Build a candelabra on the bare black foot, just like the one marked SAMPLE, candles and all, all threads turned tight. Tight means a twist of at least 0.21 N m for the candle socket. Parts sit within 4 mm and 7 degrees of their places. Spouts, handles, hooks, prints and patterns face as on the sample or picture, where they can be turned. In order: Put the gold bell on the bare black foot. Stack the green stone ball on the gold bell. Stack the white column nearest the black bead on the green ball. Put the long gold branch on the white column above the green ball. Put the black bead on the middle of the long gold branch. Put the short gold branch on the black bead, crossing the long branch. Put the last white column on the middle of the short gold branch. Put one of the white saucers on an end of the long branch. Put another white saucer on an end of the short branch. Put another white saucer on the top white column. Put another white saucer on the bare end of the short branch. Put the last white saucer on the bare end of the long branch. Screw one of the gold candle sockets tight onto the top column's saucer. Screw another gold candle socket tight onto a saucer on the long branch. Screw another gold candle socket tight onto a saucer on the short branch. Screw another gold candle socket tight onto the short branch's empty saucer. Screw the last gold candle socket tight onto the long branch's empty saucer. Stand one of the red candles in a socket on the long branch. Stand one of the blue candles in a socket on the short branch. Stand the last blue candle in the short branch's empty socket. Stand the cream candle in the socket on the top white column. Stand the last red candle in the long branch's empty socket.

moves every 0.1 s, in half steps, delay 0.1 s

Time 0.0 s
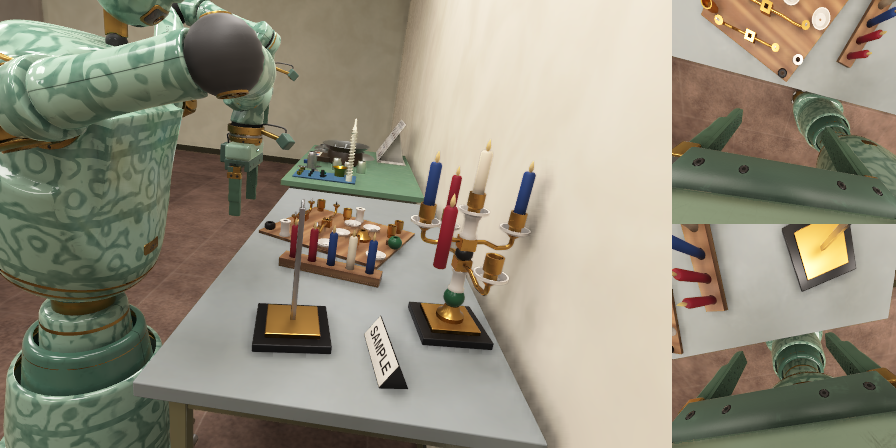C518 R460564451500600500494500400110e467495381 L450533544500600500494500400110e382464566

hold
R498494500e494480501 L498494500
R498480500e482450506 L498480500e496476493
R498464501500500498500e473424508 L496464501500500498500e494456490
R498450500e467416509 L494450501e494444490
R498444500e468418507 L496446501e496444493
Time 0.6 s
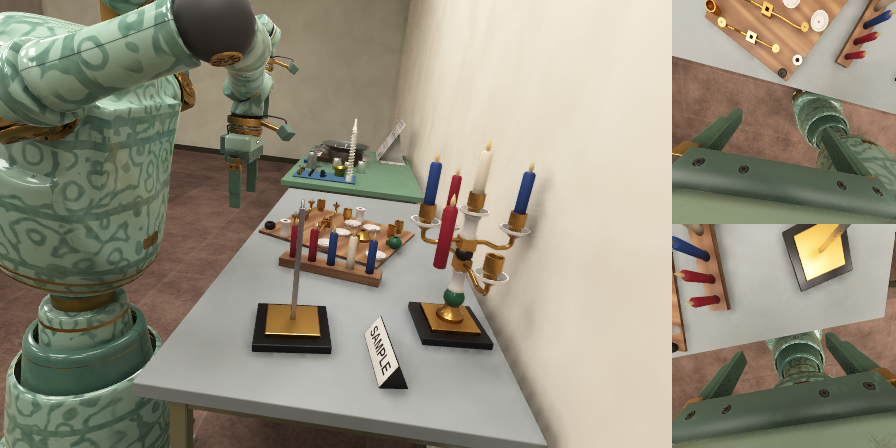C518 R460559451501600500494500400110e464486382 L449528544501600500494500400110e381459564

R498450500e472430506 L500450500e499448496
R500458500e478442505 L502458499e502452500
R500460500e482448506 L500460500e503454503
R500458500e482448506 L500458500e503454503
R500458500e482446506 L500458500e503454503
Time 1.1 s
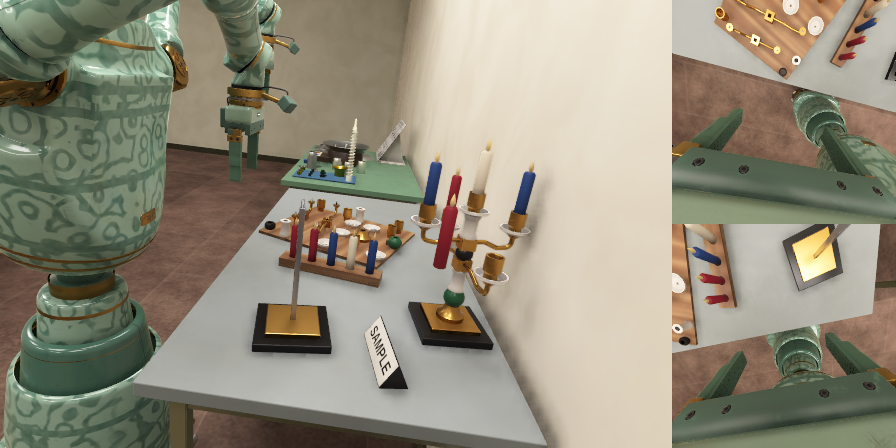C518 R460546451501600500494500400110e457468384 L449515544501600500494500400110e381445563

R500466498e484450507 L500464500e507456506
R500480498e490464508 L502478500e509466506
Re495482505 L502494500500500500500
R500500500500500502500
hold
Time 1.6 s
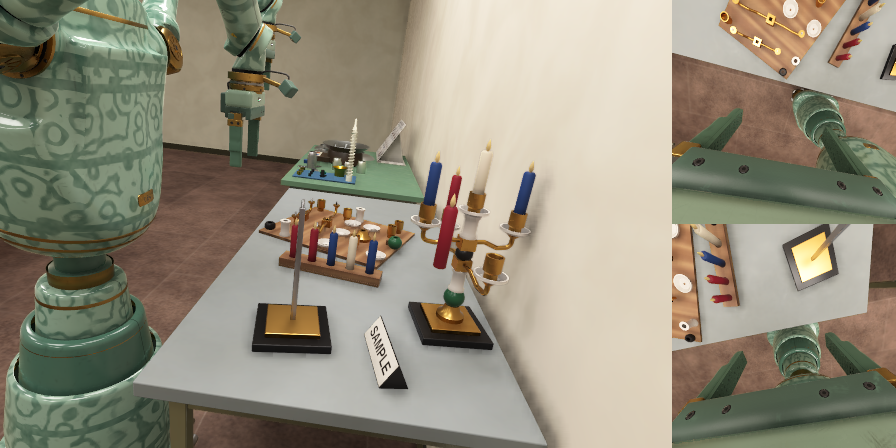C518 R460541451501600500494500400110e454457385 L449510544501600500494500400110e382436565

R500496500 L499496498500500500500
hold
L498498500 B500501498
B498503493
B496505484
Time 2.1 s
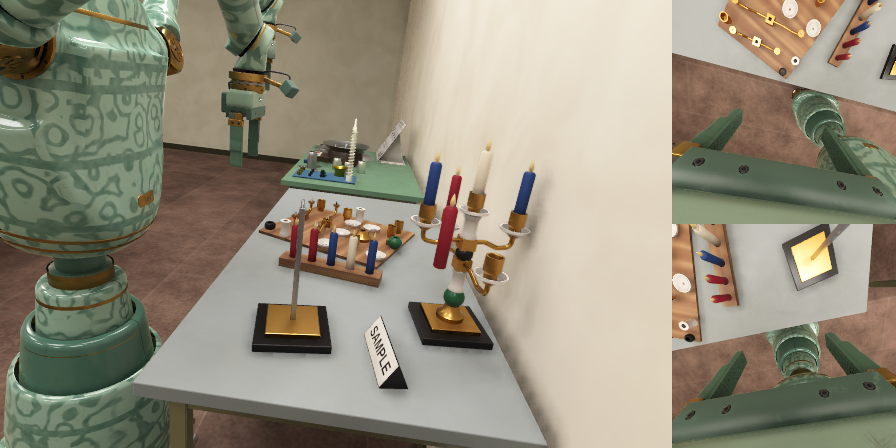C518 R460540451500600500494500400110e454457385 L450510544500600500493500400110e383436565

B494509473
B493512464
B491515455
B490518448
B489521440
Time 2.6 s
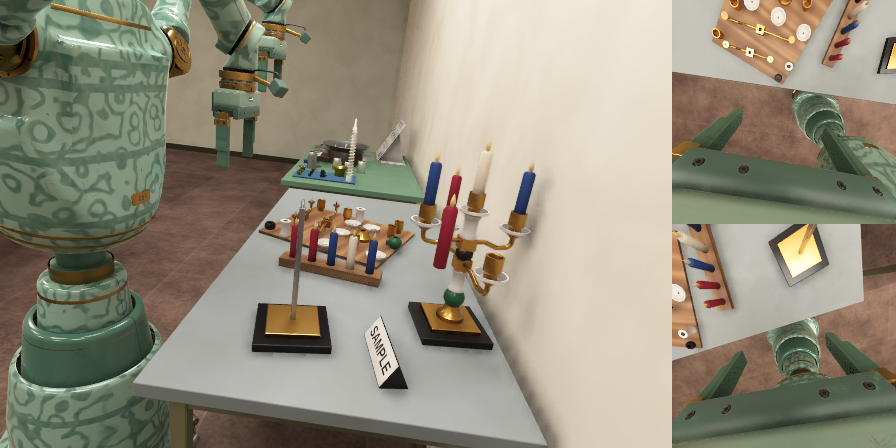C518 R456540447500600500482500402110e443457382 L457510540500600500481500402110e391436568

B487523434
B486525428
B485527424
B485528420
B485529418
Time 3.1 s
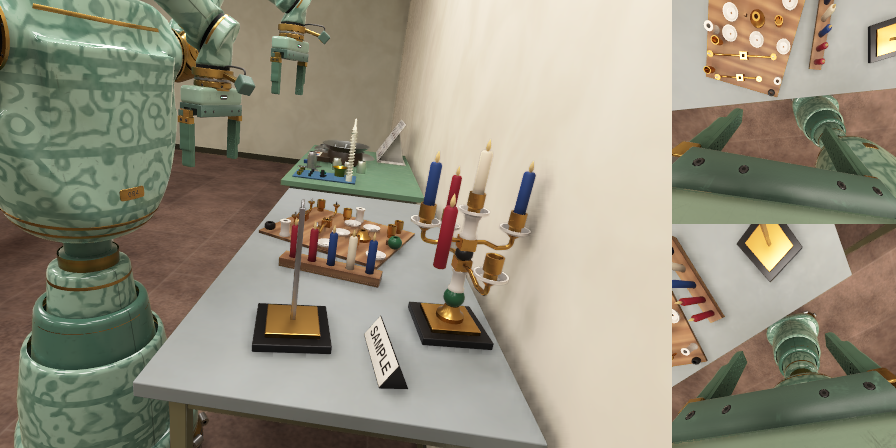C518 R446540439500600500457500410110e418457381 L471510529500600500457500410110e414436573

B485529416
B484529416
B484529417
B485528419
B486527423
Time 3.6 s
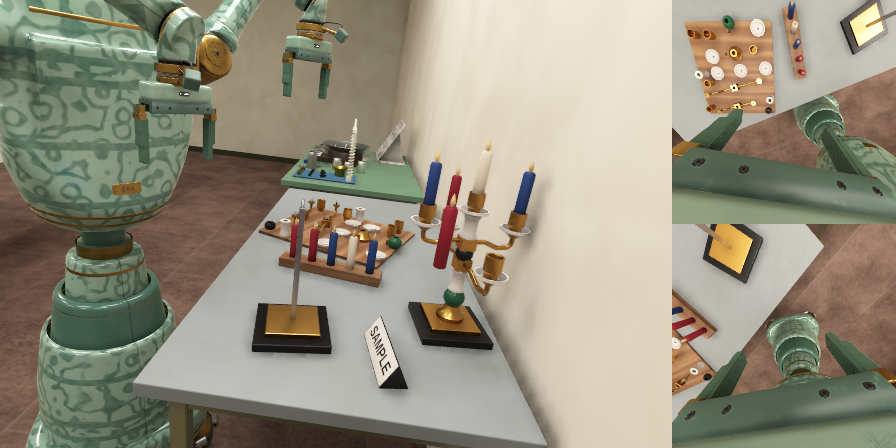C518 R432540434500600500432500427110e387457387 L483509512500600500431500427110e442436572

B486525427
B487524432
B488521438
B489519446
B491516453
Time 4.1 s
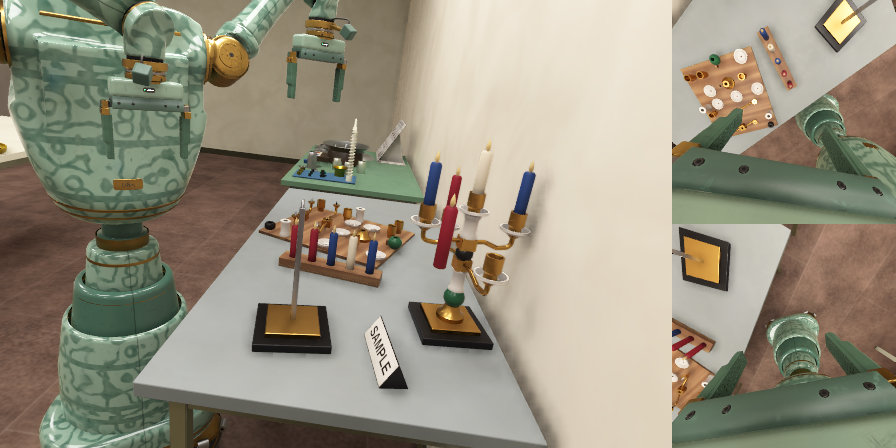C518 R419540433500600500416500446110e364457399 L488510496500600500415500447110e464436563

B492513462
B494510471
B496507480
B498503489
hold
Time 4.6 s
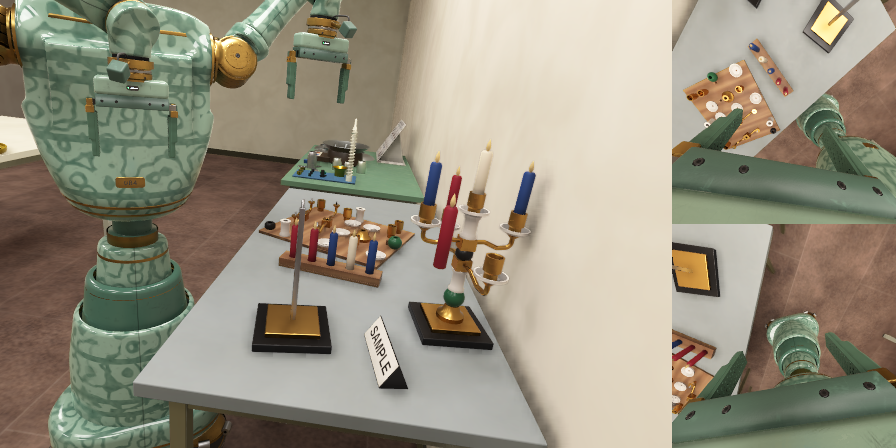C518 R414540434500600500410500456110e354457407 L490509489500600500410500456110e475436557

hold
hold
hold
hold
hold
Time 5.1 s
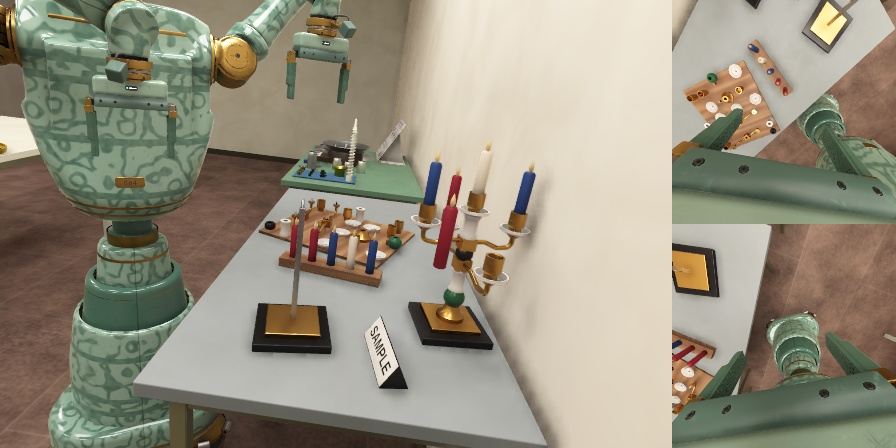C518 R414540434500600500410500456110e353457408 L490510488500600500410500457110e475436557

hold
R501500496498496500500
R503500488497490497500
R504500476493482496500
R504500466489476493500
R508500459488470491500
R509500455488466491500
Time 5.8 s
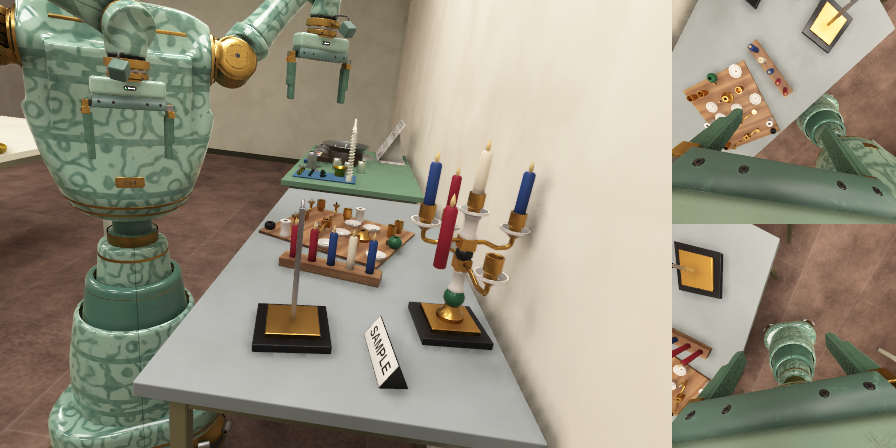C518 R415540429503600495416500446110e351459406 L490510488500600500410500457110e475436557

R509500453488464489500
R509500453489464487500
R510500455489464487500
R510500455489466487500
R510500455489466485500
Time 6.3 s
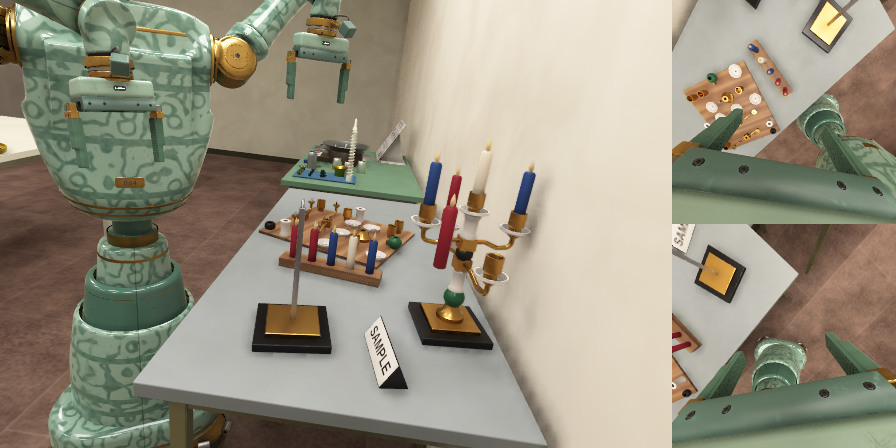C518 R417541417516598488438500422110e344466401 L489510488500600500410500457110e475436557

R510500455491466486500
R510500457493466486500
R510500457493464484500
R512500458494464482500
R510500457496466483500
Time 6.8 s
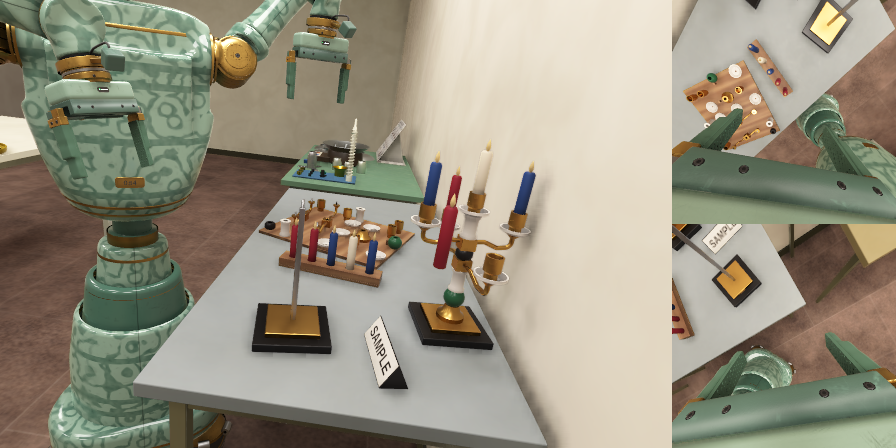C518 R420541405532594488466500406110e333476395 L490510488500600500410500457110e475436557

R510498459495466485500
R510498459495464485500
R512498460498464483500
R511500462500464482500
R509498461502464482500
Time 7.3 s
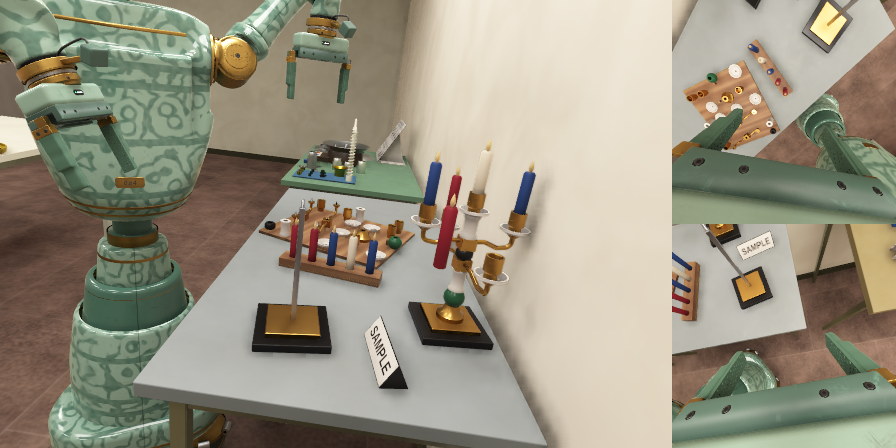C518 R423541394548588499498500400110e325488393 L490510488500600500410500457110e475436557

R509498461502466484500
R509498461502466484500
R509500463502464482500
R506500464504464482500
R506498464506464485500
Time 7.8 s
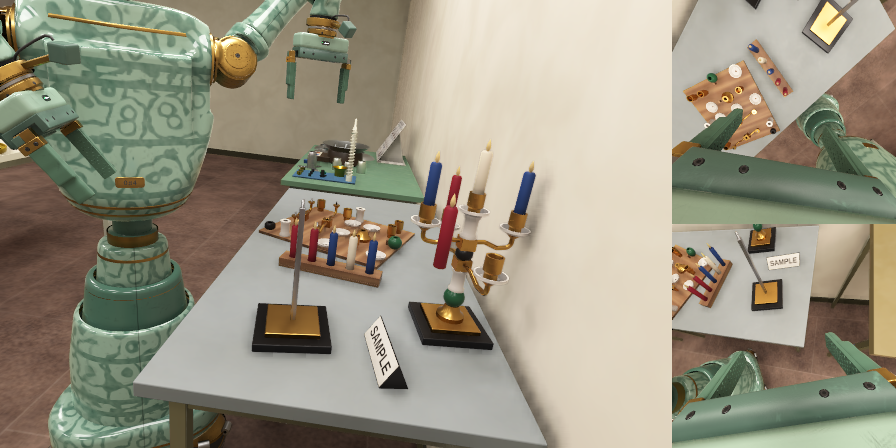C518 R425541384558579518530500405110e324499393 L490510488500600500410500457110e475436557

R507498463506464485500
R507498463506466485500
R506498466507468487500
R505498470507472489500
R503500478506480493500e566504515
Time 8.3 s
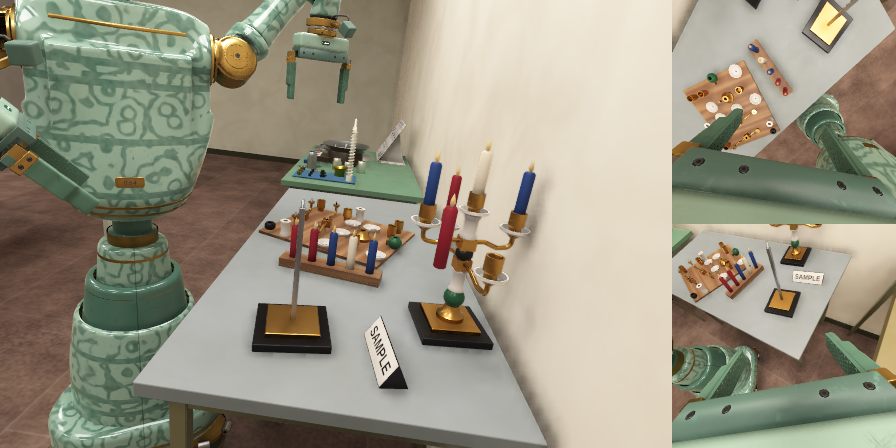C518 R427540374558570542559500419110e337506394 L489509488500600500410500457110e475436557

R501500486503488495500e548506513
hold
hold
hold
L507508506498500500500e516518512
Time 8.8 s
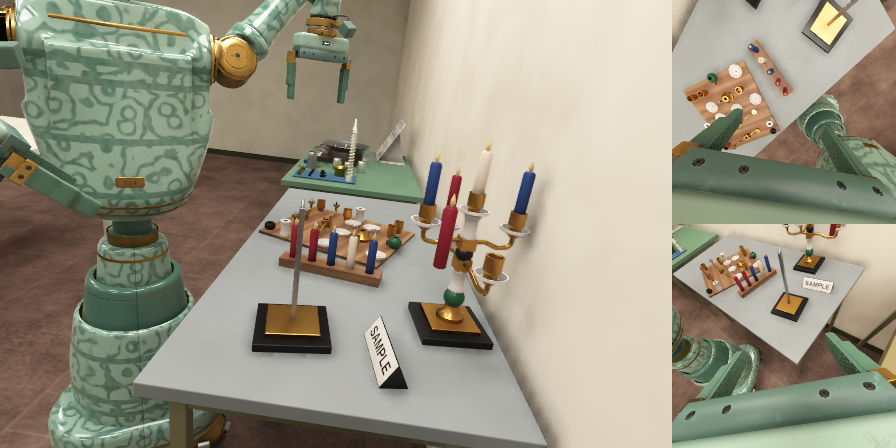C518 R427541371556565551567500426110e347506396 L490510488500600500410500457110e475436557

L520520511496500499500e527536525
L540542522491500496500e527544535
L555560529487500493500
L564570533485500492500
L568578536484500490500
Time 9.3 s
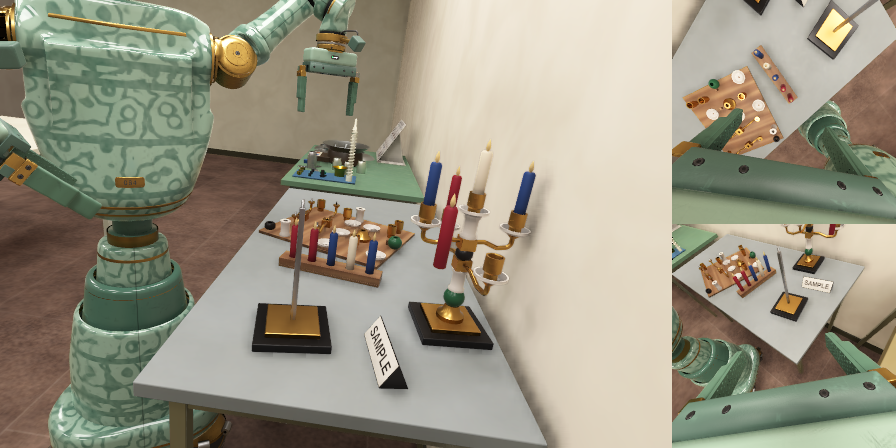C518 R427540371556566550567500426110e347506396 L497518492503600494410500457110e480445564

L571582539484500490500
L568582543484500490500
L565582548484500490500
L558582552484500490500
L552584557482500490500
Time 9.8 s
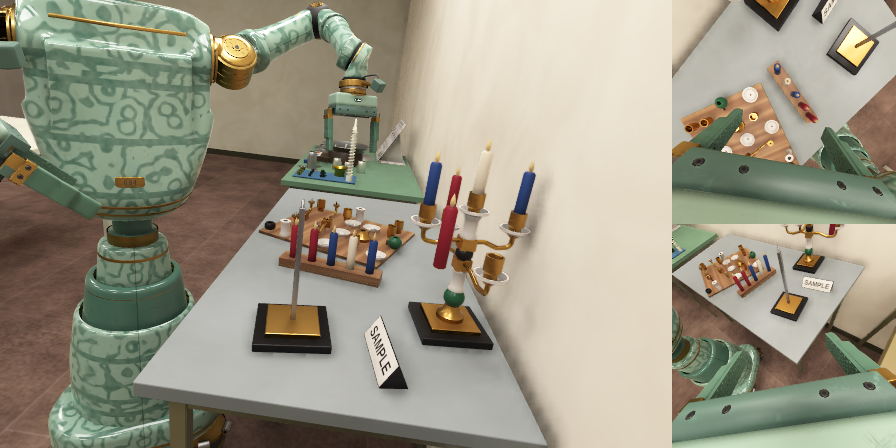C518 R427541371556566550567500426110e347506396 L515539502509597478410499457110e483461576

L545584564482500490500e481546539
L537582568484500490500e476546540
L530580573484500490500e475548535
L523580577484498490500e471552536
L516580580484498490500e464562541
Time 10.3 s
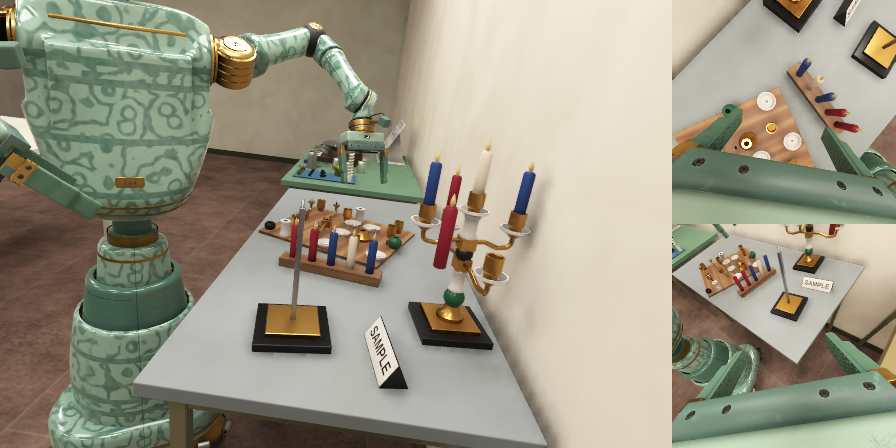C518 R427541371556566550567500426110e347506396 L527561518517591463410499457110e478473586

L514580579486500491500e460578540
L513580577486500491500e454594537
L510578570487500493500e450602529
L507572557489500495500
L504554536493500496500
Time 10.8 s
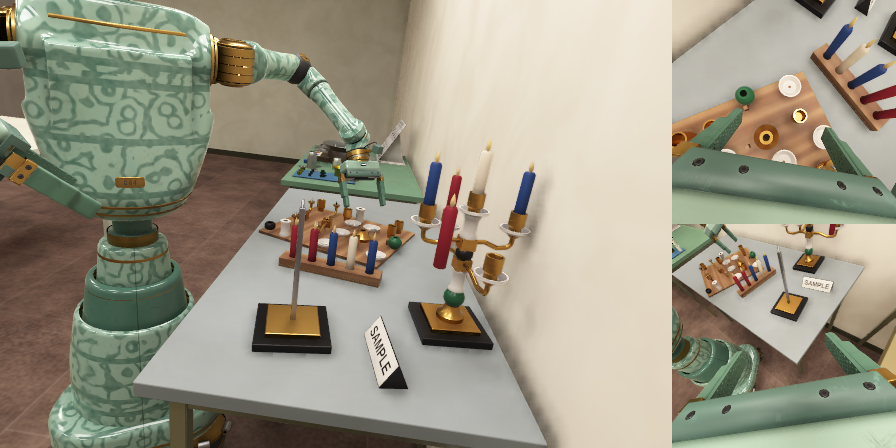C518 R427541371556566550567500426110e347506396 L532582538524583450410500456110e467496595

L502534519
L500516508
L499506504
L500502502
hold
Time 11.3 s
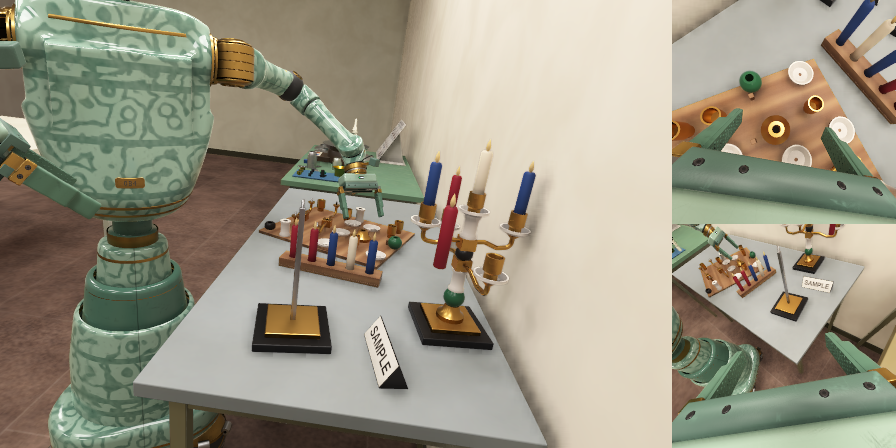C518 R427541371556566550567500426110e347507396 L532591543526581447410500456110e463506596

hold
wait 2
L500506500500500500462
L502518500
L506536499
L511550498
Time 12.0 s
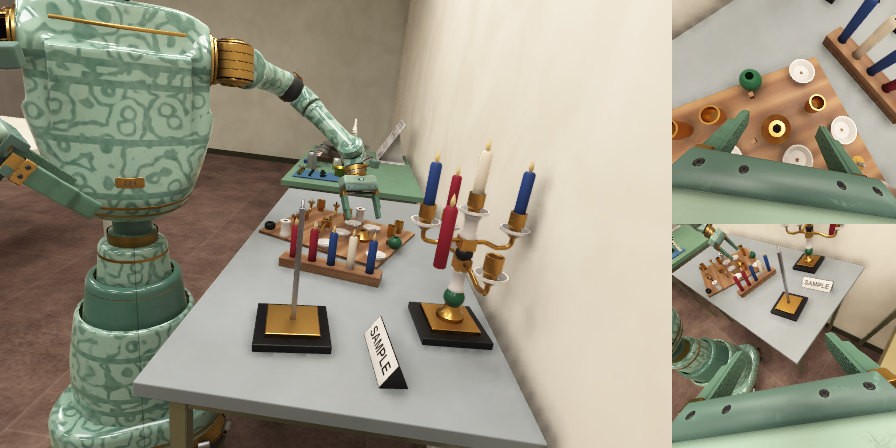C518 R427541371556566550567500426110e347507396 L533592543526581447410500456092e464508596

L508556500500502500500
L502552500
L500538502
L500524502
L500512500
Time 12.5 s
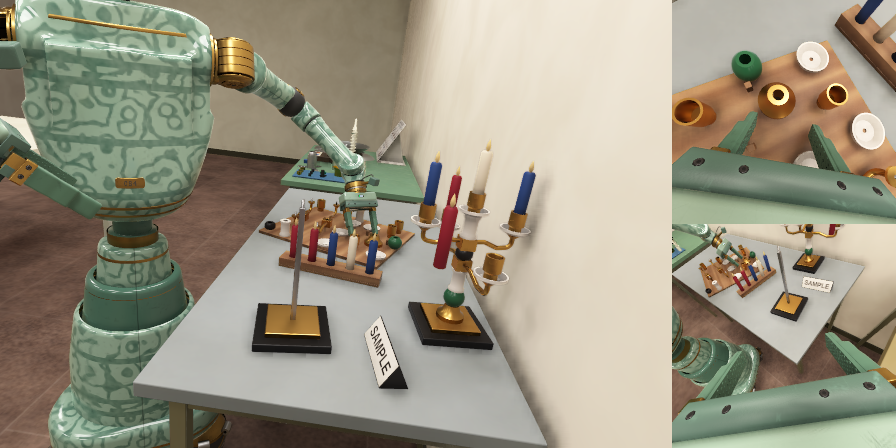C518 R427541371556566550567500426110e347507396 L534606543525581447410500457072e465519592

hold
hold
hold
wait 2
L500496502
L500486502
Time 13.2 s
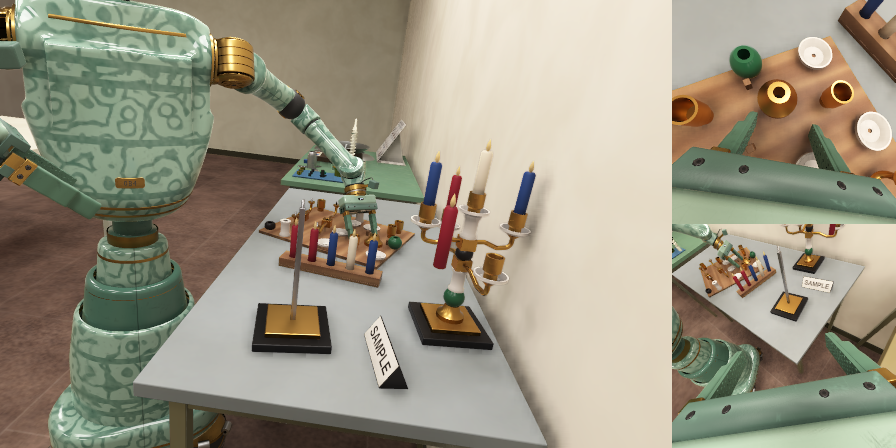C518 R427541371556566550567500426110e347507396 L534608543525581447410500457072e466520592

L500472500
L505446497500496500500
L514424495502492500500
L538418486506484501500
L564424474509474504500
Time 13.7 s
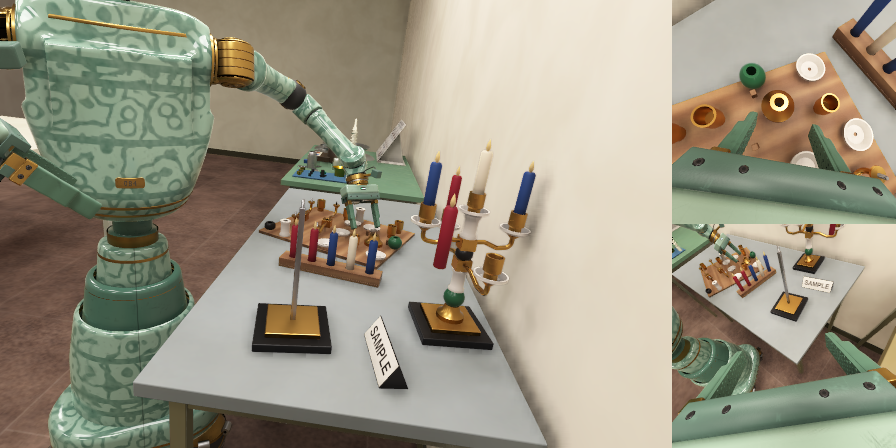C518 R427541371556566550567500426110e347507396 L536597543527581448411500454072e466510594

L576436464511468507500
L577448460510466509500
L571458459508464508500
L563468457507462506500
L548482452505462503500
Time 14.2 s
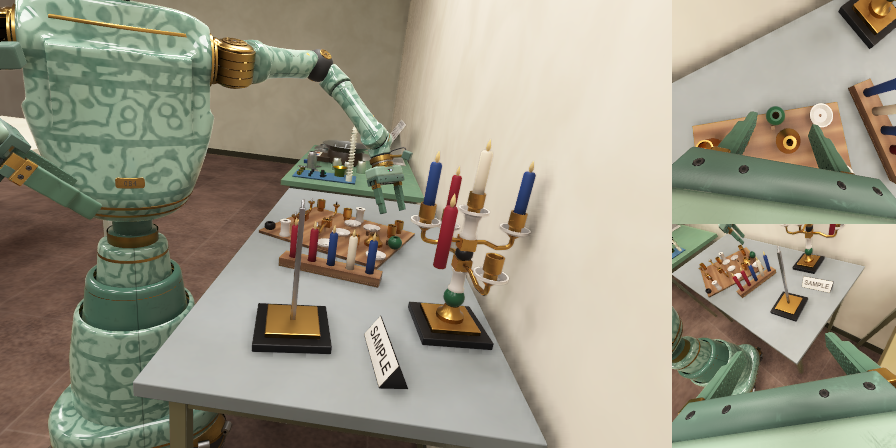C518 R427541371556566550567500426110e347507396 L554581534533588464427500432072e487487582

L532496452503460503500
L508506467500460500500
L489512485497460495500
L476514505496462493500
L470516516496462491500
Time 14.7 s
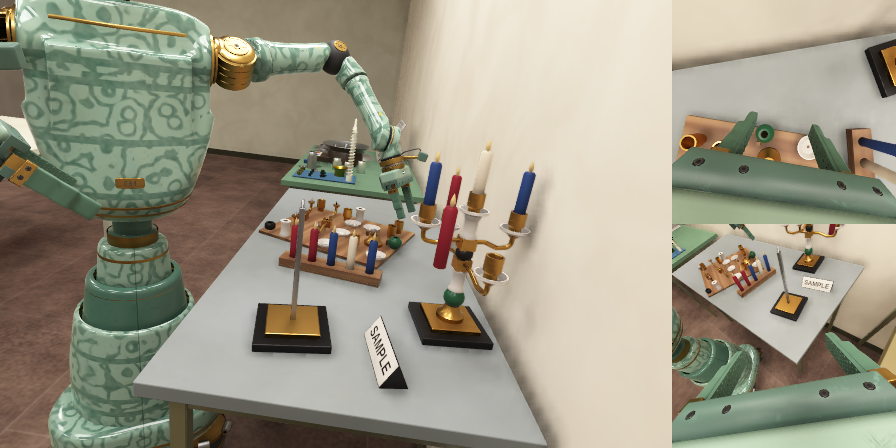C518 R427541371556566550567500426110e347507396 L559580524541589480455500411072e497483571

L465516525498462491500
L462518530496462489500
L459522536496462489500
L459526536498462489500
L461536534500464490500e501530502
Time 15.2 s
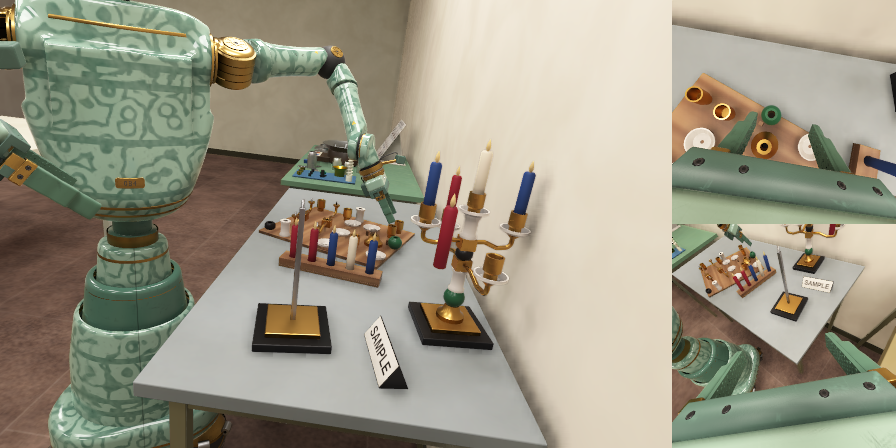C518 R427541371556566550567500426110e347507396 L550586530553584493488500401072e493487575

L466546529500470492500e510532492
L477540517499482496500e513524487
L489528510500492498500
L497516503
L498508501500498500500
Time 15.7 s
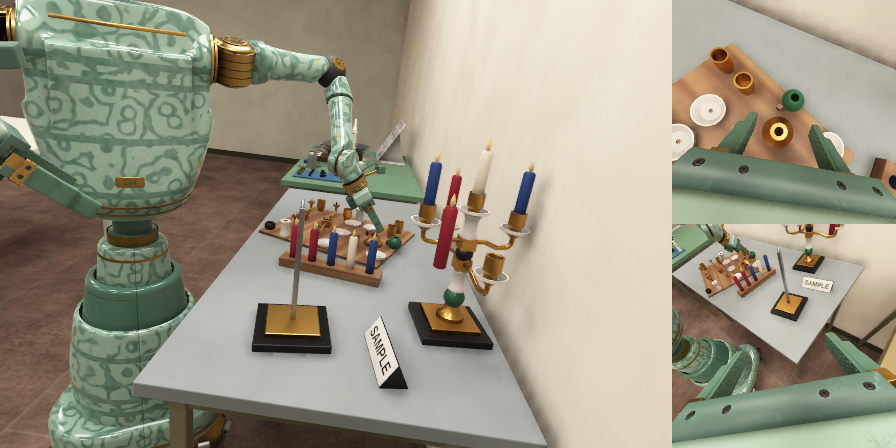C518 R427540371556566550567500426110e347506396 L543595536559581505509500400072e495493574

hold
L500500502
hold
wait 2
L498508500
L498520501
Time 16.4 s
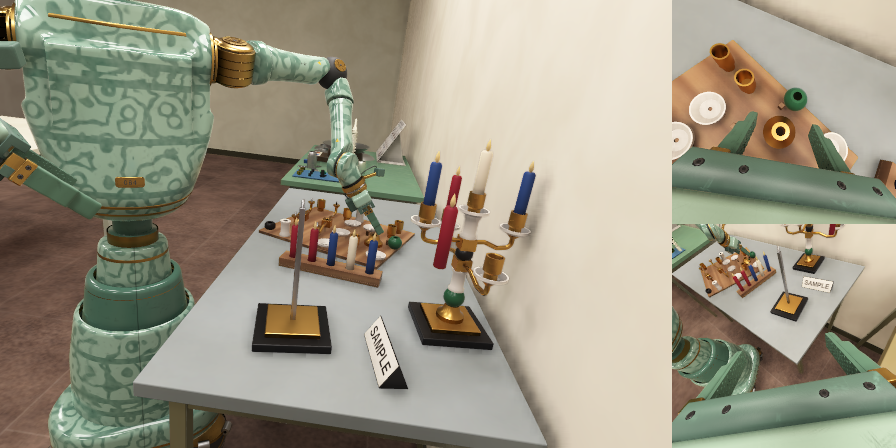C518 R427541371556566550567500426110e347506396 L543597537558581506510500401072e496494573

L500538502
L500548502e532518450
L498542500e531514454
L498528500e521510470
L498512500e510506484
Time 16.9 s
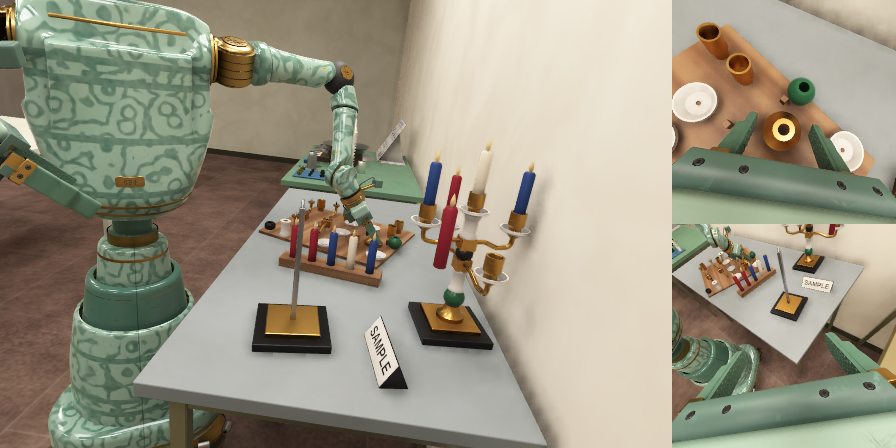C518 R427541371556566550567500426110e347506396 L543606537559581506510500401072e502497565

L498504501
hold
hold
L500498500500500500460
L500498500500500500460
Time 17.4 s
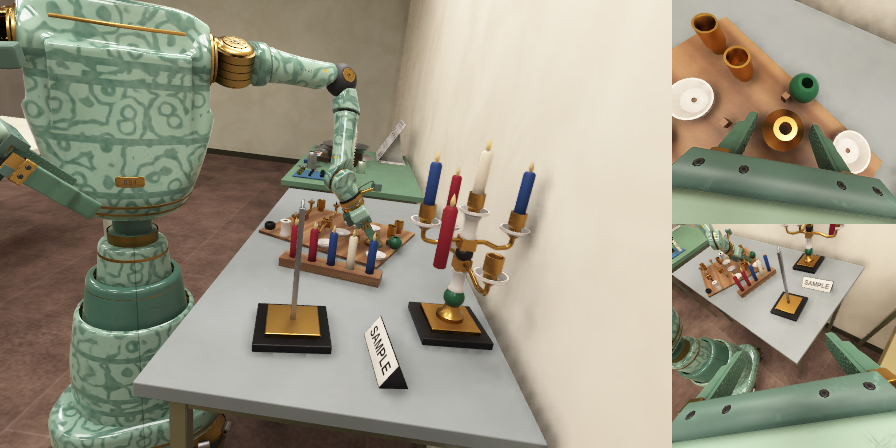C518 R427541371556566550567500426110e347506396 L543608537559581506510500401072e503498562

L500498500500500500460
L500498500500500500490
L500496502500500500490
L498486500500500500490
L497470497500500500490
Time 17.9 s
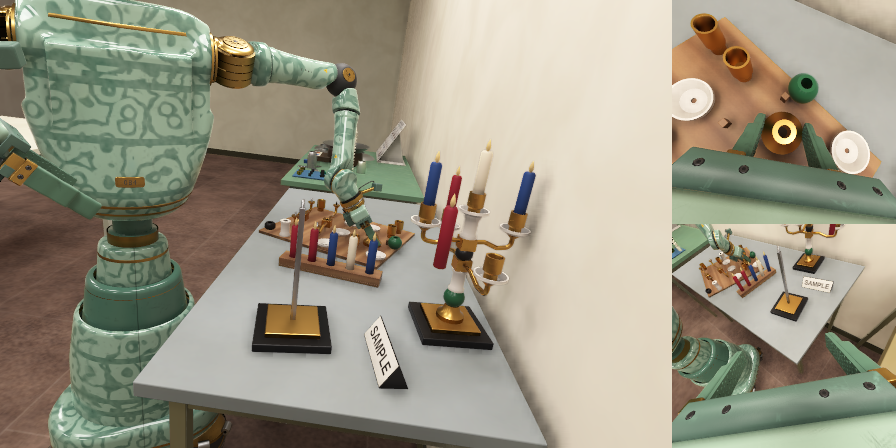C518 R427541371556566550567500426110e347506396 L543608537558581506510500401051e503497563

L493444484500502500500
L487424468
L478418446500504498500
L472420426500506498500
L467428414500508500500
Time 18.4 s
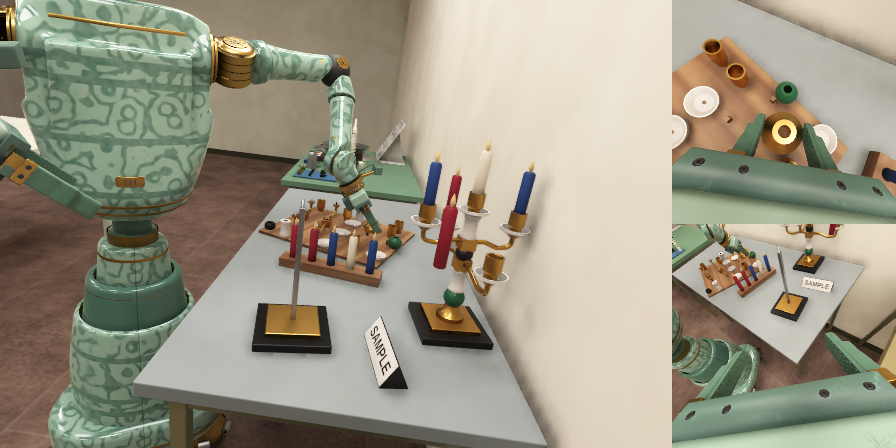C518 R427540371556566550567500426110e347506396 L540593530558581505509500400051e498491571

L464436407500508500500
L463442403498508500500
L462446401498508500500
L462450401500508500500
L461452403500508498500
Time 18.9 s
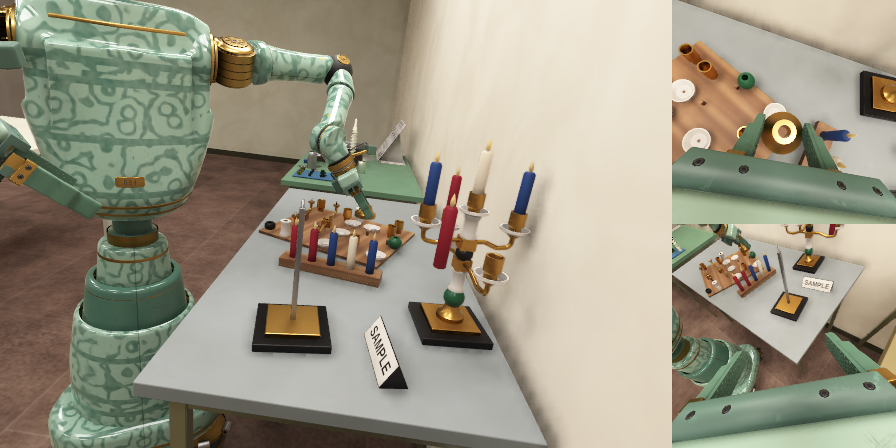C518 R427541371556566550567500426110e347506396 L530576506559581500501500400051e501493567

L459450402500508498500
L460450400500508500500
L462450401500508500500
L462450401498508500500
L459450402498508500500
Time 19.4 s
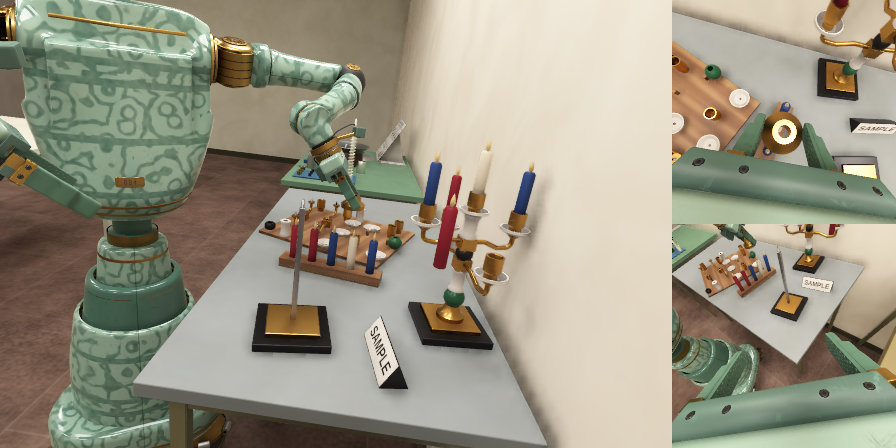C518 R427541371556566550567500426110e347506396 L520563480558581497494500400051e510499548

L459450402500508500500e518500395
L459450402500508498500
L461448403500508498500
L459450402500510500500
L459450402498510500500
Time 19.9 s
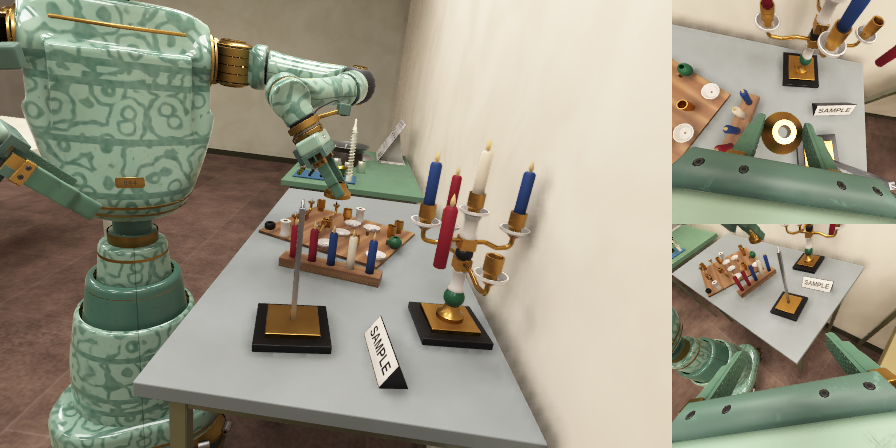C518 R427541371556566550567500426110e347506396 L509550454558581492486501401051e513499520

L459452402498508500500
L459454402498508500500
L460460406498508500500
L464468416498508500500
L475484441500506500500
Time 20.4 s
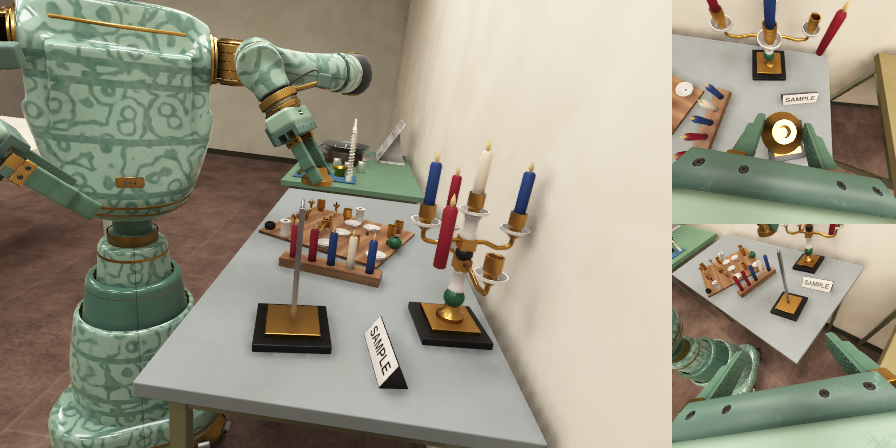C518 R427541371556566550567500426110e347506396 L498538428557581488479500402051e508493494

L487500468500504500500
L494504488
L497502495
hold
hold
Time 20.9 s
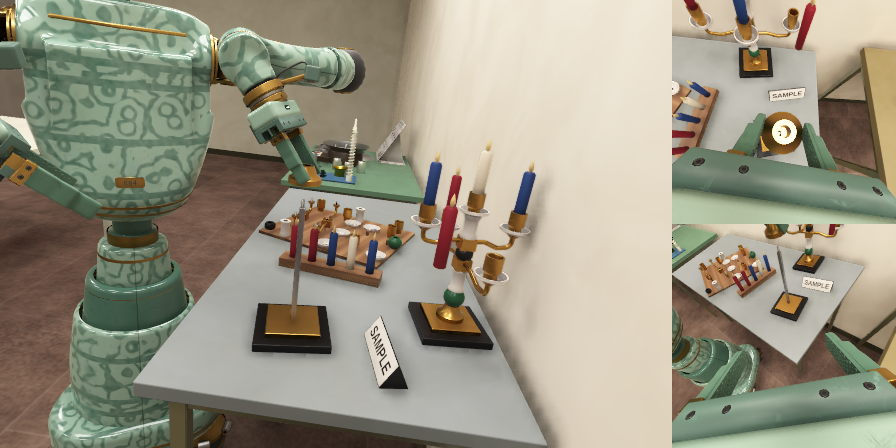C518 R427541371556566550567500426110e347506396 L494537419557581486476500403051e504493486

hold
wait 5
L499498504
hold
hold
hold
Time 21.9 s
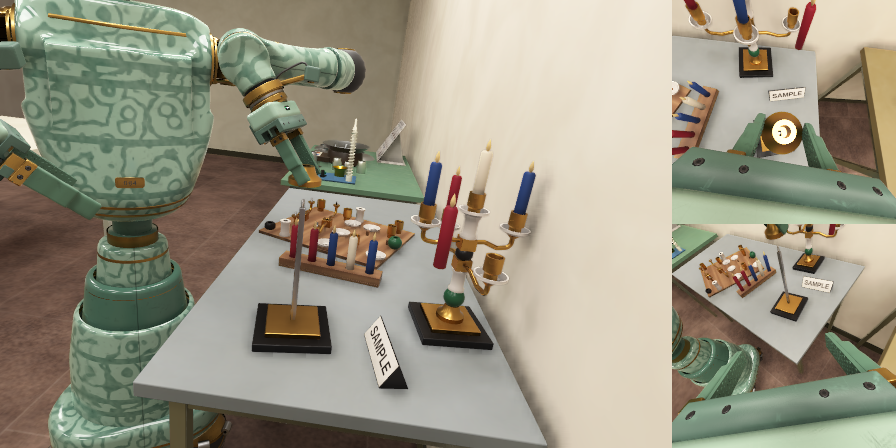C518 R427541371556566550567500426110e347506396 L494537419557581486476500403051e504493486

L498508501
L498520501
L499532504
L499538504
L499540504
L500536502499502498500
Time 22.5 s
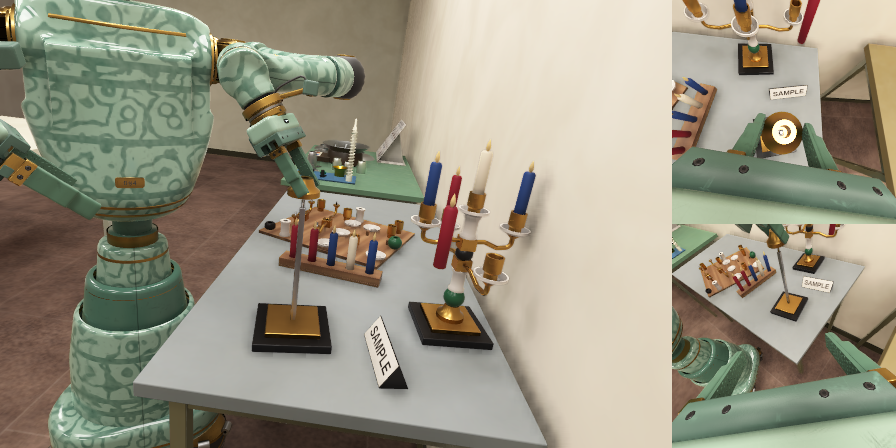C518 R427541371556566550567500426110e347506396 L494542420557581486476500403051e504497486

L500536502
L498542501500500500500
L498560501
L498578501
L499590504
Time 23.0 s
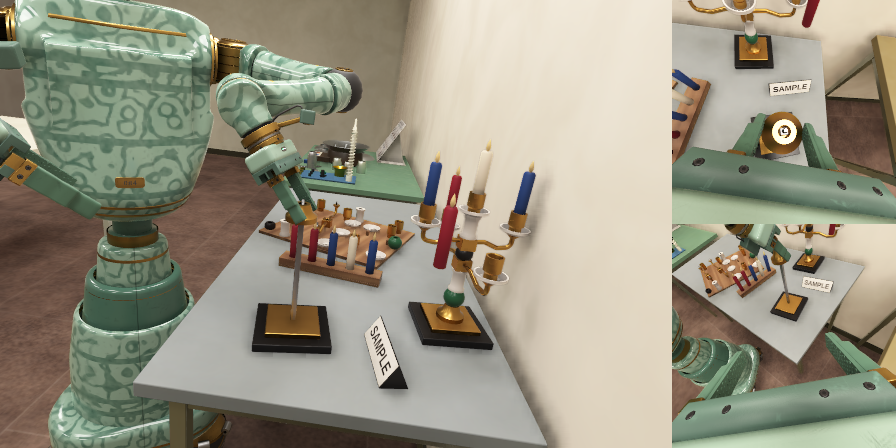C518 R427541371556566550567500426110e347506396 L494556420557581486476500403051e504504486

L499594504
L498596501
L497598503500502500500
L497596503
L497594503
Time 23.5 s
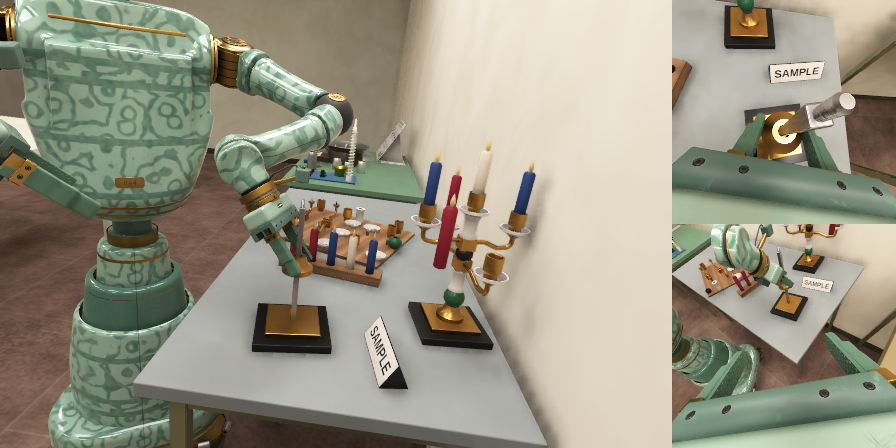C518 R427541371556566550567500426110e347506396 L495581420558581486476500403051e500518486

L497586503
L497574503
L499552504
L500530502
L500512502
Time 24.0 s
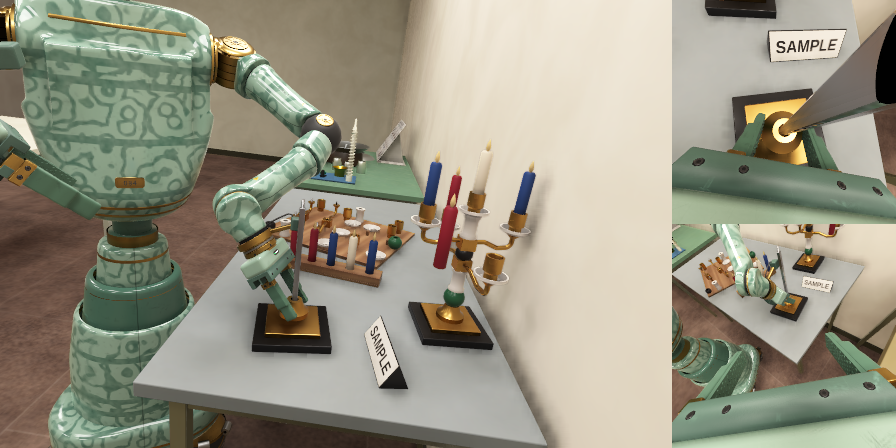C518 R427541371556566550567500426110e347506396 L494602419558580485476500403051e495529485

hold
hold
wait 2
L500498502500500500519
hold
hold
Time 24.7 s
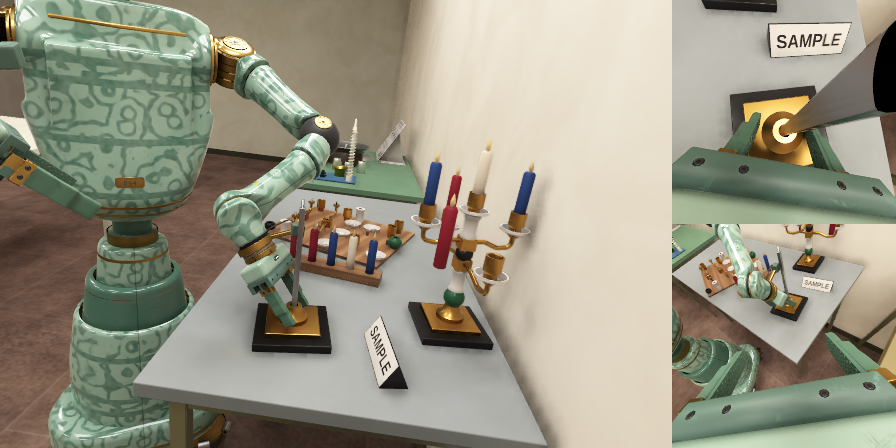C518 R427541371556566550567500426110e347506396 L495604420557581486476500403070e494529485

L498500501
L495494503
L489484504
L478466505
L462446512e511478498
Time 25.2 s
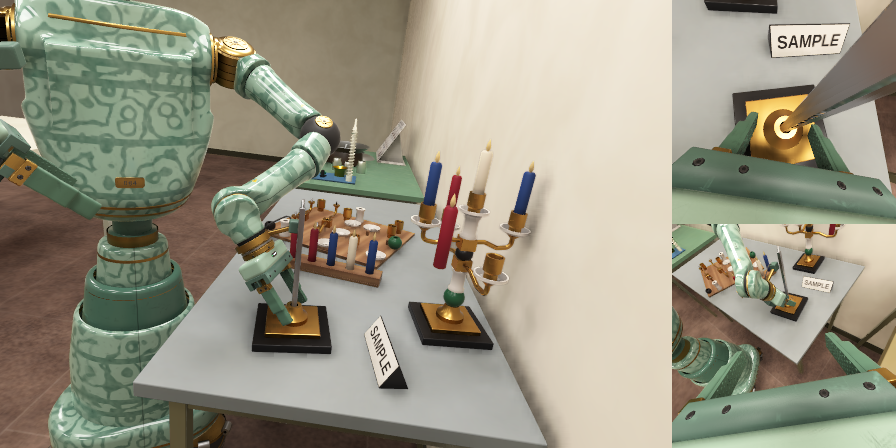C518 R427541371556566550567500426110e347506396 L493601420557581486476500403070e495529485

L458428523500502500500e518468502
L461416536500506500500
L477418554500510498500
L502430572500516498500
L528446583501520496500
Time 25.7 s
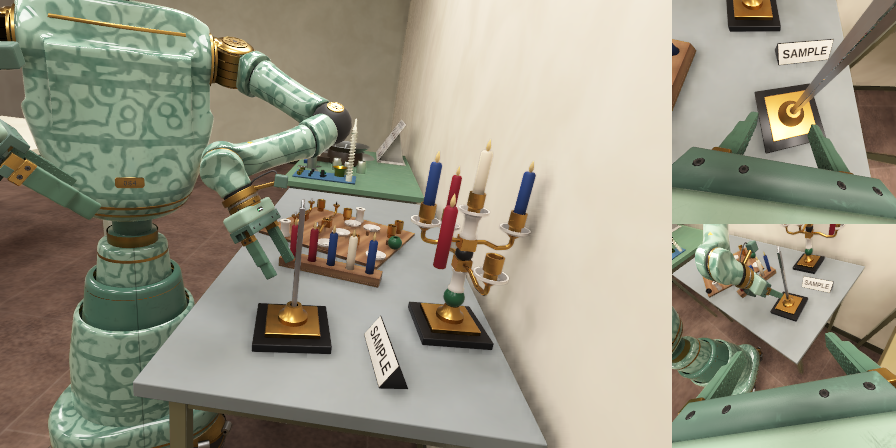C518 R427541371556566550567500426110e347506396 L484582429557580481469499405070e500521489

L547464589499522496500
L560480588499522496500
L563488589499520496500
L563492589500518498500
L563492589499514498500
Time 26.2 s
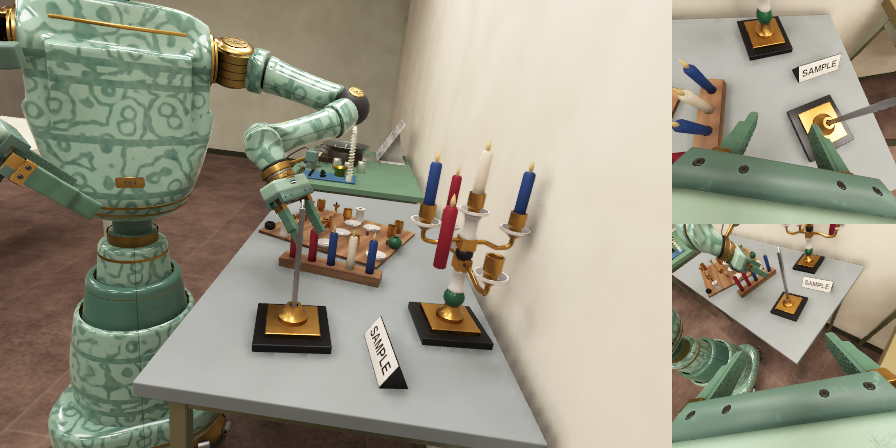C518 R427541371556566550567500426110e347506396 L498575452555578469451500413070e511513519

L561494590499510498500
L559494592499504498500
L556494595500496498500
L553494599500490498500
L552496603500482500500
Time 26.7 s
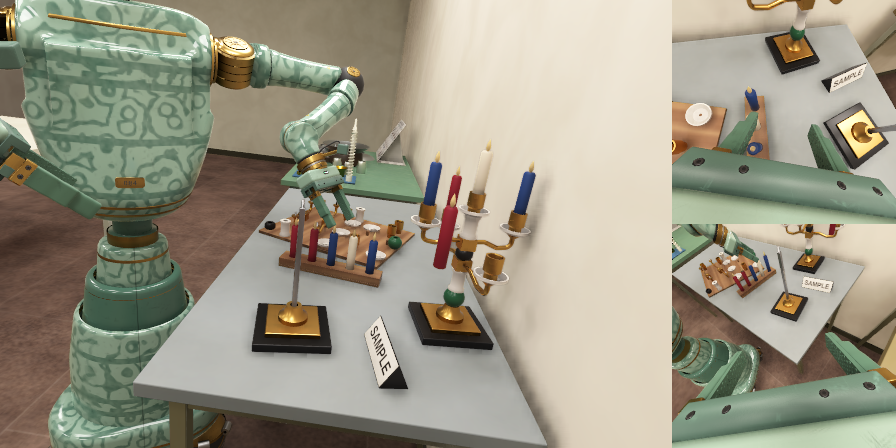C518 R427541371556566550567500426110e347506396 L514573476555576466448500415070e508500552

L550496604500476500500e458460576
L550500604500474500500
L552506601500474500500
L557514598501478502500
L563520591501482502500
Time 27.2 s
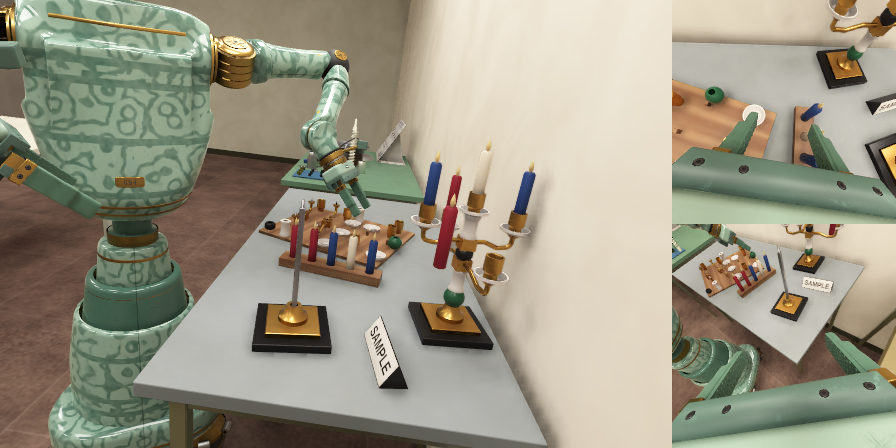C518 R427541371556566550567500426110e347506396 L526574501561576477465500406070e497489571

L568526586501488502500
L572532578501492504500
L573538573503496505500
L574544569503498505500
L568548561503498505500
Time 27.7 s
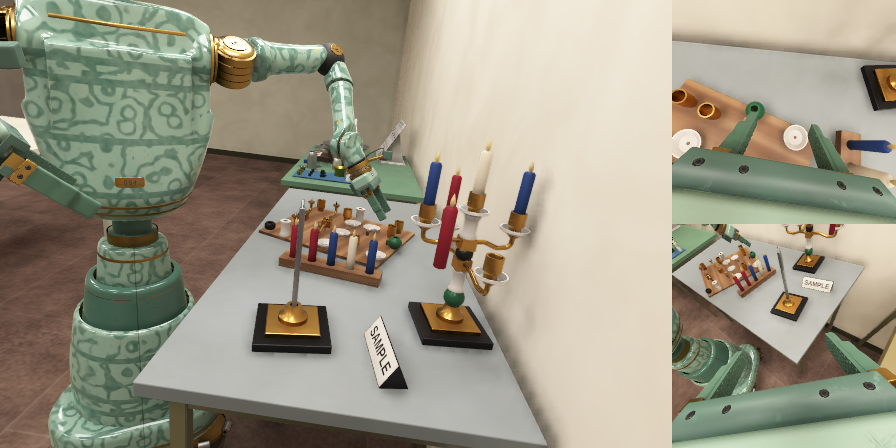C518 R427541371556566550567500426110e347506396 L547583524560579484475500403070e493484575

L556552550501498504500
L539548534501500504500
L521538517
L507522506
L500510502
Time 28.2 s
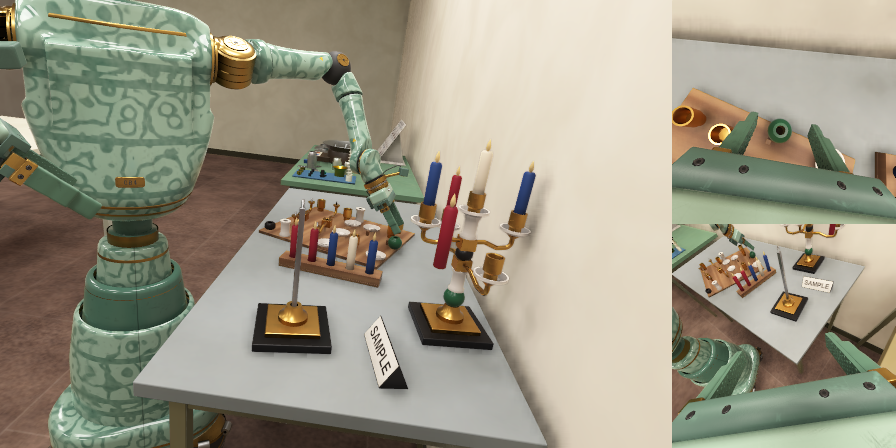C518 R427541371556566550567500426110e347506396 L558595533557581485475500403070e498490570

L500502502
hold
hold
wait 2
L500510500500500500488
L500524500
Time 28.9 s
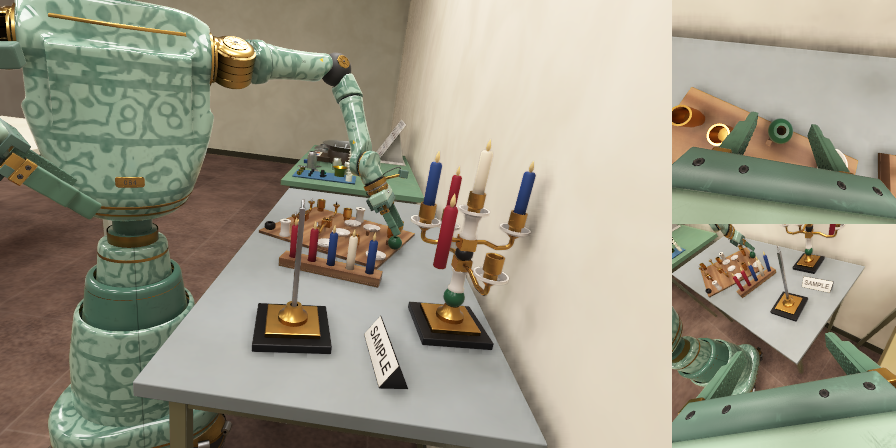C518 R427541371556566550567500426110e347506396 L559595533557581485475500403070e499491570

L500540498
L500550500
L498544500
L498530501
L498514501
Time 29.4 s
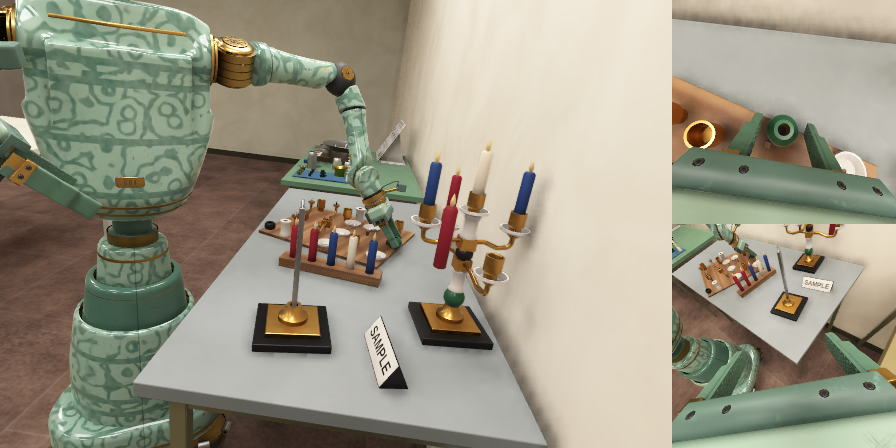C518 R427541371556566550567500426110e347506396 L559606533557581485475500403058e502497564

hold
hold
L500500502500500500460
L500500502500500500460
L500498500500500500460
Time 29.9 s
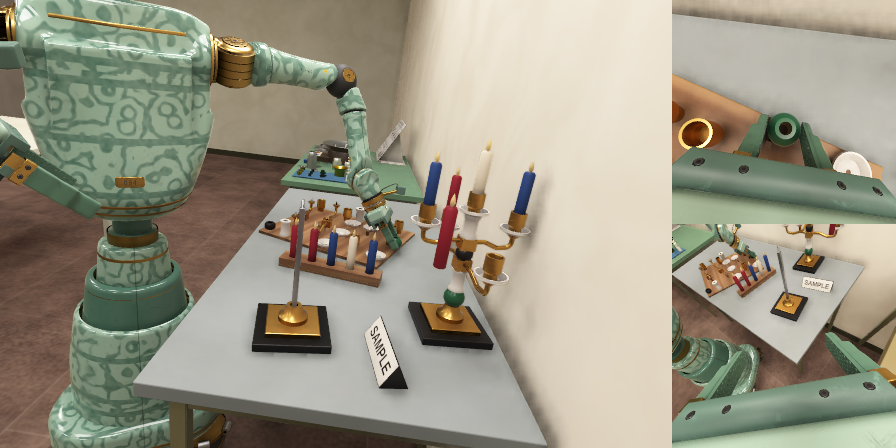C518 R427541371556566550567500426110e347506396 L559608533557581485475500403040e503498562

L500498500500500500490
L498496500500500500490
L499486498500500500490
L496472493
L484452474500504500500
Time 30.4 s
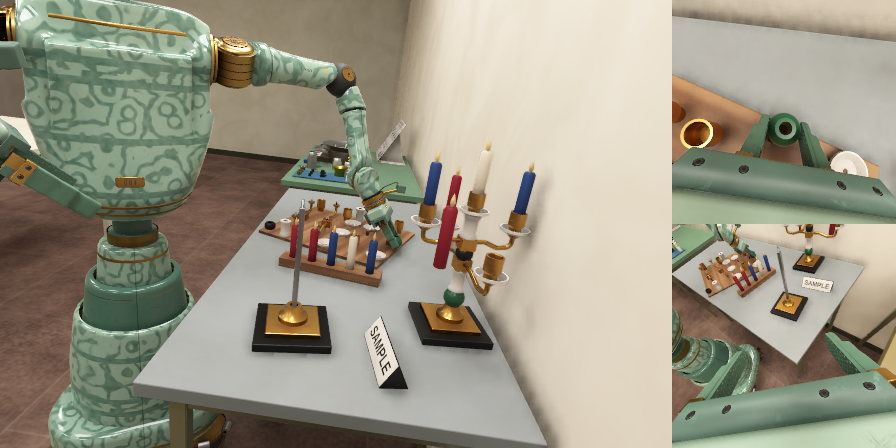C518 R427541371556566550567500426110e347506396 L559606533557581485475500403040e503498563

L473436450500508500500
L462428434500512500500
L459428423498514500500
L456428418498514500500
L456430416498514500500
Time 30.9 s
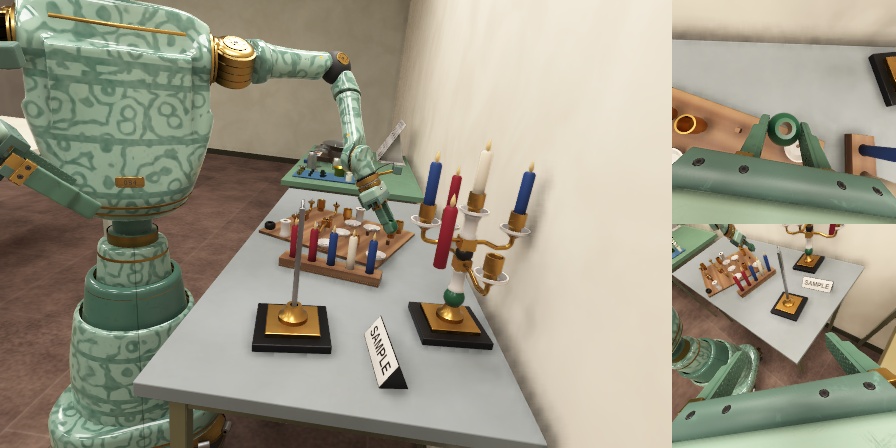C518 R427541371556566550567500426110e347506396 L550589518555581480467500406040e498490570

L452432415500514500500
L453434413500516500500
L453436413498516500500
L453438413498516500500
L451438411500514500500
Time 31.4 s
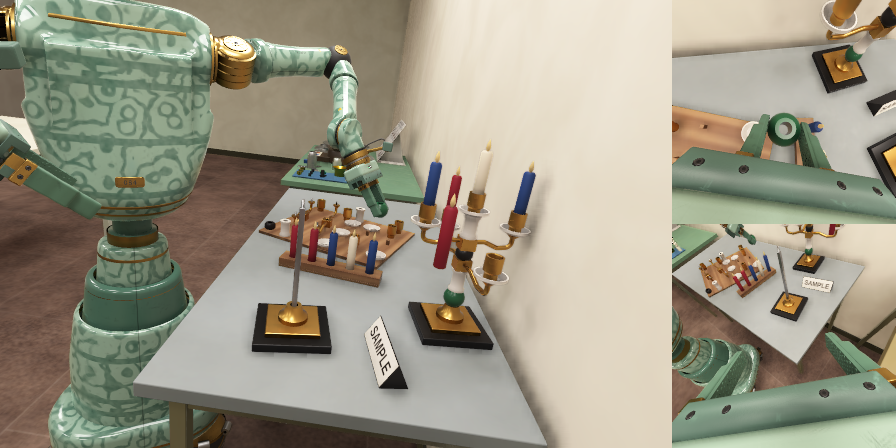C518 R427541371556566550567500426110e347506396 L537571495552581473454500411040e498486570

L452440409500514500500
L450444408498516500500
L448446408498516500500
L448450406500516500500
L447452403500518500500
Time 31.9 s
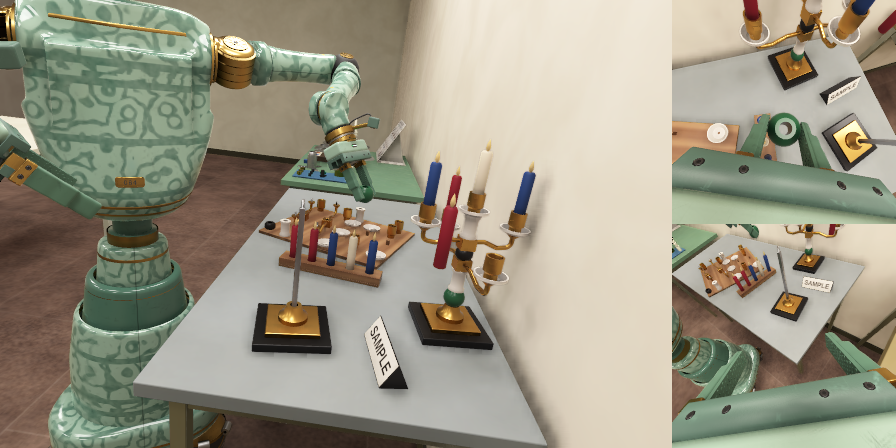C518 R427541371556566550567500426110e347506396 L523556471548581466442500419040e504491561

L447454403498518500500
L445456403498516500500
L443462402500516500500
L443464402500518500500
L443466400498518500500
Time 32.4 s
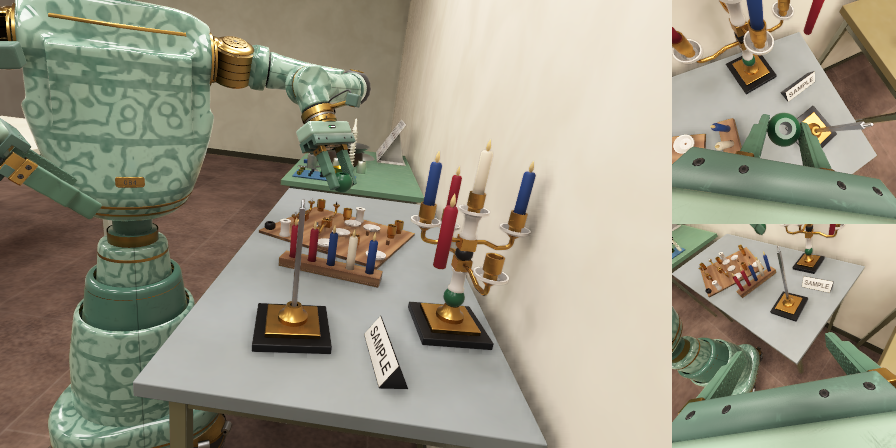C518 R427541371556566550567500426110e347506396 L509545446542581459430500429040e512502538

L443468402498518500500e502514394
L446476407499516498500e495506396
L452482417500514498500e490506409
L464494442500510500500
L480502471498506501500
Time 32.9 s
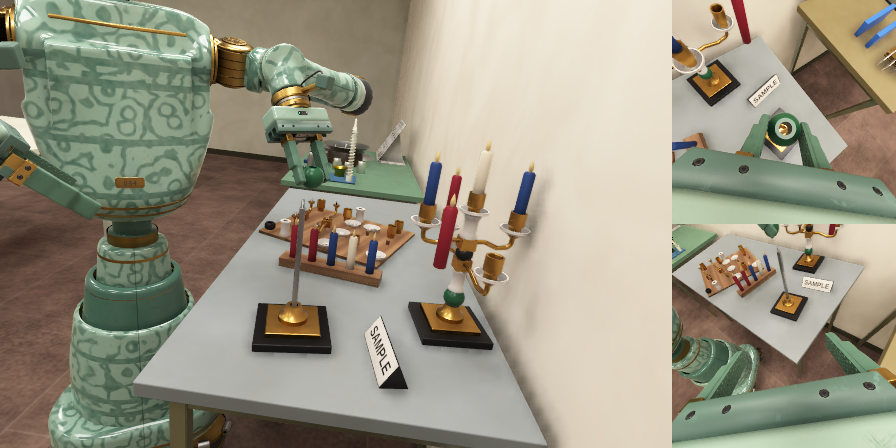C518 R427541371556566550567500426110e347506396 L495539422536581454420501440040e512506511

L492506490
L497502497500502500500
L499500498
hold
hold
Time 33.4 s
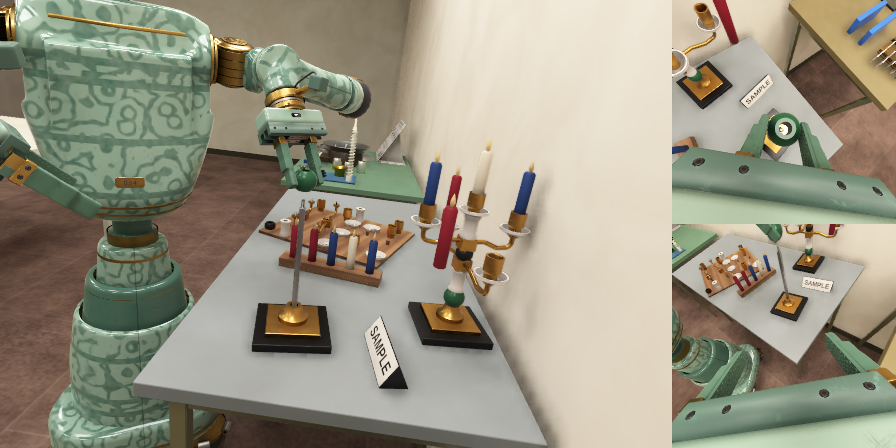C518 R427541371556566550567500426110e347506396 L493540419534581453419500441040e511507506

hold
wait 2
L500512500
L500524500498500500500
L500532500
L500536502
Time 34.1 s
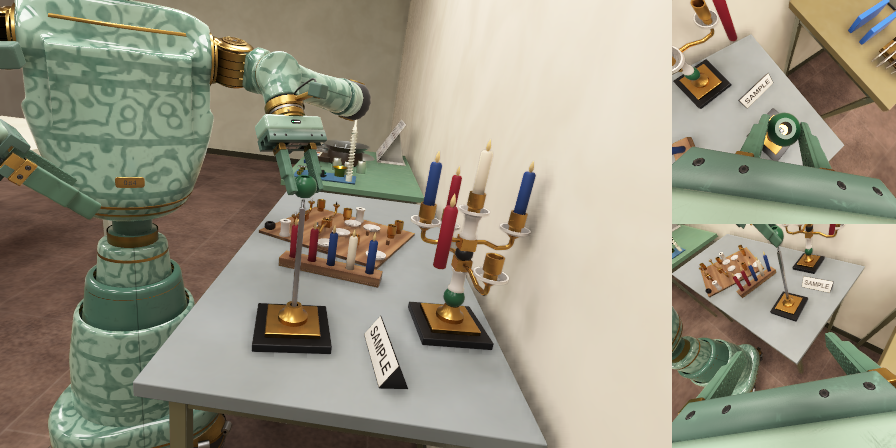C518 R427541371556566550567500426110e347506396 L493543419535581452419500441040e510508507

L500540502
L498546501
L498562501
L498582501
L500596502
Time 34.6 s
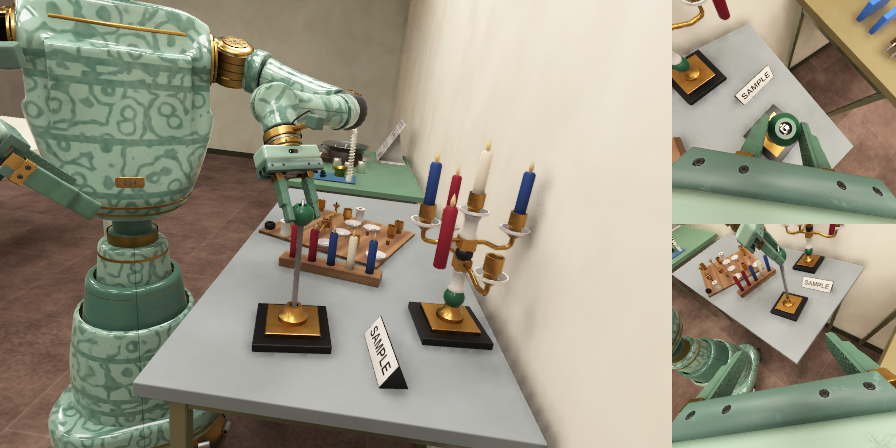C518 R427541371556566550567500426110e347506396 L493557419535581452419500441040e509514508

L499602504
L497604503500502500500
L497604503e486538499
L498596501
L498582501
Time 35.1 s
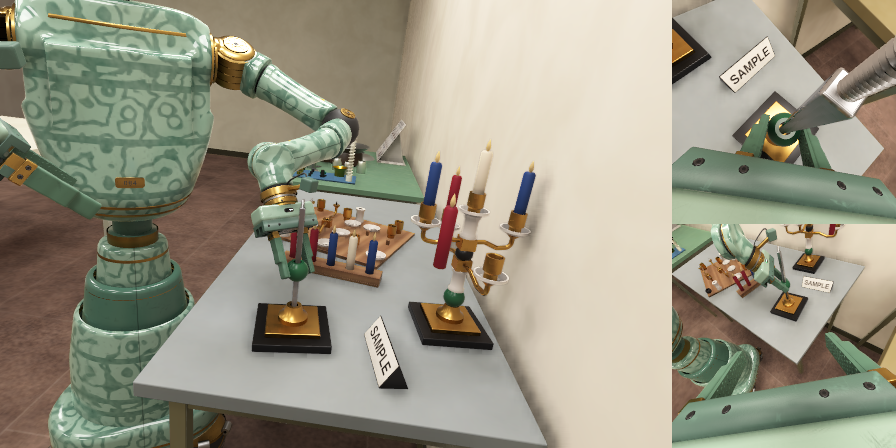C518 R427541371556566550567500426110e347506396 L493585419535581452419500441040e506525509

L499556504
L498534501
L498514501
L498504501
hold
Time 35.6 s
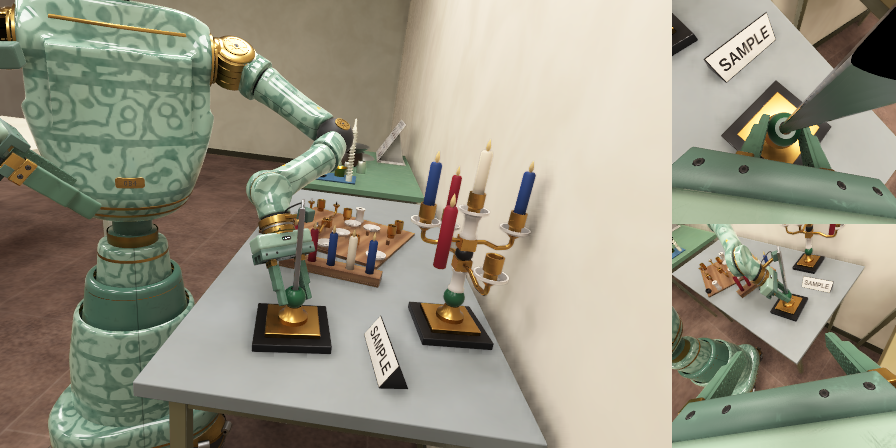C518 R427541371556566550567500426110e347507396 L493596419535581452419500441040e503531508

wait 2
L498502501500500500516
hold
L500500502
hold
L497492503
L491482510
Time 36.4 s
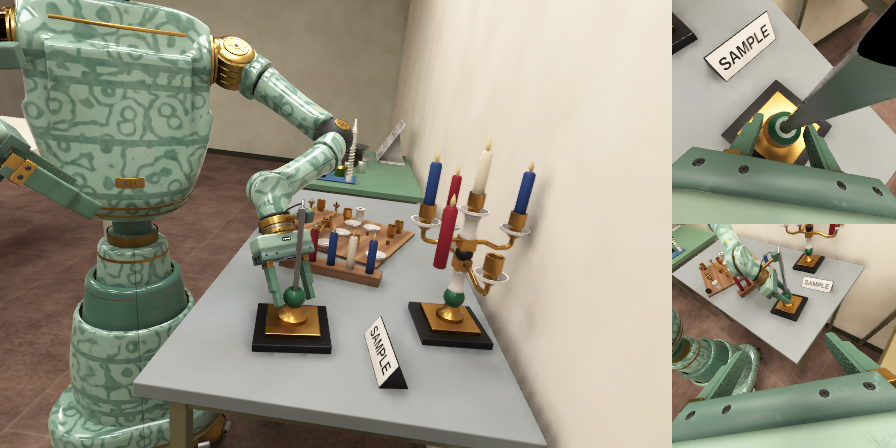C518 R427541371556566550567500426110e347507396 L493596419535581452419500441056e503531508

L490466524500502500500
L488448544500506500500
L497450565500516500500
L517468584500528502500
L534486592501536502500
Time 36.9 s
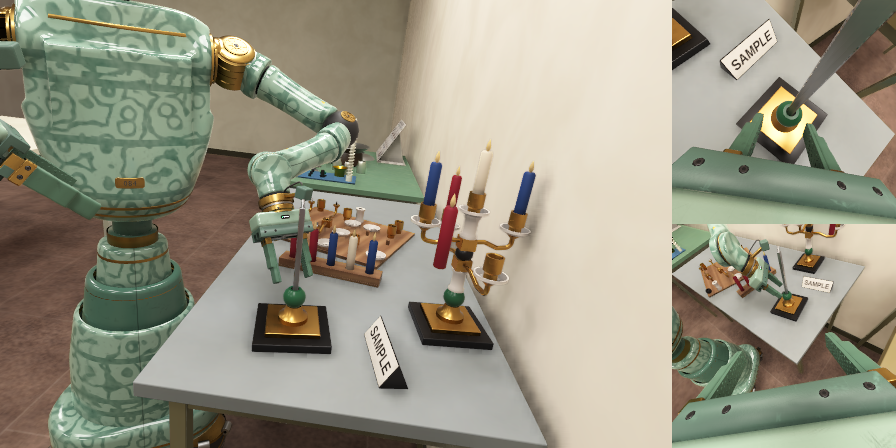C518 R427541371556566550567500426110e347507396 L491587428532580450416500446056e507526517

L540496592502540500500
L536496584500540500500
L525492580500540502500
L511484575500540502500
L499478567500540500500
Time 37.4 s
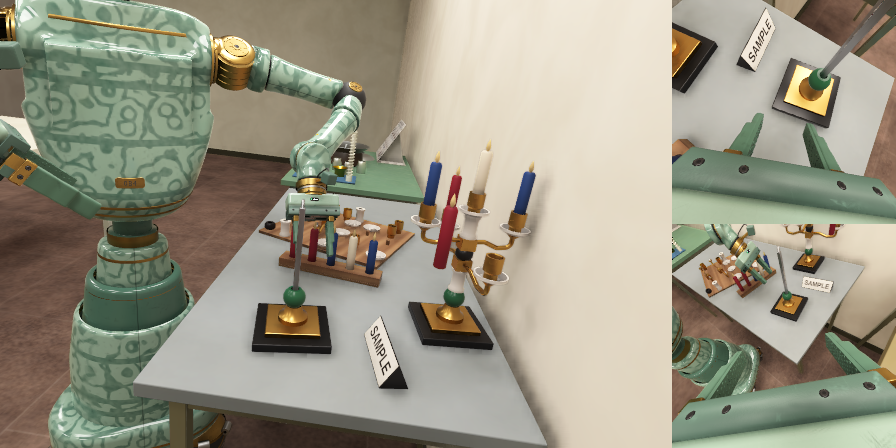C518 R427541371556566550567500426110e347507396 L500584450513581442402500478056e510508544

L486470560500540500500
L472462557500540500500
L464462557500540500500
L461468563500540500500
L461476571500540500500e472452541
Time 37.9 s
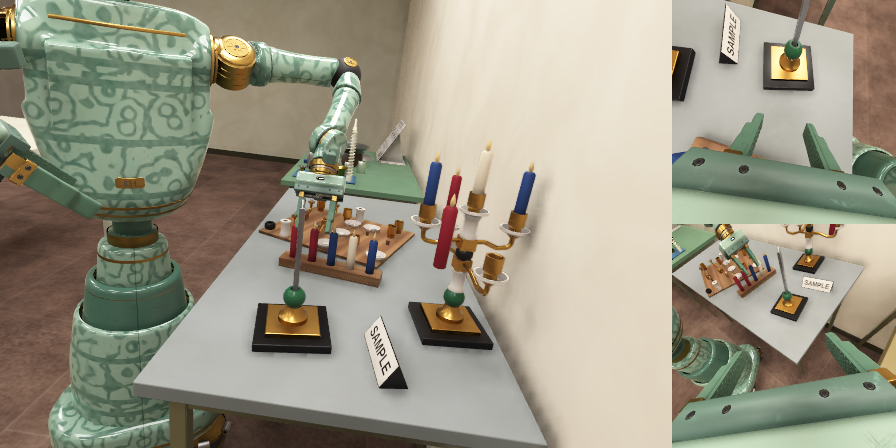C518 R427541371556566550567500426110e347507396 L495576467492581441401501514056e505492559

L463486580502540500500e470456542
L463496586501542502500e468466542
L464504594501542502500e462478547
L465508599500542502500e460484548
L463512604500542502500e458488546
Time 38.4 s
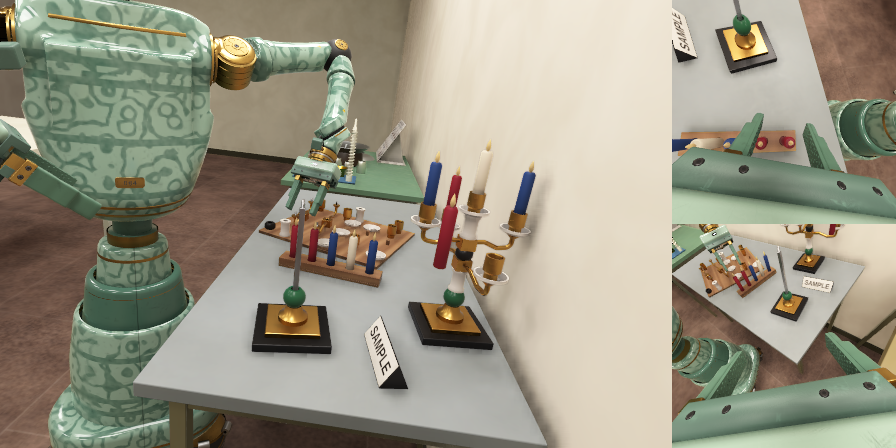C518 R427541371556566550567500426110e347507396 L486574488472581448412501548056e497482571

L466520609501542502500e462492540
L468524612502542500500e463496536
L467530614502542500500
L469536614502542500500
L473544607501538502500
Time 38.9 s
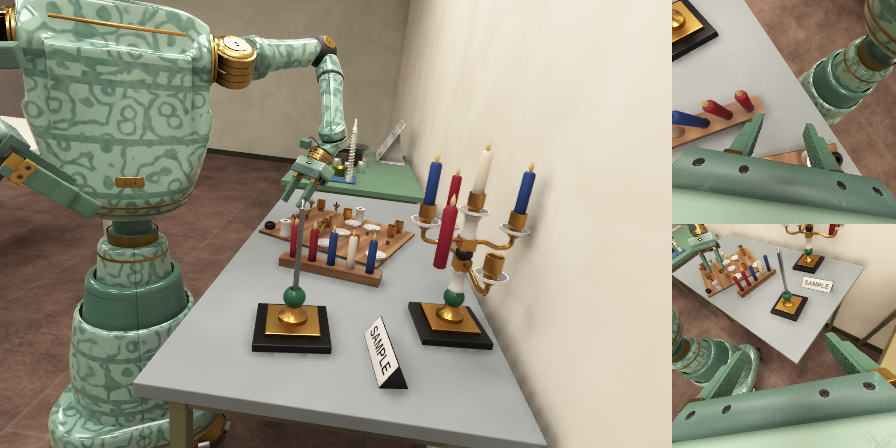C518 R427540371556566550567500426110e347506396 L478579516456581461435501576056e486480581

L477554591501534502500
L483552566502526500500
L490540535502514500500
L496526516502506500500
hold
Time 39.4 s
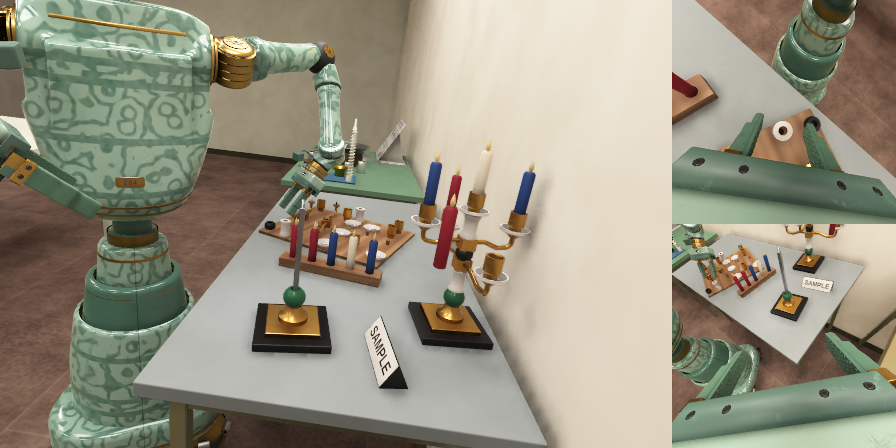C518 R427541371556566550567500426110e347506396 L474591535447581473455501589056e486484582

L500504502
hold
hold
hold
L498510500500500498492
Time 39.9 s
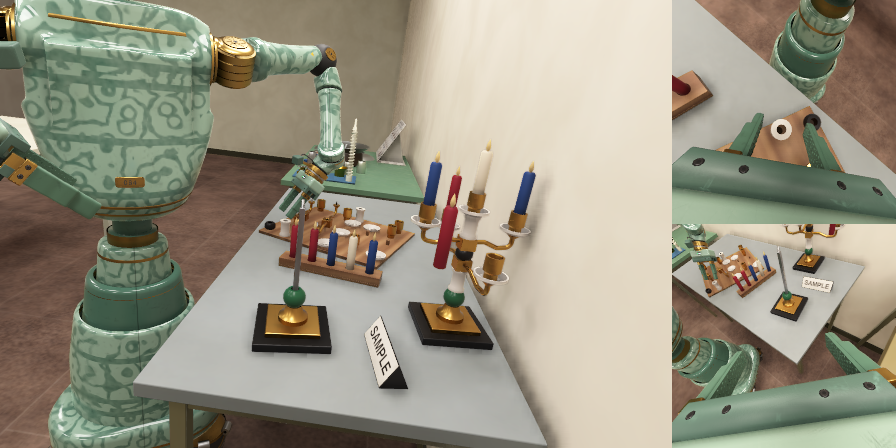C518 R427541371556566550567500426110e347506396 L473593536447581474456500590056e487485582

L498524500
L498544500
L500556500
L500548502
L500532502
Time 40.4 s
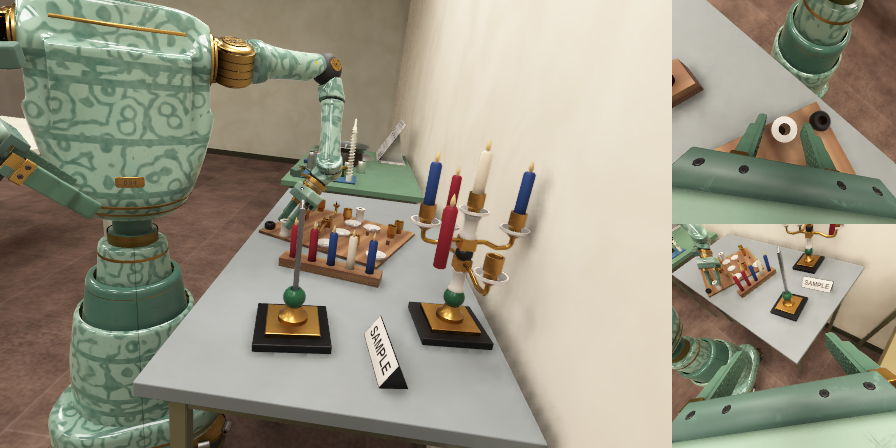C518 R427541371556566550567500426110e347506396 L473603535447581474456500590048e492491578

hold
L500504500
hold
hold
L500500502500500500460
L500500502500500500460
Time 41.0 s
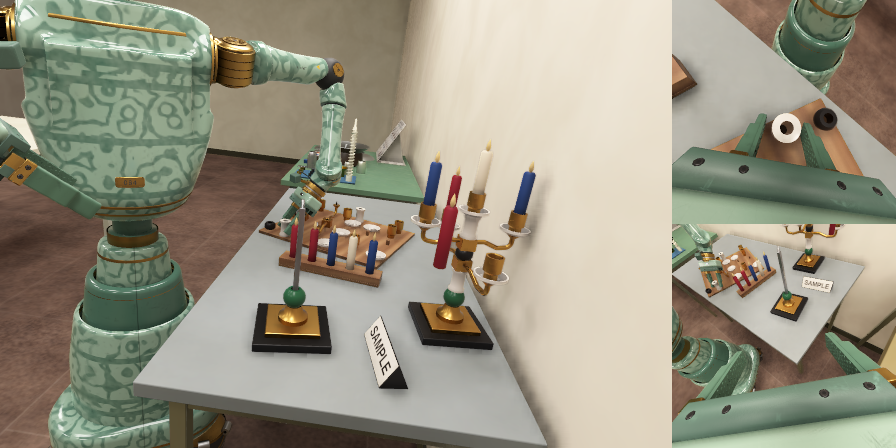C518 R427541371556566550567500426110e347506396 L473606535448581474456500590048e494494576

L500498500500500500464
hold
L498498500
L499488498
L499474494
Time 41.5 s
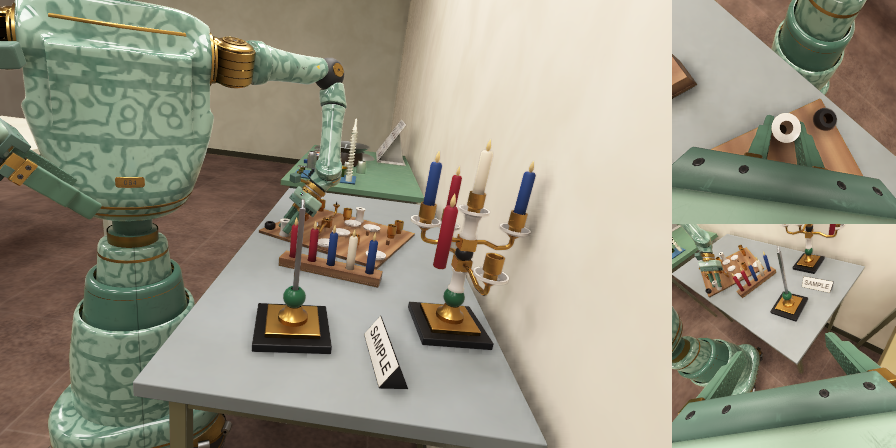C518 R427541371556566550567500426110e347506396 L473606535448581474456500590029e494494576

L504454476
L507440454
L509432434
L512428423
L514428415
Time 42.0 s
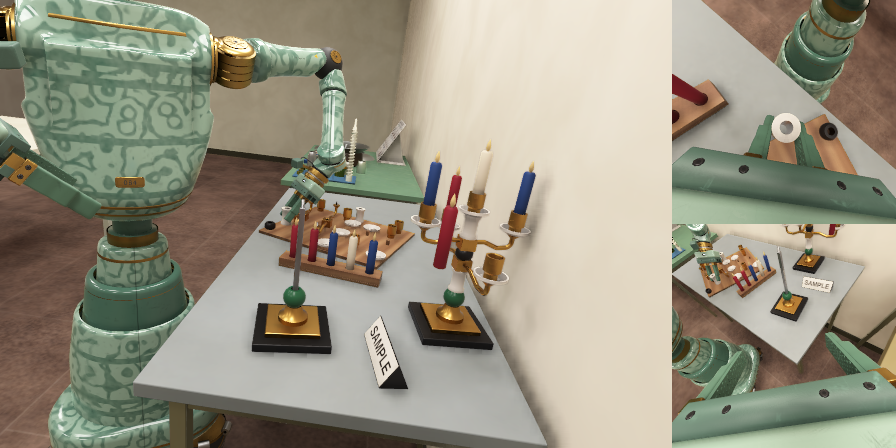C518 R427541371556566550567500426110e347506396 L475592525448581475456500590029e492487577

L514430413
L512432412
L513432411
L513434411
L515436411
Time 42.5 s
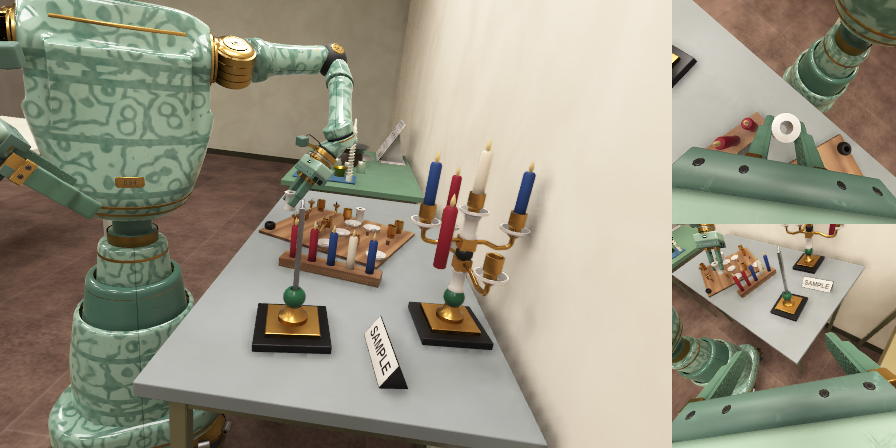C518 R427541371556566550567500426110e347506396 L478575505448581475457500590029e495485574

L513438409
L514440407
L514442405
L516446405
L515450403
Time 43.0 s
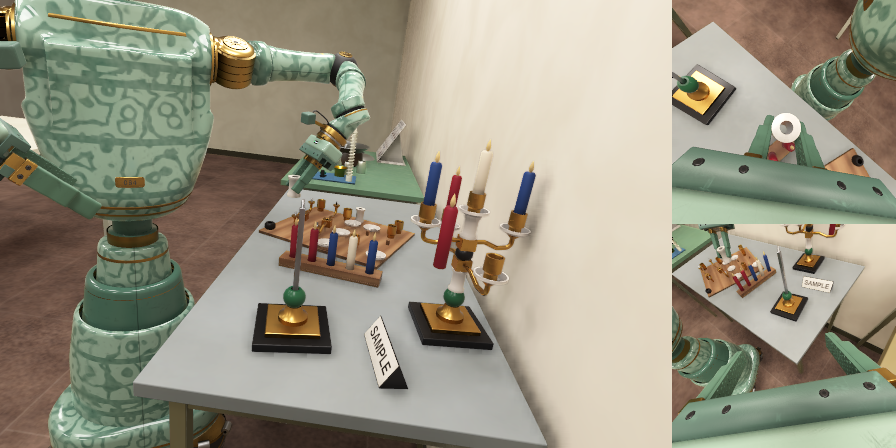C518 R427541371556566550567500426110e347506396 L482557478447581475457500590029e503491562

L515450403498498500500
L515454401
L515456399
L513460398e520518404
L515464399
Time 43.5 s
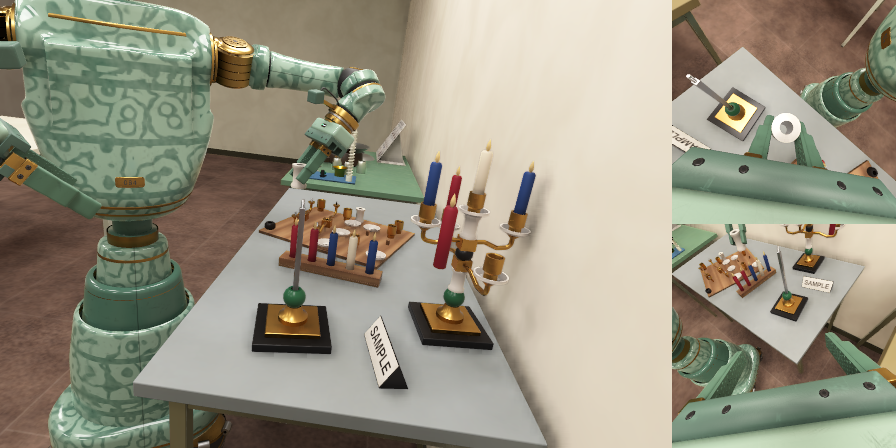C518 R427541371556566550567500426110e347506396 L486545452447581474457500590029e511500541

L516466397
L516470397
L515476403
L513484417500498498500
L509496445
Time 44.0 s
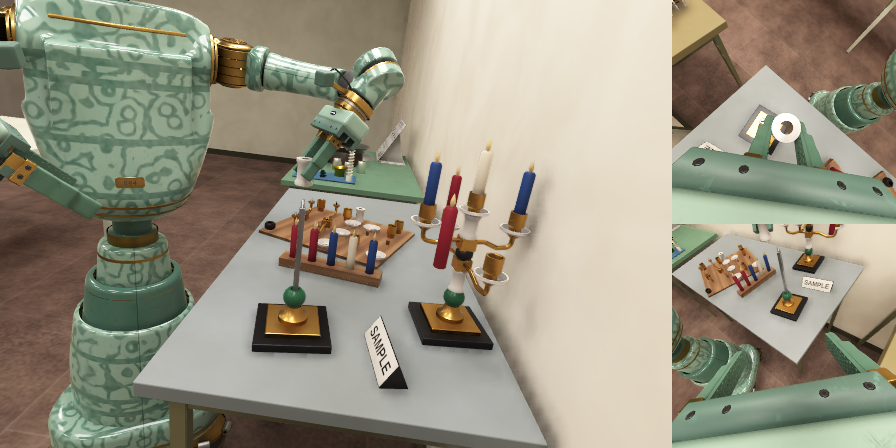C518 R427541371556566550567500426110e347506396 L490537426447581475457500590029e513502513

L505506470
L503508488
L503504495
hold
hold
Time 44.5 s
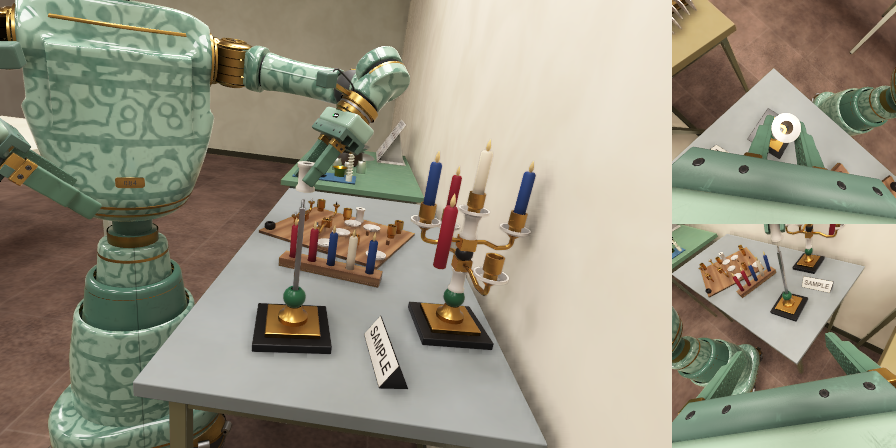C518 R427541371556566550567500426110e347506396 L491538419447581474456500590029e511502504

L500500502
hold
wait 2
L496510501
L493520503
L495528503
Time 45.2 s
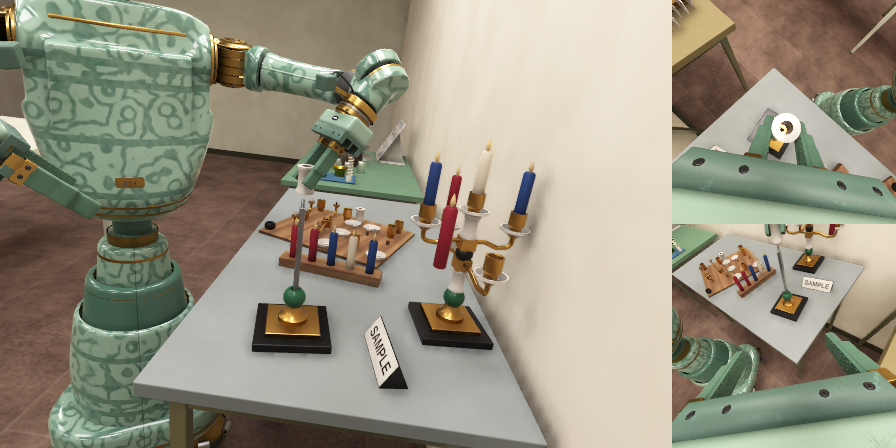C518 R427541371556566550567500426110e347506396 L490539419447581474456500590029e511503504

L497532503
L498534501
L498536501
L500548502e498514501
L500564502
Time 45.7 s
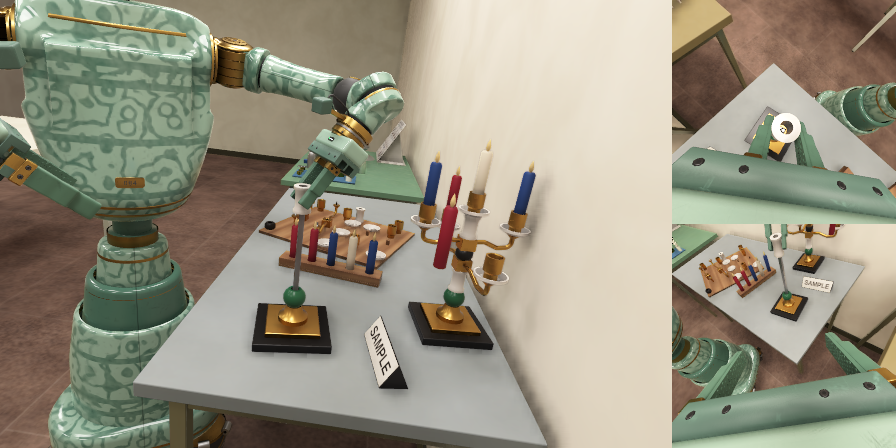C518 R427541371556566550567500426110e347506396 L490548419447581474456500590029e510507505

L500578502
L497590503
L497594503499502498500
L497594503
L498586501
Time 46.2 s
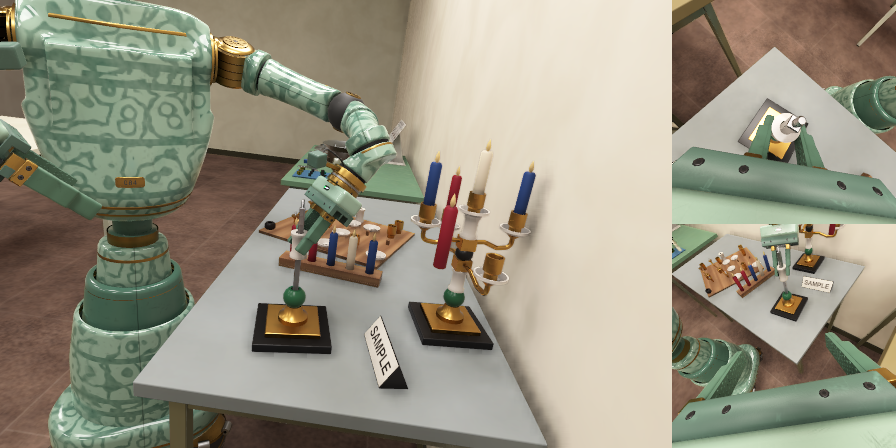C518 R427541371556566550567500426110e347506396 L490571419447581474456500590029e508515505

L495572503
L495550503
L495528503
L495514503
hold
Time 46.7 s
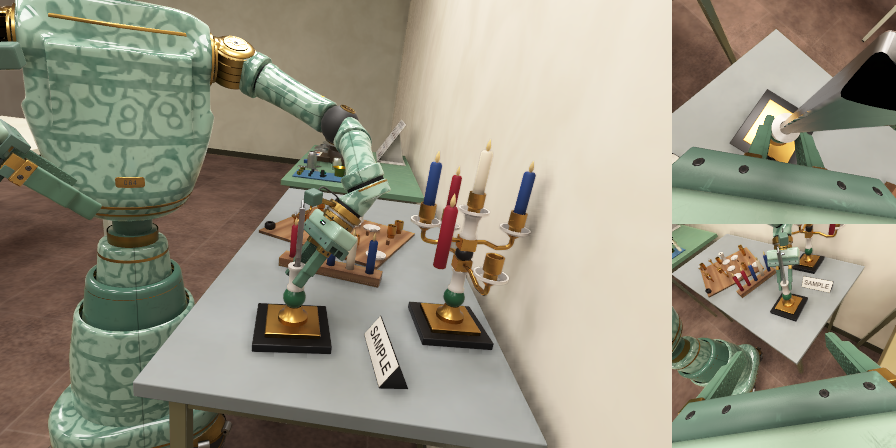C518 R427541371556566550567500426110e347506396 L491585419448581473456501590029e505523503

hold
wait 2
L495504503502502500517
hold
L498502501500500500500
hold
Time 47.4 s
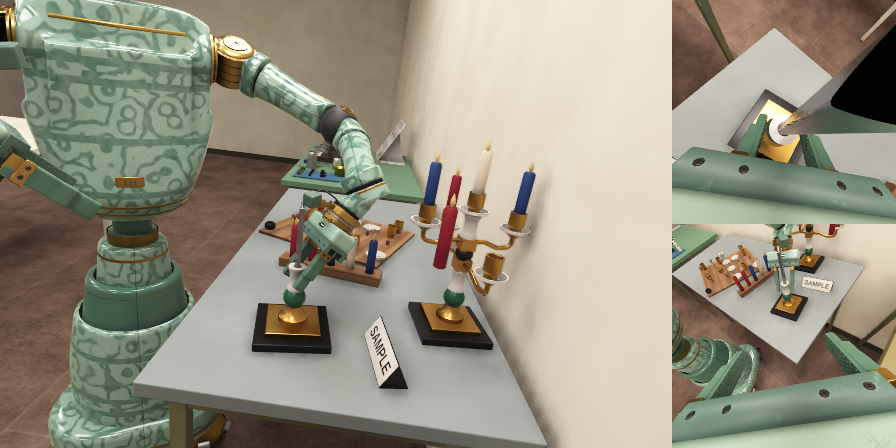C518 R427541371556566550567500426110e347506396 L490586419447581474456500590046e505524502

L503492503
L509482504
L522466513500498500500e513476513
L533450526500496498500e522464530
L538444550503490497500
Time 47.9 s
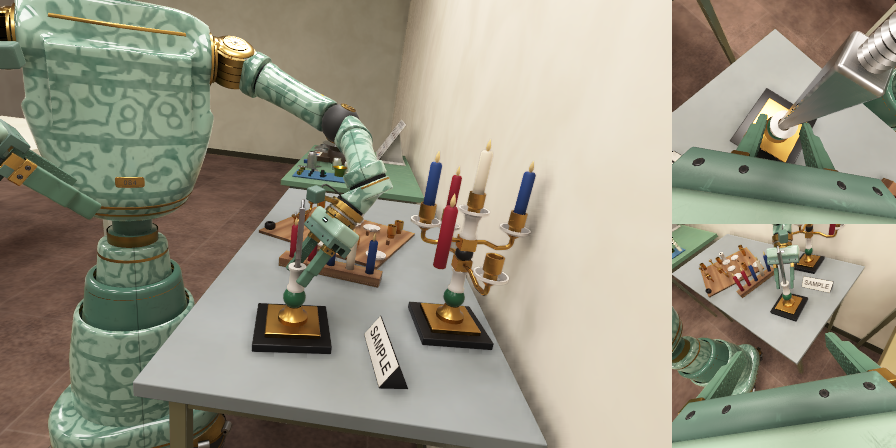C518 R427541371556566550567500426110e347506396 L492582421447581474456500590046e506521504

L534450576503482497500
L525462594503474495500
L519474605506468493500
L514484608506466491500
L509490611508466494500
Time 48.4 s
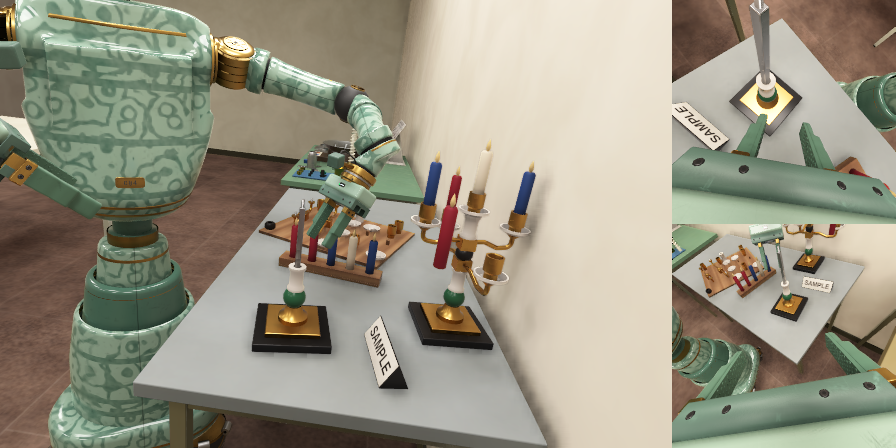C518 R427541371556566550567500426110e347506396 L500571440457584467440501580046e512510528

L507494611508466494500
L505496612508464494500
L505498612507464496500
L505500612509466496500
L507504612509466496500e454438575
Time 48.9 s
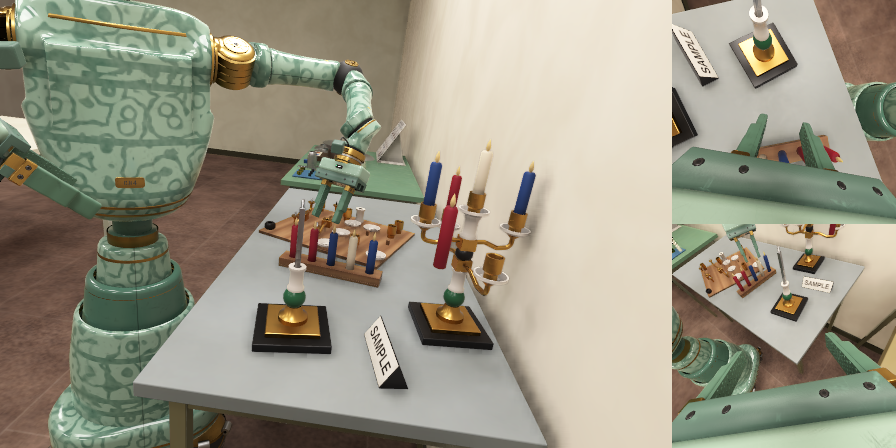C518 R427541371556566550567500426110e347506396 L502570466474589462419501559046e506494557

L507506611507464497500e449440570
L507510611504464499500e445444561
L507514611504464499500e445448553
L507518609504466499500e446458545
L507520609502470500500e447468543
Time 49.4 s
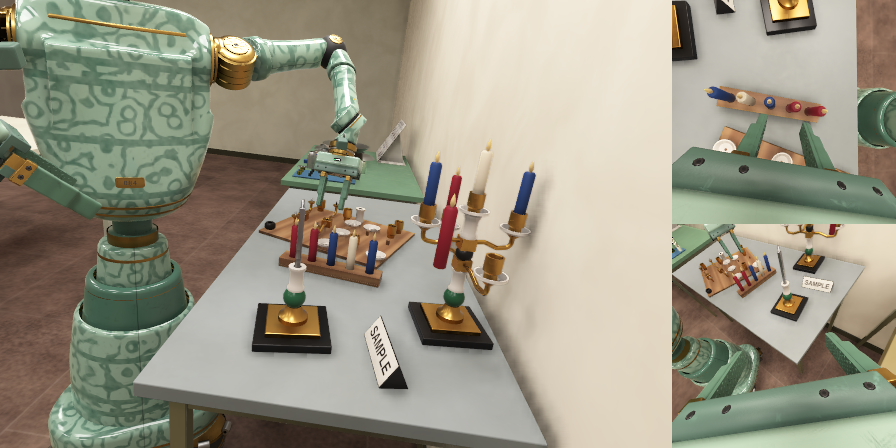C518 R427541371556566550567500426110e347507396 L505572498490592461403501526046e493478574

L506524608498476501500e442486546
L506524608496482501500e434504554
L504524608494490501500e424526562
L500522607492498500500e416544562
L496524606489506502500
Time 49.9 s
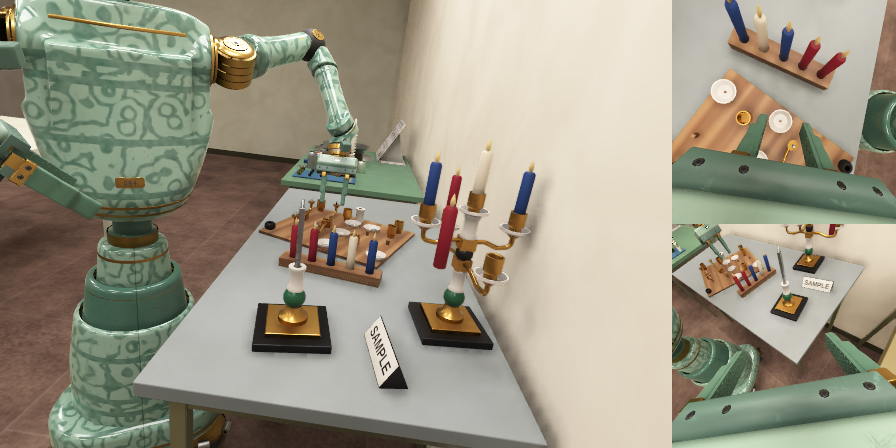C518 R427541371556566550567500426110e347506396 L507579527498590457400500506046e476477588

L494524603487512503500
L495528601485516503500
L493536599485518503500
L494548587487518503500
L494558568491514502500
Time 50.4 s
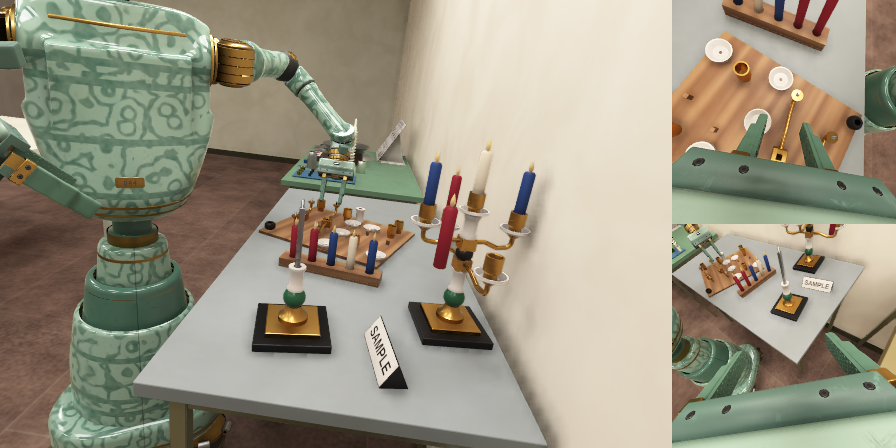C518 R427540371556566550567500426110e347506396 L506586554492584446401500516046e457494599

L498556545496510501500
L499542522
L500524508
L500510502
hold
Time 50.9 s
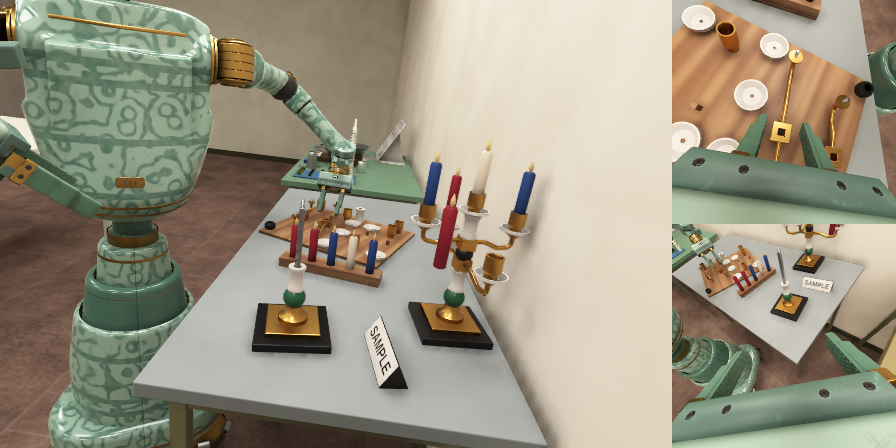C518 R427541371556566550567500426110e347506396 L505598564487581442403500523046e458507598

L500500500
hold
hold
L500508500
L500518502
L501532502
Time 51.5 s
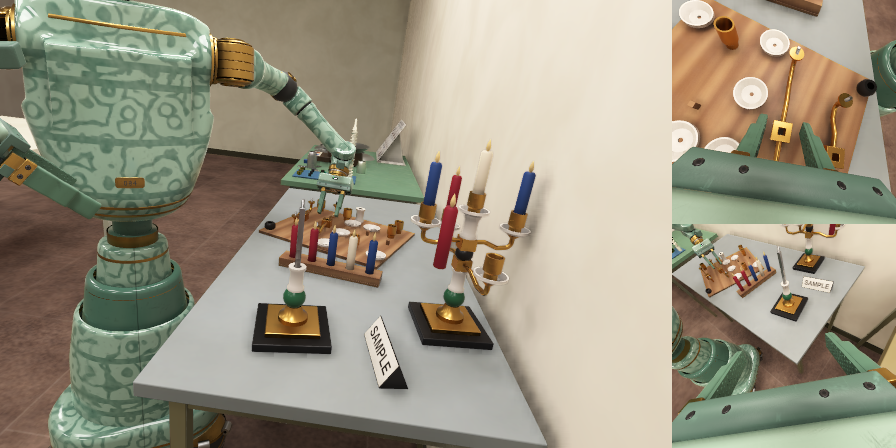C518 R427541371556566550567500426110e347506396 L505600564487581443403500523046e458507598

L500540502
L500534500
L500522500
L500510500
hold
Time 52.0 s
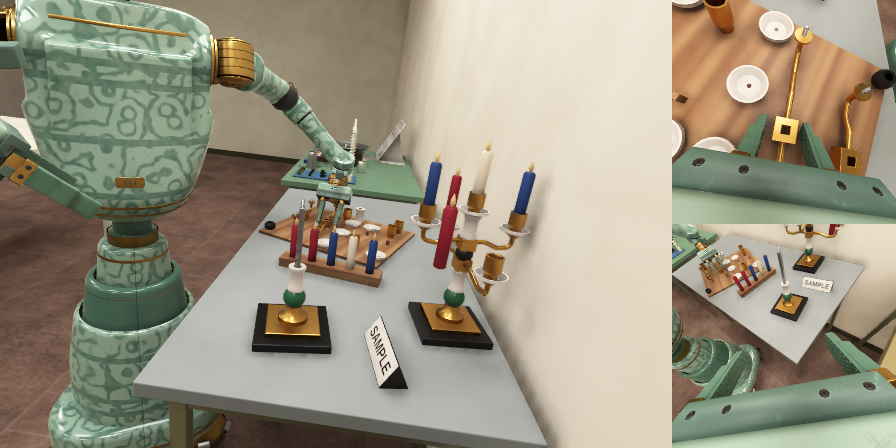C518 R427541371556566550567500426110e347507396 L506608565487581443403500523046e459514596

L500500500
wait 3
L500500500500500500460
L500500500500500500460
L500500502500500500466
hold
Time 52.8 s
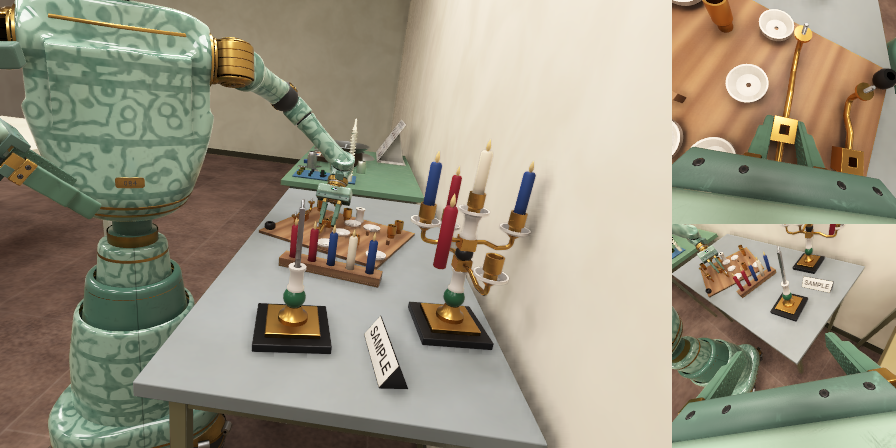C518 R427541371556566550567500426110e347507396 L506608565487581443403500523029e459515596

L500492500
L499480496
L502464482
L506448458500498500500
L509436434498496500500
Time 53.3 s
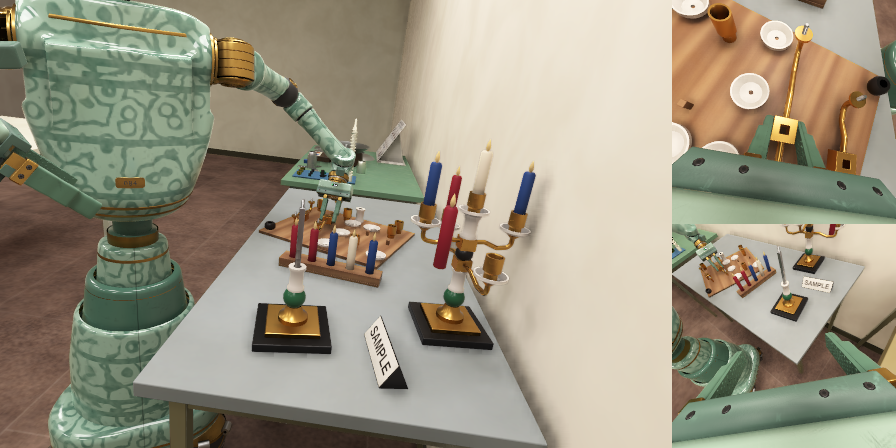C518 R427540371556566550567500426110e347507396 L506603562487581443403500523030e459512597

L511432418498494501500e518442502
L513432411498494501500
L514434407498494500500
L514436407498494500500
L514438405498494500500
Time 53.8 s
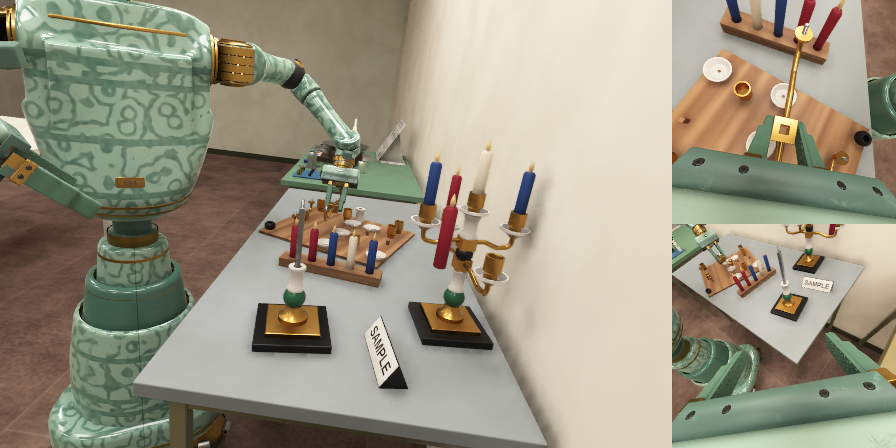C518 R427541371556566550567500426110e347506396 L509586540490581442402500517030e463497597

L514440405498494500500
L514440405498494500500
L510442404498494500500
L507444401498494500500
L505444400498494500500
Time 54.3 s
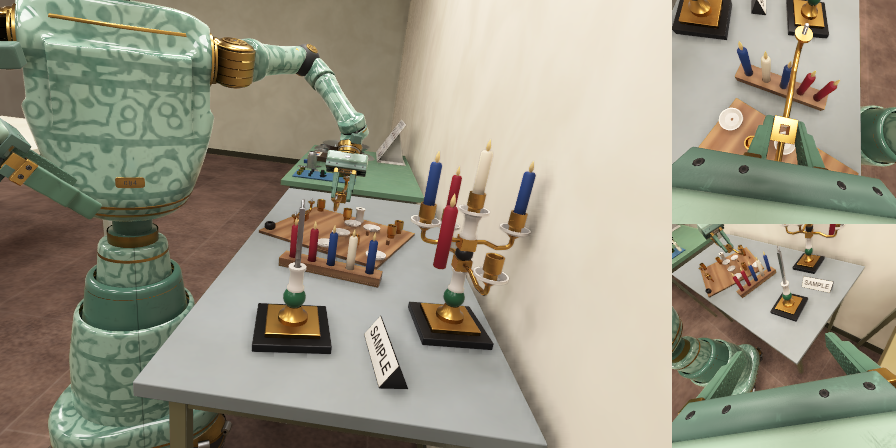C518 R427541371556566550567500426110e347506396 L512571514493581442401500512030e474486591

L501446400500494500500
L497448399498494500500
L493450398498494500500
L491450397498492500500
L487452396498492500500
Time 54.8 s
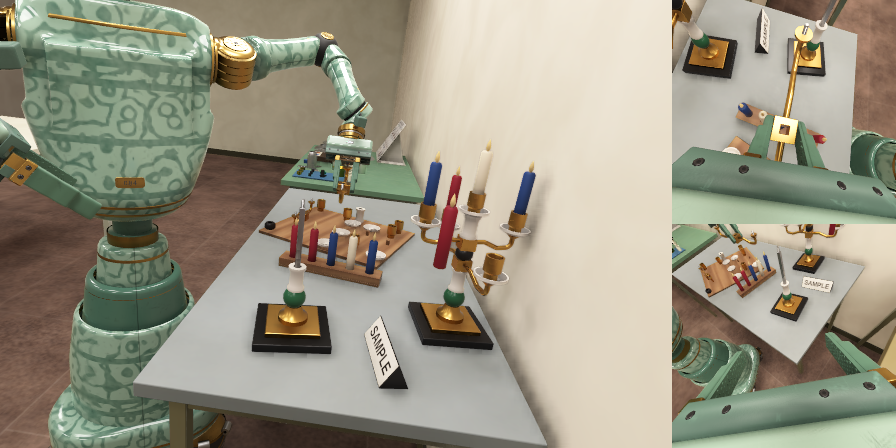C518 R427541371556566550567500426110e347506396 L511558487496581442400500506030e488478579

L481456395498492500500e549520450
L477458396498494500500
L475460396498492500500
L471464397498492501500
L467466396498492501500
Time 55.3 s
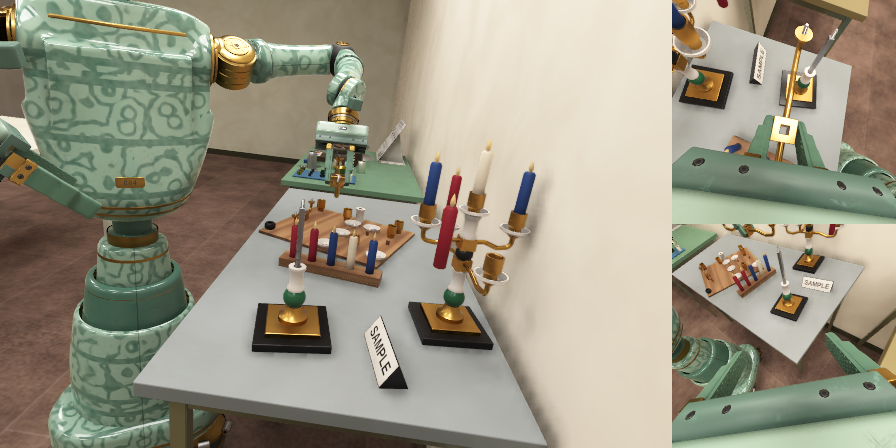C518 R427541371556566550567500426110e347506396 L506547460501581442400501500030e501484564

L465466395498492500500
L463468395498492500500
L463472397498494500500
L464476399498494500500e514556380
L466482408500494500500e504538386
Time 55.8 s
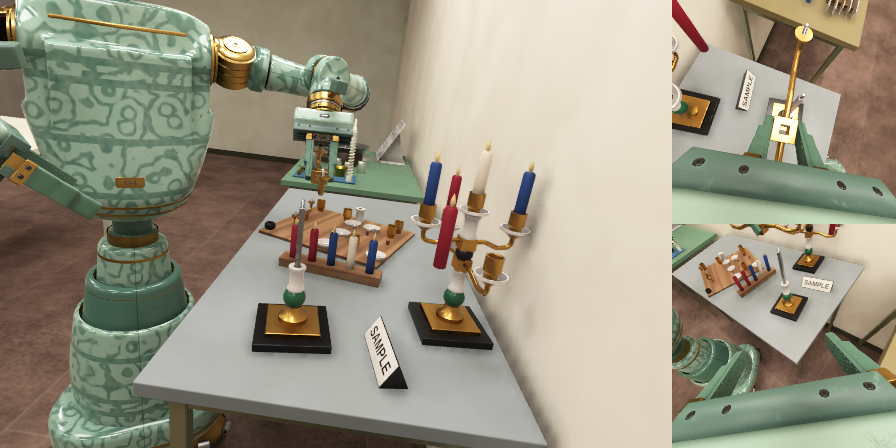C518 R427541371556566550567500426110e347506396 L497540433504581441400500493030e512505537

L472490428500496500500
L481500457498498500500
L492506482498498500500
L497504495
hold
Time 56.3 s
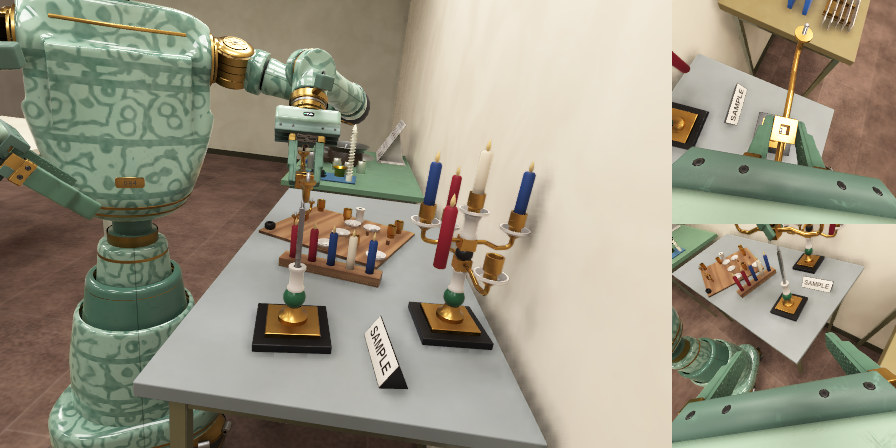C518 R427541371556566550567500426110e347506396 L492539419506581441401500490030e511512517

L498500500
hold
L498498501
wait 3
L500508502501502502500
L501518502503502503500
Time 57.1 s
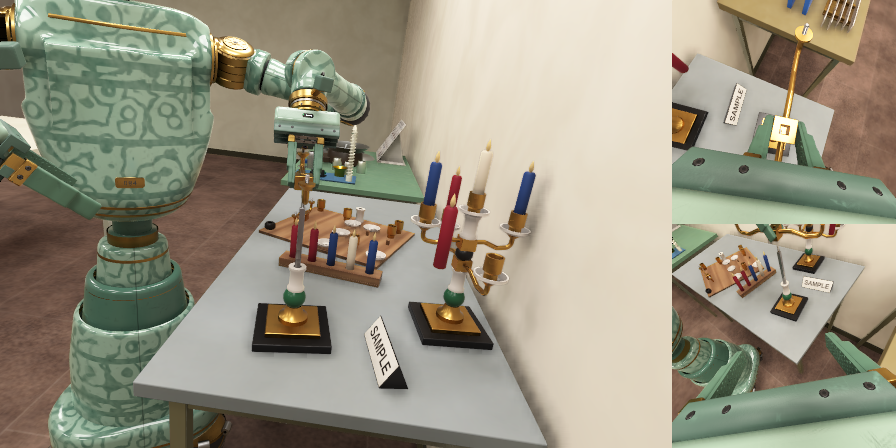C518 R427541371556566550567500426110e347506396 L492540418506581442401500490030e511512517

L501528502503502503500
L501534504501502502500
L499534504
L499532504
L498542501
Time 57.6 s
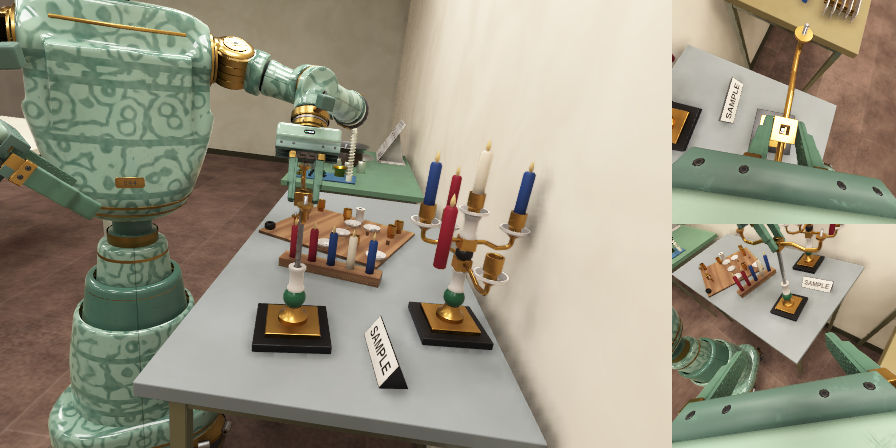C518 R427541371556566550567500426110e347506396 L492546419503582443400498491030e511515518

L497560503
L497578503502502500500
L497586505
L497582505
L497572505
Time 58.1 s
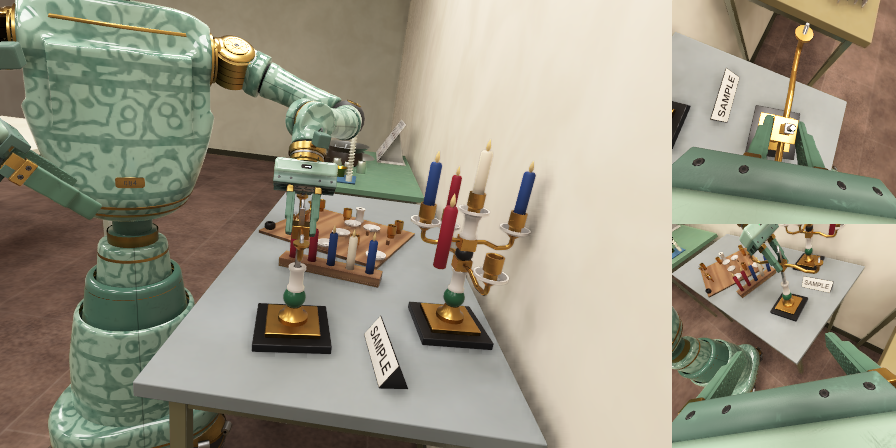C518 R427541371556566550567500426110e347506396 L493564418503582442400498492030e509521520

L495548505
L495528505
L495512505
hold
hold
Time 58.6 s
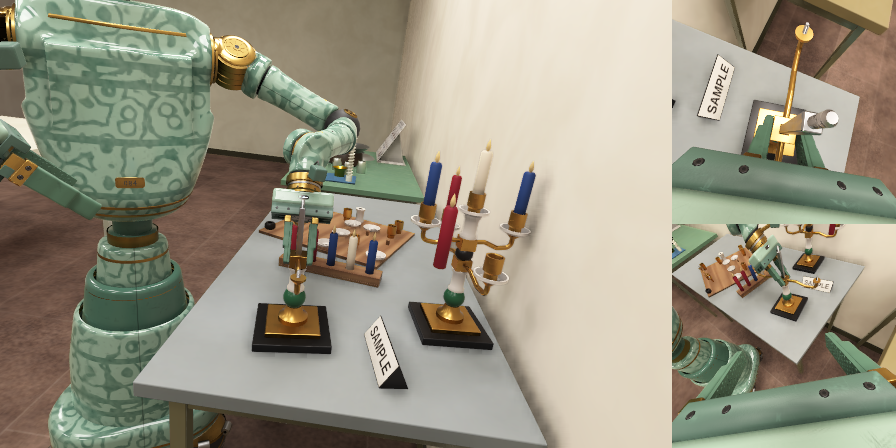C518 R427541371556566550567500426110e347506396 L493576418503582443400498492030e507526520

hold
L495500505501500502520
hold
hold
hold
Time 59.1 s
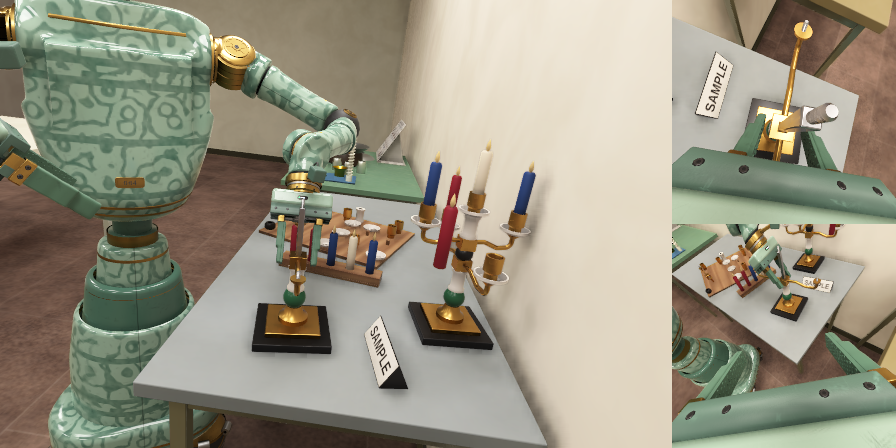C518 R427541371556566550567500426110e347506396 L492576419503582443400497491050e507526520

L501494504
L499484512
L500464525
L499444541500502500500
L498432559500506500500
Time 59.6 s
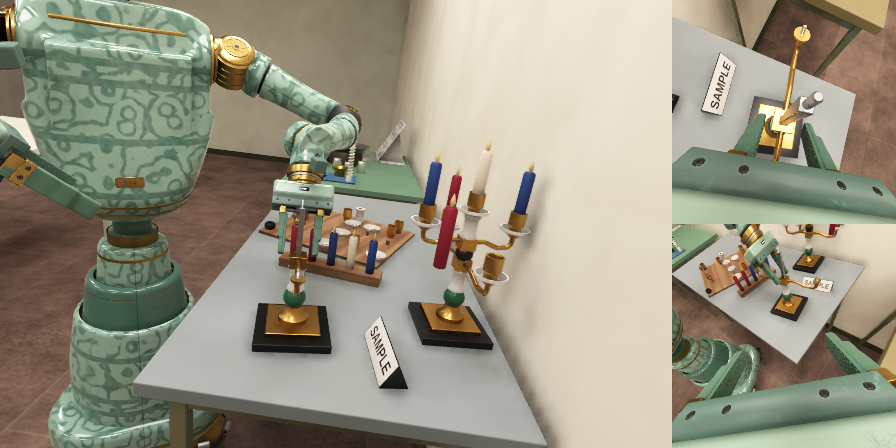C518 R427541371556566550567500426110e347506396 L492571422503582443400497492050e508524522

L496428577500510500500
L497436590500518500500
L497452600500526500500
L498472604500532502500
L498492604501538502500
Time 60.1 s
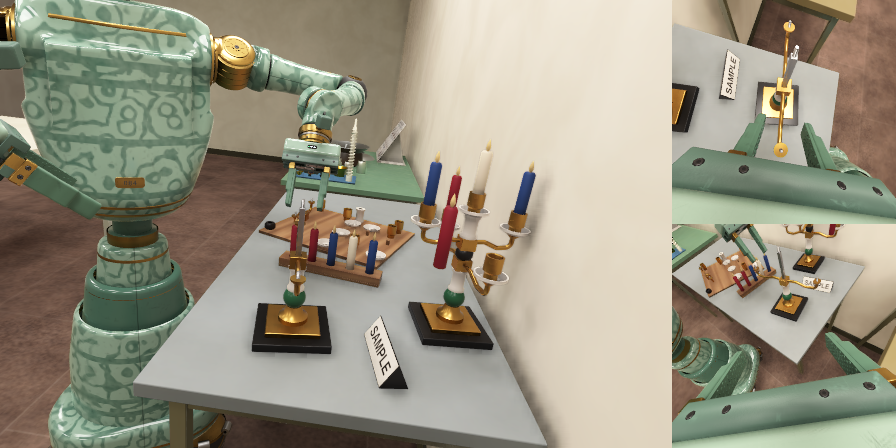C518 R427541371556566550567500426110e347506396 L491556444495582443400498507050e510506543

L499508600502540500500
L501520593500540500500
L500528588500538500500
L501530584498538500500e474464539
L497532583498538501500e478482532
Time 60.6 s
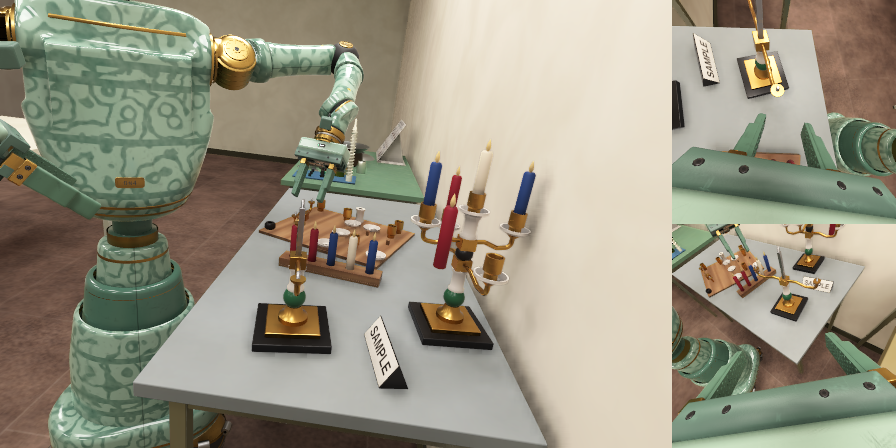C518 R427541371556566550567500426110e347506396 L491560469476582449409498541050e503484561

L493534583500540500500e481490526
L487534581500540500500
L486532579500540500500
L481532580500542500500
L479534581500542500500
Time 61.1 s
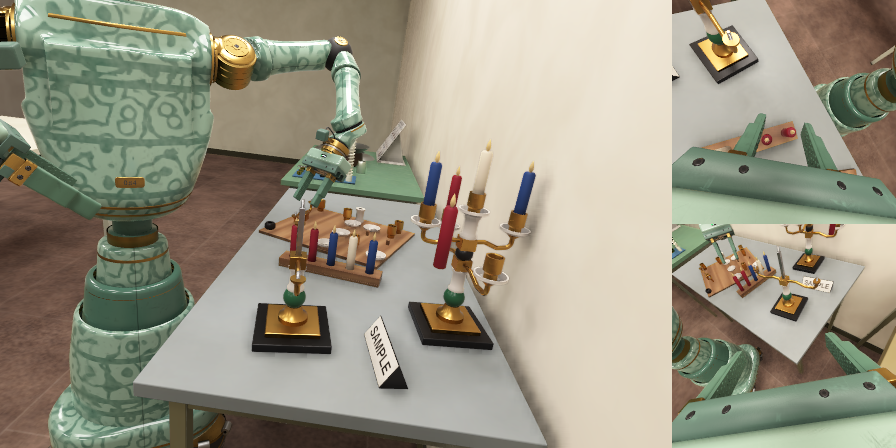C518 R427541371556566550567500426110e347506396 L489569490459582459429499570050e498481568

L473534580500540500500
L472532578500538500500
L470532577500540500500
L465532578502540500500
L461532577502540500500
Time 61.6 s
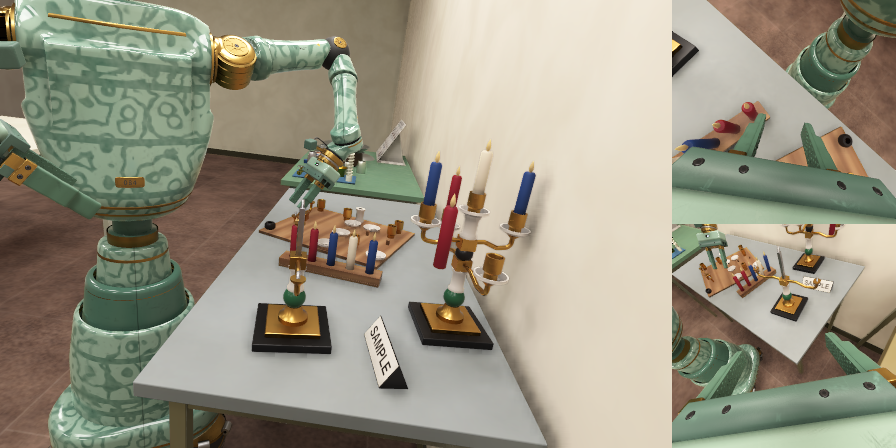C518 R427541371556566550567500426110e347506396 L483577508448581474455500589050e496480571

L458532574500540500500
L456532574500540502500
L456534574500538502500
L458536574500538500500
L458536574500538500500
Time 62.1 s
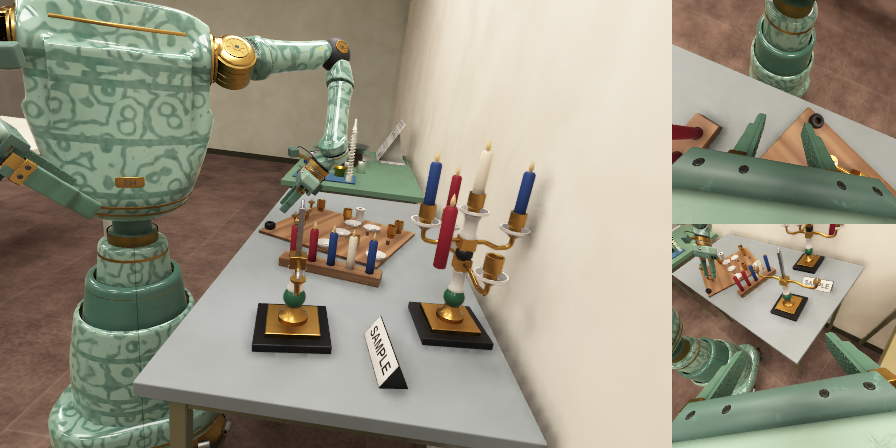C518 R427541371556566550567500426110e347506396 L471587530442581496493500600050e497481570

L458536572500538500500
L462540567500536500500
L469536552500528500500
L482528533500516500500
L492518515500508500500
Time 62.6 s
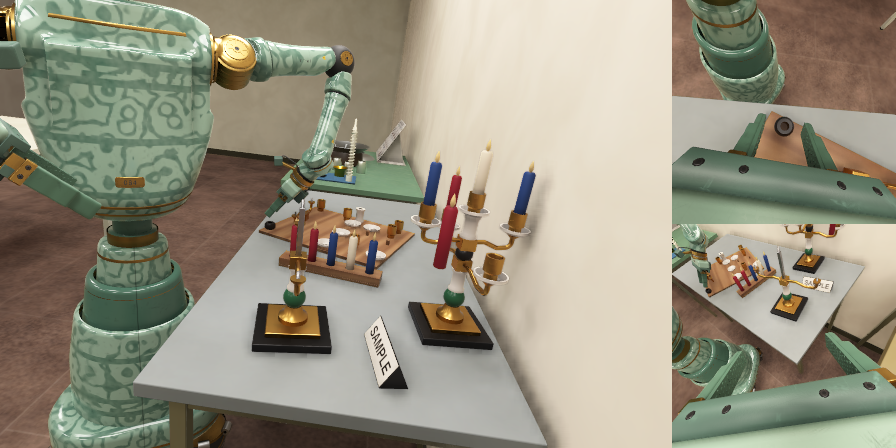C518 R427541371556566550567500426110e347506396 L462597546443581513522500598050e500486567

L499510506
hold
hold
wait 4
L496508501
L494516501
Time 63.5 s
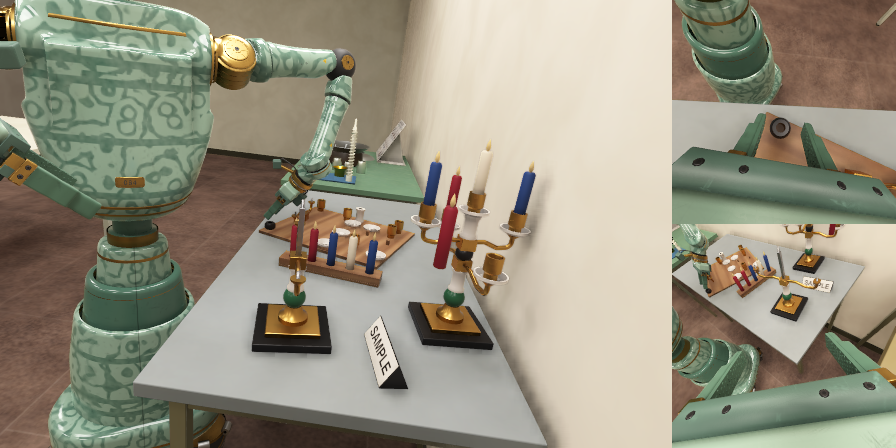C518 R427541371556566550567500426110e347506396 L461599547443581514524500597050e501488565

L494530501
L494538501
L496534499
L500522500
L500510500
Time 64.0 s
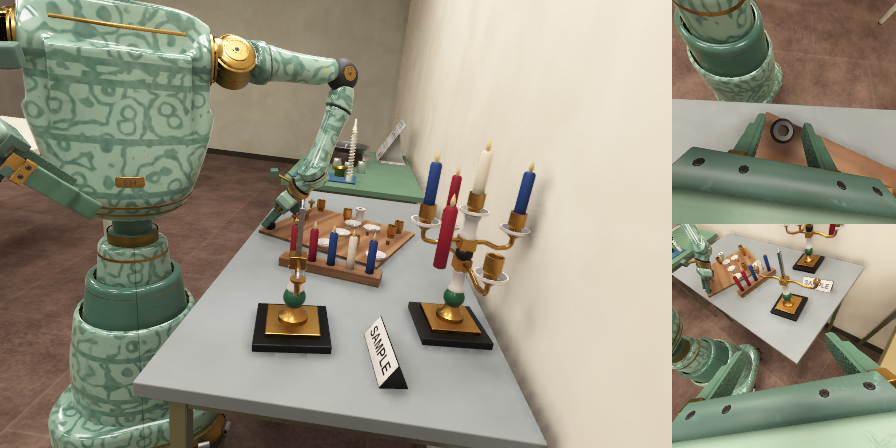C518 R427541371556566550567500426110e347506396 L460606547443581514524500597050e504495561

L500504500
hold
hold
L500498502500500500460
L500498502500500500460
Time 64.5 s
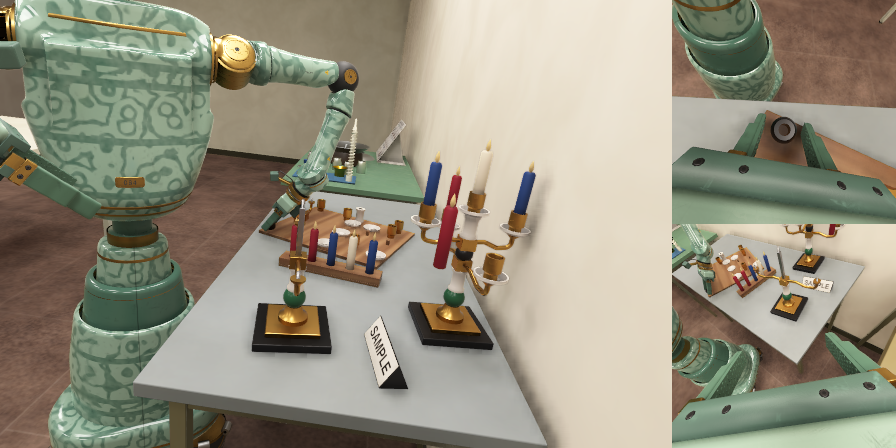C518 R427541371556566550567500426110e347506396 L460609547443581514524500597050e504496561

L500498500500500500460
L500500500500500500490
L500498500500500500490
L499486498500500500490
L500472490
L508458467500496500500
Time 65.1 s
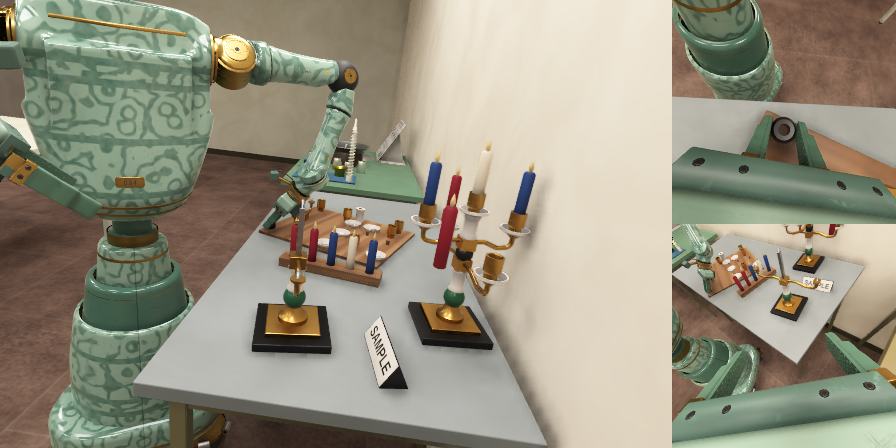C518 R427541371556566550567500426110e347506396 L460607547443581514524500597032e504495561

L514446440500492500500e487470522
L519440418500490500500e488480516
L522440407500490500500e494488509
L523442401500488502500e500498498
L524446397500486502500e506506491
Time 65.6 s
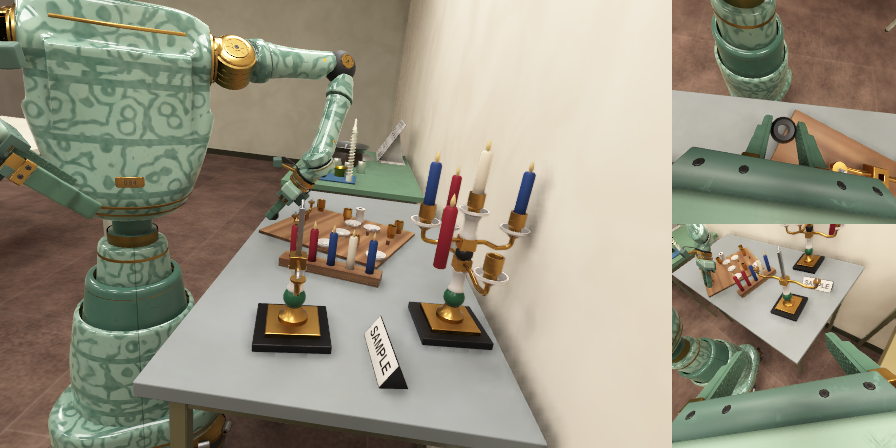C518 R427541371556566550567500426110e347506396 L464594531443581511518500598032e501489565

L524448397500486500500e510516482
L525448395500488500500
L525448395500488500500
L524448397500488500500
L524448397500488500500
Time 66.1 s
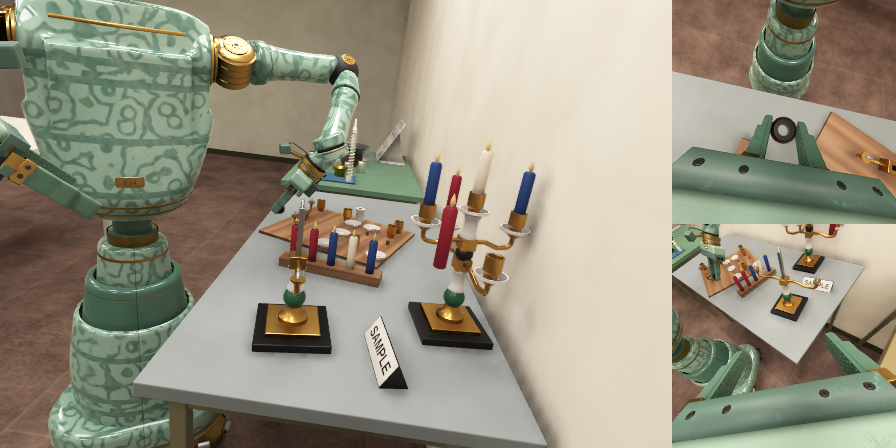C518 R427541371556566550567500426110e347506396 L470579504442581505507500600032e504493560

L524448397500488500500
L524448397498488500500
L524450397498486500500
L524450399500486500500
L524448399500488500500
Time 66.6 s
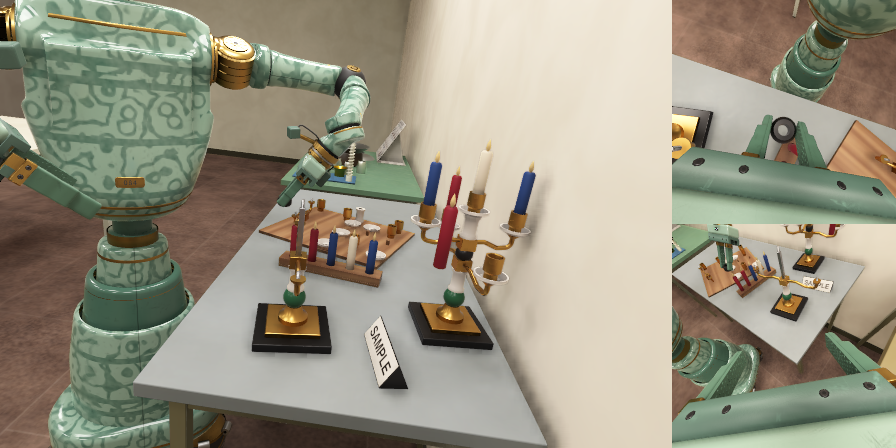C518 R427541371556566550567500426110e347506396 L477565477442581498496500600032e510500548

L524448397500488500500e514516421
L524448399498488500500e511510418
L524448399498488500500e507504417
L524450399498488500500
L524450397500486498500
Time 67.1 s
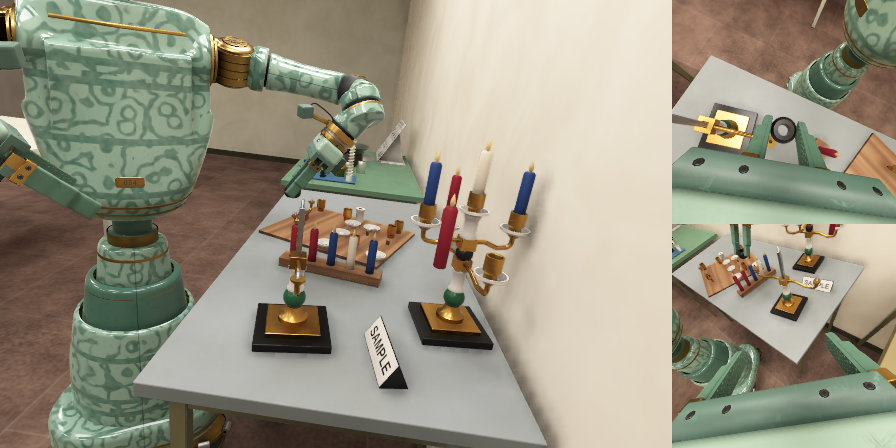C518 R427541371556566550567500426110e347506396 L483551450442581492486500599032e513504527

L526452397500486498500
L525460403499488498500
L522470413499490498500
L515484438498492500500
L508498465498494500500
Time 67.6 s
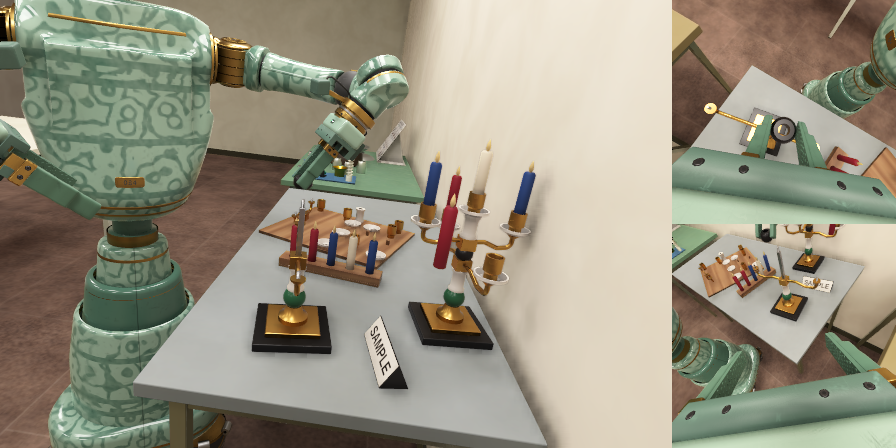C518 R427541371556566550567500426110e347506396 L489540424443581486475499597032e510503503

L503506486
L503504497
L500502498
L500500500
hold
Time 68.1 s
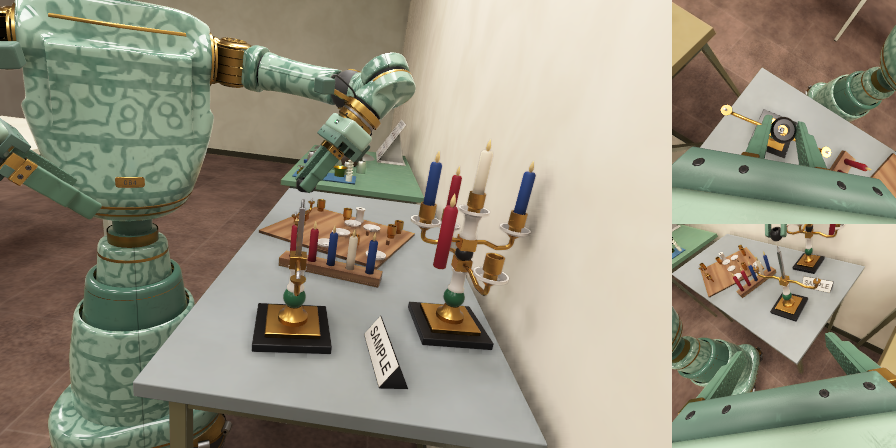C518 R427541371556566550567500426110e347506396 L491540419443581484473500596032e509503499

hold
hold
hold
L498510501
L495522503
L495530505
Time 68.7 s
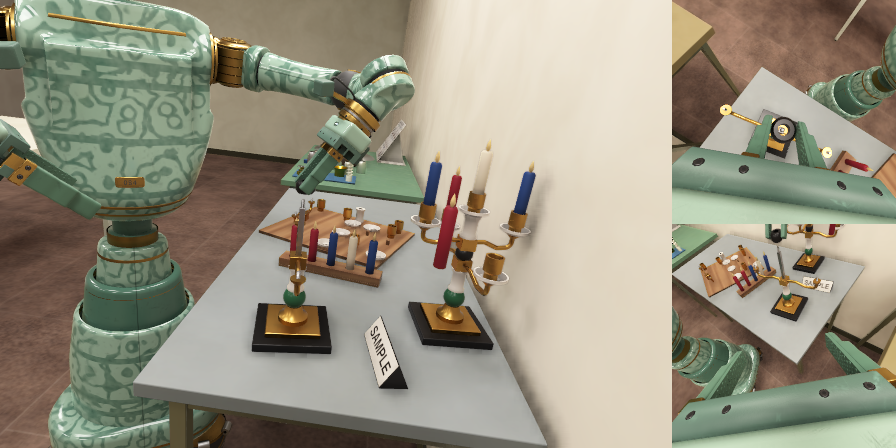C518 R427541371556566550567500426110e347506396 L490541419443581484473500596032e509503499

L497534503
L498536501
L498538501e500510500
L500554502
L500570502
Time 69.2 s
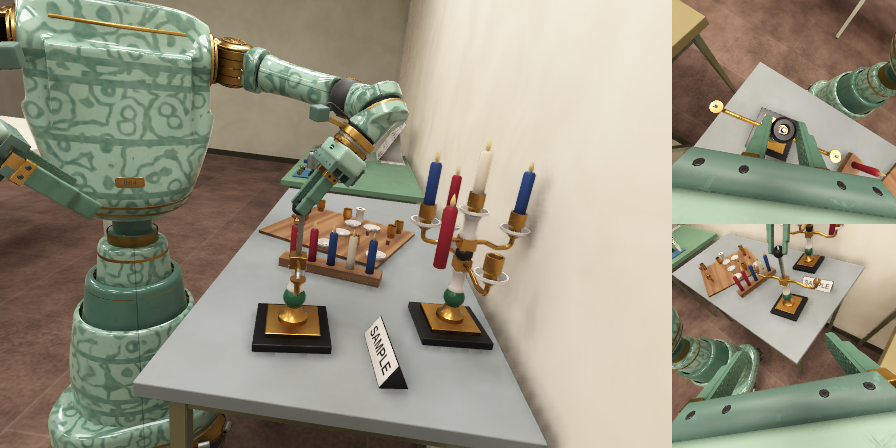C518 R427541371556566550567500426110e347506396 L490551420443581484473500596032e509507500

L498576501
L500572502
L499554504500500498500
L500534502
L500514502
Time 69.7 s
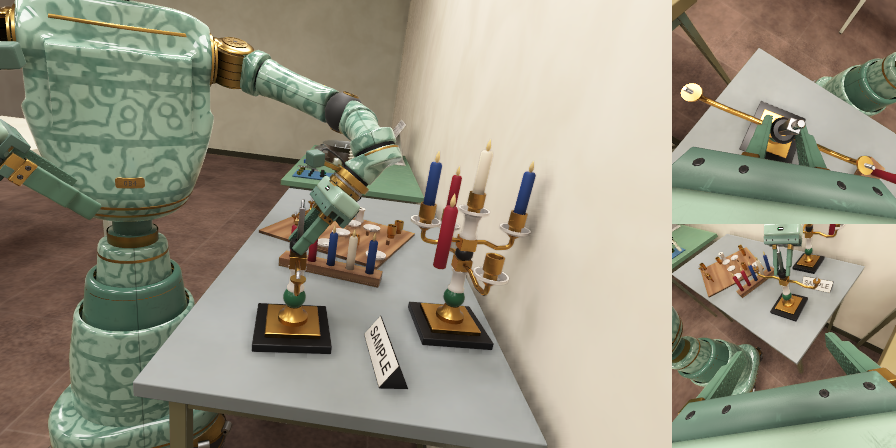C518 R427541371556566550567500426110e347507396 L490569419443581484473500596032e507515499

hold
hold
L499502504500500500516
hold
L500500502
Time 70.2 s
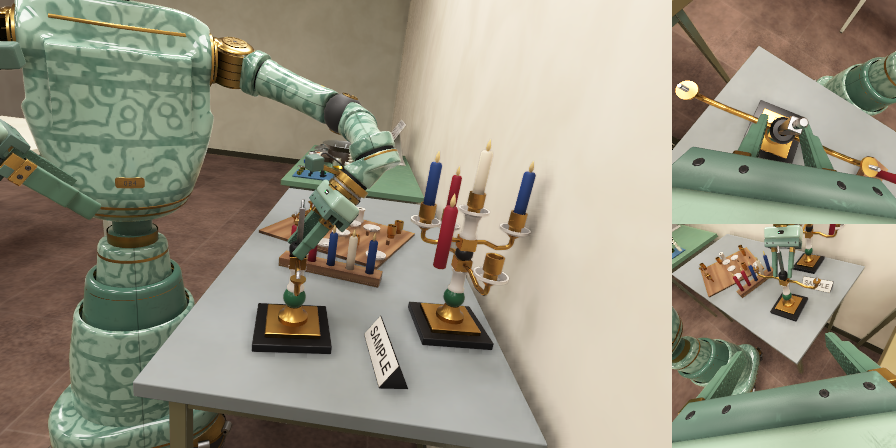C518 R427541371556566550567500426110e347507396 L490570420443581484473500596048e507516499

hold
L500496500
L508488502
L517474506
L534458522
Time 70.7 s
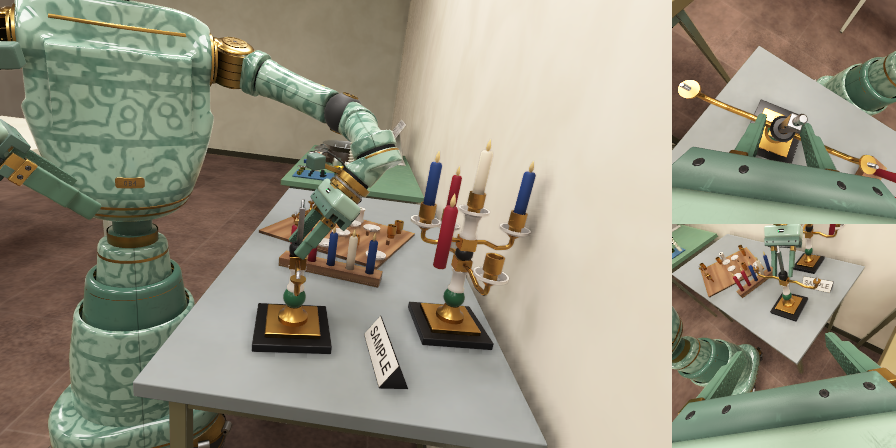C518 R427541371556566550567500426110e347507396 L491568420444581484473500596048e507516499

L546450540500500502500
L554460566499500506500
L555478589500500508500
L550496602500500510500
L545504605498502510500
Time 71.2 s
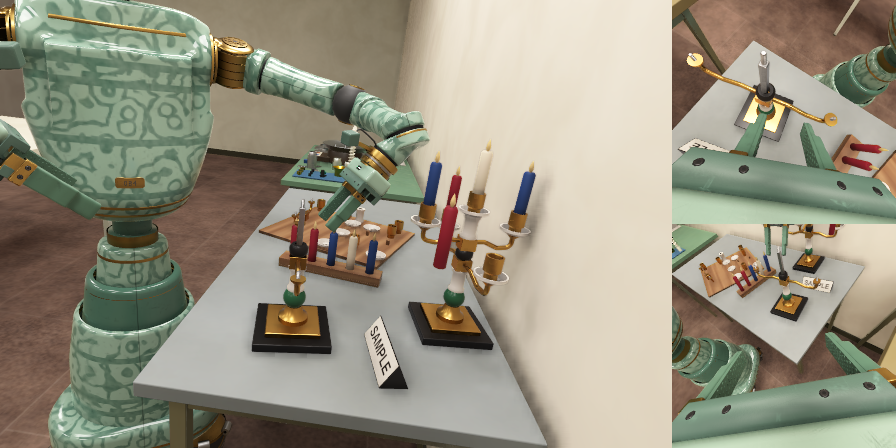C518 R427541371556566550567500426110e347507396 L504560436441579483472500596048e511511510

L543510607498502510500
L541514606498500510500
L539518608498500510500
L537520605498500508500
L530518593500500508500e493500550
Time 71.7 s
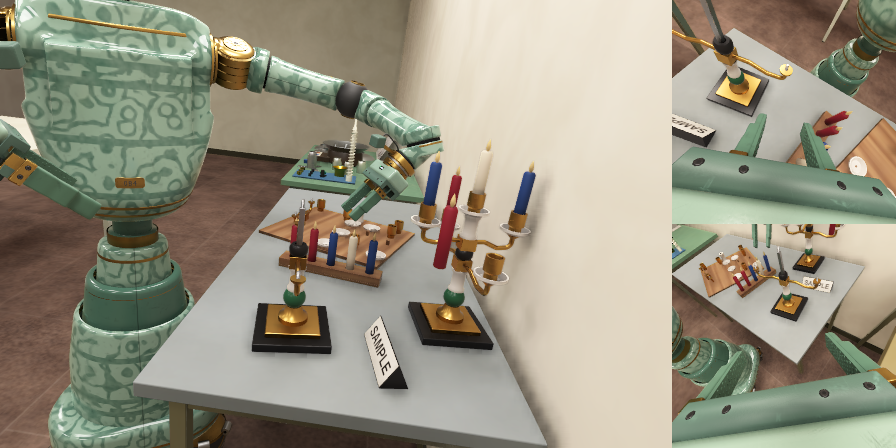C518 R427541371556566550567500426110e347507396 L514563460435574481473501596048e512509531

L523518579500498508500e488520542
L520518574499498506500e484534541
L519520578499496506500e481536545
L516522580499494506500e479536544
L511524585499492506500e474534549
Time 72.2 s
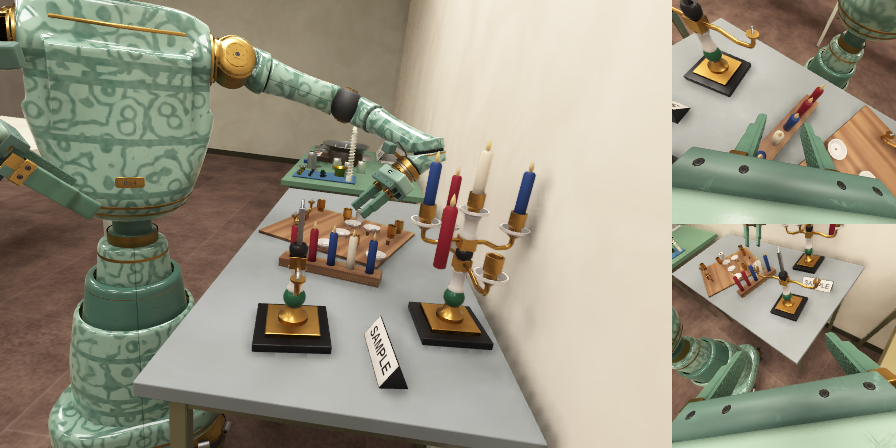C518 R427541371556566550567500426110e347506396 L521568482431569479471500596048e509513544

L507530592499488506500e471528555
L500536598499482506500e463528563
L486544595499476504500e452534573
L473546590501470502500e435536583
L459544587502466500500
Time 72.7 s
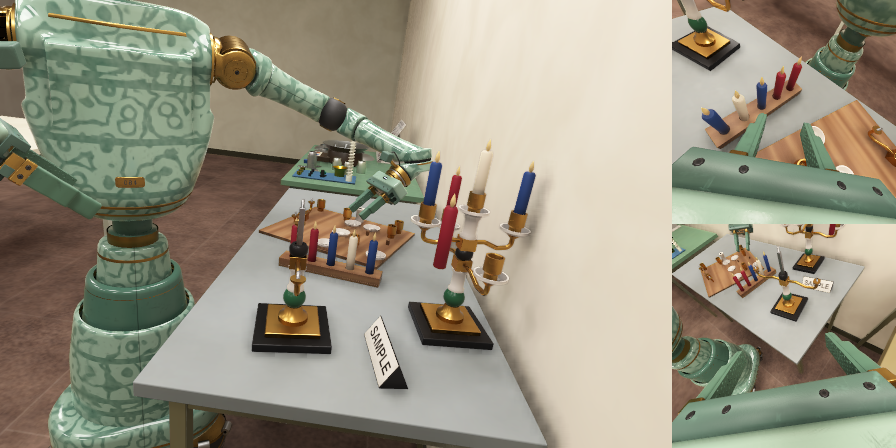C518 R427541371556566550567500426110e347506396 L522578508433566466455500589048e500522559

L451536587502462499500
L448524589503460495500
L446512592503462495500
L445502594506464493500
L444496592508464494500e372512554
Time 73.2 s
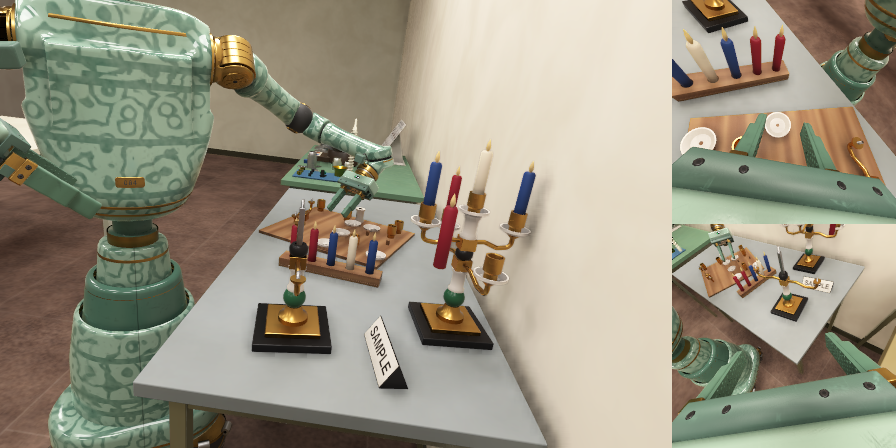C518 R427541371556566550567500426110e347506396 L511585530448568448430500571048e473529583

L444490592510466494500e374514538
L444488592509468496500e379510525
L443490594509468496500e388504515
L443498594509468496500e394506504
L446514592511468496500e404520488
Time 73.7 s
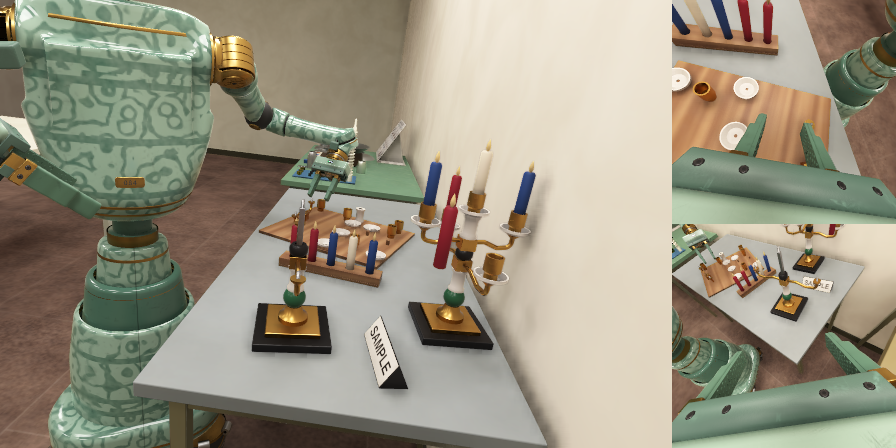C518 R427540371556566550567500426110e347506396 L495583558473576441409500542048e441531593

L450534583511472496500e421526479
L461558563509480498500e451536472
L474570541504488499500e478542470
L488560518502494500500e496536474
L497538503e504524484
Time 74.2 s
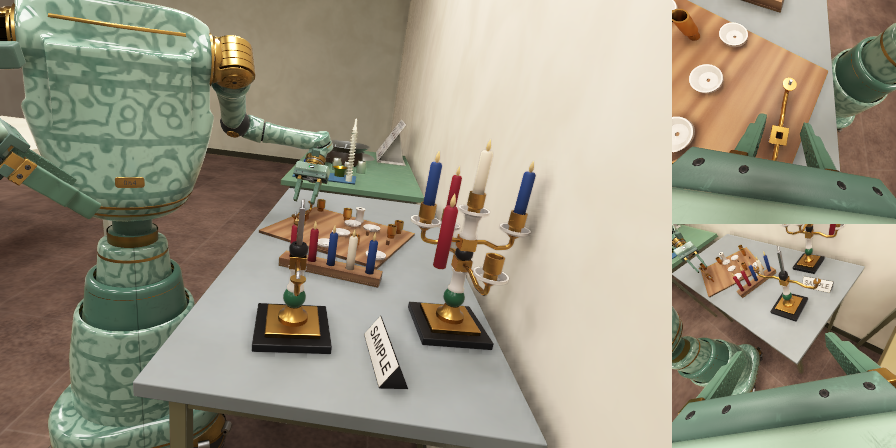C518 R427541371556566550567500426110e347506396 L484595575487581442403501523048e423538588

L500518498
hold
hold
hold
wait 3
L500500500
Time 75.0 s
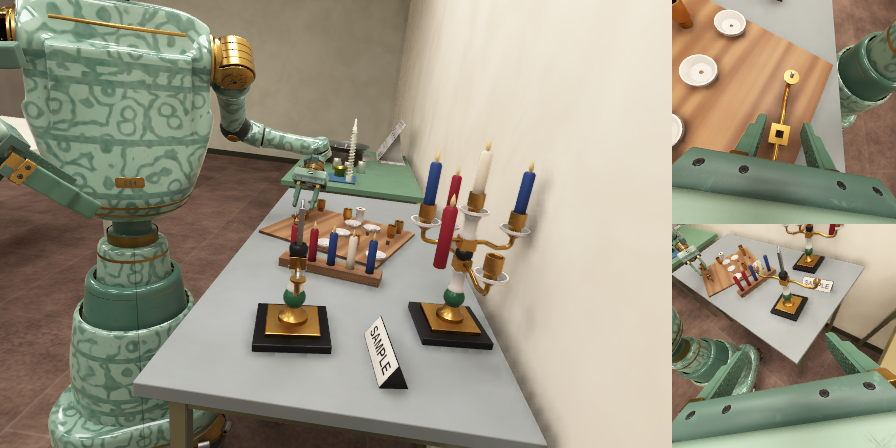C518 R427541371556566550567500426110e347507396 L484599575487581443403500523048e423541586

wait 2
L502508500500500500497
L503518503
L505530505
L503538505
L500534502
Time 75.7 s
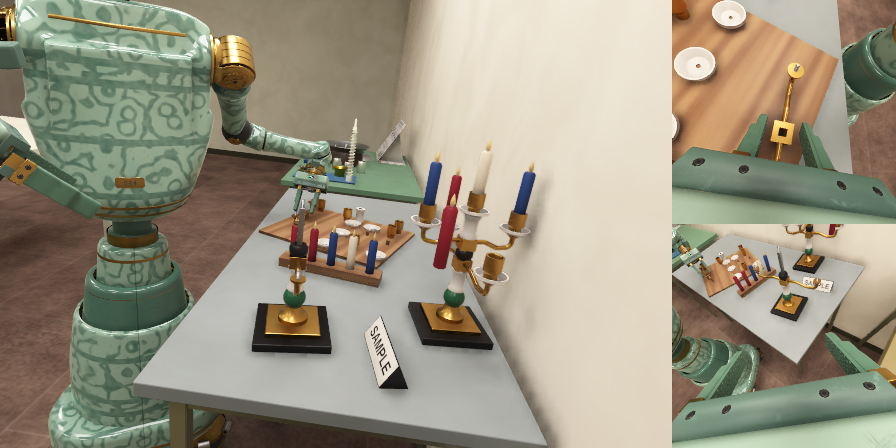C518 R427541371556566550567500426110e347507396 L485603576487581443403500523045e425543585

L500524500
L500512500
hold
hold
hold
L500500500500500500460
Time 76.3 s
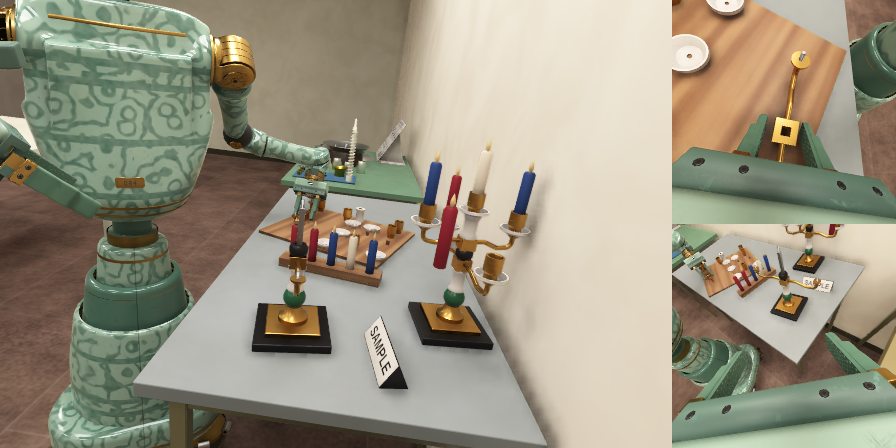C518 R427541371556566550567500426110e347507396 L485608576487581443403500523045e427546582

L500500500500500500460
L500500500500500500469
hold
L498492500
L500480500
L501462488498504500500
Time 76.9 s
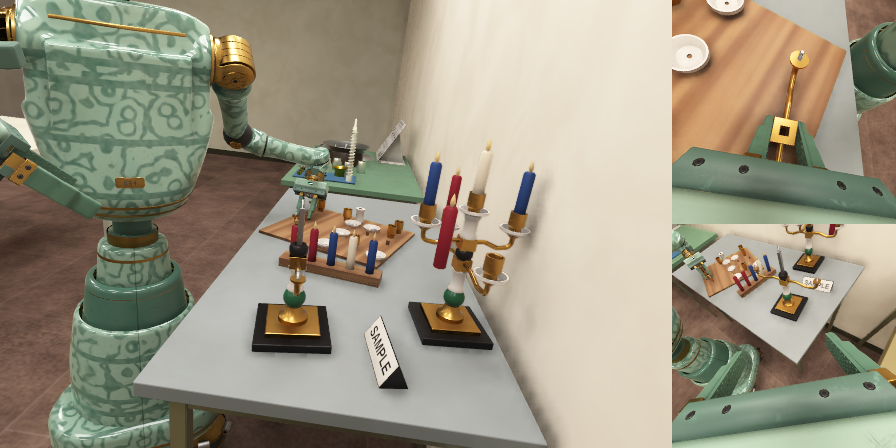C518 R427541371556566550567500426110e347507396 L485608576487581443403500523030e426546583

L500444463496512501500
L499436436493520503500e500476518
L499438416493528503500
L502446404491532504500
L501452398490534506500
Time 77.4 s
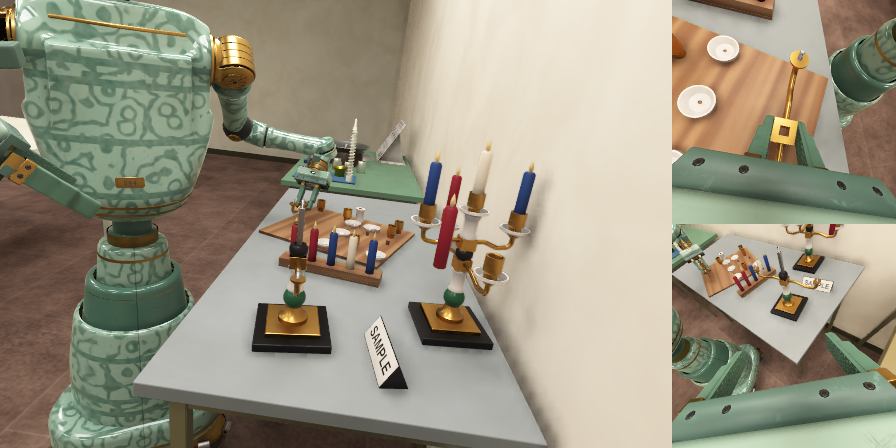C518 R427540371556566550567500426110e347506396 L485595564478579443407500536030e426541587

L500456395490534506500
L500458395491534504500e561496504
L500460395491534504500e571502496
L500462393490536506500
L500462393492536506500
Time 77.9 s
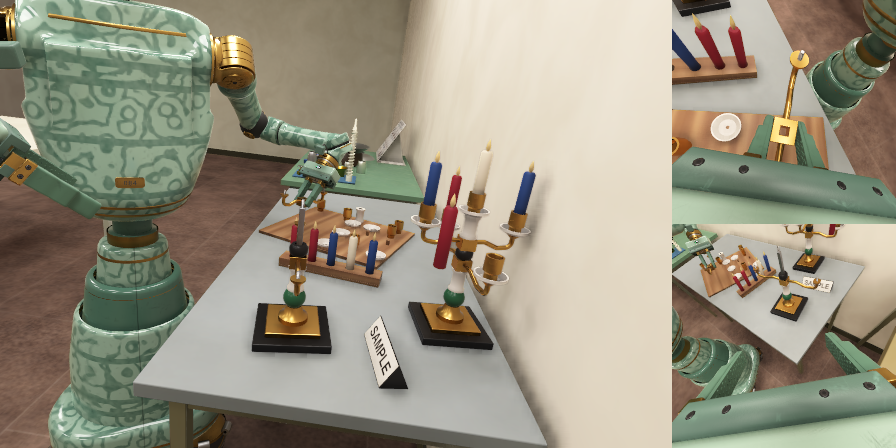C518 R427541371556566550567500426110e347506396 L485584536458574448422500563030e440538589

L502464396492534506500
L500462395492532506500
L500464395494532507500e606502451
L500462393494530507500
L500462393494528507500
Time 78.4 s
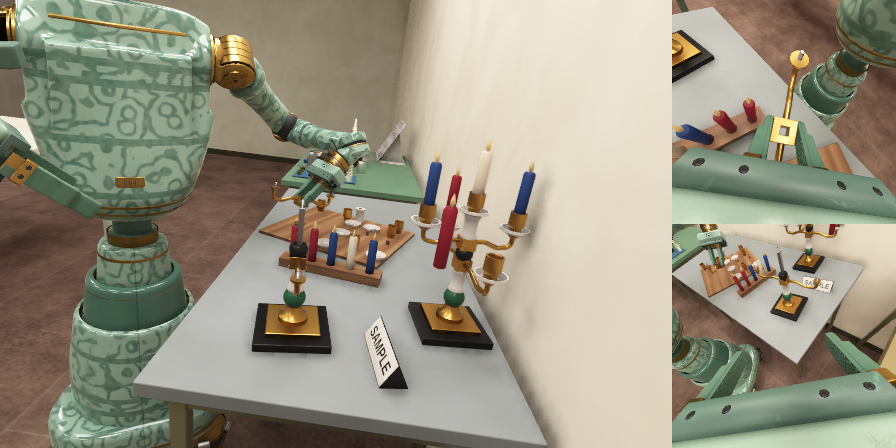C518 R427540371556566550567500426110e347506396 L484575509438568461446499584030e467537582

L498462395495524505500
L496462394497520505500
L494462394497516505500
L492460395497512503500e565492408
L488458394
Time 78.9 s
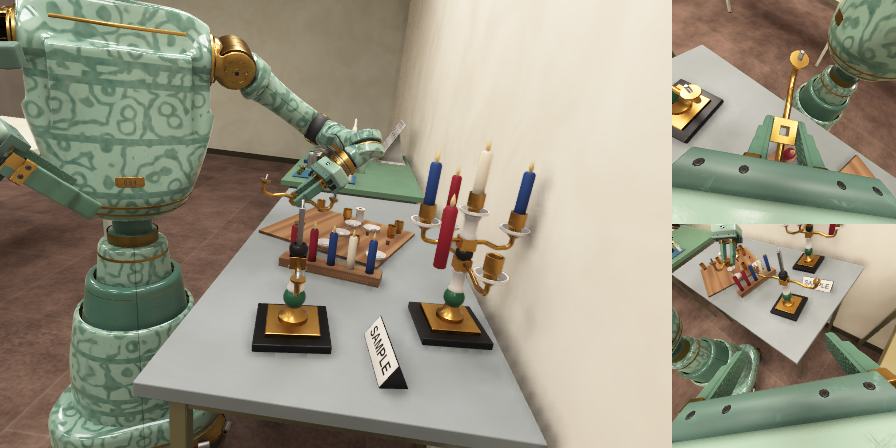C518 R427541371556566550567500426110e347506396 L483566481427563474466499594030e492533561

L484458392
L486456392499496498500
L492452393499496494500
L501448398500502490500
L513446400503508486500
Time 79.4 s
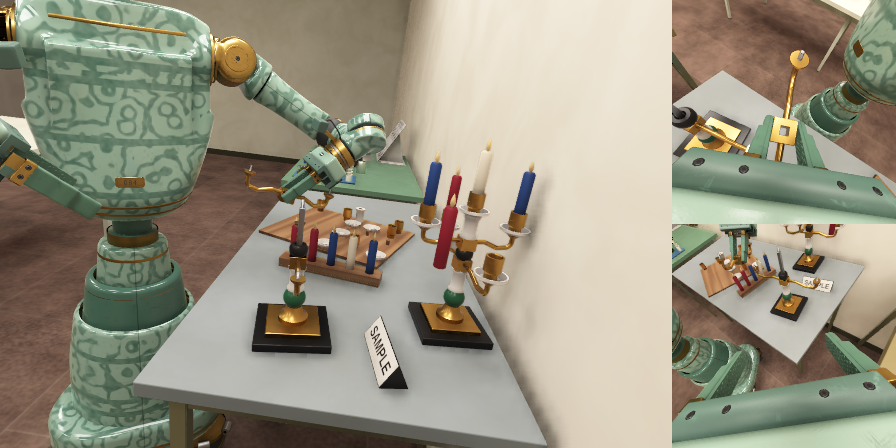C518 R427541371556566550567500426110e347506396 L479555454427564475467499595030e502534536

L525442403504512484500
L534440409503518480500
L538444415503520478500
L539452421504520476500
L533468436503516480500
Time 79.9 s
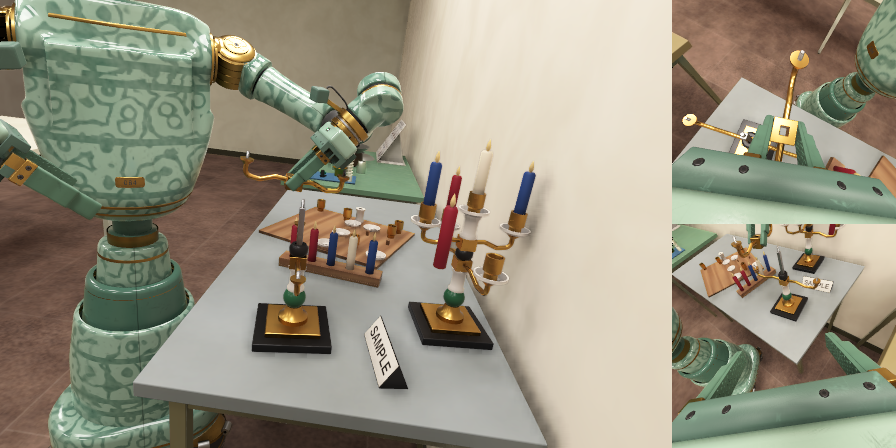C518 R427541371556566550567500426110e347506396 L485542430434574488481499598030e505524503

L522488460501510488500
L510502482499506494500
L506504493
L502500499499500498500
hold
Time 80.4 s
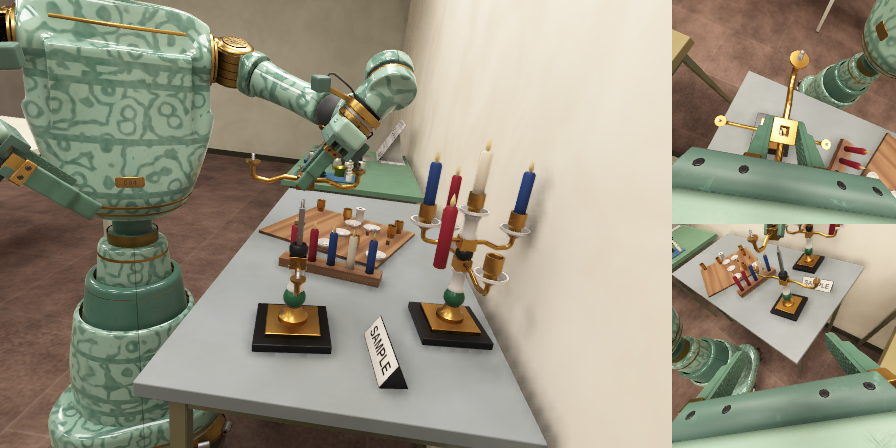C518 R427541371556566550567500426110e347506396 L490539420441581494490499599030e502516489

L500496500
hold
hold
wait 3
L499496504
hold
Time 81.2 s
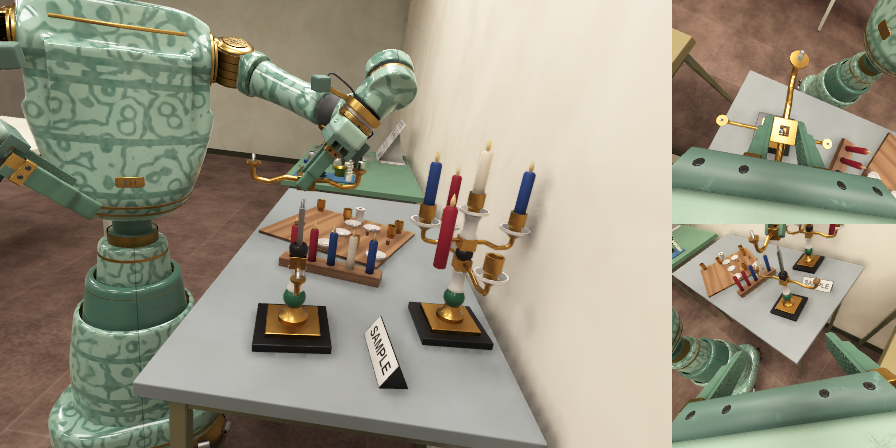C518 R427541371556566550567500426110e347506396 L490539420442581494490500599030e502516489

hold
L498498501
hold
hold
L500508502
L498518501
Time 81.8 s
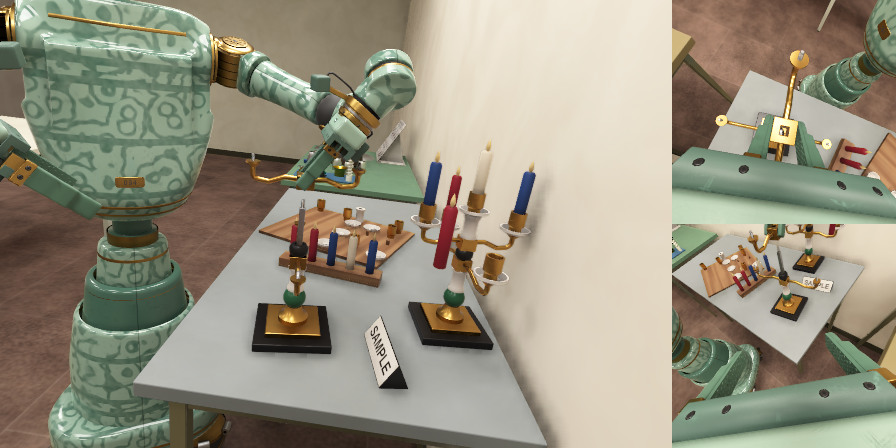C518 R427541371556566550567500426110e347506396 L490539420442581494490500599030e502516490

L497528503e492526500
L497532503
L498534501
L498534501
L500540502500502500500
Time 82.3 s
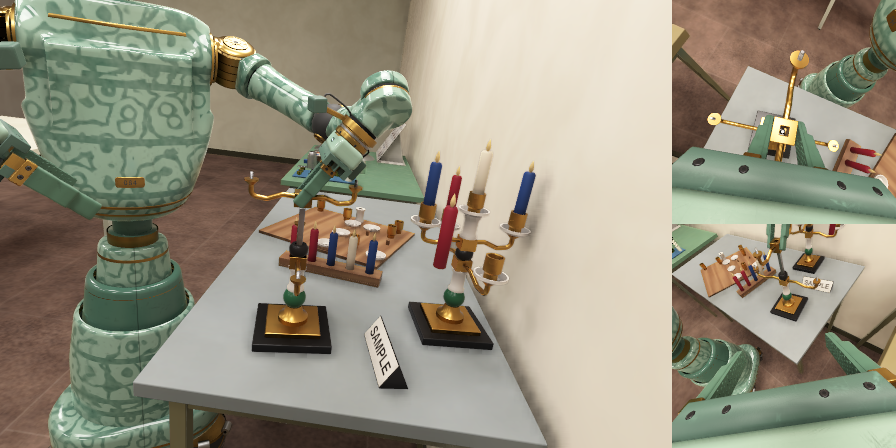C518 R427541371556566550567500426110e347506396 L490548420442581494489500599030e500522490

L500552502
L498560501
L497560503
L497546503
L497530503
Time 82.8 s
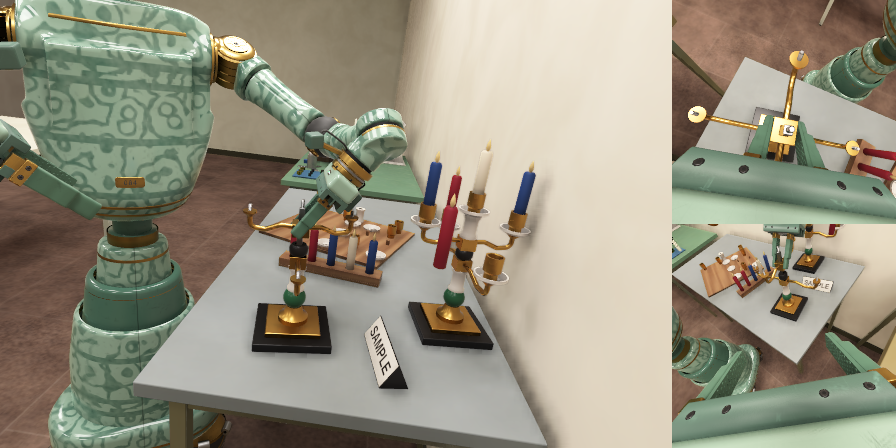C518 R427541371556566550567500426110e347506396 L490562420441581494490500599030e497529490

L497514503
hold
hold
L497500503500500500518
hold
hold
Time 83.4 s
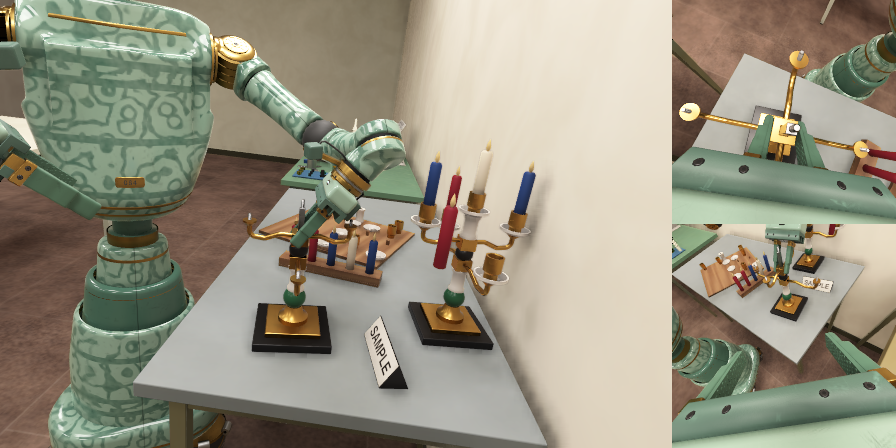C518 R427541371556566550567500426110e347506396 L490565420441581494490501599035e496532490

hold
L502496500
L508486502
L516474504
L530460511500492500500
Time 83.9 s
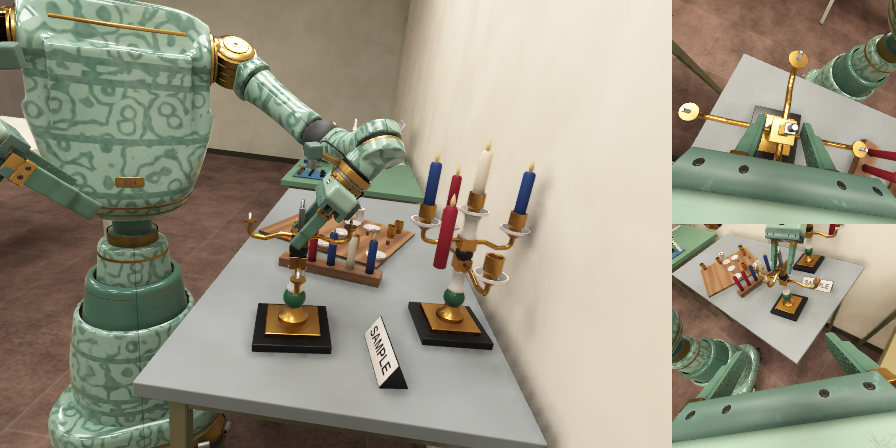C518 R427541371556566550567500426110e347506396 L490564420441581494490500599048e496531490

L539452519500482500500
L534460529500472502500
L520478536500464502500
L512492538500460502500e515524577
L507498539500460502500
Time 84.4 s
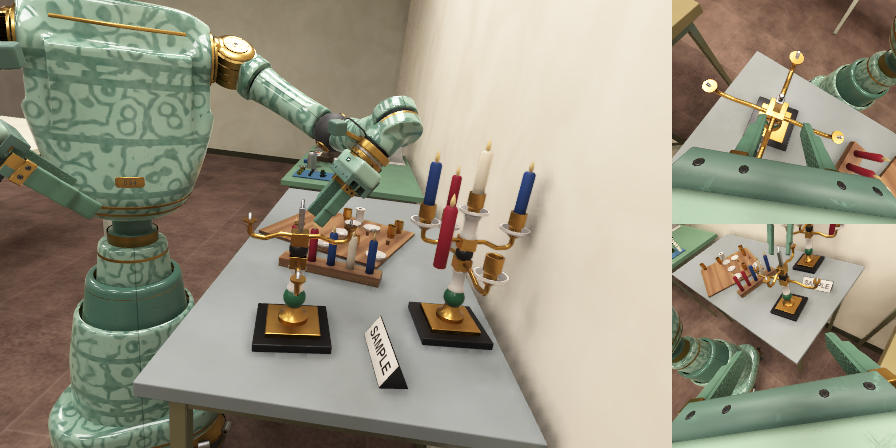C518 R427541371556566550567500426110e347506396 L498555425443580485475500597048e502528500

L505502538500462502500
L506504536500462502500
L504506536498460501500
L503508538498460501500
L503510540497462503500e492510580
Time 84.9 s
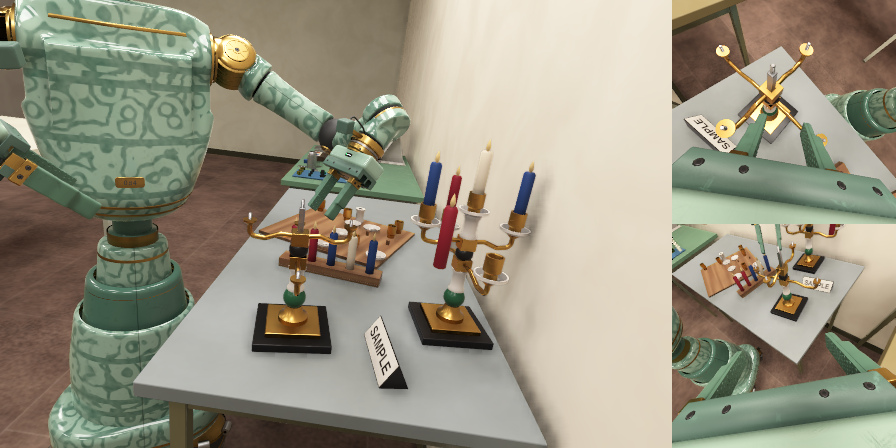C518 R427541371556566550567500426110e347506396 L500556435452580463439500579048e504532522

L503510540499462504500e486508577
L505512542500460502500e484504578
L508510545498460500500e482498578
L509514547498460500500e474504576
L511514548500462502500e467510570
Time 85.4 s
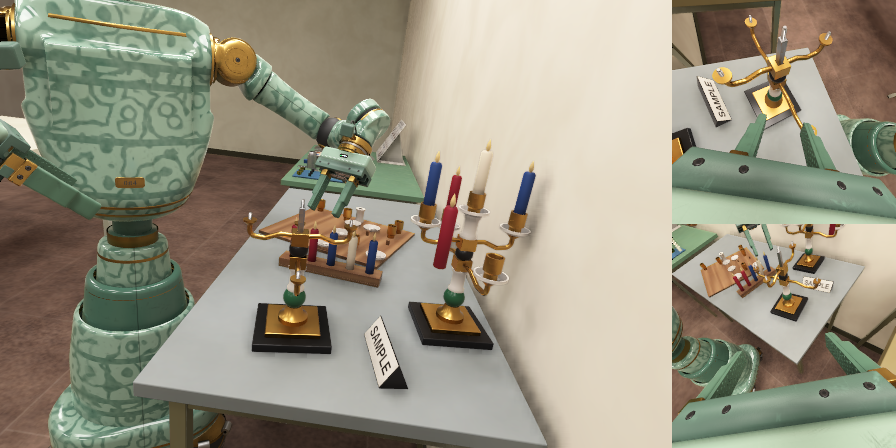C518 R427541371556566550567500426110e347506396 L501559446468578447414500552048e500534543

L512516552500462502500e458518564
L516516555500460500500
L519518560500460500500
L524520563498460500500
L529522570498462500500
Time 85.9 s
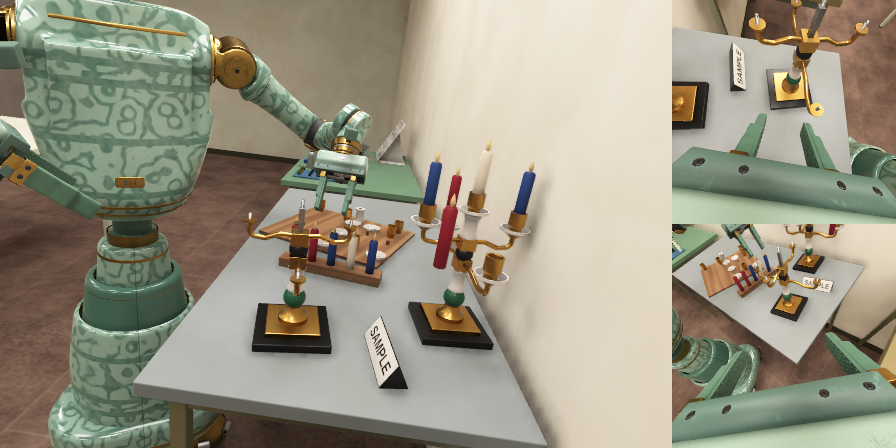C518 R427541371556566550567500426110e347506396 L506563460489577438402500518048e489538561

L535524578500462500500e424532546
L541528588502460500500e421528541
L546530595502460500500e420524537
L547530599502460500500
L542528600502460500500
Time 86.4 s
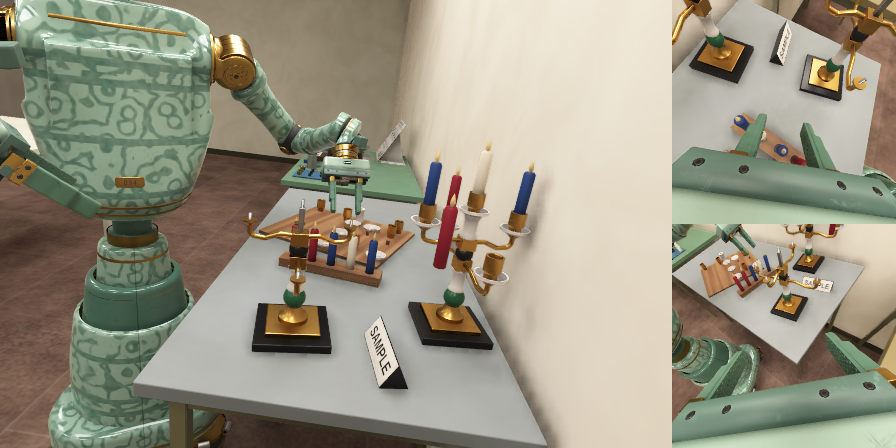C518 R427541371556566550567500426110e347506396 L516569481512577437402500481048e469545573

L536526601502460500500
L532522600502460500500
L528520599502460500500e434510511
L524518598502460500500e439510506
L520516599502460500500e443508505
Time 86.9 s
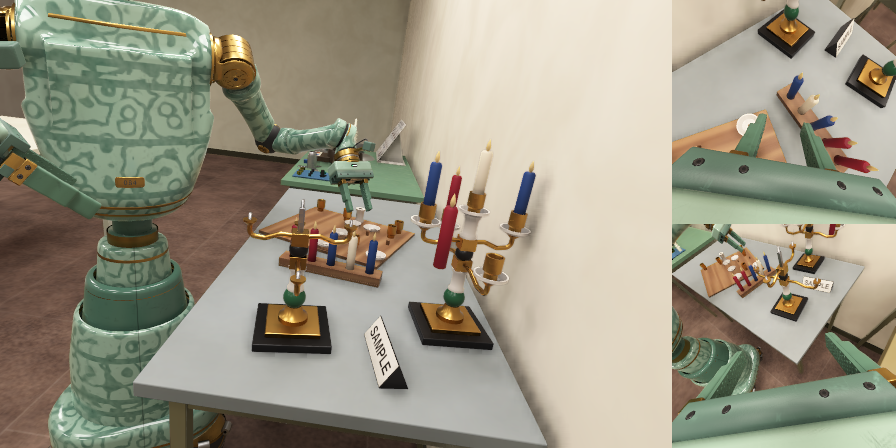C518 R427541371556566550567500426110e347506396 L525575506531577445413500450048e450547580

L518514599502462500500e448504504
L516512598502460500500e452502501
L512512597501460502500e459502501
L510510597501460502500e463502500
L510510597502460500500e467502499
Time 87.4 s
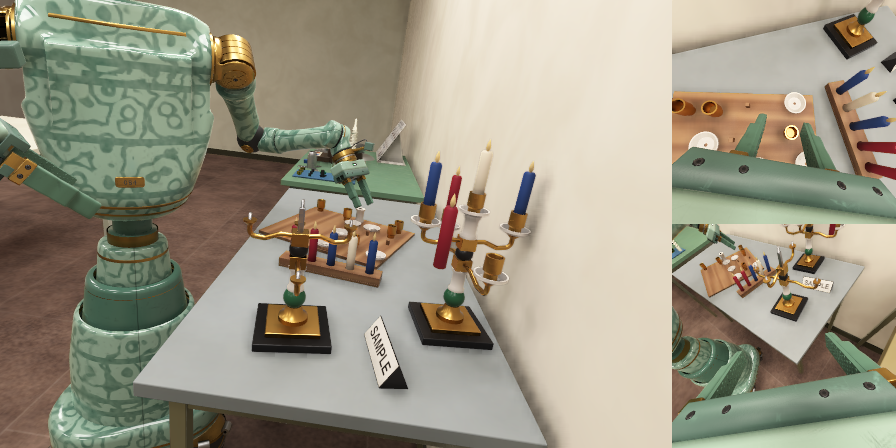C518 R427541371556566550567500426110e347506396 L530579534549578462439500421048e437548581

L510510599502460500500e472500498
L507510600501460502500e478502497
L508510598501460502500
L506516598501460502500
L506518598502460500500
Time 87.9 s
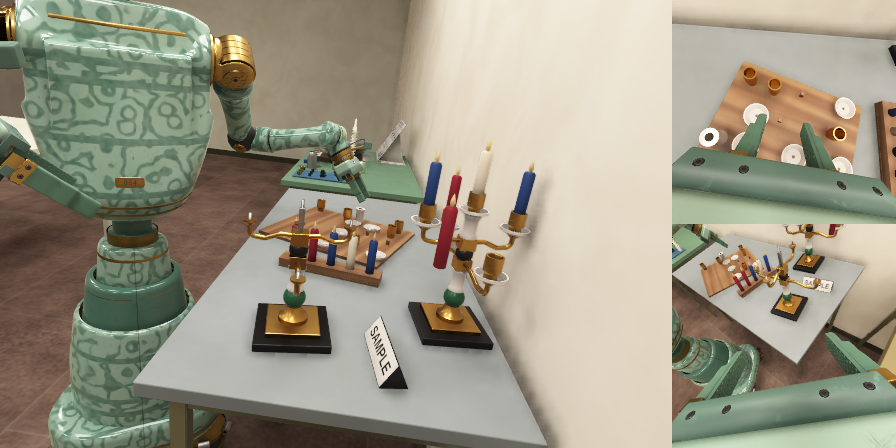C518 R427541371556566550567500426110e347506396 L533581561558580482472499404048e430548581

L506524598502460500500
L505532592501462502500
L504540579501468502500e508518483
L502538552502480500500
L500530525502490500500
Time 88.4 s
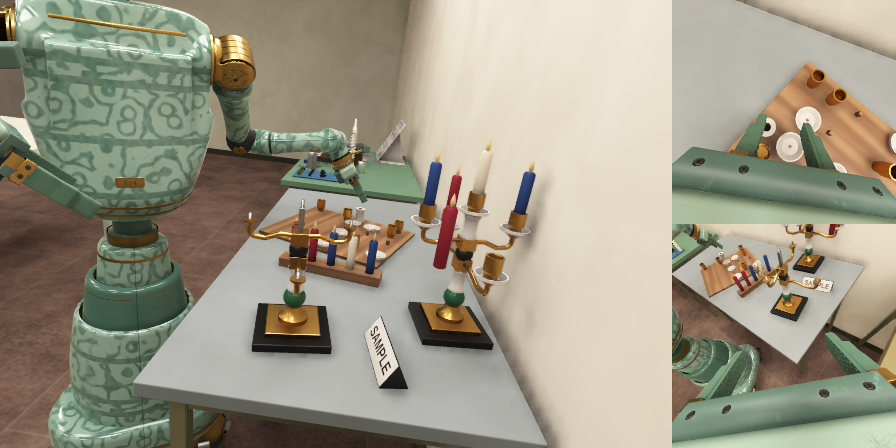C518 R427541371556566550567500426110e347506396 L535589585559581503505499400048e430551579

L501516506502496500500
L500506500
hold
hold
hold
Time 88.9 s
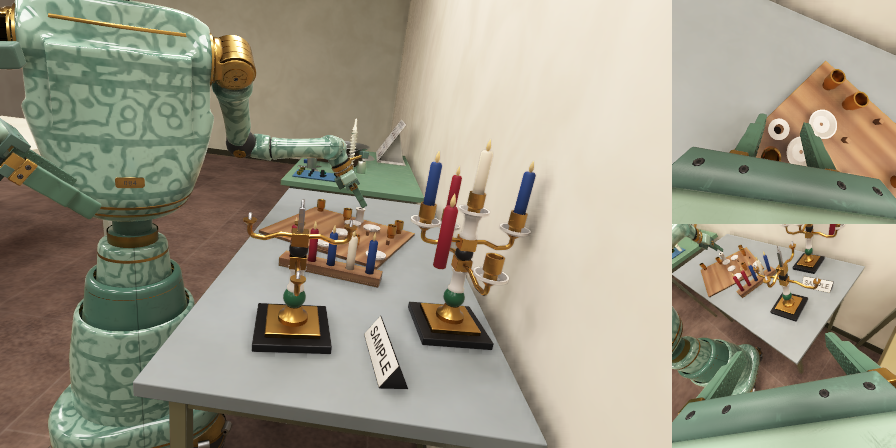C518 R427541371556566550567500426110e347506396 L535593588558581506510500401048e430552577

hold
hold
L500500500
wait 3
L501508502
L503522507
L501540506
L500552502
L498546500
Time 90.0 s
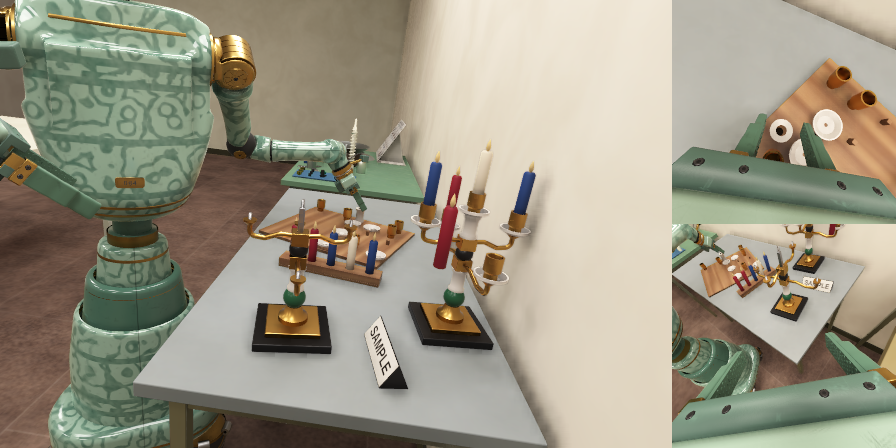C518 R427541371556566550567500426110e347506396 L535598589558581506510500401048e431553576

L498530500
L500514500
hold
hold
hold
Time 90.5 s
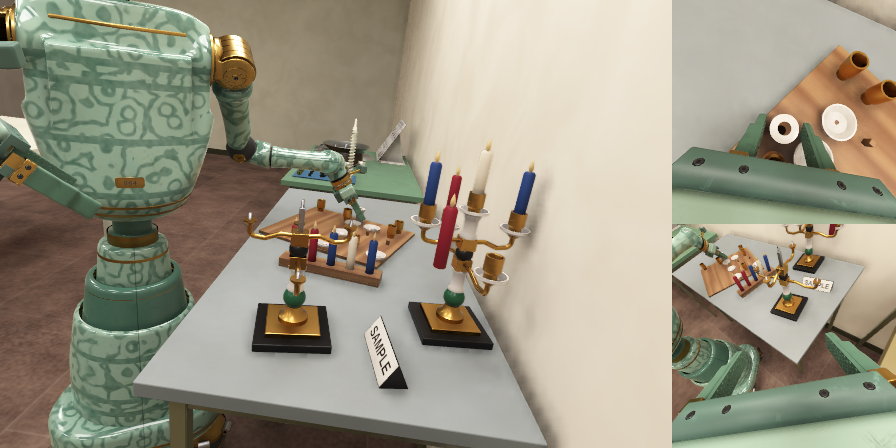C518 R427541371556566550567500426110e347506396 L535605589558581506510500401048e432555573

L500498500500500500460
L500498500500500500460
L500498502500500500460
hold
L500494500
L501482496
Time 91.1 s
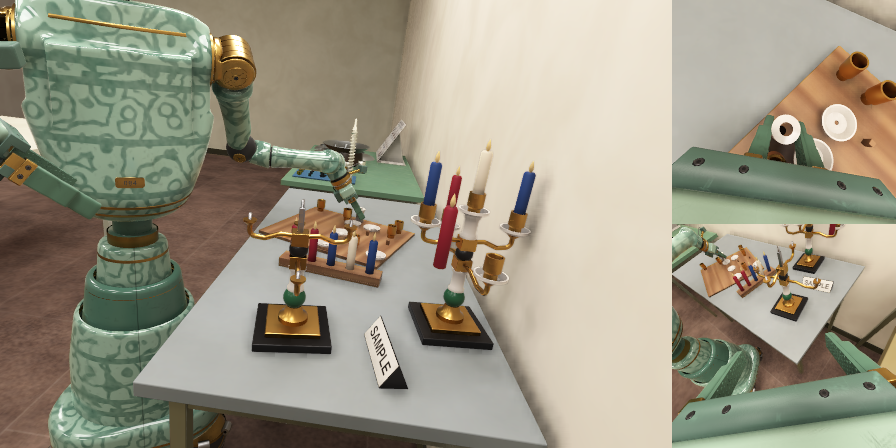C518 R427541371556566550567500426110e347506396 L535605589558581506510500401029e432555574

L504466476500506500500
L508456448498512500500e500498500
L512452423498516500500
L514450405500520500500
L516452395500522500500
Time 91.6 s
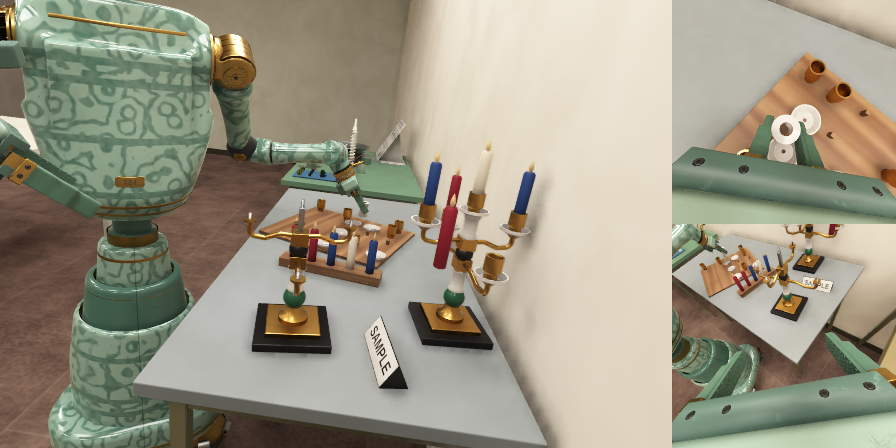C518 R427541371556566550567500426110e347506396 L537595577559581501502500400029e432555574

L517456393498524500500
L517458391498524500500
L517460391500524500500
L517460391500524500500e551504491
L515460391498524500500e556504488
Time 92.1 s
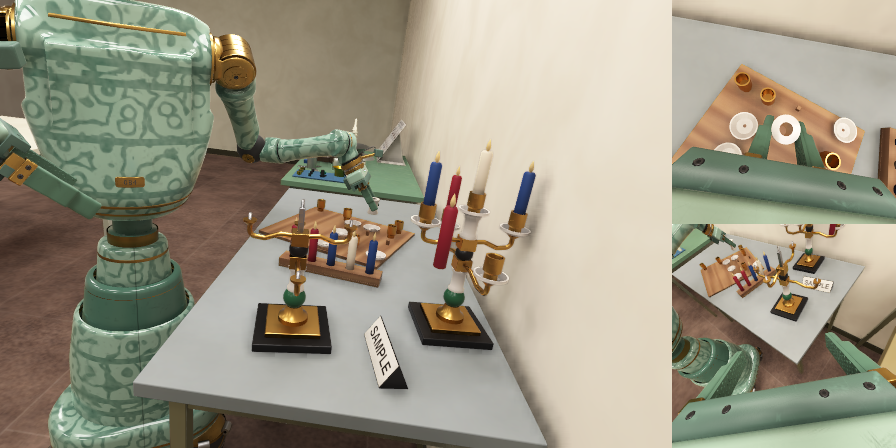C518 R427541371556566550567500426110e347506396 L541584548558581489480501402029e440555574

L511460392498524500500e559500487
L507460391500524500500e560496487
L503458392500524500500e563492484
L497458390500526502500e566490482
L491458391498526501500
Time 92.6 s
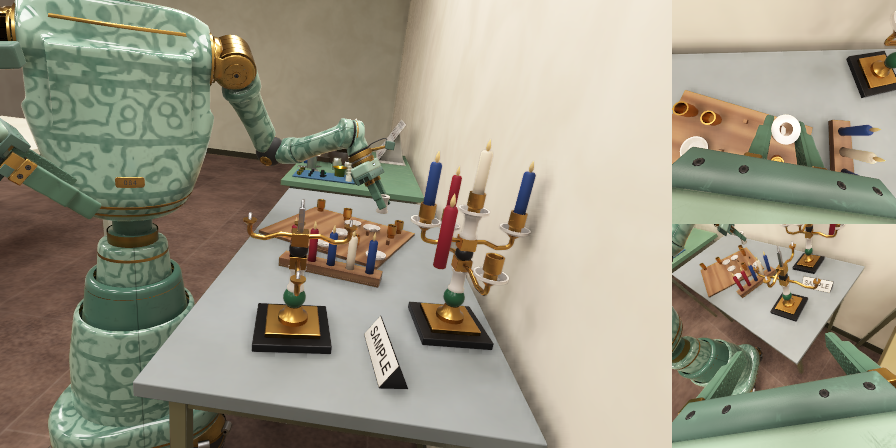C518 R427540371556566550567500426110e347506396 L543573519554581477460500408029e455555570

L486460394498524500500
L479458395498524500500
L474458393500526500500
L467458396500526500500
L464458397498526501500
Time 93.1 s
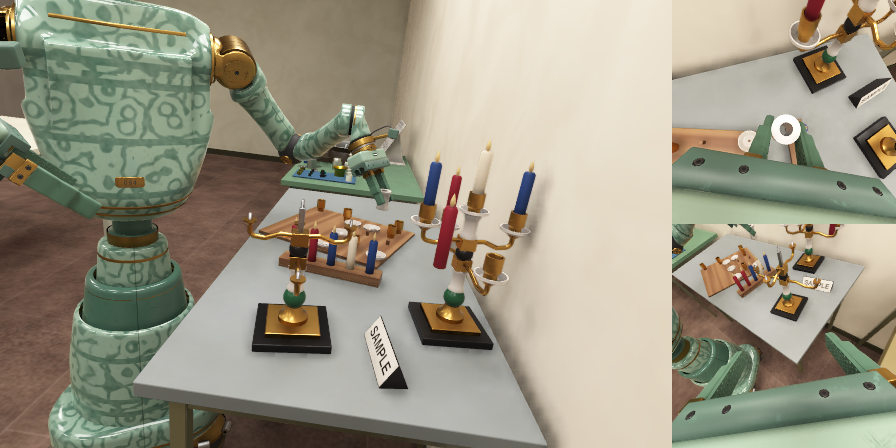C518 R427541371556566550567500426110e347506396 L538563490547581465440501420029e473551564

L458458400498526501500
L453458401498526500500
L447458403498524500500
L442458404498524501500e562460447
L437460407500526502500e557462439
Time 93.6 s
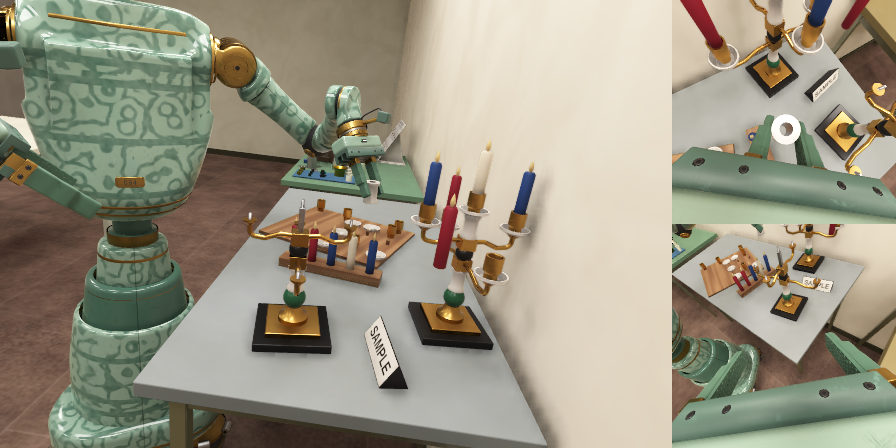C518 R427541371556566550567500426110e347506396 L528553467540581456425501434029e491541554

L435460411500526502500e551464432
L433460410498524501500e539474421
L433460408498524501500e526490407
L431460408498526500500e514500396
L429462407498526500500e505506390
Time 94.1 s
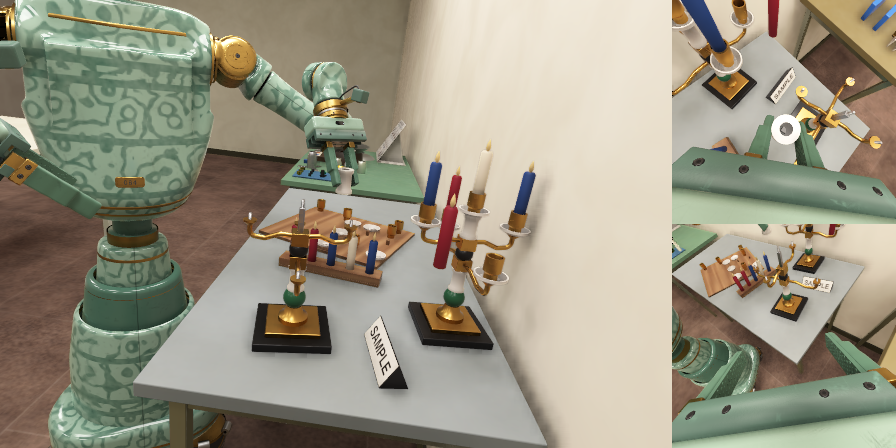C518 R427540371556566550567500426110e347506396 L511543443529581449413501451029e503533534

L433468410498524501500e494506394
L438474416498522501500e488504403
L450482435498518500500e485504425
L466494459498512500500
L482502479
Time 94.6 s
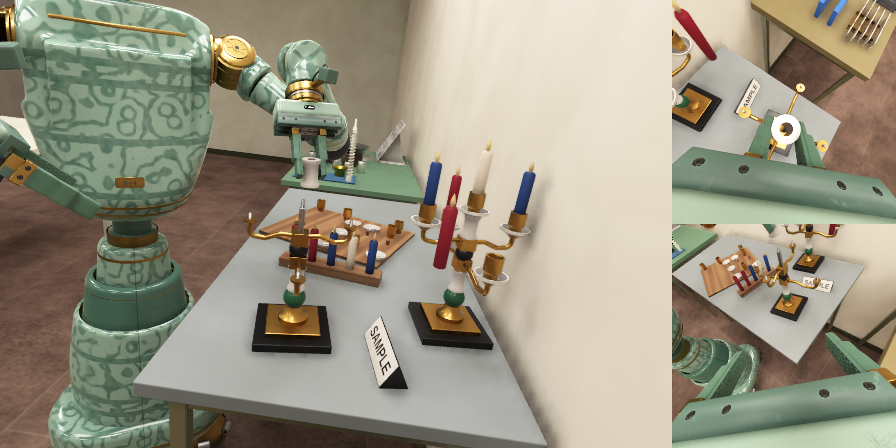C518 R427541371556566550567500426110e347506396 L494536420518581444404501471029e501534509

L492502492
L497500497500502500500
hold
hold
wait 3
L500510502
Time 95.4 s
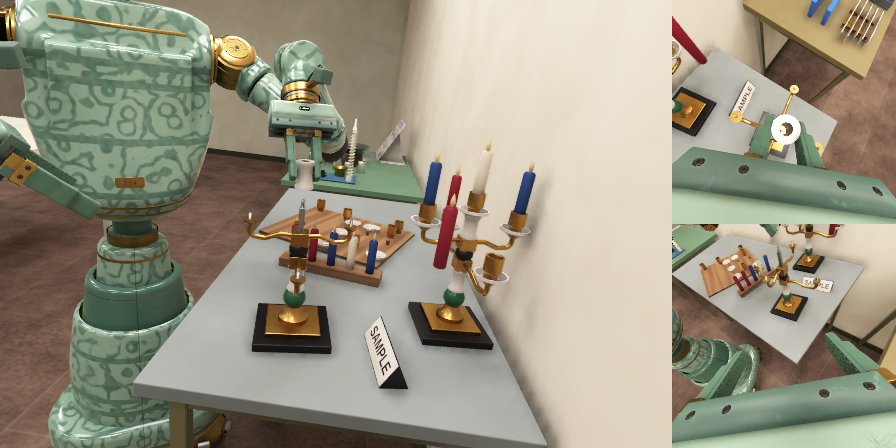C518 R427541371556566550567500426110e347506396 L493537418516581443404500473029e500535506

L500522502
L500532502
L500536502
L500536502e485526513
L498536501
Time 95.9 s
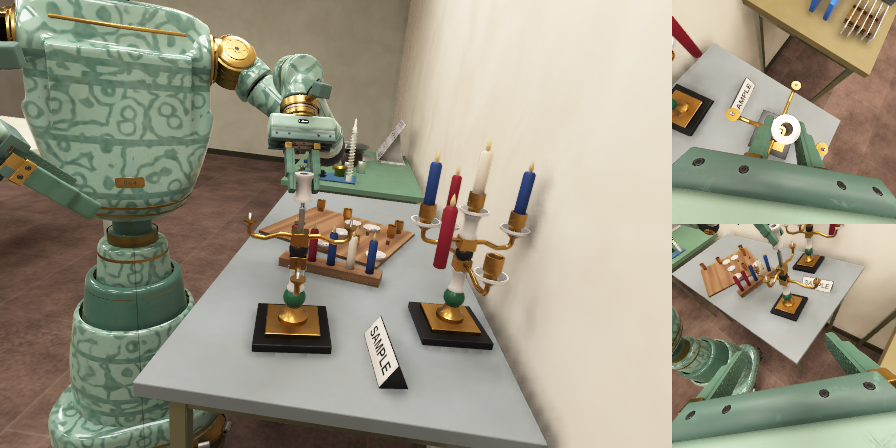C518 R427541371556566550567500426110e347506396 L493543418516581444404500473029e498539508

L498544501
L498552501
L498544501
L498530501
L498514501
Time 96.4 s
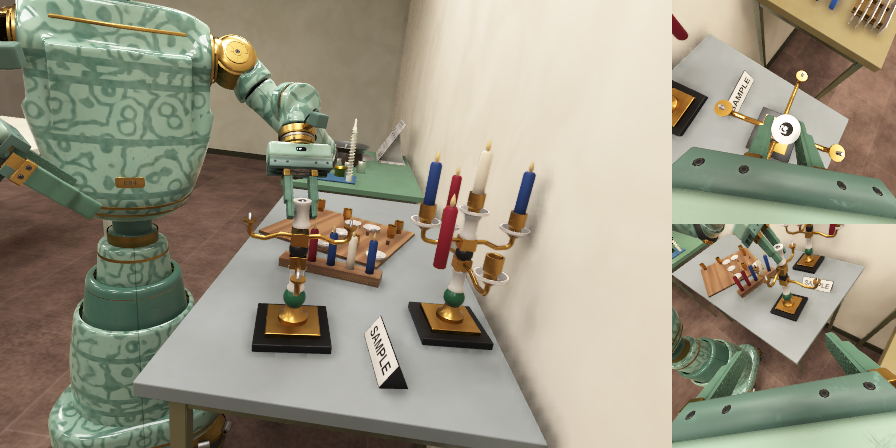C518 R427541371556566550567500426110e347506396 L493555418517581443404501472029e494545512

hold
hold
L498506501
L498508501
L498510501
hold
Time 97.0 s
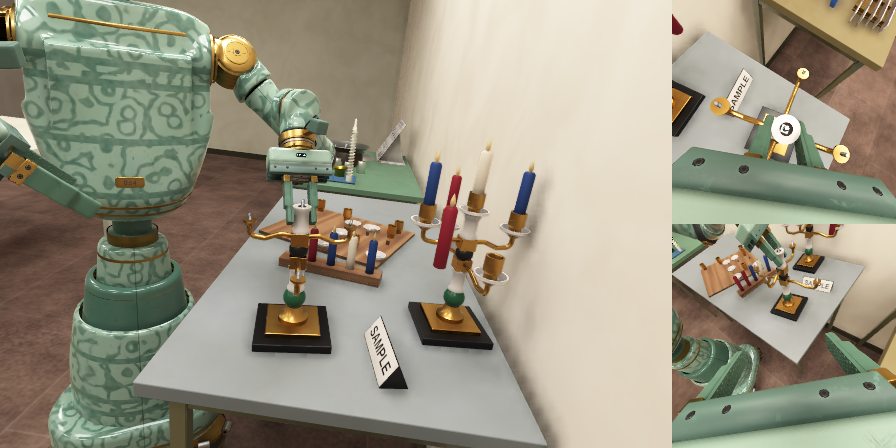C518 R427540371556566550567500426110e347506396 L493557418517580443404500472029e494546513

hold
L498510501502502500540
L498510501502502500540
L498508500502500500538
L500498500
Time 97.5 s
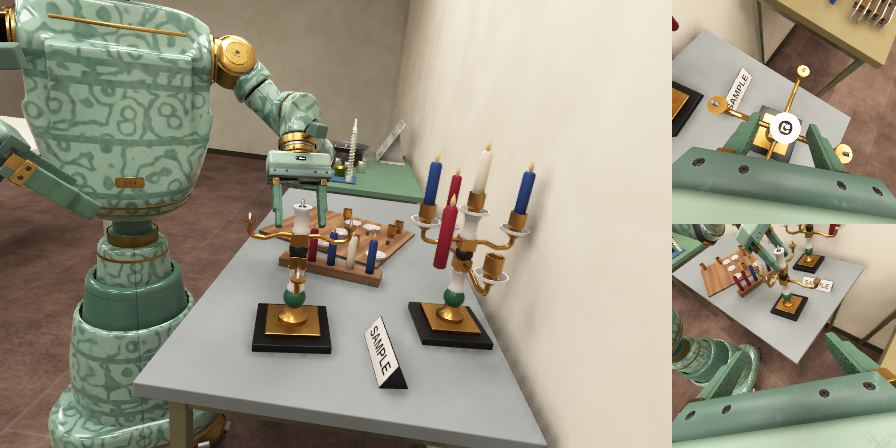C518 R427541371556566550567500426110e347507396 L493558418516581443404500473069e494546514

hold
hold
L499492506
L495482511
L496464528
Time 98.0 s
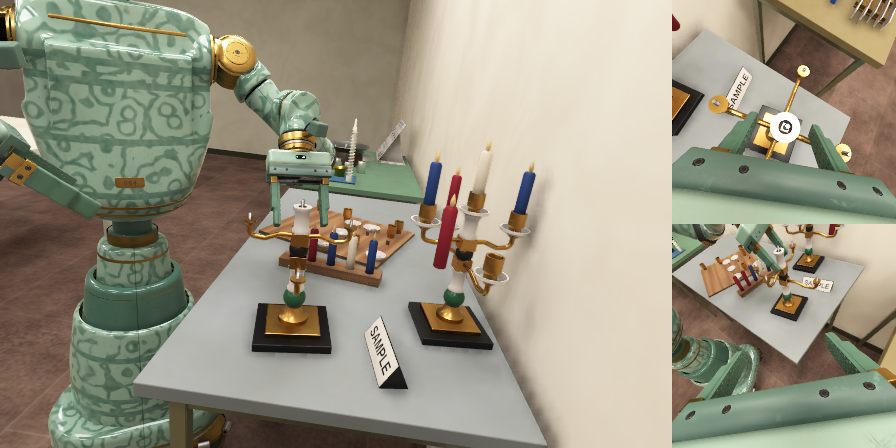C518 R427541371556566550567500426110e347506396 L493557419516581444404500472072e494546514

L497446547500498500500e523476524
L512442564500492500500
L537454579500484502500
L564474587500478502500e526458590
L580494587500476500500e512466597
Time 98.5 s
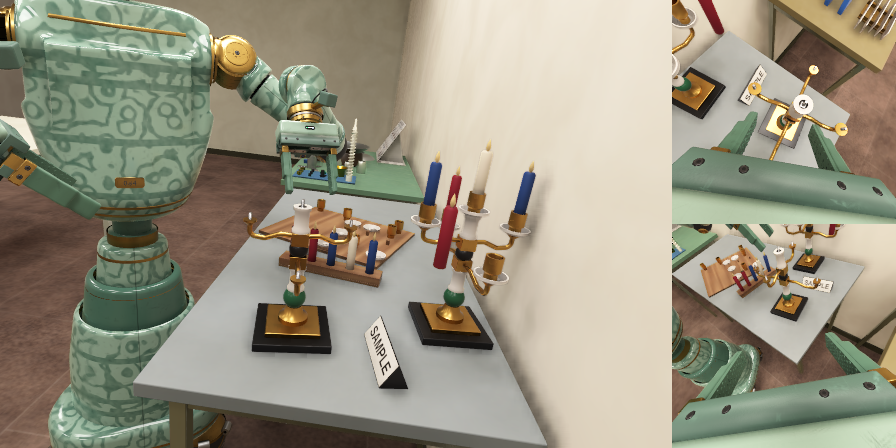C518 R427541371556566550567500426110e347506396 L496546432519581444406500467072e500539523

L586510582502474500500e499476592
L589520578502472500500e487488583
L587528578500472500500e474506574
L582536581500470498500e462524565
L572544587500470498500e450536556
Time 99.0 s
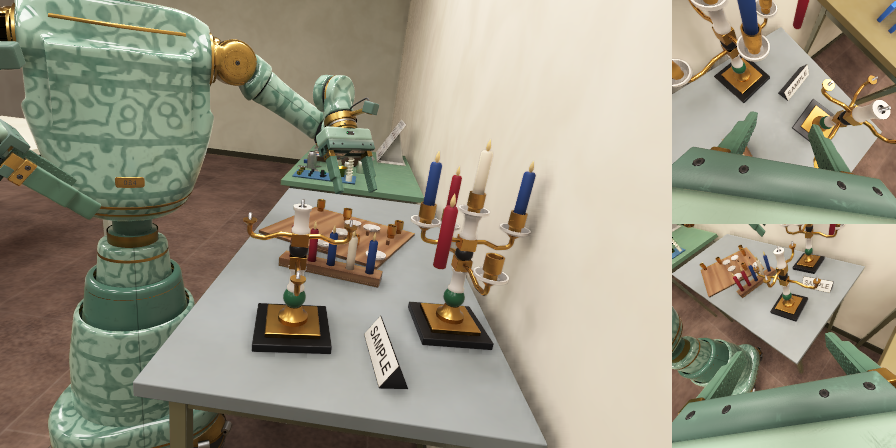C518 R427541371556566550567500426110e347506396 L519550455532581450417499444072e499534546

L563550591502470499500e441542552
L554556593502472500500e435544549
L546558595502472499500e430544543
L537564597502472499500
L529566597500474498500
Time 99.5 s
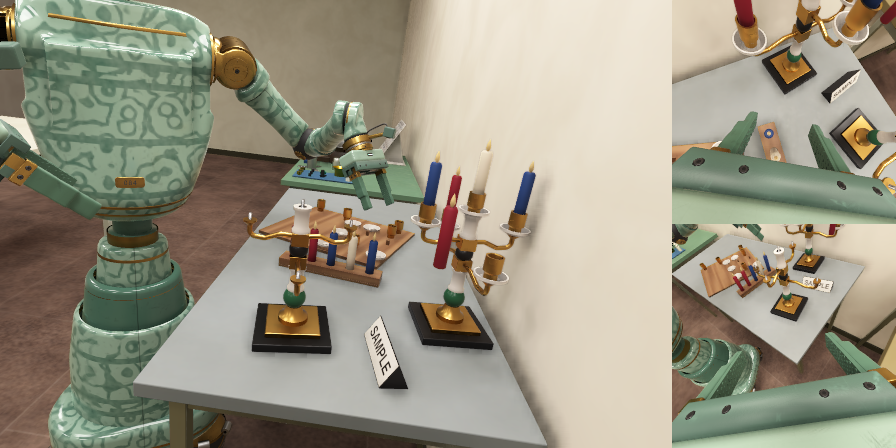C518 R427541371556566550567500426110e347506396 L534563478544581461433500425072e484545560

L523570596500476500500
L519574593502476500500
L516580588502476500500
L516584582502478499500
L512586571500482498500
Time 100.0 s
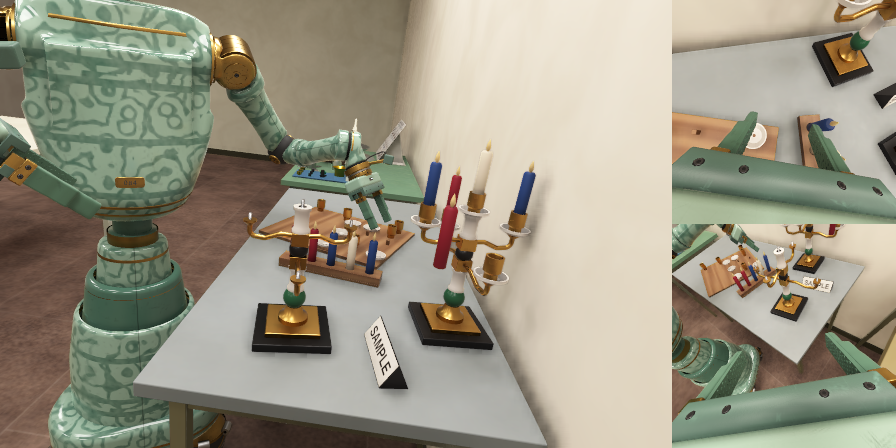C518 R427541371556566550567500426110e347506396 L540583502551581471451499413072e464552568

L508586553500486500500
L504572536500490500500e467520490
L500548516e480516487
L499526506
L500512500
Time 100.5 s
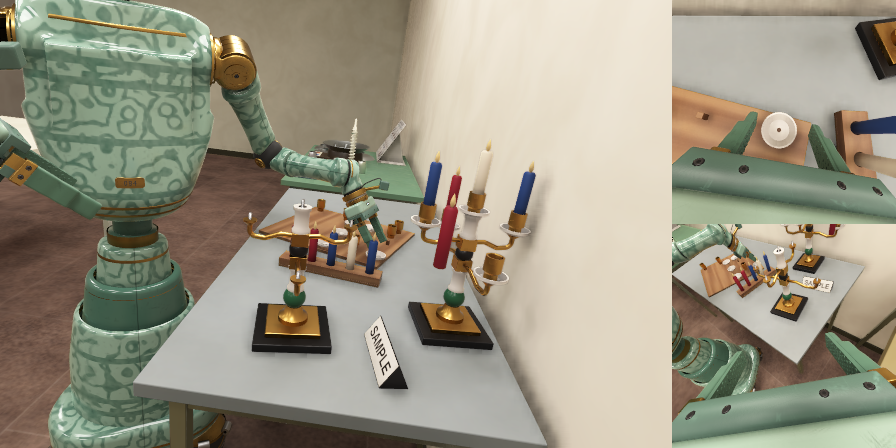C518 R427541371556566550567500426110e347507396 L542600512553581476459499409072e454557568

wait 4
L500500502
hold
hold
hold
L500510502
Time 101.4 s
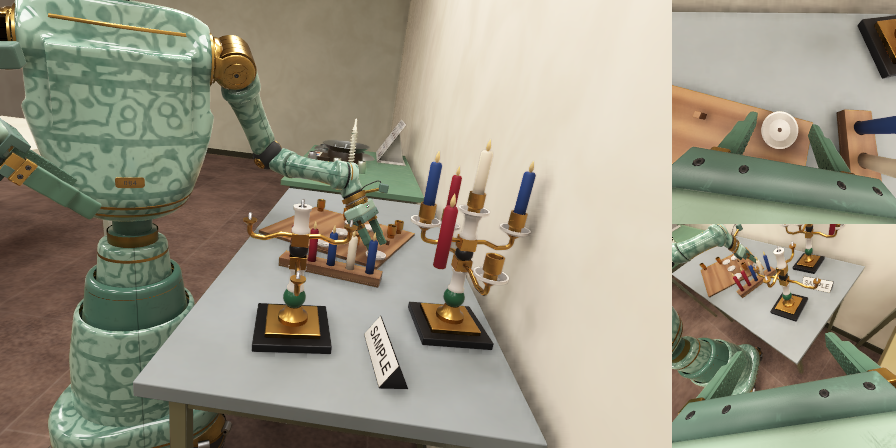C518 R427541371556566550567500426110e347506396 L542602512554581476459500409072e453557568

L501520504
L501526502
L500524500
L500514500
hold
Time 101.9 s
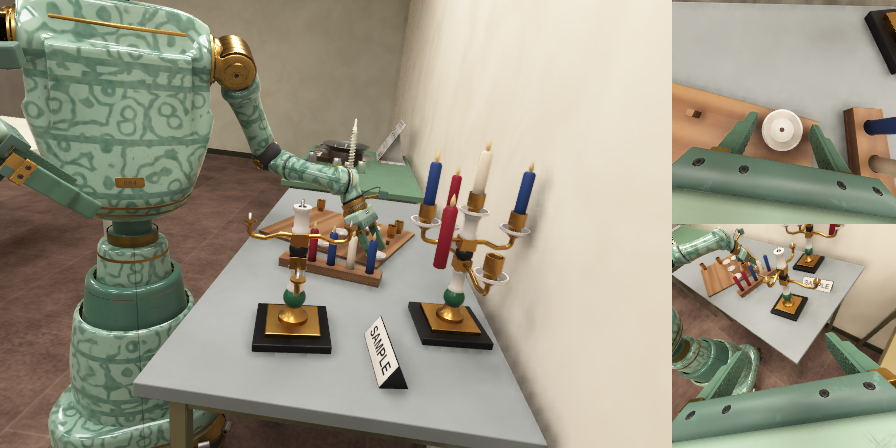C518 R427541371556566550567500426110e347506396 L543606512553581476459499409072e453558567

hold
L500498502502500500460
L500498502502500500460
L498500500500500500460
L498500500498500500490
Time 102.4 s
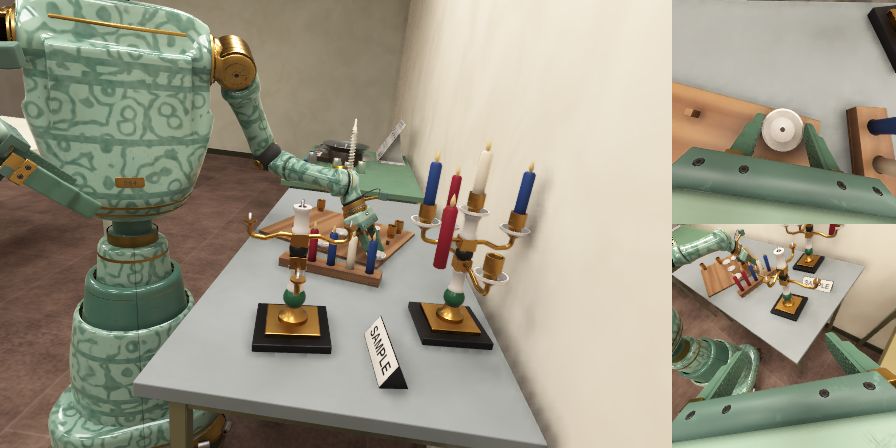C518 R427541371556566550567500426110e347506396 L543607513553581477459500409054e453558566

L500498500500500500490
L500488500500500500490
L500472498
L497446493
L494426482500502500500
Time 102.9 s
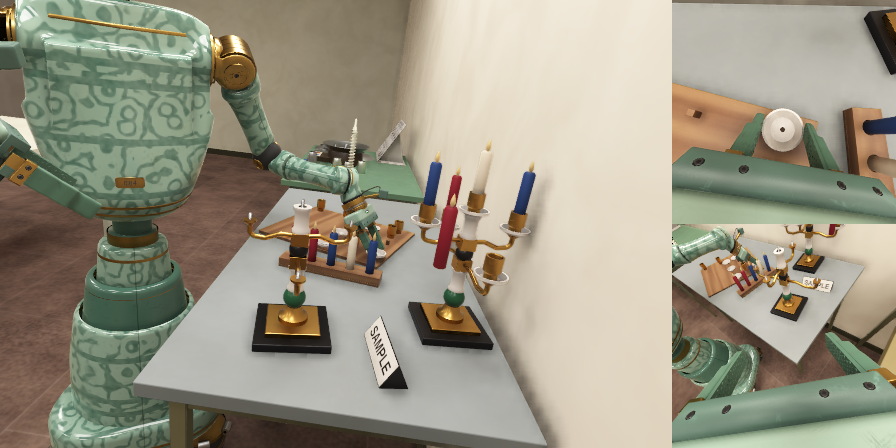C518 R427541371556566550567500426110e347506396 L543605512554581476459500409054e453558567

L488414464500506500500
L483410449500508500500
L480414436500508500500
L476418427500508500500
L473426422500510500500
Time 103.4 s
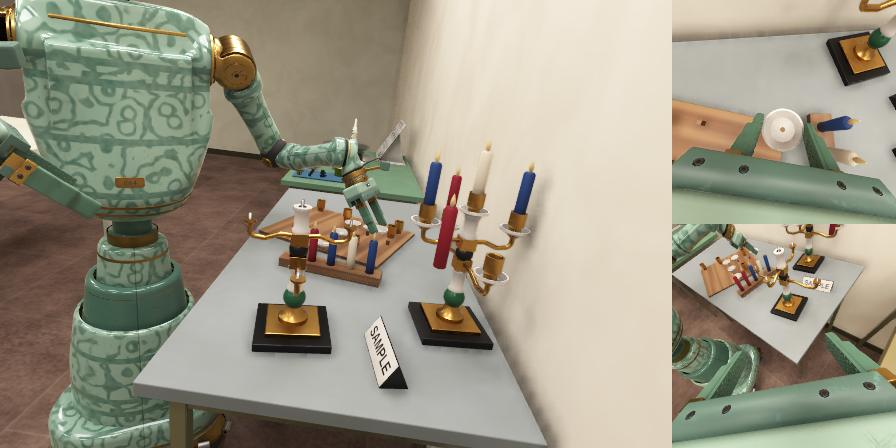C518 R427541371556566550567500426110e347506396 L539583502553581473455500411054e460555567

L472430417500512500500
L473436416500510500500
L471438413500510502500
L472442409500510502500
L472444407500508500500
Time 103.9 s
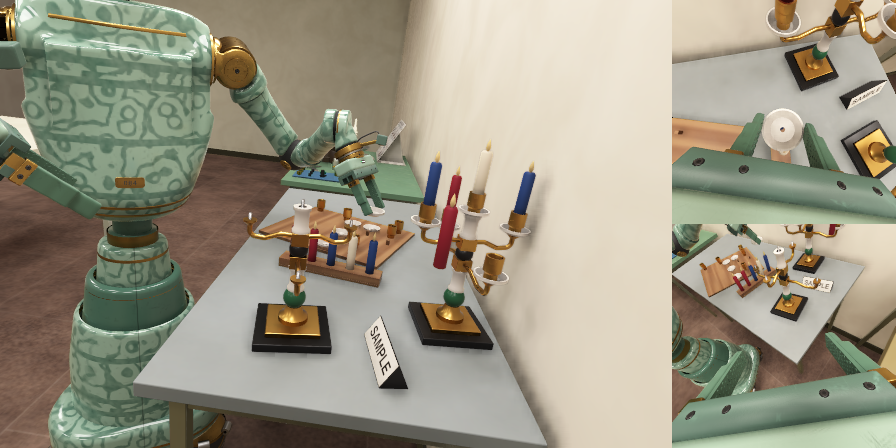C518 R427541371556566550567500426110e347506396 L531565480550581469447501415054e477553556

L473448405498506500500
L473452403498506501500
L472456401498506501500
L472460399500504500500
L471466397
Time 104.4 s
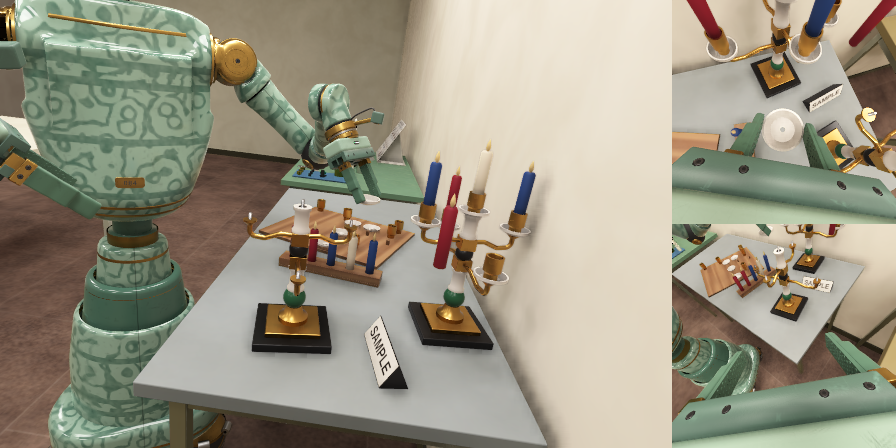C518 R427541371556566550567500426110e347506396 L524552455548581467443500418054e493546535

L469472396
L467478396498500500500
L463484397498496500500e471500386
L458490398498494500500
L454496399498492500500
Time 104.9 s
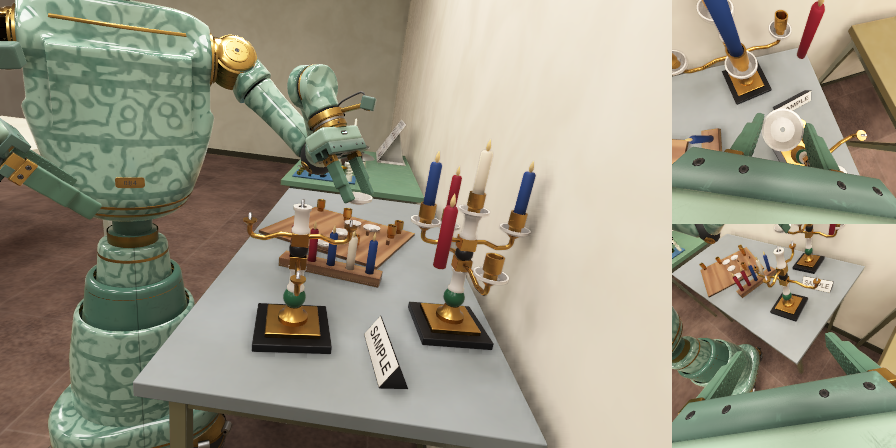C518 R427541371556566550567500426110e347506396 L517546428548581468443501418054e493544504

L451504400498490500500
L449510402498488500500
L449518404496486499500
L450526408498486500500
L457540422498488500500
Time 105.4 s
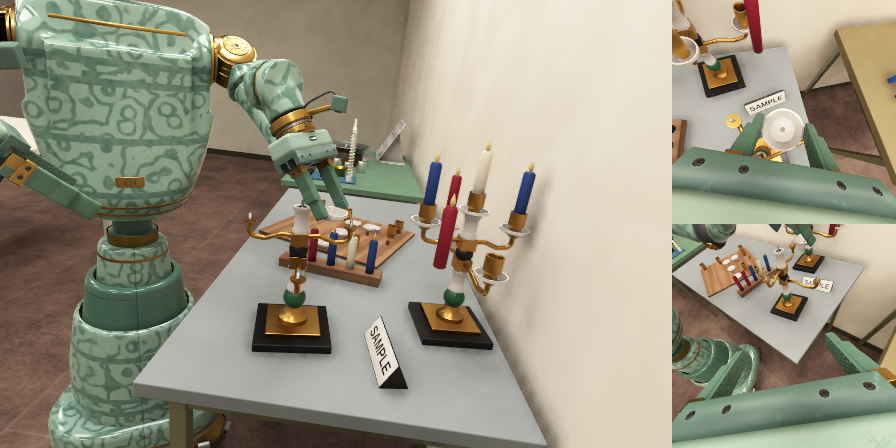C518 R427541371556566550567500426110e347506396 L505547402552581473453501412054e482540479

L465548438498492500500
L478544464
L489532485498500501500
L495520497
L496510499
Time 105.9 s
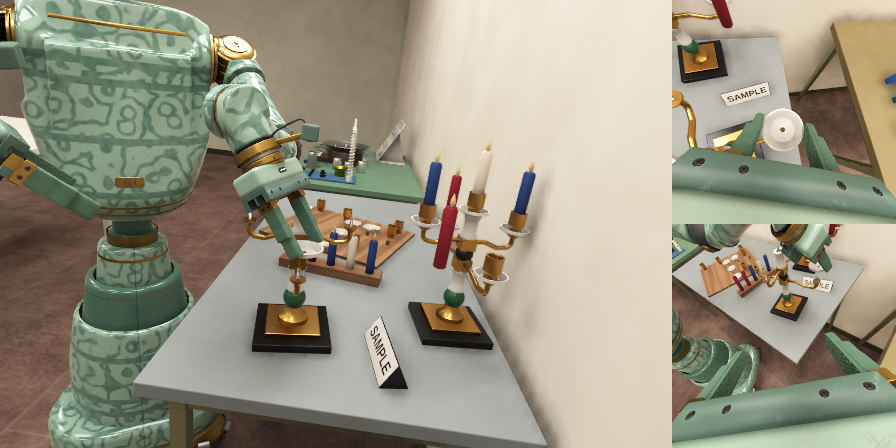C518 R427541371556566550567500426110e347506396 L498557389554581476459501409054e474536470

hold
hold
hold
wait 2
L498510501
L496520501
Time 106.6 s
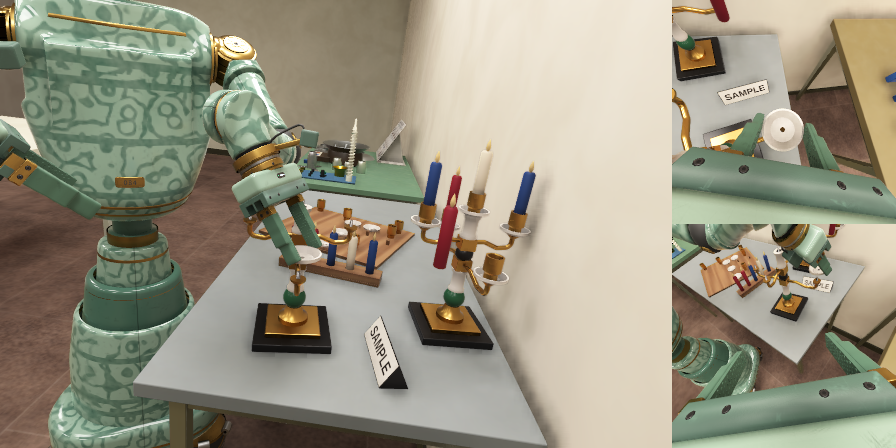C518 R427541371556566550567500426110e347506396 L497558388554581476459500409054e474537470

L496528501e505504505
L496530501
L498526501
L498520501
L500510502
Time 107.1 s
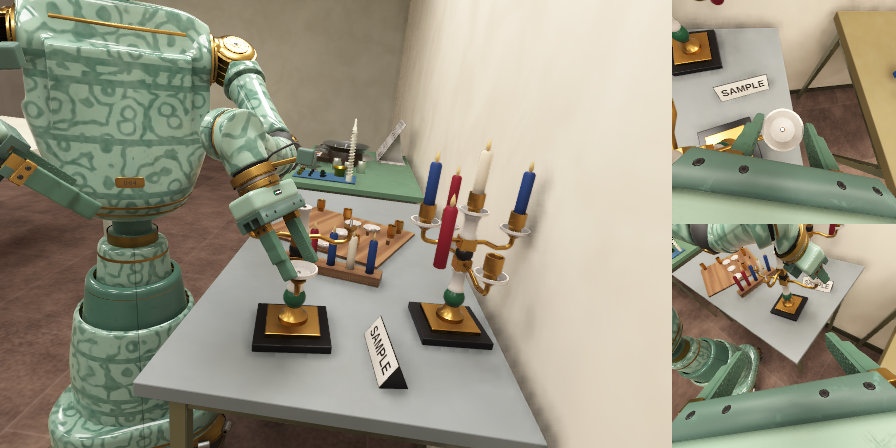C518 R427541371556566550567500426110e347506396 L496565388554581476459500409054e475538472

hold
hold
L500500500500500500518
hold
hold
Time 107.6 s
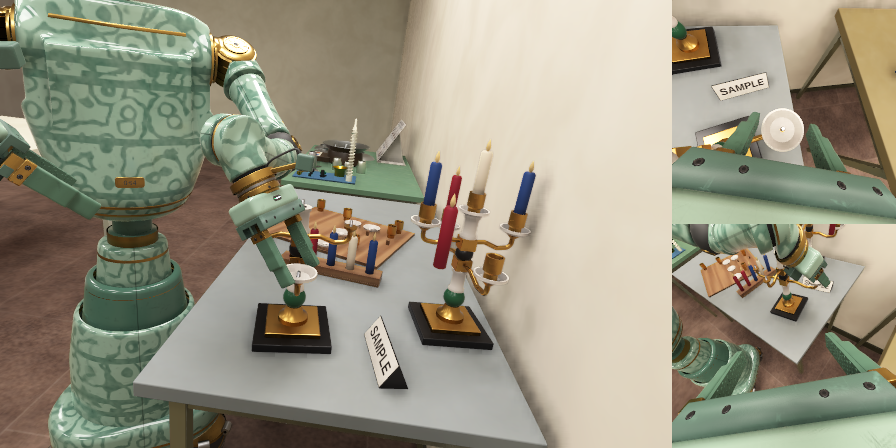C518 R427541371556566550567500426110e347506396 L496567388553581476459500409073e475539472

hold
L498496501
L493488504
L488476509
L488456524500504500500
L498440543500508500500
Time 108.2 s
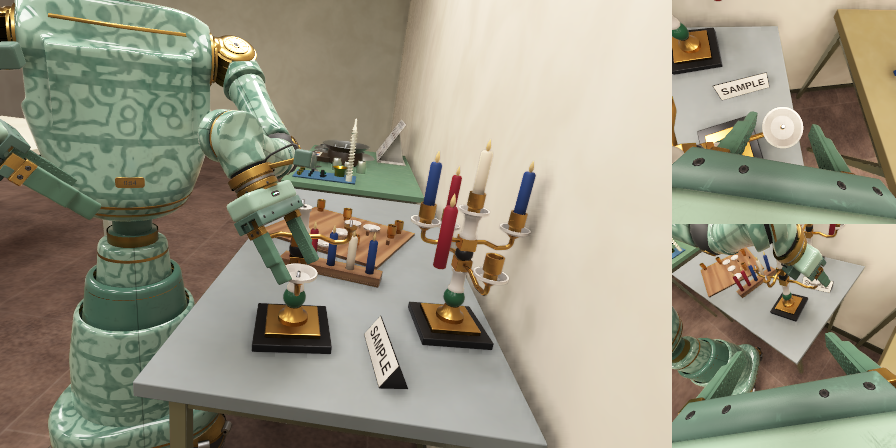C518 R427541371556566550567500426110e347506396 L495564389554581476459500409072e474539472

L518434562500514500500
L538436573502518500500e545510552
L552444576502520500500
L557452579502520500500
L558466587502520500500
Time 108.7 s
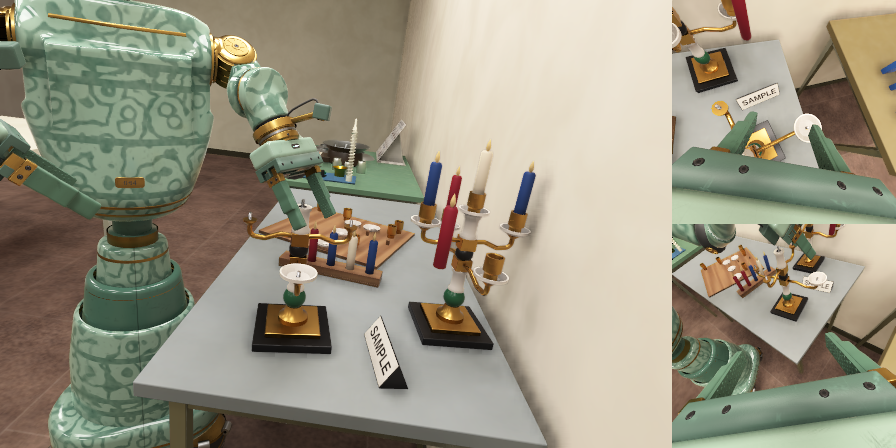C518 R427541371556566550567500426110e347506396 L501549405550581468447500415072e482542483

L554480593502518500500
L551496598501514502500
L546508601501510502500
L542520602500508500500
L537528603500506500500
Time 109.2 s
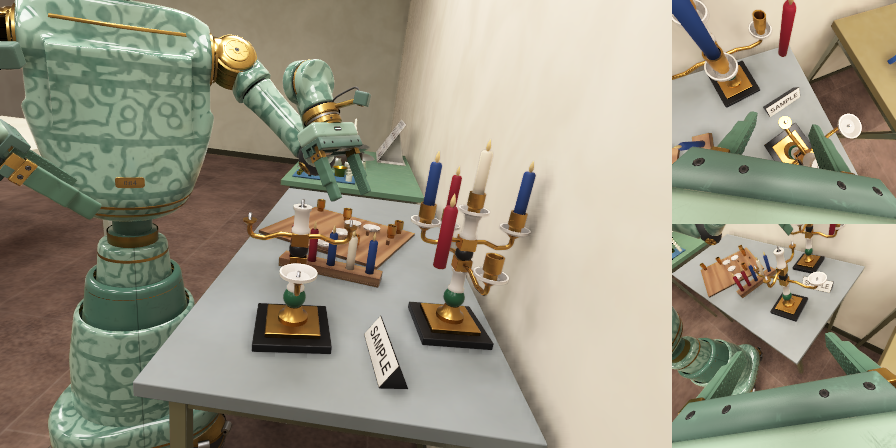C518 R427541371556566550567500426110e347506396 L515545429544581462435500424072e494544507

L534536602502506500500e500504623
L532540600e483510617
L528544599e468514612
L524548598500502500500e451520604
L522550598e437524594
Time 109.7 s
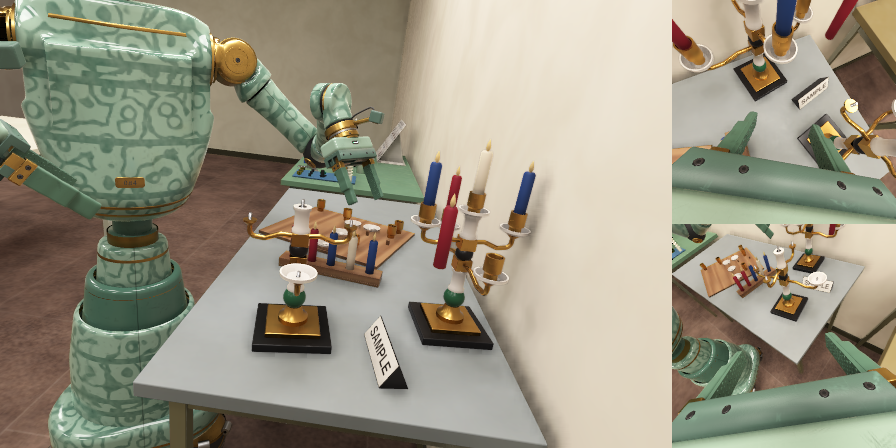C518 R427541371556566550567500426110e347506396 L523554455543581460431500427072e493546539

L518550599e427526584
L512550599e419526575
L505552600502500500500e412524568
L497552600e407518563
L491552601e402512557
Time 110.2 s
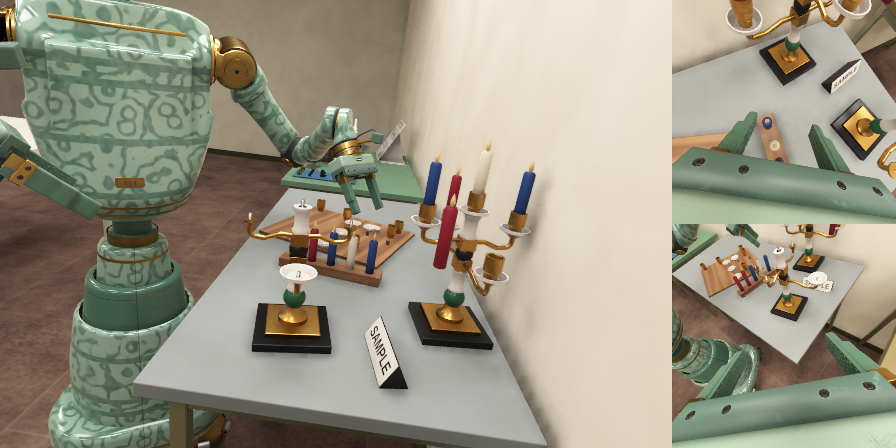C518 R427541371556566550567500426110e347506396 L528566478542581459430500428072e473553561

L479550598e397506552
L468550593e393500547
L455548588500500500500e388494540
L445548584e384488532
L441552579e384484522
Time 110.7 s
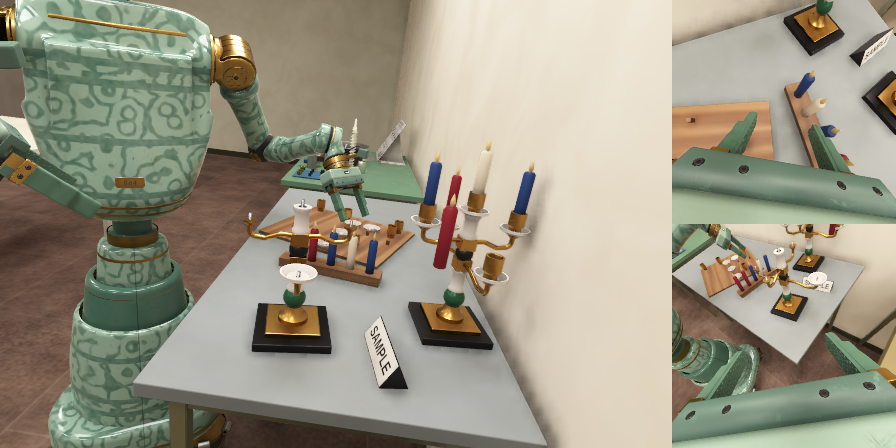C518 R427541371556566550567500426110e347506396 L521581506542581459430500428072e445553575

L442558571e392484512
L453564559e412488500
L465568545
L480554526
L491534510
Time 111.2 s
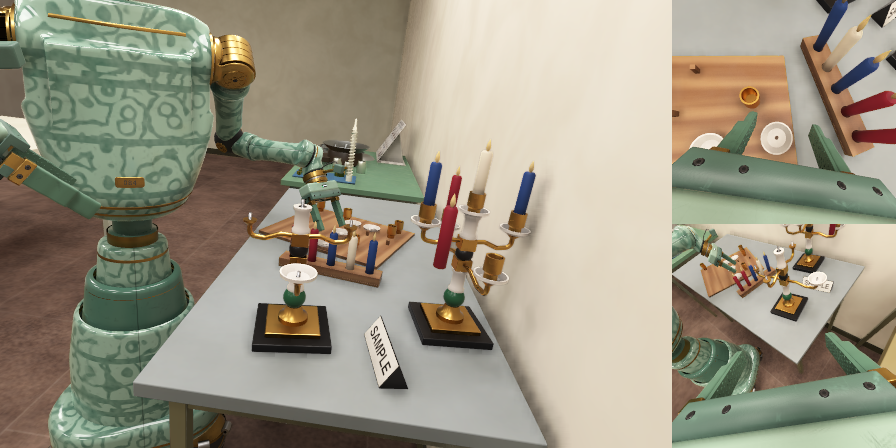C518 R427541371556566550567500426110e347506396 L509595522542581459430500428072e420550577

L498516501
L498508500
hold
L500500500
hold
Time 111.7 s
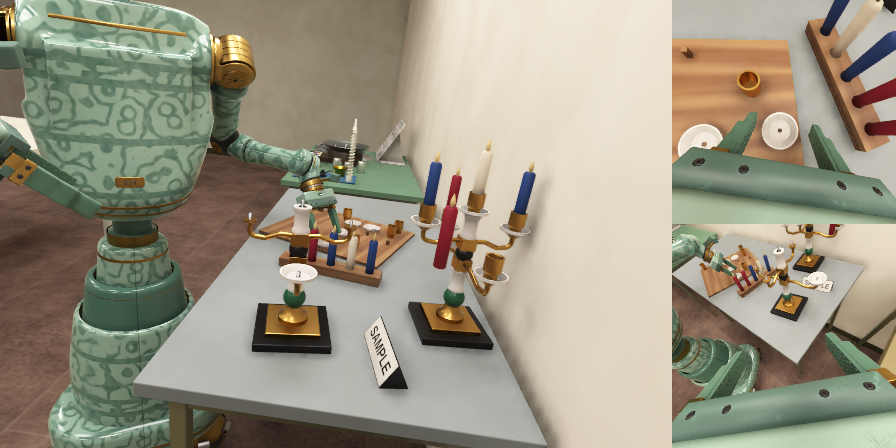C518 R427541371556566550567500426110e347506396 L507602524542581459430500428072e418550576

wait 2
L500510502
L500522502
L500526502
L500524502
L500516500
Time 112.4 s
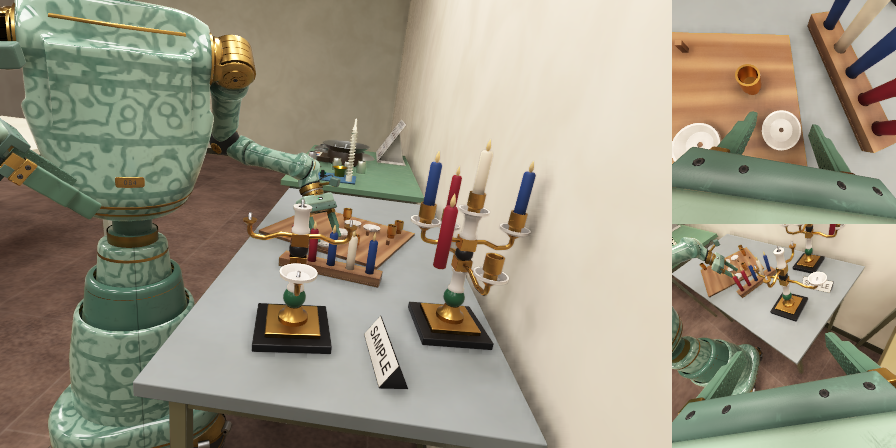C518 R427541371556566550567500426110e347506396 L508605525542581459430500428072e418551575

hold
hold
hold
L500498502500500500460
L500498502500500500460
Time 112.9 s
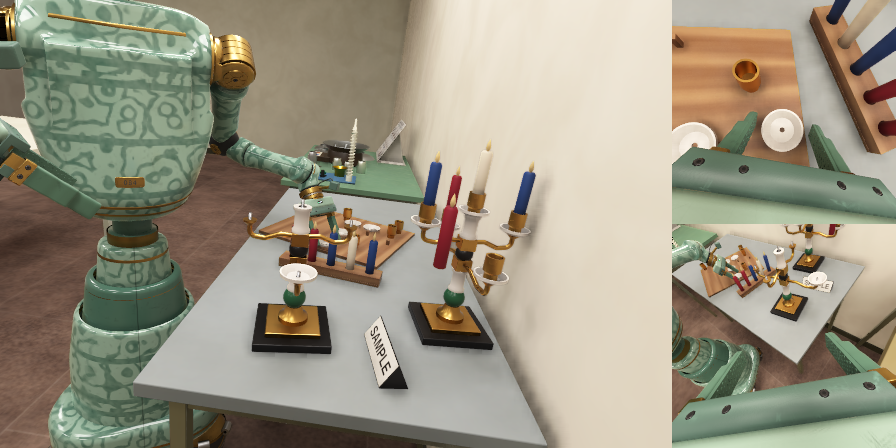C518 R427541371556566550567500426110e347506396 L508607525542581459430500428070e418552575

L500500500500500500460
L500500500500500500490
L500492498500500500490
L502480499500500500490
L513462487e512504501
L528444468e535512498
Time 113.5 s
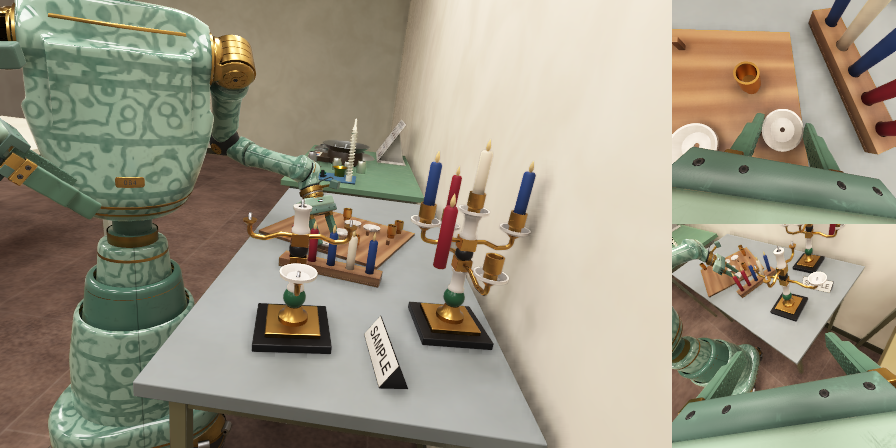C518 R427541371556566550567500426110e347506396 L508606524542581459430500428054e418551575

L543432448e564516499
L552430436
L558432429
L560432426
L560432426
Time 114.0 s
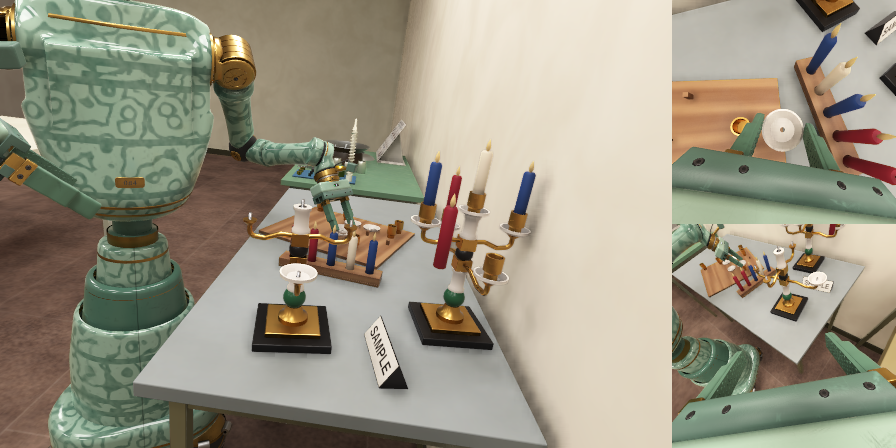C518 R427541371556566550567500426110e347506396 L519589511542581459430500428054e436555574

L559434425
L555436423e611494456
L548436417
L539436413
L530438408
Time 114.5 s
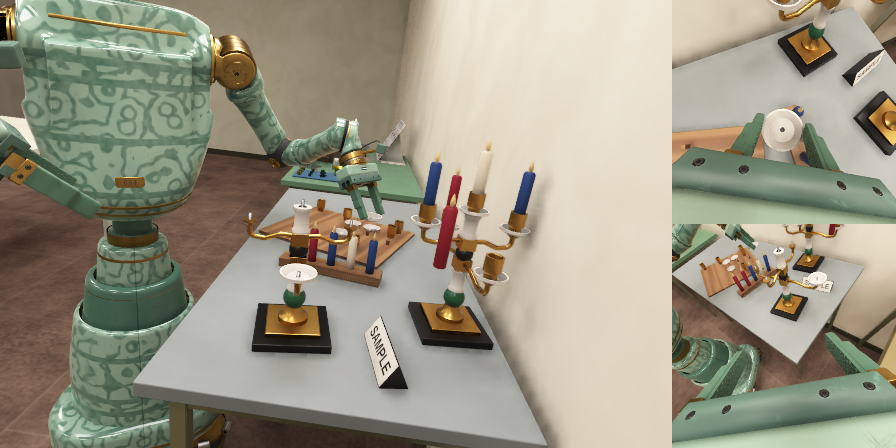C518 R427540371556566550567500426110e347506396 L533572490542581459430500428054e467554564

L518442404
L505444399
L489448397499500498500e571468426
L475452398e558474419
L462458399e545478414
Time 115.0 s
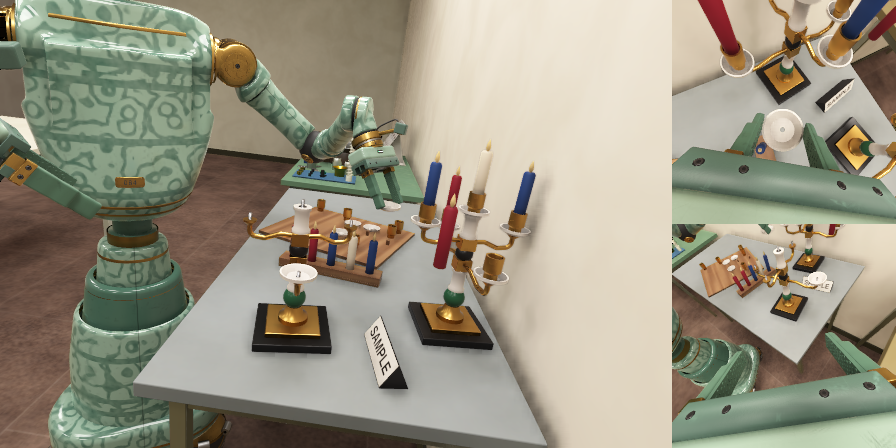C518 R427541371556566550567500426110e347506396 L538558467542581460431500428054e491544547

L452464398e530486406
L444470399e516496397
L439472400e503502390
L443476402
L445482409
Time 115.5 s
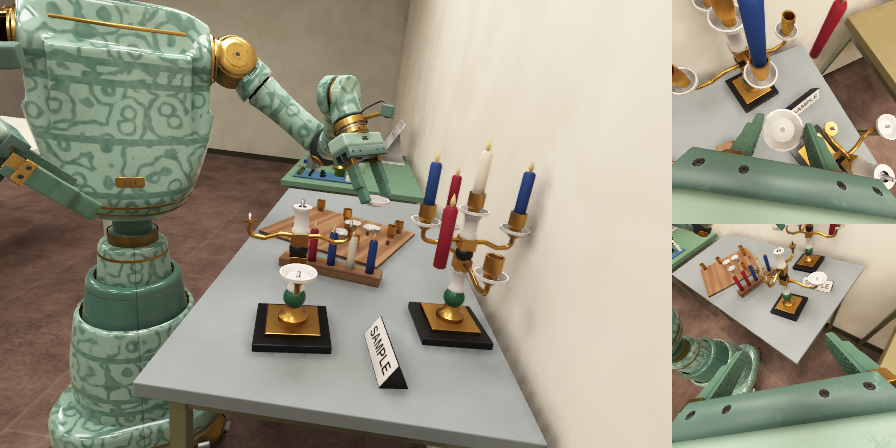C518 R427541371556566550567500426110e347506396 L525548438543581460431501428054e498541522

L457492430
L473502457
L486508480
L494504492
L497502497
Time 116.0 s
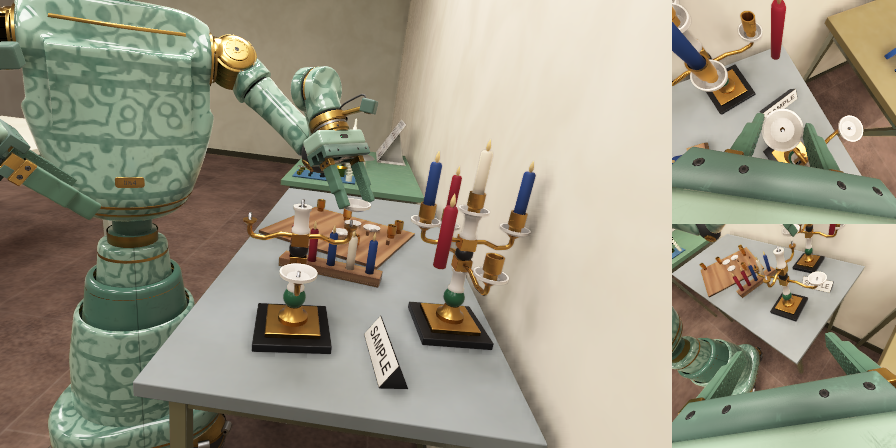C518 R427541371556566550567500426110e347506396 L516547422542581459431500428054e495542505

hold
hold
hold
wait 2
L500508502
L500518502
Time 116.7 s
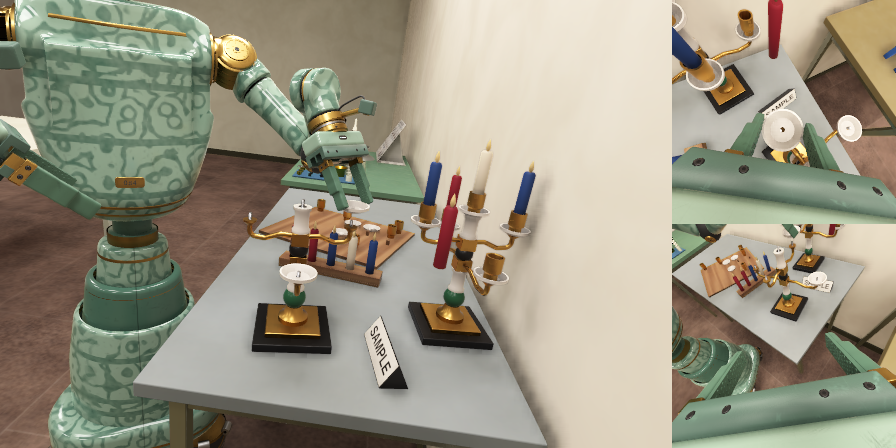C518 R427541371556566550567500426110e347506396 L516547422542581459431500428054e495542505

L500526502
L500528502
L500524502
L500518502
hold
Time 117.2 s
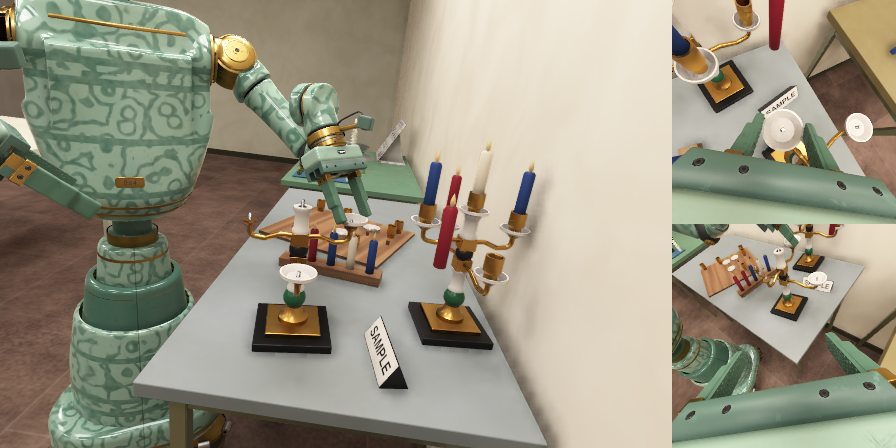C518 R427541371556566550567500426110e347506396 L516554422542581459431500428054e494544507

hold
hold
hold
L500500500500500500518
hold
hold
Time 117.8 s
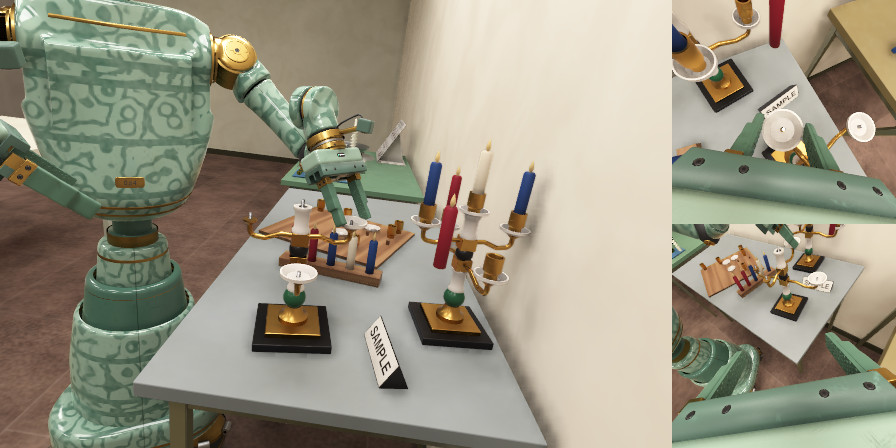C518 R427541371556566550567500426110e347506396 L516555422542581459431500428054e493545508

hold
L495492503
L492482508
L493478529
L500480562
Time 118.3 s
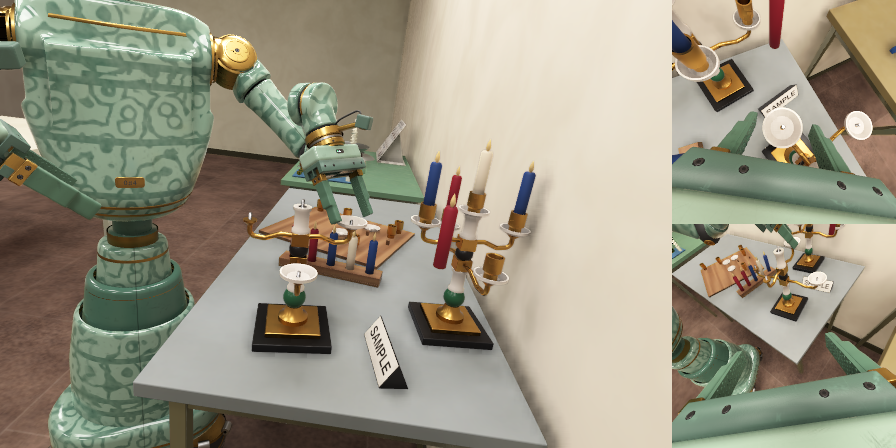C518 R427541371556566550567500426110e347506396 L515553422542581459431500428072e494545508

L510490589
L523502604e516490606
L530512610e507488619
L532516608e496484622
L534518609e480488619
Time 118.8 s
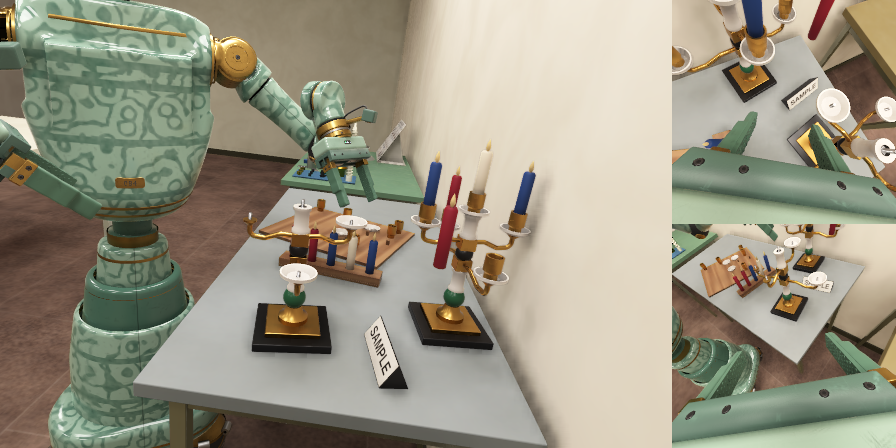C518 R427541371556566550567500426110e347507396 L520552447542581459430500428072e497543530

L532522608e460502610
L528526609e440518597
L524528610e425528585
L519532611502498500500e413532574
L515536610e407530564
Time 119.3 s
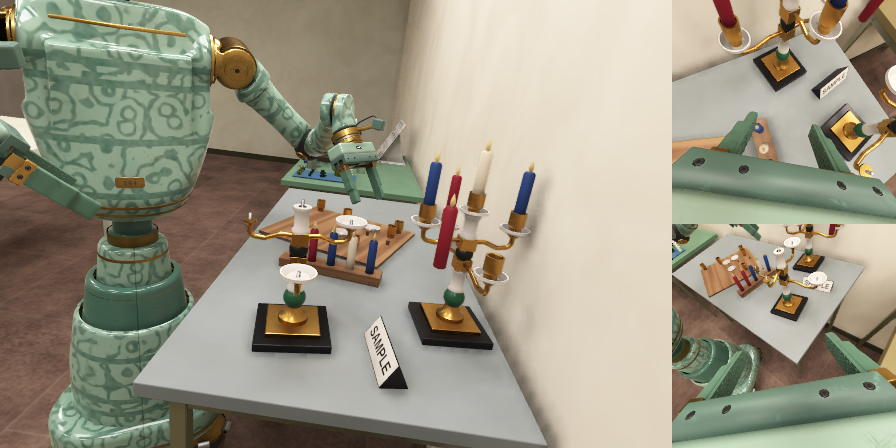C518 R427541371556566550567500426110e347507396 L527559475542581458430500429072e485545558

L509542609e402526557
L503546610e398522550
L497548608e397518544
L492550605e399512536
L487552602e401506528
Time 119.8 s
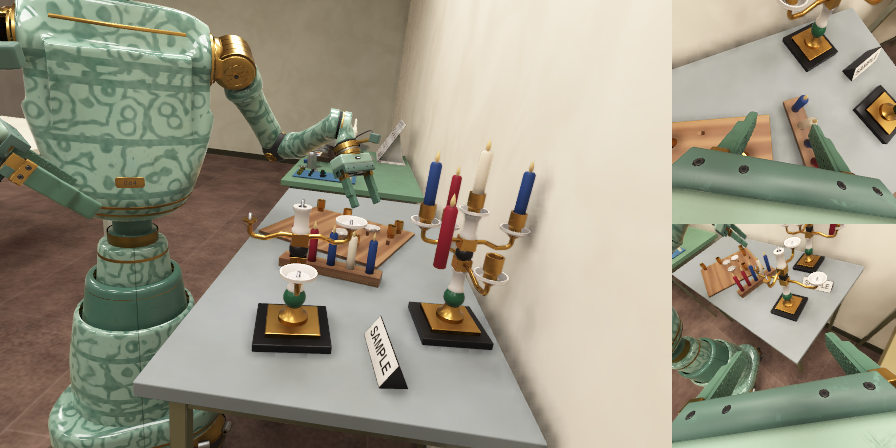C518 R427541371556566550567500426110e347506396 L528570503542581459430500428072e459551572

L483552599e405502521
L479556598e410500514
L478558595e418496510
L478558595e427494504
L478558595500500500500e438494500
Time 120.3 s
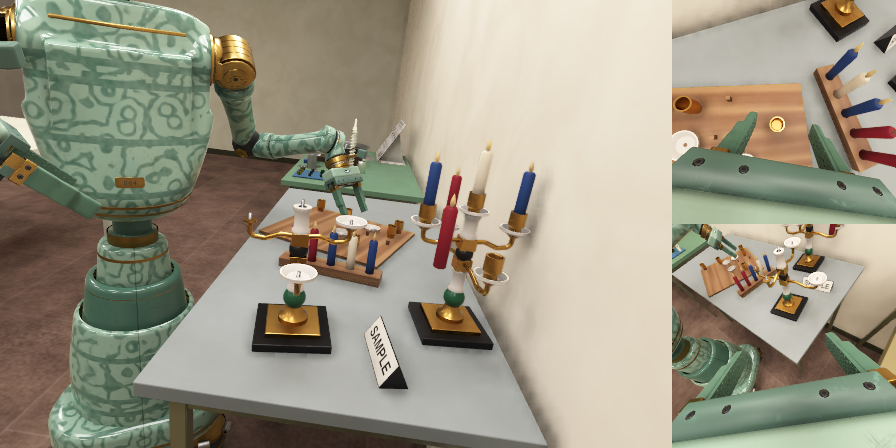C518 R427540371556566550567500426110e347506396 L523585529543581459431500428072e435552578

L477560589e451498497
L479560579e464500496
L486550558e479502493
L492536535e489504493
L496520516e497504495
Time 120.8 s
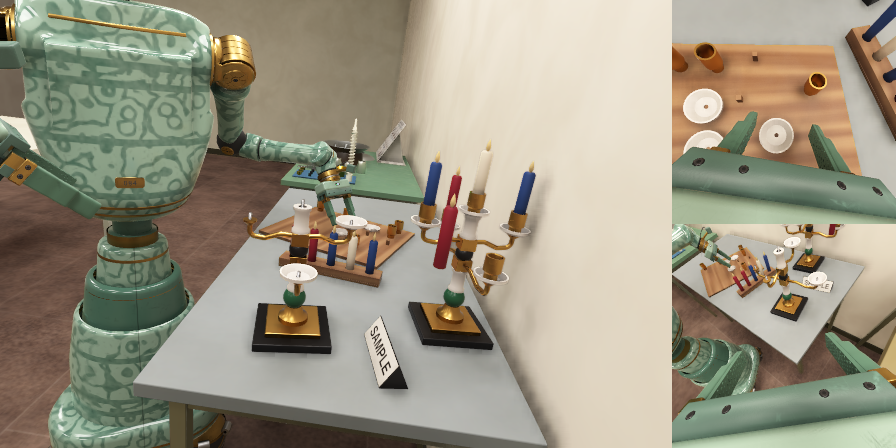C518 R427540371556566550567500426110e347506396 L519599548543581459430500428072e423551577

L497510505e499502496
L498504501e500500498
L500502502e502500500
Le502502500
hold
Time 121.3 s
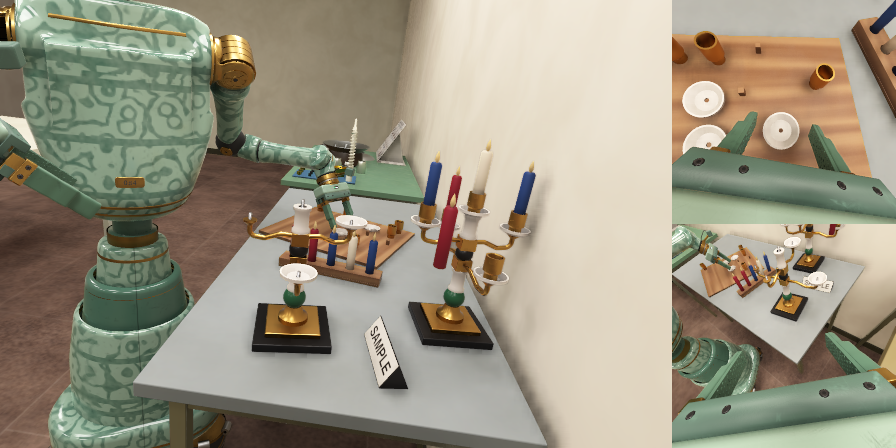C518 R427541371556566550567500426110e347506396 L518601550543581459431500428072e422552576

hold
hold
L500510500
L500522500500500502500
L498526500
L498524500
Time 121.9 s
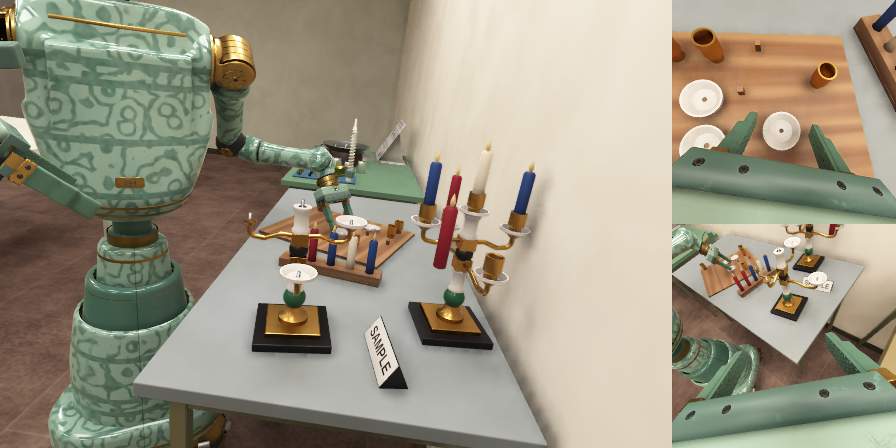C518 R427541371556566550567500426110e347507396 L519604550542581459431500428072e423553576

L498514500
hold
hold
L500500500500500500460
L500500500500500500460
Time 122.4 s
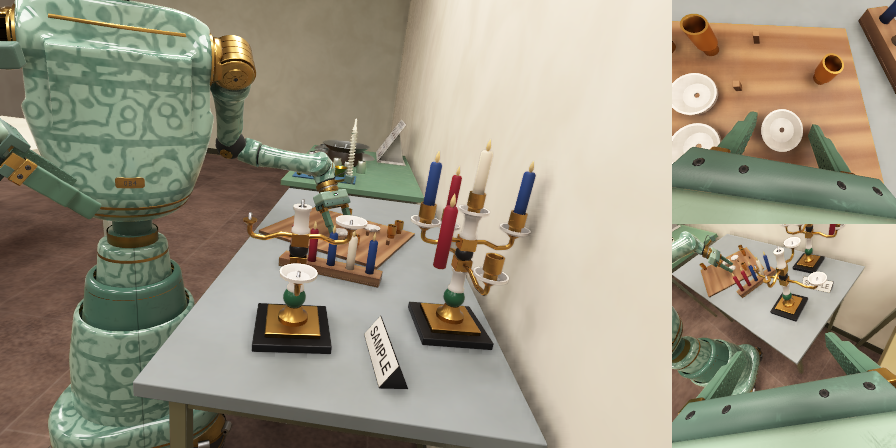C518 R427541371556566550567500426110e347507396 L518607550542581459431500428072e423554574

L500500500500500500460
L500500502500500500490
L500498502500500500490
L500486500500500500490
L501470494
L504452476500502500500e502490511
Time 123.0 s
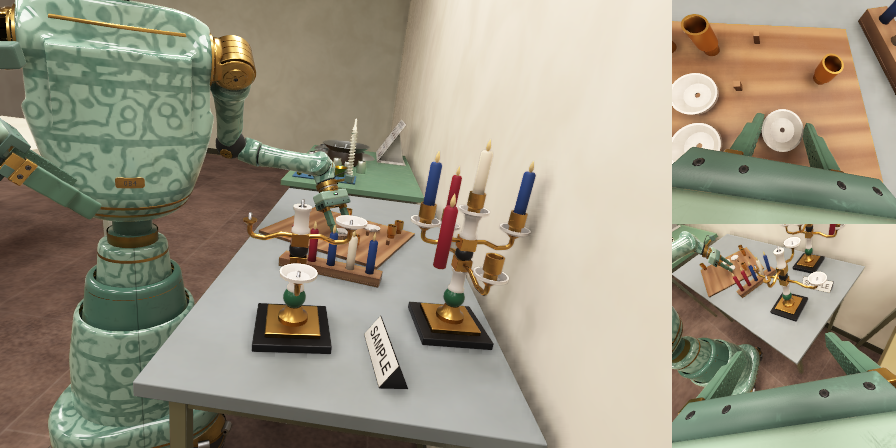C518 R427541371556566550567500426110e347507396 L518606550542581459431500428055e423553575

L507436454499504498500e508492510
L509432428499504498500e517496506
L511438410497506497500e530502503
L511444400497506497500e540510497
L510450397497506497500e547514491
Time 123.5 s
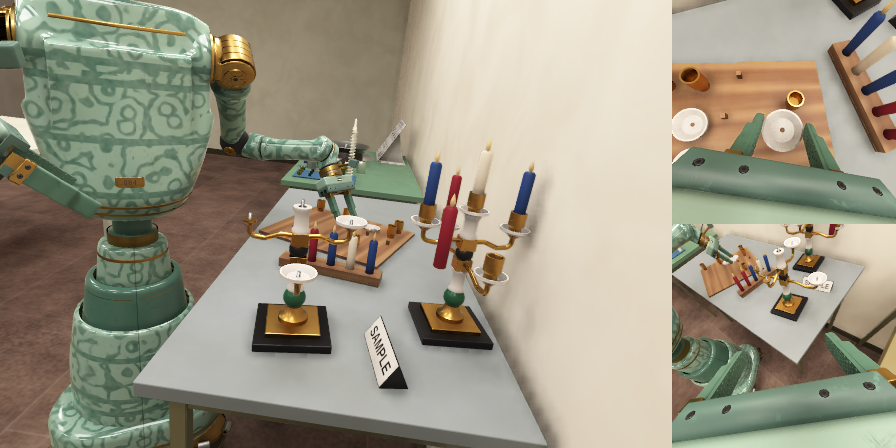C518 R427540371556566550567500426110e347506396 L520591536542580457429500430055e427552577

L510452396497508497500e555516486
L510454396497508497500e564516480
L506456395496508499500e569514477
L504456394496510499500e574512472
L502456394497512497500e581508468
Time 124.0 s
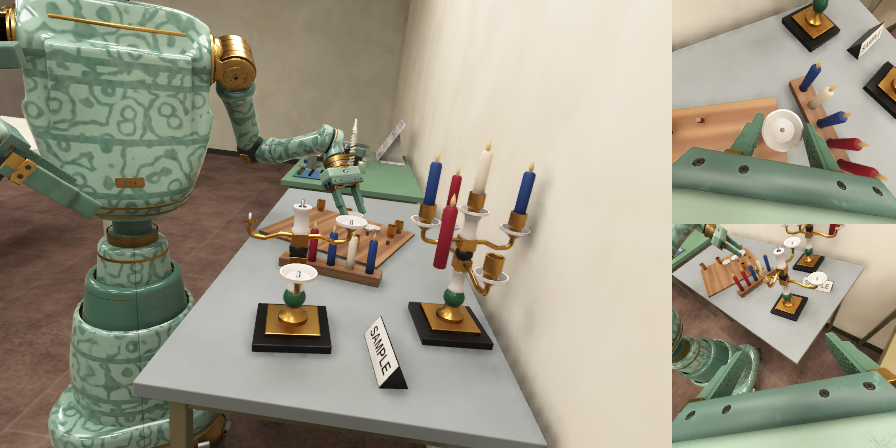C518 R427540371556566550567500426110e347506396 L522579508541578453424500434055e442556573

L498456393499514498500e584506464
L494458394498516500500e588500459
L490456395498516500500e589494455
L485458396498518500500e588490451
L479458395498520500500e587484444
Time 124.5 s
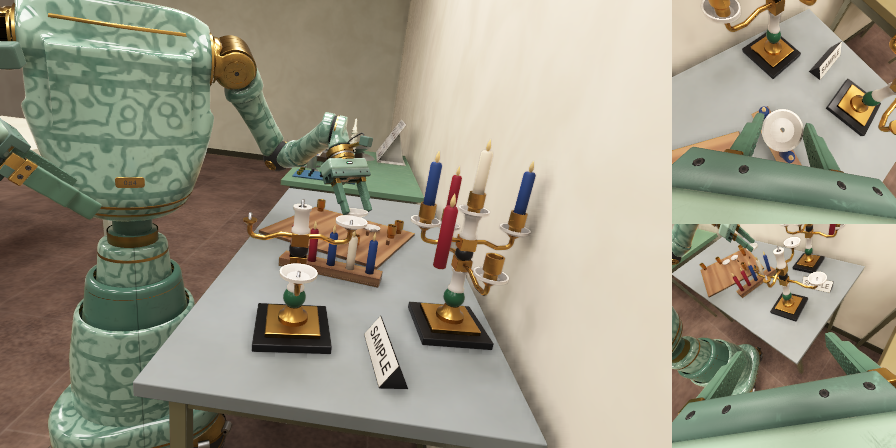C518 R427541371556566550567500426110e347506396 L522568480536577447417500444055e464557563

L475456396500520502500e584478438
L470454399500516502500
L463452403500514502500
L458450406502510500500
L453446411502506500500
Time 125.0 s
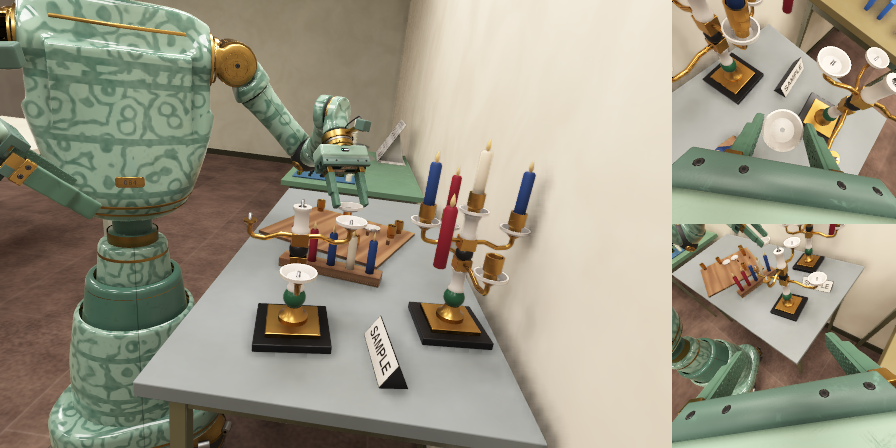C518 R427541371556566550567500426110e347506396 L516557455528577443410500456055e486550545

L448444414501502502500e547470396
L443444417503500503500e533474385
L441446418503498503500
L444454423503496503500
L448464430
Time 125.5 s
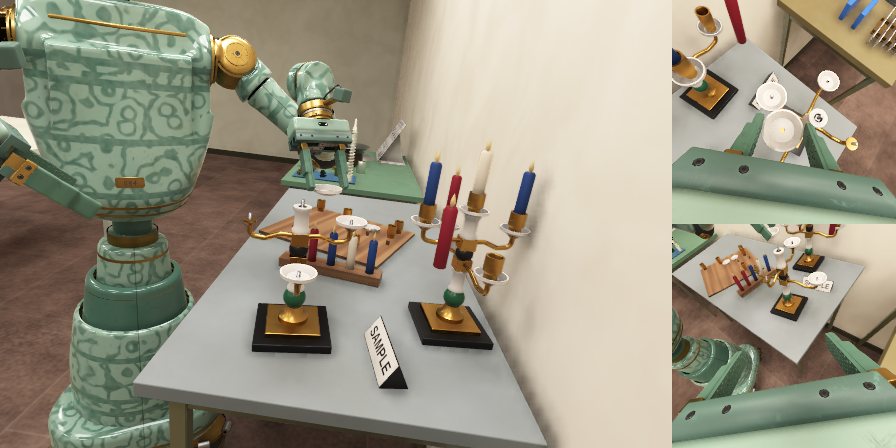C518 R427541371556566550567500426110e347506396 L501542430526580445409501458055e498542517

L464484453501498502500
L481502477
L492508492
L497504497
hold
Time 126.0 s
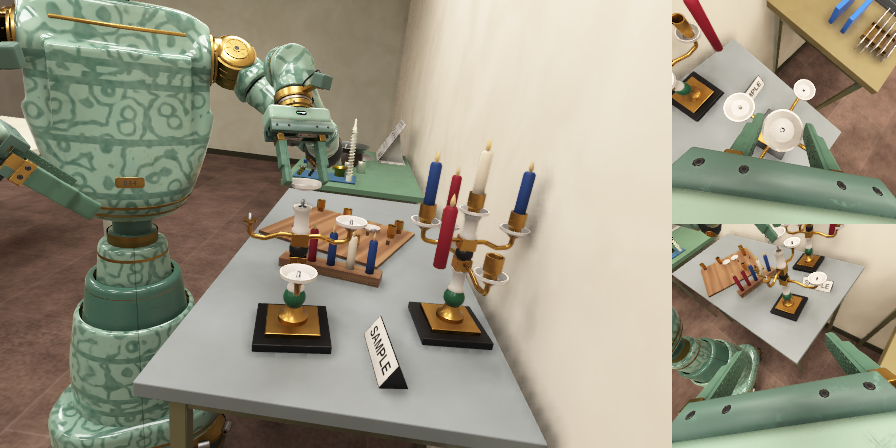C518 R427541371556566550567500426110e347506396 L494539419526581447410500456055e497539503

hold
hold
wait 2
L500510500
L500520502
L500526502e486522509
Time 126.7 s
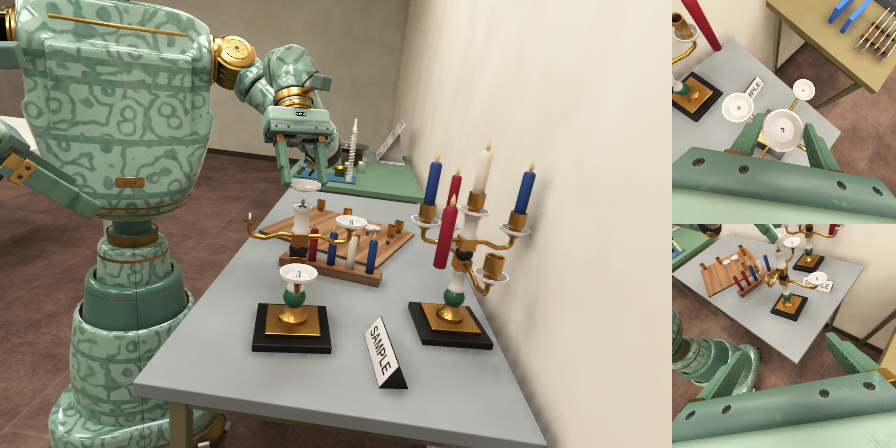C518 R427541371556566550567500426110e347506396 L493540419525581447410500456055e496539503

L498526501
L498524500
L500518500
L500510502
hold
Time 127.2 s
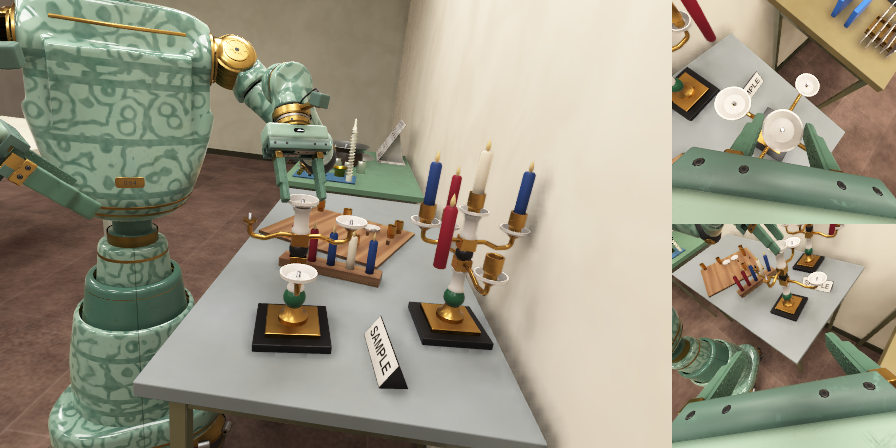C518 R427541371556566550567500426110e347506396 L493547419525581447410500456055e494544505

L500500502
hold
L500500500500500500517
hold
hold
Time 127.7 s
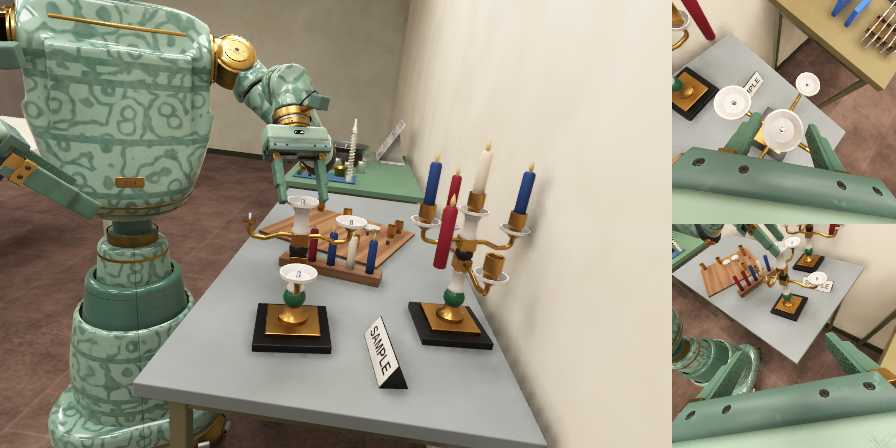C518 R427541371556566550567500426110e347506396 L493547419525581447410500456072e494544506

hold
L500496502
L496488507
L493478519
L499476547500502500500
L510482572502504500500
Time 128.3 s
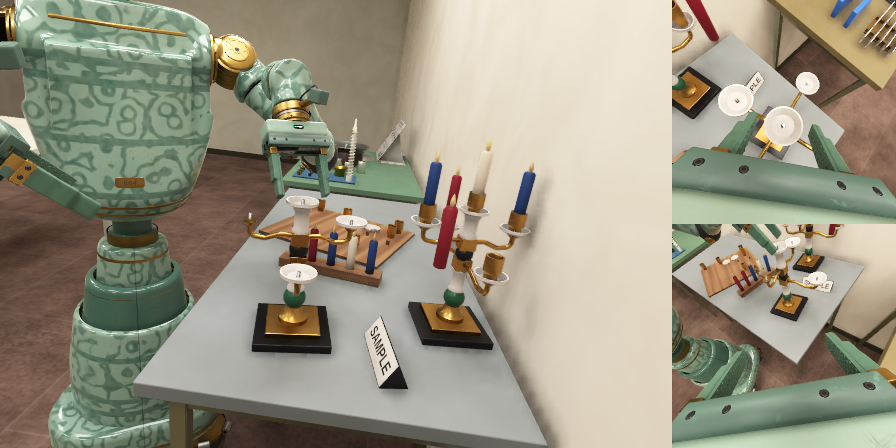C518 R427541371556566550567500426110e347506396 L493544422525581447410500456072e495543506

L529506589504506501500e518494597
L542534594503506503500e499508617
L548552593503506503500e483516625
L550556592504506501500e470518620
L547554591e454522610
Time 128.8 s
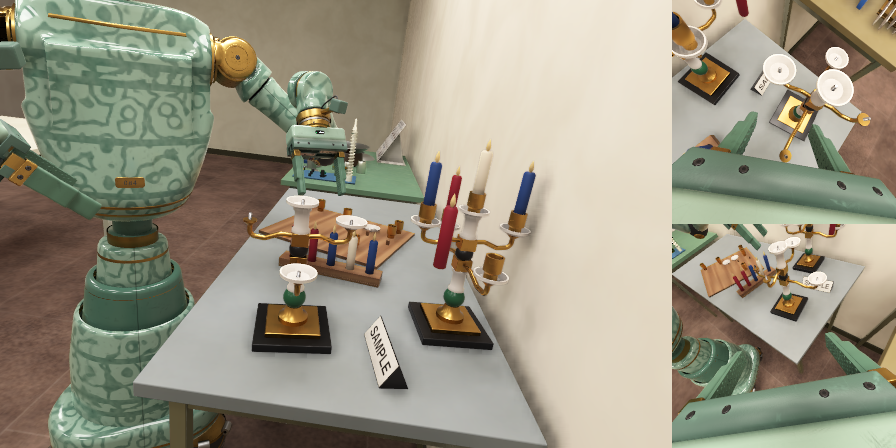C518 R427541371556566550567500426110e347506396 L502551444521582447408499461072e497543532

L544552594502500500500e440526599
L540548600e426530587
L537548603502498500500e418530577
L535546605502496499500e414526568
L533544606502494499500e416520559
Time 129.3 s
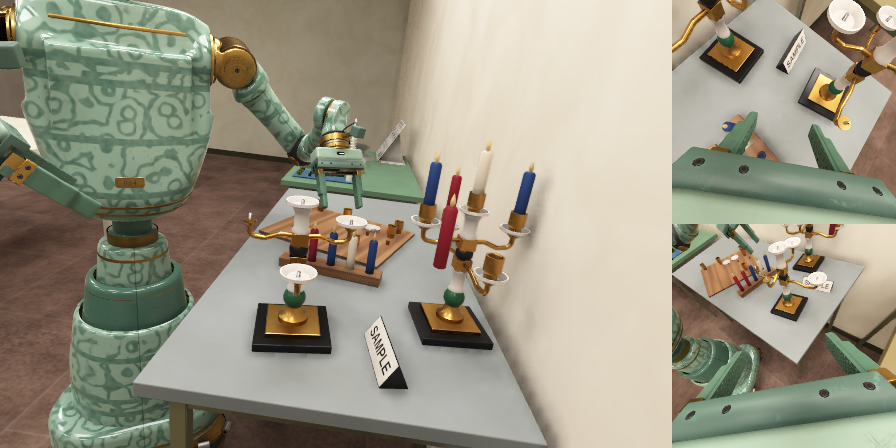C518 R427541371556566550567500426110e347506396 L513563470521583448407499462072e480550557

L530540608502492500500e416516550
L530540608502492500500e418512542
L530540608502492500500e424508534
L530538610500494500500e434504530
L530536610500494500500e443500524
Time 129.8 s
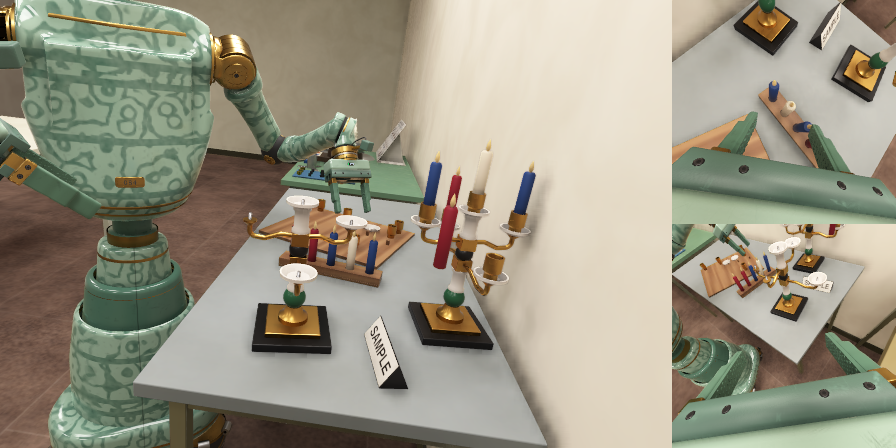C518 R427541371556566550567500426110e347506396 L521574498524583450410500457072e459553570

L530536610e455498518
L532532608500496498500
L532532608
L533530606500498500500
L535528607e500494508
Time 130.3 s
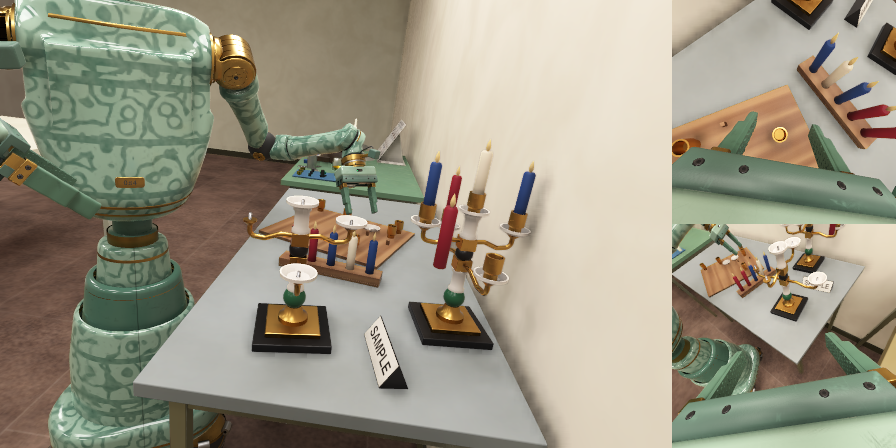C518 R427541371556566550567500426110e347506396 L529582526526583450411500455072e448552575

L535526607498500500500e509494504
L535526607e518492504
L535530607500502498500
L534538602500502498500
L529546589
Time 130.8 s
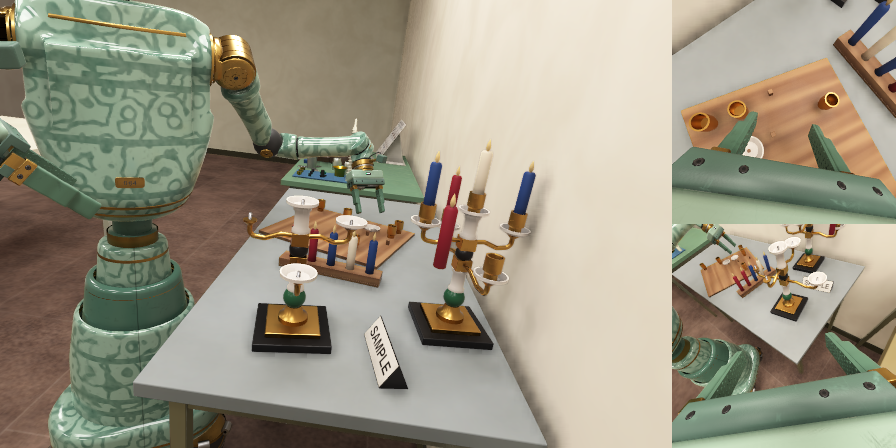C518 R427541371556566550567500426110e347506396 L539590554526581448410500456072e451550577

L524552573500502500500
L514544544
L506532520
L501518504
L501508502
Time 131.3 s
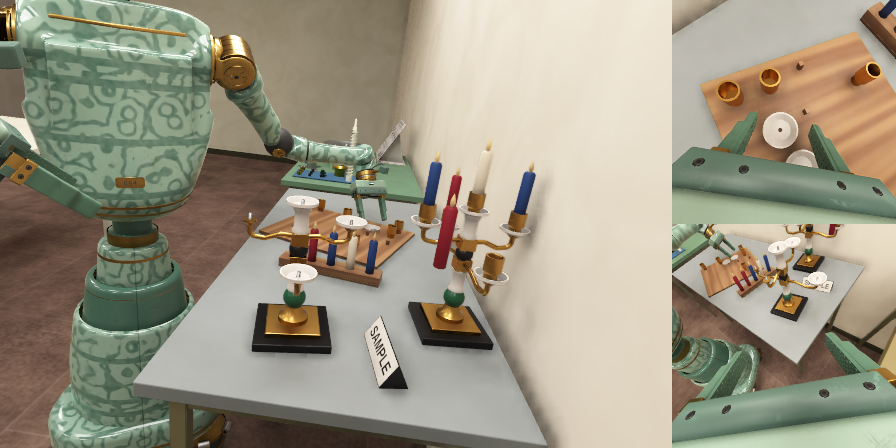C518 R427541371556566550567500426110e347506396 L543601567525581447410500457072e460548576

hold
hold
hold
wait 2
L500512498
L499522496
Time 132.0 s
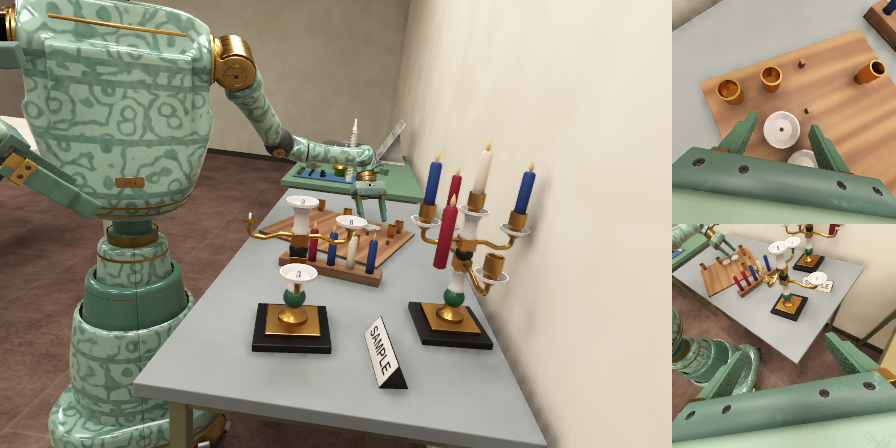C518 R427541371556566550567500426110e347506396 L543601567525581447410500456072e461549575

L499526496
L498524500
L500514500
hold
hold
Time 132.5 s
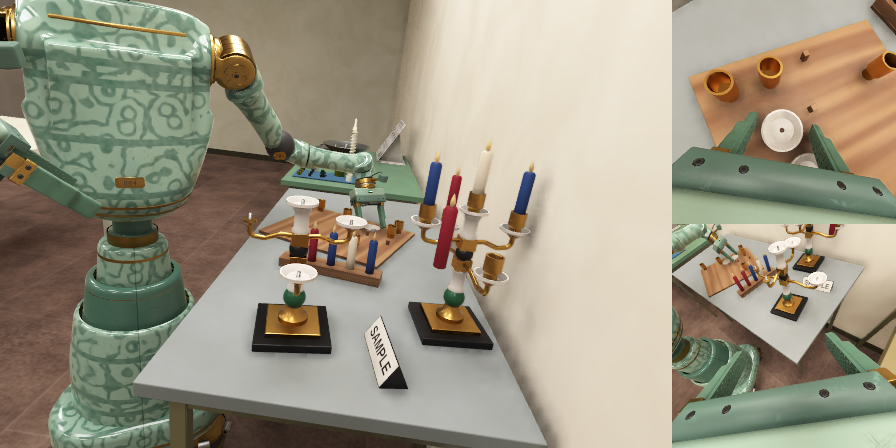C518 R427541371556566550567500426110e347506396 L543607567525581447410500456072e462550573

hold
L500500502500500500460
L500500502500500500460
L500498500500500500460
L498498500500500500490
L498492500500500500490
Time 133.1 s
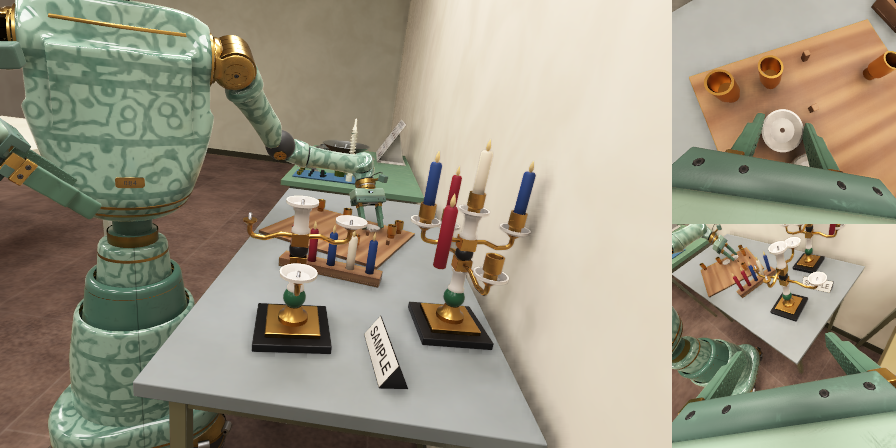C518 R427541371556566550567500426110e347506396 L544607567525581447410500456053e462550573

L500480500500500500490
L499460487499498498500
L494440464497498497500e471504510
L488430438495498497500
L485432416492498498500
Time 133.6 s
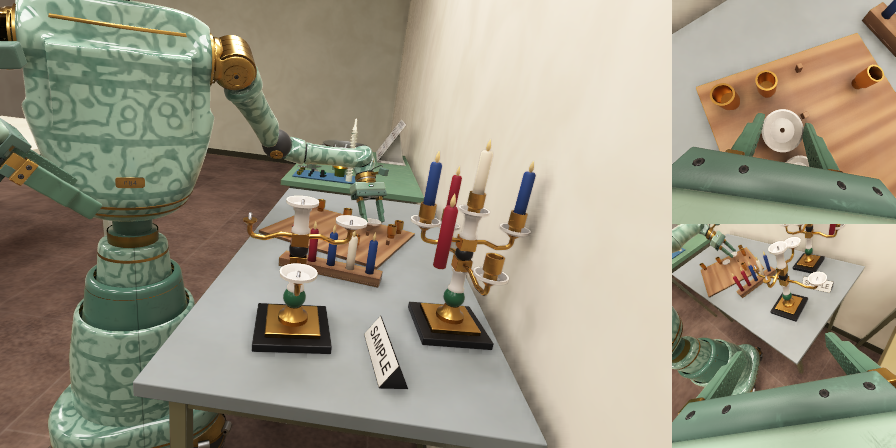C518 R427541371556566550567500426110e347506396 L543599563527581447410501455053e458550575

L482442401490498498500
L479450395491500496500
L478454390491500496500e479518485
L478456390491498496500e486520480
L478458390491498496500e492520480
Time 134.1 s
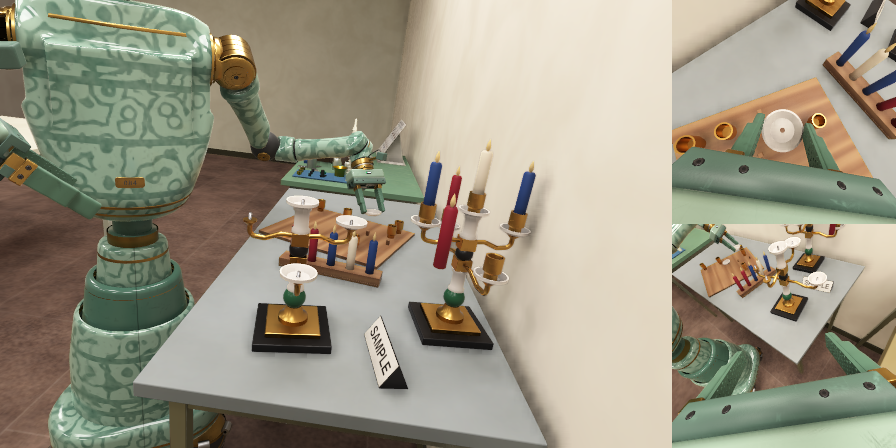C518 R427541371556566550567500426110e347506396 L538584539530577443411501454053e450553574

L478460390493500496500e501518480
L478458390492500498500e509514478
L478456392492500498500e516512477
L478454394e524510477
L478454394497502497500
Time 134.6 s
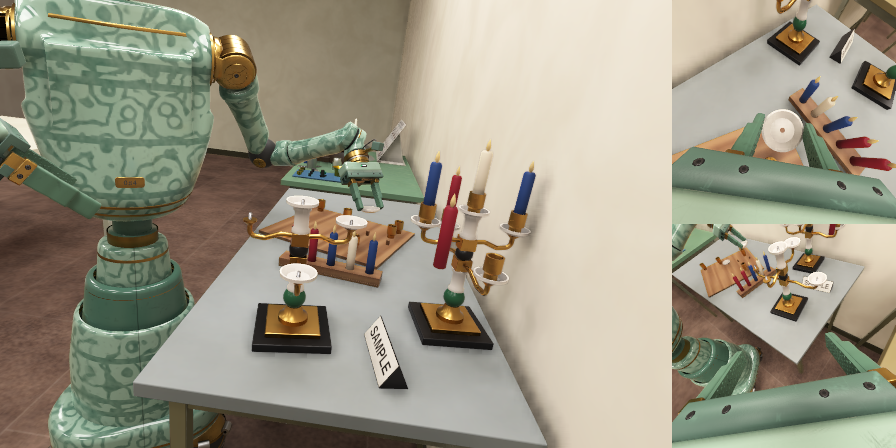C518 R427540371556566550567500426110e347506396 L532573510533572439412500453053e450557569

L478452394497504497500
L475452396496504499500
L475450398496504499500e560500465
L474450399498504500500e567496458
L472448399498504500500
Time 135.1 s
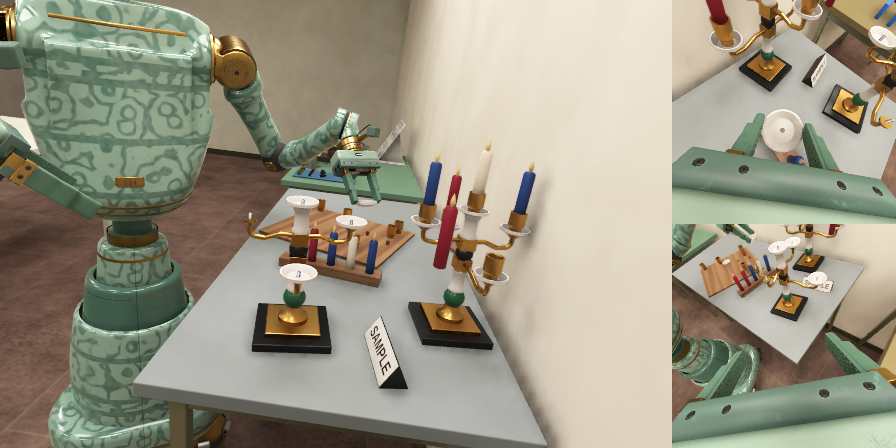C518 R427541371556566550567500426110e347506396 L526561482532570437411500455053e463558561

L468448400500506500500
L463450403
L457454404502504500500e579468436
L448456406501504502500e575466427
L439458410503504503500e568462419
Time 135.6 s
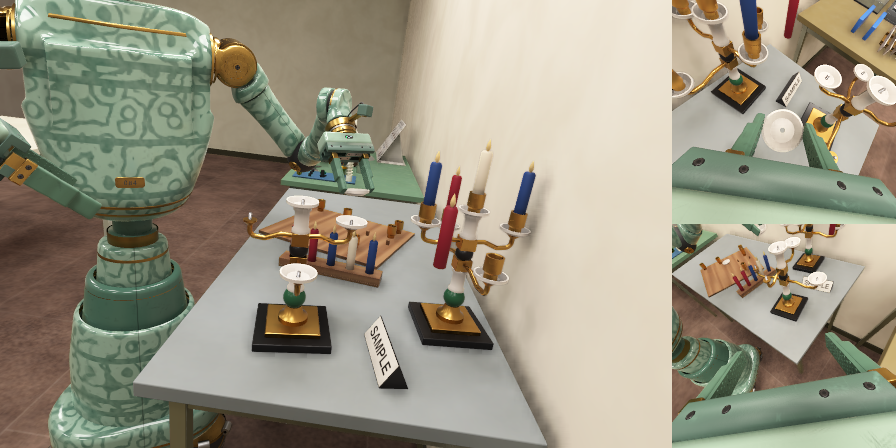C518 R427541371556566550567500426110e347506396 L517549455530571436410500457053e484552548

L431462416505504503500e558462409
L424466423505502503500e545466397
L414472429507500504500e528474389
L407476433509498504500e513476382
L402484436509498506500e499478381
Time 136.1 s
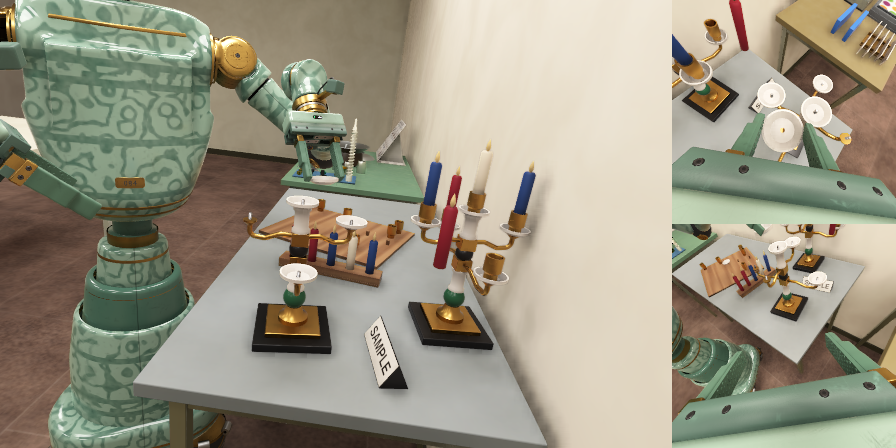C518 R427541371556566550567500426110e347507396 L498540434528574440409501458053e497543523

L402494438509498506500e486482386
L408512444507498504500e473494403
L422534455505500503500e463514432
L447544471503500503500e465526465
L474536488501500502500e475524492
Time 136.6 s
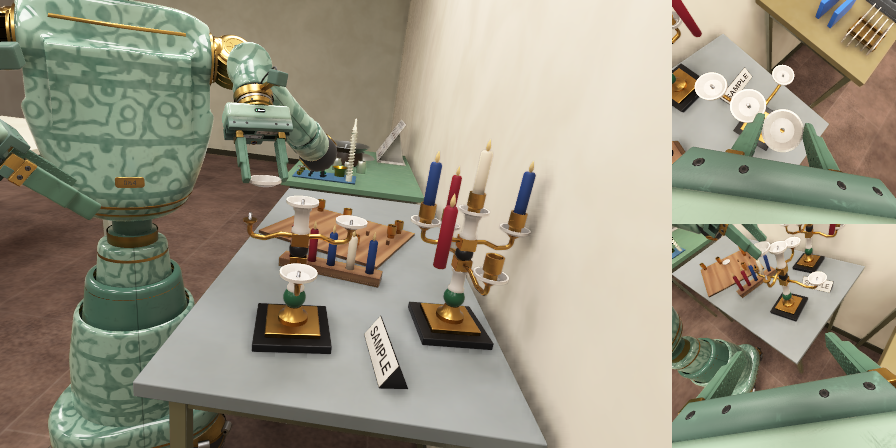C518 R427541371556566550567500426110e347506396 L475541418527580446410501456053e493540496

L492522498e486516505
L498514501
hold
hold
hold
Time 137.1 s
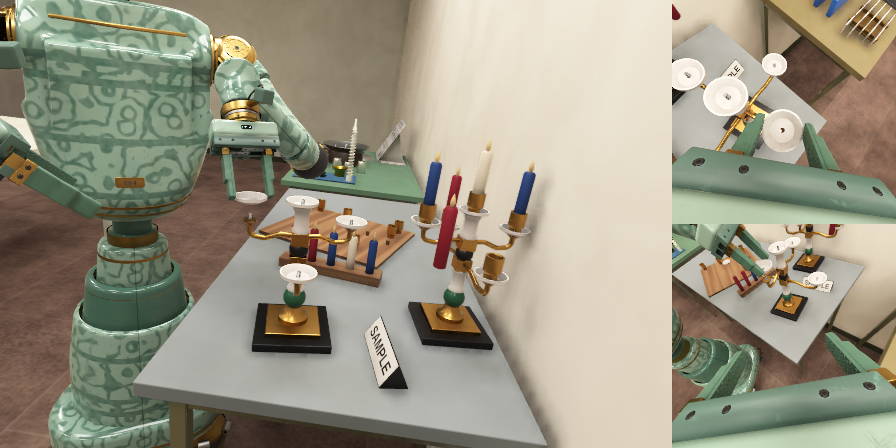C518 R427541371556566550567500426110e347506396 L471547416526581447410500456053e489544496

hold
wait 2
L500510502
L501520502
L502526500
L500526500
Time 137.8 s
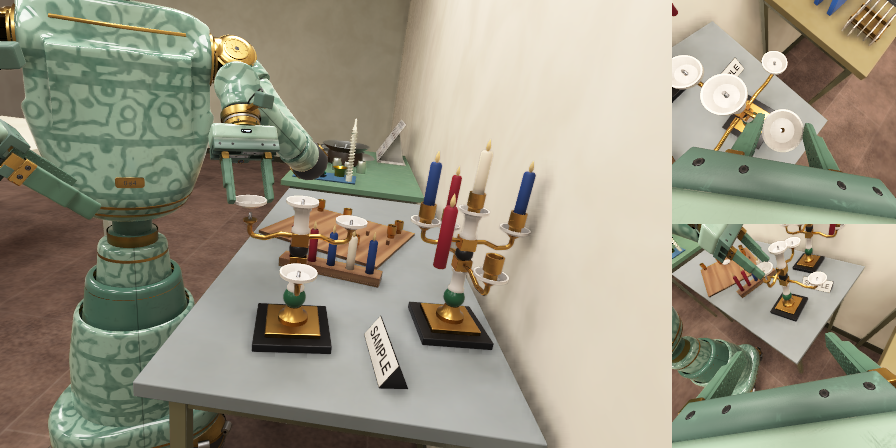C518 R427541371556566550567500426110e347506396 L472549417526581447410500456053e489546497

L500524502
L500518502
L500510502
hold
hold
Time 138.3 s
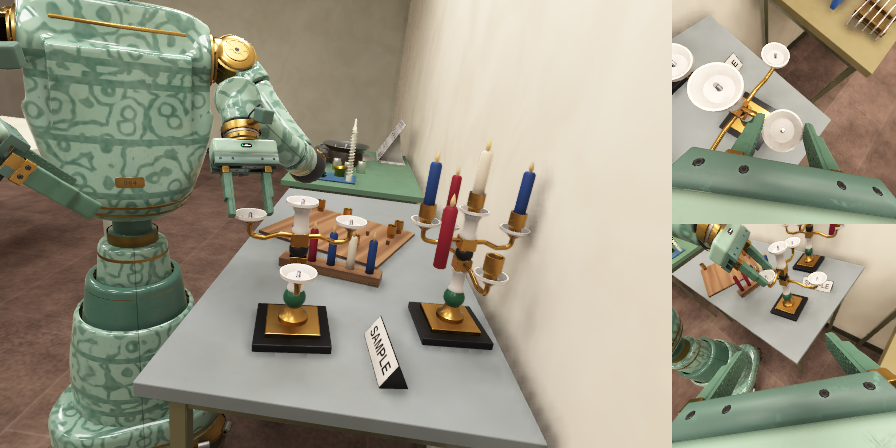C518 R427541371556566550567500426110e347506396 L472555416526581447410500456053e488548500

L500500500502500500519
hold
L500498502500500500500
L500498502
L500496502
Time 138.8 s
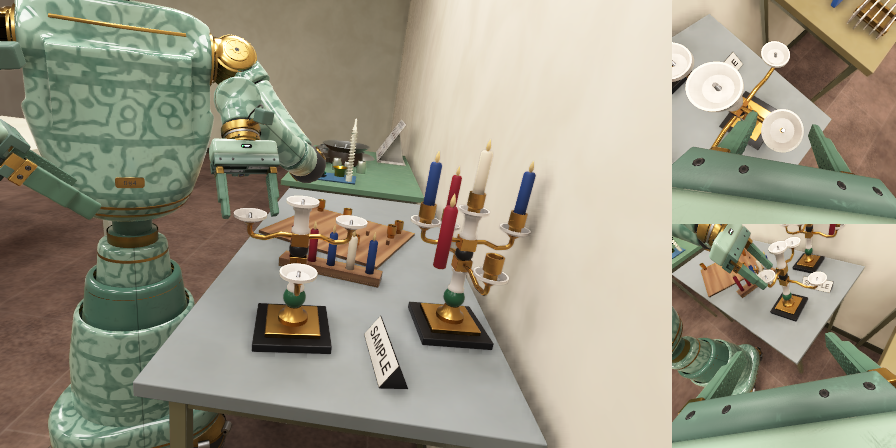C518 R427541371556566550567500426110e347506396 L472555416526581447410500456072e488548500

L496488507
L494478515
L506468536500502500500
L524464555502506500500
L553482564503510503500e538484575
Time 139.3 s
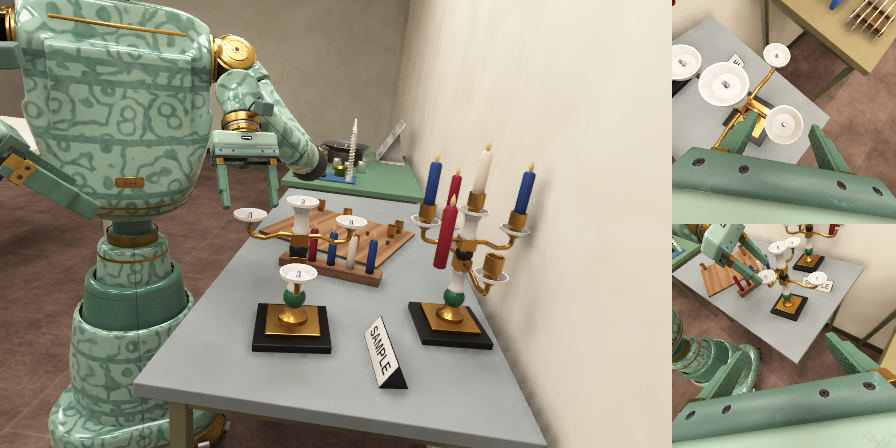C518 R427541371556566550567500426110e347506396 L472551420526581447410500457072e490546501

L578506563503512503500e530492601
L589524560503512503500e521494614
L591530558504510501500e511490609
L586534563504506501500e504488608
L578534572e494488605
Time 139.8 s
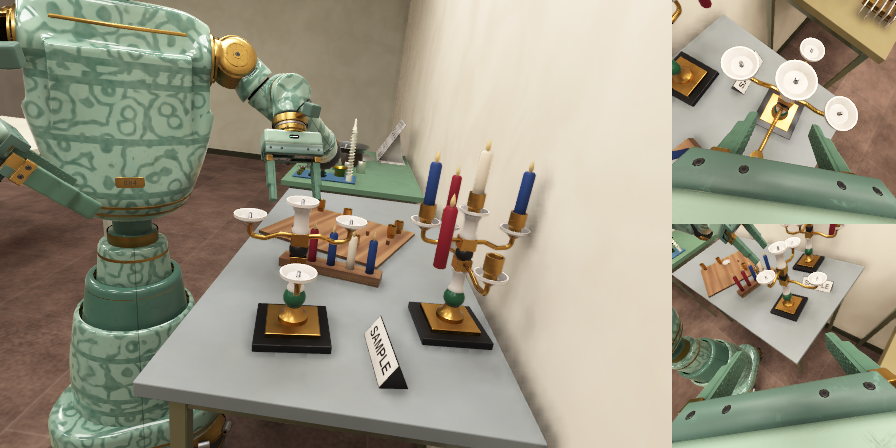C518 R427541371556566550567500426110e347506396 L491553436519583447406499466072e497543526

L569534582502496499500e484490603
L563532589502492499500e471496598
L556530593502490500500e456506590
L551530596502486500500e442516581
L544530601502482500500e432522572
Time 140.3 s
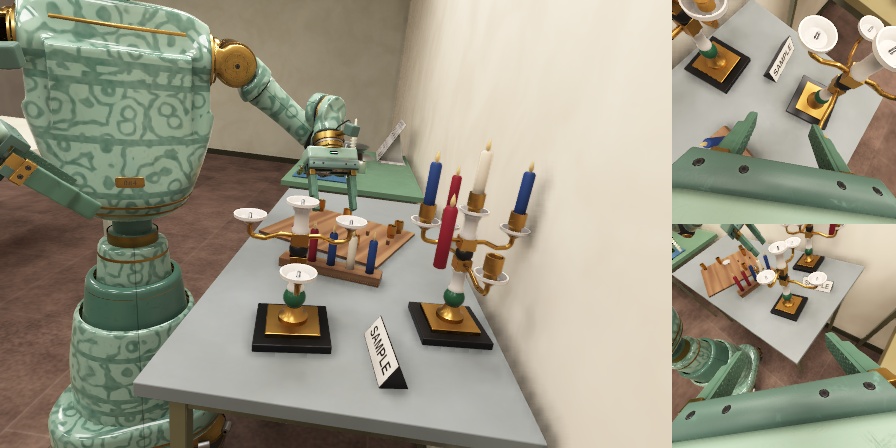C518 R427541371556566550567500426110e347506396 L509561457520584449407499463072e491542552

L539530604502480499500e425524567
L537530605502478499500e420522559
L535530605502478500500e418520551
L531530606502480500500e418518544
L528532607500480500500
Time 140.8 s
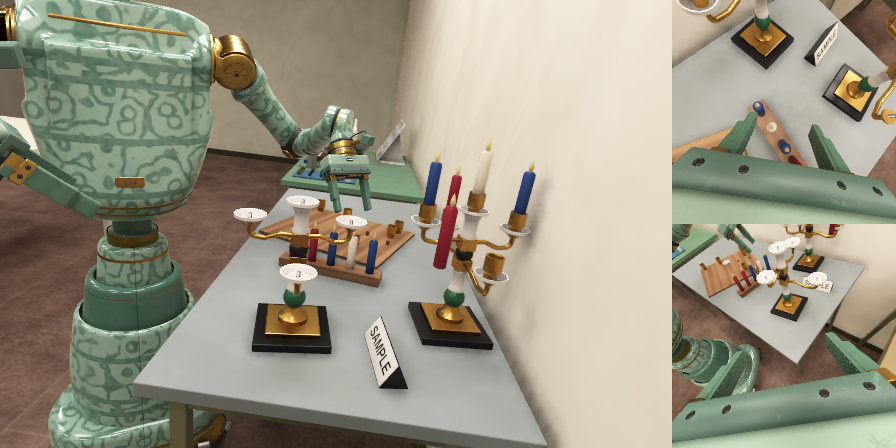C518 R427540371556566550567500426110e347506396 L520568484528584453414500448072e472547570

L524530608500480500500
L520530607500482500500
L518530607500484500500e428508518
L516532608500486500500e433506513
L512530608500488498500e440502511
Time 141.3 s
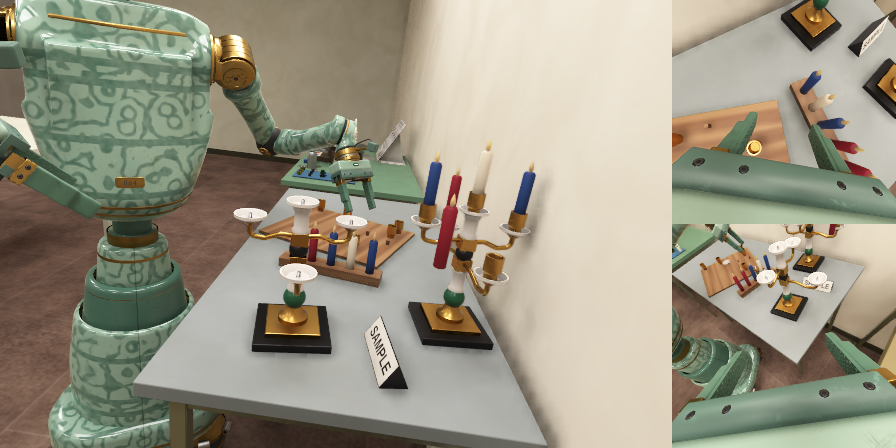C518 R427540371556566550567500426110e347506396 L527576512535584458423500436072e452549578

L510530607500490498500e446498510
L506530608500492498500e453496509
L502530607499494498500e459494509
L498530606e464496506
L496532606498498500500e472496504
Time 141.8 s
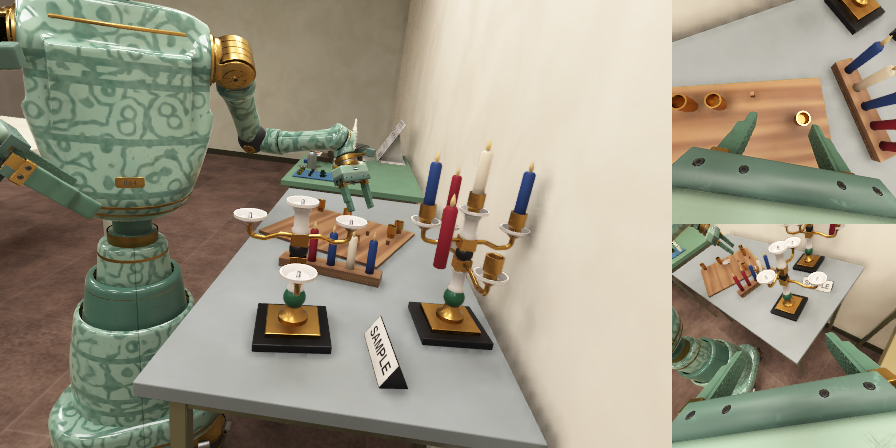C518 R427541371556566550567500426110e347507396 L529584541540583460429500430072e438548581

L496536606498498500500e481498502
L497540602499498498500
L496546589
L495548575500498498500
L497540547
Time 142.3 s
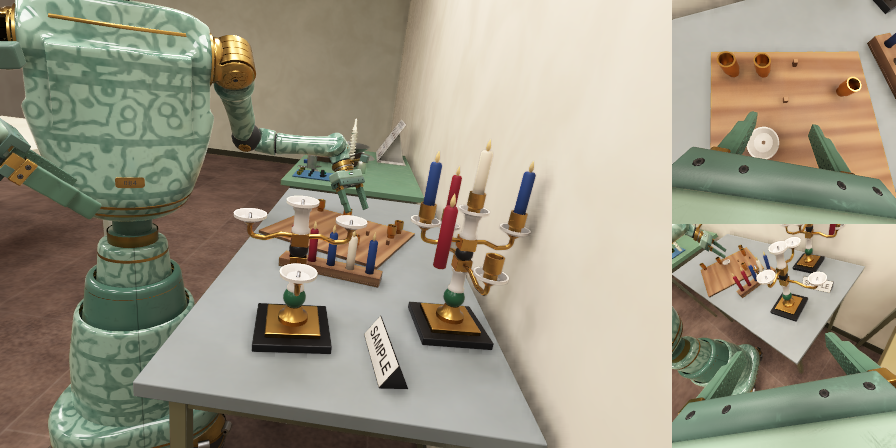C518 R427541371556566550567500426110e347506396 L529594568541581459430500429072e434548582

L499528520
L501516506
L500508502
hold
hold
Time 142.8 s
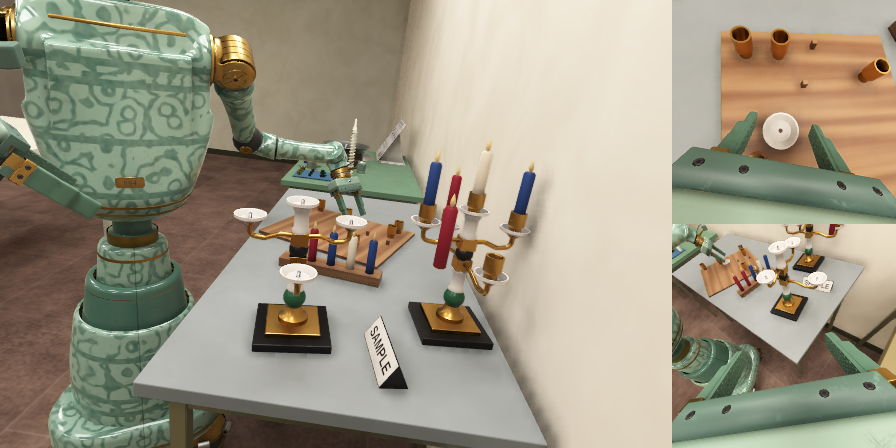C518 R427541371556566550567500426110e347506396 L528601574542581459430500428072e435549580

hold
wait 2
L500510502
L500522502
L500528500
L498524500
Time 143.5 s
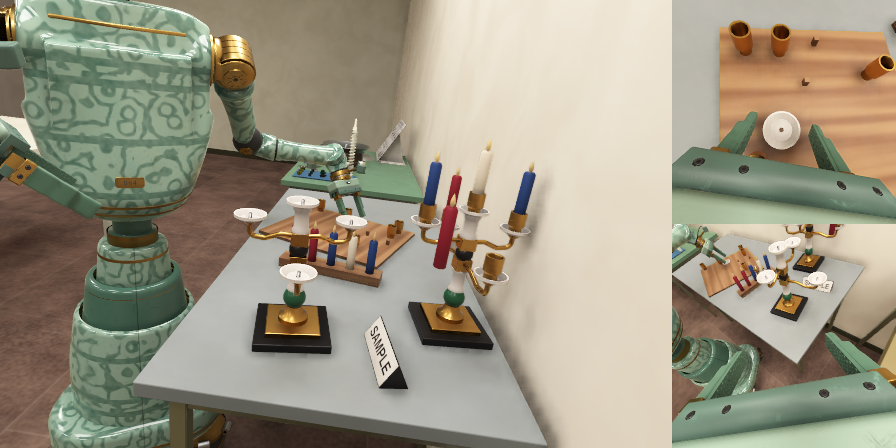C518 R427541371556566550567500426110e347506396 L528603574542581459430500428072e435550579

L498514500
hold
hold
L500500500
L500500500500500500460
L500500500500500500460
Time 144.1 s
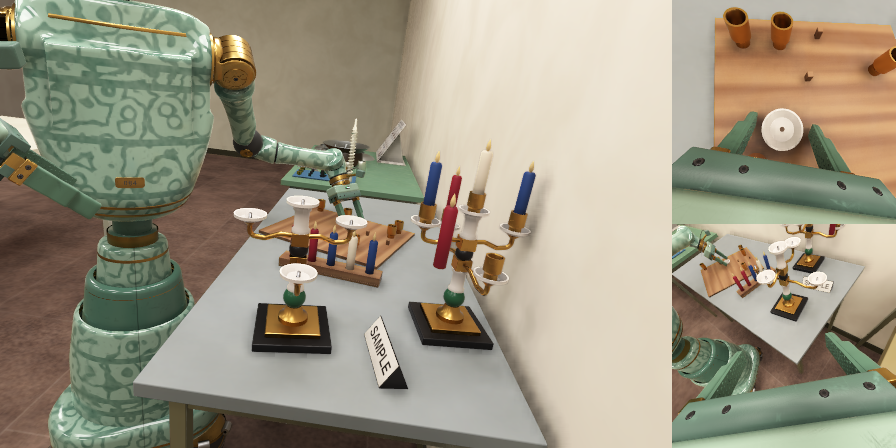C518 R427541371556566550567500426110e347506396 L528607574542581459430500428072e436551578

L500498500500500500460
L500498500500500500490
L500498500500500500490
L500488498500500500490e498500500
L500474492e495496503
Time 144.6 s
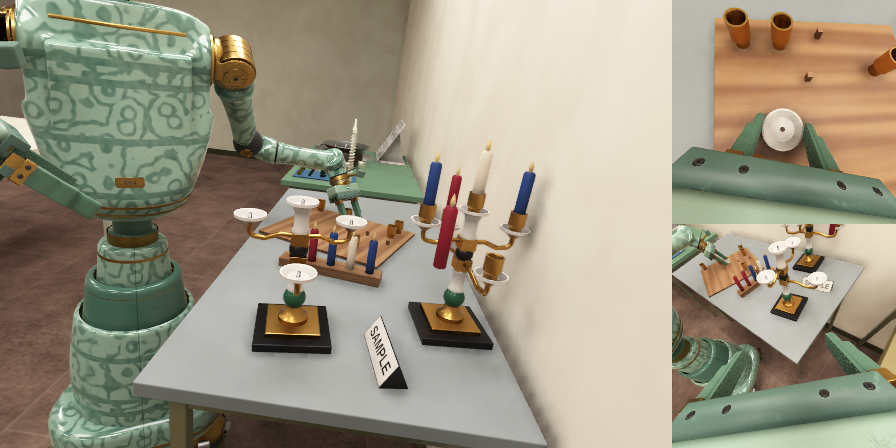C518 R427541371556566550567500426110e347506396 L528606574542581459430500428054e436551578

L498462467500506500500e494494507
L498454440500514500500
L497452415500520500500
L498452401498522500500
L497456397498524501500
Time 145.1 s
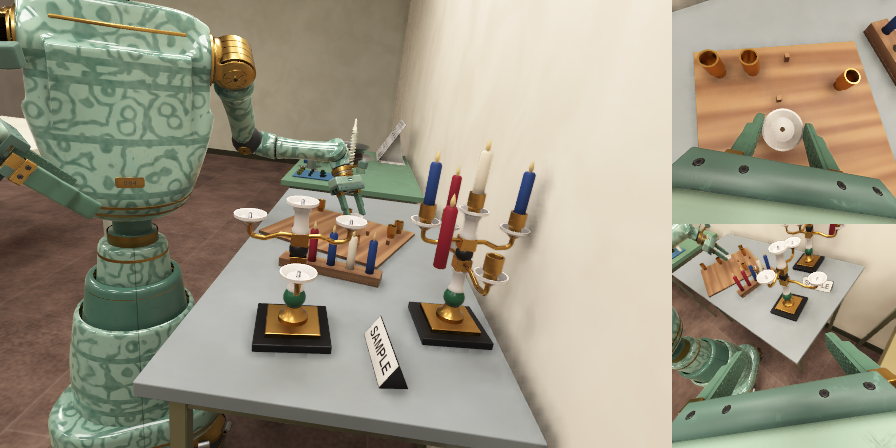C518 R427541371556566550567500426110e347506396 L528596560538581456423501436054e434550580

L496458394498524501500e526496502
L496460392498524500500
L494462392498524500500
L490462393498526500500
L486462394498526500500
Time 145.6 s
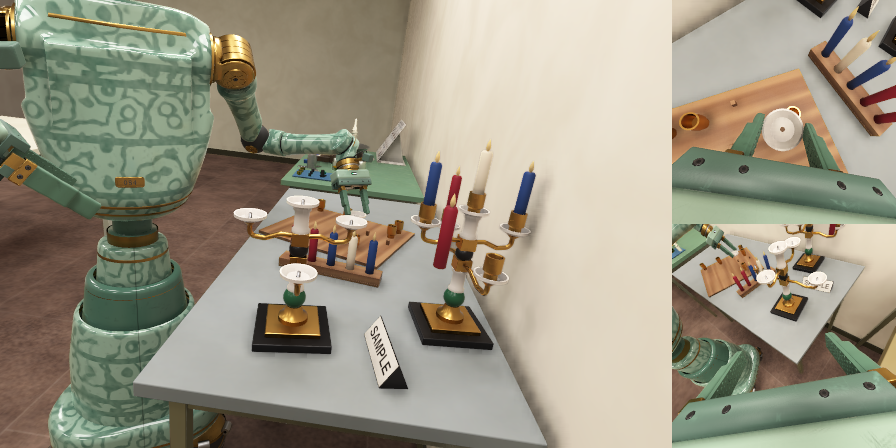C518 R427541371556566550567500426110e347506396 L526585532527581448411500454054e441548581

L481460397498526500500e550496495
L477460398500524500500e556496490
L472460399500524500500e558494489
L468460398498526500500
L462462401498526501500
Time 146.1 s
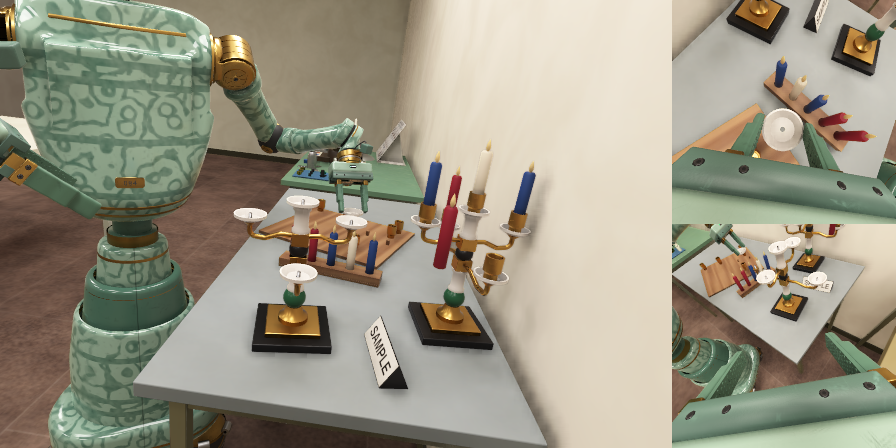C518 R427541371556566550567500426110e347506396 L520575504515581444403501475054e454547580

L457462404500524502500
L452462405500524500500
L450460406498524500500e569486467
L445462409498524501500e571484459
L443462409498524501500e576476454
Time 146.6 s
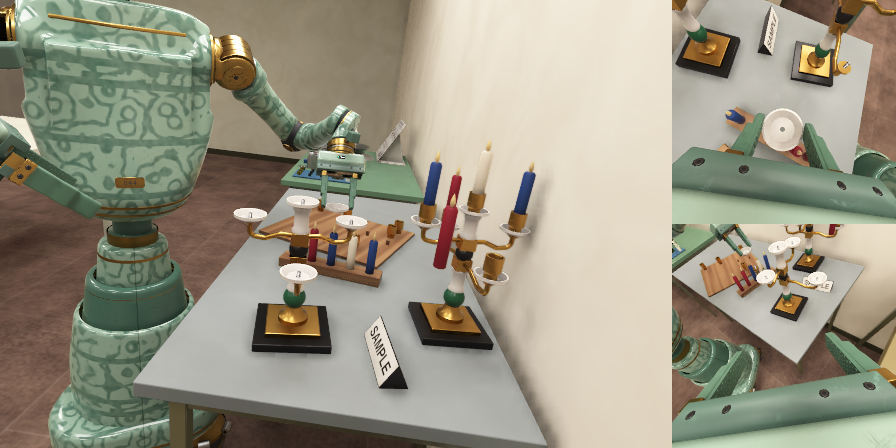C518 R427541371556566550567500426110e347506396 L508566479502581442400500497054e473542574

L443464409498526501500e581468445
L443466409498526500500e582464437
L446472415498522500500e573464433
L452480425498520501500e559472434
L467492449498514501500
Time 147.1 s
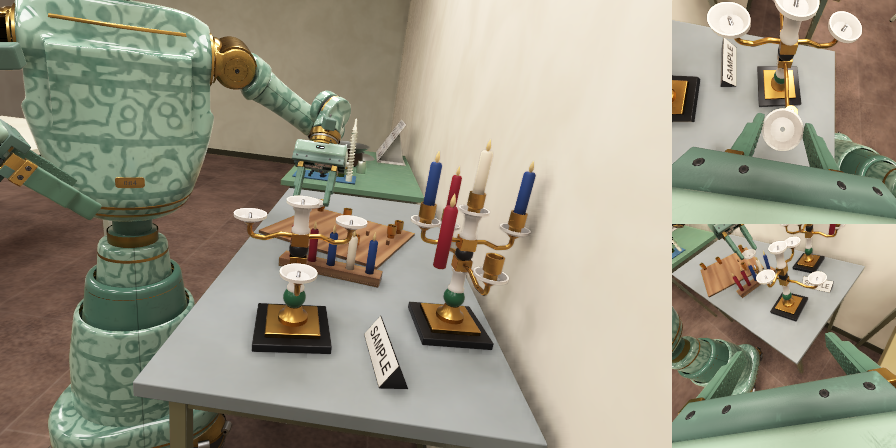C518 R427541371556566550567500426110e347506396 L493558456490581443402500518054e494534559

L482502471500508500500
L493504488
L497502495
L499500498498500501500
hold
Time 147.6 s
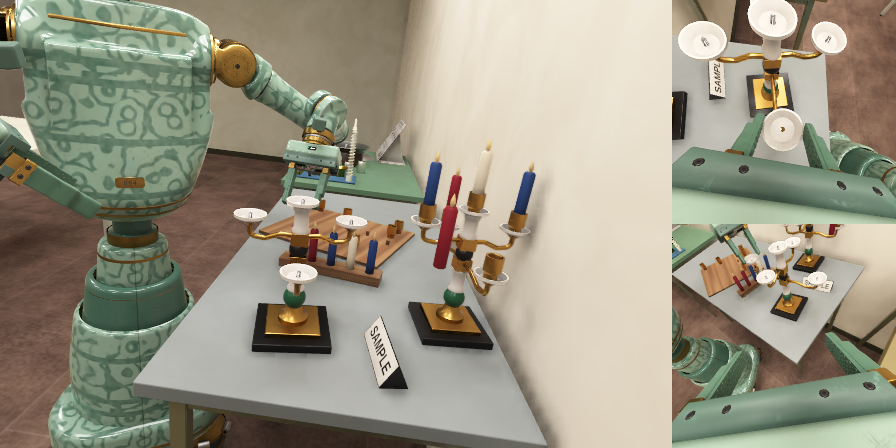C518 R427541371556566550567500426110e347506396 L489558450486581443403500524054e498532551

hold
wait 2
L500508500
L502518500
L502524500
L501524502500500498500
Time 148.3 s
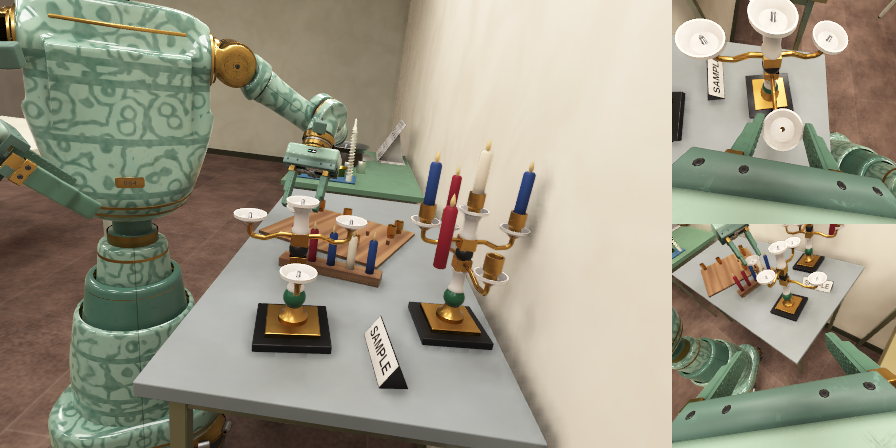C518 R427541371556566550567500426110e347506396 L489560450486581443403500524054e497534551

L500522502
L500518502
hold
L500502500
hold
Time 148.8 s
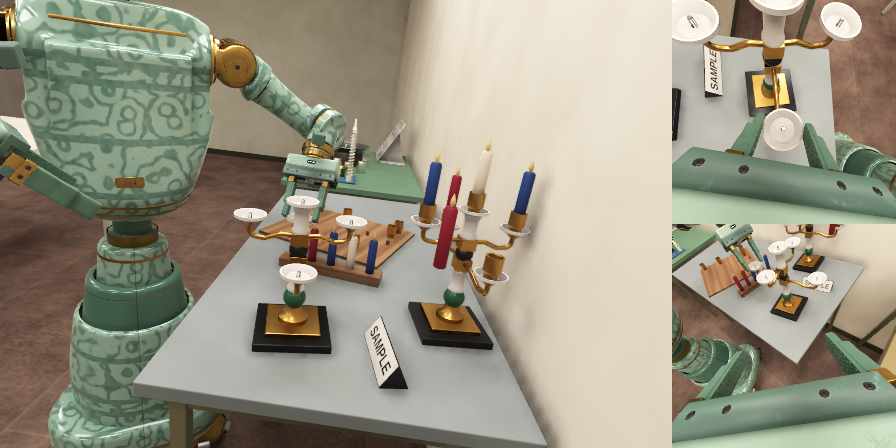C518 R427541371556566550567500426110e347506396 L490565450486581443403500524054e495537552

hold
L500500502500500500516
hold
hold
L498498500
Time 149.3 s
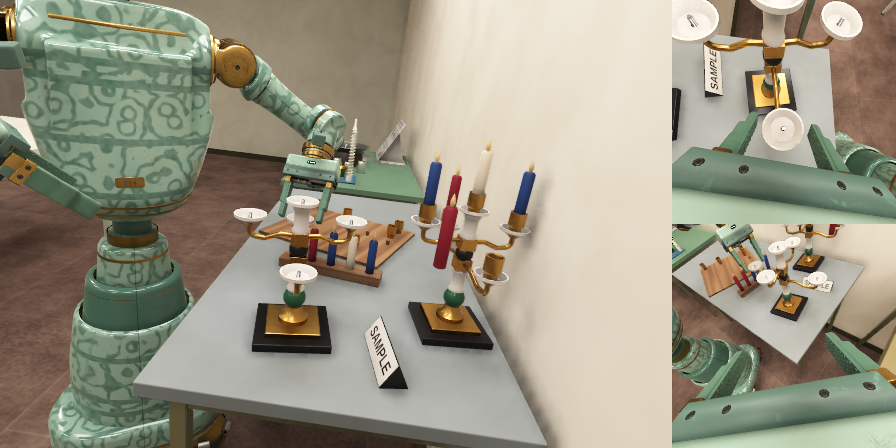C518 R427541371556566550567500426110e347506396 L490566450486581443403500524070e495537552

L500496500
L502488509
L505480522
L513480550504494501500e488482542
L523486579508488500500e471488563
L530500599511482498500e449500576
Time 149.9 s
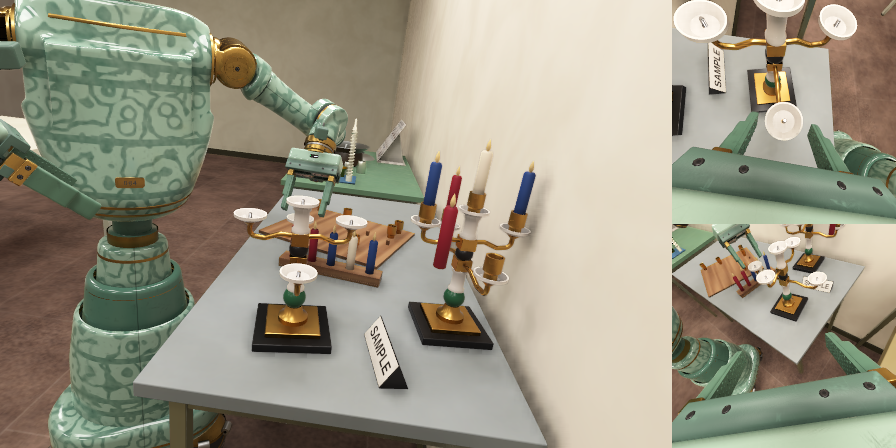C518 R427541371556566550567500426110e347506396 L491562455487582444402500522070e495534557

L534510611513480497500e434508579
L535516613513478497500
L533520614515478499500
L533524614515478499500
L532524616516478500500e424500552
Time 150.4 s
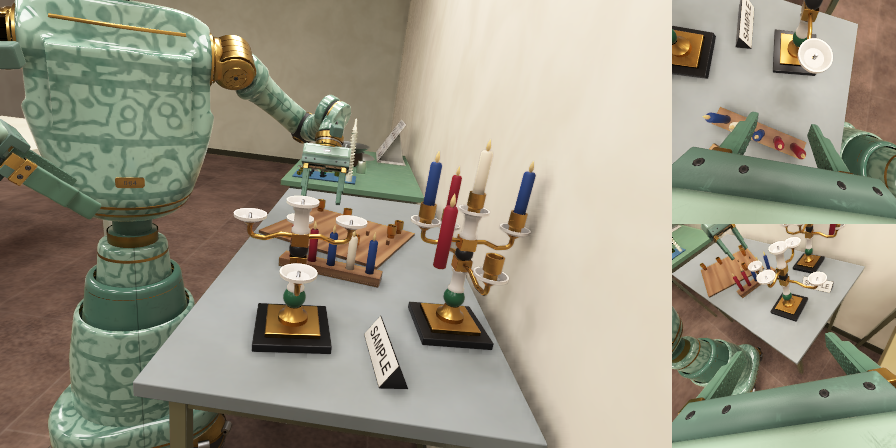C518 R427541371556566550567500426110e347506396 L500565483498587451400500505070e478535576

L530526616516476502500
L526526617516476502500
L522526618516476502500
L517526619514478501500e430490529
L513526620514476503500e431494523
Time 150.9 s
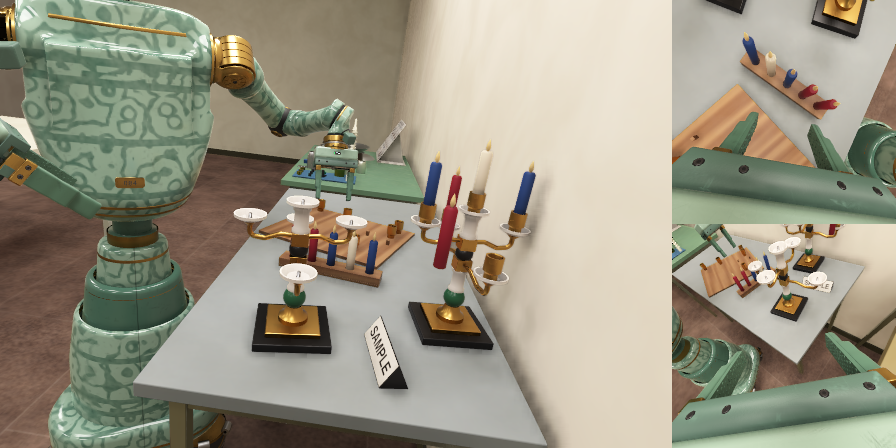C518 R427541371556566550567500426110e347506396 L507571513506593463401500484070e458533588

L509526621516476504500e434506511
L503526620516476504500e436516501
L497526618515476506500e440510502
L493526619515476506500e448502502
L491524619515478506500e452514493
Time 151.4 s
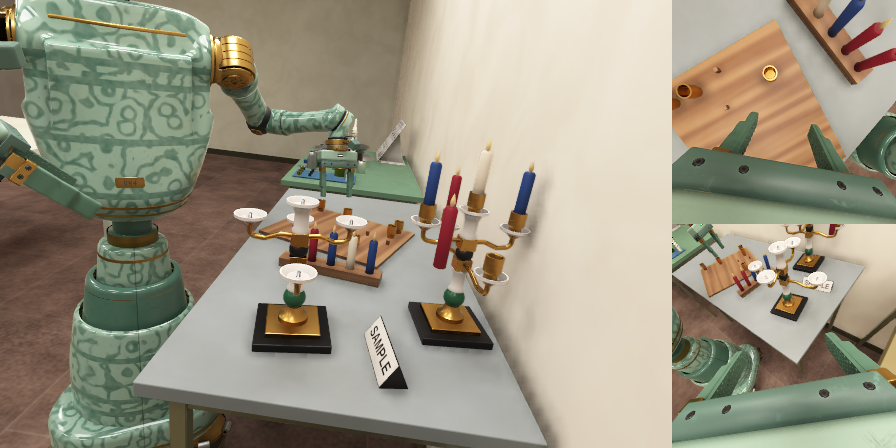C518 R427541371556566550567500426110e347507396 L510577544509597476407500464070e441535591

L484526620513478507500e455514491
L479526616513476507500e460504497
L477526618513476507500e467496501
L477526618513478507500e475496500
L475528615512478509500e485496501
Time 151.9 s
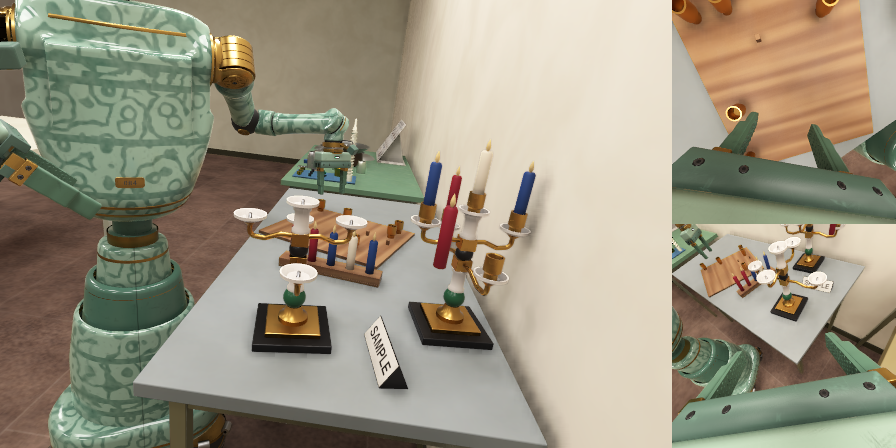C518 R427541371556566550567500426110e347506396 L506584574507599488416500445070e430536590

L476530613512478509500e490502498
L477532606512480509500
L479534592511482507500
L485530564507488506500
L492524535503492503500
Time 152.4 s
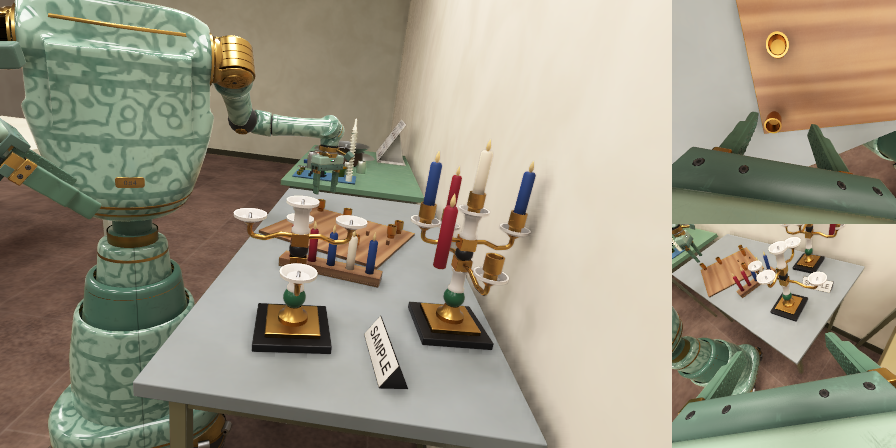C518 R427541371556566550567500426110e347506396 L500592602501600498428500431070e428536590

L497514514
L499506504
hold
hold
hold
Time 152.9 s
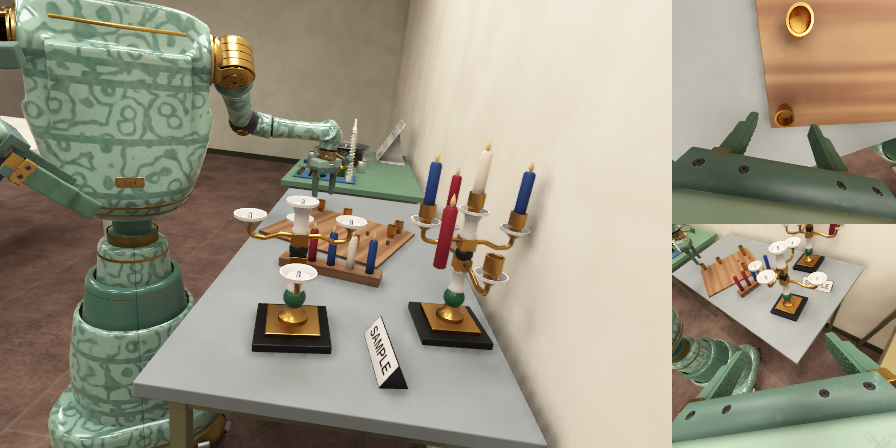C518 R427541371556566550567500426110e347506396 L499595607500600500431500428070e429537590

L500508500502500500476
L498520500
L498536500e504524484
L498546501e507532479
L500540500
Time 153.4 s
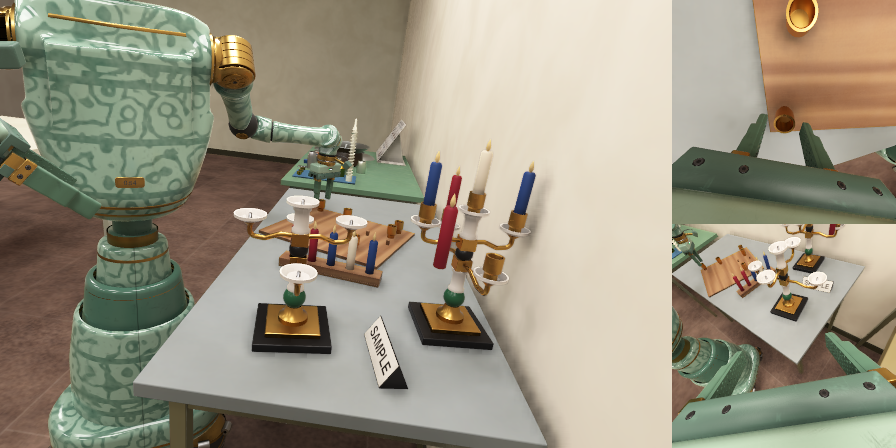C518 R427541371556566550567500426110e347506396 L499599607500600501431500428046e429539588

L500526500
L500512500
L498504501500502500500
hold
L500498500
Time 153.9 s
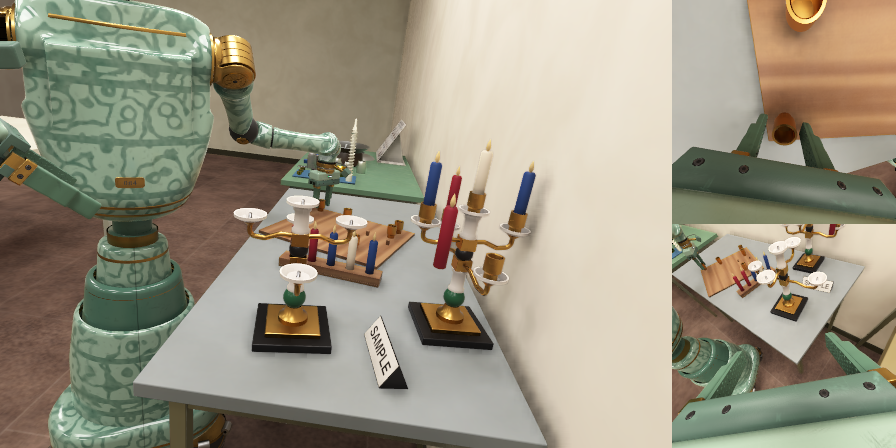C518 R427541371556566550567500426110e347506396 L499606607500600500430500428046e430543586

L500498500500500500460
L500500500500500500460
L500500500500500500466
hold
L500498500
L500488500
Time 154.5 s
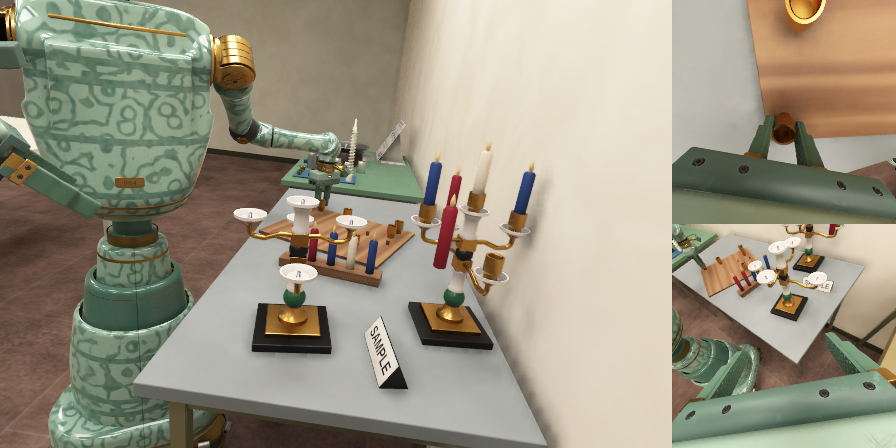C518 R427541371556566550567500426110e347506396 L499605607500600500430500429029e430543586

L499472494500498500500
L501456471500492500500
L501448443498488500500
L501450416498484500500
L501458400498482500500e490486508
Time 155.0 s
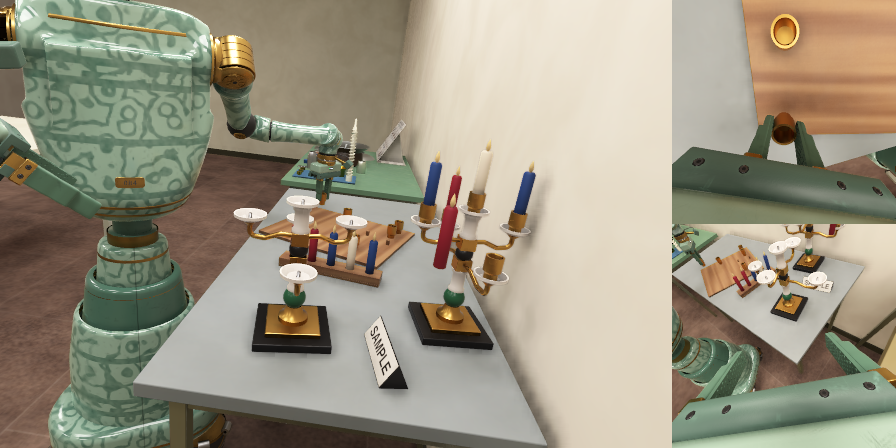C518 R427541371556566550567500426110e347506396 L500596599500600501435501424029e428539588

L503466392498480500500e501490506
L503472392498478500500e512488509
L503476390498478500500e522488509
L502476387498480500500e531502501
L502474387498480500500e542510495
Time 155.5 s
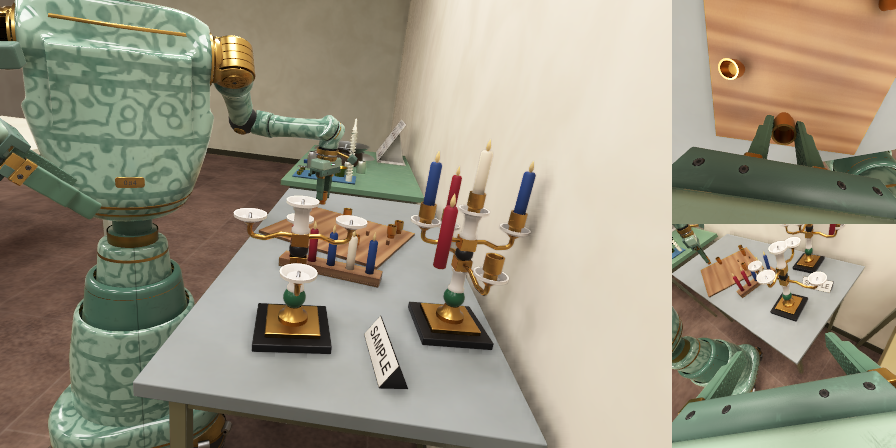C518 R427541371556566550567500426110e347506396 L500589574501600501448501415029e429536590

L504474388498480500500e555502501
L504474388498480500500e570486506
L503472390498482500500e585476505
L503468392498482500500e598472500
L503466392500484500500e611470491
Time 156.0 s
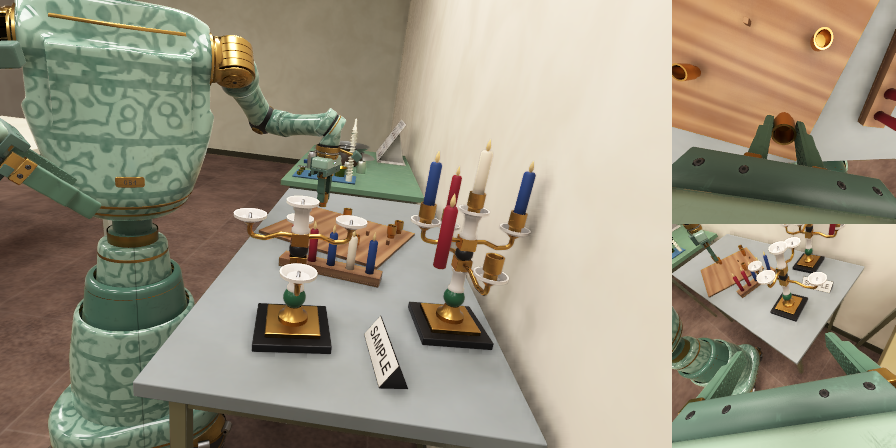C518 R427540371556566550567500426110e347506396 L500581542501600500465501406029e444534591

L501464391500484500500
L501462391498486500500
L500458393498486500500
L500456395498486501500
L498454395498484501500
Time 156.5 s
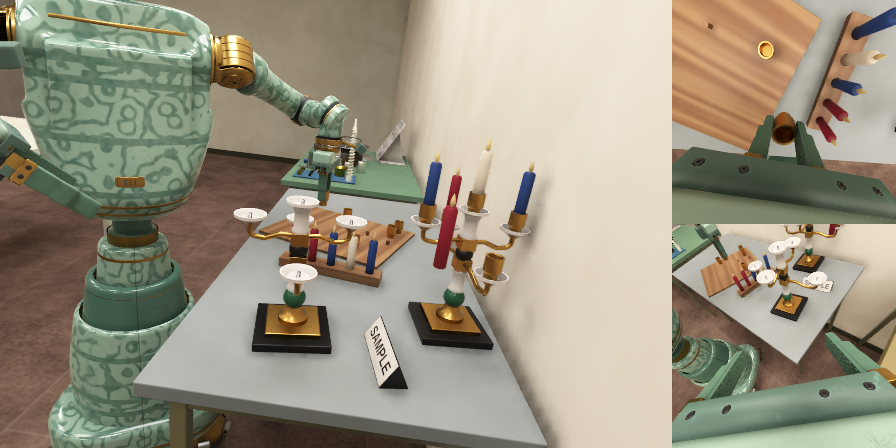C518 R427541371556566550567500426110e347506396 L500571514501600501478501402029e476523584

L496454394498484500500
L496452394500484500500
L496452394500484500500
L494450396498484500500
L494450396498484500500
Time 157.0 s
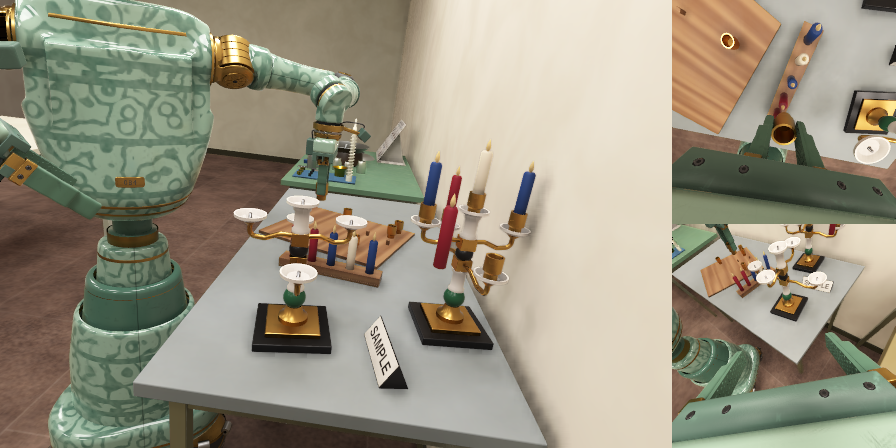C518 R427541371556566550567500426110e347506396 L499560486501600502492502400029e504504561

L494450396498484500500
L494450394498484500500
L494450394496484499500e507426393
L494450394496484499500e497438399
L494450394498484500500e487442396
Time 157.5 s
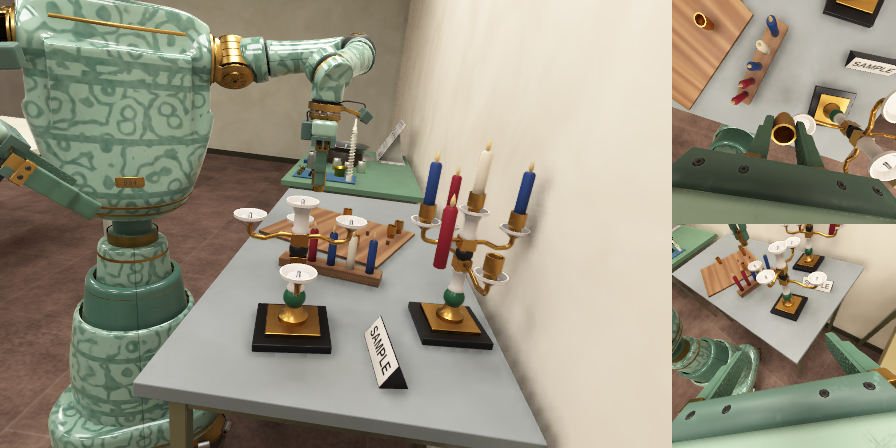C518 R427541371556566550567500426110e347506396 L496548460500600501506501400029e512480531

L494452392498482500500e481452397
L493456391498482500500
L493460391496484499500
L493470398496484499500
L493480408496486499500
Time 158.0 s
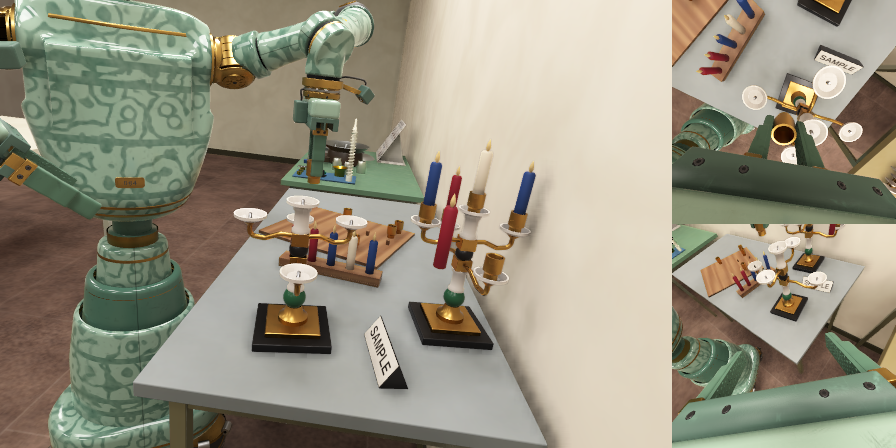C518 R427541371556566550567500426110e347506396 L494538435500600501520502402029e506468504

L494496437499490498500e478502446
L498506467
L501508488
L501504496
hold
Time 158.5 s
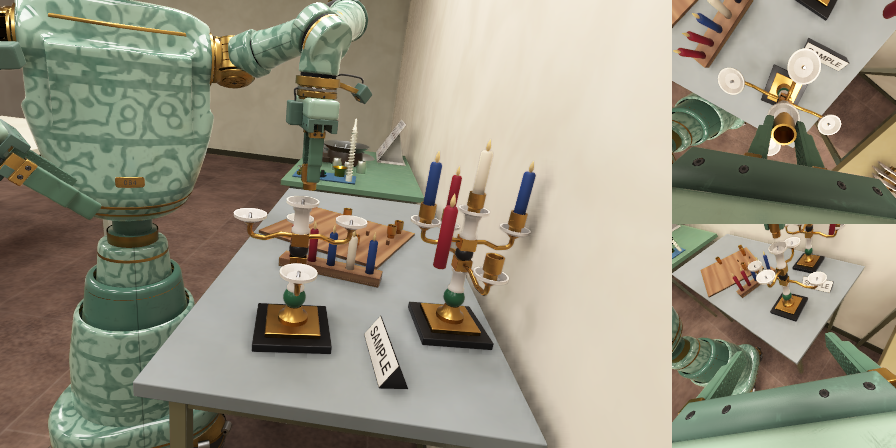C518 R427541371556566550567500426110e347506396 L493537421500600501527501404029e501468491

hold
L500498500
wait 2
L494506499500500500505
L490514498
L488520497
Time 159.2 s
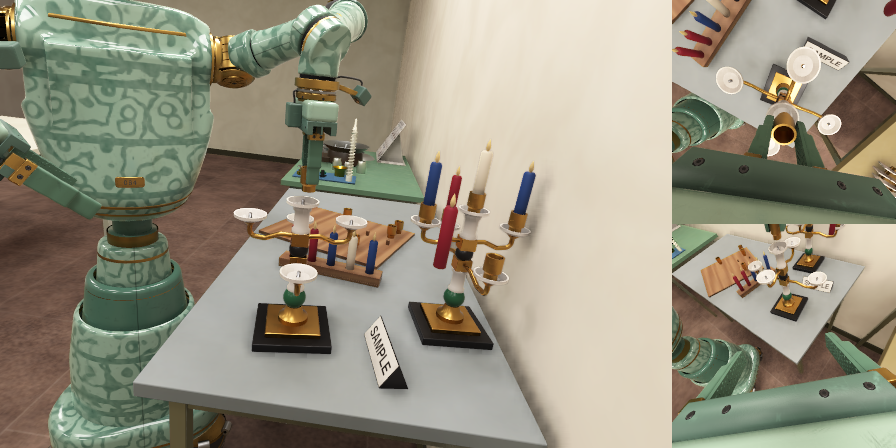C518 R427541371556566550567500426110e347506396 L492539420500600501527501404029e501468490

L488524497498500501500
L492522500
L498514501500508500500
L500508500500546500500
L496502499500588502500e512528503
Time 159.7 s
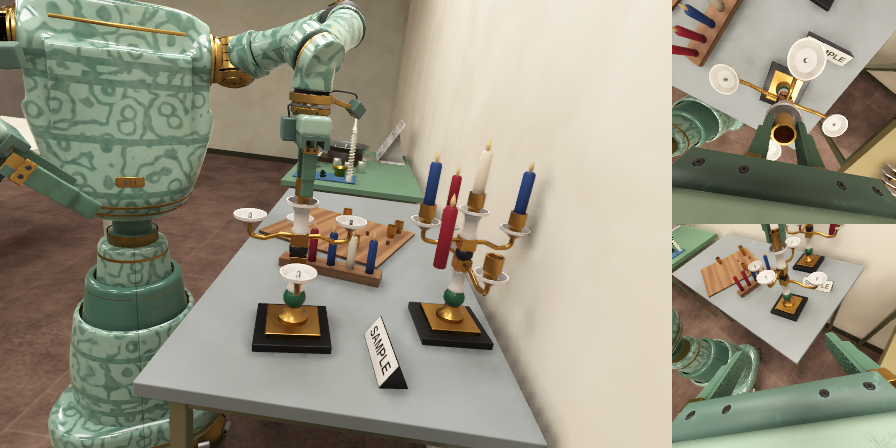C518 R427541371556566550567500426110e347506396 L491544420500600500525500403030e501470489

L498502500501610502500
L498502500501614502500
L498502500502616500500e503514497
L498502500502616500500e499500498
L498502500502616500500e497494497
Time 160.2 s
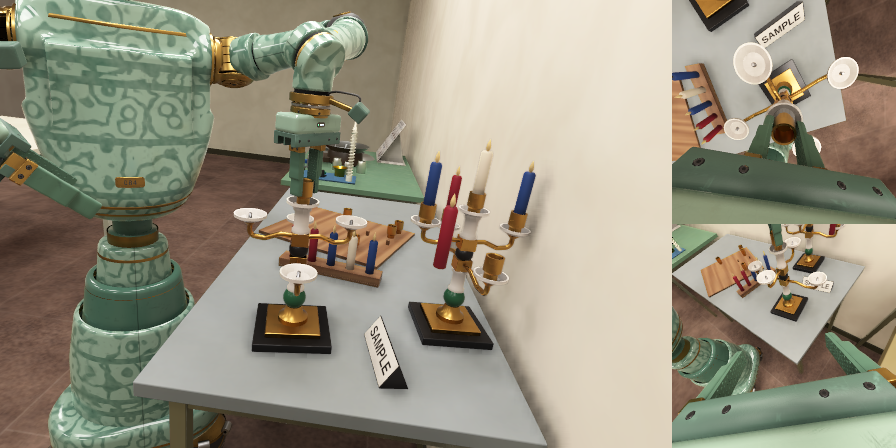C518 R427541371556566550567500426110e347506396 L491544420500600500430500428029e503476490

L498502500502614500500
L498502500502614500500e500502500
L498502500502616500500
L498502500502616500500e499500498
L498502500502616500500e497498495
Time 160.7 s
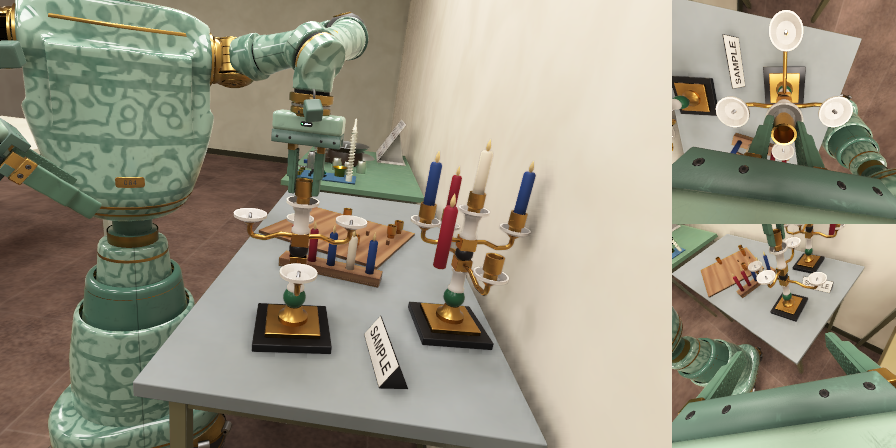C518 R427540371556566550567500426110e347506396 L490544420500600500403500524029e503476490

L498502500502616500500e497494497
L498502500502616500500
L498502500500614500500e500504498
L498502500500614500500e499498498
L498502500502616500500
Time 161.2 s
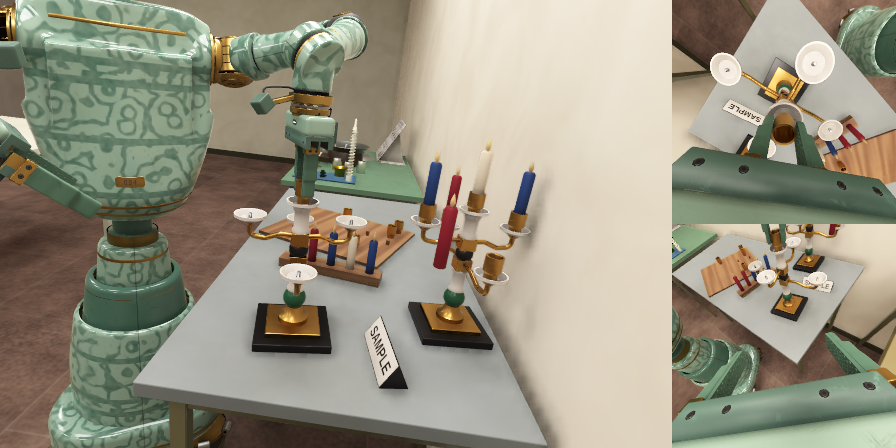C518 R427541371556566550567500426110e347506396 L490544420500600500471500596029e503476490

L498500500502616500500e500502500
L498500500501616502500e500498502
L498500500501616502500e499498498
L498500500502616500500e499498498
L498500500502616500500e500504498
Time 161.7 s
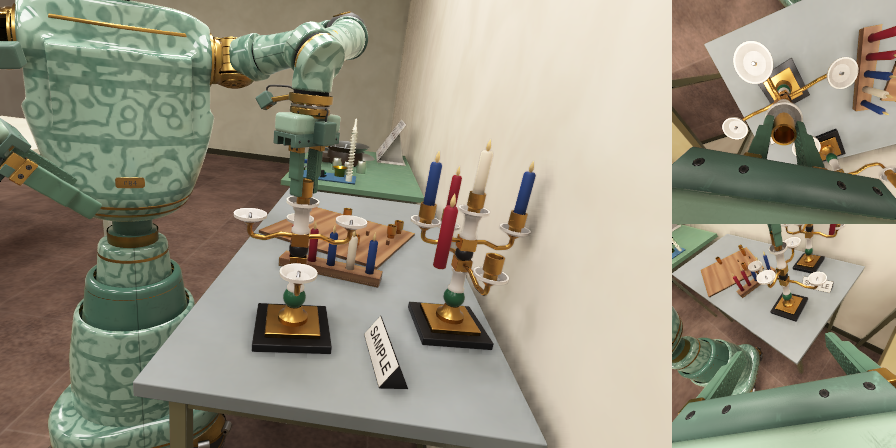C518 R427541371556566550567500426110e347507396 L490544420500600500561500579029e503475490

L499500498502616500500e499504496
L499500498502616500500e497498495
L499500498502614500500
L499500498500608500500
L499500498500570500500
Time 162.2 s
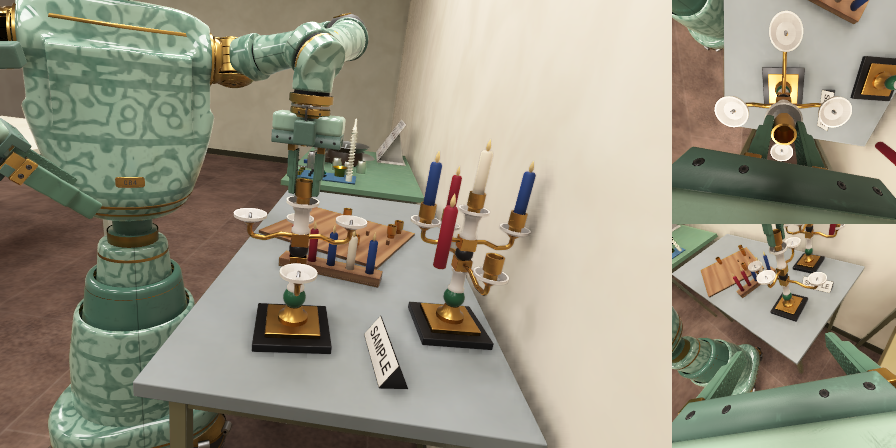C518 R427540371556566550567500426110e347506396 L491544420500600500598500478029e503476490

hold
hold
hold
L498500500500456500511
L498500500498410500500
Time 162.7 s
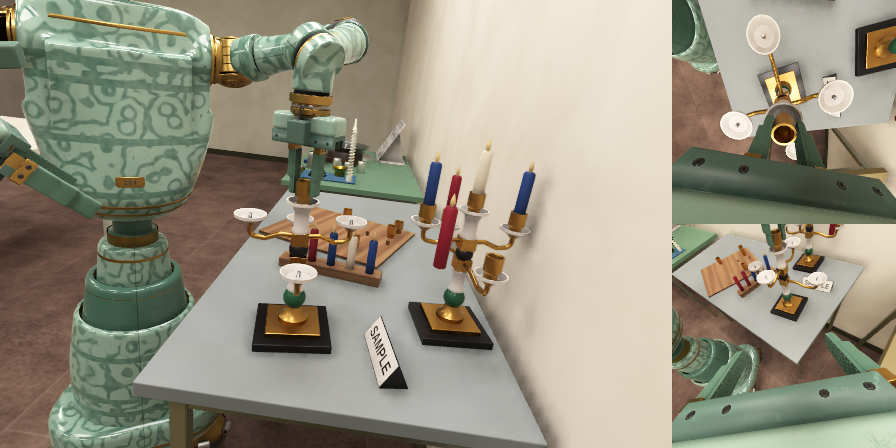C518 R427540371556566550567500426110e347506396 L491544420500600500592500461029e504478490

L499500498498390500500
L500498500498388500500
L500498502500388498500
L500498502500388498500
L500498500498390500500
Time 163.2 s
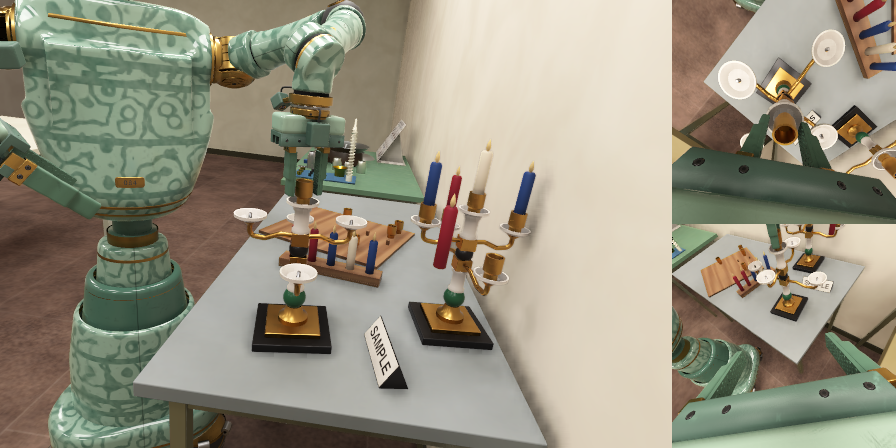C518 R427541371556566550567500426110e347506396 L490544419500600500588500548040e501470489

L500498500498390500500e494488499
L500498502500390500500e500500500
L501500502500388500500e500498502
L500498502499388498500e498496500
L498498501500388498500e499500498
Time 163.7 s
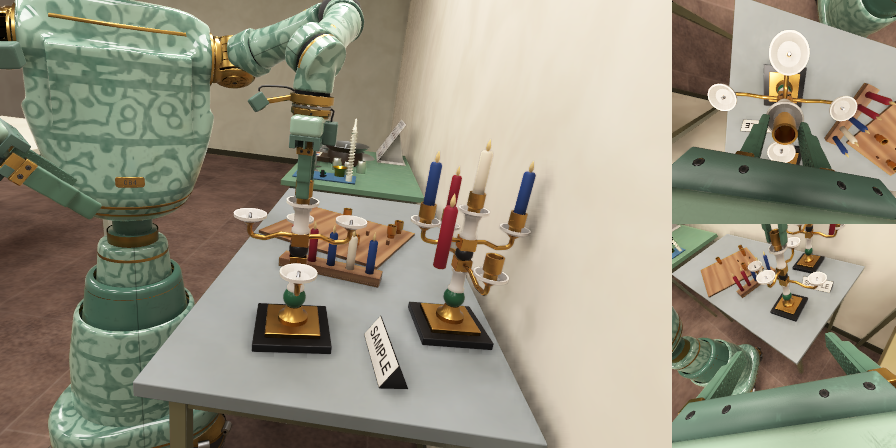C518 R427541371556566550567500426110e347506396 L491544419499600500496500600040e499467488

L498498500500390500500e499500498
L500500500498390500500e500500500
L501500502498388500500e501500502
L500498502498388500500e504506501
L498498501500388500500e502504500
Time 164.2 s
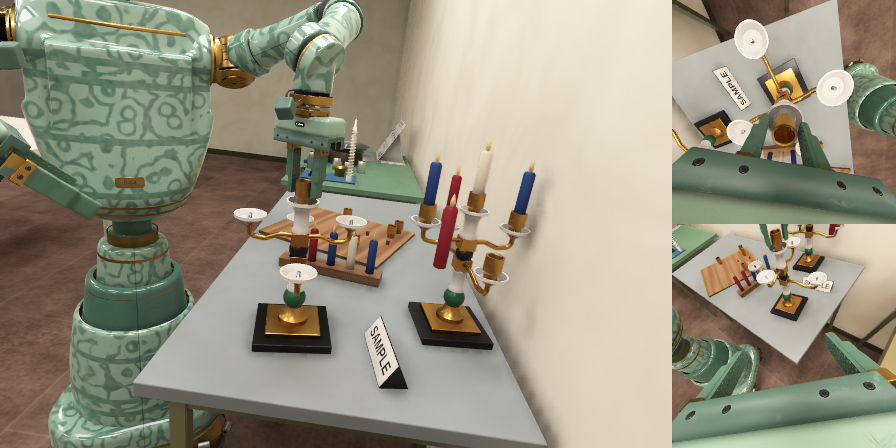C518 R427541371556566550567500426110e347506396 L490544419500600500413500549040e499466488

L500500502500388500500e500500500
L500500500500388500500e499500498
L500498500499388498500e502504500
L500498502499390498500
L500498502498390500500e500496502
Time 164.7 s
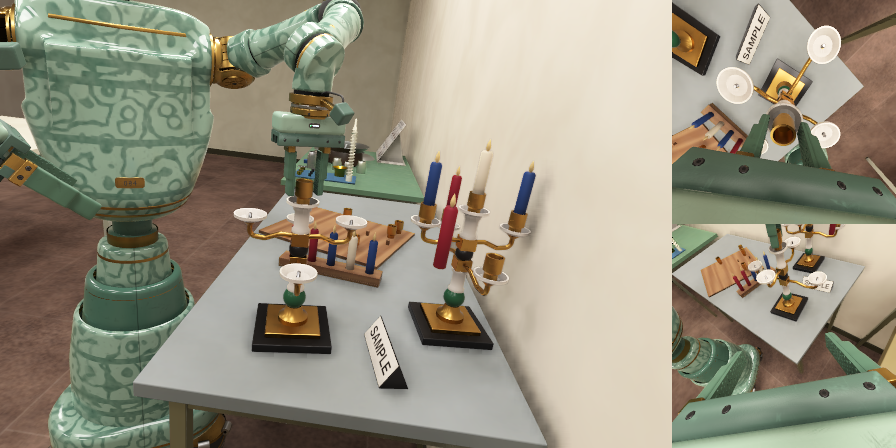C518 R427541371556566550567500426110e347507396 L490544419500600500413500451040e499467488

L498498501498388500500e503504503
L500500502500388500500e501502502
L500500500500390500500e498498500
L500498500498388500500e500502498
L500498502498388500500
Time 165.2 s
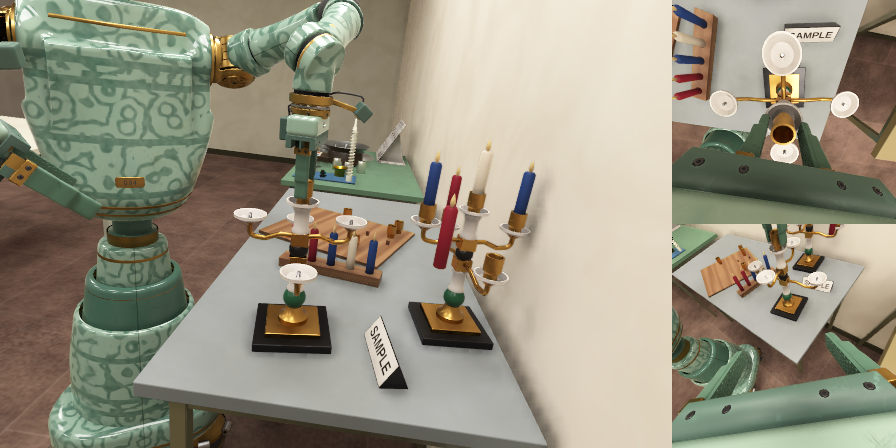C518 R427541371556566550567500426110e347506396 L490544419500600500495500400040e499466488

L500500502498396500500e489482495
L498498500498434500500
L498498500500474500500
hold
hold
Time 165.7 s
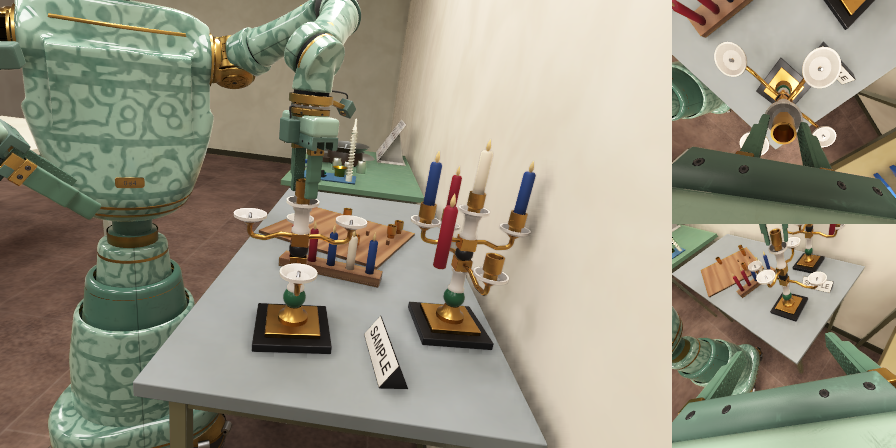C518 R427541371556566550567500426110e347506396 L490544419500600500553500415040e497464487

L500500502500548500485
L500500502500594500500
L500500500500612500500e521534509
L500500500502614500500
L500500500502614500495
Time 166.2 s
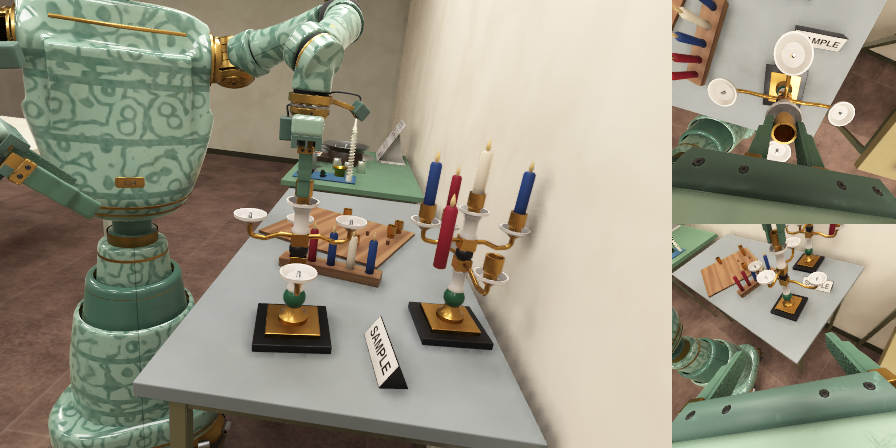C518 R427540371556566550567500426110e347506396 L490544420500600500492500400029e500468488

L500500500502614500500e515532508
L500500500502614500500
L500500498502614500500
L499500498502614500500e502508500
L499500498502614500500e499504496
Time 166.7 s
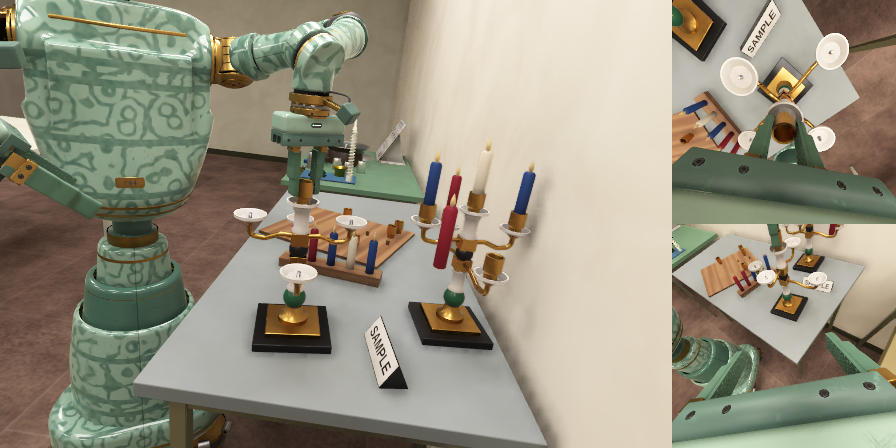C518 R427541371556566550567500426110e347507396 L490544420500600500415500447029e503475490

L499500498502614500500e497498495
L499500498500614500500e500500500
L499500498500614500500e499498498
L499500498500614502500e499498498
L497500497500614502500
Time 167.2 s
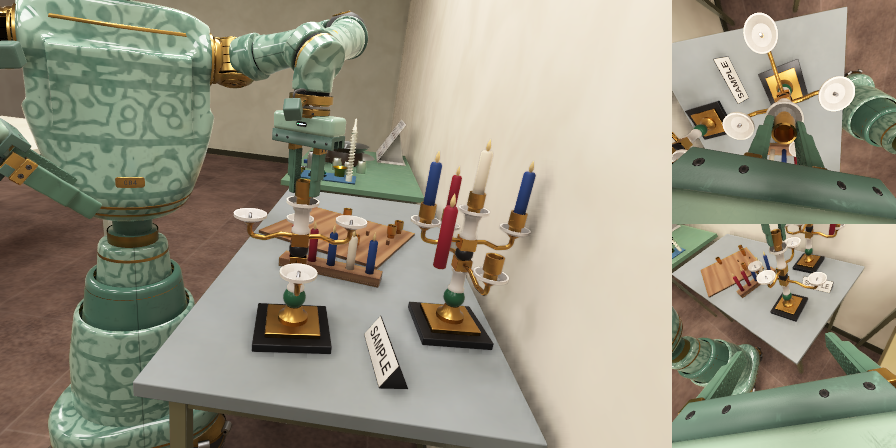C518 R427540371556566550567500426110e347506396 L491544420500600500416500555029e503475490

L497500497502614500500e500504500
L496500499502614500500e497494497
L496500499501614502500
L496500499501614502500e499502496
L496500499501614502500e499500498
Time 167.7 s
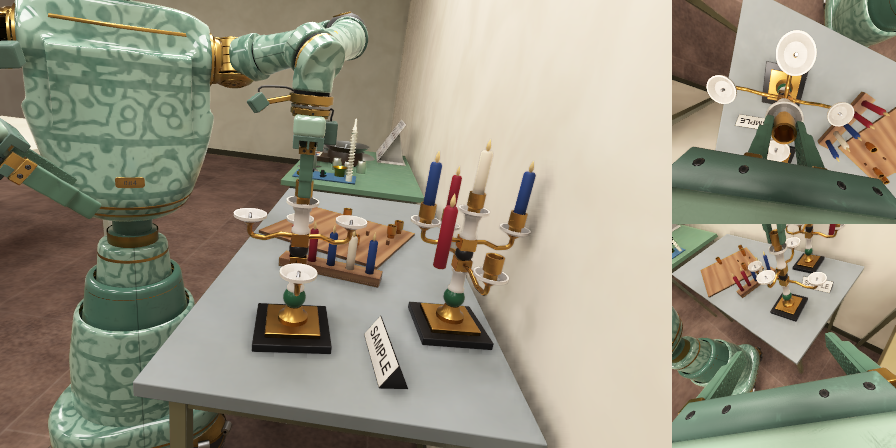C518 R427541371556566550567500426110e347506396 L491544420500600500505500600029e503476490

L496500499502614500500e499500498
L496500499502614500500e497494497
L496500499502614500500
L498500501502614500500e500502500
L498500501502614500500e500498502
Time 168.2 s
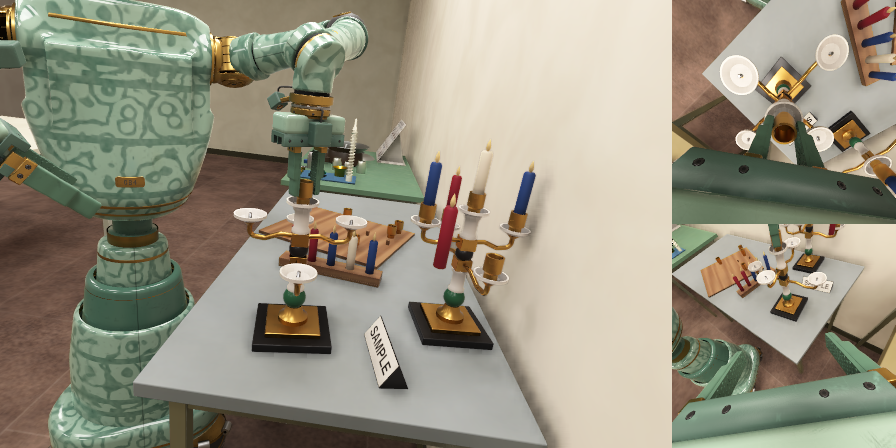C518 R427540371556566550567500426110e347506396 L491544419500600500588500547029e503476490

L498500501502614500500
L498500501502614500500
L498500500500606502500
L498500500500568502500
L498500500500526500500
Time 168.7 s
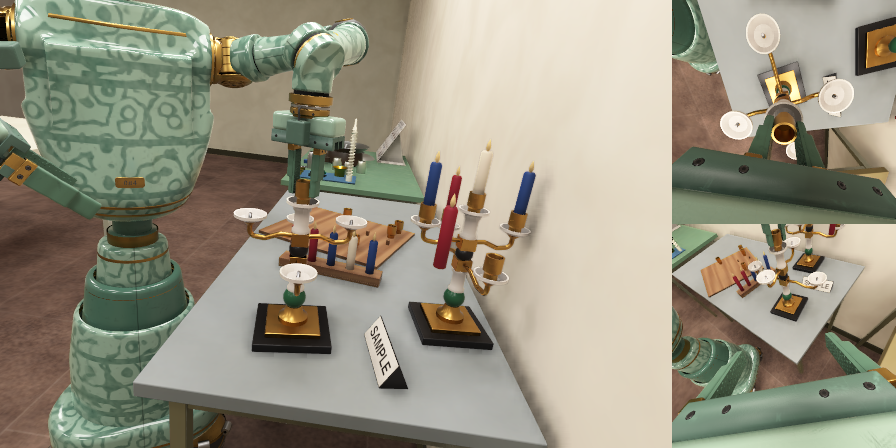C518 R427541371556566550567500426110e347506396 L490544419500600500588500452029e504478490

hold
hold
L498500501500454500511
L498500501498408500500
L500498502498388500500
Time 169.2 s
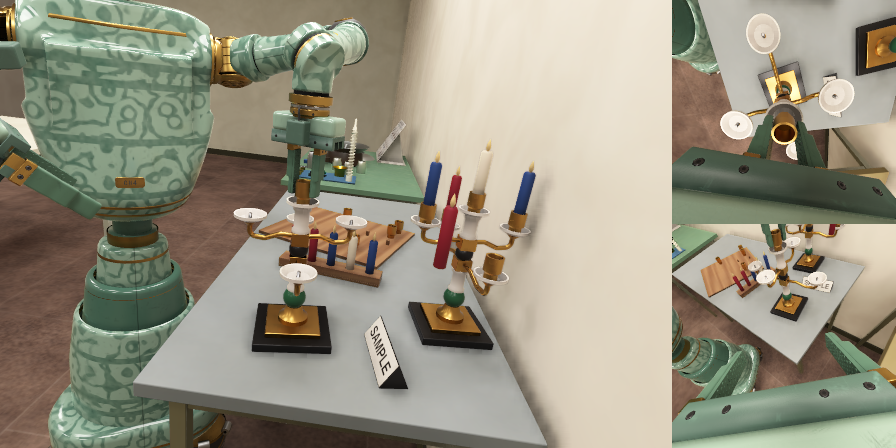C518 R427541371556566550567500426110e347506396 L490544419500600500594500467040e504478490

L500496500498386500500
L500498500500386500500
L500498500500386498500e486474491
L501498502500386498500
L500498502498386500500
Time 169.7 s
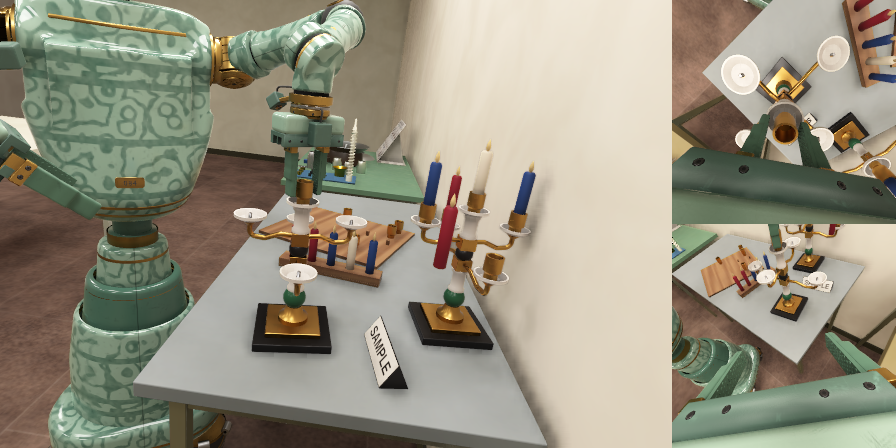C518 R427541371556566550567500426110e347506396 L490544419500600500582500557040e501470489

L500498502498388500500e491482496
L500498502499388498500e499498498
L500500500500386498500e499500498
L500500500500386500500e499500498
L500498502498386500500e501500502
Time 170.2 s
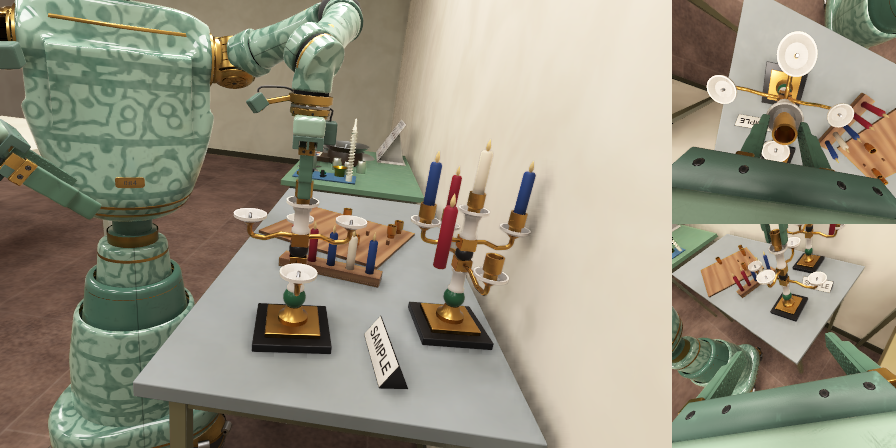C518 R427541371556566550567500426110e347506396 L490544419500600500483500599040e499467488

L500498502498386500500e501500502
L500498502498386500500e501500502
L500500500500386500500e499500498
L500500500500388500500e499500498
L498498500500388500500e501502502
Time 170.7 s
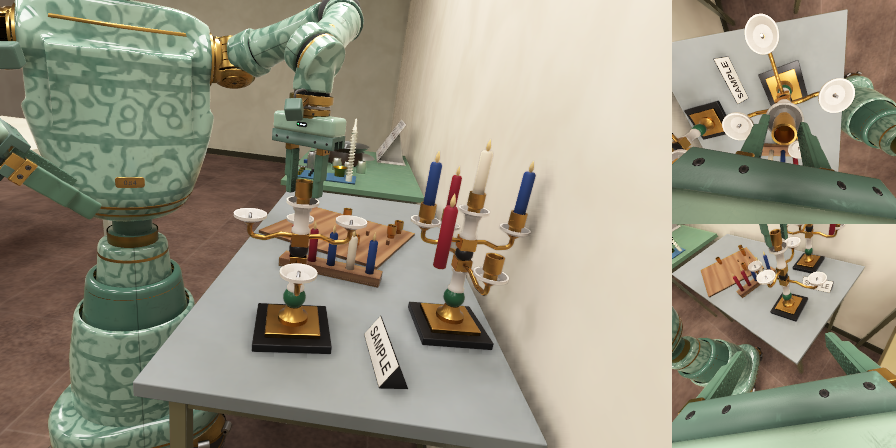C518 R427541371556566550567500426110e347506396 L490544419500600500406500535040e499466488

L500498502499386498500e503502505
L500500502499386498500e500500500
L500500502498388500500e500500500
L498498500500388500500e501502502
L500498502500386500500e500500500
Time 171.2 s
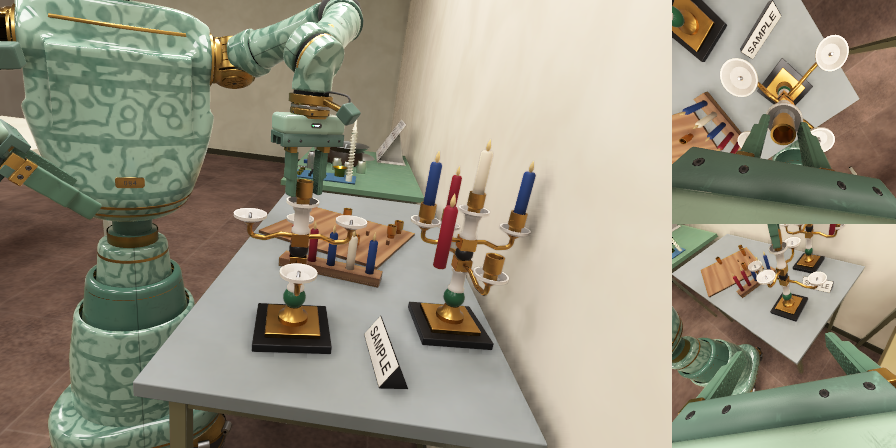C518 R427541371556566550567500426110e347506396 L490544419500600500422500438040e499467488

L500498502498386500500e499498498
L500500502498386500500e503502505
L500500500498386500500e502504500
L500498502498386500500e497494497
L498498501500394500500
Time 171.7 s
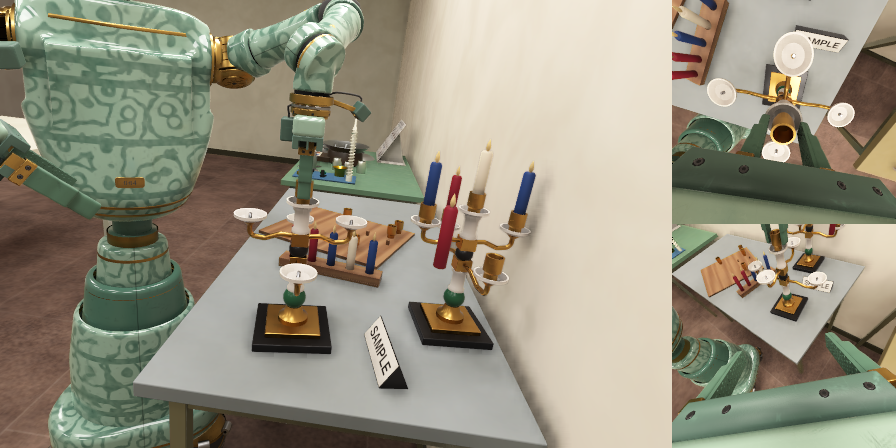C518 R427541371556566550567500426110e347506396 L490544419500600500514500401040e499467488

L498496500500432500500
L500498500
hold
hold
hold
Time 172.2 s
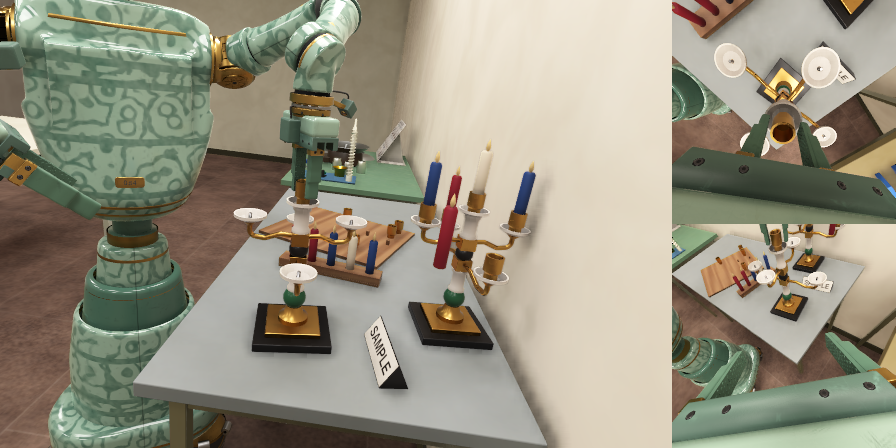C518 R427541371556566550567500426110e347506396 L490544419499600500552501415040e497464487

hold
L498498501
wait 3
L500500502500546500485e513518507
L500500502500592500500
L500500502500612500500
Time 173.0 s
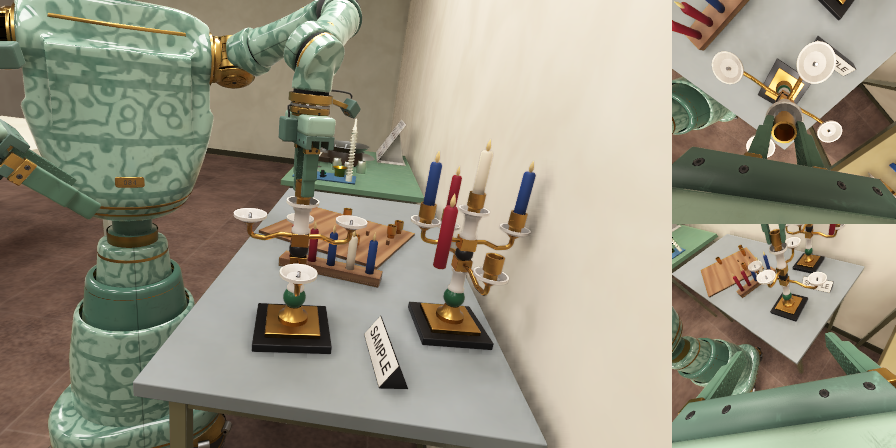C518 R427541371556566550567500426110e347506396 L490544420500600500532500405029e498465488

L500502502502612500500e517532508
L500502500502614500495
L500502500502614500500e515536506
L498502500502614500500
L498502500502614500500e505518497
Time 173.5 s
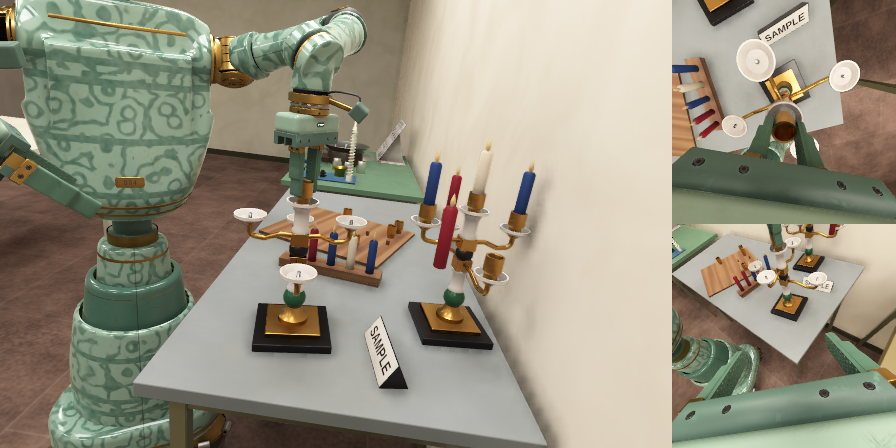C518 R427540371556566550567500426110e347506396 L490544420500600500443500418029e502473490

L498502500502614500500e500502500
L498502500502614500500
L498502500502614500500e497500493
L498500500502614500500e496494493
L496500499502614500500
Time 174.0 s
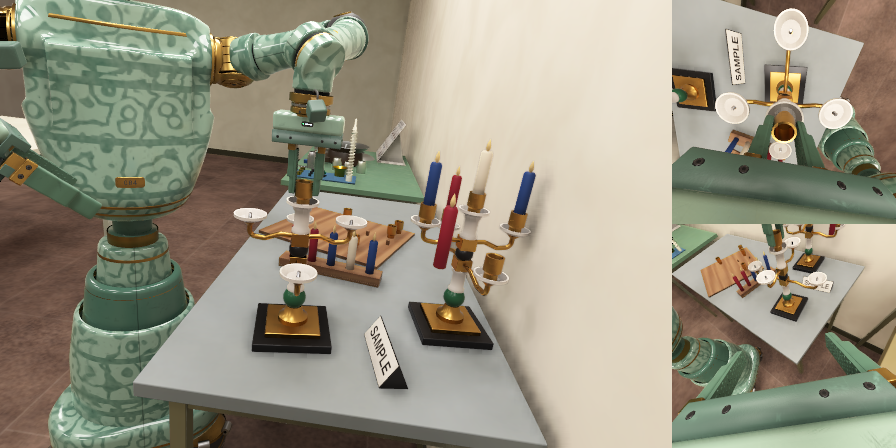C518 R427540371556566550567500426110e347506396 L491544420500600500402500518029e503475490

L496500499502612500500e499500498
L496500499501612502500e497494497
L494500499501614502500
L494500499501614502500e499500498
L494500499501614502500
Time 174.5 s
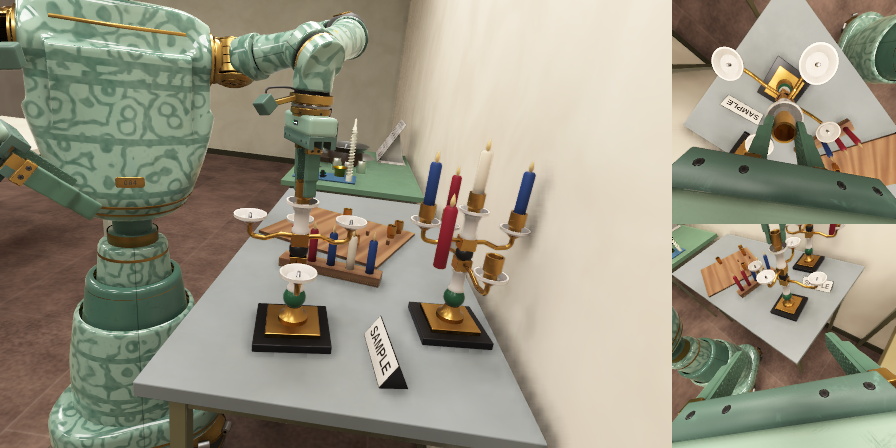C518 R427541371556566550567500426110e347506396 L491544420500600500465500594029e503475490

L494500501501614502500e500502500
L494500501501614502500e498496500
L494500501502614500500
L494500501502614500500e499500498
L496500501502614500500e499498498
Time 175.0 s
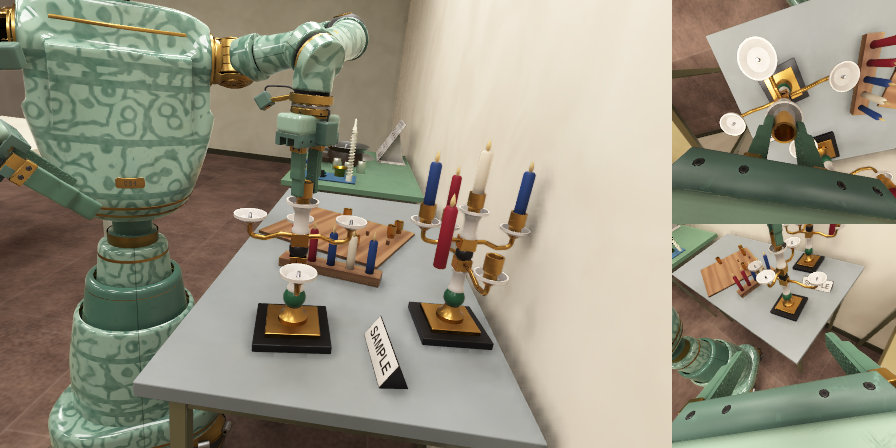C518 R427541371556566550567500426110e347507396 L491544419500600499563500578029e503476490

L495500503502614500500e499498498
L495500503504614501500e497494497
L495500503504614501500
L495500503502614500500
L496500501502606500500
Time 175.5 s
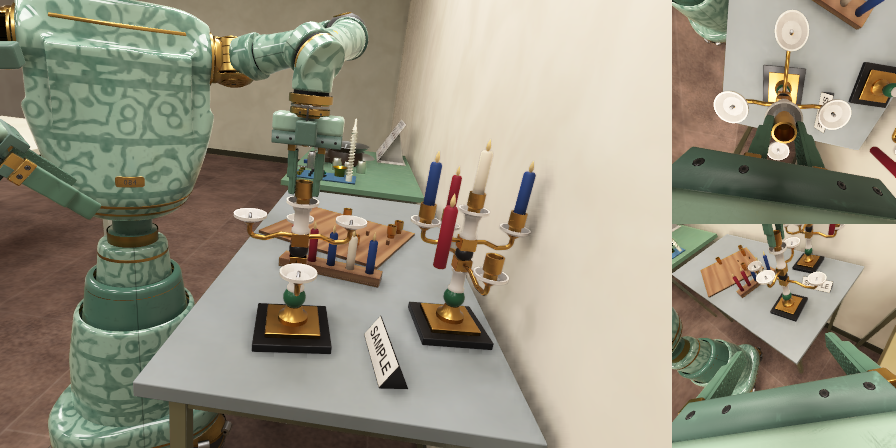C518 R427541371556566550567500426110e347506397 L490544419500600500599500485029e503476490

L496500501502568500500
hold
hold
hold
L498500501500454500511e500496500
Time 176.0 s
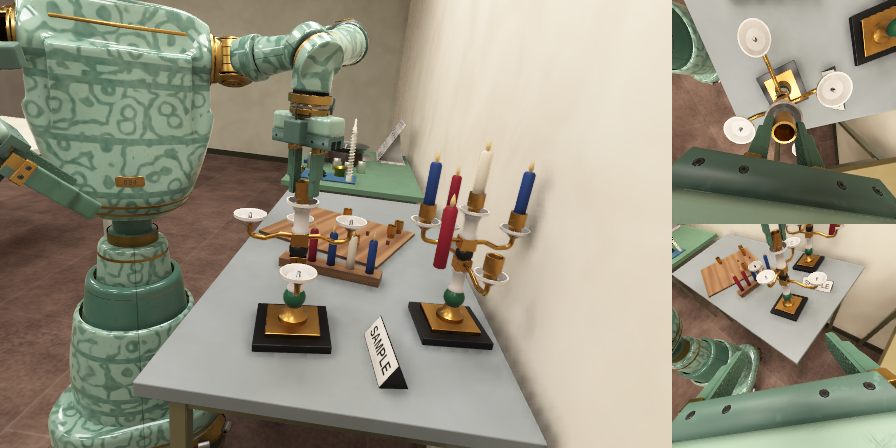C518 R427541371556566550567500426110e348506397 L490544419500600500585500447029e504479490

L498500501498408500500
L498498501498386500500
L500496502498384500500
L500498502498386500500
L500500502500386500500e488472497
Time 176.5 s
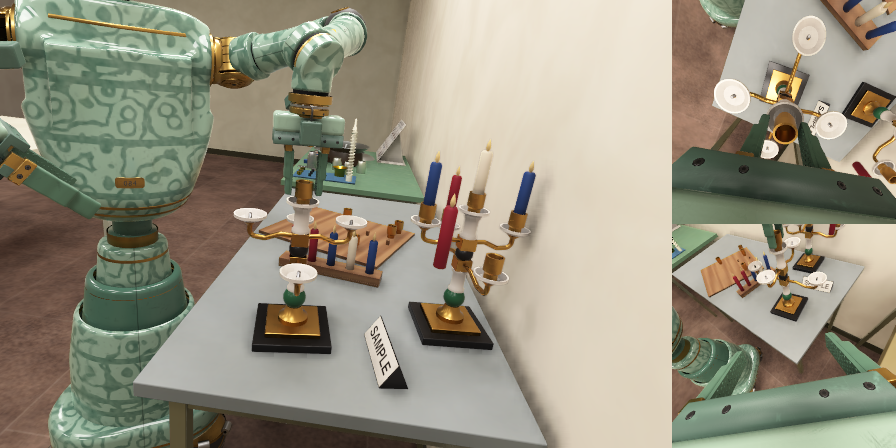C518 R427540371556566550567500426110e347506396 L490544420500600500596500528040e502474490

L500498502500386500500
L500498500498386500500
L500498500499386498500e489480495
L500498502500388498500e496494499
L500500502500388500500e499500498
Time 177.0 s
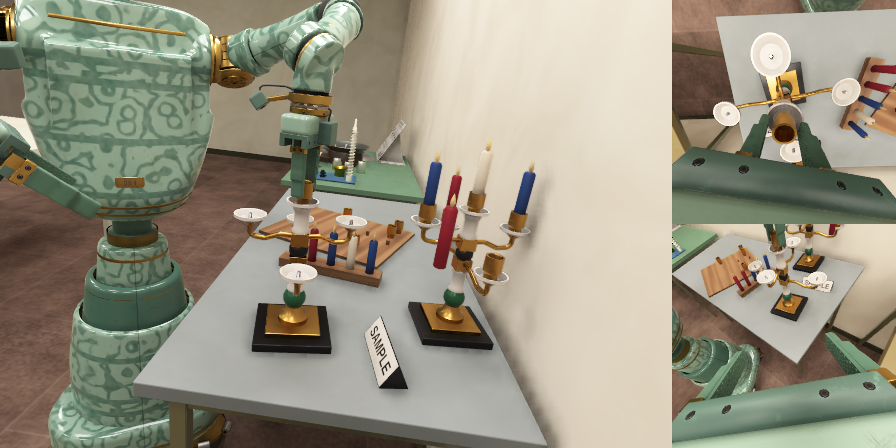C518 R427541371556566550567500426110e347506396 L490544420500600500524500597040e499467488

L500500500498386500500e500500500
L500498500498386500500e500502498
L500498502498386500500e502502500
L500498502500386500500e500500500
L498498501500386500500e500502498
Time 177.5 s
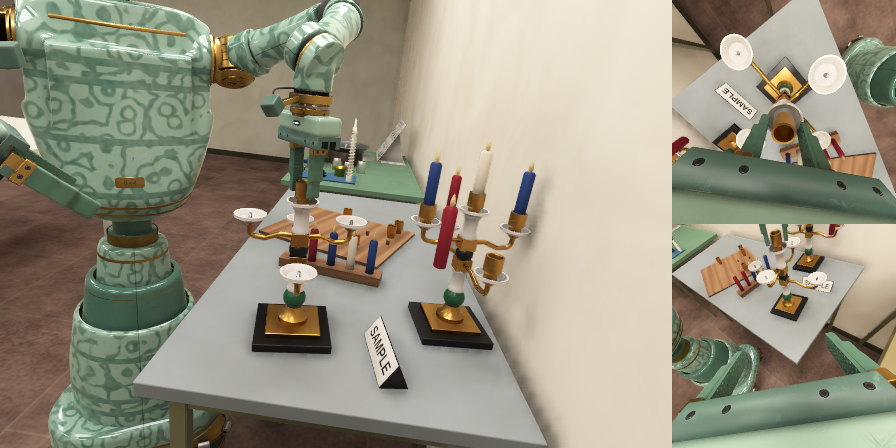C518 R427540371556566550567500426110e347506396 L490544420500600500429500570040e499467488

L498500501500386500500e501502502
L500500502499386498500e500500500
L500500502499386498500e500498502
L500498500498388500500e500500500
L500498500500388500500e500502500
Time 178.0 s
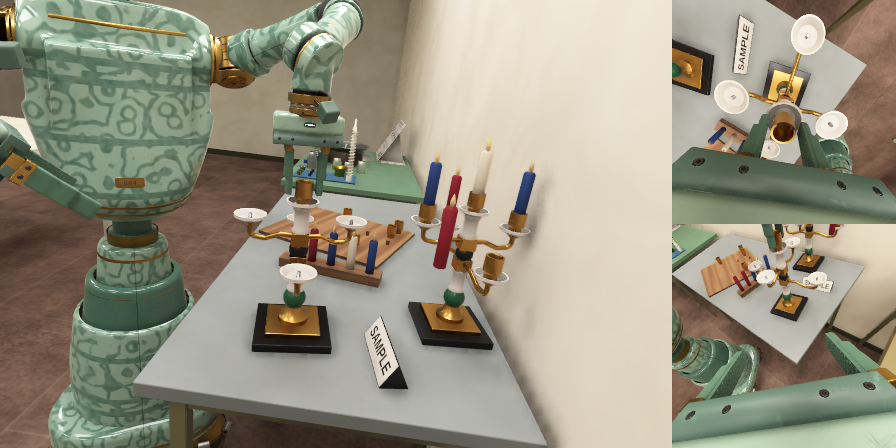C518 R427541371556566550567500426110e347506396 L490544420500600500403500474040e499467488

L500498500500386500500e499500498
L498500501498386500500e499498498
L500498502498386500500e502502500
L500498502498386500500e503504503
L500500500498386500500e498496500
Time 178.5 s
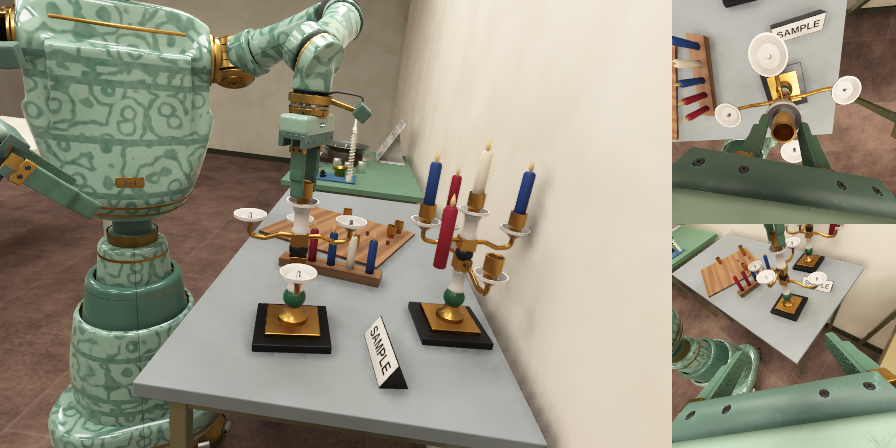C518 R427541371556566550567500426110e347506396 L490544420500600500473500404040e499467488

L500500502498386500500
L500498502498394500500e493488496
L500496502500432500500
hold
L500498500500496500500
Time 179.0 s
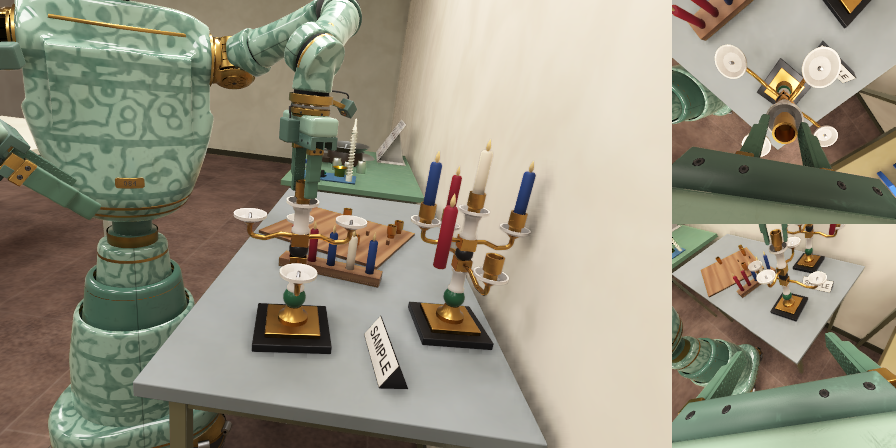C518 R427541371556566550567500426110e347507396 L490544420499600500552500414040e498465488

hold
hold
L498500500500548500485e511518505
L498500500500594500500
L500500502500612500500
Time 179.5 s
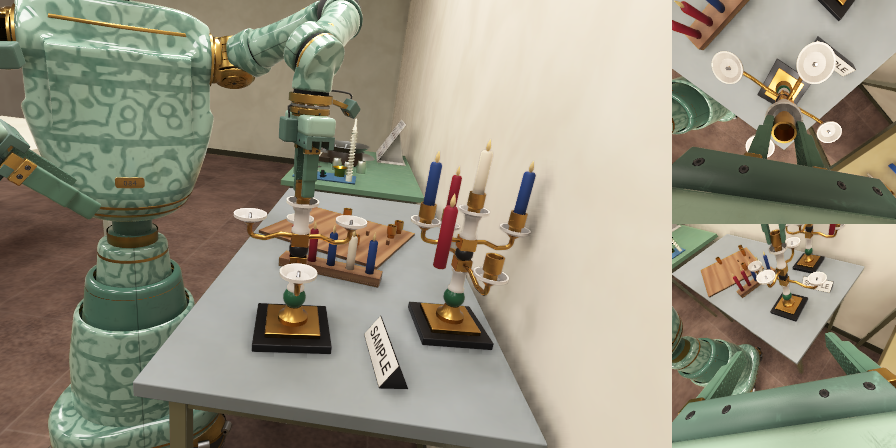C518 R427541371556566550567500426110e347506396 L490544420500600500532500405029e498466488

L498500501502614500500e517534506
L498500501502614500494
L498500500501614502500
L498500500501614502500
L498500500502614500500
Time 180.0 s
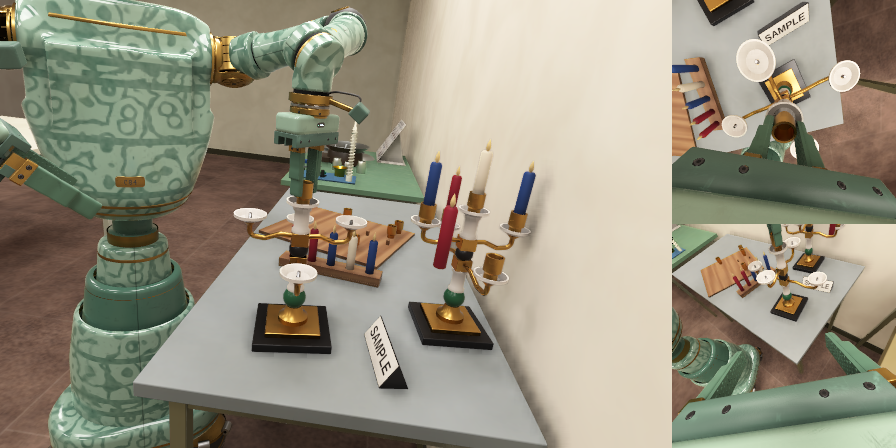C518 R427541371556566550567500426110e348506397 L490544420500600500443500418029e502473490

L498500500502612500500e500506498
L498500500502612500500e497494497
L498500500502614500500
L498500500502614500500e499500498
L496500499502614500500
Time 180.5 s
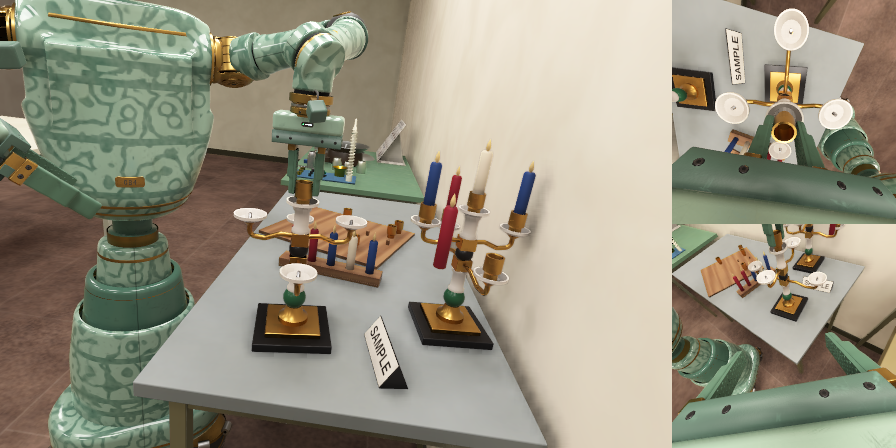C518 R427541371556566550567500426110e347506396 L491544420500600500402500518029e503475490

L496500499500614500500e499502496
L496500499500614502500e498494500
L496500499501614502500
L496500499501614502500e499500498
L496500501501614502500e499498498
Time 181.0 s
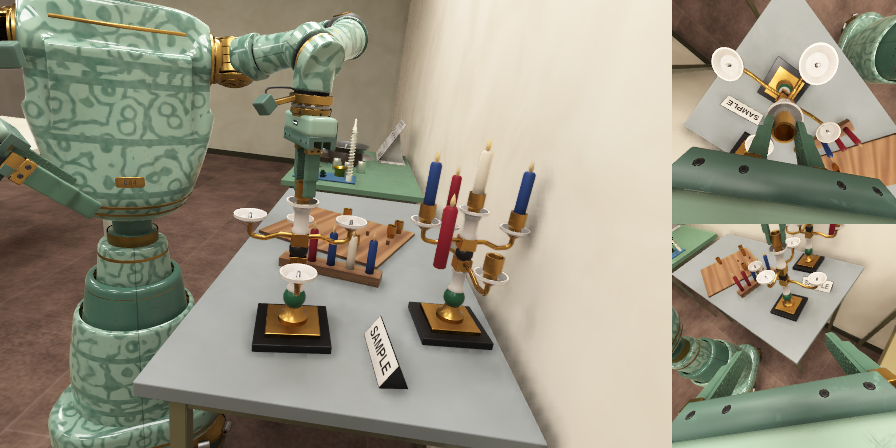C518 R427540371556566550567500426110e347506396 L491544420500600500465500594029e503476490

L496500501502612500500e499498498
L496500501502612500500e499502496
L496500501501614502500e498496500
L496500501501614502500
L496500501502614500500e499502496
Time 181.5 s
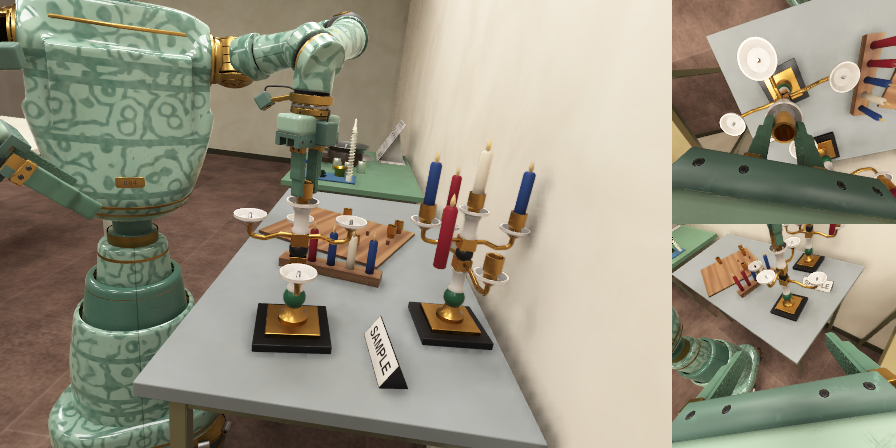C518 R427541371556566550567500426110e347506396 L491544420500600499563501578029e503475490

L496500501502614500500e497494497
L496500501502614500500
L496500501502614500500
L496500501502614500500
L496500501502606500500
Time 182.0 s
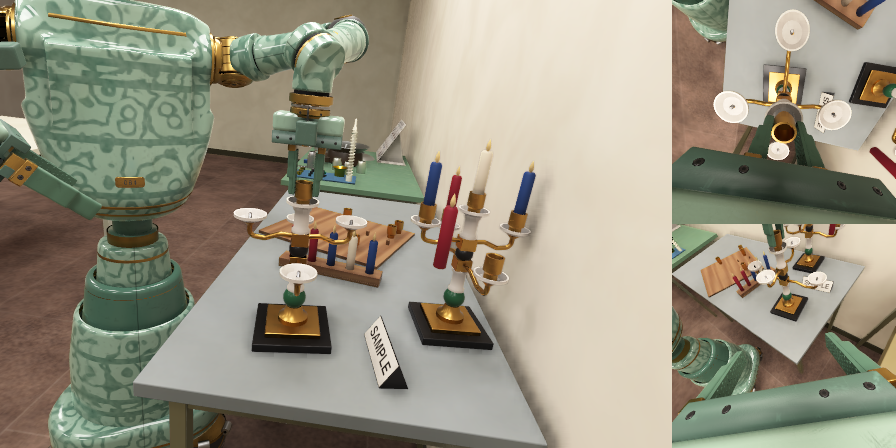C518 R427541371556566550567500426110e347506396 L491544419500600499599500485029e504477490

L496500501502568500500
hold
hold
L498500501500500500500
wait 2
L496500501500500500511
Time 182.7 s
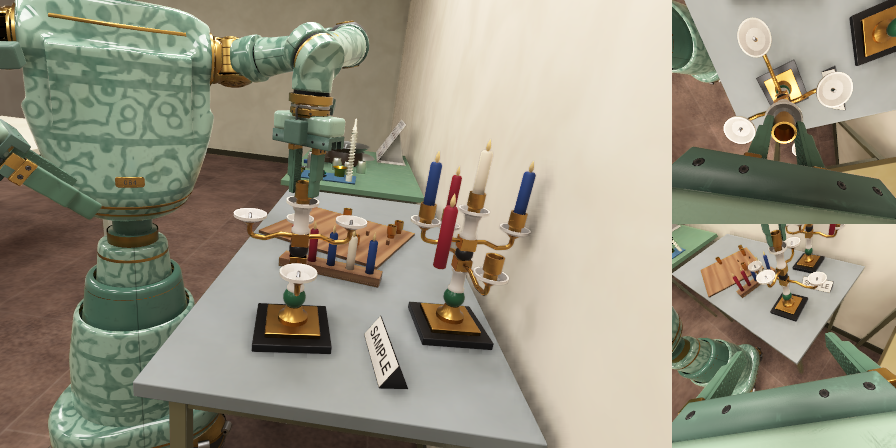C518 R427541371556566550567500426110e347506396 L491544420500600500585500447029e504480490

hold
hold
L500498502
L501498502500492500500
L500498502500454500500
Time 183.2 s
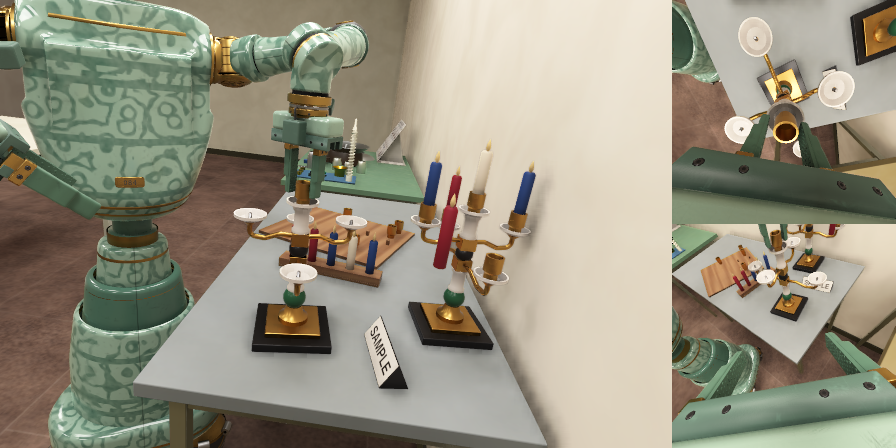C518 R427541371556566550567500426110e347506396 L490544420500600500585500447040e504480490

L500498500500412500500
L500498500498390500500e493478496
L500498500499388498500
L500498502500388498500
L500496502498386500500
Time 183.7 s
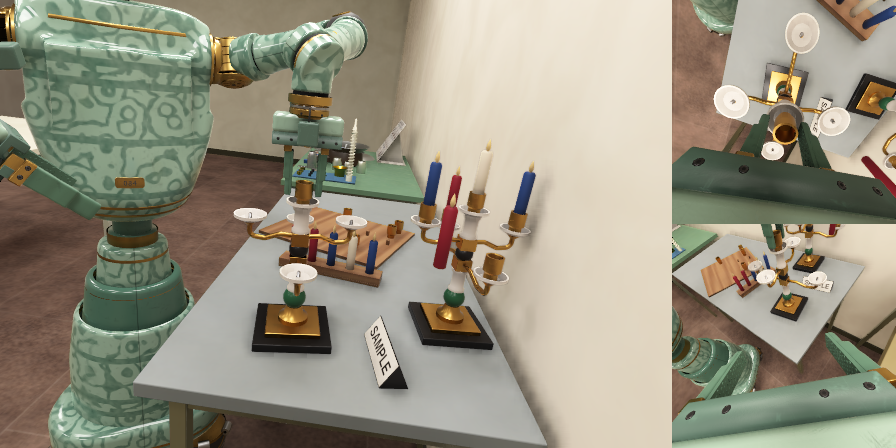C518 R427541371556566550567500426110e347507396 L490544420500600500600500508040e503475490

L500498502498386500500
L500498500498388500500e487476493
L500498500500388500500
L500498502500388500500e494488499
L500498502500386498500e500500500
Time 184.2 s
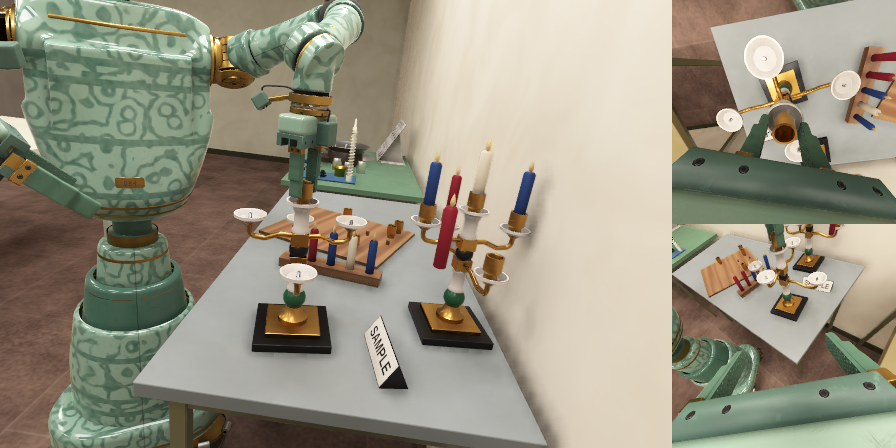C518 R427541371556566550567500426110e347507396 L490544420499600500535500594040e499467488

L500500502499386498500e502504500
L500500500498388500500e500500500
L500498500500388500500e500498502
L500498502500386500500e500500500
L500500502500386500500e497496497
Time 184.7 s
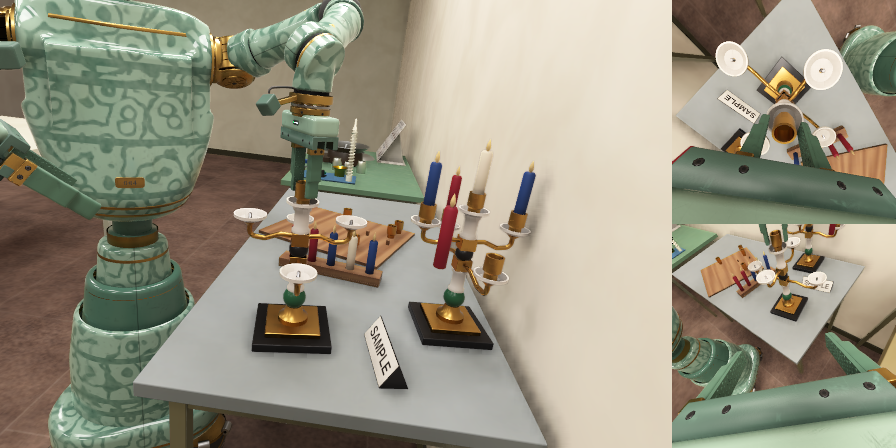C518 R427541371556566550567500426110e347506396 L490544419500600500438500578040e499467488

L500500502498388500500e498496500
L500498500499388498500e500500500
L500498502500388498500e502504500
L500498502500386500500e500500500
L500500502498386500500e498496500
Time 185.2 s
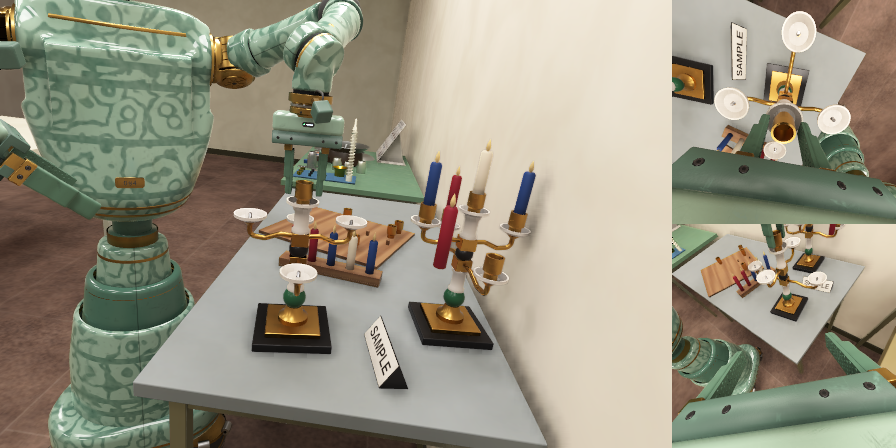C518 R427541371556566550567500426110e347506396 L490544420500600500401500487040e499466488

L500500500498388500500e500500500
L498498500498388500500e502504500
L498498500498386500500e500502498
L500498502498386500500e502502500
L500498502498386500500e502502500
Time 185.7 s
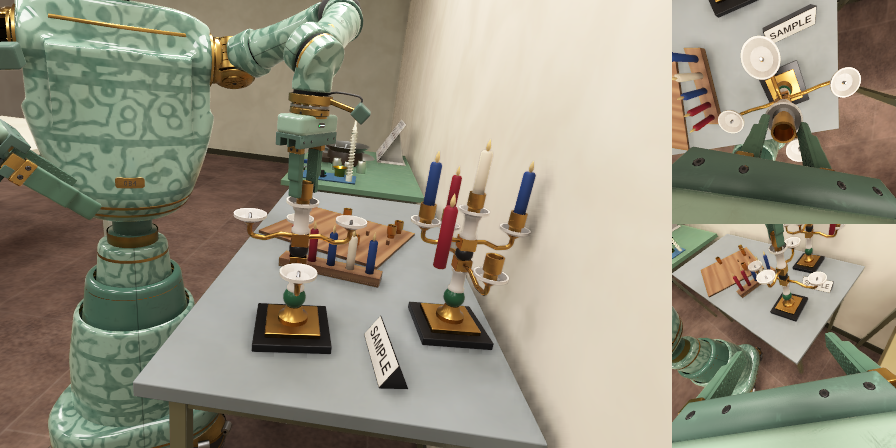C518 R427541371556566550567500426110e347507396 L490544420500600500451500413040e499466488

L500500502500388500500
L500500502500396500500e486480491
L500496500498432500500
hold
L500498502500496500500
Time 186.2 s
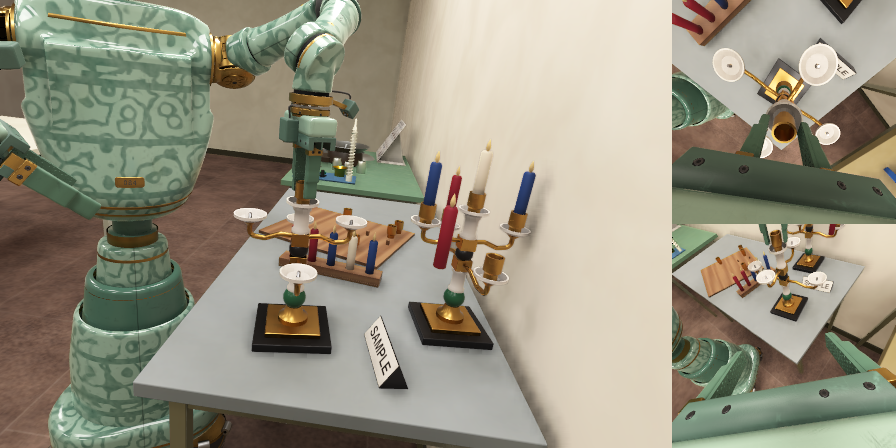C518 R427541371556566550567500426110e347506396 L490544420500600500548500412040e497464487

hold
hold
L500500500500500500485
hold
hold
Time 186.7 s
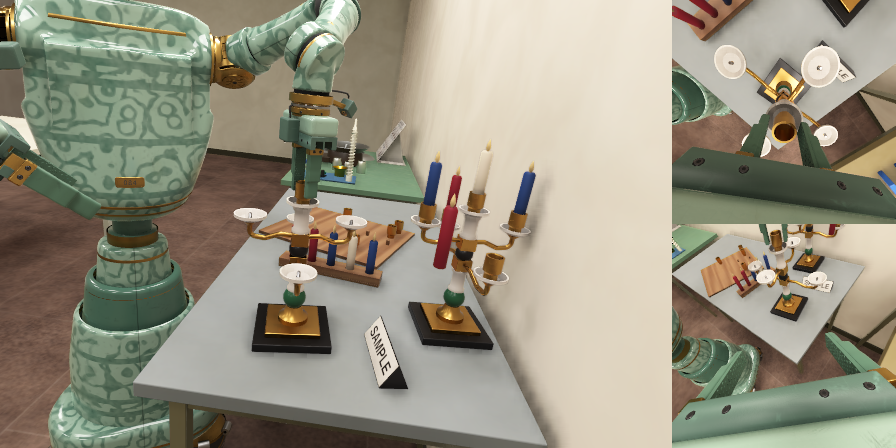C518 R427541371556566550567500426110e347506396 L490544420499600500550500413035e497463487

hold
L500498502500508500500
L498498501500546500494
L498498501500588500500e517526508
L498500501502608500500
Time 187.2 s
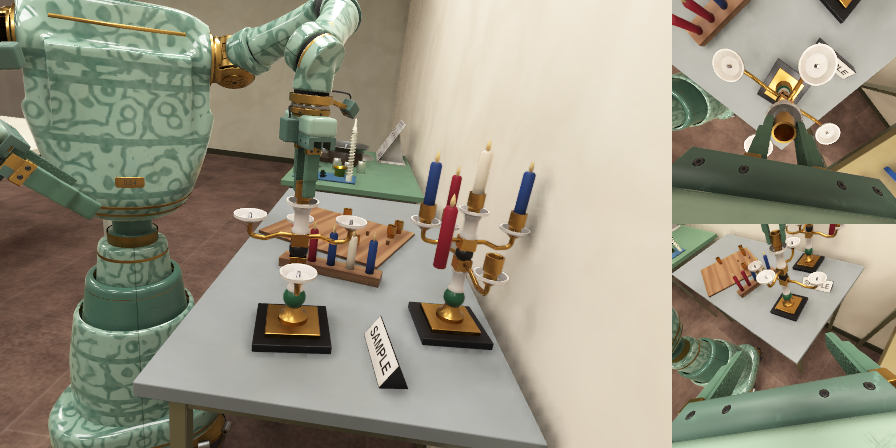C518 R427541371556566550567500426110e347506396 L490544420500600500538500408029e497464488

L498500501502610500500
L498500501502610500500e517534506
L498500501502612500500
L498500501501612502500
L498500500504612501500
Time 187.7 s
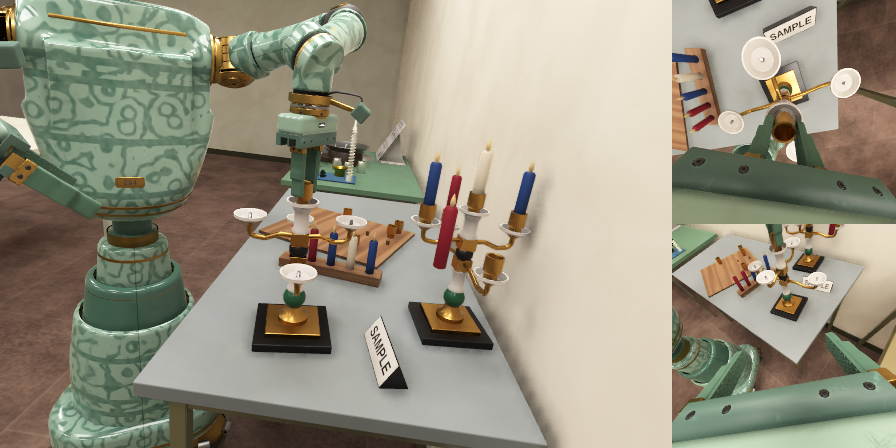C518 R427540371556566550567500426110e347506396 L490544420500600499443500418029e502472490

L498500500502612500500
L498500500502612500500e499504496
L498500500502610500500
L498500500502610500500e499500498
L496500499500612500500e498494500
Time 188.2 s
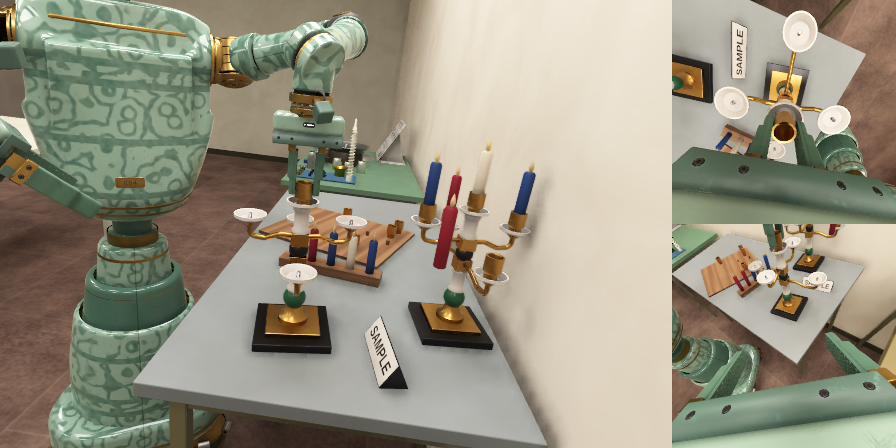C518 R427541371556566550567500426110e347507396 L490544420500600500400500496029e503476490

L496500499500612500500
L496500499502612500500e500500502
L496500501501612502500e497496495
L496500501501612502500
L500498502502612500500e500502500
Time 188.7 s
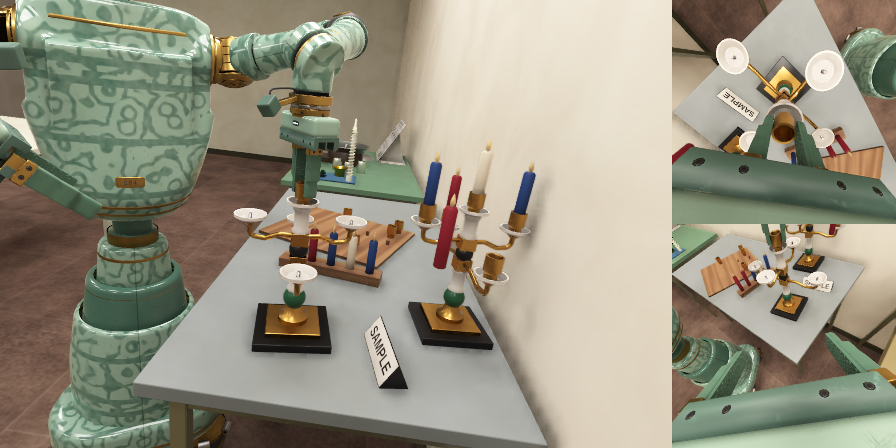C518 R427541371556566550567500426110e347506396 L490544419500600500452500588030e503475490

L501498502502612500500e498492501
L502498500502614500500
L500498500502614500500e499502496
L498500500504612501500e498498500
L498500500504612501500e497496497
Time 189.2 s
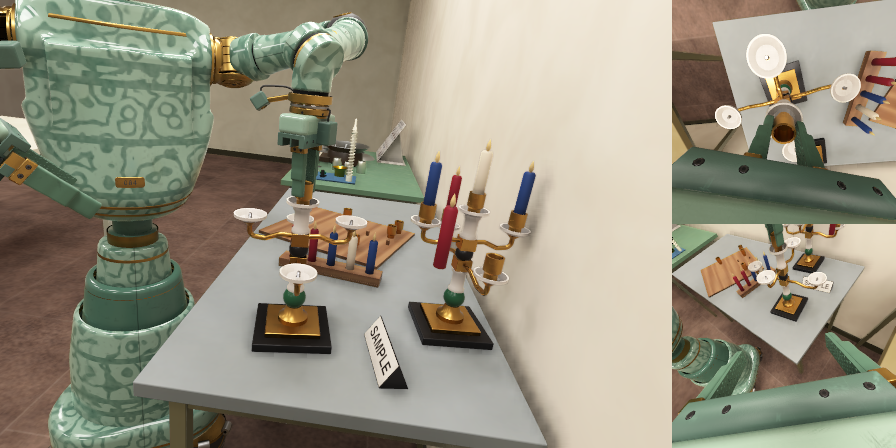C518 R427540371556566550567500426110e347506396 L490544420500600499549501587029e503476490

L498500500504606501500
L498500500502568499500
hold
Le497494497
hold
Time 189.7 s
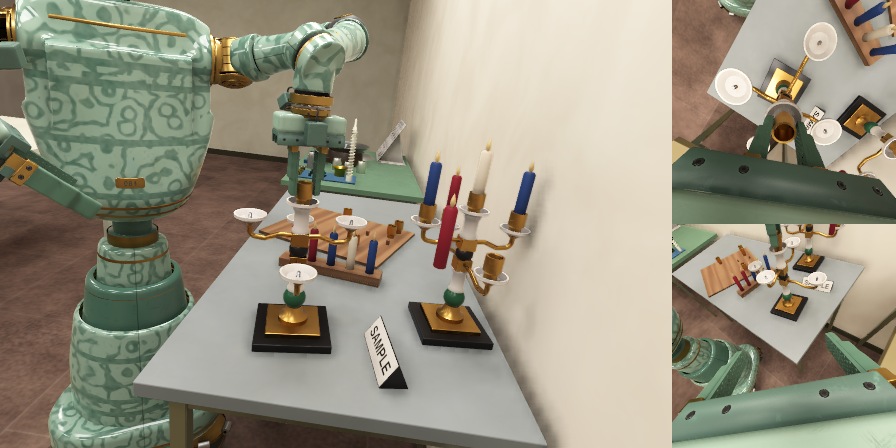C518 R427541371556566550567500426110e347507396 L491544420500600499594501535030e504476490

hold
L496498501502530500500e497494497
L496498501502554500500
L498498500500542500500
hold
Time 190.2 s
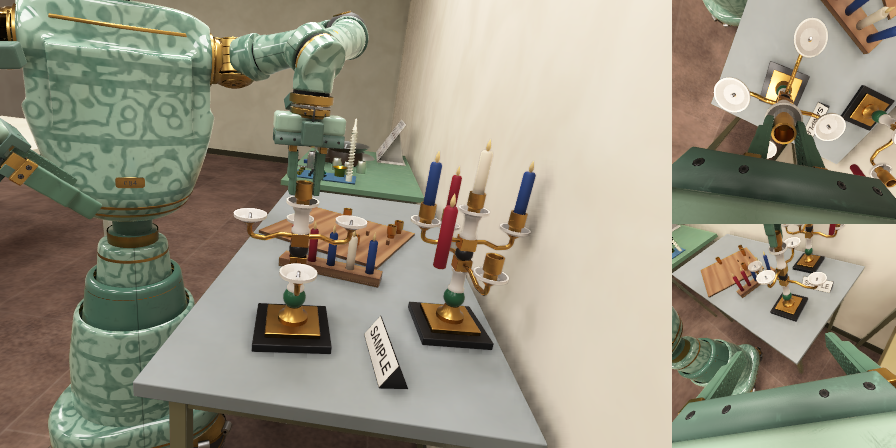C518 R427541371556566550567500426110e347506396 L490544420499600500598501521030e503476490

hold
hold
L496498499500500498517
hold
hold
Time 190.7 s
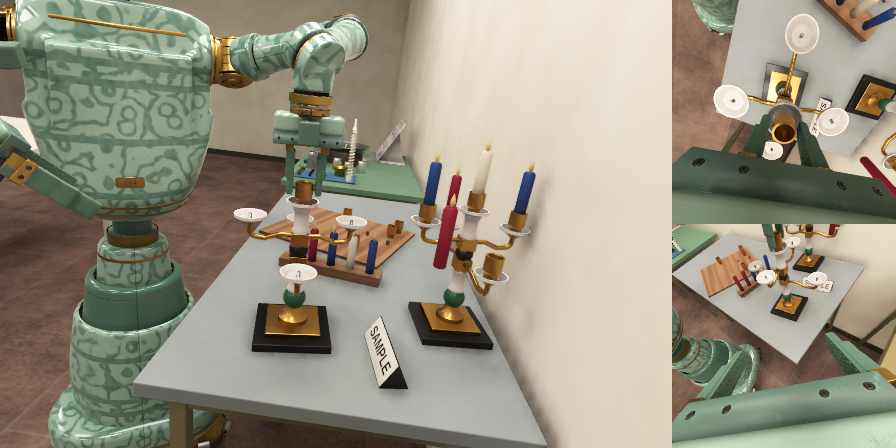C518 R427541371556566550567500426110e347506396 L490544420500600500600500508046e503476490

L500500502500500500500
L501498502
L500486502
L501474504500498500500
L507466522500488500500
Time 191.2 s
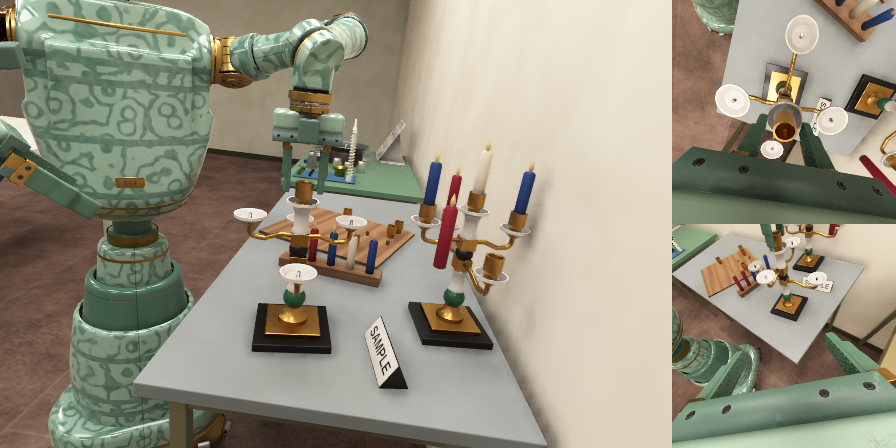C518 R427541371556566550567500426110e347506396 L490542420500600500600500508046e503475490

L518468547500478500500
L530486575500464500500
L536508593500454500500
L538524601500450500500
L537530603500450500500
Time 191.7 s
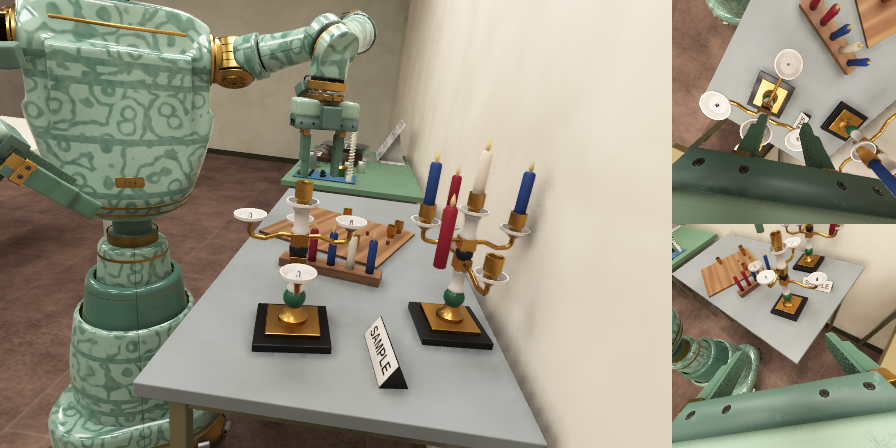C518 R427541371556566550567500426110e347506396 L497539436500600500593500537046e508472505

L537532603502450500500
L538534601502450500500
L536536601502452500500
L536536601502452500500
L536536603502450500500
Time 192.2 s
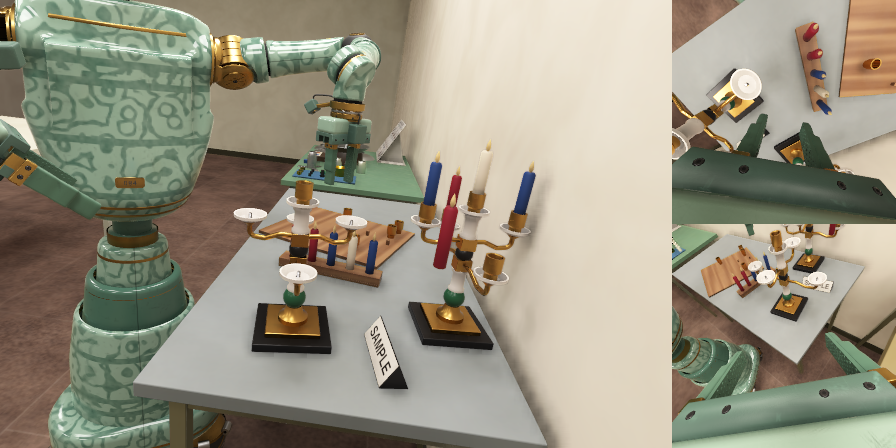C518 R427541371556566550567500426110e347506396 L508548462500600500568500573046e512480532

L531536604502450500500
L529536603502450500500
L527538603502450499500e455596594
L525538604502450499500
L522536608502450499500
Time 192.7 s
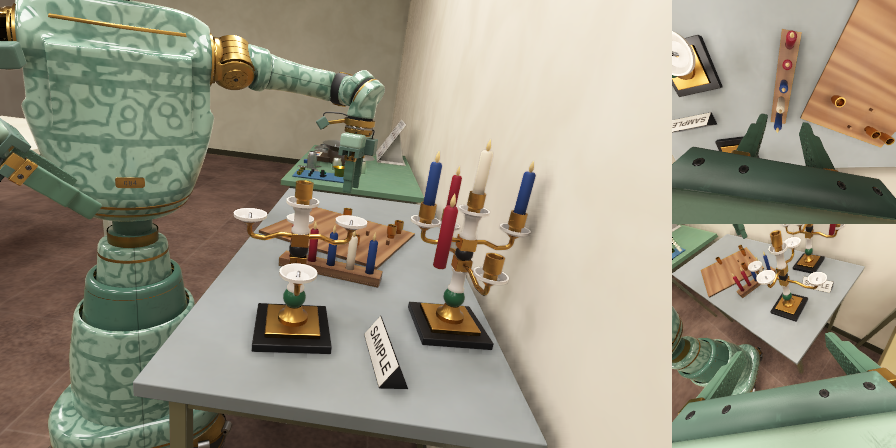C518 R427541371556566550567500426110e347506396 L516558489499600499529501596046e505504558

L520536607502450499500
L518536609502448499500
L516536608504450499500
L513536610504450501500
L509536609502450500500
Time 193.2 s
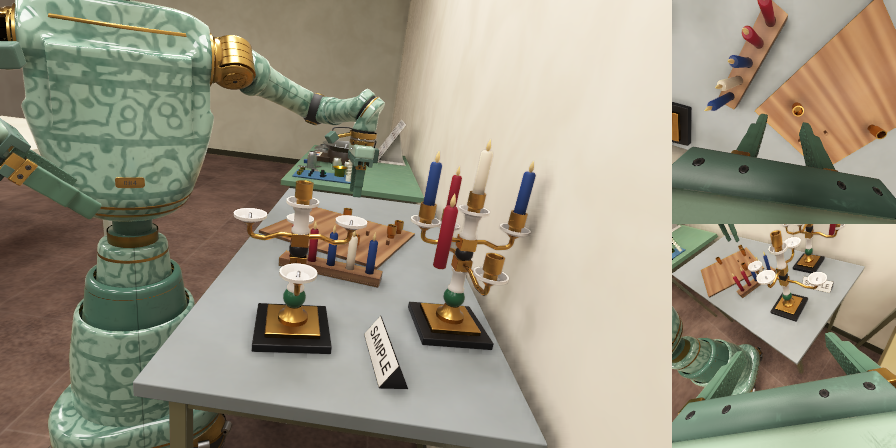C518 R427541371556566550567500426110e347506396 L521566514500600499488501599046e486520577

L507536609502450499500
L505536610502450499500
L501534611502450499500e426528526
L499534611502450500500e430528519
L497536608502450500500e438526512
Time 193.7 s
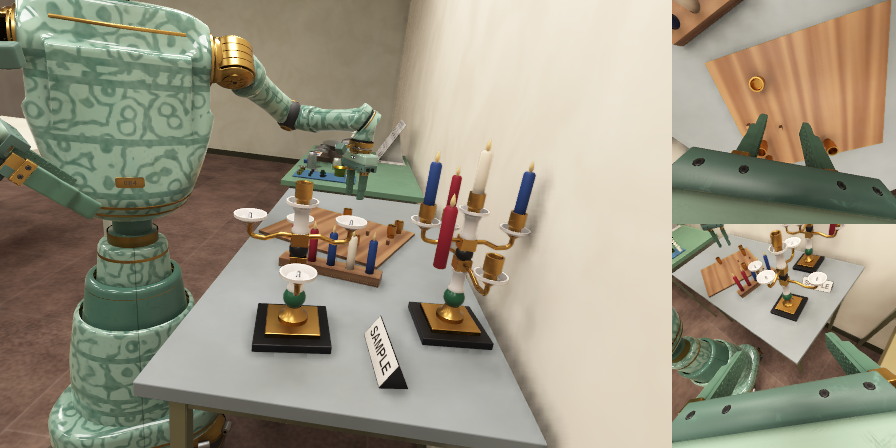C518 R427541371556566550567500426110e347506396 L523577545500600499441500581046e466528588

L497538608502452499500
L498538606502452499500
L498538606502452499500
L498540604502452499500e470520495
L498540598502456500500e479522491
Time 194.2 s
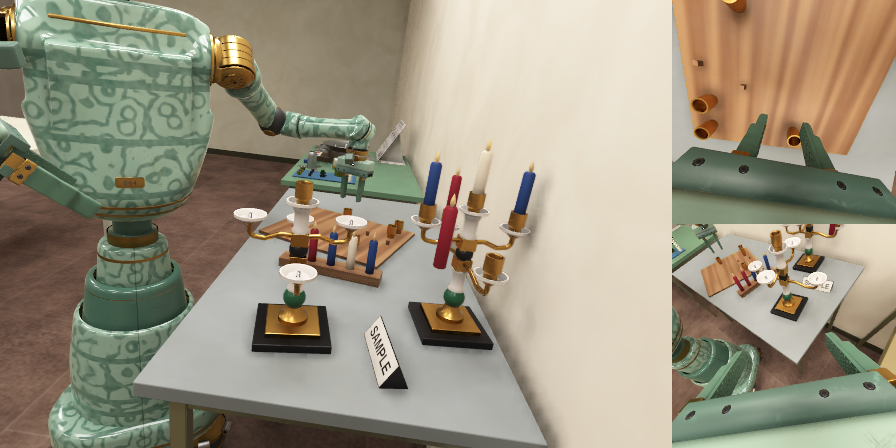C518 R427541371556566550567500426110e347506396 L522587573500600499412500548046e452534589

L499540584502462500500
L499534557502474499500
L501524531502486499500
L501510515
L501502506
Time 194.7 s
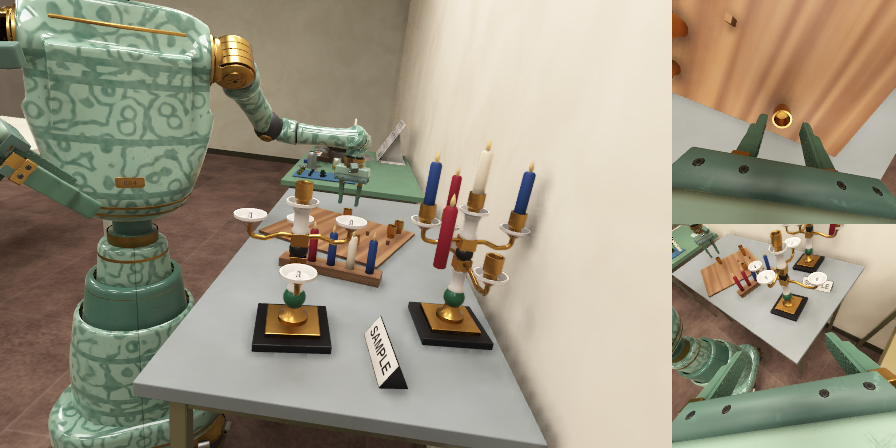C518 R427541371556566550567500426110e347506396 L522596588500600499403500524046e449539587

hold
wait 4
L502500499
hold
hold
hold
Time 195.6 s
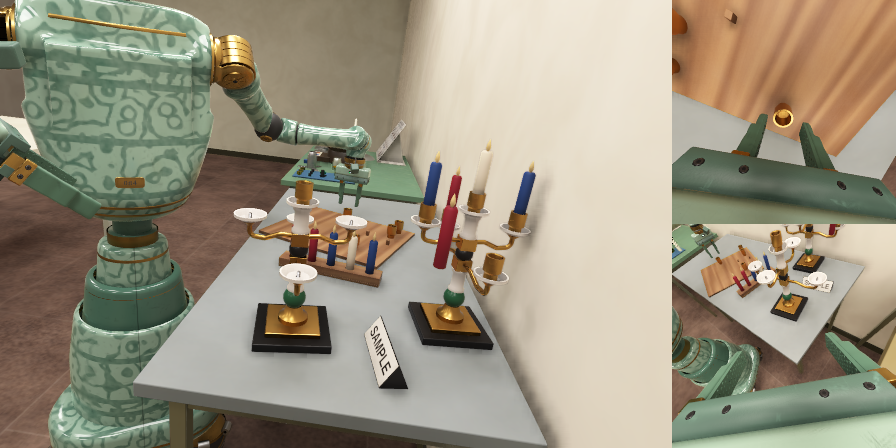C518 R427541371556566550567500426110e347506396 L522596588500600500403500524046e450539587

L500508498
L503518497
L503534497
L500542498
L500538500
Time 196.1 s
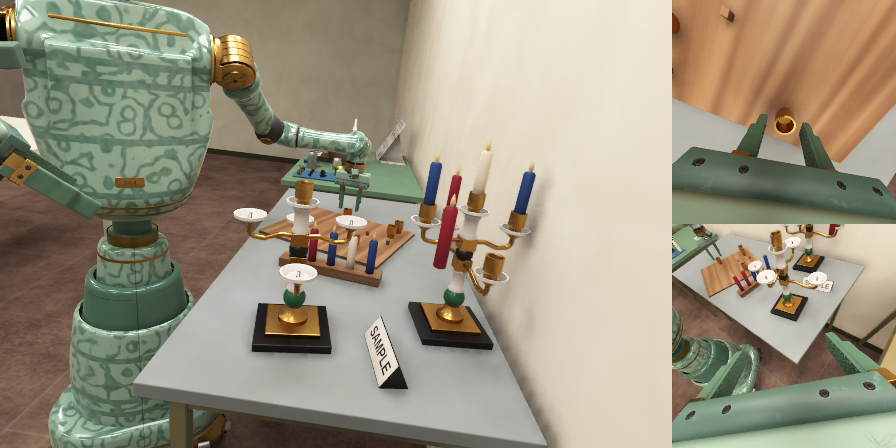C518 R427541371556566550567500426110e347506396 L523600588500600500403500524046e451541586

L498526500
L498512500
hold
hold
L500498502500500500460
L500498502500500500460
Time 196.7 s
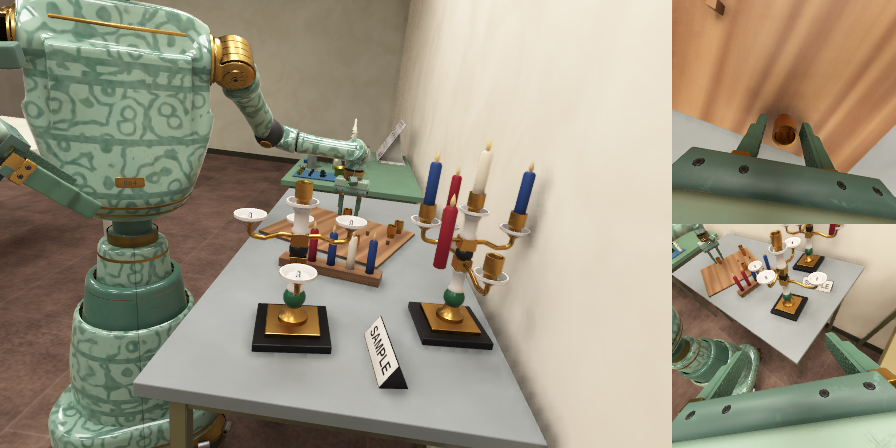C518 R427541371556566550567500426110e347506396 L523606587500600500403500524046e451543584

L500500500500500500460
L500500500500500500490
L500494498500500500490e499504498
L501482496500498500490e498498501
L505466477500492500500e503492505
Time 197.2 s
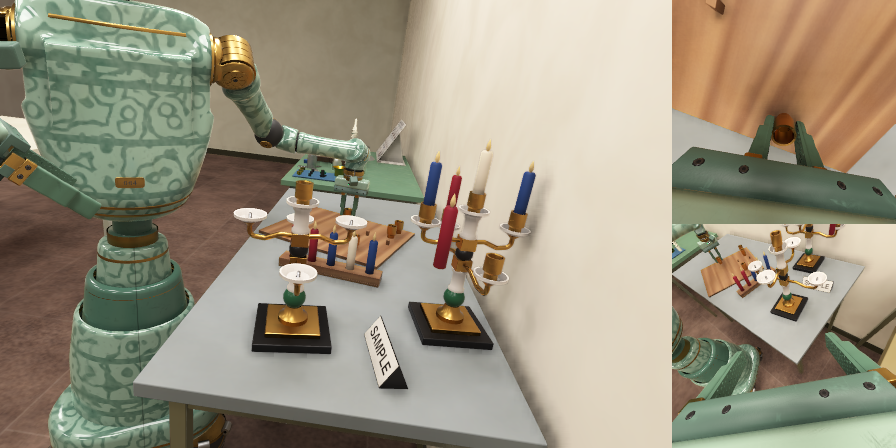C518 R427541371556566550567500426110e347507396 L523605588500600500403500524028e451543583

L512456449500482500500
L519452420500474500500
L522454405500468500500
L524458397500466500500
L525460393500466500500
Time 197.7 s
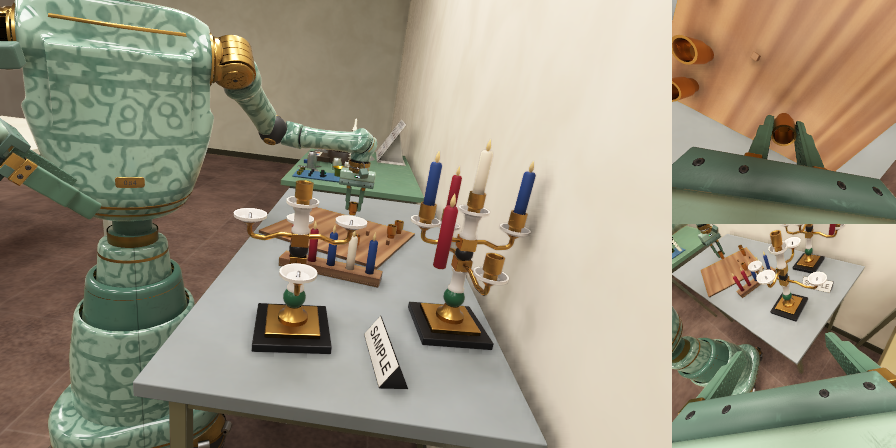C518 R427541371556566550567500426110e347506396 L526595572500600501400500507028e455540585

L525462391498464500500
L525464393498464500500e565478484
L523466392500464500500e569476479
L518464389500464500500
L509462389498462500500
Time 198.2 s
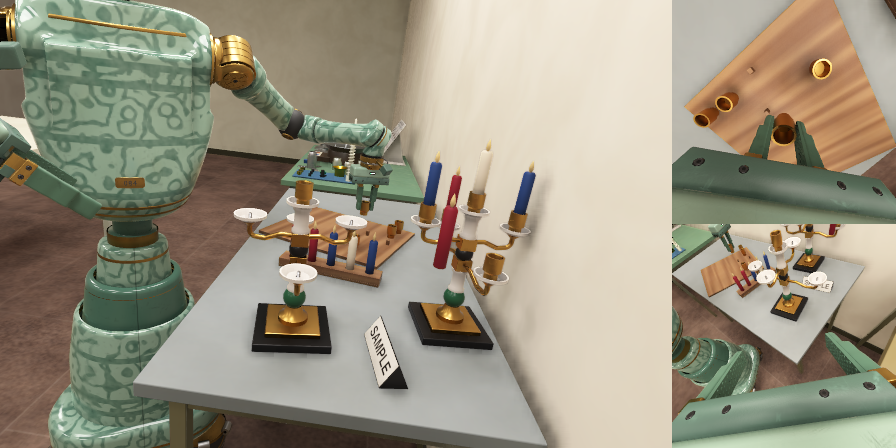C518 R427541371556566550567500426110e347507396 L533585544500600501403500475028e471533582

L501462391498460500500
L493462391498460500500
L486462392498462500500
L478462394500462500500
L469460396500460500500
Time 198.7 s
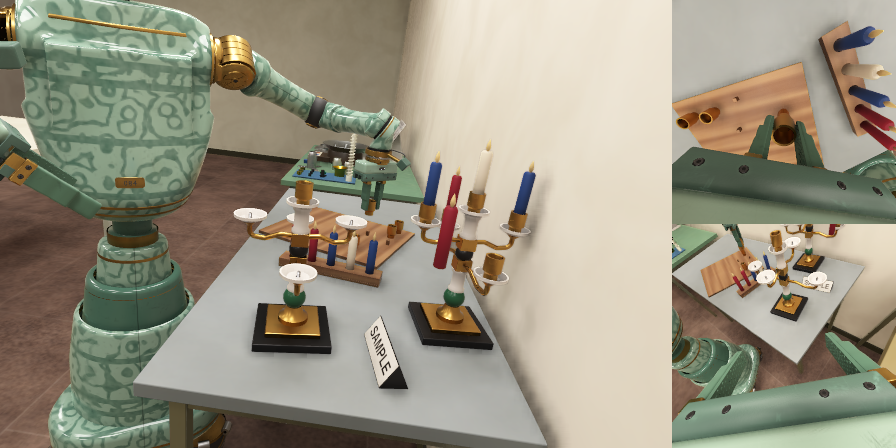C518 R427541371556566550567500426110e347506396 L533576518500600500416500446028e489521574

L458460398498460500500
L451462400498460500500
L444462405498462500500
L437462407498464500500
L433464410498464500500
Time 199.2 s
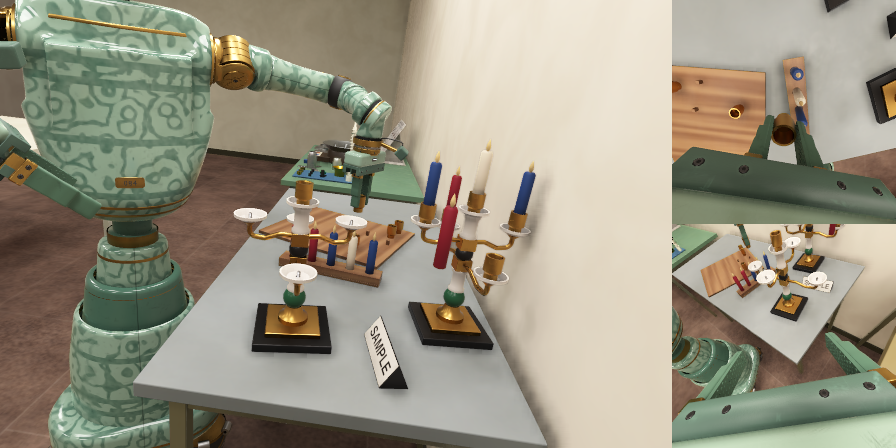C518 R427541371556566550567500426110e347507396 L521566489500600501443501418028e505504559

L432464412498464500500
L430466412498464500500
L428468413498464500500
L431472416498464501500
L435476419498466501500e494446402
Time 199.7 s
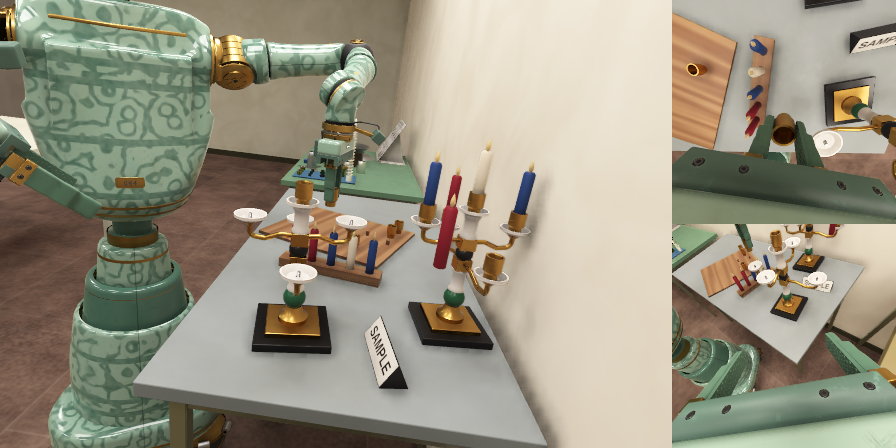C518 R427541371556566550567500426110e347506396 L502558466501600501472501404028e512482534

L448486434498474501500
L467498457498484500500
L483504477496492499500
L492502490498496500500
hold
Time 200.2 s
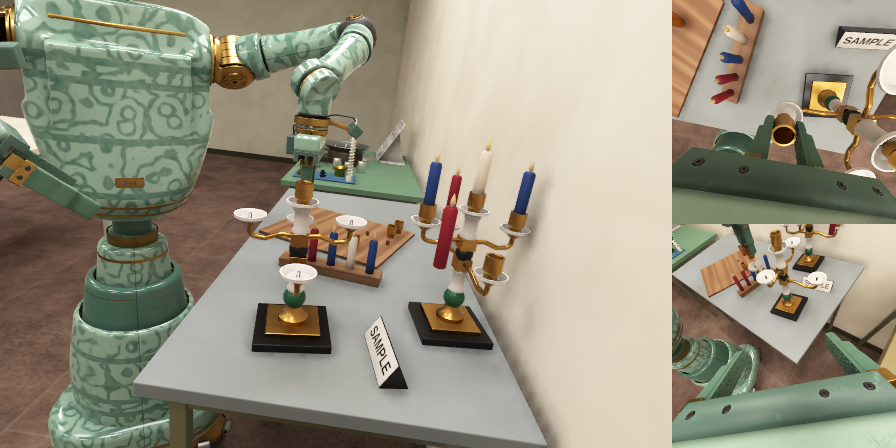C518 R427541371556566550567500426110e347506396 L490555452500600500492500400028e510473516

hold
hold
L500500502
hold
hold
L500498500
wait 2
L498506500500500500505
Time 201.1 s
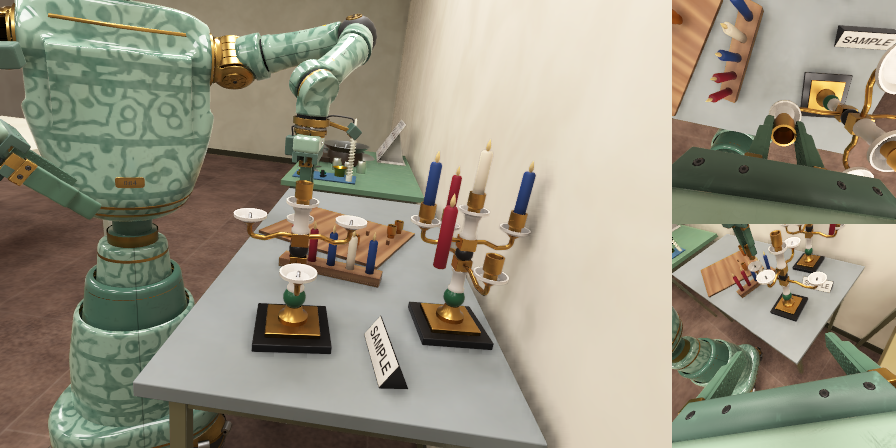C518 R427541371556566550567500426110e347506396 L490556451500600500493500400028e510473515

L494516499
L494524499
L494526499
L496522499498500501500
L498516500498508500500
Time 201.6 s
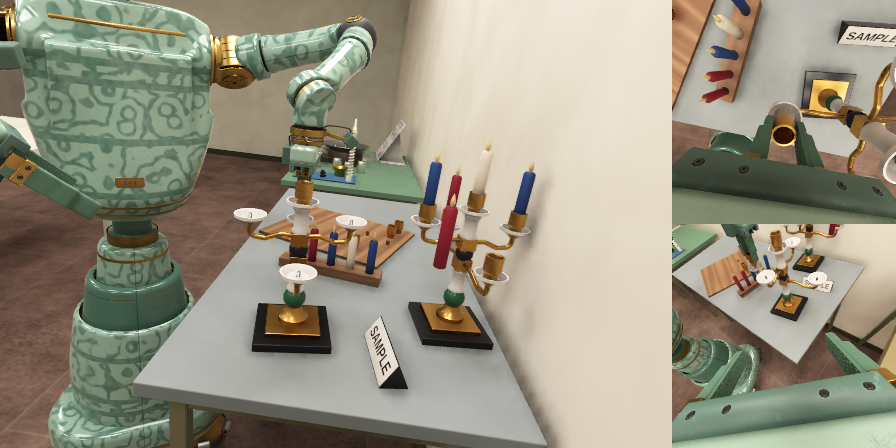C518 R427541371556566550567500426110e347506396 L489561450500600500493500400029e510474512

L500508500500546500500e499502494
L500502500500588500500
L500500500500610500500e500502500
L500500500500614500500
L500500500500614500500e499496498
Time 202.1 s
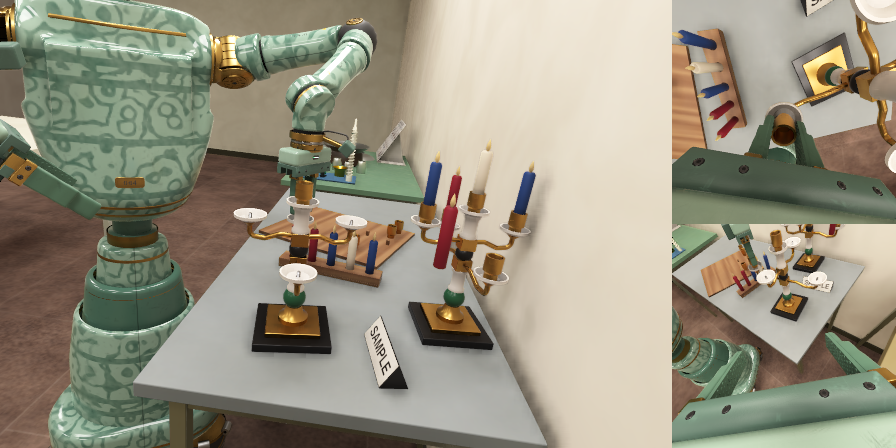C518 R427541371556566550567500426110e347506396 L489562450500600500444500417029e510475512

L502500500502614500500
L501500502502616500500
L501500502500616500500e500502500
L501500502500614500500
L502500500500614500500e499496498
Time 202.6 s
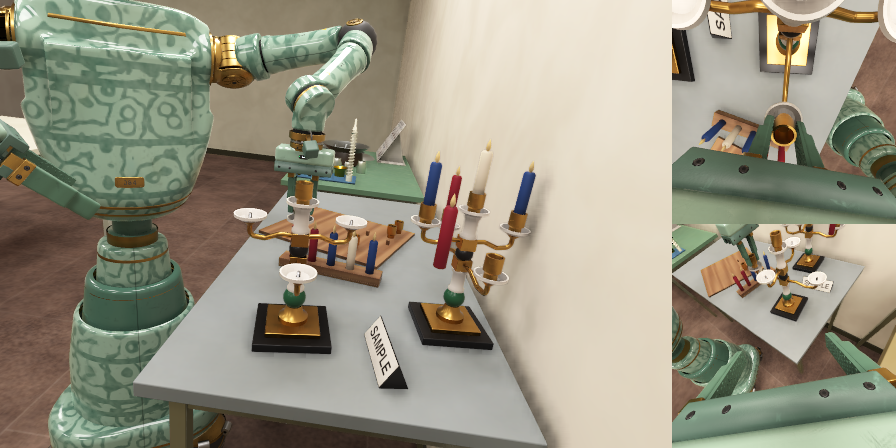C518 R427541371556566550567500426110e347506396 L488563450500600499402500518029e510476512

L504500501500614500500
L504500501500614500500e499498498
L504500501500616498500
L504500501500616498500e499496498
L504500501500614500500
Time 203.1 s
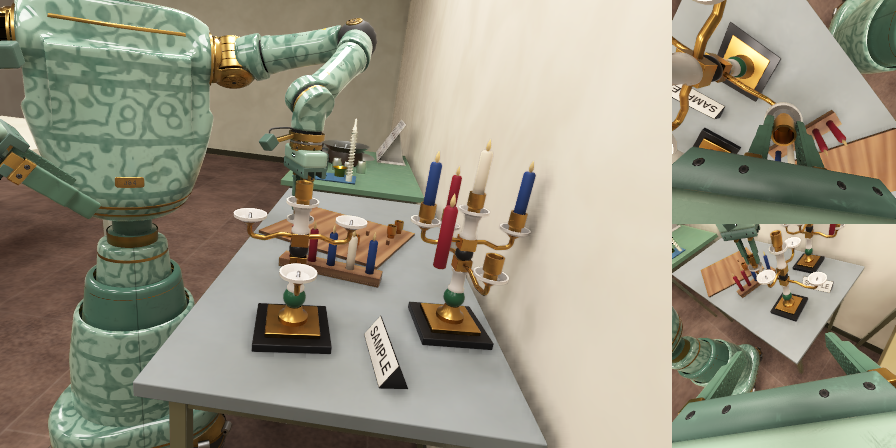C518 R427540371556566550567500426110e347506396 L488563450499600499466500594029e510475512

L504500499500614498500e500498500
L504500499500614498500
L504500499500616500500e499496498
L504500499500616500500
L504500499500614498500e500498500
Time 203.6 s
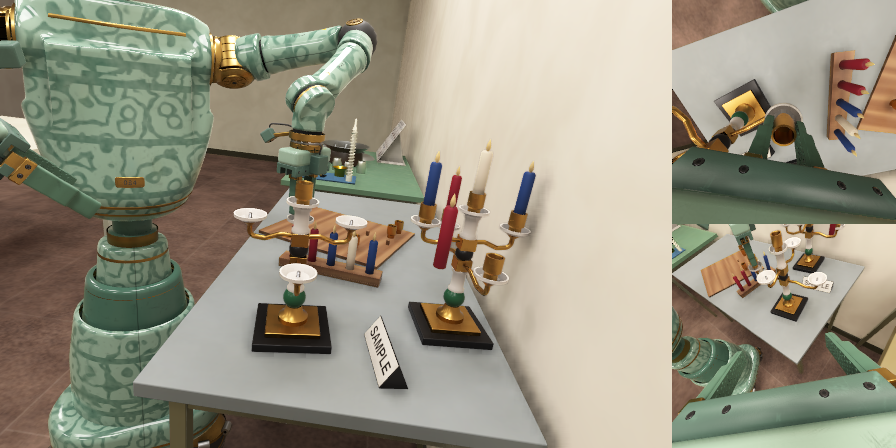C518 R427540371556566550567500426110e347506396 L488563451499600500564501577029e510475512

L505500497500614498500
L505500497500616500500e499502496
L503498497500614500500e499494498
L503498497498606500500
L503498497498568500500
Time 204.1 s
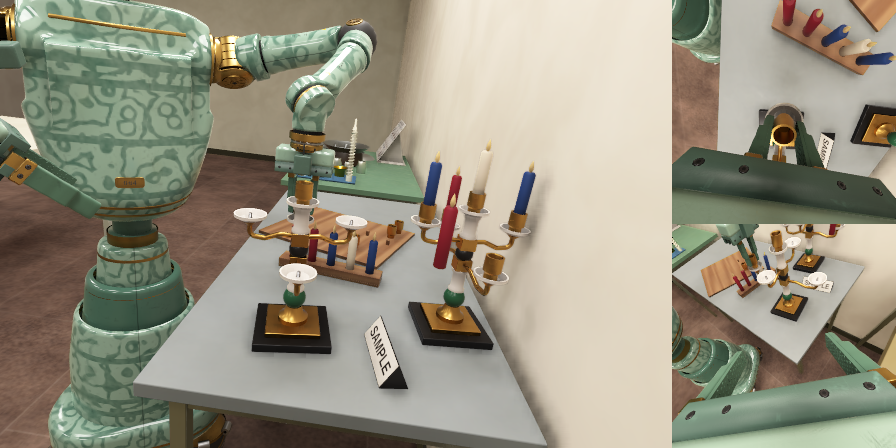C518 R427540371556566550567500426110e347506396 L489563451500600500599500484029e510475512

L503498497498528500500
hold
hold
L501500496500454500511
L501500496498408500500
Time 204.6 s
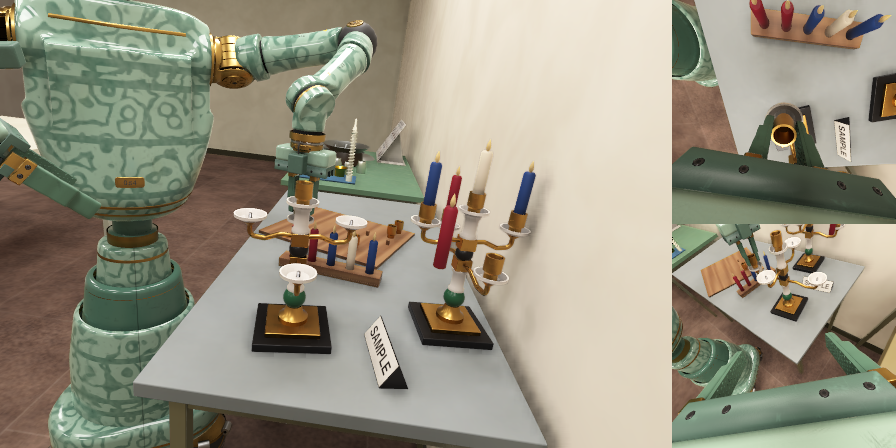C518 R427540371556566550567500426110e347506396 L489563451500600500594500466029e510476513

L500500498498388500500
L500498502498390500500
L500496502500390500500e492478492
L500498500500390500500
L500498500500390498500
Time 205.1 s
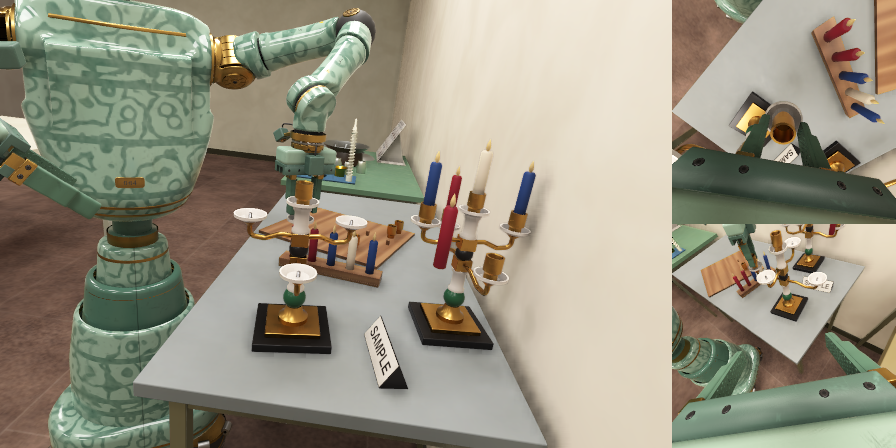C518 R427541371556566550567500426110e347506396 L489563450499600500580501560040e508471510

L500498500500390498500
L500498502500390500500
L500498502500390500500
L500498502500392500500e492486492
L500498500500390498500e497496495
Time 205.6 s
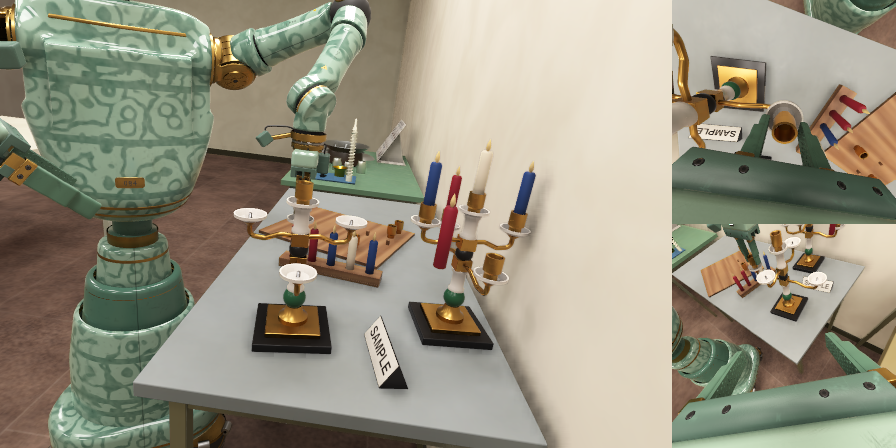C518 R427541371556566550567500426110e347507396 L489563451500600500492500600040e504463506

L500500500500390500500e500500498
L500500500500390500500e502504500
L498500501500390500500e500500500
L498500501500390500500e500500500
L500498500500390498500e501500502
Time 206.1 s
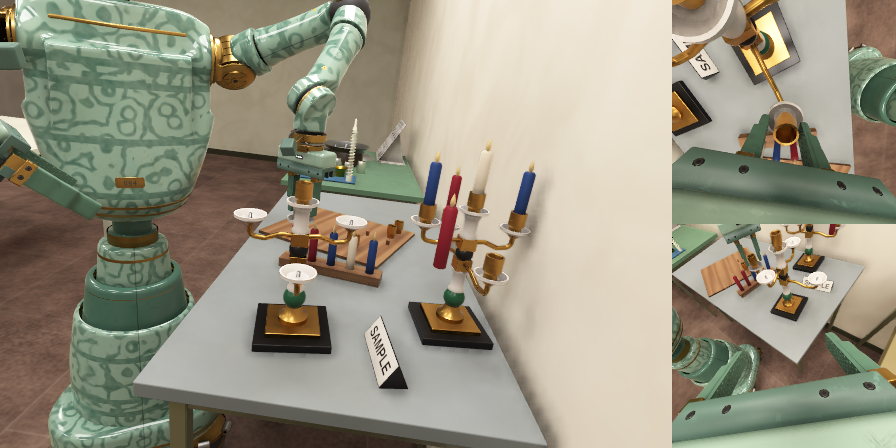C518 R427541371556566550567500426110e347507396 L489563450499600500412500547040e504463505

L500498502500390498500e500498500
L500498502498390500500e498496500
L500498500498390500500e501502502
L500500500500390500500e500500500
L500500500500390500500e499498498
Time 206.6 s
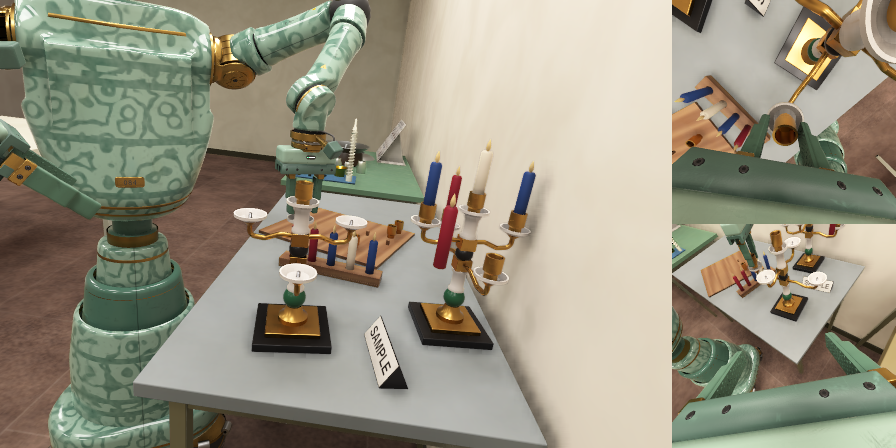C518 R427541371556566550567500426110e347506396 L489563450500600500413500450040e504462505

L498498500500392500500e501502502
L498498501500392500500e505508505
L500500502500390500500e500500500
L500500502498390500500e498496500
L500498502499390498500e493490494
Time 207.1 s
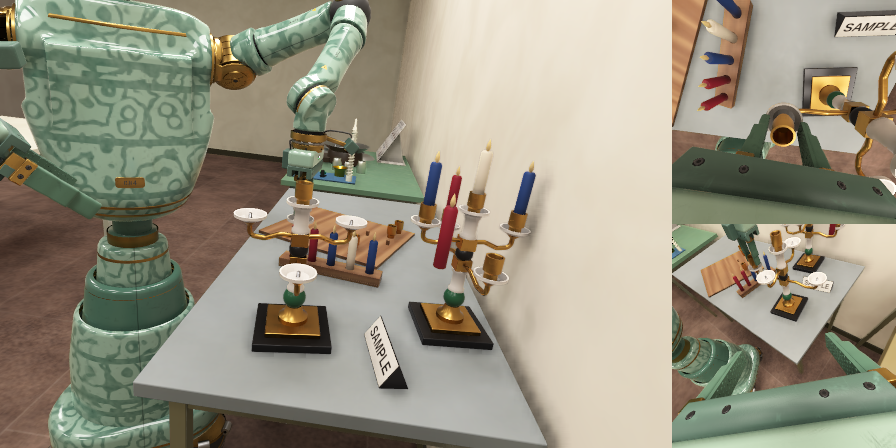C518 R427541371556566550567500426110e347506396 L489563450499600500495500400040e504463505

L500498502500396500500
L500498500500434500500
L500498500500476500500
L500500502500496500500
hold
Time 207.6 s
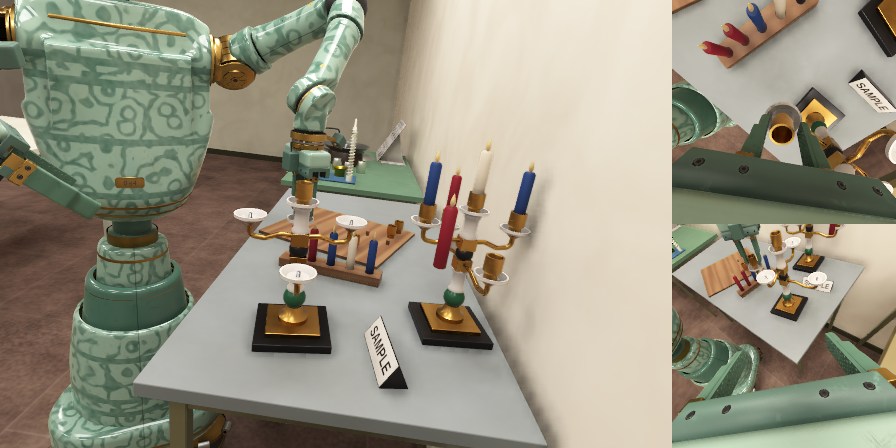C518 R427541371556566550567500426110e347506396 L489563450500600500552500414040e502459503

hold
L498500500500548500485
L498500500500594500500
L500500500500612500500e523534524
L502500499500612500500
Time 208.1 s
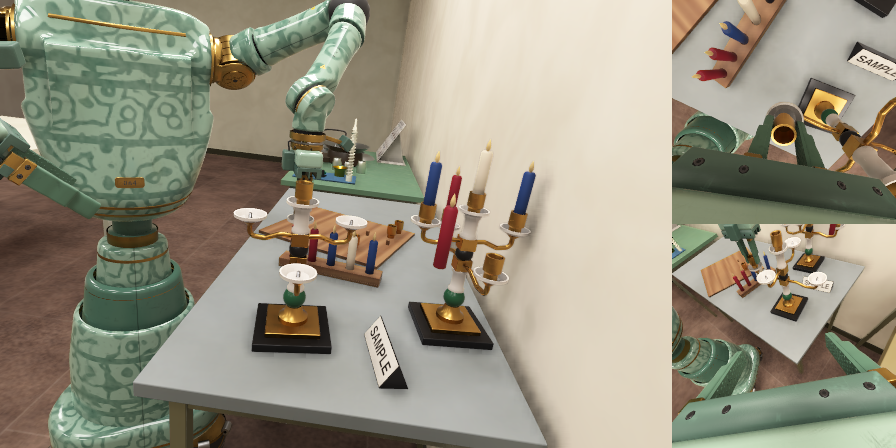C518 R427540371556566550567500426110e347506396 L489563451500600500512500401029e504462505

L500500500500614500495
L500500500500614500500e516532518
L500500500502614500500
L500500500502614500500
L500500500502614500500e511526513
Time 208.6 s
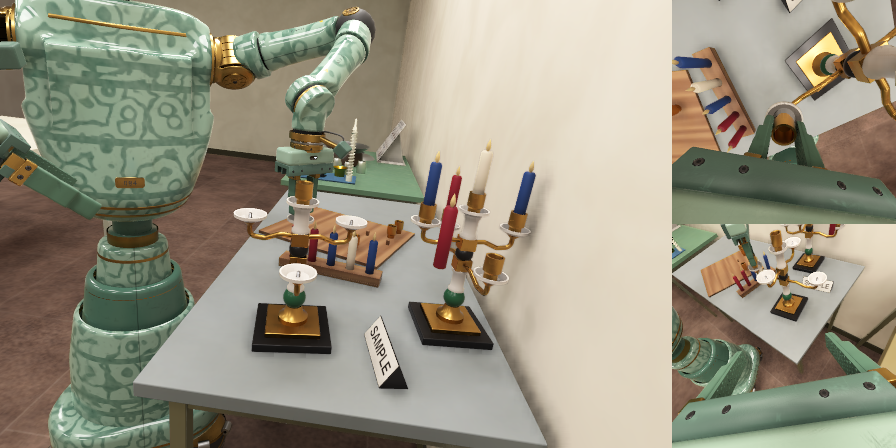C518 R427541371556566550567500426110e347507396 L489563450500600500420500440029e508470510

L502500500502614500500
L502500500502612500500
L502500500500612500500e501504502
L502500500500614500500
L502500500500614500500e500500500
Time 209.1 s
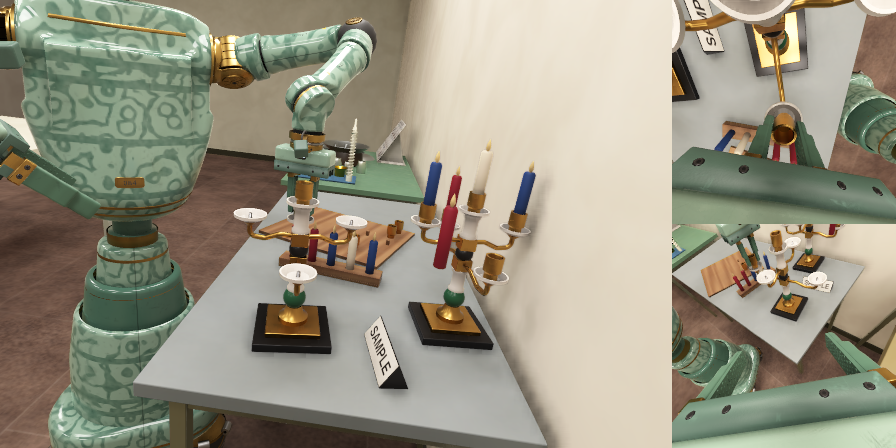C518 R427541371556566550567500426110e347506396 L489563450500600500407500537029e510475512

L502500500500614500500
L504500501500614500500e499498498
L504500501500614500500
L504500501502614500500e500498500
L504500501502614500500
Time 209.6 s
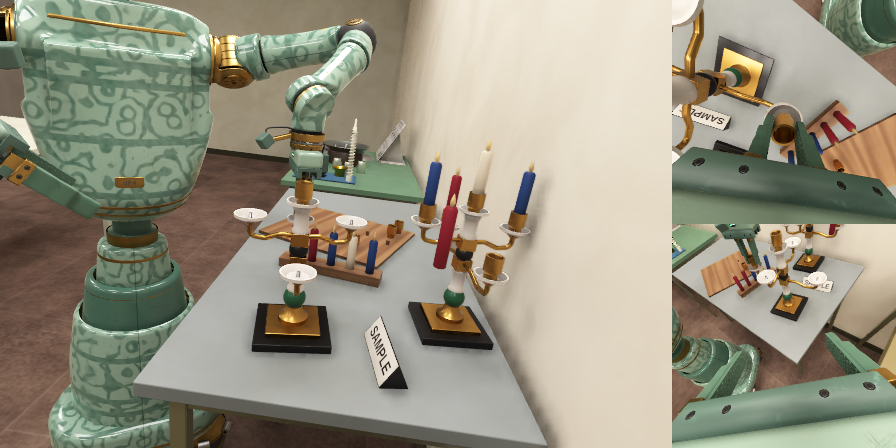C518 R427541371556566550567500426110e347506396 L488563451500600499486500599029e510475512

L504500499500614500500e499496498
L502500499500614500500
L502498499500614500500e497492495
L502498499500612500500
L502498499500614500500
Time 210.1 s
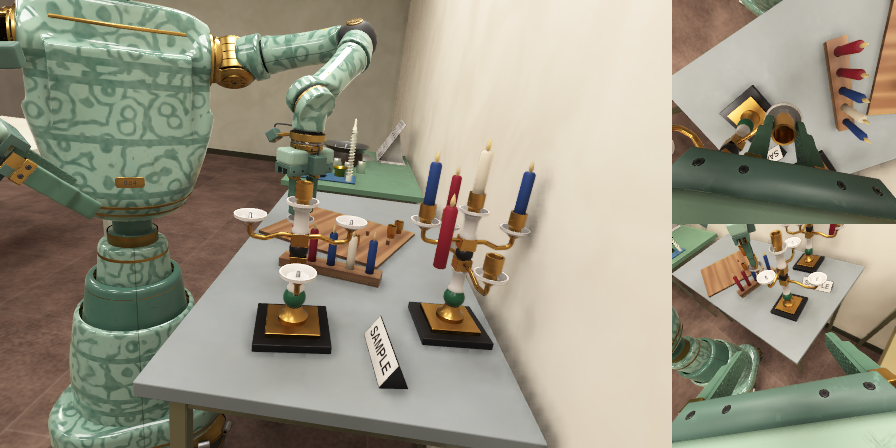C518 R427541371556566550567500426110e347506396 L489563451499600500578501563029e510475512

L502498499500614500500e500498500
L502498499500614500500
L502498499500614500500
L502498499500606500500
L502498499500568500500
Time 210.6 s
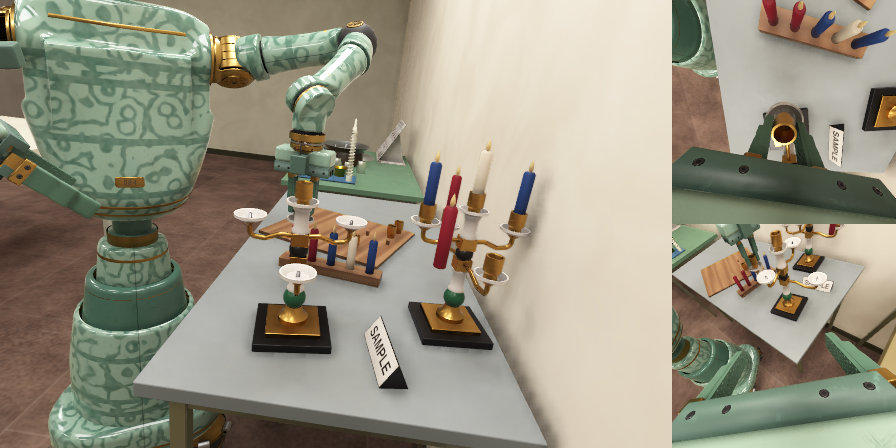C518 R427541371556566550567500426110e347506396 L489563451500600500594500465029e511477512

hold
hold
hold
L500498498498454500511
L502498499498408500500e497488497
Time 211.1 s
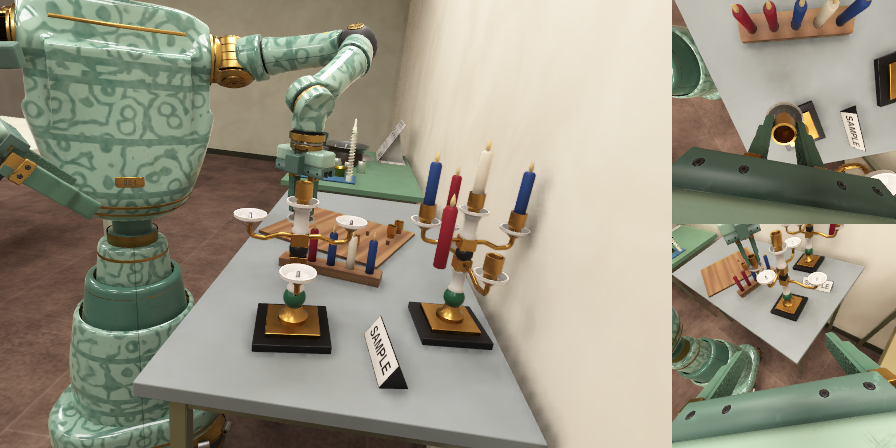C518 R427541371556566550567500426110e347506396 L489563451500600500586500449029e511478513

L500498500500386500500
L500500502500384500500
L498498501500386498500
L500498502500388500500e492476492
L500498500500388500500
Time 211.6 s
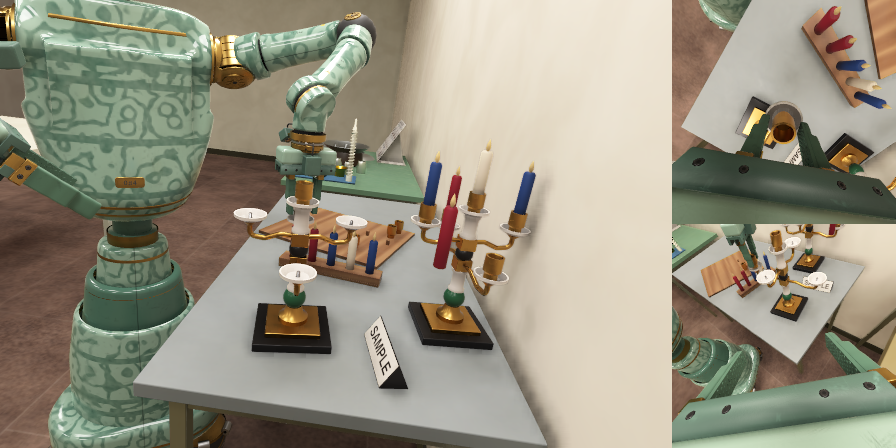C518 R427541371556566550567500426110e347506396 L489563450500600500588500547040e509473511

L500500500500386500500
L500498500500386498500e487474485
L500498502500388498500
L500498502500388498500
L500498500498386500500e483470484
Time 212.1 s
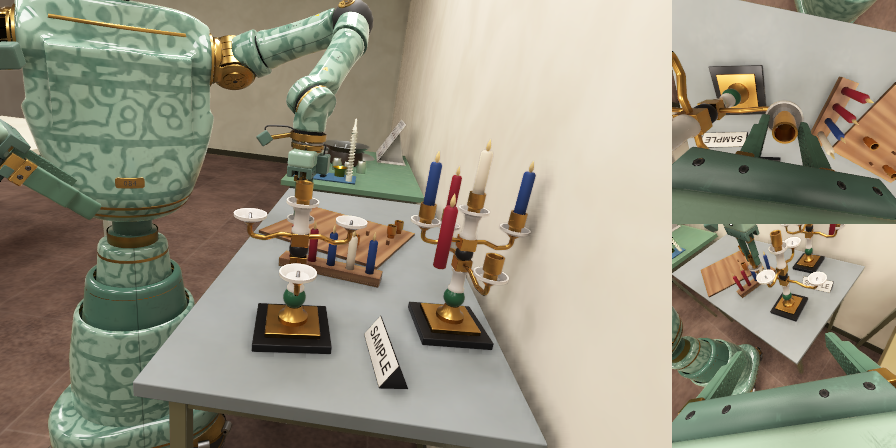C518 R427541371556566550567500426110e347507396 L489563450500600500515500599040e506466507

L500498500498386500500e492486492
L500498502500388500500e500500500
L500500502500388500500e500502498
L500500502500386500500e499500498
L498500501500386500500e500500500
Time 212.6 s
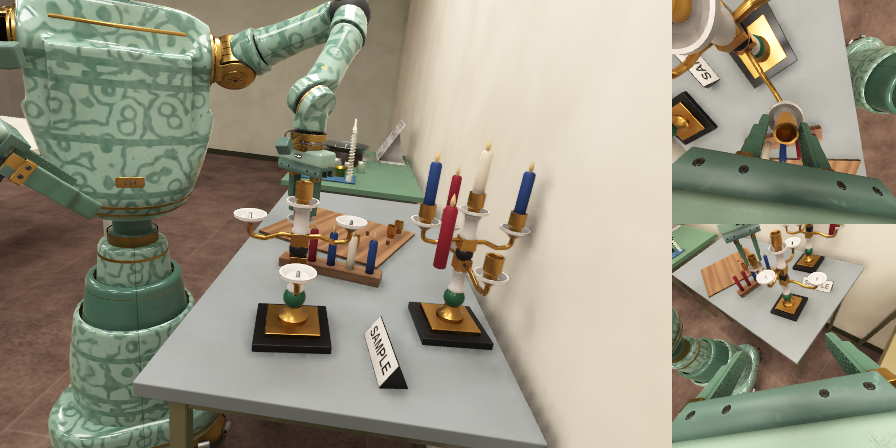C518 R427541371556566550567500426110e347506396 L489563450500600500417500555040e504462505

L498498500500388500500e503506503
L500498500500388500500e499498498
L500500502500386500500e499498498
L500500502500386500500e500500500
L500500502500386500500e503506503
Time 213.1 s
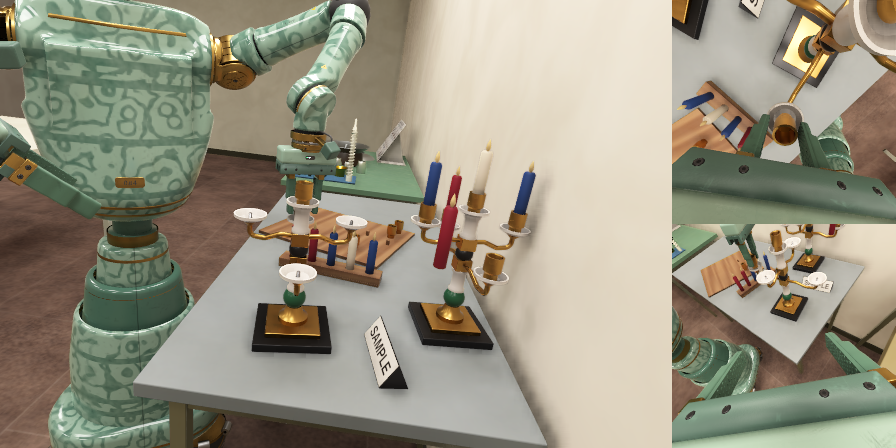C518 R427541371556566550567500426110e347506396 L489563450500600500410500457040e504462505

L500498500500386500500e500500500
L498498500500388498500e500498500
L498498500500388498500e499498498
L500500502498386500500e500502500
L500498502498386500500
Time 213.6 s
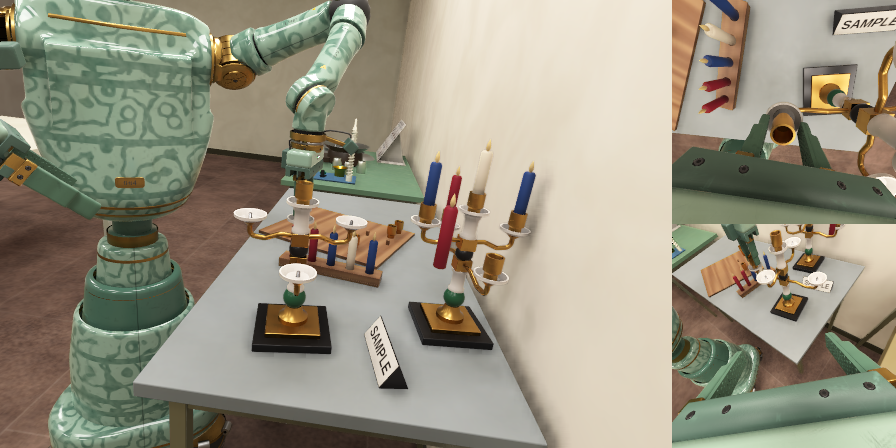C518 R427541371556566550567500426110e347506396 L489563450500600500491500400040e504462505

L500498502498394500500e483476484
L500498500500434500500
L500498500500474500500
hold
hold
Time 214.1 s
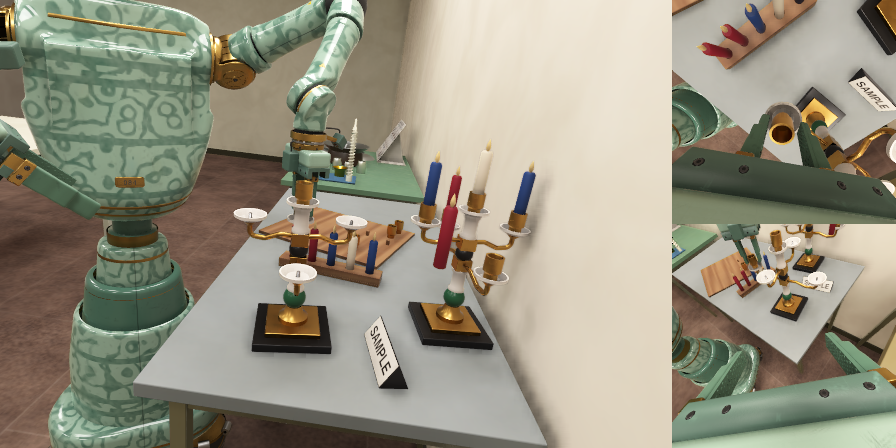C518 R427541371556566550567500426110e347506396 L489563450500600500550500414040e501459503

L498500501500548500485
L498500501500594500500
L500500502500612500500e523536524
L502500499500614500500
L502500500500614500500
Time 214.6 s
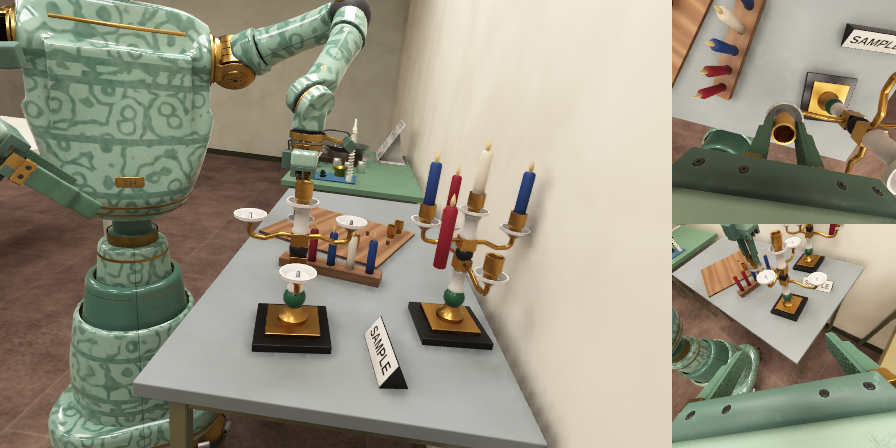C518 R427541371556566550567500426110e347506396 L489563451500600500489500401029e504463506

L500500500500614500495e517536516
L500500500502614500500
L500500500502614500500
L500500500500612500500e510526511
L500500500500612500500
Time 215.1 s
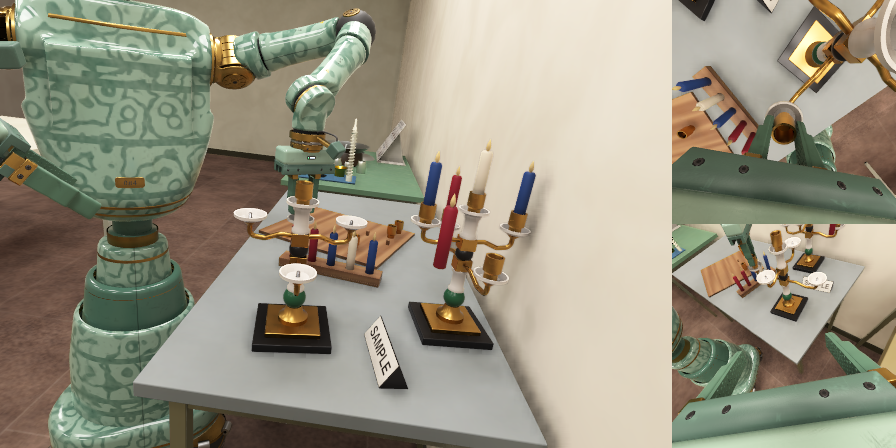C518 R427541371556566550567500426110e347506396 L489563451500600500409500459029e508471510

L502500500500614500500
L502500500500614500500
L502500500502614500500
L502500500502614500500e499500496
L502500500500614500500
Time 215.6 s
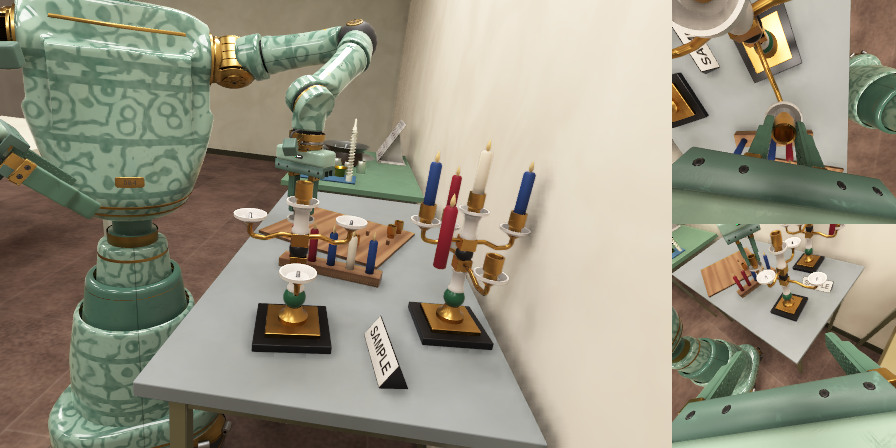C518 R427541371556566550567500426110e347506396 L489563451500600500418500558029e510476512

L502500500500614500500e499498498
L502500500500614500500
L502500500500614500500e500500500
L502500500500614500500e499496498
L502500499502612500500
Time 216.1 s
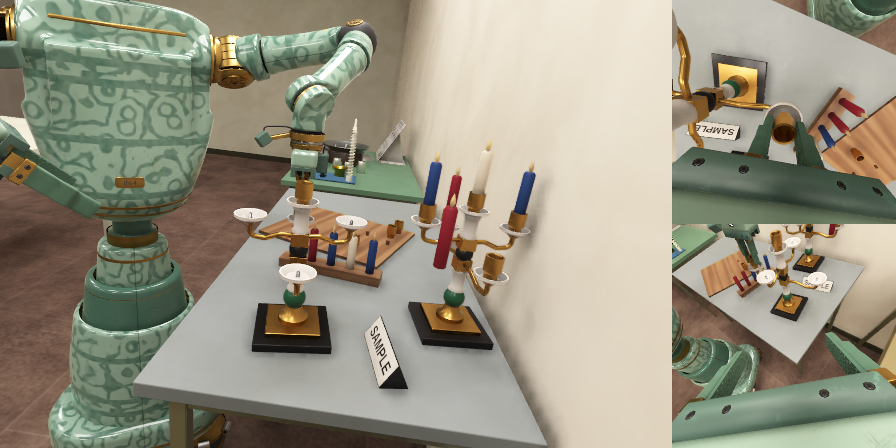C518 R427540371556566550567500426110e347506396 L489563451500600500508500600029e510476512

L502500499502612500500e499498496
L502500499500614500500
L502500499500614500500e499496498
L502500499500614500500
L502500499500614500500e499496498
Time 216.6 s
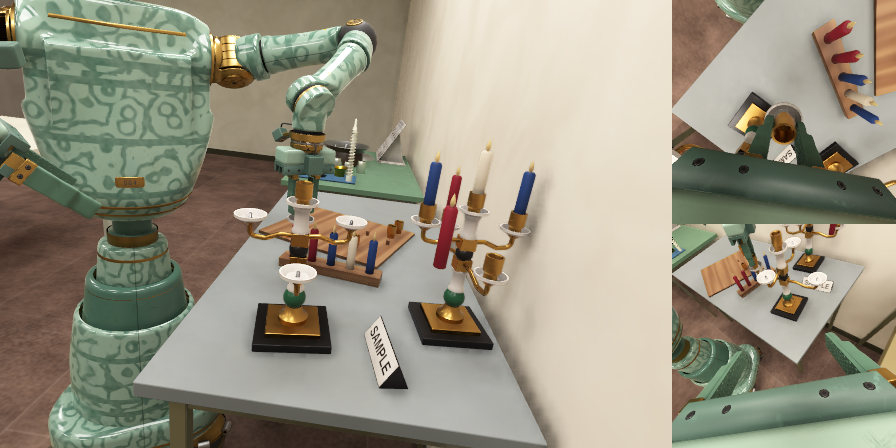C518 R427540371556566550567500426110e347506396 L489563451500600500590500544029e510476512

L502500499500614500500
L500500498500614500500
L500500498500606502500
L500500498500568502500
hold
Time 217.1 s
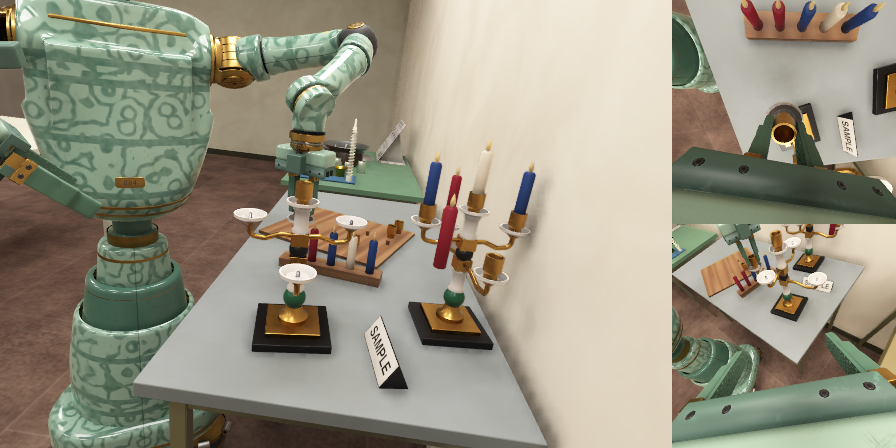C518 R427540371556566550567500426110e347506396 L489563451500600500586500449029e511477513

hold
hold
L500500498500454500511
L500500498500406500500
L500500500498386500500
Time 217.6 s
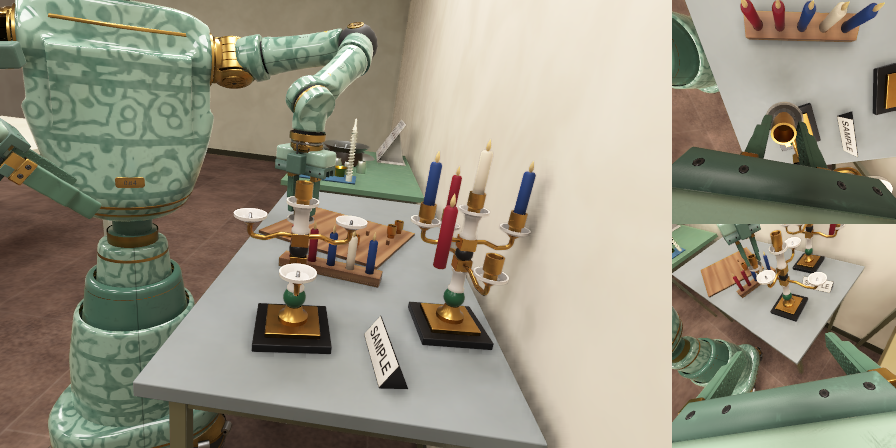C518 R427540371556566550567500426110e347506396 L489563451500600500589500455034e511477513

L500498502498386500500e493480494
L500498502500386500500
L500498500500386500500
L500498500500386498500e491476488
L498498501500386498500
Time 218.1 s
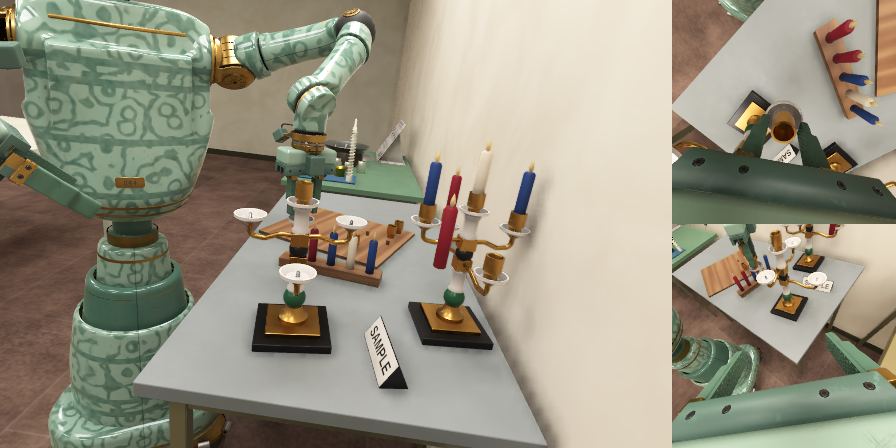C518 R427541371556566550567500426110e347507396 L489563450500600500578501563040e508471510

L500498502500386500500
L500498502500386500500
L500498500500386500500
L500498500500388500500e487480487
L500498500500388498500e495492495
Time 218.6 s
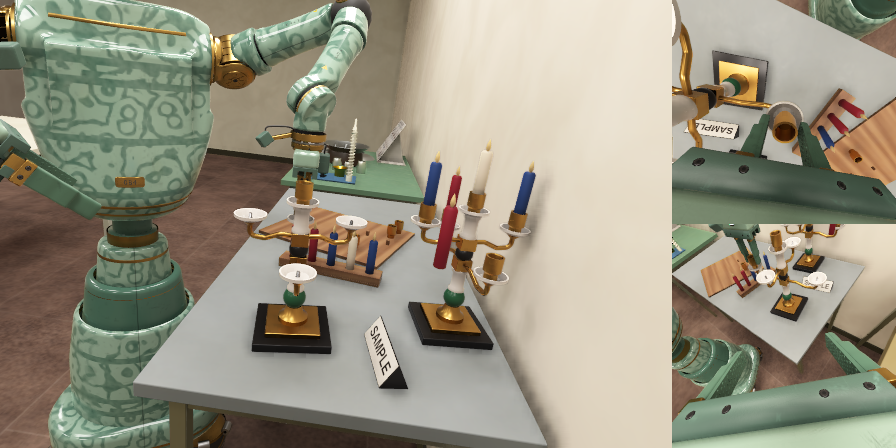C518 R427541371556566550567500426110e347506396 L489563450499600500485500599040e505463506

L500500502500386498500e499498498
L498500501500386500500e499498498
L500500502498386500500e498498500
L500498500498388500500e500500500
L500498500500388500500e503504503
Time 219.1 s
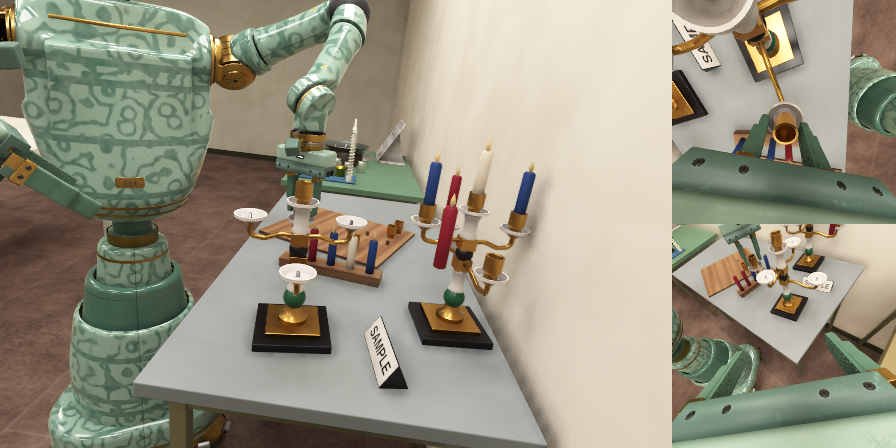C518 R427541371556566550567500426110e347507396 L489563450500600500407500538040e504462505

L500500502500386500500e503506503
L500500502500386500500e499500498
L498498500500386500500e499498498
L498498500500386500500e500500500
L500500502500386500500e500500500
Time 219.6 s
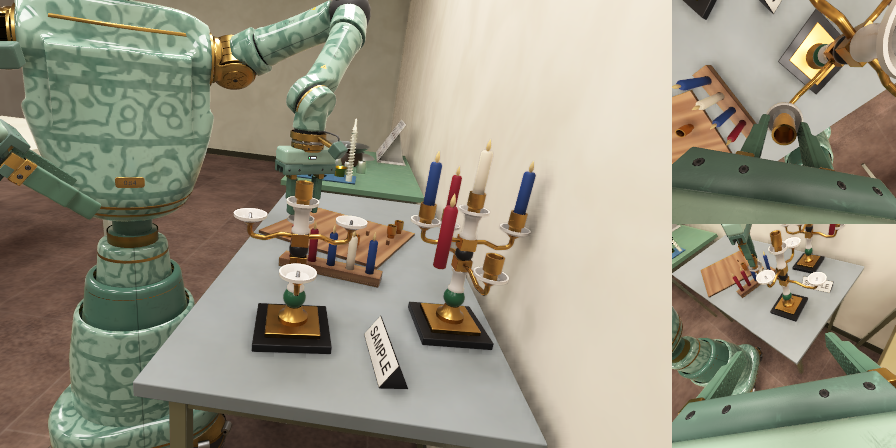C518 R427541371556566550567500426110e347506396 L489563450500600500420500439040e504462505

L500500502500386500500e500500500
L500498500498386500500e500500500
L500498502499386498500e497496497
L500498502500386498500e497494497
L500500500500394500500e495492495
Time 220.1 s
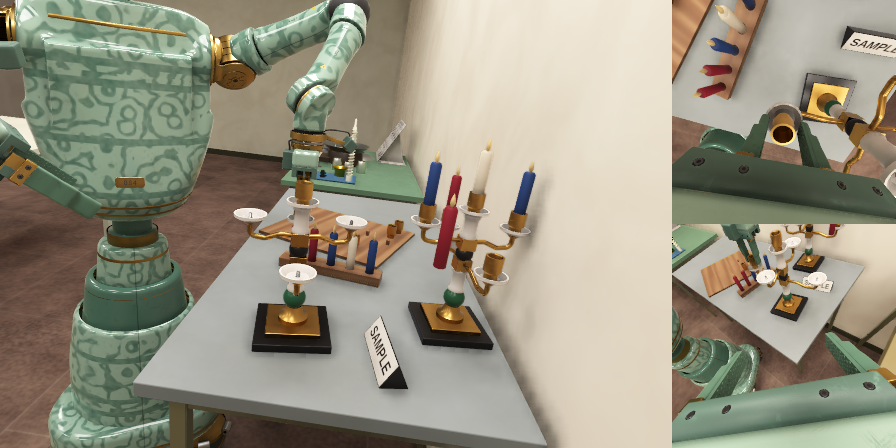C518 R427541371556566550567500426110e347506396 L489563451500600500512500401040e504462505

L500500500500432500500
hold
hold
hold
L500498500500546500485
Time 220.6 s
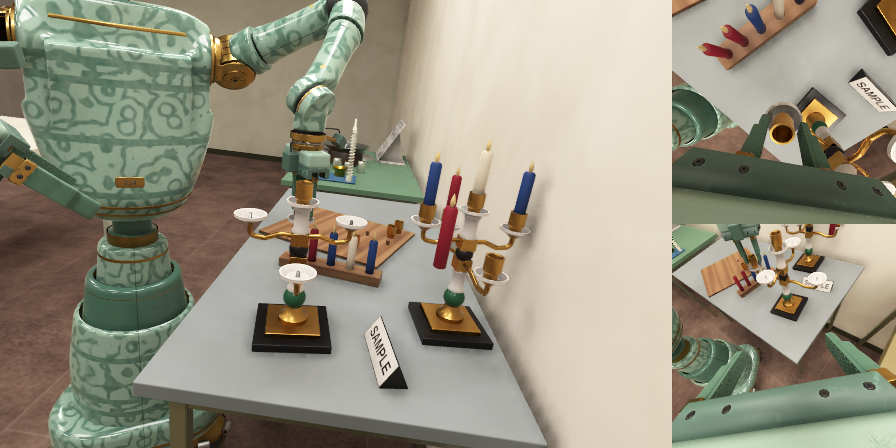C518 R427541371556566550567500426110e347506396 L489563450500600500550500414040e502460503

L498498501500592502500
L498500501500612502500e523534526
L500500498500614500500
L500500500500614500500
L500500500500614500494e515532516
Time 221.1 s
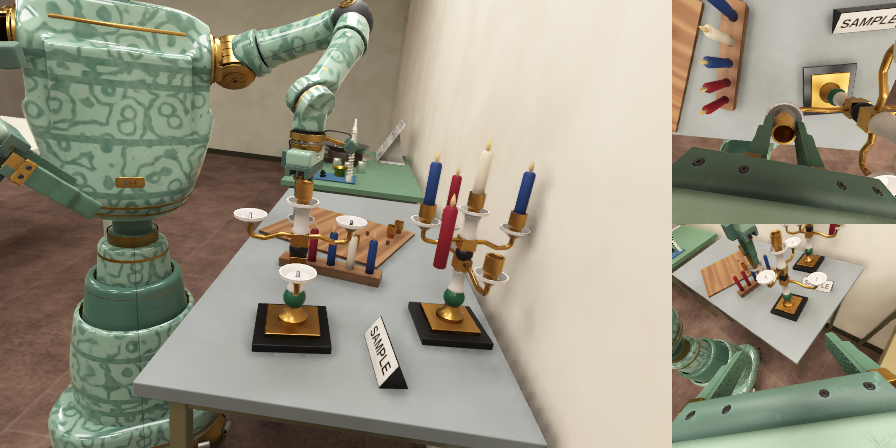C518 R427541371556566550567500426110e347506396 L489563451500600500469500405029e506466507

L500500500500614502500
L500500500501614502500
L500500500502614500500e510524511
L500500500500612500500
L500500500500614500500
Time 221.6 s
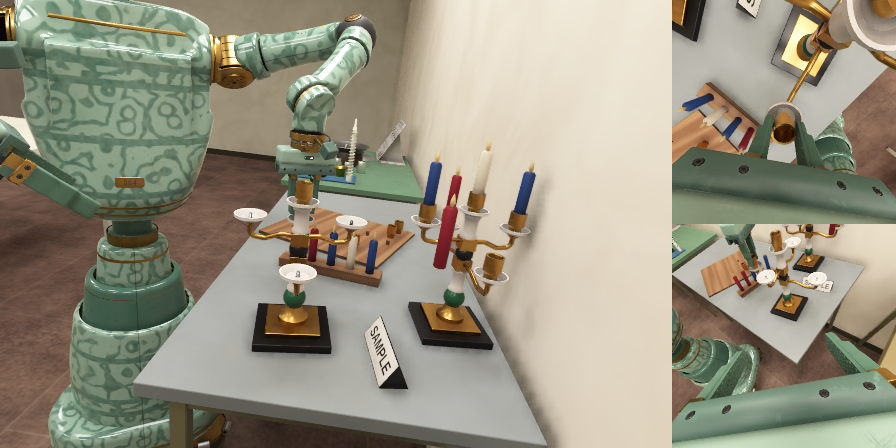C518 R427541371556566550567500426110e347506396 L489563450500600500402500478029e509473511

L500500500500614500500e503506505
L502500500500614500500e499498498
L502500500500614500500
L502500500500614500500
L502500500500612500500e499496498
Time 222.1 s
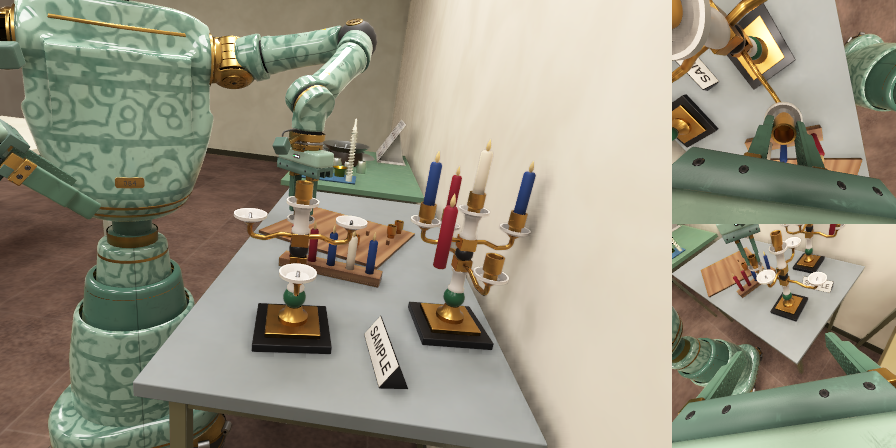C518 R427541371556566550567500426110e347507396 L489563450500600500425500566029e510476512

L502500500502612500500
L502500500502614500500e499492498
L502500500500614500500
L502500499500614500500e500498500
L502500499500614500500
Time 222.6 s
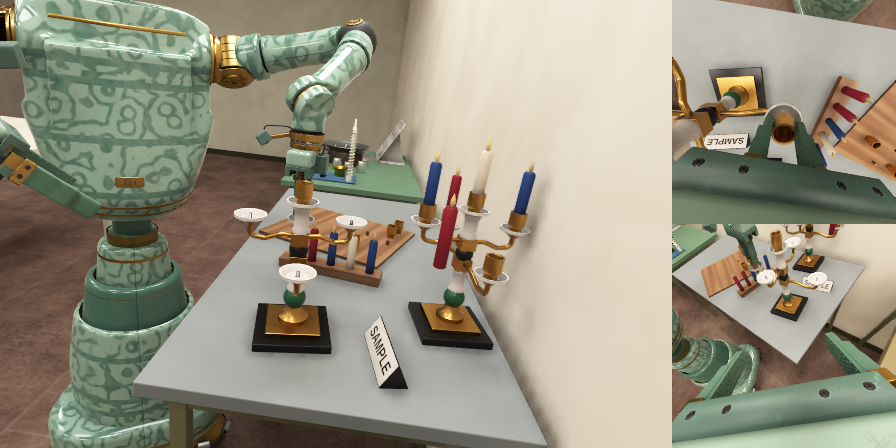C518 R427541371556566550567500426110e347506396 L489563451500600500528500596029e510476512

L502500499500614500500e499496498
L502500499500614500500
L502500499500614500500e497492495
L502500499500614500500
L500500498500614500500
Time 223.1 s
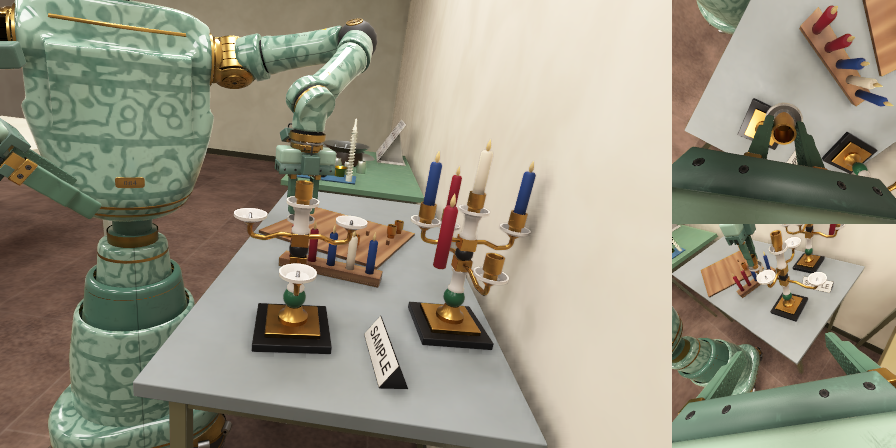C518 R427540371556566550567500426110e347506396 L489563451500600500597500524029e510475512

L500500498500612500500
L500500498500606500500
L500498498500568500500
L500498498500526500500
hold
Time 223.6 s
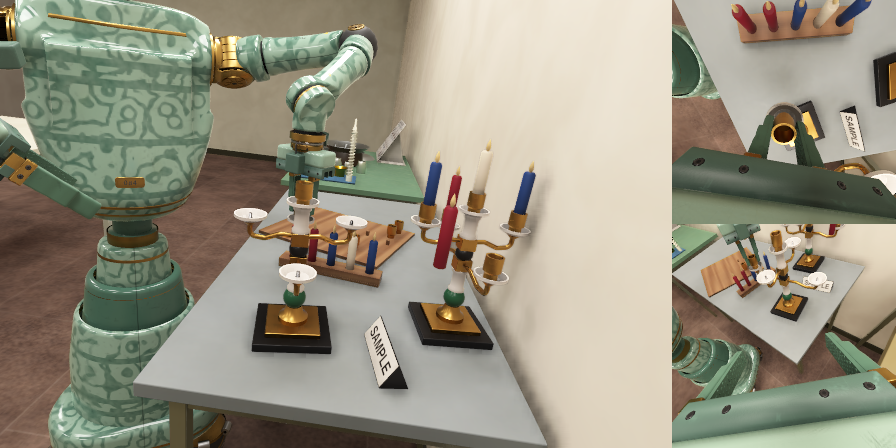C518 R427541371556566550567500426110e347506396 L489563451500600500584500446029e511478513

hold
L499498498500498500511
hold
hold
L500500502
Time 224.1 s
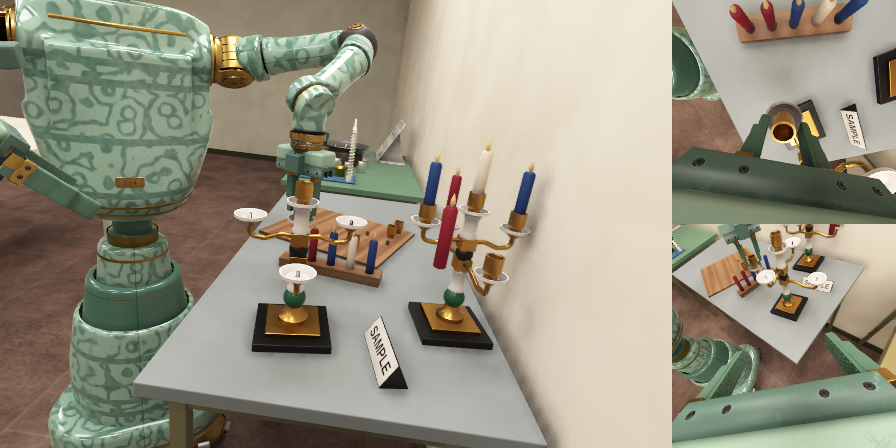C518 R427541371556566550567500426110e347506396 L489563450500600500584500445040e511478513

L500500502500492500500
L500500502500458500500e500500500
L500498500500420500500
L500498500500400500500
L500498500500396500500
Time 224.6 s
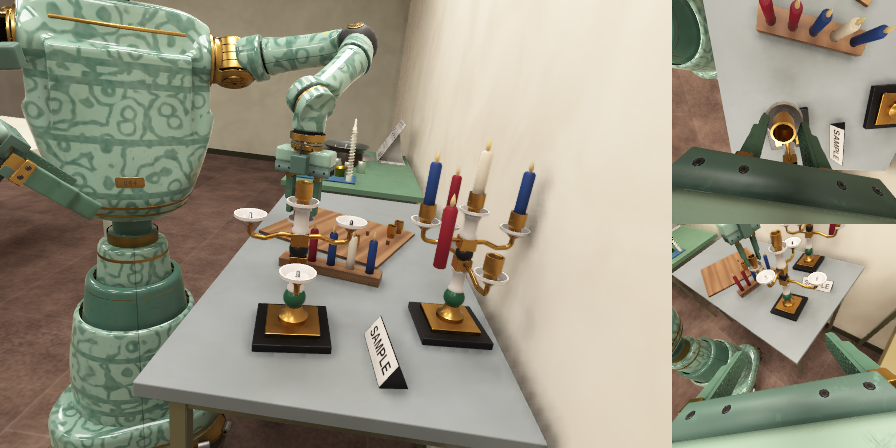C518 R427541371556566550567500426110e347507396 L489563450500600500598500481040e511477513

L500500502500396498500e494484490
L500500502500396498500
L498500501498396500500
L498498500498396500500
L500498500500396500500
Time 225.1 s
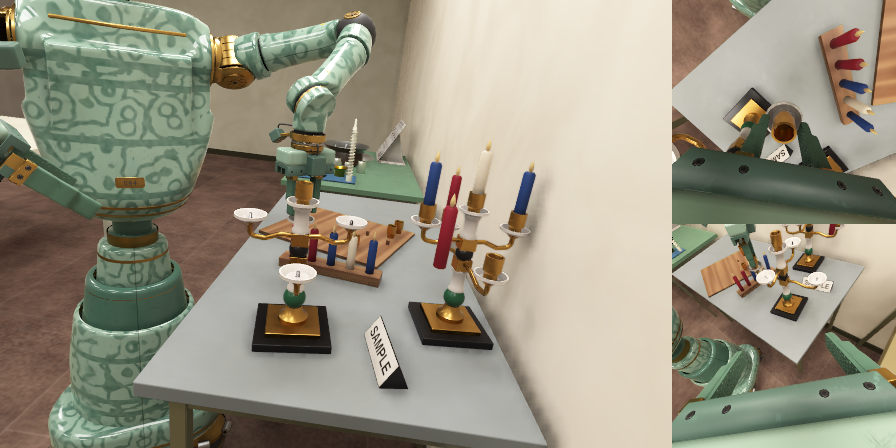C518 R427541371556566550567500426110e347506396 L489563450500600500578500562040e509472510

L500498500500396500500
L500498502500396498500
L500498502500396498500
L500498500500396500500e485474484
L500498500500396500500e494488492
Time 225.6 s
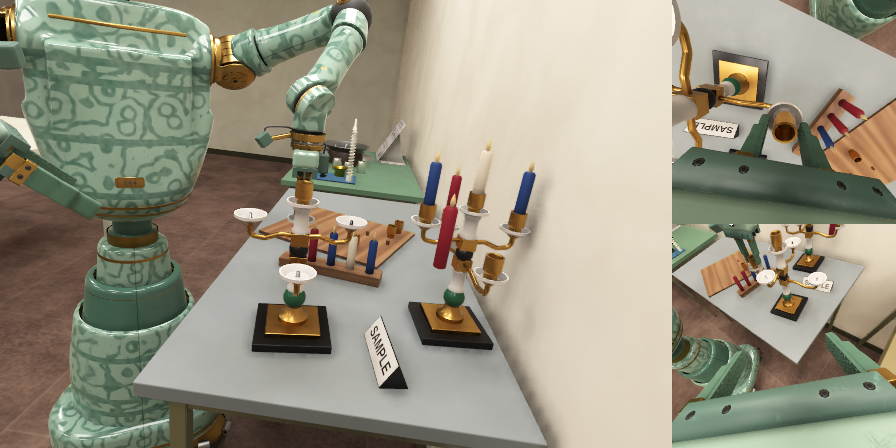C518 R427541371556566550567500426110e347506396 L489563450500600500485500599040e505464506

L500498500500396500500e495492495
L500500502500396500500e498496500
L500500502500396500500e501504502
L500498502500396500500e501502502
L500498502500398500500e500500500
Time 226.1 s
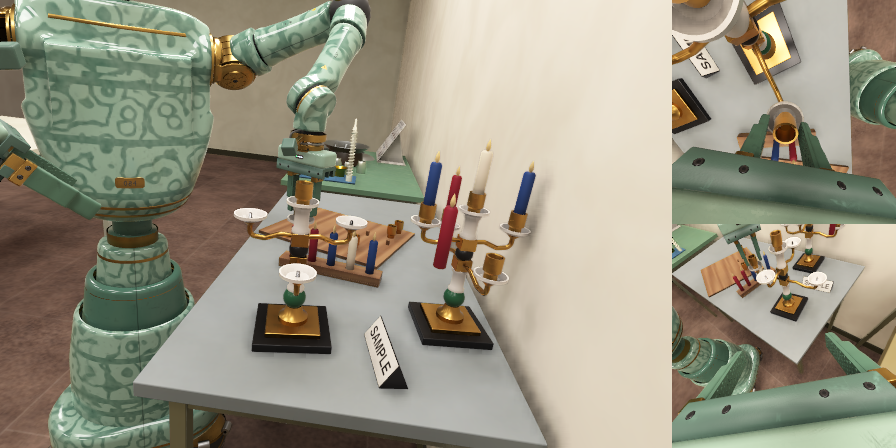C518 R427541371556566550567500426110e347507396 L489563450499600500411500545040e504463505

L500498500500396498500e499498498
L498500500500396498500e500500498
L498500500500404500500e505506505
L500500502498438500500
hold
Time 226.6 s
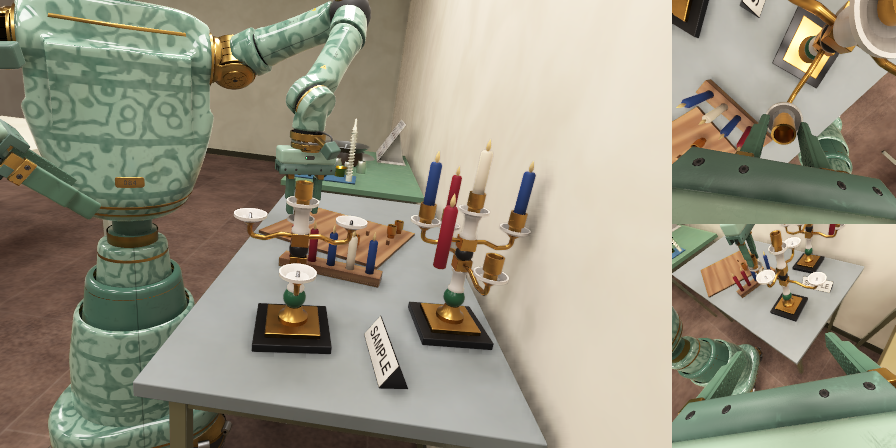C518 R427541371556566550567500426110e347506396 L489563450500600500409500459040e504463505

L500498500500496500500
hold
hold
L500498502500502500485
hold
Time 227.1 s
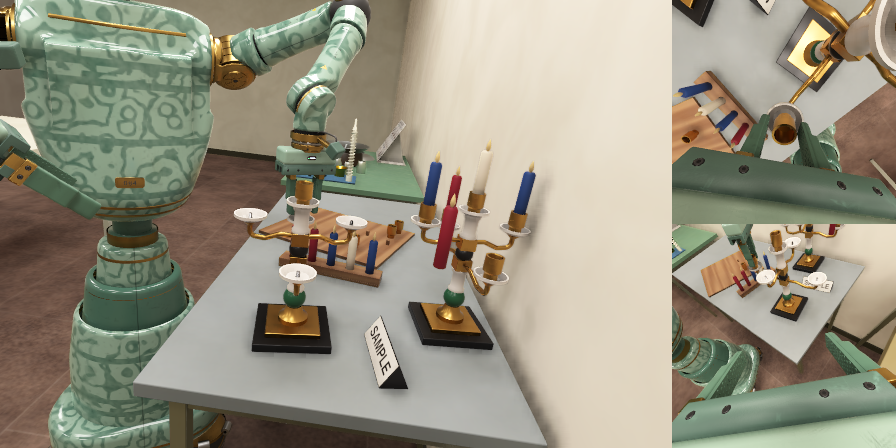C518 R427541371556566550567500426110e347506396 L489563450500600500411500454039e504463505

hold
hold
L500498502500506500494
L500500502500542500500e510520509
L498500501500582500500
L500500502500602500500
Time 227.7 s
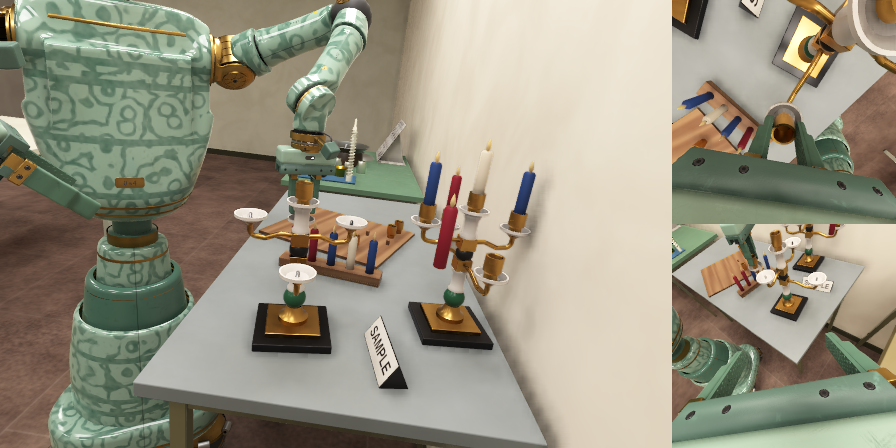C518 R427541371556566550567500426110e347506396 L489563450500600500406500466029e505464506

L500500502500606500500
L500500502500606500500e513532513
L500500502502606500500
L500500502502606500500
L502500500500606500500
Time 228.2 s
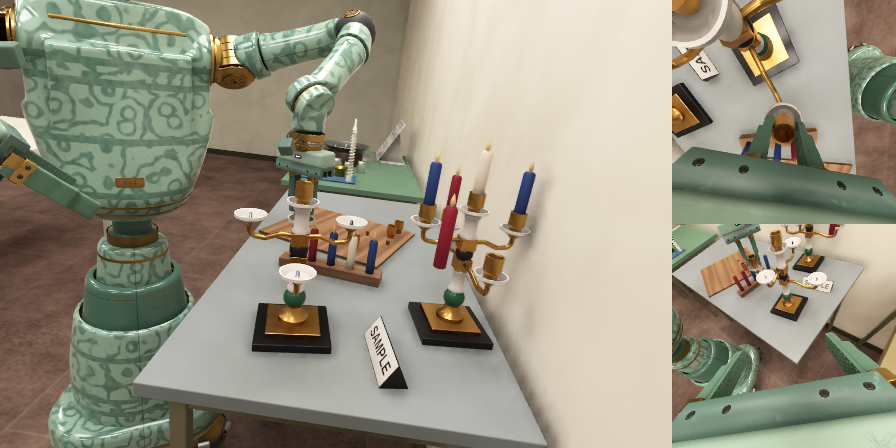C518 R427541371556566550567500426110e347506396 L489563450500600500424500565029e509471510

L502500500500606500500e509526512
L502500500500606500500e505516505
L502500500502606500500
L502500499502606500500e500502498
L502500499500606500500e499496498
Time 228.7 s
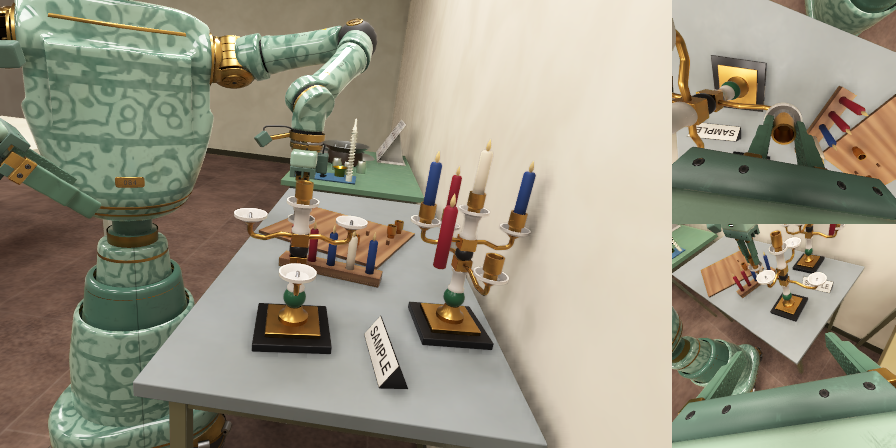C518 R427540371556566550567500426110e347506396 L489563451500600500500500600029e510476512

L502500499500606500500
L502500499500606500500e499496498
L502500499500606500500
L501500496500606500500e500498500
L501500496500600500500
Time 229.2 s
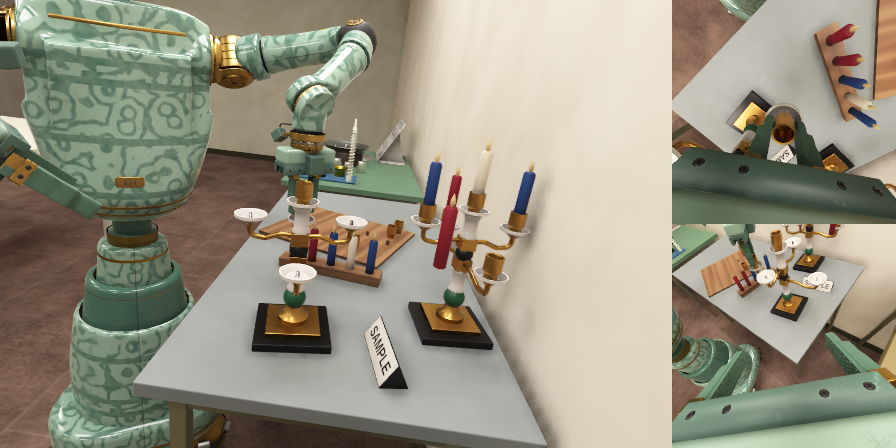C518 R427541371556566550567500426110e347506396 L489563451500600500588500548029e510476513

L501500496500564500500
hold
hold
hold
L498498500500528500500
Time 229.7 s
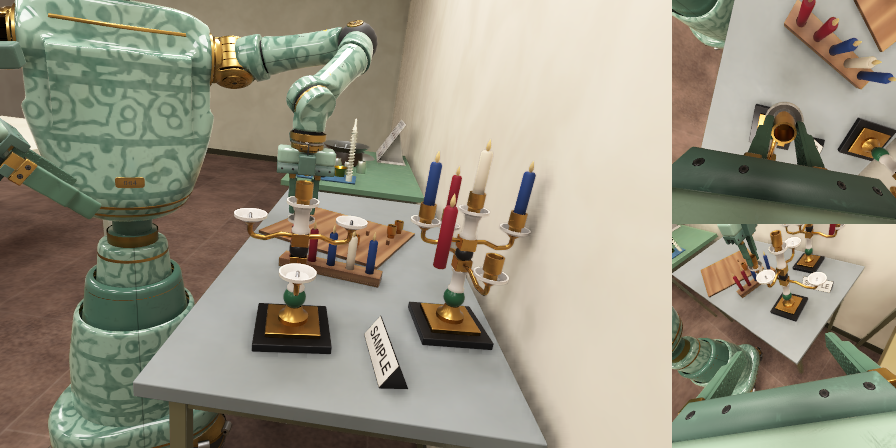C518 R427540371556566550567500426110e347506396 L489563451500600500599500512029e510476513

L498500500500554500500
L498500500500542500500
L500500502500516500500
hold
hold
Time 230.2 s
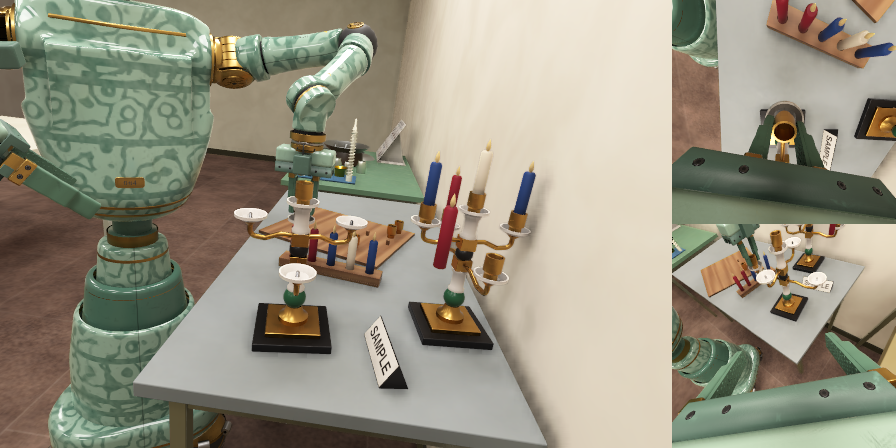C518 R427541371556566550567500426110e347506396 L489563450500600500599500487029e511477513

L500500502500502500517
hold
hold
hold
L500496500
L500486500
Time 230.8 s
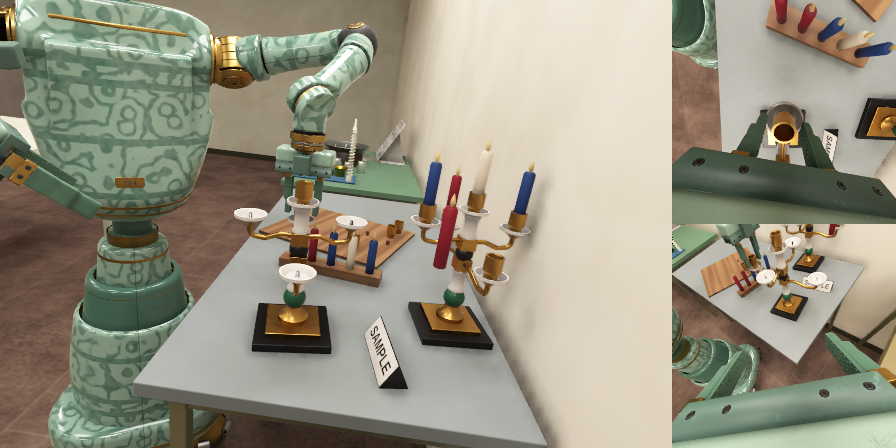C518 R427541371556566550567500426110e347506396 L489563451500600500599500486046e511477513

L501472502500498500500
L514462518500484500500
L533462534500468500500
L557482556500450500500
L571506572500436500500
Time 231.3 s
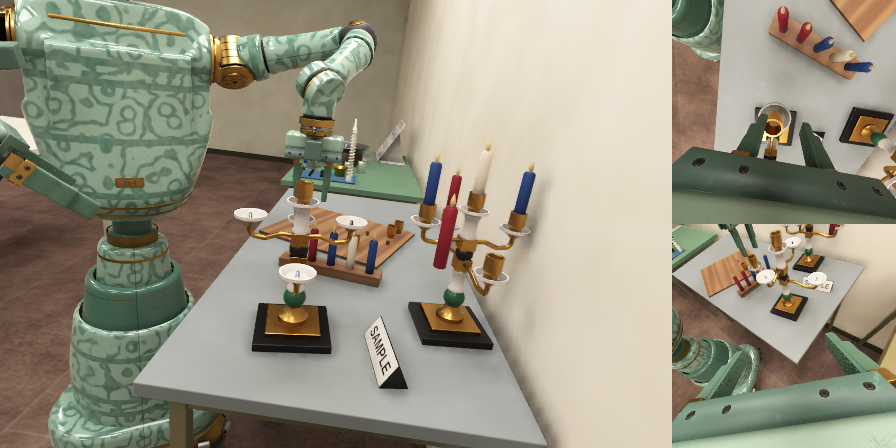C518 R427541371556566550567500426110e347506396 L494555455500600499600500502046e511475520

L576520577502430500500
L578526578502430499500
L578528578502430499500
L576530579502430499500
L574532579502430499500
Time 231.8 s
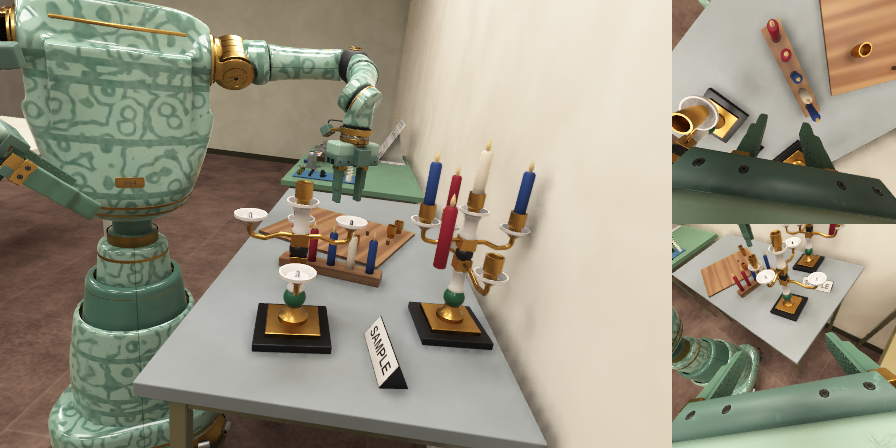C518 R427541371556566550567500426110e347506396 L513560473499600499583501555046e511488544

L572532580502430499500e470590569
L568532586502430499500e466578558
L567532590502428499500
L564532593503428497500
L560532594503428497500
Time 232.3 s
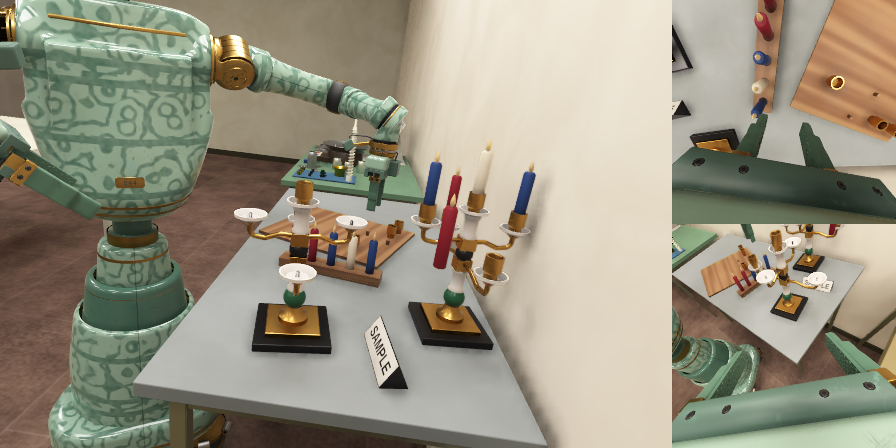C518 R427541371556566550567500426110e347507396 L533569496499600499527501596046e503509561

L556532595502428499500
L553530599502428499500
L551530600502428499500
L546530603502428499500
L541528604503430497500
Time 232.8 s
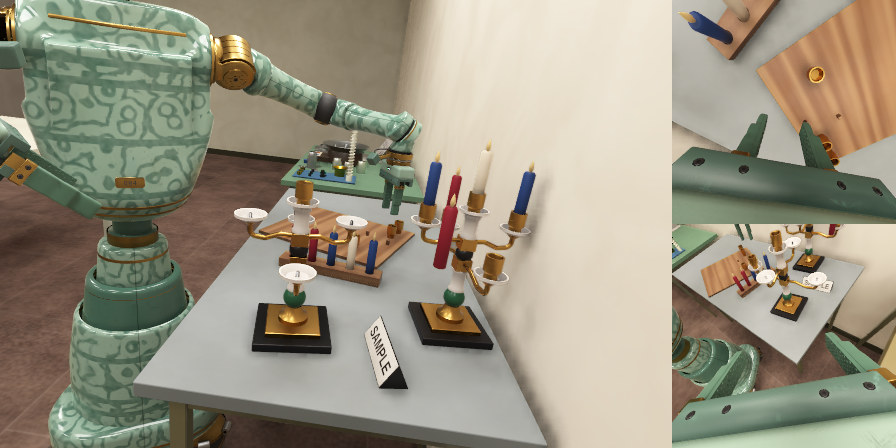C518 R427541371556566550567500426110e347506396 L548578521499600499463501593046e494519569

L539528606503430497500
L537530607502430499500
L535530607502430499500
L535532607504430499500
L535532605505432497500
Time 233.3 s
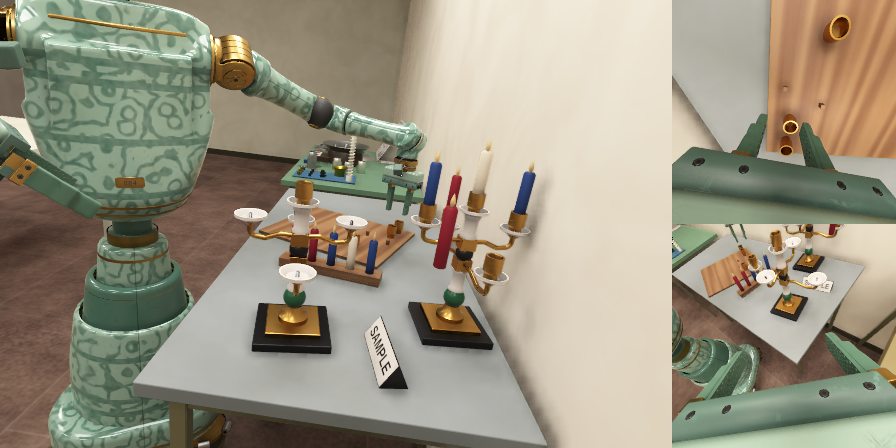C518 R427541371556566550567500426110e347506396 L557586548499600499415500553046e490523573

L533534596503438497500
L527534584503446497500
L519528558502462499500
L513520534502478499500
L507510516
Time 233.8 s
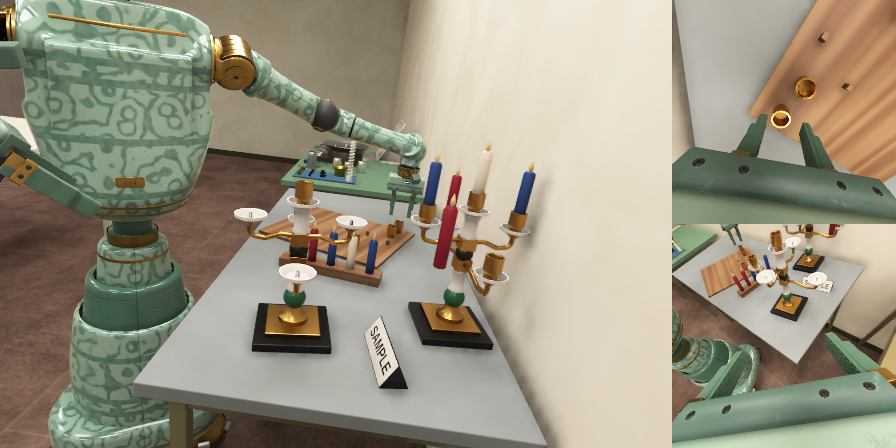C518 R427541371556566550567500426110e347506396 L564595568499600499400499509046e493524568

hold
L501500502
hold
hold
hold
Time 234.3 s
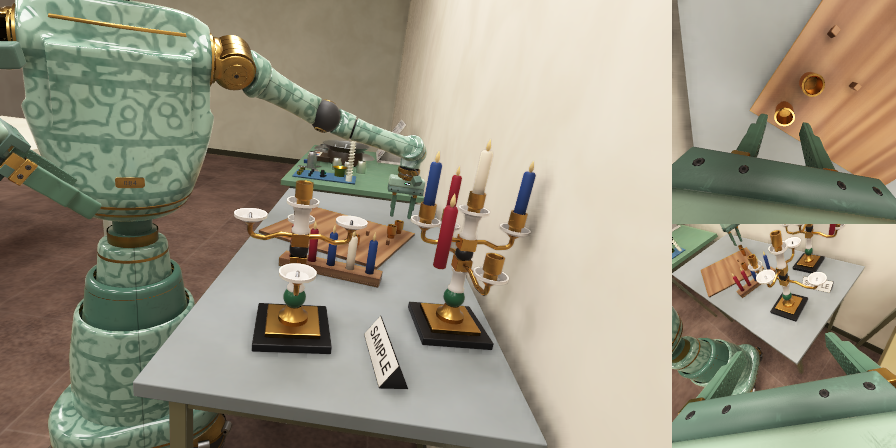C518 R427541371556566550567500426110e347506396 L565596569500600500400500507046e494524566

L499506498
L499516494
L501532494
L501542496
L500536498
L500524498
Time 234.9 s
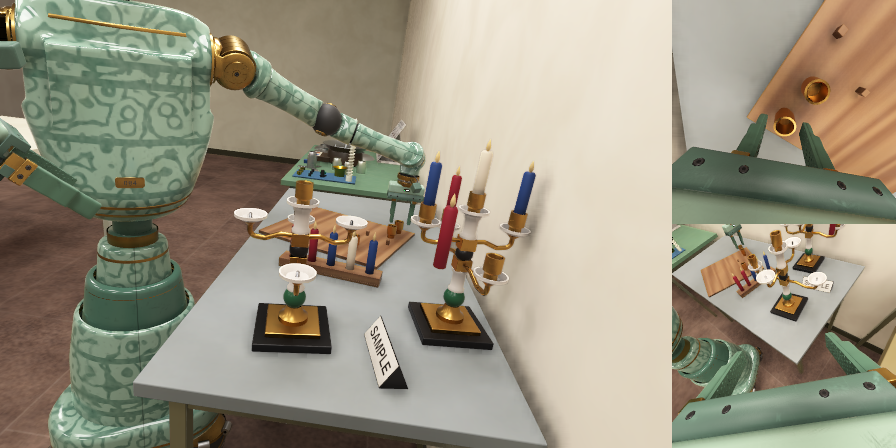C518 R427541371556566550567500426110e347506396 L565602568499600500400499507046e496527562

L500510500
hold
hold
L500498500500500498460
L500500500500500498460
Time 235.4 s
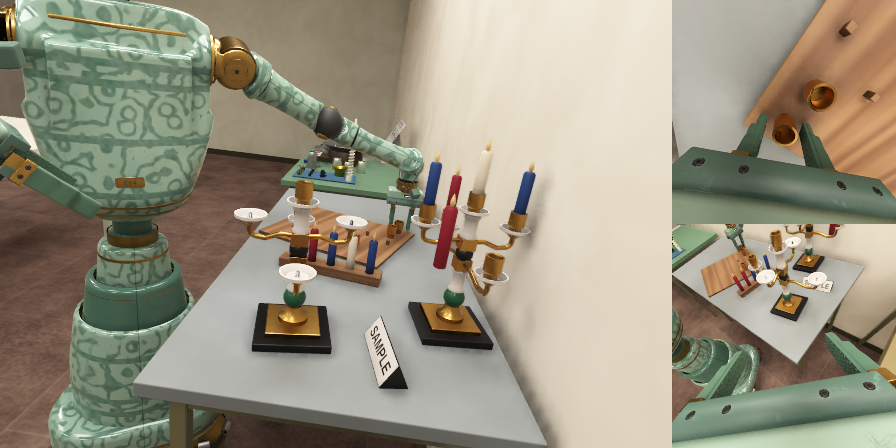C518 R427541371556566550567500426110e347506396 L565606568500600500400500507046e497528560

L498500501500500500463
hold
L500498500
L500488500
L501472496
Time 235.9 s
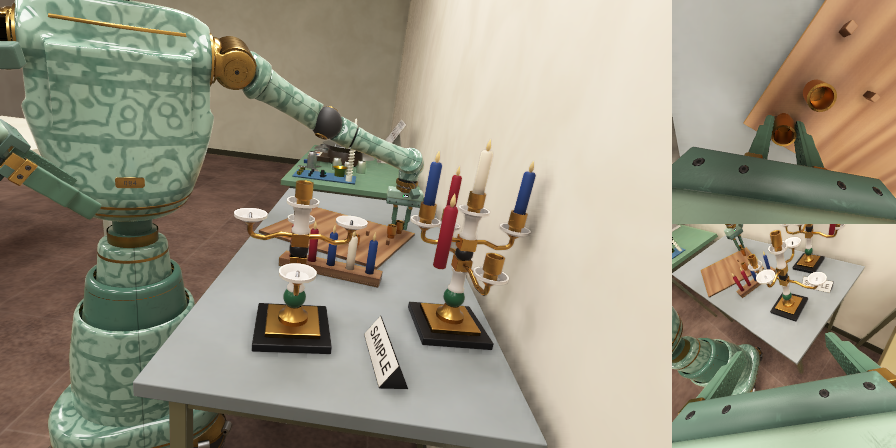C518 R427541371556566550567500426110e347506396 L565606568500600500400500507028e496528560

L503448480
L503432460
L506434432
L509446410498502501500
L510458396e523476483
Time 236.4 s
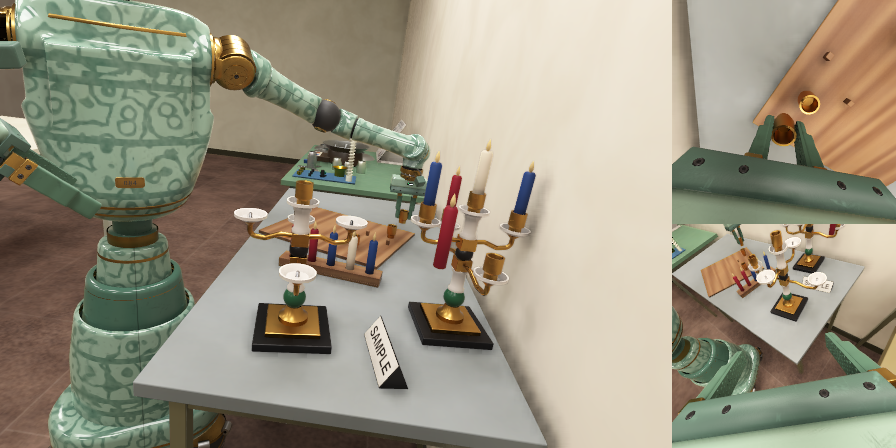C518 R427540371556566550567500426110e347506396 L566593560500600500400500507028e495523566

L511468390498502500500e529472474
L510474387498502500500
L506476386
L497474388
L489470391498498500500
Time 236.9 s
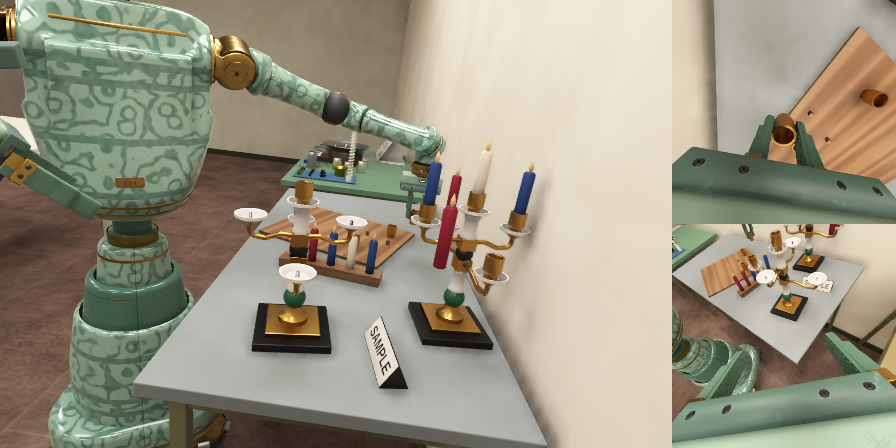C518 R427541371556566550567500426110e347506396 L568585531500600500400500509028e502517559

L476466394498494500500
L464462397496490499500
L453458403498488500500
L445454409498486501500
L438452414498484501500
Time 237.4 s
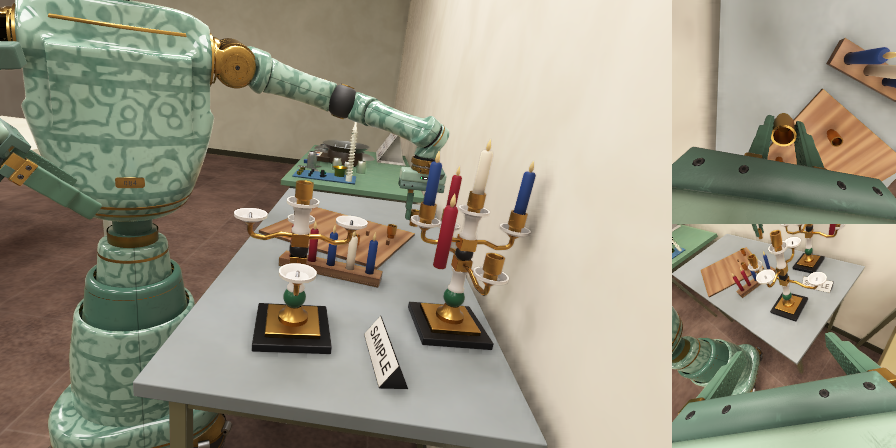C518 R427541371556566550567500426110e347506396 L560576504500600499400500503028e506511553

L433452419498484500500
L428450423498482500500
L424450429498482501500
L419450432498480501500
L418448436500480502500
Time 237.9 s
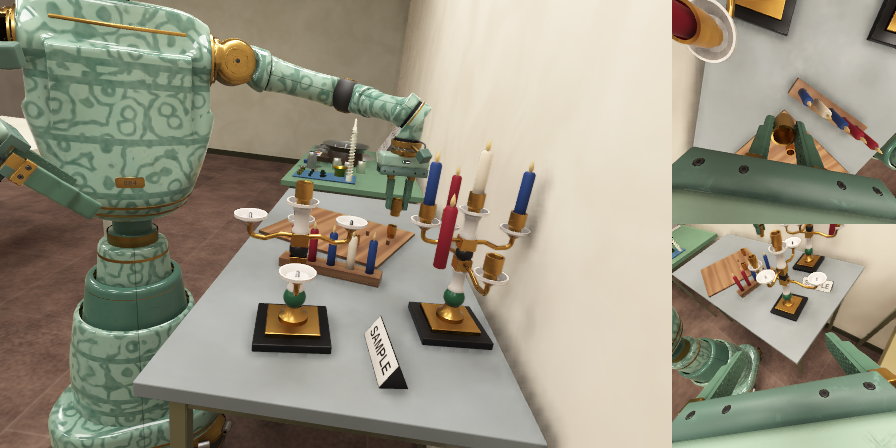C518 R427541371556566550567500426110e347506396 L542564484501600499401501488028e508508549

L418448436500478500500
L417448433500476500500
L417450433500476500500
L417450433500474502500
L419452432498472501500
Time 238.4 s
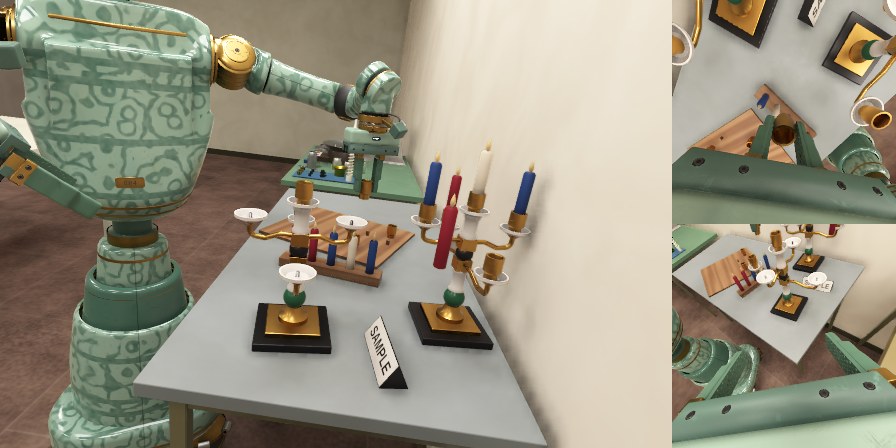C518 R427541371556566550567500426110e347506396 L523552469501600499404501470028e510512538

L419454432498470500500
L420456430500466500500
L422456428500462500500
L423458426500458500500
L425460425500454500500
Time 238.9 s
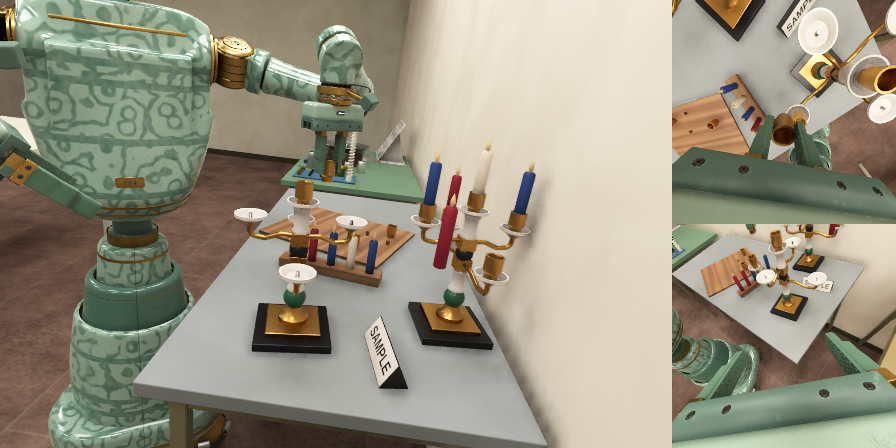C518 R427541371556566550567500426110e347506396 L499539449501600499418501443028e512508516

L426466421498450500500
L427474417498444500500
L429490418498442501500e469462413
L432510421498444501500
L447540436498456501500
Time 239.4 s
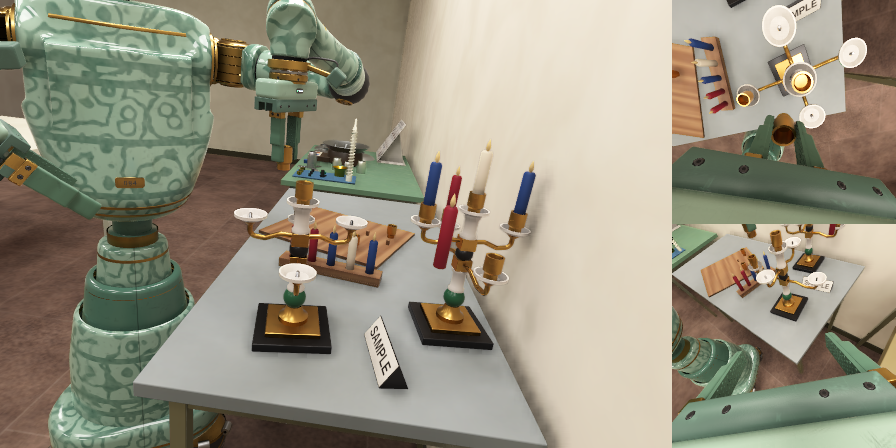C518 R427541371556566550567500426110e347506396 L480532428501600501453501412028e507498491

L463562456498468501500
L480556479
L493536494498494500500
L500518502
L500510502
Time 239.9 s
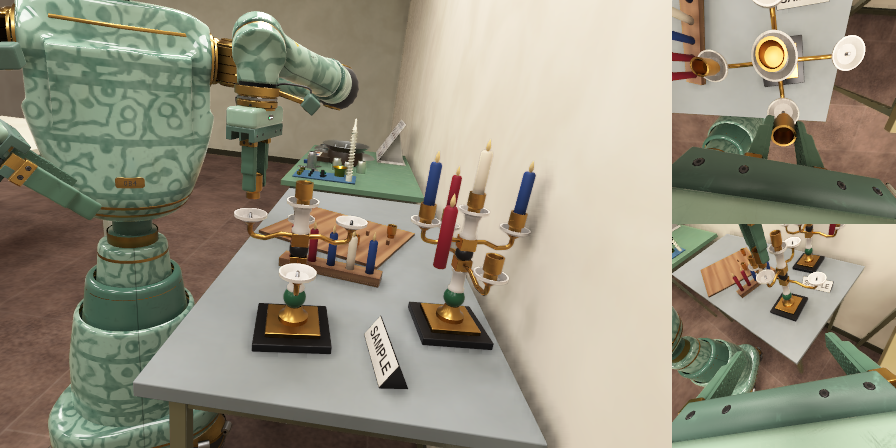C518 R427541371556566550567500426110e347507396 L471543418500600501476501403028e501502482

hold
hold
hold
hold
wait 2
L498506501500500502506
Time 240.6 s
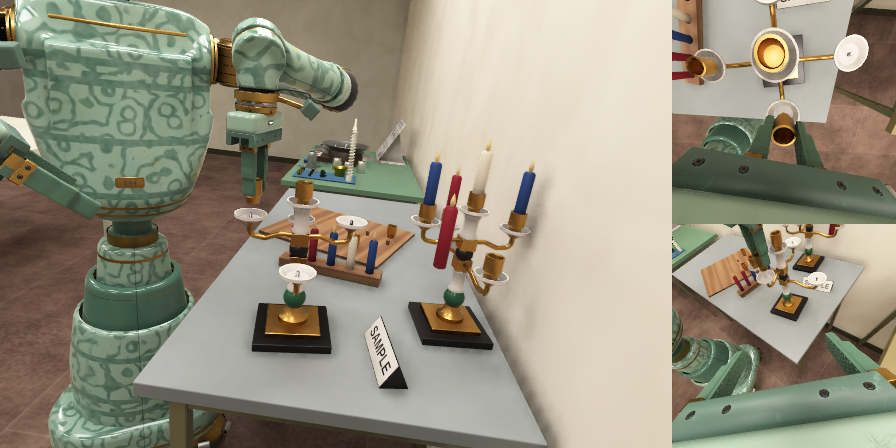C518 R427541371556566550567500426110e347506396 L471545418500600500476500403028e501503482

L495516503
L495522503
L498524501
L498520501
L498514501498508500500
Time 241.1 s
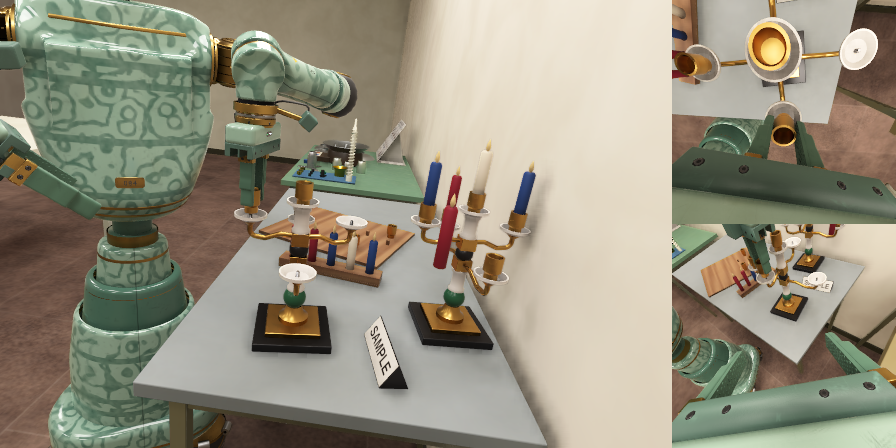C518 R427541371556566550567500426110e347506396 L471550418499600500476500403029e501506483

L498506501498546500500e496522501
L498500501500588500500
L498500501502610500500e489532495
L498500501502614500500
L498500501502614500500
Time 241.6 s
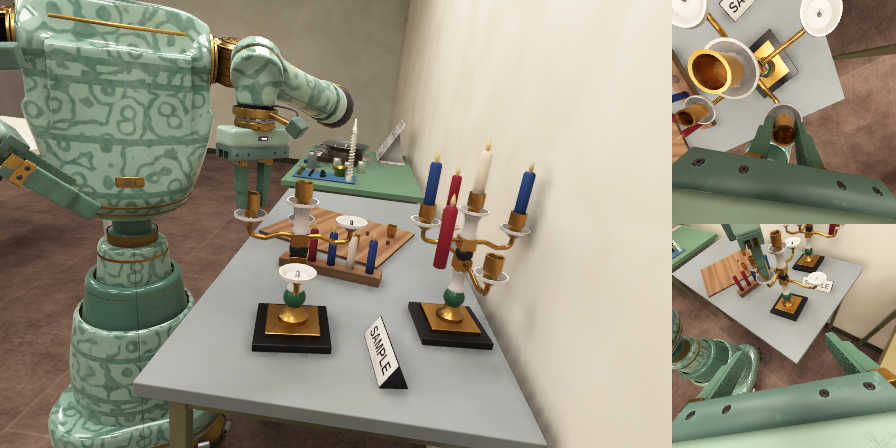C518 R427541371556566550567500426110e347506396 L470551418500600499423499436029e500511483

L500500502502616500500e487532493
L500500502502616500500
L500500502502614500500e491518496
L501500502502614500500e496504499
L501500502502614500500e500498500
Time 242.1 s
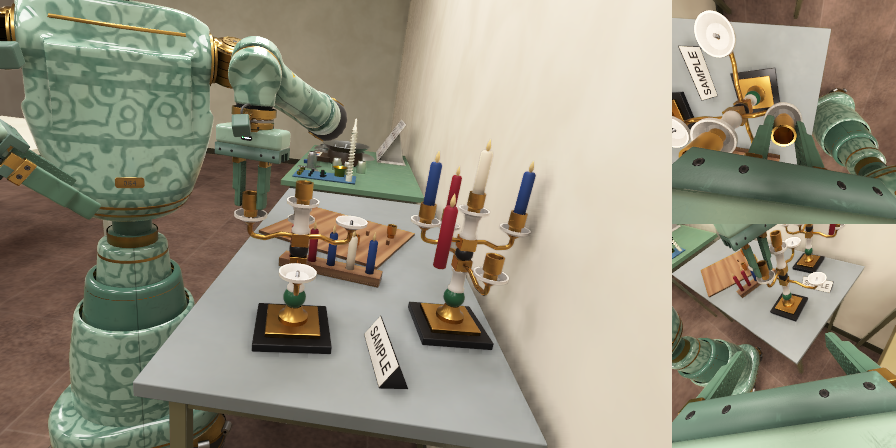C518 R427540371556566550567500426110e347506396 L470551418499600499406500535029e497519482

L501500502500614500500e500500500
L503500503500614500500e500500500
L504500501502614500500e500498500
L504500501502614500500e500498498
L504500501500614500500e500502498
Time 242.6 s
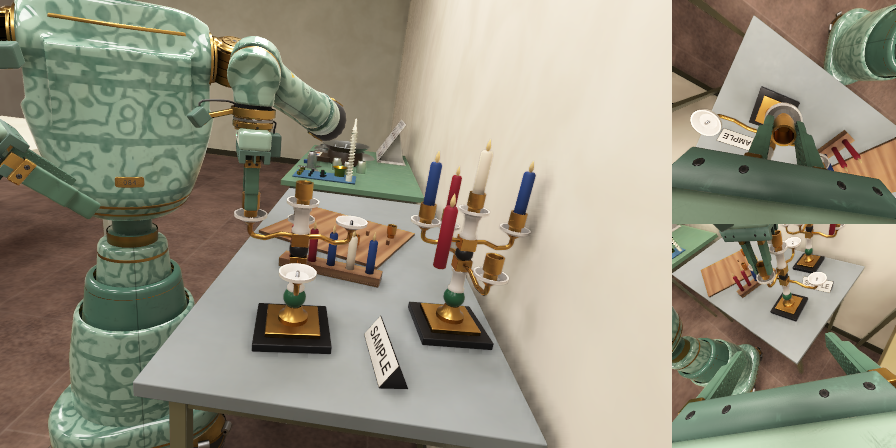C518 R427540371556566550567500426110e347506396 L470551418499600500483500598029e497519482

L504500499500614500500e500498498
L504500499502614500500e500496500
L504500499500614500500e500496500
L504500499500616500500e500498498
L503500497500614500500e499500498
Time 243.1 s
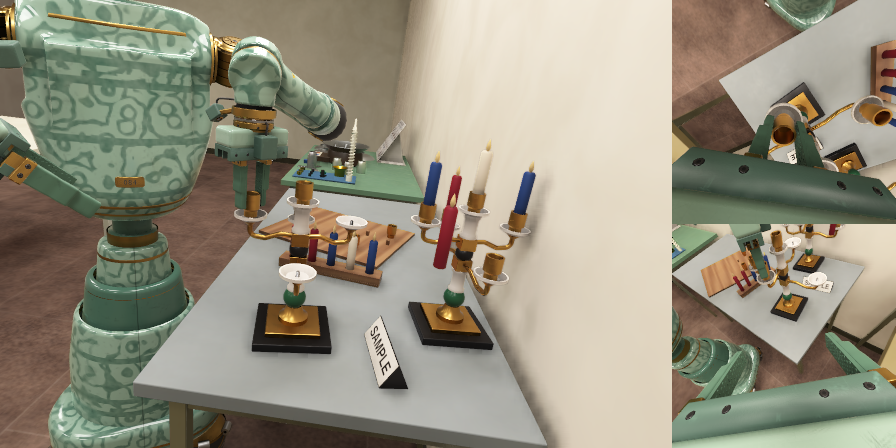C518 R427540371556566550567500426110e347506396 L470551419499600500577501564029e497519482

L503500497500614500500e499502498
L503500497500614500500e499500498
L501498496500614500500e499500498
L501498496500614500500e500498500
L501498496500614500500
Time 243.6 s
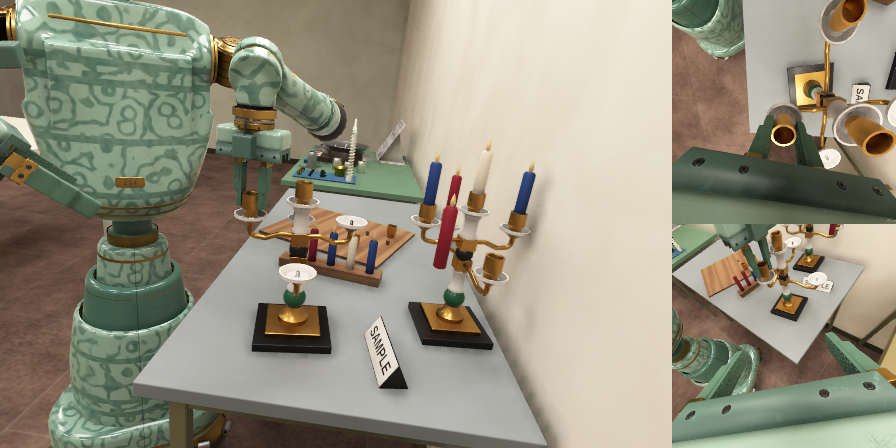C518 R427540371556566550567500426110e347506396 L470551419500600500594500466029e497519482

L499498496500608500500
L499498498500568500500
L499498498500526502500
hold
hold
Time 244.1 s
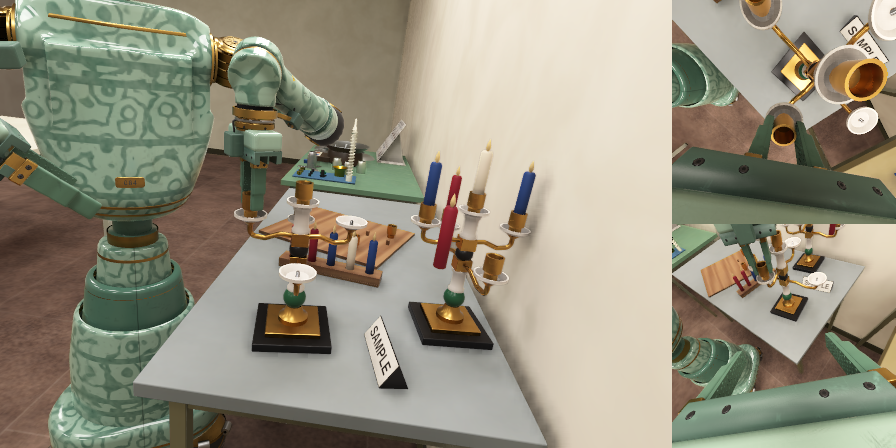C518 R427540371556566550567500426110e347506396 L471551419500600500557500418029e496521481

L499498498500456500511
L499500498498412500500
L499500498498392500500
L500498502498392500500
L501498502500392500500
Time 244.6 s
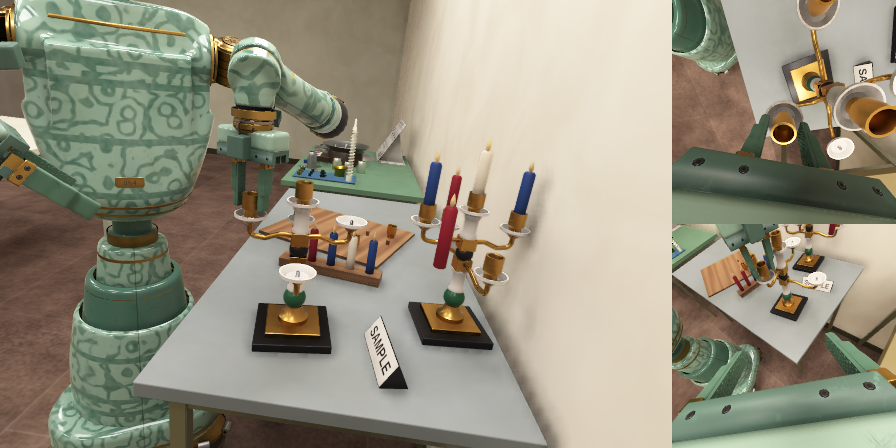C518 R427541371556566550567500426110e347506396 L470552418500600500593500464040e498517482

L500498502500392500500
L500498500498392500500
L500498502498392500500
L500498502498394500500
L500498500500394500500
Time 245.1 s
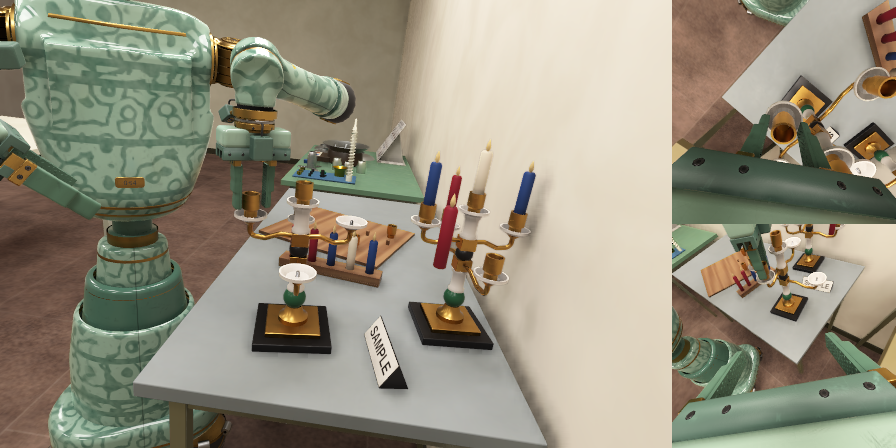C518 R427541371556566550567500426110e347506396 L470551418500600500581500558040e501509483

L500498500500392500500
L500500502500392498500
L500500502499392498500
L500498502498394500500
L500498500498394500500
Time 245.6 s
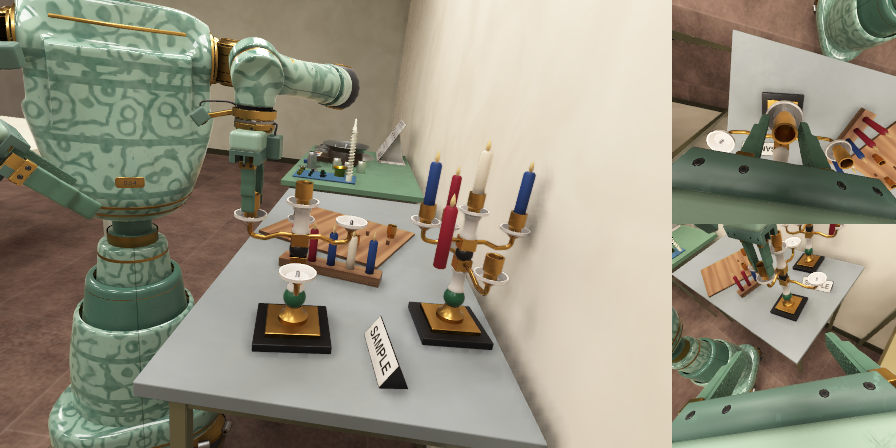C518 R427541371556566550567500426110e347506396 L470552418500600500497500600040e502501483

L500498500500392500500
L500498500500392500500
L500498502498392500500
L500498502498394500500
L501498502500394500500
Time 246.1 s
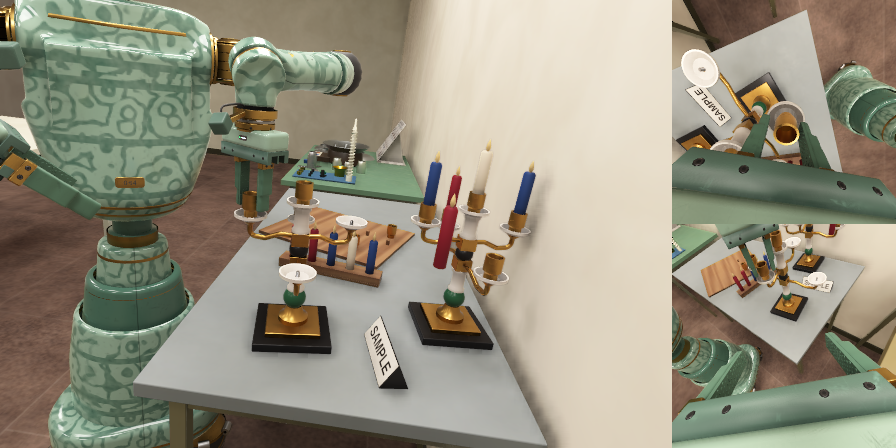C518 R427541371556566550567500426110e347506396 L470551418500600500415500553040e502494483

L500498500500392500500
L500498500498392500500
L500498502498392500500
L500500502498392500500
L500500502500394500500
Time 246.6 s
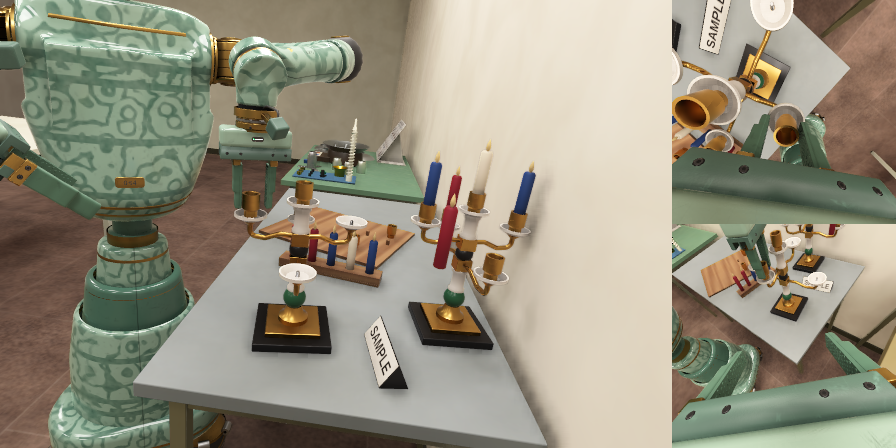C518 R427541371556566550567500426110e347506396 L470551418500600500409500458040e502488483

L500498500500394500500
L502498500498392500500
L500498502498400500500
L500498502500436500500
L500498502500476500500
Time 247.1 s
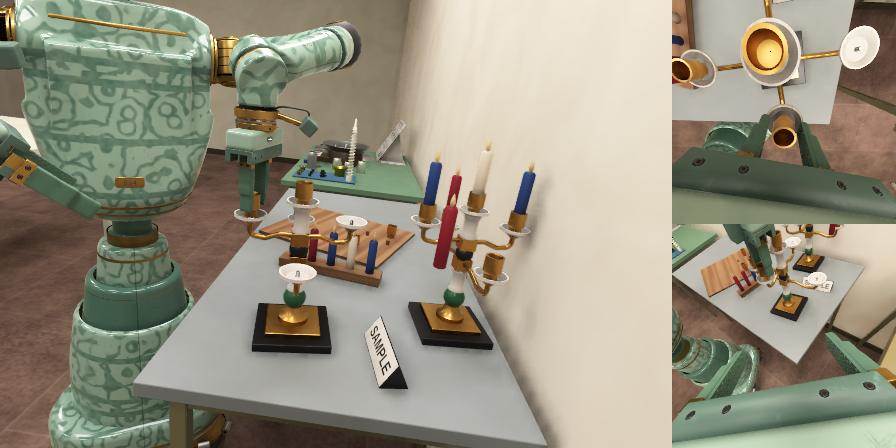C518 R427541371556566550567500426110e347506396 L470551418500600500479500402040e500481482

hold
hold
L500498500500546500485
L498500500500592500500
L500500502502612500500
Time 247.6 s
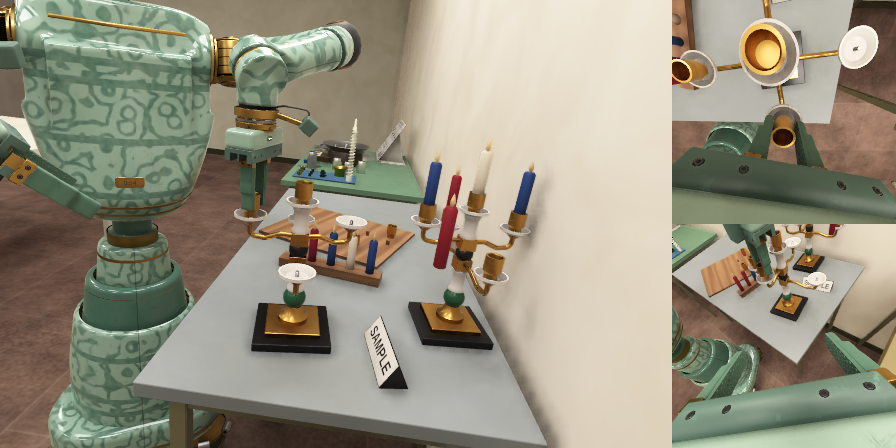C518 R427541371556566550567500426110e347506396 L470551418500600500462500407029e500481482

L499500504502614500500
L499500504502614500495
L501500506502614500500
L503500507502614500500
L505500505502616499500
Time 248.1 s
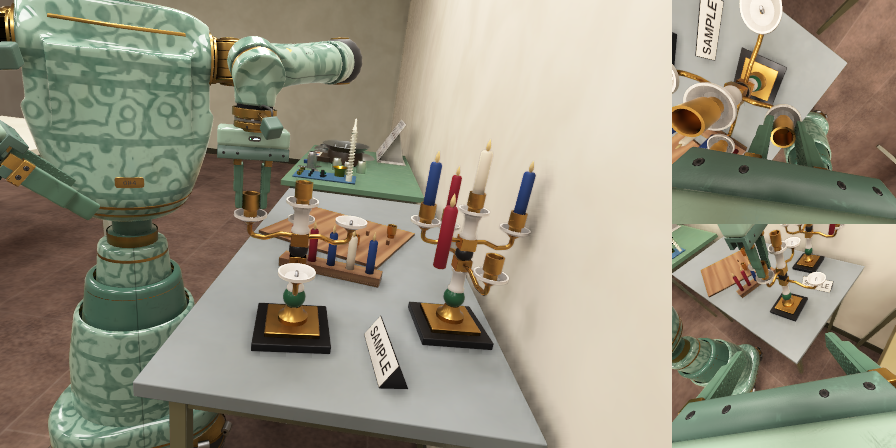C518 R427541371556566550567500426110e347506396 L470551418499600499401499485029e502488483

L505500505502614499500
L507502506502614499500
L507502504500614498500
L507502504500614498500
L508502502500614498500
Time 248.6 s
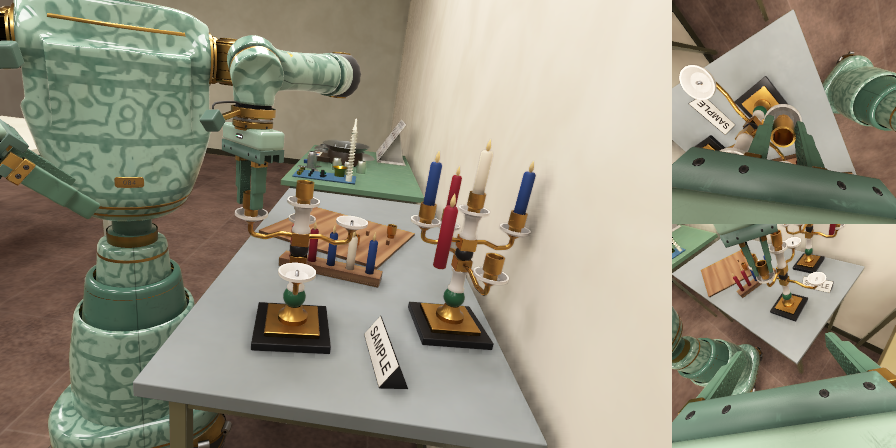C518 R427540371556566550567500426110e347506396 L469551418499600500437500578029e502496483

L508502500500614498500
L509502498500614498500
L509502498500614498500e496534499
L509500496502614500500e494538499
L509500496502614499500e493532496
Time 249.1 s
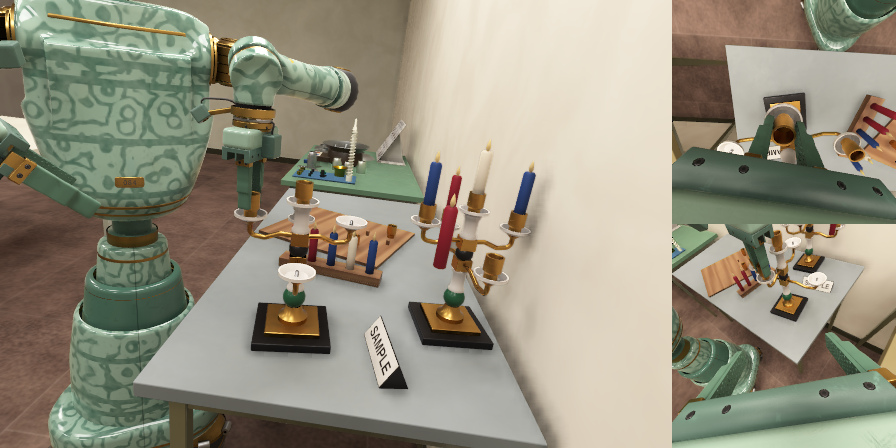C518 R427540371556566550567500426110e347506396 L469551419499600500535501594029e502503483

L507500497500614498500
L507500497500614498500
L507500497500614498500
L507500497500612500500
L507500497500612500500
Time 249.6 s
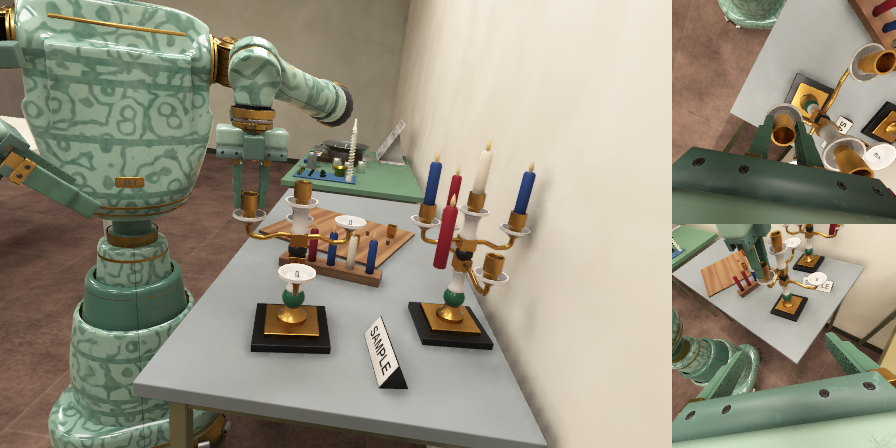C518 R427540371556566550567500426110e347506396 L470551418499600500599501517029e500511482

L504500499500614500500
L504498499500614500500e486536497
L502498499500614500500
L502498499500614502500
L500498498500606502500
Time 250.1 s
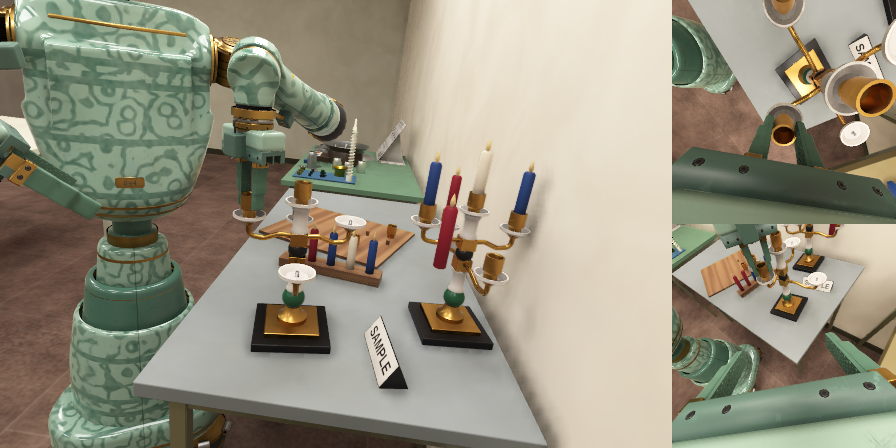C518 R427541371556566550567500426110e347506396 L470551418500600500565500424029e497519482

L500498500500568500500
L500498500500526500500
hold
hold
L500498500500454500511
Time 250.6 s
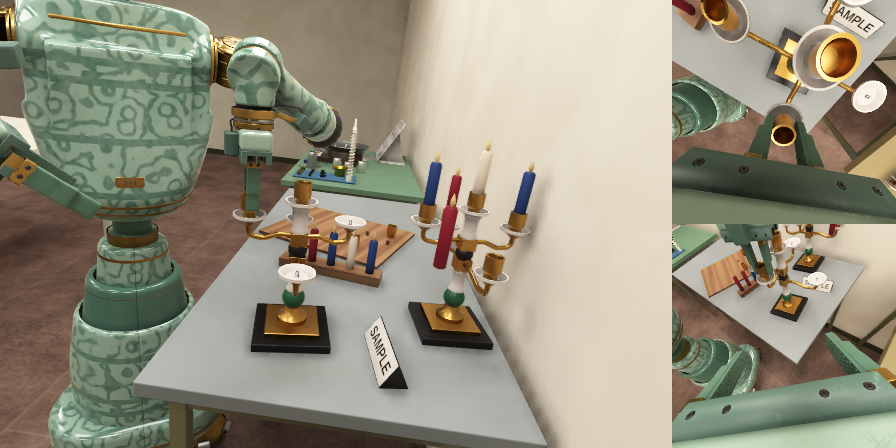C518 R427541371556566550567500426110e347506396 L470551418500600500530500405029e495523481

L500498500500408500500e512478503
L502498500500388500500
L500500502500388500500
L500498502499386498500
L500498502499386498500
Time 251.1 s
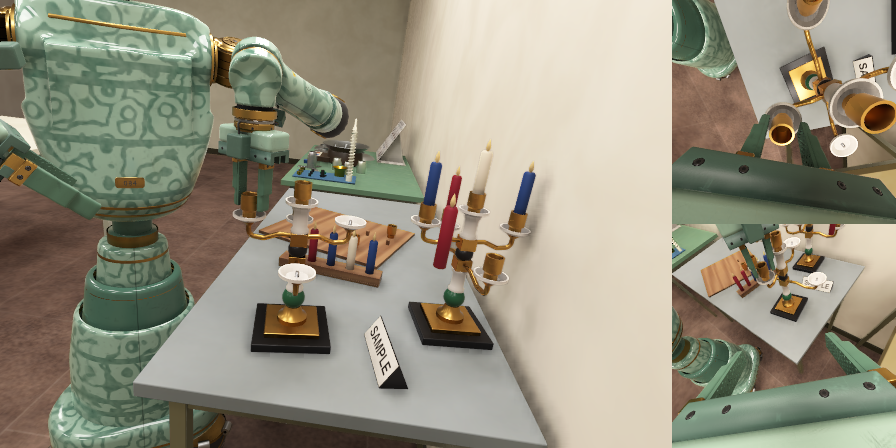C518 R427541371556566550567500426110e347507396 L470551418500600500591500458040e498517482

L500498502498388500500
L500500502498388500500
L500498500498386500500e506478501
L500498500500388500500
L501500502500388500500
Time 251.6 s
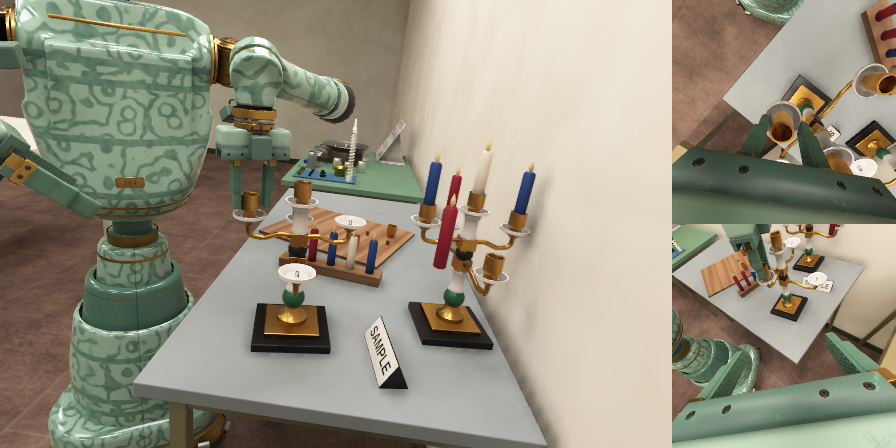C518 R427541371556566550567500426110e347506396 L470551418500600500588500548040e501509483

L501498502498386500500
L500498502499386498500
L500498500500388500500
L500498500500388500500
L500498500498388500500
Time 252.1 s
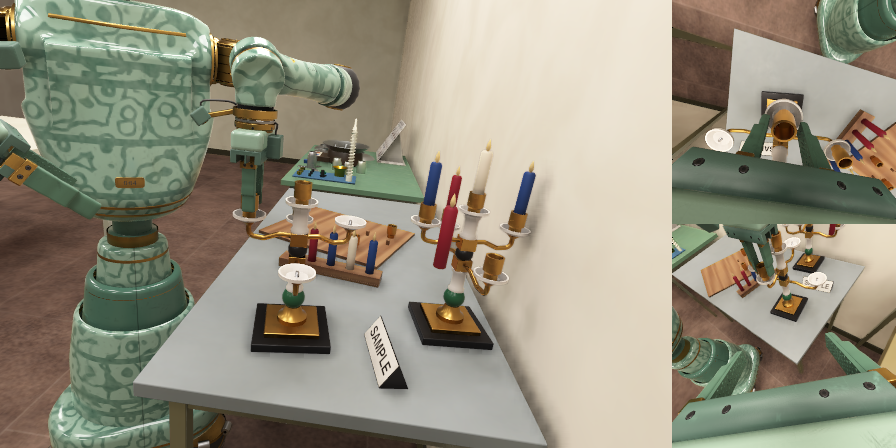C518 R427541371556566550567500426110e347506396 L471551418500600500494500600040e502501483

L500498502498386500500
L500500502500386500500
L500500502500388500500
L500498500498388500500
L500498502498388500500
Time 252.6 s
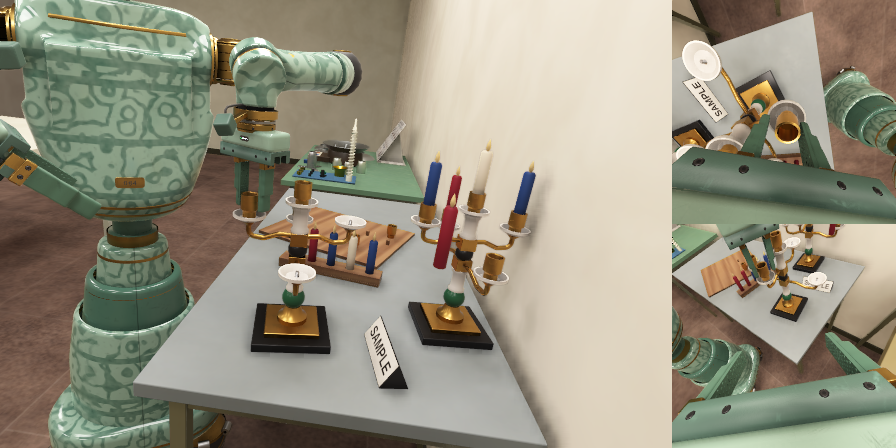C518 R427541371556566550567500426110e347506396 L470552418500600500411500546040e502494483

L500498502500386500500
L500498500500386500500
L500498500498386500500
L502498500499388498500
L501498502500388500500
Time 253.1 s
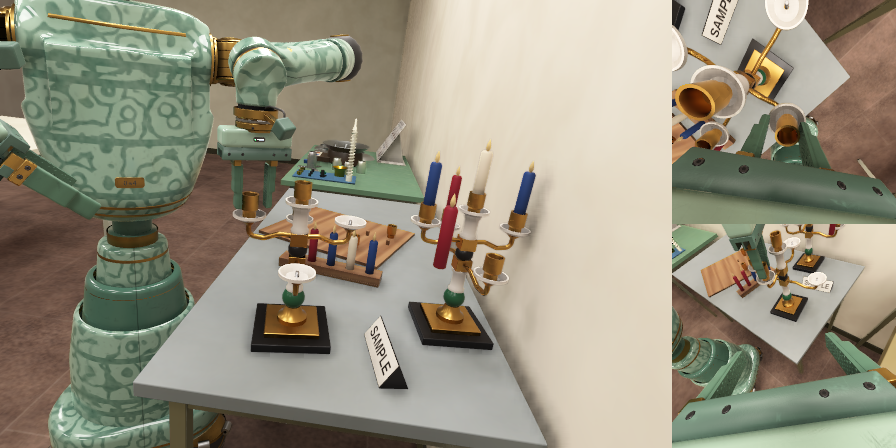C518 R427541371556566550567500426110e347506396 L470551418500600500410500456040e502487483

L500498502498388500500
L500498500498394500500
L500498500500432500500
L500498502500474500500
L500500502
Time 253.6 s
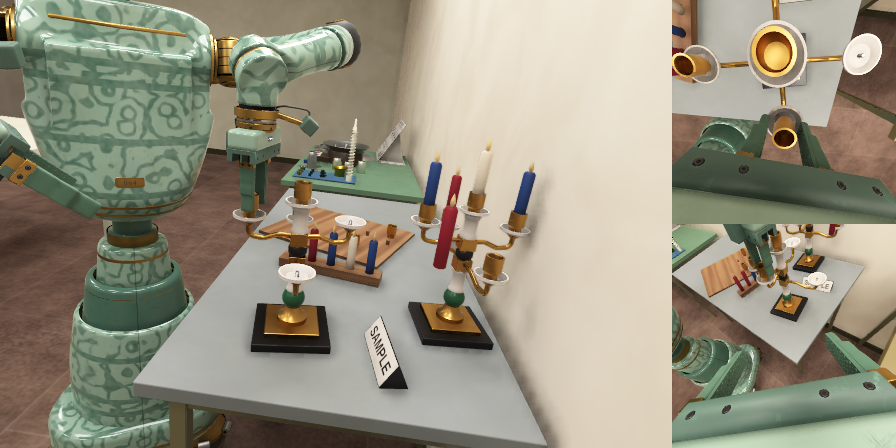C518 R427541371556566550567500426110e347506396 L470551418500600500481500402040e500481482

hold
L500498500500508500485
L498498500500546500500
L498500501500588500500
L499500504502610500500
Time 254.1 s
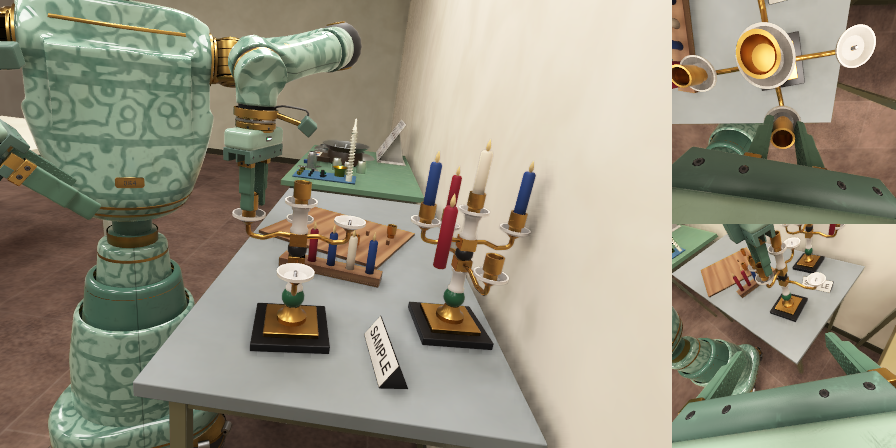C518 R427541371556566550567500426110e347506396 L470551418500600500469500405029e500481482

L501500506502616500500
L501500506502616500495
L505500505502616500500
L507500506502616499500
L509502506502614499500
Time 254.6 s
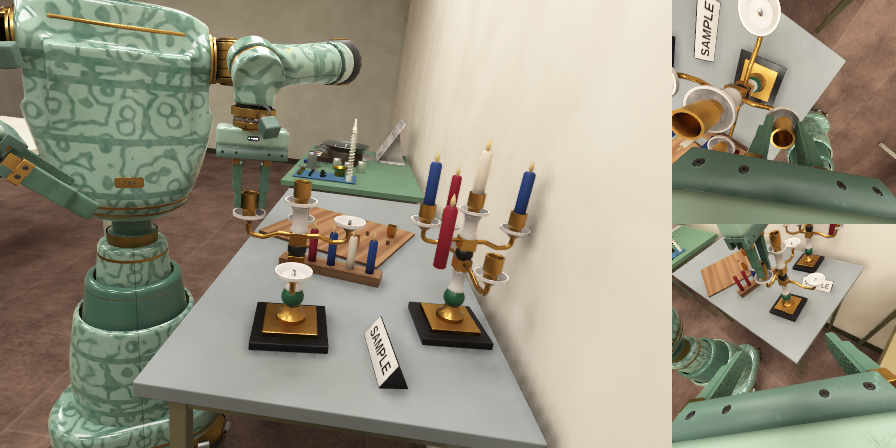C518 R427541371556566550567500426110e347506396 L469551417499600499403499477029e502489483

L509502506503614497500
L509504504501616496500
L510504502500616498500
L512504501500616498500
L512504501500614498500
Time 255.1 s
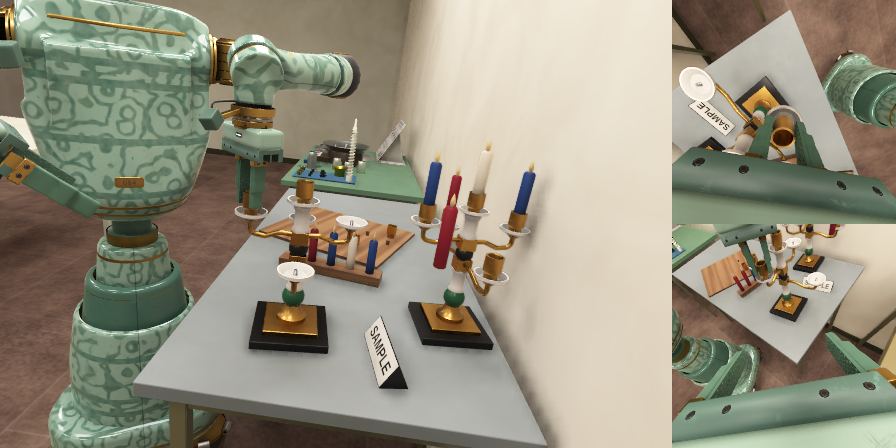C518 R427540371556566550567500426110e347506396 L469551418498600500439499579029e502496483

L511506498500614498500
L511506496500616498500
L511506496500616498500
L509504498500614498500
L508500500502614499500
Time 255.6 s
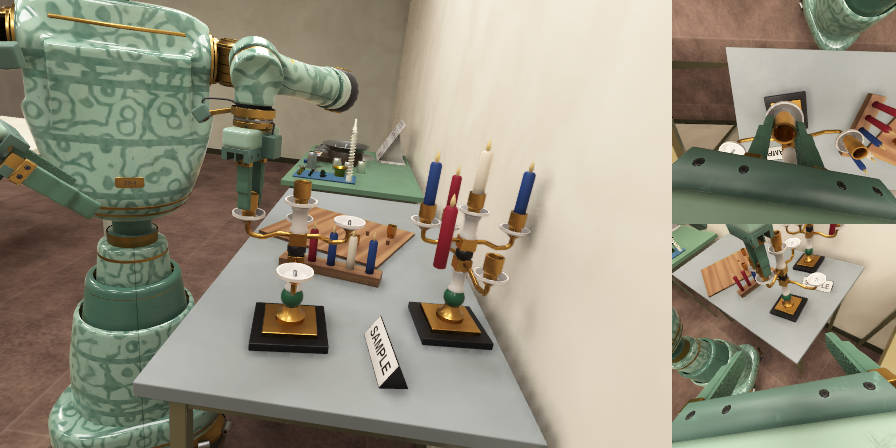C518 R427541371556566550567500426110e347507396 L469551418499600499537501593029e502503483

L508500500502614499500
L508500500500616498500e491534496
L506500499500616498500
L506500501500614498500
L508500502500614498500
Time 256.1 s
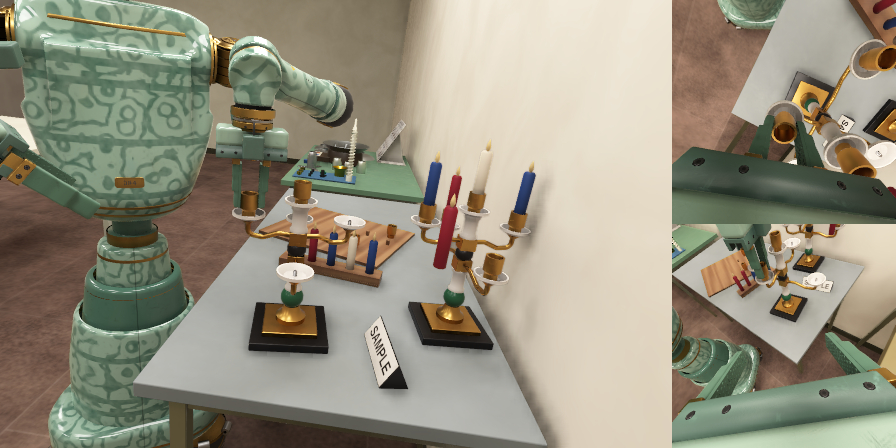C518 R427541371556566550567500426110e347506396 L469551418499600500599501515029e500511482

L508500502500614498500
L508500502500614498500e486534497
L506500501500616498500e483536494
L506500499500616500500
L506500499500608500500
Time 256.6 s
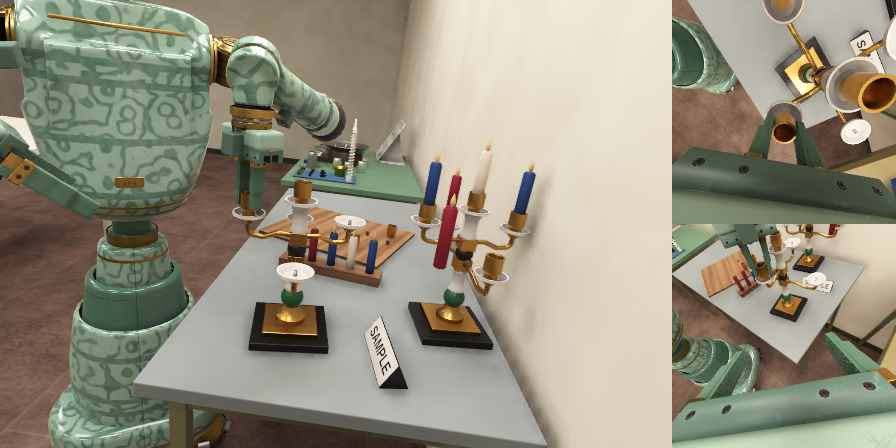C518 R427541371556566550567500426110e347506396 L469551418499600500563500422029e497519482

L508500500500568500500
L508500500500526498500
hold
hold
L506500499500484498511
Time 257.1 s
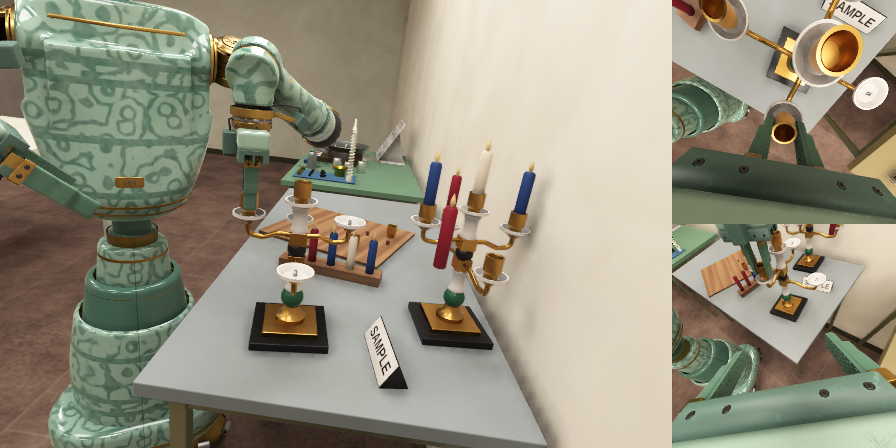C518 R427540371556566550567500426110e347506396 L469551418499600499527500404029e495523481

L506500501500462498500
L500500502500432500500
L498498501500406498500
L500498502500392498500e512474503
L500498500498390500500
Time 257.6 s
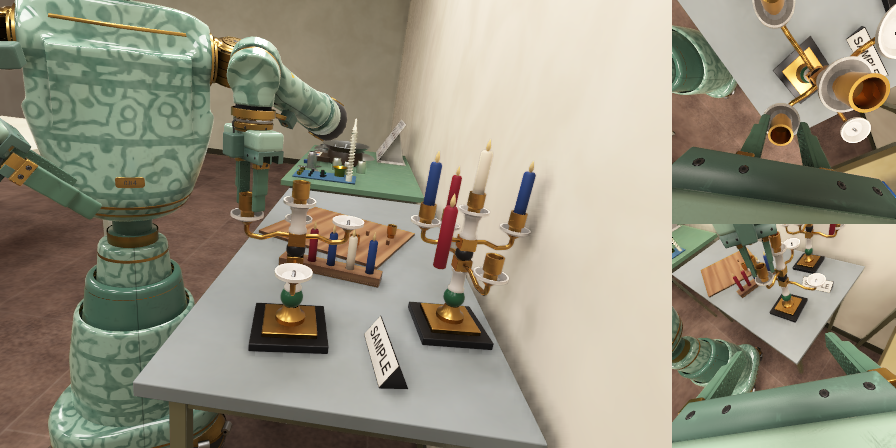C518 R427541371556566550567500426110e347506396 L470551418500600500574500433040e497518482

L500500500498390500500
L501498502498390500500
L500498502498390500500
L500498500498388500500
L502498500500388500500
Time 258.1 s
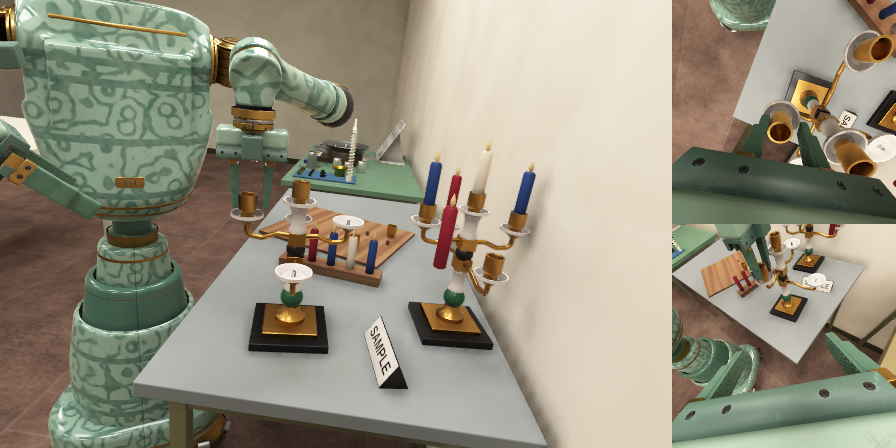C518 R427541371556566550567500426110e347506396 L470551418500600500596500527040e500511483

L502498500500390500500
L500498502500390498500
L500498502499390498500
L500498502498390500500
L500500500498390500500
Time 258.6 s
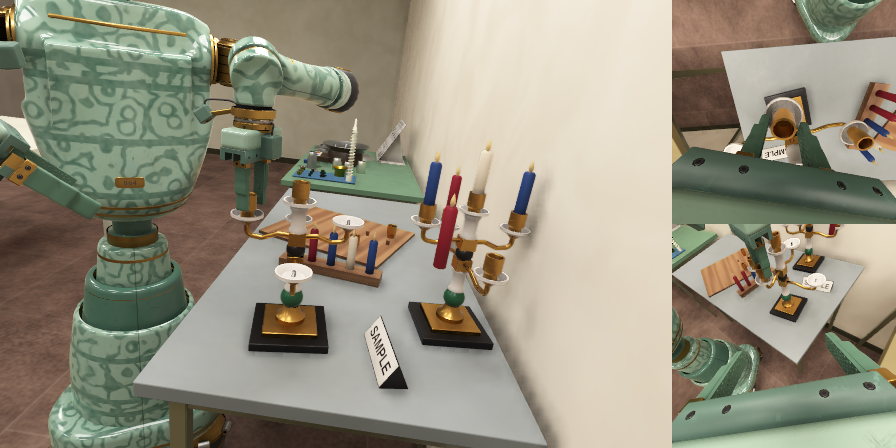C518 R427541371556566550567500426110e347506396 L470551418500600500528500596040e502503483

L500500500500390500500
L500498500500390500500
L500498502498390500500
L500498502498390500500
L500498502500390500500
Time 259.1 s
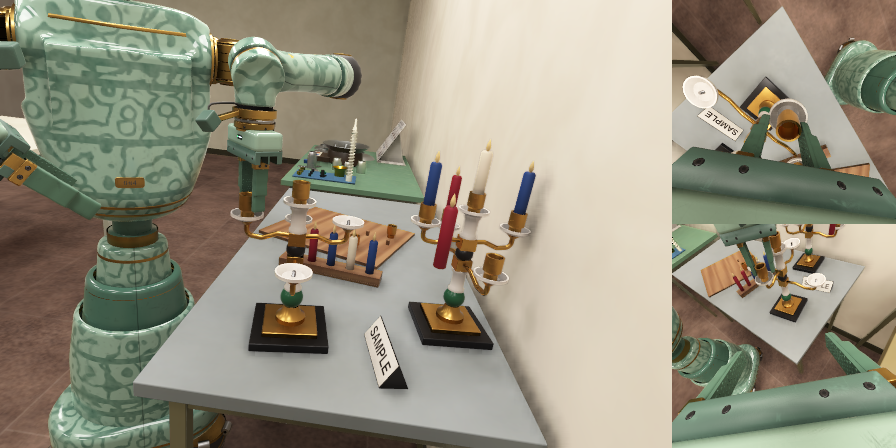C518 R427541371556566550567500426110e347506396 L470552418500600499434500575040e502496483

L500498500500390500500
L500498500498390500500
L502498500498388500500
L504498501500388500500
L504498499500390498500
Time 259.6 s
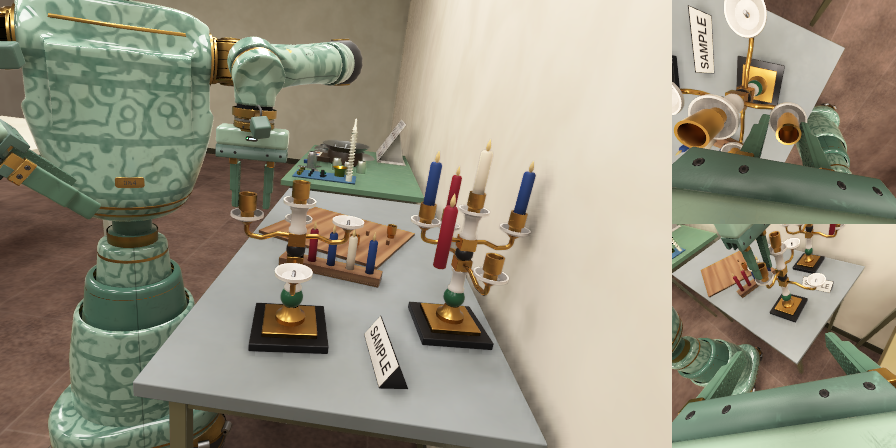C518 R427541371556566550567500426110e347506396 L470551418499600500401499483040e502489483

L504498499499390498500
L504500501499388498500
L501500502498390500500
L500498502498398500500
L498498501500434500500
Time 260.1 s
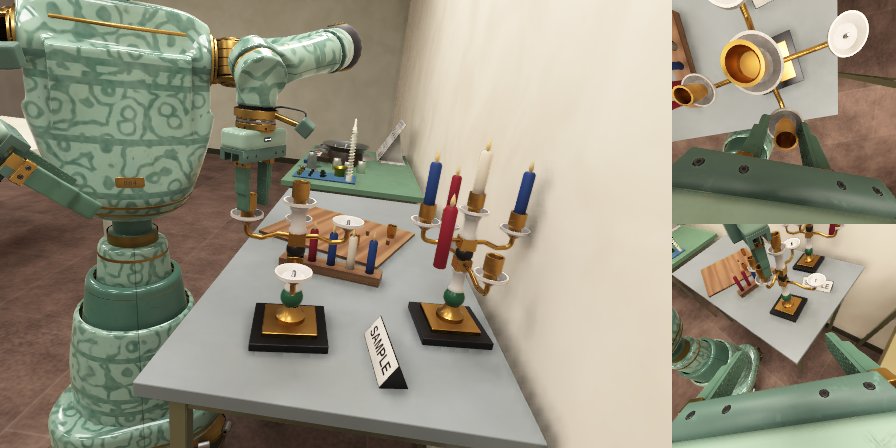C518 R427541371556566550567500426110e347506396 L470552418500600500461500408040e500482482

L500498500500474500500
hold
hold
L498498501500548500485
L498498501500594500500
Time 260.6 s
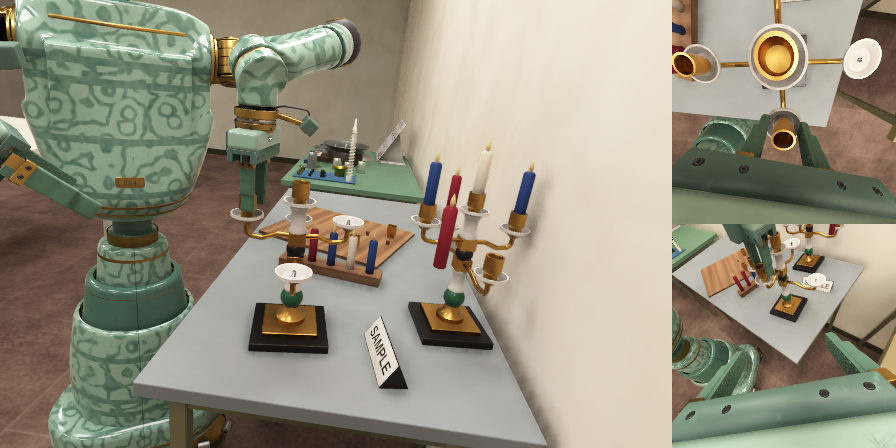C518 R427541371556566550567500426110e347506396 L470551418500600500481500402040e500480482

L499500504502612500500
L501500504502614500500
L503500507502616500496
L507500506502616499500
L509502506502614499500
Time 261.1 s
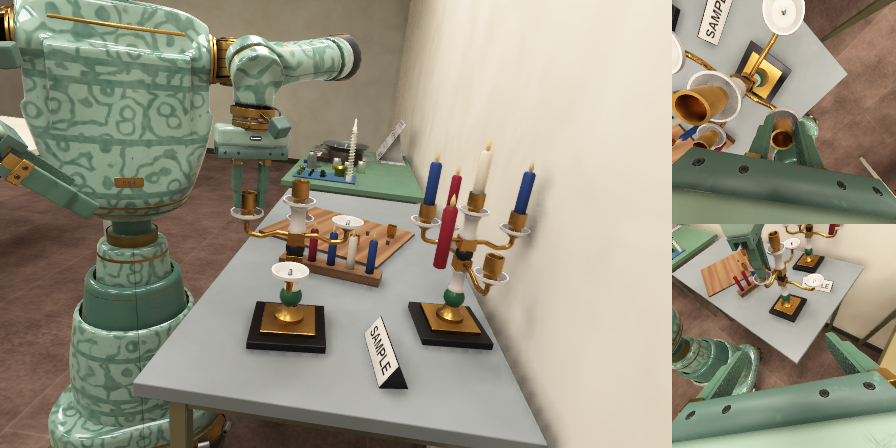C518 R427541371556566550567500426110e347506396 L469551418499600499405499468029e501487482

L509504506500614498500
L511506507501616496500
L511506505501616496500
L514506503501616496505
L514506501499614496500
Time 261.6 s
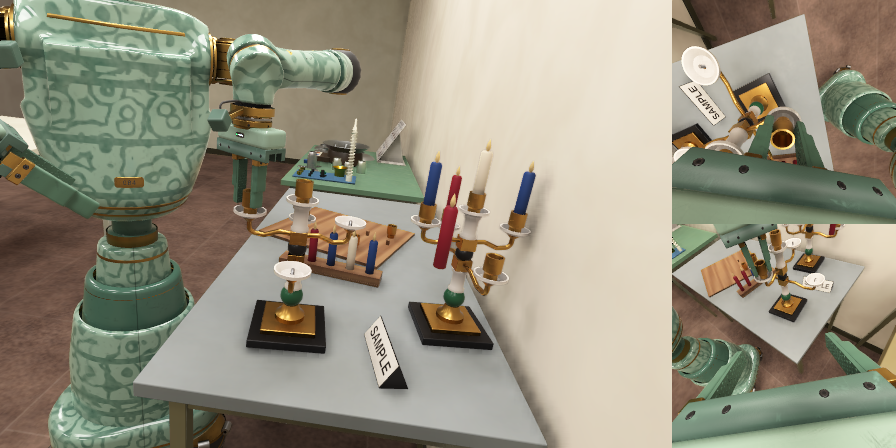C518 R427540371556566550567500426110e347506396 L468550418497600500424498565029e502494483

L513508499499614496500
L513508497499616496500
L514508495499616498500
L513508497500614498500
L511506498502614499500e494538499
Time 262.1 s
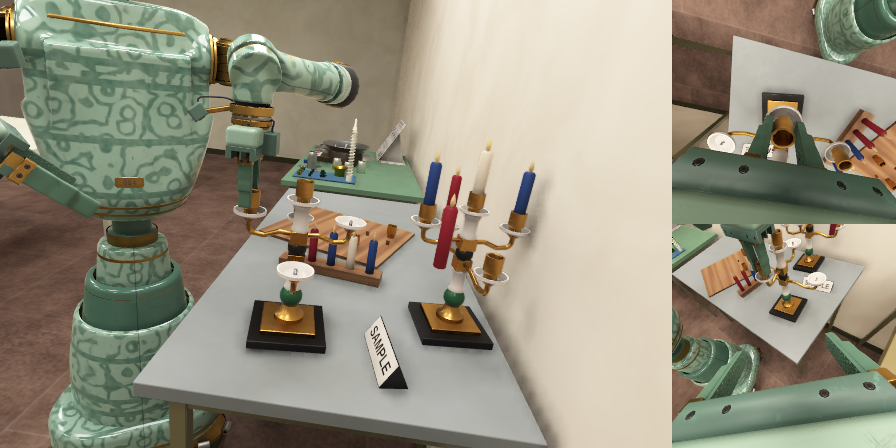C518 R427540371556566550567500426110e347506396 L469551419499600499518501598029e502501483

L509504498503614497500
L509502498503616497500
L511502498501614496500
L509500498500614498500
L509500498501614496500
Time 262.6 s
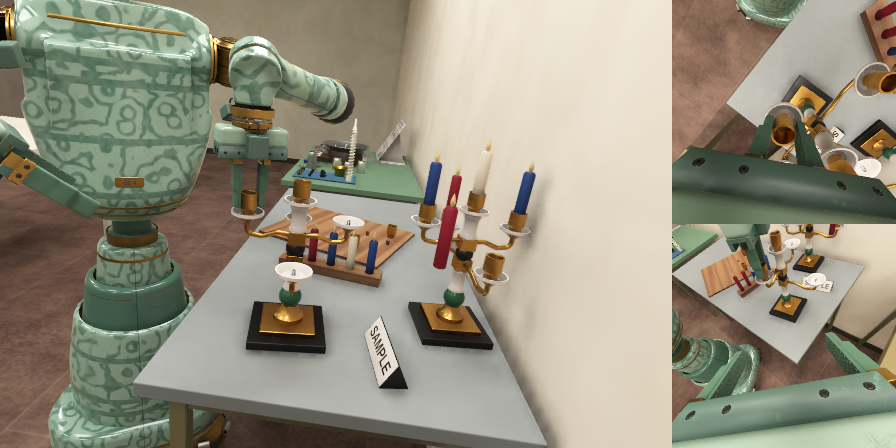C518 R427540371556566550567500426110e347506396 L469551419498600500594502535029e501509483

L509500498501614496500
L509500498499614498500
L509500498499614498500e486536497
L507500497499614498500e483536494
L507498497500616498500
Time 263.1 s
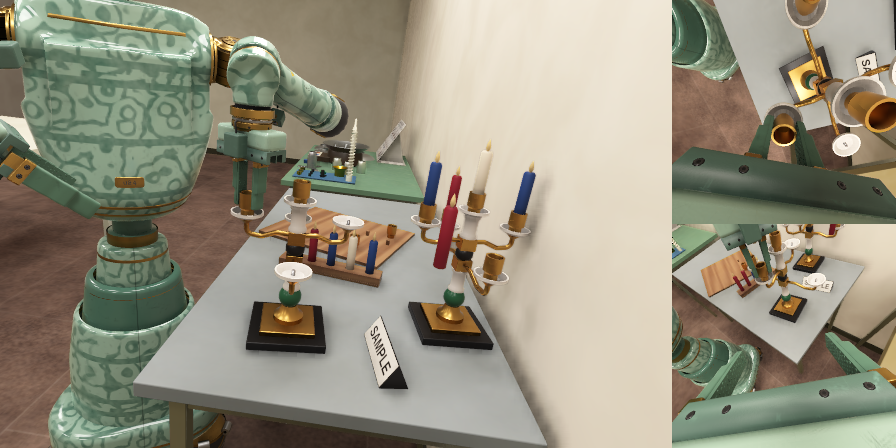C518 R427541371556566550567500426110e347506396 L469551419499600500578501437029e498517482

L506498499500608500500
L506498499500568500500
L504498499500526500500
hold
hold
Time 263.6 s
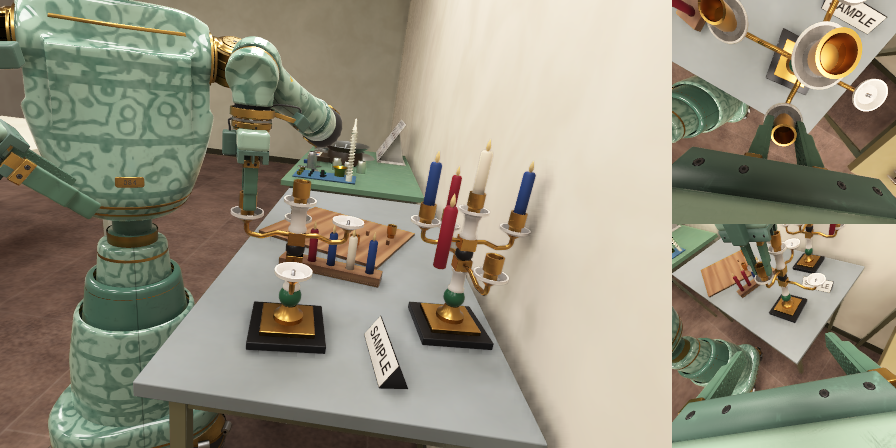C518 R427540371556566550567500426110e347506396 L469551418499600500527500404029e495522481

L506498499500500498511
hold
hold
L498500501
L498500501500498500500
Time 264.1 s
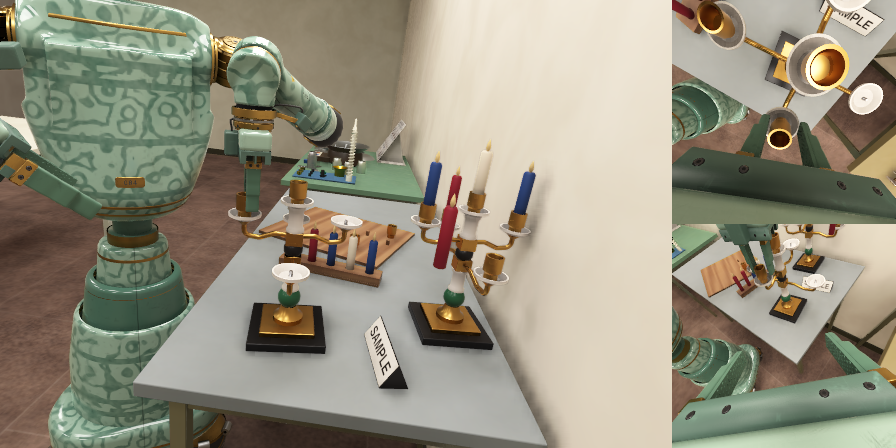C518 R427541371556566550567500426110e347506396 L470551418500600500527500404040e495522481

L496500501500484500500
L496500501500464500500
L498498501500432500500e508486502
L500498502498404500500
L500498502498392500500
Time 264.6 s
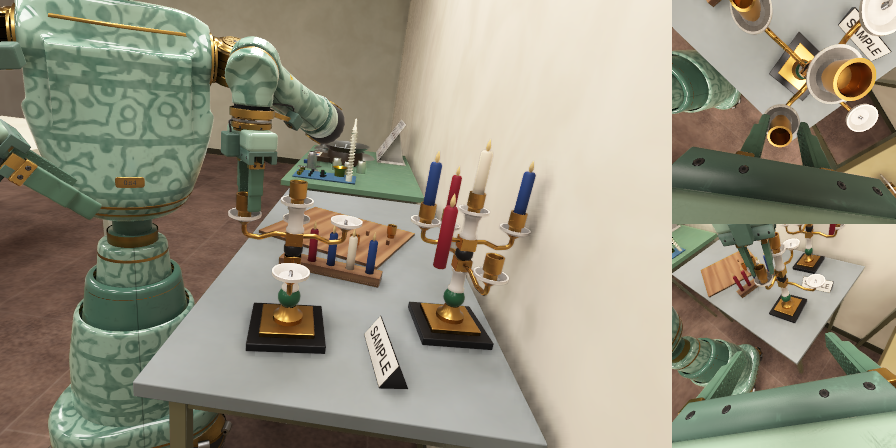C518 R427541371556566550567500426110e347506396 L470551418500600500559500420040e496520481

L500498500498390500500
L502498500500388500500
L502498500500388498500
L504498499499388498500
L504500499499388498500
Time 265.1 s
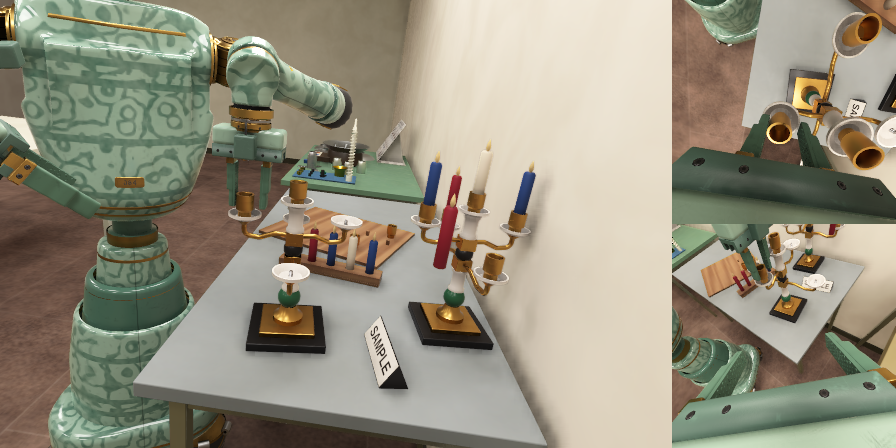C518 R427541371556566550567500426110e347506396 L469551418499600501600500508040e499512482

L504500501499388498500e506478501
L504498501499390498500
L504498501499390498500
L502498500498388500500
L500500502498388500500
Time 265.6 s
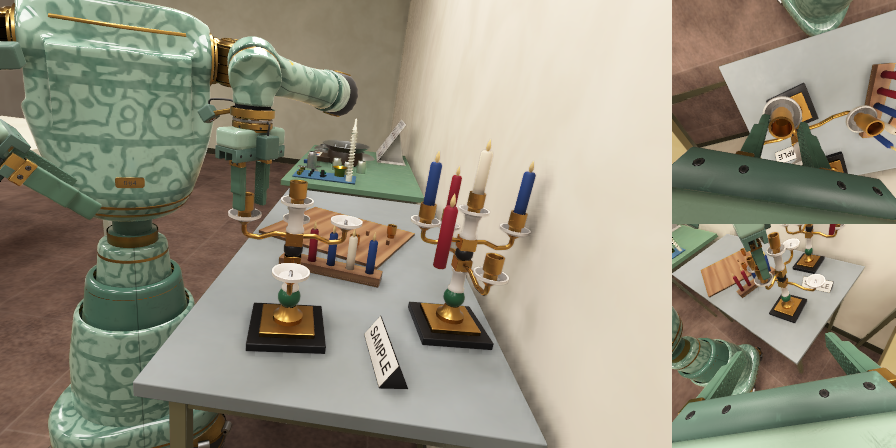C518 R427541371556566550567500426110e347506396 L470551418500600500546500589040e501505483

L500498502500390500500
L500498500500390500500
L500498500500388500500
L500498502500388498500
L501498502500396498500
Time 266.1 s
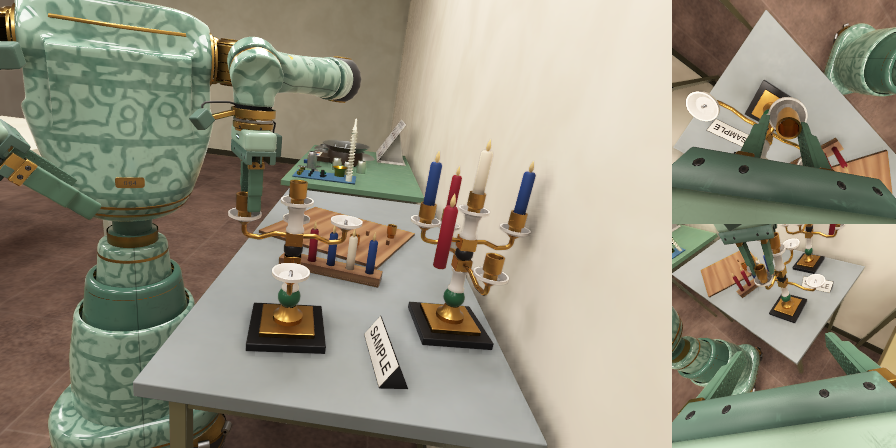C518 R427541371556566550567500426110e347506396 L470551418500600500448500586040e502498483

L500498500498434500500
hold
hold
hold
L502500499500500500485
hold
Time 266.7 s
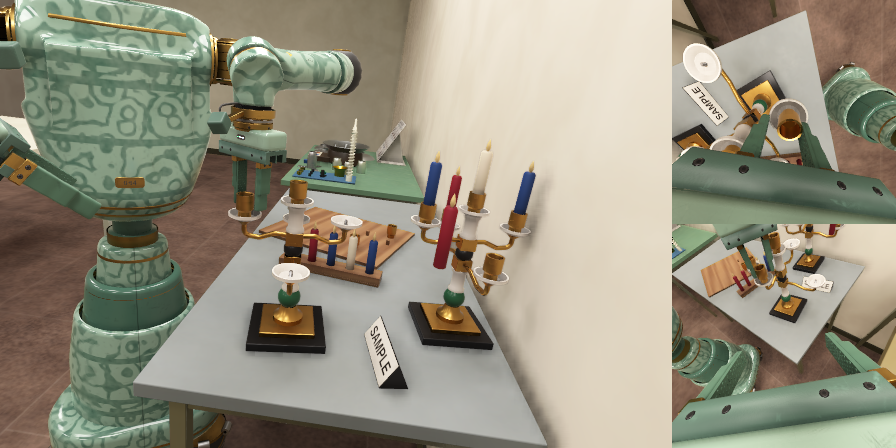C518 R427541371556566550567500426110e347506396 L469551419500600500419500559040e502494483

hold
hold
L509500498499524498500
L506500499499566498495
L506500499500598500500
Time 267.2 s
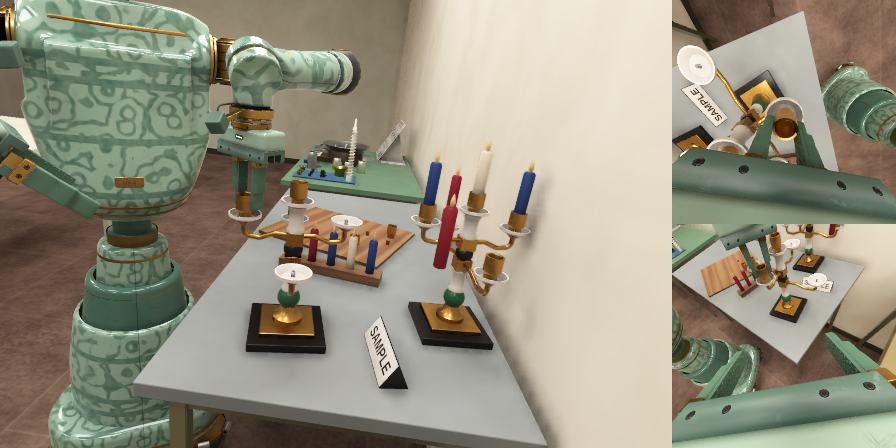C518 R427540371556566550567500426110e347506396 L469551418499600500423499563029e502494483

L506498501500608500500
L505498503500610500500
L503498503500610500500
L503498505502610499500
L505498505502610499500
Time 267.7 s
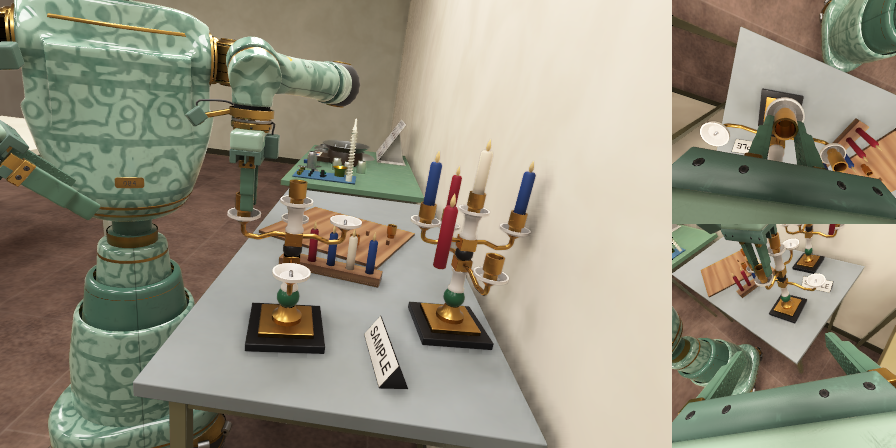C518 R427541371556566550567500426110e347506396 L469551418499600499504501600028e502501483

L505498505502610500500
L505498505502610500500e494532499
L507500506502610499500
L507500506502610499500
L509502506503610497500
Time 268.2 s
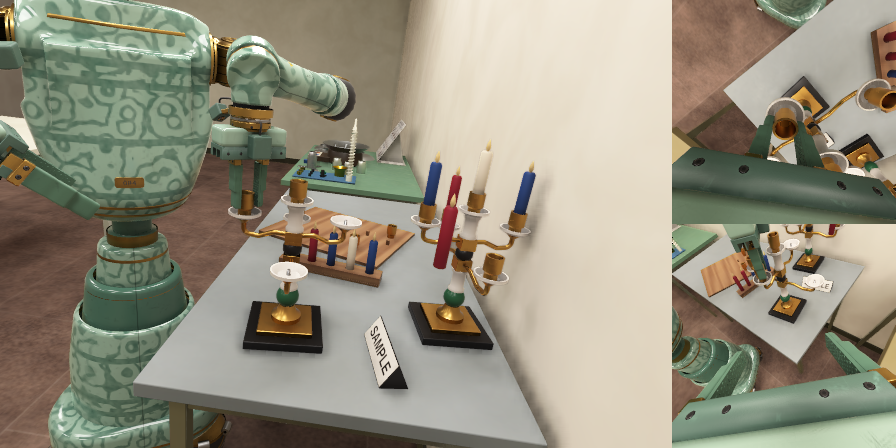C518 R427541371556566550567500426110e347506396 L468551418499600499579502561029e500508482

L508502508503610497500
L511502507501610496500
L511504507501612496500e488534497
L511504507501612496500e486536497
L511506505501610496500e486534497
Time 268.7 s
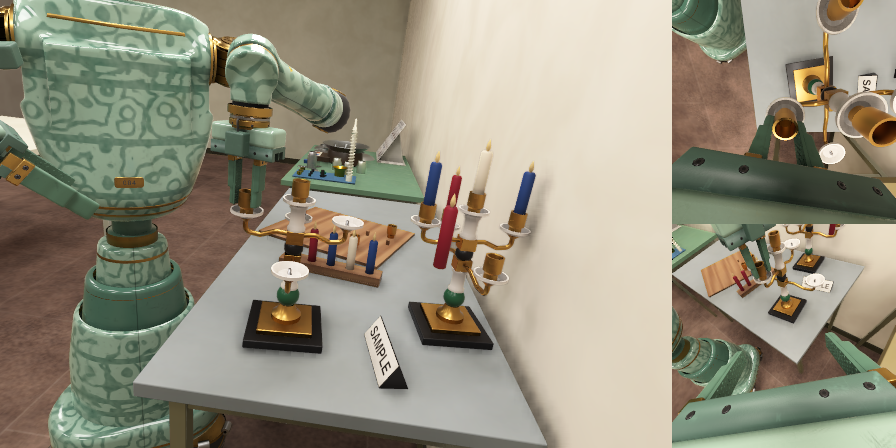C518 R427541371556566550567500426110e347506396 L468550418498600499591502459029e498515482

L514506503501586496500
L514506501501544496500
hold
hold
L515506499499532498500
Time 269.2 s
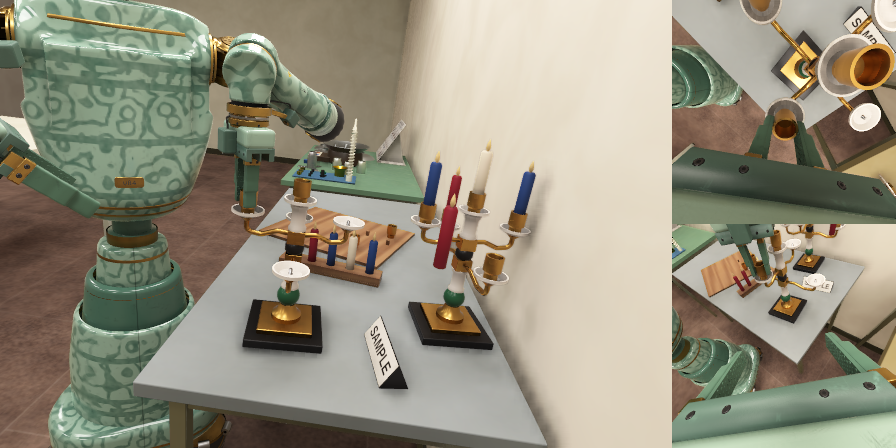C518 R427540371556566550567500426110e347507396 L468550418498600500554501416029e496519481

L515506499499556498500
L513508499499544498500
hold
hold
L515506497
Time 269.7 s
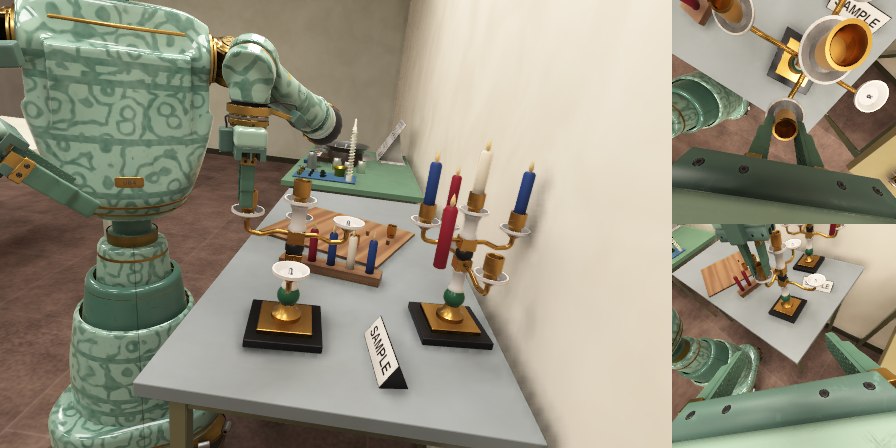C518 R427540371556566550567500426110e347507396 L468550419498600500530500405029e495521481

L515506497501502496511
hold
hold
hold
L500498498498494500500
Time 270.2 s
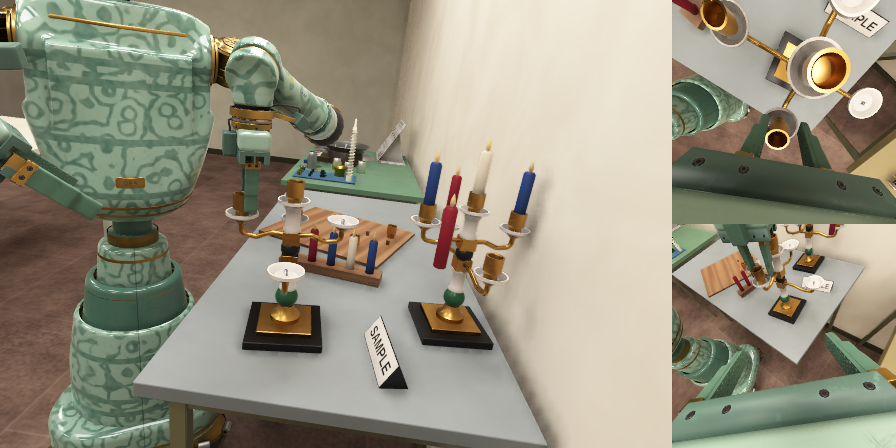C518 R427541371556566550567500426110e347507396 L470551419500600501530501405040e495521481

L500500498498456500500
L500500498498416500500
L500498498499396498500e511476505
L503498497499392498500
L505500497498390500500
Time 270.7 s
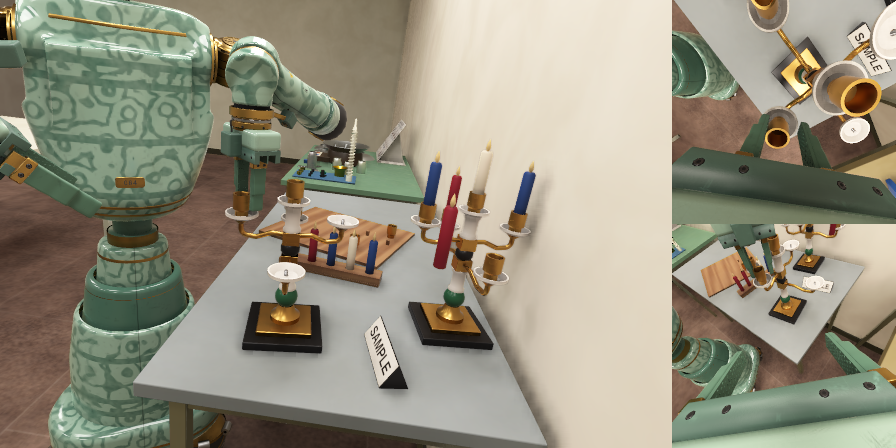C518 R427540371556566550567500426110e347506396 L469551419500600500571500430041e497518482

L509500498498390500500
L511500498499390498500
L513500497499390496500
L515502497499390496500
L515504497501390496500
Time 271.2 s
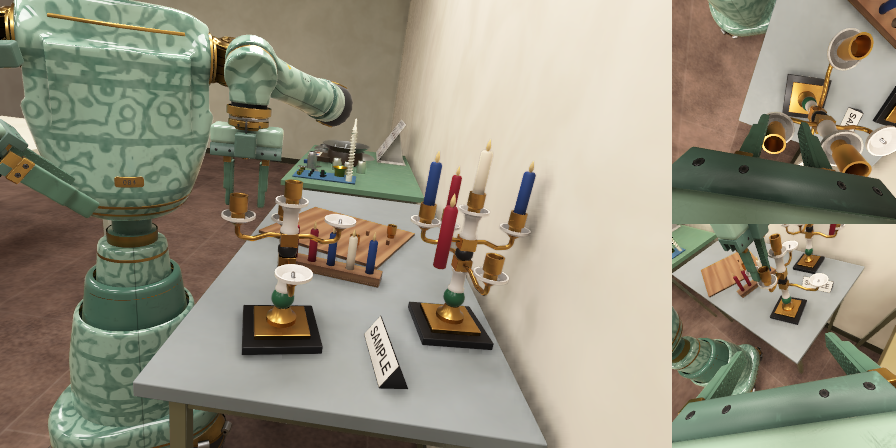C518 R427540371556566550567500426110e347506396 L468551419499600500598501520041e500510482

L513504499500390498500
L506498499499390498500
L500498498499390498500
L500498500499398498500
L501498502498436500500
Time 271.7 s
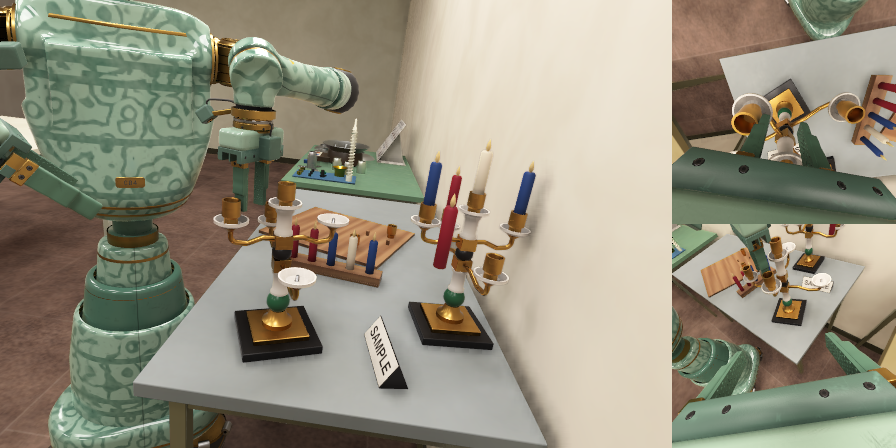C518 R427541371556566550567500426110e348506396 L470551418500600500536500593039e502503483

L500498500500476500500
hold
hold
hold
hold
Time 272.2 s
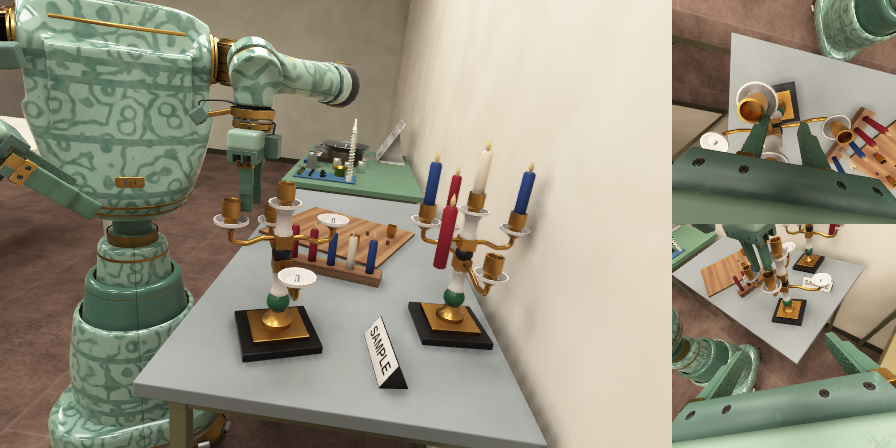C518 R427541371556566550567500426110e347506396 L470551418500600500508500600040e502500483

hold
hold
hold
L498500501500500500485
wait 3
L500498502500516500500
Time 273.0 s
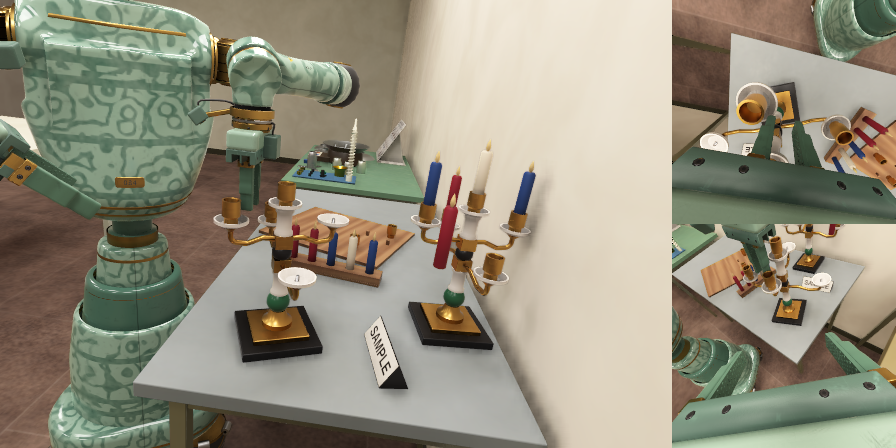C518 R427541371556566550567500426110e347506396 L469551418500600500509500600024e502500483

L500498502500544500500
L500498502500564500500
L500498500500570500500e498528501
L500500500500556500500
L500500500500528500500
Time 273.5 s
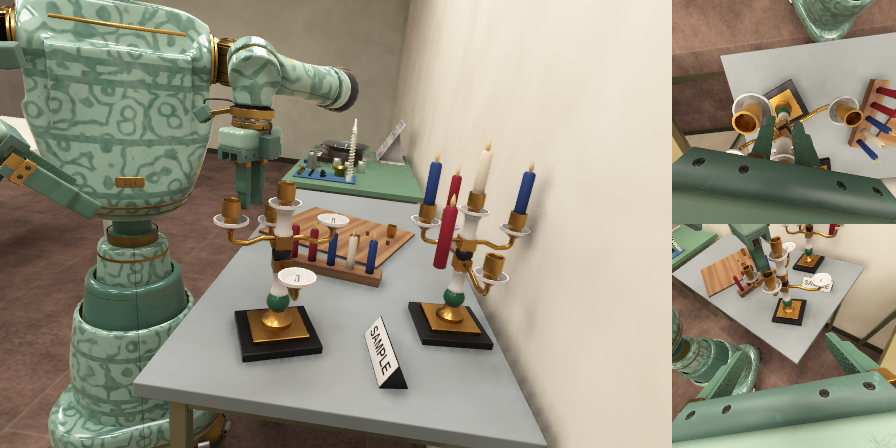C518 R427541371556566550567500426110e347506396 L469551418500600500547500588024e501504483

hold
hold
L498500501500528500500
L498500501500552500500
L500500502500540500500
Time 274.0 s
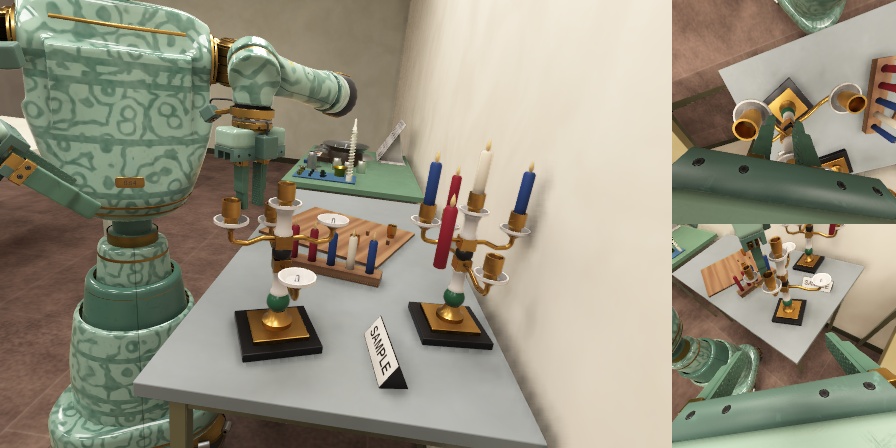C518 R427541371556566550567500426110e347506396 L469551418500600500564500577024e501506483

L500498502500516500500
hold
hold
L500500500500542500500
L500500500502578500500
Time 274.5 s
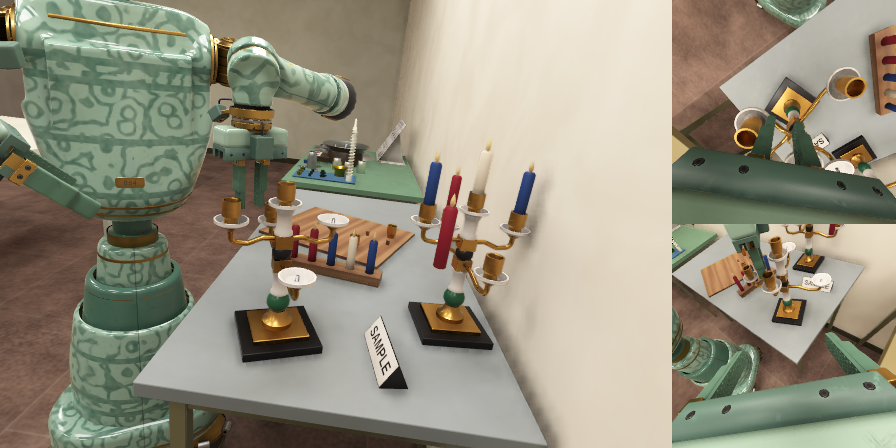C518 R427541371556566550567500426110e347506396 L469551419500600500577500564024e501507483

L500498502502560500500
L500498502500524500500
hold
hold
L498498500500528500500
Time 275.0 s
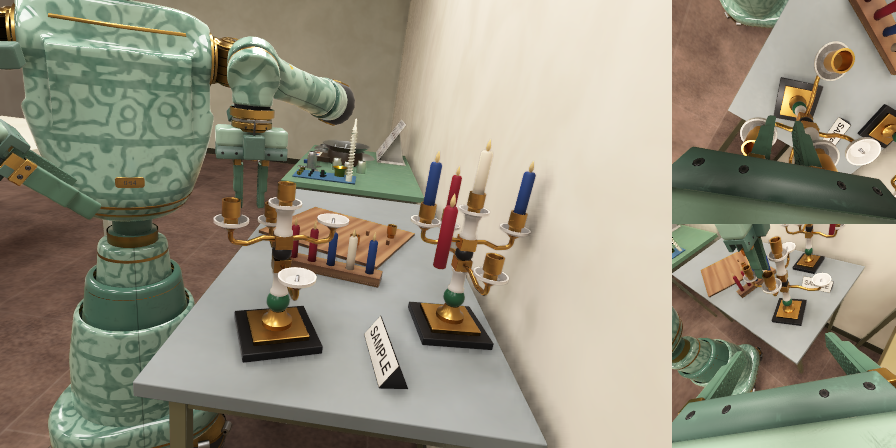C518 R427541371556566550567500426110e347506396 L469551419500600500595500530024e500510483

L498498500500552502500
L498500500500540502500
L500500502500516500500
hold
hold
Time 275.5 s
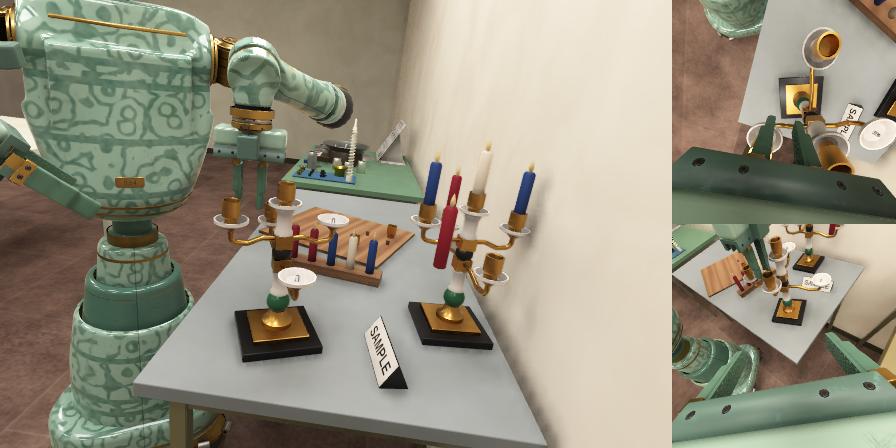C518 R427541371556566550567500426110e347506396 L469551418500600500600500505024e500512482

L500500502500544500500
L500500502502584500500
L498500501502566500500
L498498500500526500500
hold
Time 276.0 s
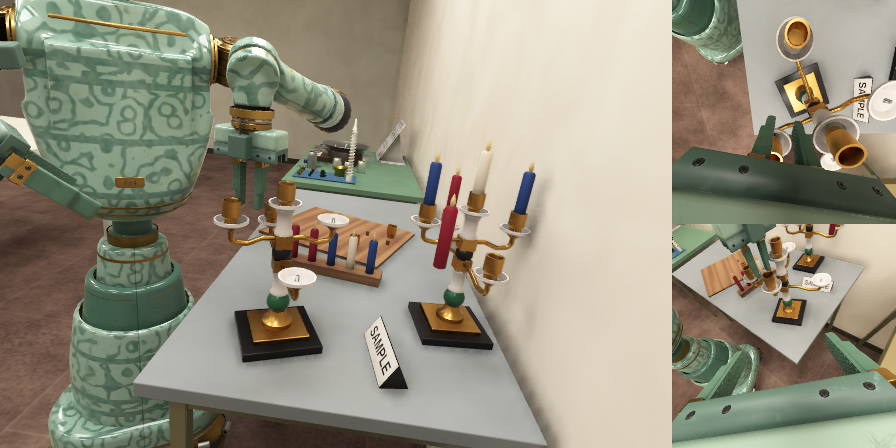C518 R427541371556566550567500426110e347506396 L469551419500600500594500466024e499514482

hold
L500500502500542500500
L500500502502586500500e488530497
L500500502502606500500
L498498500500600502500
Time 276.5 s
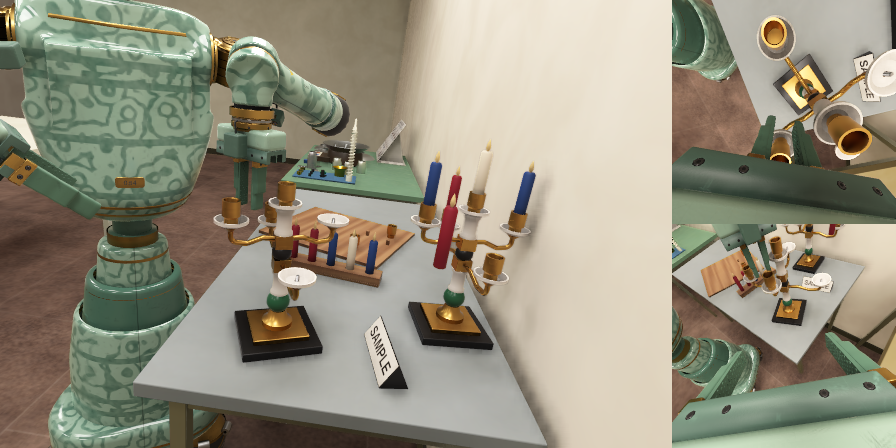C518 R427541371556566550567500426110e347506396 L469551419500600500584500446024e498517482

L498498500500564500500
L500500502500524500500
hold
hold
L500498500500500500515
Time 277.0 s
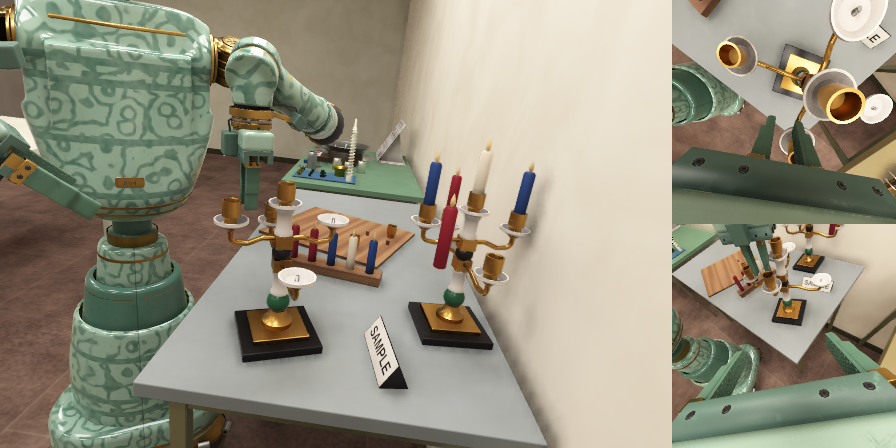C518 R427541371556566550567500426110e347506396 L469551419500600500541500409024e496521481

hold
hold
hold
L500498502500492500500
L500498502500458498500
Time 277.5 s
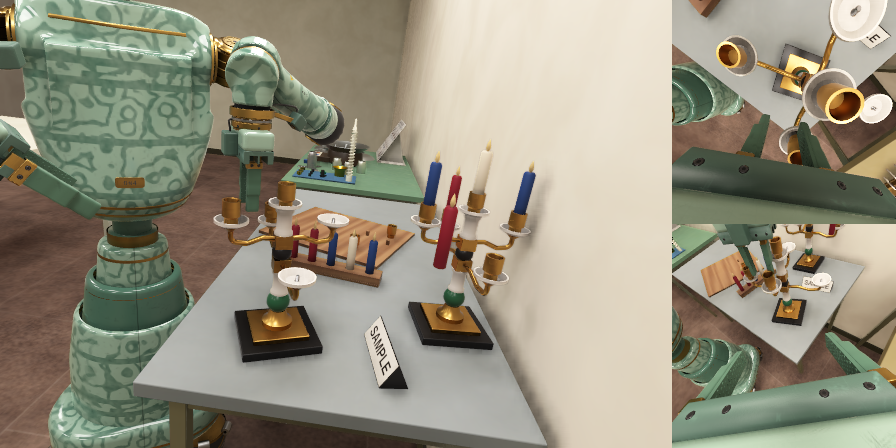C518 R427541371556566550567500426110e347506396 L469551418499600500541500409039e496521481

L500500502500420498500
L500500500498402500500
L500500500498398500500
L501498502498398500500e509478504
L500498502498398500500
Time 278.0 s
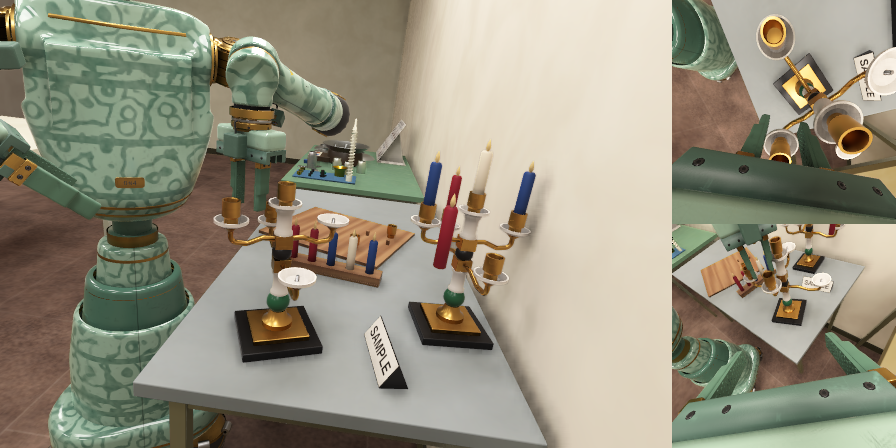C518 R427541371556566550567500426110e347506396 L469552418500600500589500453039e498515482

L500498502500398500500
L500498500500398500500
L500498500498398500500
L500498502499398498500
L500498502500398500500
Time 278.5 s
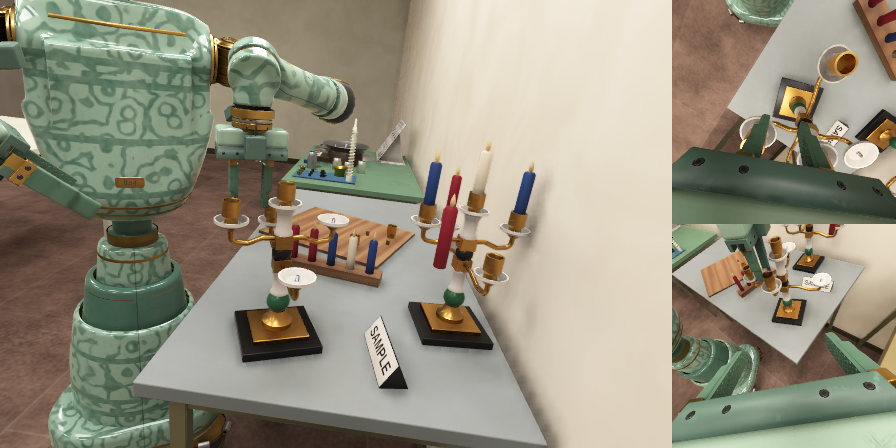C518 R427541371556566550567500426110e347506396 L469551418500600500590500544039e501508483

L500500500500398500500
L502500499498398500500
L502498500498404500500
L500498502500440500500
L500498500500478500500
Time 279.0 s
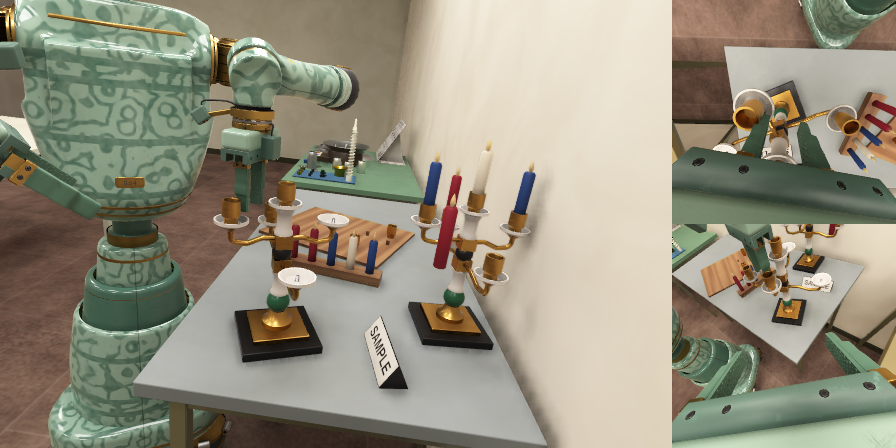C518 R427541371556566550567500426110e347506396 L469551419500600500520501598039e502501483

L498500500500496500500
hold
hold
L500498502500502500485
hold
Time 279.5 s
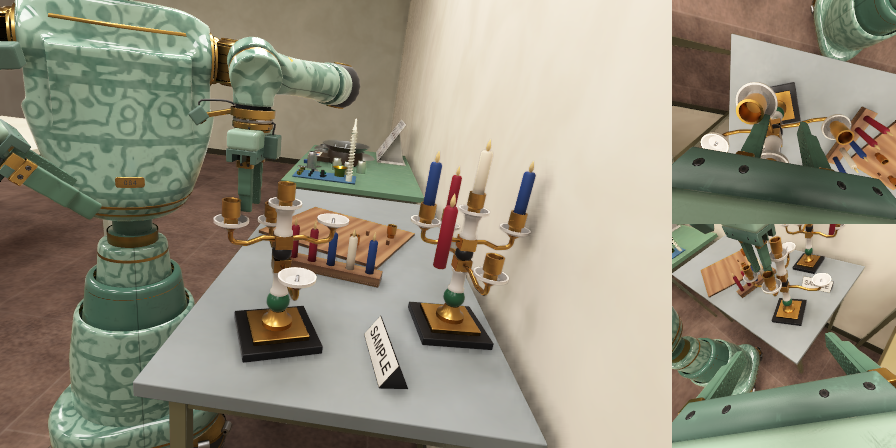C518 R427541371556566550567500426110e347506396 L469551418500600500509500600039e502501483

hold
hold
L500500500500504500500
L500500500500528500500
L498498501500556500500
L498498501500570500500
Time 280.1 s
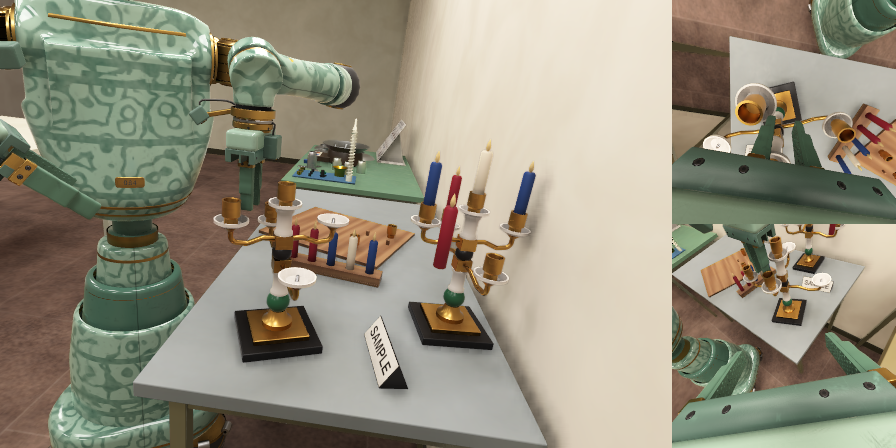C518 R427541371556566550567500426110e347506396 L470551418500600500518500598024e502501483

L498500501502566500500
L500500500500542500500
hold
hold
L500498502
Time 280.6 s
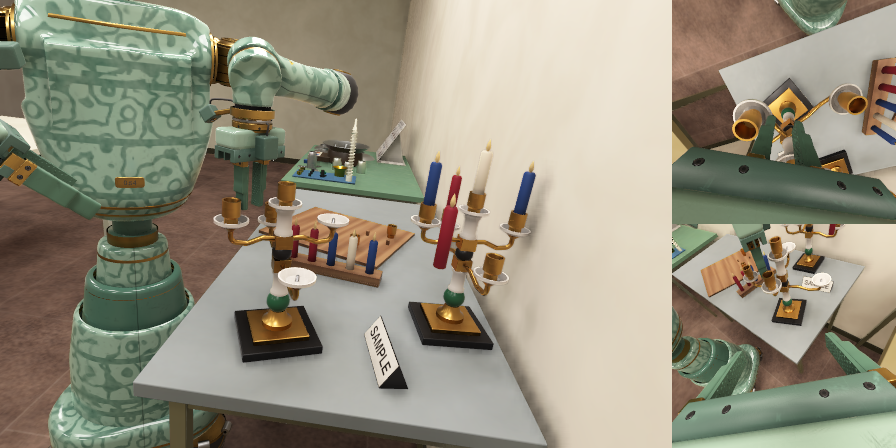C518 R427541371556566550567500426110e347506396 L469551418500600500559500581024e501504483

L500498502500504500500
L500498502500528500500
L500500502500550500500
L498500500500540500500e496520499
hold
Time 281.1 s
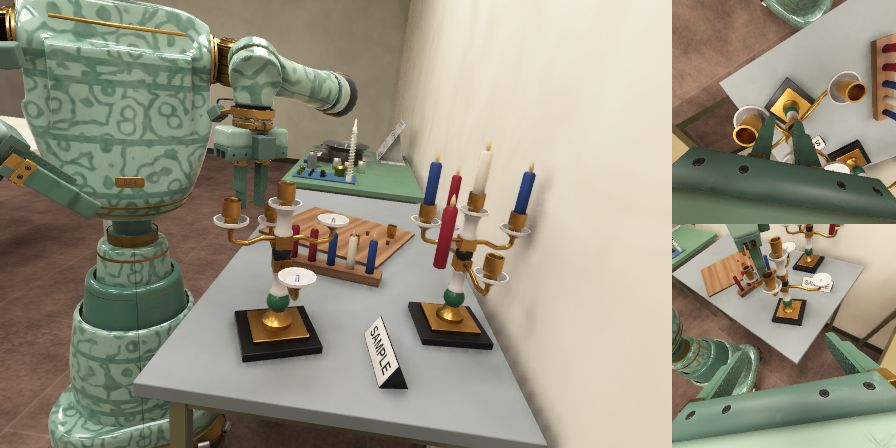C518 R427541371556566550567500426110e347506396 L469551419500600499573501569024e501505483

hold
L500498502500500500500
L500498502500508500500
L500498502502542500500
L500500502502574500500
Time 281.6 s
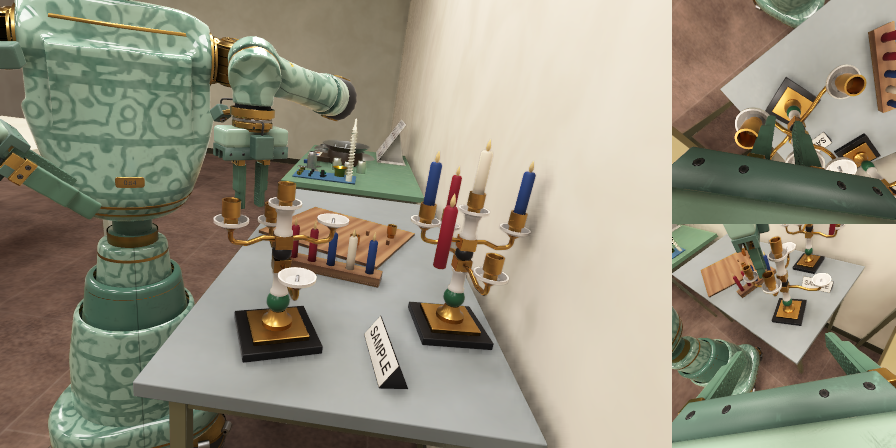C518 R427541371556566550567500426110e347506396 L469551418500600500581500559024e501507483

L500500500500558500500
L498500500500524500500
hold
L500498502
L500498502498504500500
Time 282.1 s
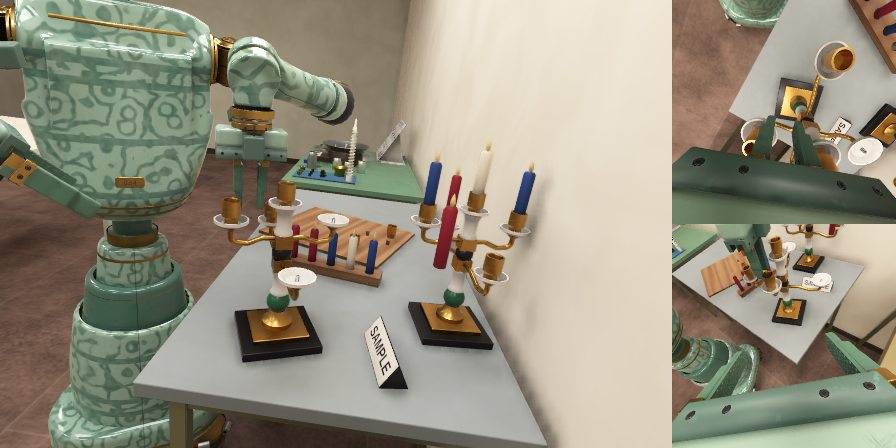C518 R427541371556566550567500426110e347506396 L469552418500600500596500529024e500510482

L500498502500528500500
L500498502500550500500
L500498500500540500500
hold
hold
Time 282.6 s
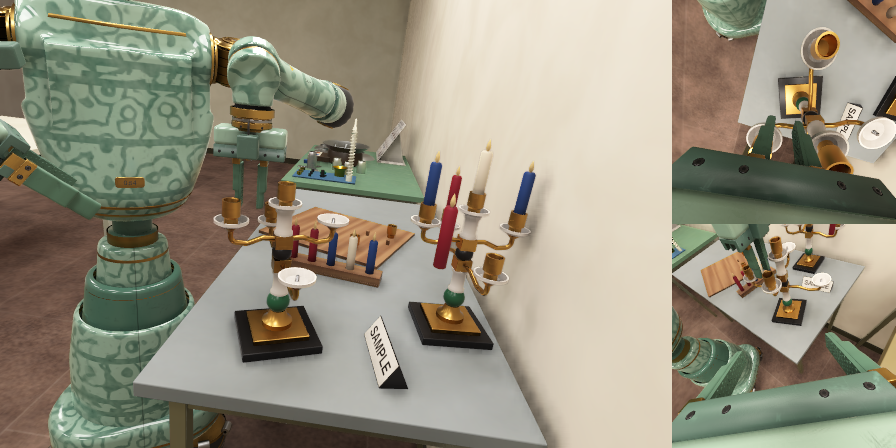C518 R427541371556566550567500426110e347506396 L469551418500600500600500504024e500511483

hold
L498500501500546500500
L498500501500586500500
L498500501502566500500
L500498500502524500500
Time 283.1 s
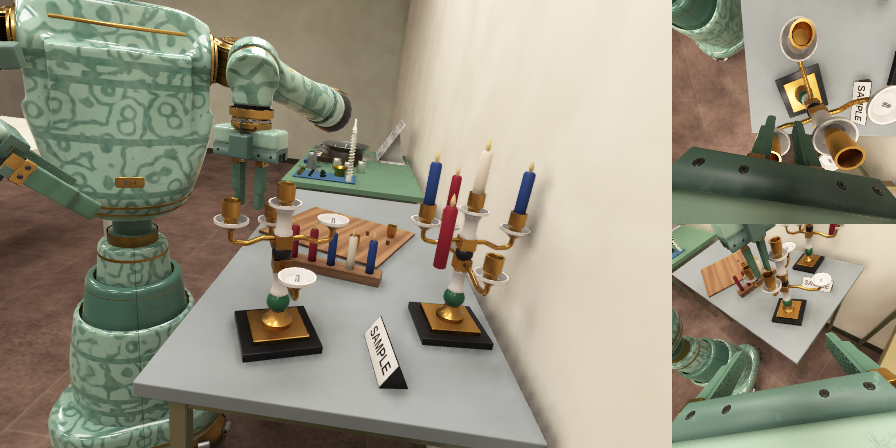C518 R427541371556566550567500426110e347506396 L469551419500600500594500467024e499514482

L500498500500504500500
hold
L500500502500506500500
L500500502500542500500
L498498501500582502500e488528497
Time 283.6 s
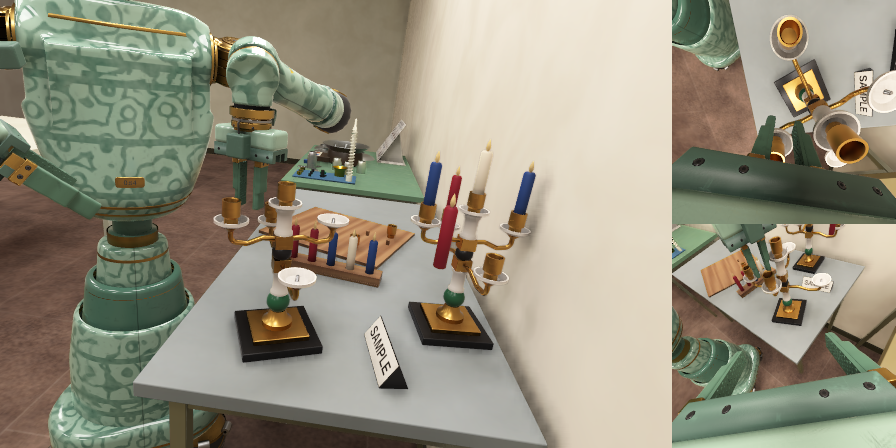C518 R427541371556566550567500426110e347506396 L469551418500600500591500458024e499514482

L498498501501604502500
L500500500502600500500
L500500500500564500500
hold
L500498502500504500500
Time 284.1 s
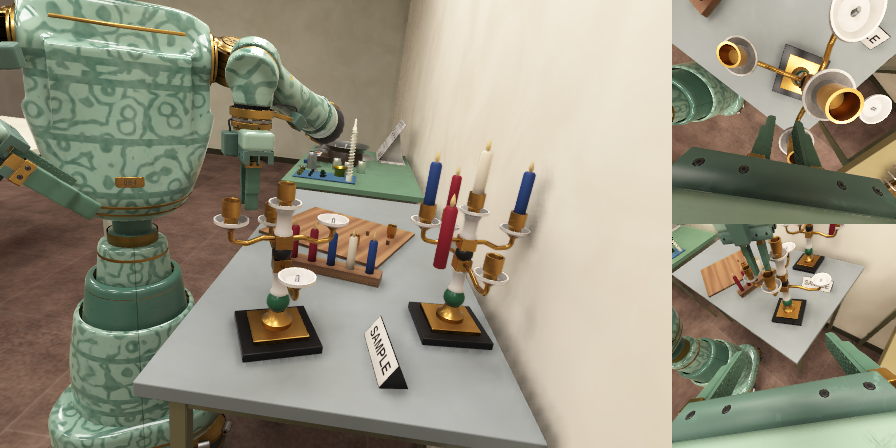C518 R427541371556566550567500426110e347506396 L469551418500600500540500408024e496520481

hold
hold
L500500502500498500515
hold
hold
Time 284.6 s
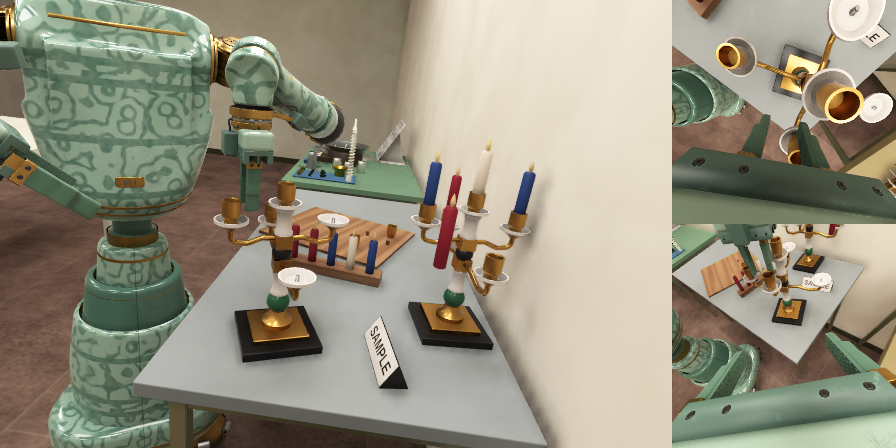C518 R427541371556566550567500426110e347506396 L469551419500600500540500408040e496520481

hold
L500498500500494500500
L500498500498458500500
L500500500499420498500
L500500502500402498500
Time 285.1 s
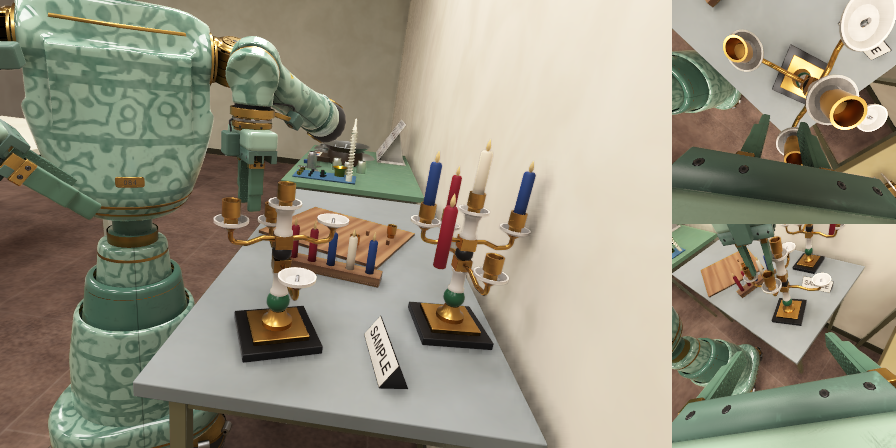C518 R427541371556566550567500426110e347506396 L469551418500600500551500414039e496520482

L500498502500398500500e510476502
L500498500498396500500
L500498500498396500500
L500498502498398500500
L500498502498398500500
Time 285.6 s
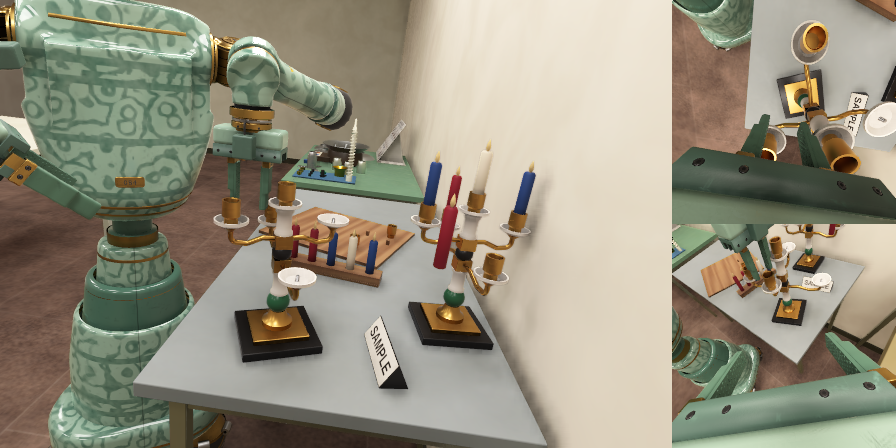C518 R427541371556566550567500426110e347506396 L469551418500600500600500498039e499512482

L500498502500396500500
L500500500500396500500
L502500500500398498500
L501498502499398498500
L507500497499396498500
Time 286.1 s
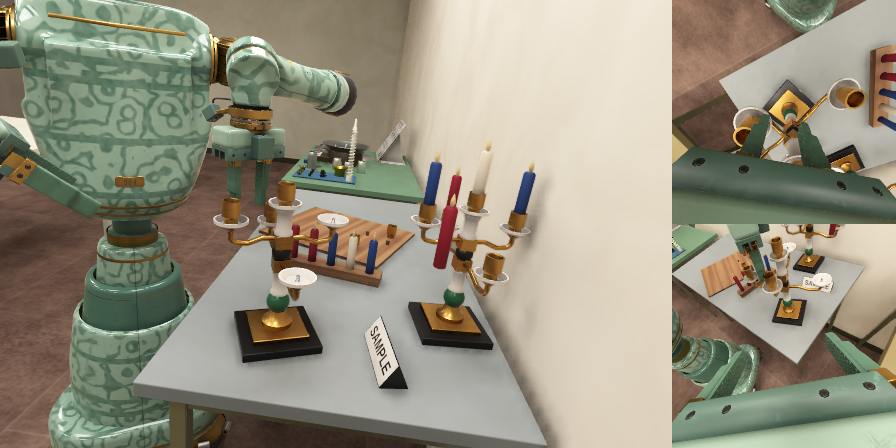C518 R427540371556566550567500426110e347506396 L469551419500600500561500579039e501505483

L502500499498402500500
L500498502500438500500
hold
hold
L500500500500500500500
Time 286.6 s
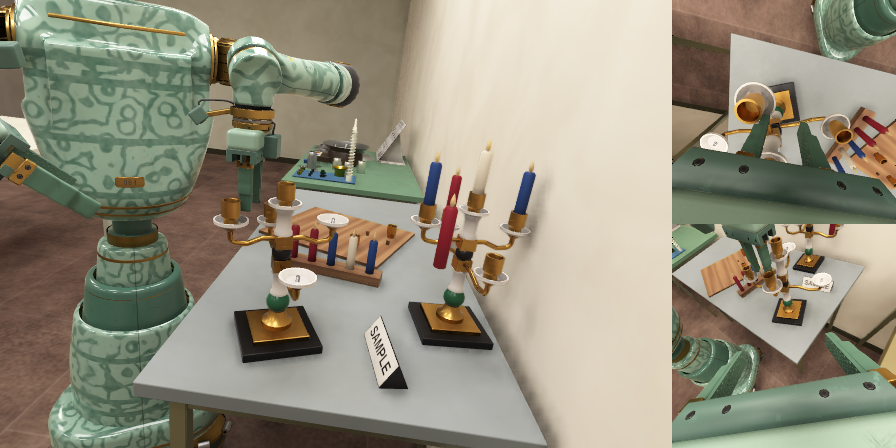C518 R427541371556566550567500426110e347506396 L469551419500600500509500600039e502500483

hold
hold
L498498501500500500485
hold
hold
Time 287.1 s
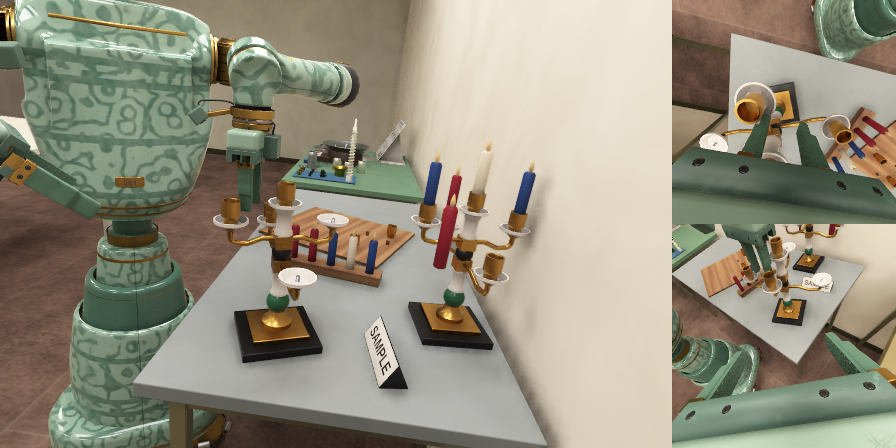C518 R427541371556566550567500426110e347506396 L469551418500600500509500600025e502500483

hold
L500498500500506500500
L500498500500530500500
L500500502500556500500
L500500502500568500500
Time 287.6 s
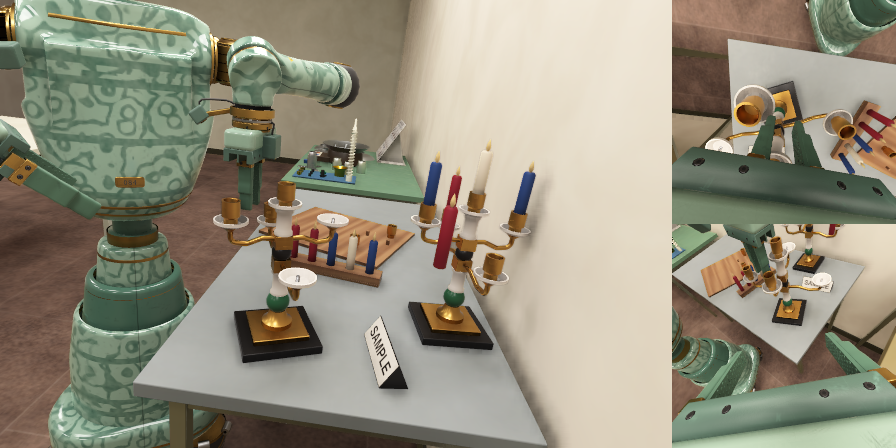C518 R427541371556566550567500426110e347506396 L469551418500600500517500598024e502501483

L500500502500566500500
L500498500500542500500
L500498500500516500500
hold
L500500502
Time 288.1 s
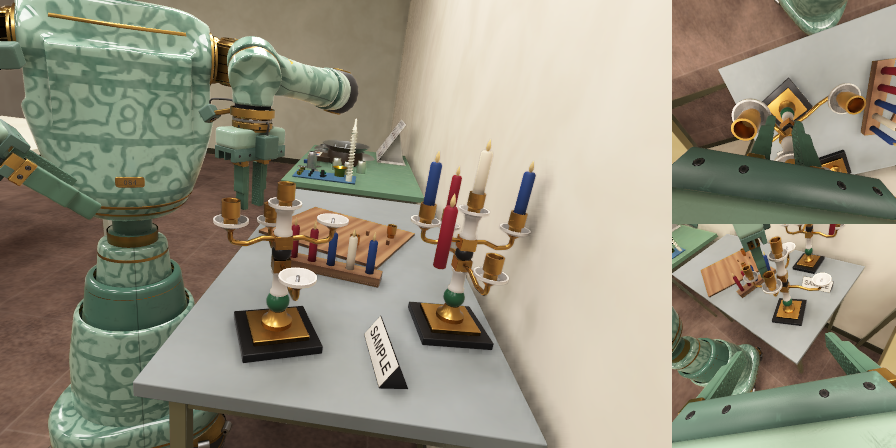C518 R427541371556566550567500426110e347506396 L469551418500600500558500582024e501504483

L500500502500504500500
L498500501500528500500
L498498501500550500500e497518497
L500498502500540500500
hold
L500498500500502500500
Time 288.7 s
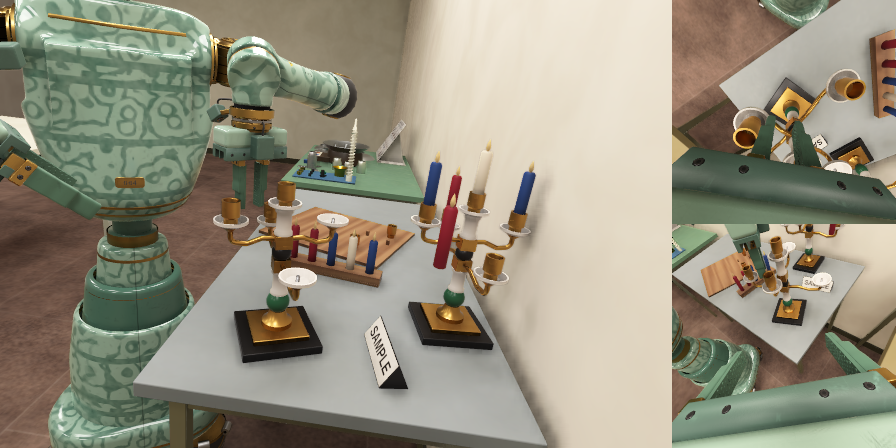C518 R427541371556566550567500426110e347507396 L469551419500600500576500565024e501506483

hold
L500500500500508500500
L500500500500542500500
L500498502500574500500
L498498501500558500500
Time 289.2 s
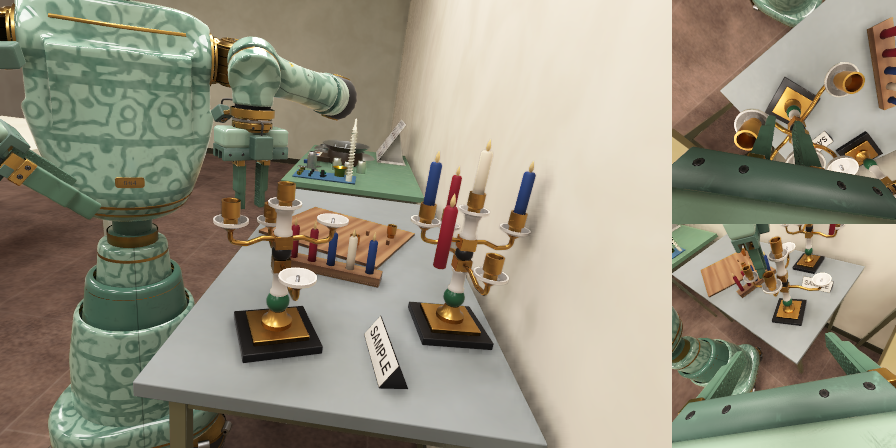C518 R427541371556566550567500426110e347506396 L470551418500600500584500554024e501507483

hold
L500500502500504500500
L500500502
hold
L500498500500504500500
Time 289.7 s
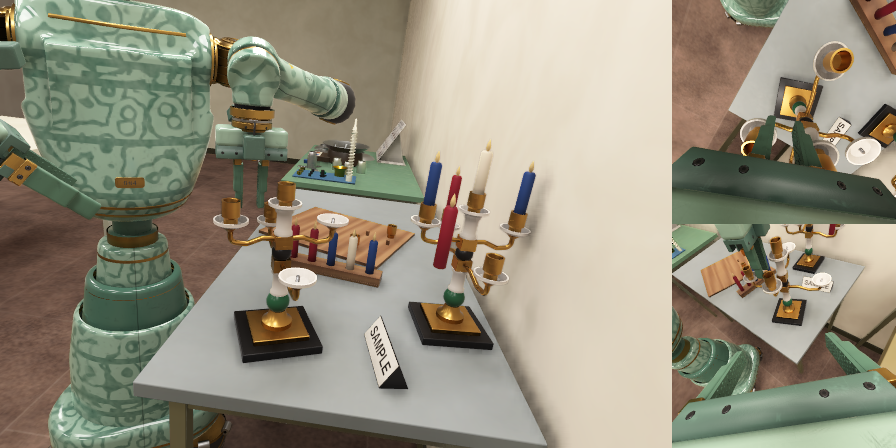C518 R427541371556566550567500426110e347506396 L469551419500600500595500530024e500509483

L500498500500528500500
L498500501502550500500
L498500501502540500500
hold
hold
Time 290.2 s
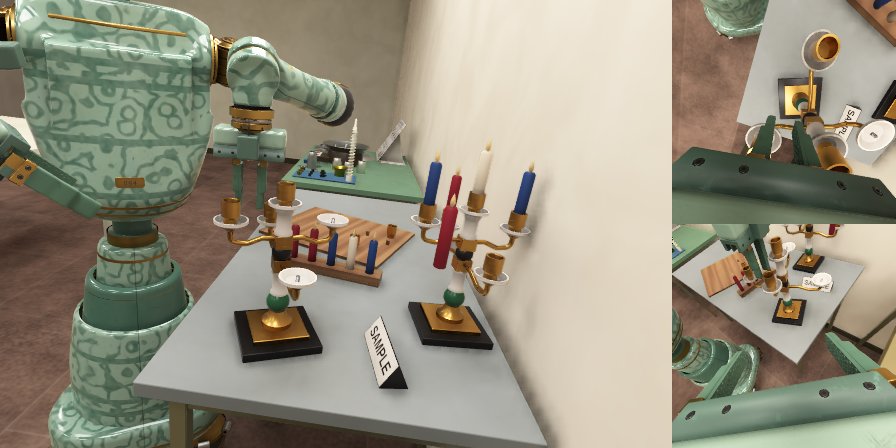C518 R427541371556566550567500426110e347506396 L469551418500600500600500506024e500511482

hold
L500500502500546500500
L500500502500584502500
L498498501500566502500
L500498500500526500500
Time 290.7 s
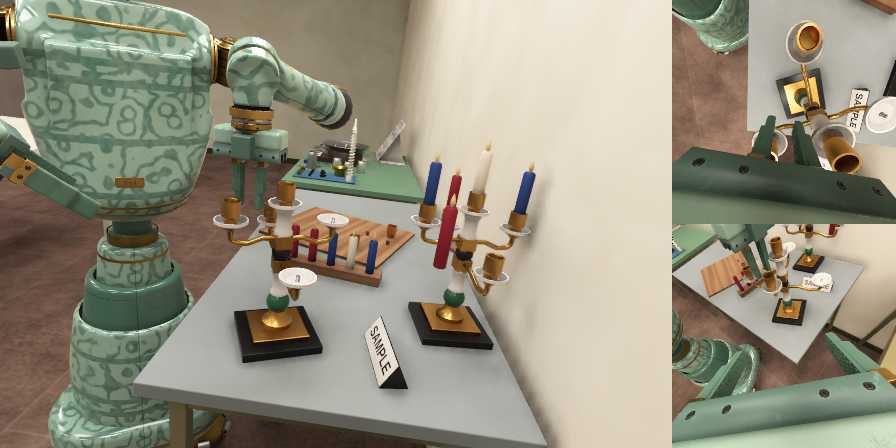C518 R427541371556566550567500426110e347506396 L469551418500600500597500475024e499513482

hold
hold
hold
hold
L498498501500544500500e492520498
L498498501500588500500
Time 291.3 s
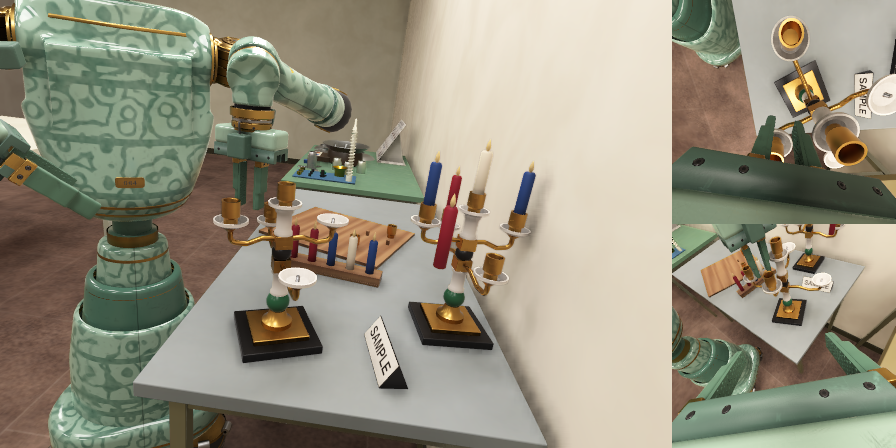C518 R427541371556566550567500426110e347506396 L470551418500600500592500461024e499514482

L498500501502606500500
L500500502502598500500
L500500502500564500500
hold
L500500500500504500500
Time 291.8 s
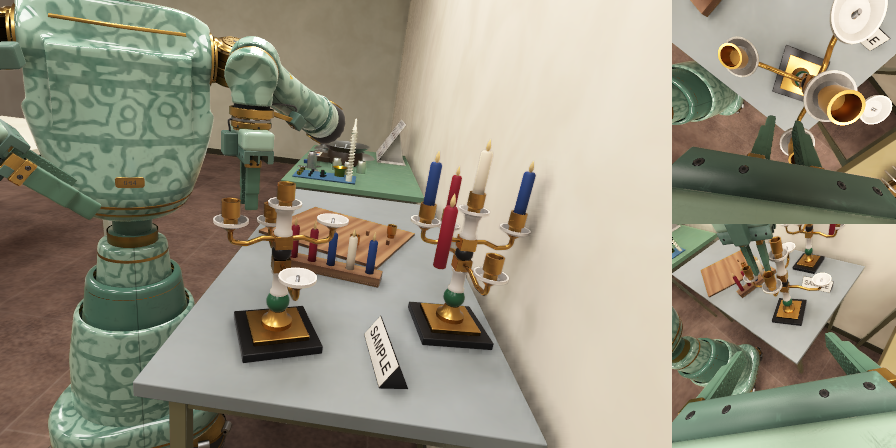C518 R427541371556566550567500426110e347506396 L469551419500600500541500409024e496520481

hold
hold
L500488502500498500519
L500476502
L498462500500498500500
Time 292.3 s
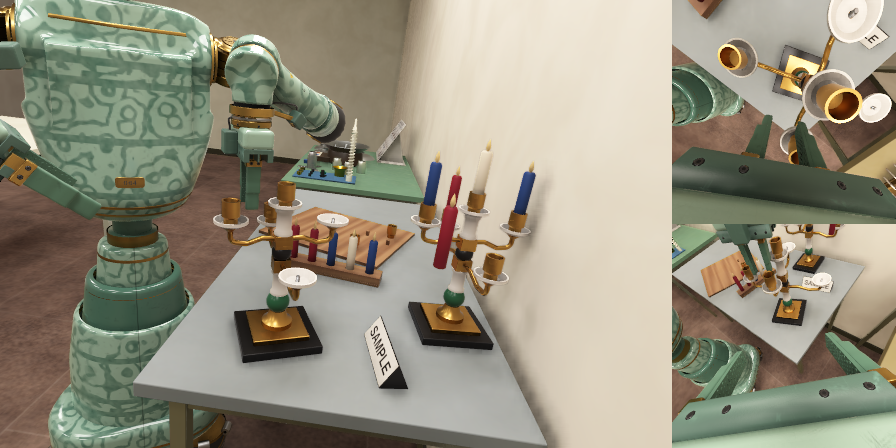C518 R427541371556566550567500426110e347506396 L469551418500600500540500409033e496520481

L497458495500494500500
L494468488500484500500
L492484484500474500500
L489494479500468500500
L489500477500466500500
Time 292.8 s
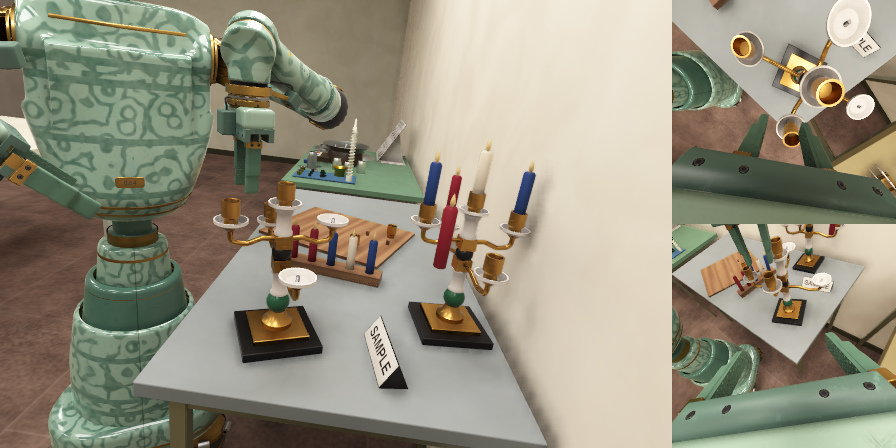C518 R427541371556566550567500426110e347506396 L468543416500600500553500415043e497512478

L489500477498466500500
L489500477498466500500
L489500479498470500500
L490500483500474500500
L494504488500482500500
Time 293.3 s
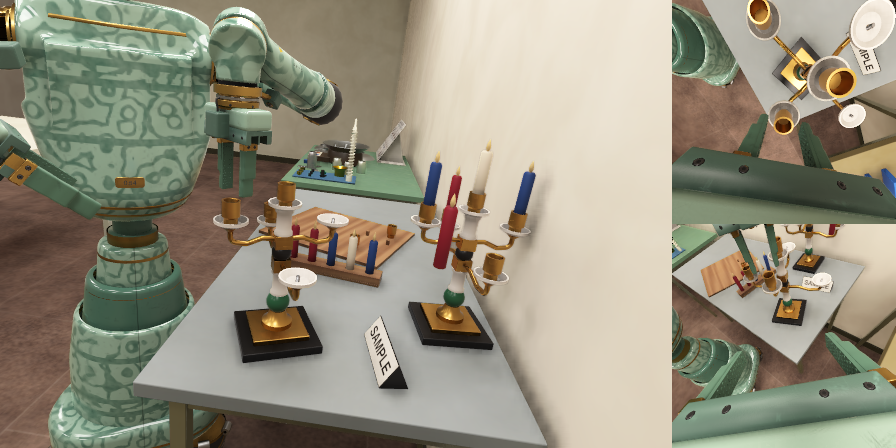C518 R427541371556566550567500426110e347506396 L465543410500600500575500434043e493509473

L497504493498490500500
L498504500
hold
L500500500500500500500
hold
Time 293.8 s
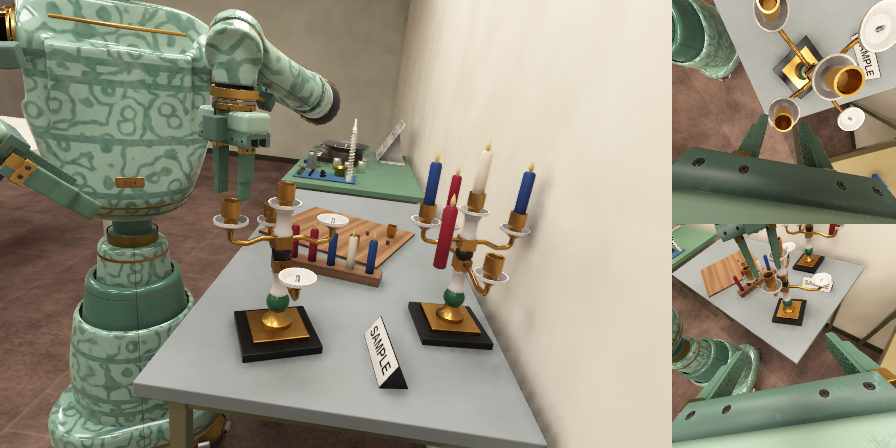C518 R427541371556566550567500426110e347506396 L465544408500600500580500440043e492509472

hold
hold
L500506502
L500516502e496520501
L498524501
L498528500
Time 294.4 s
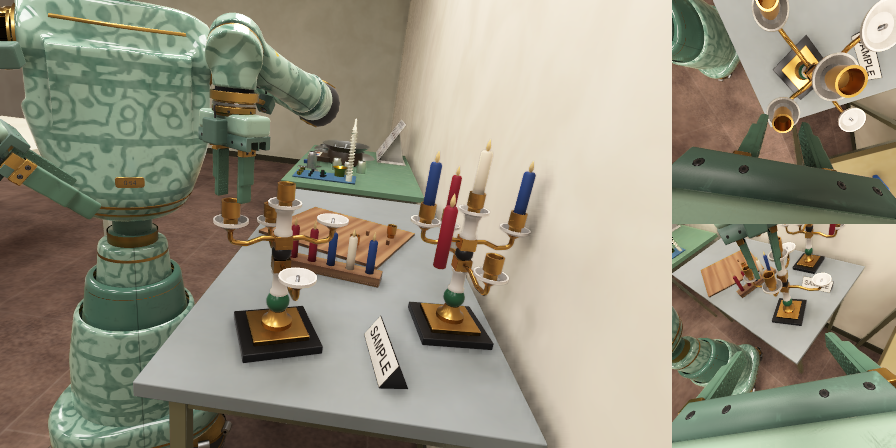C518 R427541371556566550567500426110e347506396 L465546408500600500580500440043e492511472

L498524500
L498516501
L498508501
L500504500
L500502500
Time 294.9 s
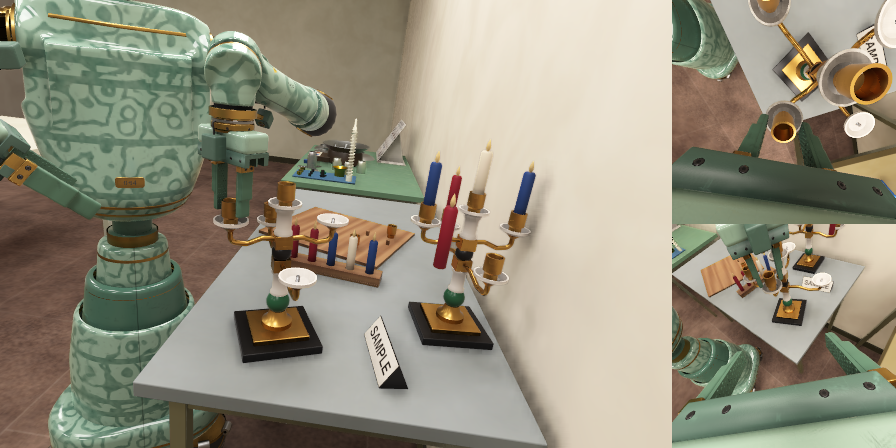C518 R427541371556566550567500426110e347506396 L464551408500600500580500440043e491516473

hold
hold
L500498502500500500481
hold
hold
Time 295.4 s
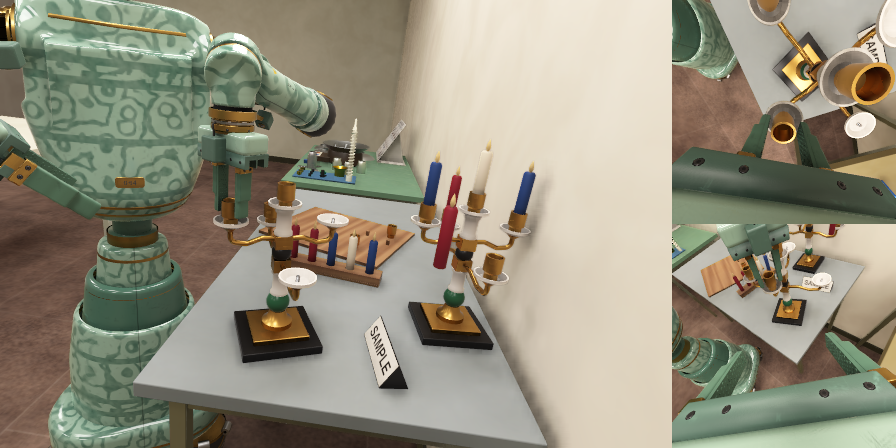C518 R427541371556566550567500426110e347506396 L464552408499600500580500440029e491516473

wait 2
L500500500500506498495
L500500500500514500500
L500500502500530500500
L501500502500544500500
L500498500500546500500
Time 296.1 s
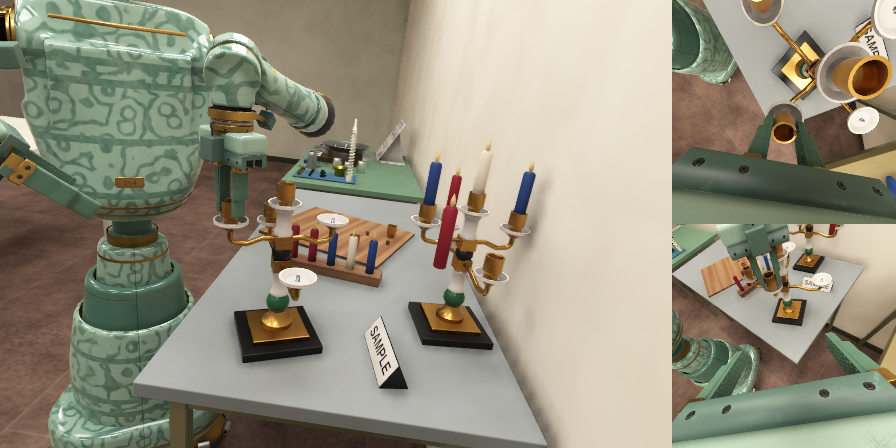C518 R427541371556566550567500426110e347506396 L464552408500600500576500435030e490517472

L500498500500540500500
L500498500500524500500
hold
hold
L500498500500524500500
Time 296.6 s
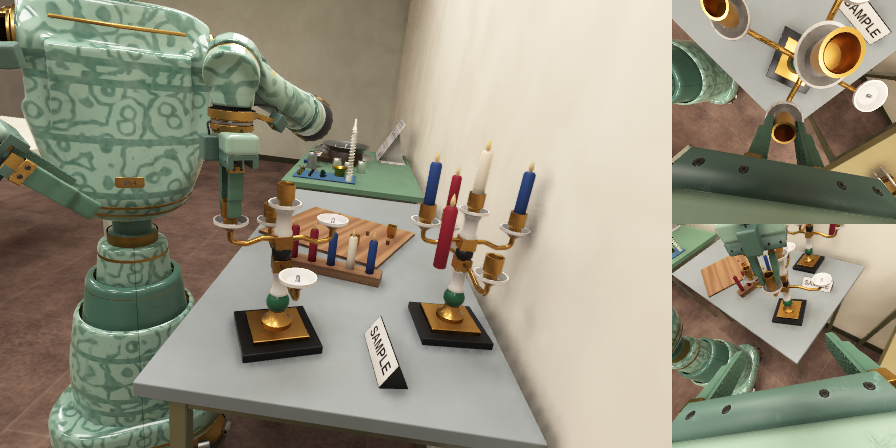C518 R427541371556566550567500426110e347506396 L464552408500600500552500414029e489518472

L500498500500544500500
L500498500500534500500
hold
L500500500500504500500
hold
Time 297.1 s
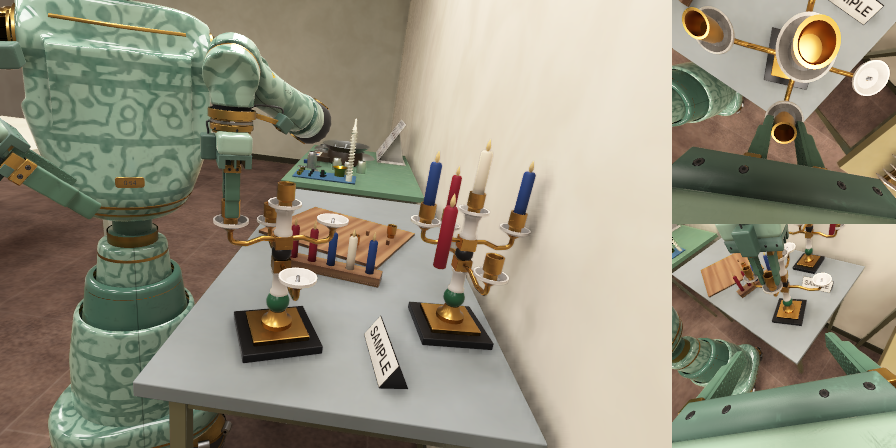C518 R427541371556566550567500426110e347506396 L464552408500600500533500406029e489520472

hold
L500500500500500500517
hold
hold
L500498502
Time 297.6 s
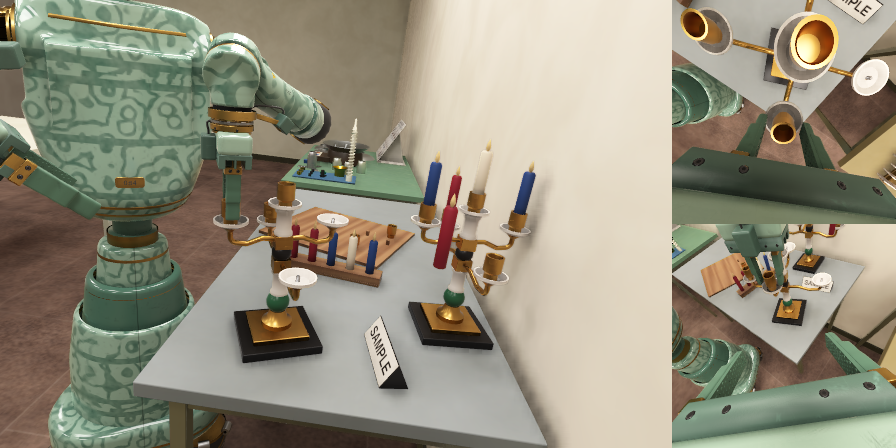C518 R427541371556566550567500426110e347506396 L464552408500600500533500406046e489520472

L500496502
L500486502
L501472504500498500500
L509460525500486500500
L515458549500472500500
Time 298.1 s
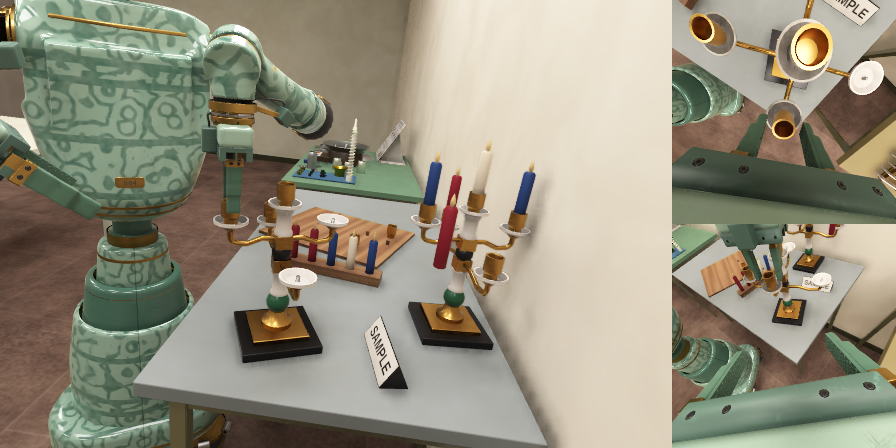C518 R427541371556566550567500426110e347506396 L464549408500600500533500406046e489518472

L527472578500456500500
L534490598500444500500
L538504610501438502500
L536510611501436502500
L536514611502436500500e544492611
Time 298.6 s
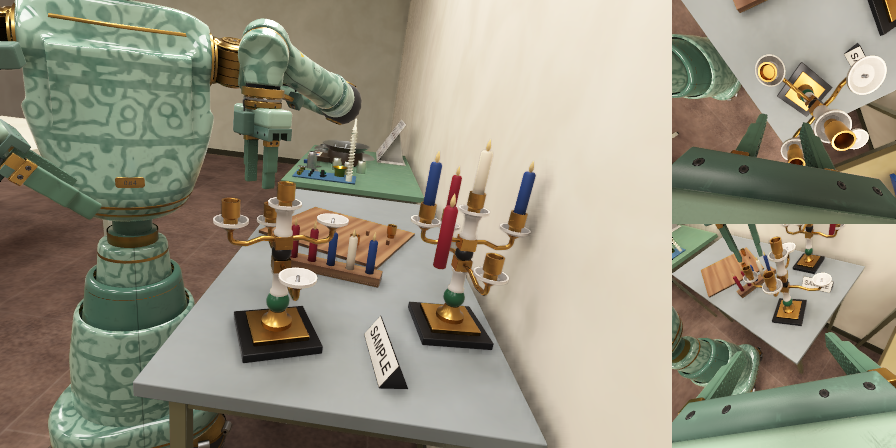C518 R427541371556566550567500426110e347506396 L473544431500600499572500430046e504510490

L536514609502436500500
L538514610502436500500
L538516610502436500500
L540520608502436500500
L543522607500436500500
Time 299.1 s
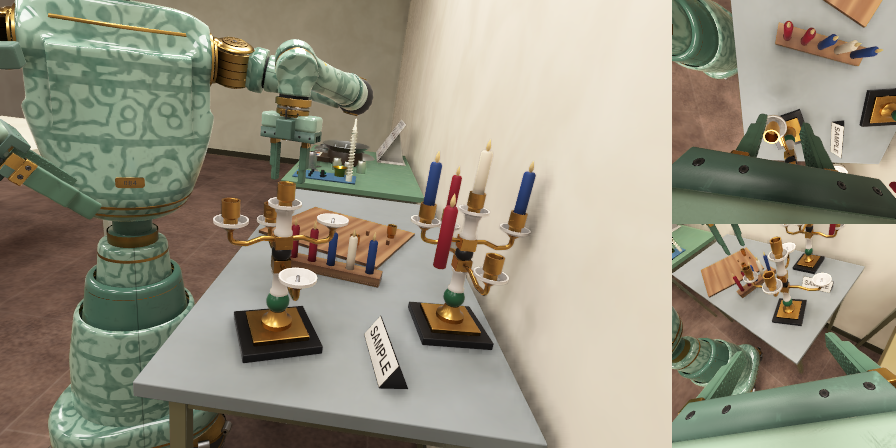C518 R427541371556566550567500426110e347506396 L482548459500600500598500481046e513506520

L547522606500436500500
L550524602502438500500
L552526601502438500500
L553528597500438500500
L556530595500440500500
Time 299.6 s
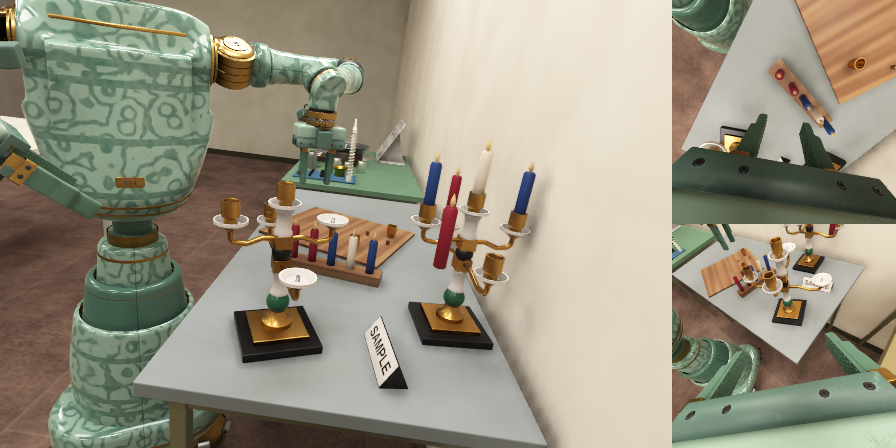C518 R427541371556566550567500426110e347506396 L496555486500600500593500538046e507494554

L558532594500440498500
L561534590502440499500e456462555
L564536587502440500500e463474543
L566538585500440500500e468480533
L568538586500440498500e474486525
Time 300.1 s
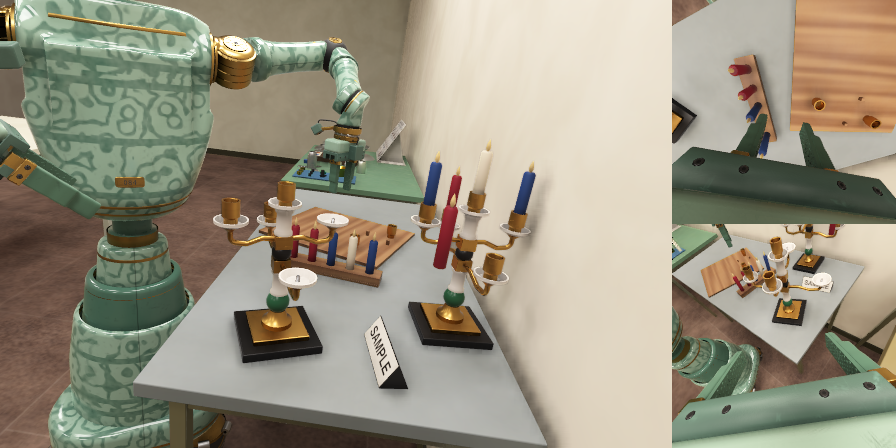C518 R427540371556566550567500426110e347506396 L512565509499600500559501581046e495481572

L569540582502442499500e484492517
L570540578502442499500e494500507
L571542576500444498500e502506500
L571544574500444498500e507512496
L571544574502444499500e515518489
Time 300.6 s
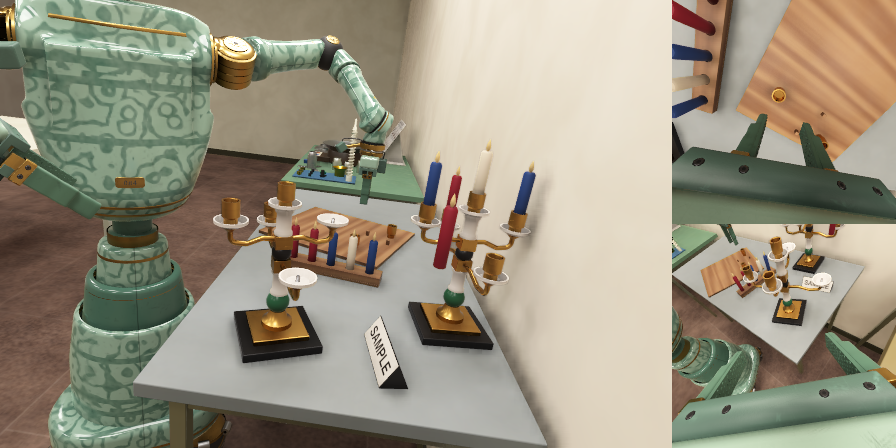C518 R427540371556566550567500426110e347506396 L531576530499600499509501600046e492480576

L571546574502444499500
L571546572500444498500
L571548572500444498500
L565548566502450499500
L555546556502458499500
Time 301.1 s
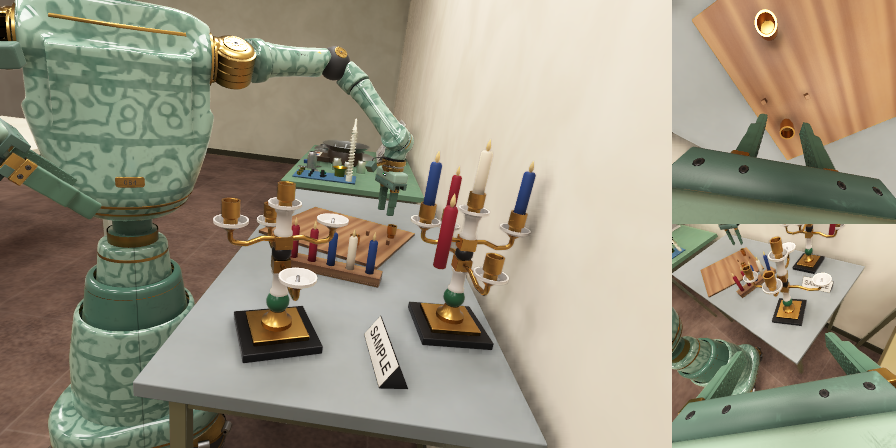C518 R427541371556566550567500426110e347506396 L550588549499600499458500591046e497487571

L539536536500470498500
L523526518500484498500
L507514506
L502506500500498500500
hold
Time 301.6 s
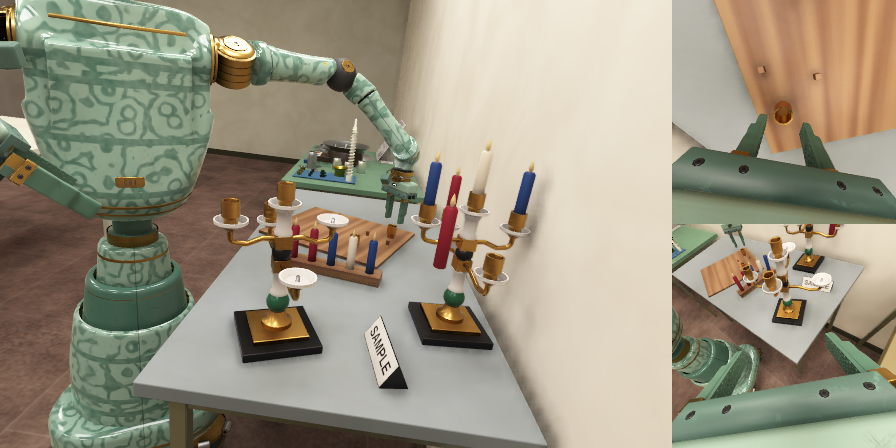C518 R427541371556566550567500426110e347506396 L557596556500600500441500581046e503494564

L498500500
hold
hold
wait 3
L500498498
hold
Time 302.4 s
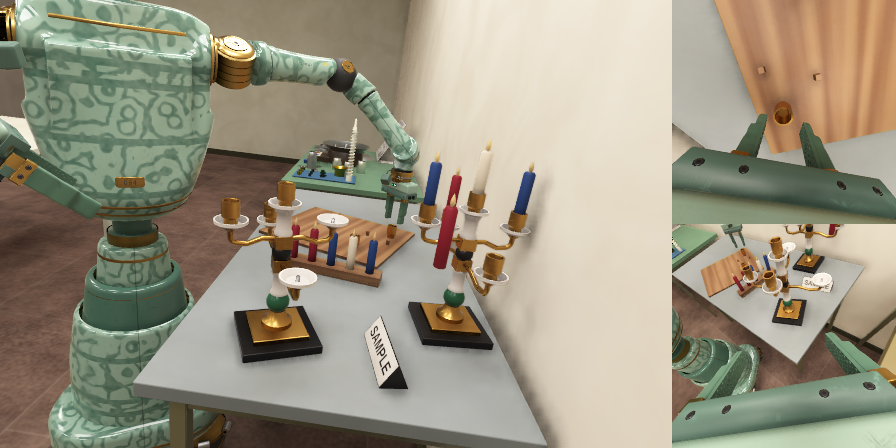C518 R427541371556566550567500426110e347506396 L557596556500600500441500581046e503494564

hold
L500500500
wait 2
L498508500
L497518497
L495532497500500498500
L497542497
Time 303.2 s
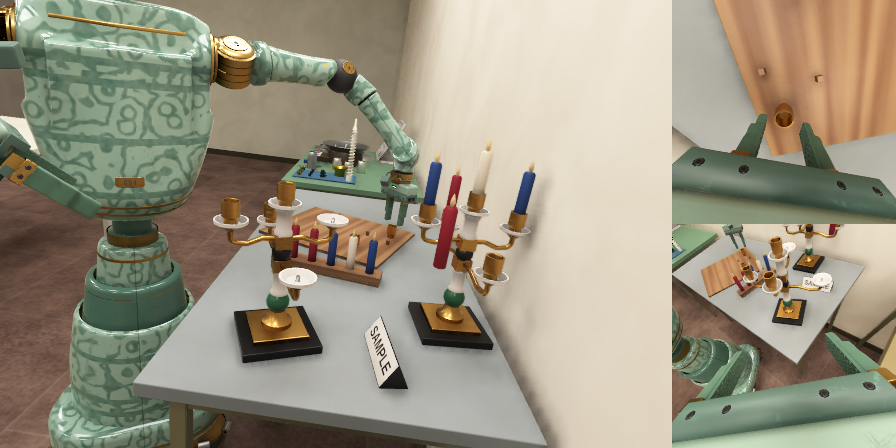C518 R427541371556566550567500426110e347506396 L557598555499600500441500581046e503495562

L499536498
L500524500
L500512502
hold
hold
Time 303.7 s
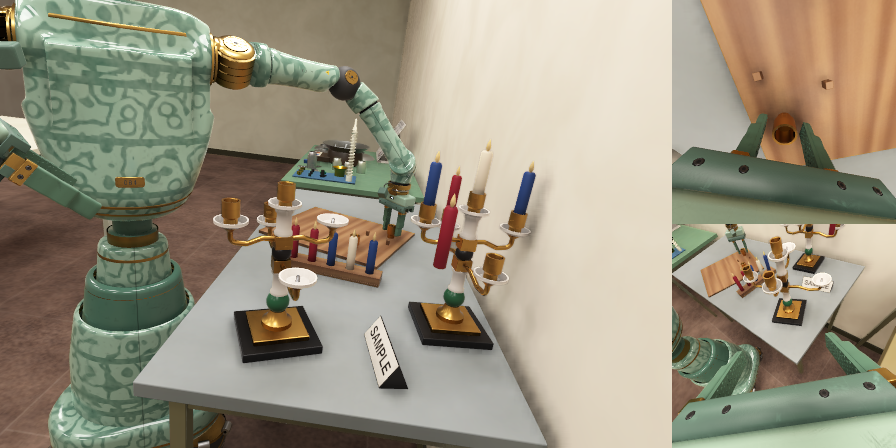C518 R427541371556566550567500426110e347506396 L557606555500600500441500581046e506500558

hold
L500498500500502500460
L500498500500500500460
L500498500500500500462
hold
L498492500
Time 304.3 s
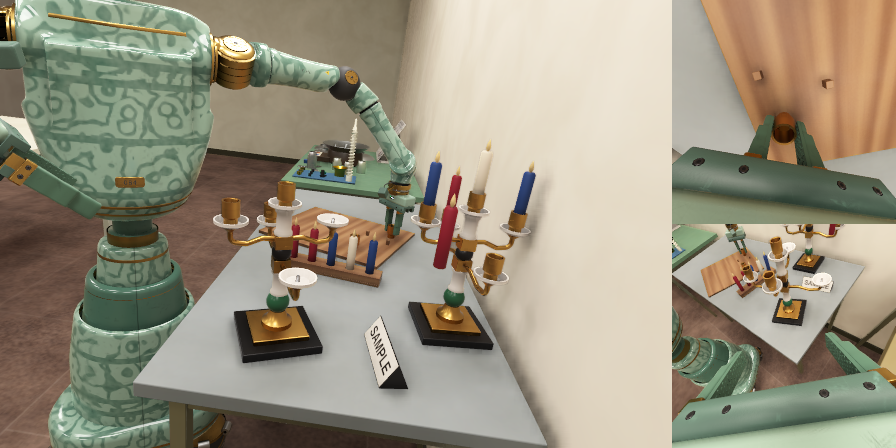C518 R427541371556566550567500426110e347506396 L557606555500600500441500581029e506500558

L495480497500498500500
L484468482500486500500
L468456460500472500500
L455448438500458500500
L444446423498450500500
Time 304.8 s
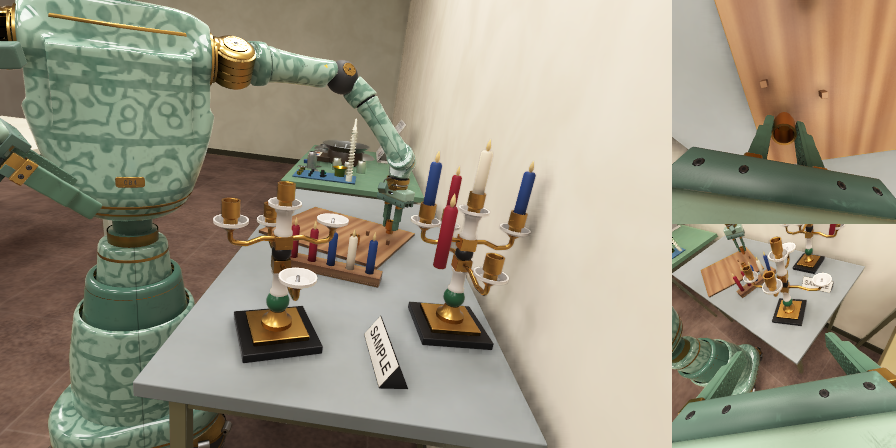C518 R427541371556566550567500426110e347506396 L553600551500600500434500575029e503494563

L437450418498444500500
L436452415498442500500e486472515
L436456413500440502500e492480506
L437456411500440502500e498486500
L437458411500440502500e504490493
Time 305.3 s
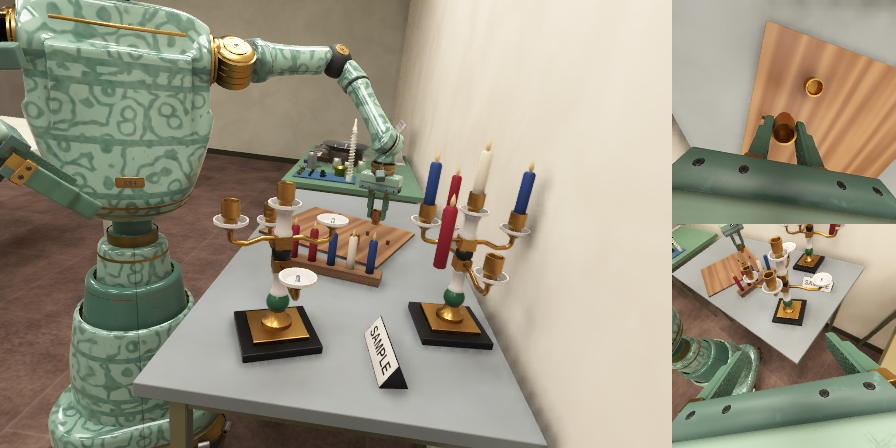C518 R427541371556566550567500426110e347507396 L540588532501600500408501540029e499485569

L439458410498440500500e507498489
L444458407498440500500
L448458406498438501500
L452458405500438502500
L455458401500438500500
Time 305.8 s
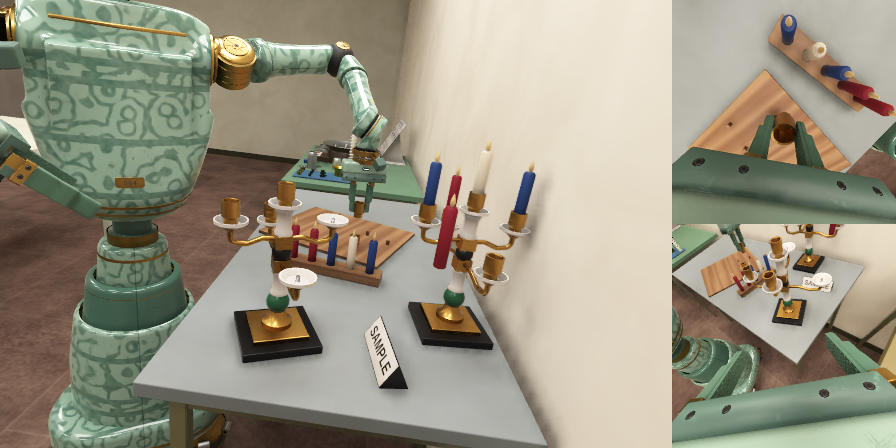C518 R427541371556566550567500426110e347506396 L523575506501600500402501481029e501485565

L460456398500440500500
L464456397498440500500
L471456397498438500500
L475458396500438500500
L479458395500438500500
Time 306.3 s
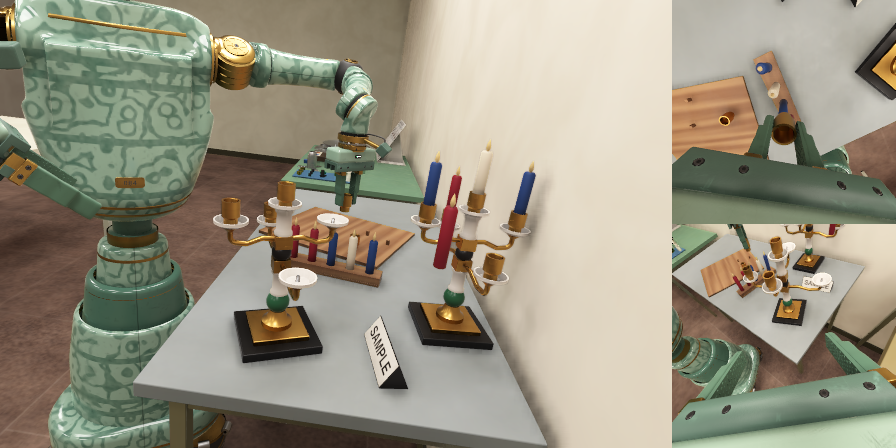C518 R427541371556566550567500426110e347506396 L513564480500600500426500433029e509497551

L483458395500440498500e518540397
L488456394499440498500
L488456392499440498500
L488460392499440498500
L490462393499440498500
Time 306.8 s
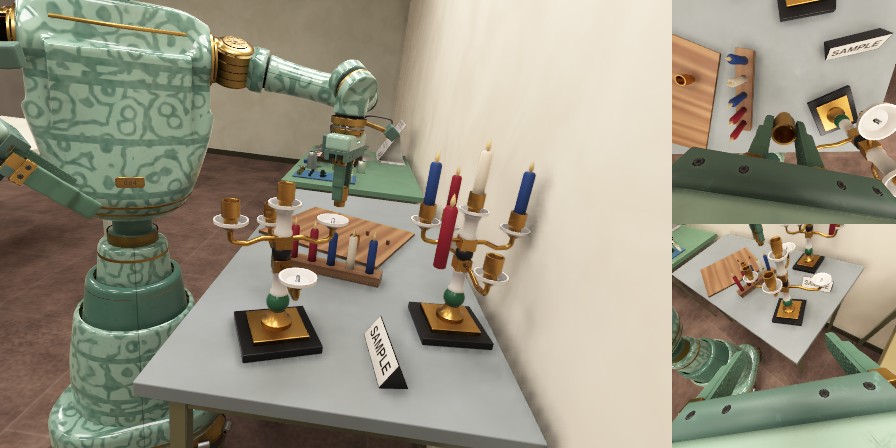C518 R427541371556566550567500426110e347506396 L508552452500600500472500404029e513507523

L491464397499442498500
L492470404499446498500
L493482422499456498500
L497498452498472500500
L499506477498484500500
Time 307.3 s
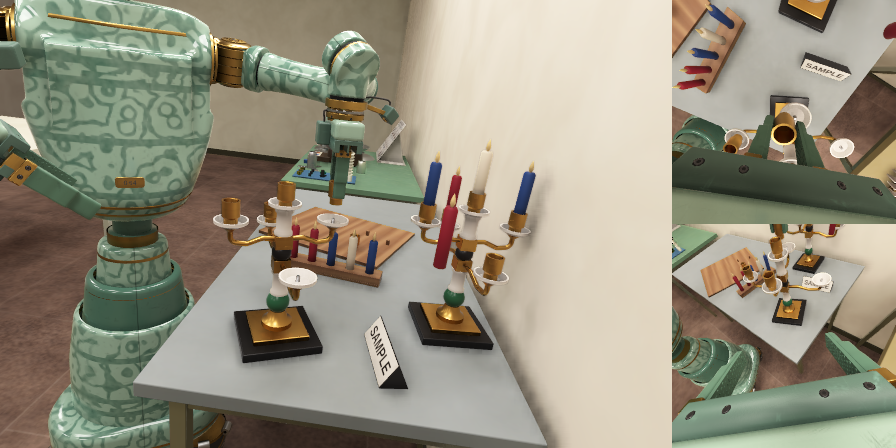C518 R427541371556566550567500426110e347506396 L506545428500600501517501402029e508503496

L499506494
hold
L500500500
hold
hold
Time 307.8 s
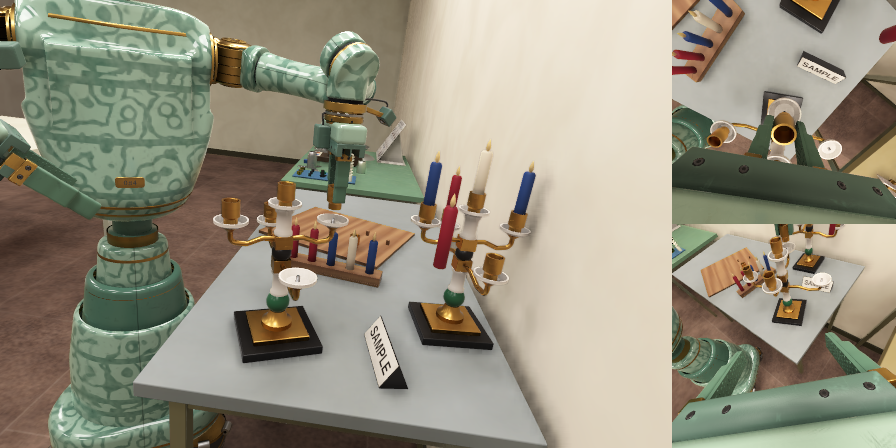C518 R427541371556566550567500426110e347506396 L506545422500600500527500404029e507503494

L500498502
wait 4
L500498502
hold
L500498502
hold
hold
L498506501500500500505
L498514501
L498520501
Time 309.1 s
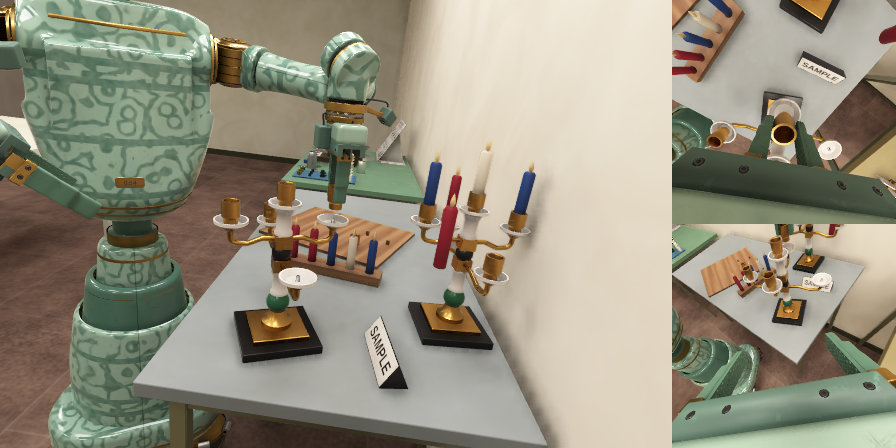C518 R427541371556566550567500426110e347506396 L506546423500600500527500404029e507503494

L498522500
L498520500
L498514501500506500500
L498506501500544500500
L496502501501586502500e495522497
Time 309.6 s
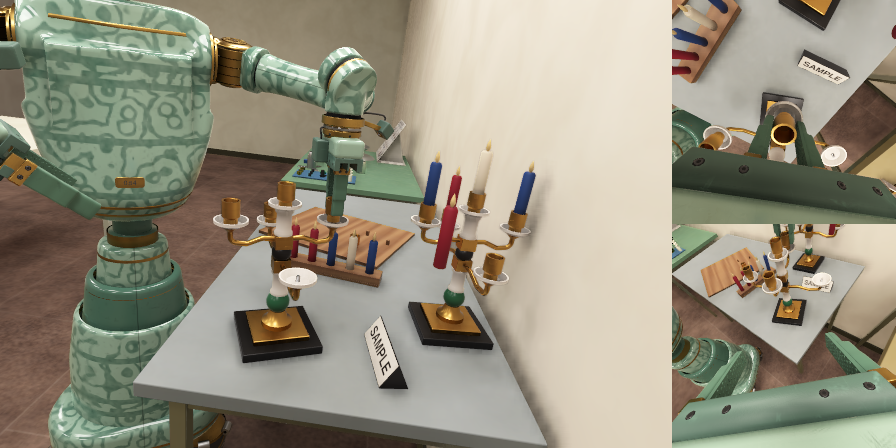C518 R427541371556566550567500426110e347506396 L506551422500600500526500403030e507506494

L496502501501608502500
L496502501501610502500
L496502501501612502500
L496502501504612501500e490526491
L496502501504612501500
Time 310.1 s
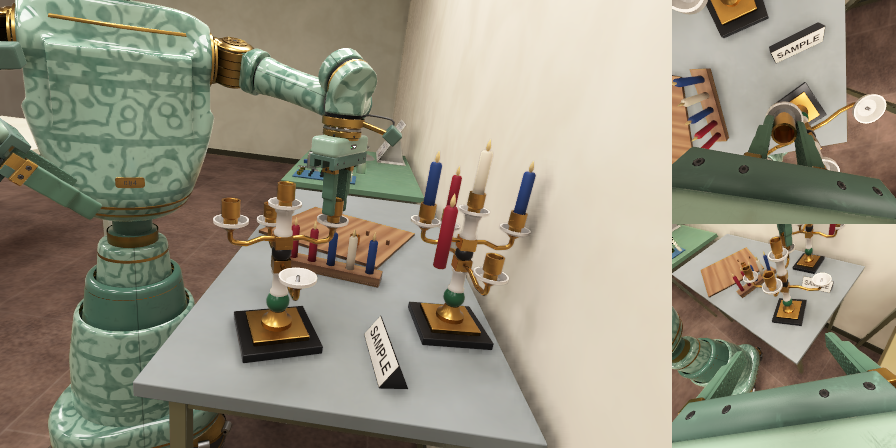C518 R427541371556566550567500426110e347506396 L506551422500600499450499413029e506511494

L496500501504612501500
L496500501502612500500
L496500501502612500500e488526491
L496500501502612500500
L494500501502614500500e493512494
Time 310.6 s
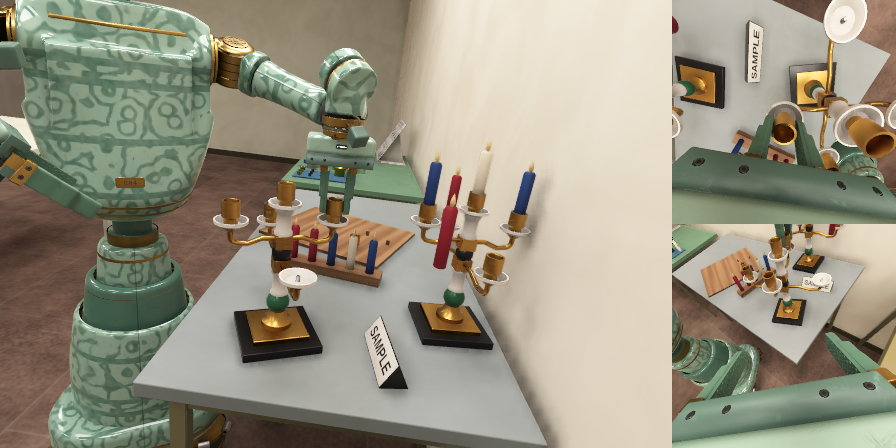C518 R427541371556566550567500426110e347506396 L506551423500600499400500506029e503517492

L494500501501614502500e500500498
L494500501501612502500e502496500
L494500501501610502500
L494500501501612502500e499500498
L494500501501612502500
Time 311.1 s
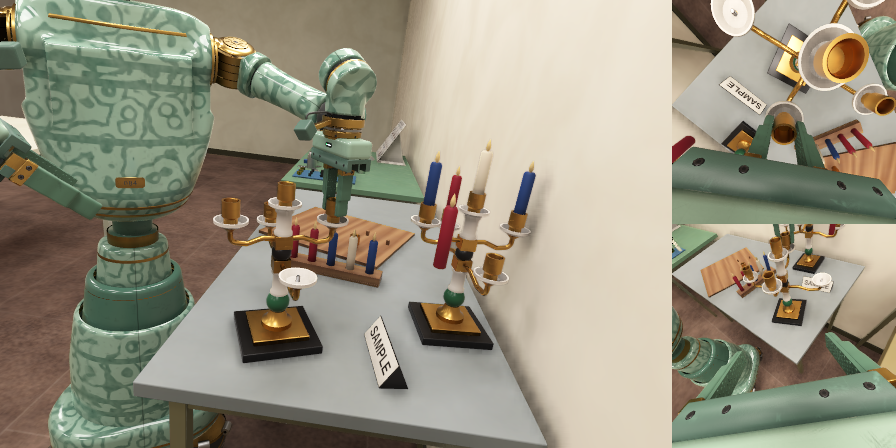C518 R427541371556566550567500426110e347506396 L506551422501600499452501588029e503519492

L494500501503612503500e499498498
L494500501503612503500e502492499
L494500501501612502500
L494500501502612500500e499502498
L494500501504612501500e500494498
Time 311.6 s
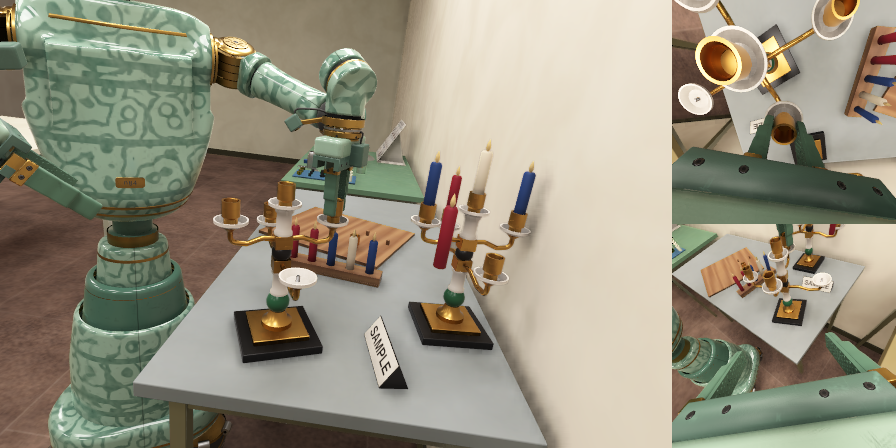C518 R427541371556566550567500426110e347507396 L506551422500600499549501587029e503519492

L494500501504612501500
L494500501504612501500e499500498
L494500501502612500500e500498500
L494500501501614502500
L494500501501614502500
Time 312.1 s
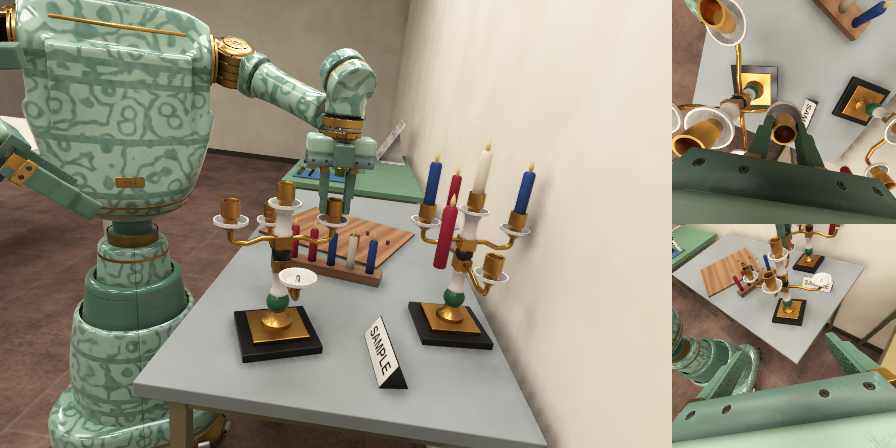C518 R427541371556566550567500426110e347506396 L506551422500600500600500505029e503519491

L494500501501606502500
L494500501501566502500
L494500501502526500500
hold
hold
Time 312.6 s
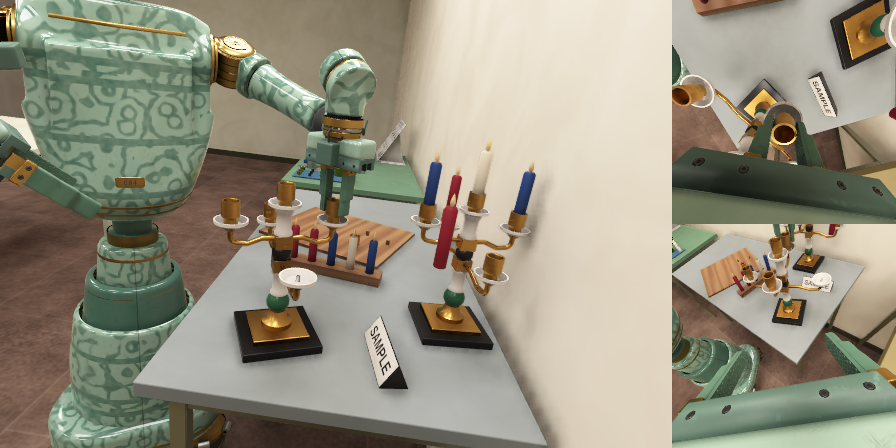C518 R427541371556566550567500426110e347506396 L506551423500600500580499440029e501522490

L496500501500484502511
L498500501500464500500
L500500502500434500500
L500498502498408500500
L501498502498396500500
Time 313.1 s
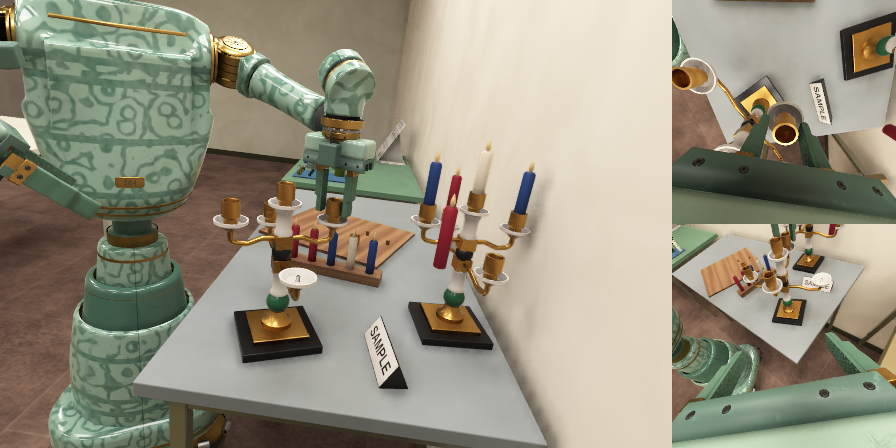C518 R427541371556566550567500426110e347506396 L506552422500600500592500462040e502520491

L500498502499394498500
L500498500500394498500
L500498500500394500500
L501498502498394500500
L500498502499394498500
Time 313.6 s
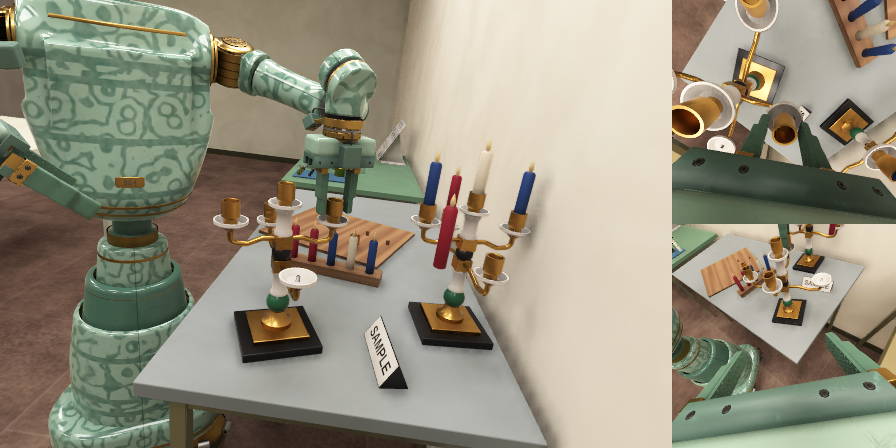C518 R427541371556566550567500426110e347506396 L506551422500600500584500554040e505514493

L500498502499392498500
L500498500498394500500
L500500500498394500500
L500500502500394500500
L500498502500394498500
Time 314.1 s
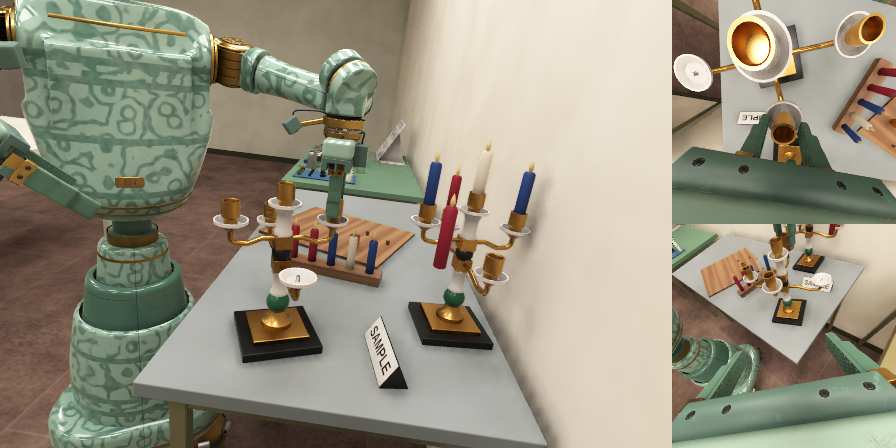C518 R427541371556566550567500426110e347506396 L506552422500600500502500600040e506508494

L500498502499394498500
L500498502498392500500
L500498502498392500500
L500498500498394500500
L500500500500394498500
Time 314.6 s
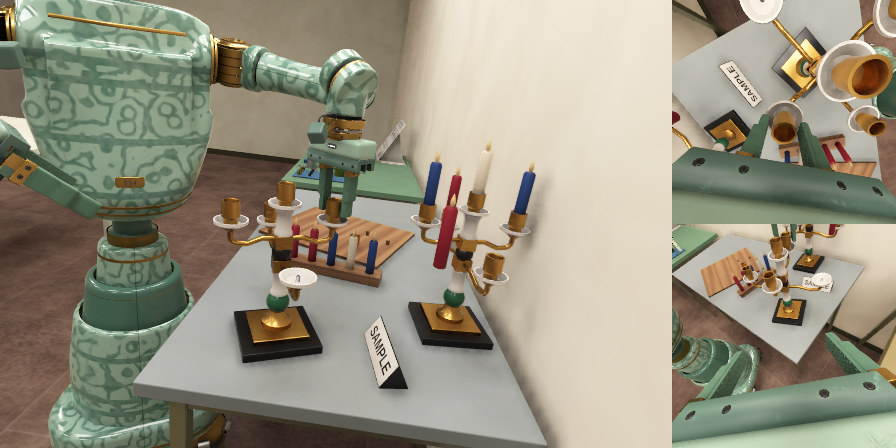C518 R427541371556566550567500426110e347506396 L506551423500600500418500558040e508503495

L500498502500394500500
L500498502498394500500
L500498502499394498500
L500498500499394498500
L500500500498394500500
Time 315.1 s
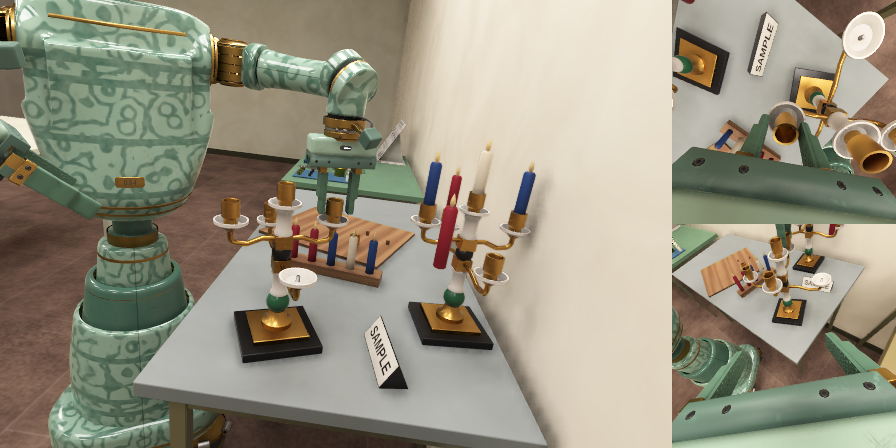C518 R427541371556566550567500426110e347506396 L506551423500600500406500465040e508499495

L500500502498392500500
L500498502498392500500
L500498502498394500500
L500498502498394500500
L500498502500400500500
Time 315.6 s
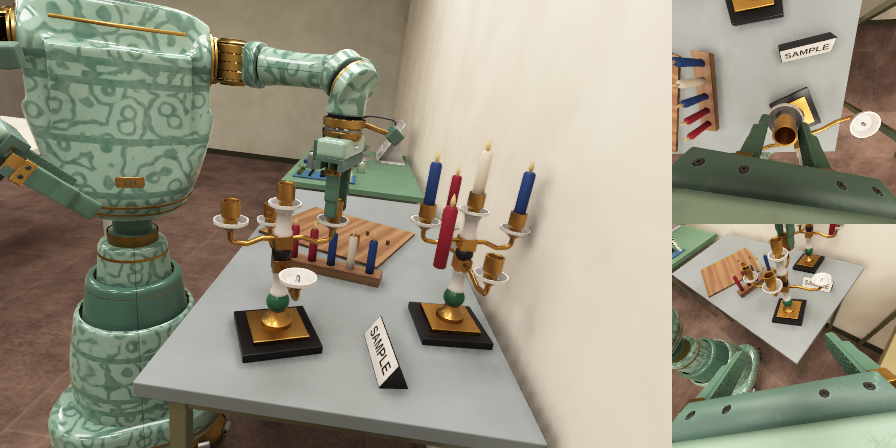C518 R427541371556566550567500426110e347506396 L506551423500600500476500403040e508494495

L500498502500436500500
L500498500
hold
hold
L500500502500546500485
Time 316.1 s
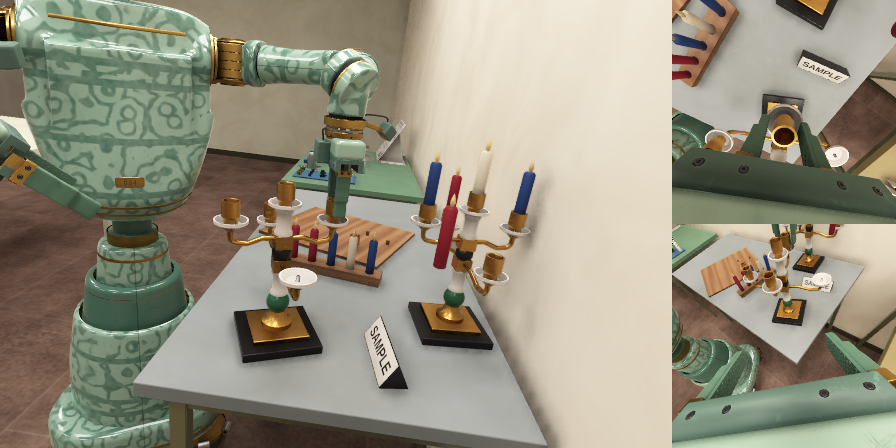C518 R427541371556566550567500426110e347506396 L506551423500600500524500403040e508492495

L498500501500592500500
L498500500502612500500
L497500503502614500500
L497500503502614500500
L499500506504616501495
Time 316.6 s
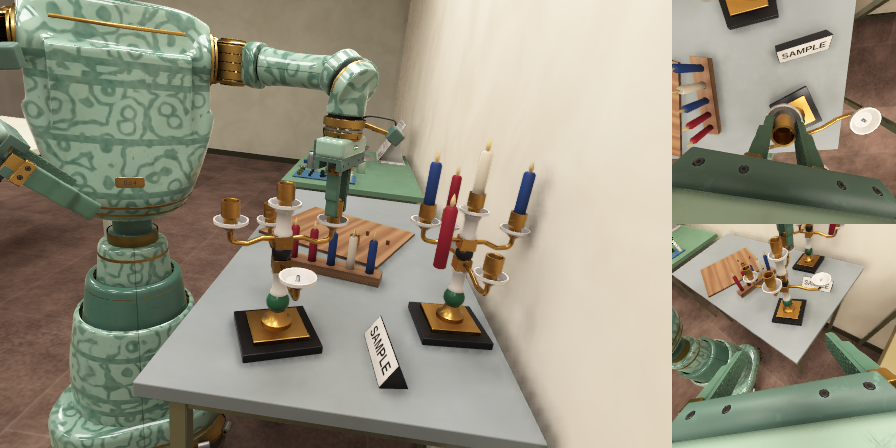C518 R427541371556566550567500426110e347506396 L506551422500600499453499412029e508496495

L499500506504616501500
L499500506504614501500
L501500506504614501500
L501500506502614500500
L501500506502614499500
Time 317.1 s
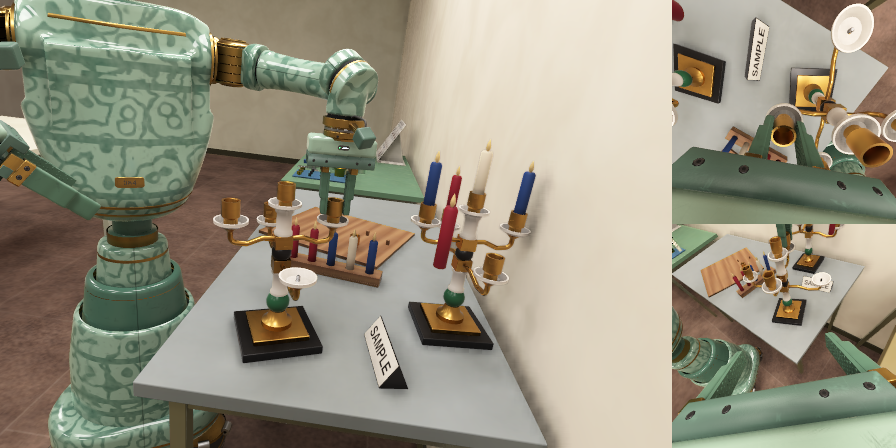C518 R427541371556566550567500426110e347506396 L505551422499600499400499496029e508501494

L503500507502614499500
L503500507502614500500
L503500507502614499500
L503500505502614499500
L503498505502614500500
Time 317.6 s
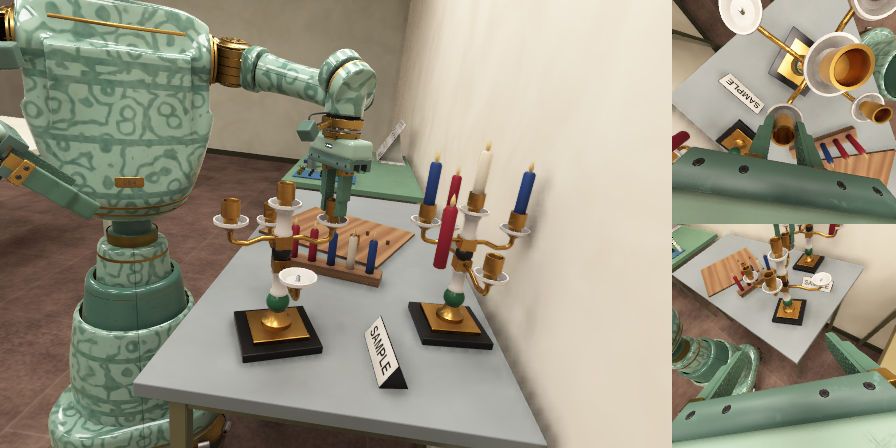C518 R427541371556566550567500426110e347506396 L505551422500600499446501584029e507506494

L505498505502614500500
L505498503502614499500
L503498503502614499500
L504498501502614500500
L504498501502614500500e490526489
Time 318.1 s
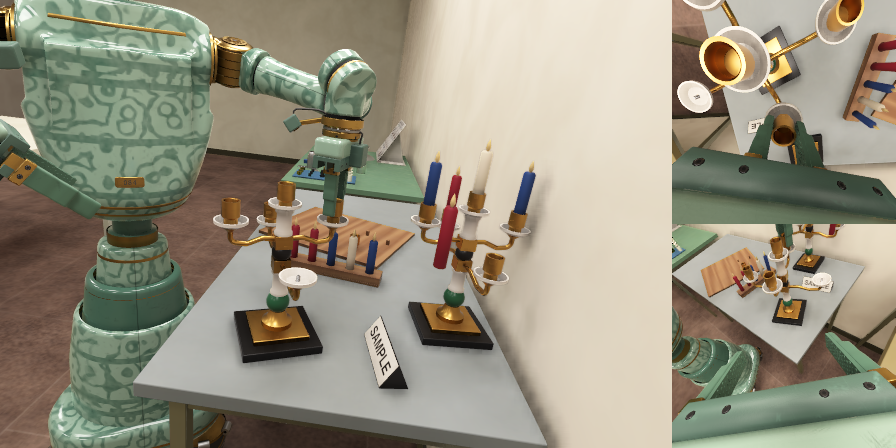C518 R427541371556566550567500426110e347506396 L505551423500600499545501589029e506511494

L502498500502614499500
L502498499502614499500
L500498498502614500500
L500498498500614500500
L499498498500614500500
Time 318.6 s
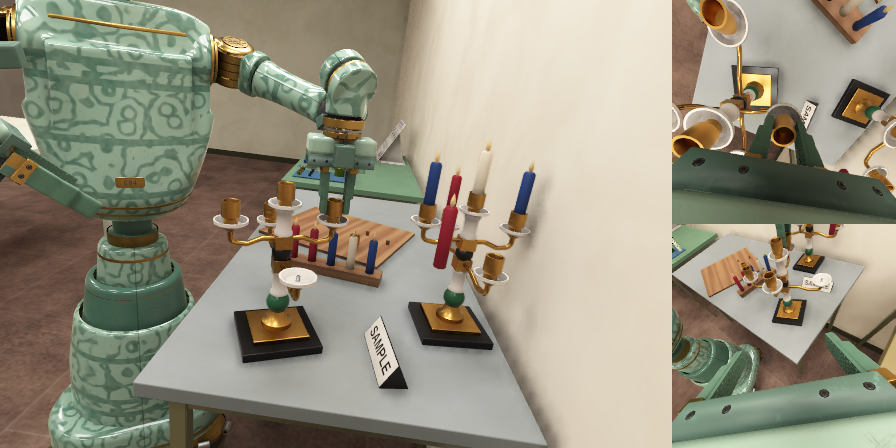C518 R427540371556566550567500426110e347506396 L506552423500600500600500507029e504517492

L497498497500614502500e484528488
L497498497501608502500
L494498499501570502500
L494498499
L494498499500506502500
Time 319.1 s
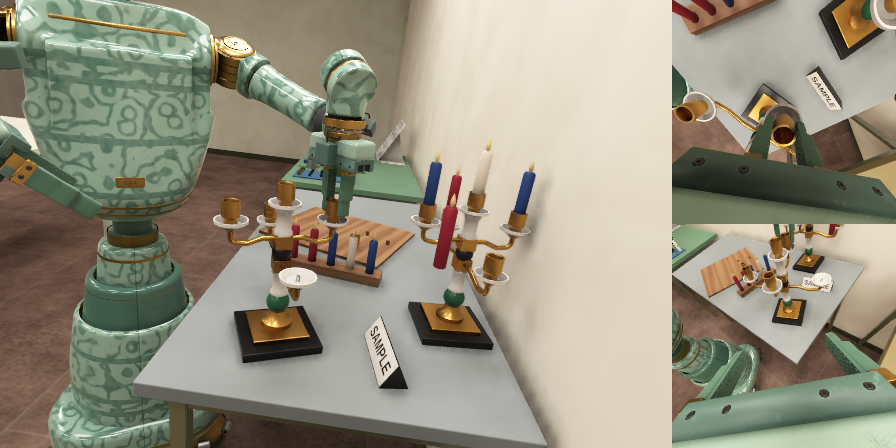C518 R427541371556566550567500426110e347506396 L506552423501600500567500426029e501522490

hold
hold
L494498499500452500511
L494498499498406500500
L498498500498386500500
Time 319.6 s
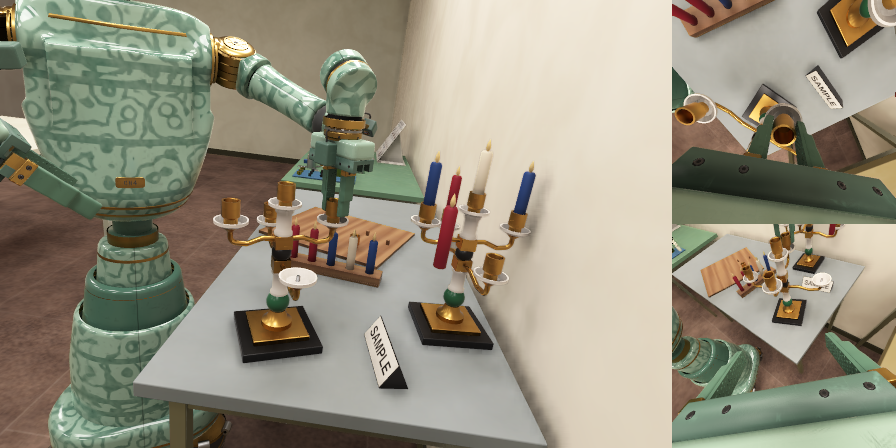C518 R427541371556566550567500426110e347506396 L506552423500600500574500432040e501522490

L500498502498386500500e511480507
L501498502498388500500
L500498502498388500500
L500498500499386498500
L500498500499386498500
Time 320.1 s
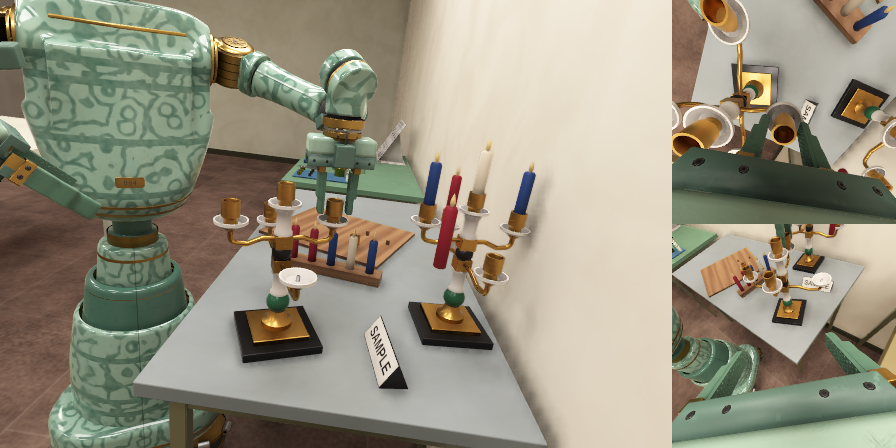C518 R427541371556566550567500426110e347506396 L506551423500600500596500528040e504516493

L500500502498386500500
L500500502498388500500
L500498502500386500500
L500498500500386500500
L500498500499386498500
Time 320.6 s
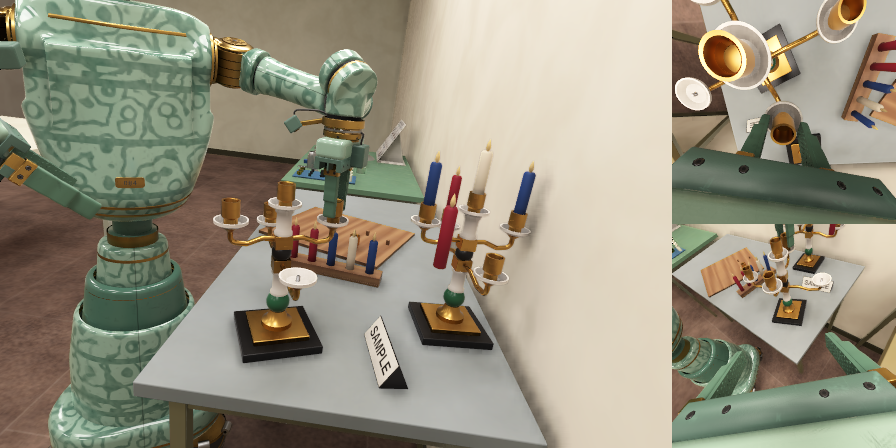C518 R427541371556566550567500426110e347506396 L506552423500600500524500597040e506509494

L500498502499386498500
L500498502499388498500
L500498502498388500500
L500498502498386500500
L500498502498386500500
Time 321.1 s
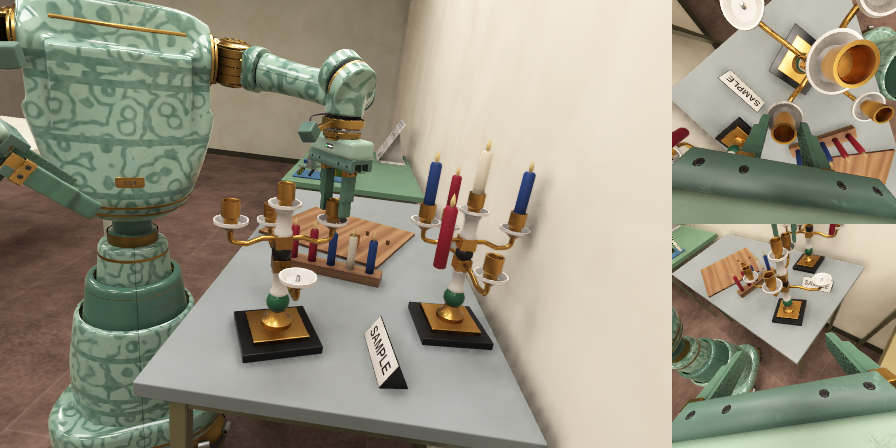C518 R427541371556566550567500426110e347506396 L506552423500600500429500570040e507504495

L500498500500386500500
L500498500500386500500
L500498500499386498500
L500500502499388498500
L500500502498388500500
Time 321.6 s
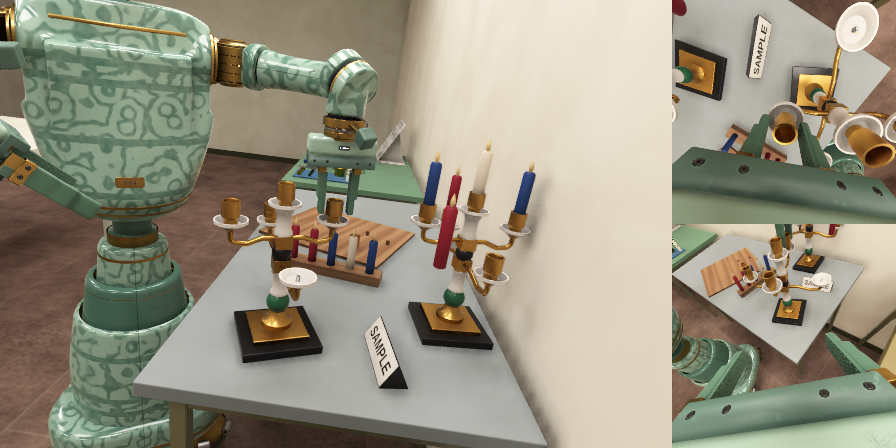C518 R427541371556566550567500426110e347506396 L506551422500600500404500474040e508499495

L500498502498386500500
L501498502498386500500
L500498502499386498500
L500498502499386498500
L500498500498394500500
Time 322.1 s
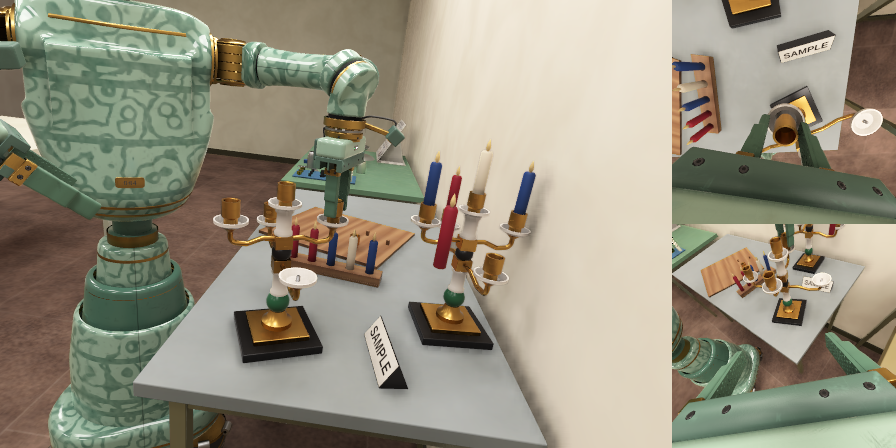C518 R427541371556566550567500426110e347506396 L506552423500600500464500407040e508494495

L500498500498432500500
hold
hold
L500500502
L500500502500508500485
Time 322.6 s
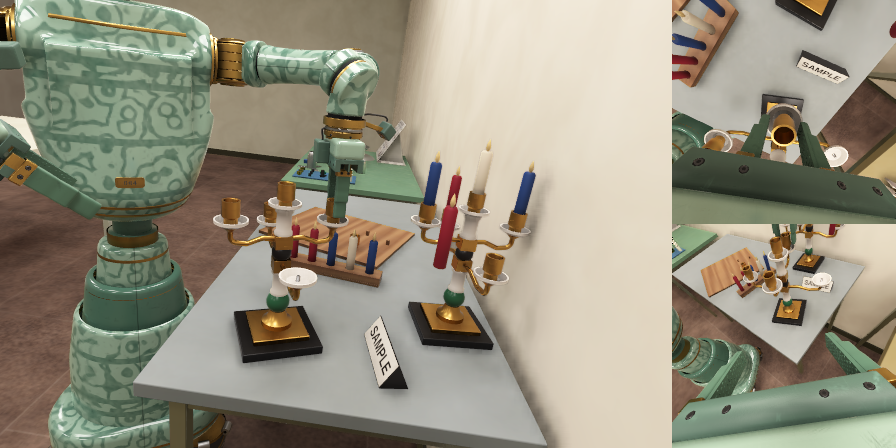C518 R427541371556566550567500426110e347506396 L506551422500600500524500403040e508492495

L500500502502546500500
L500498502502588500500
L497498503501610502500
L497498503503614503495
L497498503504616501500
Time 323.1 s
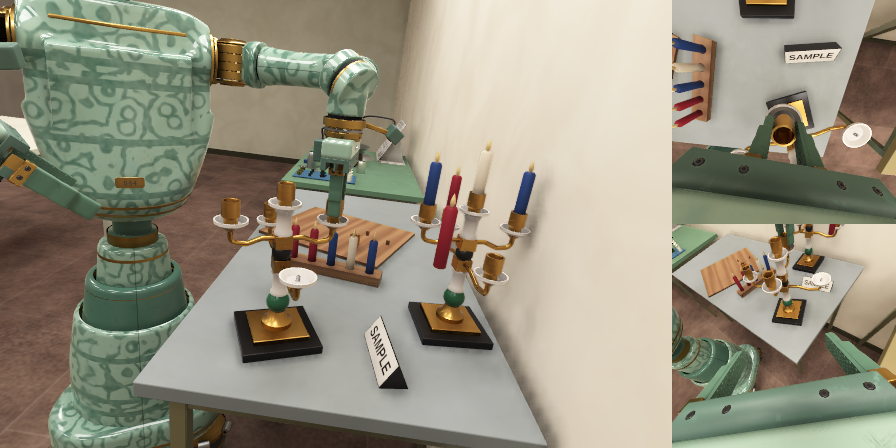C518 R427541371556566550567500426110e347506396 L506552422500600499472499404029e508495495

L499498506504616501500
L499498506504614501500
L499498506504614501500
L499498506502616500500
L501498506502616500500
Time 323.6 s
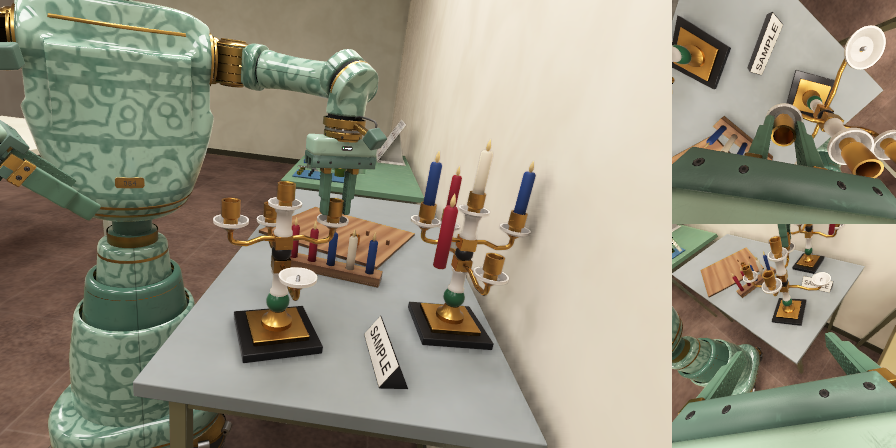C518 R427541370556566550567500426110e347506396 L506552422499600499403499475029e508500495

L501498506502614499500
L503498507502614499500
L503498507502614500500
L503498507502616500500
L503498505502616500500
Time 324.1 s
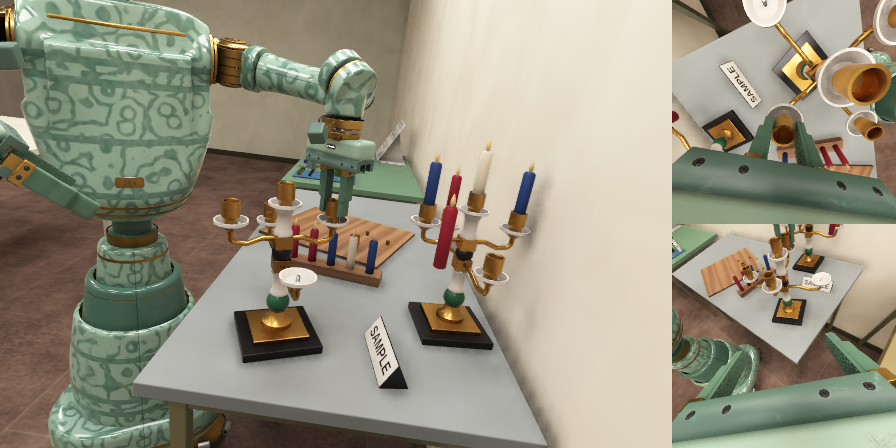C518 R427541371556566550567500426110e347506396 L505552422499600499429500571029e507505494

L503498505502614499500
L503498503502614499500
L503498503502614500500
L503498503502614500500
L504498501502614500500
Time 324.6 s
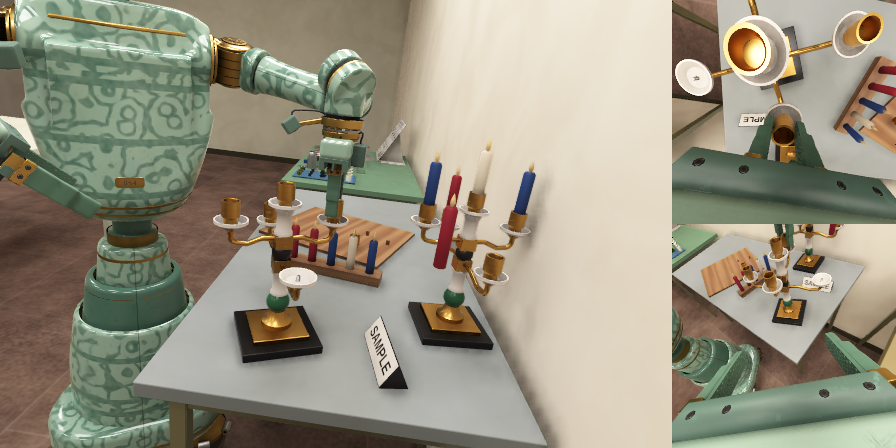C518 R427541371556566550567500426110e347506396 L505552423500600499525501597029e506510494

L504498501502616500500
L502498500502616499500
L502498499502614499500e488526489
L500498498502614500500
L500498498502614500500
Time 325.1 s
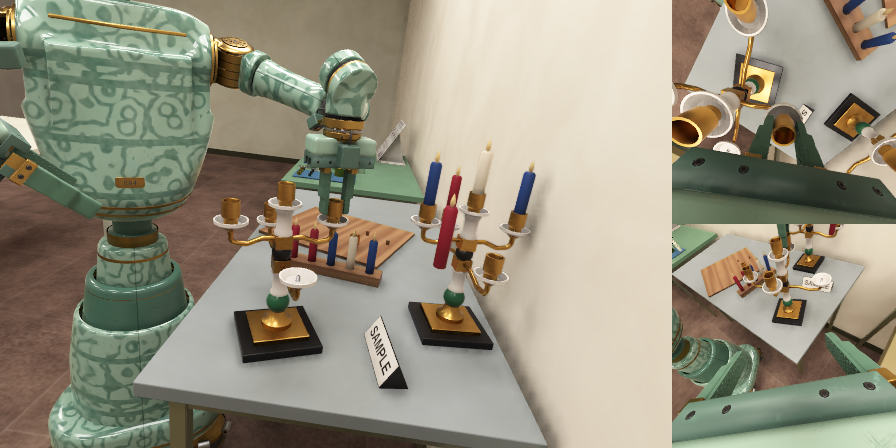C518 R427541371556566550567500426110e347506396 L506552423500600500596500528029e504515493

L499498498500616500500
L497496497500616502500
L497496497500608502500e482526488
L495496497500570502500
L494496499
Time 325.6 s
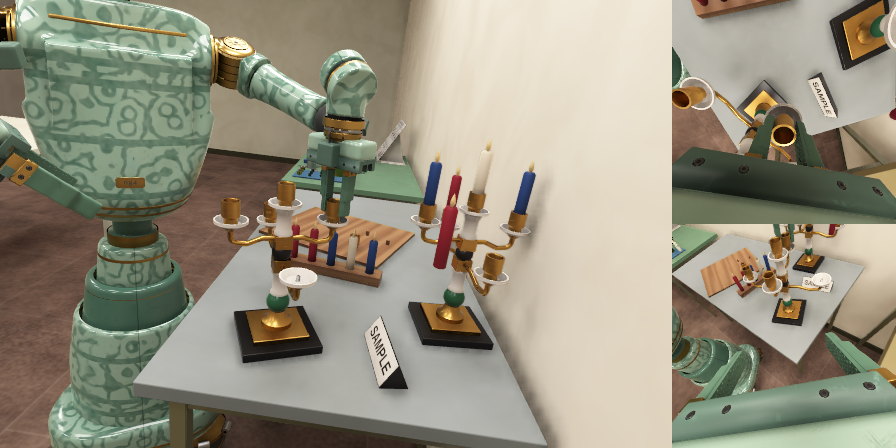C518 R427541371556566550567500426110e347506396 L506552423500600500574500433029e501522491

hold
hold
L494496499500456500511
L494496499500408500500
L496498499498388500500
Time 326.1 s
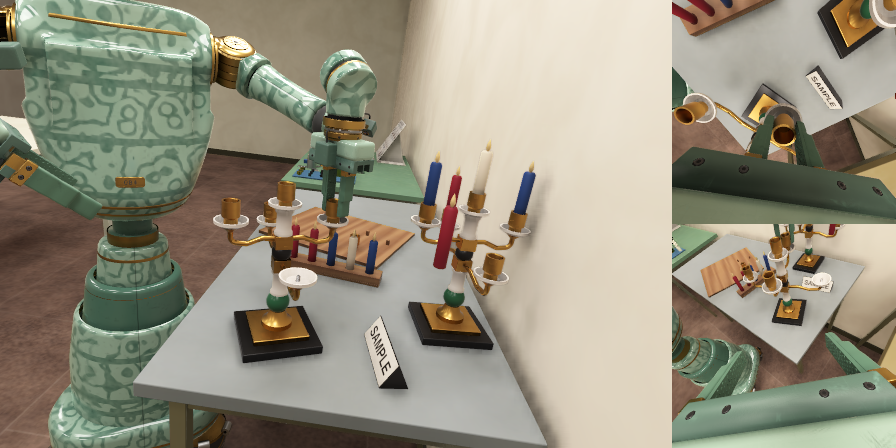C518 R427541371556566550567500426110e347506396 L506552423501600500574500432037e501522490

L500500502498386500500
L501500502498386500500
L502498500499386498500
L500498500499388498500
L500498502498388500500
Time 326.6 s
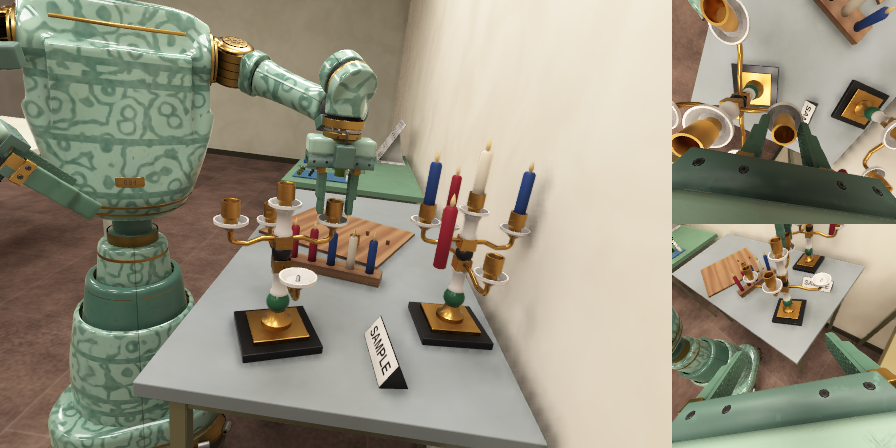C518 R427541371556566550567500426110e347506396 L506552423500600500596500529040e504515493

L500498502498386500500e507484504
L500498502499386498500
L500498500499386498500
L500496500498386500500
L500498502500388500500
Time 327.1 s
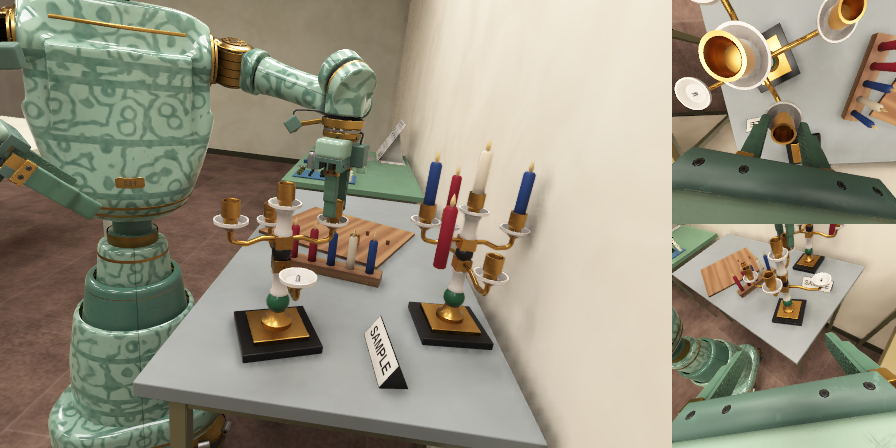C518 R427541371556566550567500426110e347507396 L506551422501600500524500597040e506509494

L500500502500388500500
L500500502499386498500
L500498502499386498500
L500498502498388500500
L500498500498388500500
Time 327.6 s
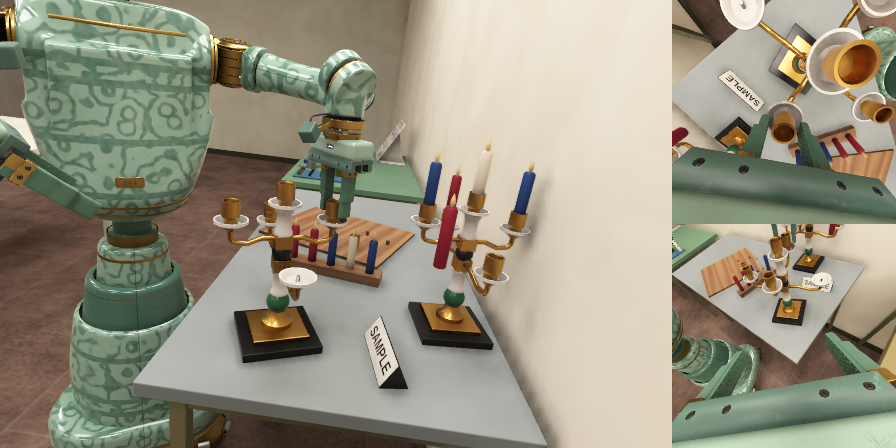C518 R427541371556566550567500426110e347507396 L506552423500600500428500570040e507504494

L500498500498386500500
L500498502498386500500
L500498502498386500500
L500498502500386498500
L500498500500386498500
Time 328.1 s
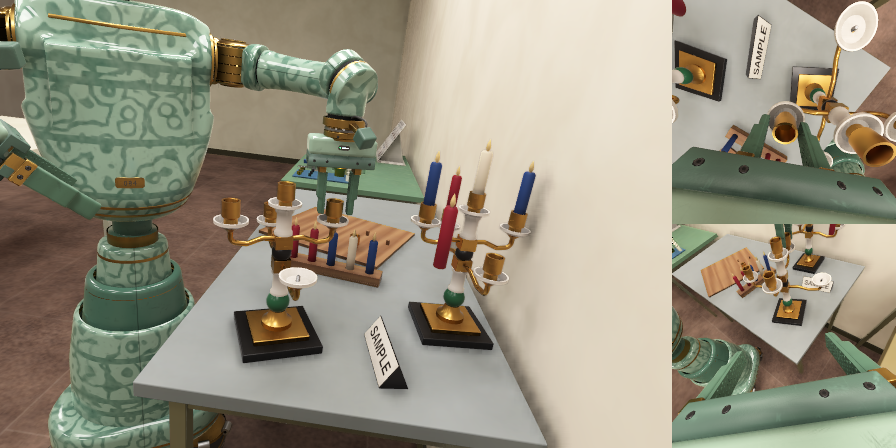C518 R427541371556566550567500426110e347507396 L506551423500600500403500474040e508499495

L500498500498388500500
L500498502498388500500
L500498502499386498500
L500498500499386498500
L500500502498394500500
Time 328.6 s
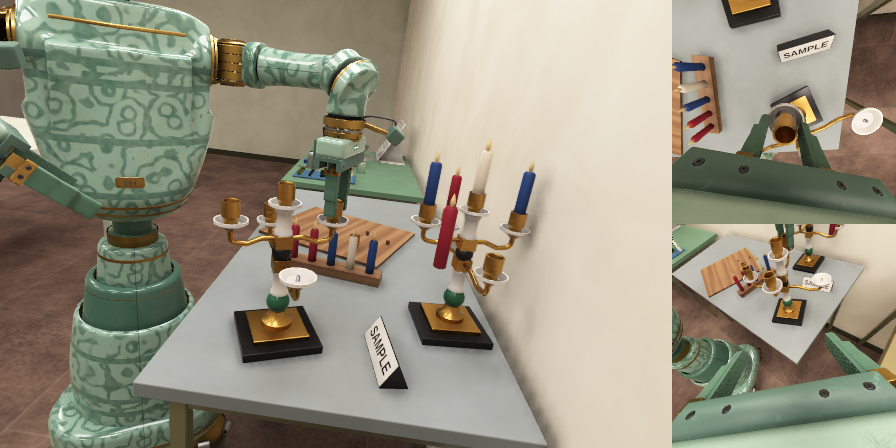C518 R427541371556566550567500426110e347507396 L506551423500600500473500404040e508494495

L500500502498432500500
hold
hold
hold
L500498502502546500485
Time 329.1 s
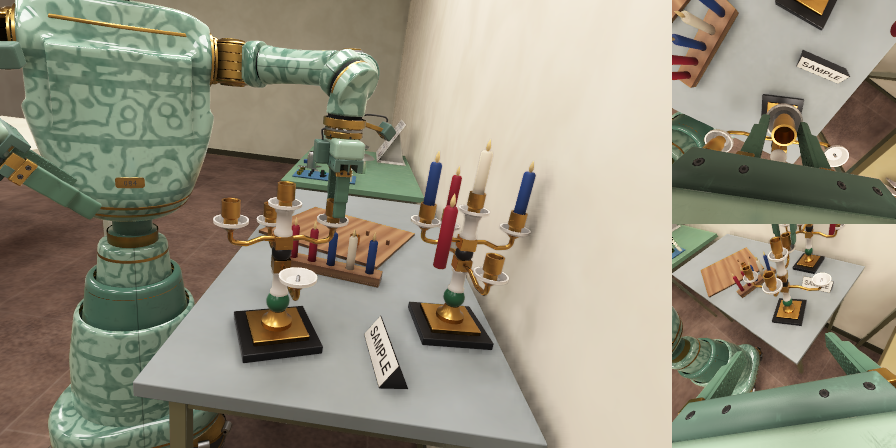C518 R427541371556566550567500426110e347507396 L506551423500600500524500403040e508492495

L500498502502592500500
L500500500501612502500
L498500501501614502500
L497500503502614500500
L499500504502616500495
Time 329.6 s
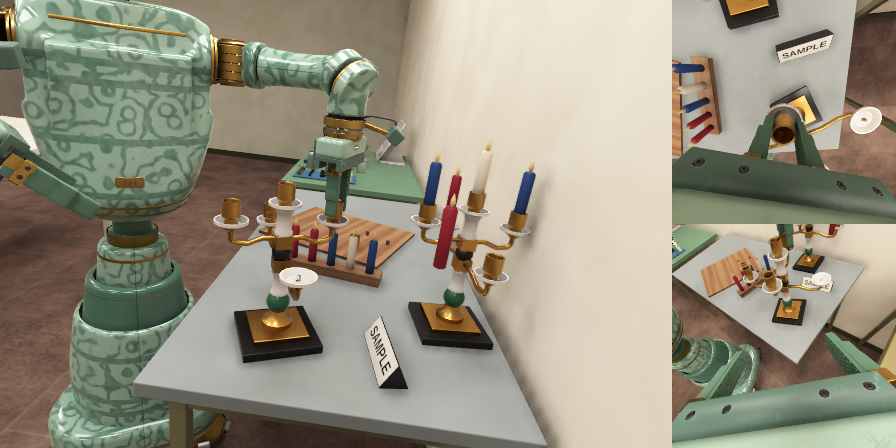C518 R427541371556566550567500426110e347507396 L506551422500600500453500412029e508496495

L499500504502614500500
L499500504502614500500
L499500504504614501500
L501500506504614501500
L501498504502614500500
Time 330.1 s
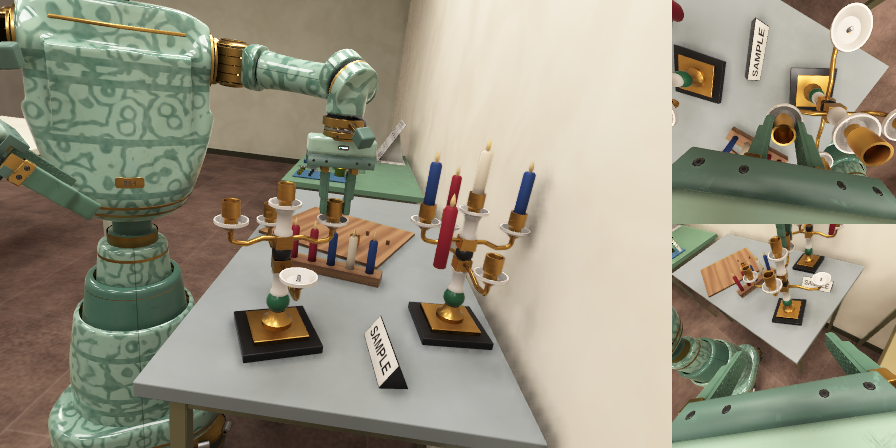C518 R427541371556566550567500426110e347507396 L505551422500600499400500497029e508501495

L501498504502614500500
L503498505502614500500
L503498505502614500500
L503498503502614500500
L503498503502614500500
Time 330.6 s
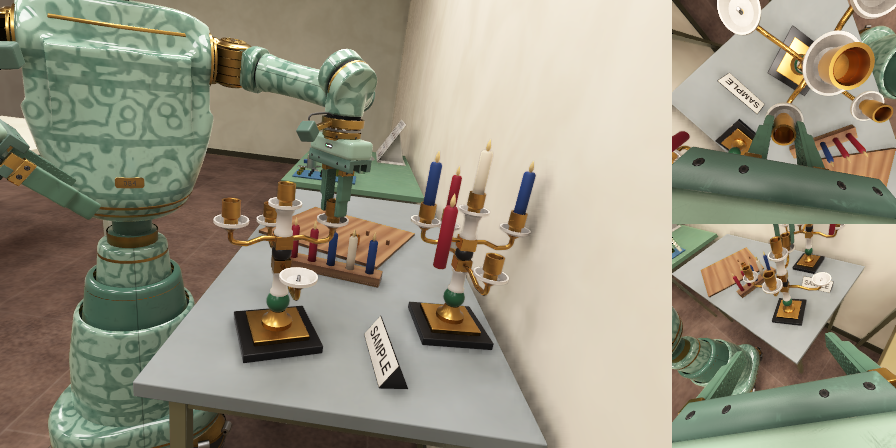C518 R427541371556566550567500426110e347507396 L505551422500600500447500585029e507506494

L503498503502612500500
L504498501502612500500
L504498501502614500500
L504498501502614500500
L502498499500614500500
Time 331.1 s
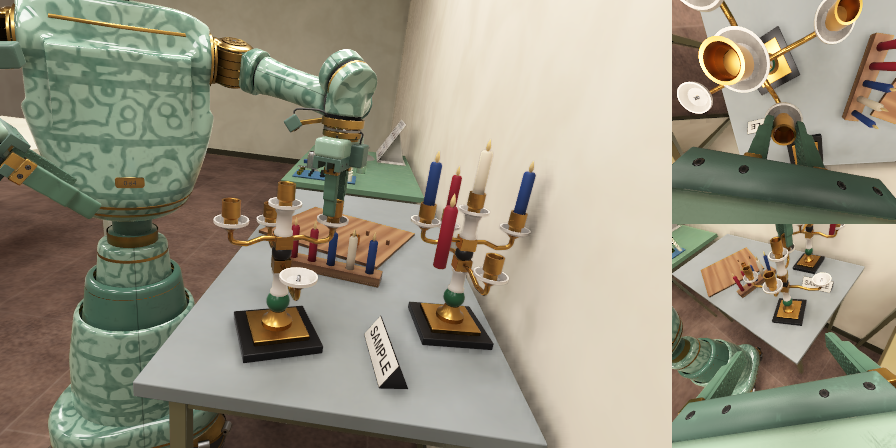C518 R427540371556566550567500426110e347507396 L505551423499600500546500589029e506511494

L502498499500614500500
L500498498500614500500
L500498498500612500500
L499498498500614500500e486528489
L499498498500614500500
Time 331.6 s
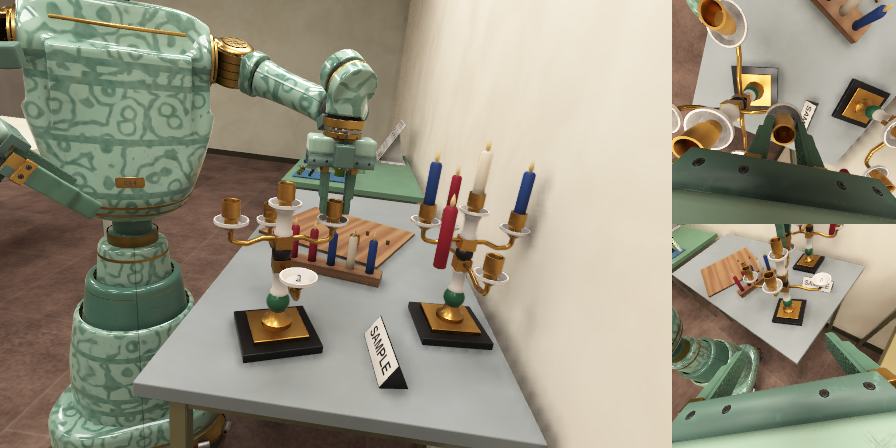C518 R427541371556566550567500426110e347507396 L506552423500600500600500506029e504516493

L497498497500614502500
L497498497501606502500
L495498497501568502500
L495498497500526502500
hold
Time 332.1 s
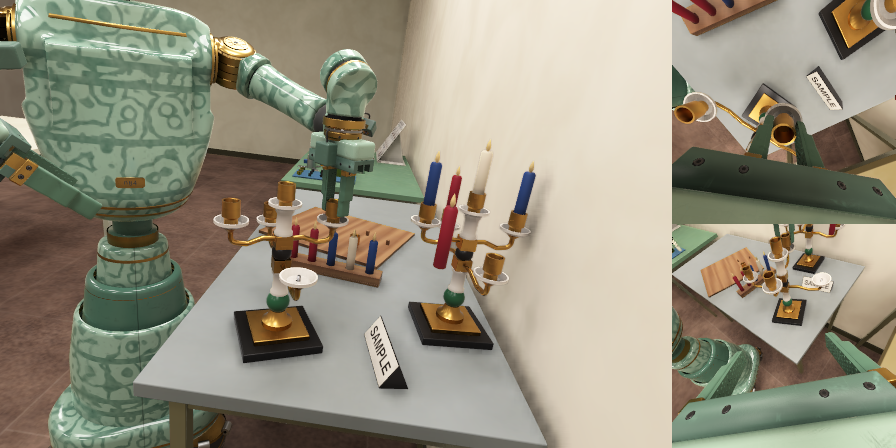C518 R427541371556566550567500426110e347506396 L506552423500600500567500425029e501522491

hold
L494498499500500500511
hold
hold
hold
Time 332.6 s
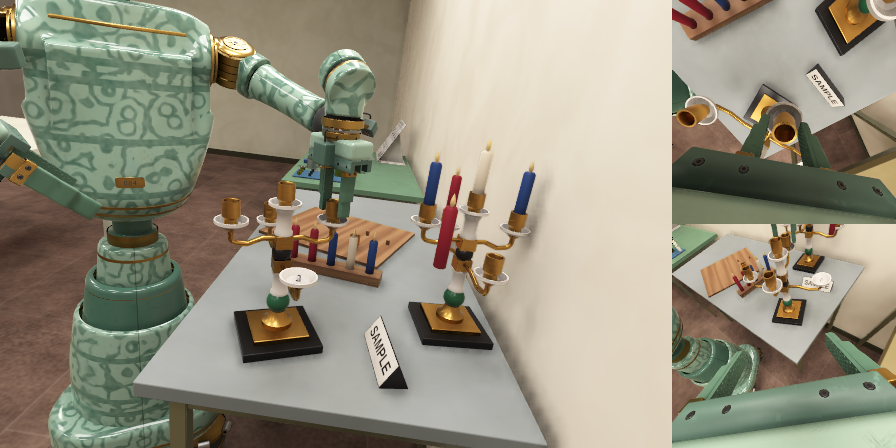C518 R427541371556566550567500426110e347506396 L506552423501600500565500424040e501522490

L500498500500492502500
L500498500498456500500
L500498500499418498500e507488506
L500498502499400498500
L500500502498396500500
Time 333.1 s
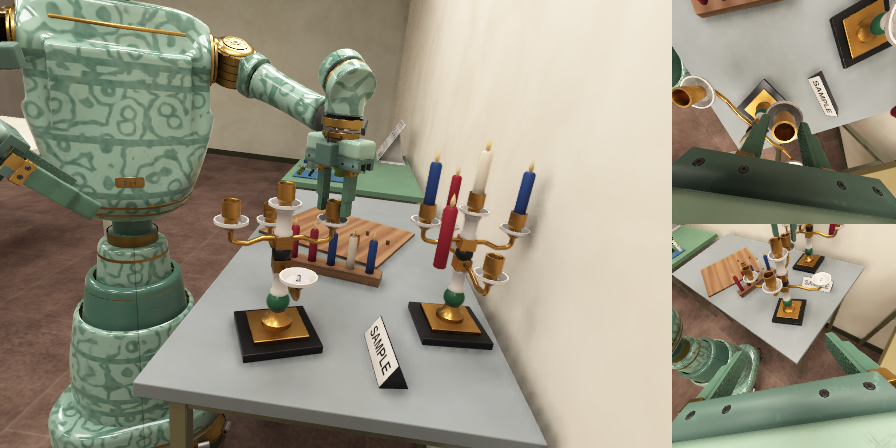C518 R427541371556566550567500426110e347506396 L506551422500600500585500447040e502520491

L500498502498394500500
L501500502500394500500
L500498500498394500500
L500498500499394498500
L500498502499394498500
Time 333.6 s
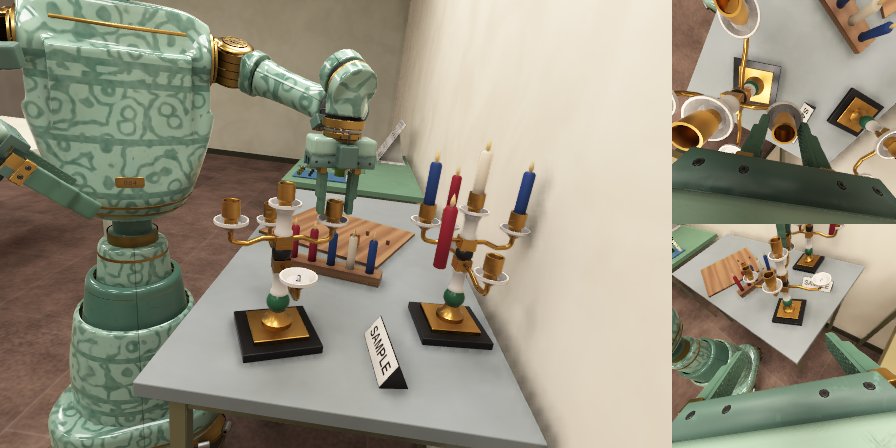C518 R427541371556566550567500426110e347506396 L506552423500600500592500539040e505514493

L500498502500396500500
L500498502498396500500
L500500502499394498500
L500500502499394498500
L500498500500394500500
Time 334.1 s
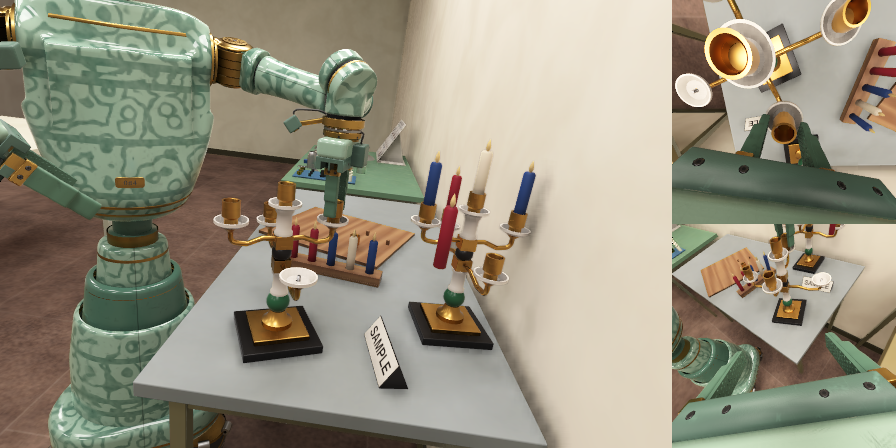C518 R427541371556566550567500426110e347506396 L506552423500600500520500598040e506509494

L500498500500394500500
L500498502498402500500
L500498502498438500500
L500498502500476500500
hold
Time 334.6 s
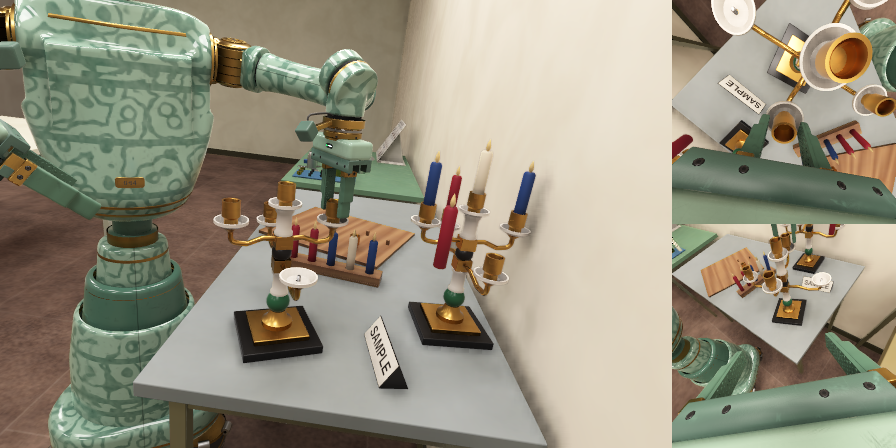C518 R427541371556566550567500426110e347506396 L506552423500600500440500580040e507504495

hold
L500498500500502500485
hold
hold
hold
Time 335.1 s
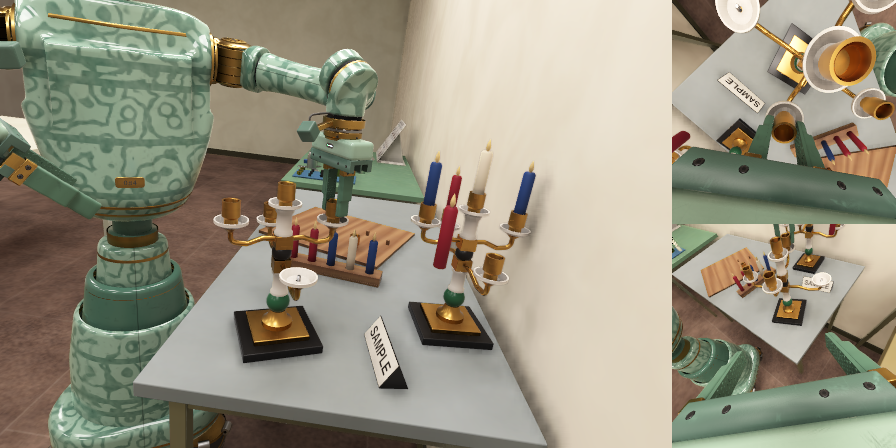C518 R427541371556566550567500426110e347506396 L506551423500600500439500579029e507504494

L500500500500508500495
L500500500500544500500
L500500500500584500500
L498498500502604500500
L498498500501608502500
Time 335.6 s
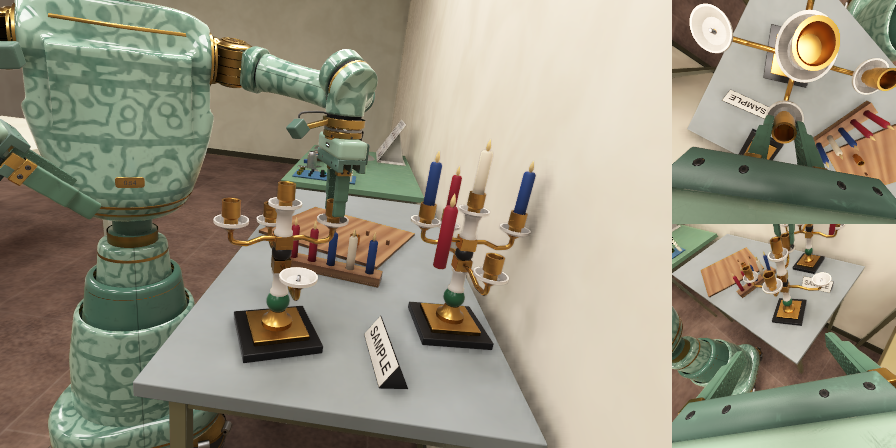C518 R427541371556566550567500426110e347506396 L506551423500600500476500597029e507506494

L498498501501610502500
L498498501502610500500
L498498501502610500500e491526494
L498498501502610500500
L498498501502608500500
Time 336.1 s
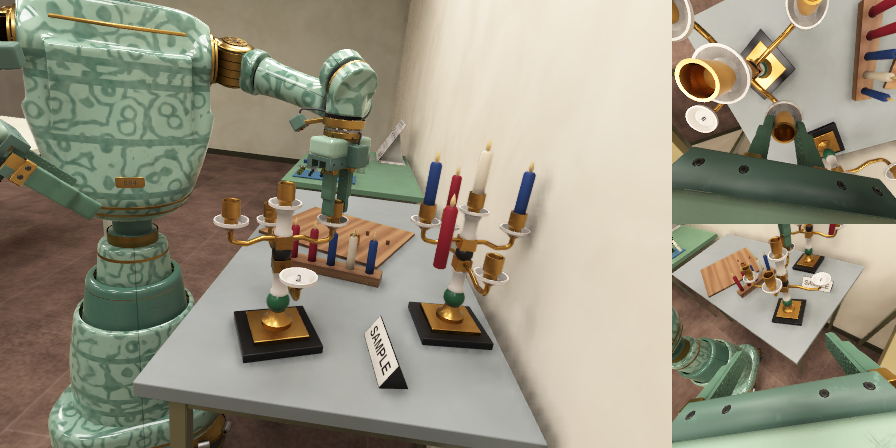C518 R427541371556566550567500426110e347506396 L506551423500600499568500573029e506511494

L498498501502608500500
L498498501502610500500
L498498501502610500500
L498498501502610500500
L498498501502602500500e486526491
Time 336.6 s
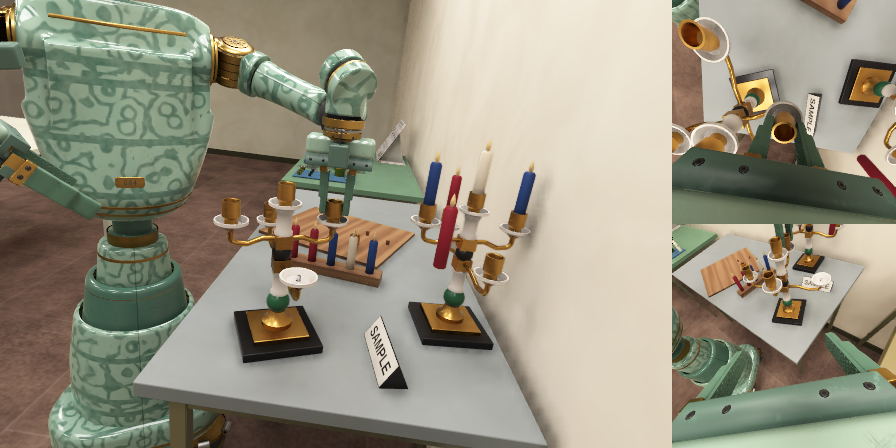C518 R427541371556566550567500426110e347506396 L506552423500600500598500483030e503517492

L498498500500566500500
L498498500500526500500
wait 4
L498498501
hold
hold
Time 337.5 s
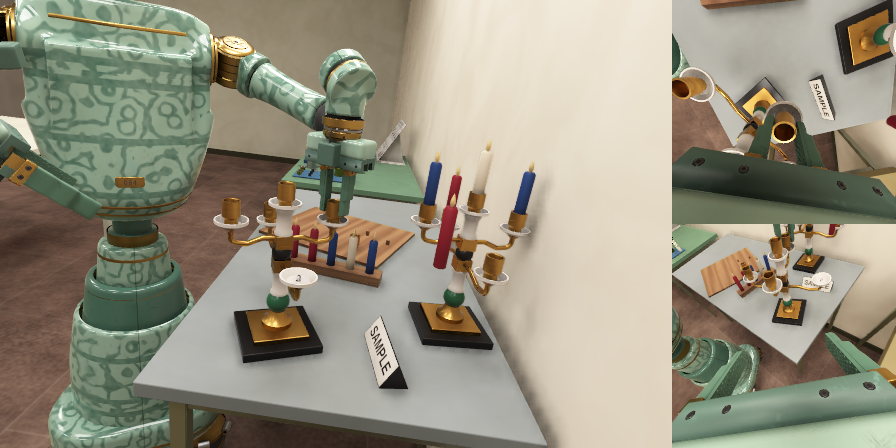C518 R427541371556566550567500426110e347506396 L506551423500600500584500446029e502520491

L498498501500530500500
L498498500500554500500
L498498500500542500500
L498498501500518500500
hold
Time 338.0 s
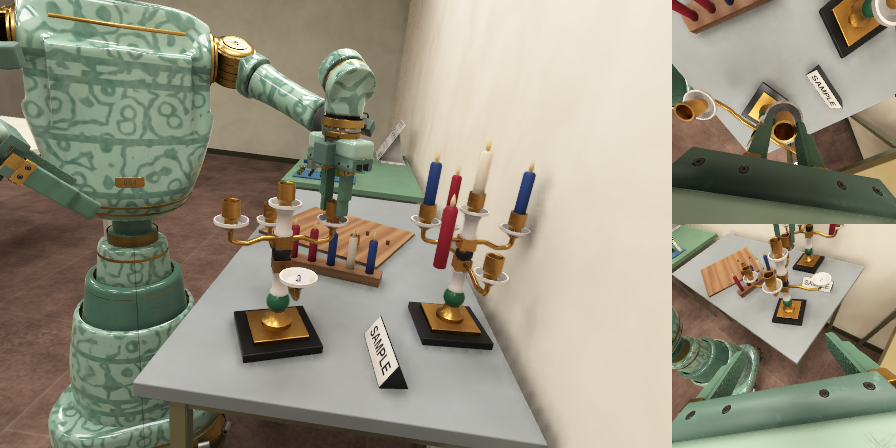C518 R427541371556566550567500426110e347506396 L506551422500600500568500427030e501522490

hold
L498498501500500500515
hold
hold
hold
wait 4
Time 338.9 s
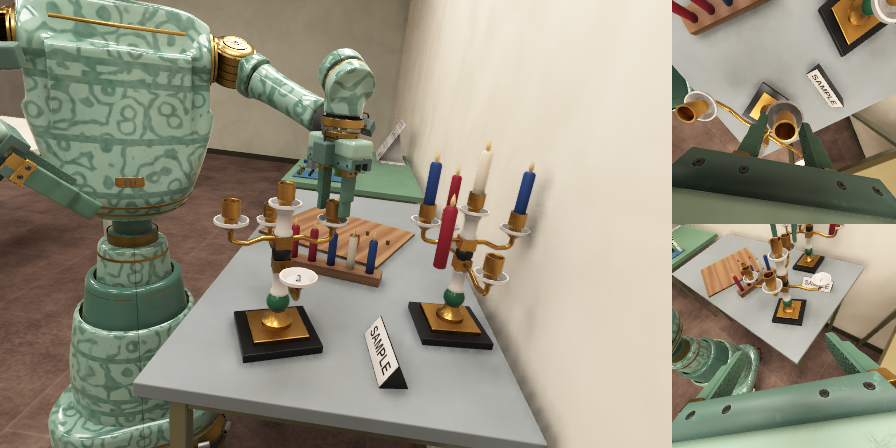C518 R427541371556566550567500426110e347506396 L505551422500600500567500426044e501522490

L502496500
L502486500
L500470502
L500446502
L500432502
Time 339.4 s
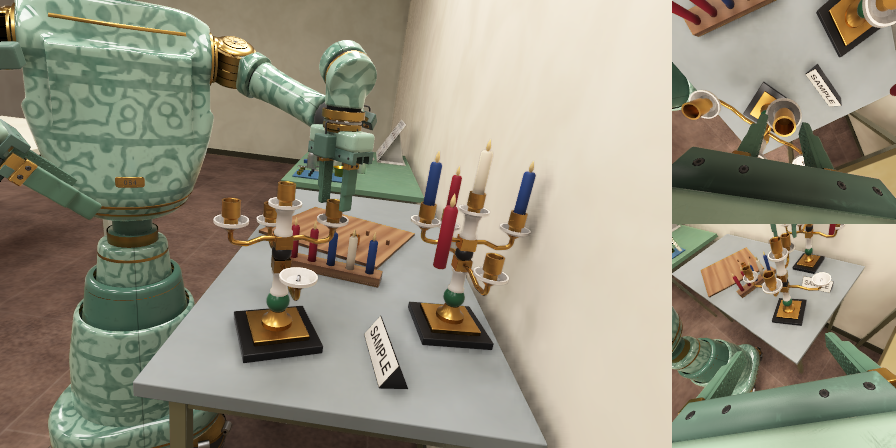C518 R427541371556566550567500426110e347506396 L506547423500600500567500426044e502519490

L500438500
L500458500
L500478500
hold
hold
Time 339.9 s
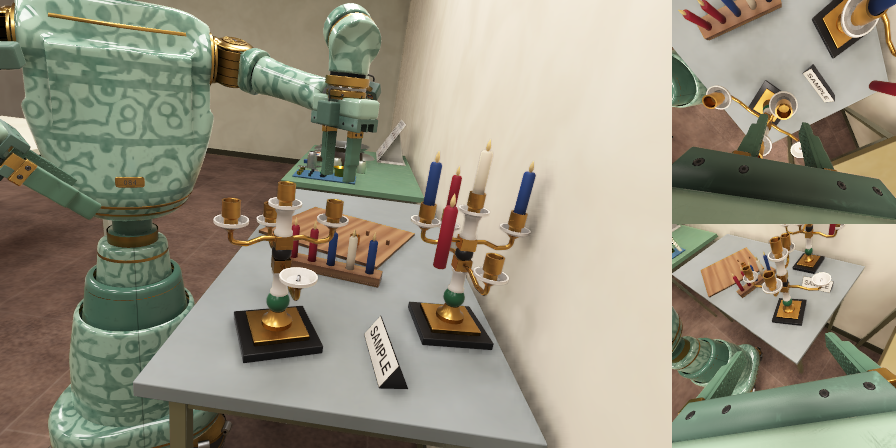C518 R427541371556566550567500426110e347506396 L506536422500600500567500426044e504509489

L500500502
hold
hold
hold
L500500502
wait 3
B501500500
B505500500
B510500500
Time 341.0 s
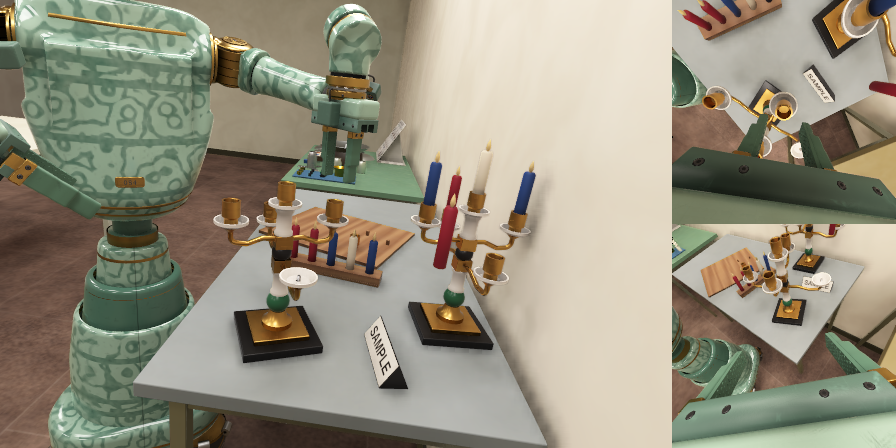C518 R427540371556566550567500426110e347506396 L506536422500600500567499426044e504509489

B515500500
B517500500
B517500500
B514500500
B511500500
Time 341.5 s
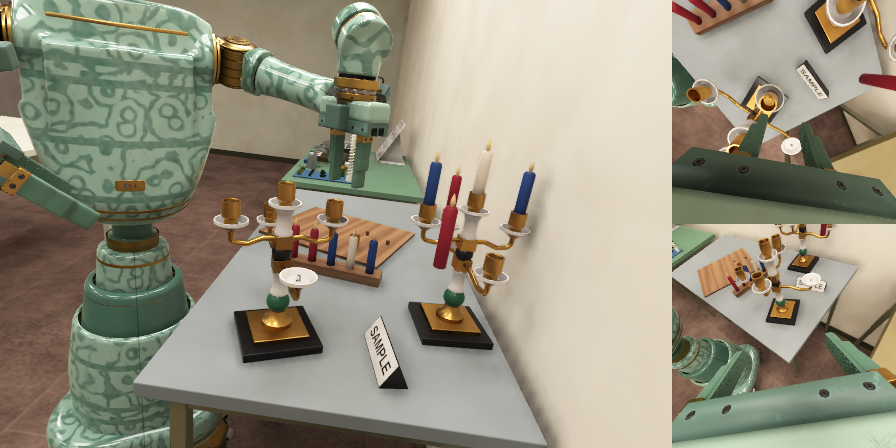C518 R431541363556566550567500426110e351506390 L509536415500600500567500426044e507509483

hold
L500498502
hold
L499498504500500500500
L500500500
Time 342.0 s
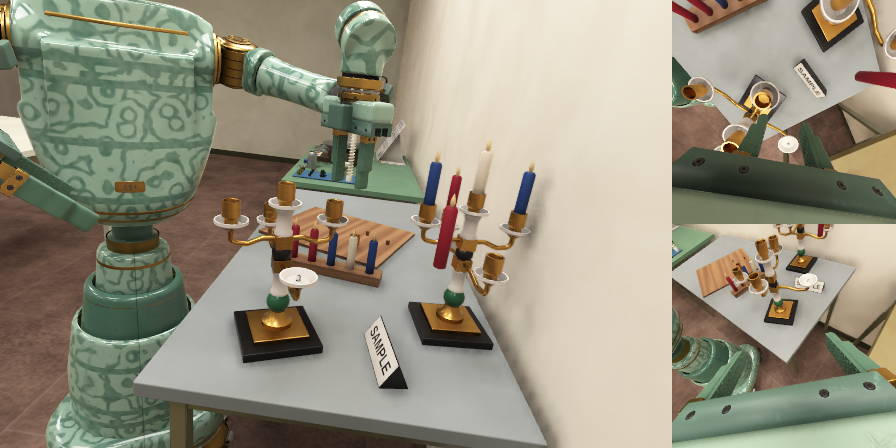C518 R432540362556566550567500426110e352506387 L510536414500600500567499426044e509509480

hold
hold
hold
L497502514500492500500
L493504529500480500500
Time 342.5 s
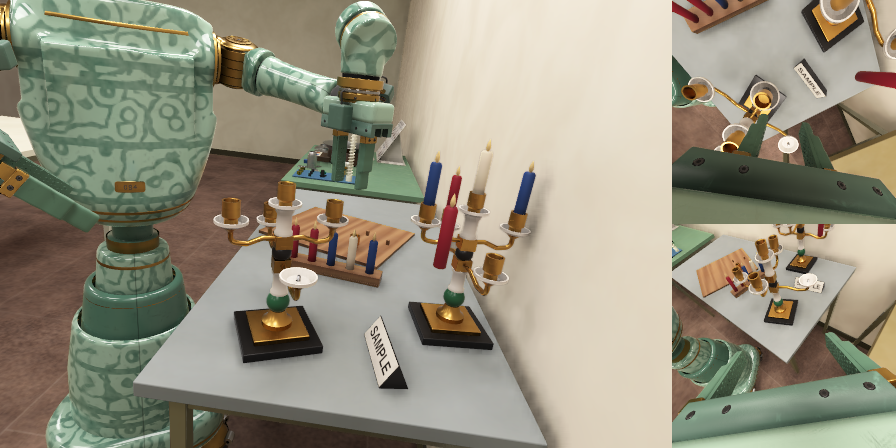C518 R432541362556566550567500426110e352506387 L510536414500600500568500426044e508509480

L489510555500462500500
L484516578500446500500
L480522596500434500500
L477526606500428502500
L477528608500426502500
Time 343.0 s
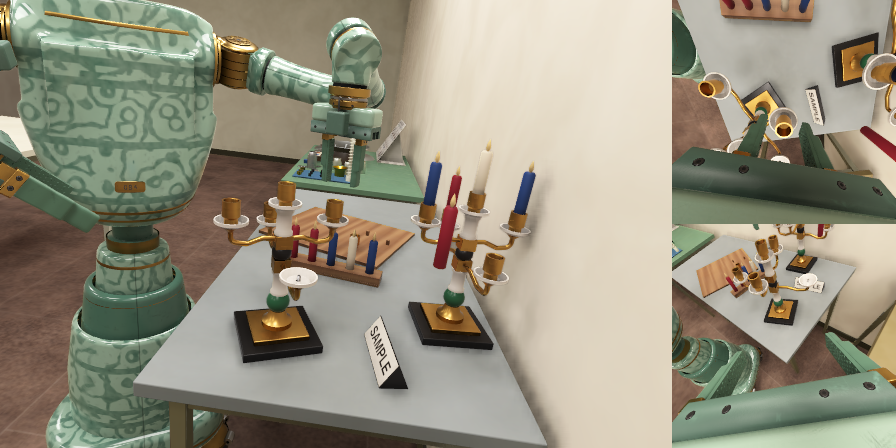C518 R432541362556566550567500426110e352506387 L507540432501600500593499463044e515508497

L479528608500426500500
L483530609500424500500
L489534608500424502500
L496538606501424502500
L502542605501424502500
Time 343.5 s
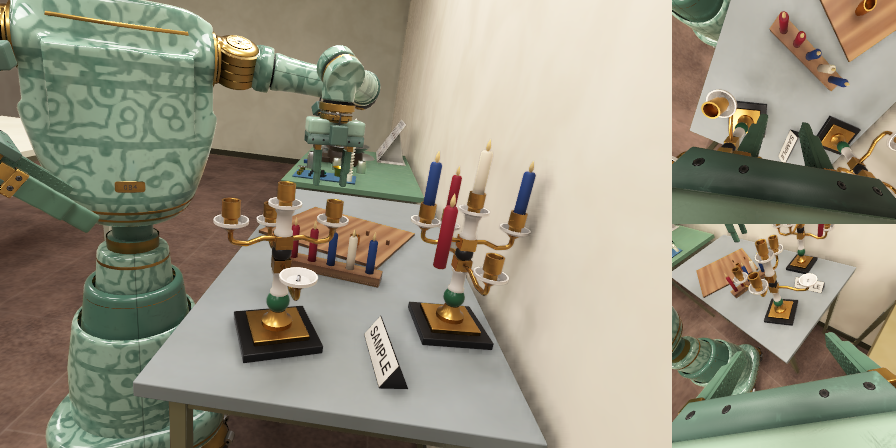C518 R432541362556566550567500426110e352506387 L503549460501600499596500529044e517503527

L510546605500426500500
L517550603500428500500
L522552600500428500500
L527556595500430500500
L534558592500432500500
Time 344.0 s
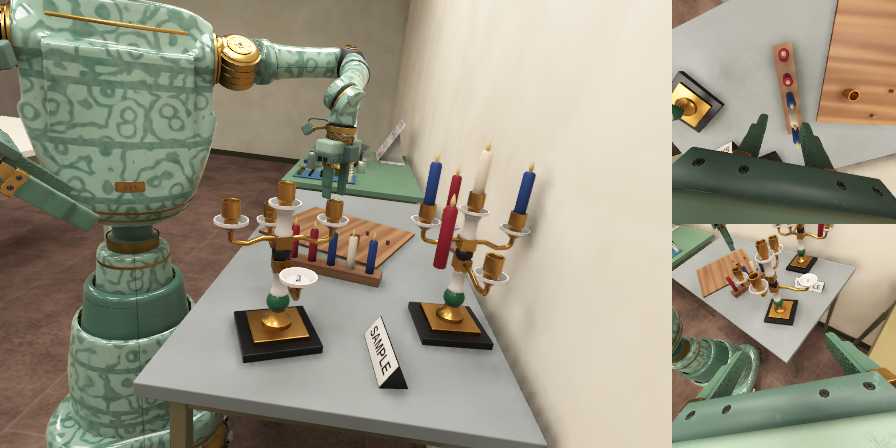C518 R432541362556566550567500426110e352506387 L507563486500600500556500583044e507486553

L539560589500434500500e469472536
L539560587500434500500
L540562585500436500500
L540564585502438499500
L541566581502440499500
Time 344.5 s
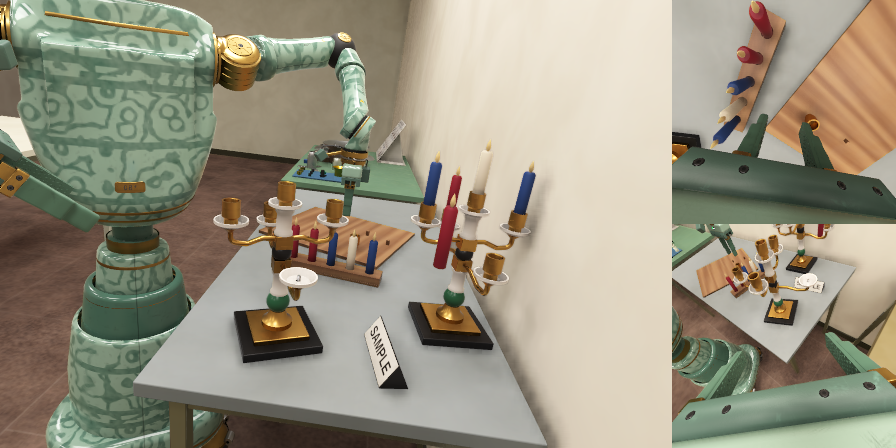C518 R432541362556566550567500426110e352506387 L517579509499600499498501600044e500479562

L536564574500444498500
L532558565500452498500
L521546544500468498500
L511530523500484500500
L502514509500494500500
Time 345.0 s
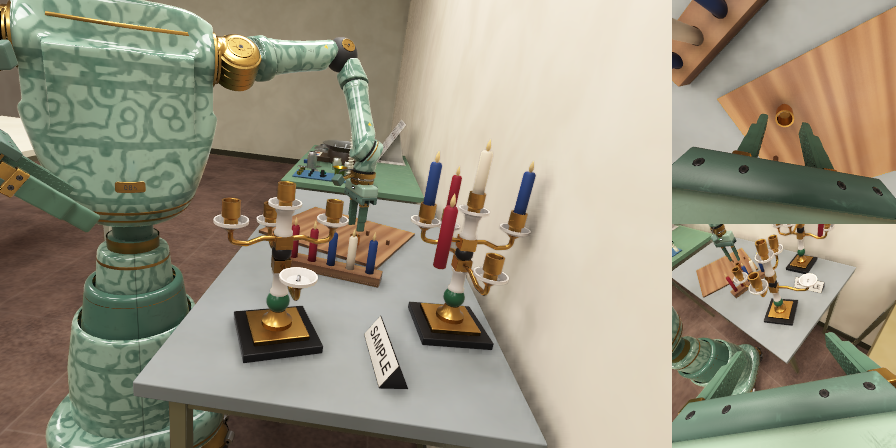C518 R432541362556566550567500426110e352506387 L525595524500600500458500591044e501481561

L500504502
L500500500
hold
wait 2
L500508500
L500518500
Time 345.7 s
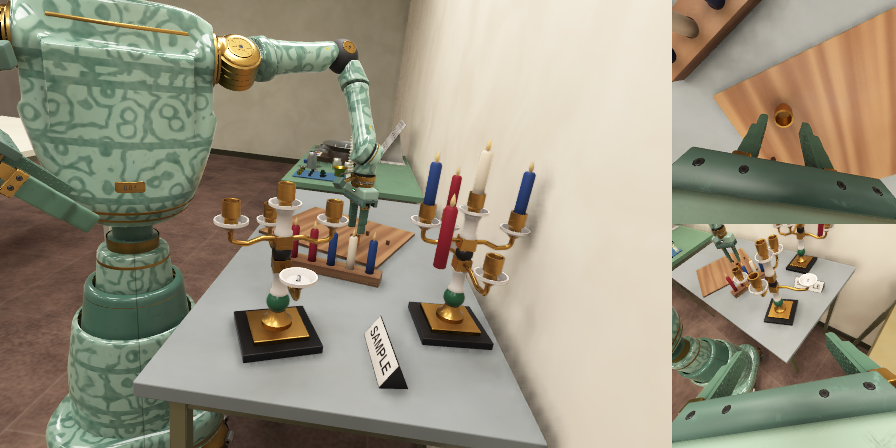C518 R432541362556566550567500426110e352506387 L526596525500600500456500590044e502482560

L500534500
L499542498
L498536500
L500524502
L500512502
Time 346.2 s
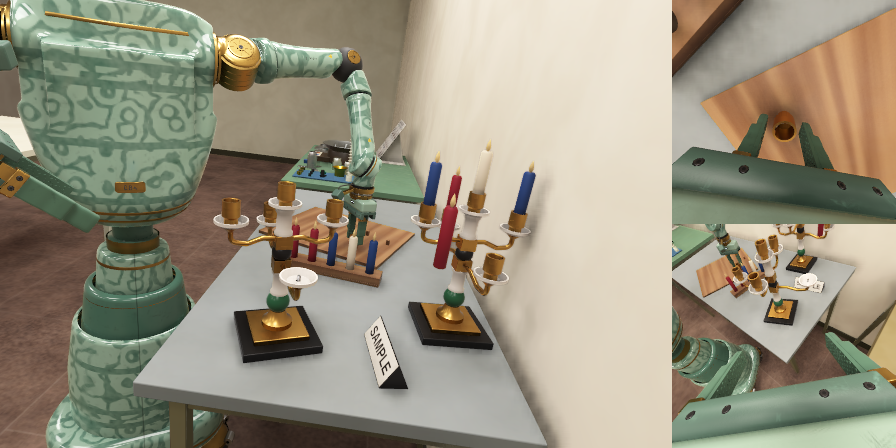C518 R432541362556566550567500426110e352506387 L526605525500600500456500590044e506487556

hold
hold
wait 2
L500498500502500500460
L500498500502500500460
L500500500500500500470
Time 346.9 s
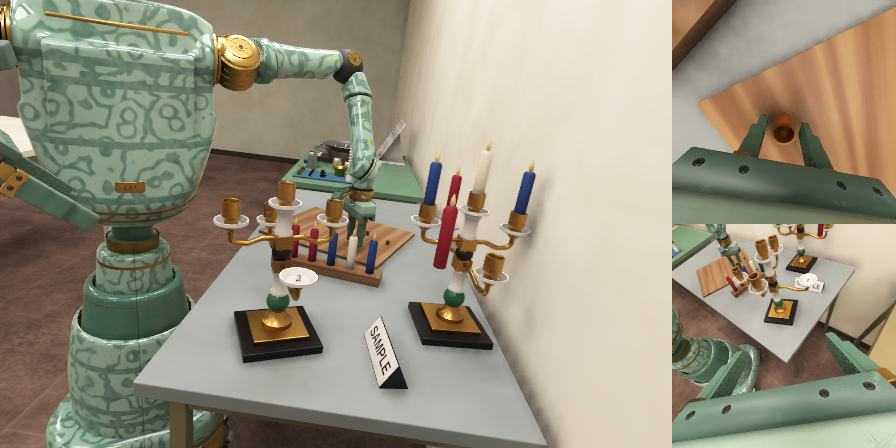C518 R432541362556566550567500426110e352506387 L526606525500600500456500590043e506488555

hold
L500498500
L500486500
L501470496500498500500e488486518
L500444484500488500500
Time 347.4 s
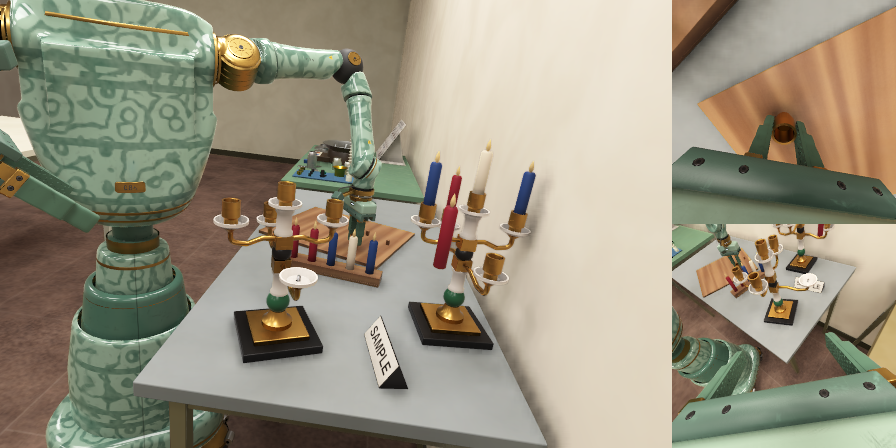C518 R432541362556566550567500426110e352506387 L526605525500600500456500590029e506488556

L499422469500478500500
L500414447500464502500
L501418426497452503500
L500426412497442503500
L500432403498438501500
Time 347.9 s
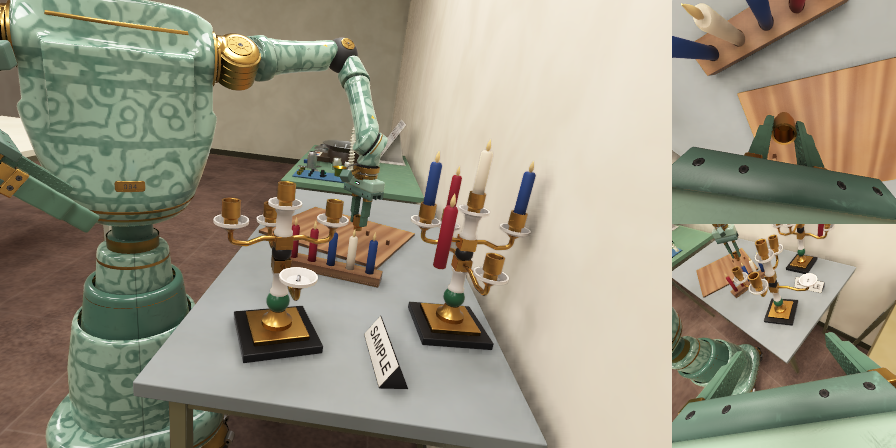C518 R432541362556566550567500426110e352506387 L526586514499600499436500576029e502481560

L501438398496436501500
L502442396496436501500
L502446396496436501500
L504448394496436501500
L507452393496440499500
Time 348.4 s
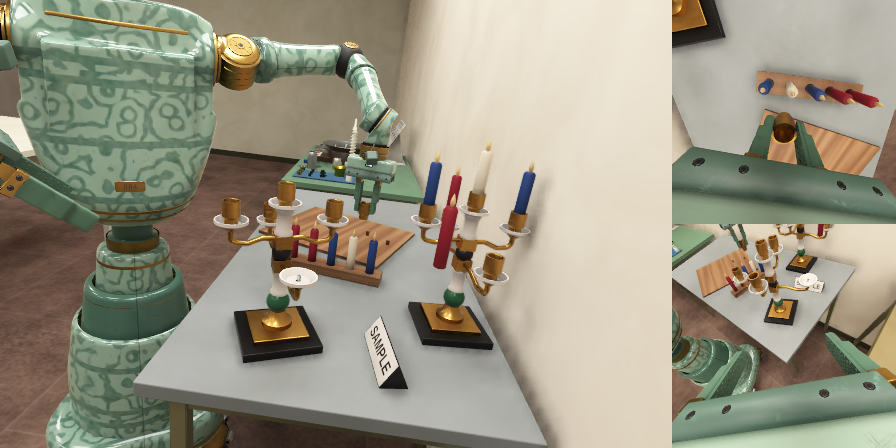C518 R432541362556566550567500426110e352506387 L526569488499600496404500529029e507485553

L507454391496442499500
L509458389496446499500
L511462390499450498500
L512468388500454498500e521558392
L510472387500458498500e514540386
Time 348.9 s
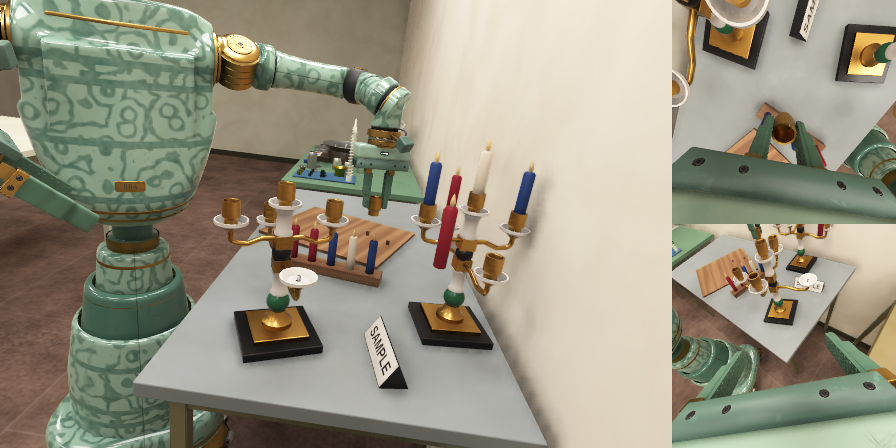C518 R432541362556566550567500426110e352506387 L528558459501600493402499479029e515502534

L502474387500458498500
L489476389500454498500
L476480390500452498500
L463484393500450498500
L452486398500448498500
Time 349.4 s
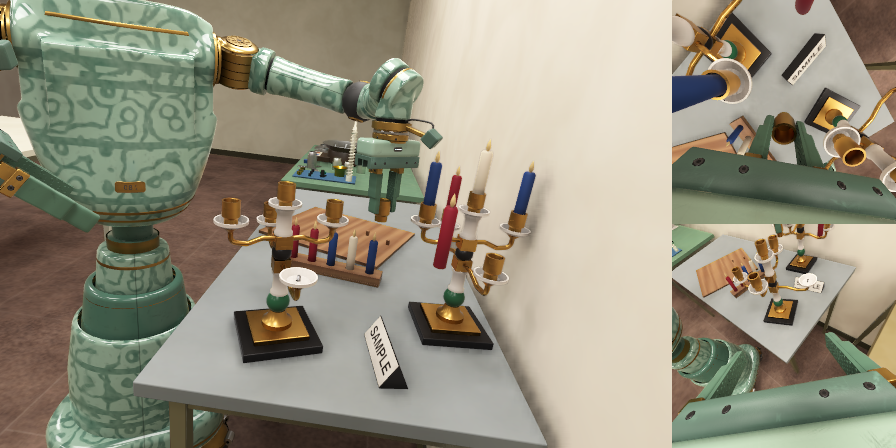C518 R432541362556566550567500426110e352506387 L527551430503600495419499442029e516508503

L442488404502446500500
L433490408502446500500
L428492411500446500500
L426498413500446502500
L425506417500448502500
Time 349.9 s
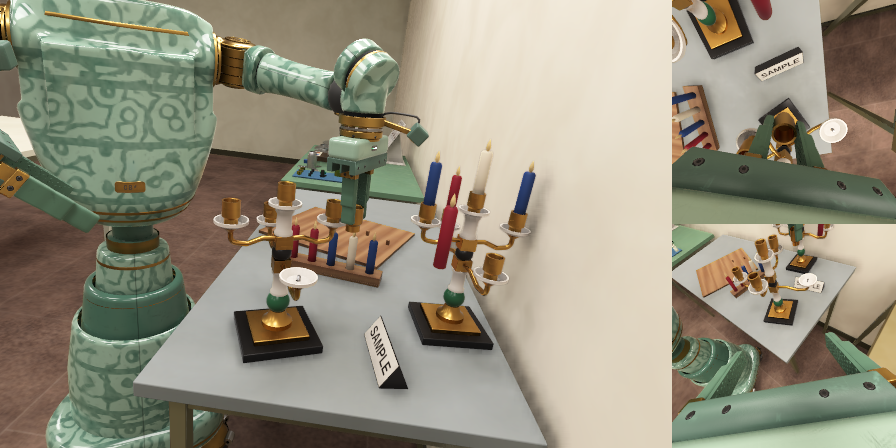C518 R432541362556566550567500426110e352506387 L511548404503600499455501411029e507505476

L431520424500452502500
L443532435498460501500
L464534461498474501500
L485528484
L498518500498496500500
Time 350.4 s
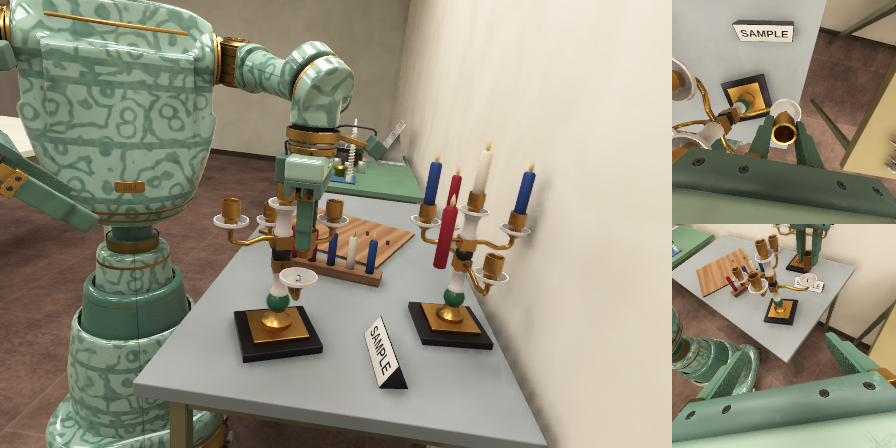C518 R431541361556566550567500426110e352506387 L495554386500600501491501400029e493504458

L500510502
hold
L500500500
hold
hold
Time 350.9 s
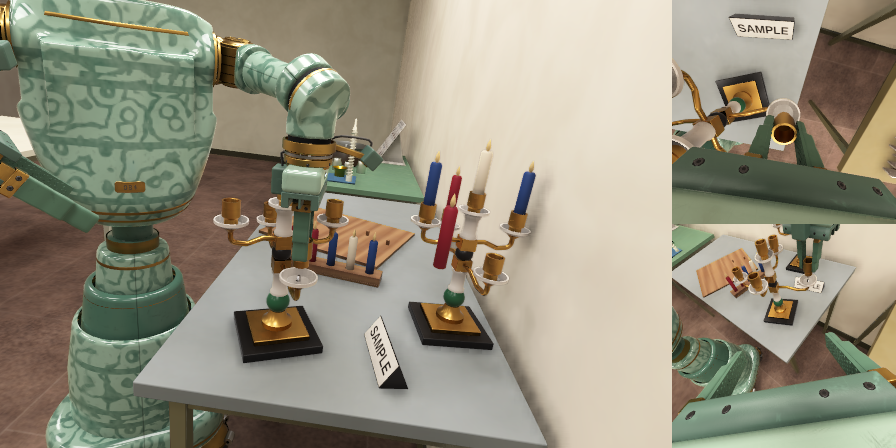C518 R432541362556566550567500426110e352506387 L495557385500600500493500400029e492506458

hold
L498506501500500500505
L498512501
L498520501
L498522501
L498518501
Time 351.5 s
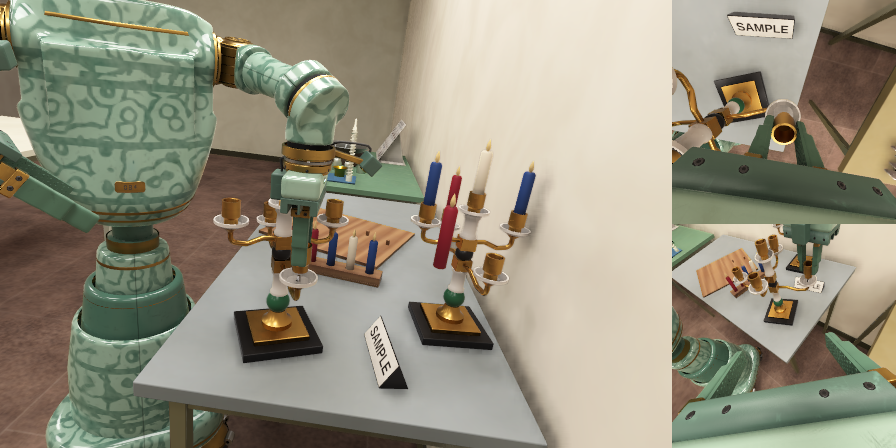C518 R432541362556566550567500426110e352506387 L495559385500600500493500400029e492507457

L498512501500508500500
L500506502500546502500
L498502500501588502500
L498502500504610501500
L498502500502616500500
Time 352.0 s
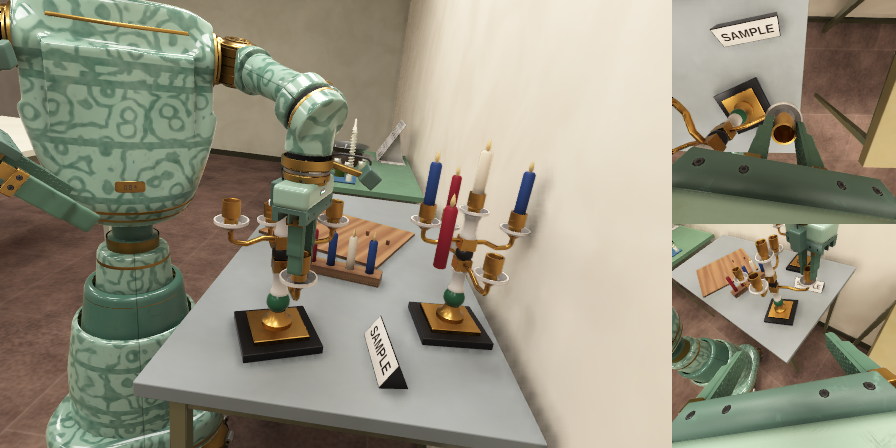C518 R432540362556566550567500426110e352506387 L494562385500600500462499407029e491509458

L498502501502616500500
L498502501502616500500
L498502500504616501500
L498502500502616500500
L498502500502616500500
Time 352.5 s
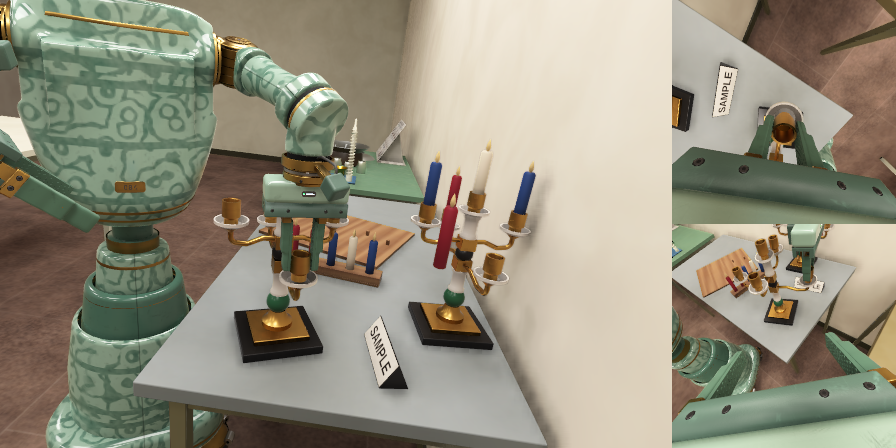C518 R432541362556566550567500426110e352506387 L495562385499600500401499486029e490512457

L498500500502616500500
L498500500502616500500
L498500500502616500500
L498500500501616502500
L496500499501616502500
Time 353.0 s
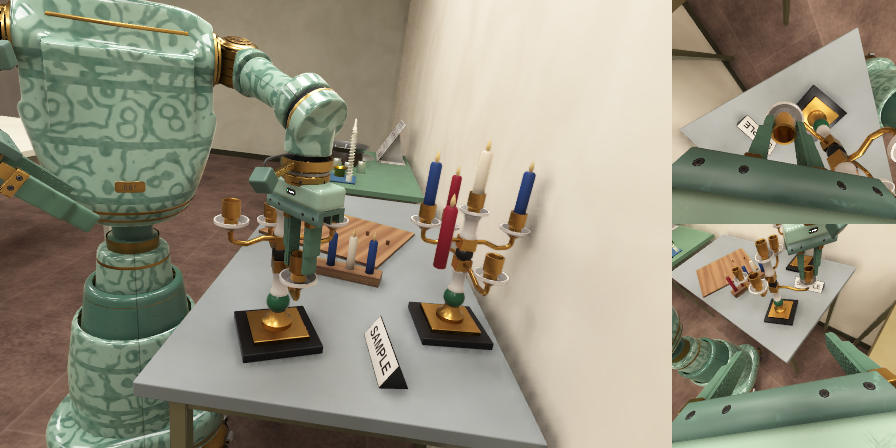C518 R432541362556566550567500426110e352506387 L495562385500600500438500578029e489514457

L496500499501616502500
L496500499502616500500
L496500499502616500500
L496500499502618500500
L496500499504618501500
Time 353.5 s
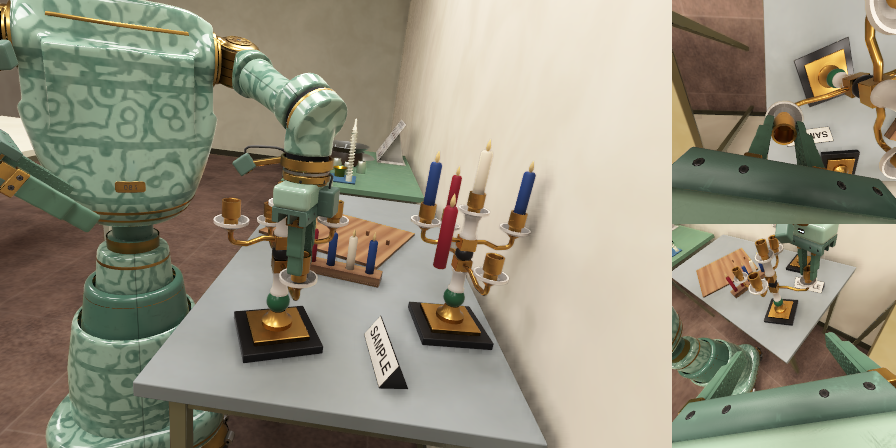C518 R432541362556566550567500426110e352506387 L495562385500600499536500593029e488516457

L496500499504616501500
L496500499502616500500
L496500499502616500500
L496500499502616500500
L496500499502608500500
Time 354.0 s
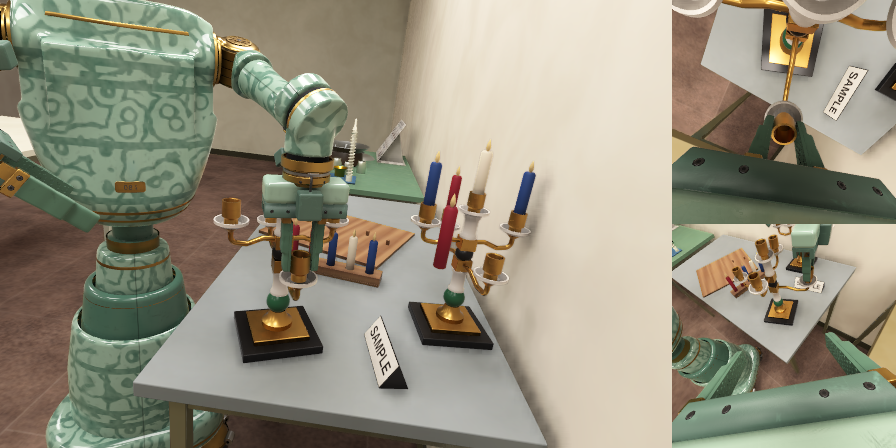C518 R432541362556566550567500426110e352506387 L495562385500600500599500515029e487518457

L496500499500570500500
hold
L496500499500506500500
hold
hold
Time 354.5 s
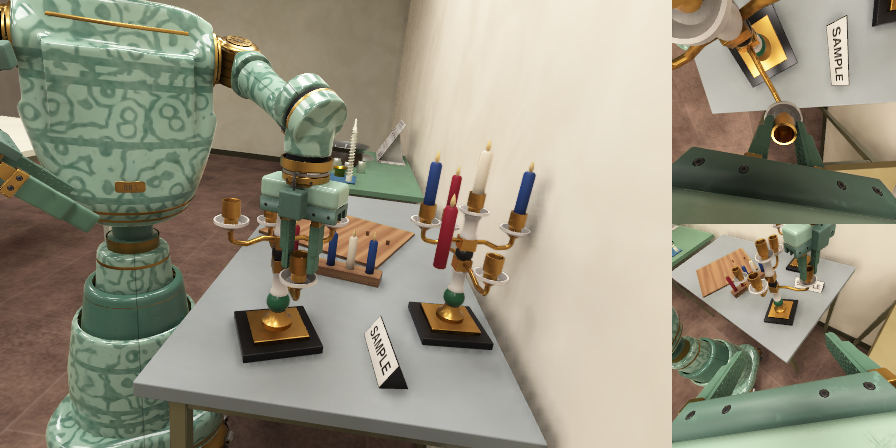C518 R432541362556566550567500426110e352506387 L495562385500600500593500464029e487518456

L498500500500484500511
L498500500500464500500
L500500500498432500500
L500498502498408500500
L501498504498396500500
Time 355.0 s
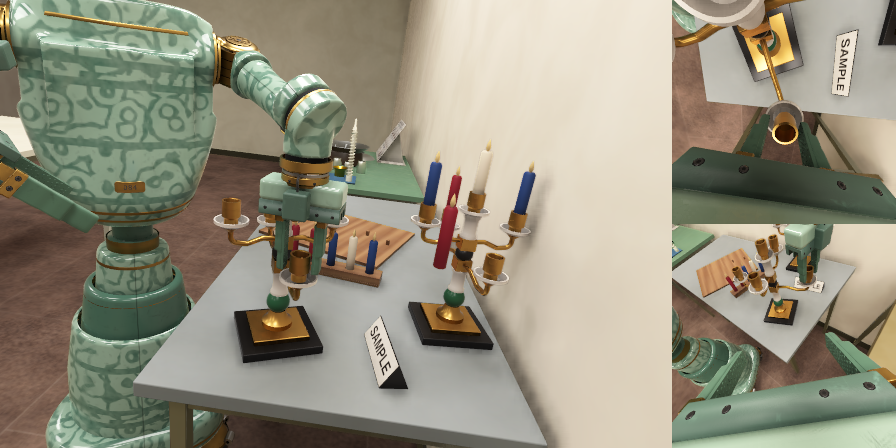C518 R431541362556566550567500426110e352506387 L494563385500600500599500490040e487518456

L500498502499392498500e508490502
L500500500499392498500
L500498500498392500500
L500498502498392500500
L500498502499392498500
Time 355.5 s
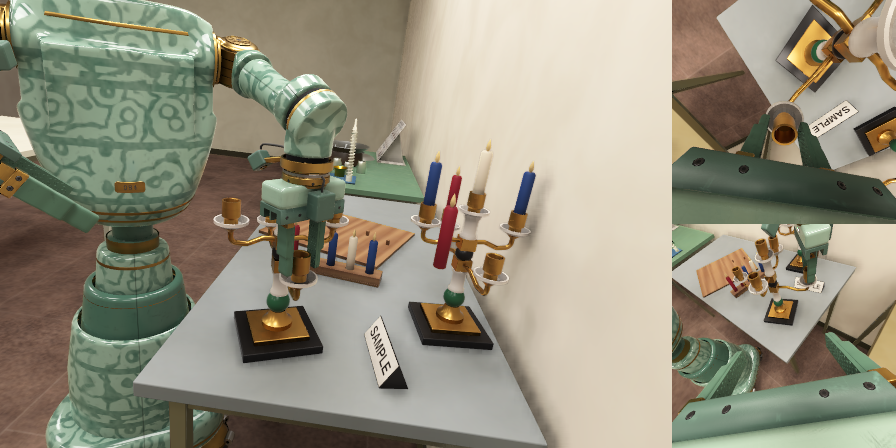C518 R432541362556566550567500426110e352506387 L495563385500600500565500576040e488516457

L500498502499392498500
L500498500498392500500
L500500500498394500500
L500500502498392500500
L500498502498392500500
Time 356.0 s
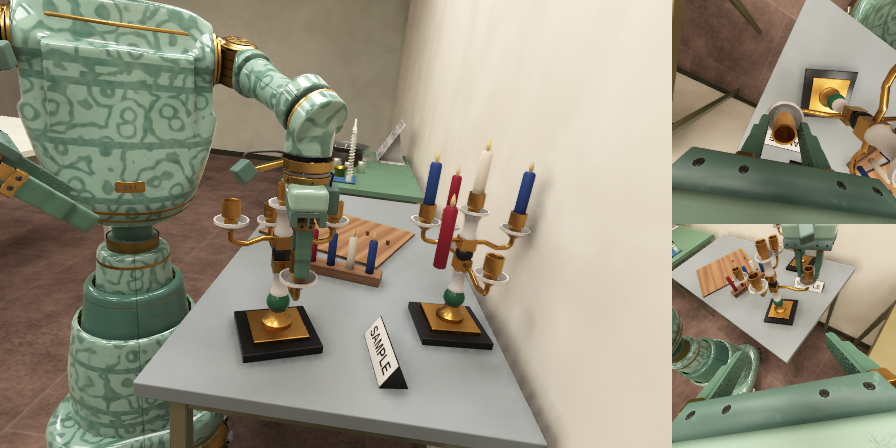C518 R432541362556566550567500426110e352506387 L495563385500600500473500596040e489515457

L500498502500392500500
L500498502500392500500
L500498500499392498500
L500500500499392498500e506486501
L500498502498392500500
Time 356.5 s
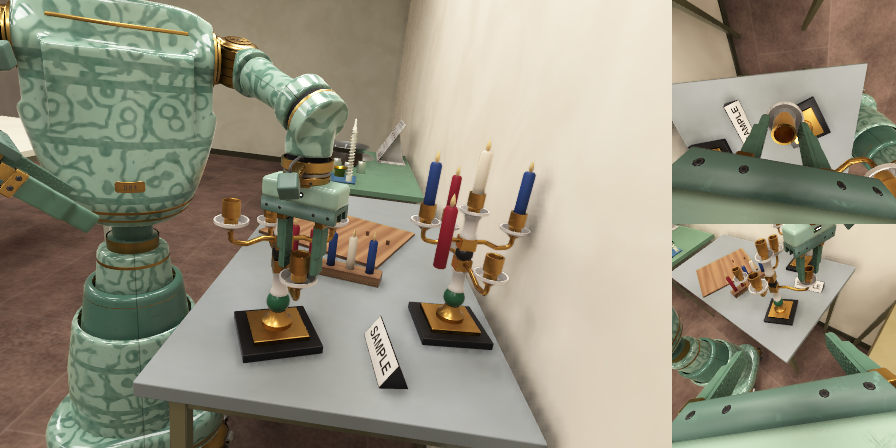C518 R432541362556566550567500426110e352506387 L495563385500600500405500530040e489514457

L500498502498392500500
L500498502498394500500
L500498500498392500500
L500498502498392500500
L500500502498392500500
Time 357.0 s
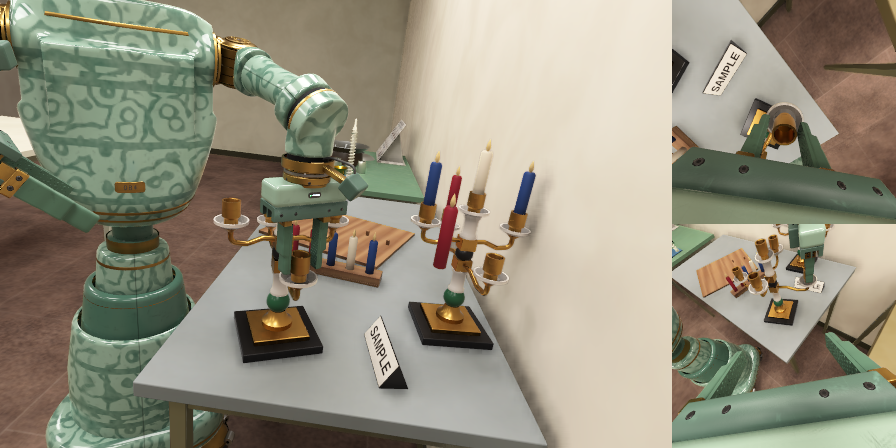C518 R432541362556566550567500426110e352506387 L495562385500600500422500437040e491511457

L500500502499392498500
L500498500499394498500
L500498500498394500500
L500498502498392500500
L500500502498398500500
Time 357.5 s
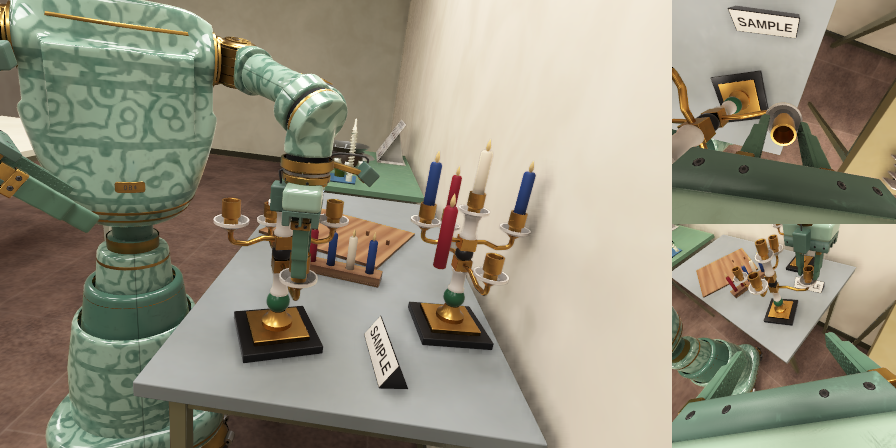C518 R432541362556566550567500426110e352506387 L495562385500600500509500400040e491509457

L500498502498436500500
hold
hold
L498498500500500500500
hold
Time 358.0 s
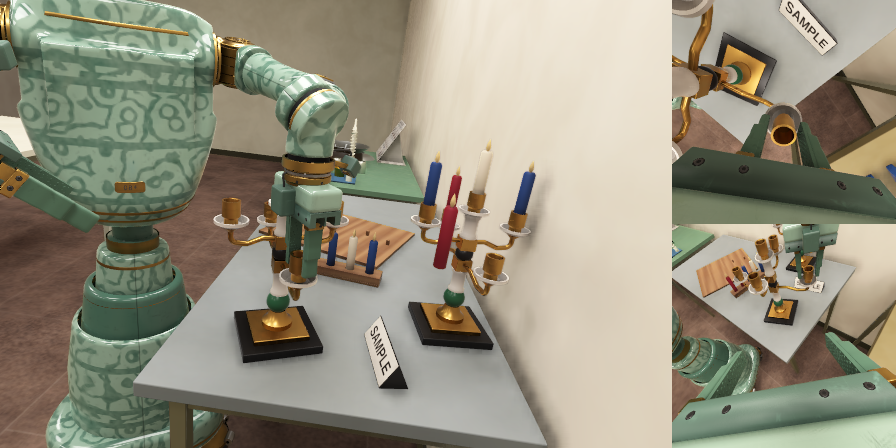C518 R432541362556566550567500426110e352506387 L495562386500600500554500416040e492508458

hold
L500500502500546500485
L500500502502592500500
L500500502502612500500
L500498502502614500500
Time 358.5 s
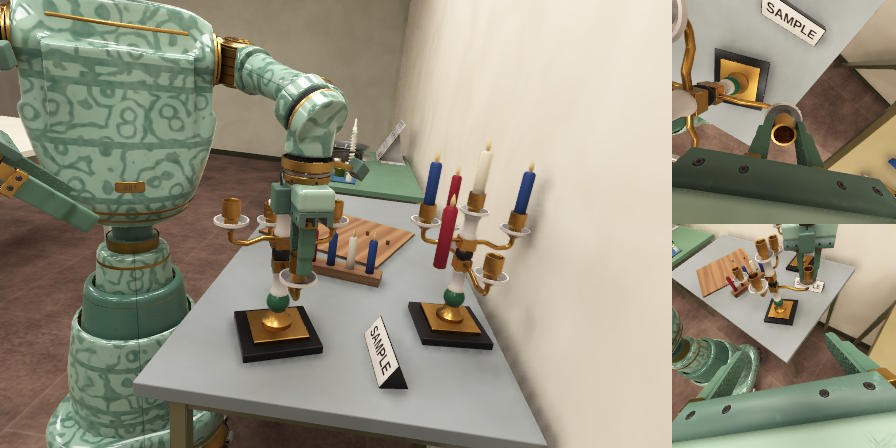C518 R432541362556566550567500426110e352506387 L495562385500600500525500403029e492509458

L500498502504614501500
L500498502504614501495
L500498502504614501500
L500498502504614501500
L500498502504614501500
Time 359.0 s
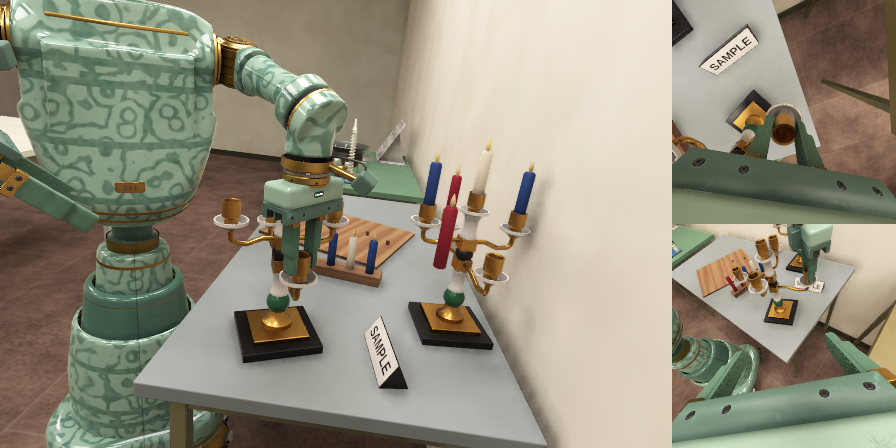C518 R432541362556566550567500426110e352506387 L495562385500600499429499429029e491512458

L500498502504614501504
L500498502502614500500
L500498502502614500500
L500498502502614500500
L500498502502614500500e498500500
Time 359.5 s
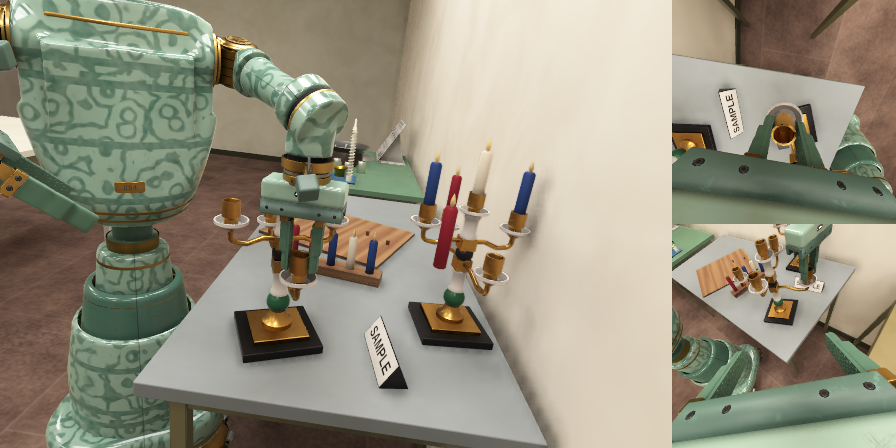C518 R432541362556566550567500426110e352506387 L495563385499600500403499525029e490514457

L500498502502614500500
L501498502502614500500
L501498502502614500500
L500498502502612500500
L500498502502614500500
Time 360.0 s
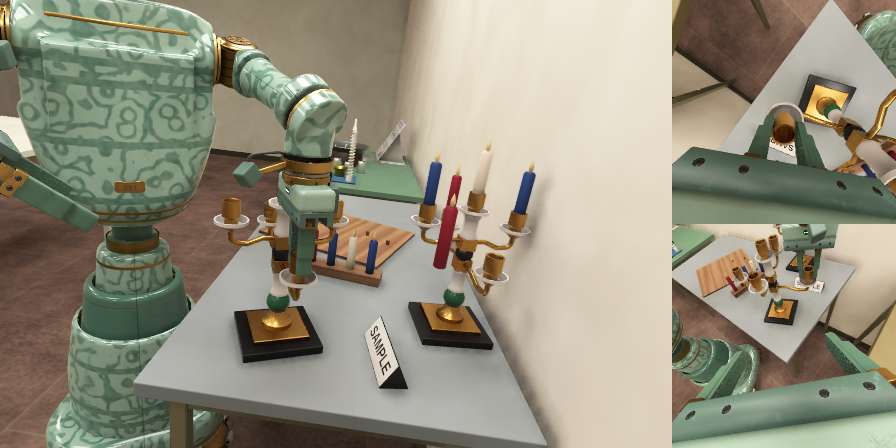C518 R431541362556566550567500426110e352506387 L494563385500600500472500596029e489515457

L500498500504614501500
L500498500504614501500
L500498500502614500500
L500498500502614500500
L500498500502614500500
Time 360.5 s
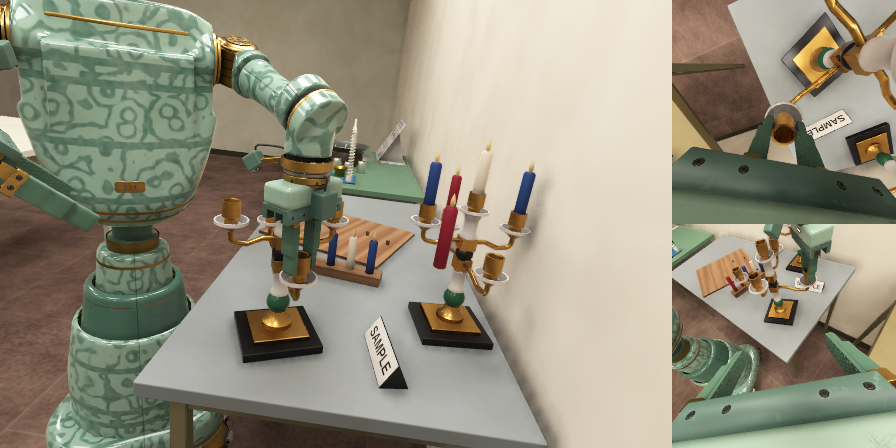C518 R432541362556566550567500426110e352506387 L495563385500600499569501573029e488517457

L500498500502614500500
L500498500502614500500
L500498500502614500500
L498498500502606500500
L498498500502568500500
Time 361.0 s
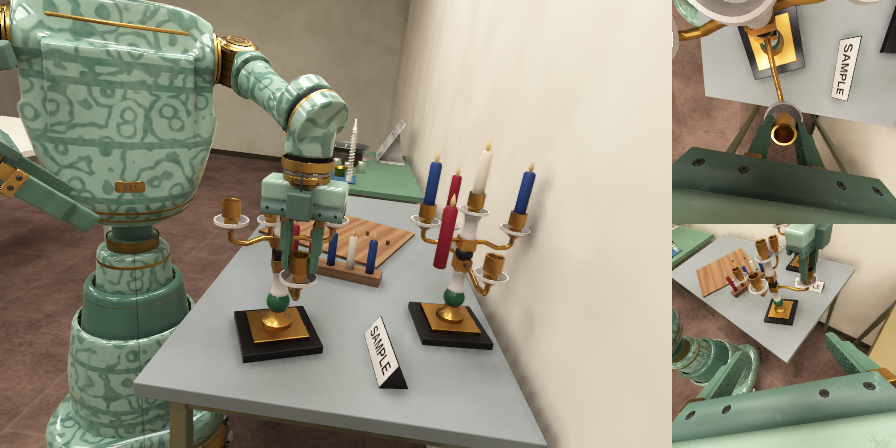C518 R432541362556566550567500426110e352506387 L495563386499600500597501478029e487518457

L498498500500526500500
hold
hold
L498498500498454500511
L498498500499408498500
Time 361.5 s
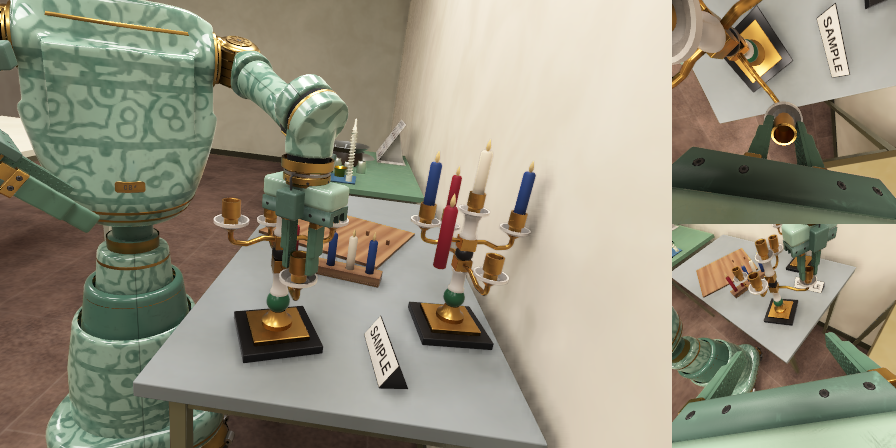C518 R432541362556566550567500426110e352506387 L495563386500600500586500450029e487518457

L498498500499388498500
L500498502499386498500
L501498502498386500500
L501500502498386500500e508490502
L500500502499386498500
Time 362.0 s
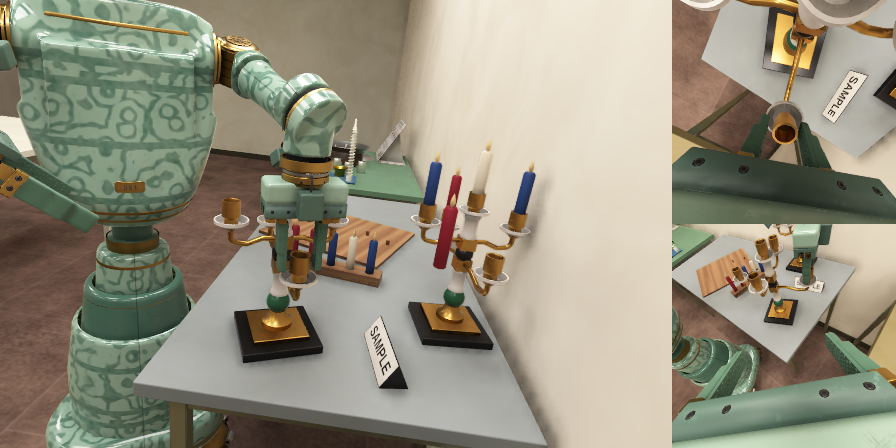C518 R432541362556566550567500426110e352506387 L495562385500600500592500540040e487518457

L500498500499386498500
L500498500498386500500
L500498502498386500500
L500498502498386500500
L500498502499386498500
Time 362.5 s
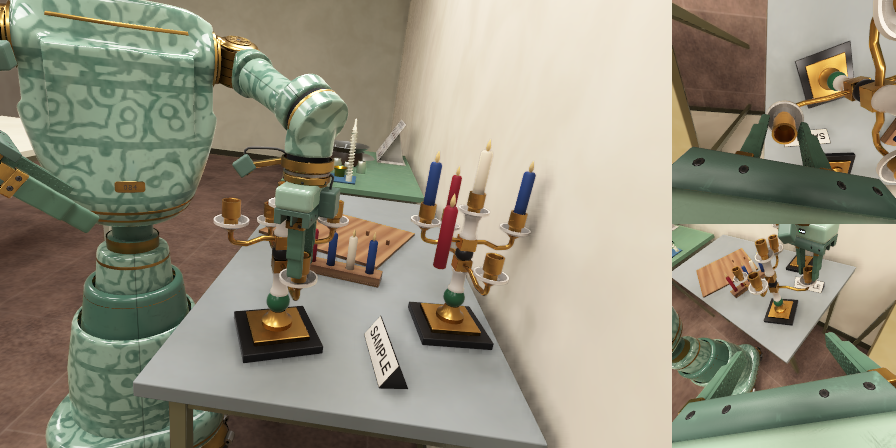C518 R432541362556566550567500426110e352506387 L495563385500600500511500599040e488516457

L500500502499386498500
L500498500498386500500
L500498500498386500500
L500498502498386500500
L500500502498386500500e508486502
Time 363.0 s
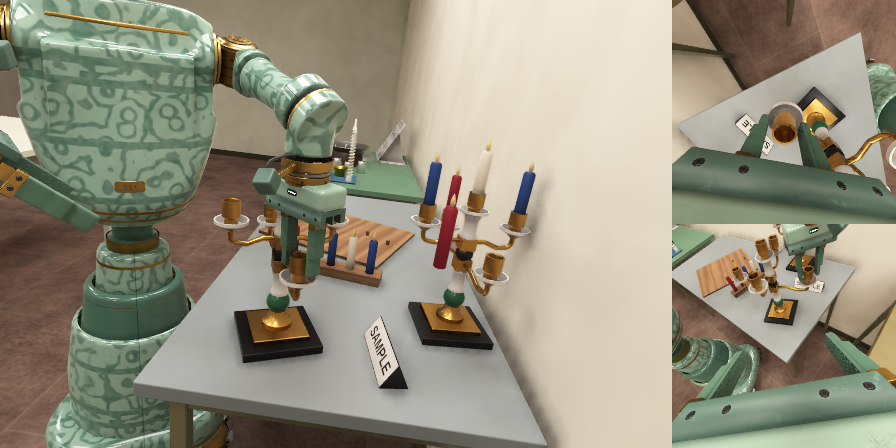C518 R432541362556566550567500426110e352506387 L495562385500600500420500560040e489514457

L500500502498388500500
L500498502498386500500
L500498502498386500500
L500498500498386500500
L500498500498386500500
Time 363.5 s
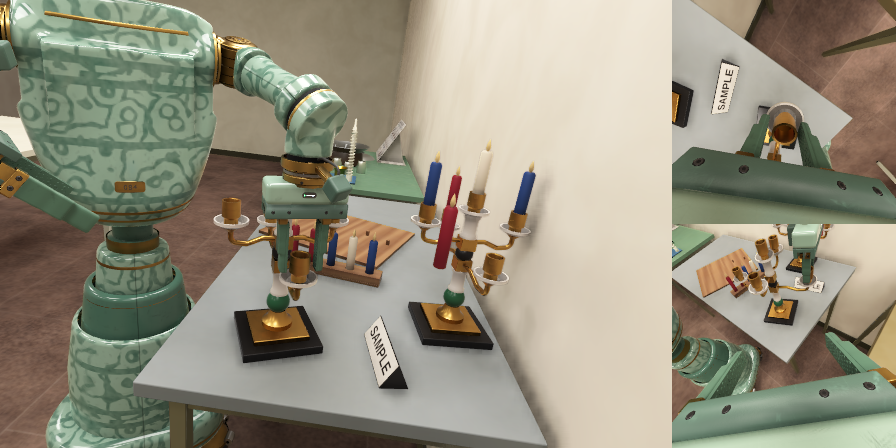C518 R432541362556566550567500426110e352506387 L495563385500600500408500462040e491512458

L500498502498386500500
L500498502498386500500
L500500502498386500500
L500498500498388500500
L500498500498388500500
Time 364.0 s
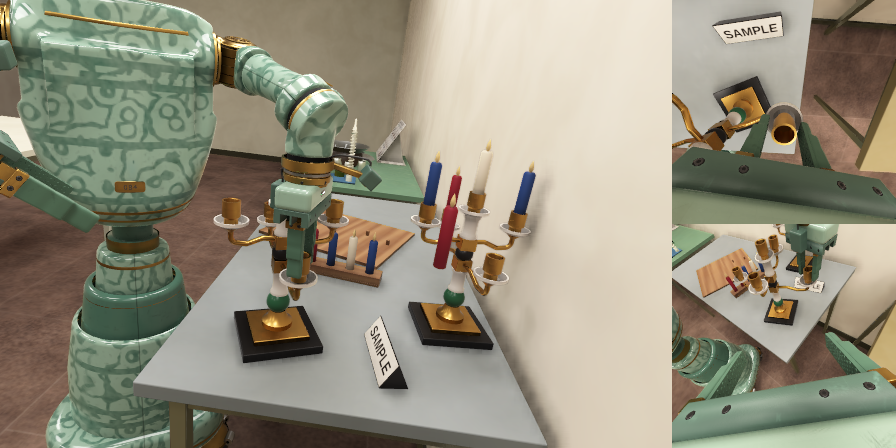C518 R432541362556566550567500426110e352506387 L495563385500600500487500401040e491510458

L500498502498394500500
L500500502500432500500
L500498502500474500500
hold
hold
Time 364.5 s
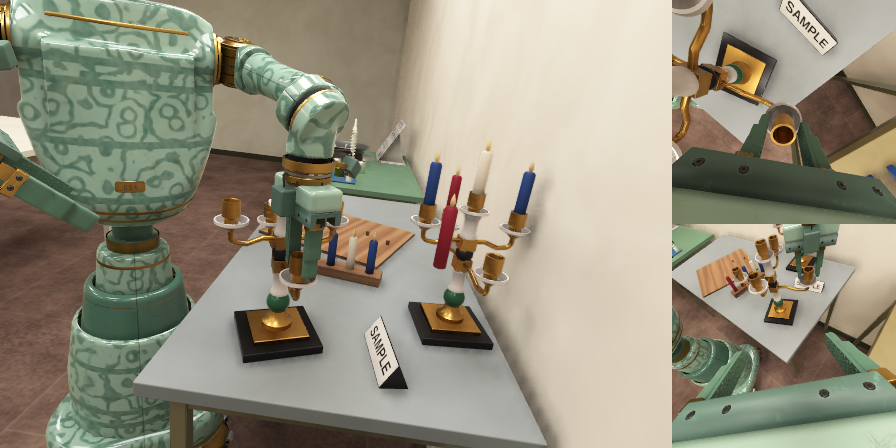C518 R432541362556566550567500426110e352506387 L495563385500600500555500416040e492508458

L498498500500546500485
L498500500502592500500
L498500501502612500500
L500500502502614500500
L500500502502614500500
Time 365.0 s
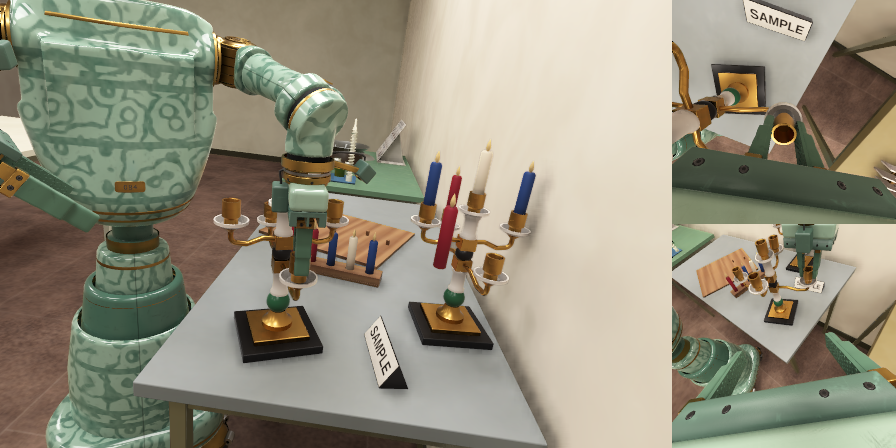C518 R432541362556566550567500426110e352506387 L495562385500600500505500400029e491509458

L500500502504614501495
L500500502504614501500
L500500502504614501500
L500500502504614501500
L499500504504614499500
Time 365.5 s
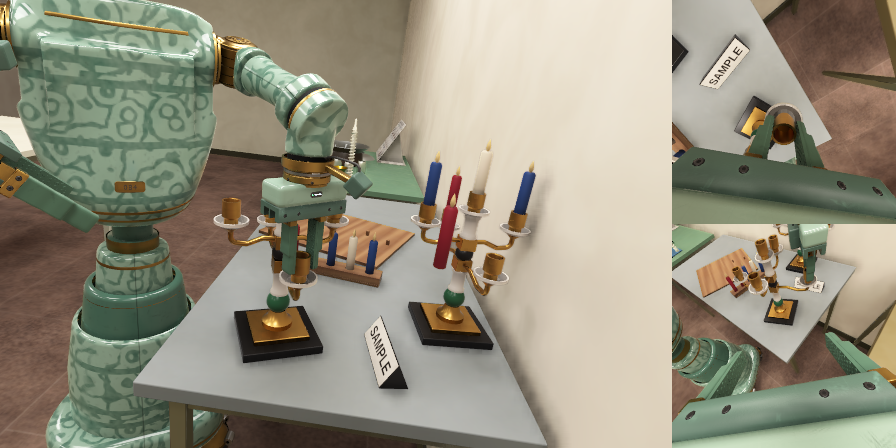C518 R432541362556566550567500426110e352506387 L495562385500600499417499445029e491512458

L499500504504614499500
L500500502502614499500
L500500502502614499500
L500500502502614500500
L501500502502614500500
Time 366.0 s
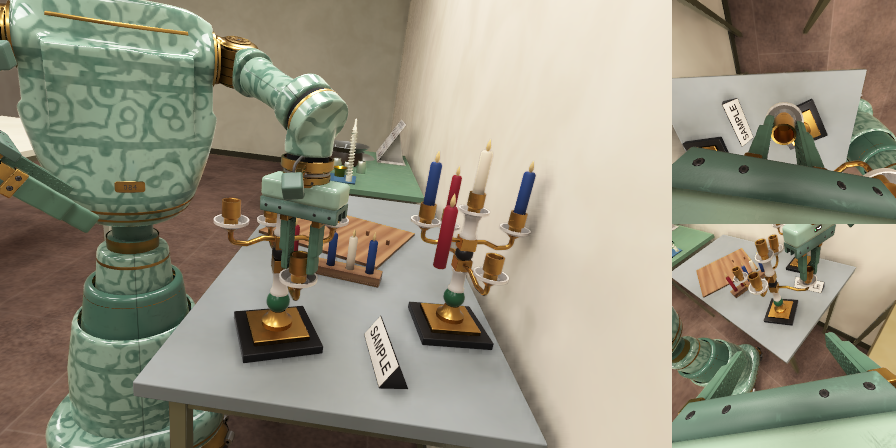C518 R432541362556566550567500426110e352506387 L494562385500600500410500544029e489514457

L501498502502614500500
L501498502502614500500
L501498502502614500500
L501498502502614500500
L500498500504614501500
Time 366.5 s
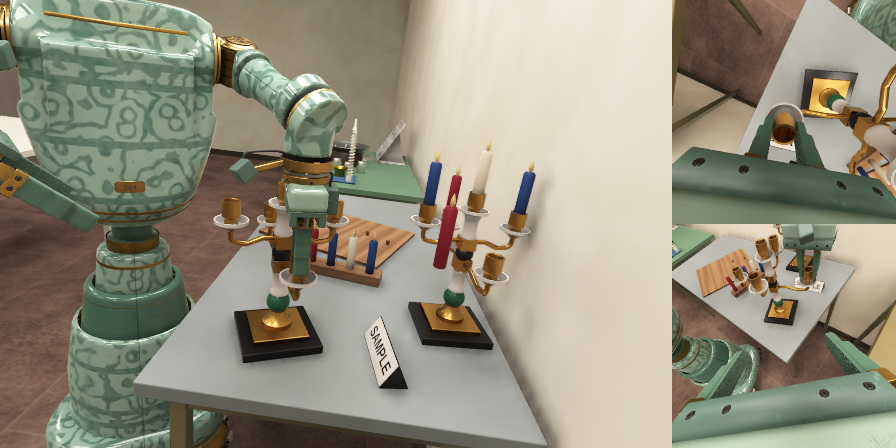C518 R431541362556566550567500426110e352506387 L494563385500600499492501600029e488516457

L500498500504614501500
L500498500502614500500
L500498500502614500500
L500498500502614500500
L500498500502614500500
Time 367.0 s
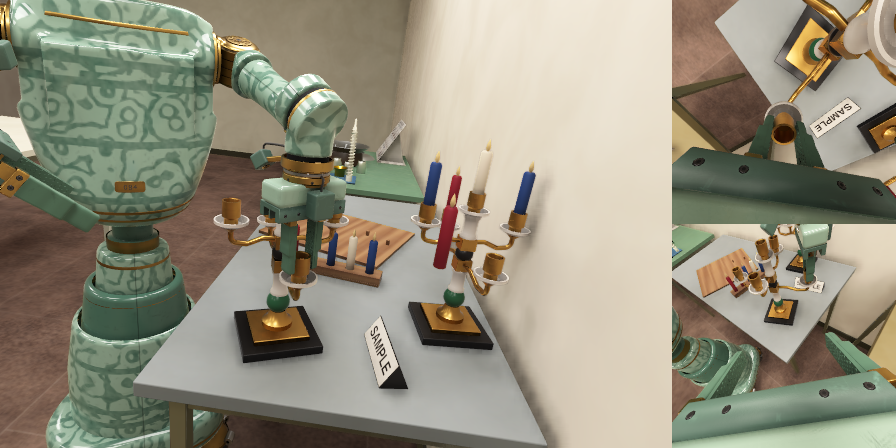C518 R432541362556566550567500426110e352506387 L495563386500600499576501565029e488518457

L500498500502614500500
L500498500502612500500
L498498500502606500500
L498498500500568500500
L498498500500526500500
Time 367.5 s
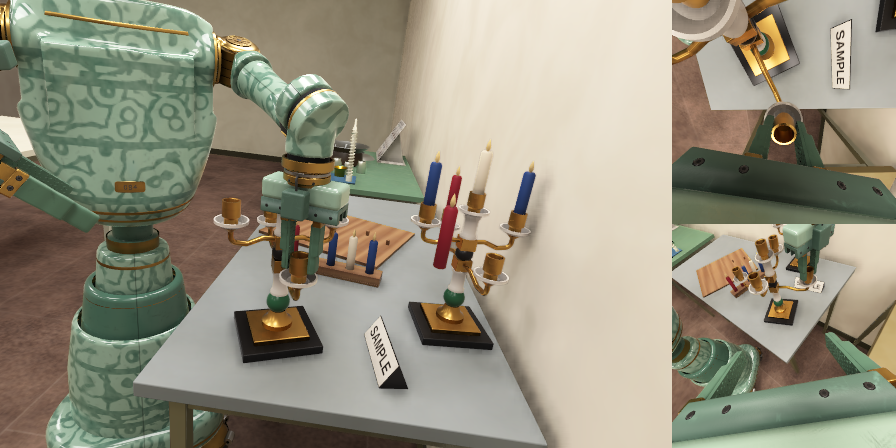C518 R432541362556566550567500426110e352506387 L495563386499600500592501461029e486519457

hold
hold
L498498500500454498511e504492501
L498498500499408498500
L500498500499386498500
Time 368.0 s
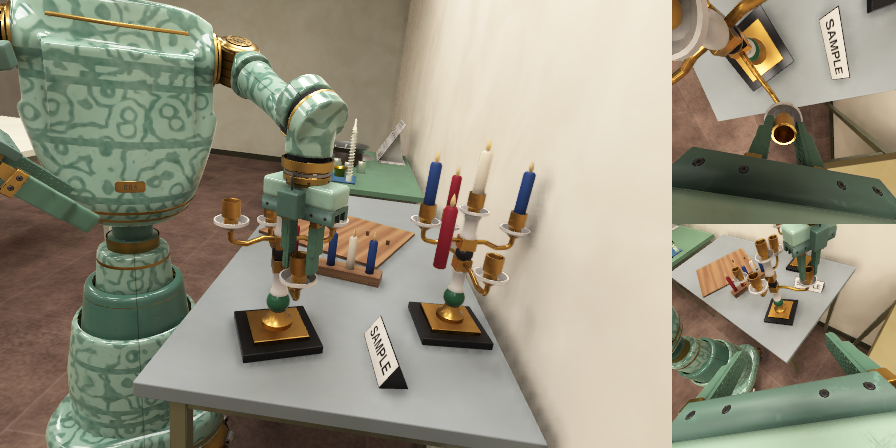C518 R432541362556566550567500426110e352506387 L495563386500600500592500461039e487518456

L500498502498386500500
L500498502498386500500
L500500502498386500500
L500500500499386498500
L500498500499386498500
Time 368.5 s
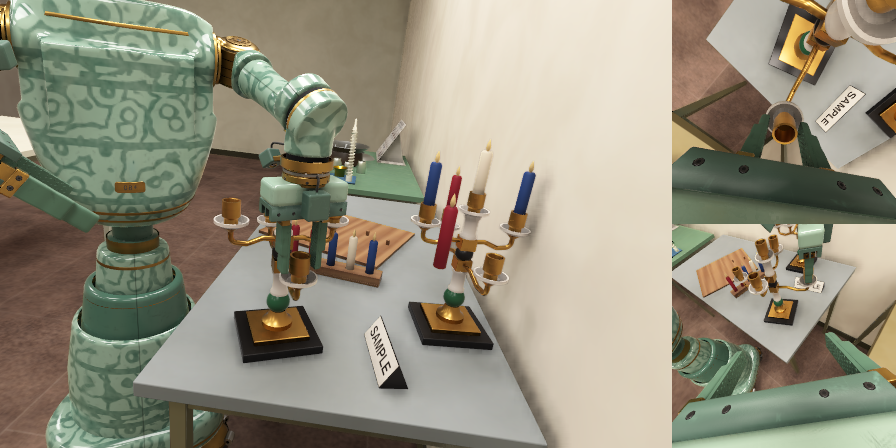C518 R432541362556566550567500426110e352506387 L494563385500600500581500559040e488517457

L500498502499386498500
L501498502498386500500
L500500502498388500500
L500500502498388500500e506488501
L500498502498386500500
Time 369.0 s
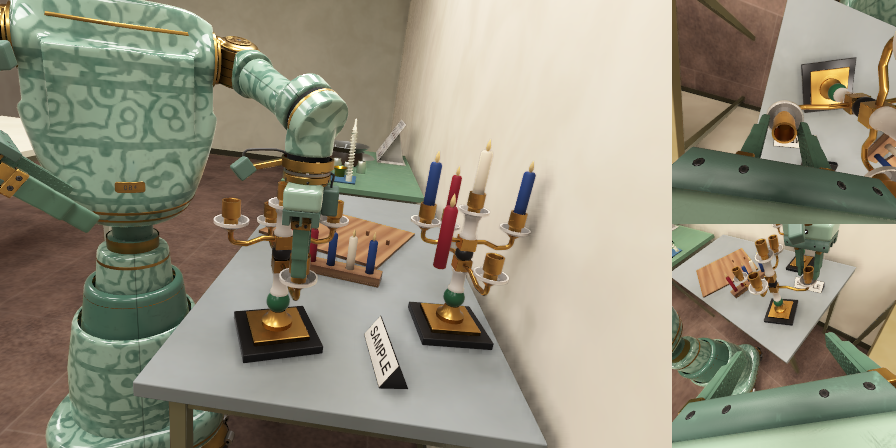C518 R432541362556566550567500426110e352506387 L495562385500600500500500600040e488516457

L500496500498386500500
L500498502500386500500
L500500500500386500500
L500500502499386498500
L500498502499386498500
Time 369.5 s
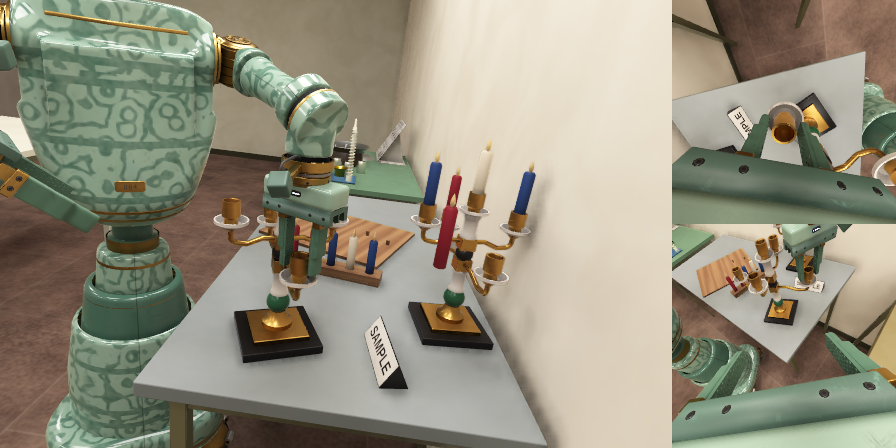C518 R432541362556566550567500426110e352506387 L495562385499600500414499551040e489513457

L500498502498386500500
L500498500498386500500
L500498500499386498500
L500498502499388498500
L500500502498388500500e508486502
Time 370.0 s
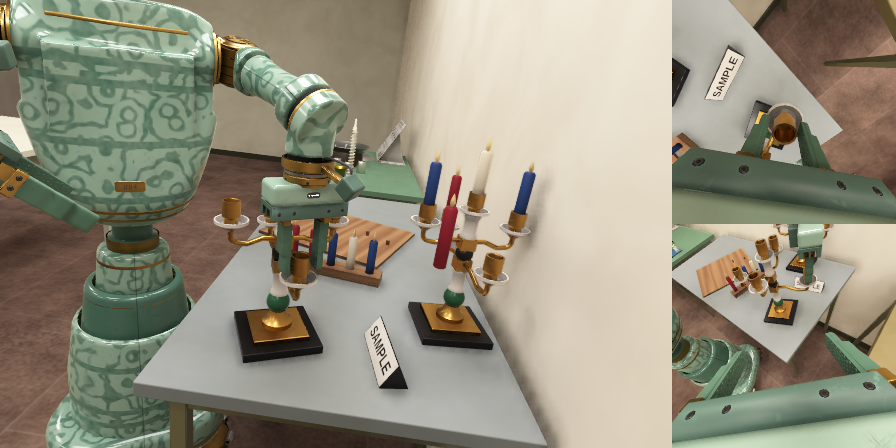C518 R432541362556566550567500426110e352506387 L495562385500600500418500443040e490512457

L500500502498386500500
L500498500498386500500
L500498500498386500500
L500498502498386500500
L500498502499394498500
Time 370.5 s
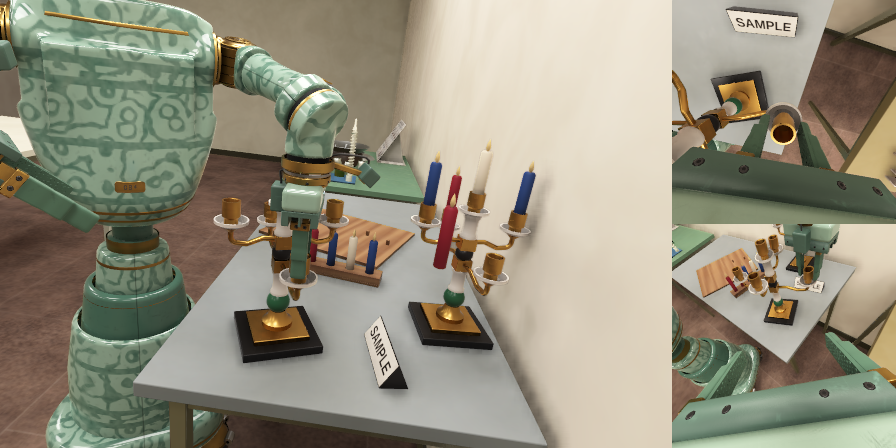C518 R432541362556566550567500426110e352506387 L495563385500600500507500400040e491509457

L500498502499432498500
hold
hold
hold
L500498500500546502485
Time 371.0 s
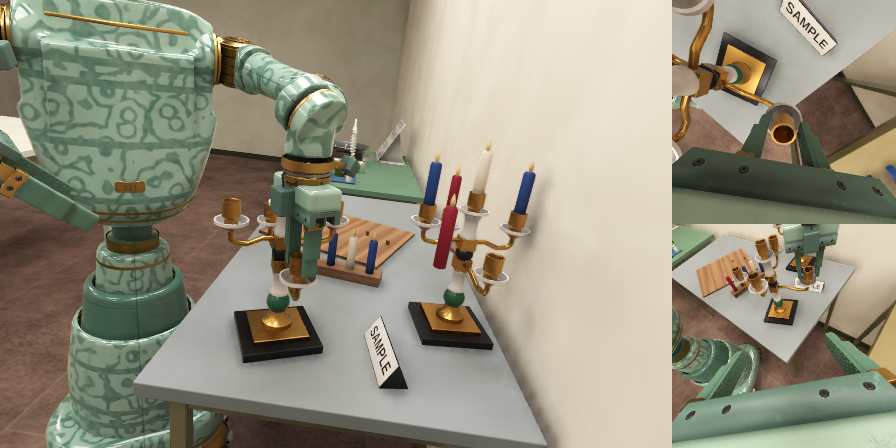C518 R432541362556566550567500426110e352506387 L495563385500600500555500416040e492508458

L500498500501592502500
L500500502502612500500
L500500502502614500500
L498500501502614500495
L498500501502614500500
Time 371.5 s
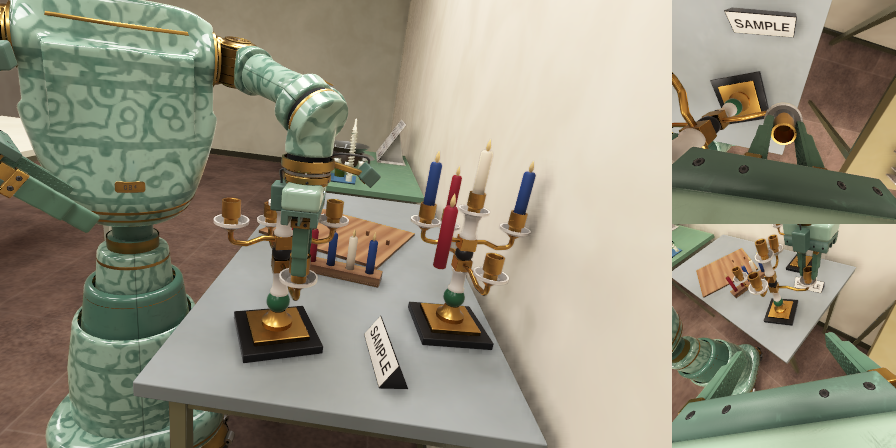C518 R432541362556566550567500426110e352506387 L495562385500600500485500401029e491510458

L498498501504614501500
L500498502504614501500
L500498502504614501500
L499498504502614500500
L500498502502614500500
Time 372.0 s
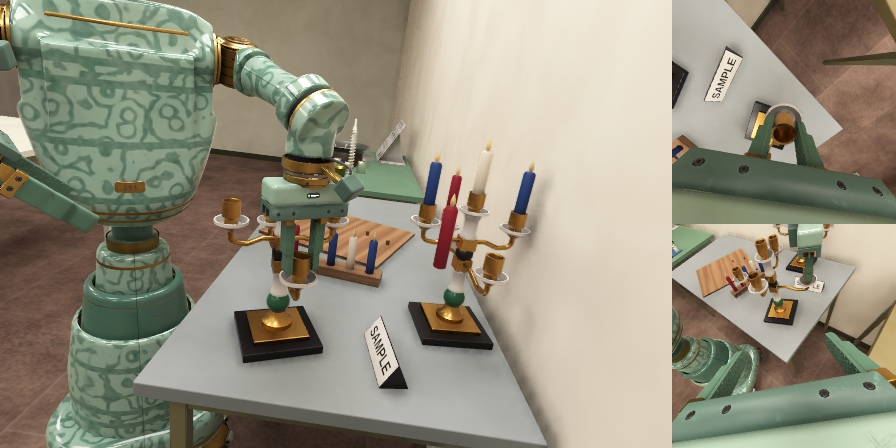C518 R432541362556566550567500426110e352506387 L495563385499600500407499463029e490512457

L500498502502614500500
L500498502502614500500
L500498502502614500500
L500498502502614500500
L501498502502614500500
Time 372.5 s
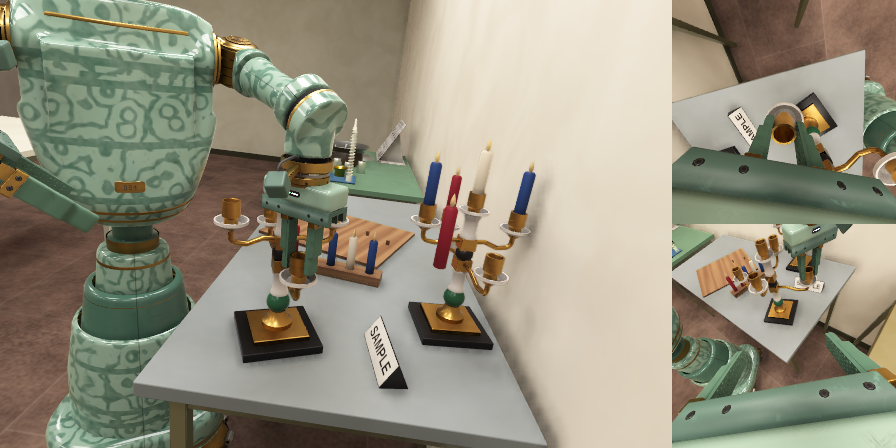C518 R432541362556566550567500426110e352506387 L494563385500600500421500562029e489514457

L501498502502614500500
L501498502501614502500
L500498502501614502500
L500498500502614500500
L500498500502614500500
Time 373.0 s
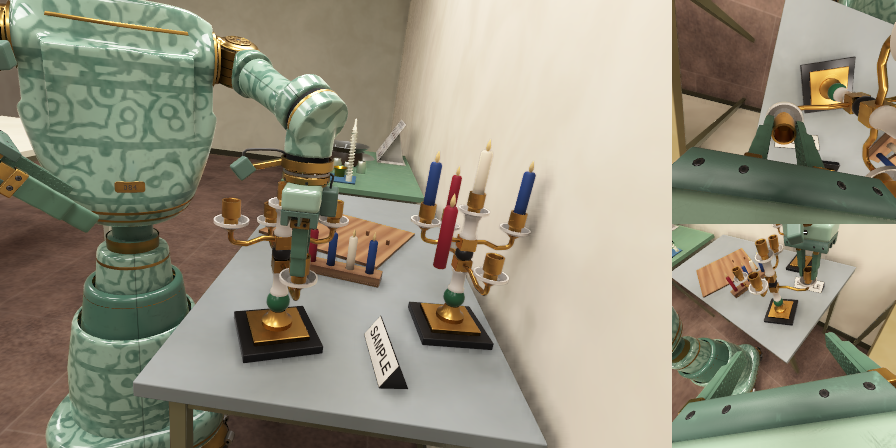C518 R432541362556566550567500426110e352506387 L494563385499600500513500599029e488516457

L500498500502612500500
L500498500502614500500
L500498500502614500500
L500498500502614500500
L500498500500614500500
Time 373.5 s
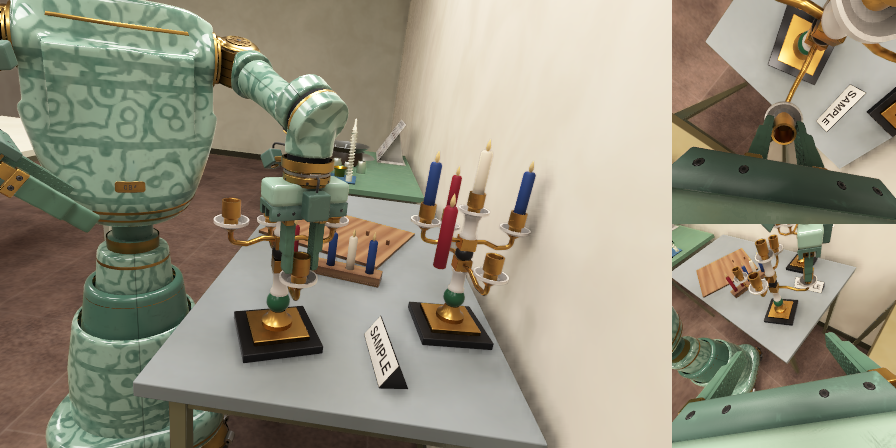C518 R432541362556566550567500426110e352506387 L495563386499600500592501539029e487518457

L498498500500614500500
L498498500502606500500
L498498500502568500500
L498496500500526500500
hold
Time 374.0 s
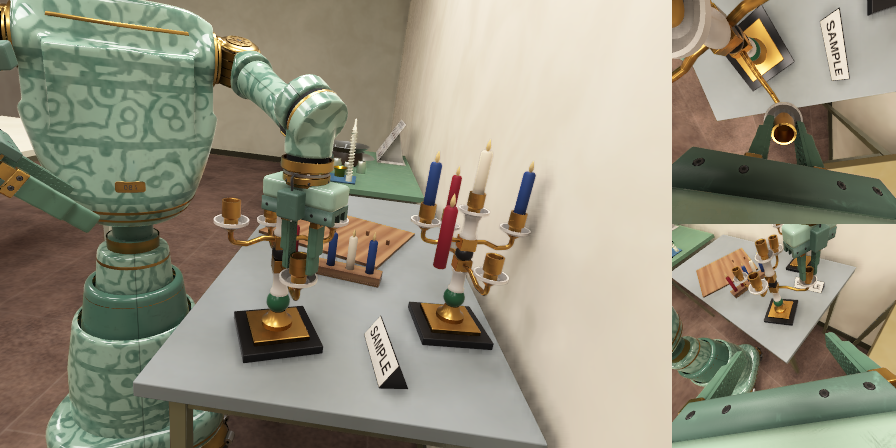C518 R432541362556566550567500426110e352506387 L495563386500600501588500452029e486519456

hold
L498496500500500500511
hold
L498498500
hold
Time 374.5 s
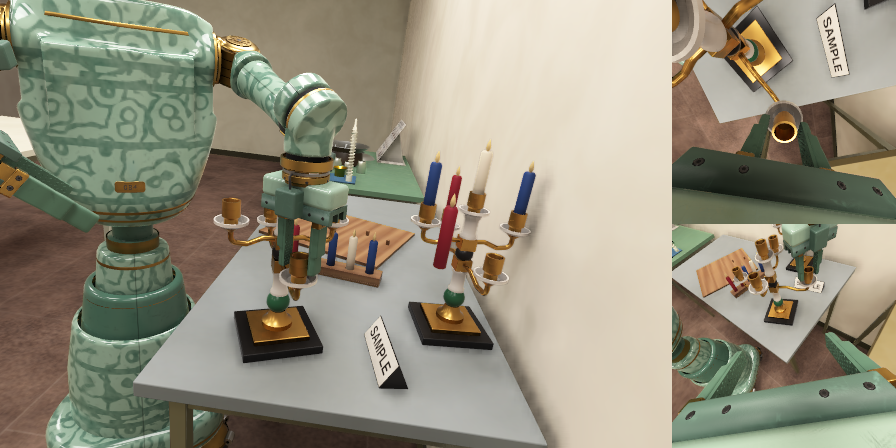C518 R431541362556566550567500426110e352506387 L495562385500600501586500450040e486518456

L500500502500492500500
L500498502498456500500
L500498502498418500500e507492504
L500500502498398500500
L500498500499394498500
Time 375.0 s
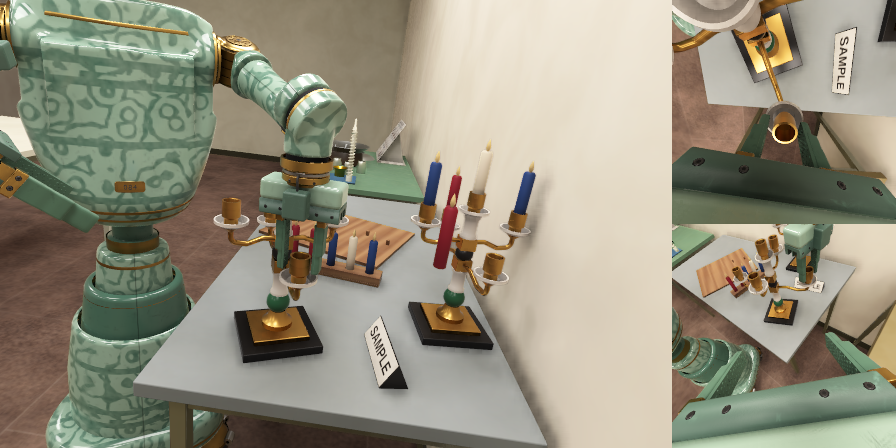C518 R432541362556566550567500426110e352506387 L495562385500600500599500487040e487518457

L500500500499394498500
L500498500498394500500
L501498502498396500500
L501498502498396500500
L500498502499394498500
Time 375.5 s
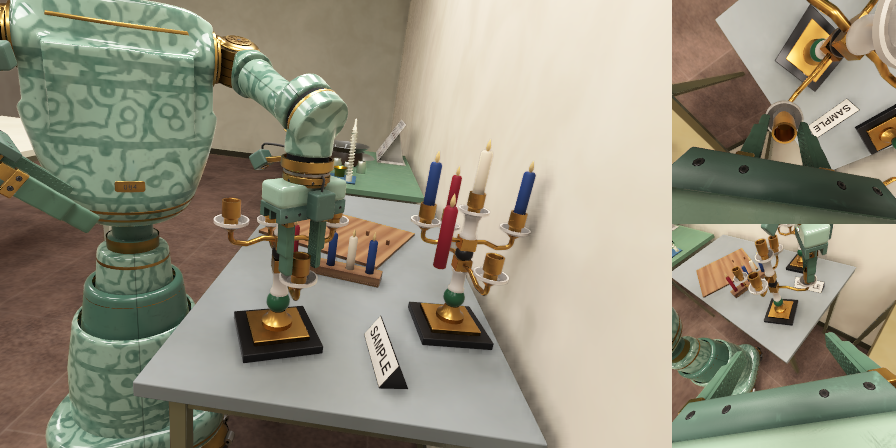C518 R432541362556566550567500426110e352506387 L495563385500600500567500574040e487517457

L498498501499394498500
L498498500498394500500
L500500500498394500500
L500500502500394500500e506488499
L500500502500394500500
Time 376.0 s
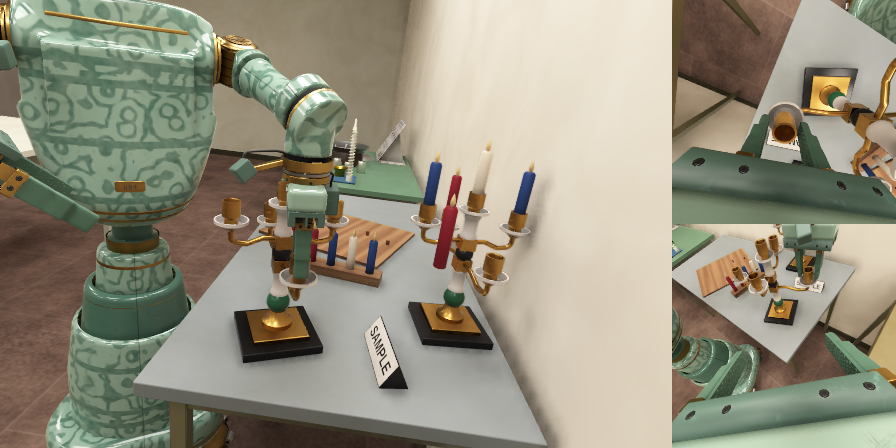C518 R432541362556566550567500426110e352506387 L495563385500600500477500597040e488516457

L500498502498394500500
L500498502499394498500
L500498502499396498500
L500498500498396500500
L500498500498394500500
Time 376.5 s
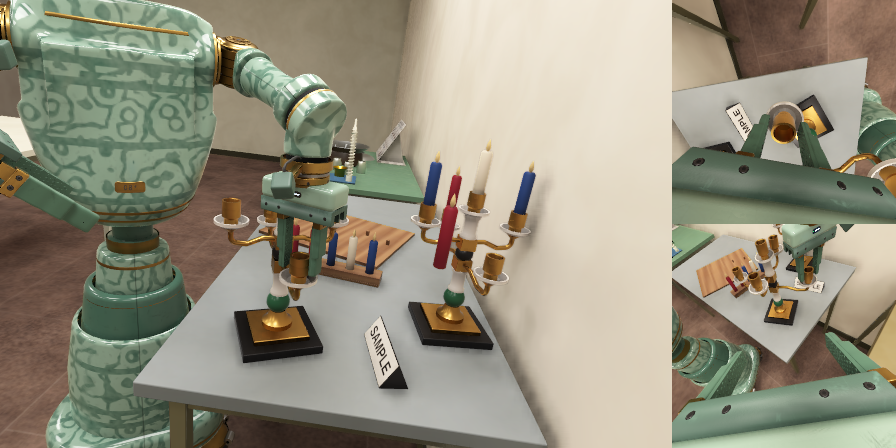C518 R432541362556566550567500426110e352506387 L495563385500600500407500537040e490514457

L500498502498394500500
L500498502498394500500
L500500502498394500500
L500500502498394500500
L500498502498402500500
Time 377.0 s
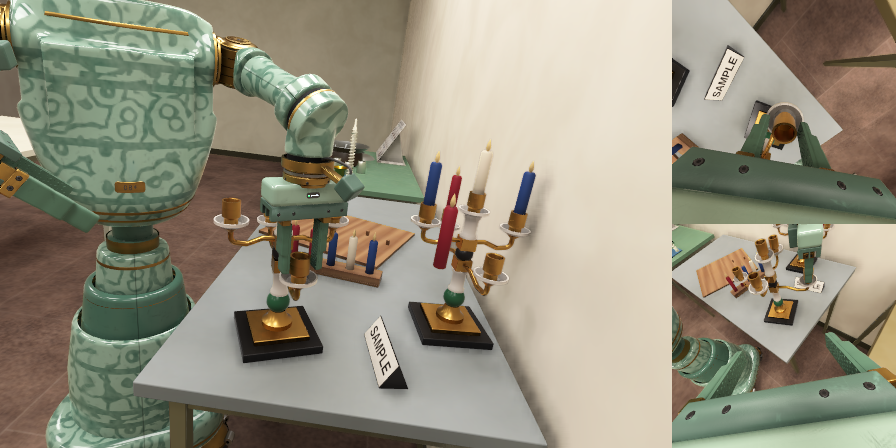C518 R432541362556566550567500426110e352506387 L495563385500600500412500452040e490512458

L500498500500438500500
L500498500500476500500
hold
hold
L500498502500502500485
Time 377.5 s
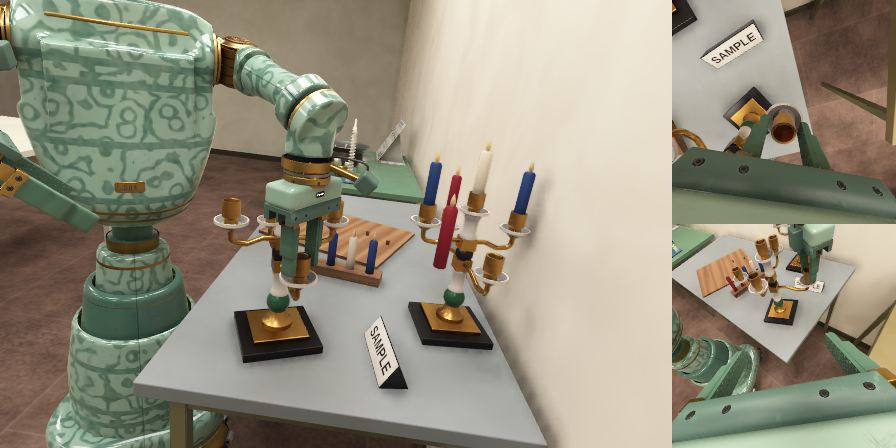C518 R432541362556566550567500426110e352506387 L495563385500600500444500417040e491511458

hold
hold
hold
L500498502500506500495
L500498502500544500500
L500498502502584500500
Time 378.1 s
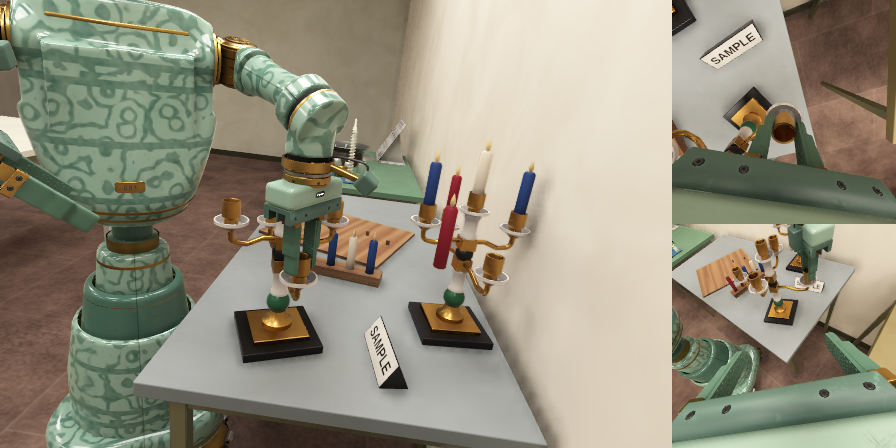C518 R432541362556566550567500426110e352506387 L495562385499600500442499418029e491511458

L500498502502604500500
L500498502502606500500
L500498502502608500500
L500498502502608500500
L500498502502608500500
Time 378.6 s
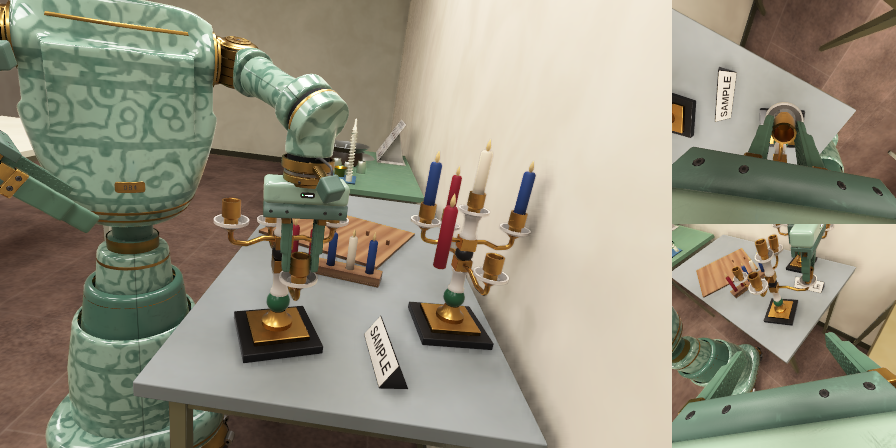C518 R432541362556566550567500426110e352506387 L495563385499600500400499493029e490513457

L500498502502608500500
L500498502502608500500
L500498502502608500500
L500498502502608500500
L500498502502608500500
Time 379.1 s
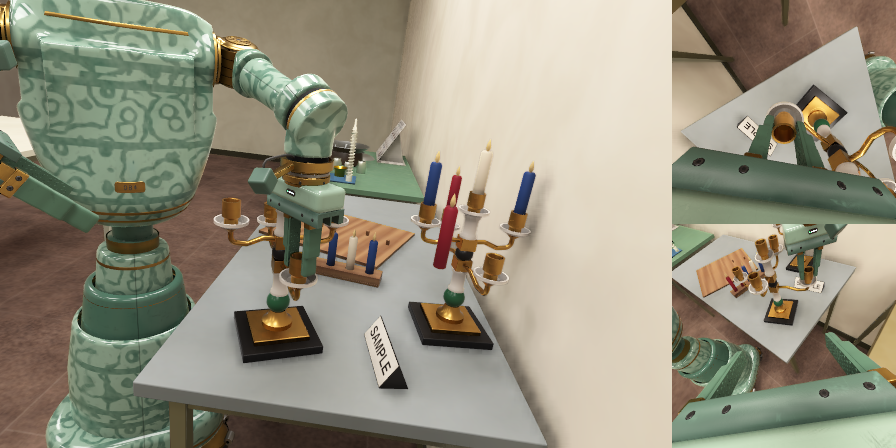C518 R432541362556566550567500426110e352506387 L495563385500600500439500579029e489515457

L500498502501608502500
L500498502501608502500
L500498502502608500500
L500498500502608500500
L500498500502608500500
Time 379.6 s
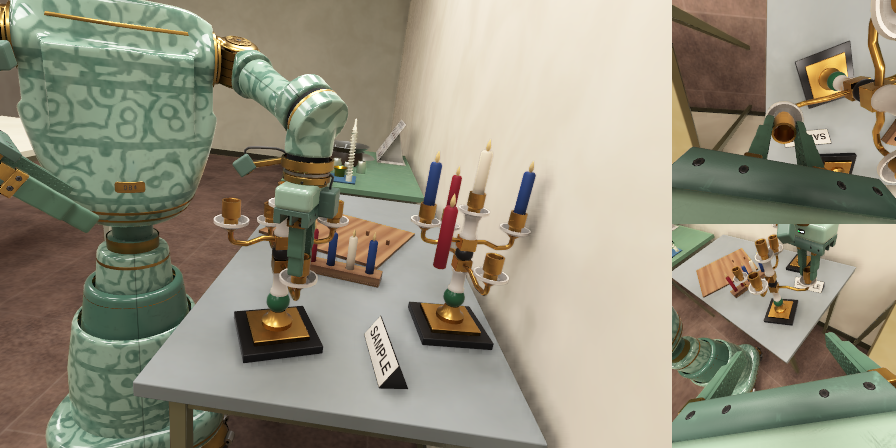C518 R432541362556566550567500426110e352506387 L495563385499600500522501597029e488517457

L500498500502608500500
L498498501502610499500
L498498501502602499500
L500498502502564499500
L500500502502526499500
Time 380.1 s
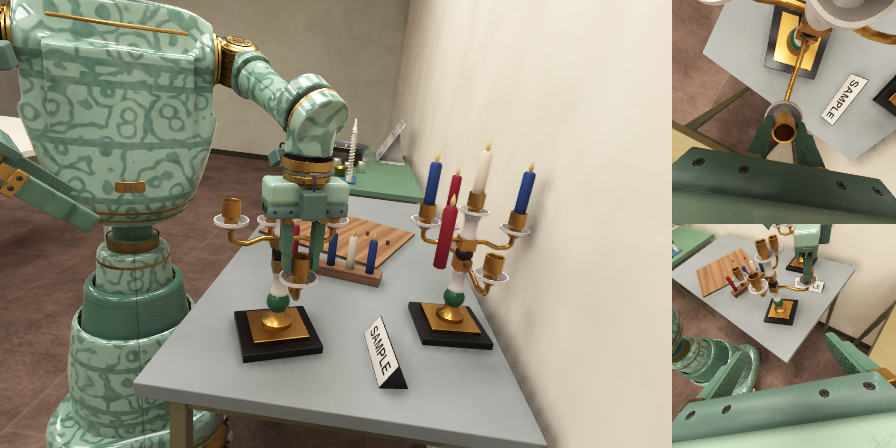C518 R432541362556566550567500426110e352506387 L495562385499600499596501528030e487518457

hold
hold
L498500500500528500500
L498500500502552500500
L498500500502542499500
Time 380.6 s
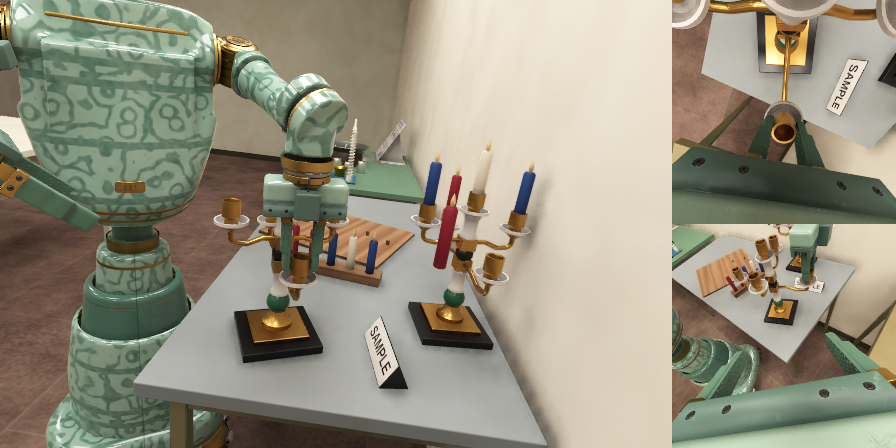C518 R432541362556566550567500426110e352506387 L495562385499600500600501510029e487518457

L500498502500518498500
hold
hold
hold
hold
L498498501500538500500
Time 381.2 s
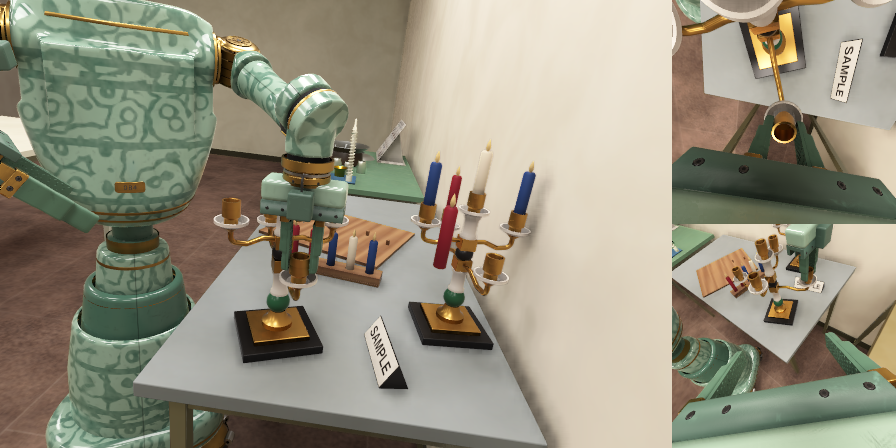C518 R432541362556566550567500426110e352506387 L495563385499600500600501491029e487518456

L498498501500572500500
L498498500500558500500
hold
L498498500
hold
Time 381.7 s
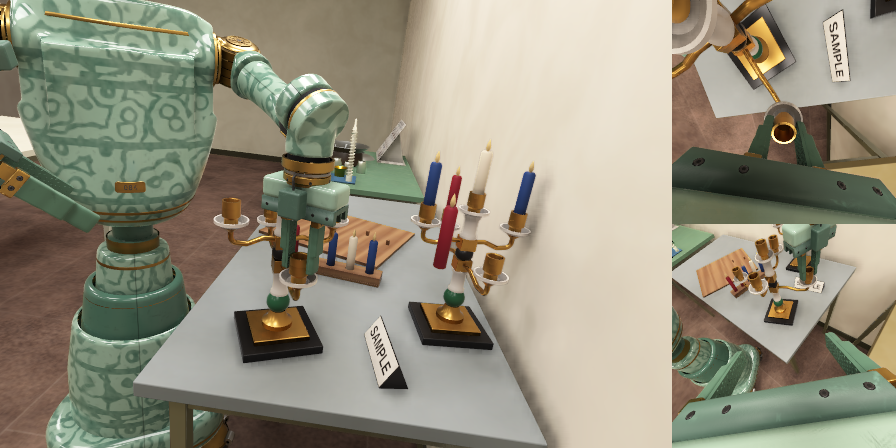C518 R432541362556566550567500426110e352506387 L495563386499600500590501457029e486519456

L498498500500502498500
L498498500500518500500
L498498500500530500500
L498498501500524500500
L500498502
hold
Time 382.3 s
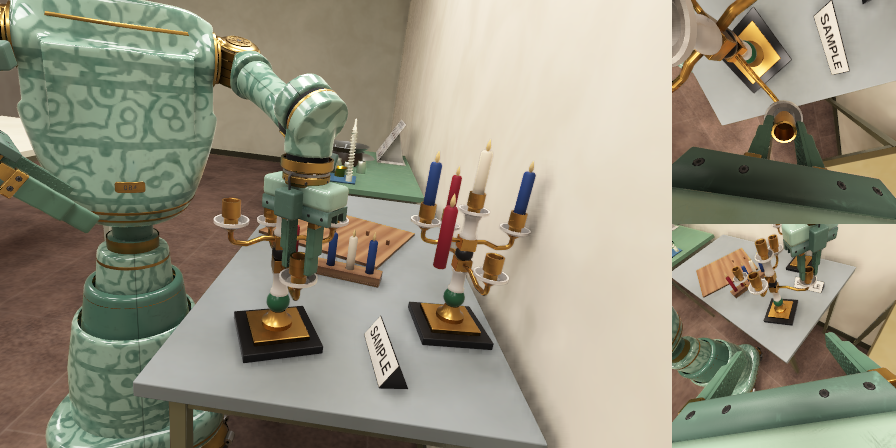C518 R432541362556566550567500426110e352506387 L495563385500600500583501445029e486519456

hold
L500498502500500500511
hold
hold
hold
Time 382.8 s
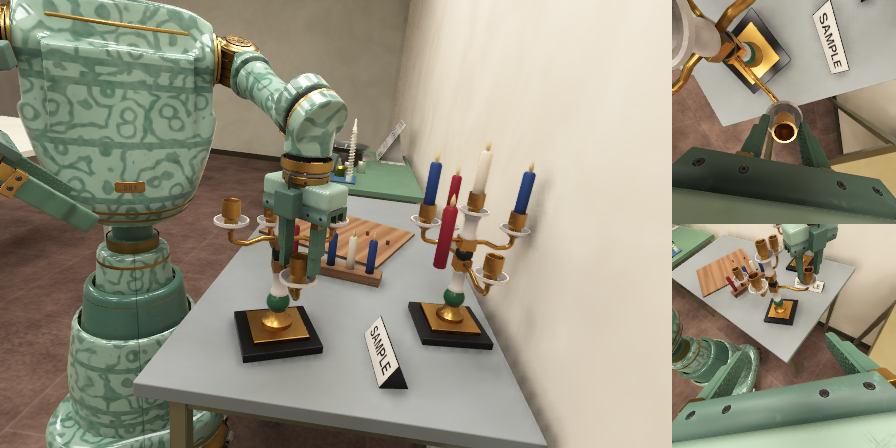C518 R432541362556566550567500426110e352506387 L495562385500600500583501444040e486519456

L500500500498476500500e505494503
L500500500499432498500
L500498502499400498500
L498498501498388500500
L500498502498386500500
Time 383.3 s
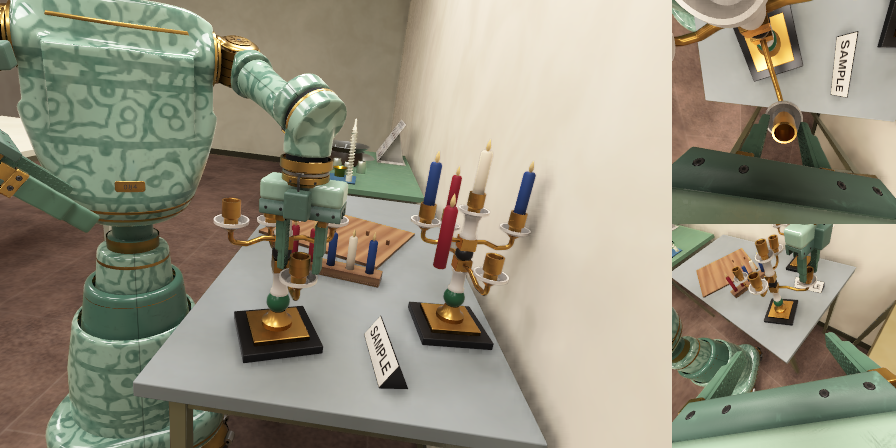C518 R432541362556566550567500426110e352506387 L495563385500600500598500483040e487518457

L500500502498386500500
L500500502498386500500
L500498500499386498500
L500498500500412498500
L500498502500456500500
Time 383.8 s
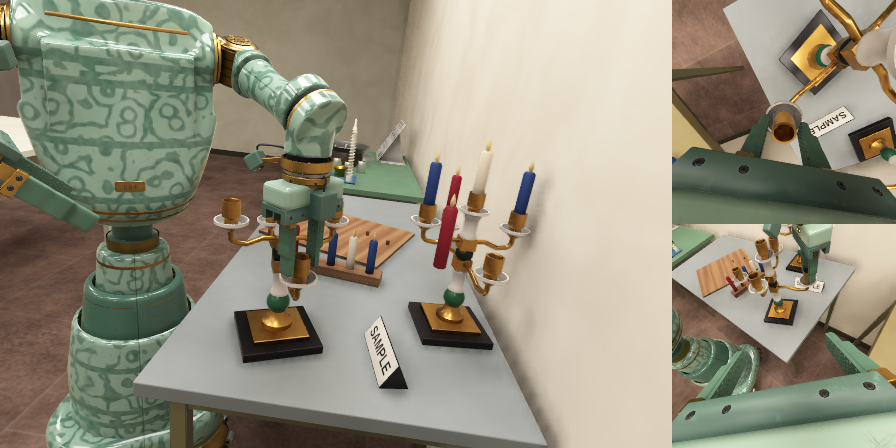C518 R432541362556566550567500426110e352506387 L495563385500600500558500581040e487517457

L500498502
hold
L500498500500500500500
hold
hold
L500500502500500500485
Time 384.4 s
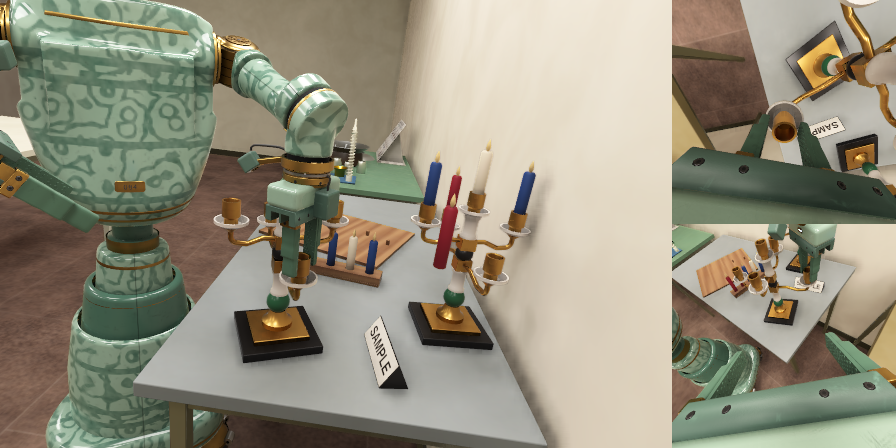C518 R432541362556566550567500426110e352506387 L495562385500600500548500587040e487516457

hold
hold
hold
L498500501500520500495
L498500501500552500500
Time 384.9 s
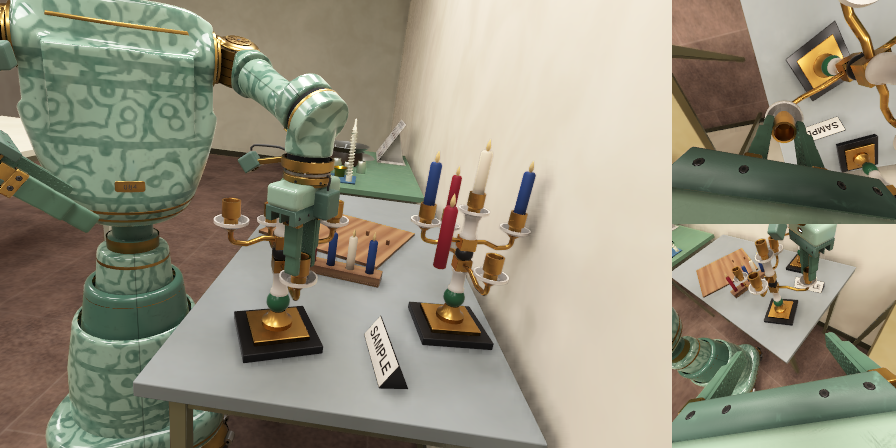C518 R432541362556566550567500426110e352506387 L495562385500600500549500587029e487517457

L500500502502578500500
L500498500502588500500
L500498502502568499500
L500498502502534499500
hold
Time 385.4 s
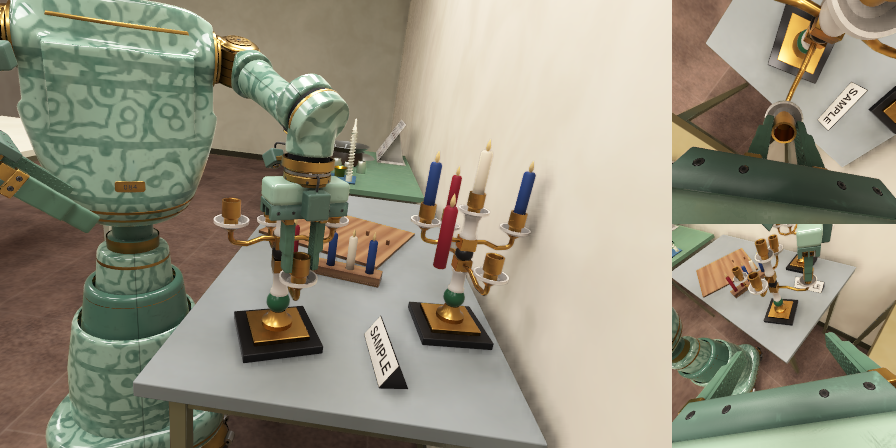C518 R432541362556566550567500426110e352506387 L495562385499600499590501544029e487518457

hold
L500498500500526498500
L500498500500548498500
L498500501500538498500
hold
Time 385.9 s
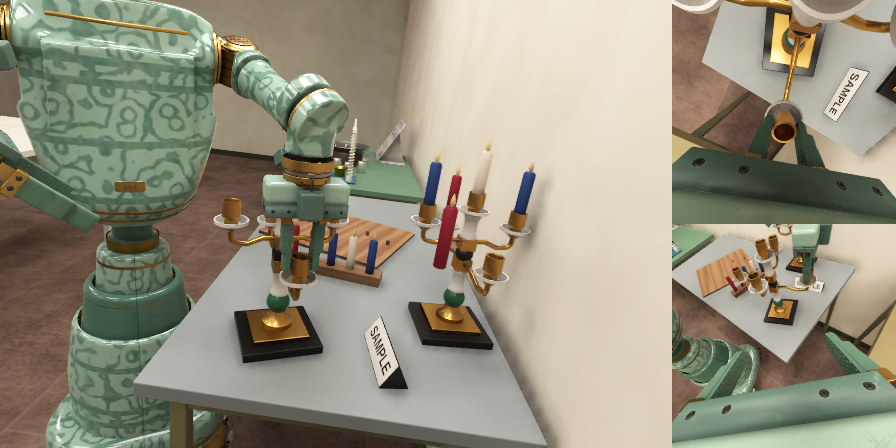C518 R432541362556566550567500426110e352506387 L495562385499600499597501523030e487518457

hold
L500500502502530500500
L500500502502554500500
L500498500502542499500
L500498500500516498500
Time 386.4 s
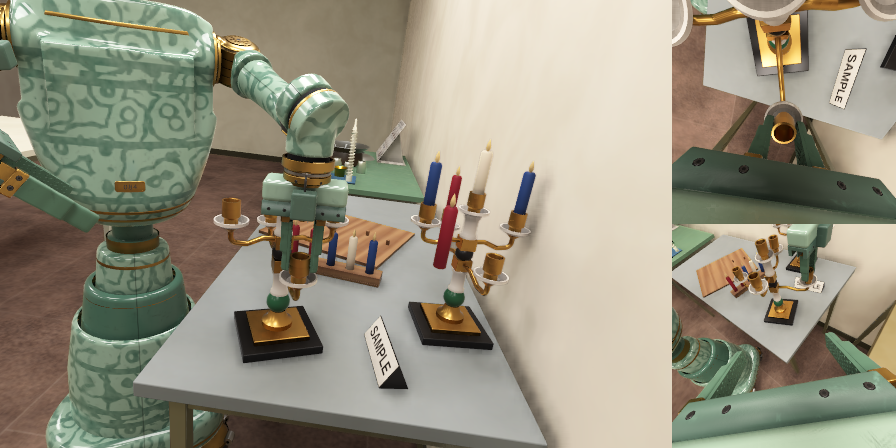C518 R432541362556566550567500426110e352506387 L495563386499600500600501501029e487518457

hold
hold
L500498502500500498515
hold
hold
L498500500
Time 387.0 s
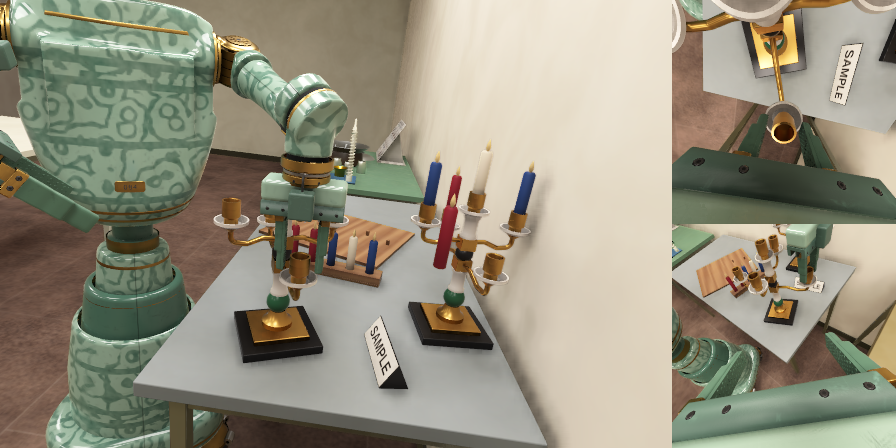C518 R432541362556566550567500426110e352506387 L495562385500600501600500495044e486518456

L500498500
L500486500
L500470502
L502446511500496500500
L507428522498492501500e533472516
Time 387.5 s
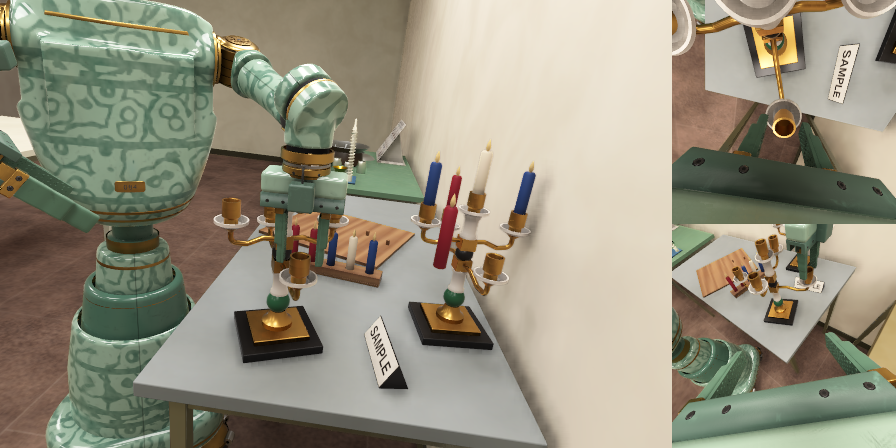C518 R432541362556566550567500426110e352506387 L495559386500600501600500495044e487517456

L515426549498480501500e558470542
L523434575498470500500
L529448595500462500500
L529462603500458502500
L522478610503454503500
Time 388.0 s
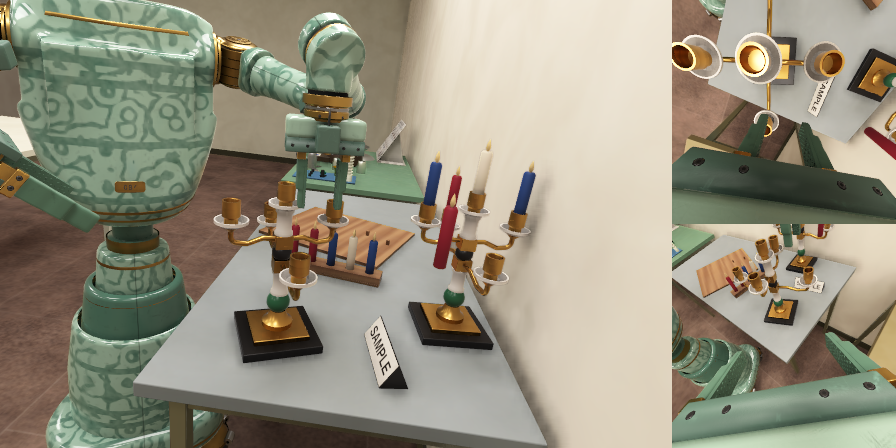C518 R432541362556566550567500426110e352506387 L500542402501600498598499519044e502510469

L512490614507450504500
L502504615511448507500
L492518613513448507500
L482532611514450511500
L478538610515450514500
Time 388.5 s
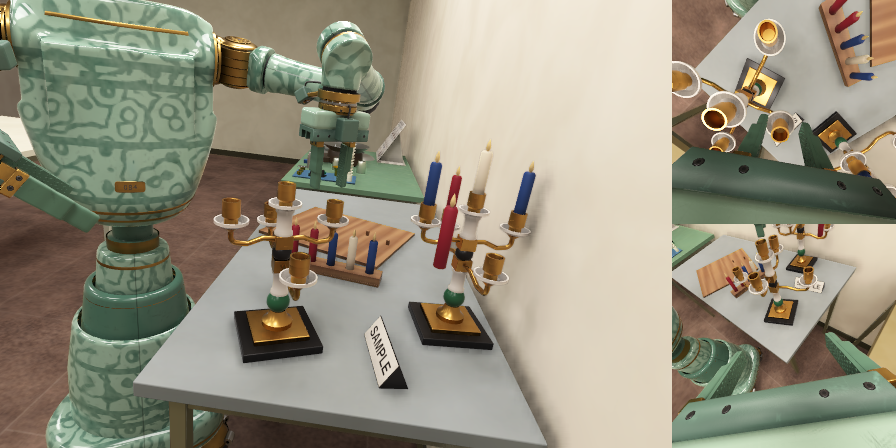C518 R432541362556566550567500426110e352506387 L501542431497600504581500559044e515504495

L481542608517452516500
L485544609516454518500
L487544608514454520500
L490544606513456522500
L492546603511458523500
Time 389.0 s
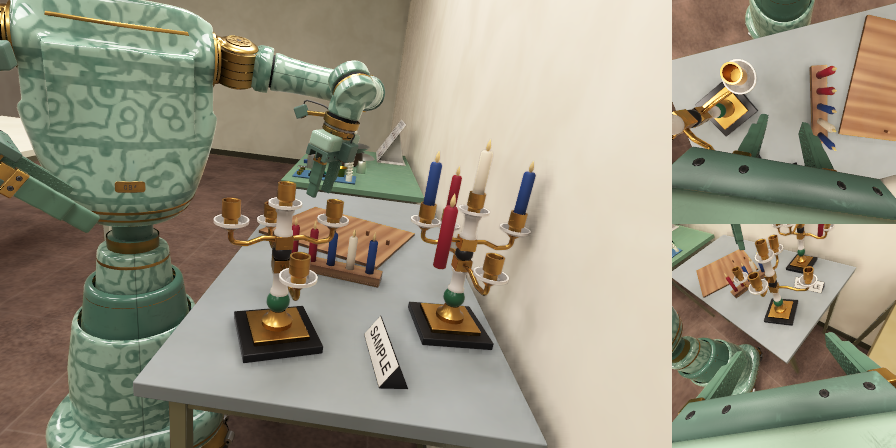C518 R432541362556566550567500426110e352506387 L497554459478597512549500587044e517503521

L495546601511458523500
L495550600509460523500
L497556592505464522500
L499564576504470517500
L499564557503478513500
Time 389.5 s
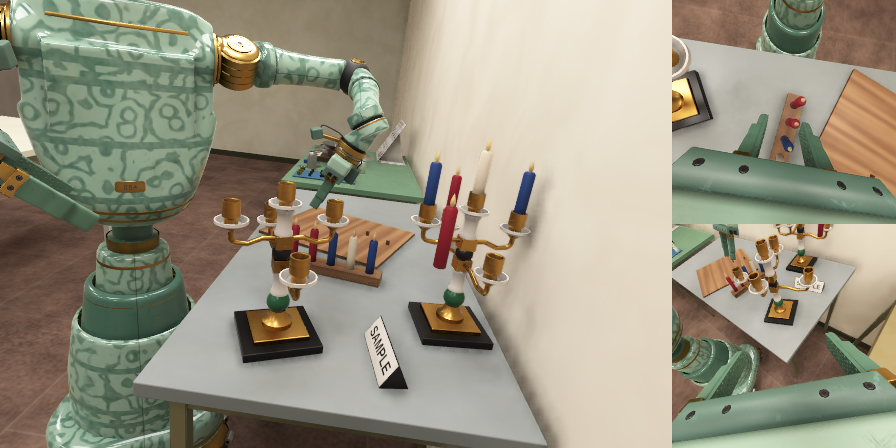C518 R432540362556566550567500426110e352506387 L496568484455589507516500599044e512495546

L498552534502486509500
L499534514
L499516504
L500506502
hold
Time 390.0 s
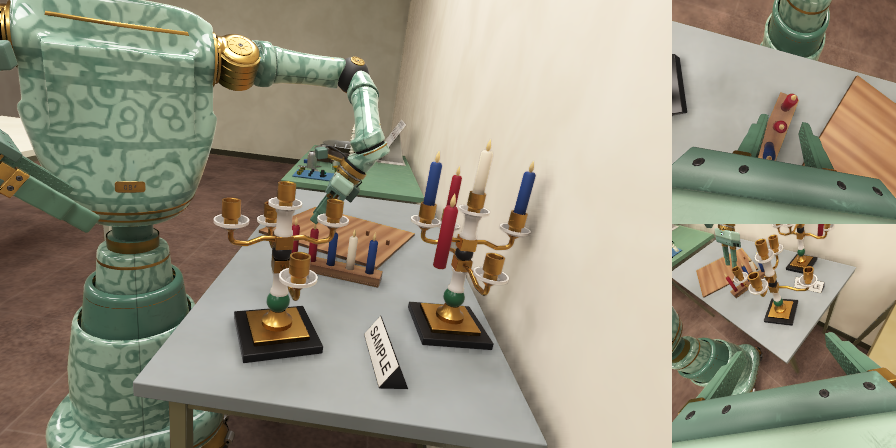C518 R432541362556566550567500426110e352506387 L496578490450586504507500600044e510494548

hold
hold
L496512499500500500493
L492528500
L494550501
L498562501
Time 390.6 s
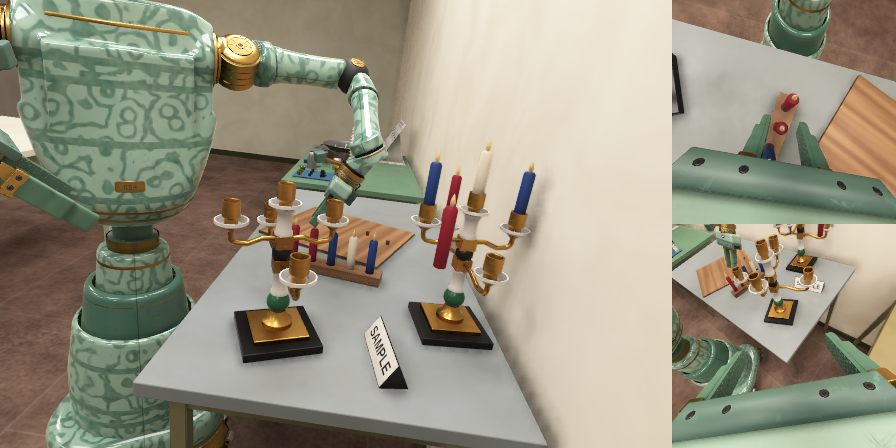C518 R432541362556566550567500426110e352506387 L496580489450586504507500600037e511495547

L498556501
L498538501
L500518502
hold
hold
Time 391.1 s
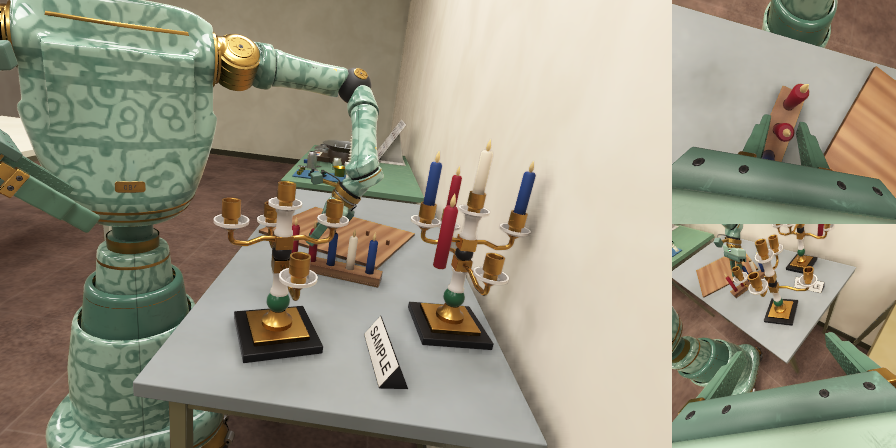C518 R432541362556566550567500426110e352506387 L495593490450586504507500600037e512500543

hold
L498498500498500500463
hold
hold
hold
L500494502
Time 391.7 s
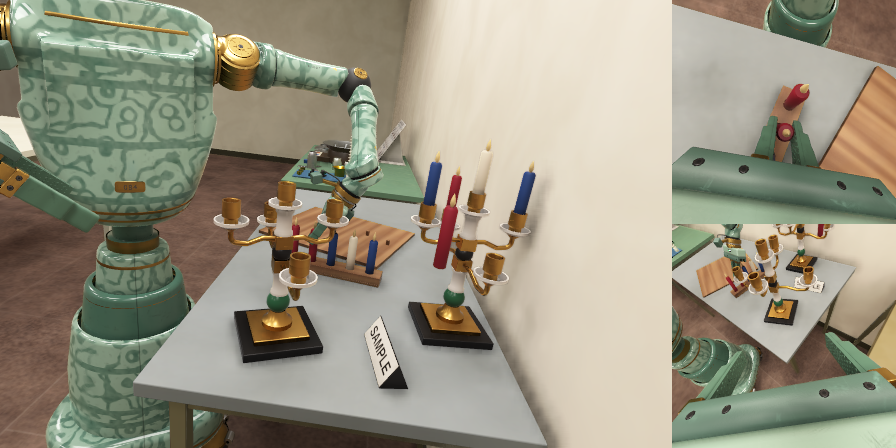C518 R432541362556566550567500426110e352506387 L495593489450587503507500600020e512500543

L500482500
L501458496
L498432489
L496416472500498500500
L491414449500496500500
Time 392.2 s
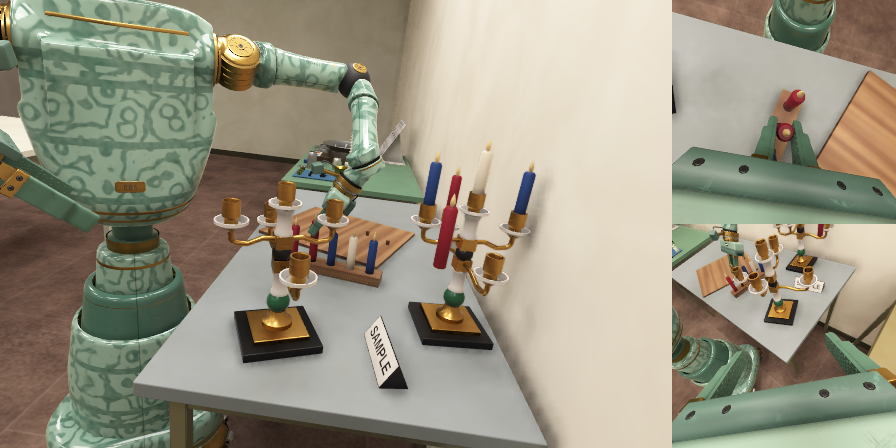C518 R432541362556566550567500426110e352506387 L495585489450587503507500600020e511496546

L490420428500494500500
L488430413500494498500
L487436407500494498500
L488438403500492498500
L487436405500488500500e517520434
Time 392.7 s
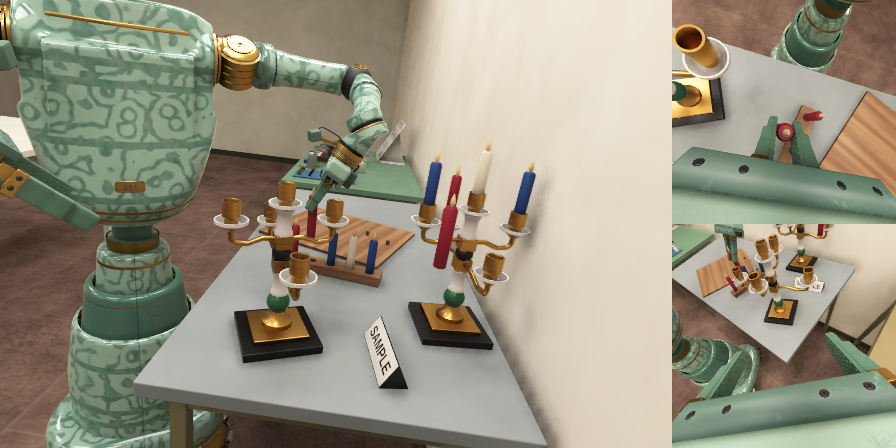C518 R432541362556566550567500426110e352506387 L492565470452588501502500600020e514499540

L491434407500486500500e514514429
L495426415499484498500e511506435
L498420421499480498500e508498440
L502412429500474498500
L509406434500468500500
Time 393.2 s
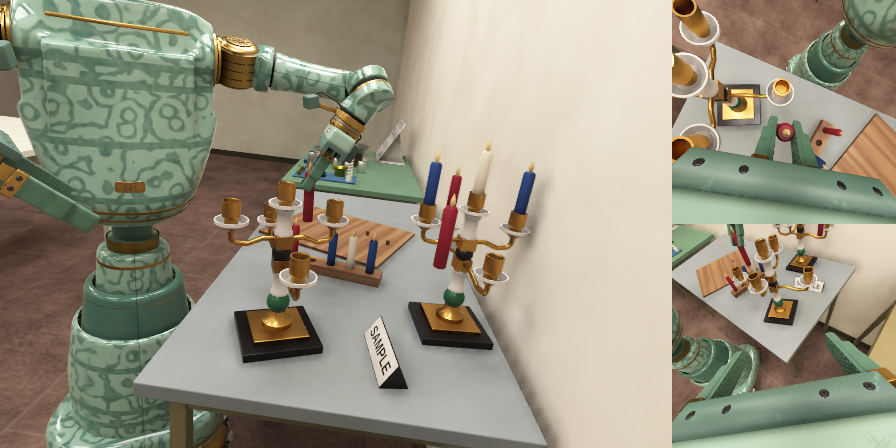C518 R432541362556566550567500426110e352506387 L491548449453588496491500600020e517502522

L512412433498468500500
L510424420498472500500
L507444407500476500500
L504464394500482502500
L501482389498488501500
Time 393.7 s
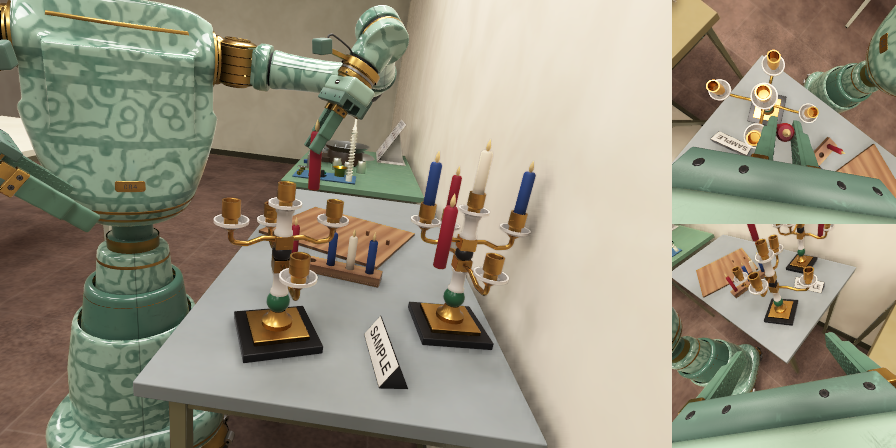C518 R432541362556566550567500426110e352506387 L493526430455588484466500594020e517498505

L499496389498492500500
L499506389498494500500
L497518388
L498532401496496499500
L499548418
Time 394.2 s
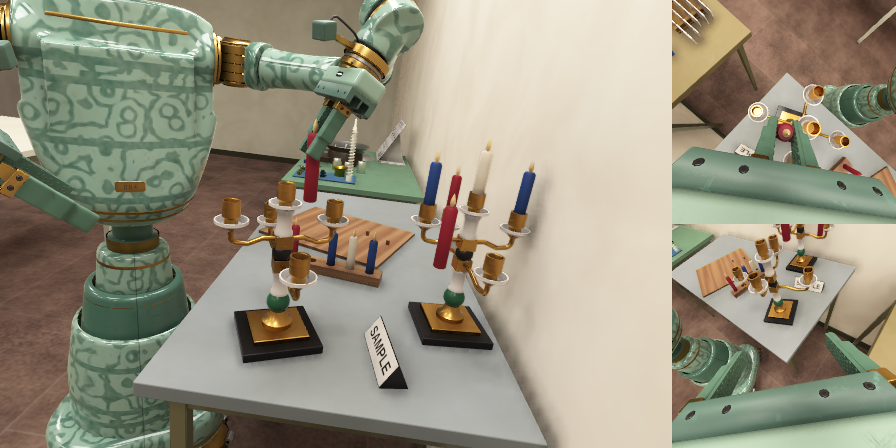C518 R432541362556566550567500426110e352506387 L493524398454587480458498591020e508496477

L501550445
L500542473
L502528492
L502514500
L500506502
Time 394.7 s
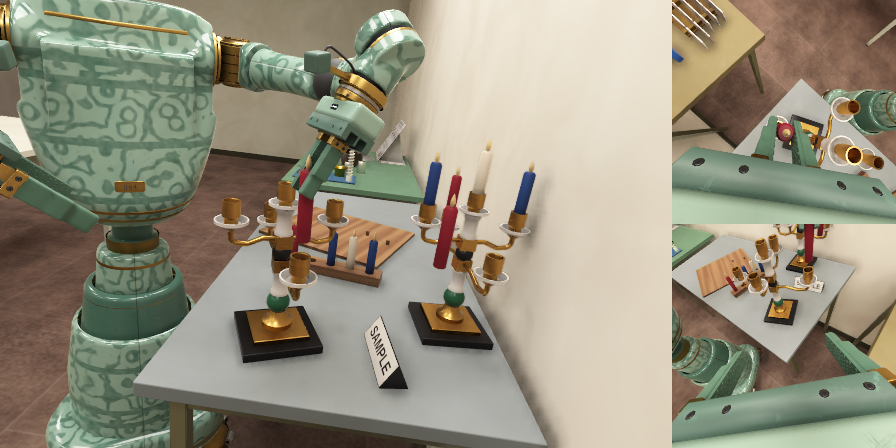C518 R432541362556566550567500426110e352506387 L493534384455587478456500590020e500500466

hold
hold
hold
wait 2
L500510502499500504500
L500520502497500505500
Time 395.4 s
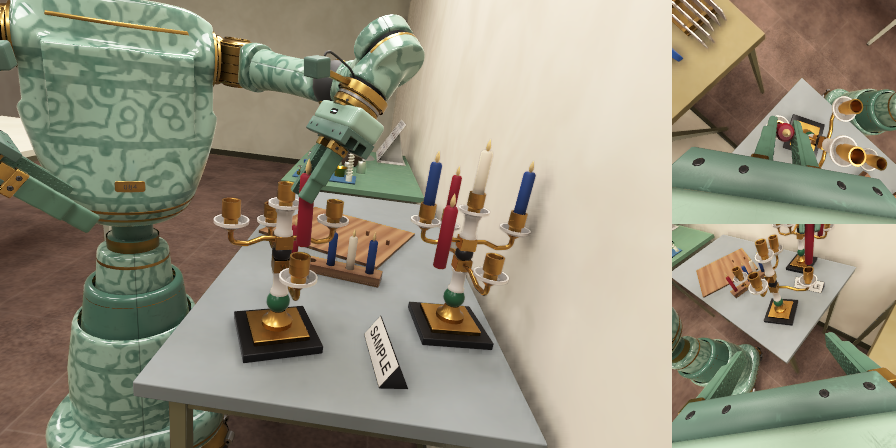C518 R432541362556566550567500426110e352506387 L493535384455587478456500590020e500500466

L500528502497500505500
L499528504497500503500
L498526501
L498524501
L498522501
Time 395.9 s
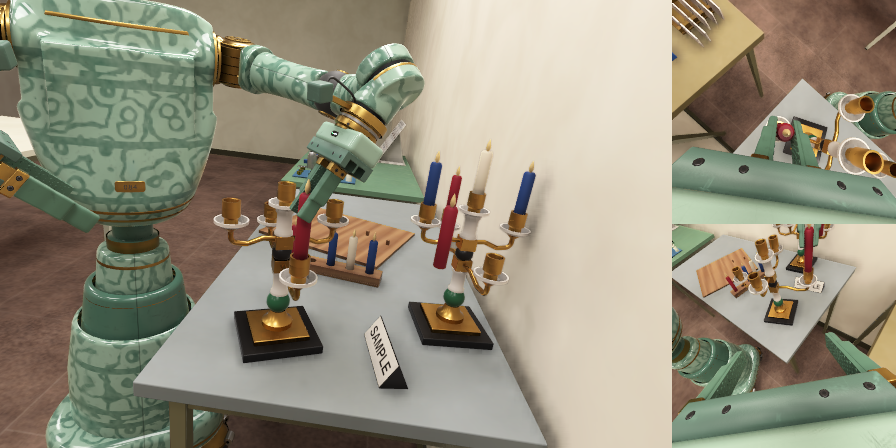C518 R432541362556566550567500426110e352506387 L493542385452584476456500590020e501505467

L500518502
L500510502e502498499
hold
hold
hold
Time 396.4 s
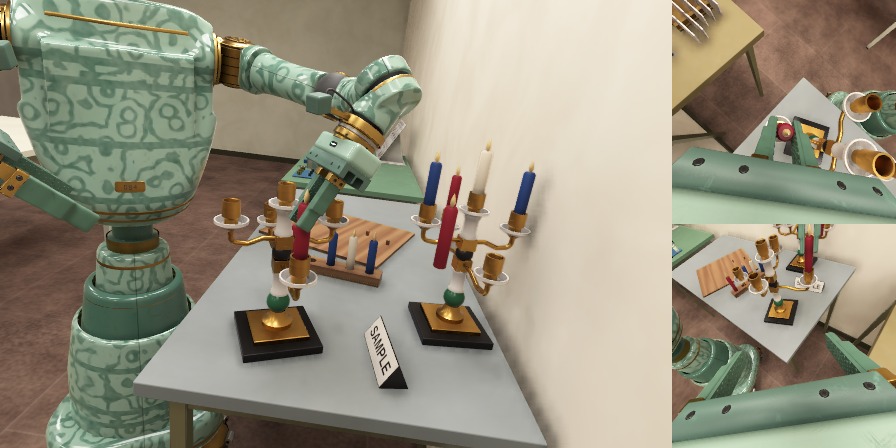C518 R432541362556566550567500426110e352506387 L493545385452584476456501590020e501506467

L500504502502500500517
hold
hold
hold
L501490502
L507480506
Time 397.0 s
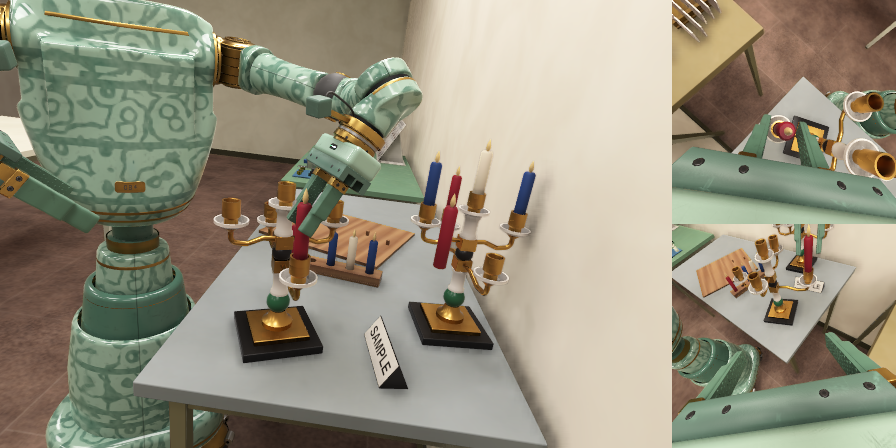C518 R432541362556566550567500426110e352506387 L493546385452585477456500590037e501506467

L519466517
L529452535500502500500
L532454565500508500500
L525472594500514500500
L517490611500516500500
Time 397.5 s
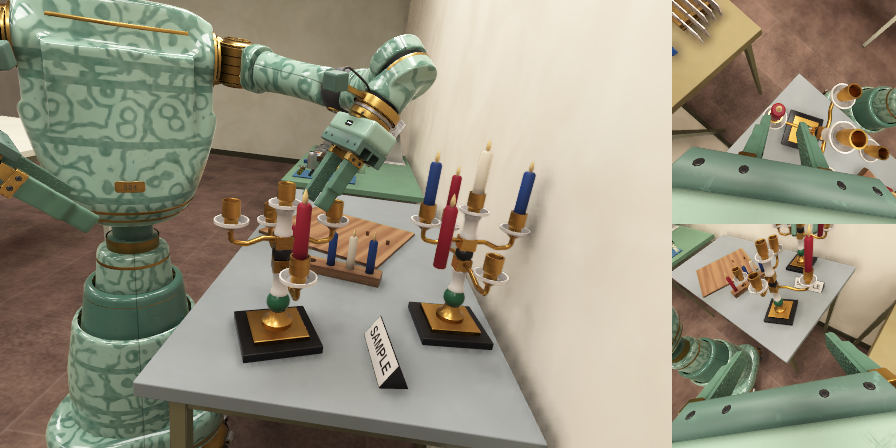C518 R432541362556566550567500426110e352506387 L498537392452585478458500591037e506503473

L512500618502518500500
L509504619502518500500
L507512619502520500500
L507518619502520500500
L508524617502518500500
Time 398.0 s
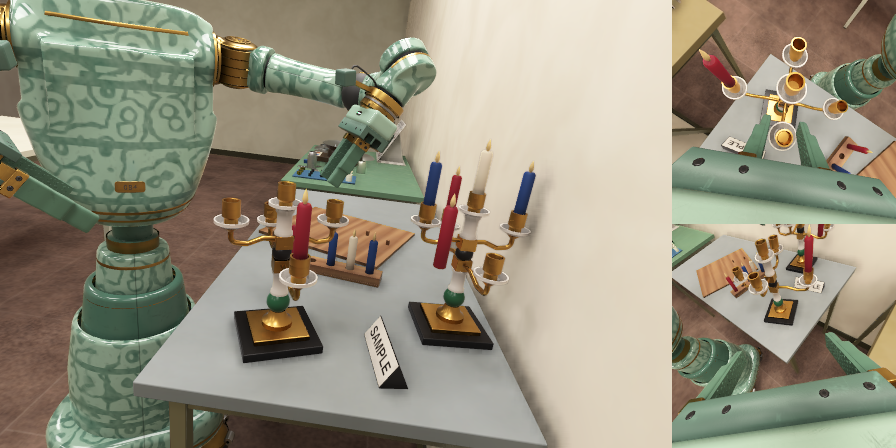C518 R432541362556566550567500426110e352506387 L502537422450585485473501596037e516504500

L508532615502518500500
L509538613502518500500
L509544611502518500500
L507548611502518500500
L507554609502516500500
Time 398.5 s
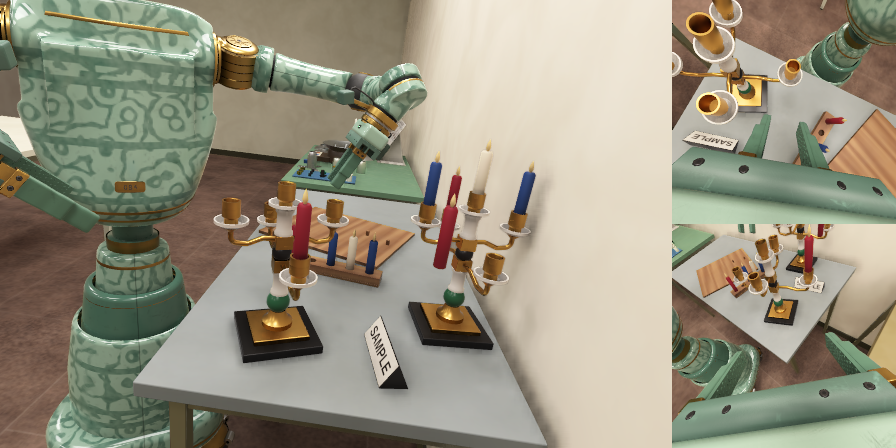C518 R432541362556566550567500426110e352506387 L504546451450586493488501599037e517503525

L508558605500516500500
L508564598500516500500
L507570592500514500500
L506576579500512498500
L504580561500510498500
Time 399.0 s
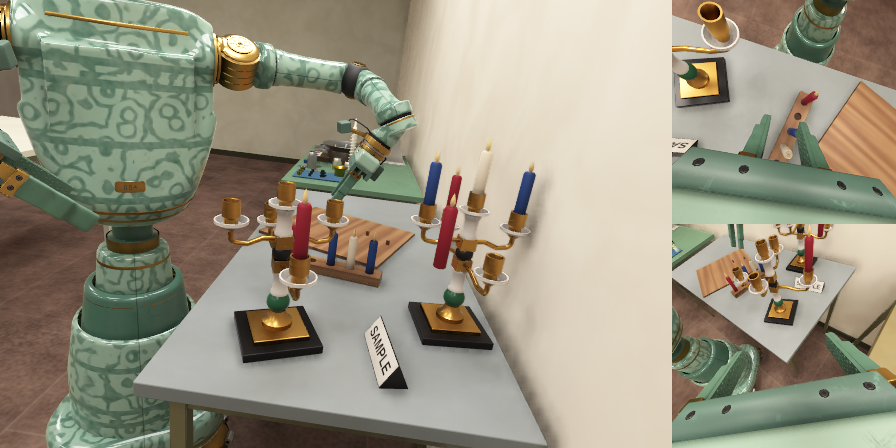C518 R432541362556566550567500426110e352506387 L507562477449586501502501600037e513496543

L503570540
L502550519
L500528508500502500500
hold
L498502500
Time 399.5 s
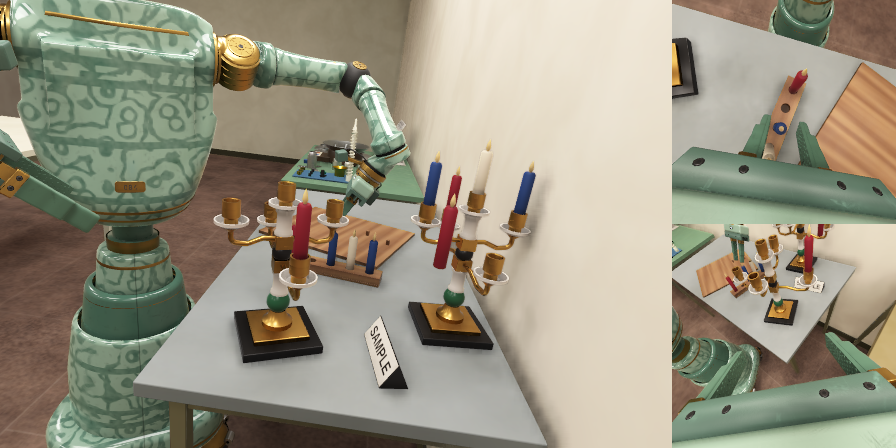C518 R432541362556566550567500426110e352506387 L508578486450586503507500600037e512497544

hold
hold
hold
L496512499
L492526498500500498500
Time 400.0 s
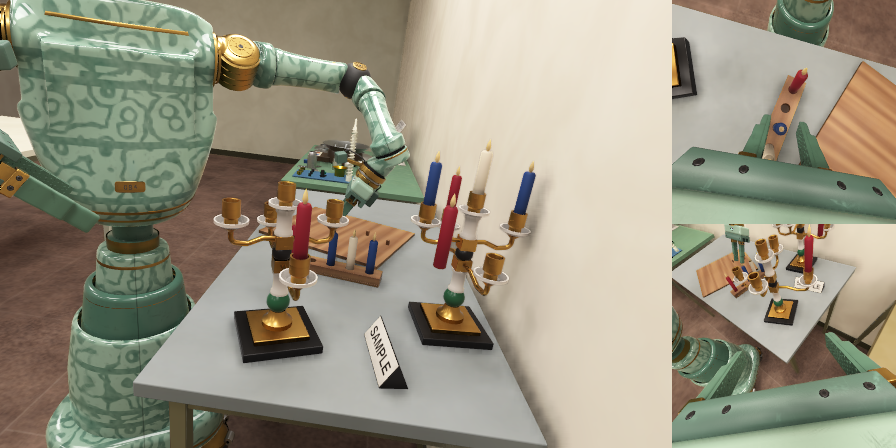C518 R432541362556566550567500426110e352506387 L507579486450586503507500600037e512497544

L492548498
L496562499
L498556500
L500540502
L500520502
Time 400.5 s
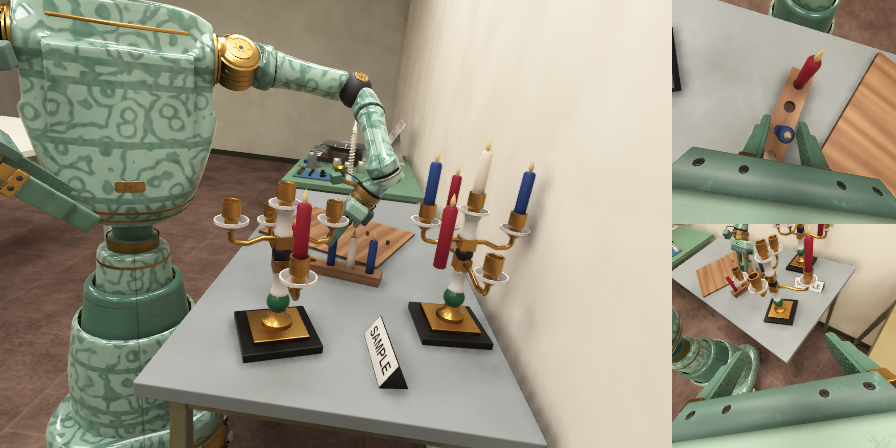C518 R432541362556566550567500426110e352506387 L506592486450587504507500600037e513503540

hold
hold
hold
L500498500500500500463
hold
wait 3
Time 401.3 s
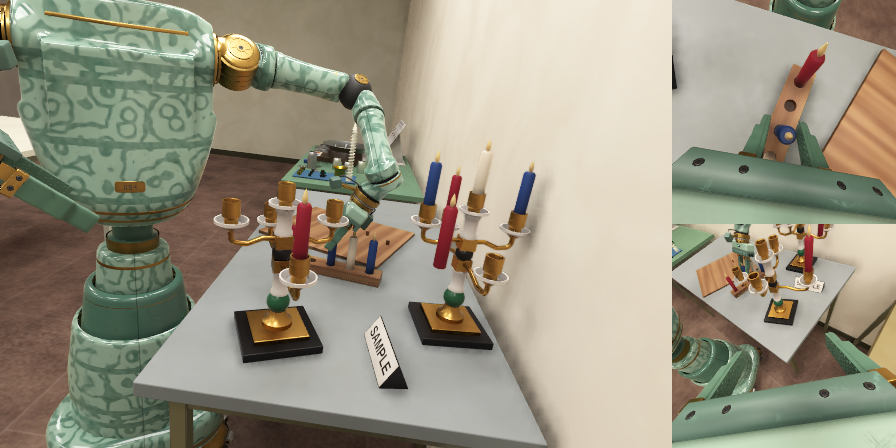C518 R432541362556566550567500426110e352506387 L506593486450587503507500600037e513504540

hold
hold
hold
L498492501
L498480501
L499456498
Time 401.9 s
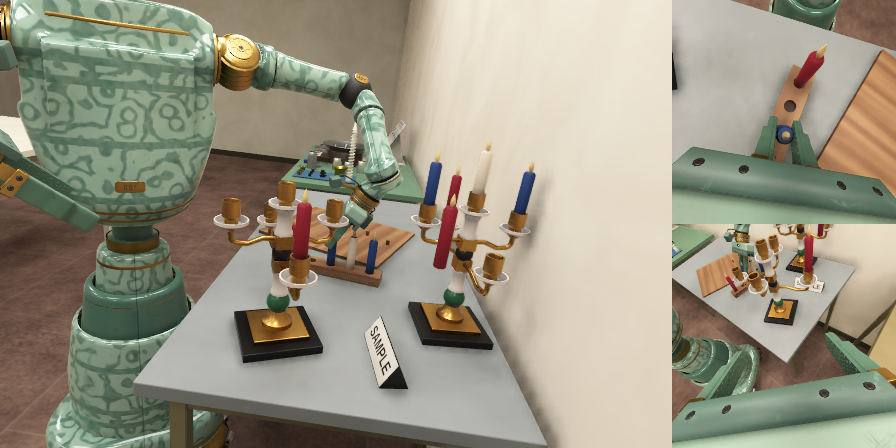C518 R432541362556566550567500426110e352506387 L506592486450587503507500600020e513504540

L499428494
L494408480
L484402461500498500500
L477410441500498498500
L471422423501498496500
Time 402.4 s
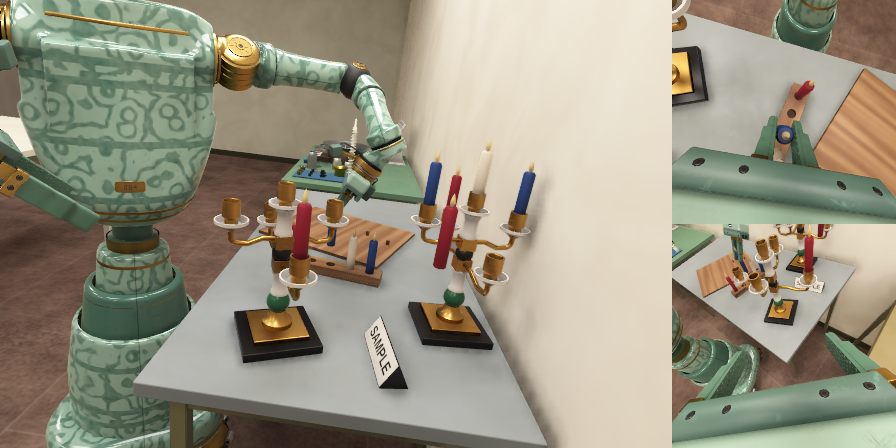C518 R432541362556566550567500426110e352506387 L504572480451587503506500600020e512497543

L465432412501496496500
L462438409499496496500e517526438
L460440408499496498500e516518432
L457436412499494496500
L453432419499492496500
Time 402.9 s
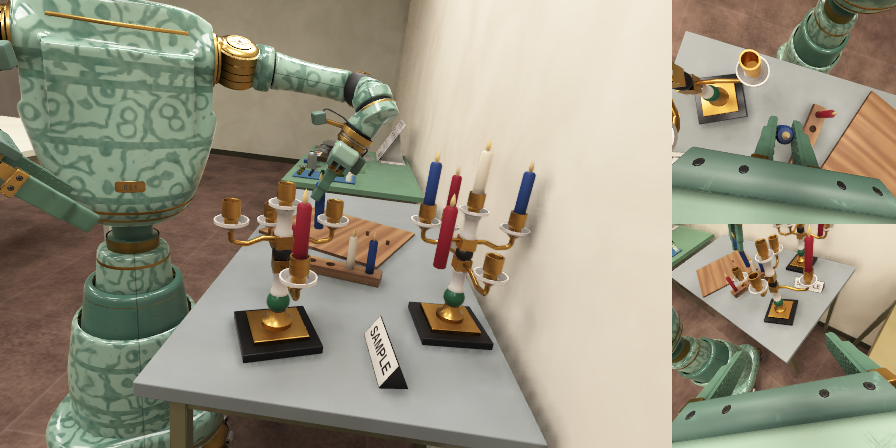C518 R432541362556566550567500426110e352506387 L495554458455589502503500600020e516502531

L449426427499490498500
L448422432500488500500
L445420436500486502500
L442426431500488502500
L443436421499492504500
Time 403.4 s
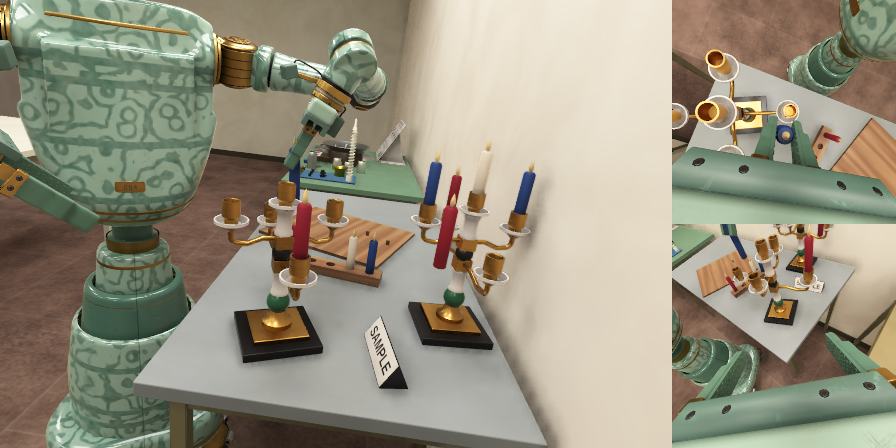C518 R432541362556566550567500426110e352506387 L483537441456590498494500600020e518502512

L445450411499496504500
L448460406499496506500
L450468406499498506500
L453478411497498505500
L465492430497498503500
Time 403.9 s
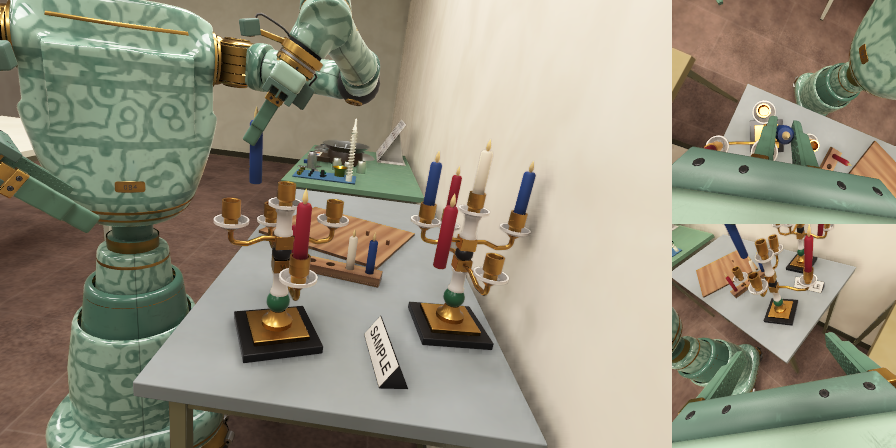C518 R432541362556566550567500426110e352506387 L467523416452588496490499600020e512498486

L479506460
L492512482
L497510493
hold
hold
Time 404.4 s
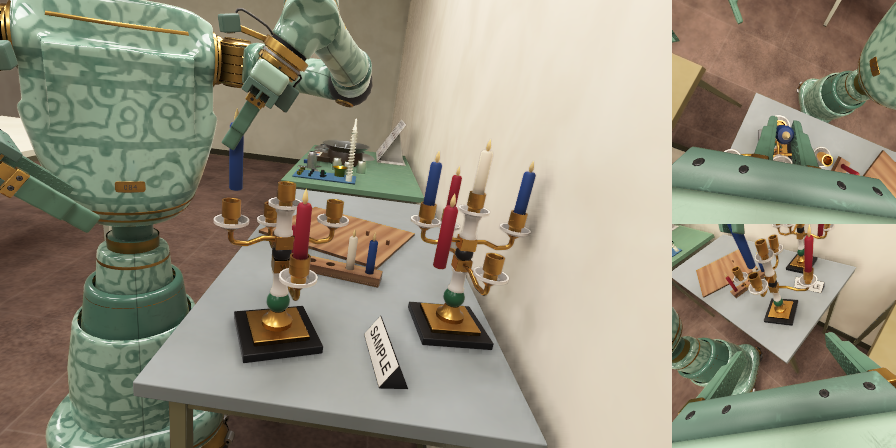C518 R432541362556566550567500426110e352506387 L463524407451587495489500599020e508499476

hold
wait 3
L498508501499500504500
L497520503498500508500
L499526506498500508500
L499526504
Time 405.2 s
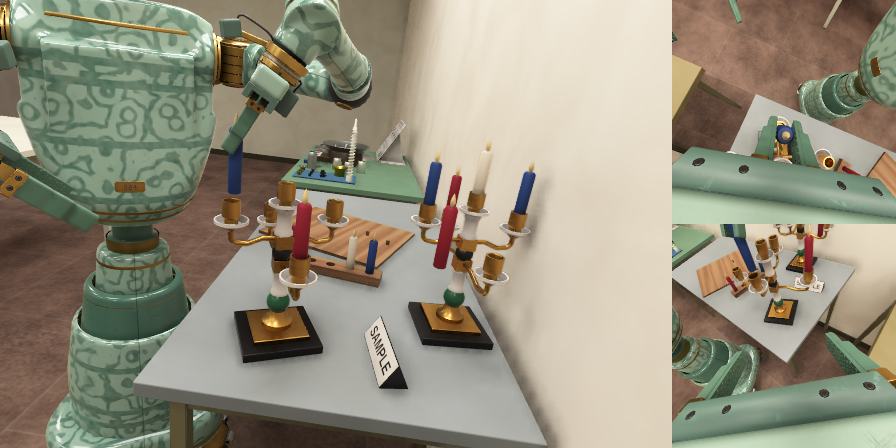C518 R432541362556566550567500426110e352506387 L463526407449586495489500599020e508501477

L500526502500500502500
L500526502
L501524502
L501520502
hold
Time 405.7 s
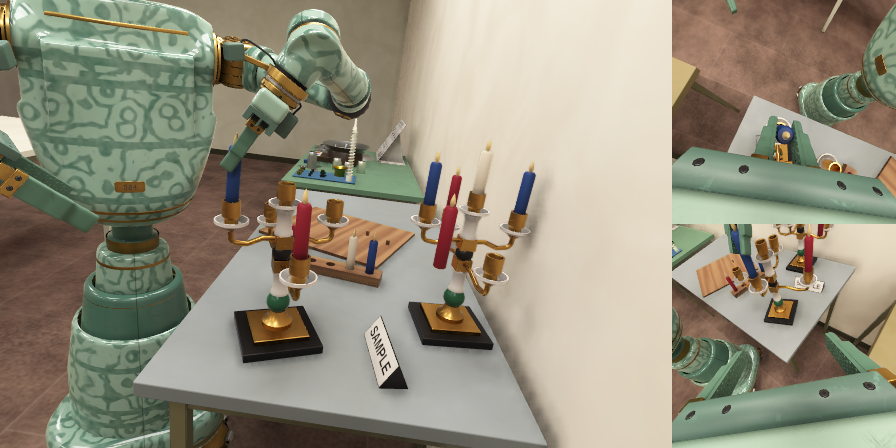C518 R432541362556566550567500426110e352506387 L462533408446584494490500599020e508506479

L502502500
hold
hold
L502502500
L502506500
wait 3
L502506500500500498517
hold
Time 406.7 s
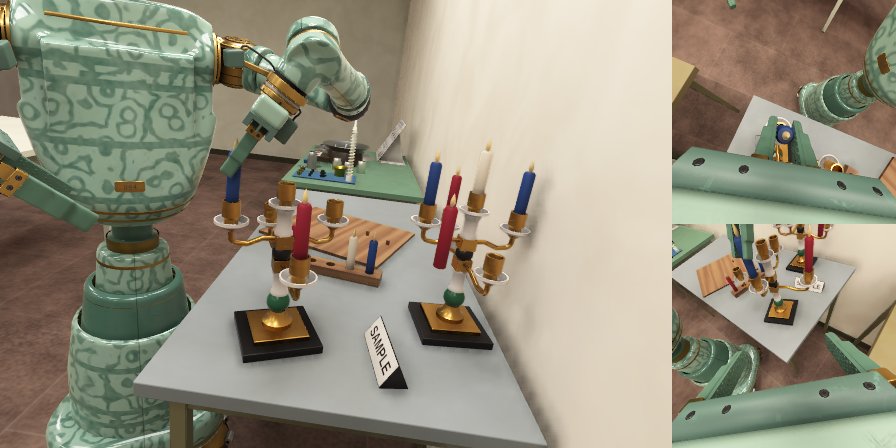C518 R431541362556566550567500426110e352506387 L462534408446584494489500599020e508507479

hold
hold
L501492502
L510482502
L524472510
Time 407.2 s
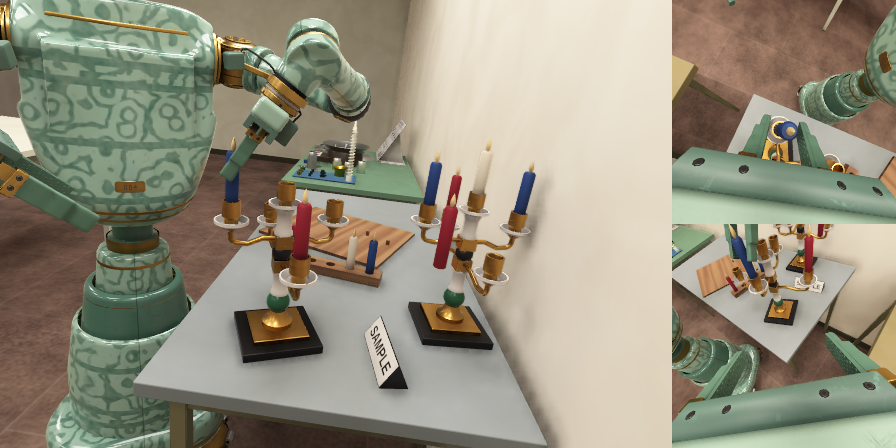C518 R432541362556566550567500426110e352506387 L463535408447584494489500599037e508507479

L537462525
L543474551
L543504580
L539530595
L536542601
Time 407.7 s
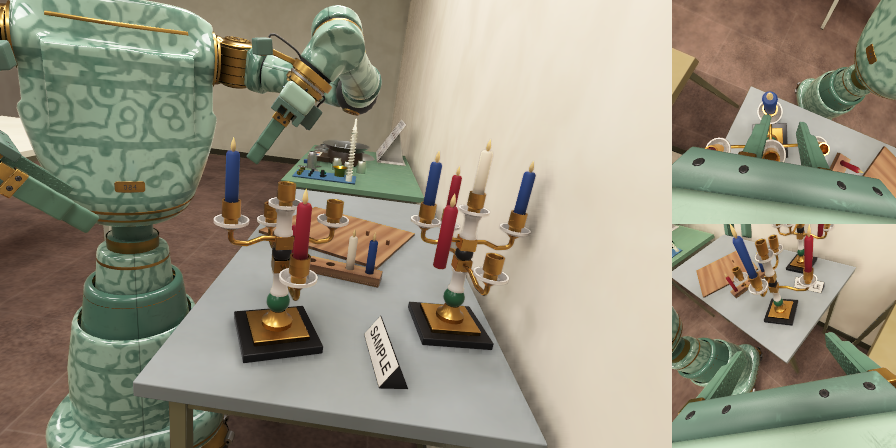C518 R432541362556566550567500426110e352506387 L472530418447585494489501599037e513504490

L534546600502500499500
L536548599
L539550595
L546552593
L556552587
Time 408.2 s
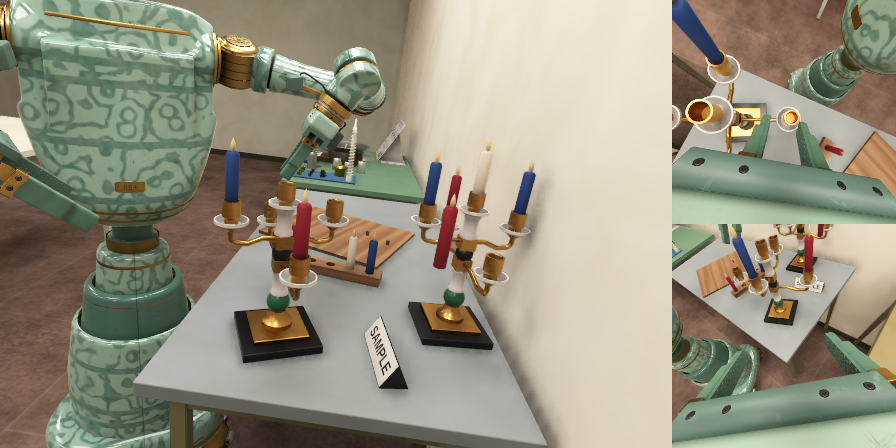C518 R432541362556566550567500426110e352506387 L481541441448585494489500599037e517505518

L561552580500502498500
L569552574
L575552567
L582552560502500499500
L586552553
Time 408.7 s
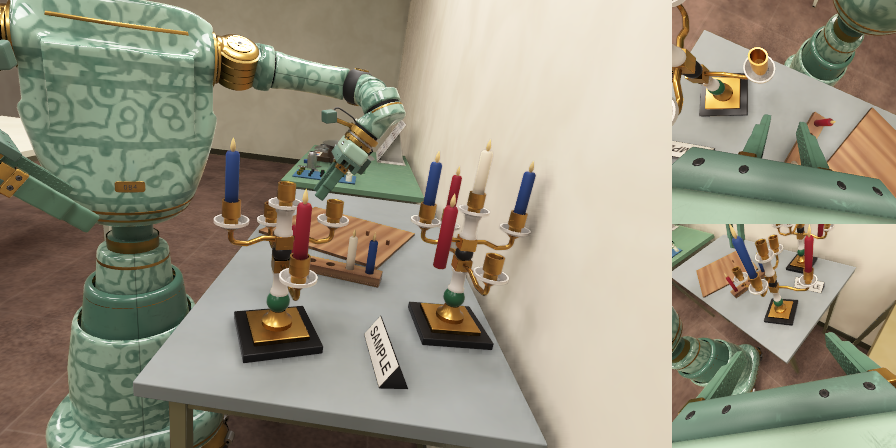C518 R432541362556566550567500426110e352506387 L499556463448585494489501599037e515500537

L589552550
L588552545501500496500
L583554542
L575556538
L557548530
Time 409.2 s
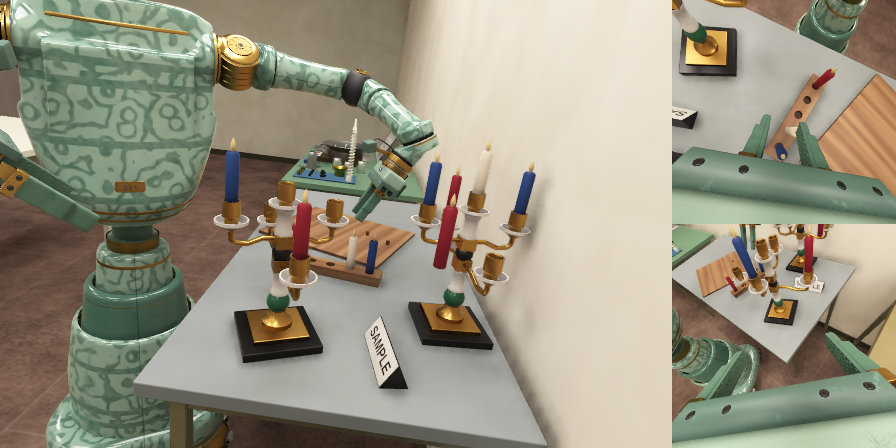C518 R432541362556566550567500426110e352506387 L522570475449586494489500599037e514502538

L531536516
L513522505
hold
L500502500
hold
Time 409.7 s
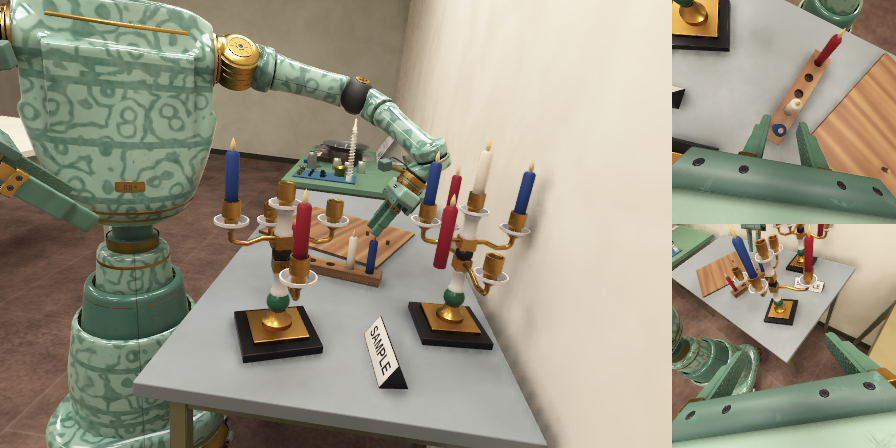C518 R432541362556566550567500426110e352506387 L531579480450586494489500599037e515506534

hold
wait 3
L500498498
hold
hold
hold
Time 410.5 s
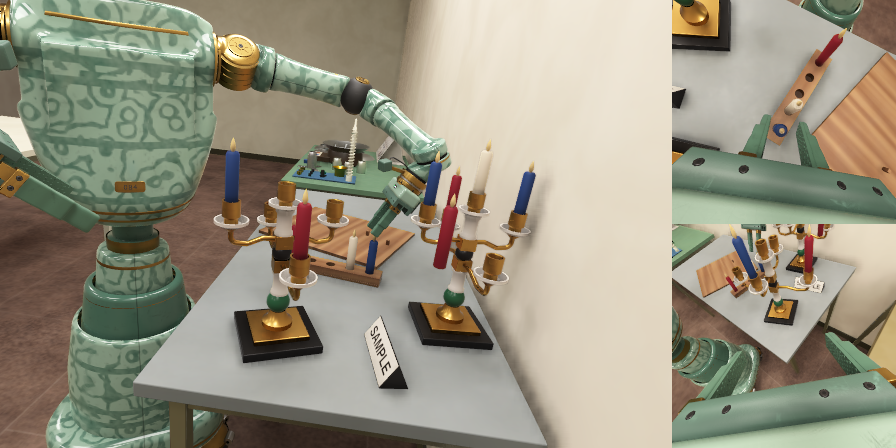C518 R432541362556566550567500426110e352506387 L531579479450586494489500599037e515506534

L497512497500502498500
L497526495
L497546497e502516482
L500560502
L500554502
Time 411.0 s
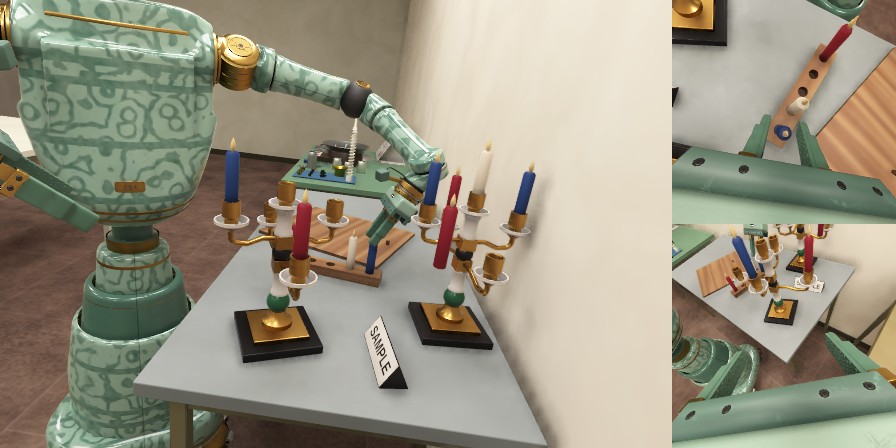C518 R432541362556566550567500426110e352506387 L530586478450587495490500599037e515508532

L500536502
L500516502
hold
L500500500
hold
L498498500500500500463
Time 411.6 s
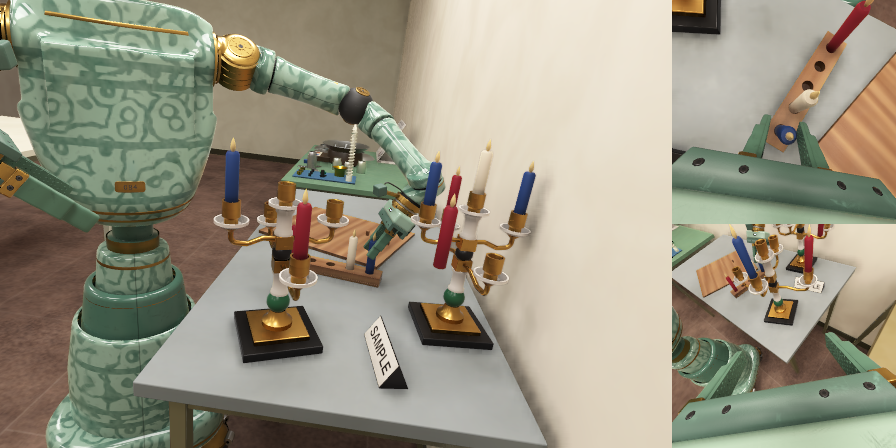C518 R432541362556566550567500426110e352506387 L531593479450587495490500599037e515512529

hold
hold
hold
L500498500
L500486500
L500470500
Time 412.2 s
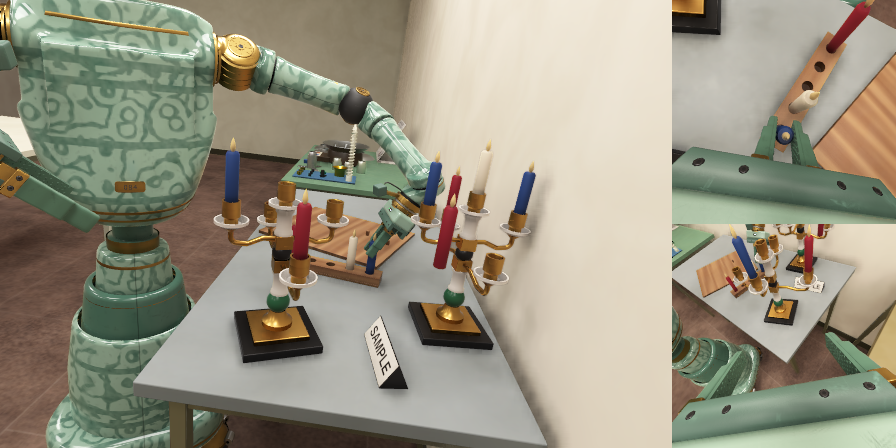C518 R432541362556566550567500426110e352506387 L531593479450587495490500599019e515512529

L496442493500498500500
L492420484
L483406467500494500500
L478402452500492502500
L474402443500490502500
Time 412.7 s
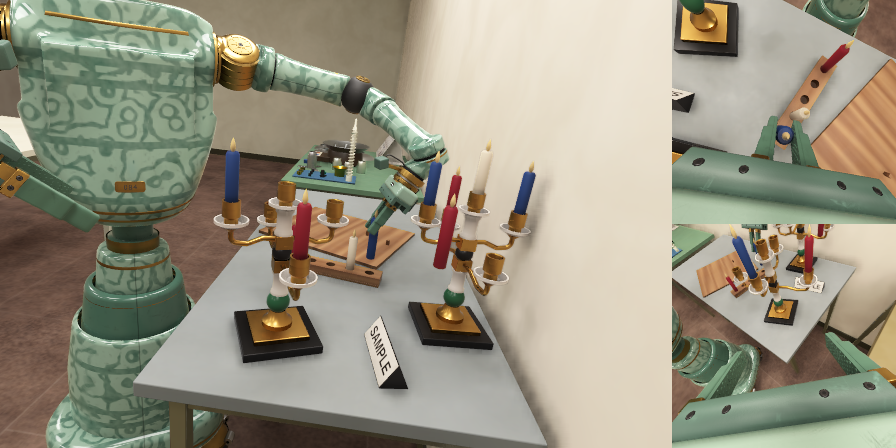C518 R432541362556566550567500426110e352506387 L528574474451587494487500599019e515506533

L471406438500490502500
L470406435500488500500
L468408435500488500500
L466412433500488502500
L467414429500488502500
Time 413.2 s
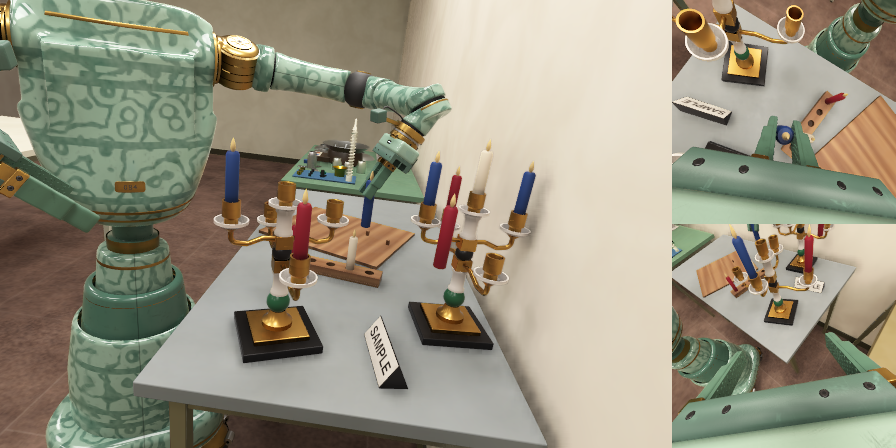C518 R432541362556566550567500426110e352506387 L521549458452587489477500597019e516502530

L464418424500486500500
L461424419498486500500e507484442
L460430415498486500500e505482435
L461436413500484500500e501488426
L458448414500484500500e496492427
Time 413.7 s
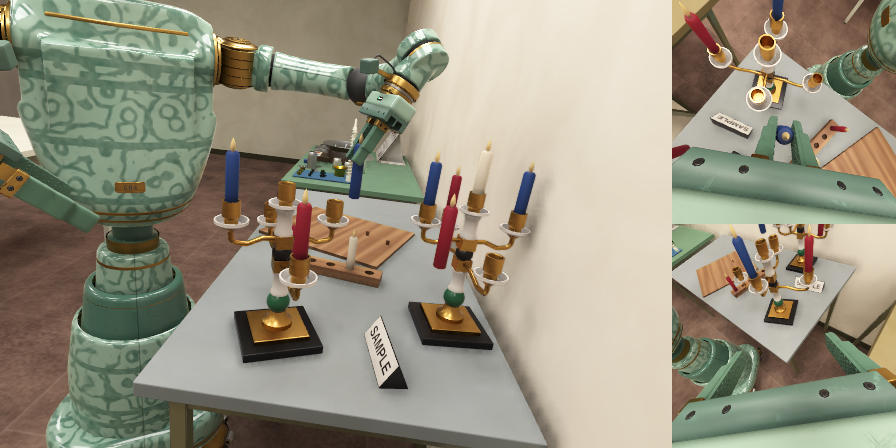C518 R432541362556566550567500426110e352506387 L511529437453587483465500594019e518500516

L463462421498486500500e494490437
L473482447498490500500
L486500472
L493506488
L497504495500498500500
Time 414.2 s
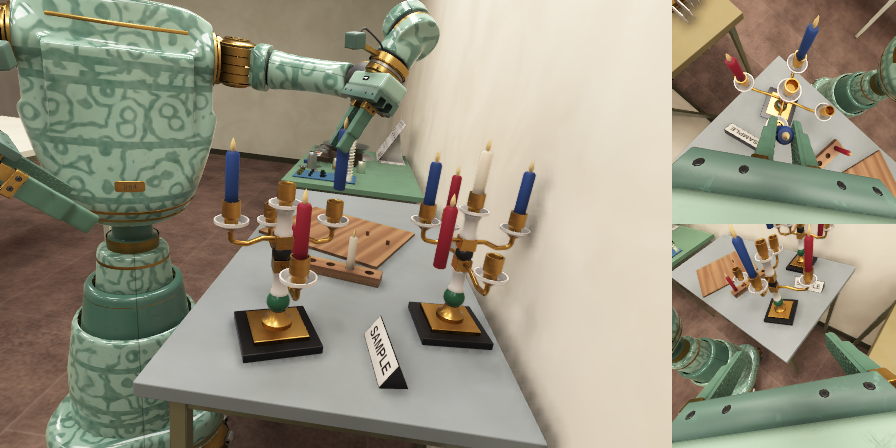C518 R432541362556566550567500426110e352506387 L504523422455587479457500590019e517498502

hold
hold
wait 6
L499498504
hold
hold
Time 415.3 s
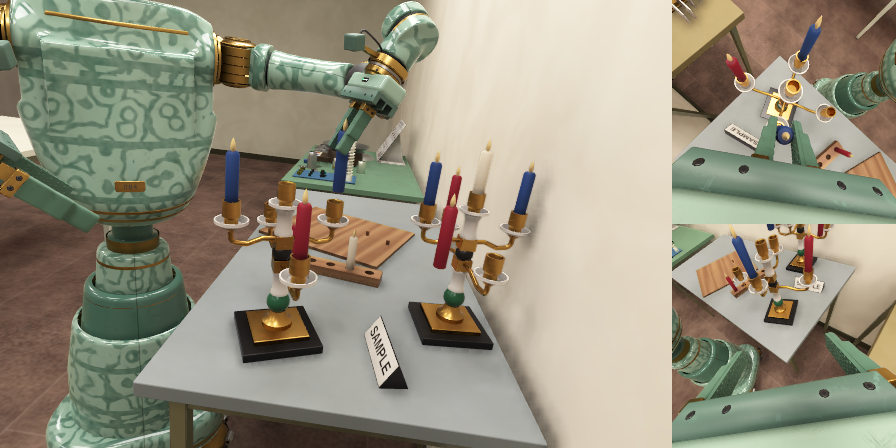C518 R432541362556566550567500426110e352506387 L504524422455587479456500590019e517498501

hold
L498510500498500501500
L498522501497500505500
L497528503497500505500
L498528501
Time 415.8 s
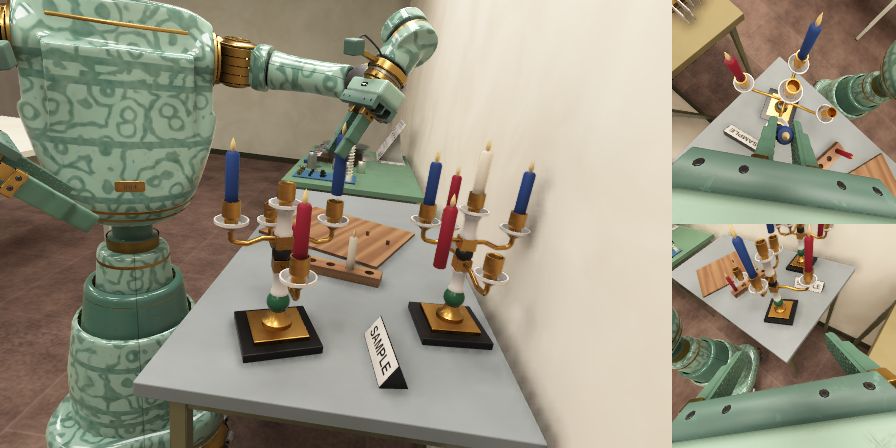C518 R432541362556566550567500426110e352506387 L503526422454586478456500590019e517500502

L498528501
L498528501
L497524503
L497518503
L497510503
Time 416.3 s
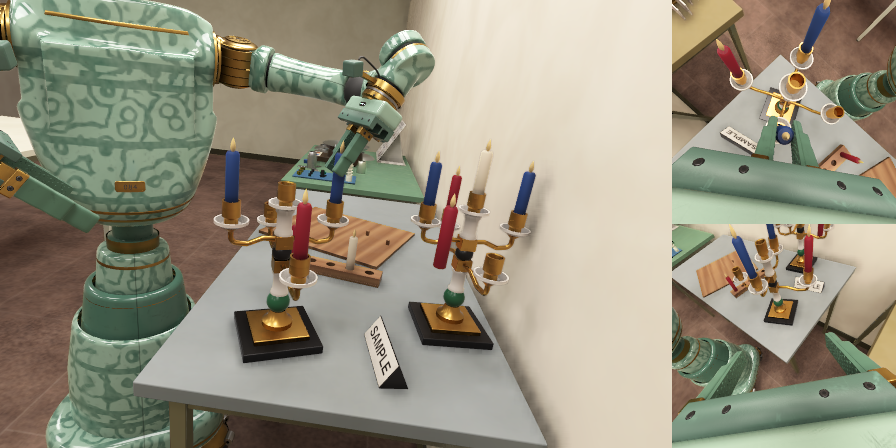C518 R432541362556566550567500426110e352506387 L503533422453585476456501590019e517503504

L498504501501500502500
hold
hold
L497504503501500502518
hold
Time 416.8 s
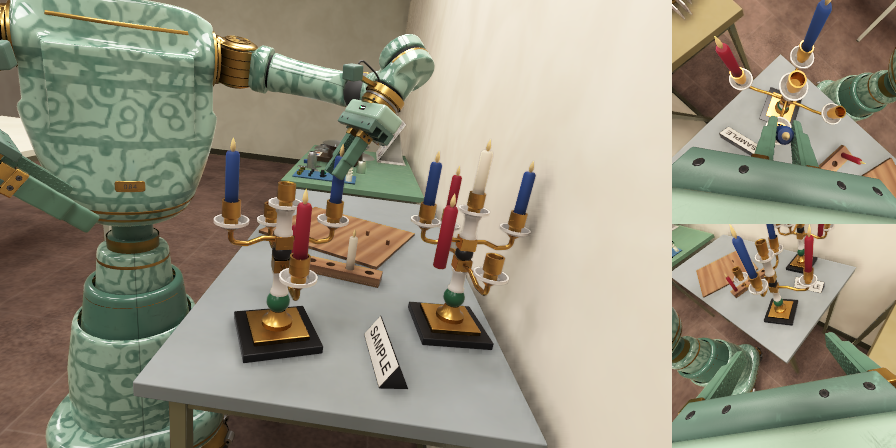C518 R432541362556566550567500426110e352506387 L503534422453585476456501590019e517504504

hold
L500498500500500500500
L500496500
L505486503
L514476509
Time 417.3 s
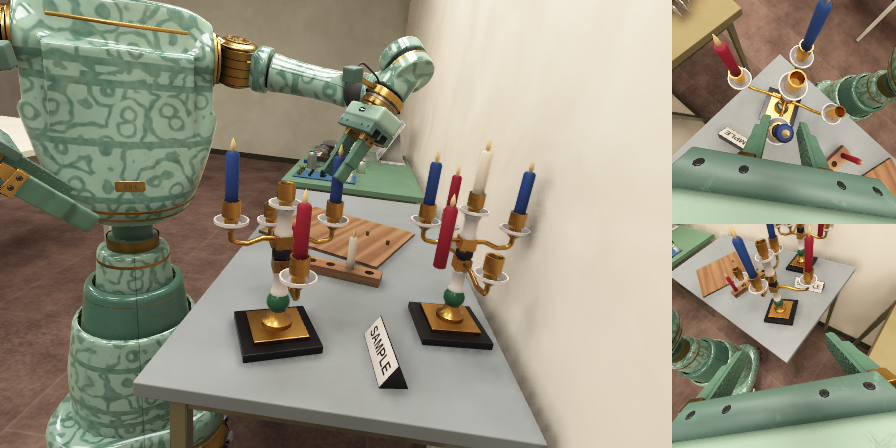C518 R432541362556566550567500426110e352506387 L503535422453585477456500590037e517504504

L527474527500498500500
L535484545500494500500
L531520561500492500500
L522562571502490500500
L515584575502488499500
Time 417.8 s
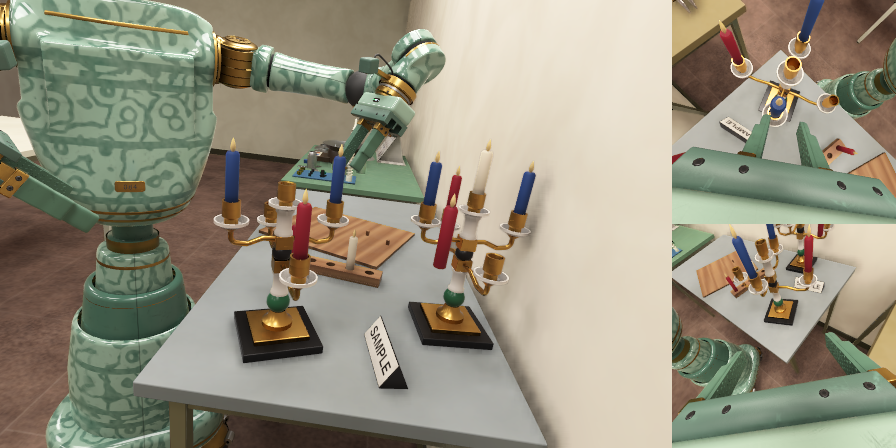C518 R432541362556566550567500426110e352506387 L510532430454585475453501588037e518502512

L511588575500488498500
L511586576500488498500
L512582579500486500500
L515576586500486500500
L516570590500486498500
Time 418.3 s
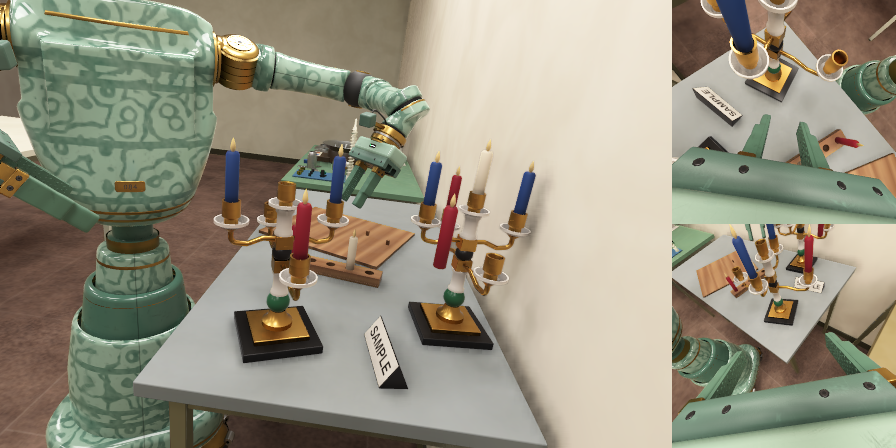C518 R432541362556566550567500426110e352506387 L514555450457585470443500582037e515501534

L515560596502484499500
L514554598502482499500
L515552594502484499500
L514550581500486498500e482476533
L508540553500490498500
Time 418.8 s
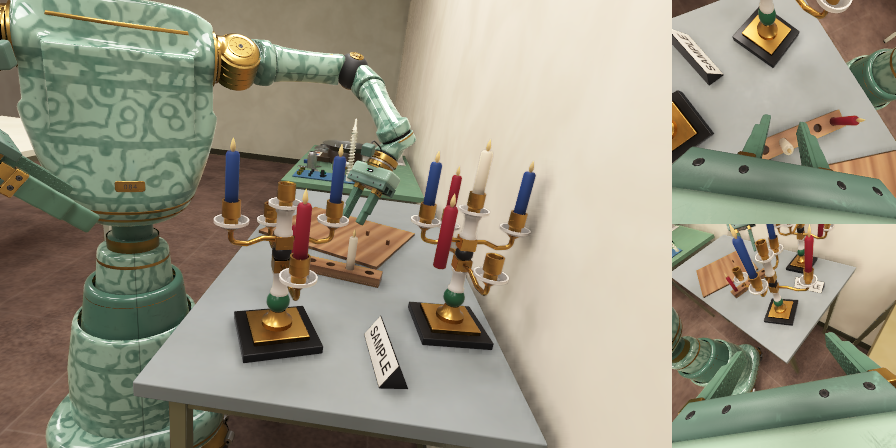C518 R432541362556566550567500426110e352506387 L518572474463586465431500573037e510490550

L504528526
L502516511
hold
hold
hold
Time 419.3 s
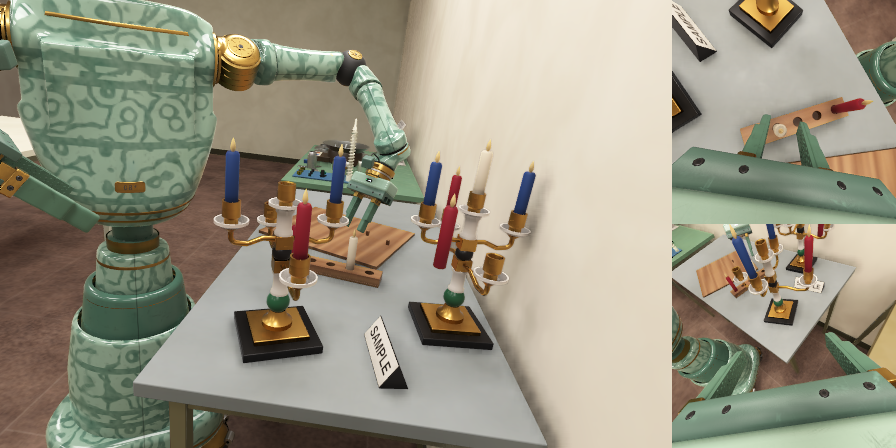C518 R432541362556566550567500426110e352506387 L519579481466587464428500570037e508489552

L498500500
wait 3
L500510500
L502526500
L502546500
L500558500
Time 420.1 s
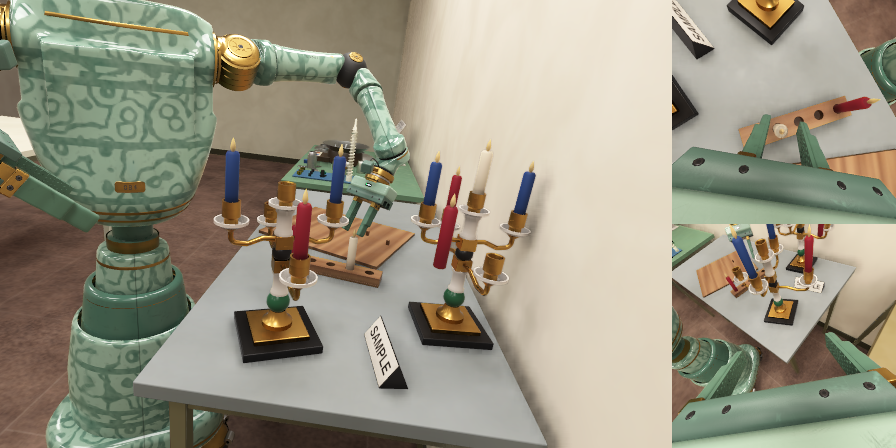C518 R432541362556566550567500426110e352506387 L520583481465587464428500570037e509491551

L498552501
L500536502
L500518502
hold
hold
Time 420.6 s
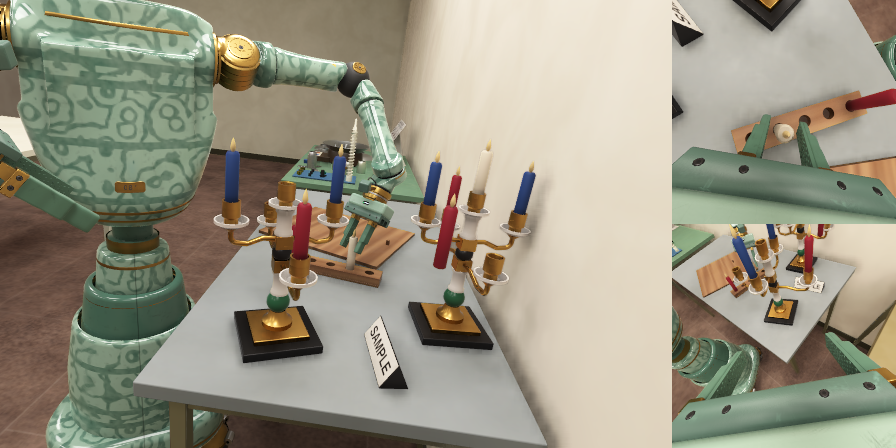C518 R432541362556566550567500426110e352506387 L520593481465587464428500570037e511497547

hold
hold
hold
L500498498
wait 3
L500500502500500500463
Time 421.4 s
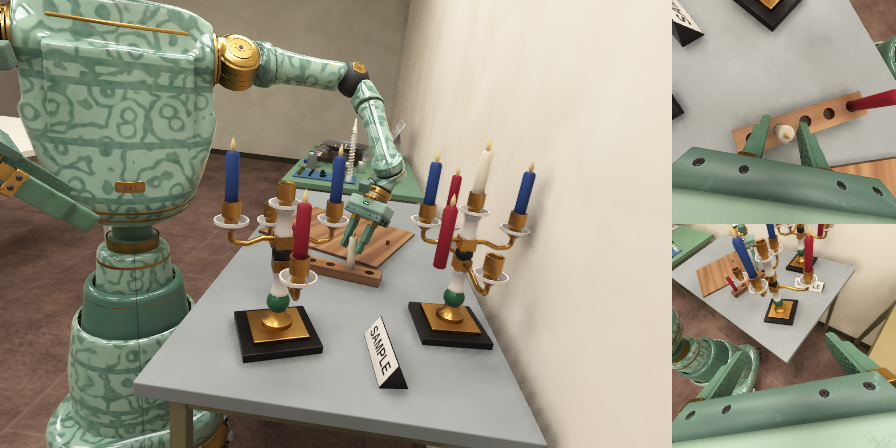C518 R432541362556566550567500426110e352506387 L520593480465587464428500570037e511497547

hold
hold
hold
L500492500
L500480500
L497456493
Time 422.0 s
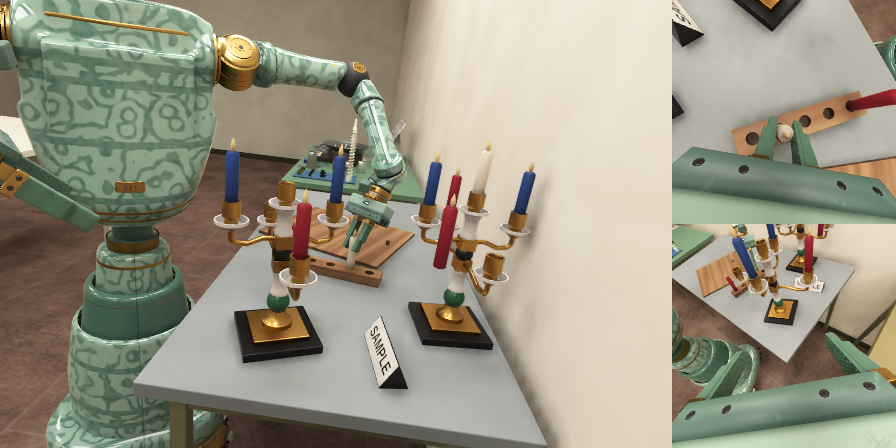C518 R432541362556566550567500426110e352506387 L520592481465587464428500570020e511496547

L491430486
L483414467500500502500
L473412449
L465416432
L462418425
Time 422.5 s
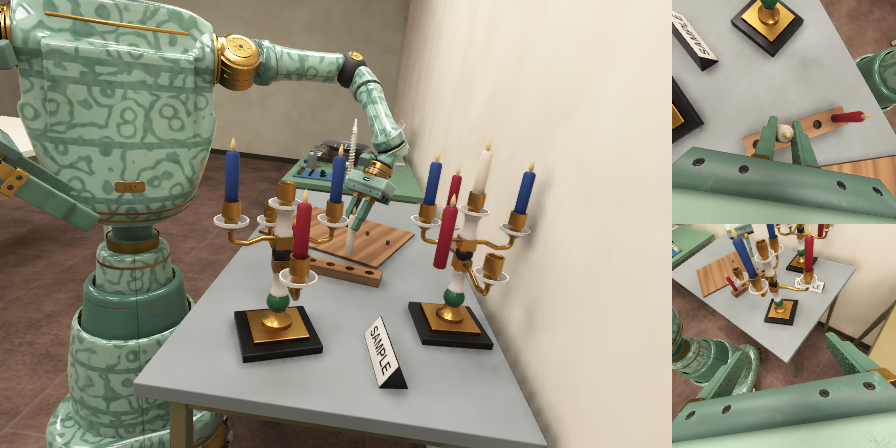C518 R432540362556566550567500426110e352506387 L516575474465587464428500570020e509490550

L460422423
L459422423
L459422423
L459422423
L459424423
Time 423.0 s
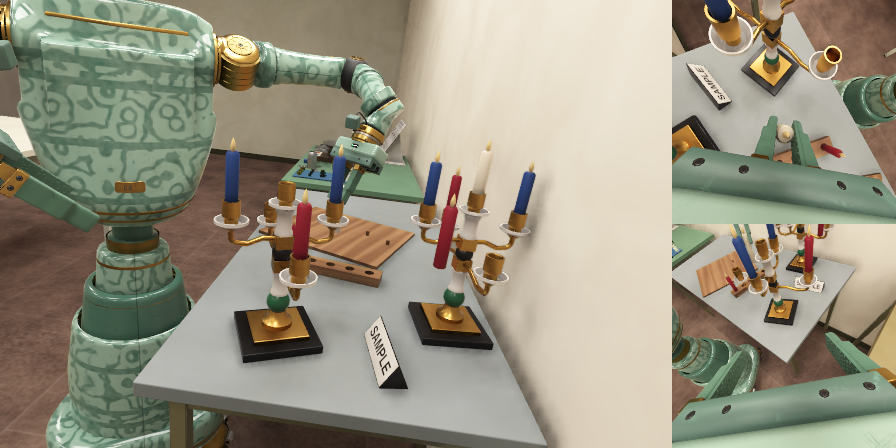C518 R432541362556566550567500426110e352506387 L506554455465587465429500570020e512494544

L459424423
L459422423e519524420
L459422423500498500500e515516409
L457422422e511508402
L457424422
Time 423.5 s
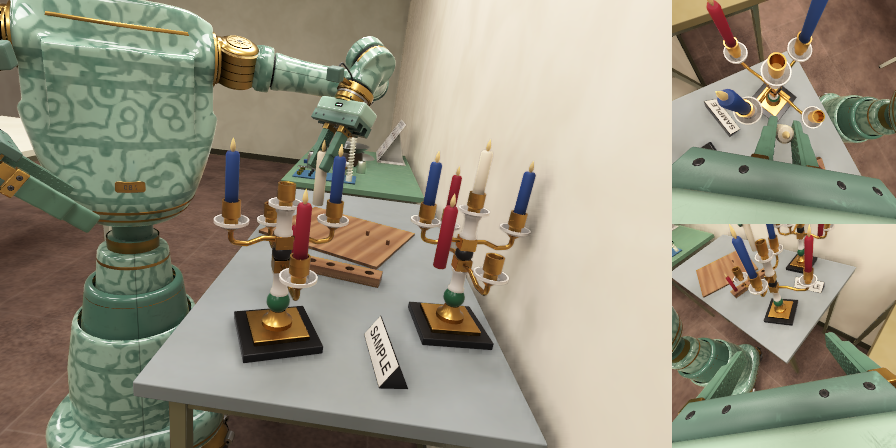C518 R432541362556566550567500426110e352506387 L495533435465587465428500570020e517502525

L458428424
L460436427
L466456443498500500500
L478480464
L490496483
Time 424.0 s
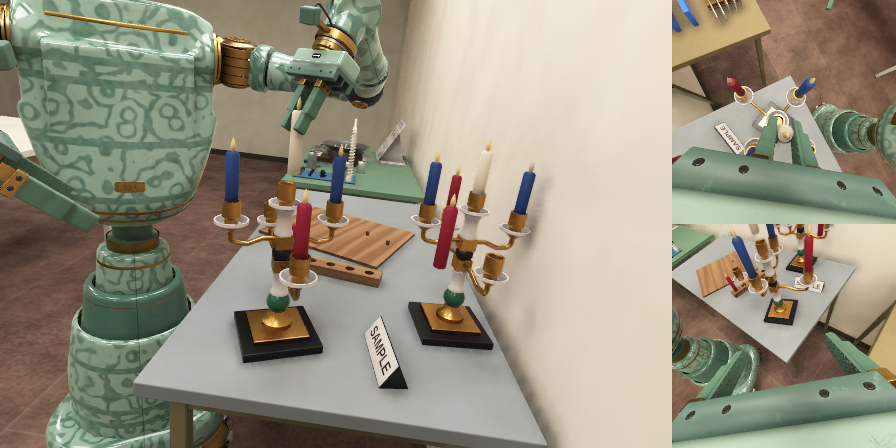C518 R432541362556566550567500426110e352506387 L485517416465587465428499570020e516500500

L496500493
L497500497
hold
hold
hold
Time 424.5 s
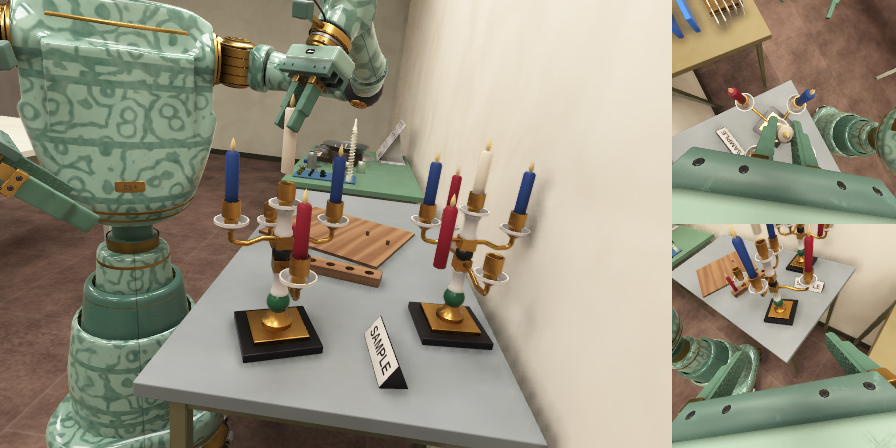C518 R432541362556566550567500426110e352506387 L483516413465587464428500570020e516500497

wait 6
L499510504
L499522504
L501528504
L501528502
L500526502
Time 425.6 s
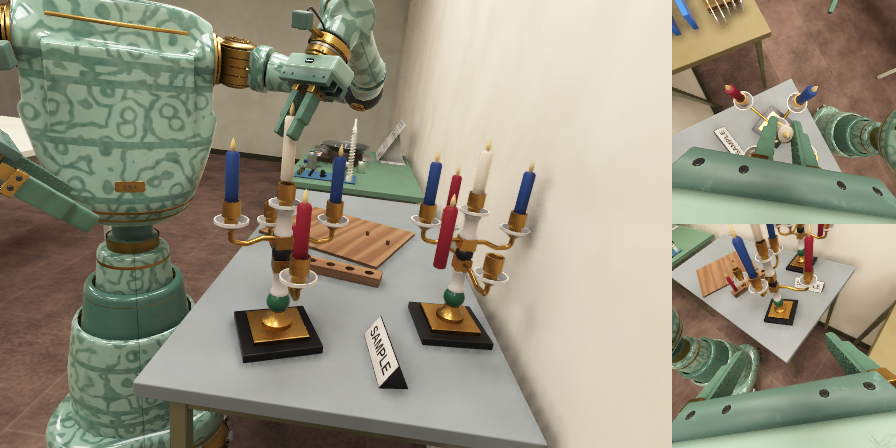C518 R432541362556566550567500426110e352506387 L483520414465587464428500570020e516502498

L498526501
L498522501
L500518502
L500510502
hold
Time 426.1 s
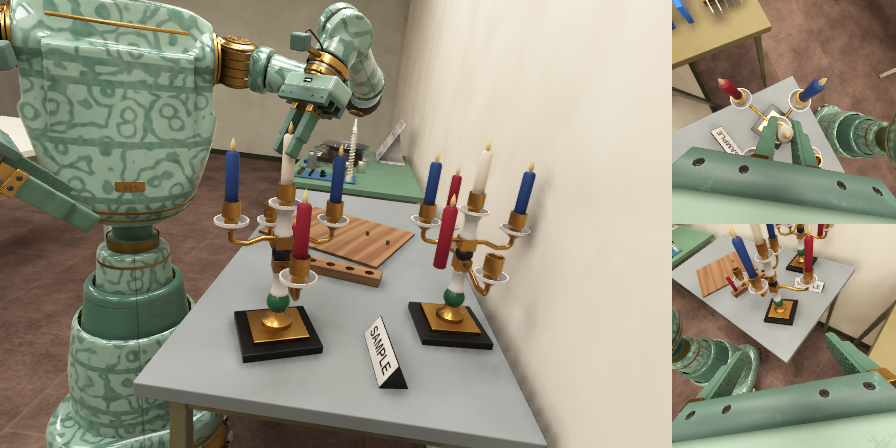C518 R432541362556566550567500426110e352506387 L483527414465587464428500570020e516505500

hold
L500504500502500500517
hold
L498502501500500500500
L498498501
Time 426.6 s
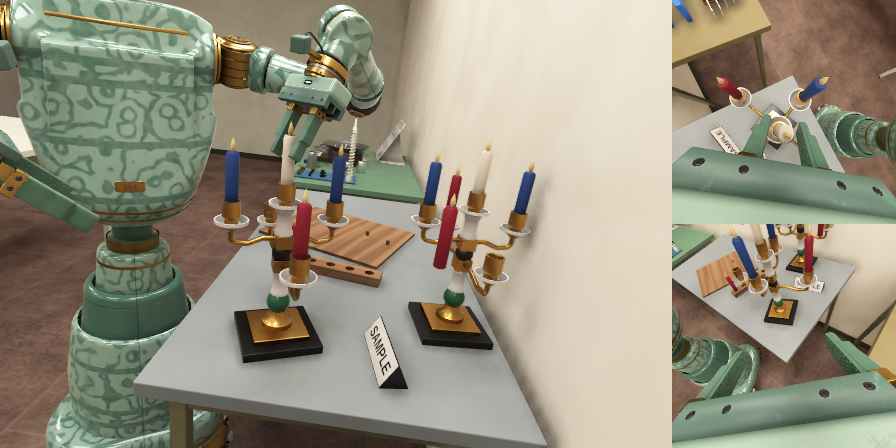C518 R432541362556566550567500426110e352506387 L483527414465587464428500570037e516505500

L500496502
L505488505
L510478511
L514468526500502500500
L518472545500504500500
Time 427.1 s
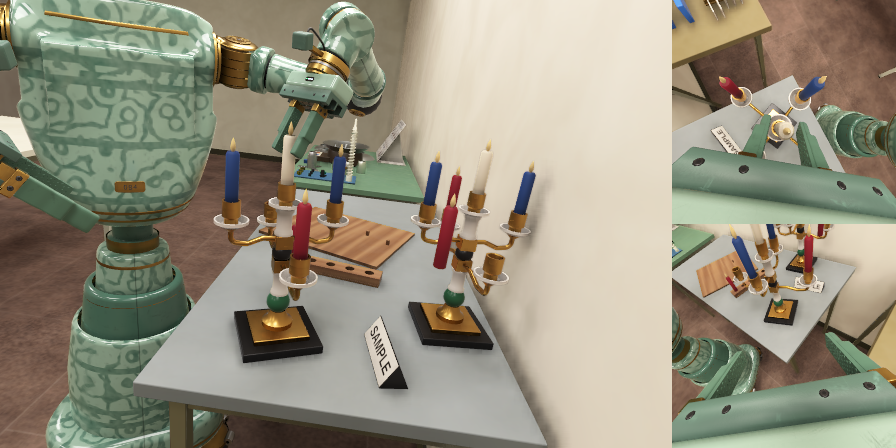C518 R432541362556566550567500426110e352506387 L484525415465587464428500570037e516504501

L514506565500508500500
L505548577500514500500
L498572580500516502500
L496576579501516502500
L494576577502516500500
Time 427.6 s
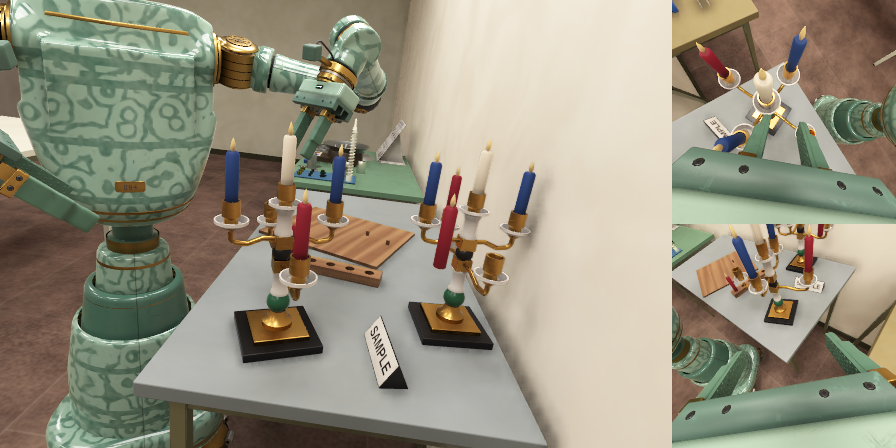C518 R432541362556566550567500426110e352506387 L487531431462586467434501576037e517504518

L492578576500516500500
L494576579500516500500
L493572583500516500500
L495566585500518500500
L494564589502518500500
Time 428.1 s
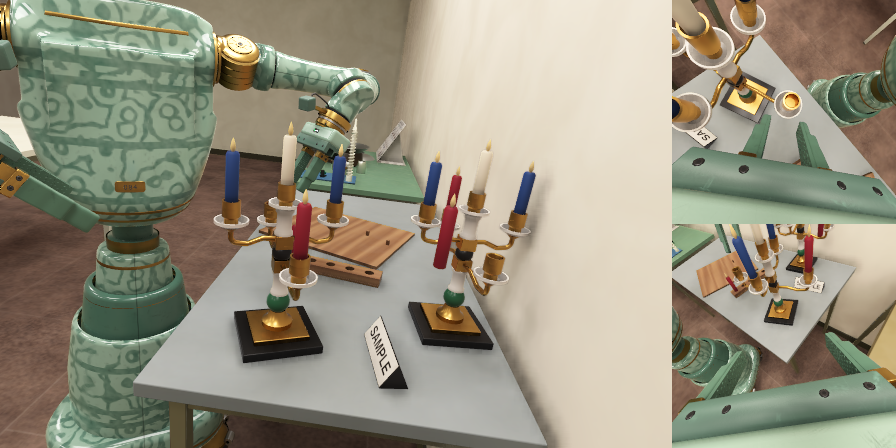C518 R432541362556566550567500426110e352506387 L485551451458587472446501584037e514499538

L493558593502520500500
L492552597500520500500
L493548599500520500500
L494548597500520500500e478468532
L494548589500518500500
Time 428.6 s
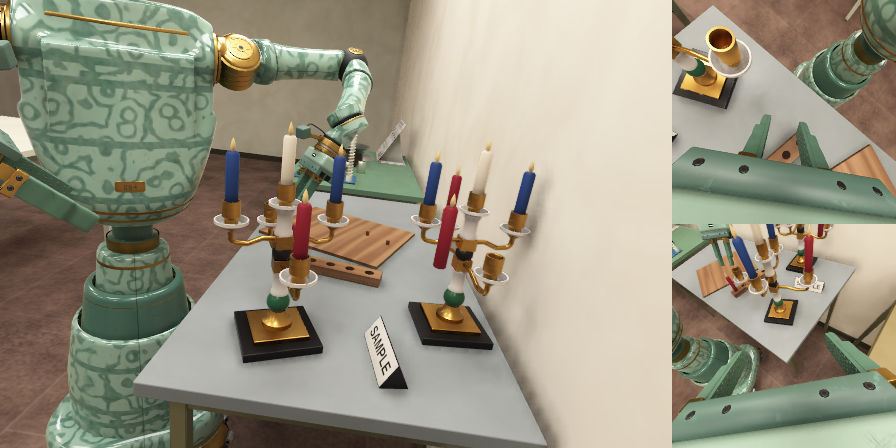C518 R432541362556566550567500426110e352506387 L484567475454587480461500592037e509487551

L493546572500516500500
L495536548502512500500
L498526524
L500514508
L500506502
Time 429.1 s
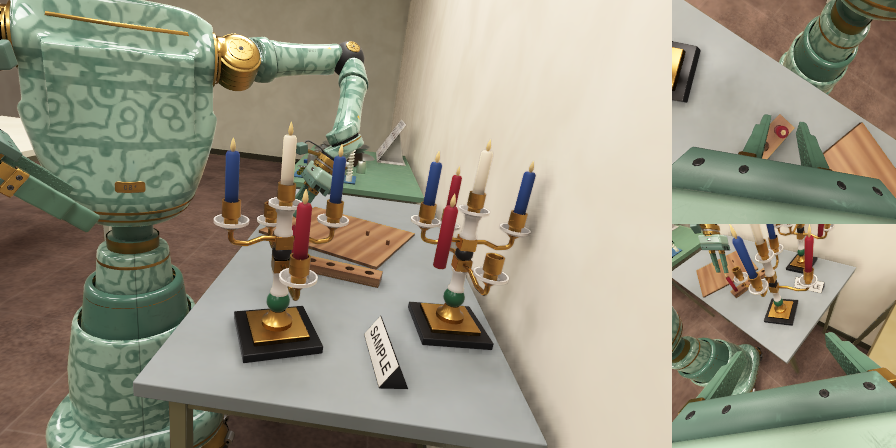C518 R432541362556566550567500426110e352506387 L483578491451586486472500596037e506484554

hold
hold
hold
L499512504
L499528506
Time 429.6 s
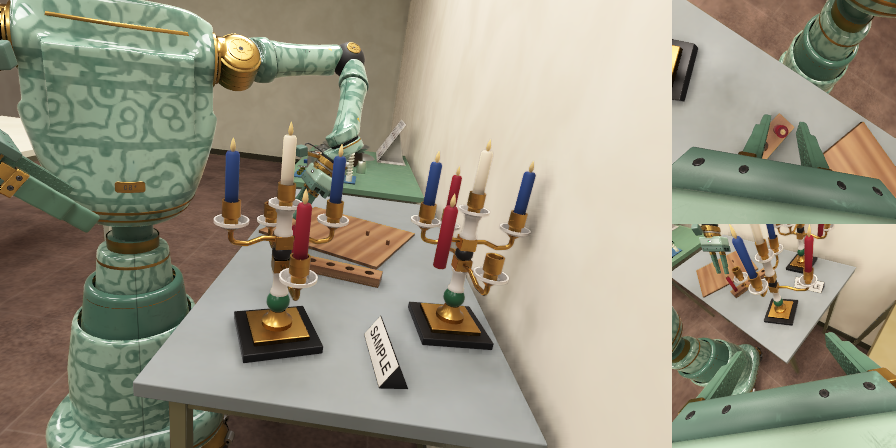C518 R432541362556566550567500426110e352506387 L483579491452586486472500596037e507484554

L499550504500502498500
L500562502
L500554502
L500536502
L500518502
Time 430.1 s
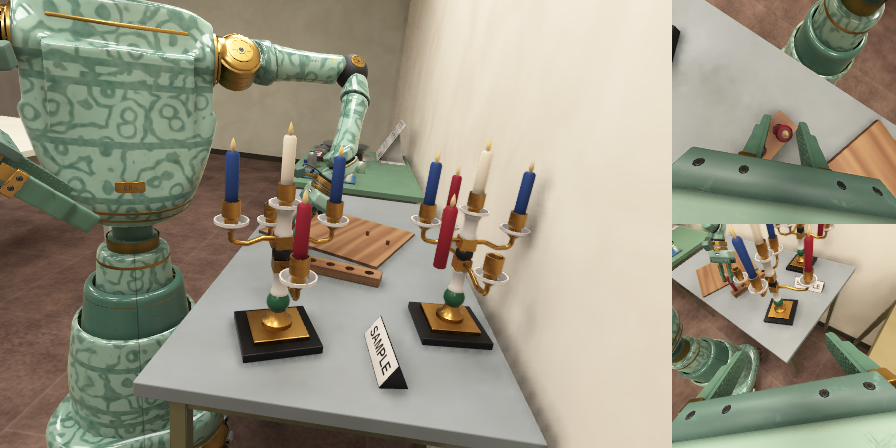C518 R432541362556566550567500426110e352506387 L483592492452587487473500596037e510492550

hold
hold
hold
L500500500498500500463
hold
hold
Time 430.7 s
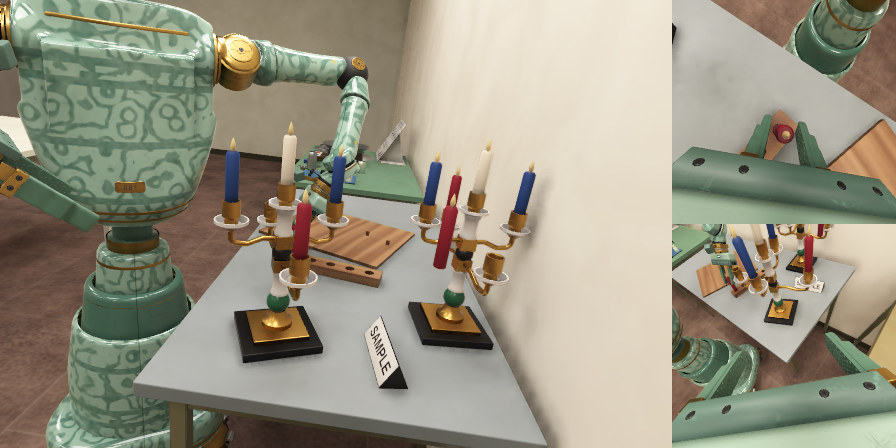C518 R432541362556566550567500426110e352506387 L483593492452587486473500596020e510493549

hold
L500492500
L500480500
L499458498
L496434491
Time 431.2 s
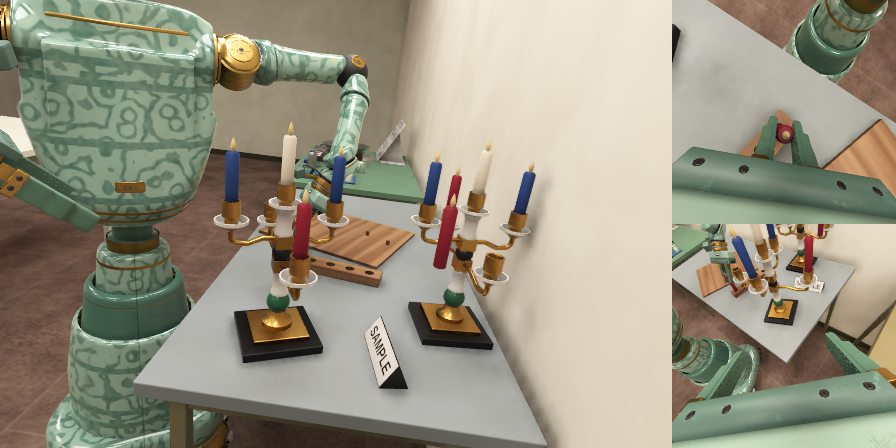C518 R432541362556566550567500426110e352506387 L483590492452587486473501596020e510492550

L495414478
L493406461
L490404448
L487404441500498502500
L485404439
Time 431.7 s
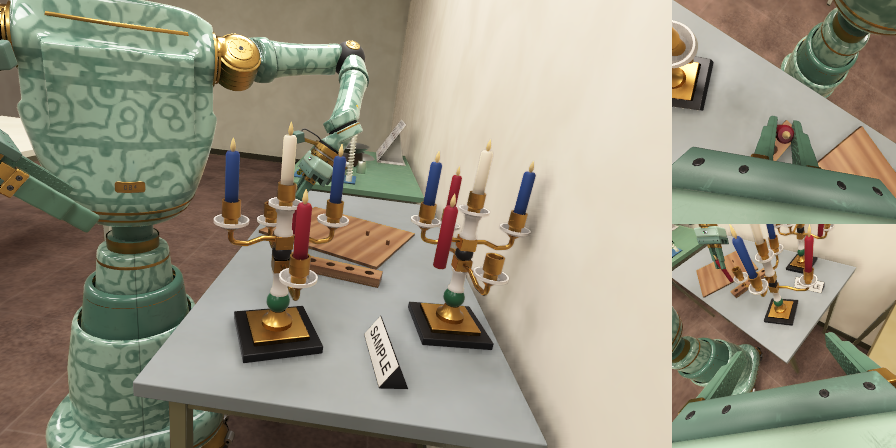C518 R432541362556566550567500426110e352506387 L481570485453587486473500596020e507484553

L486408435
L485412431
L485416425
L482422418
L480430411e534584405
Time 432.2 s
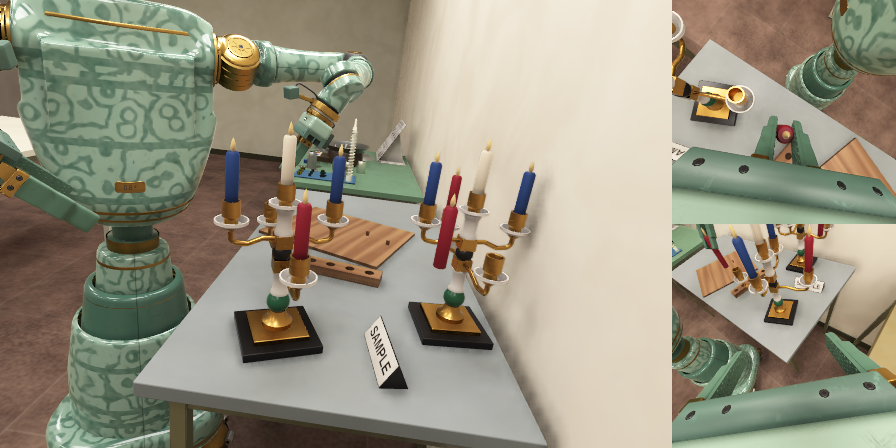C518 R432541362556566550567500426110e352506387 L478546468453587486472500596020e511490547

L478442409e528572388
L480458409
L484476428500500500500
L487496458
L494508482
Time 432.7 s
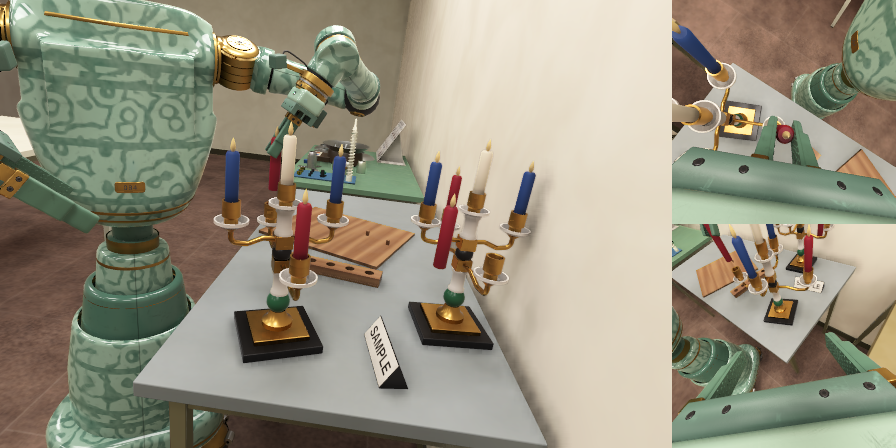C518 R432541361556566550567500426110e352506387 L473533445452587487473500596020e517506521

L497508493
hold
hold
hold
hold
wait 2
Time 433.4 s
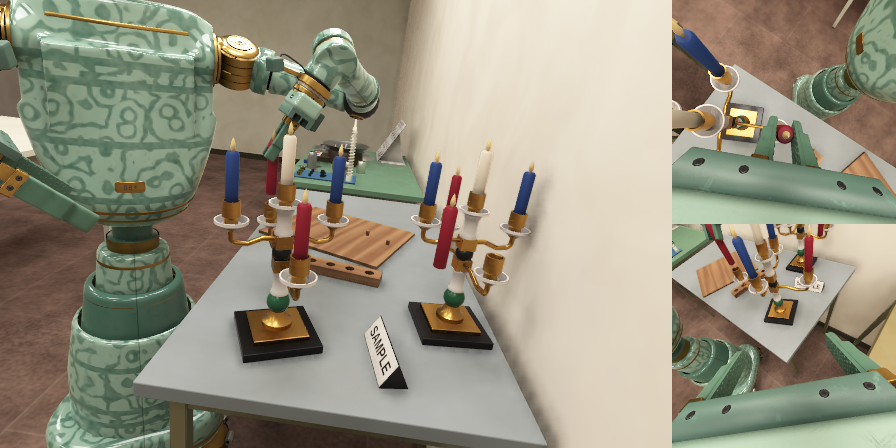C518 R432541362556566550567500426110e352506387 L472535444452587486472500596020e517508518

L503510503500500502500
L507522506499500504500
L506528508499500506500
L506530508
L503530505500500502500
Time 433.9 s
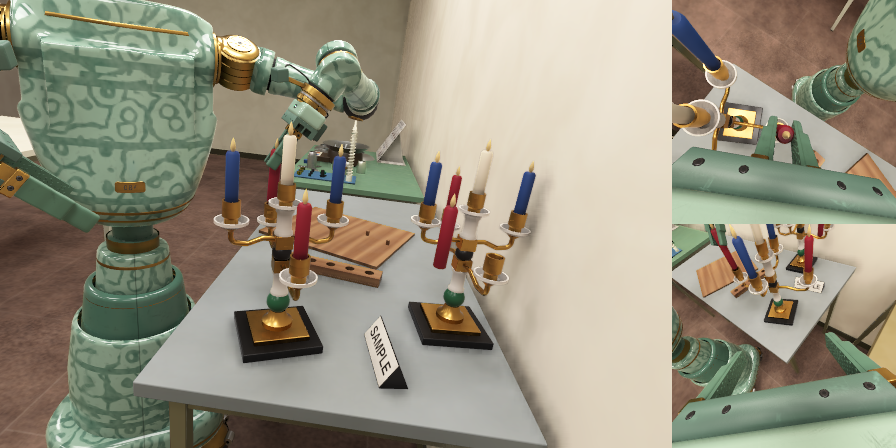C518 R432541362556566550567500426110e352506387 L473538444450585486472500596020e517509521

L501528502
L500524502
L500520502
L500512502
hold
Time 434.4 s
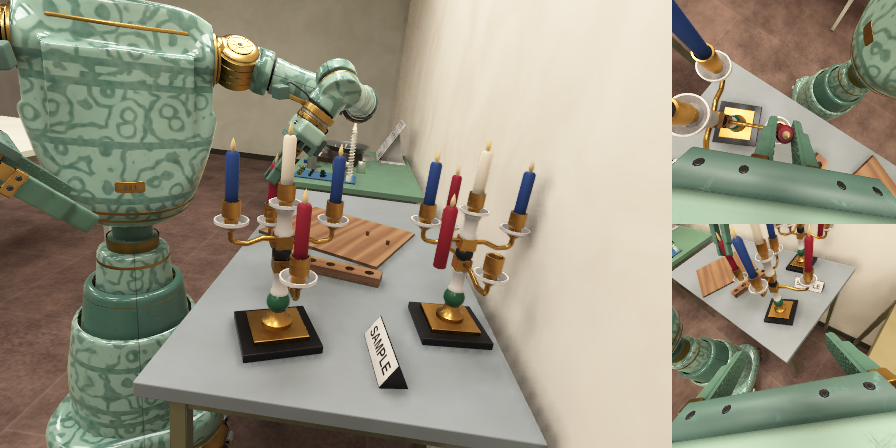C518 R432541362556566550567500426110e352506387 L474545445449585485472500596020e516511523

hold
hold
L501504502500500500525
hold
hold
hold
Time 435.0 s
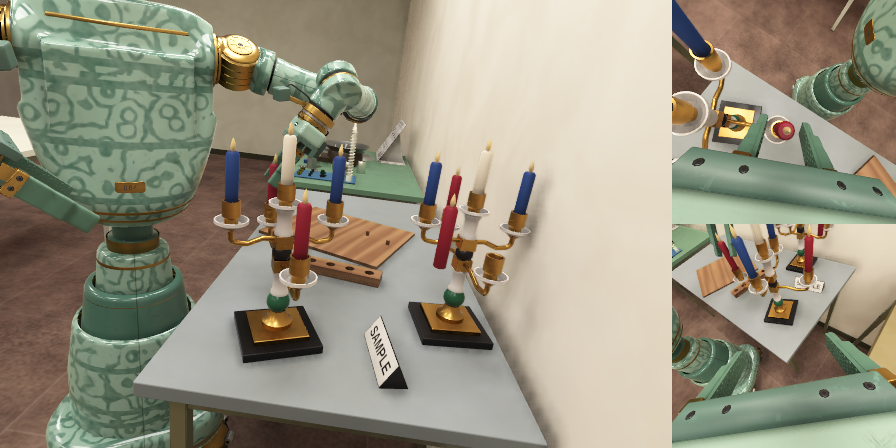C518 R432541362556566550567500426110e352506387 L474546445449584485472500596045e516511523

L502492500
L507484504
L519468507
L531446509
L538432523
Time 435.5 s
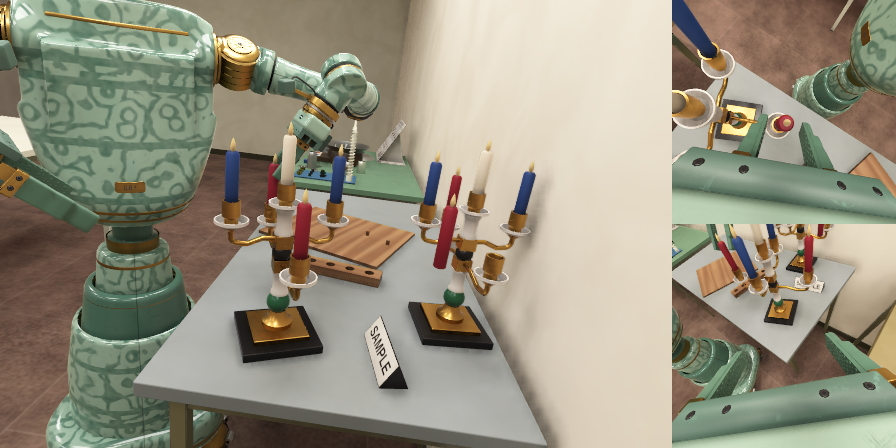C518 R432541362556566550567500426110e352506387 L477541446449585485472500596045e516509524

L539432546
L530442565
L517460576
L508478570
L503490550
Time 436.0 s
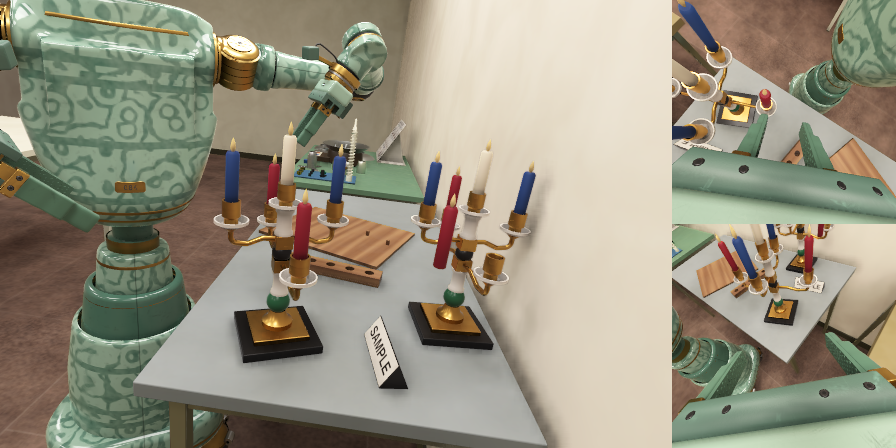C518 R432541362556566550567500426110e352506387 L484527460449585485472501596045e515498537

L502494527
L500498510
hold
hold
hold
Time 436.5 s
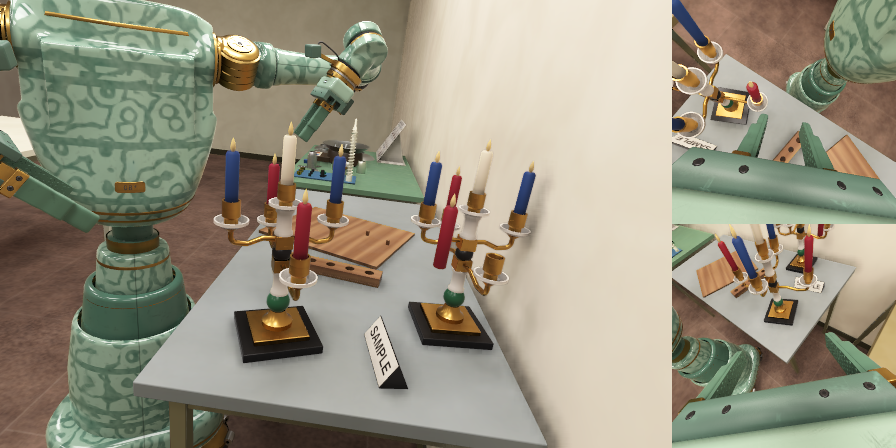C518 R432541362556566550567500426110e352506387 L485526465449585485473500596045e512492544

hold
hold
hold
hold
hold
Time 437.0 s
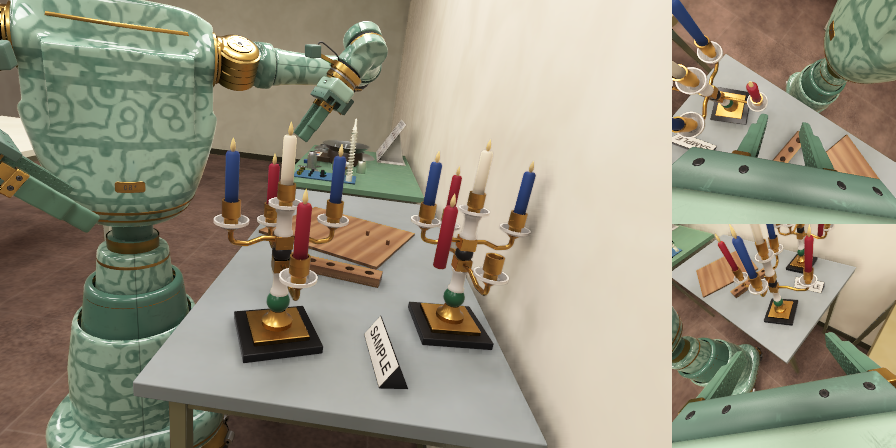C518 R432541362556566550567500426110e352506387 L485526465449585485473500596045e512492544

hold
hold
hold
hold
hold
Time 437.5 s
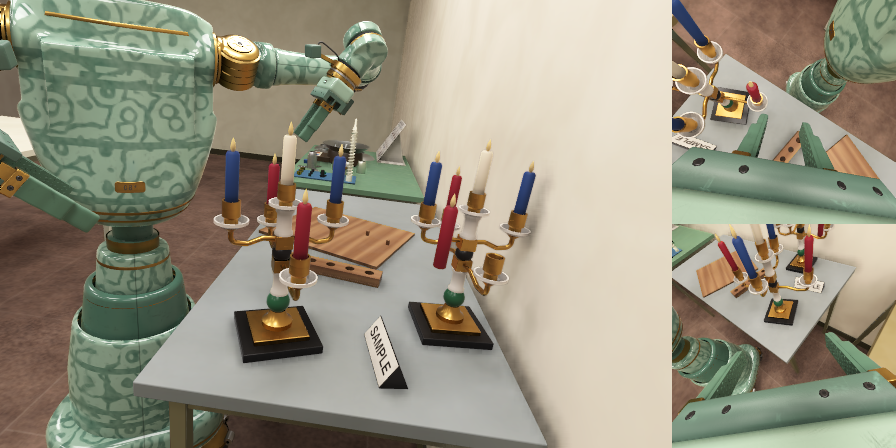C518 R432541362556566550567500426110e352506387 L485526465449585485473500596045e512492544

done
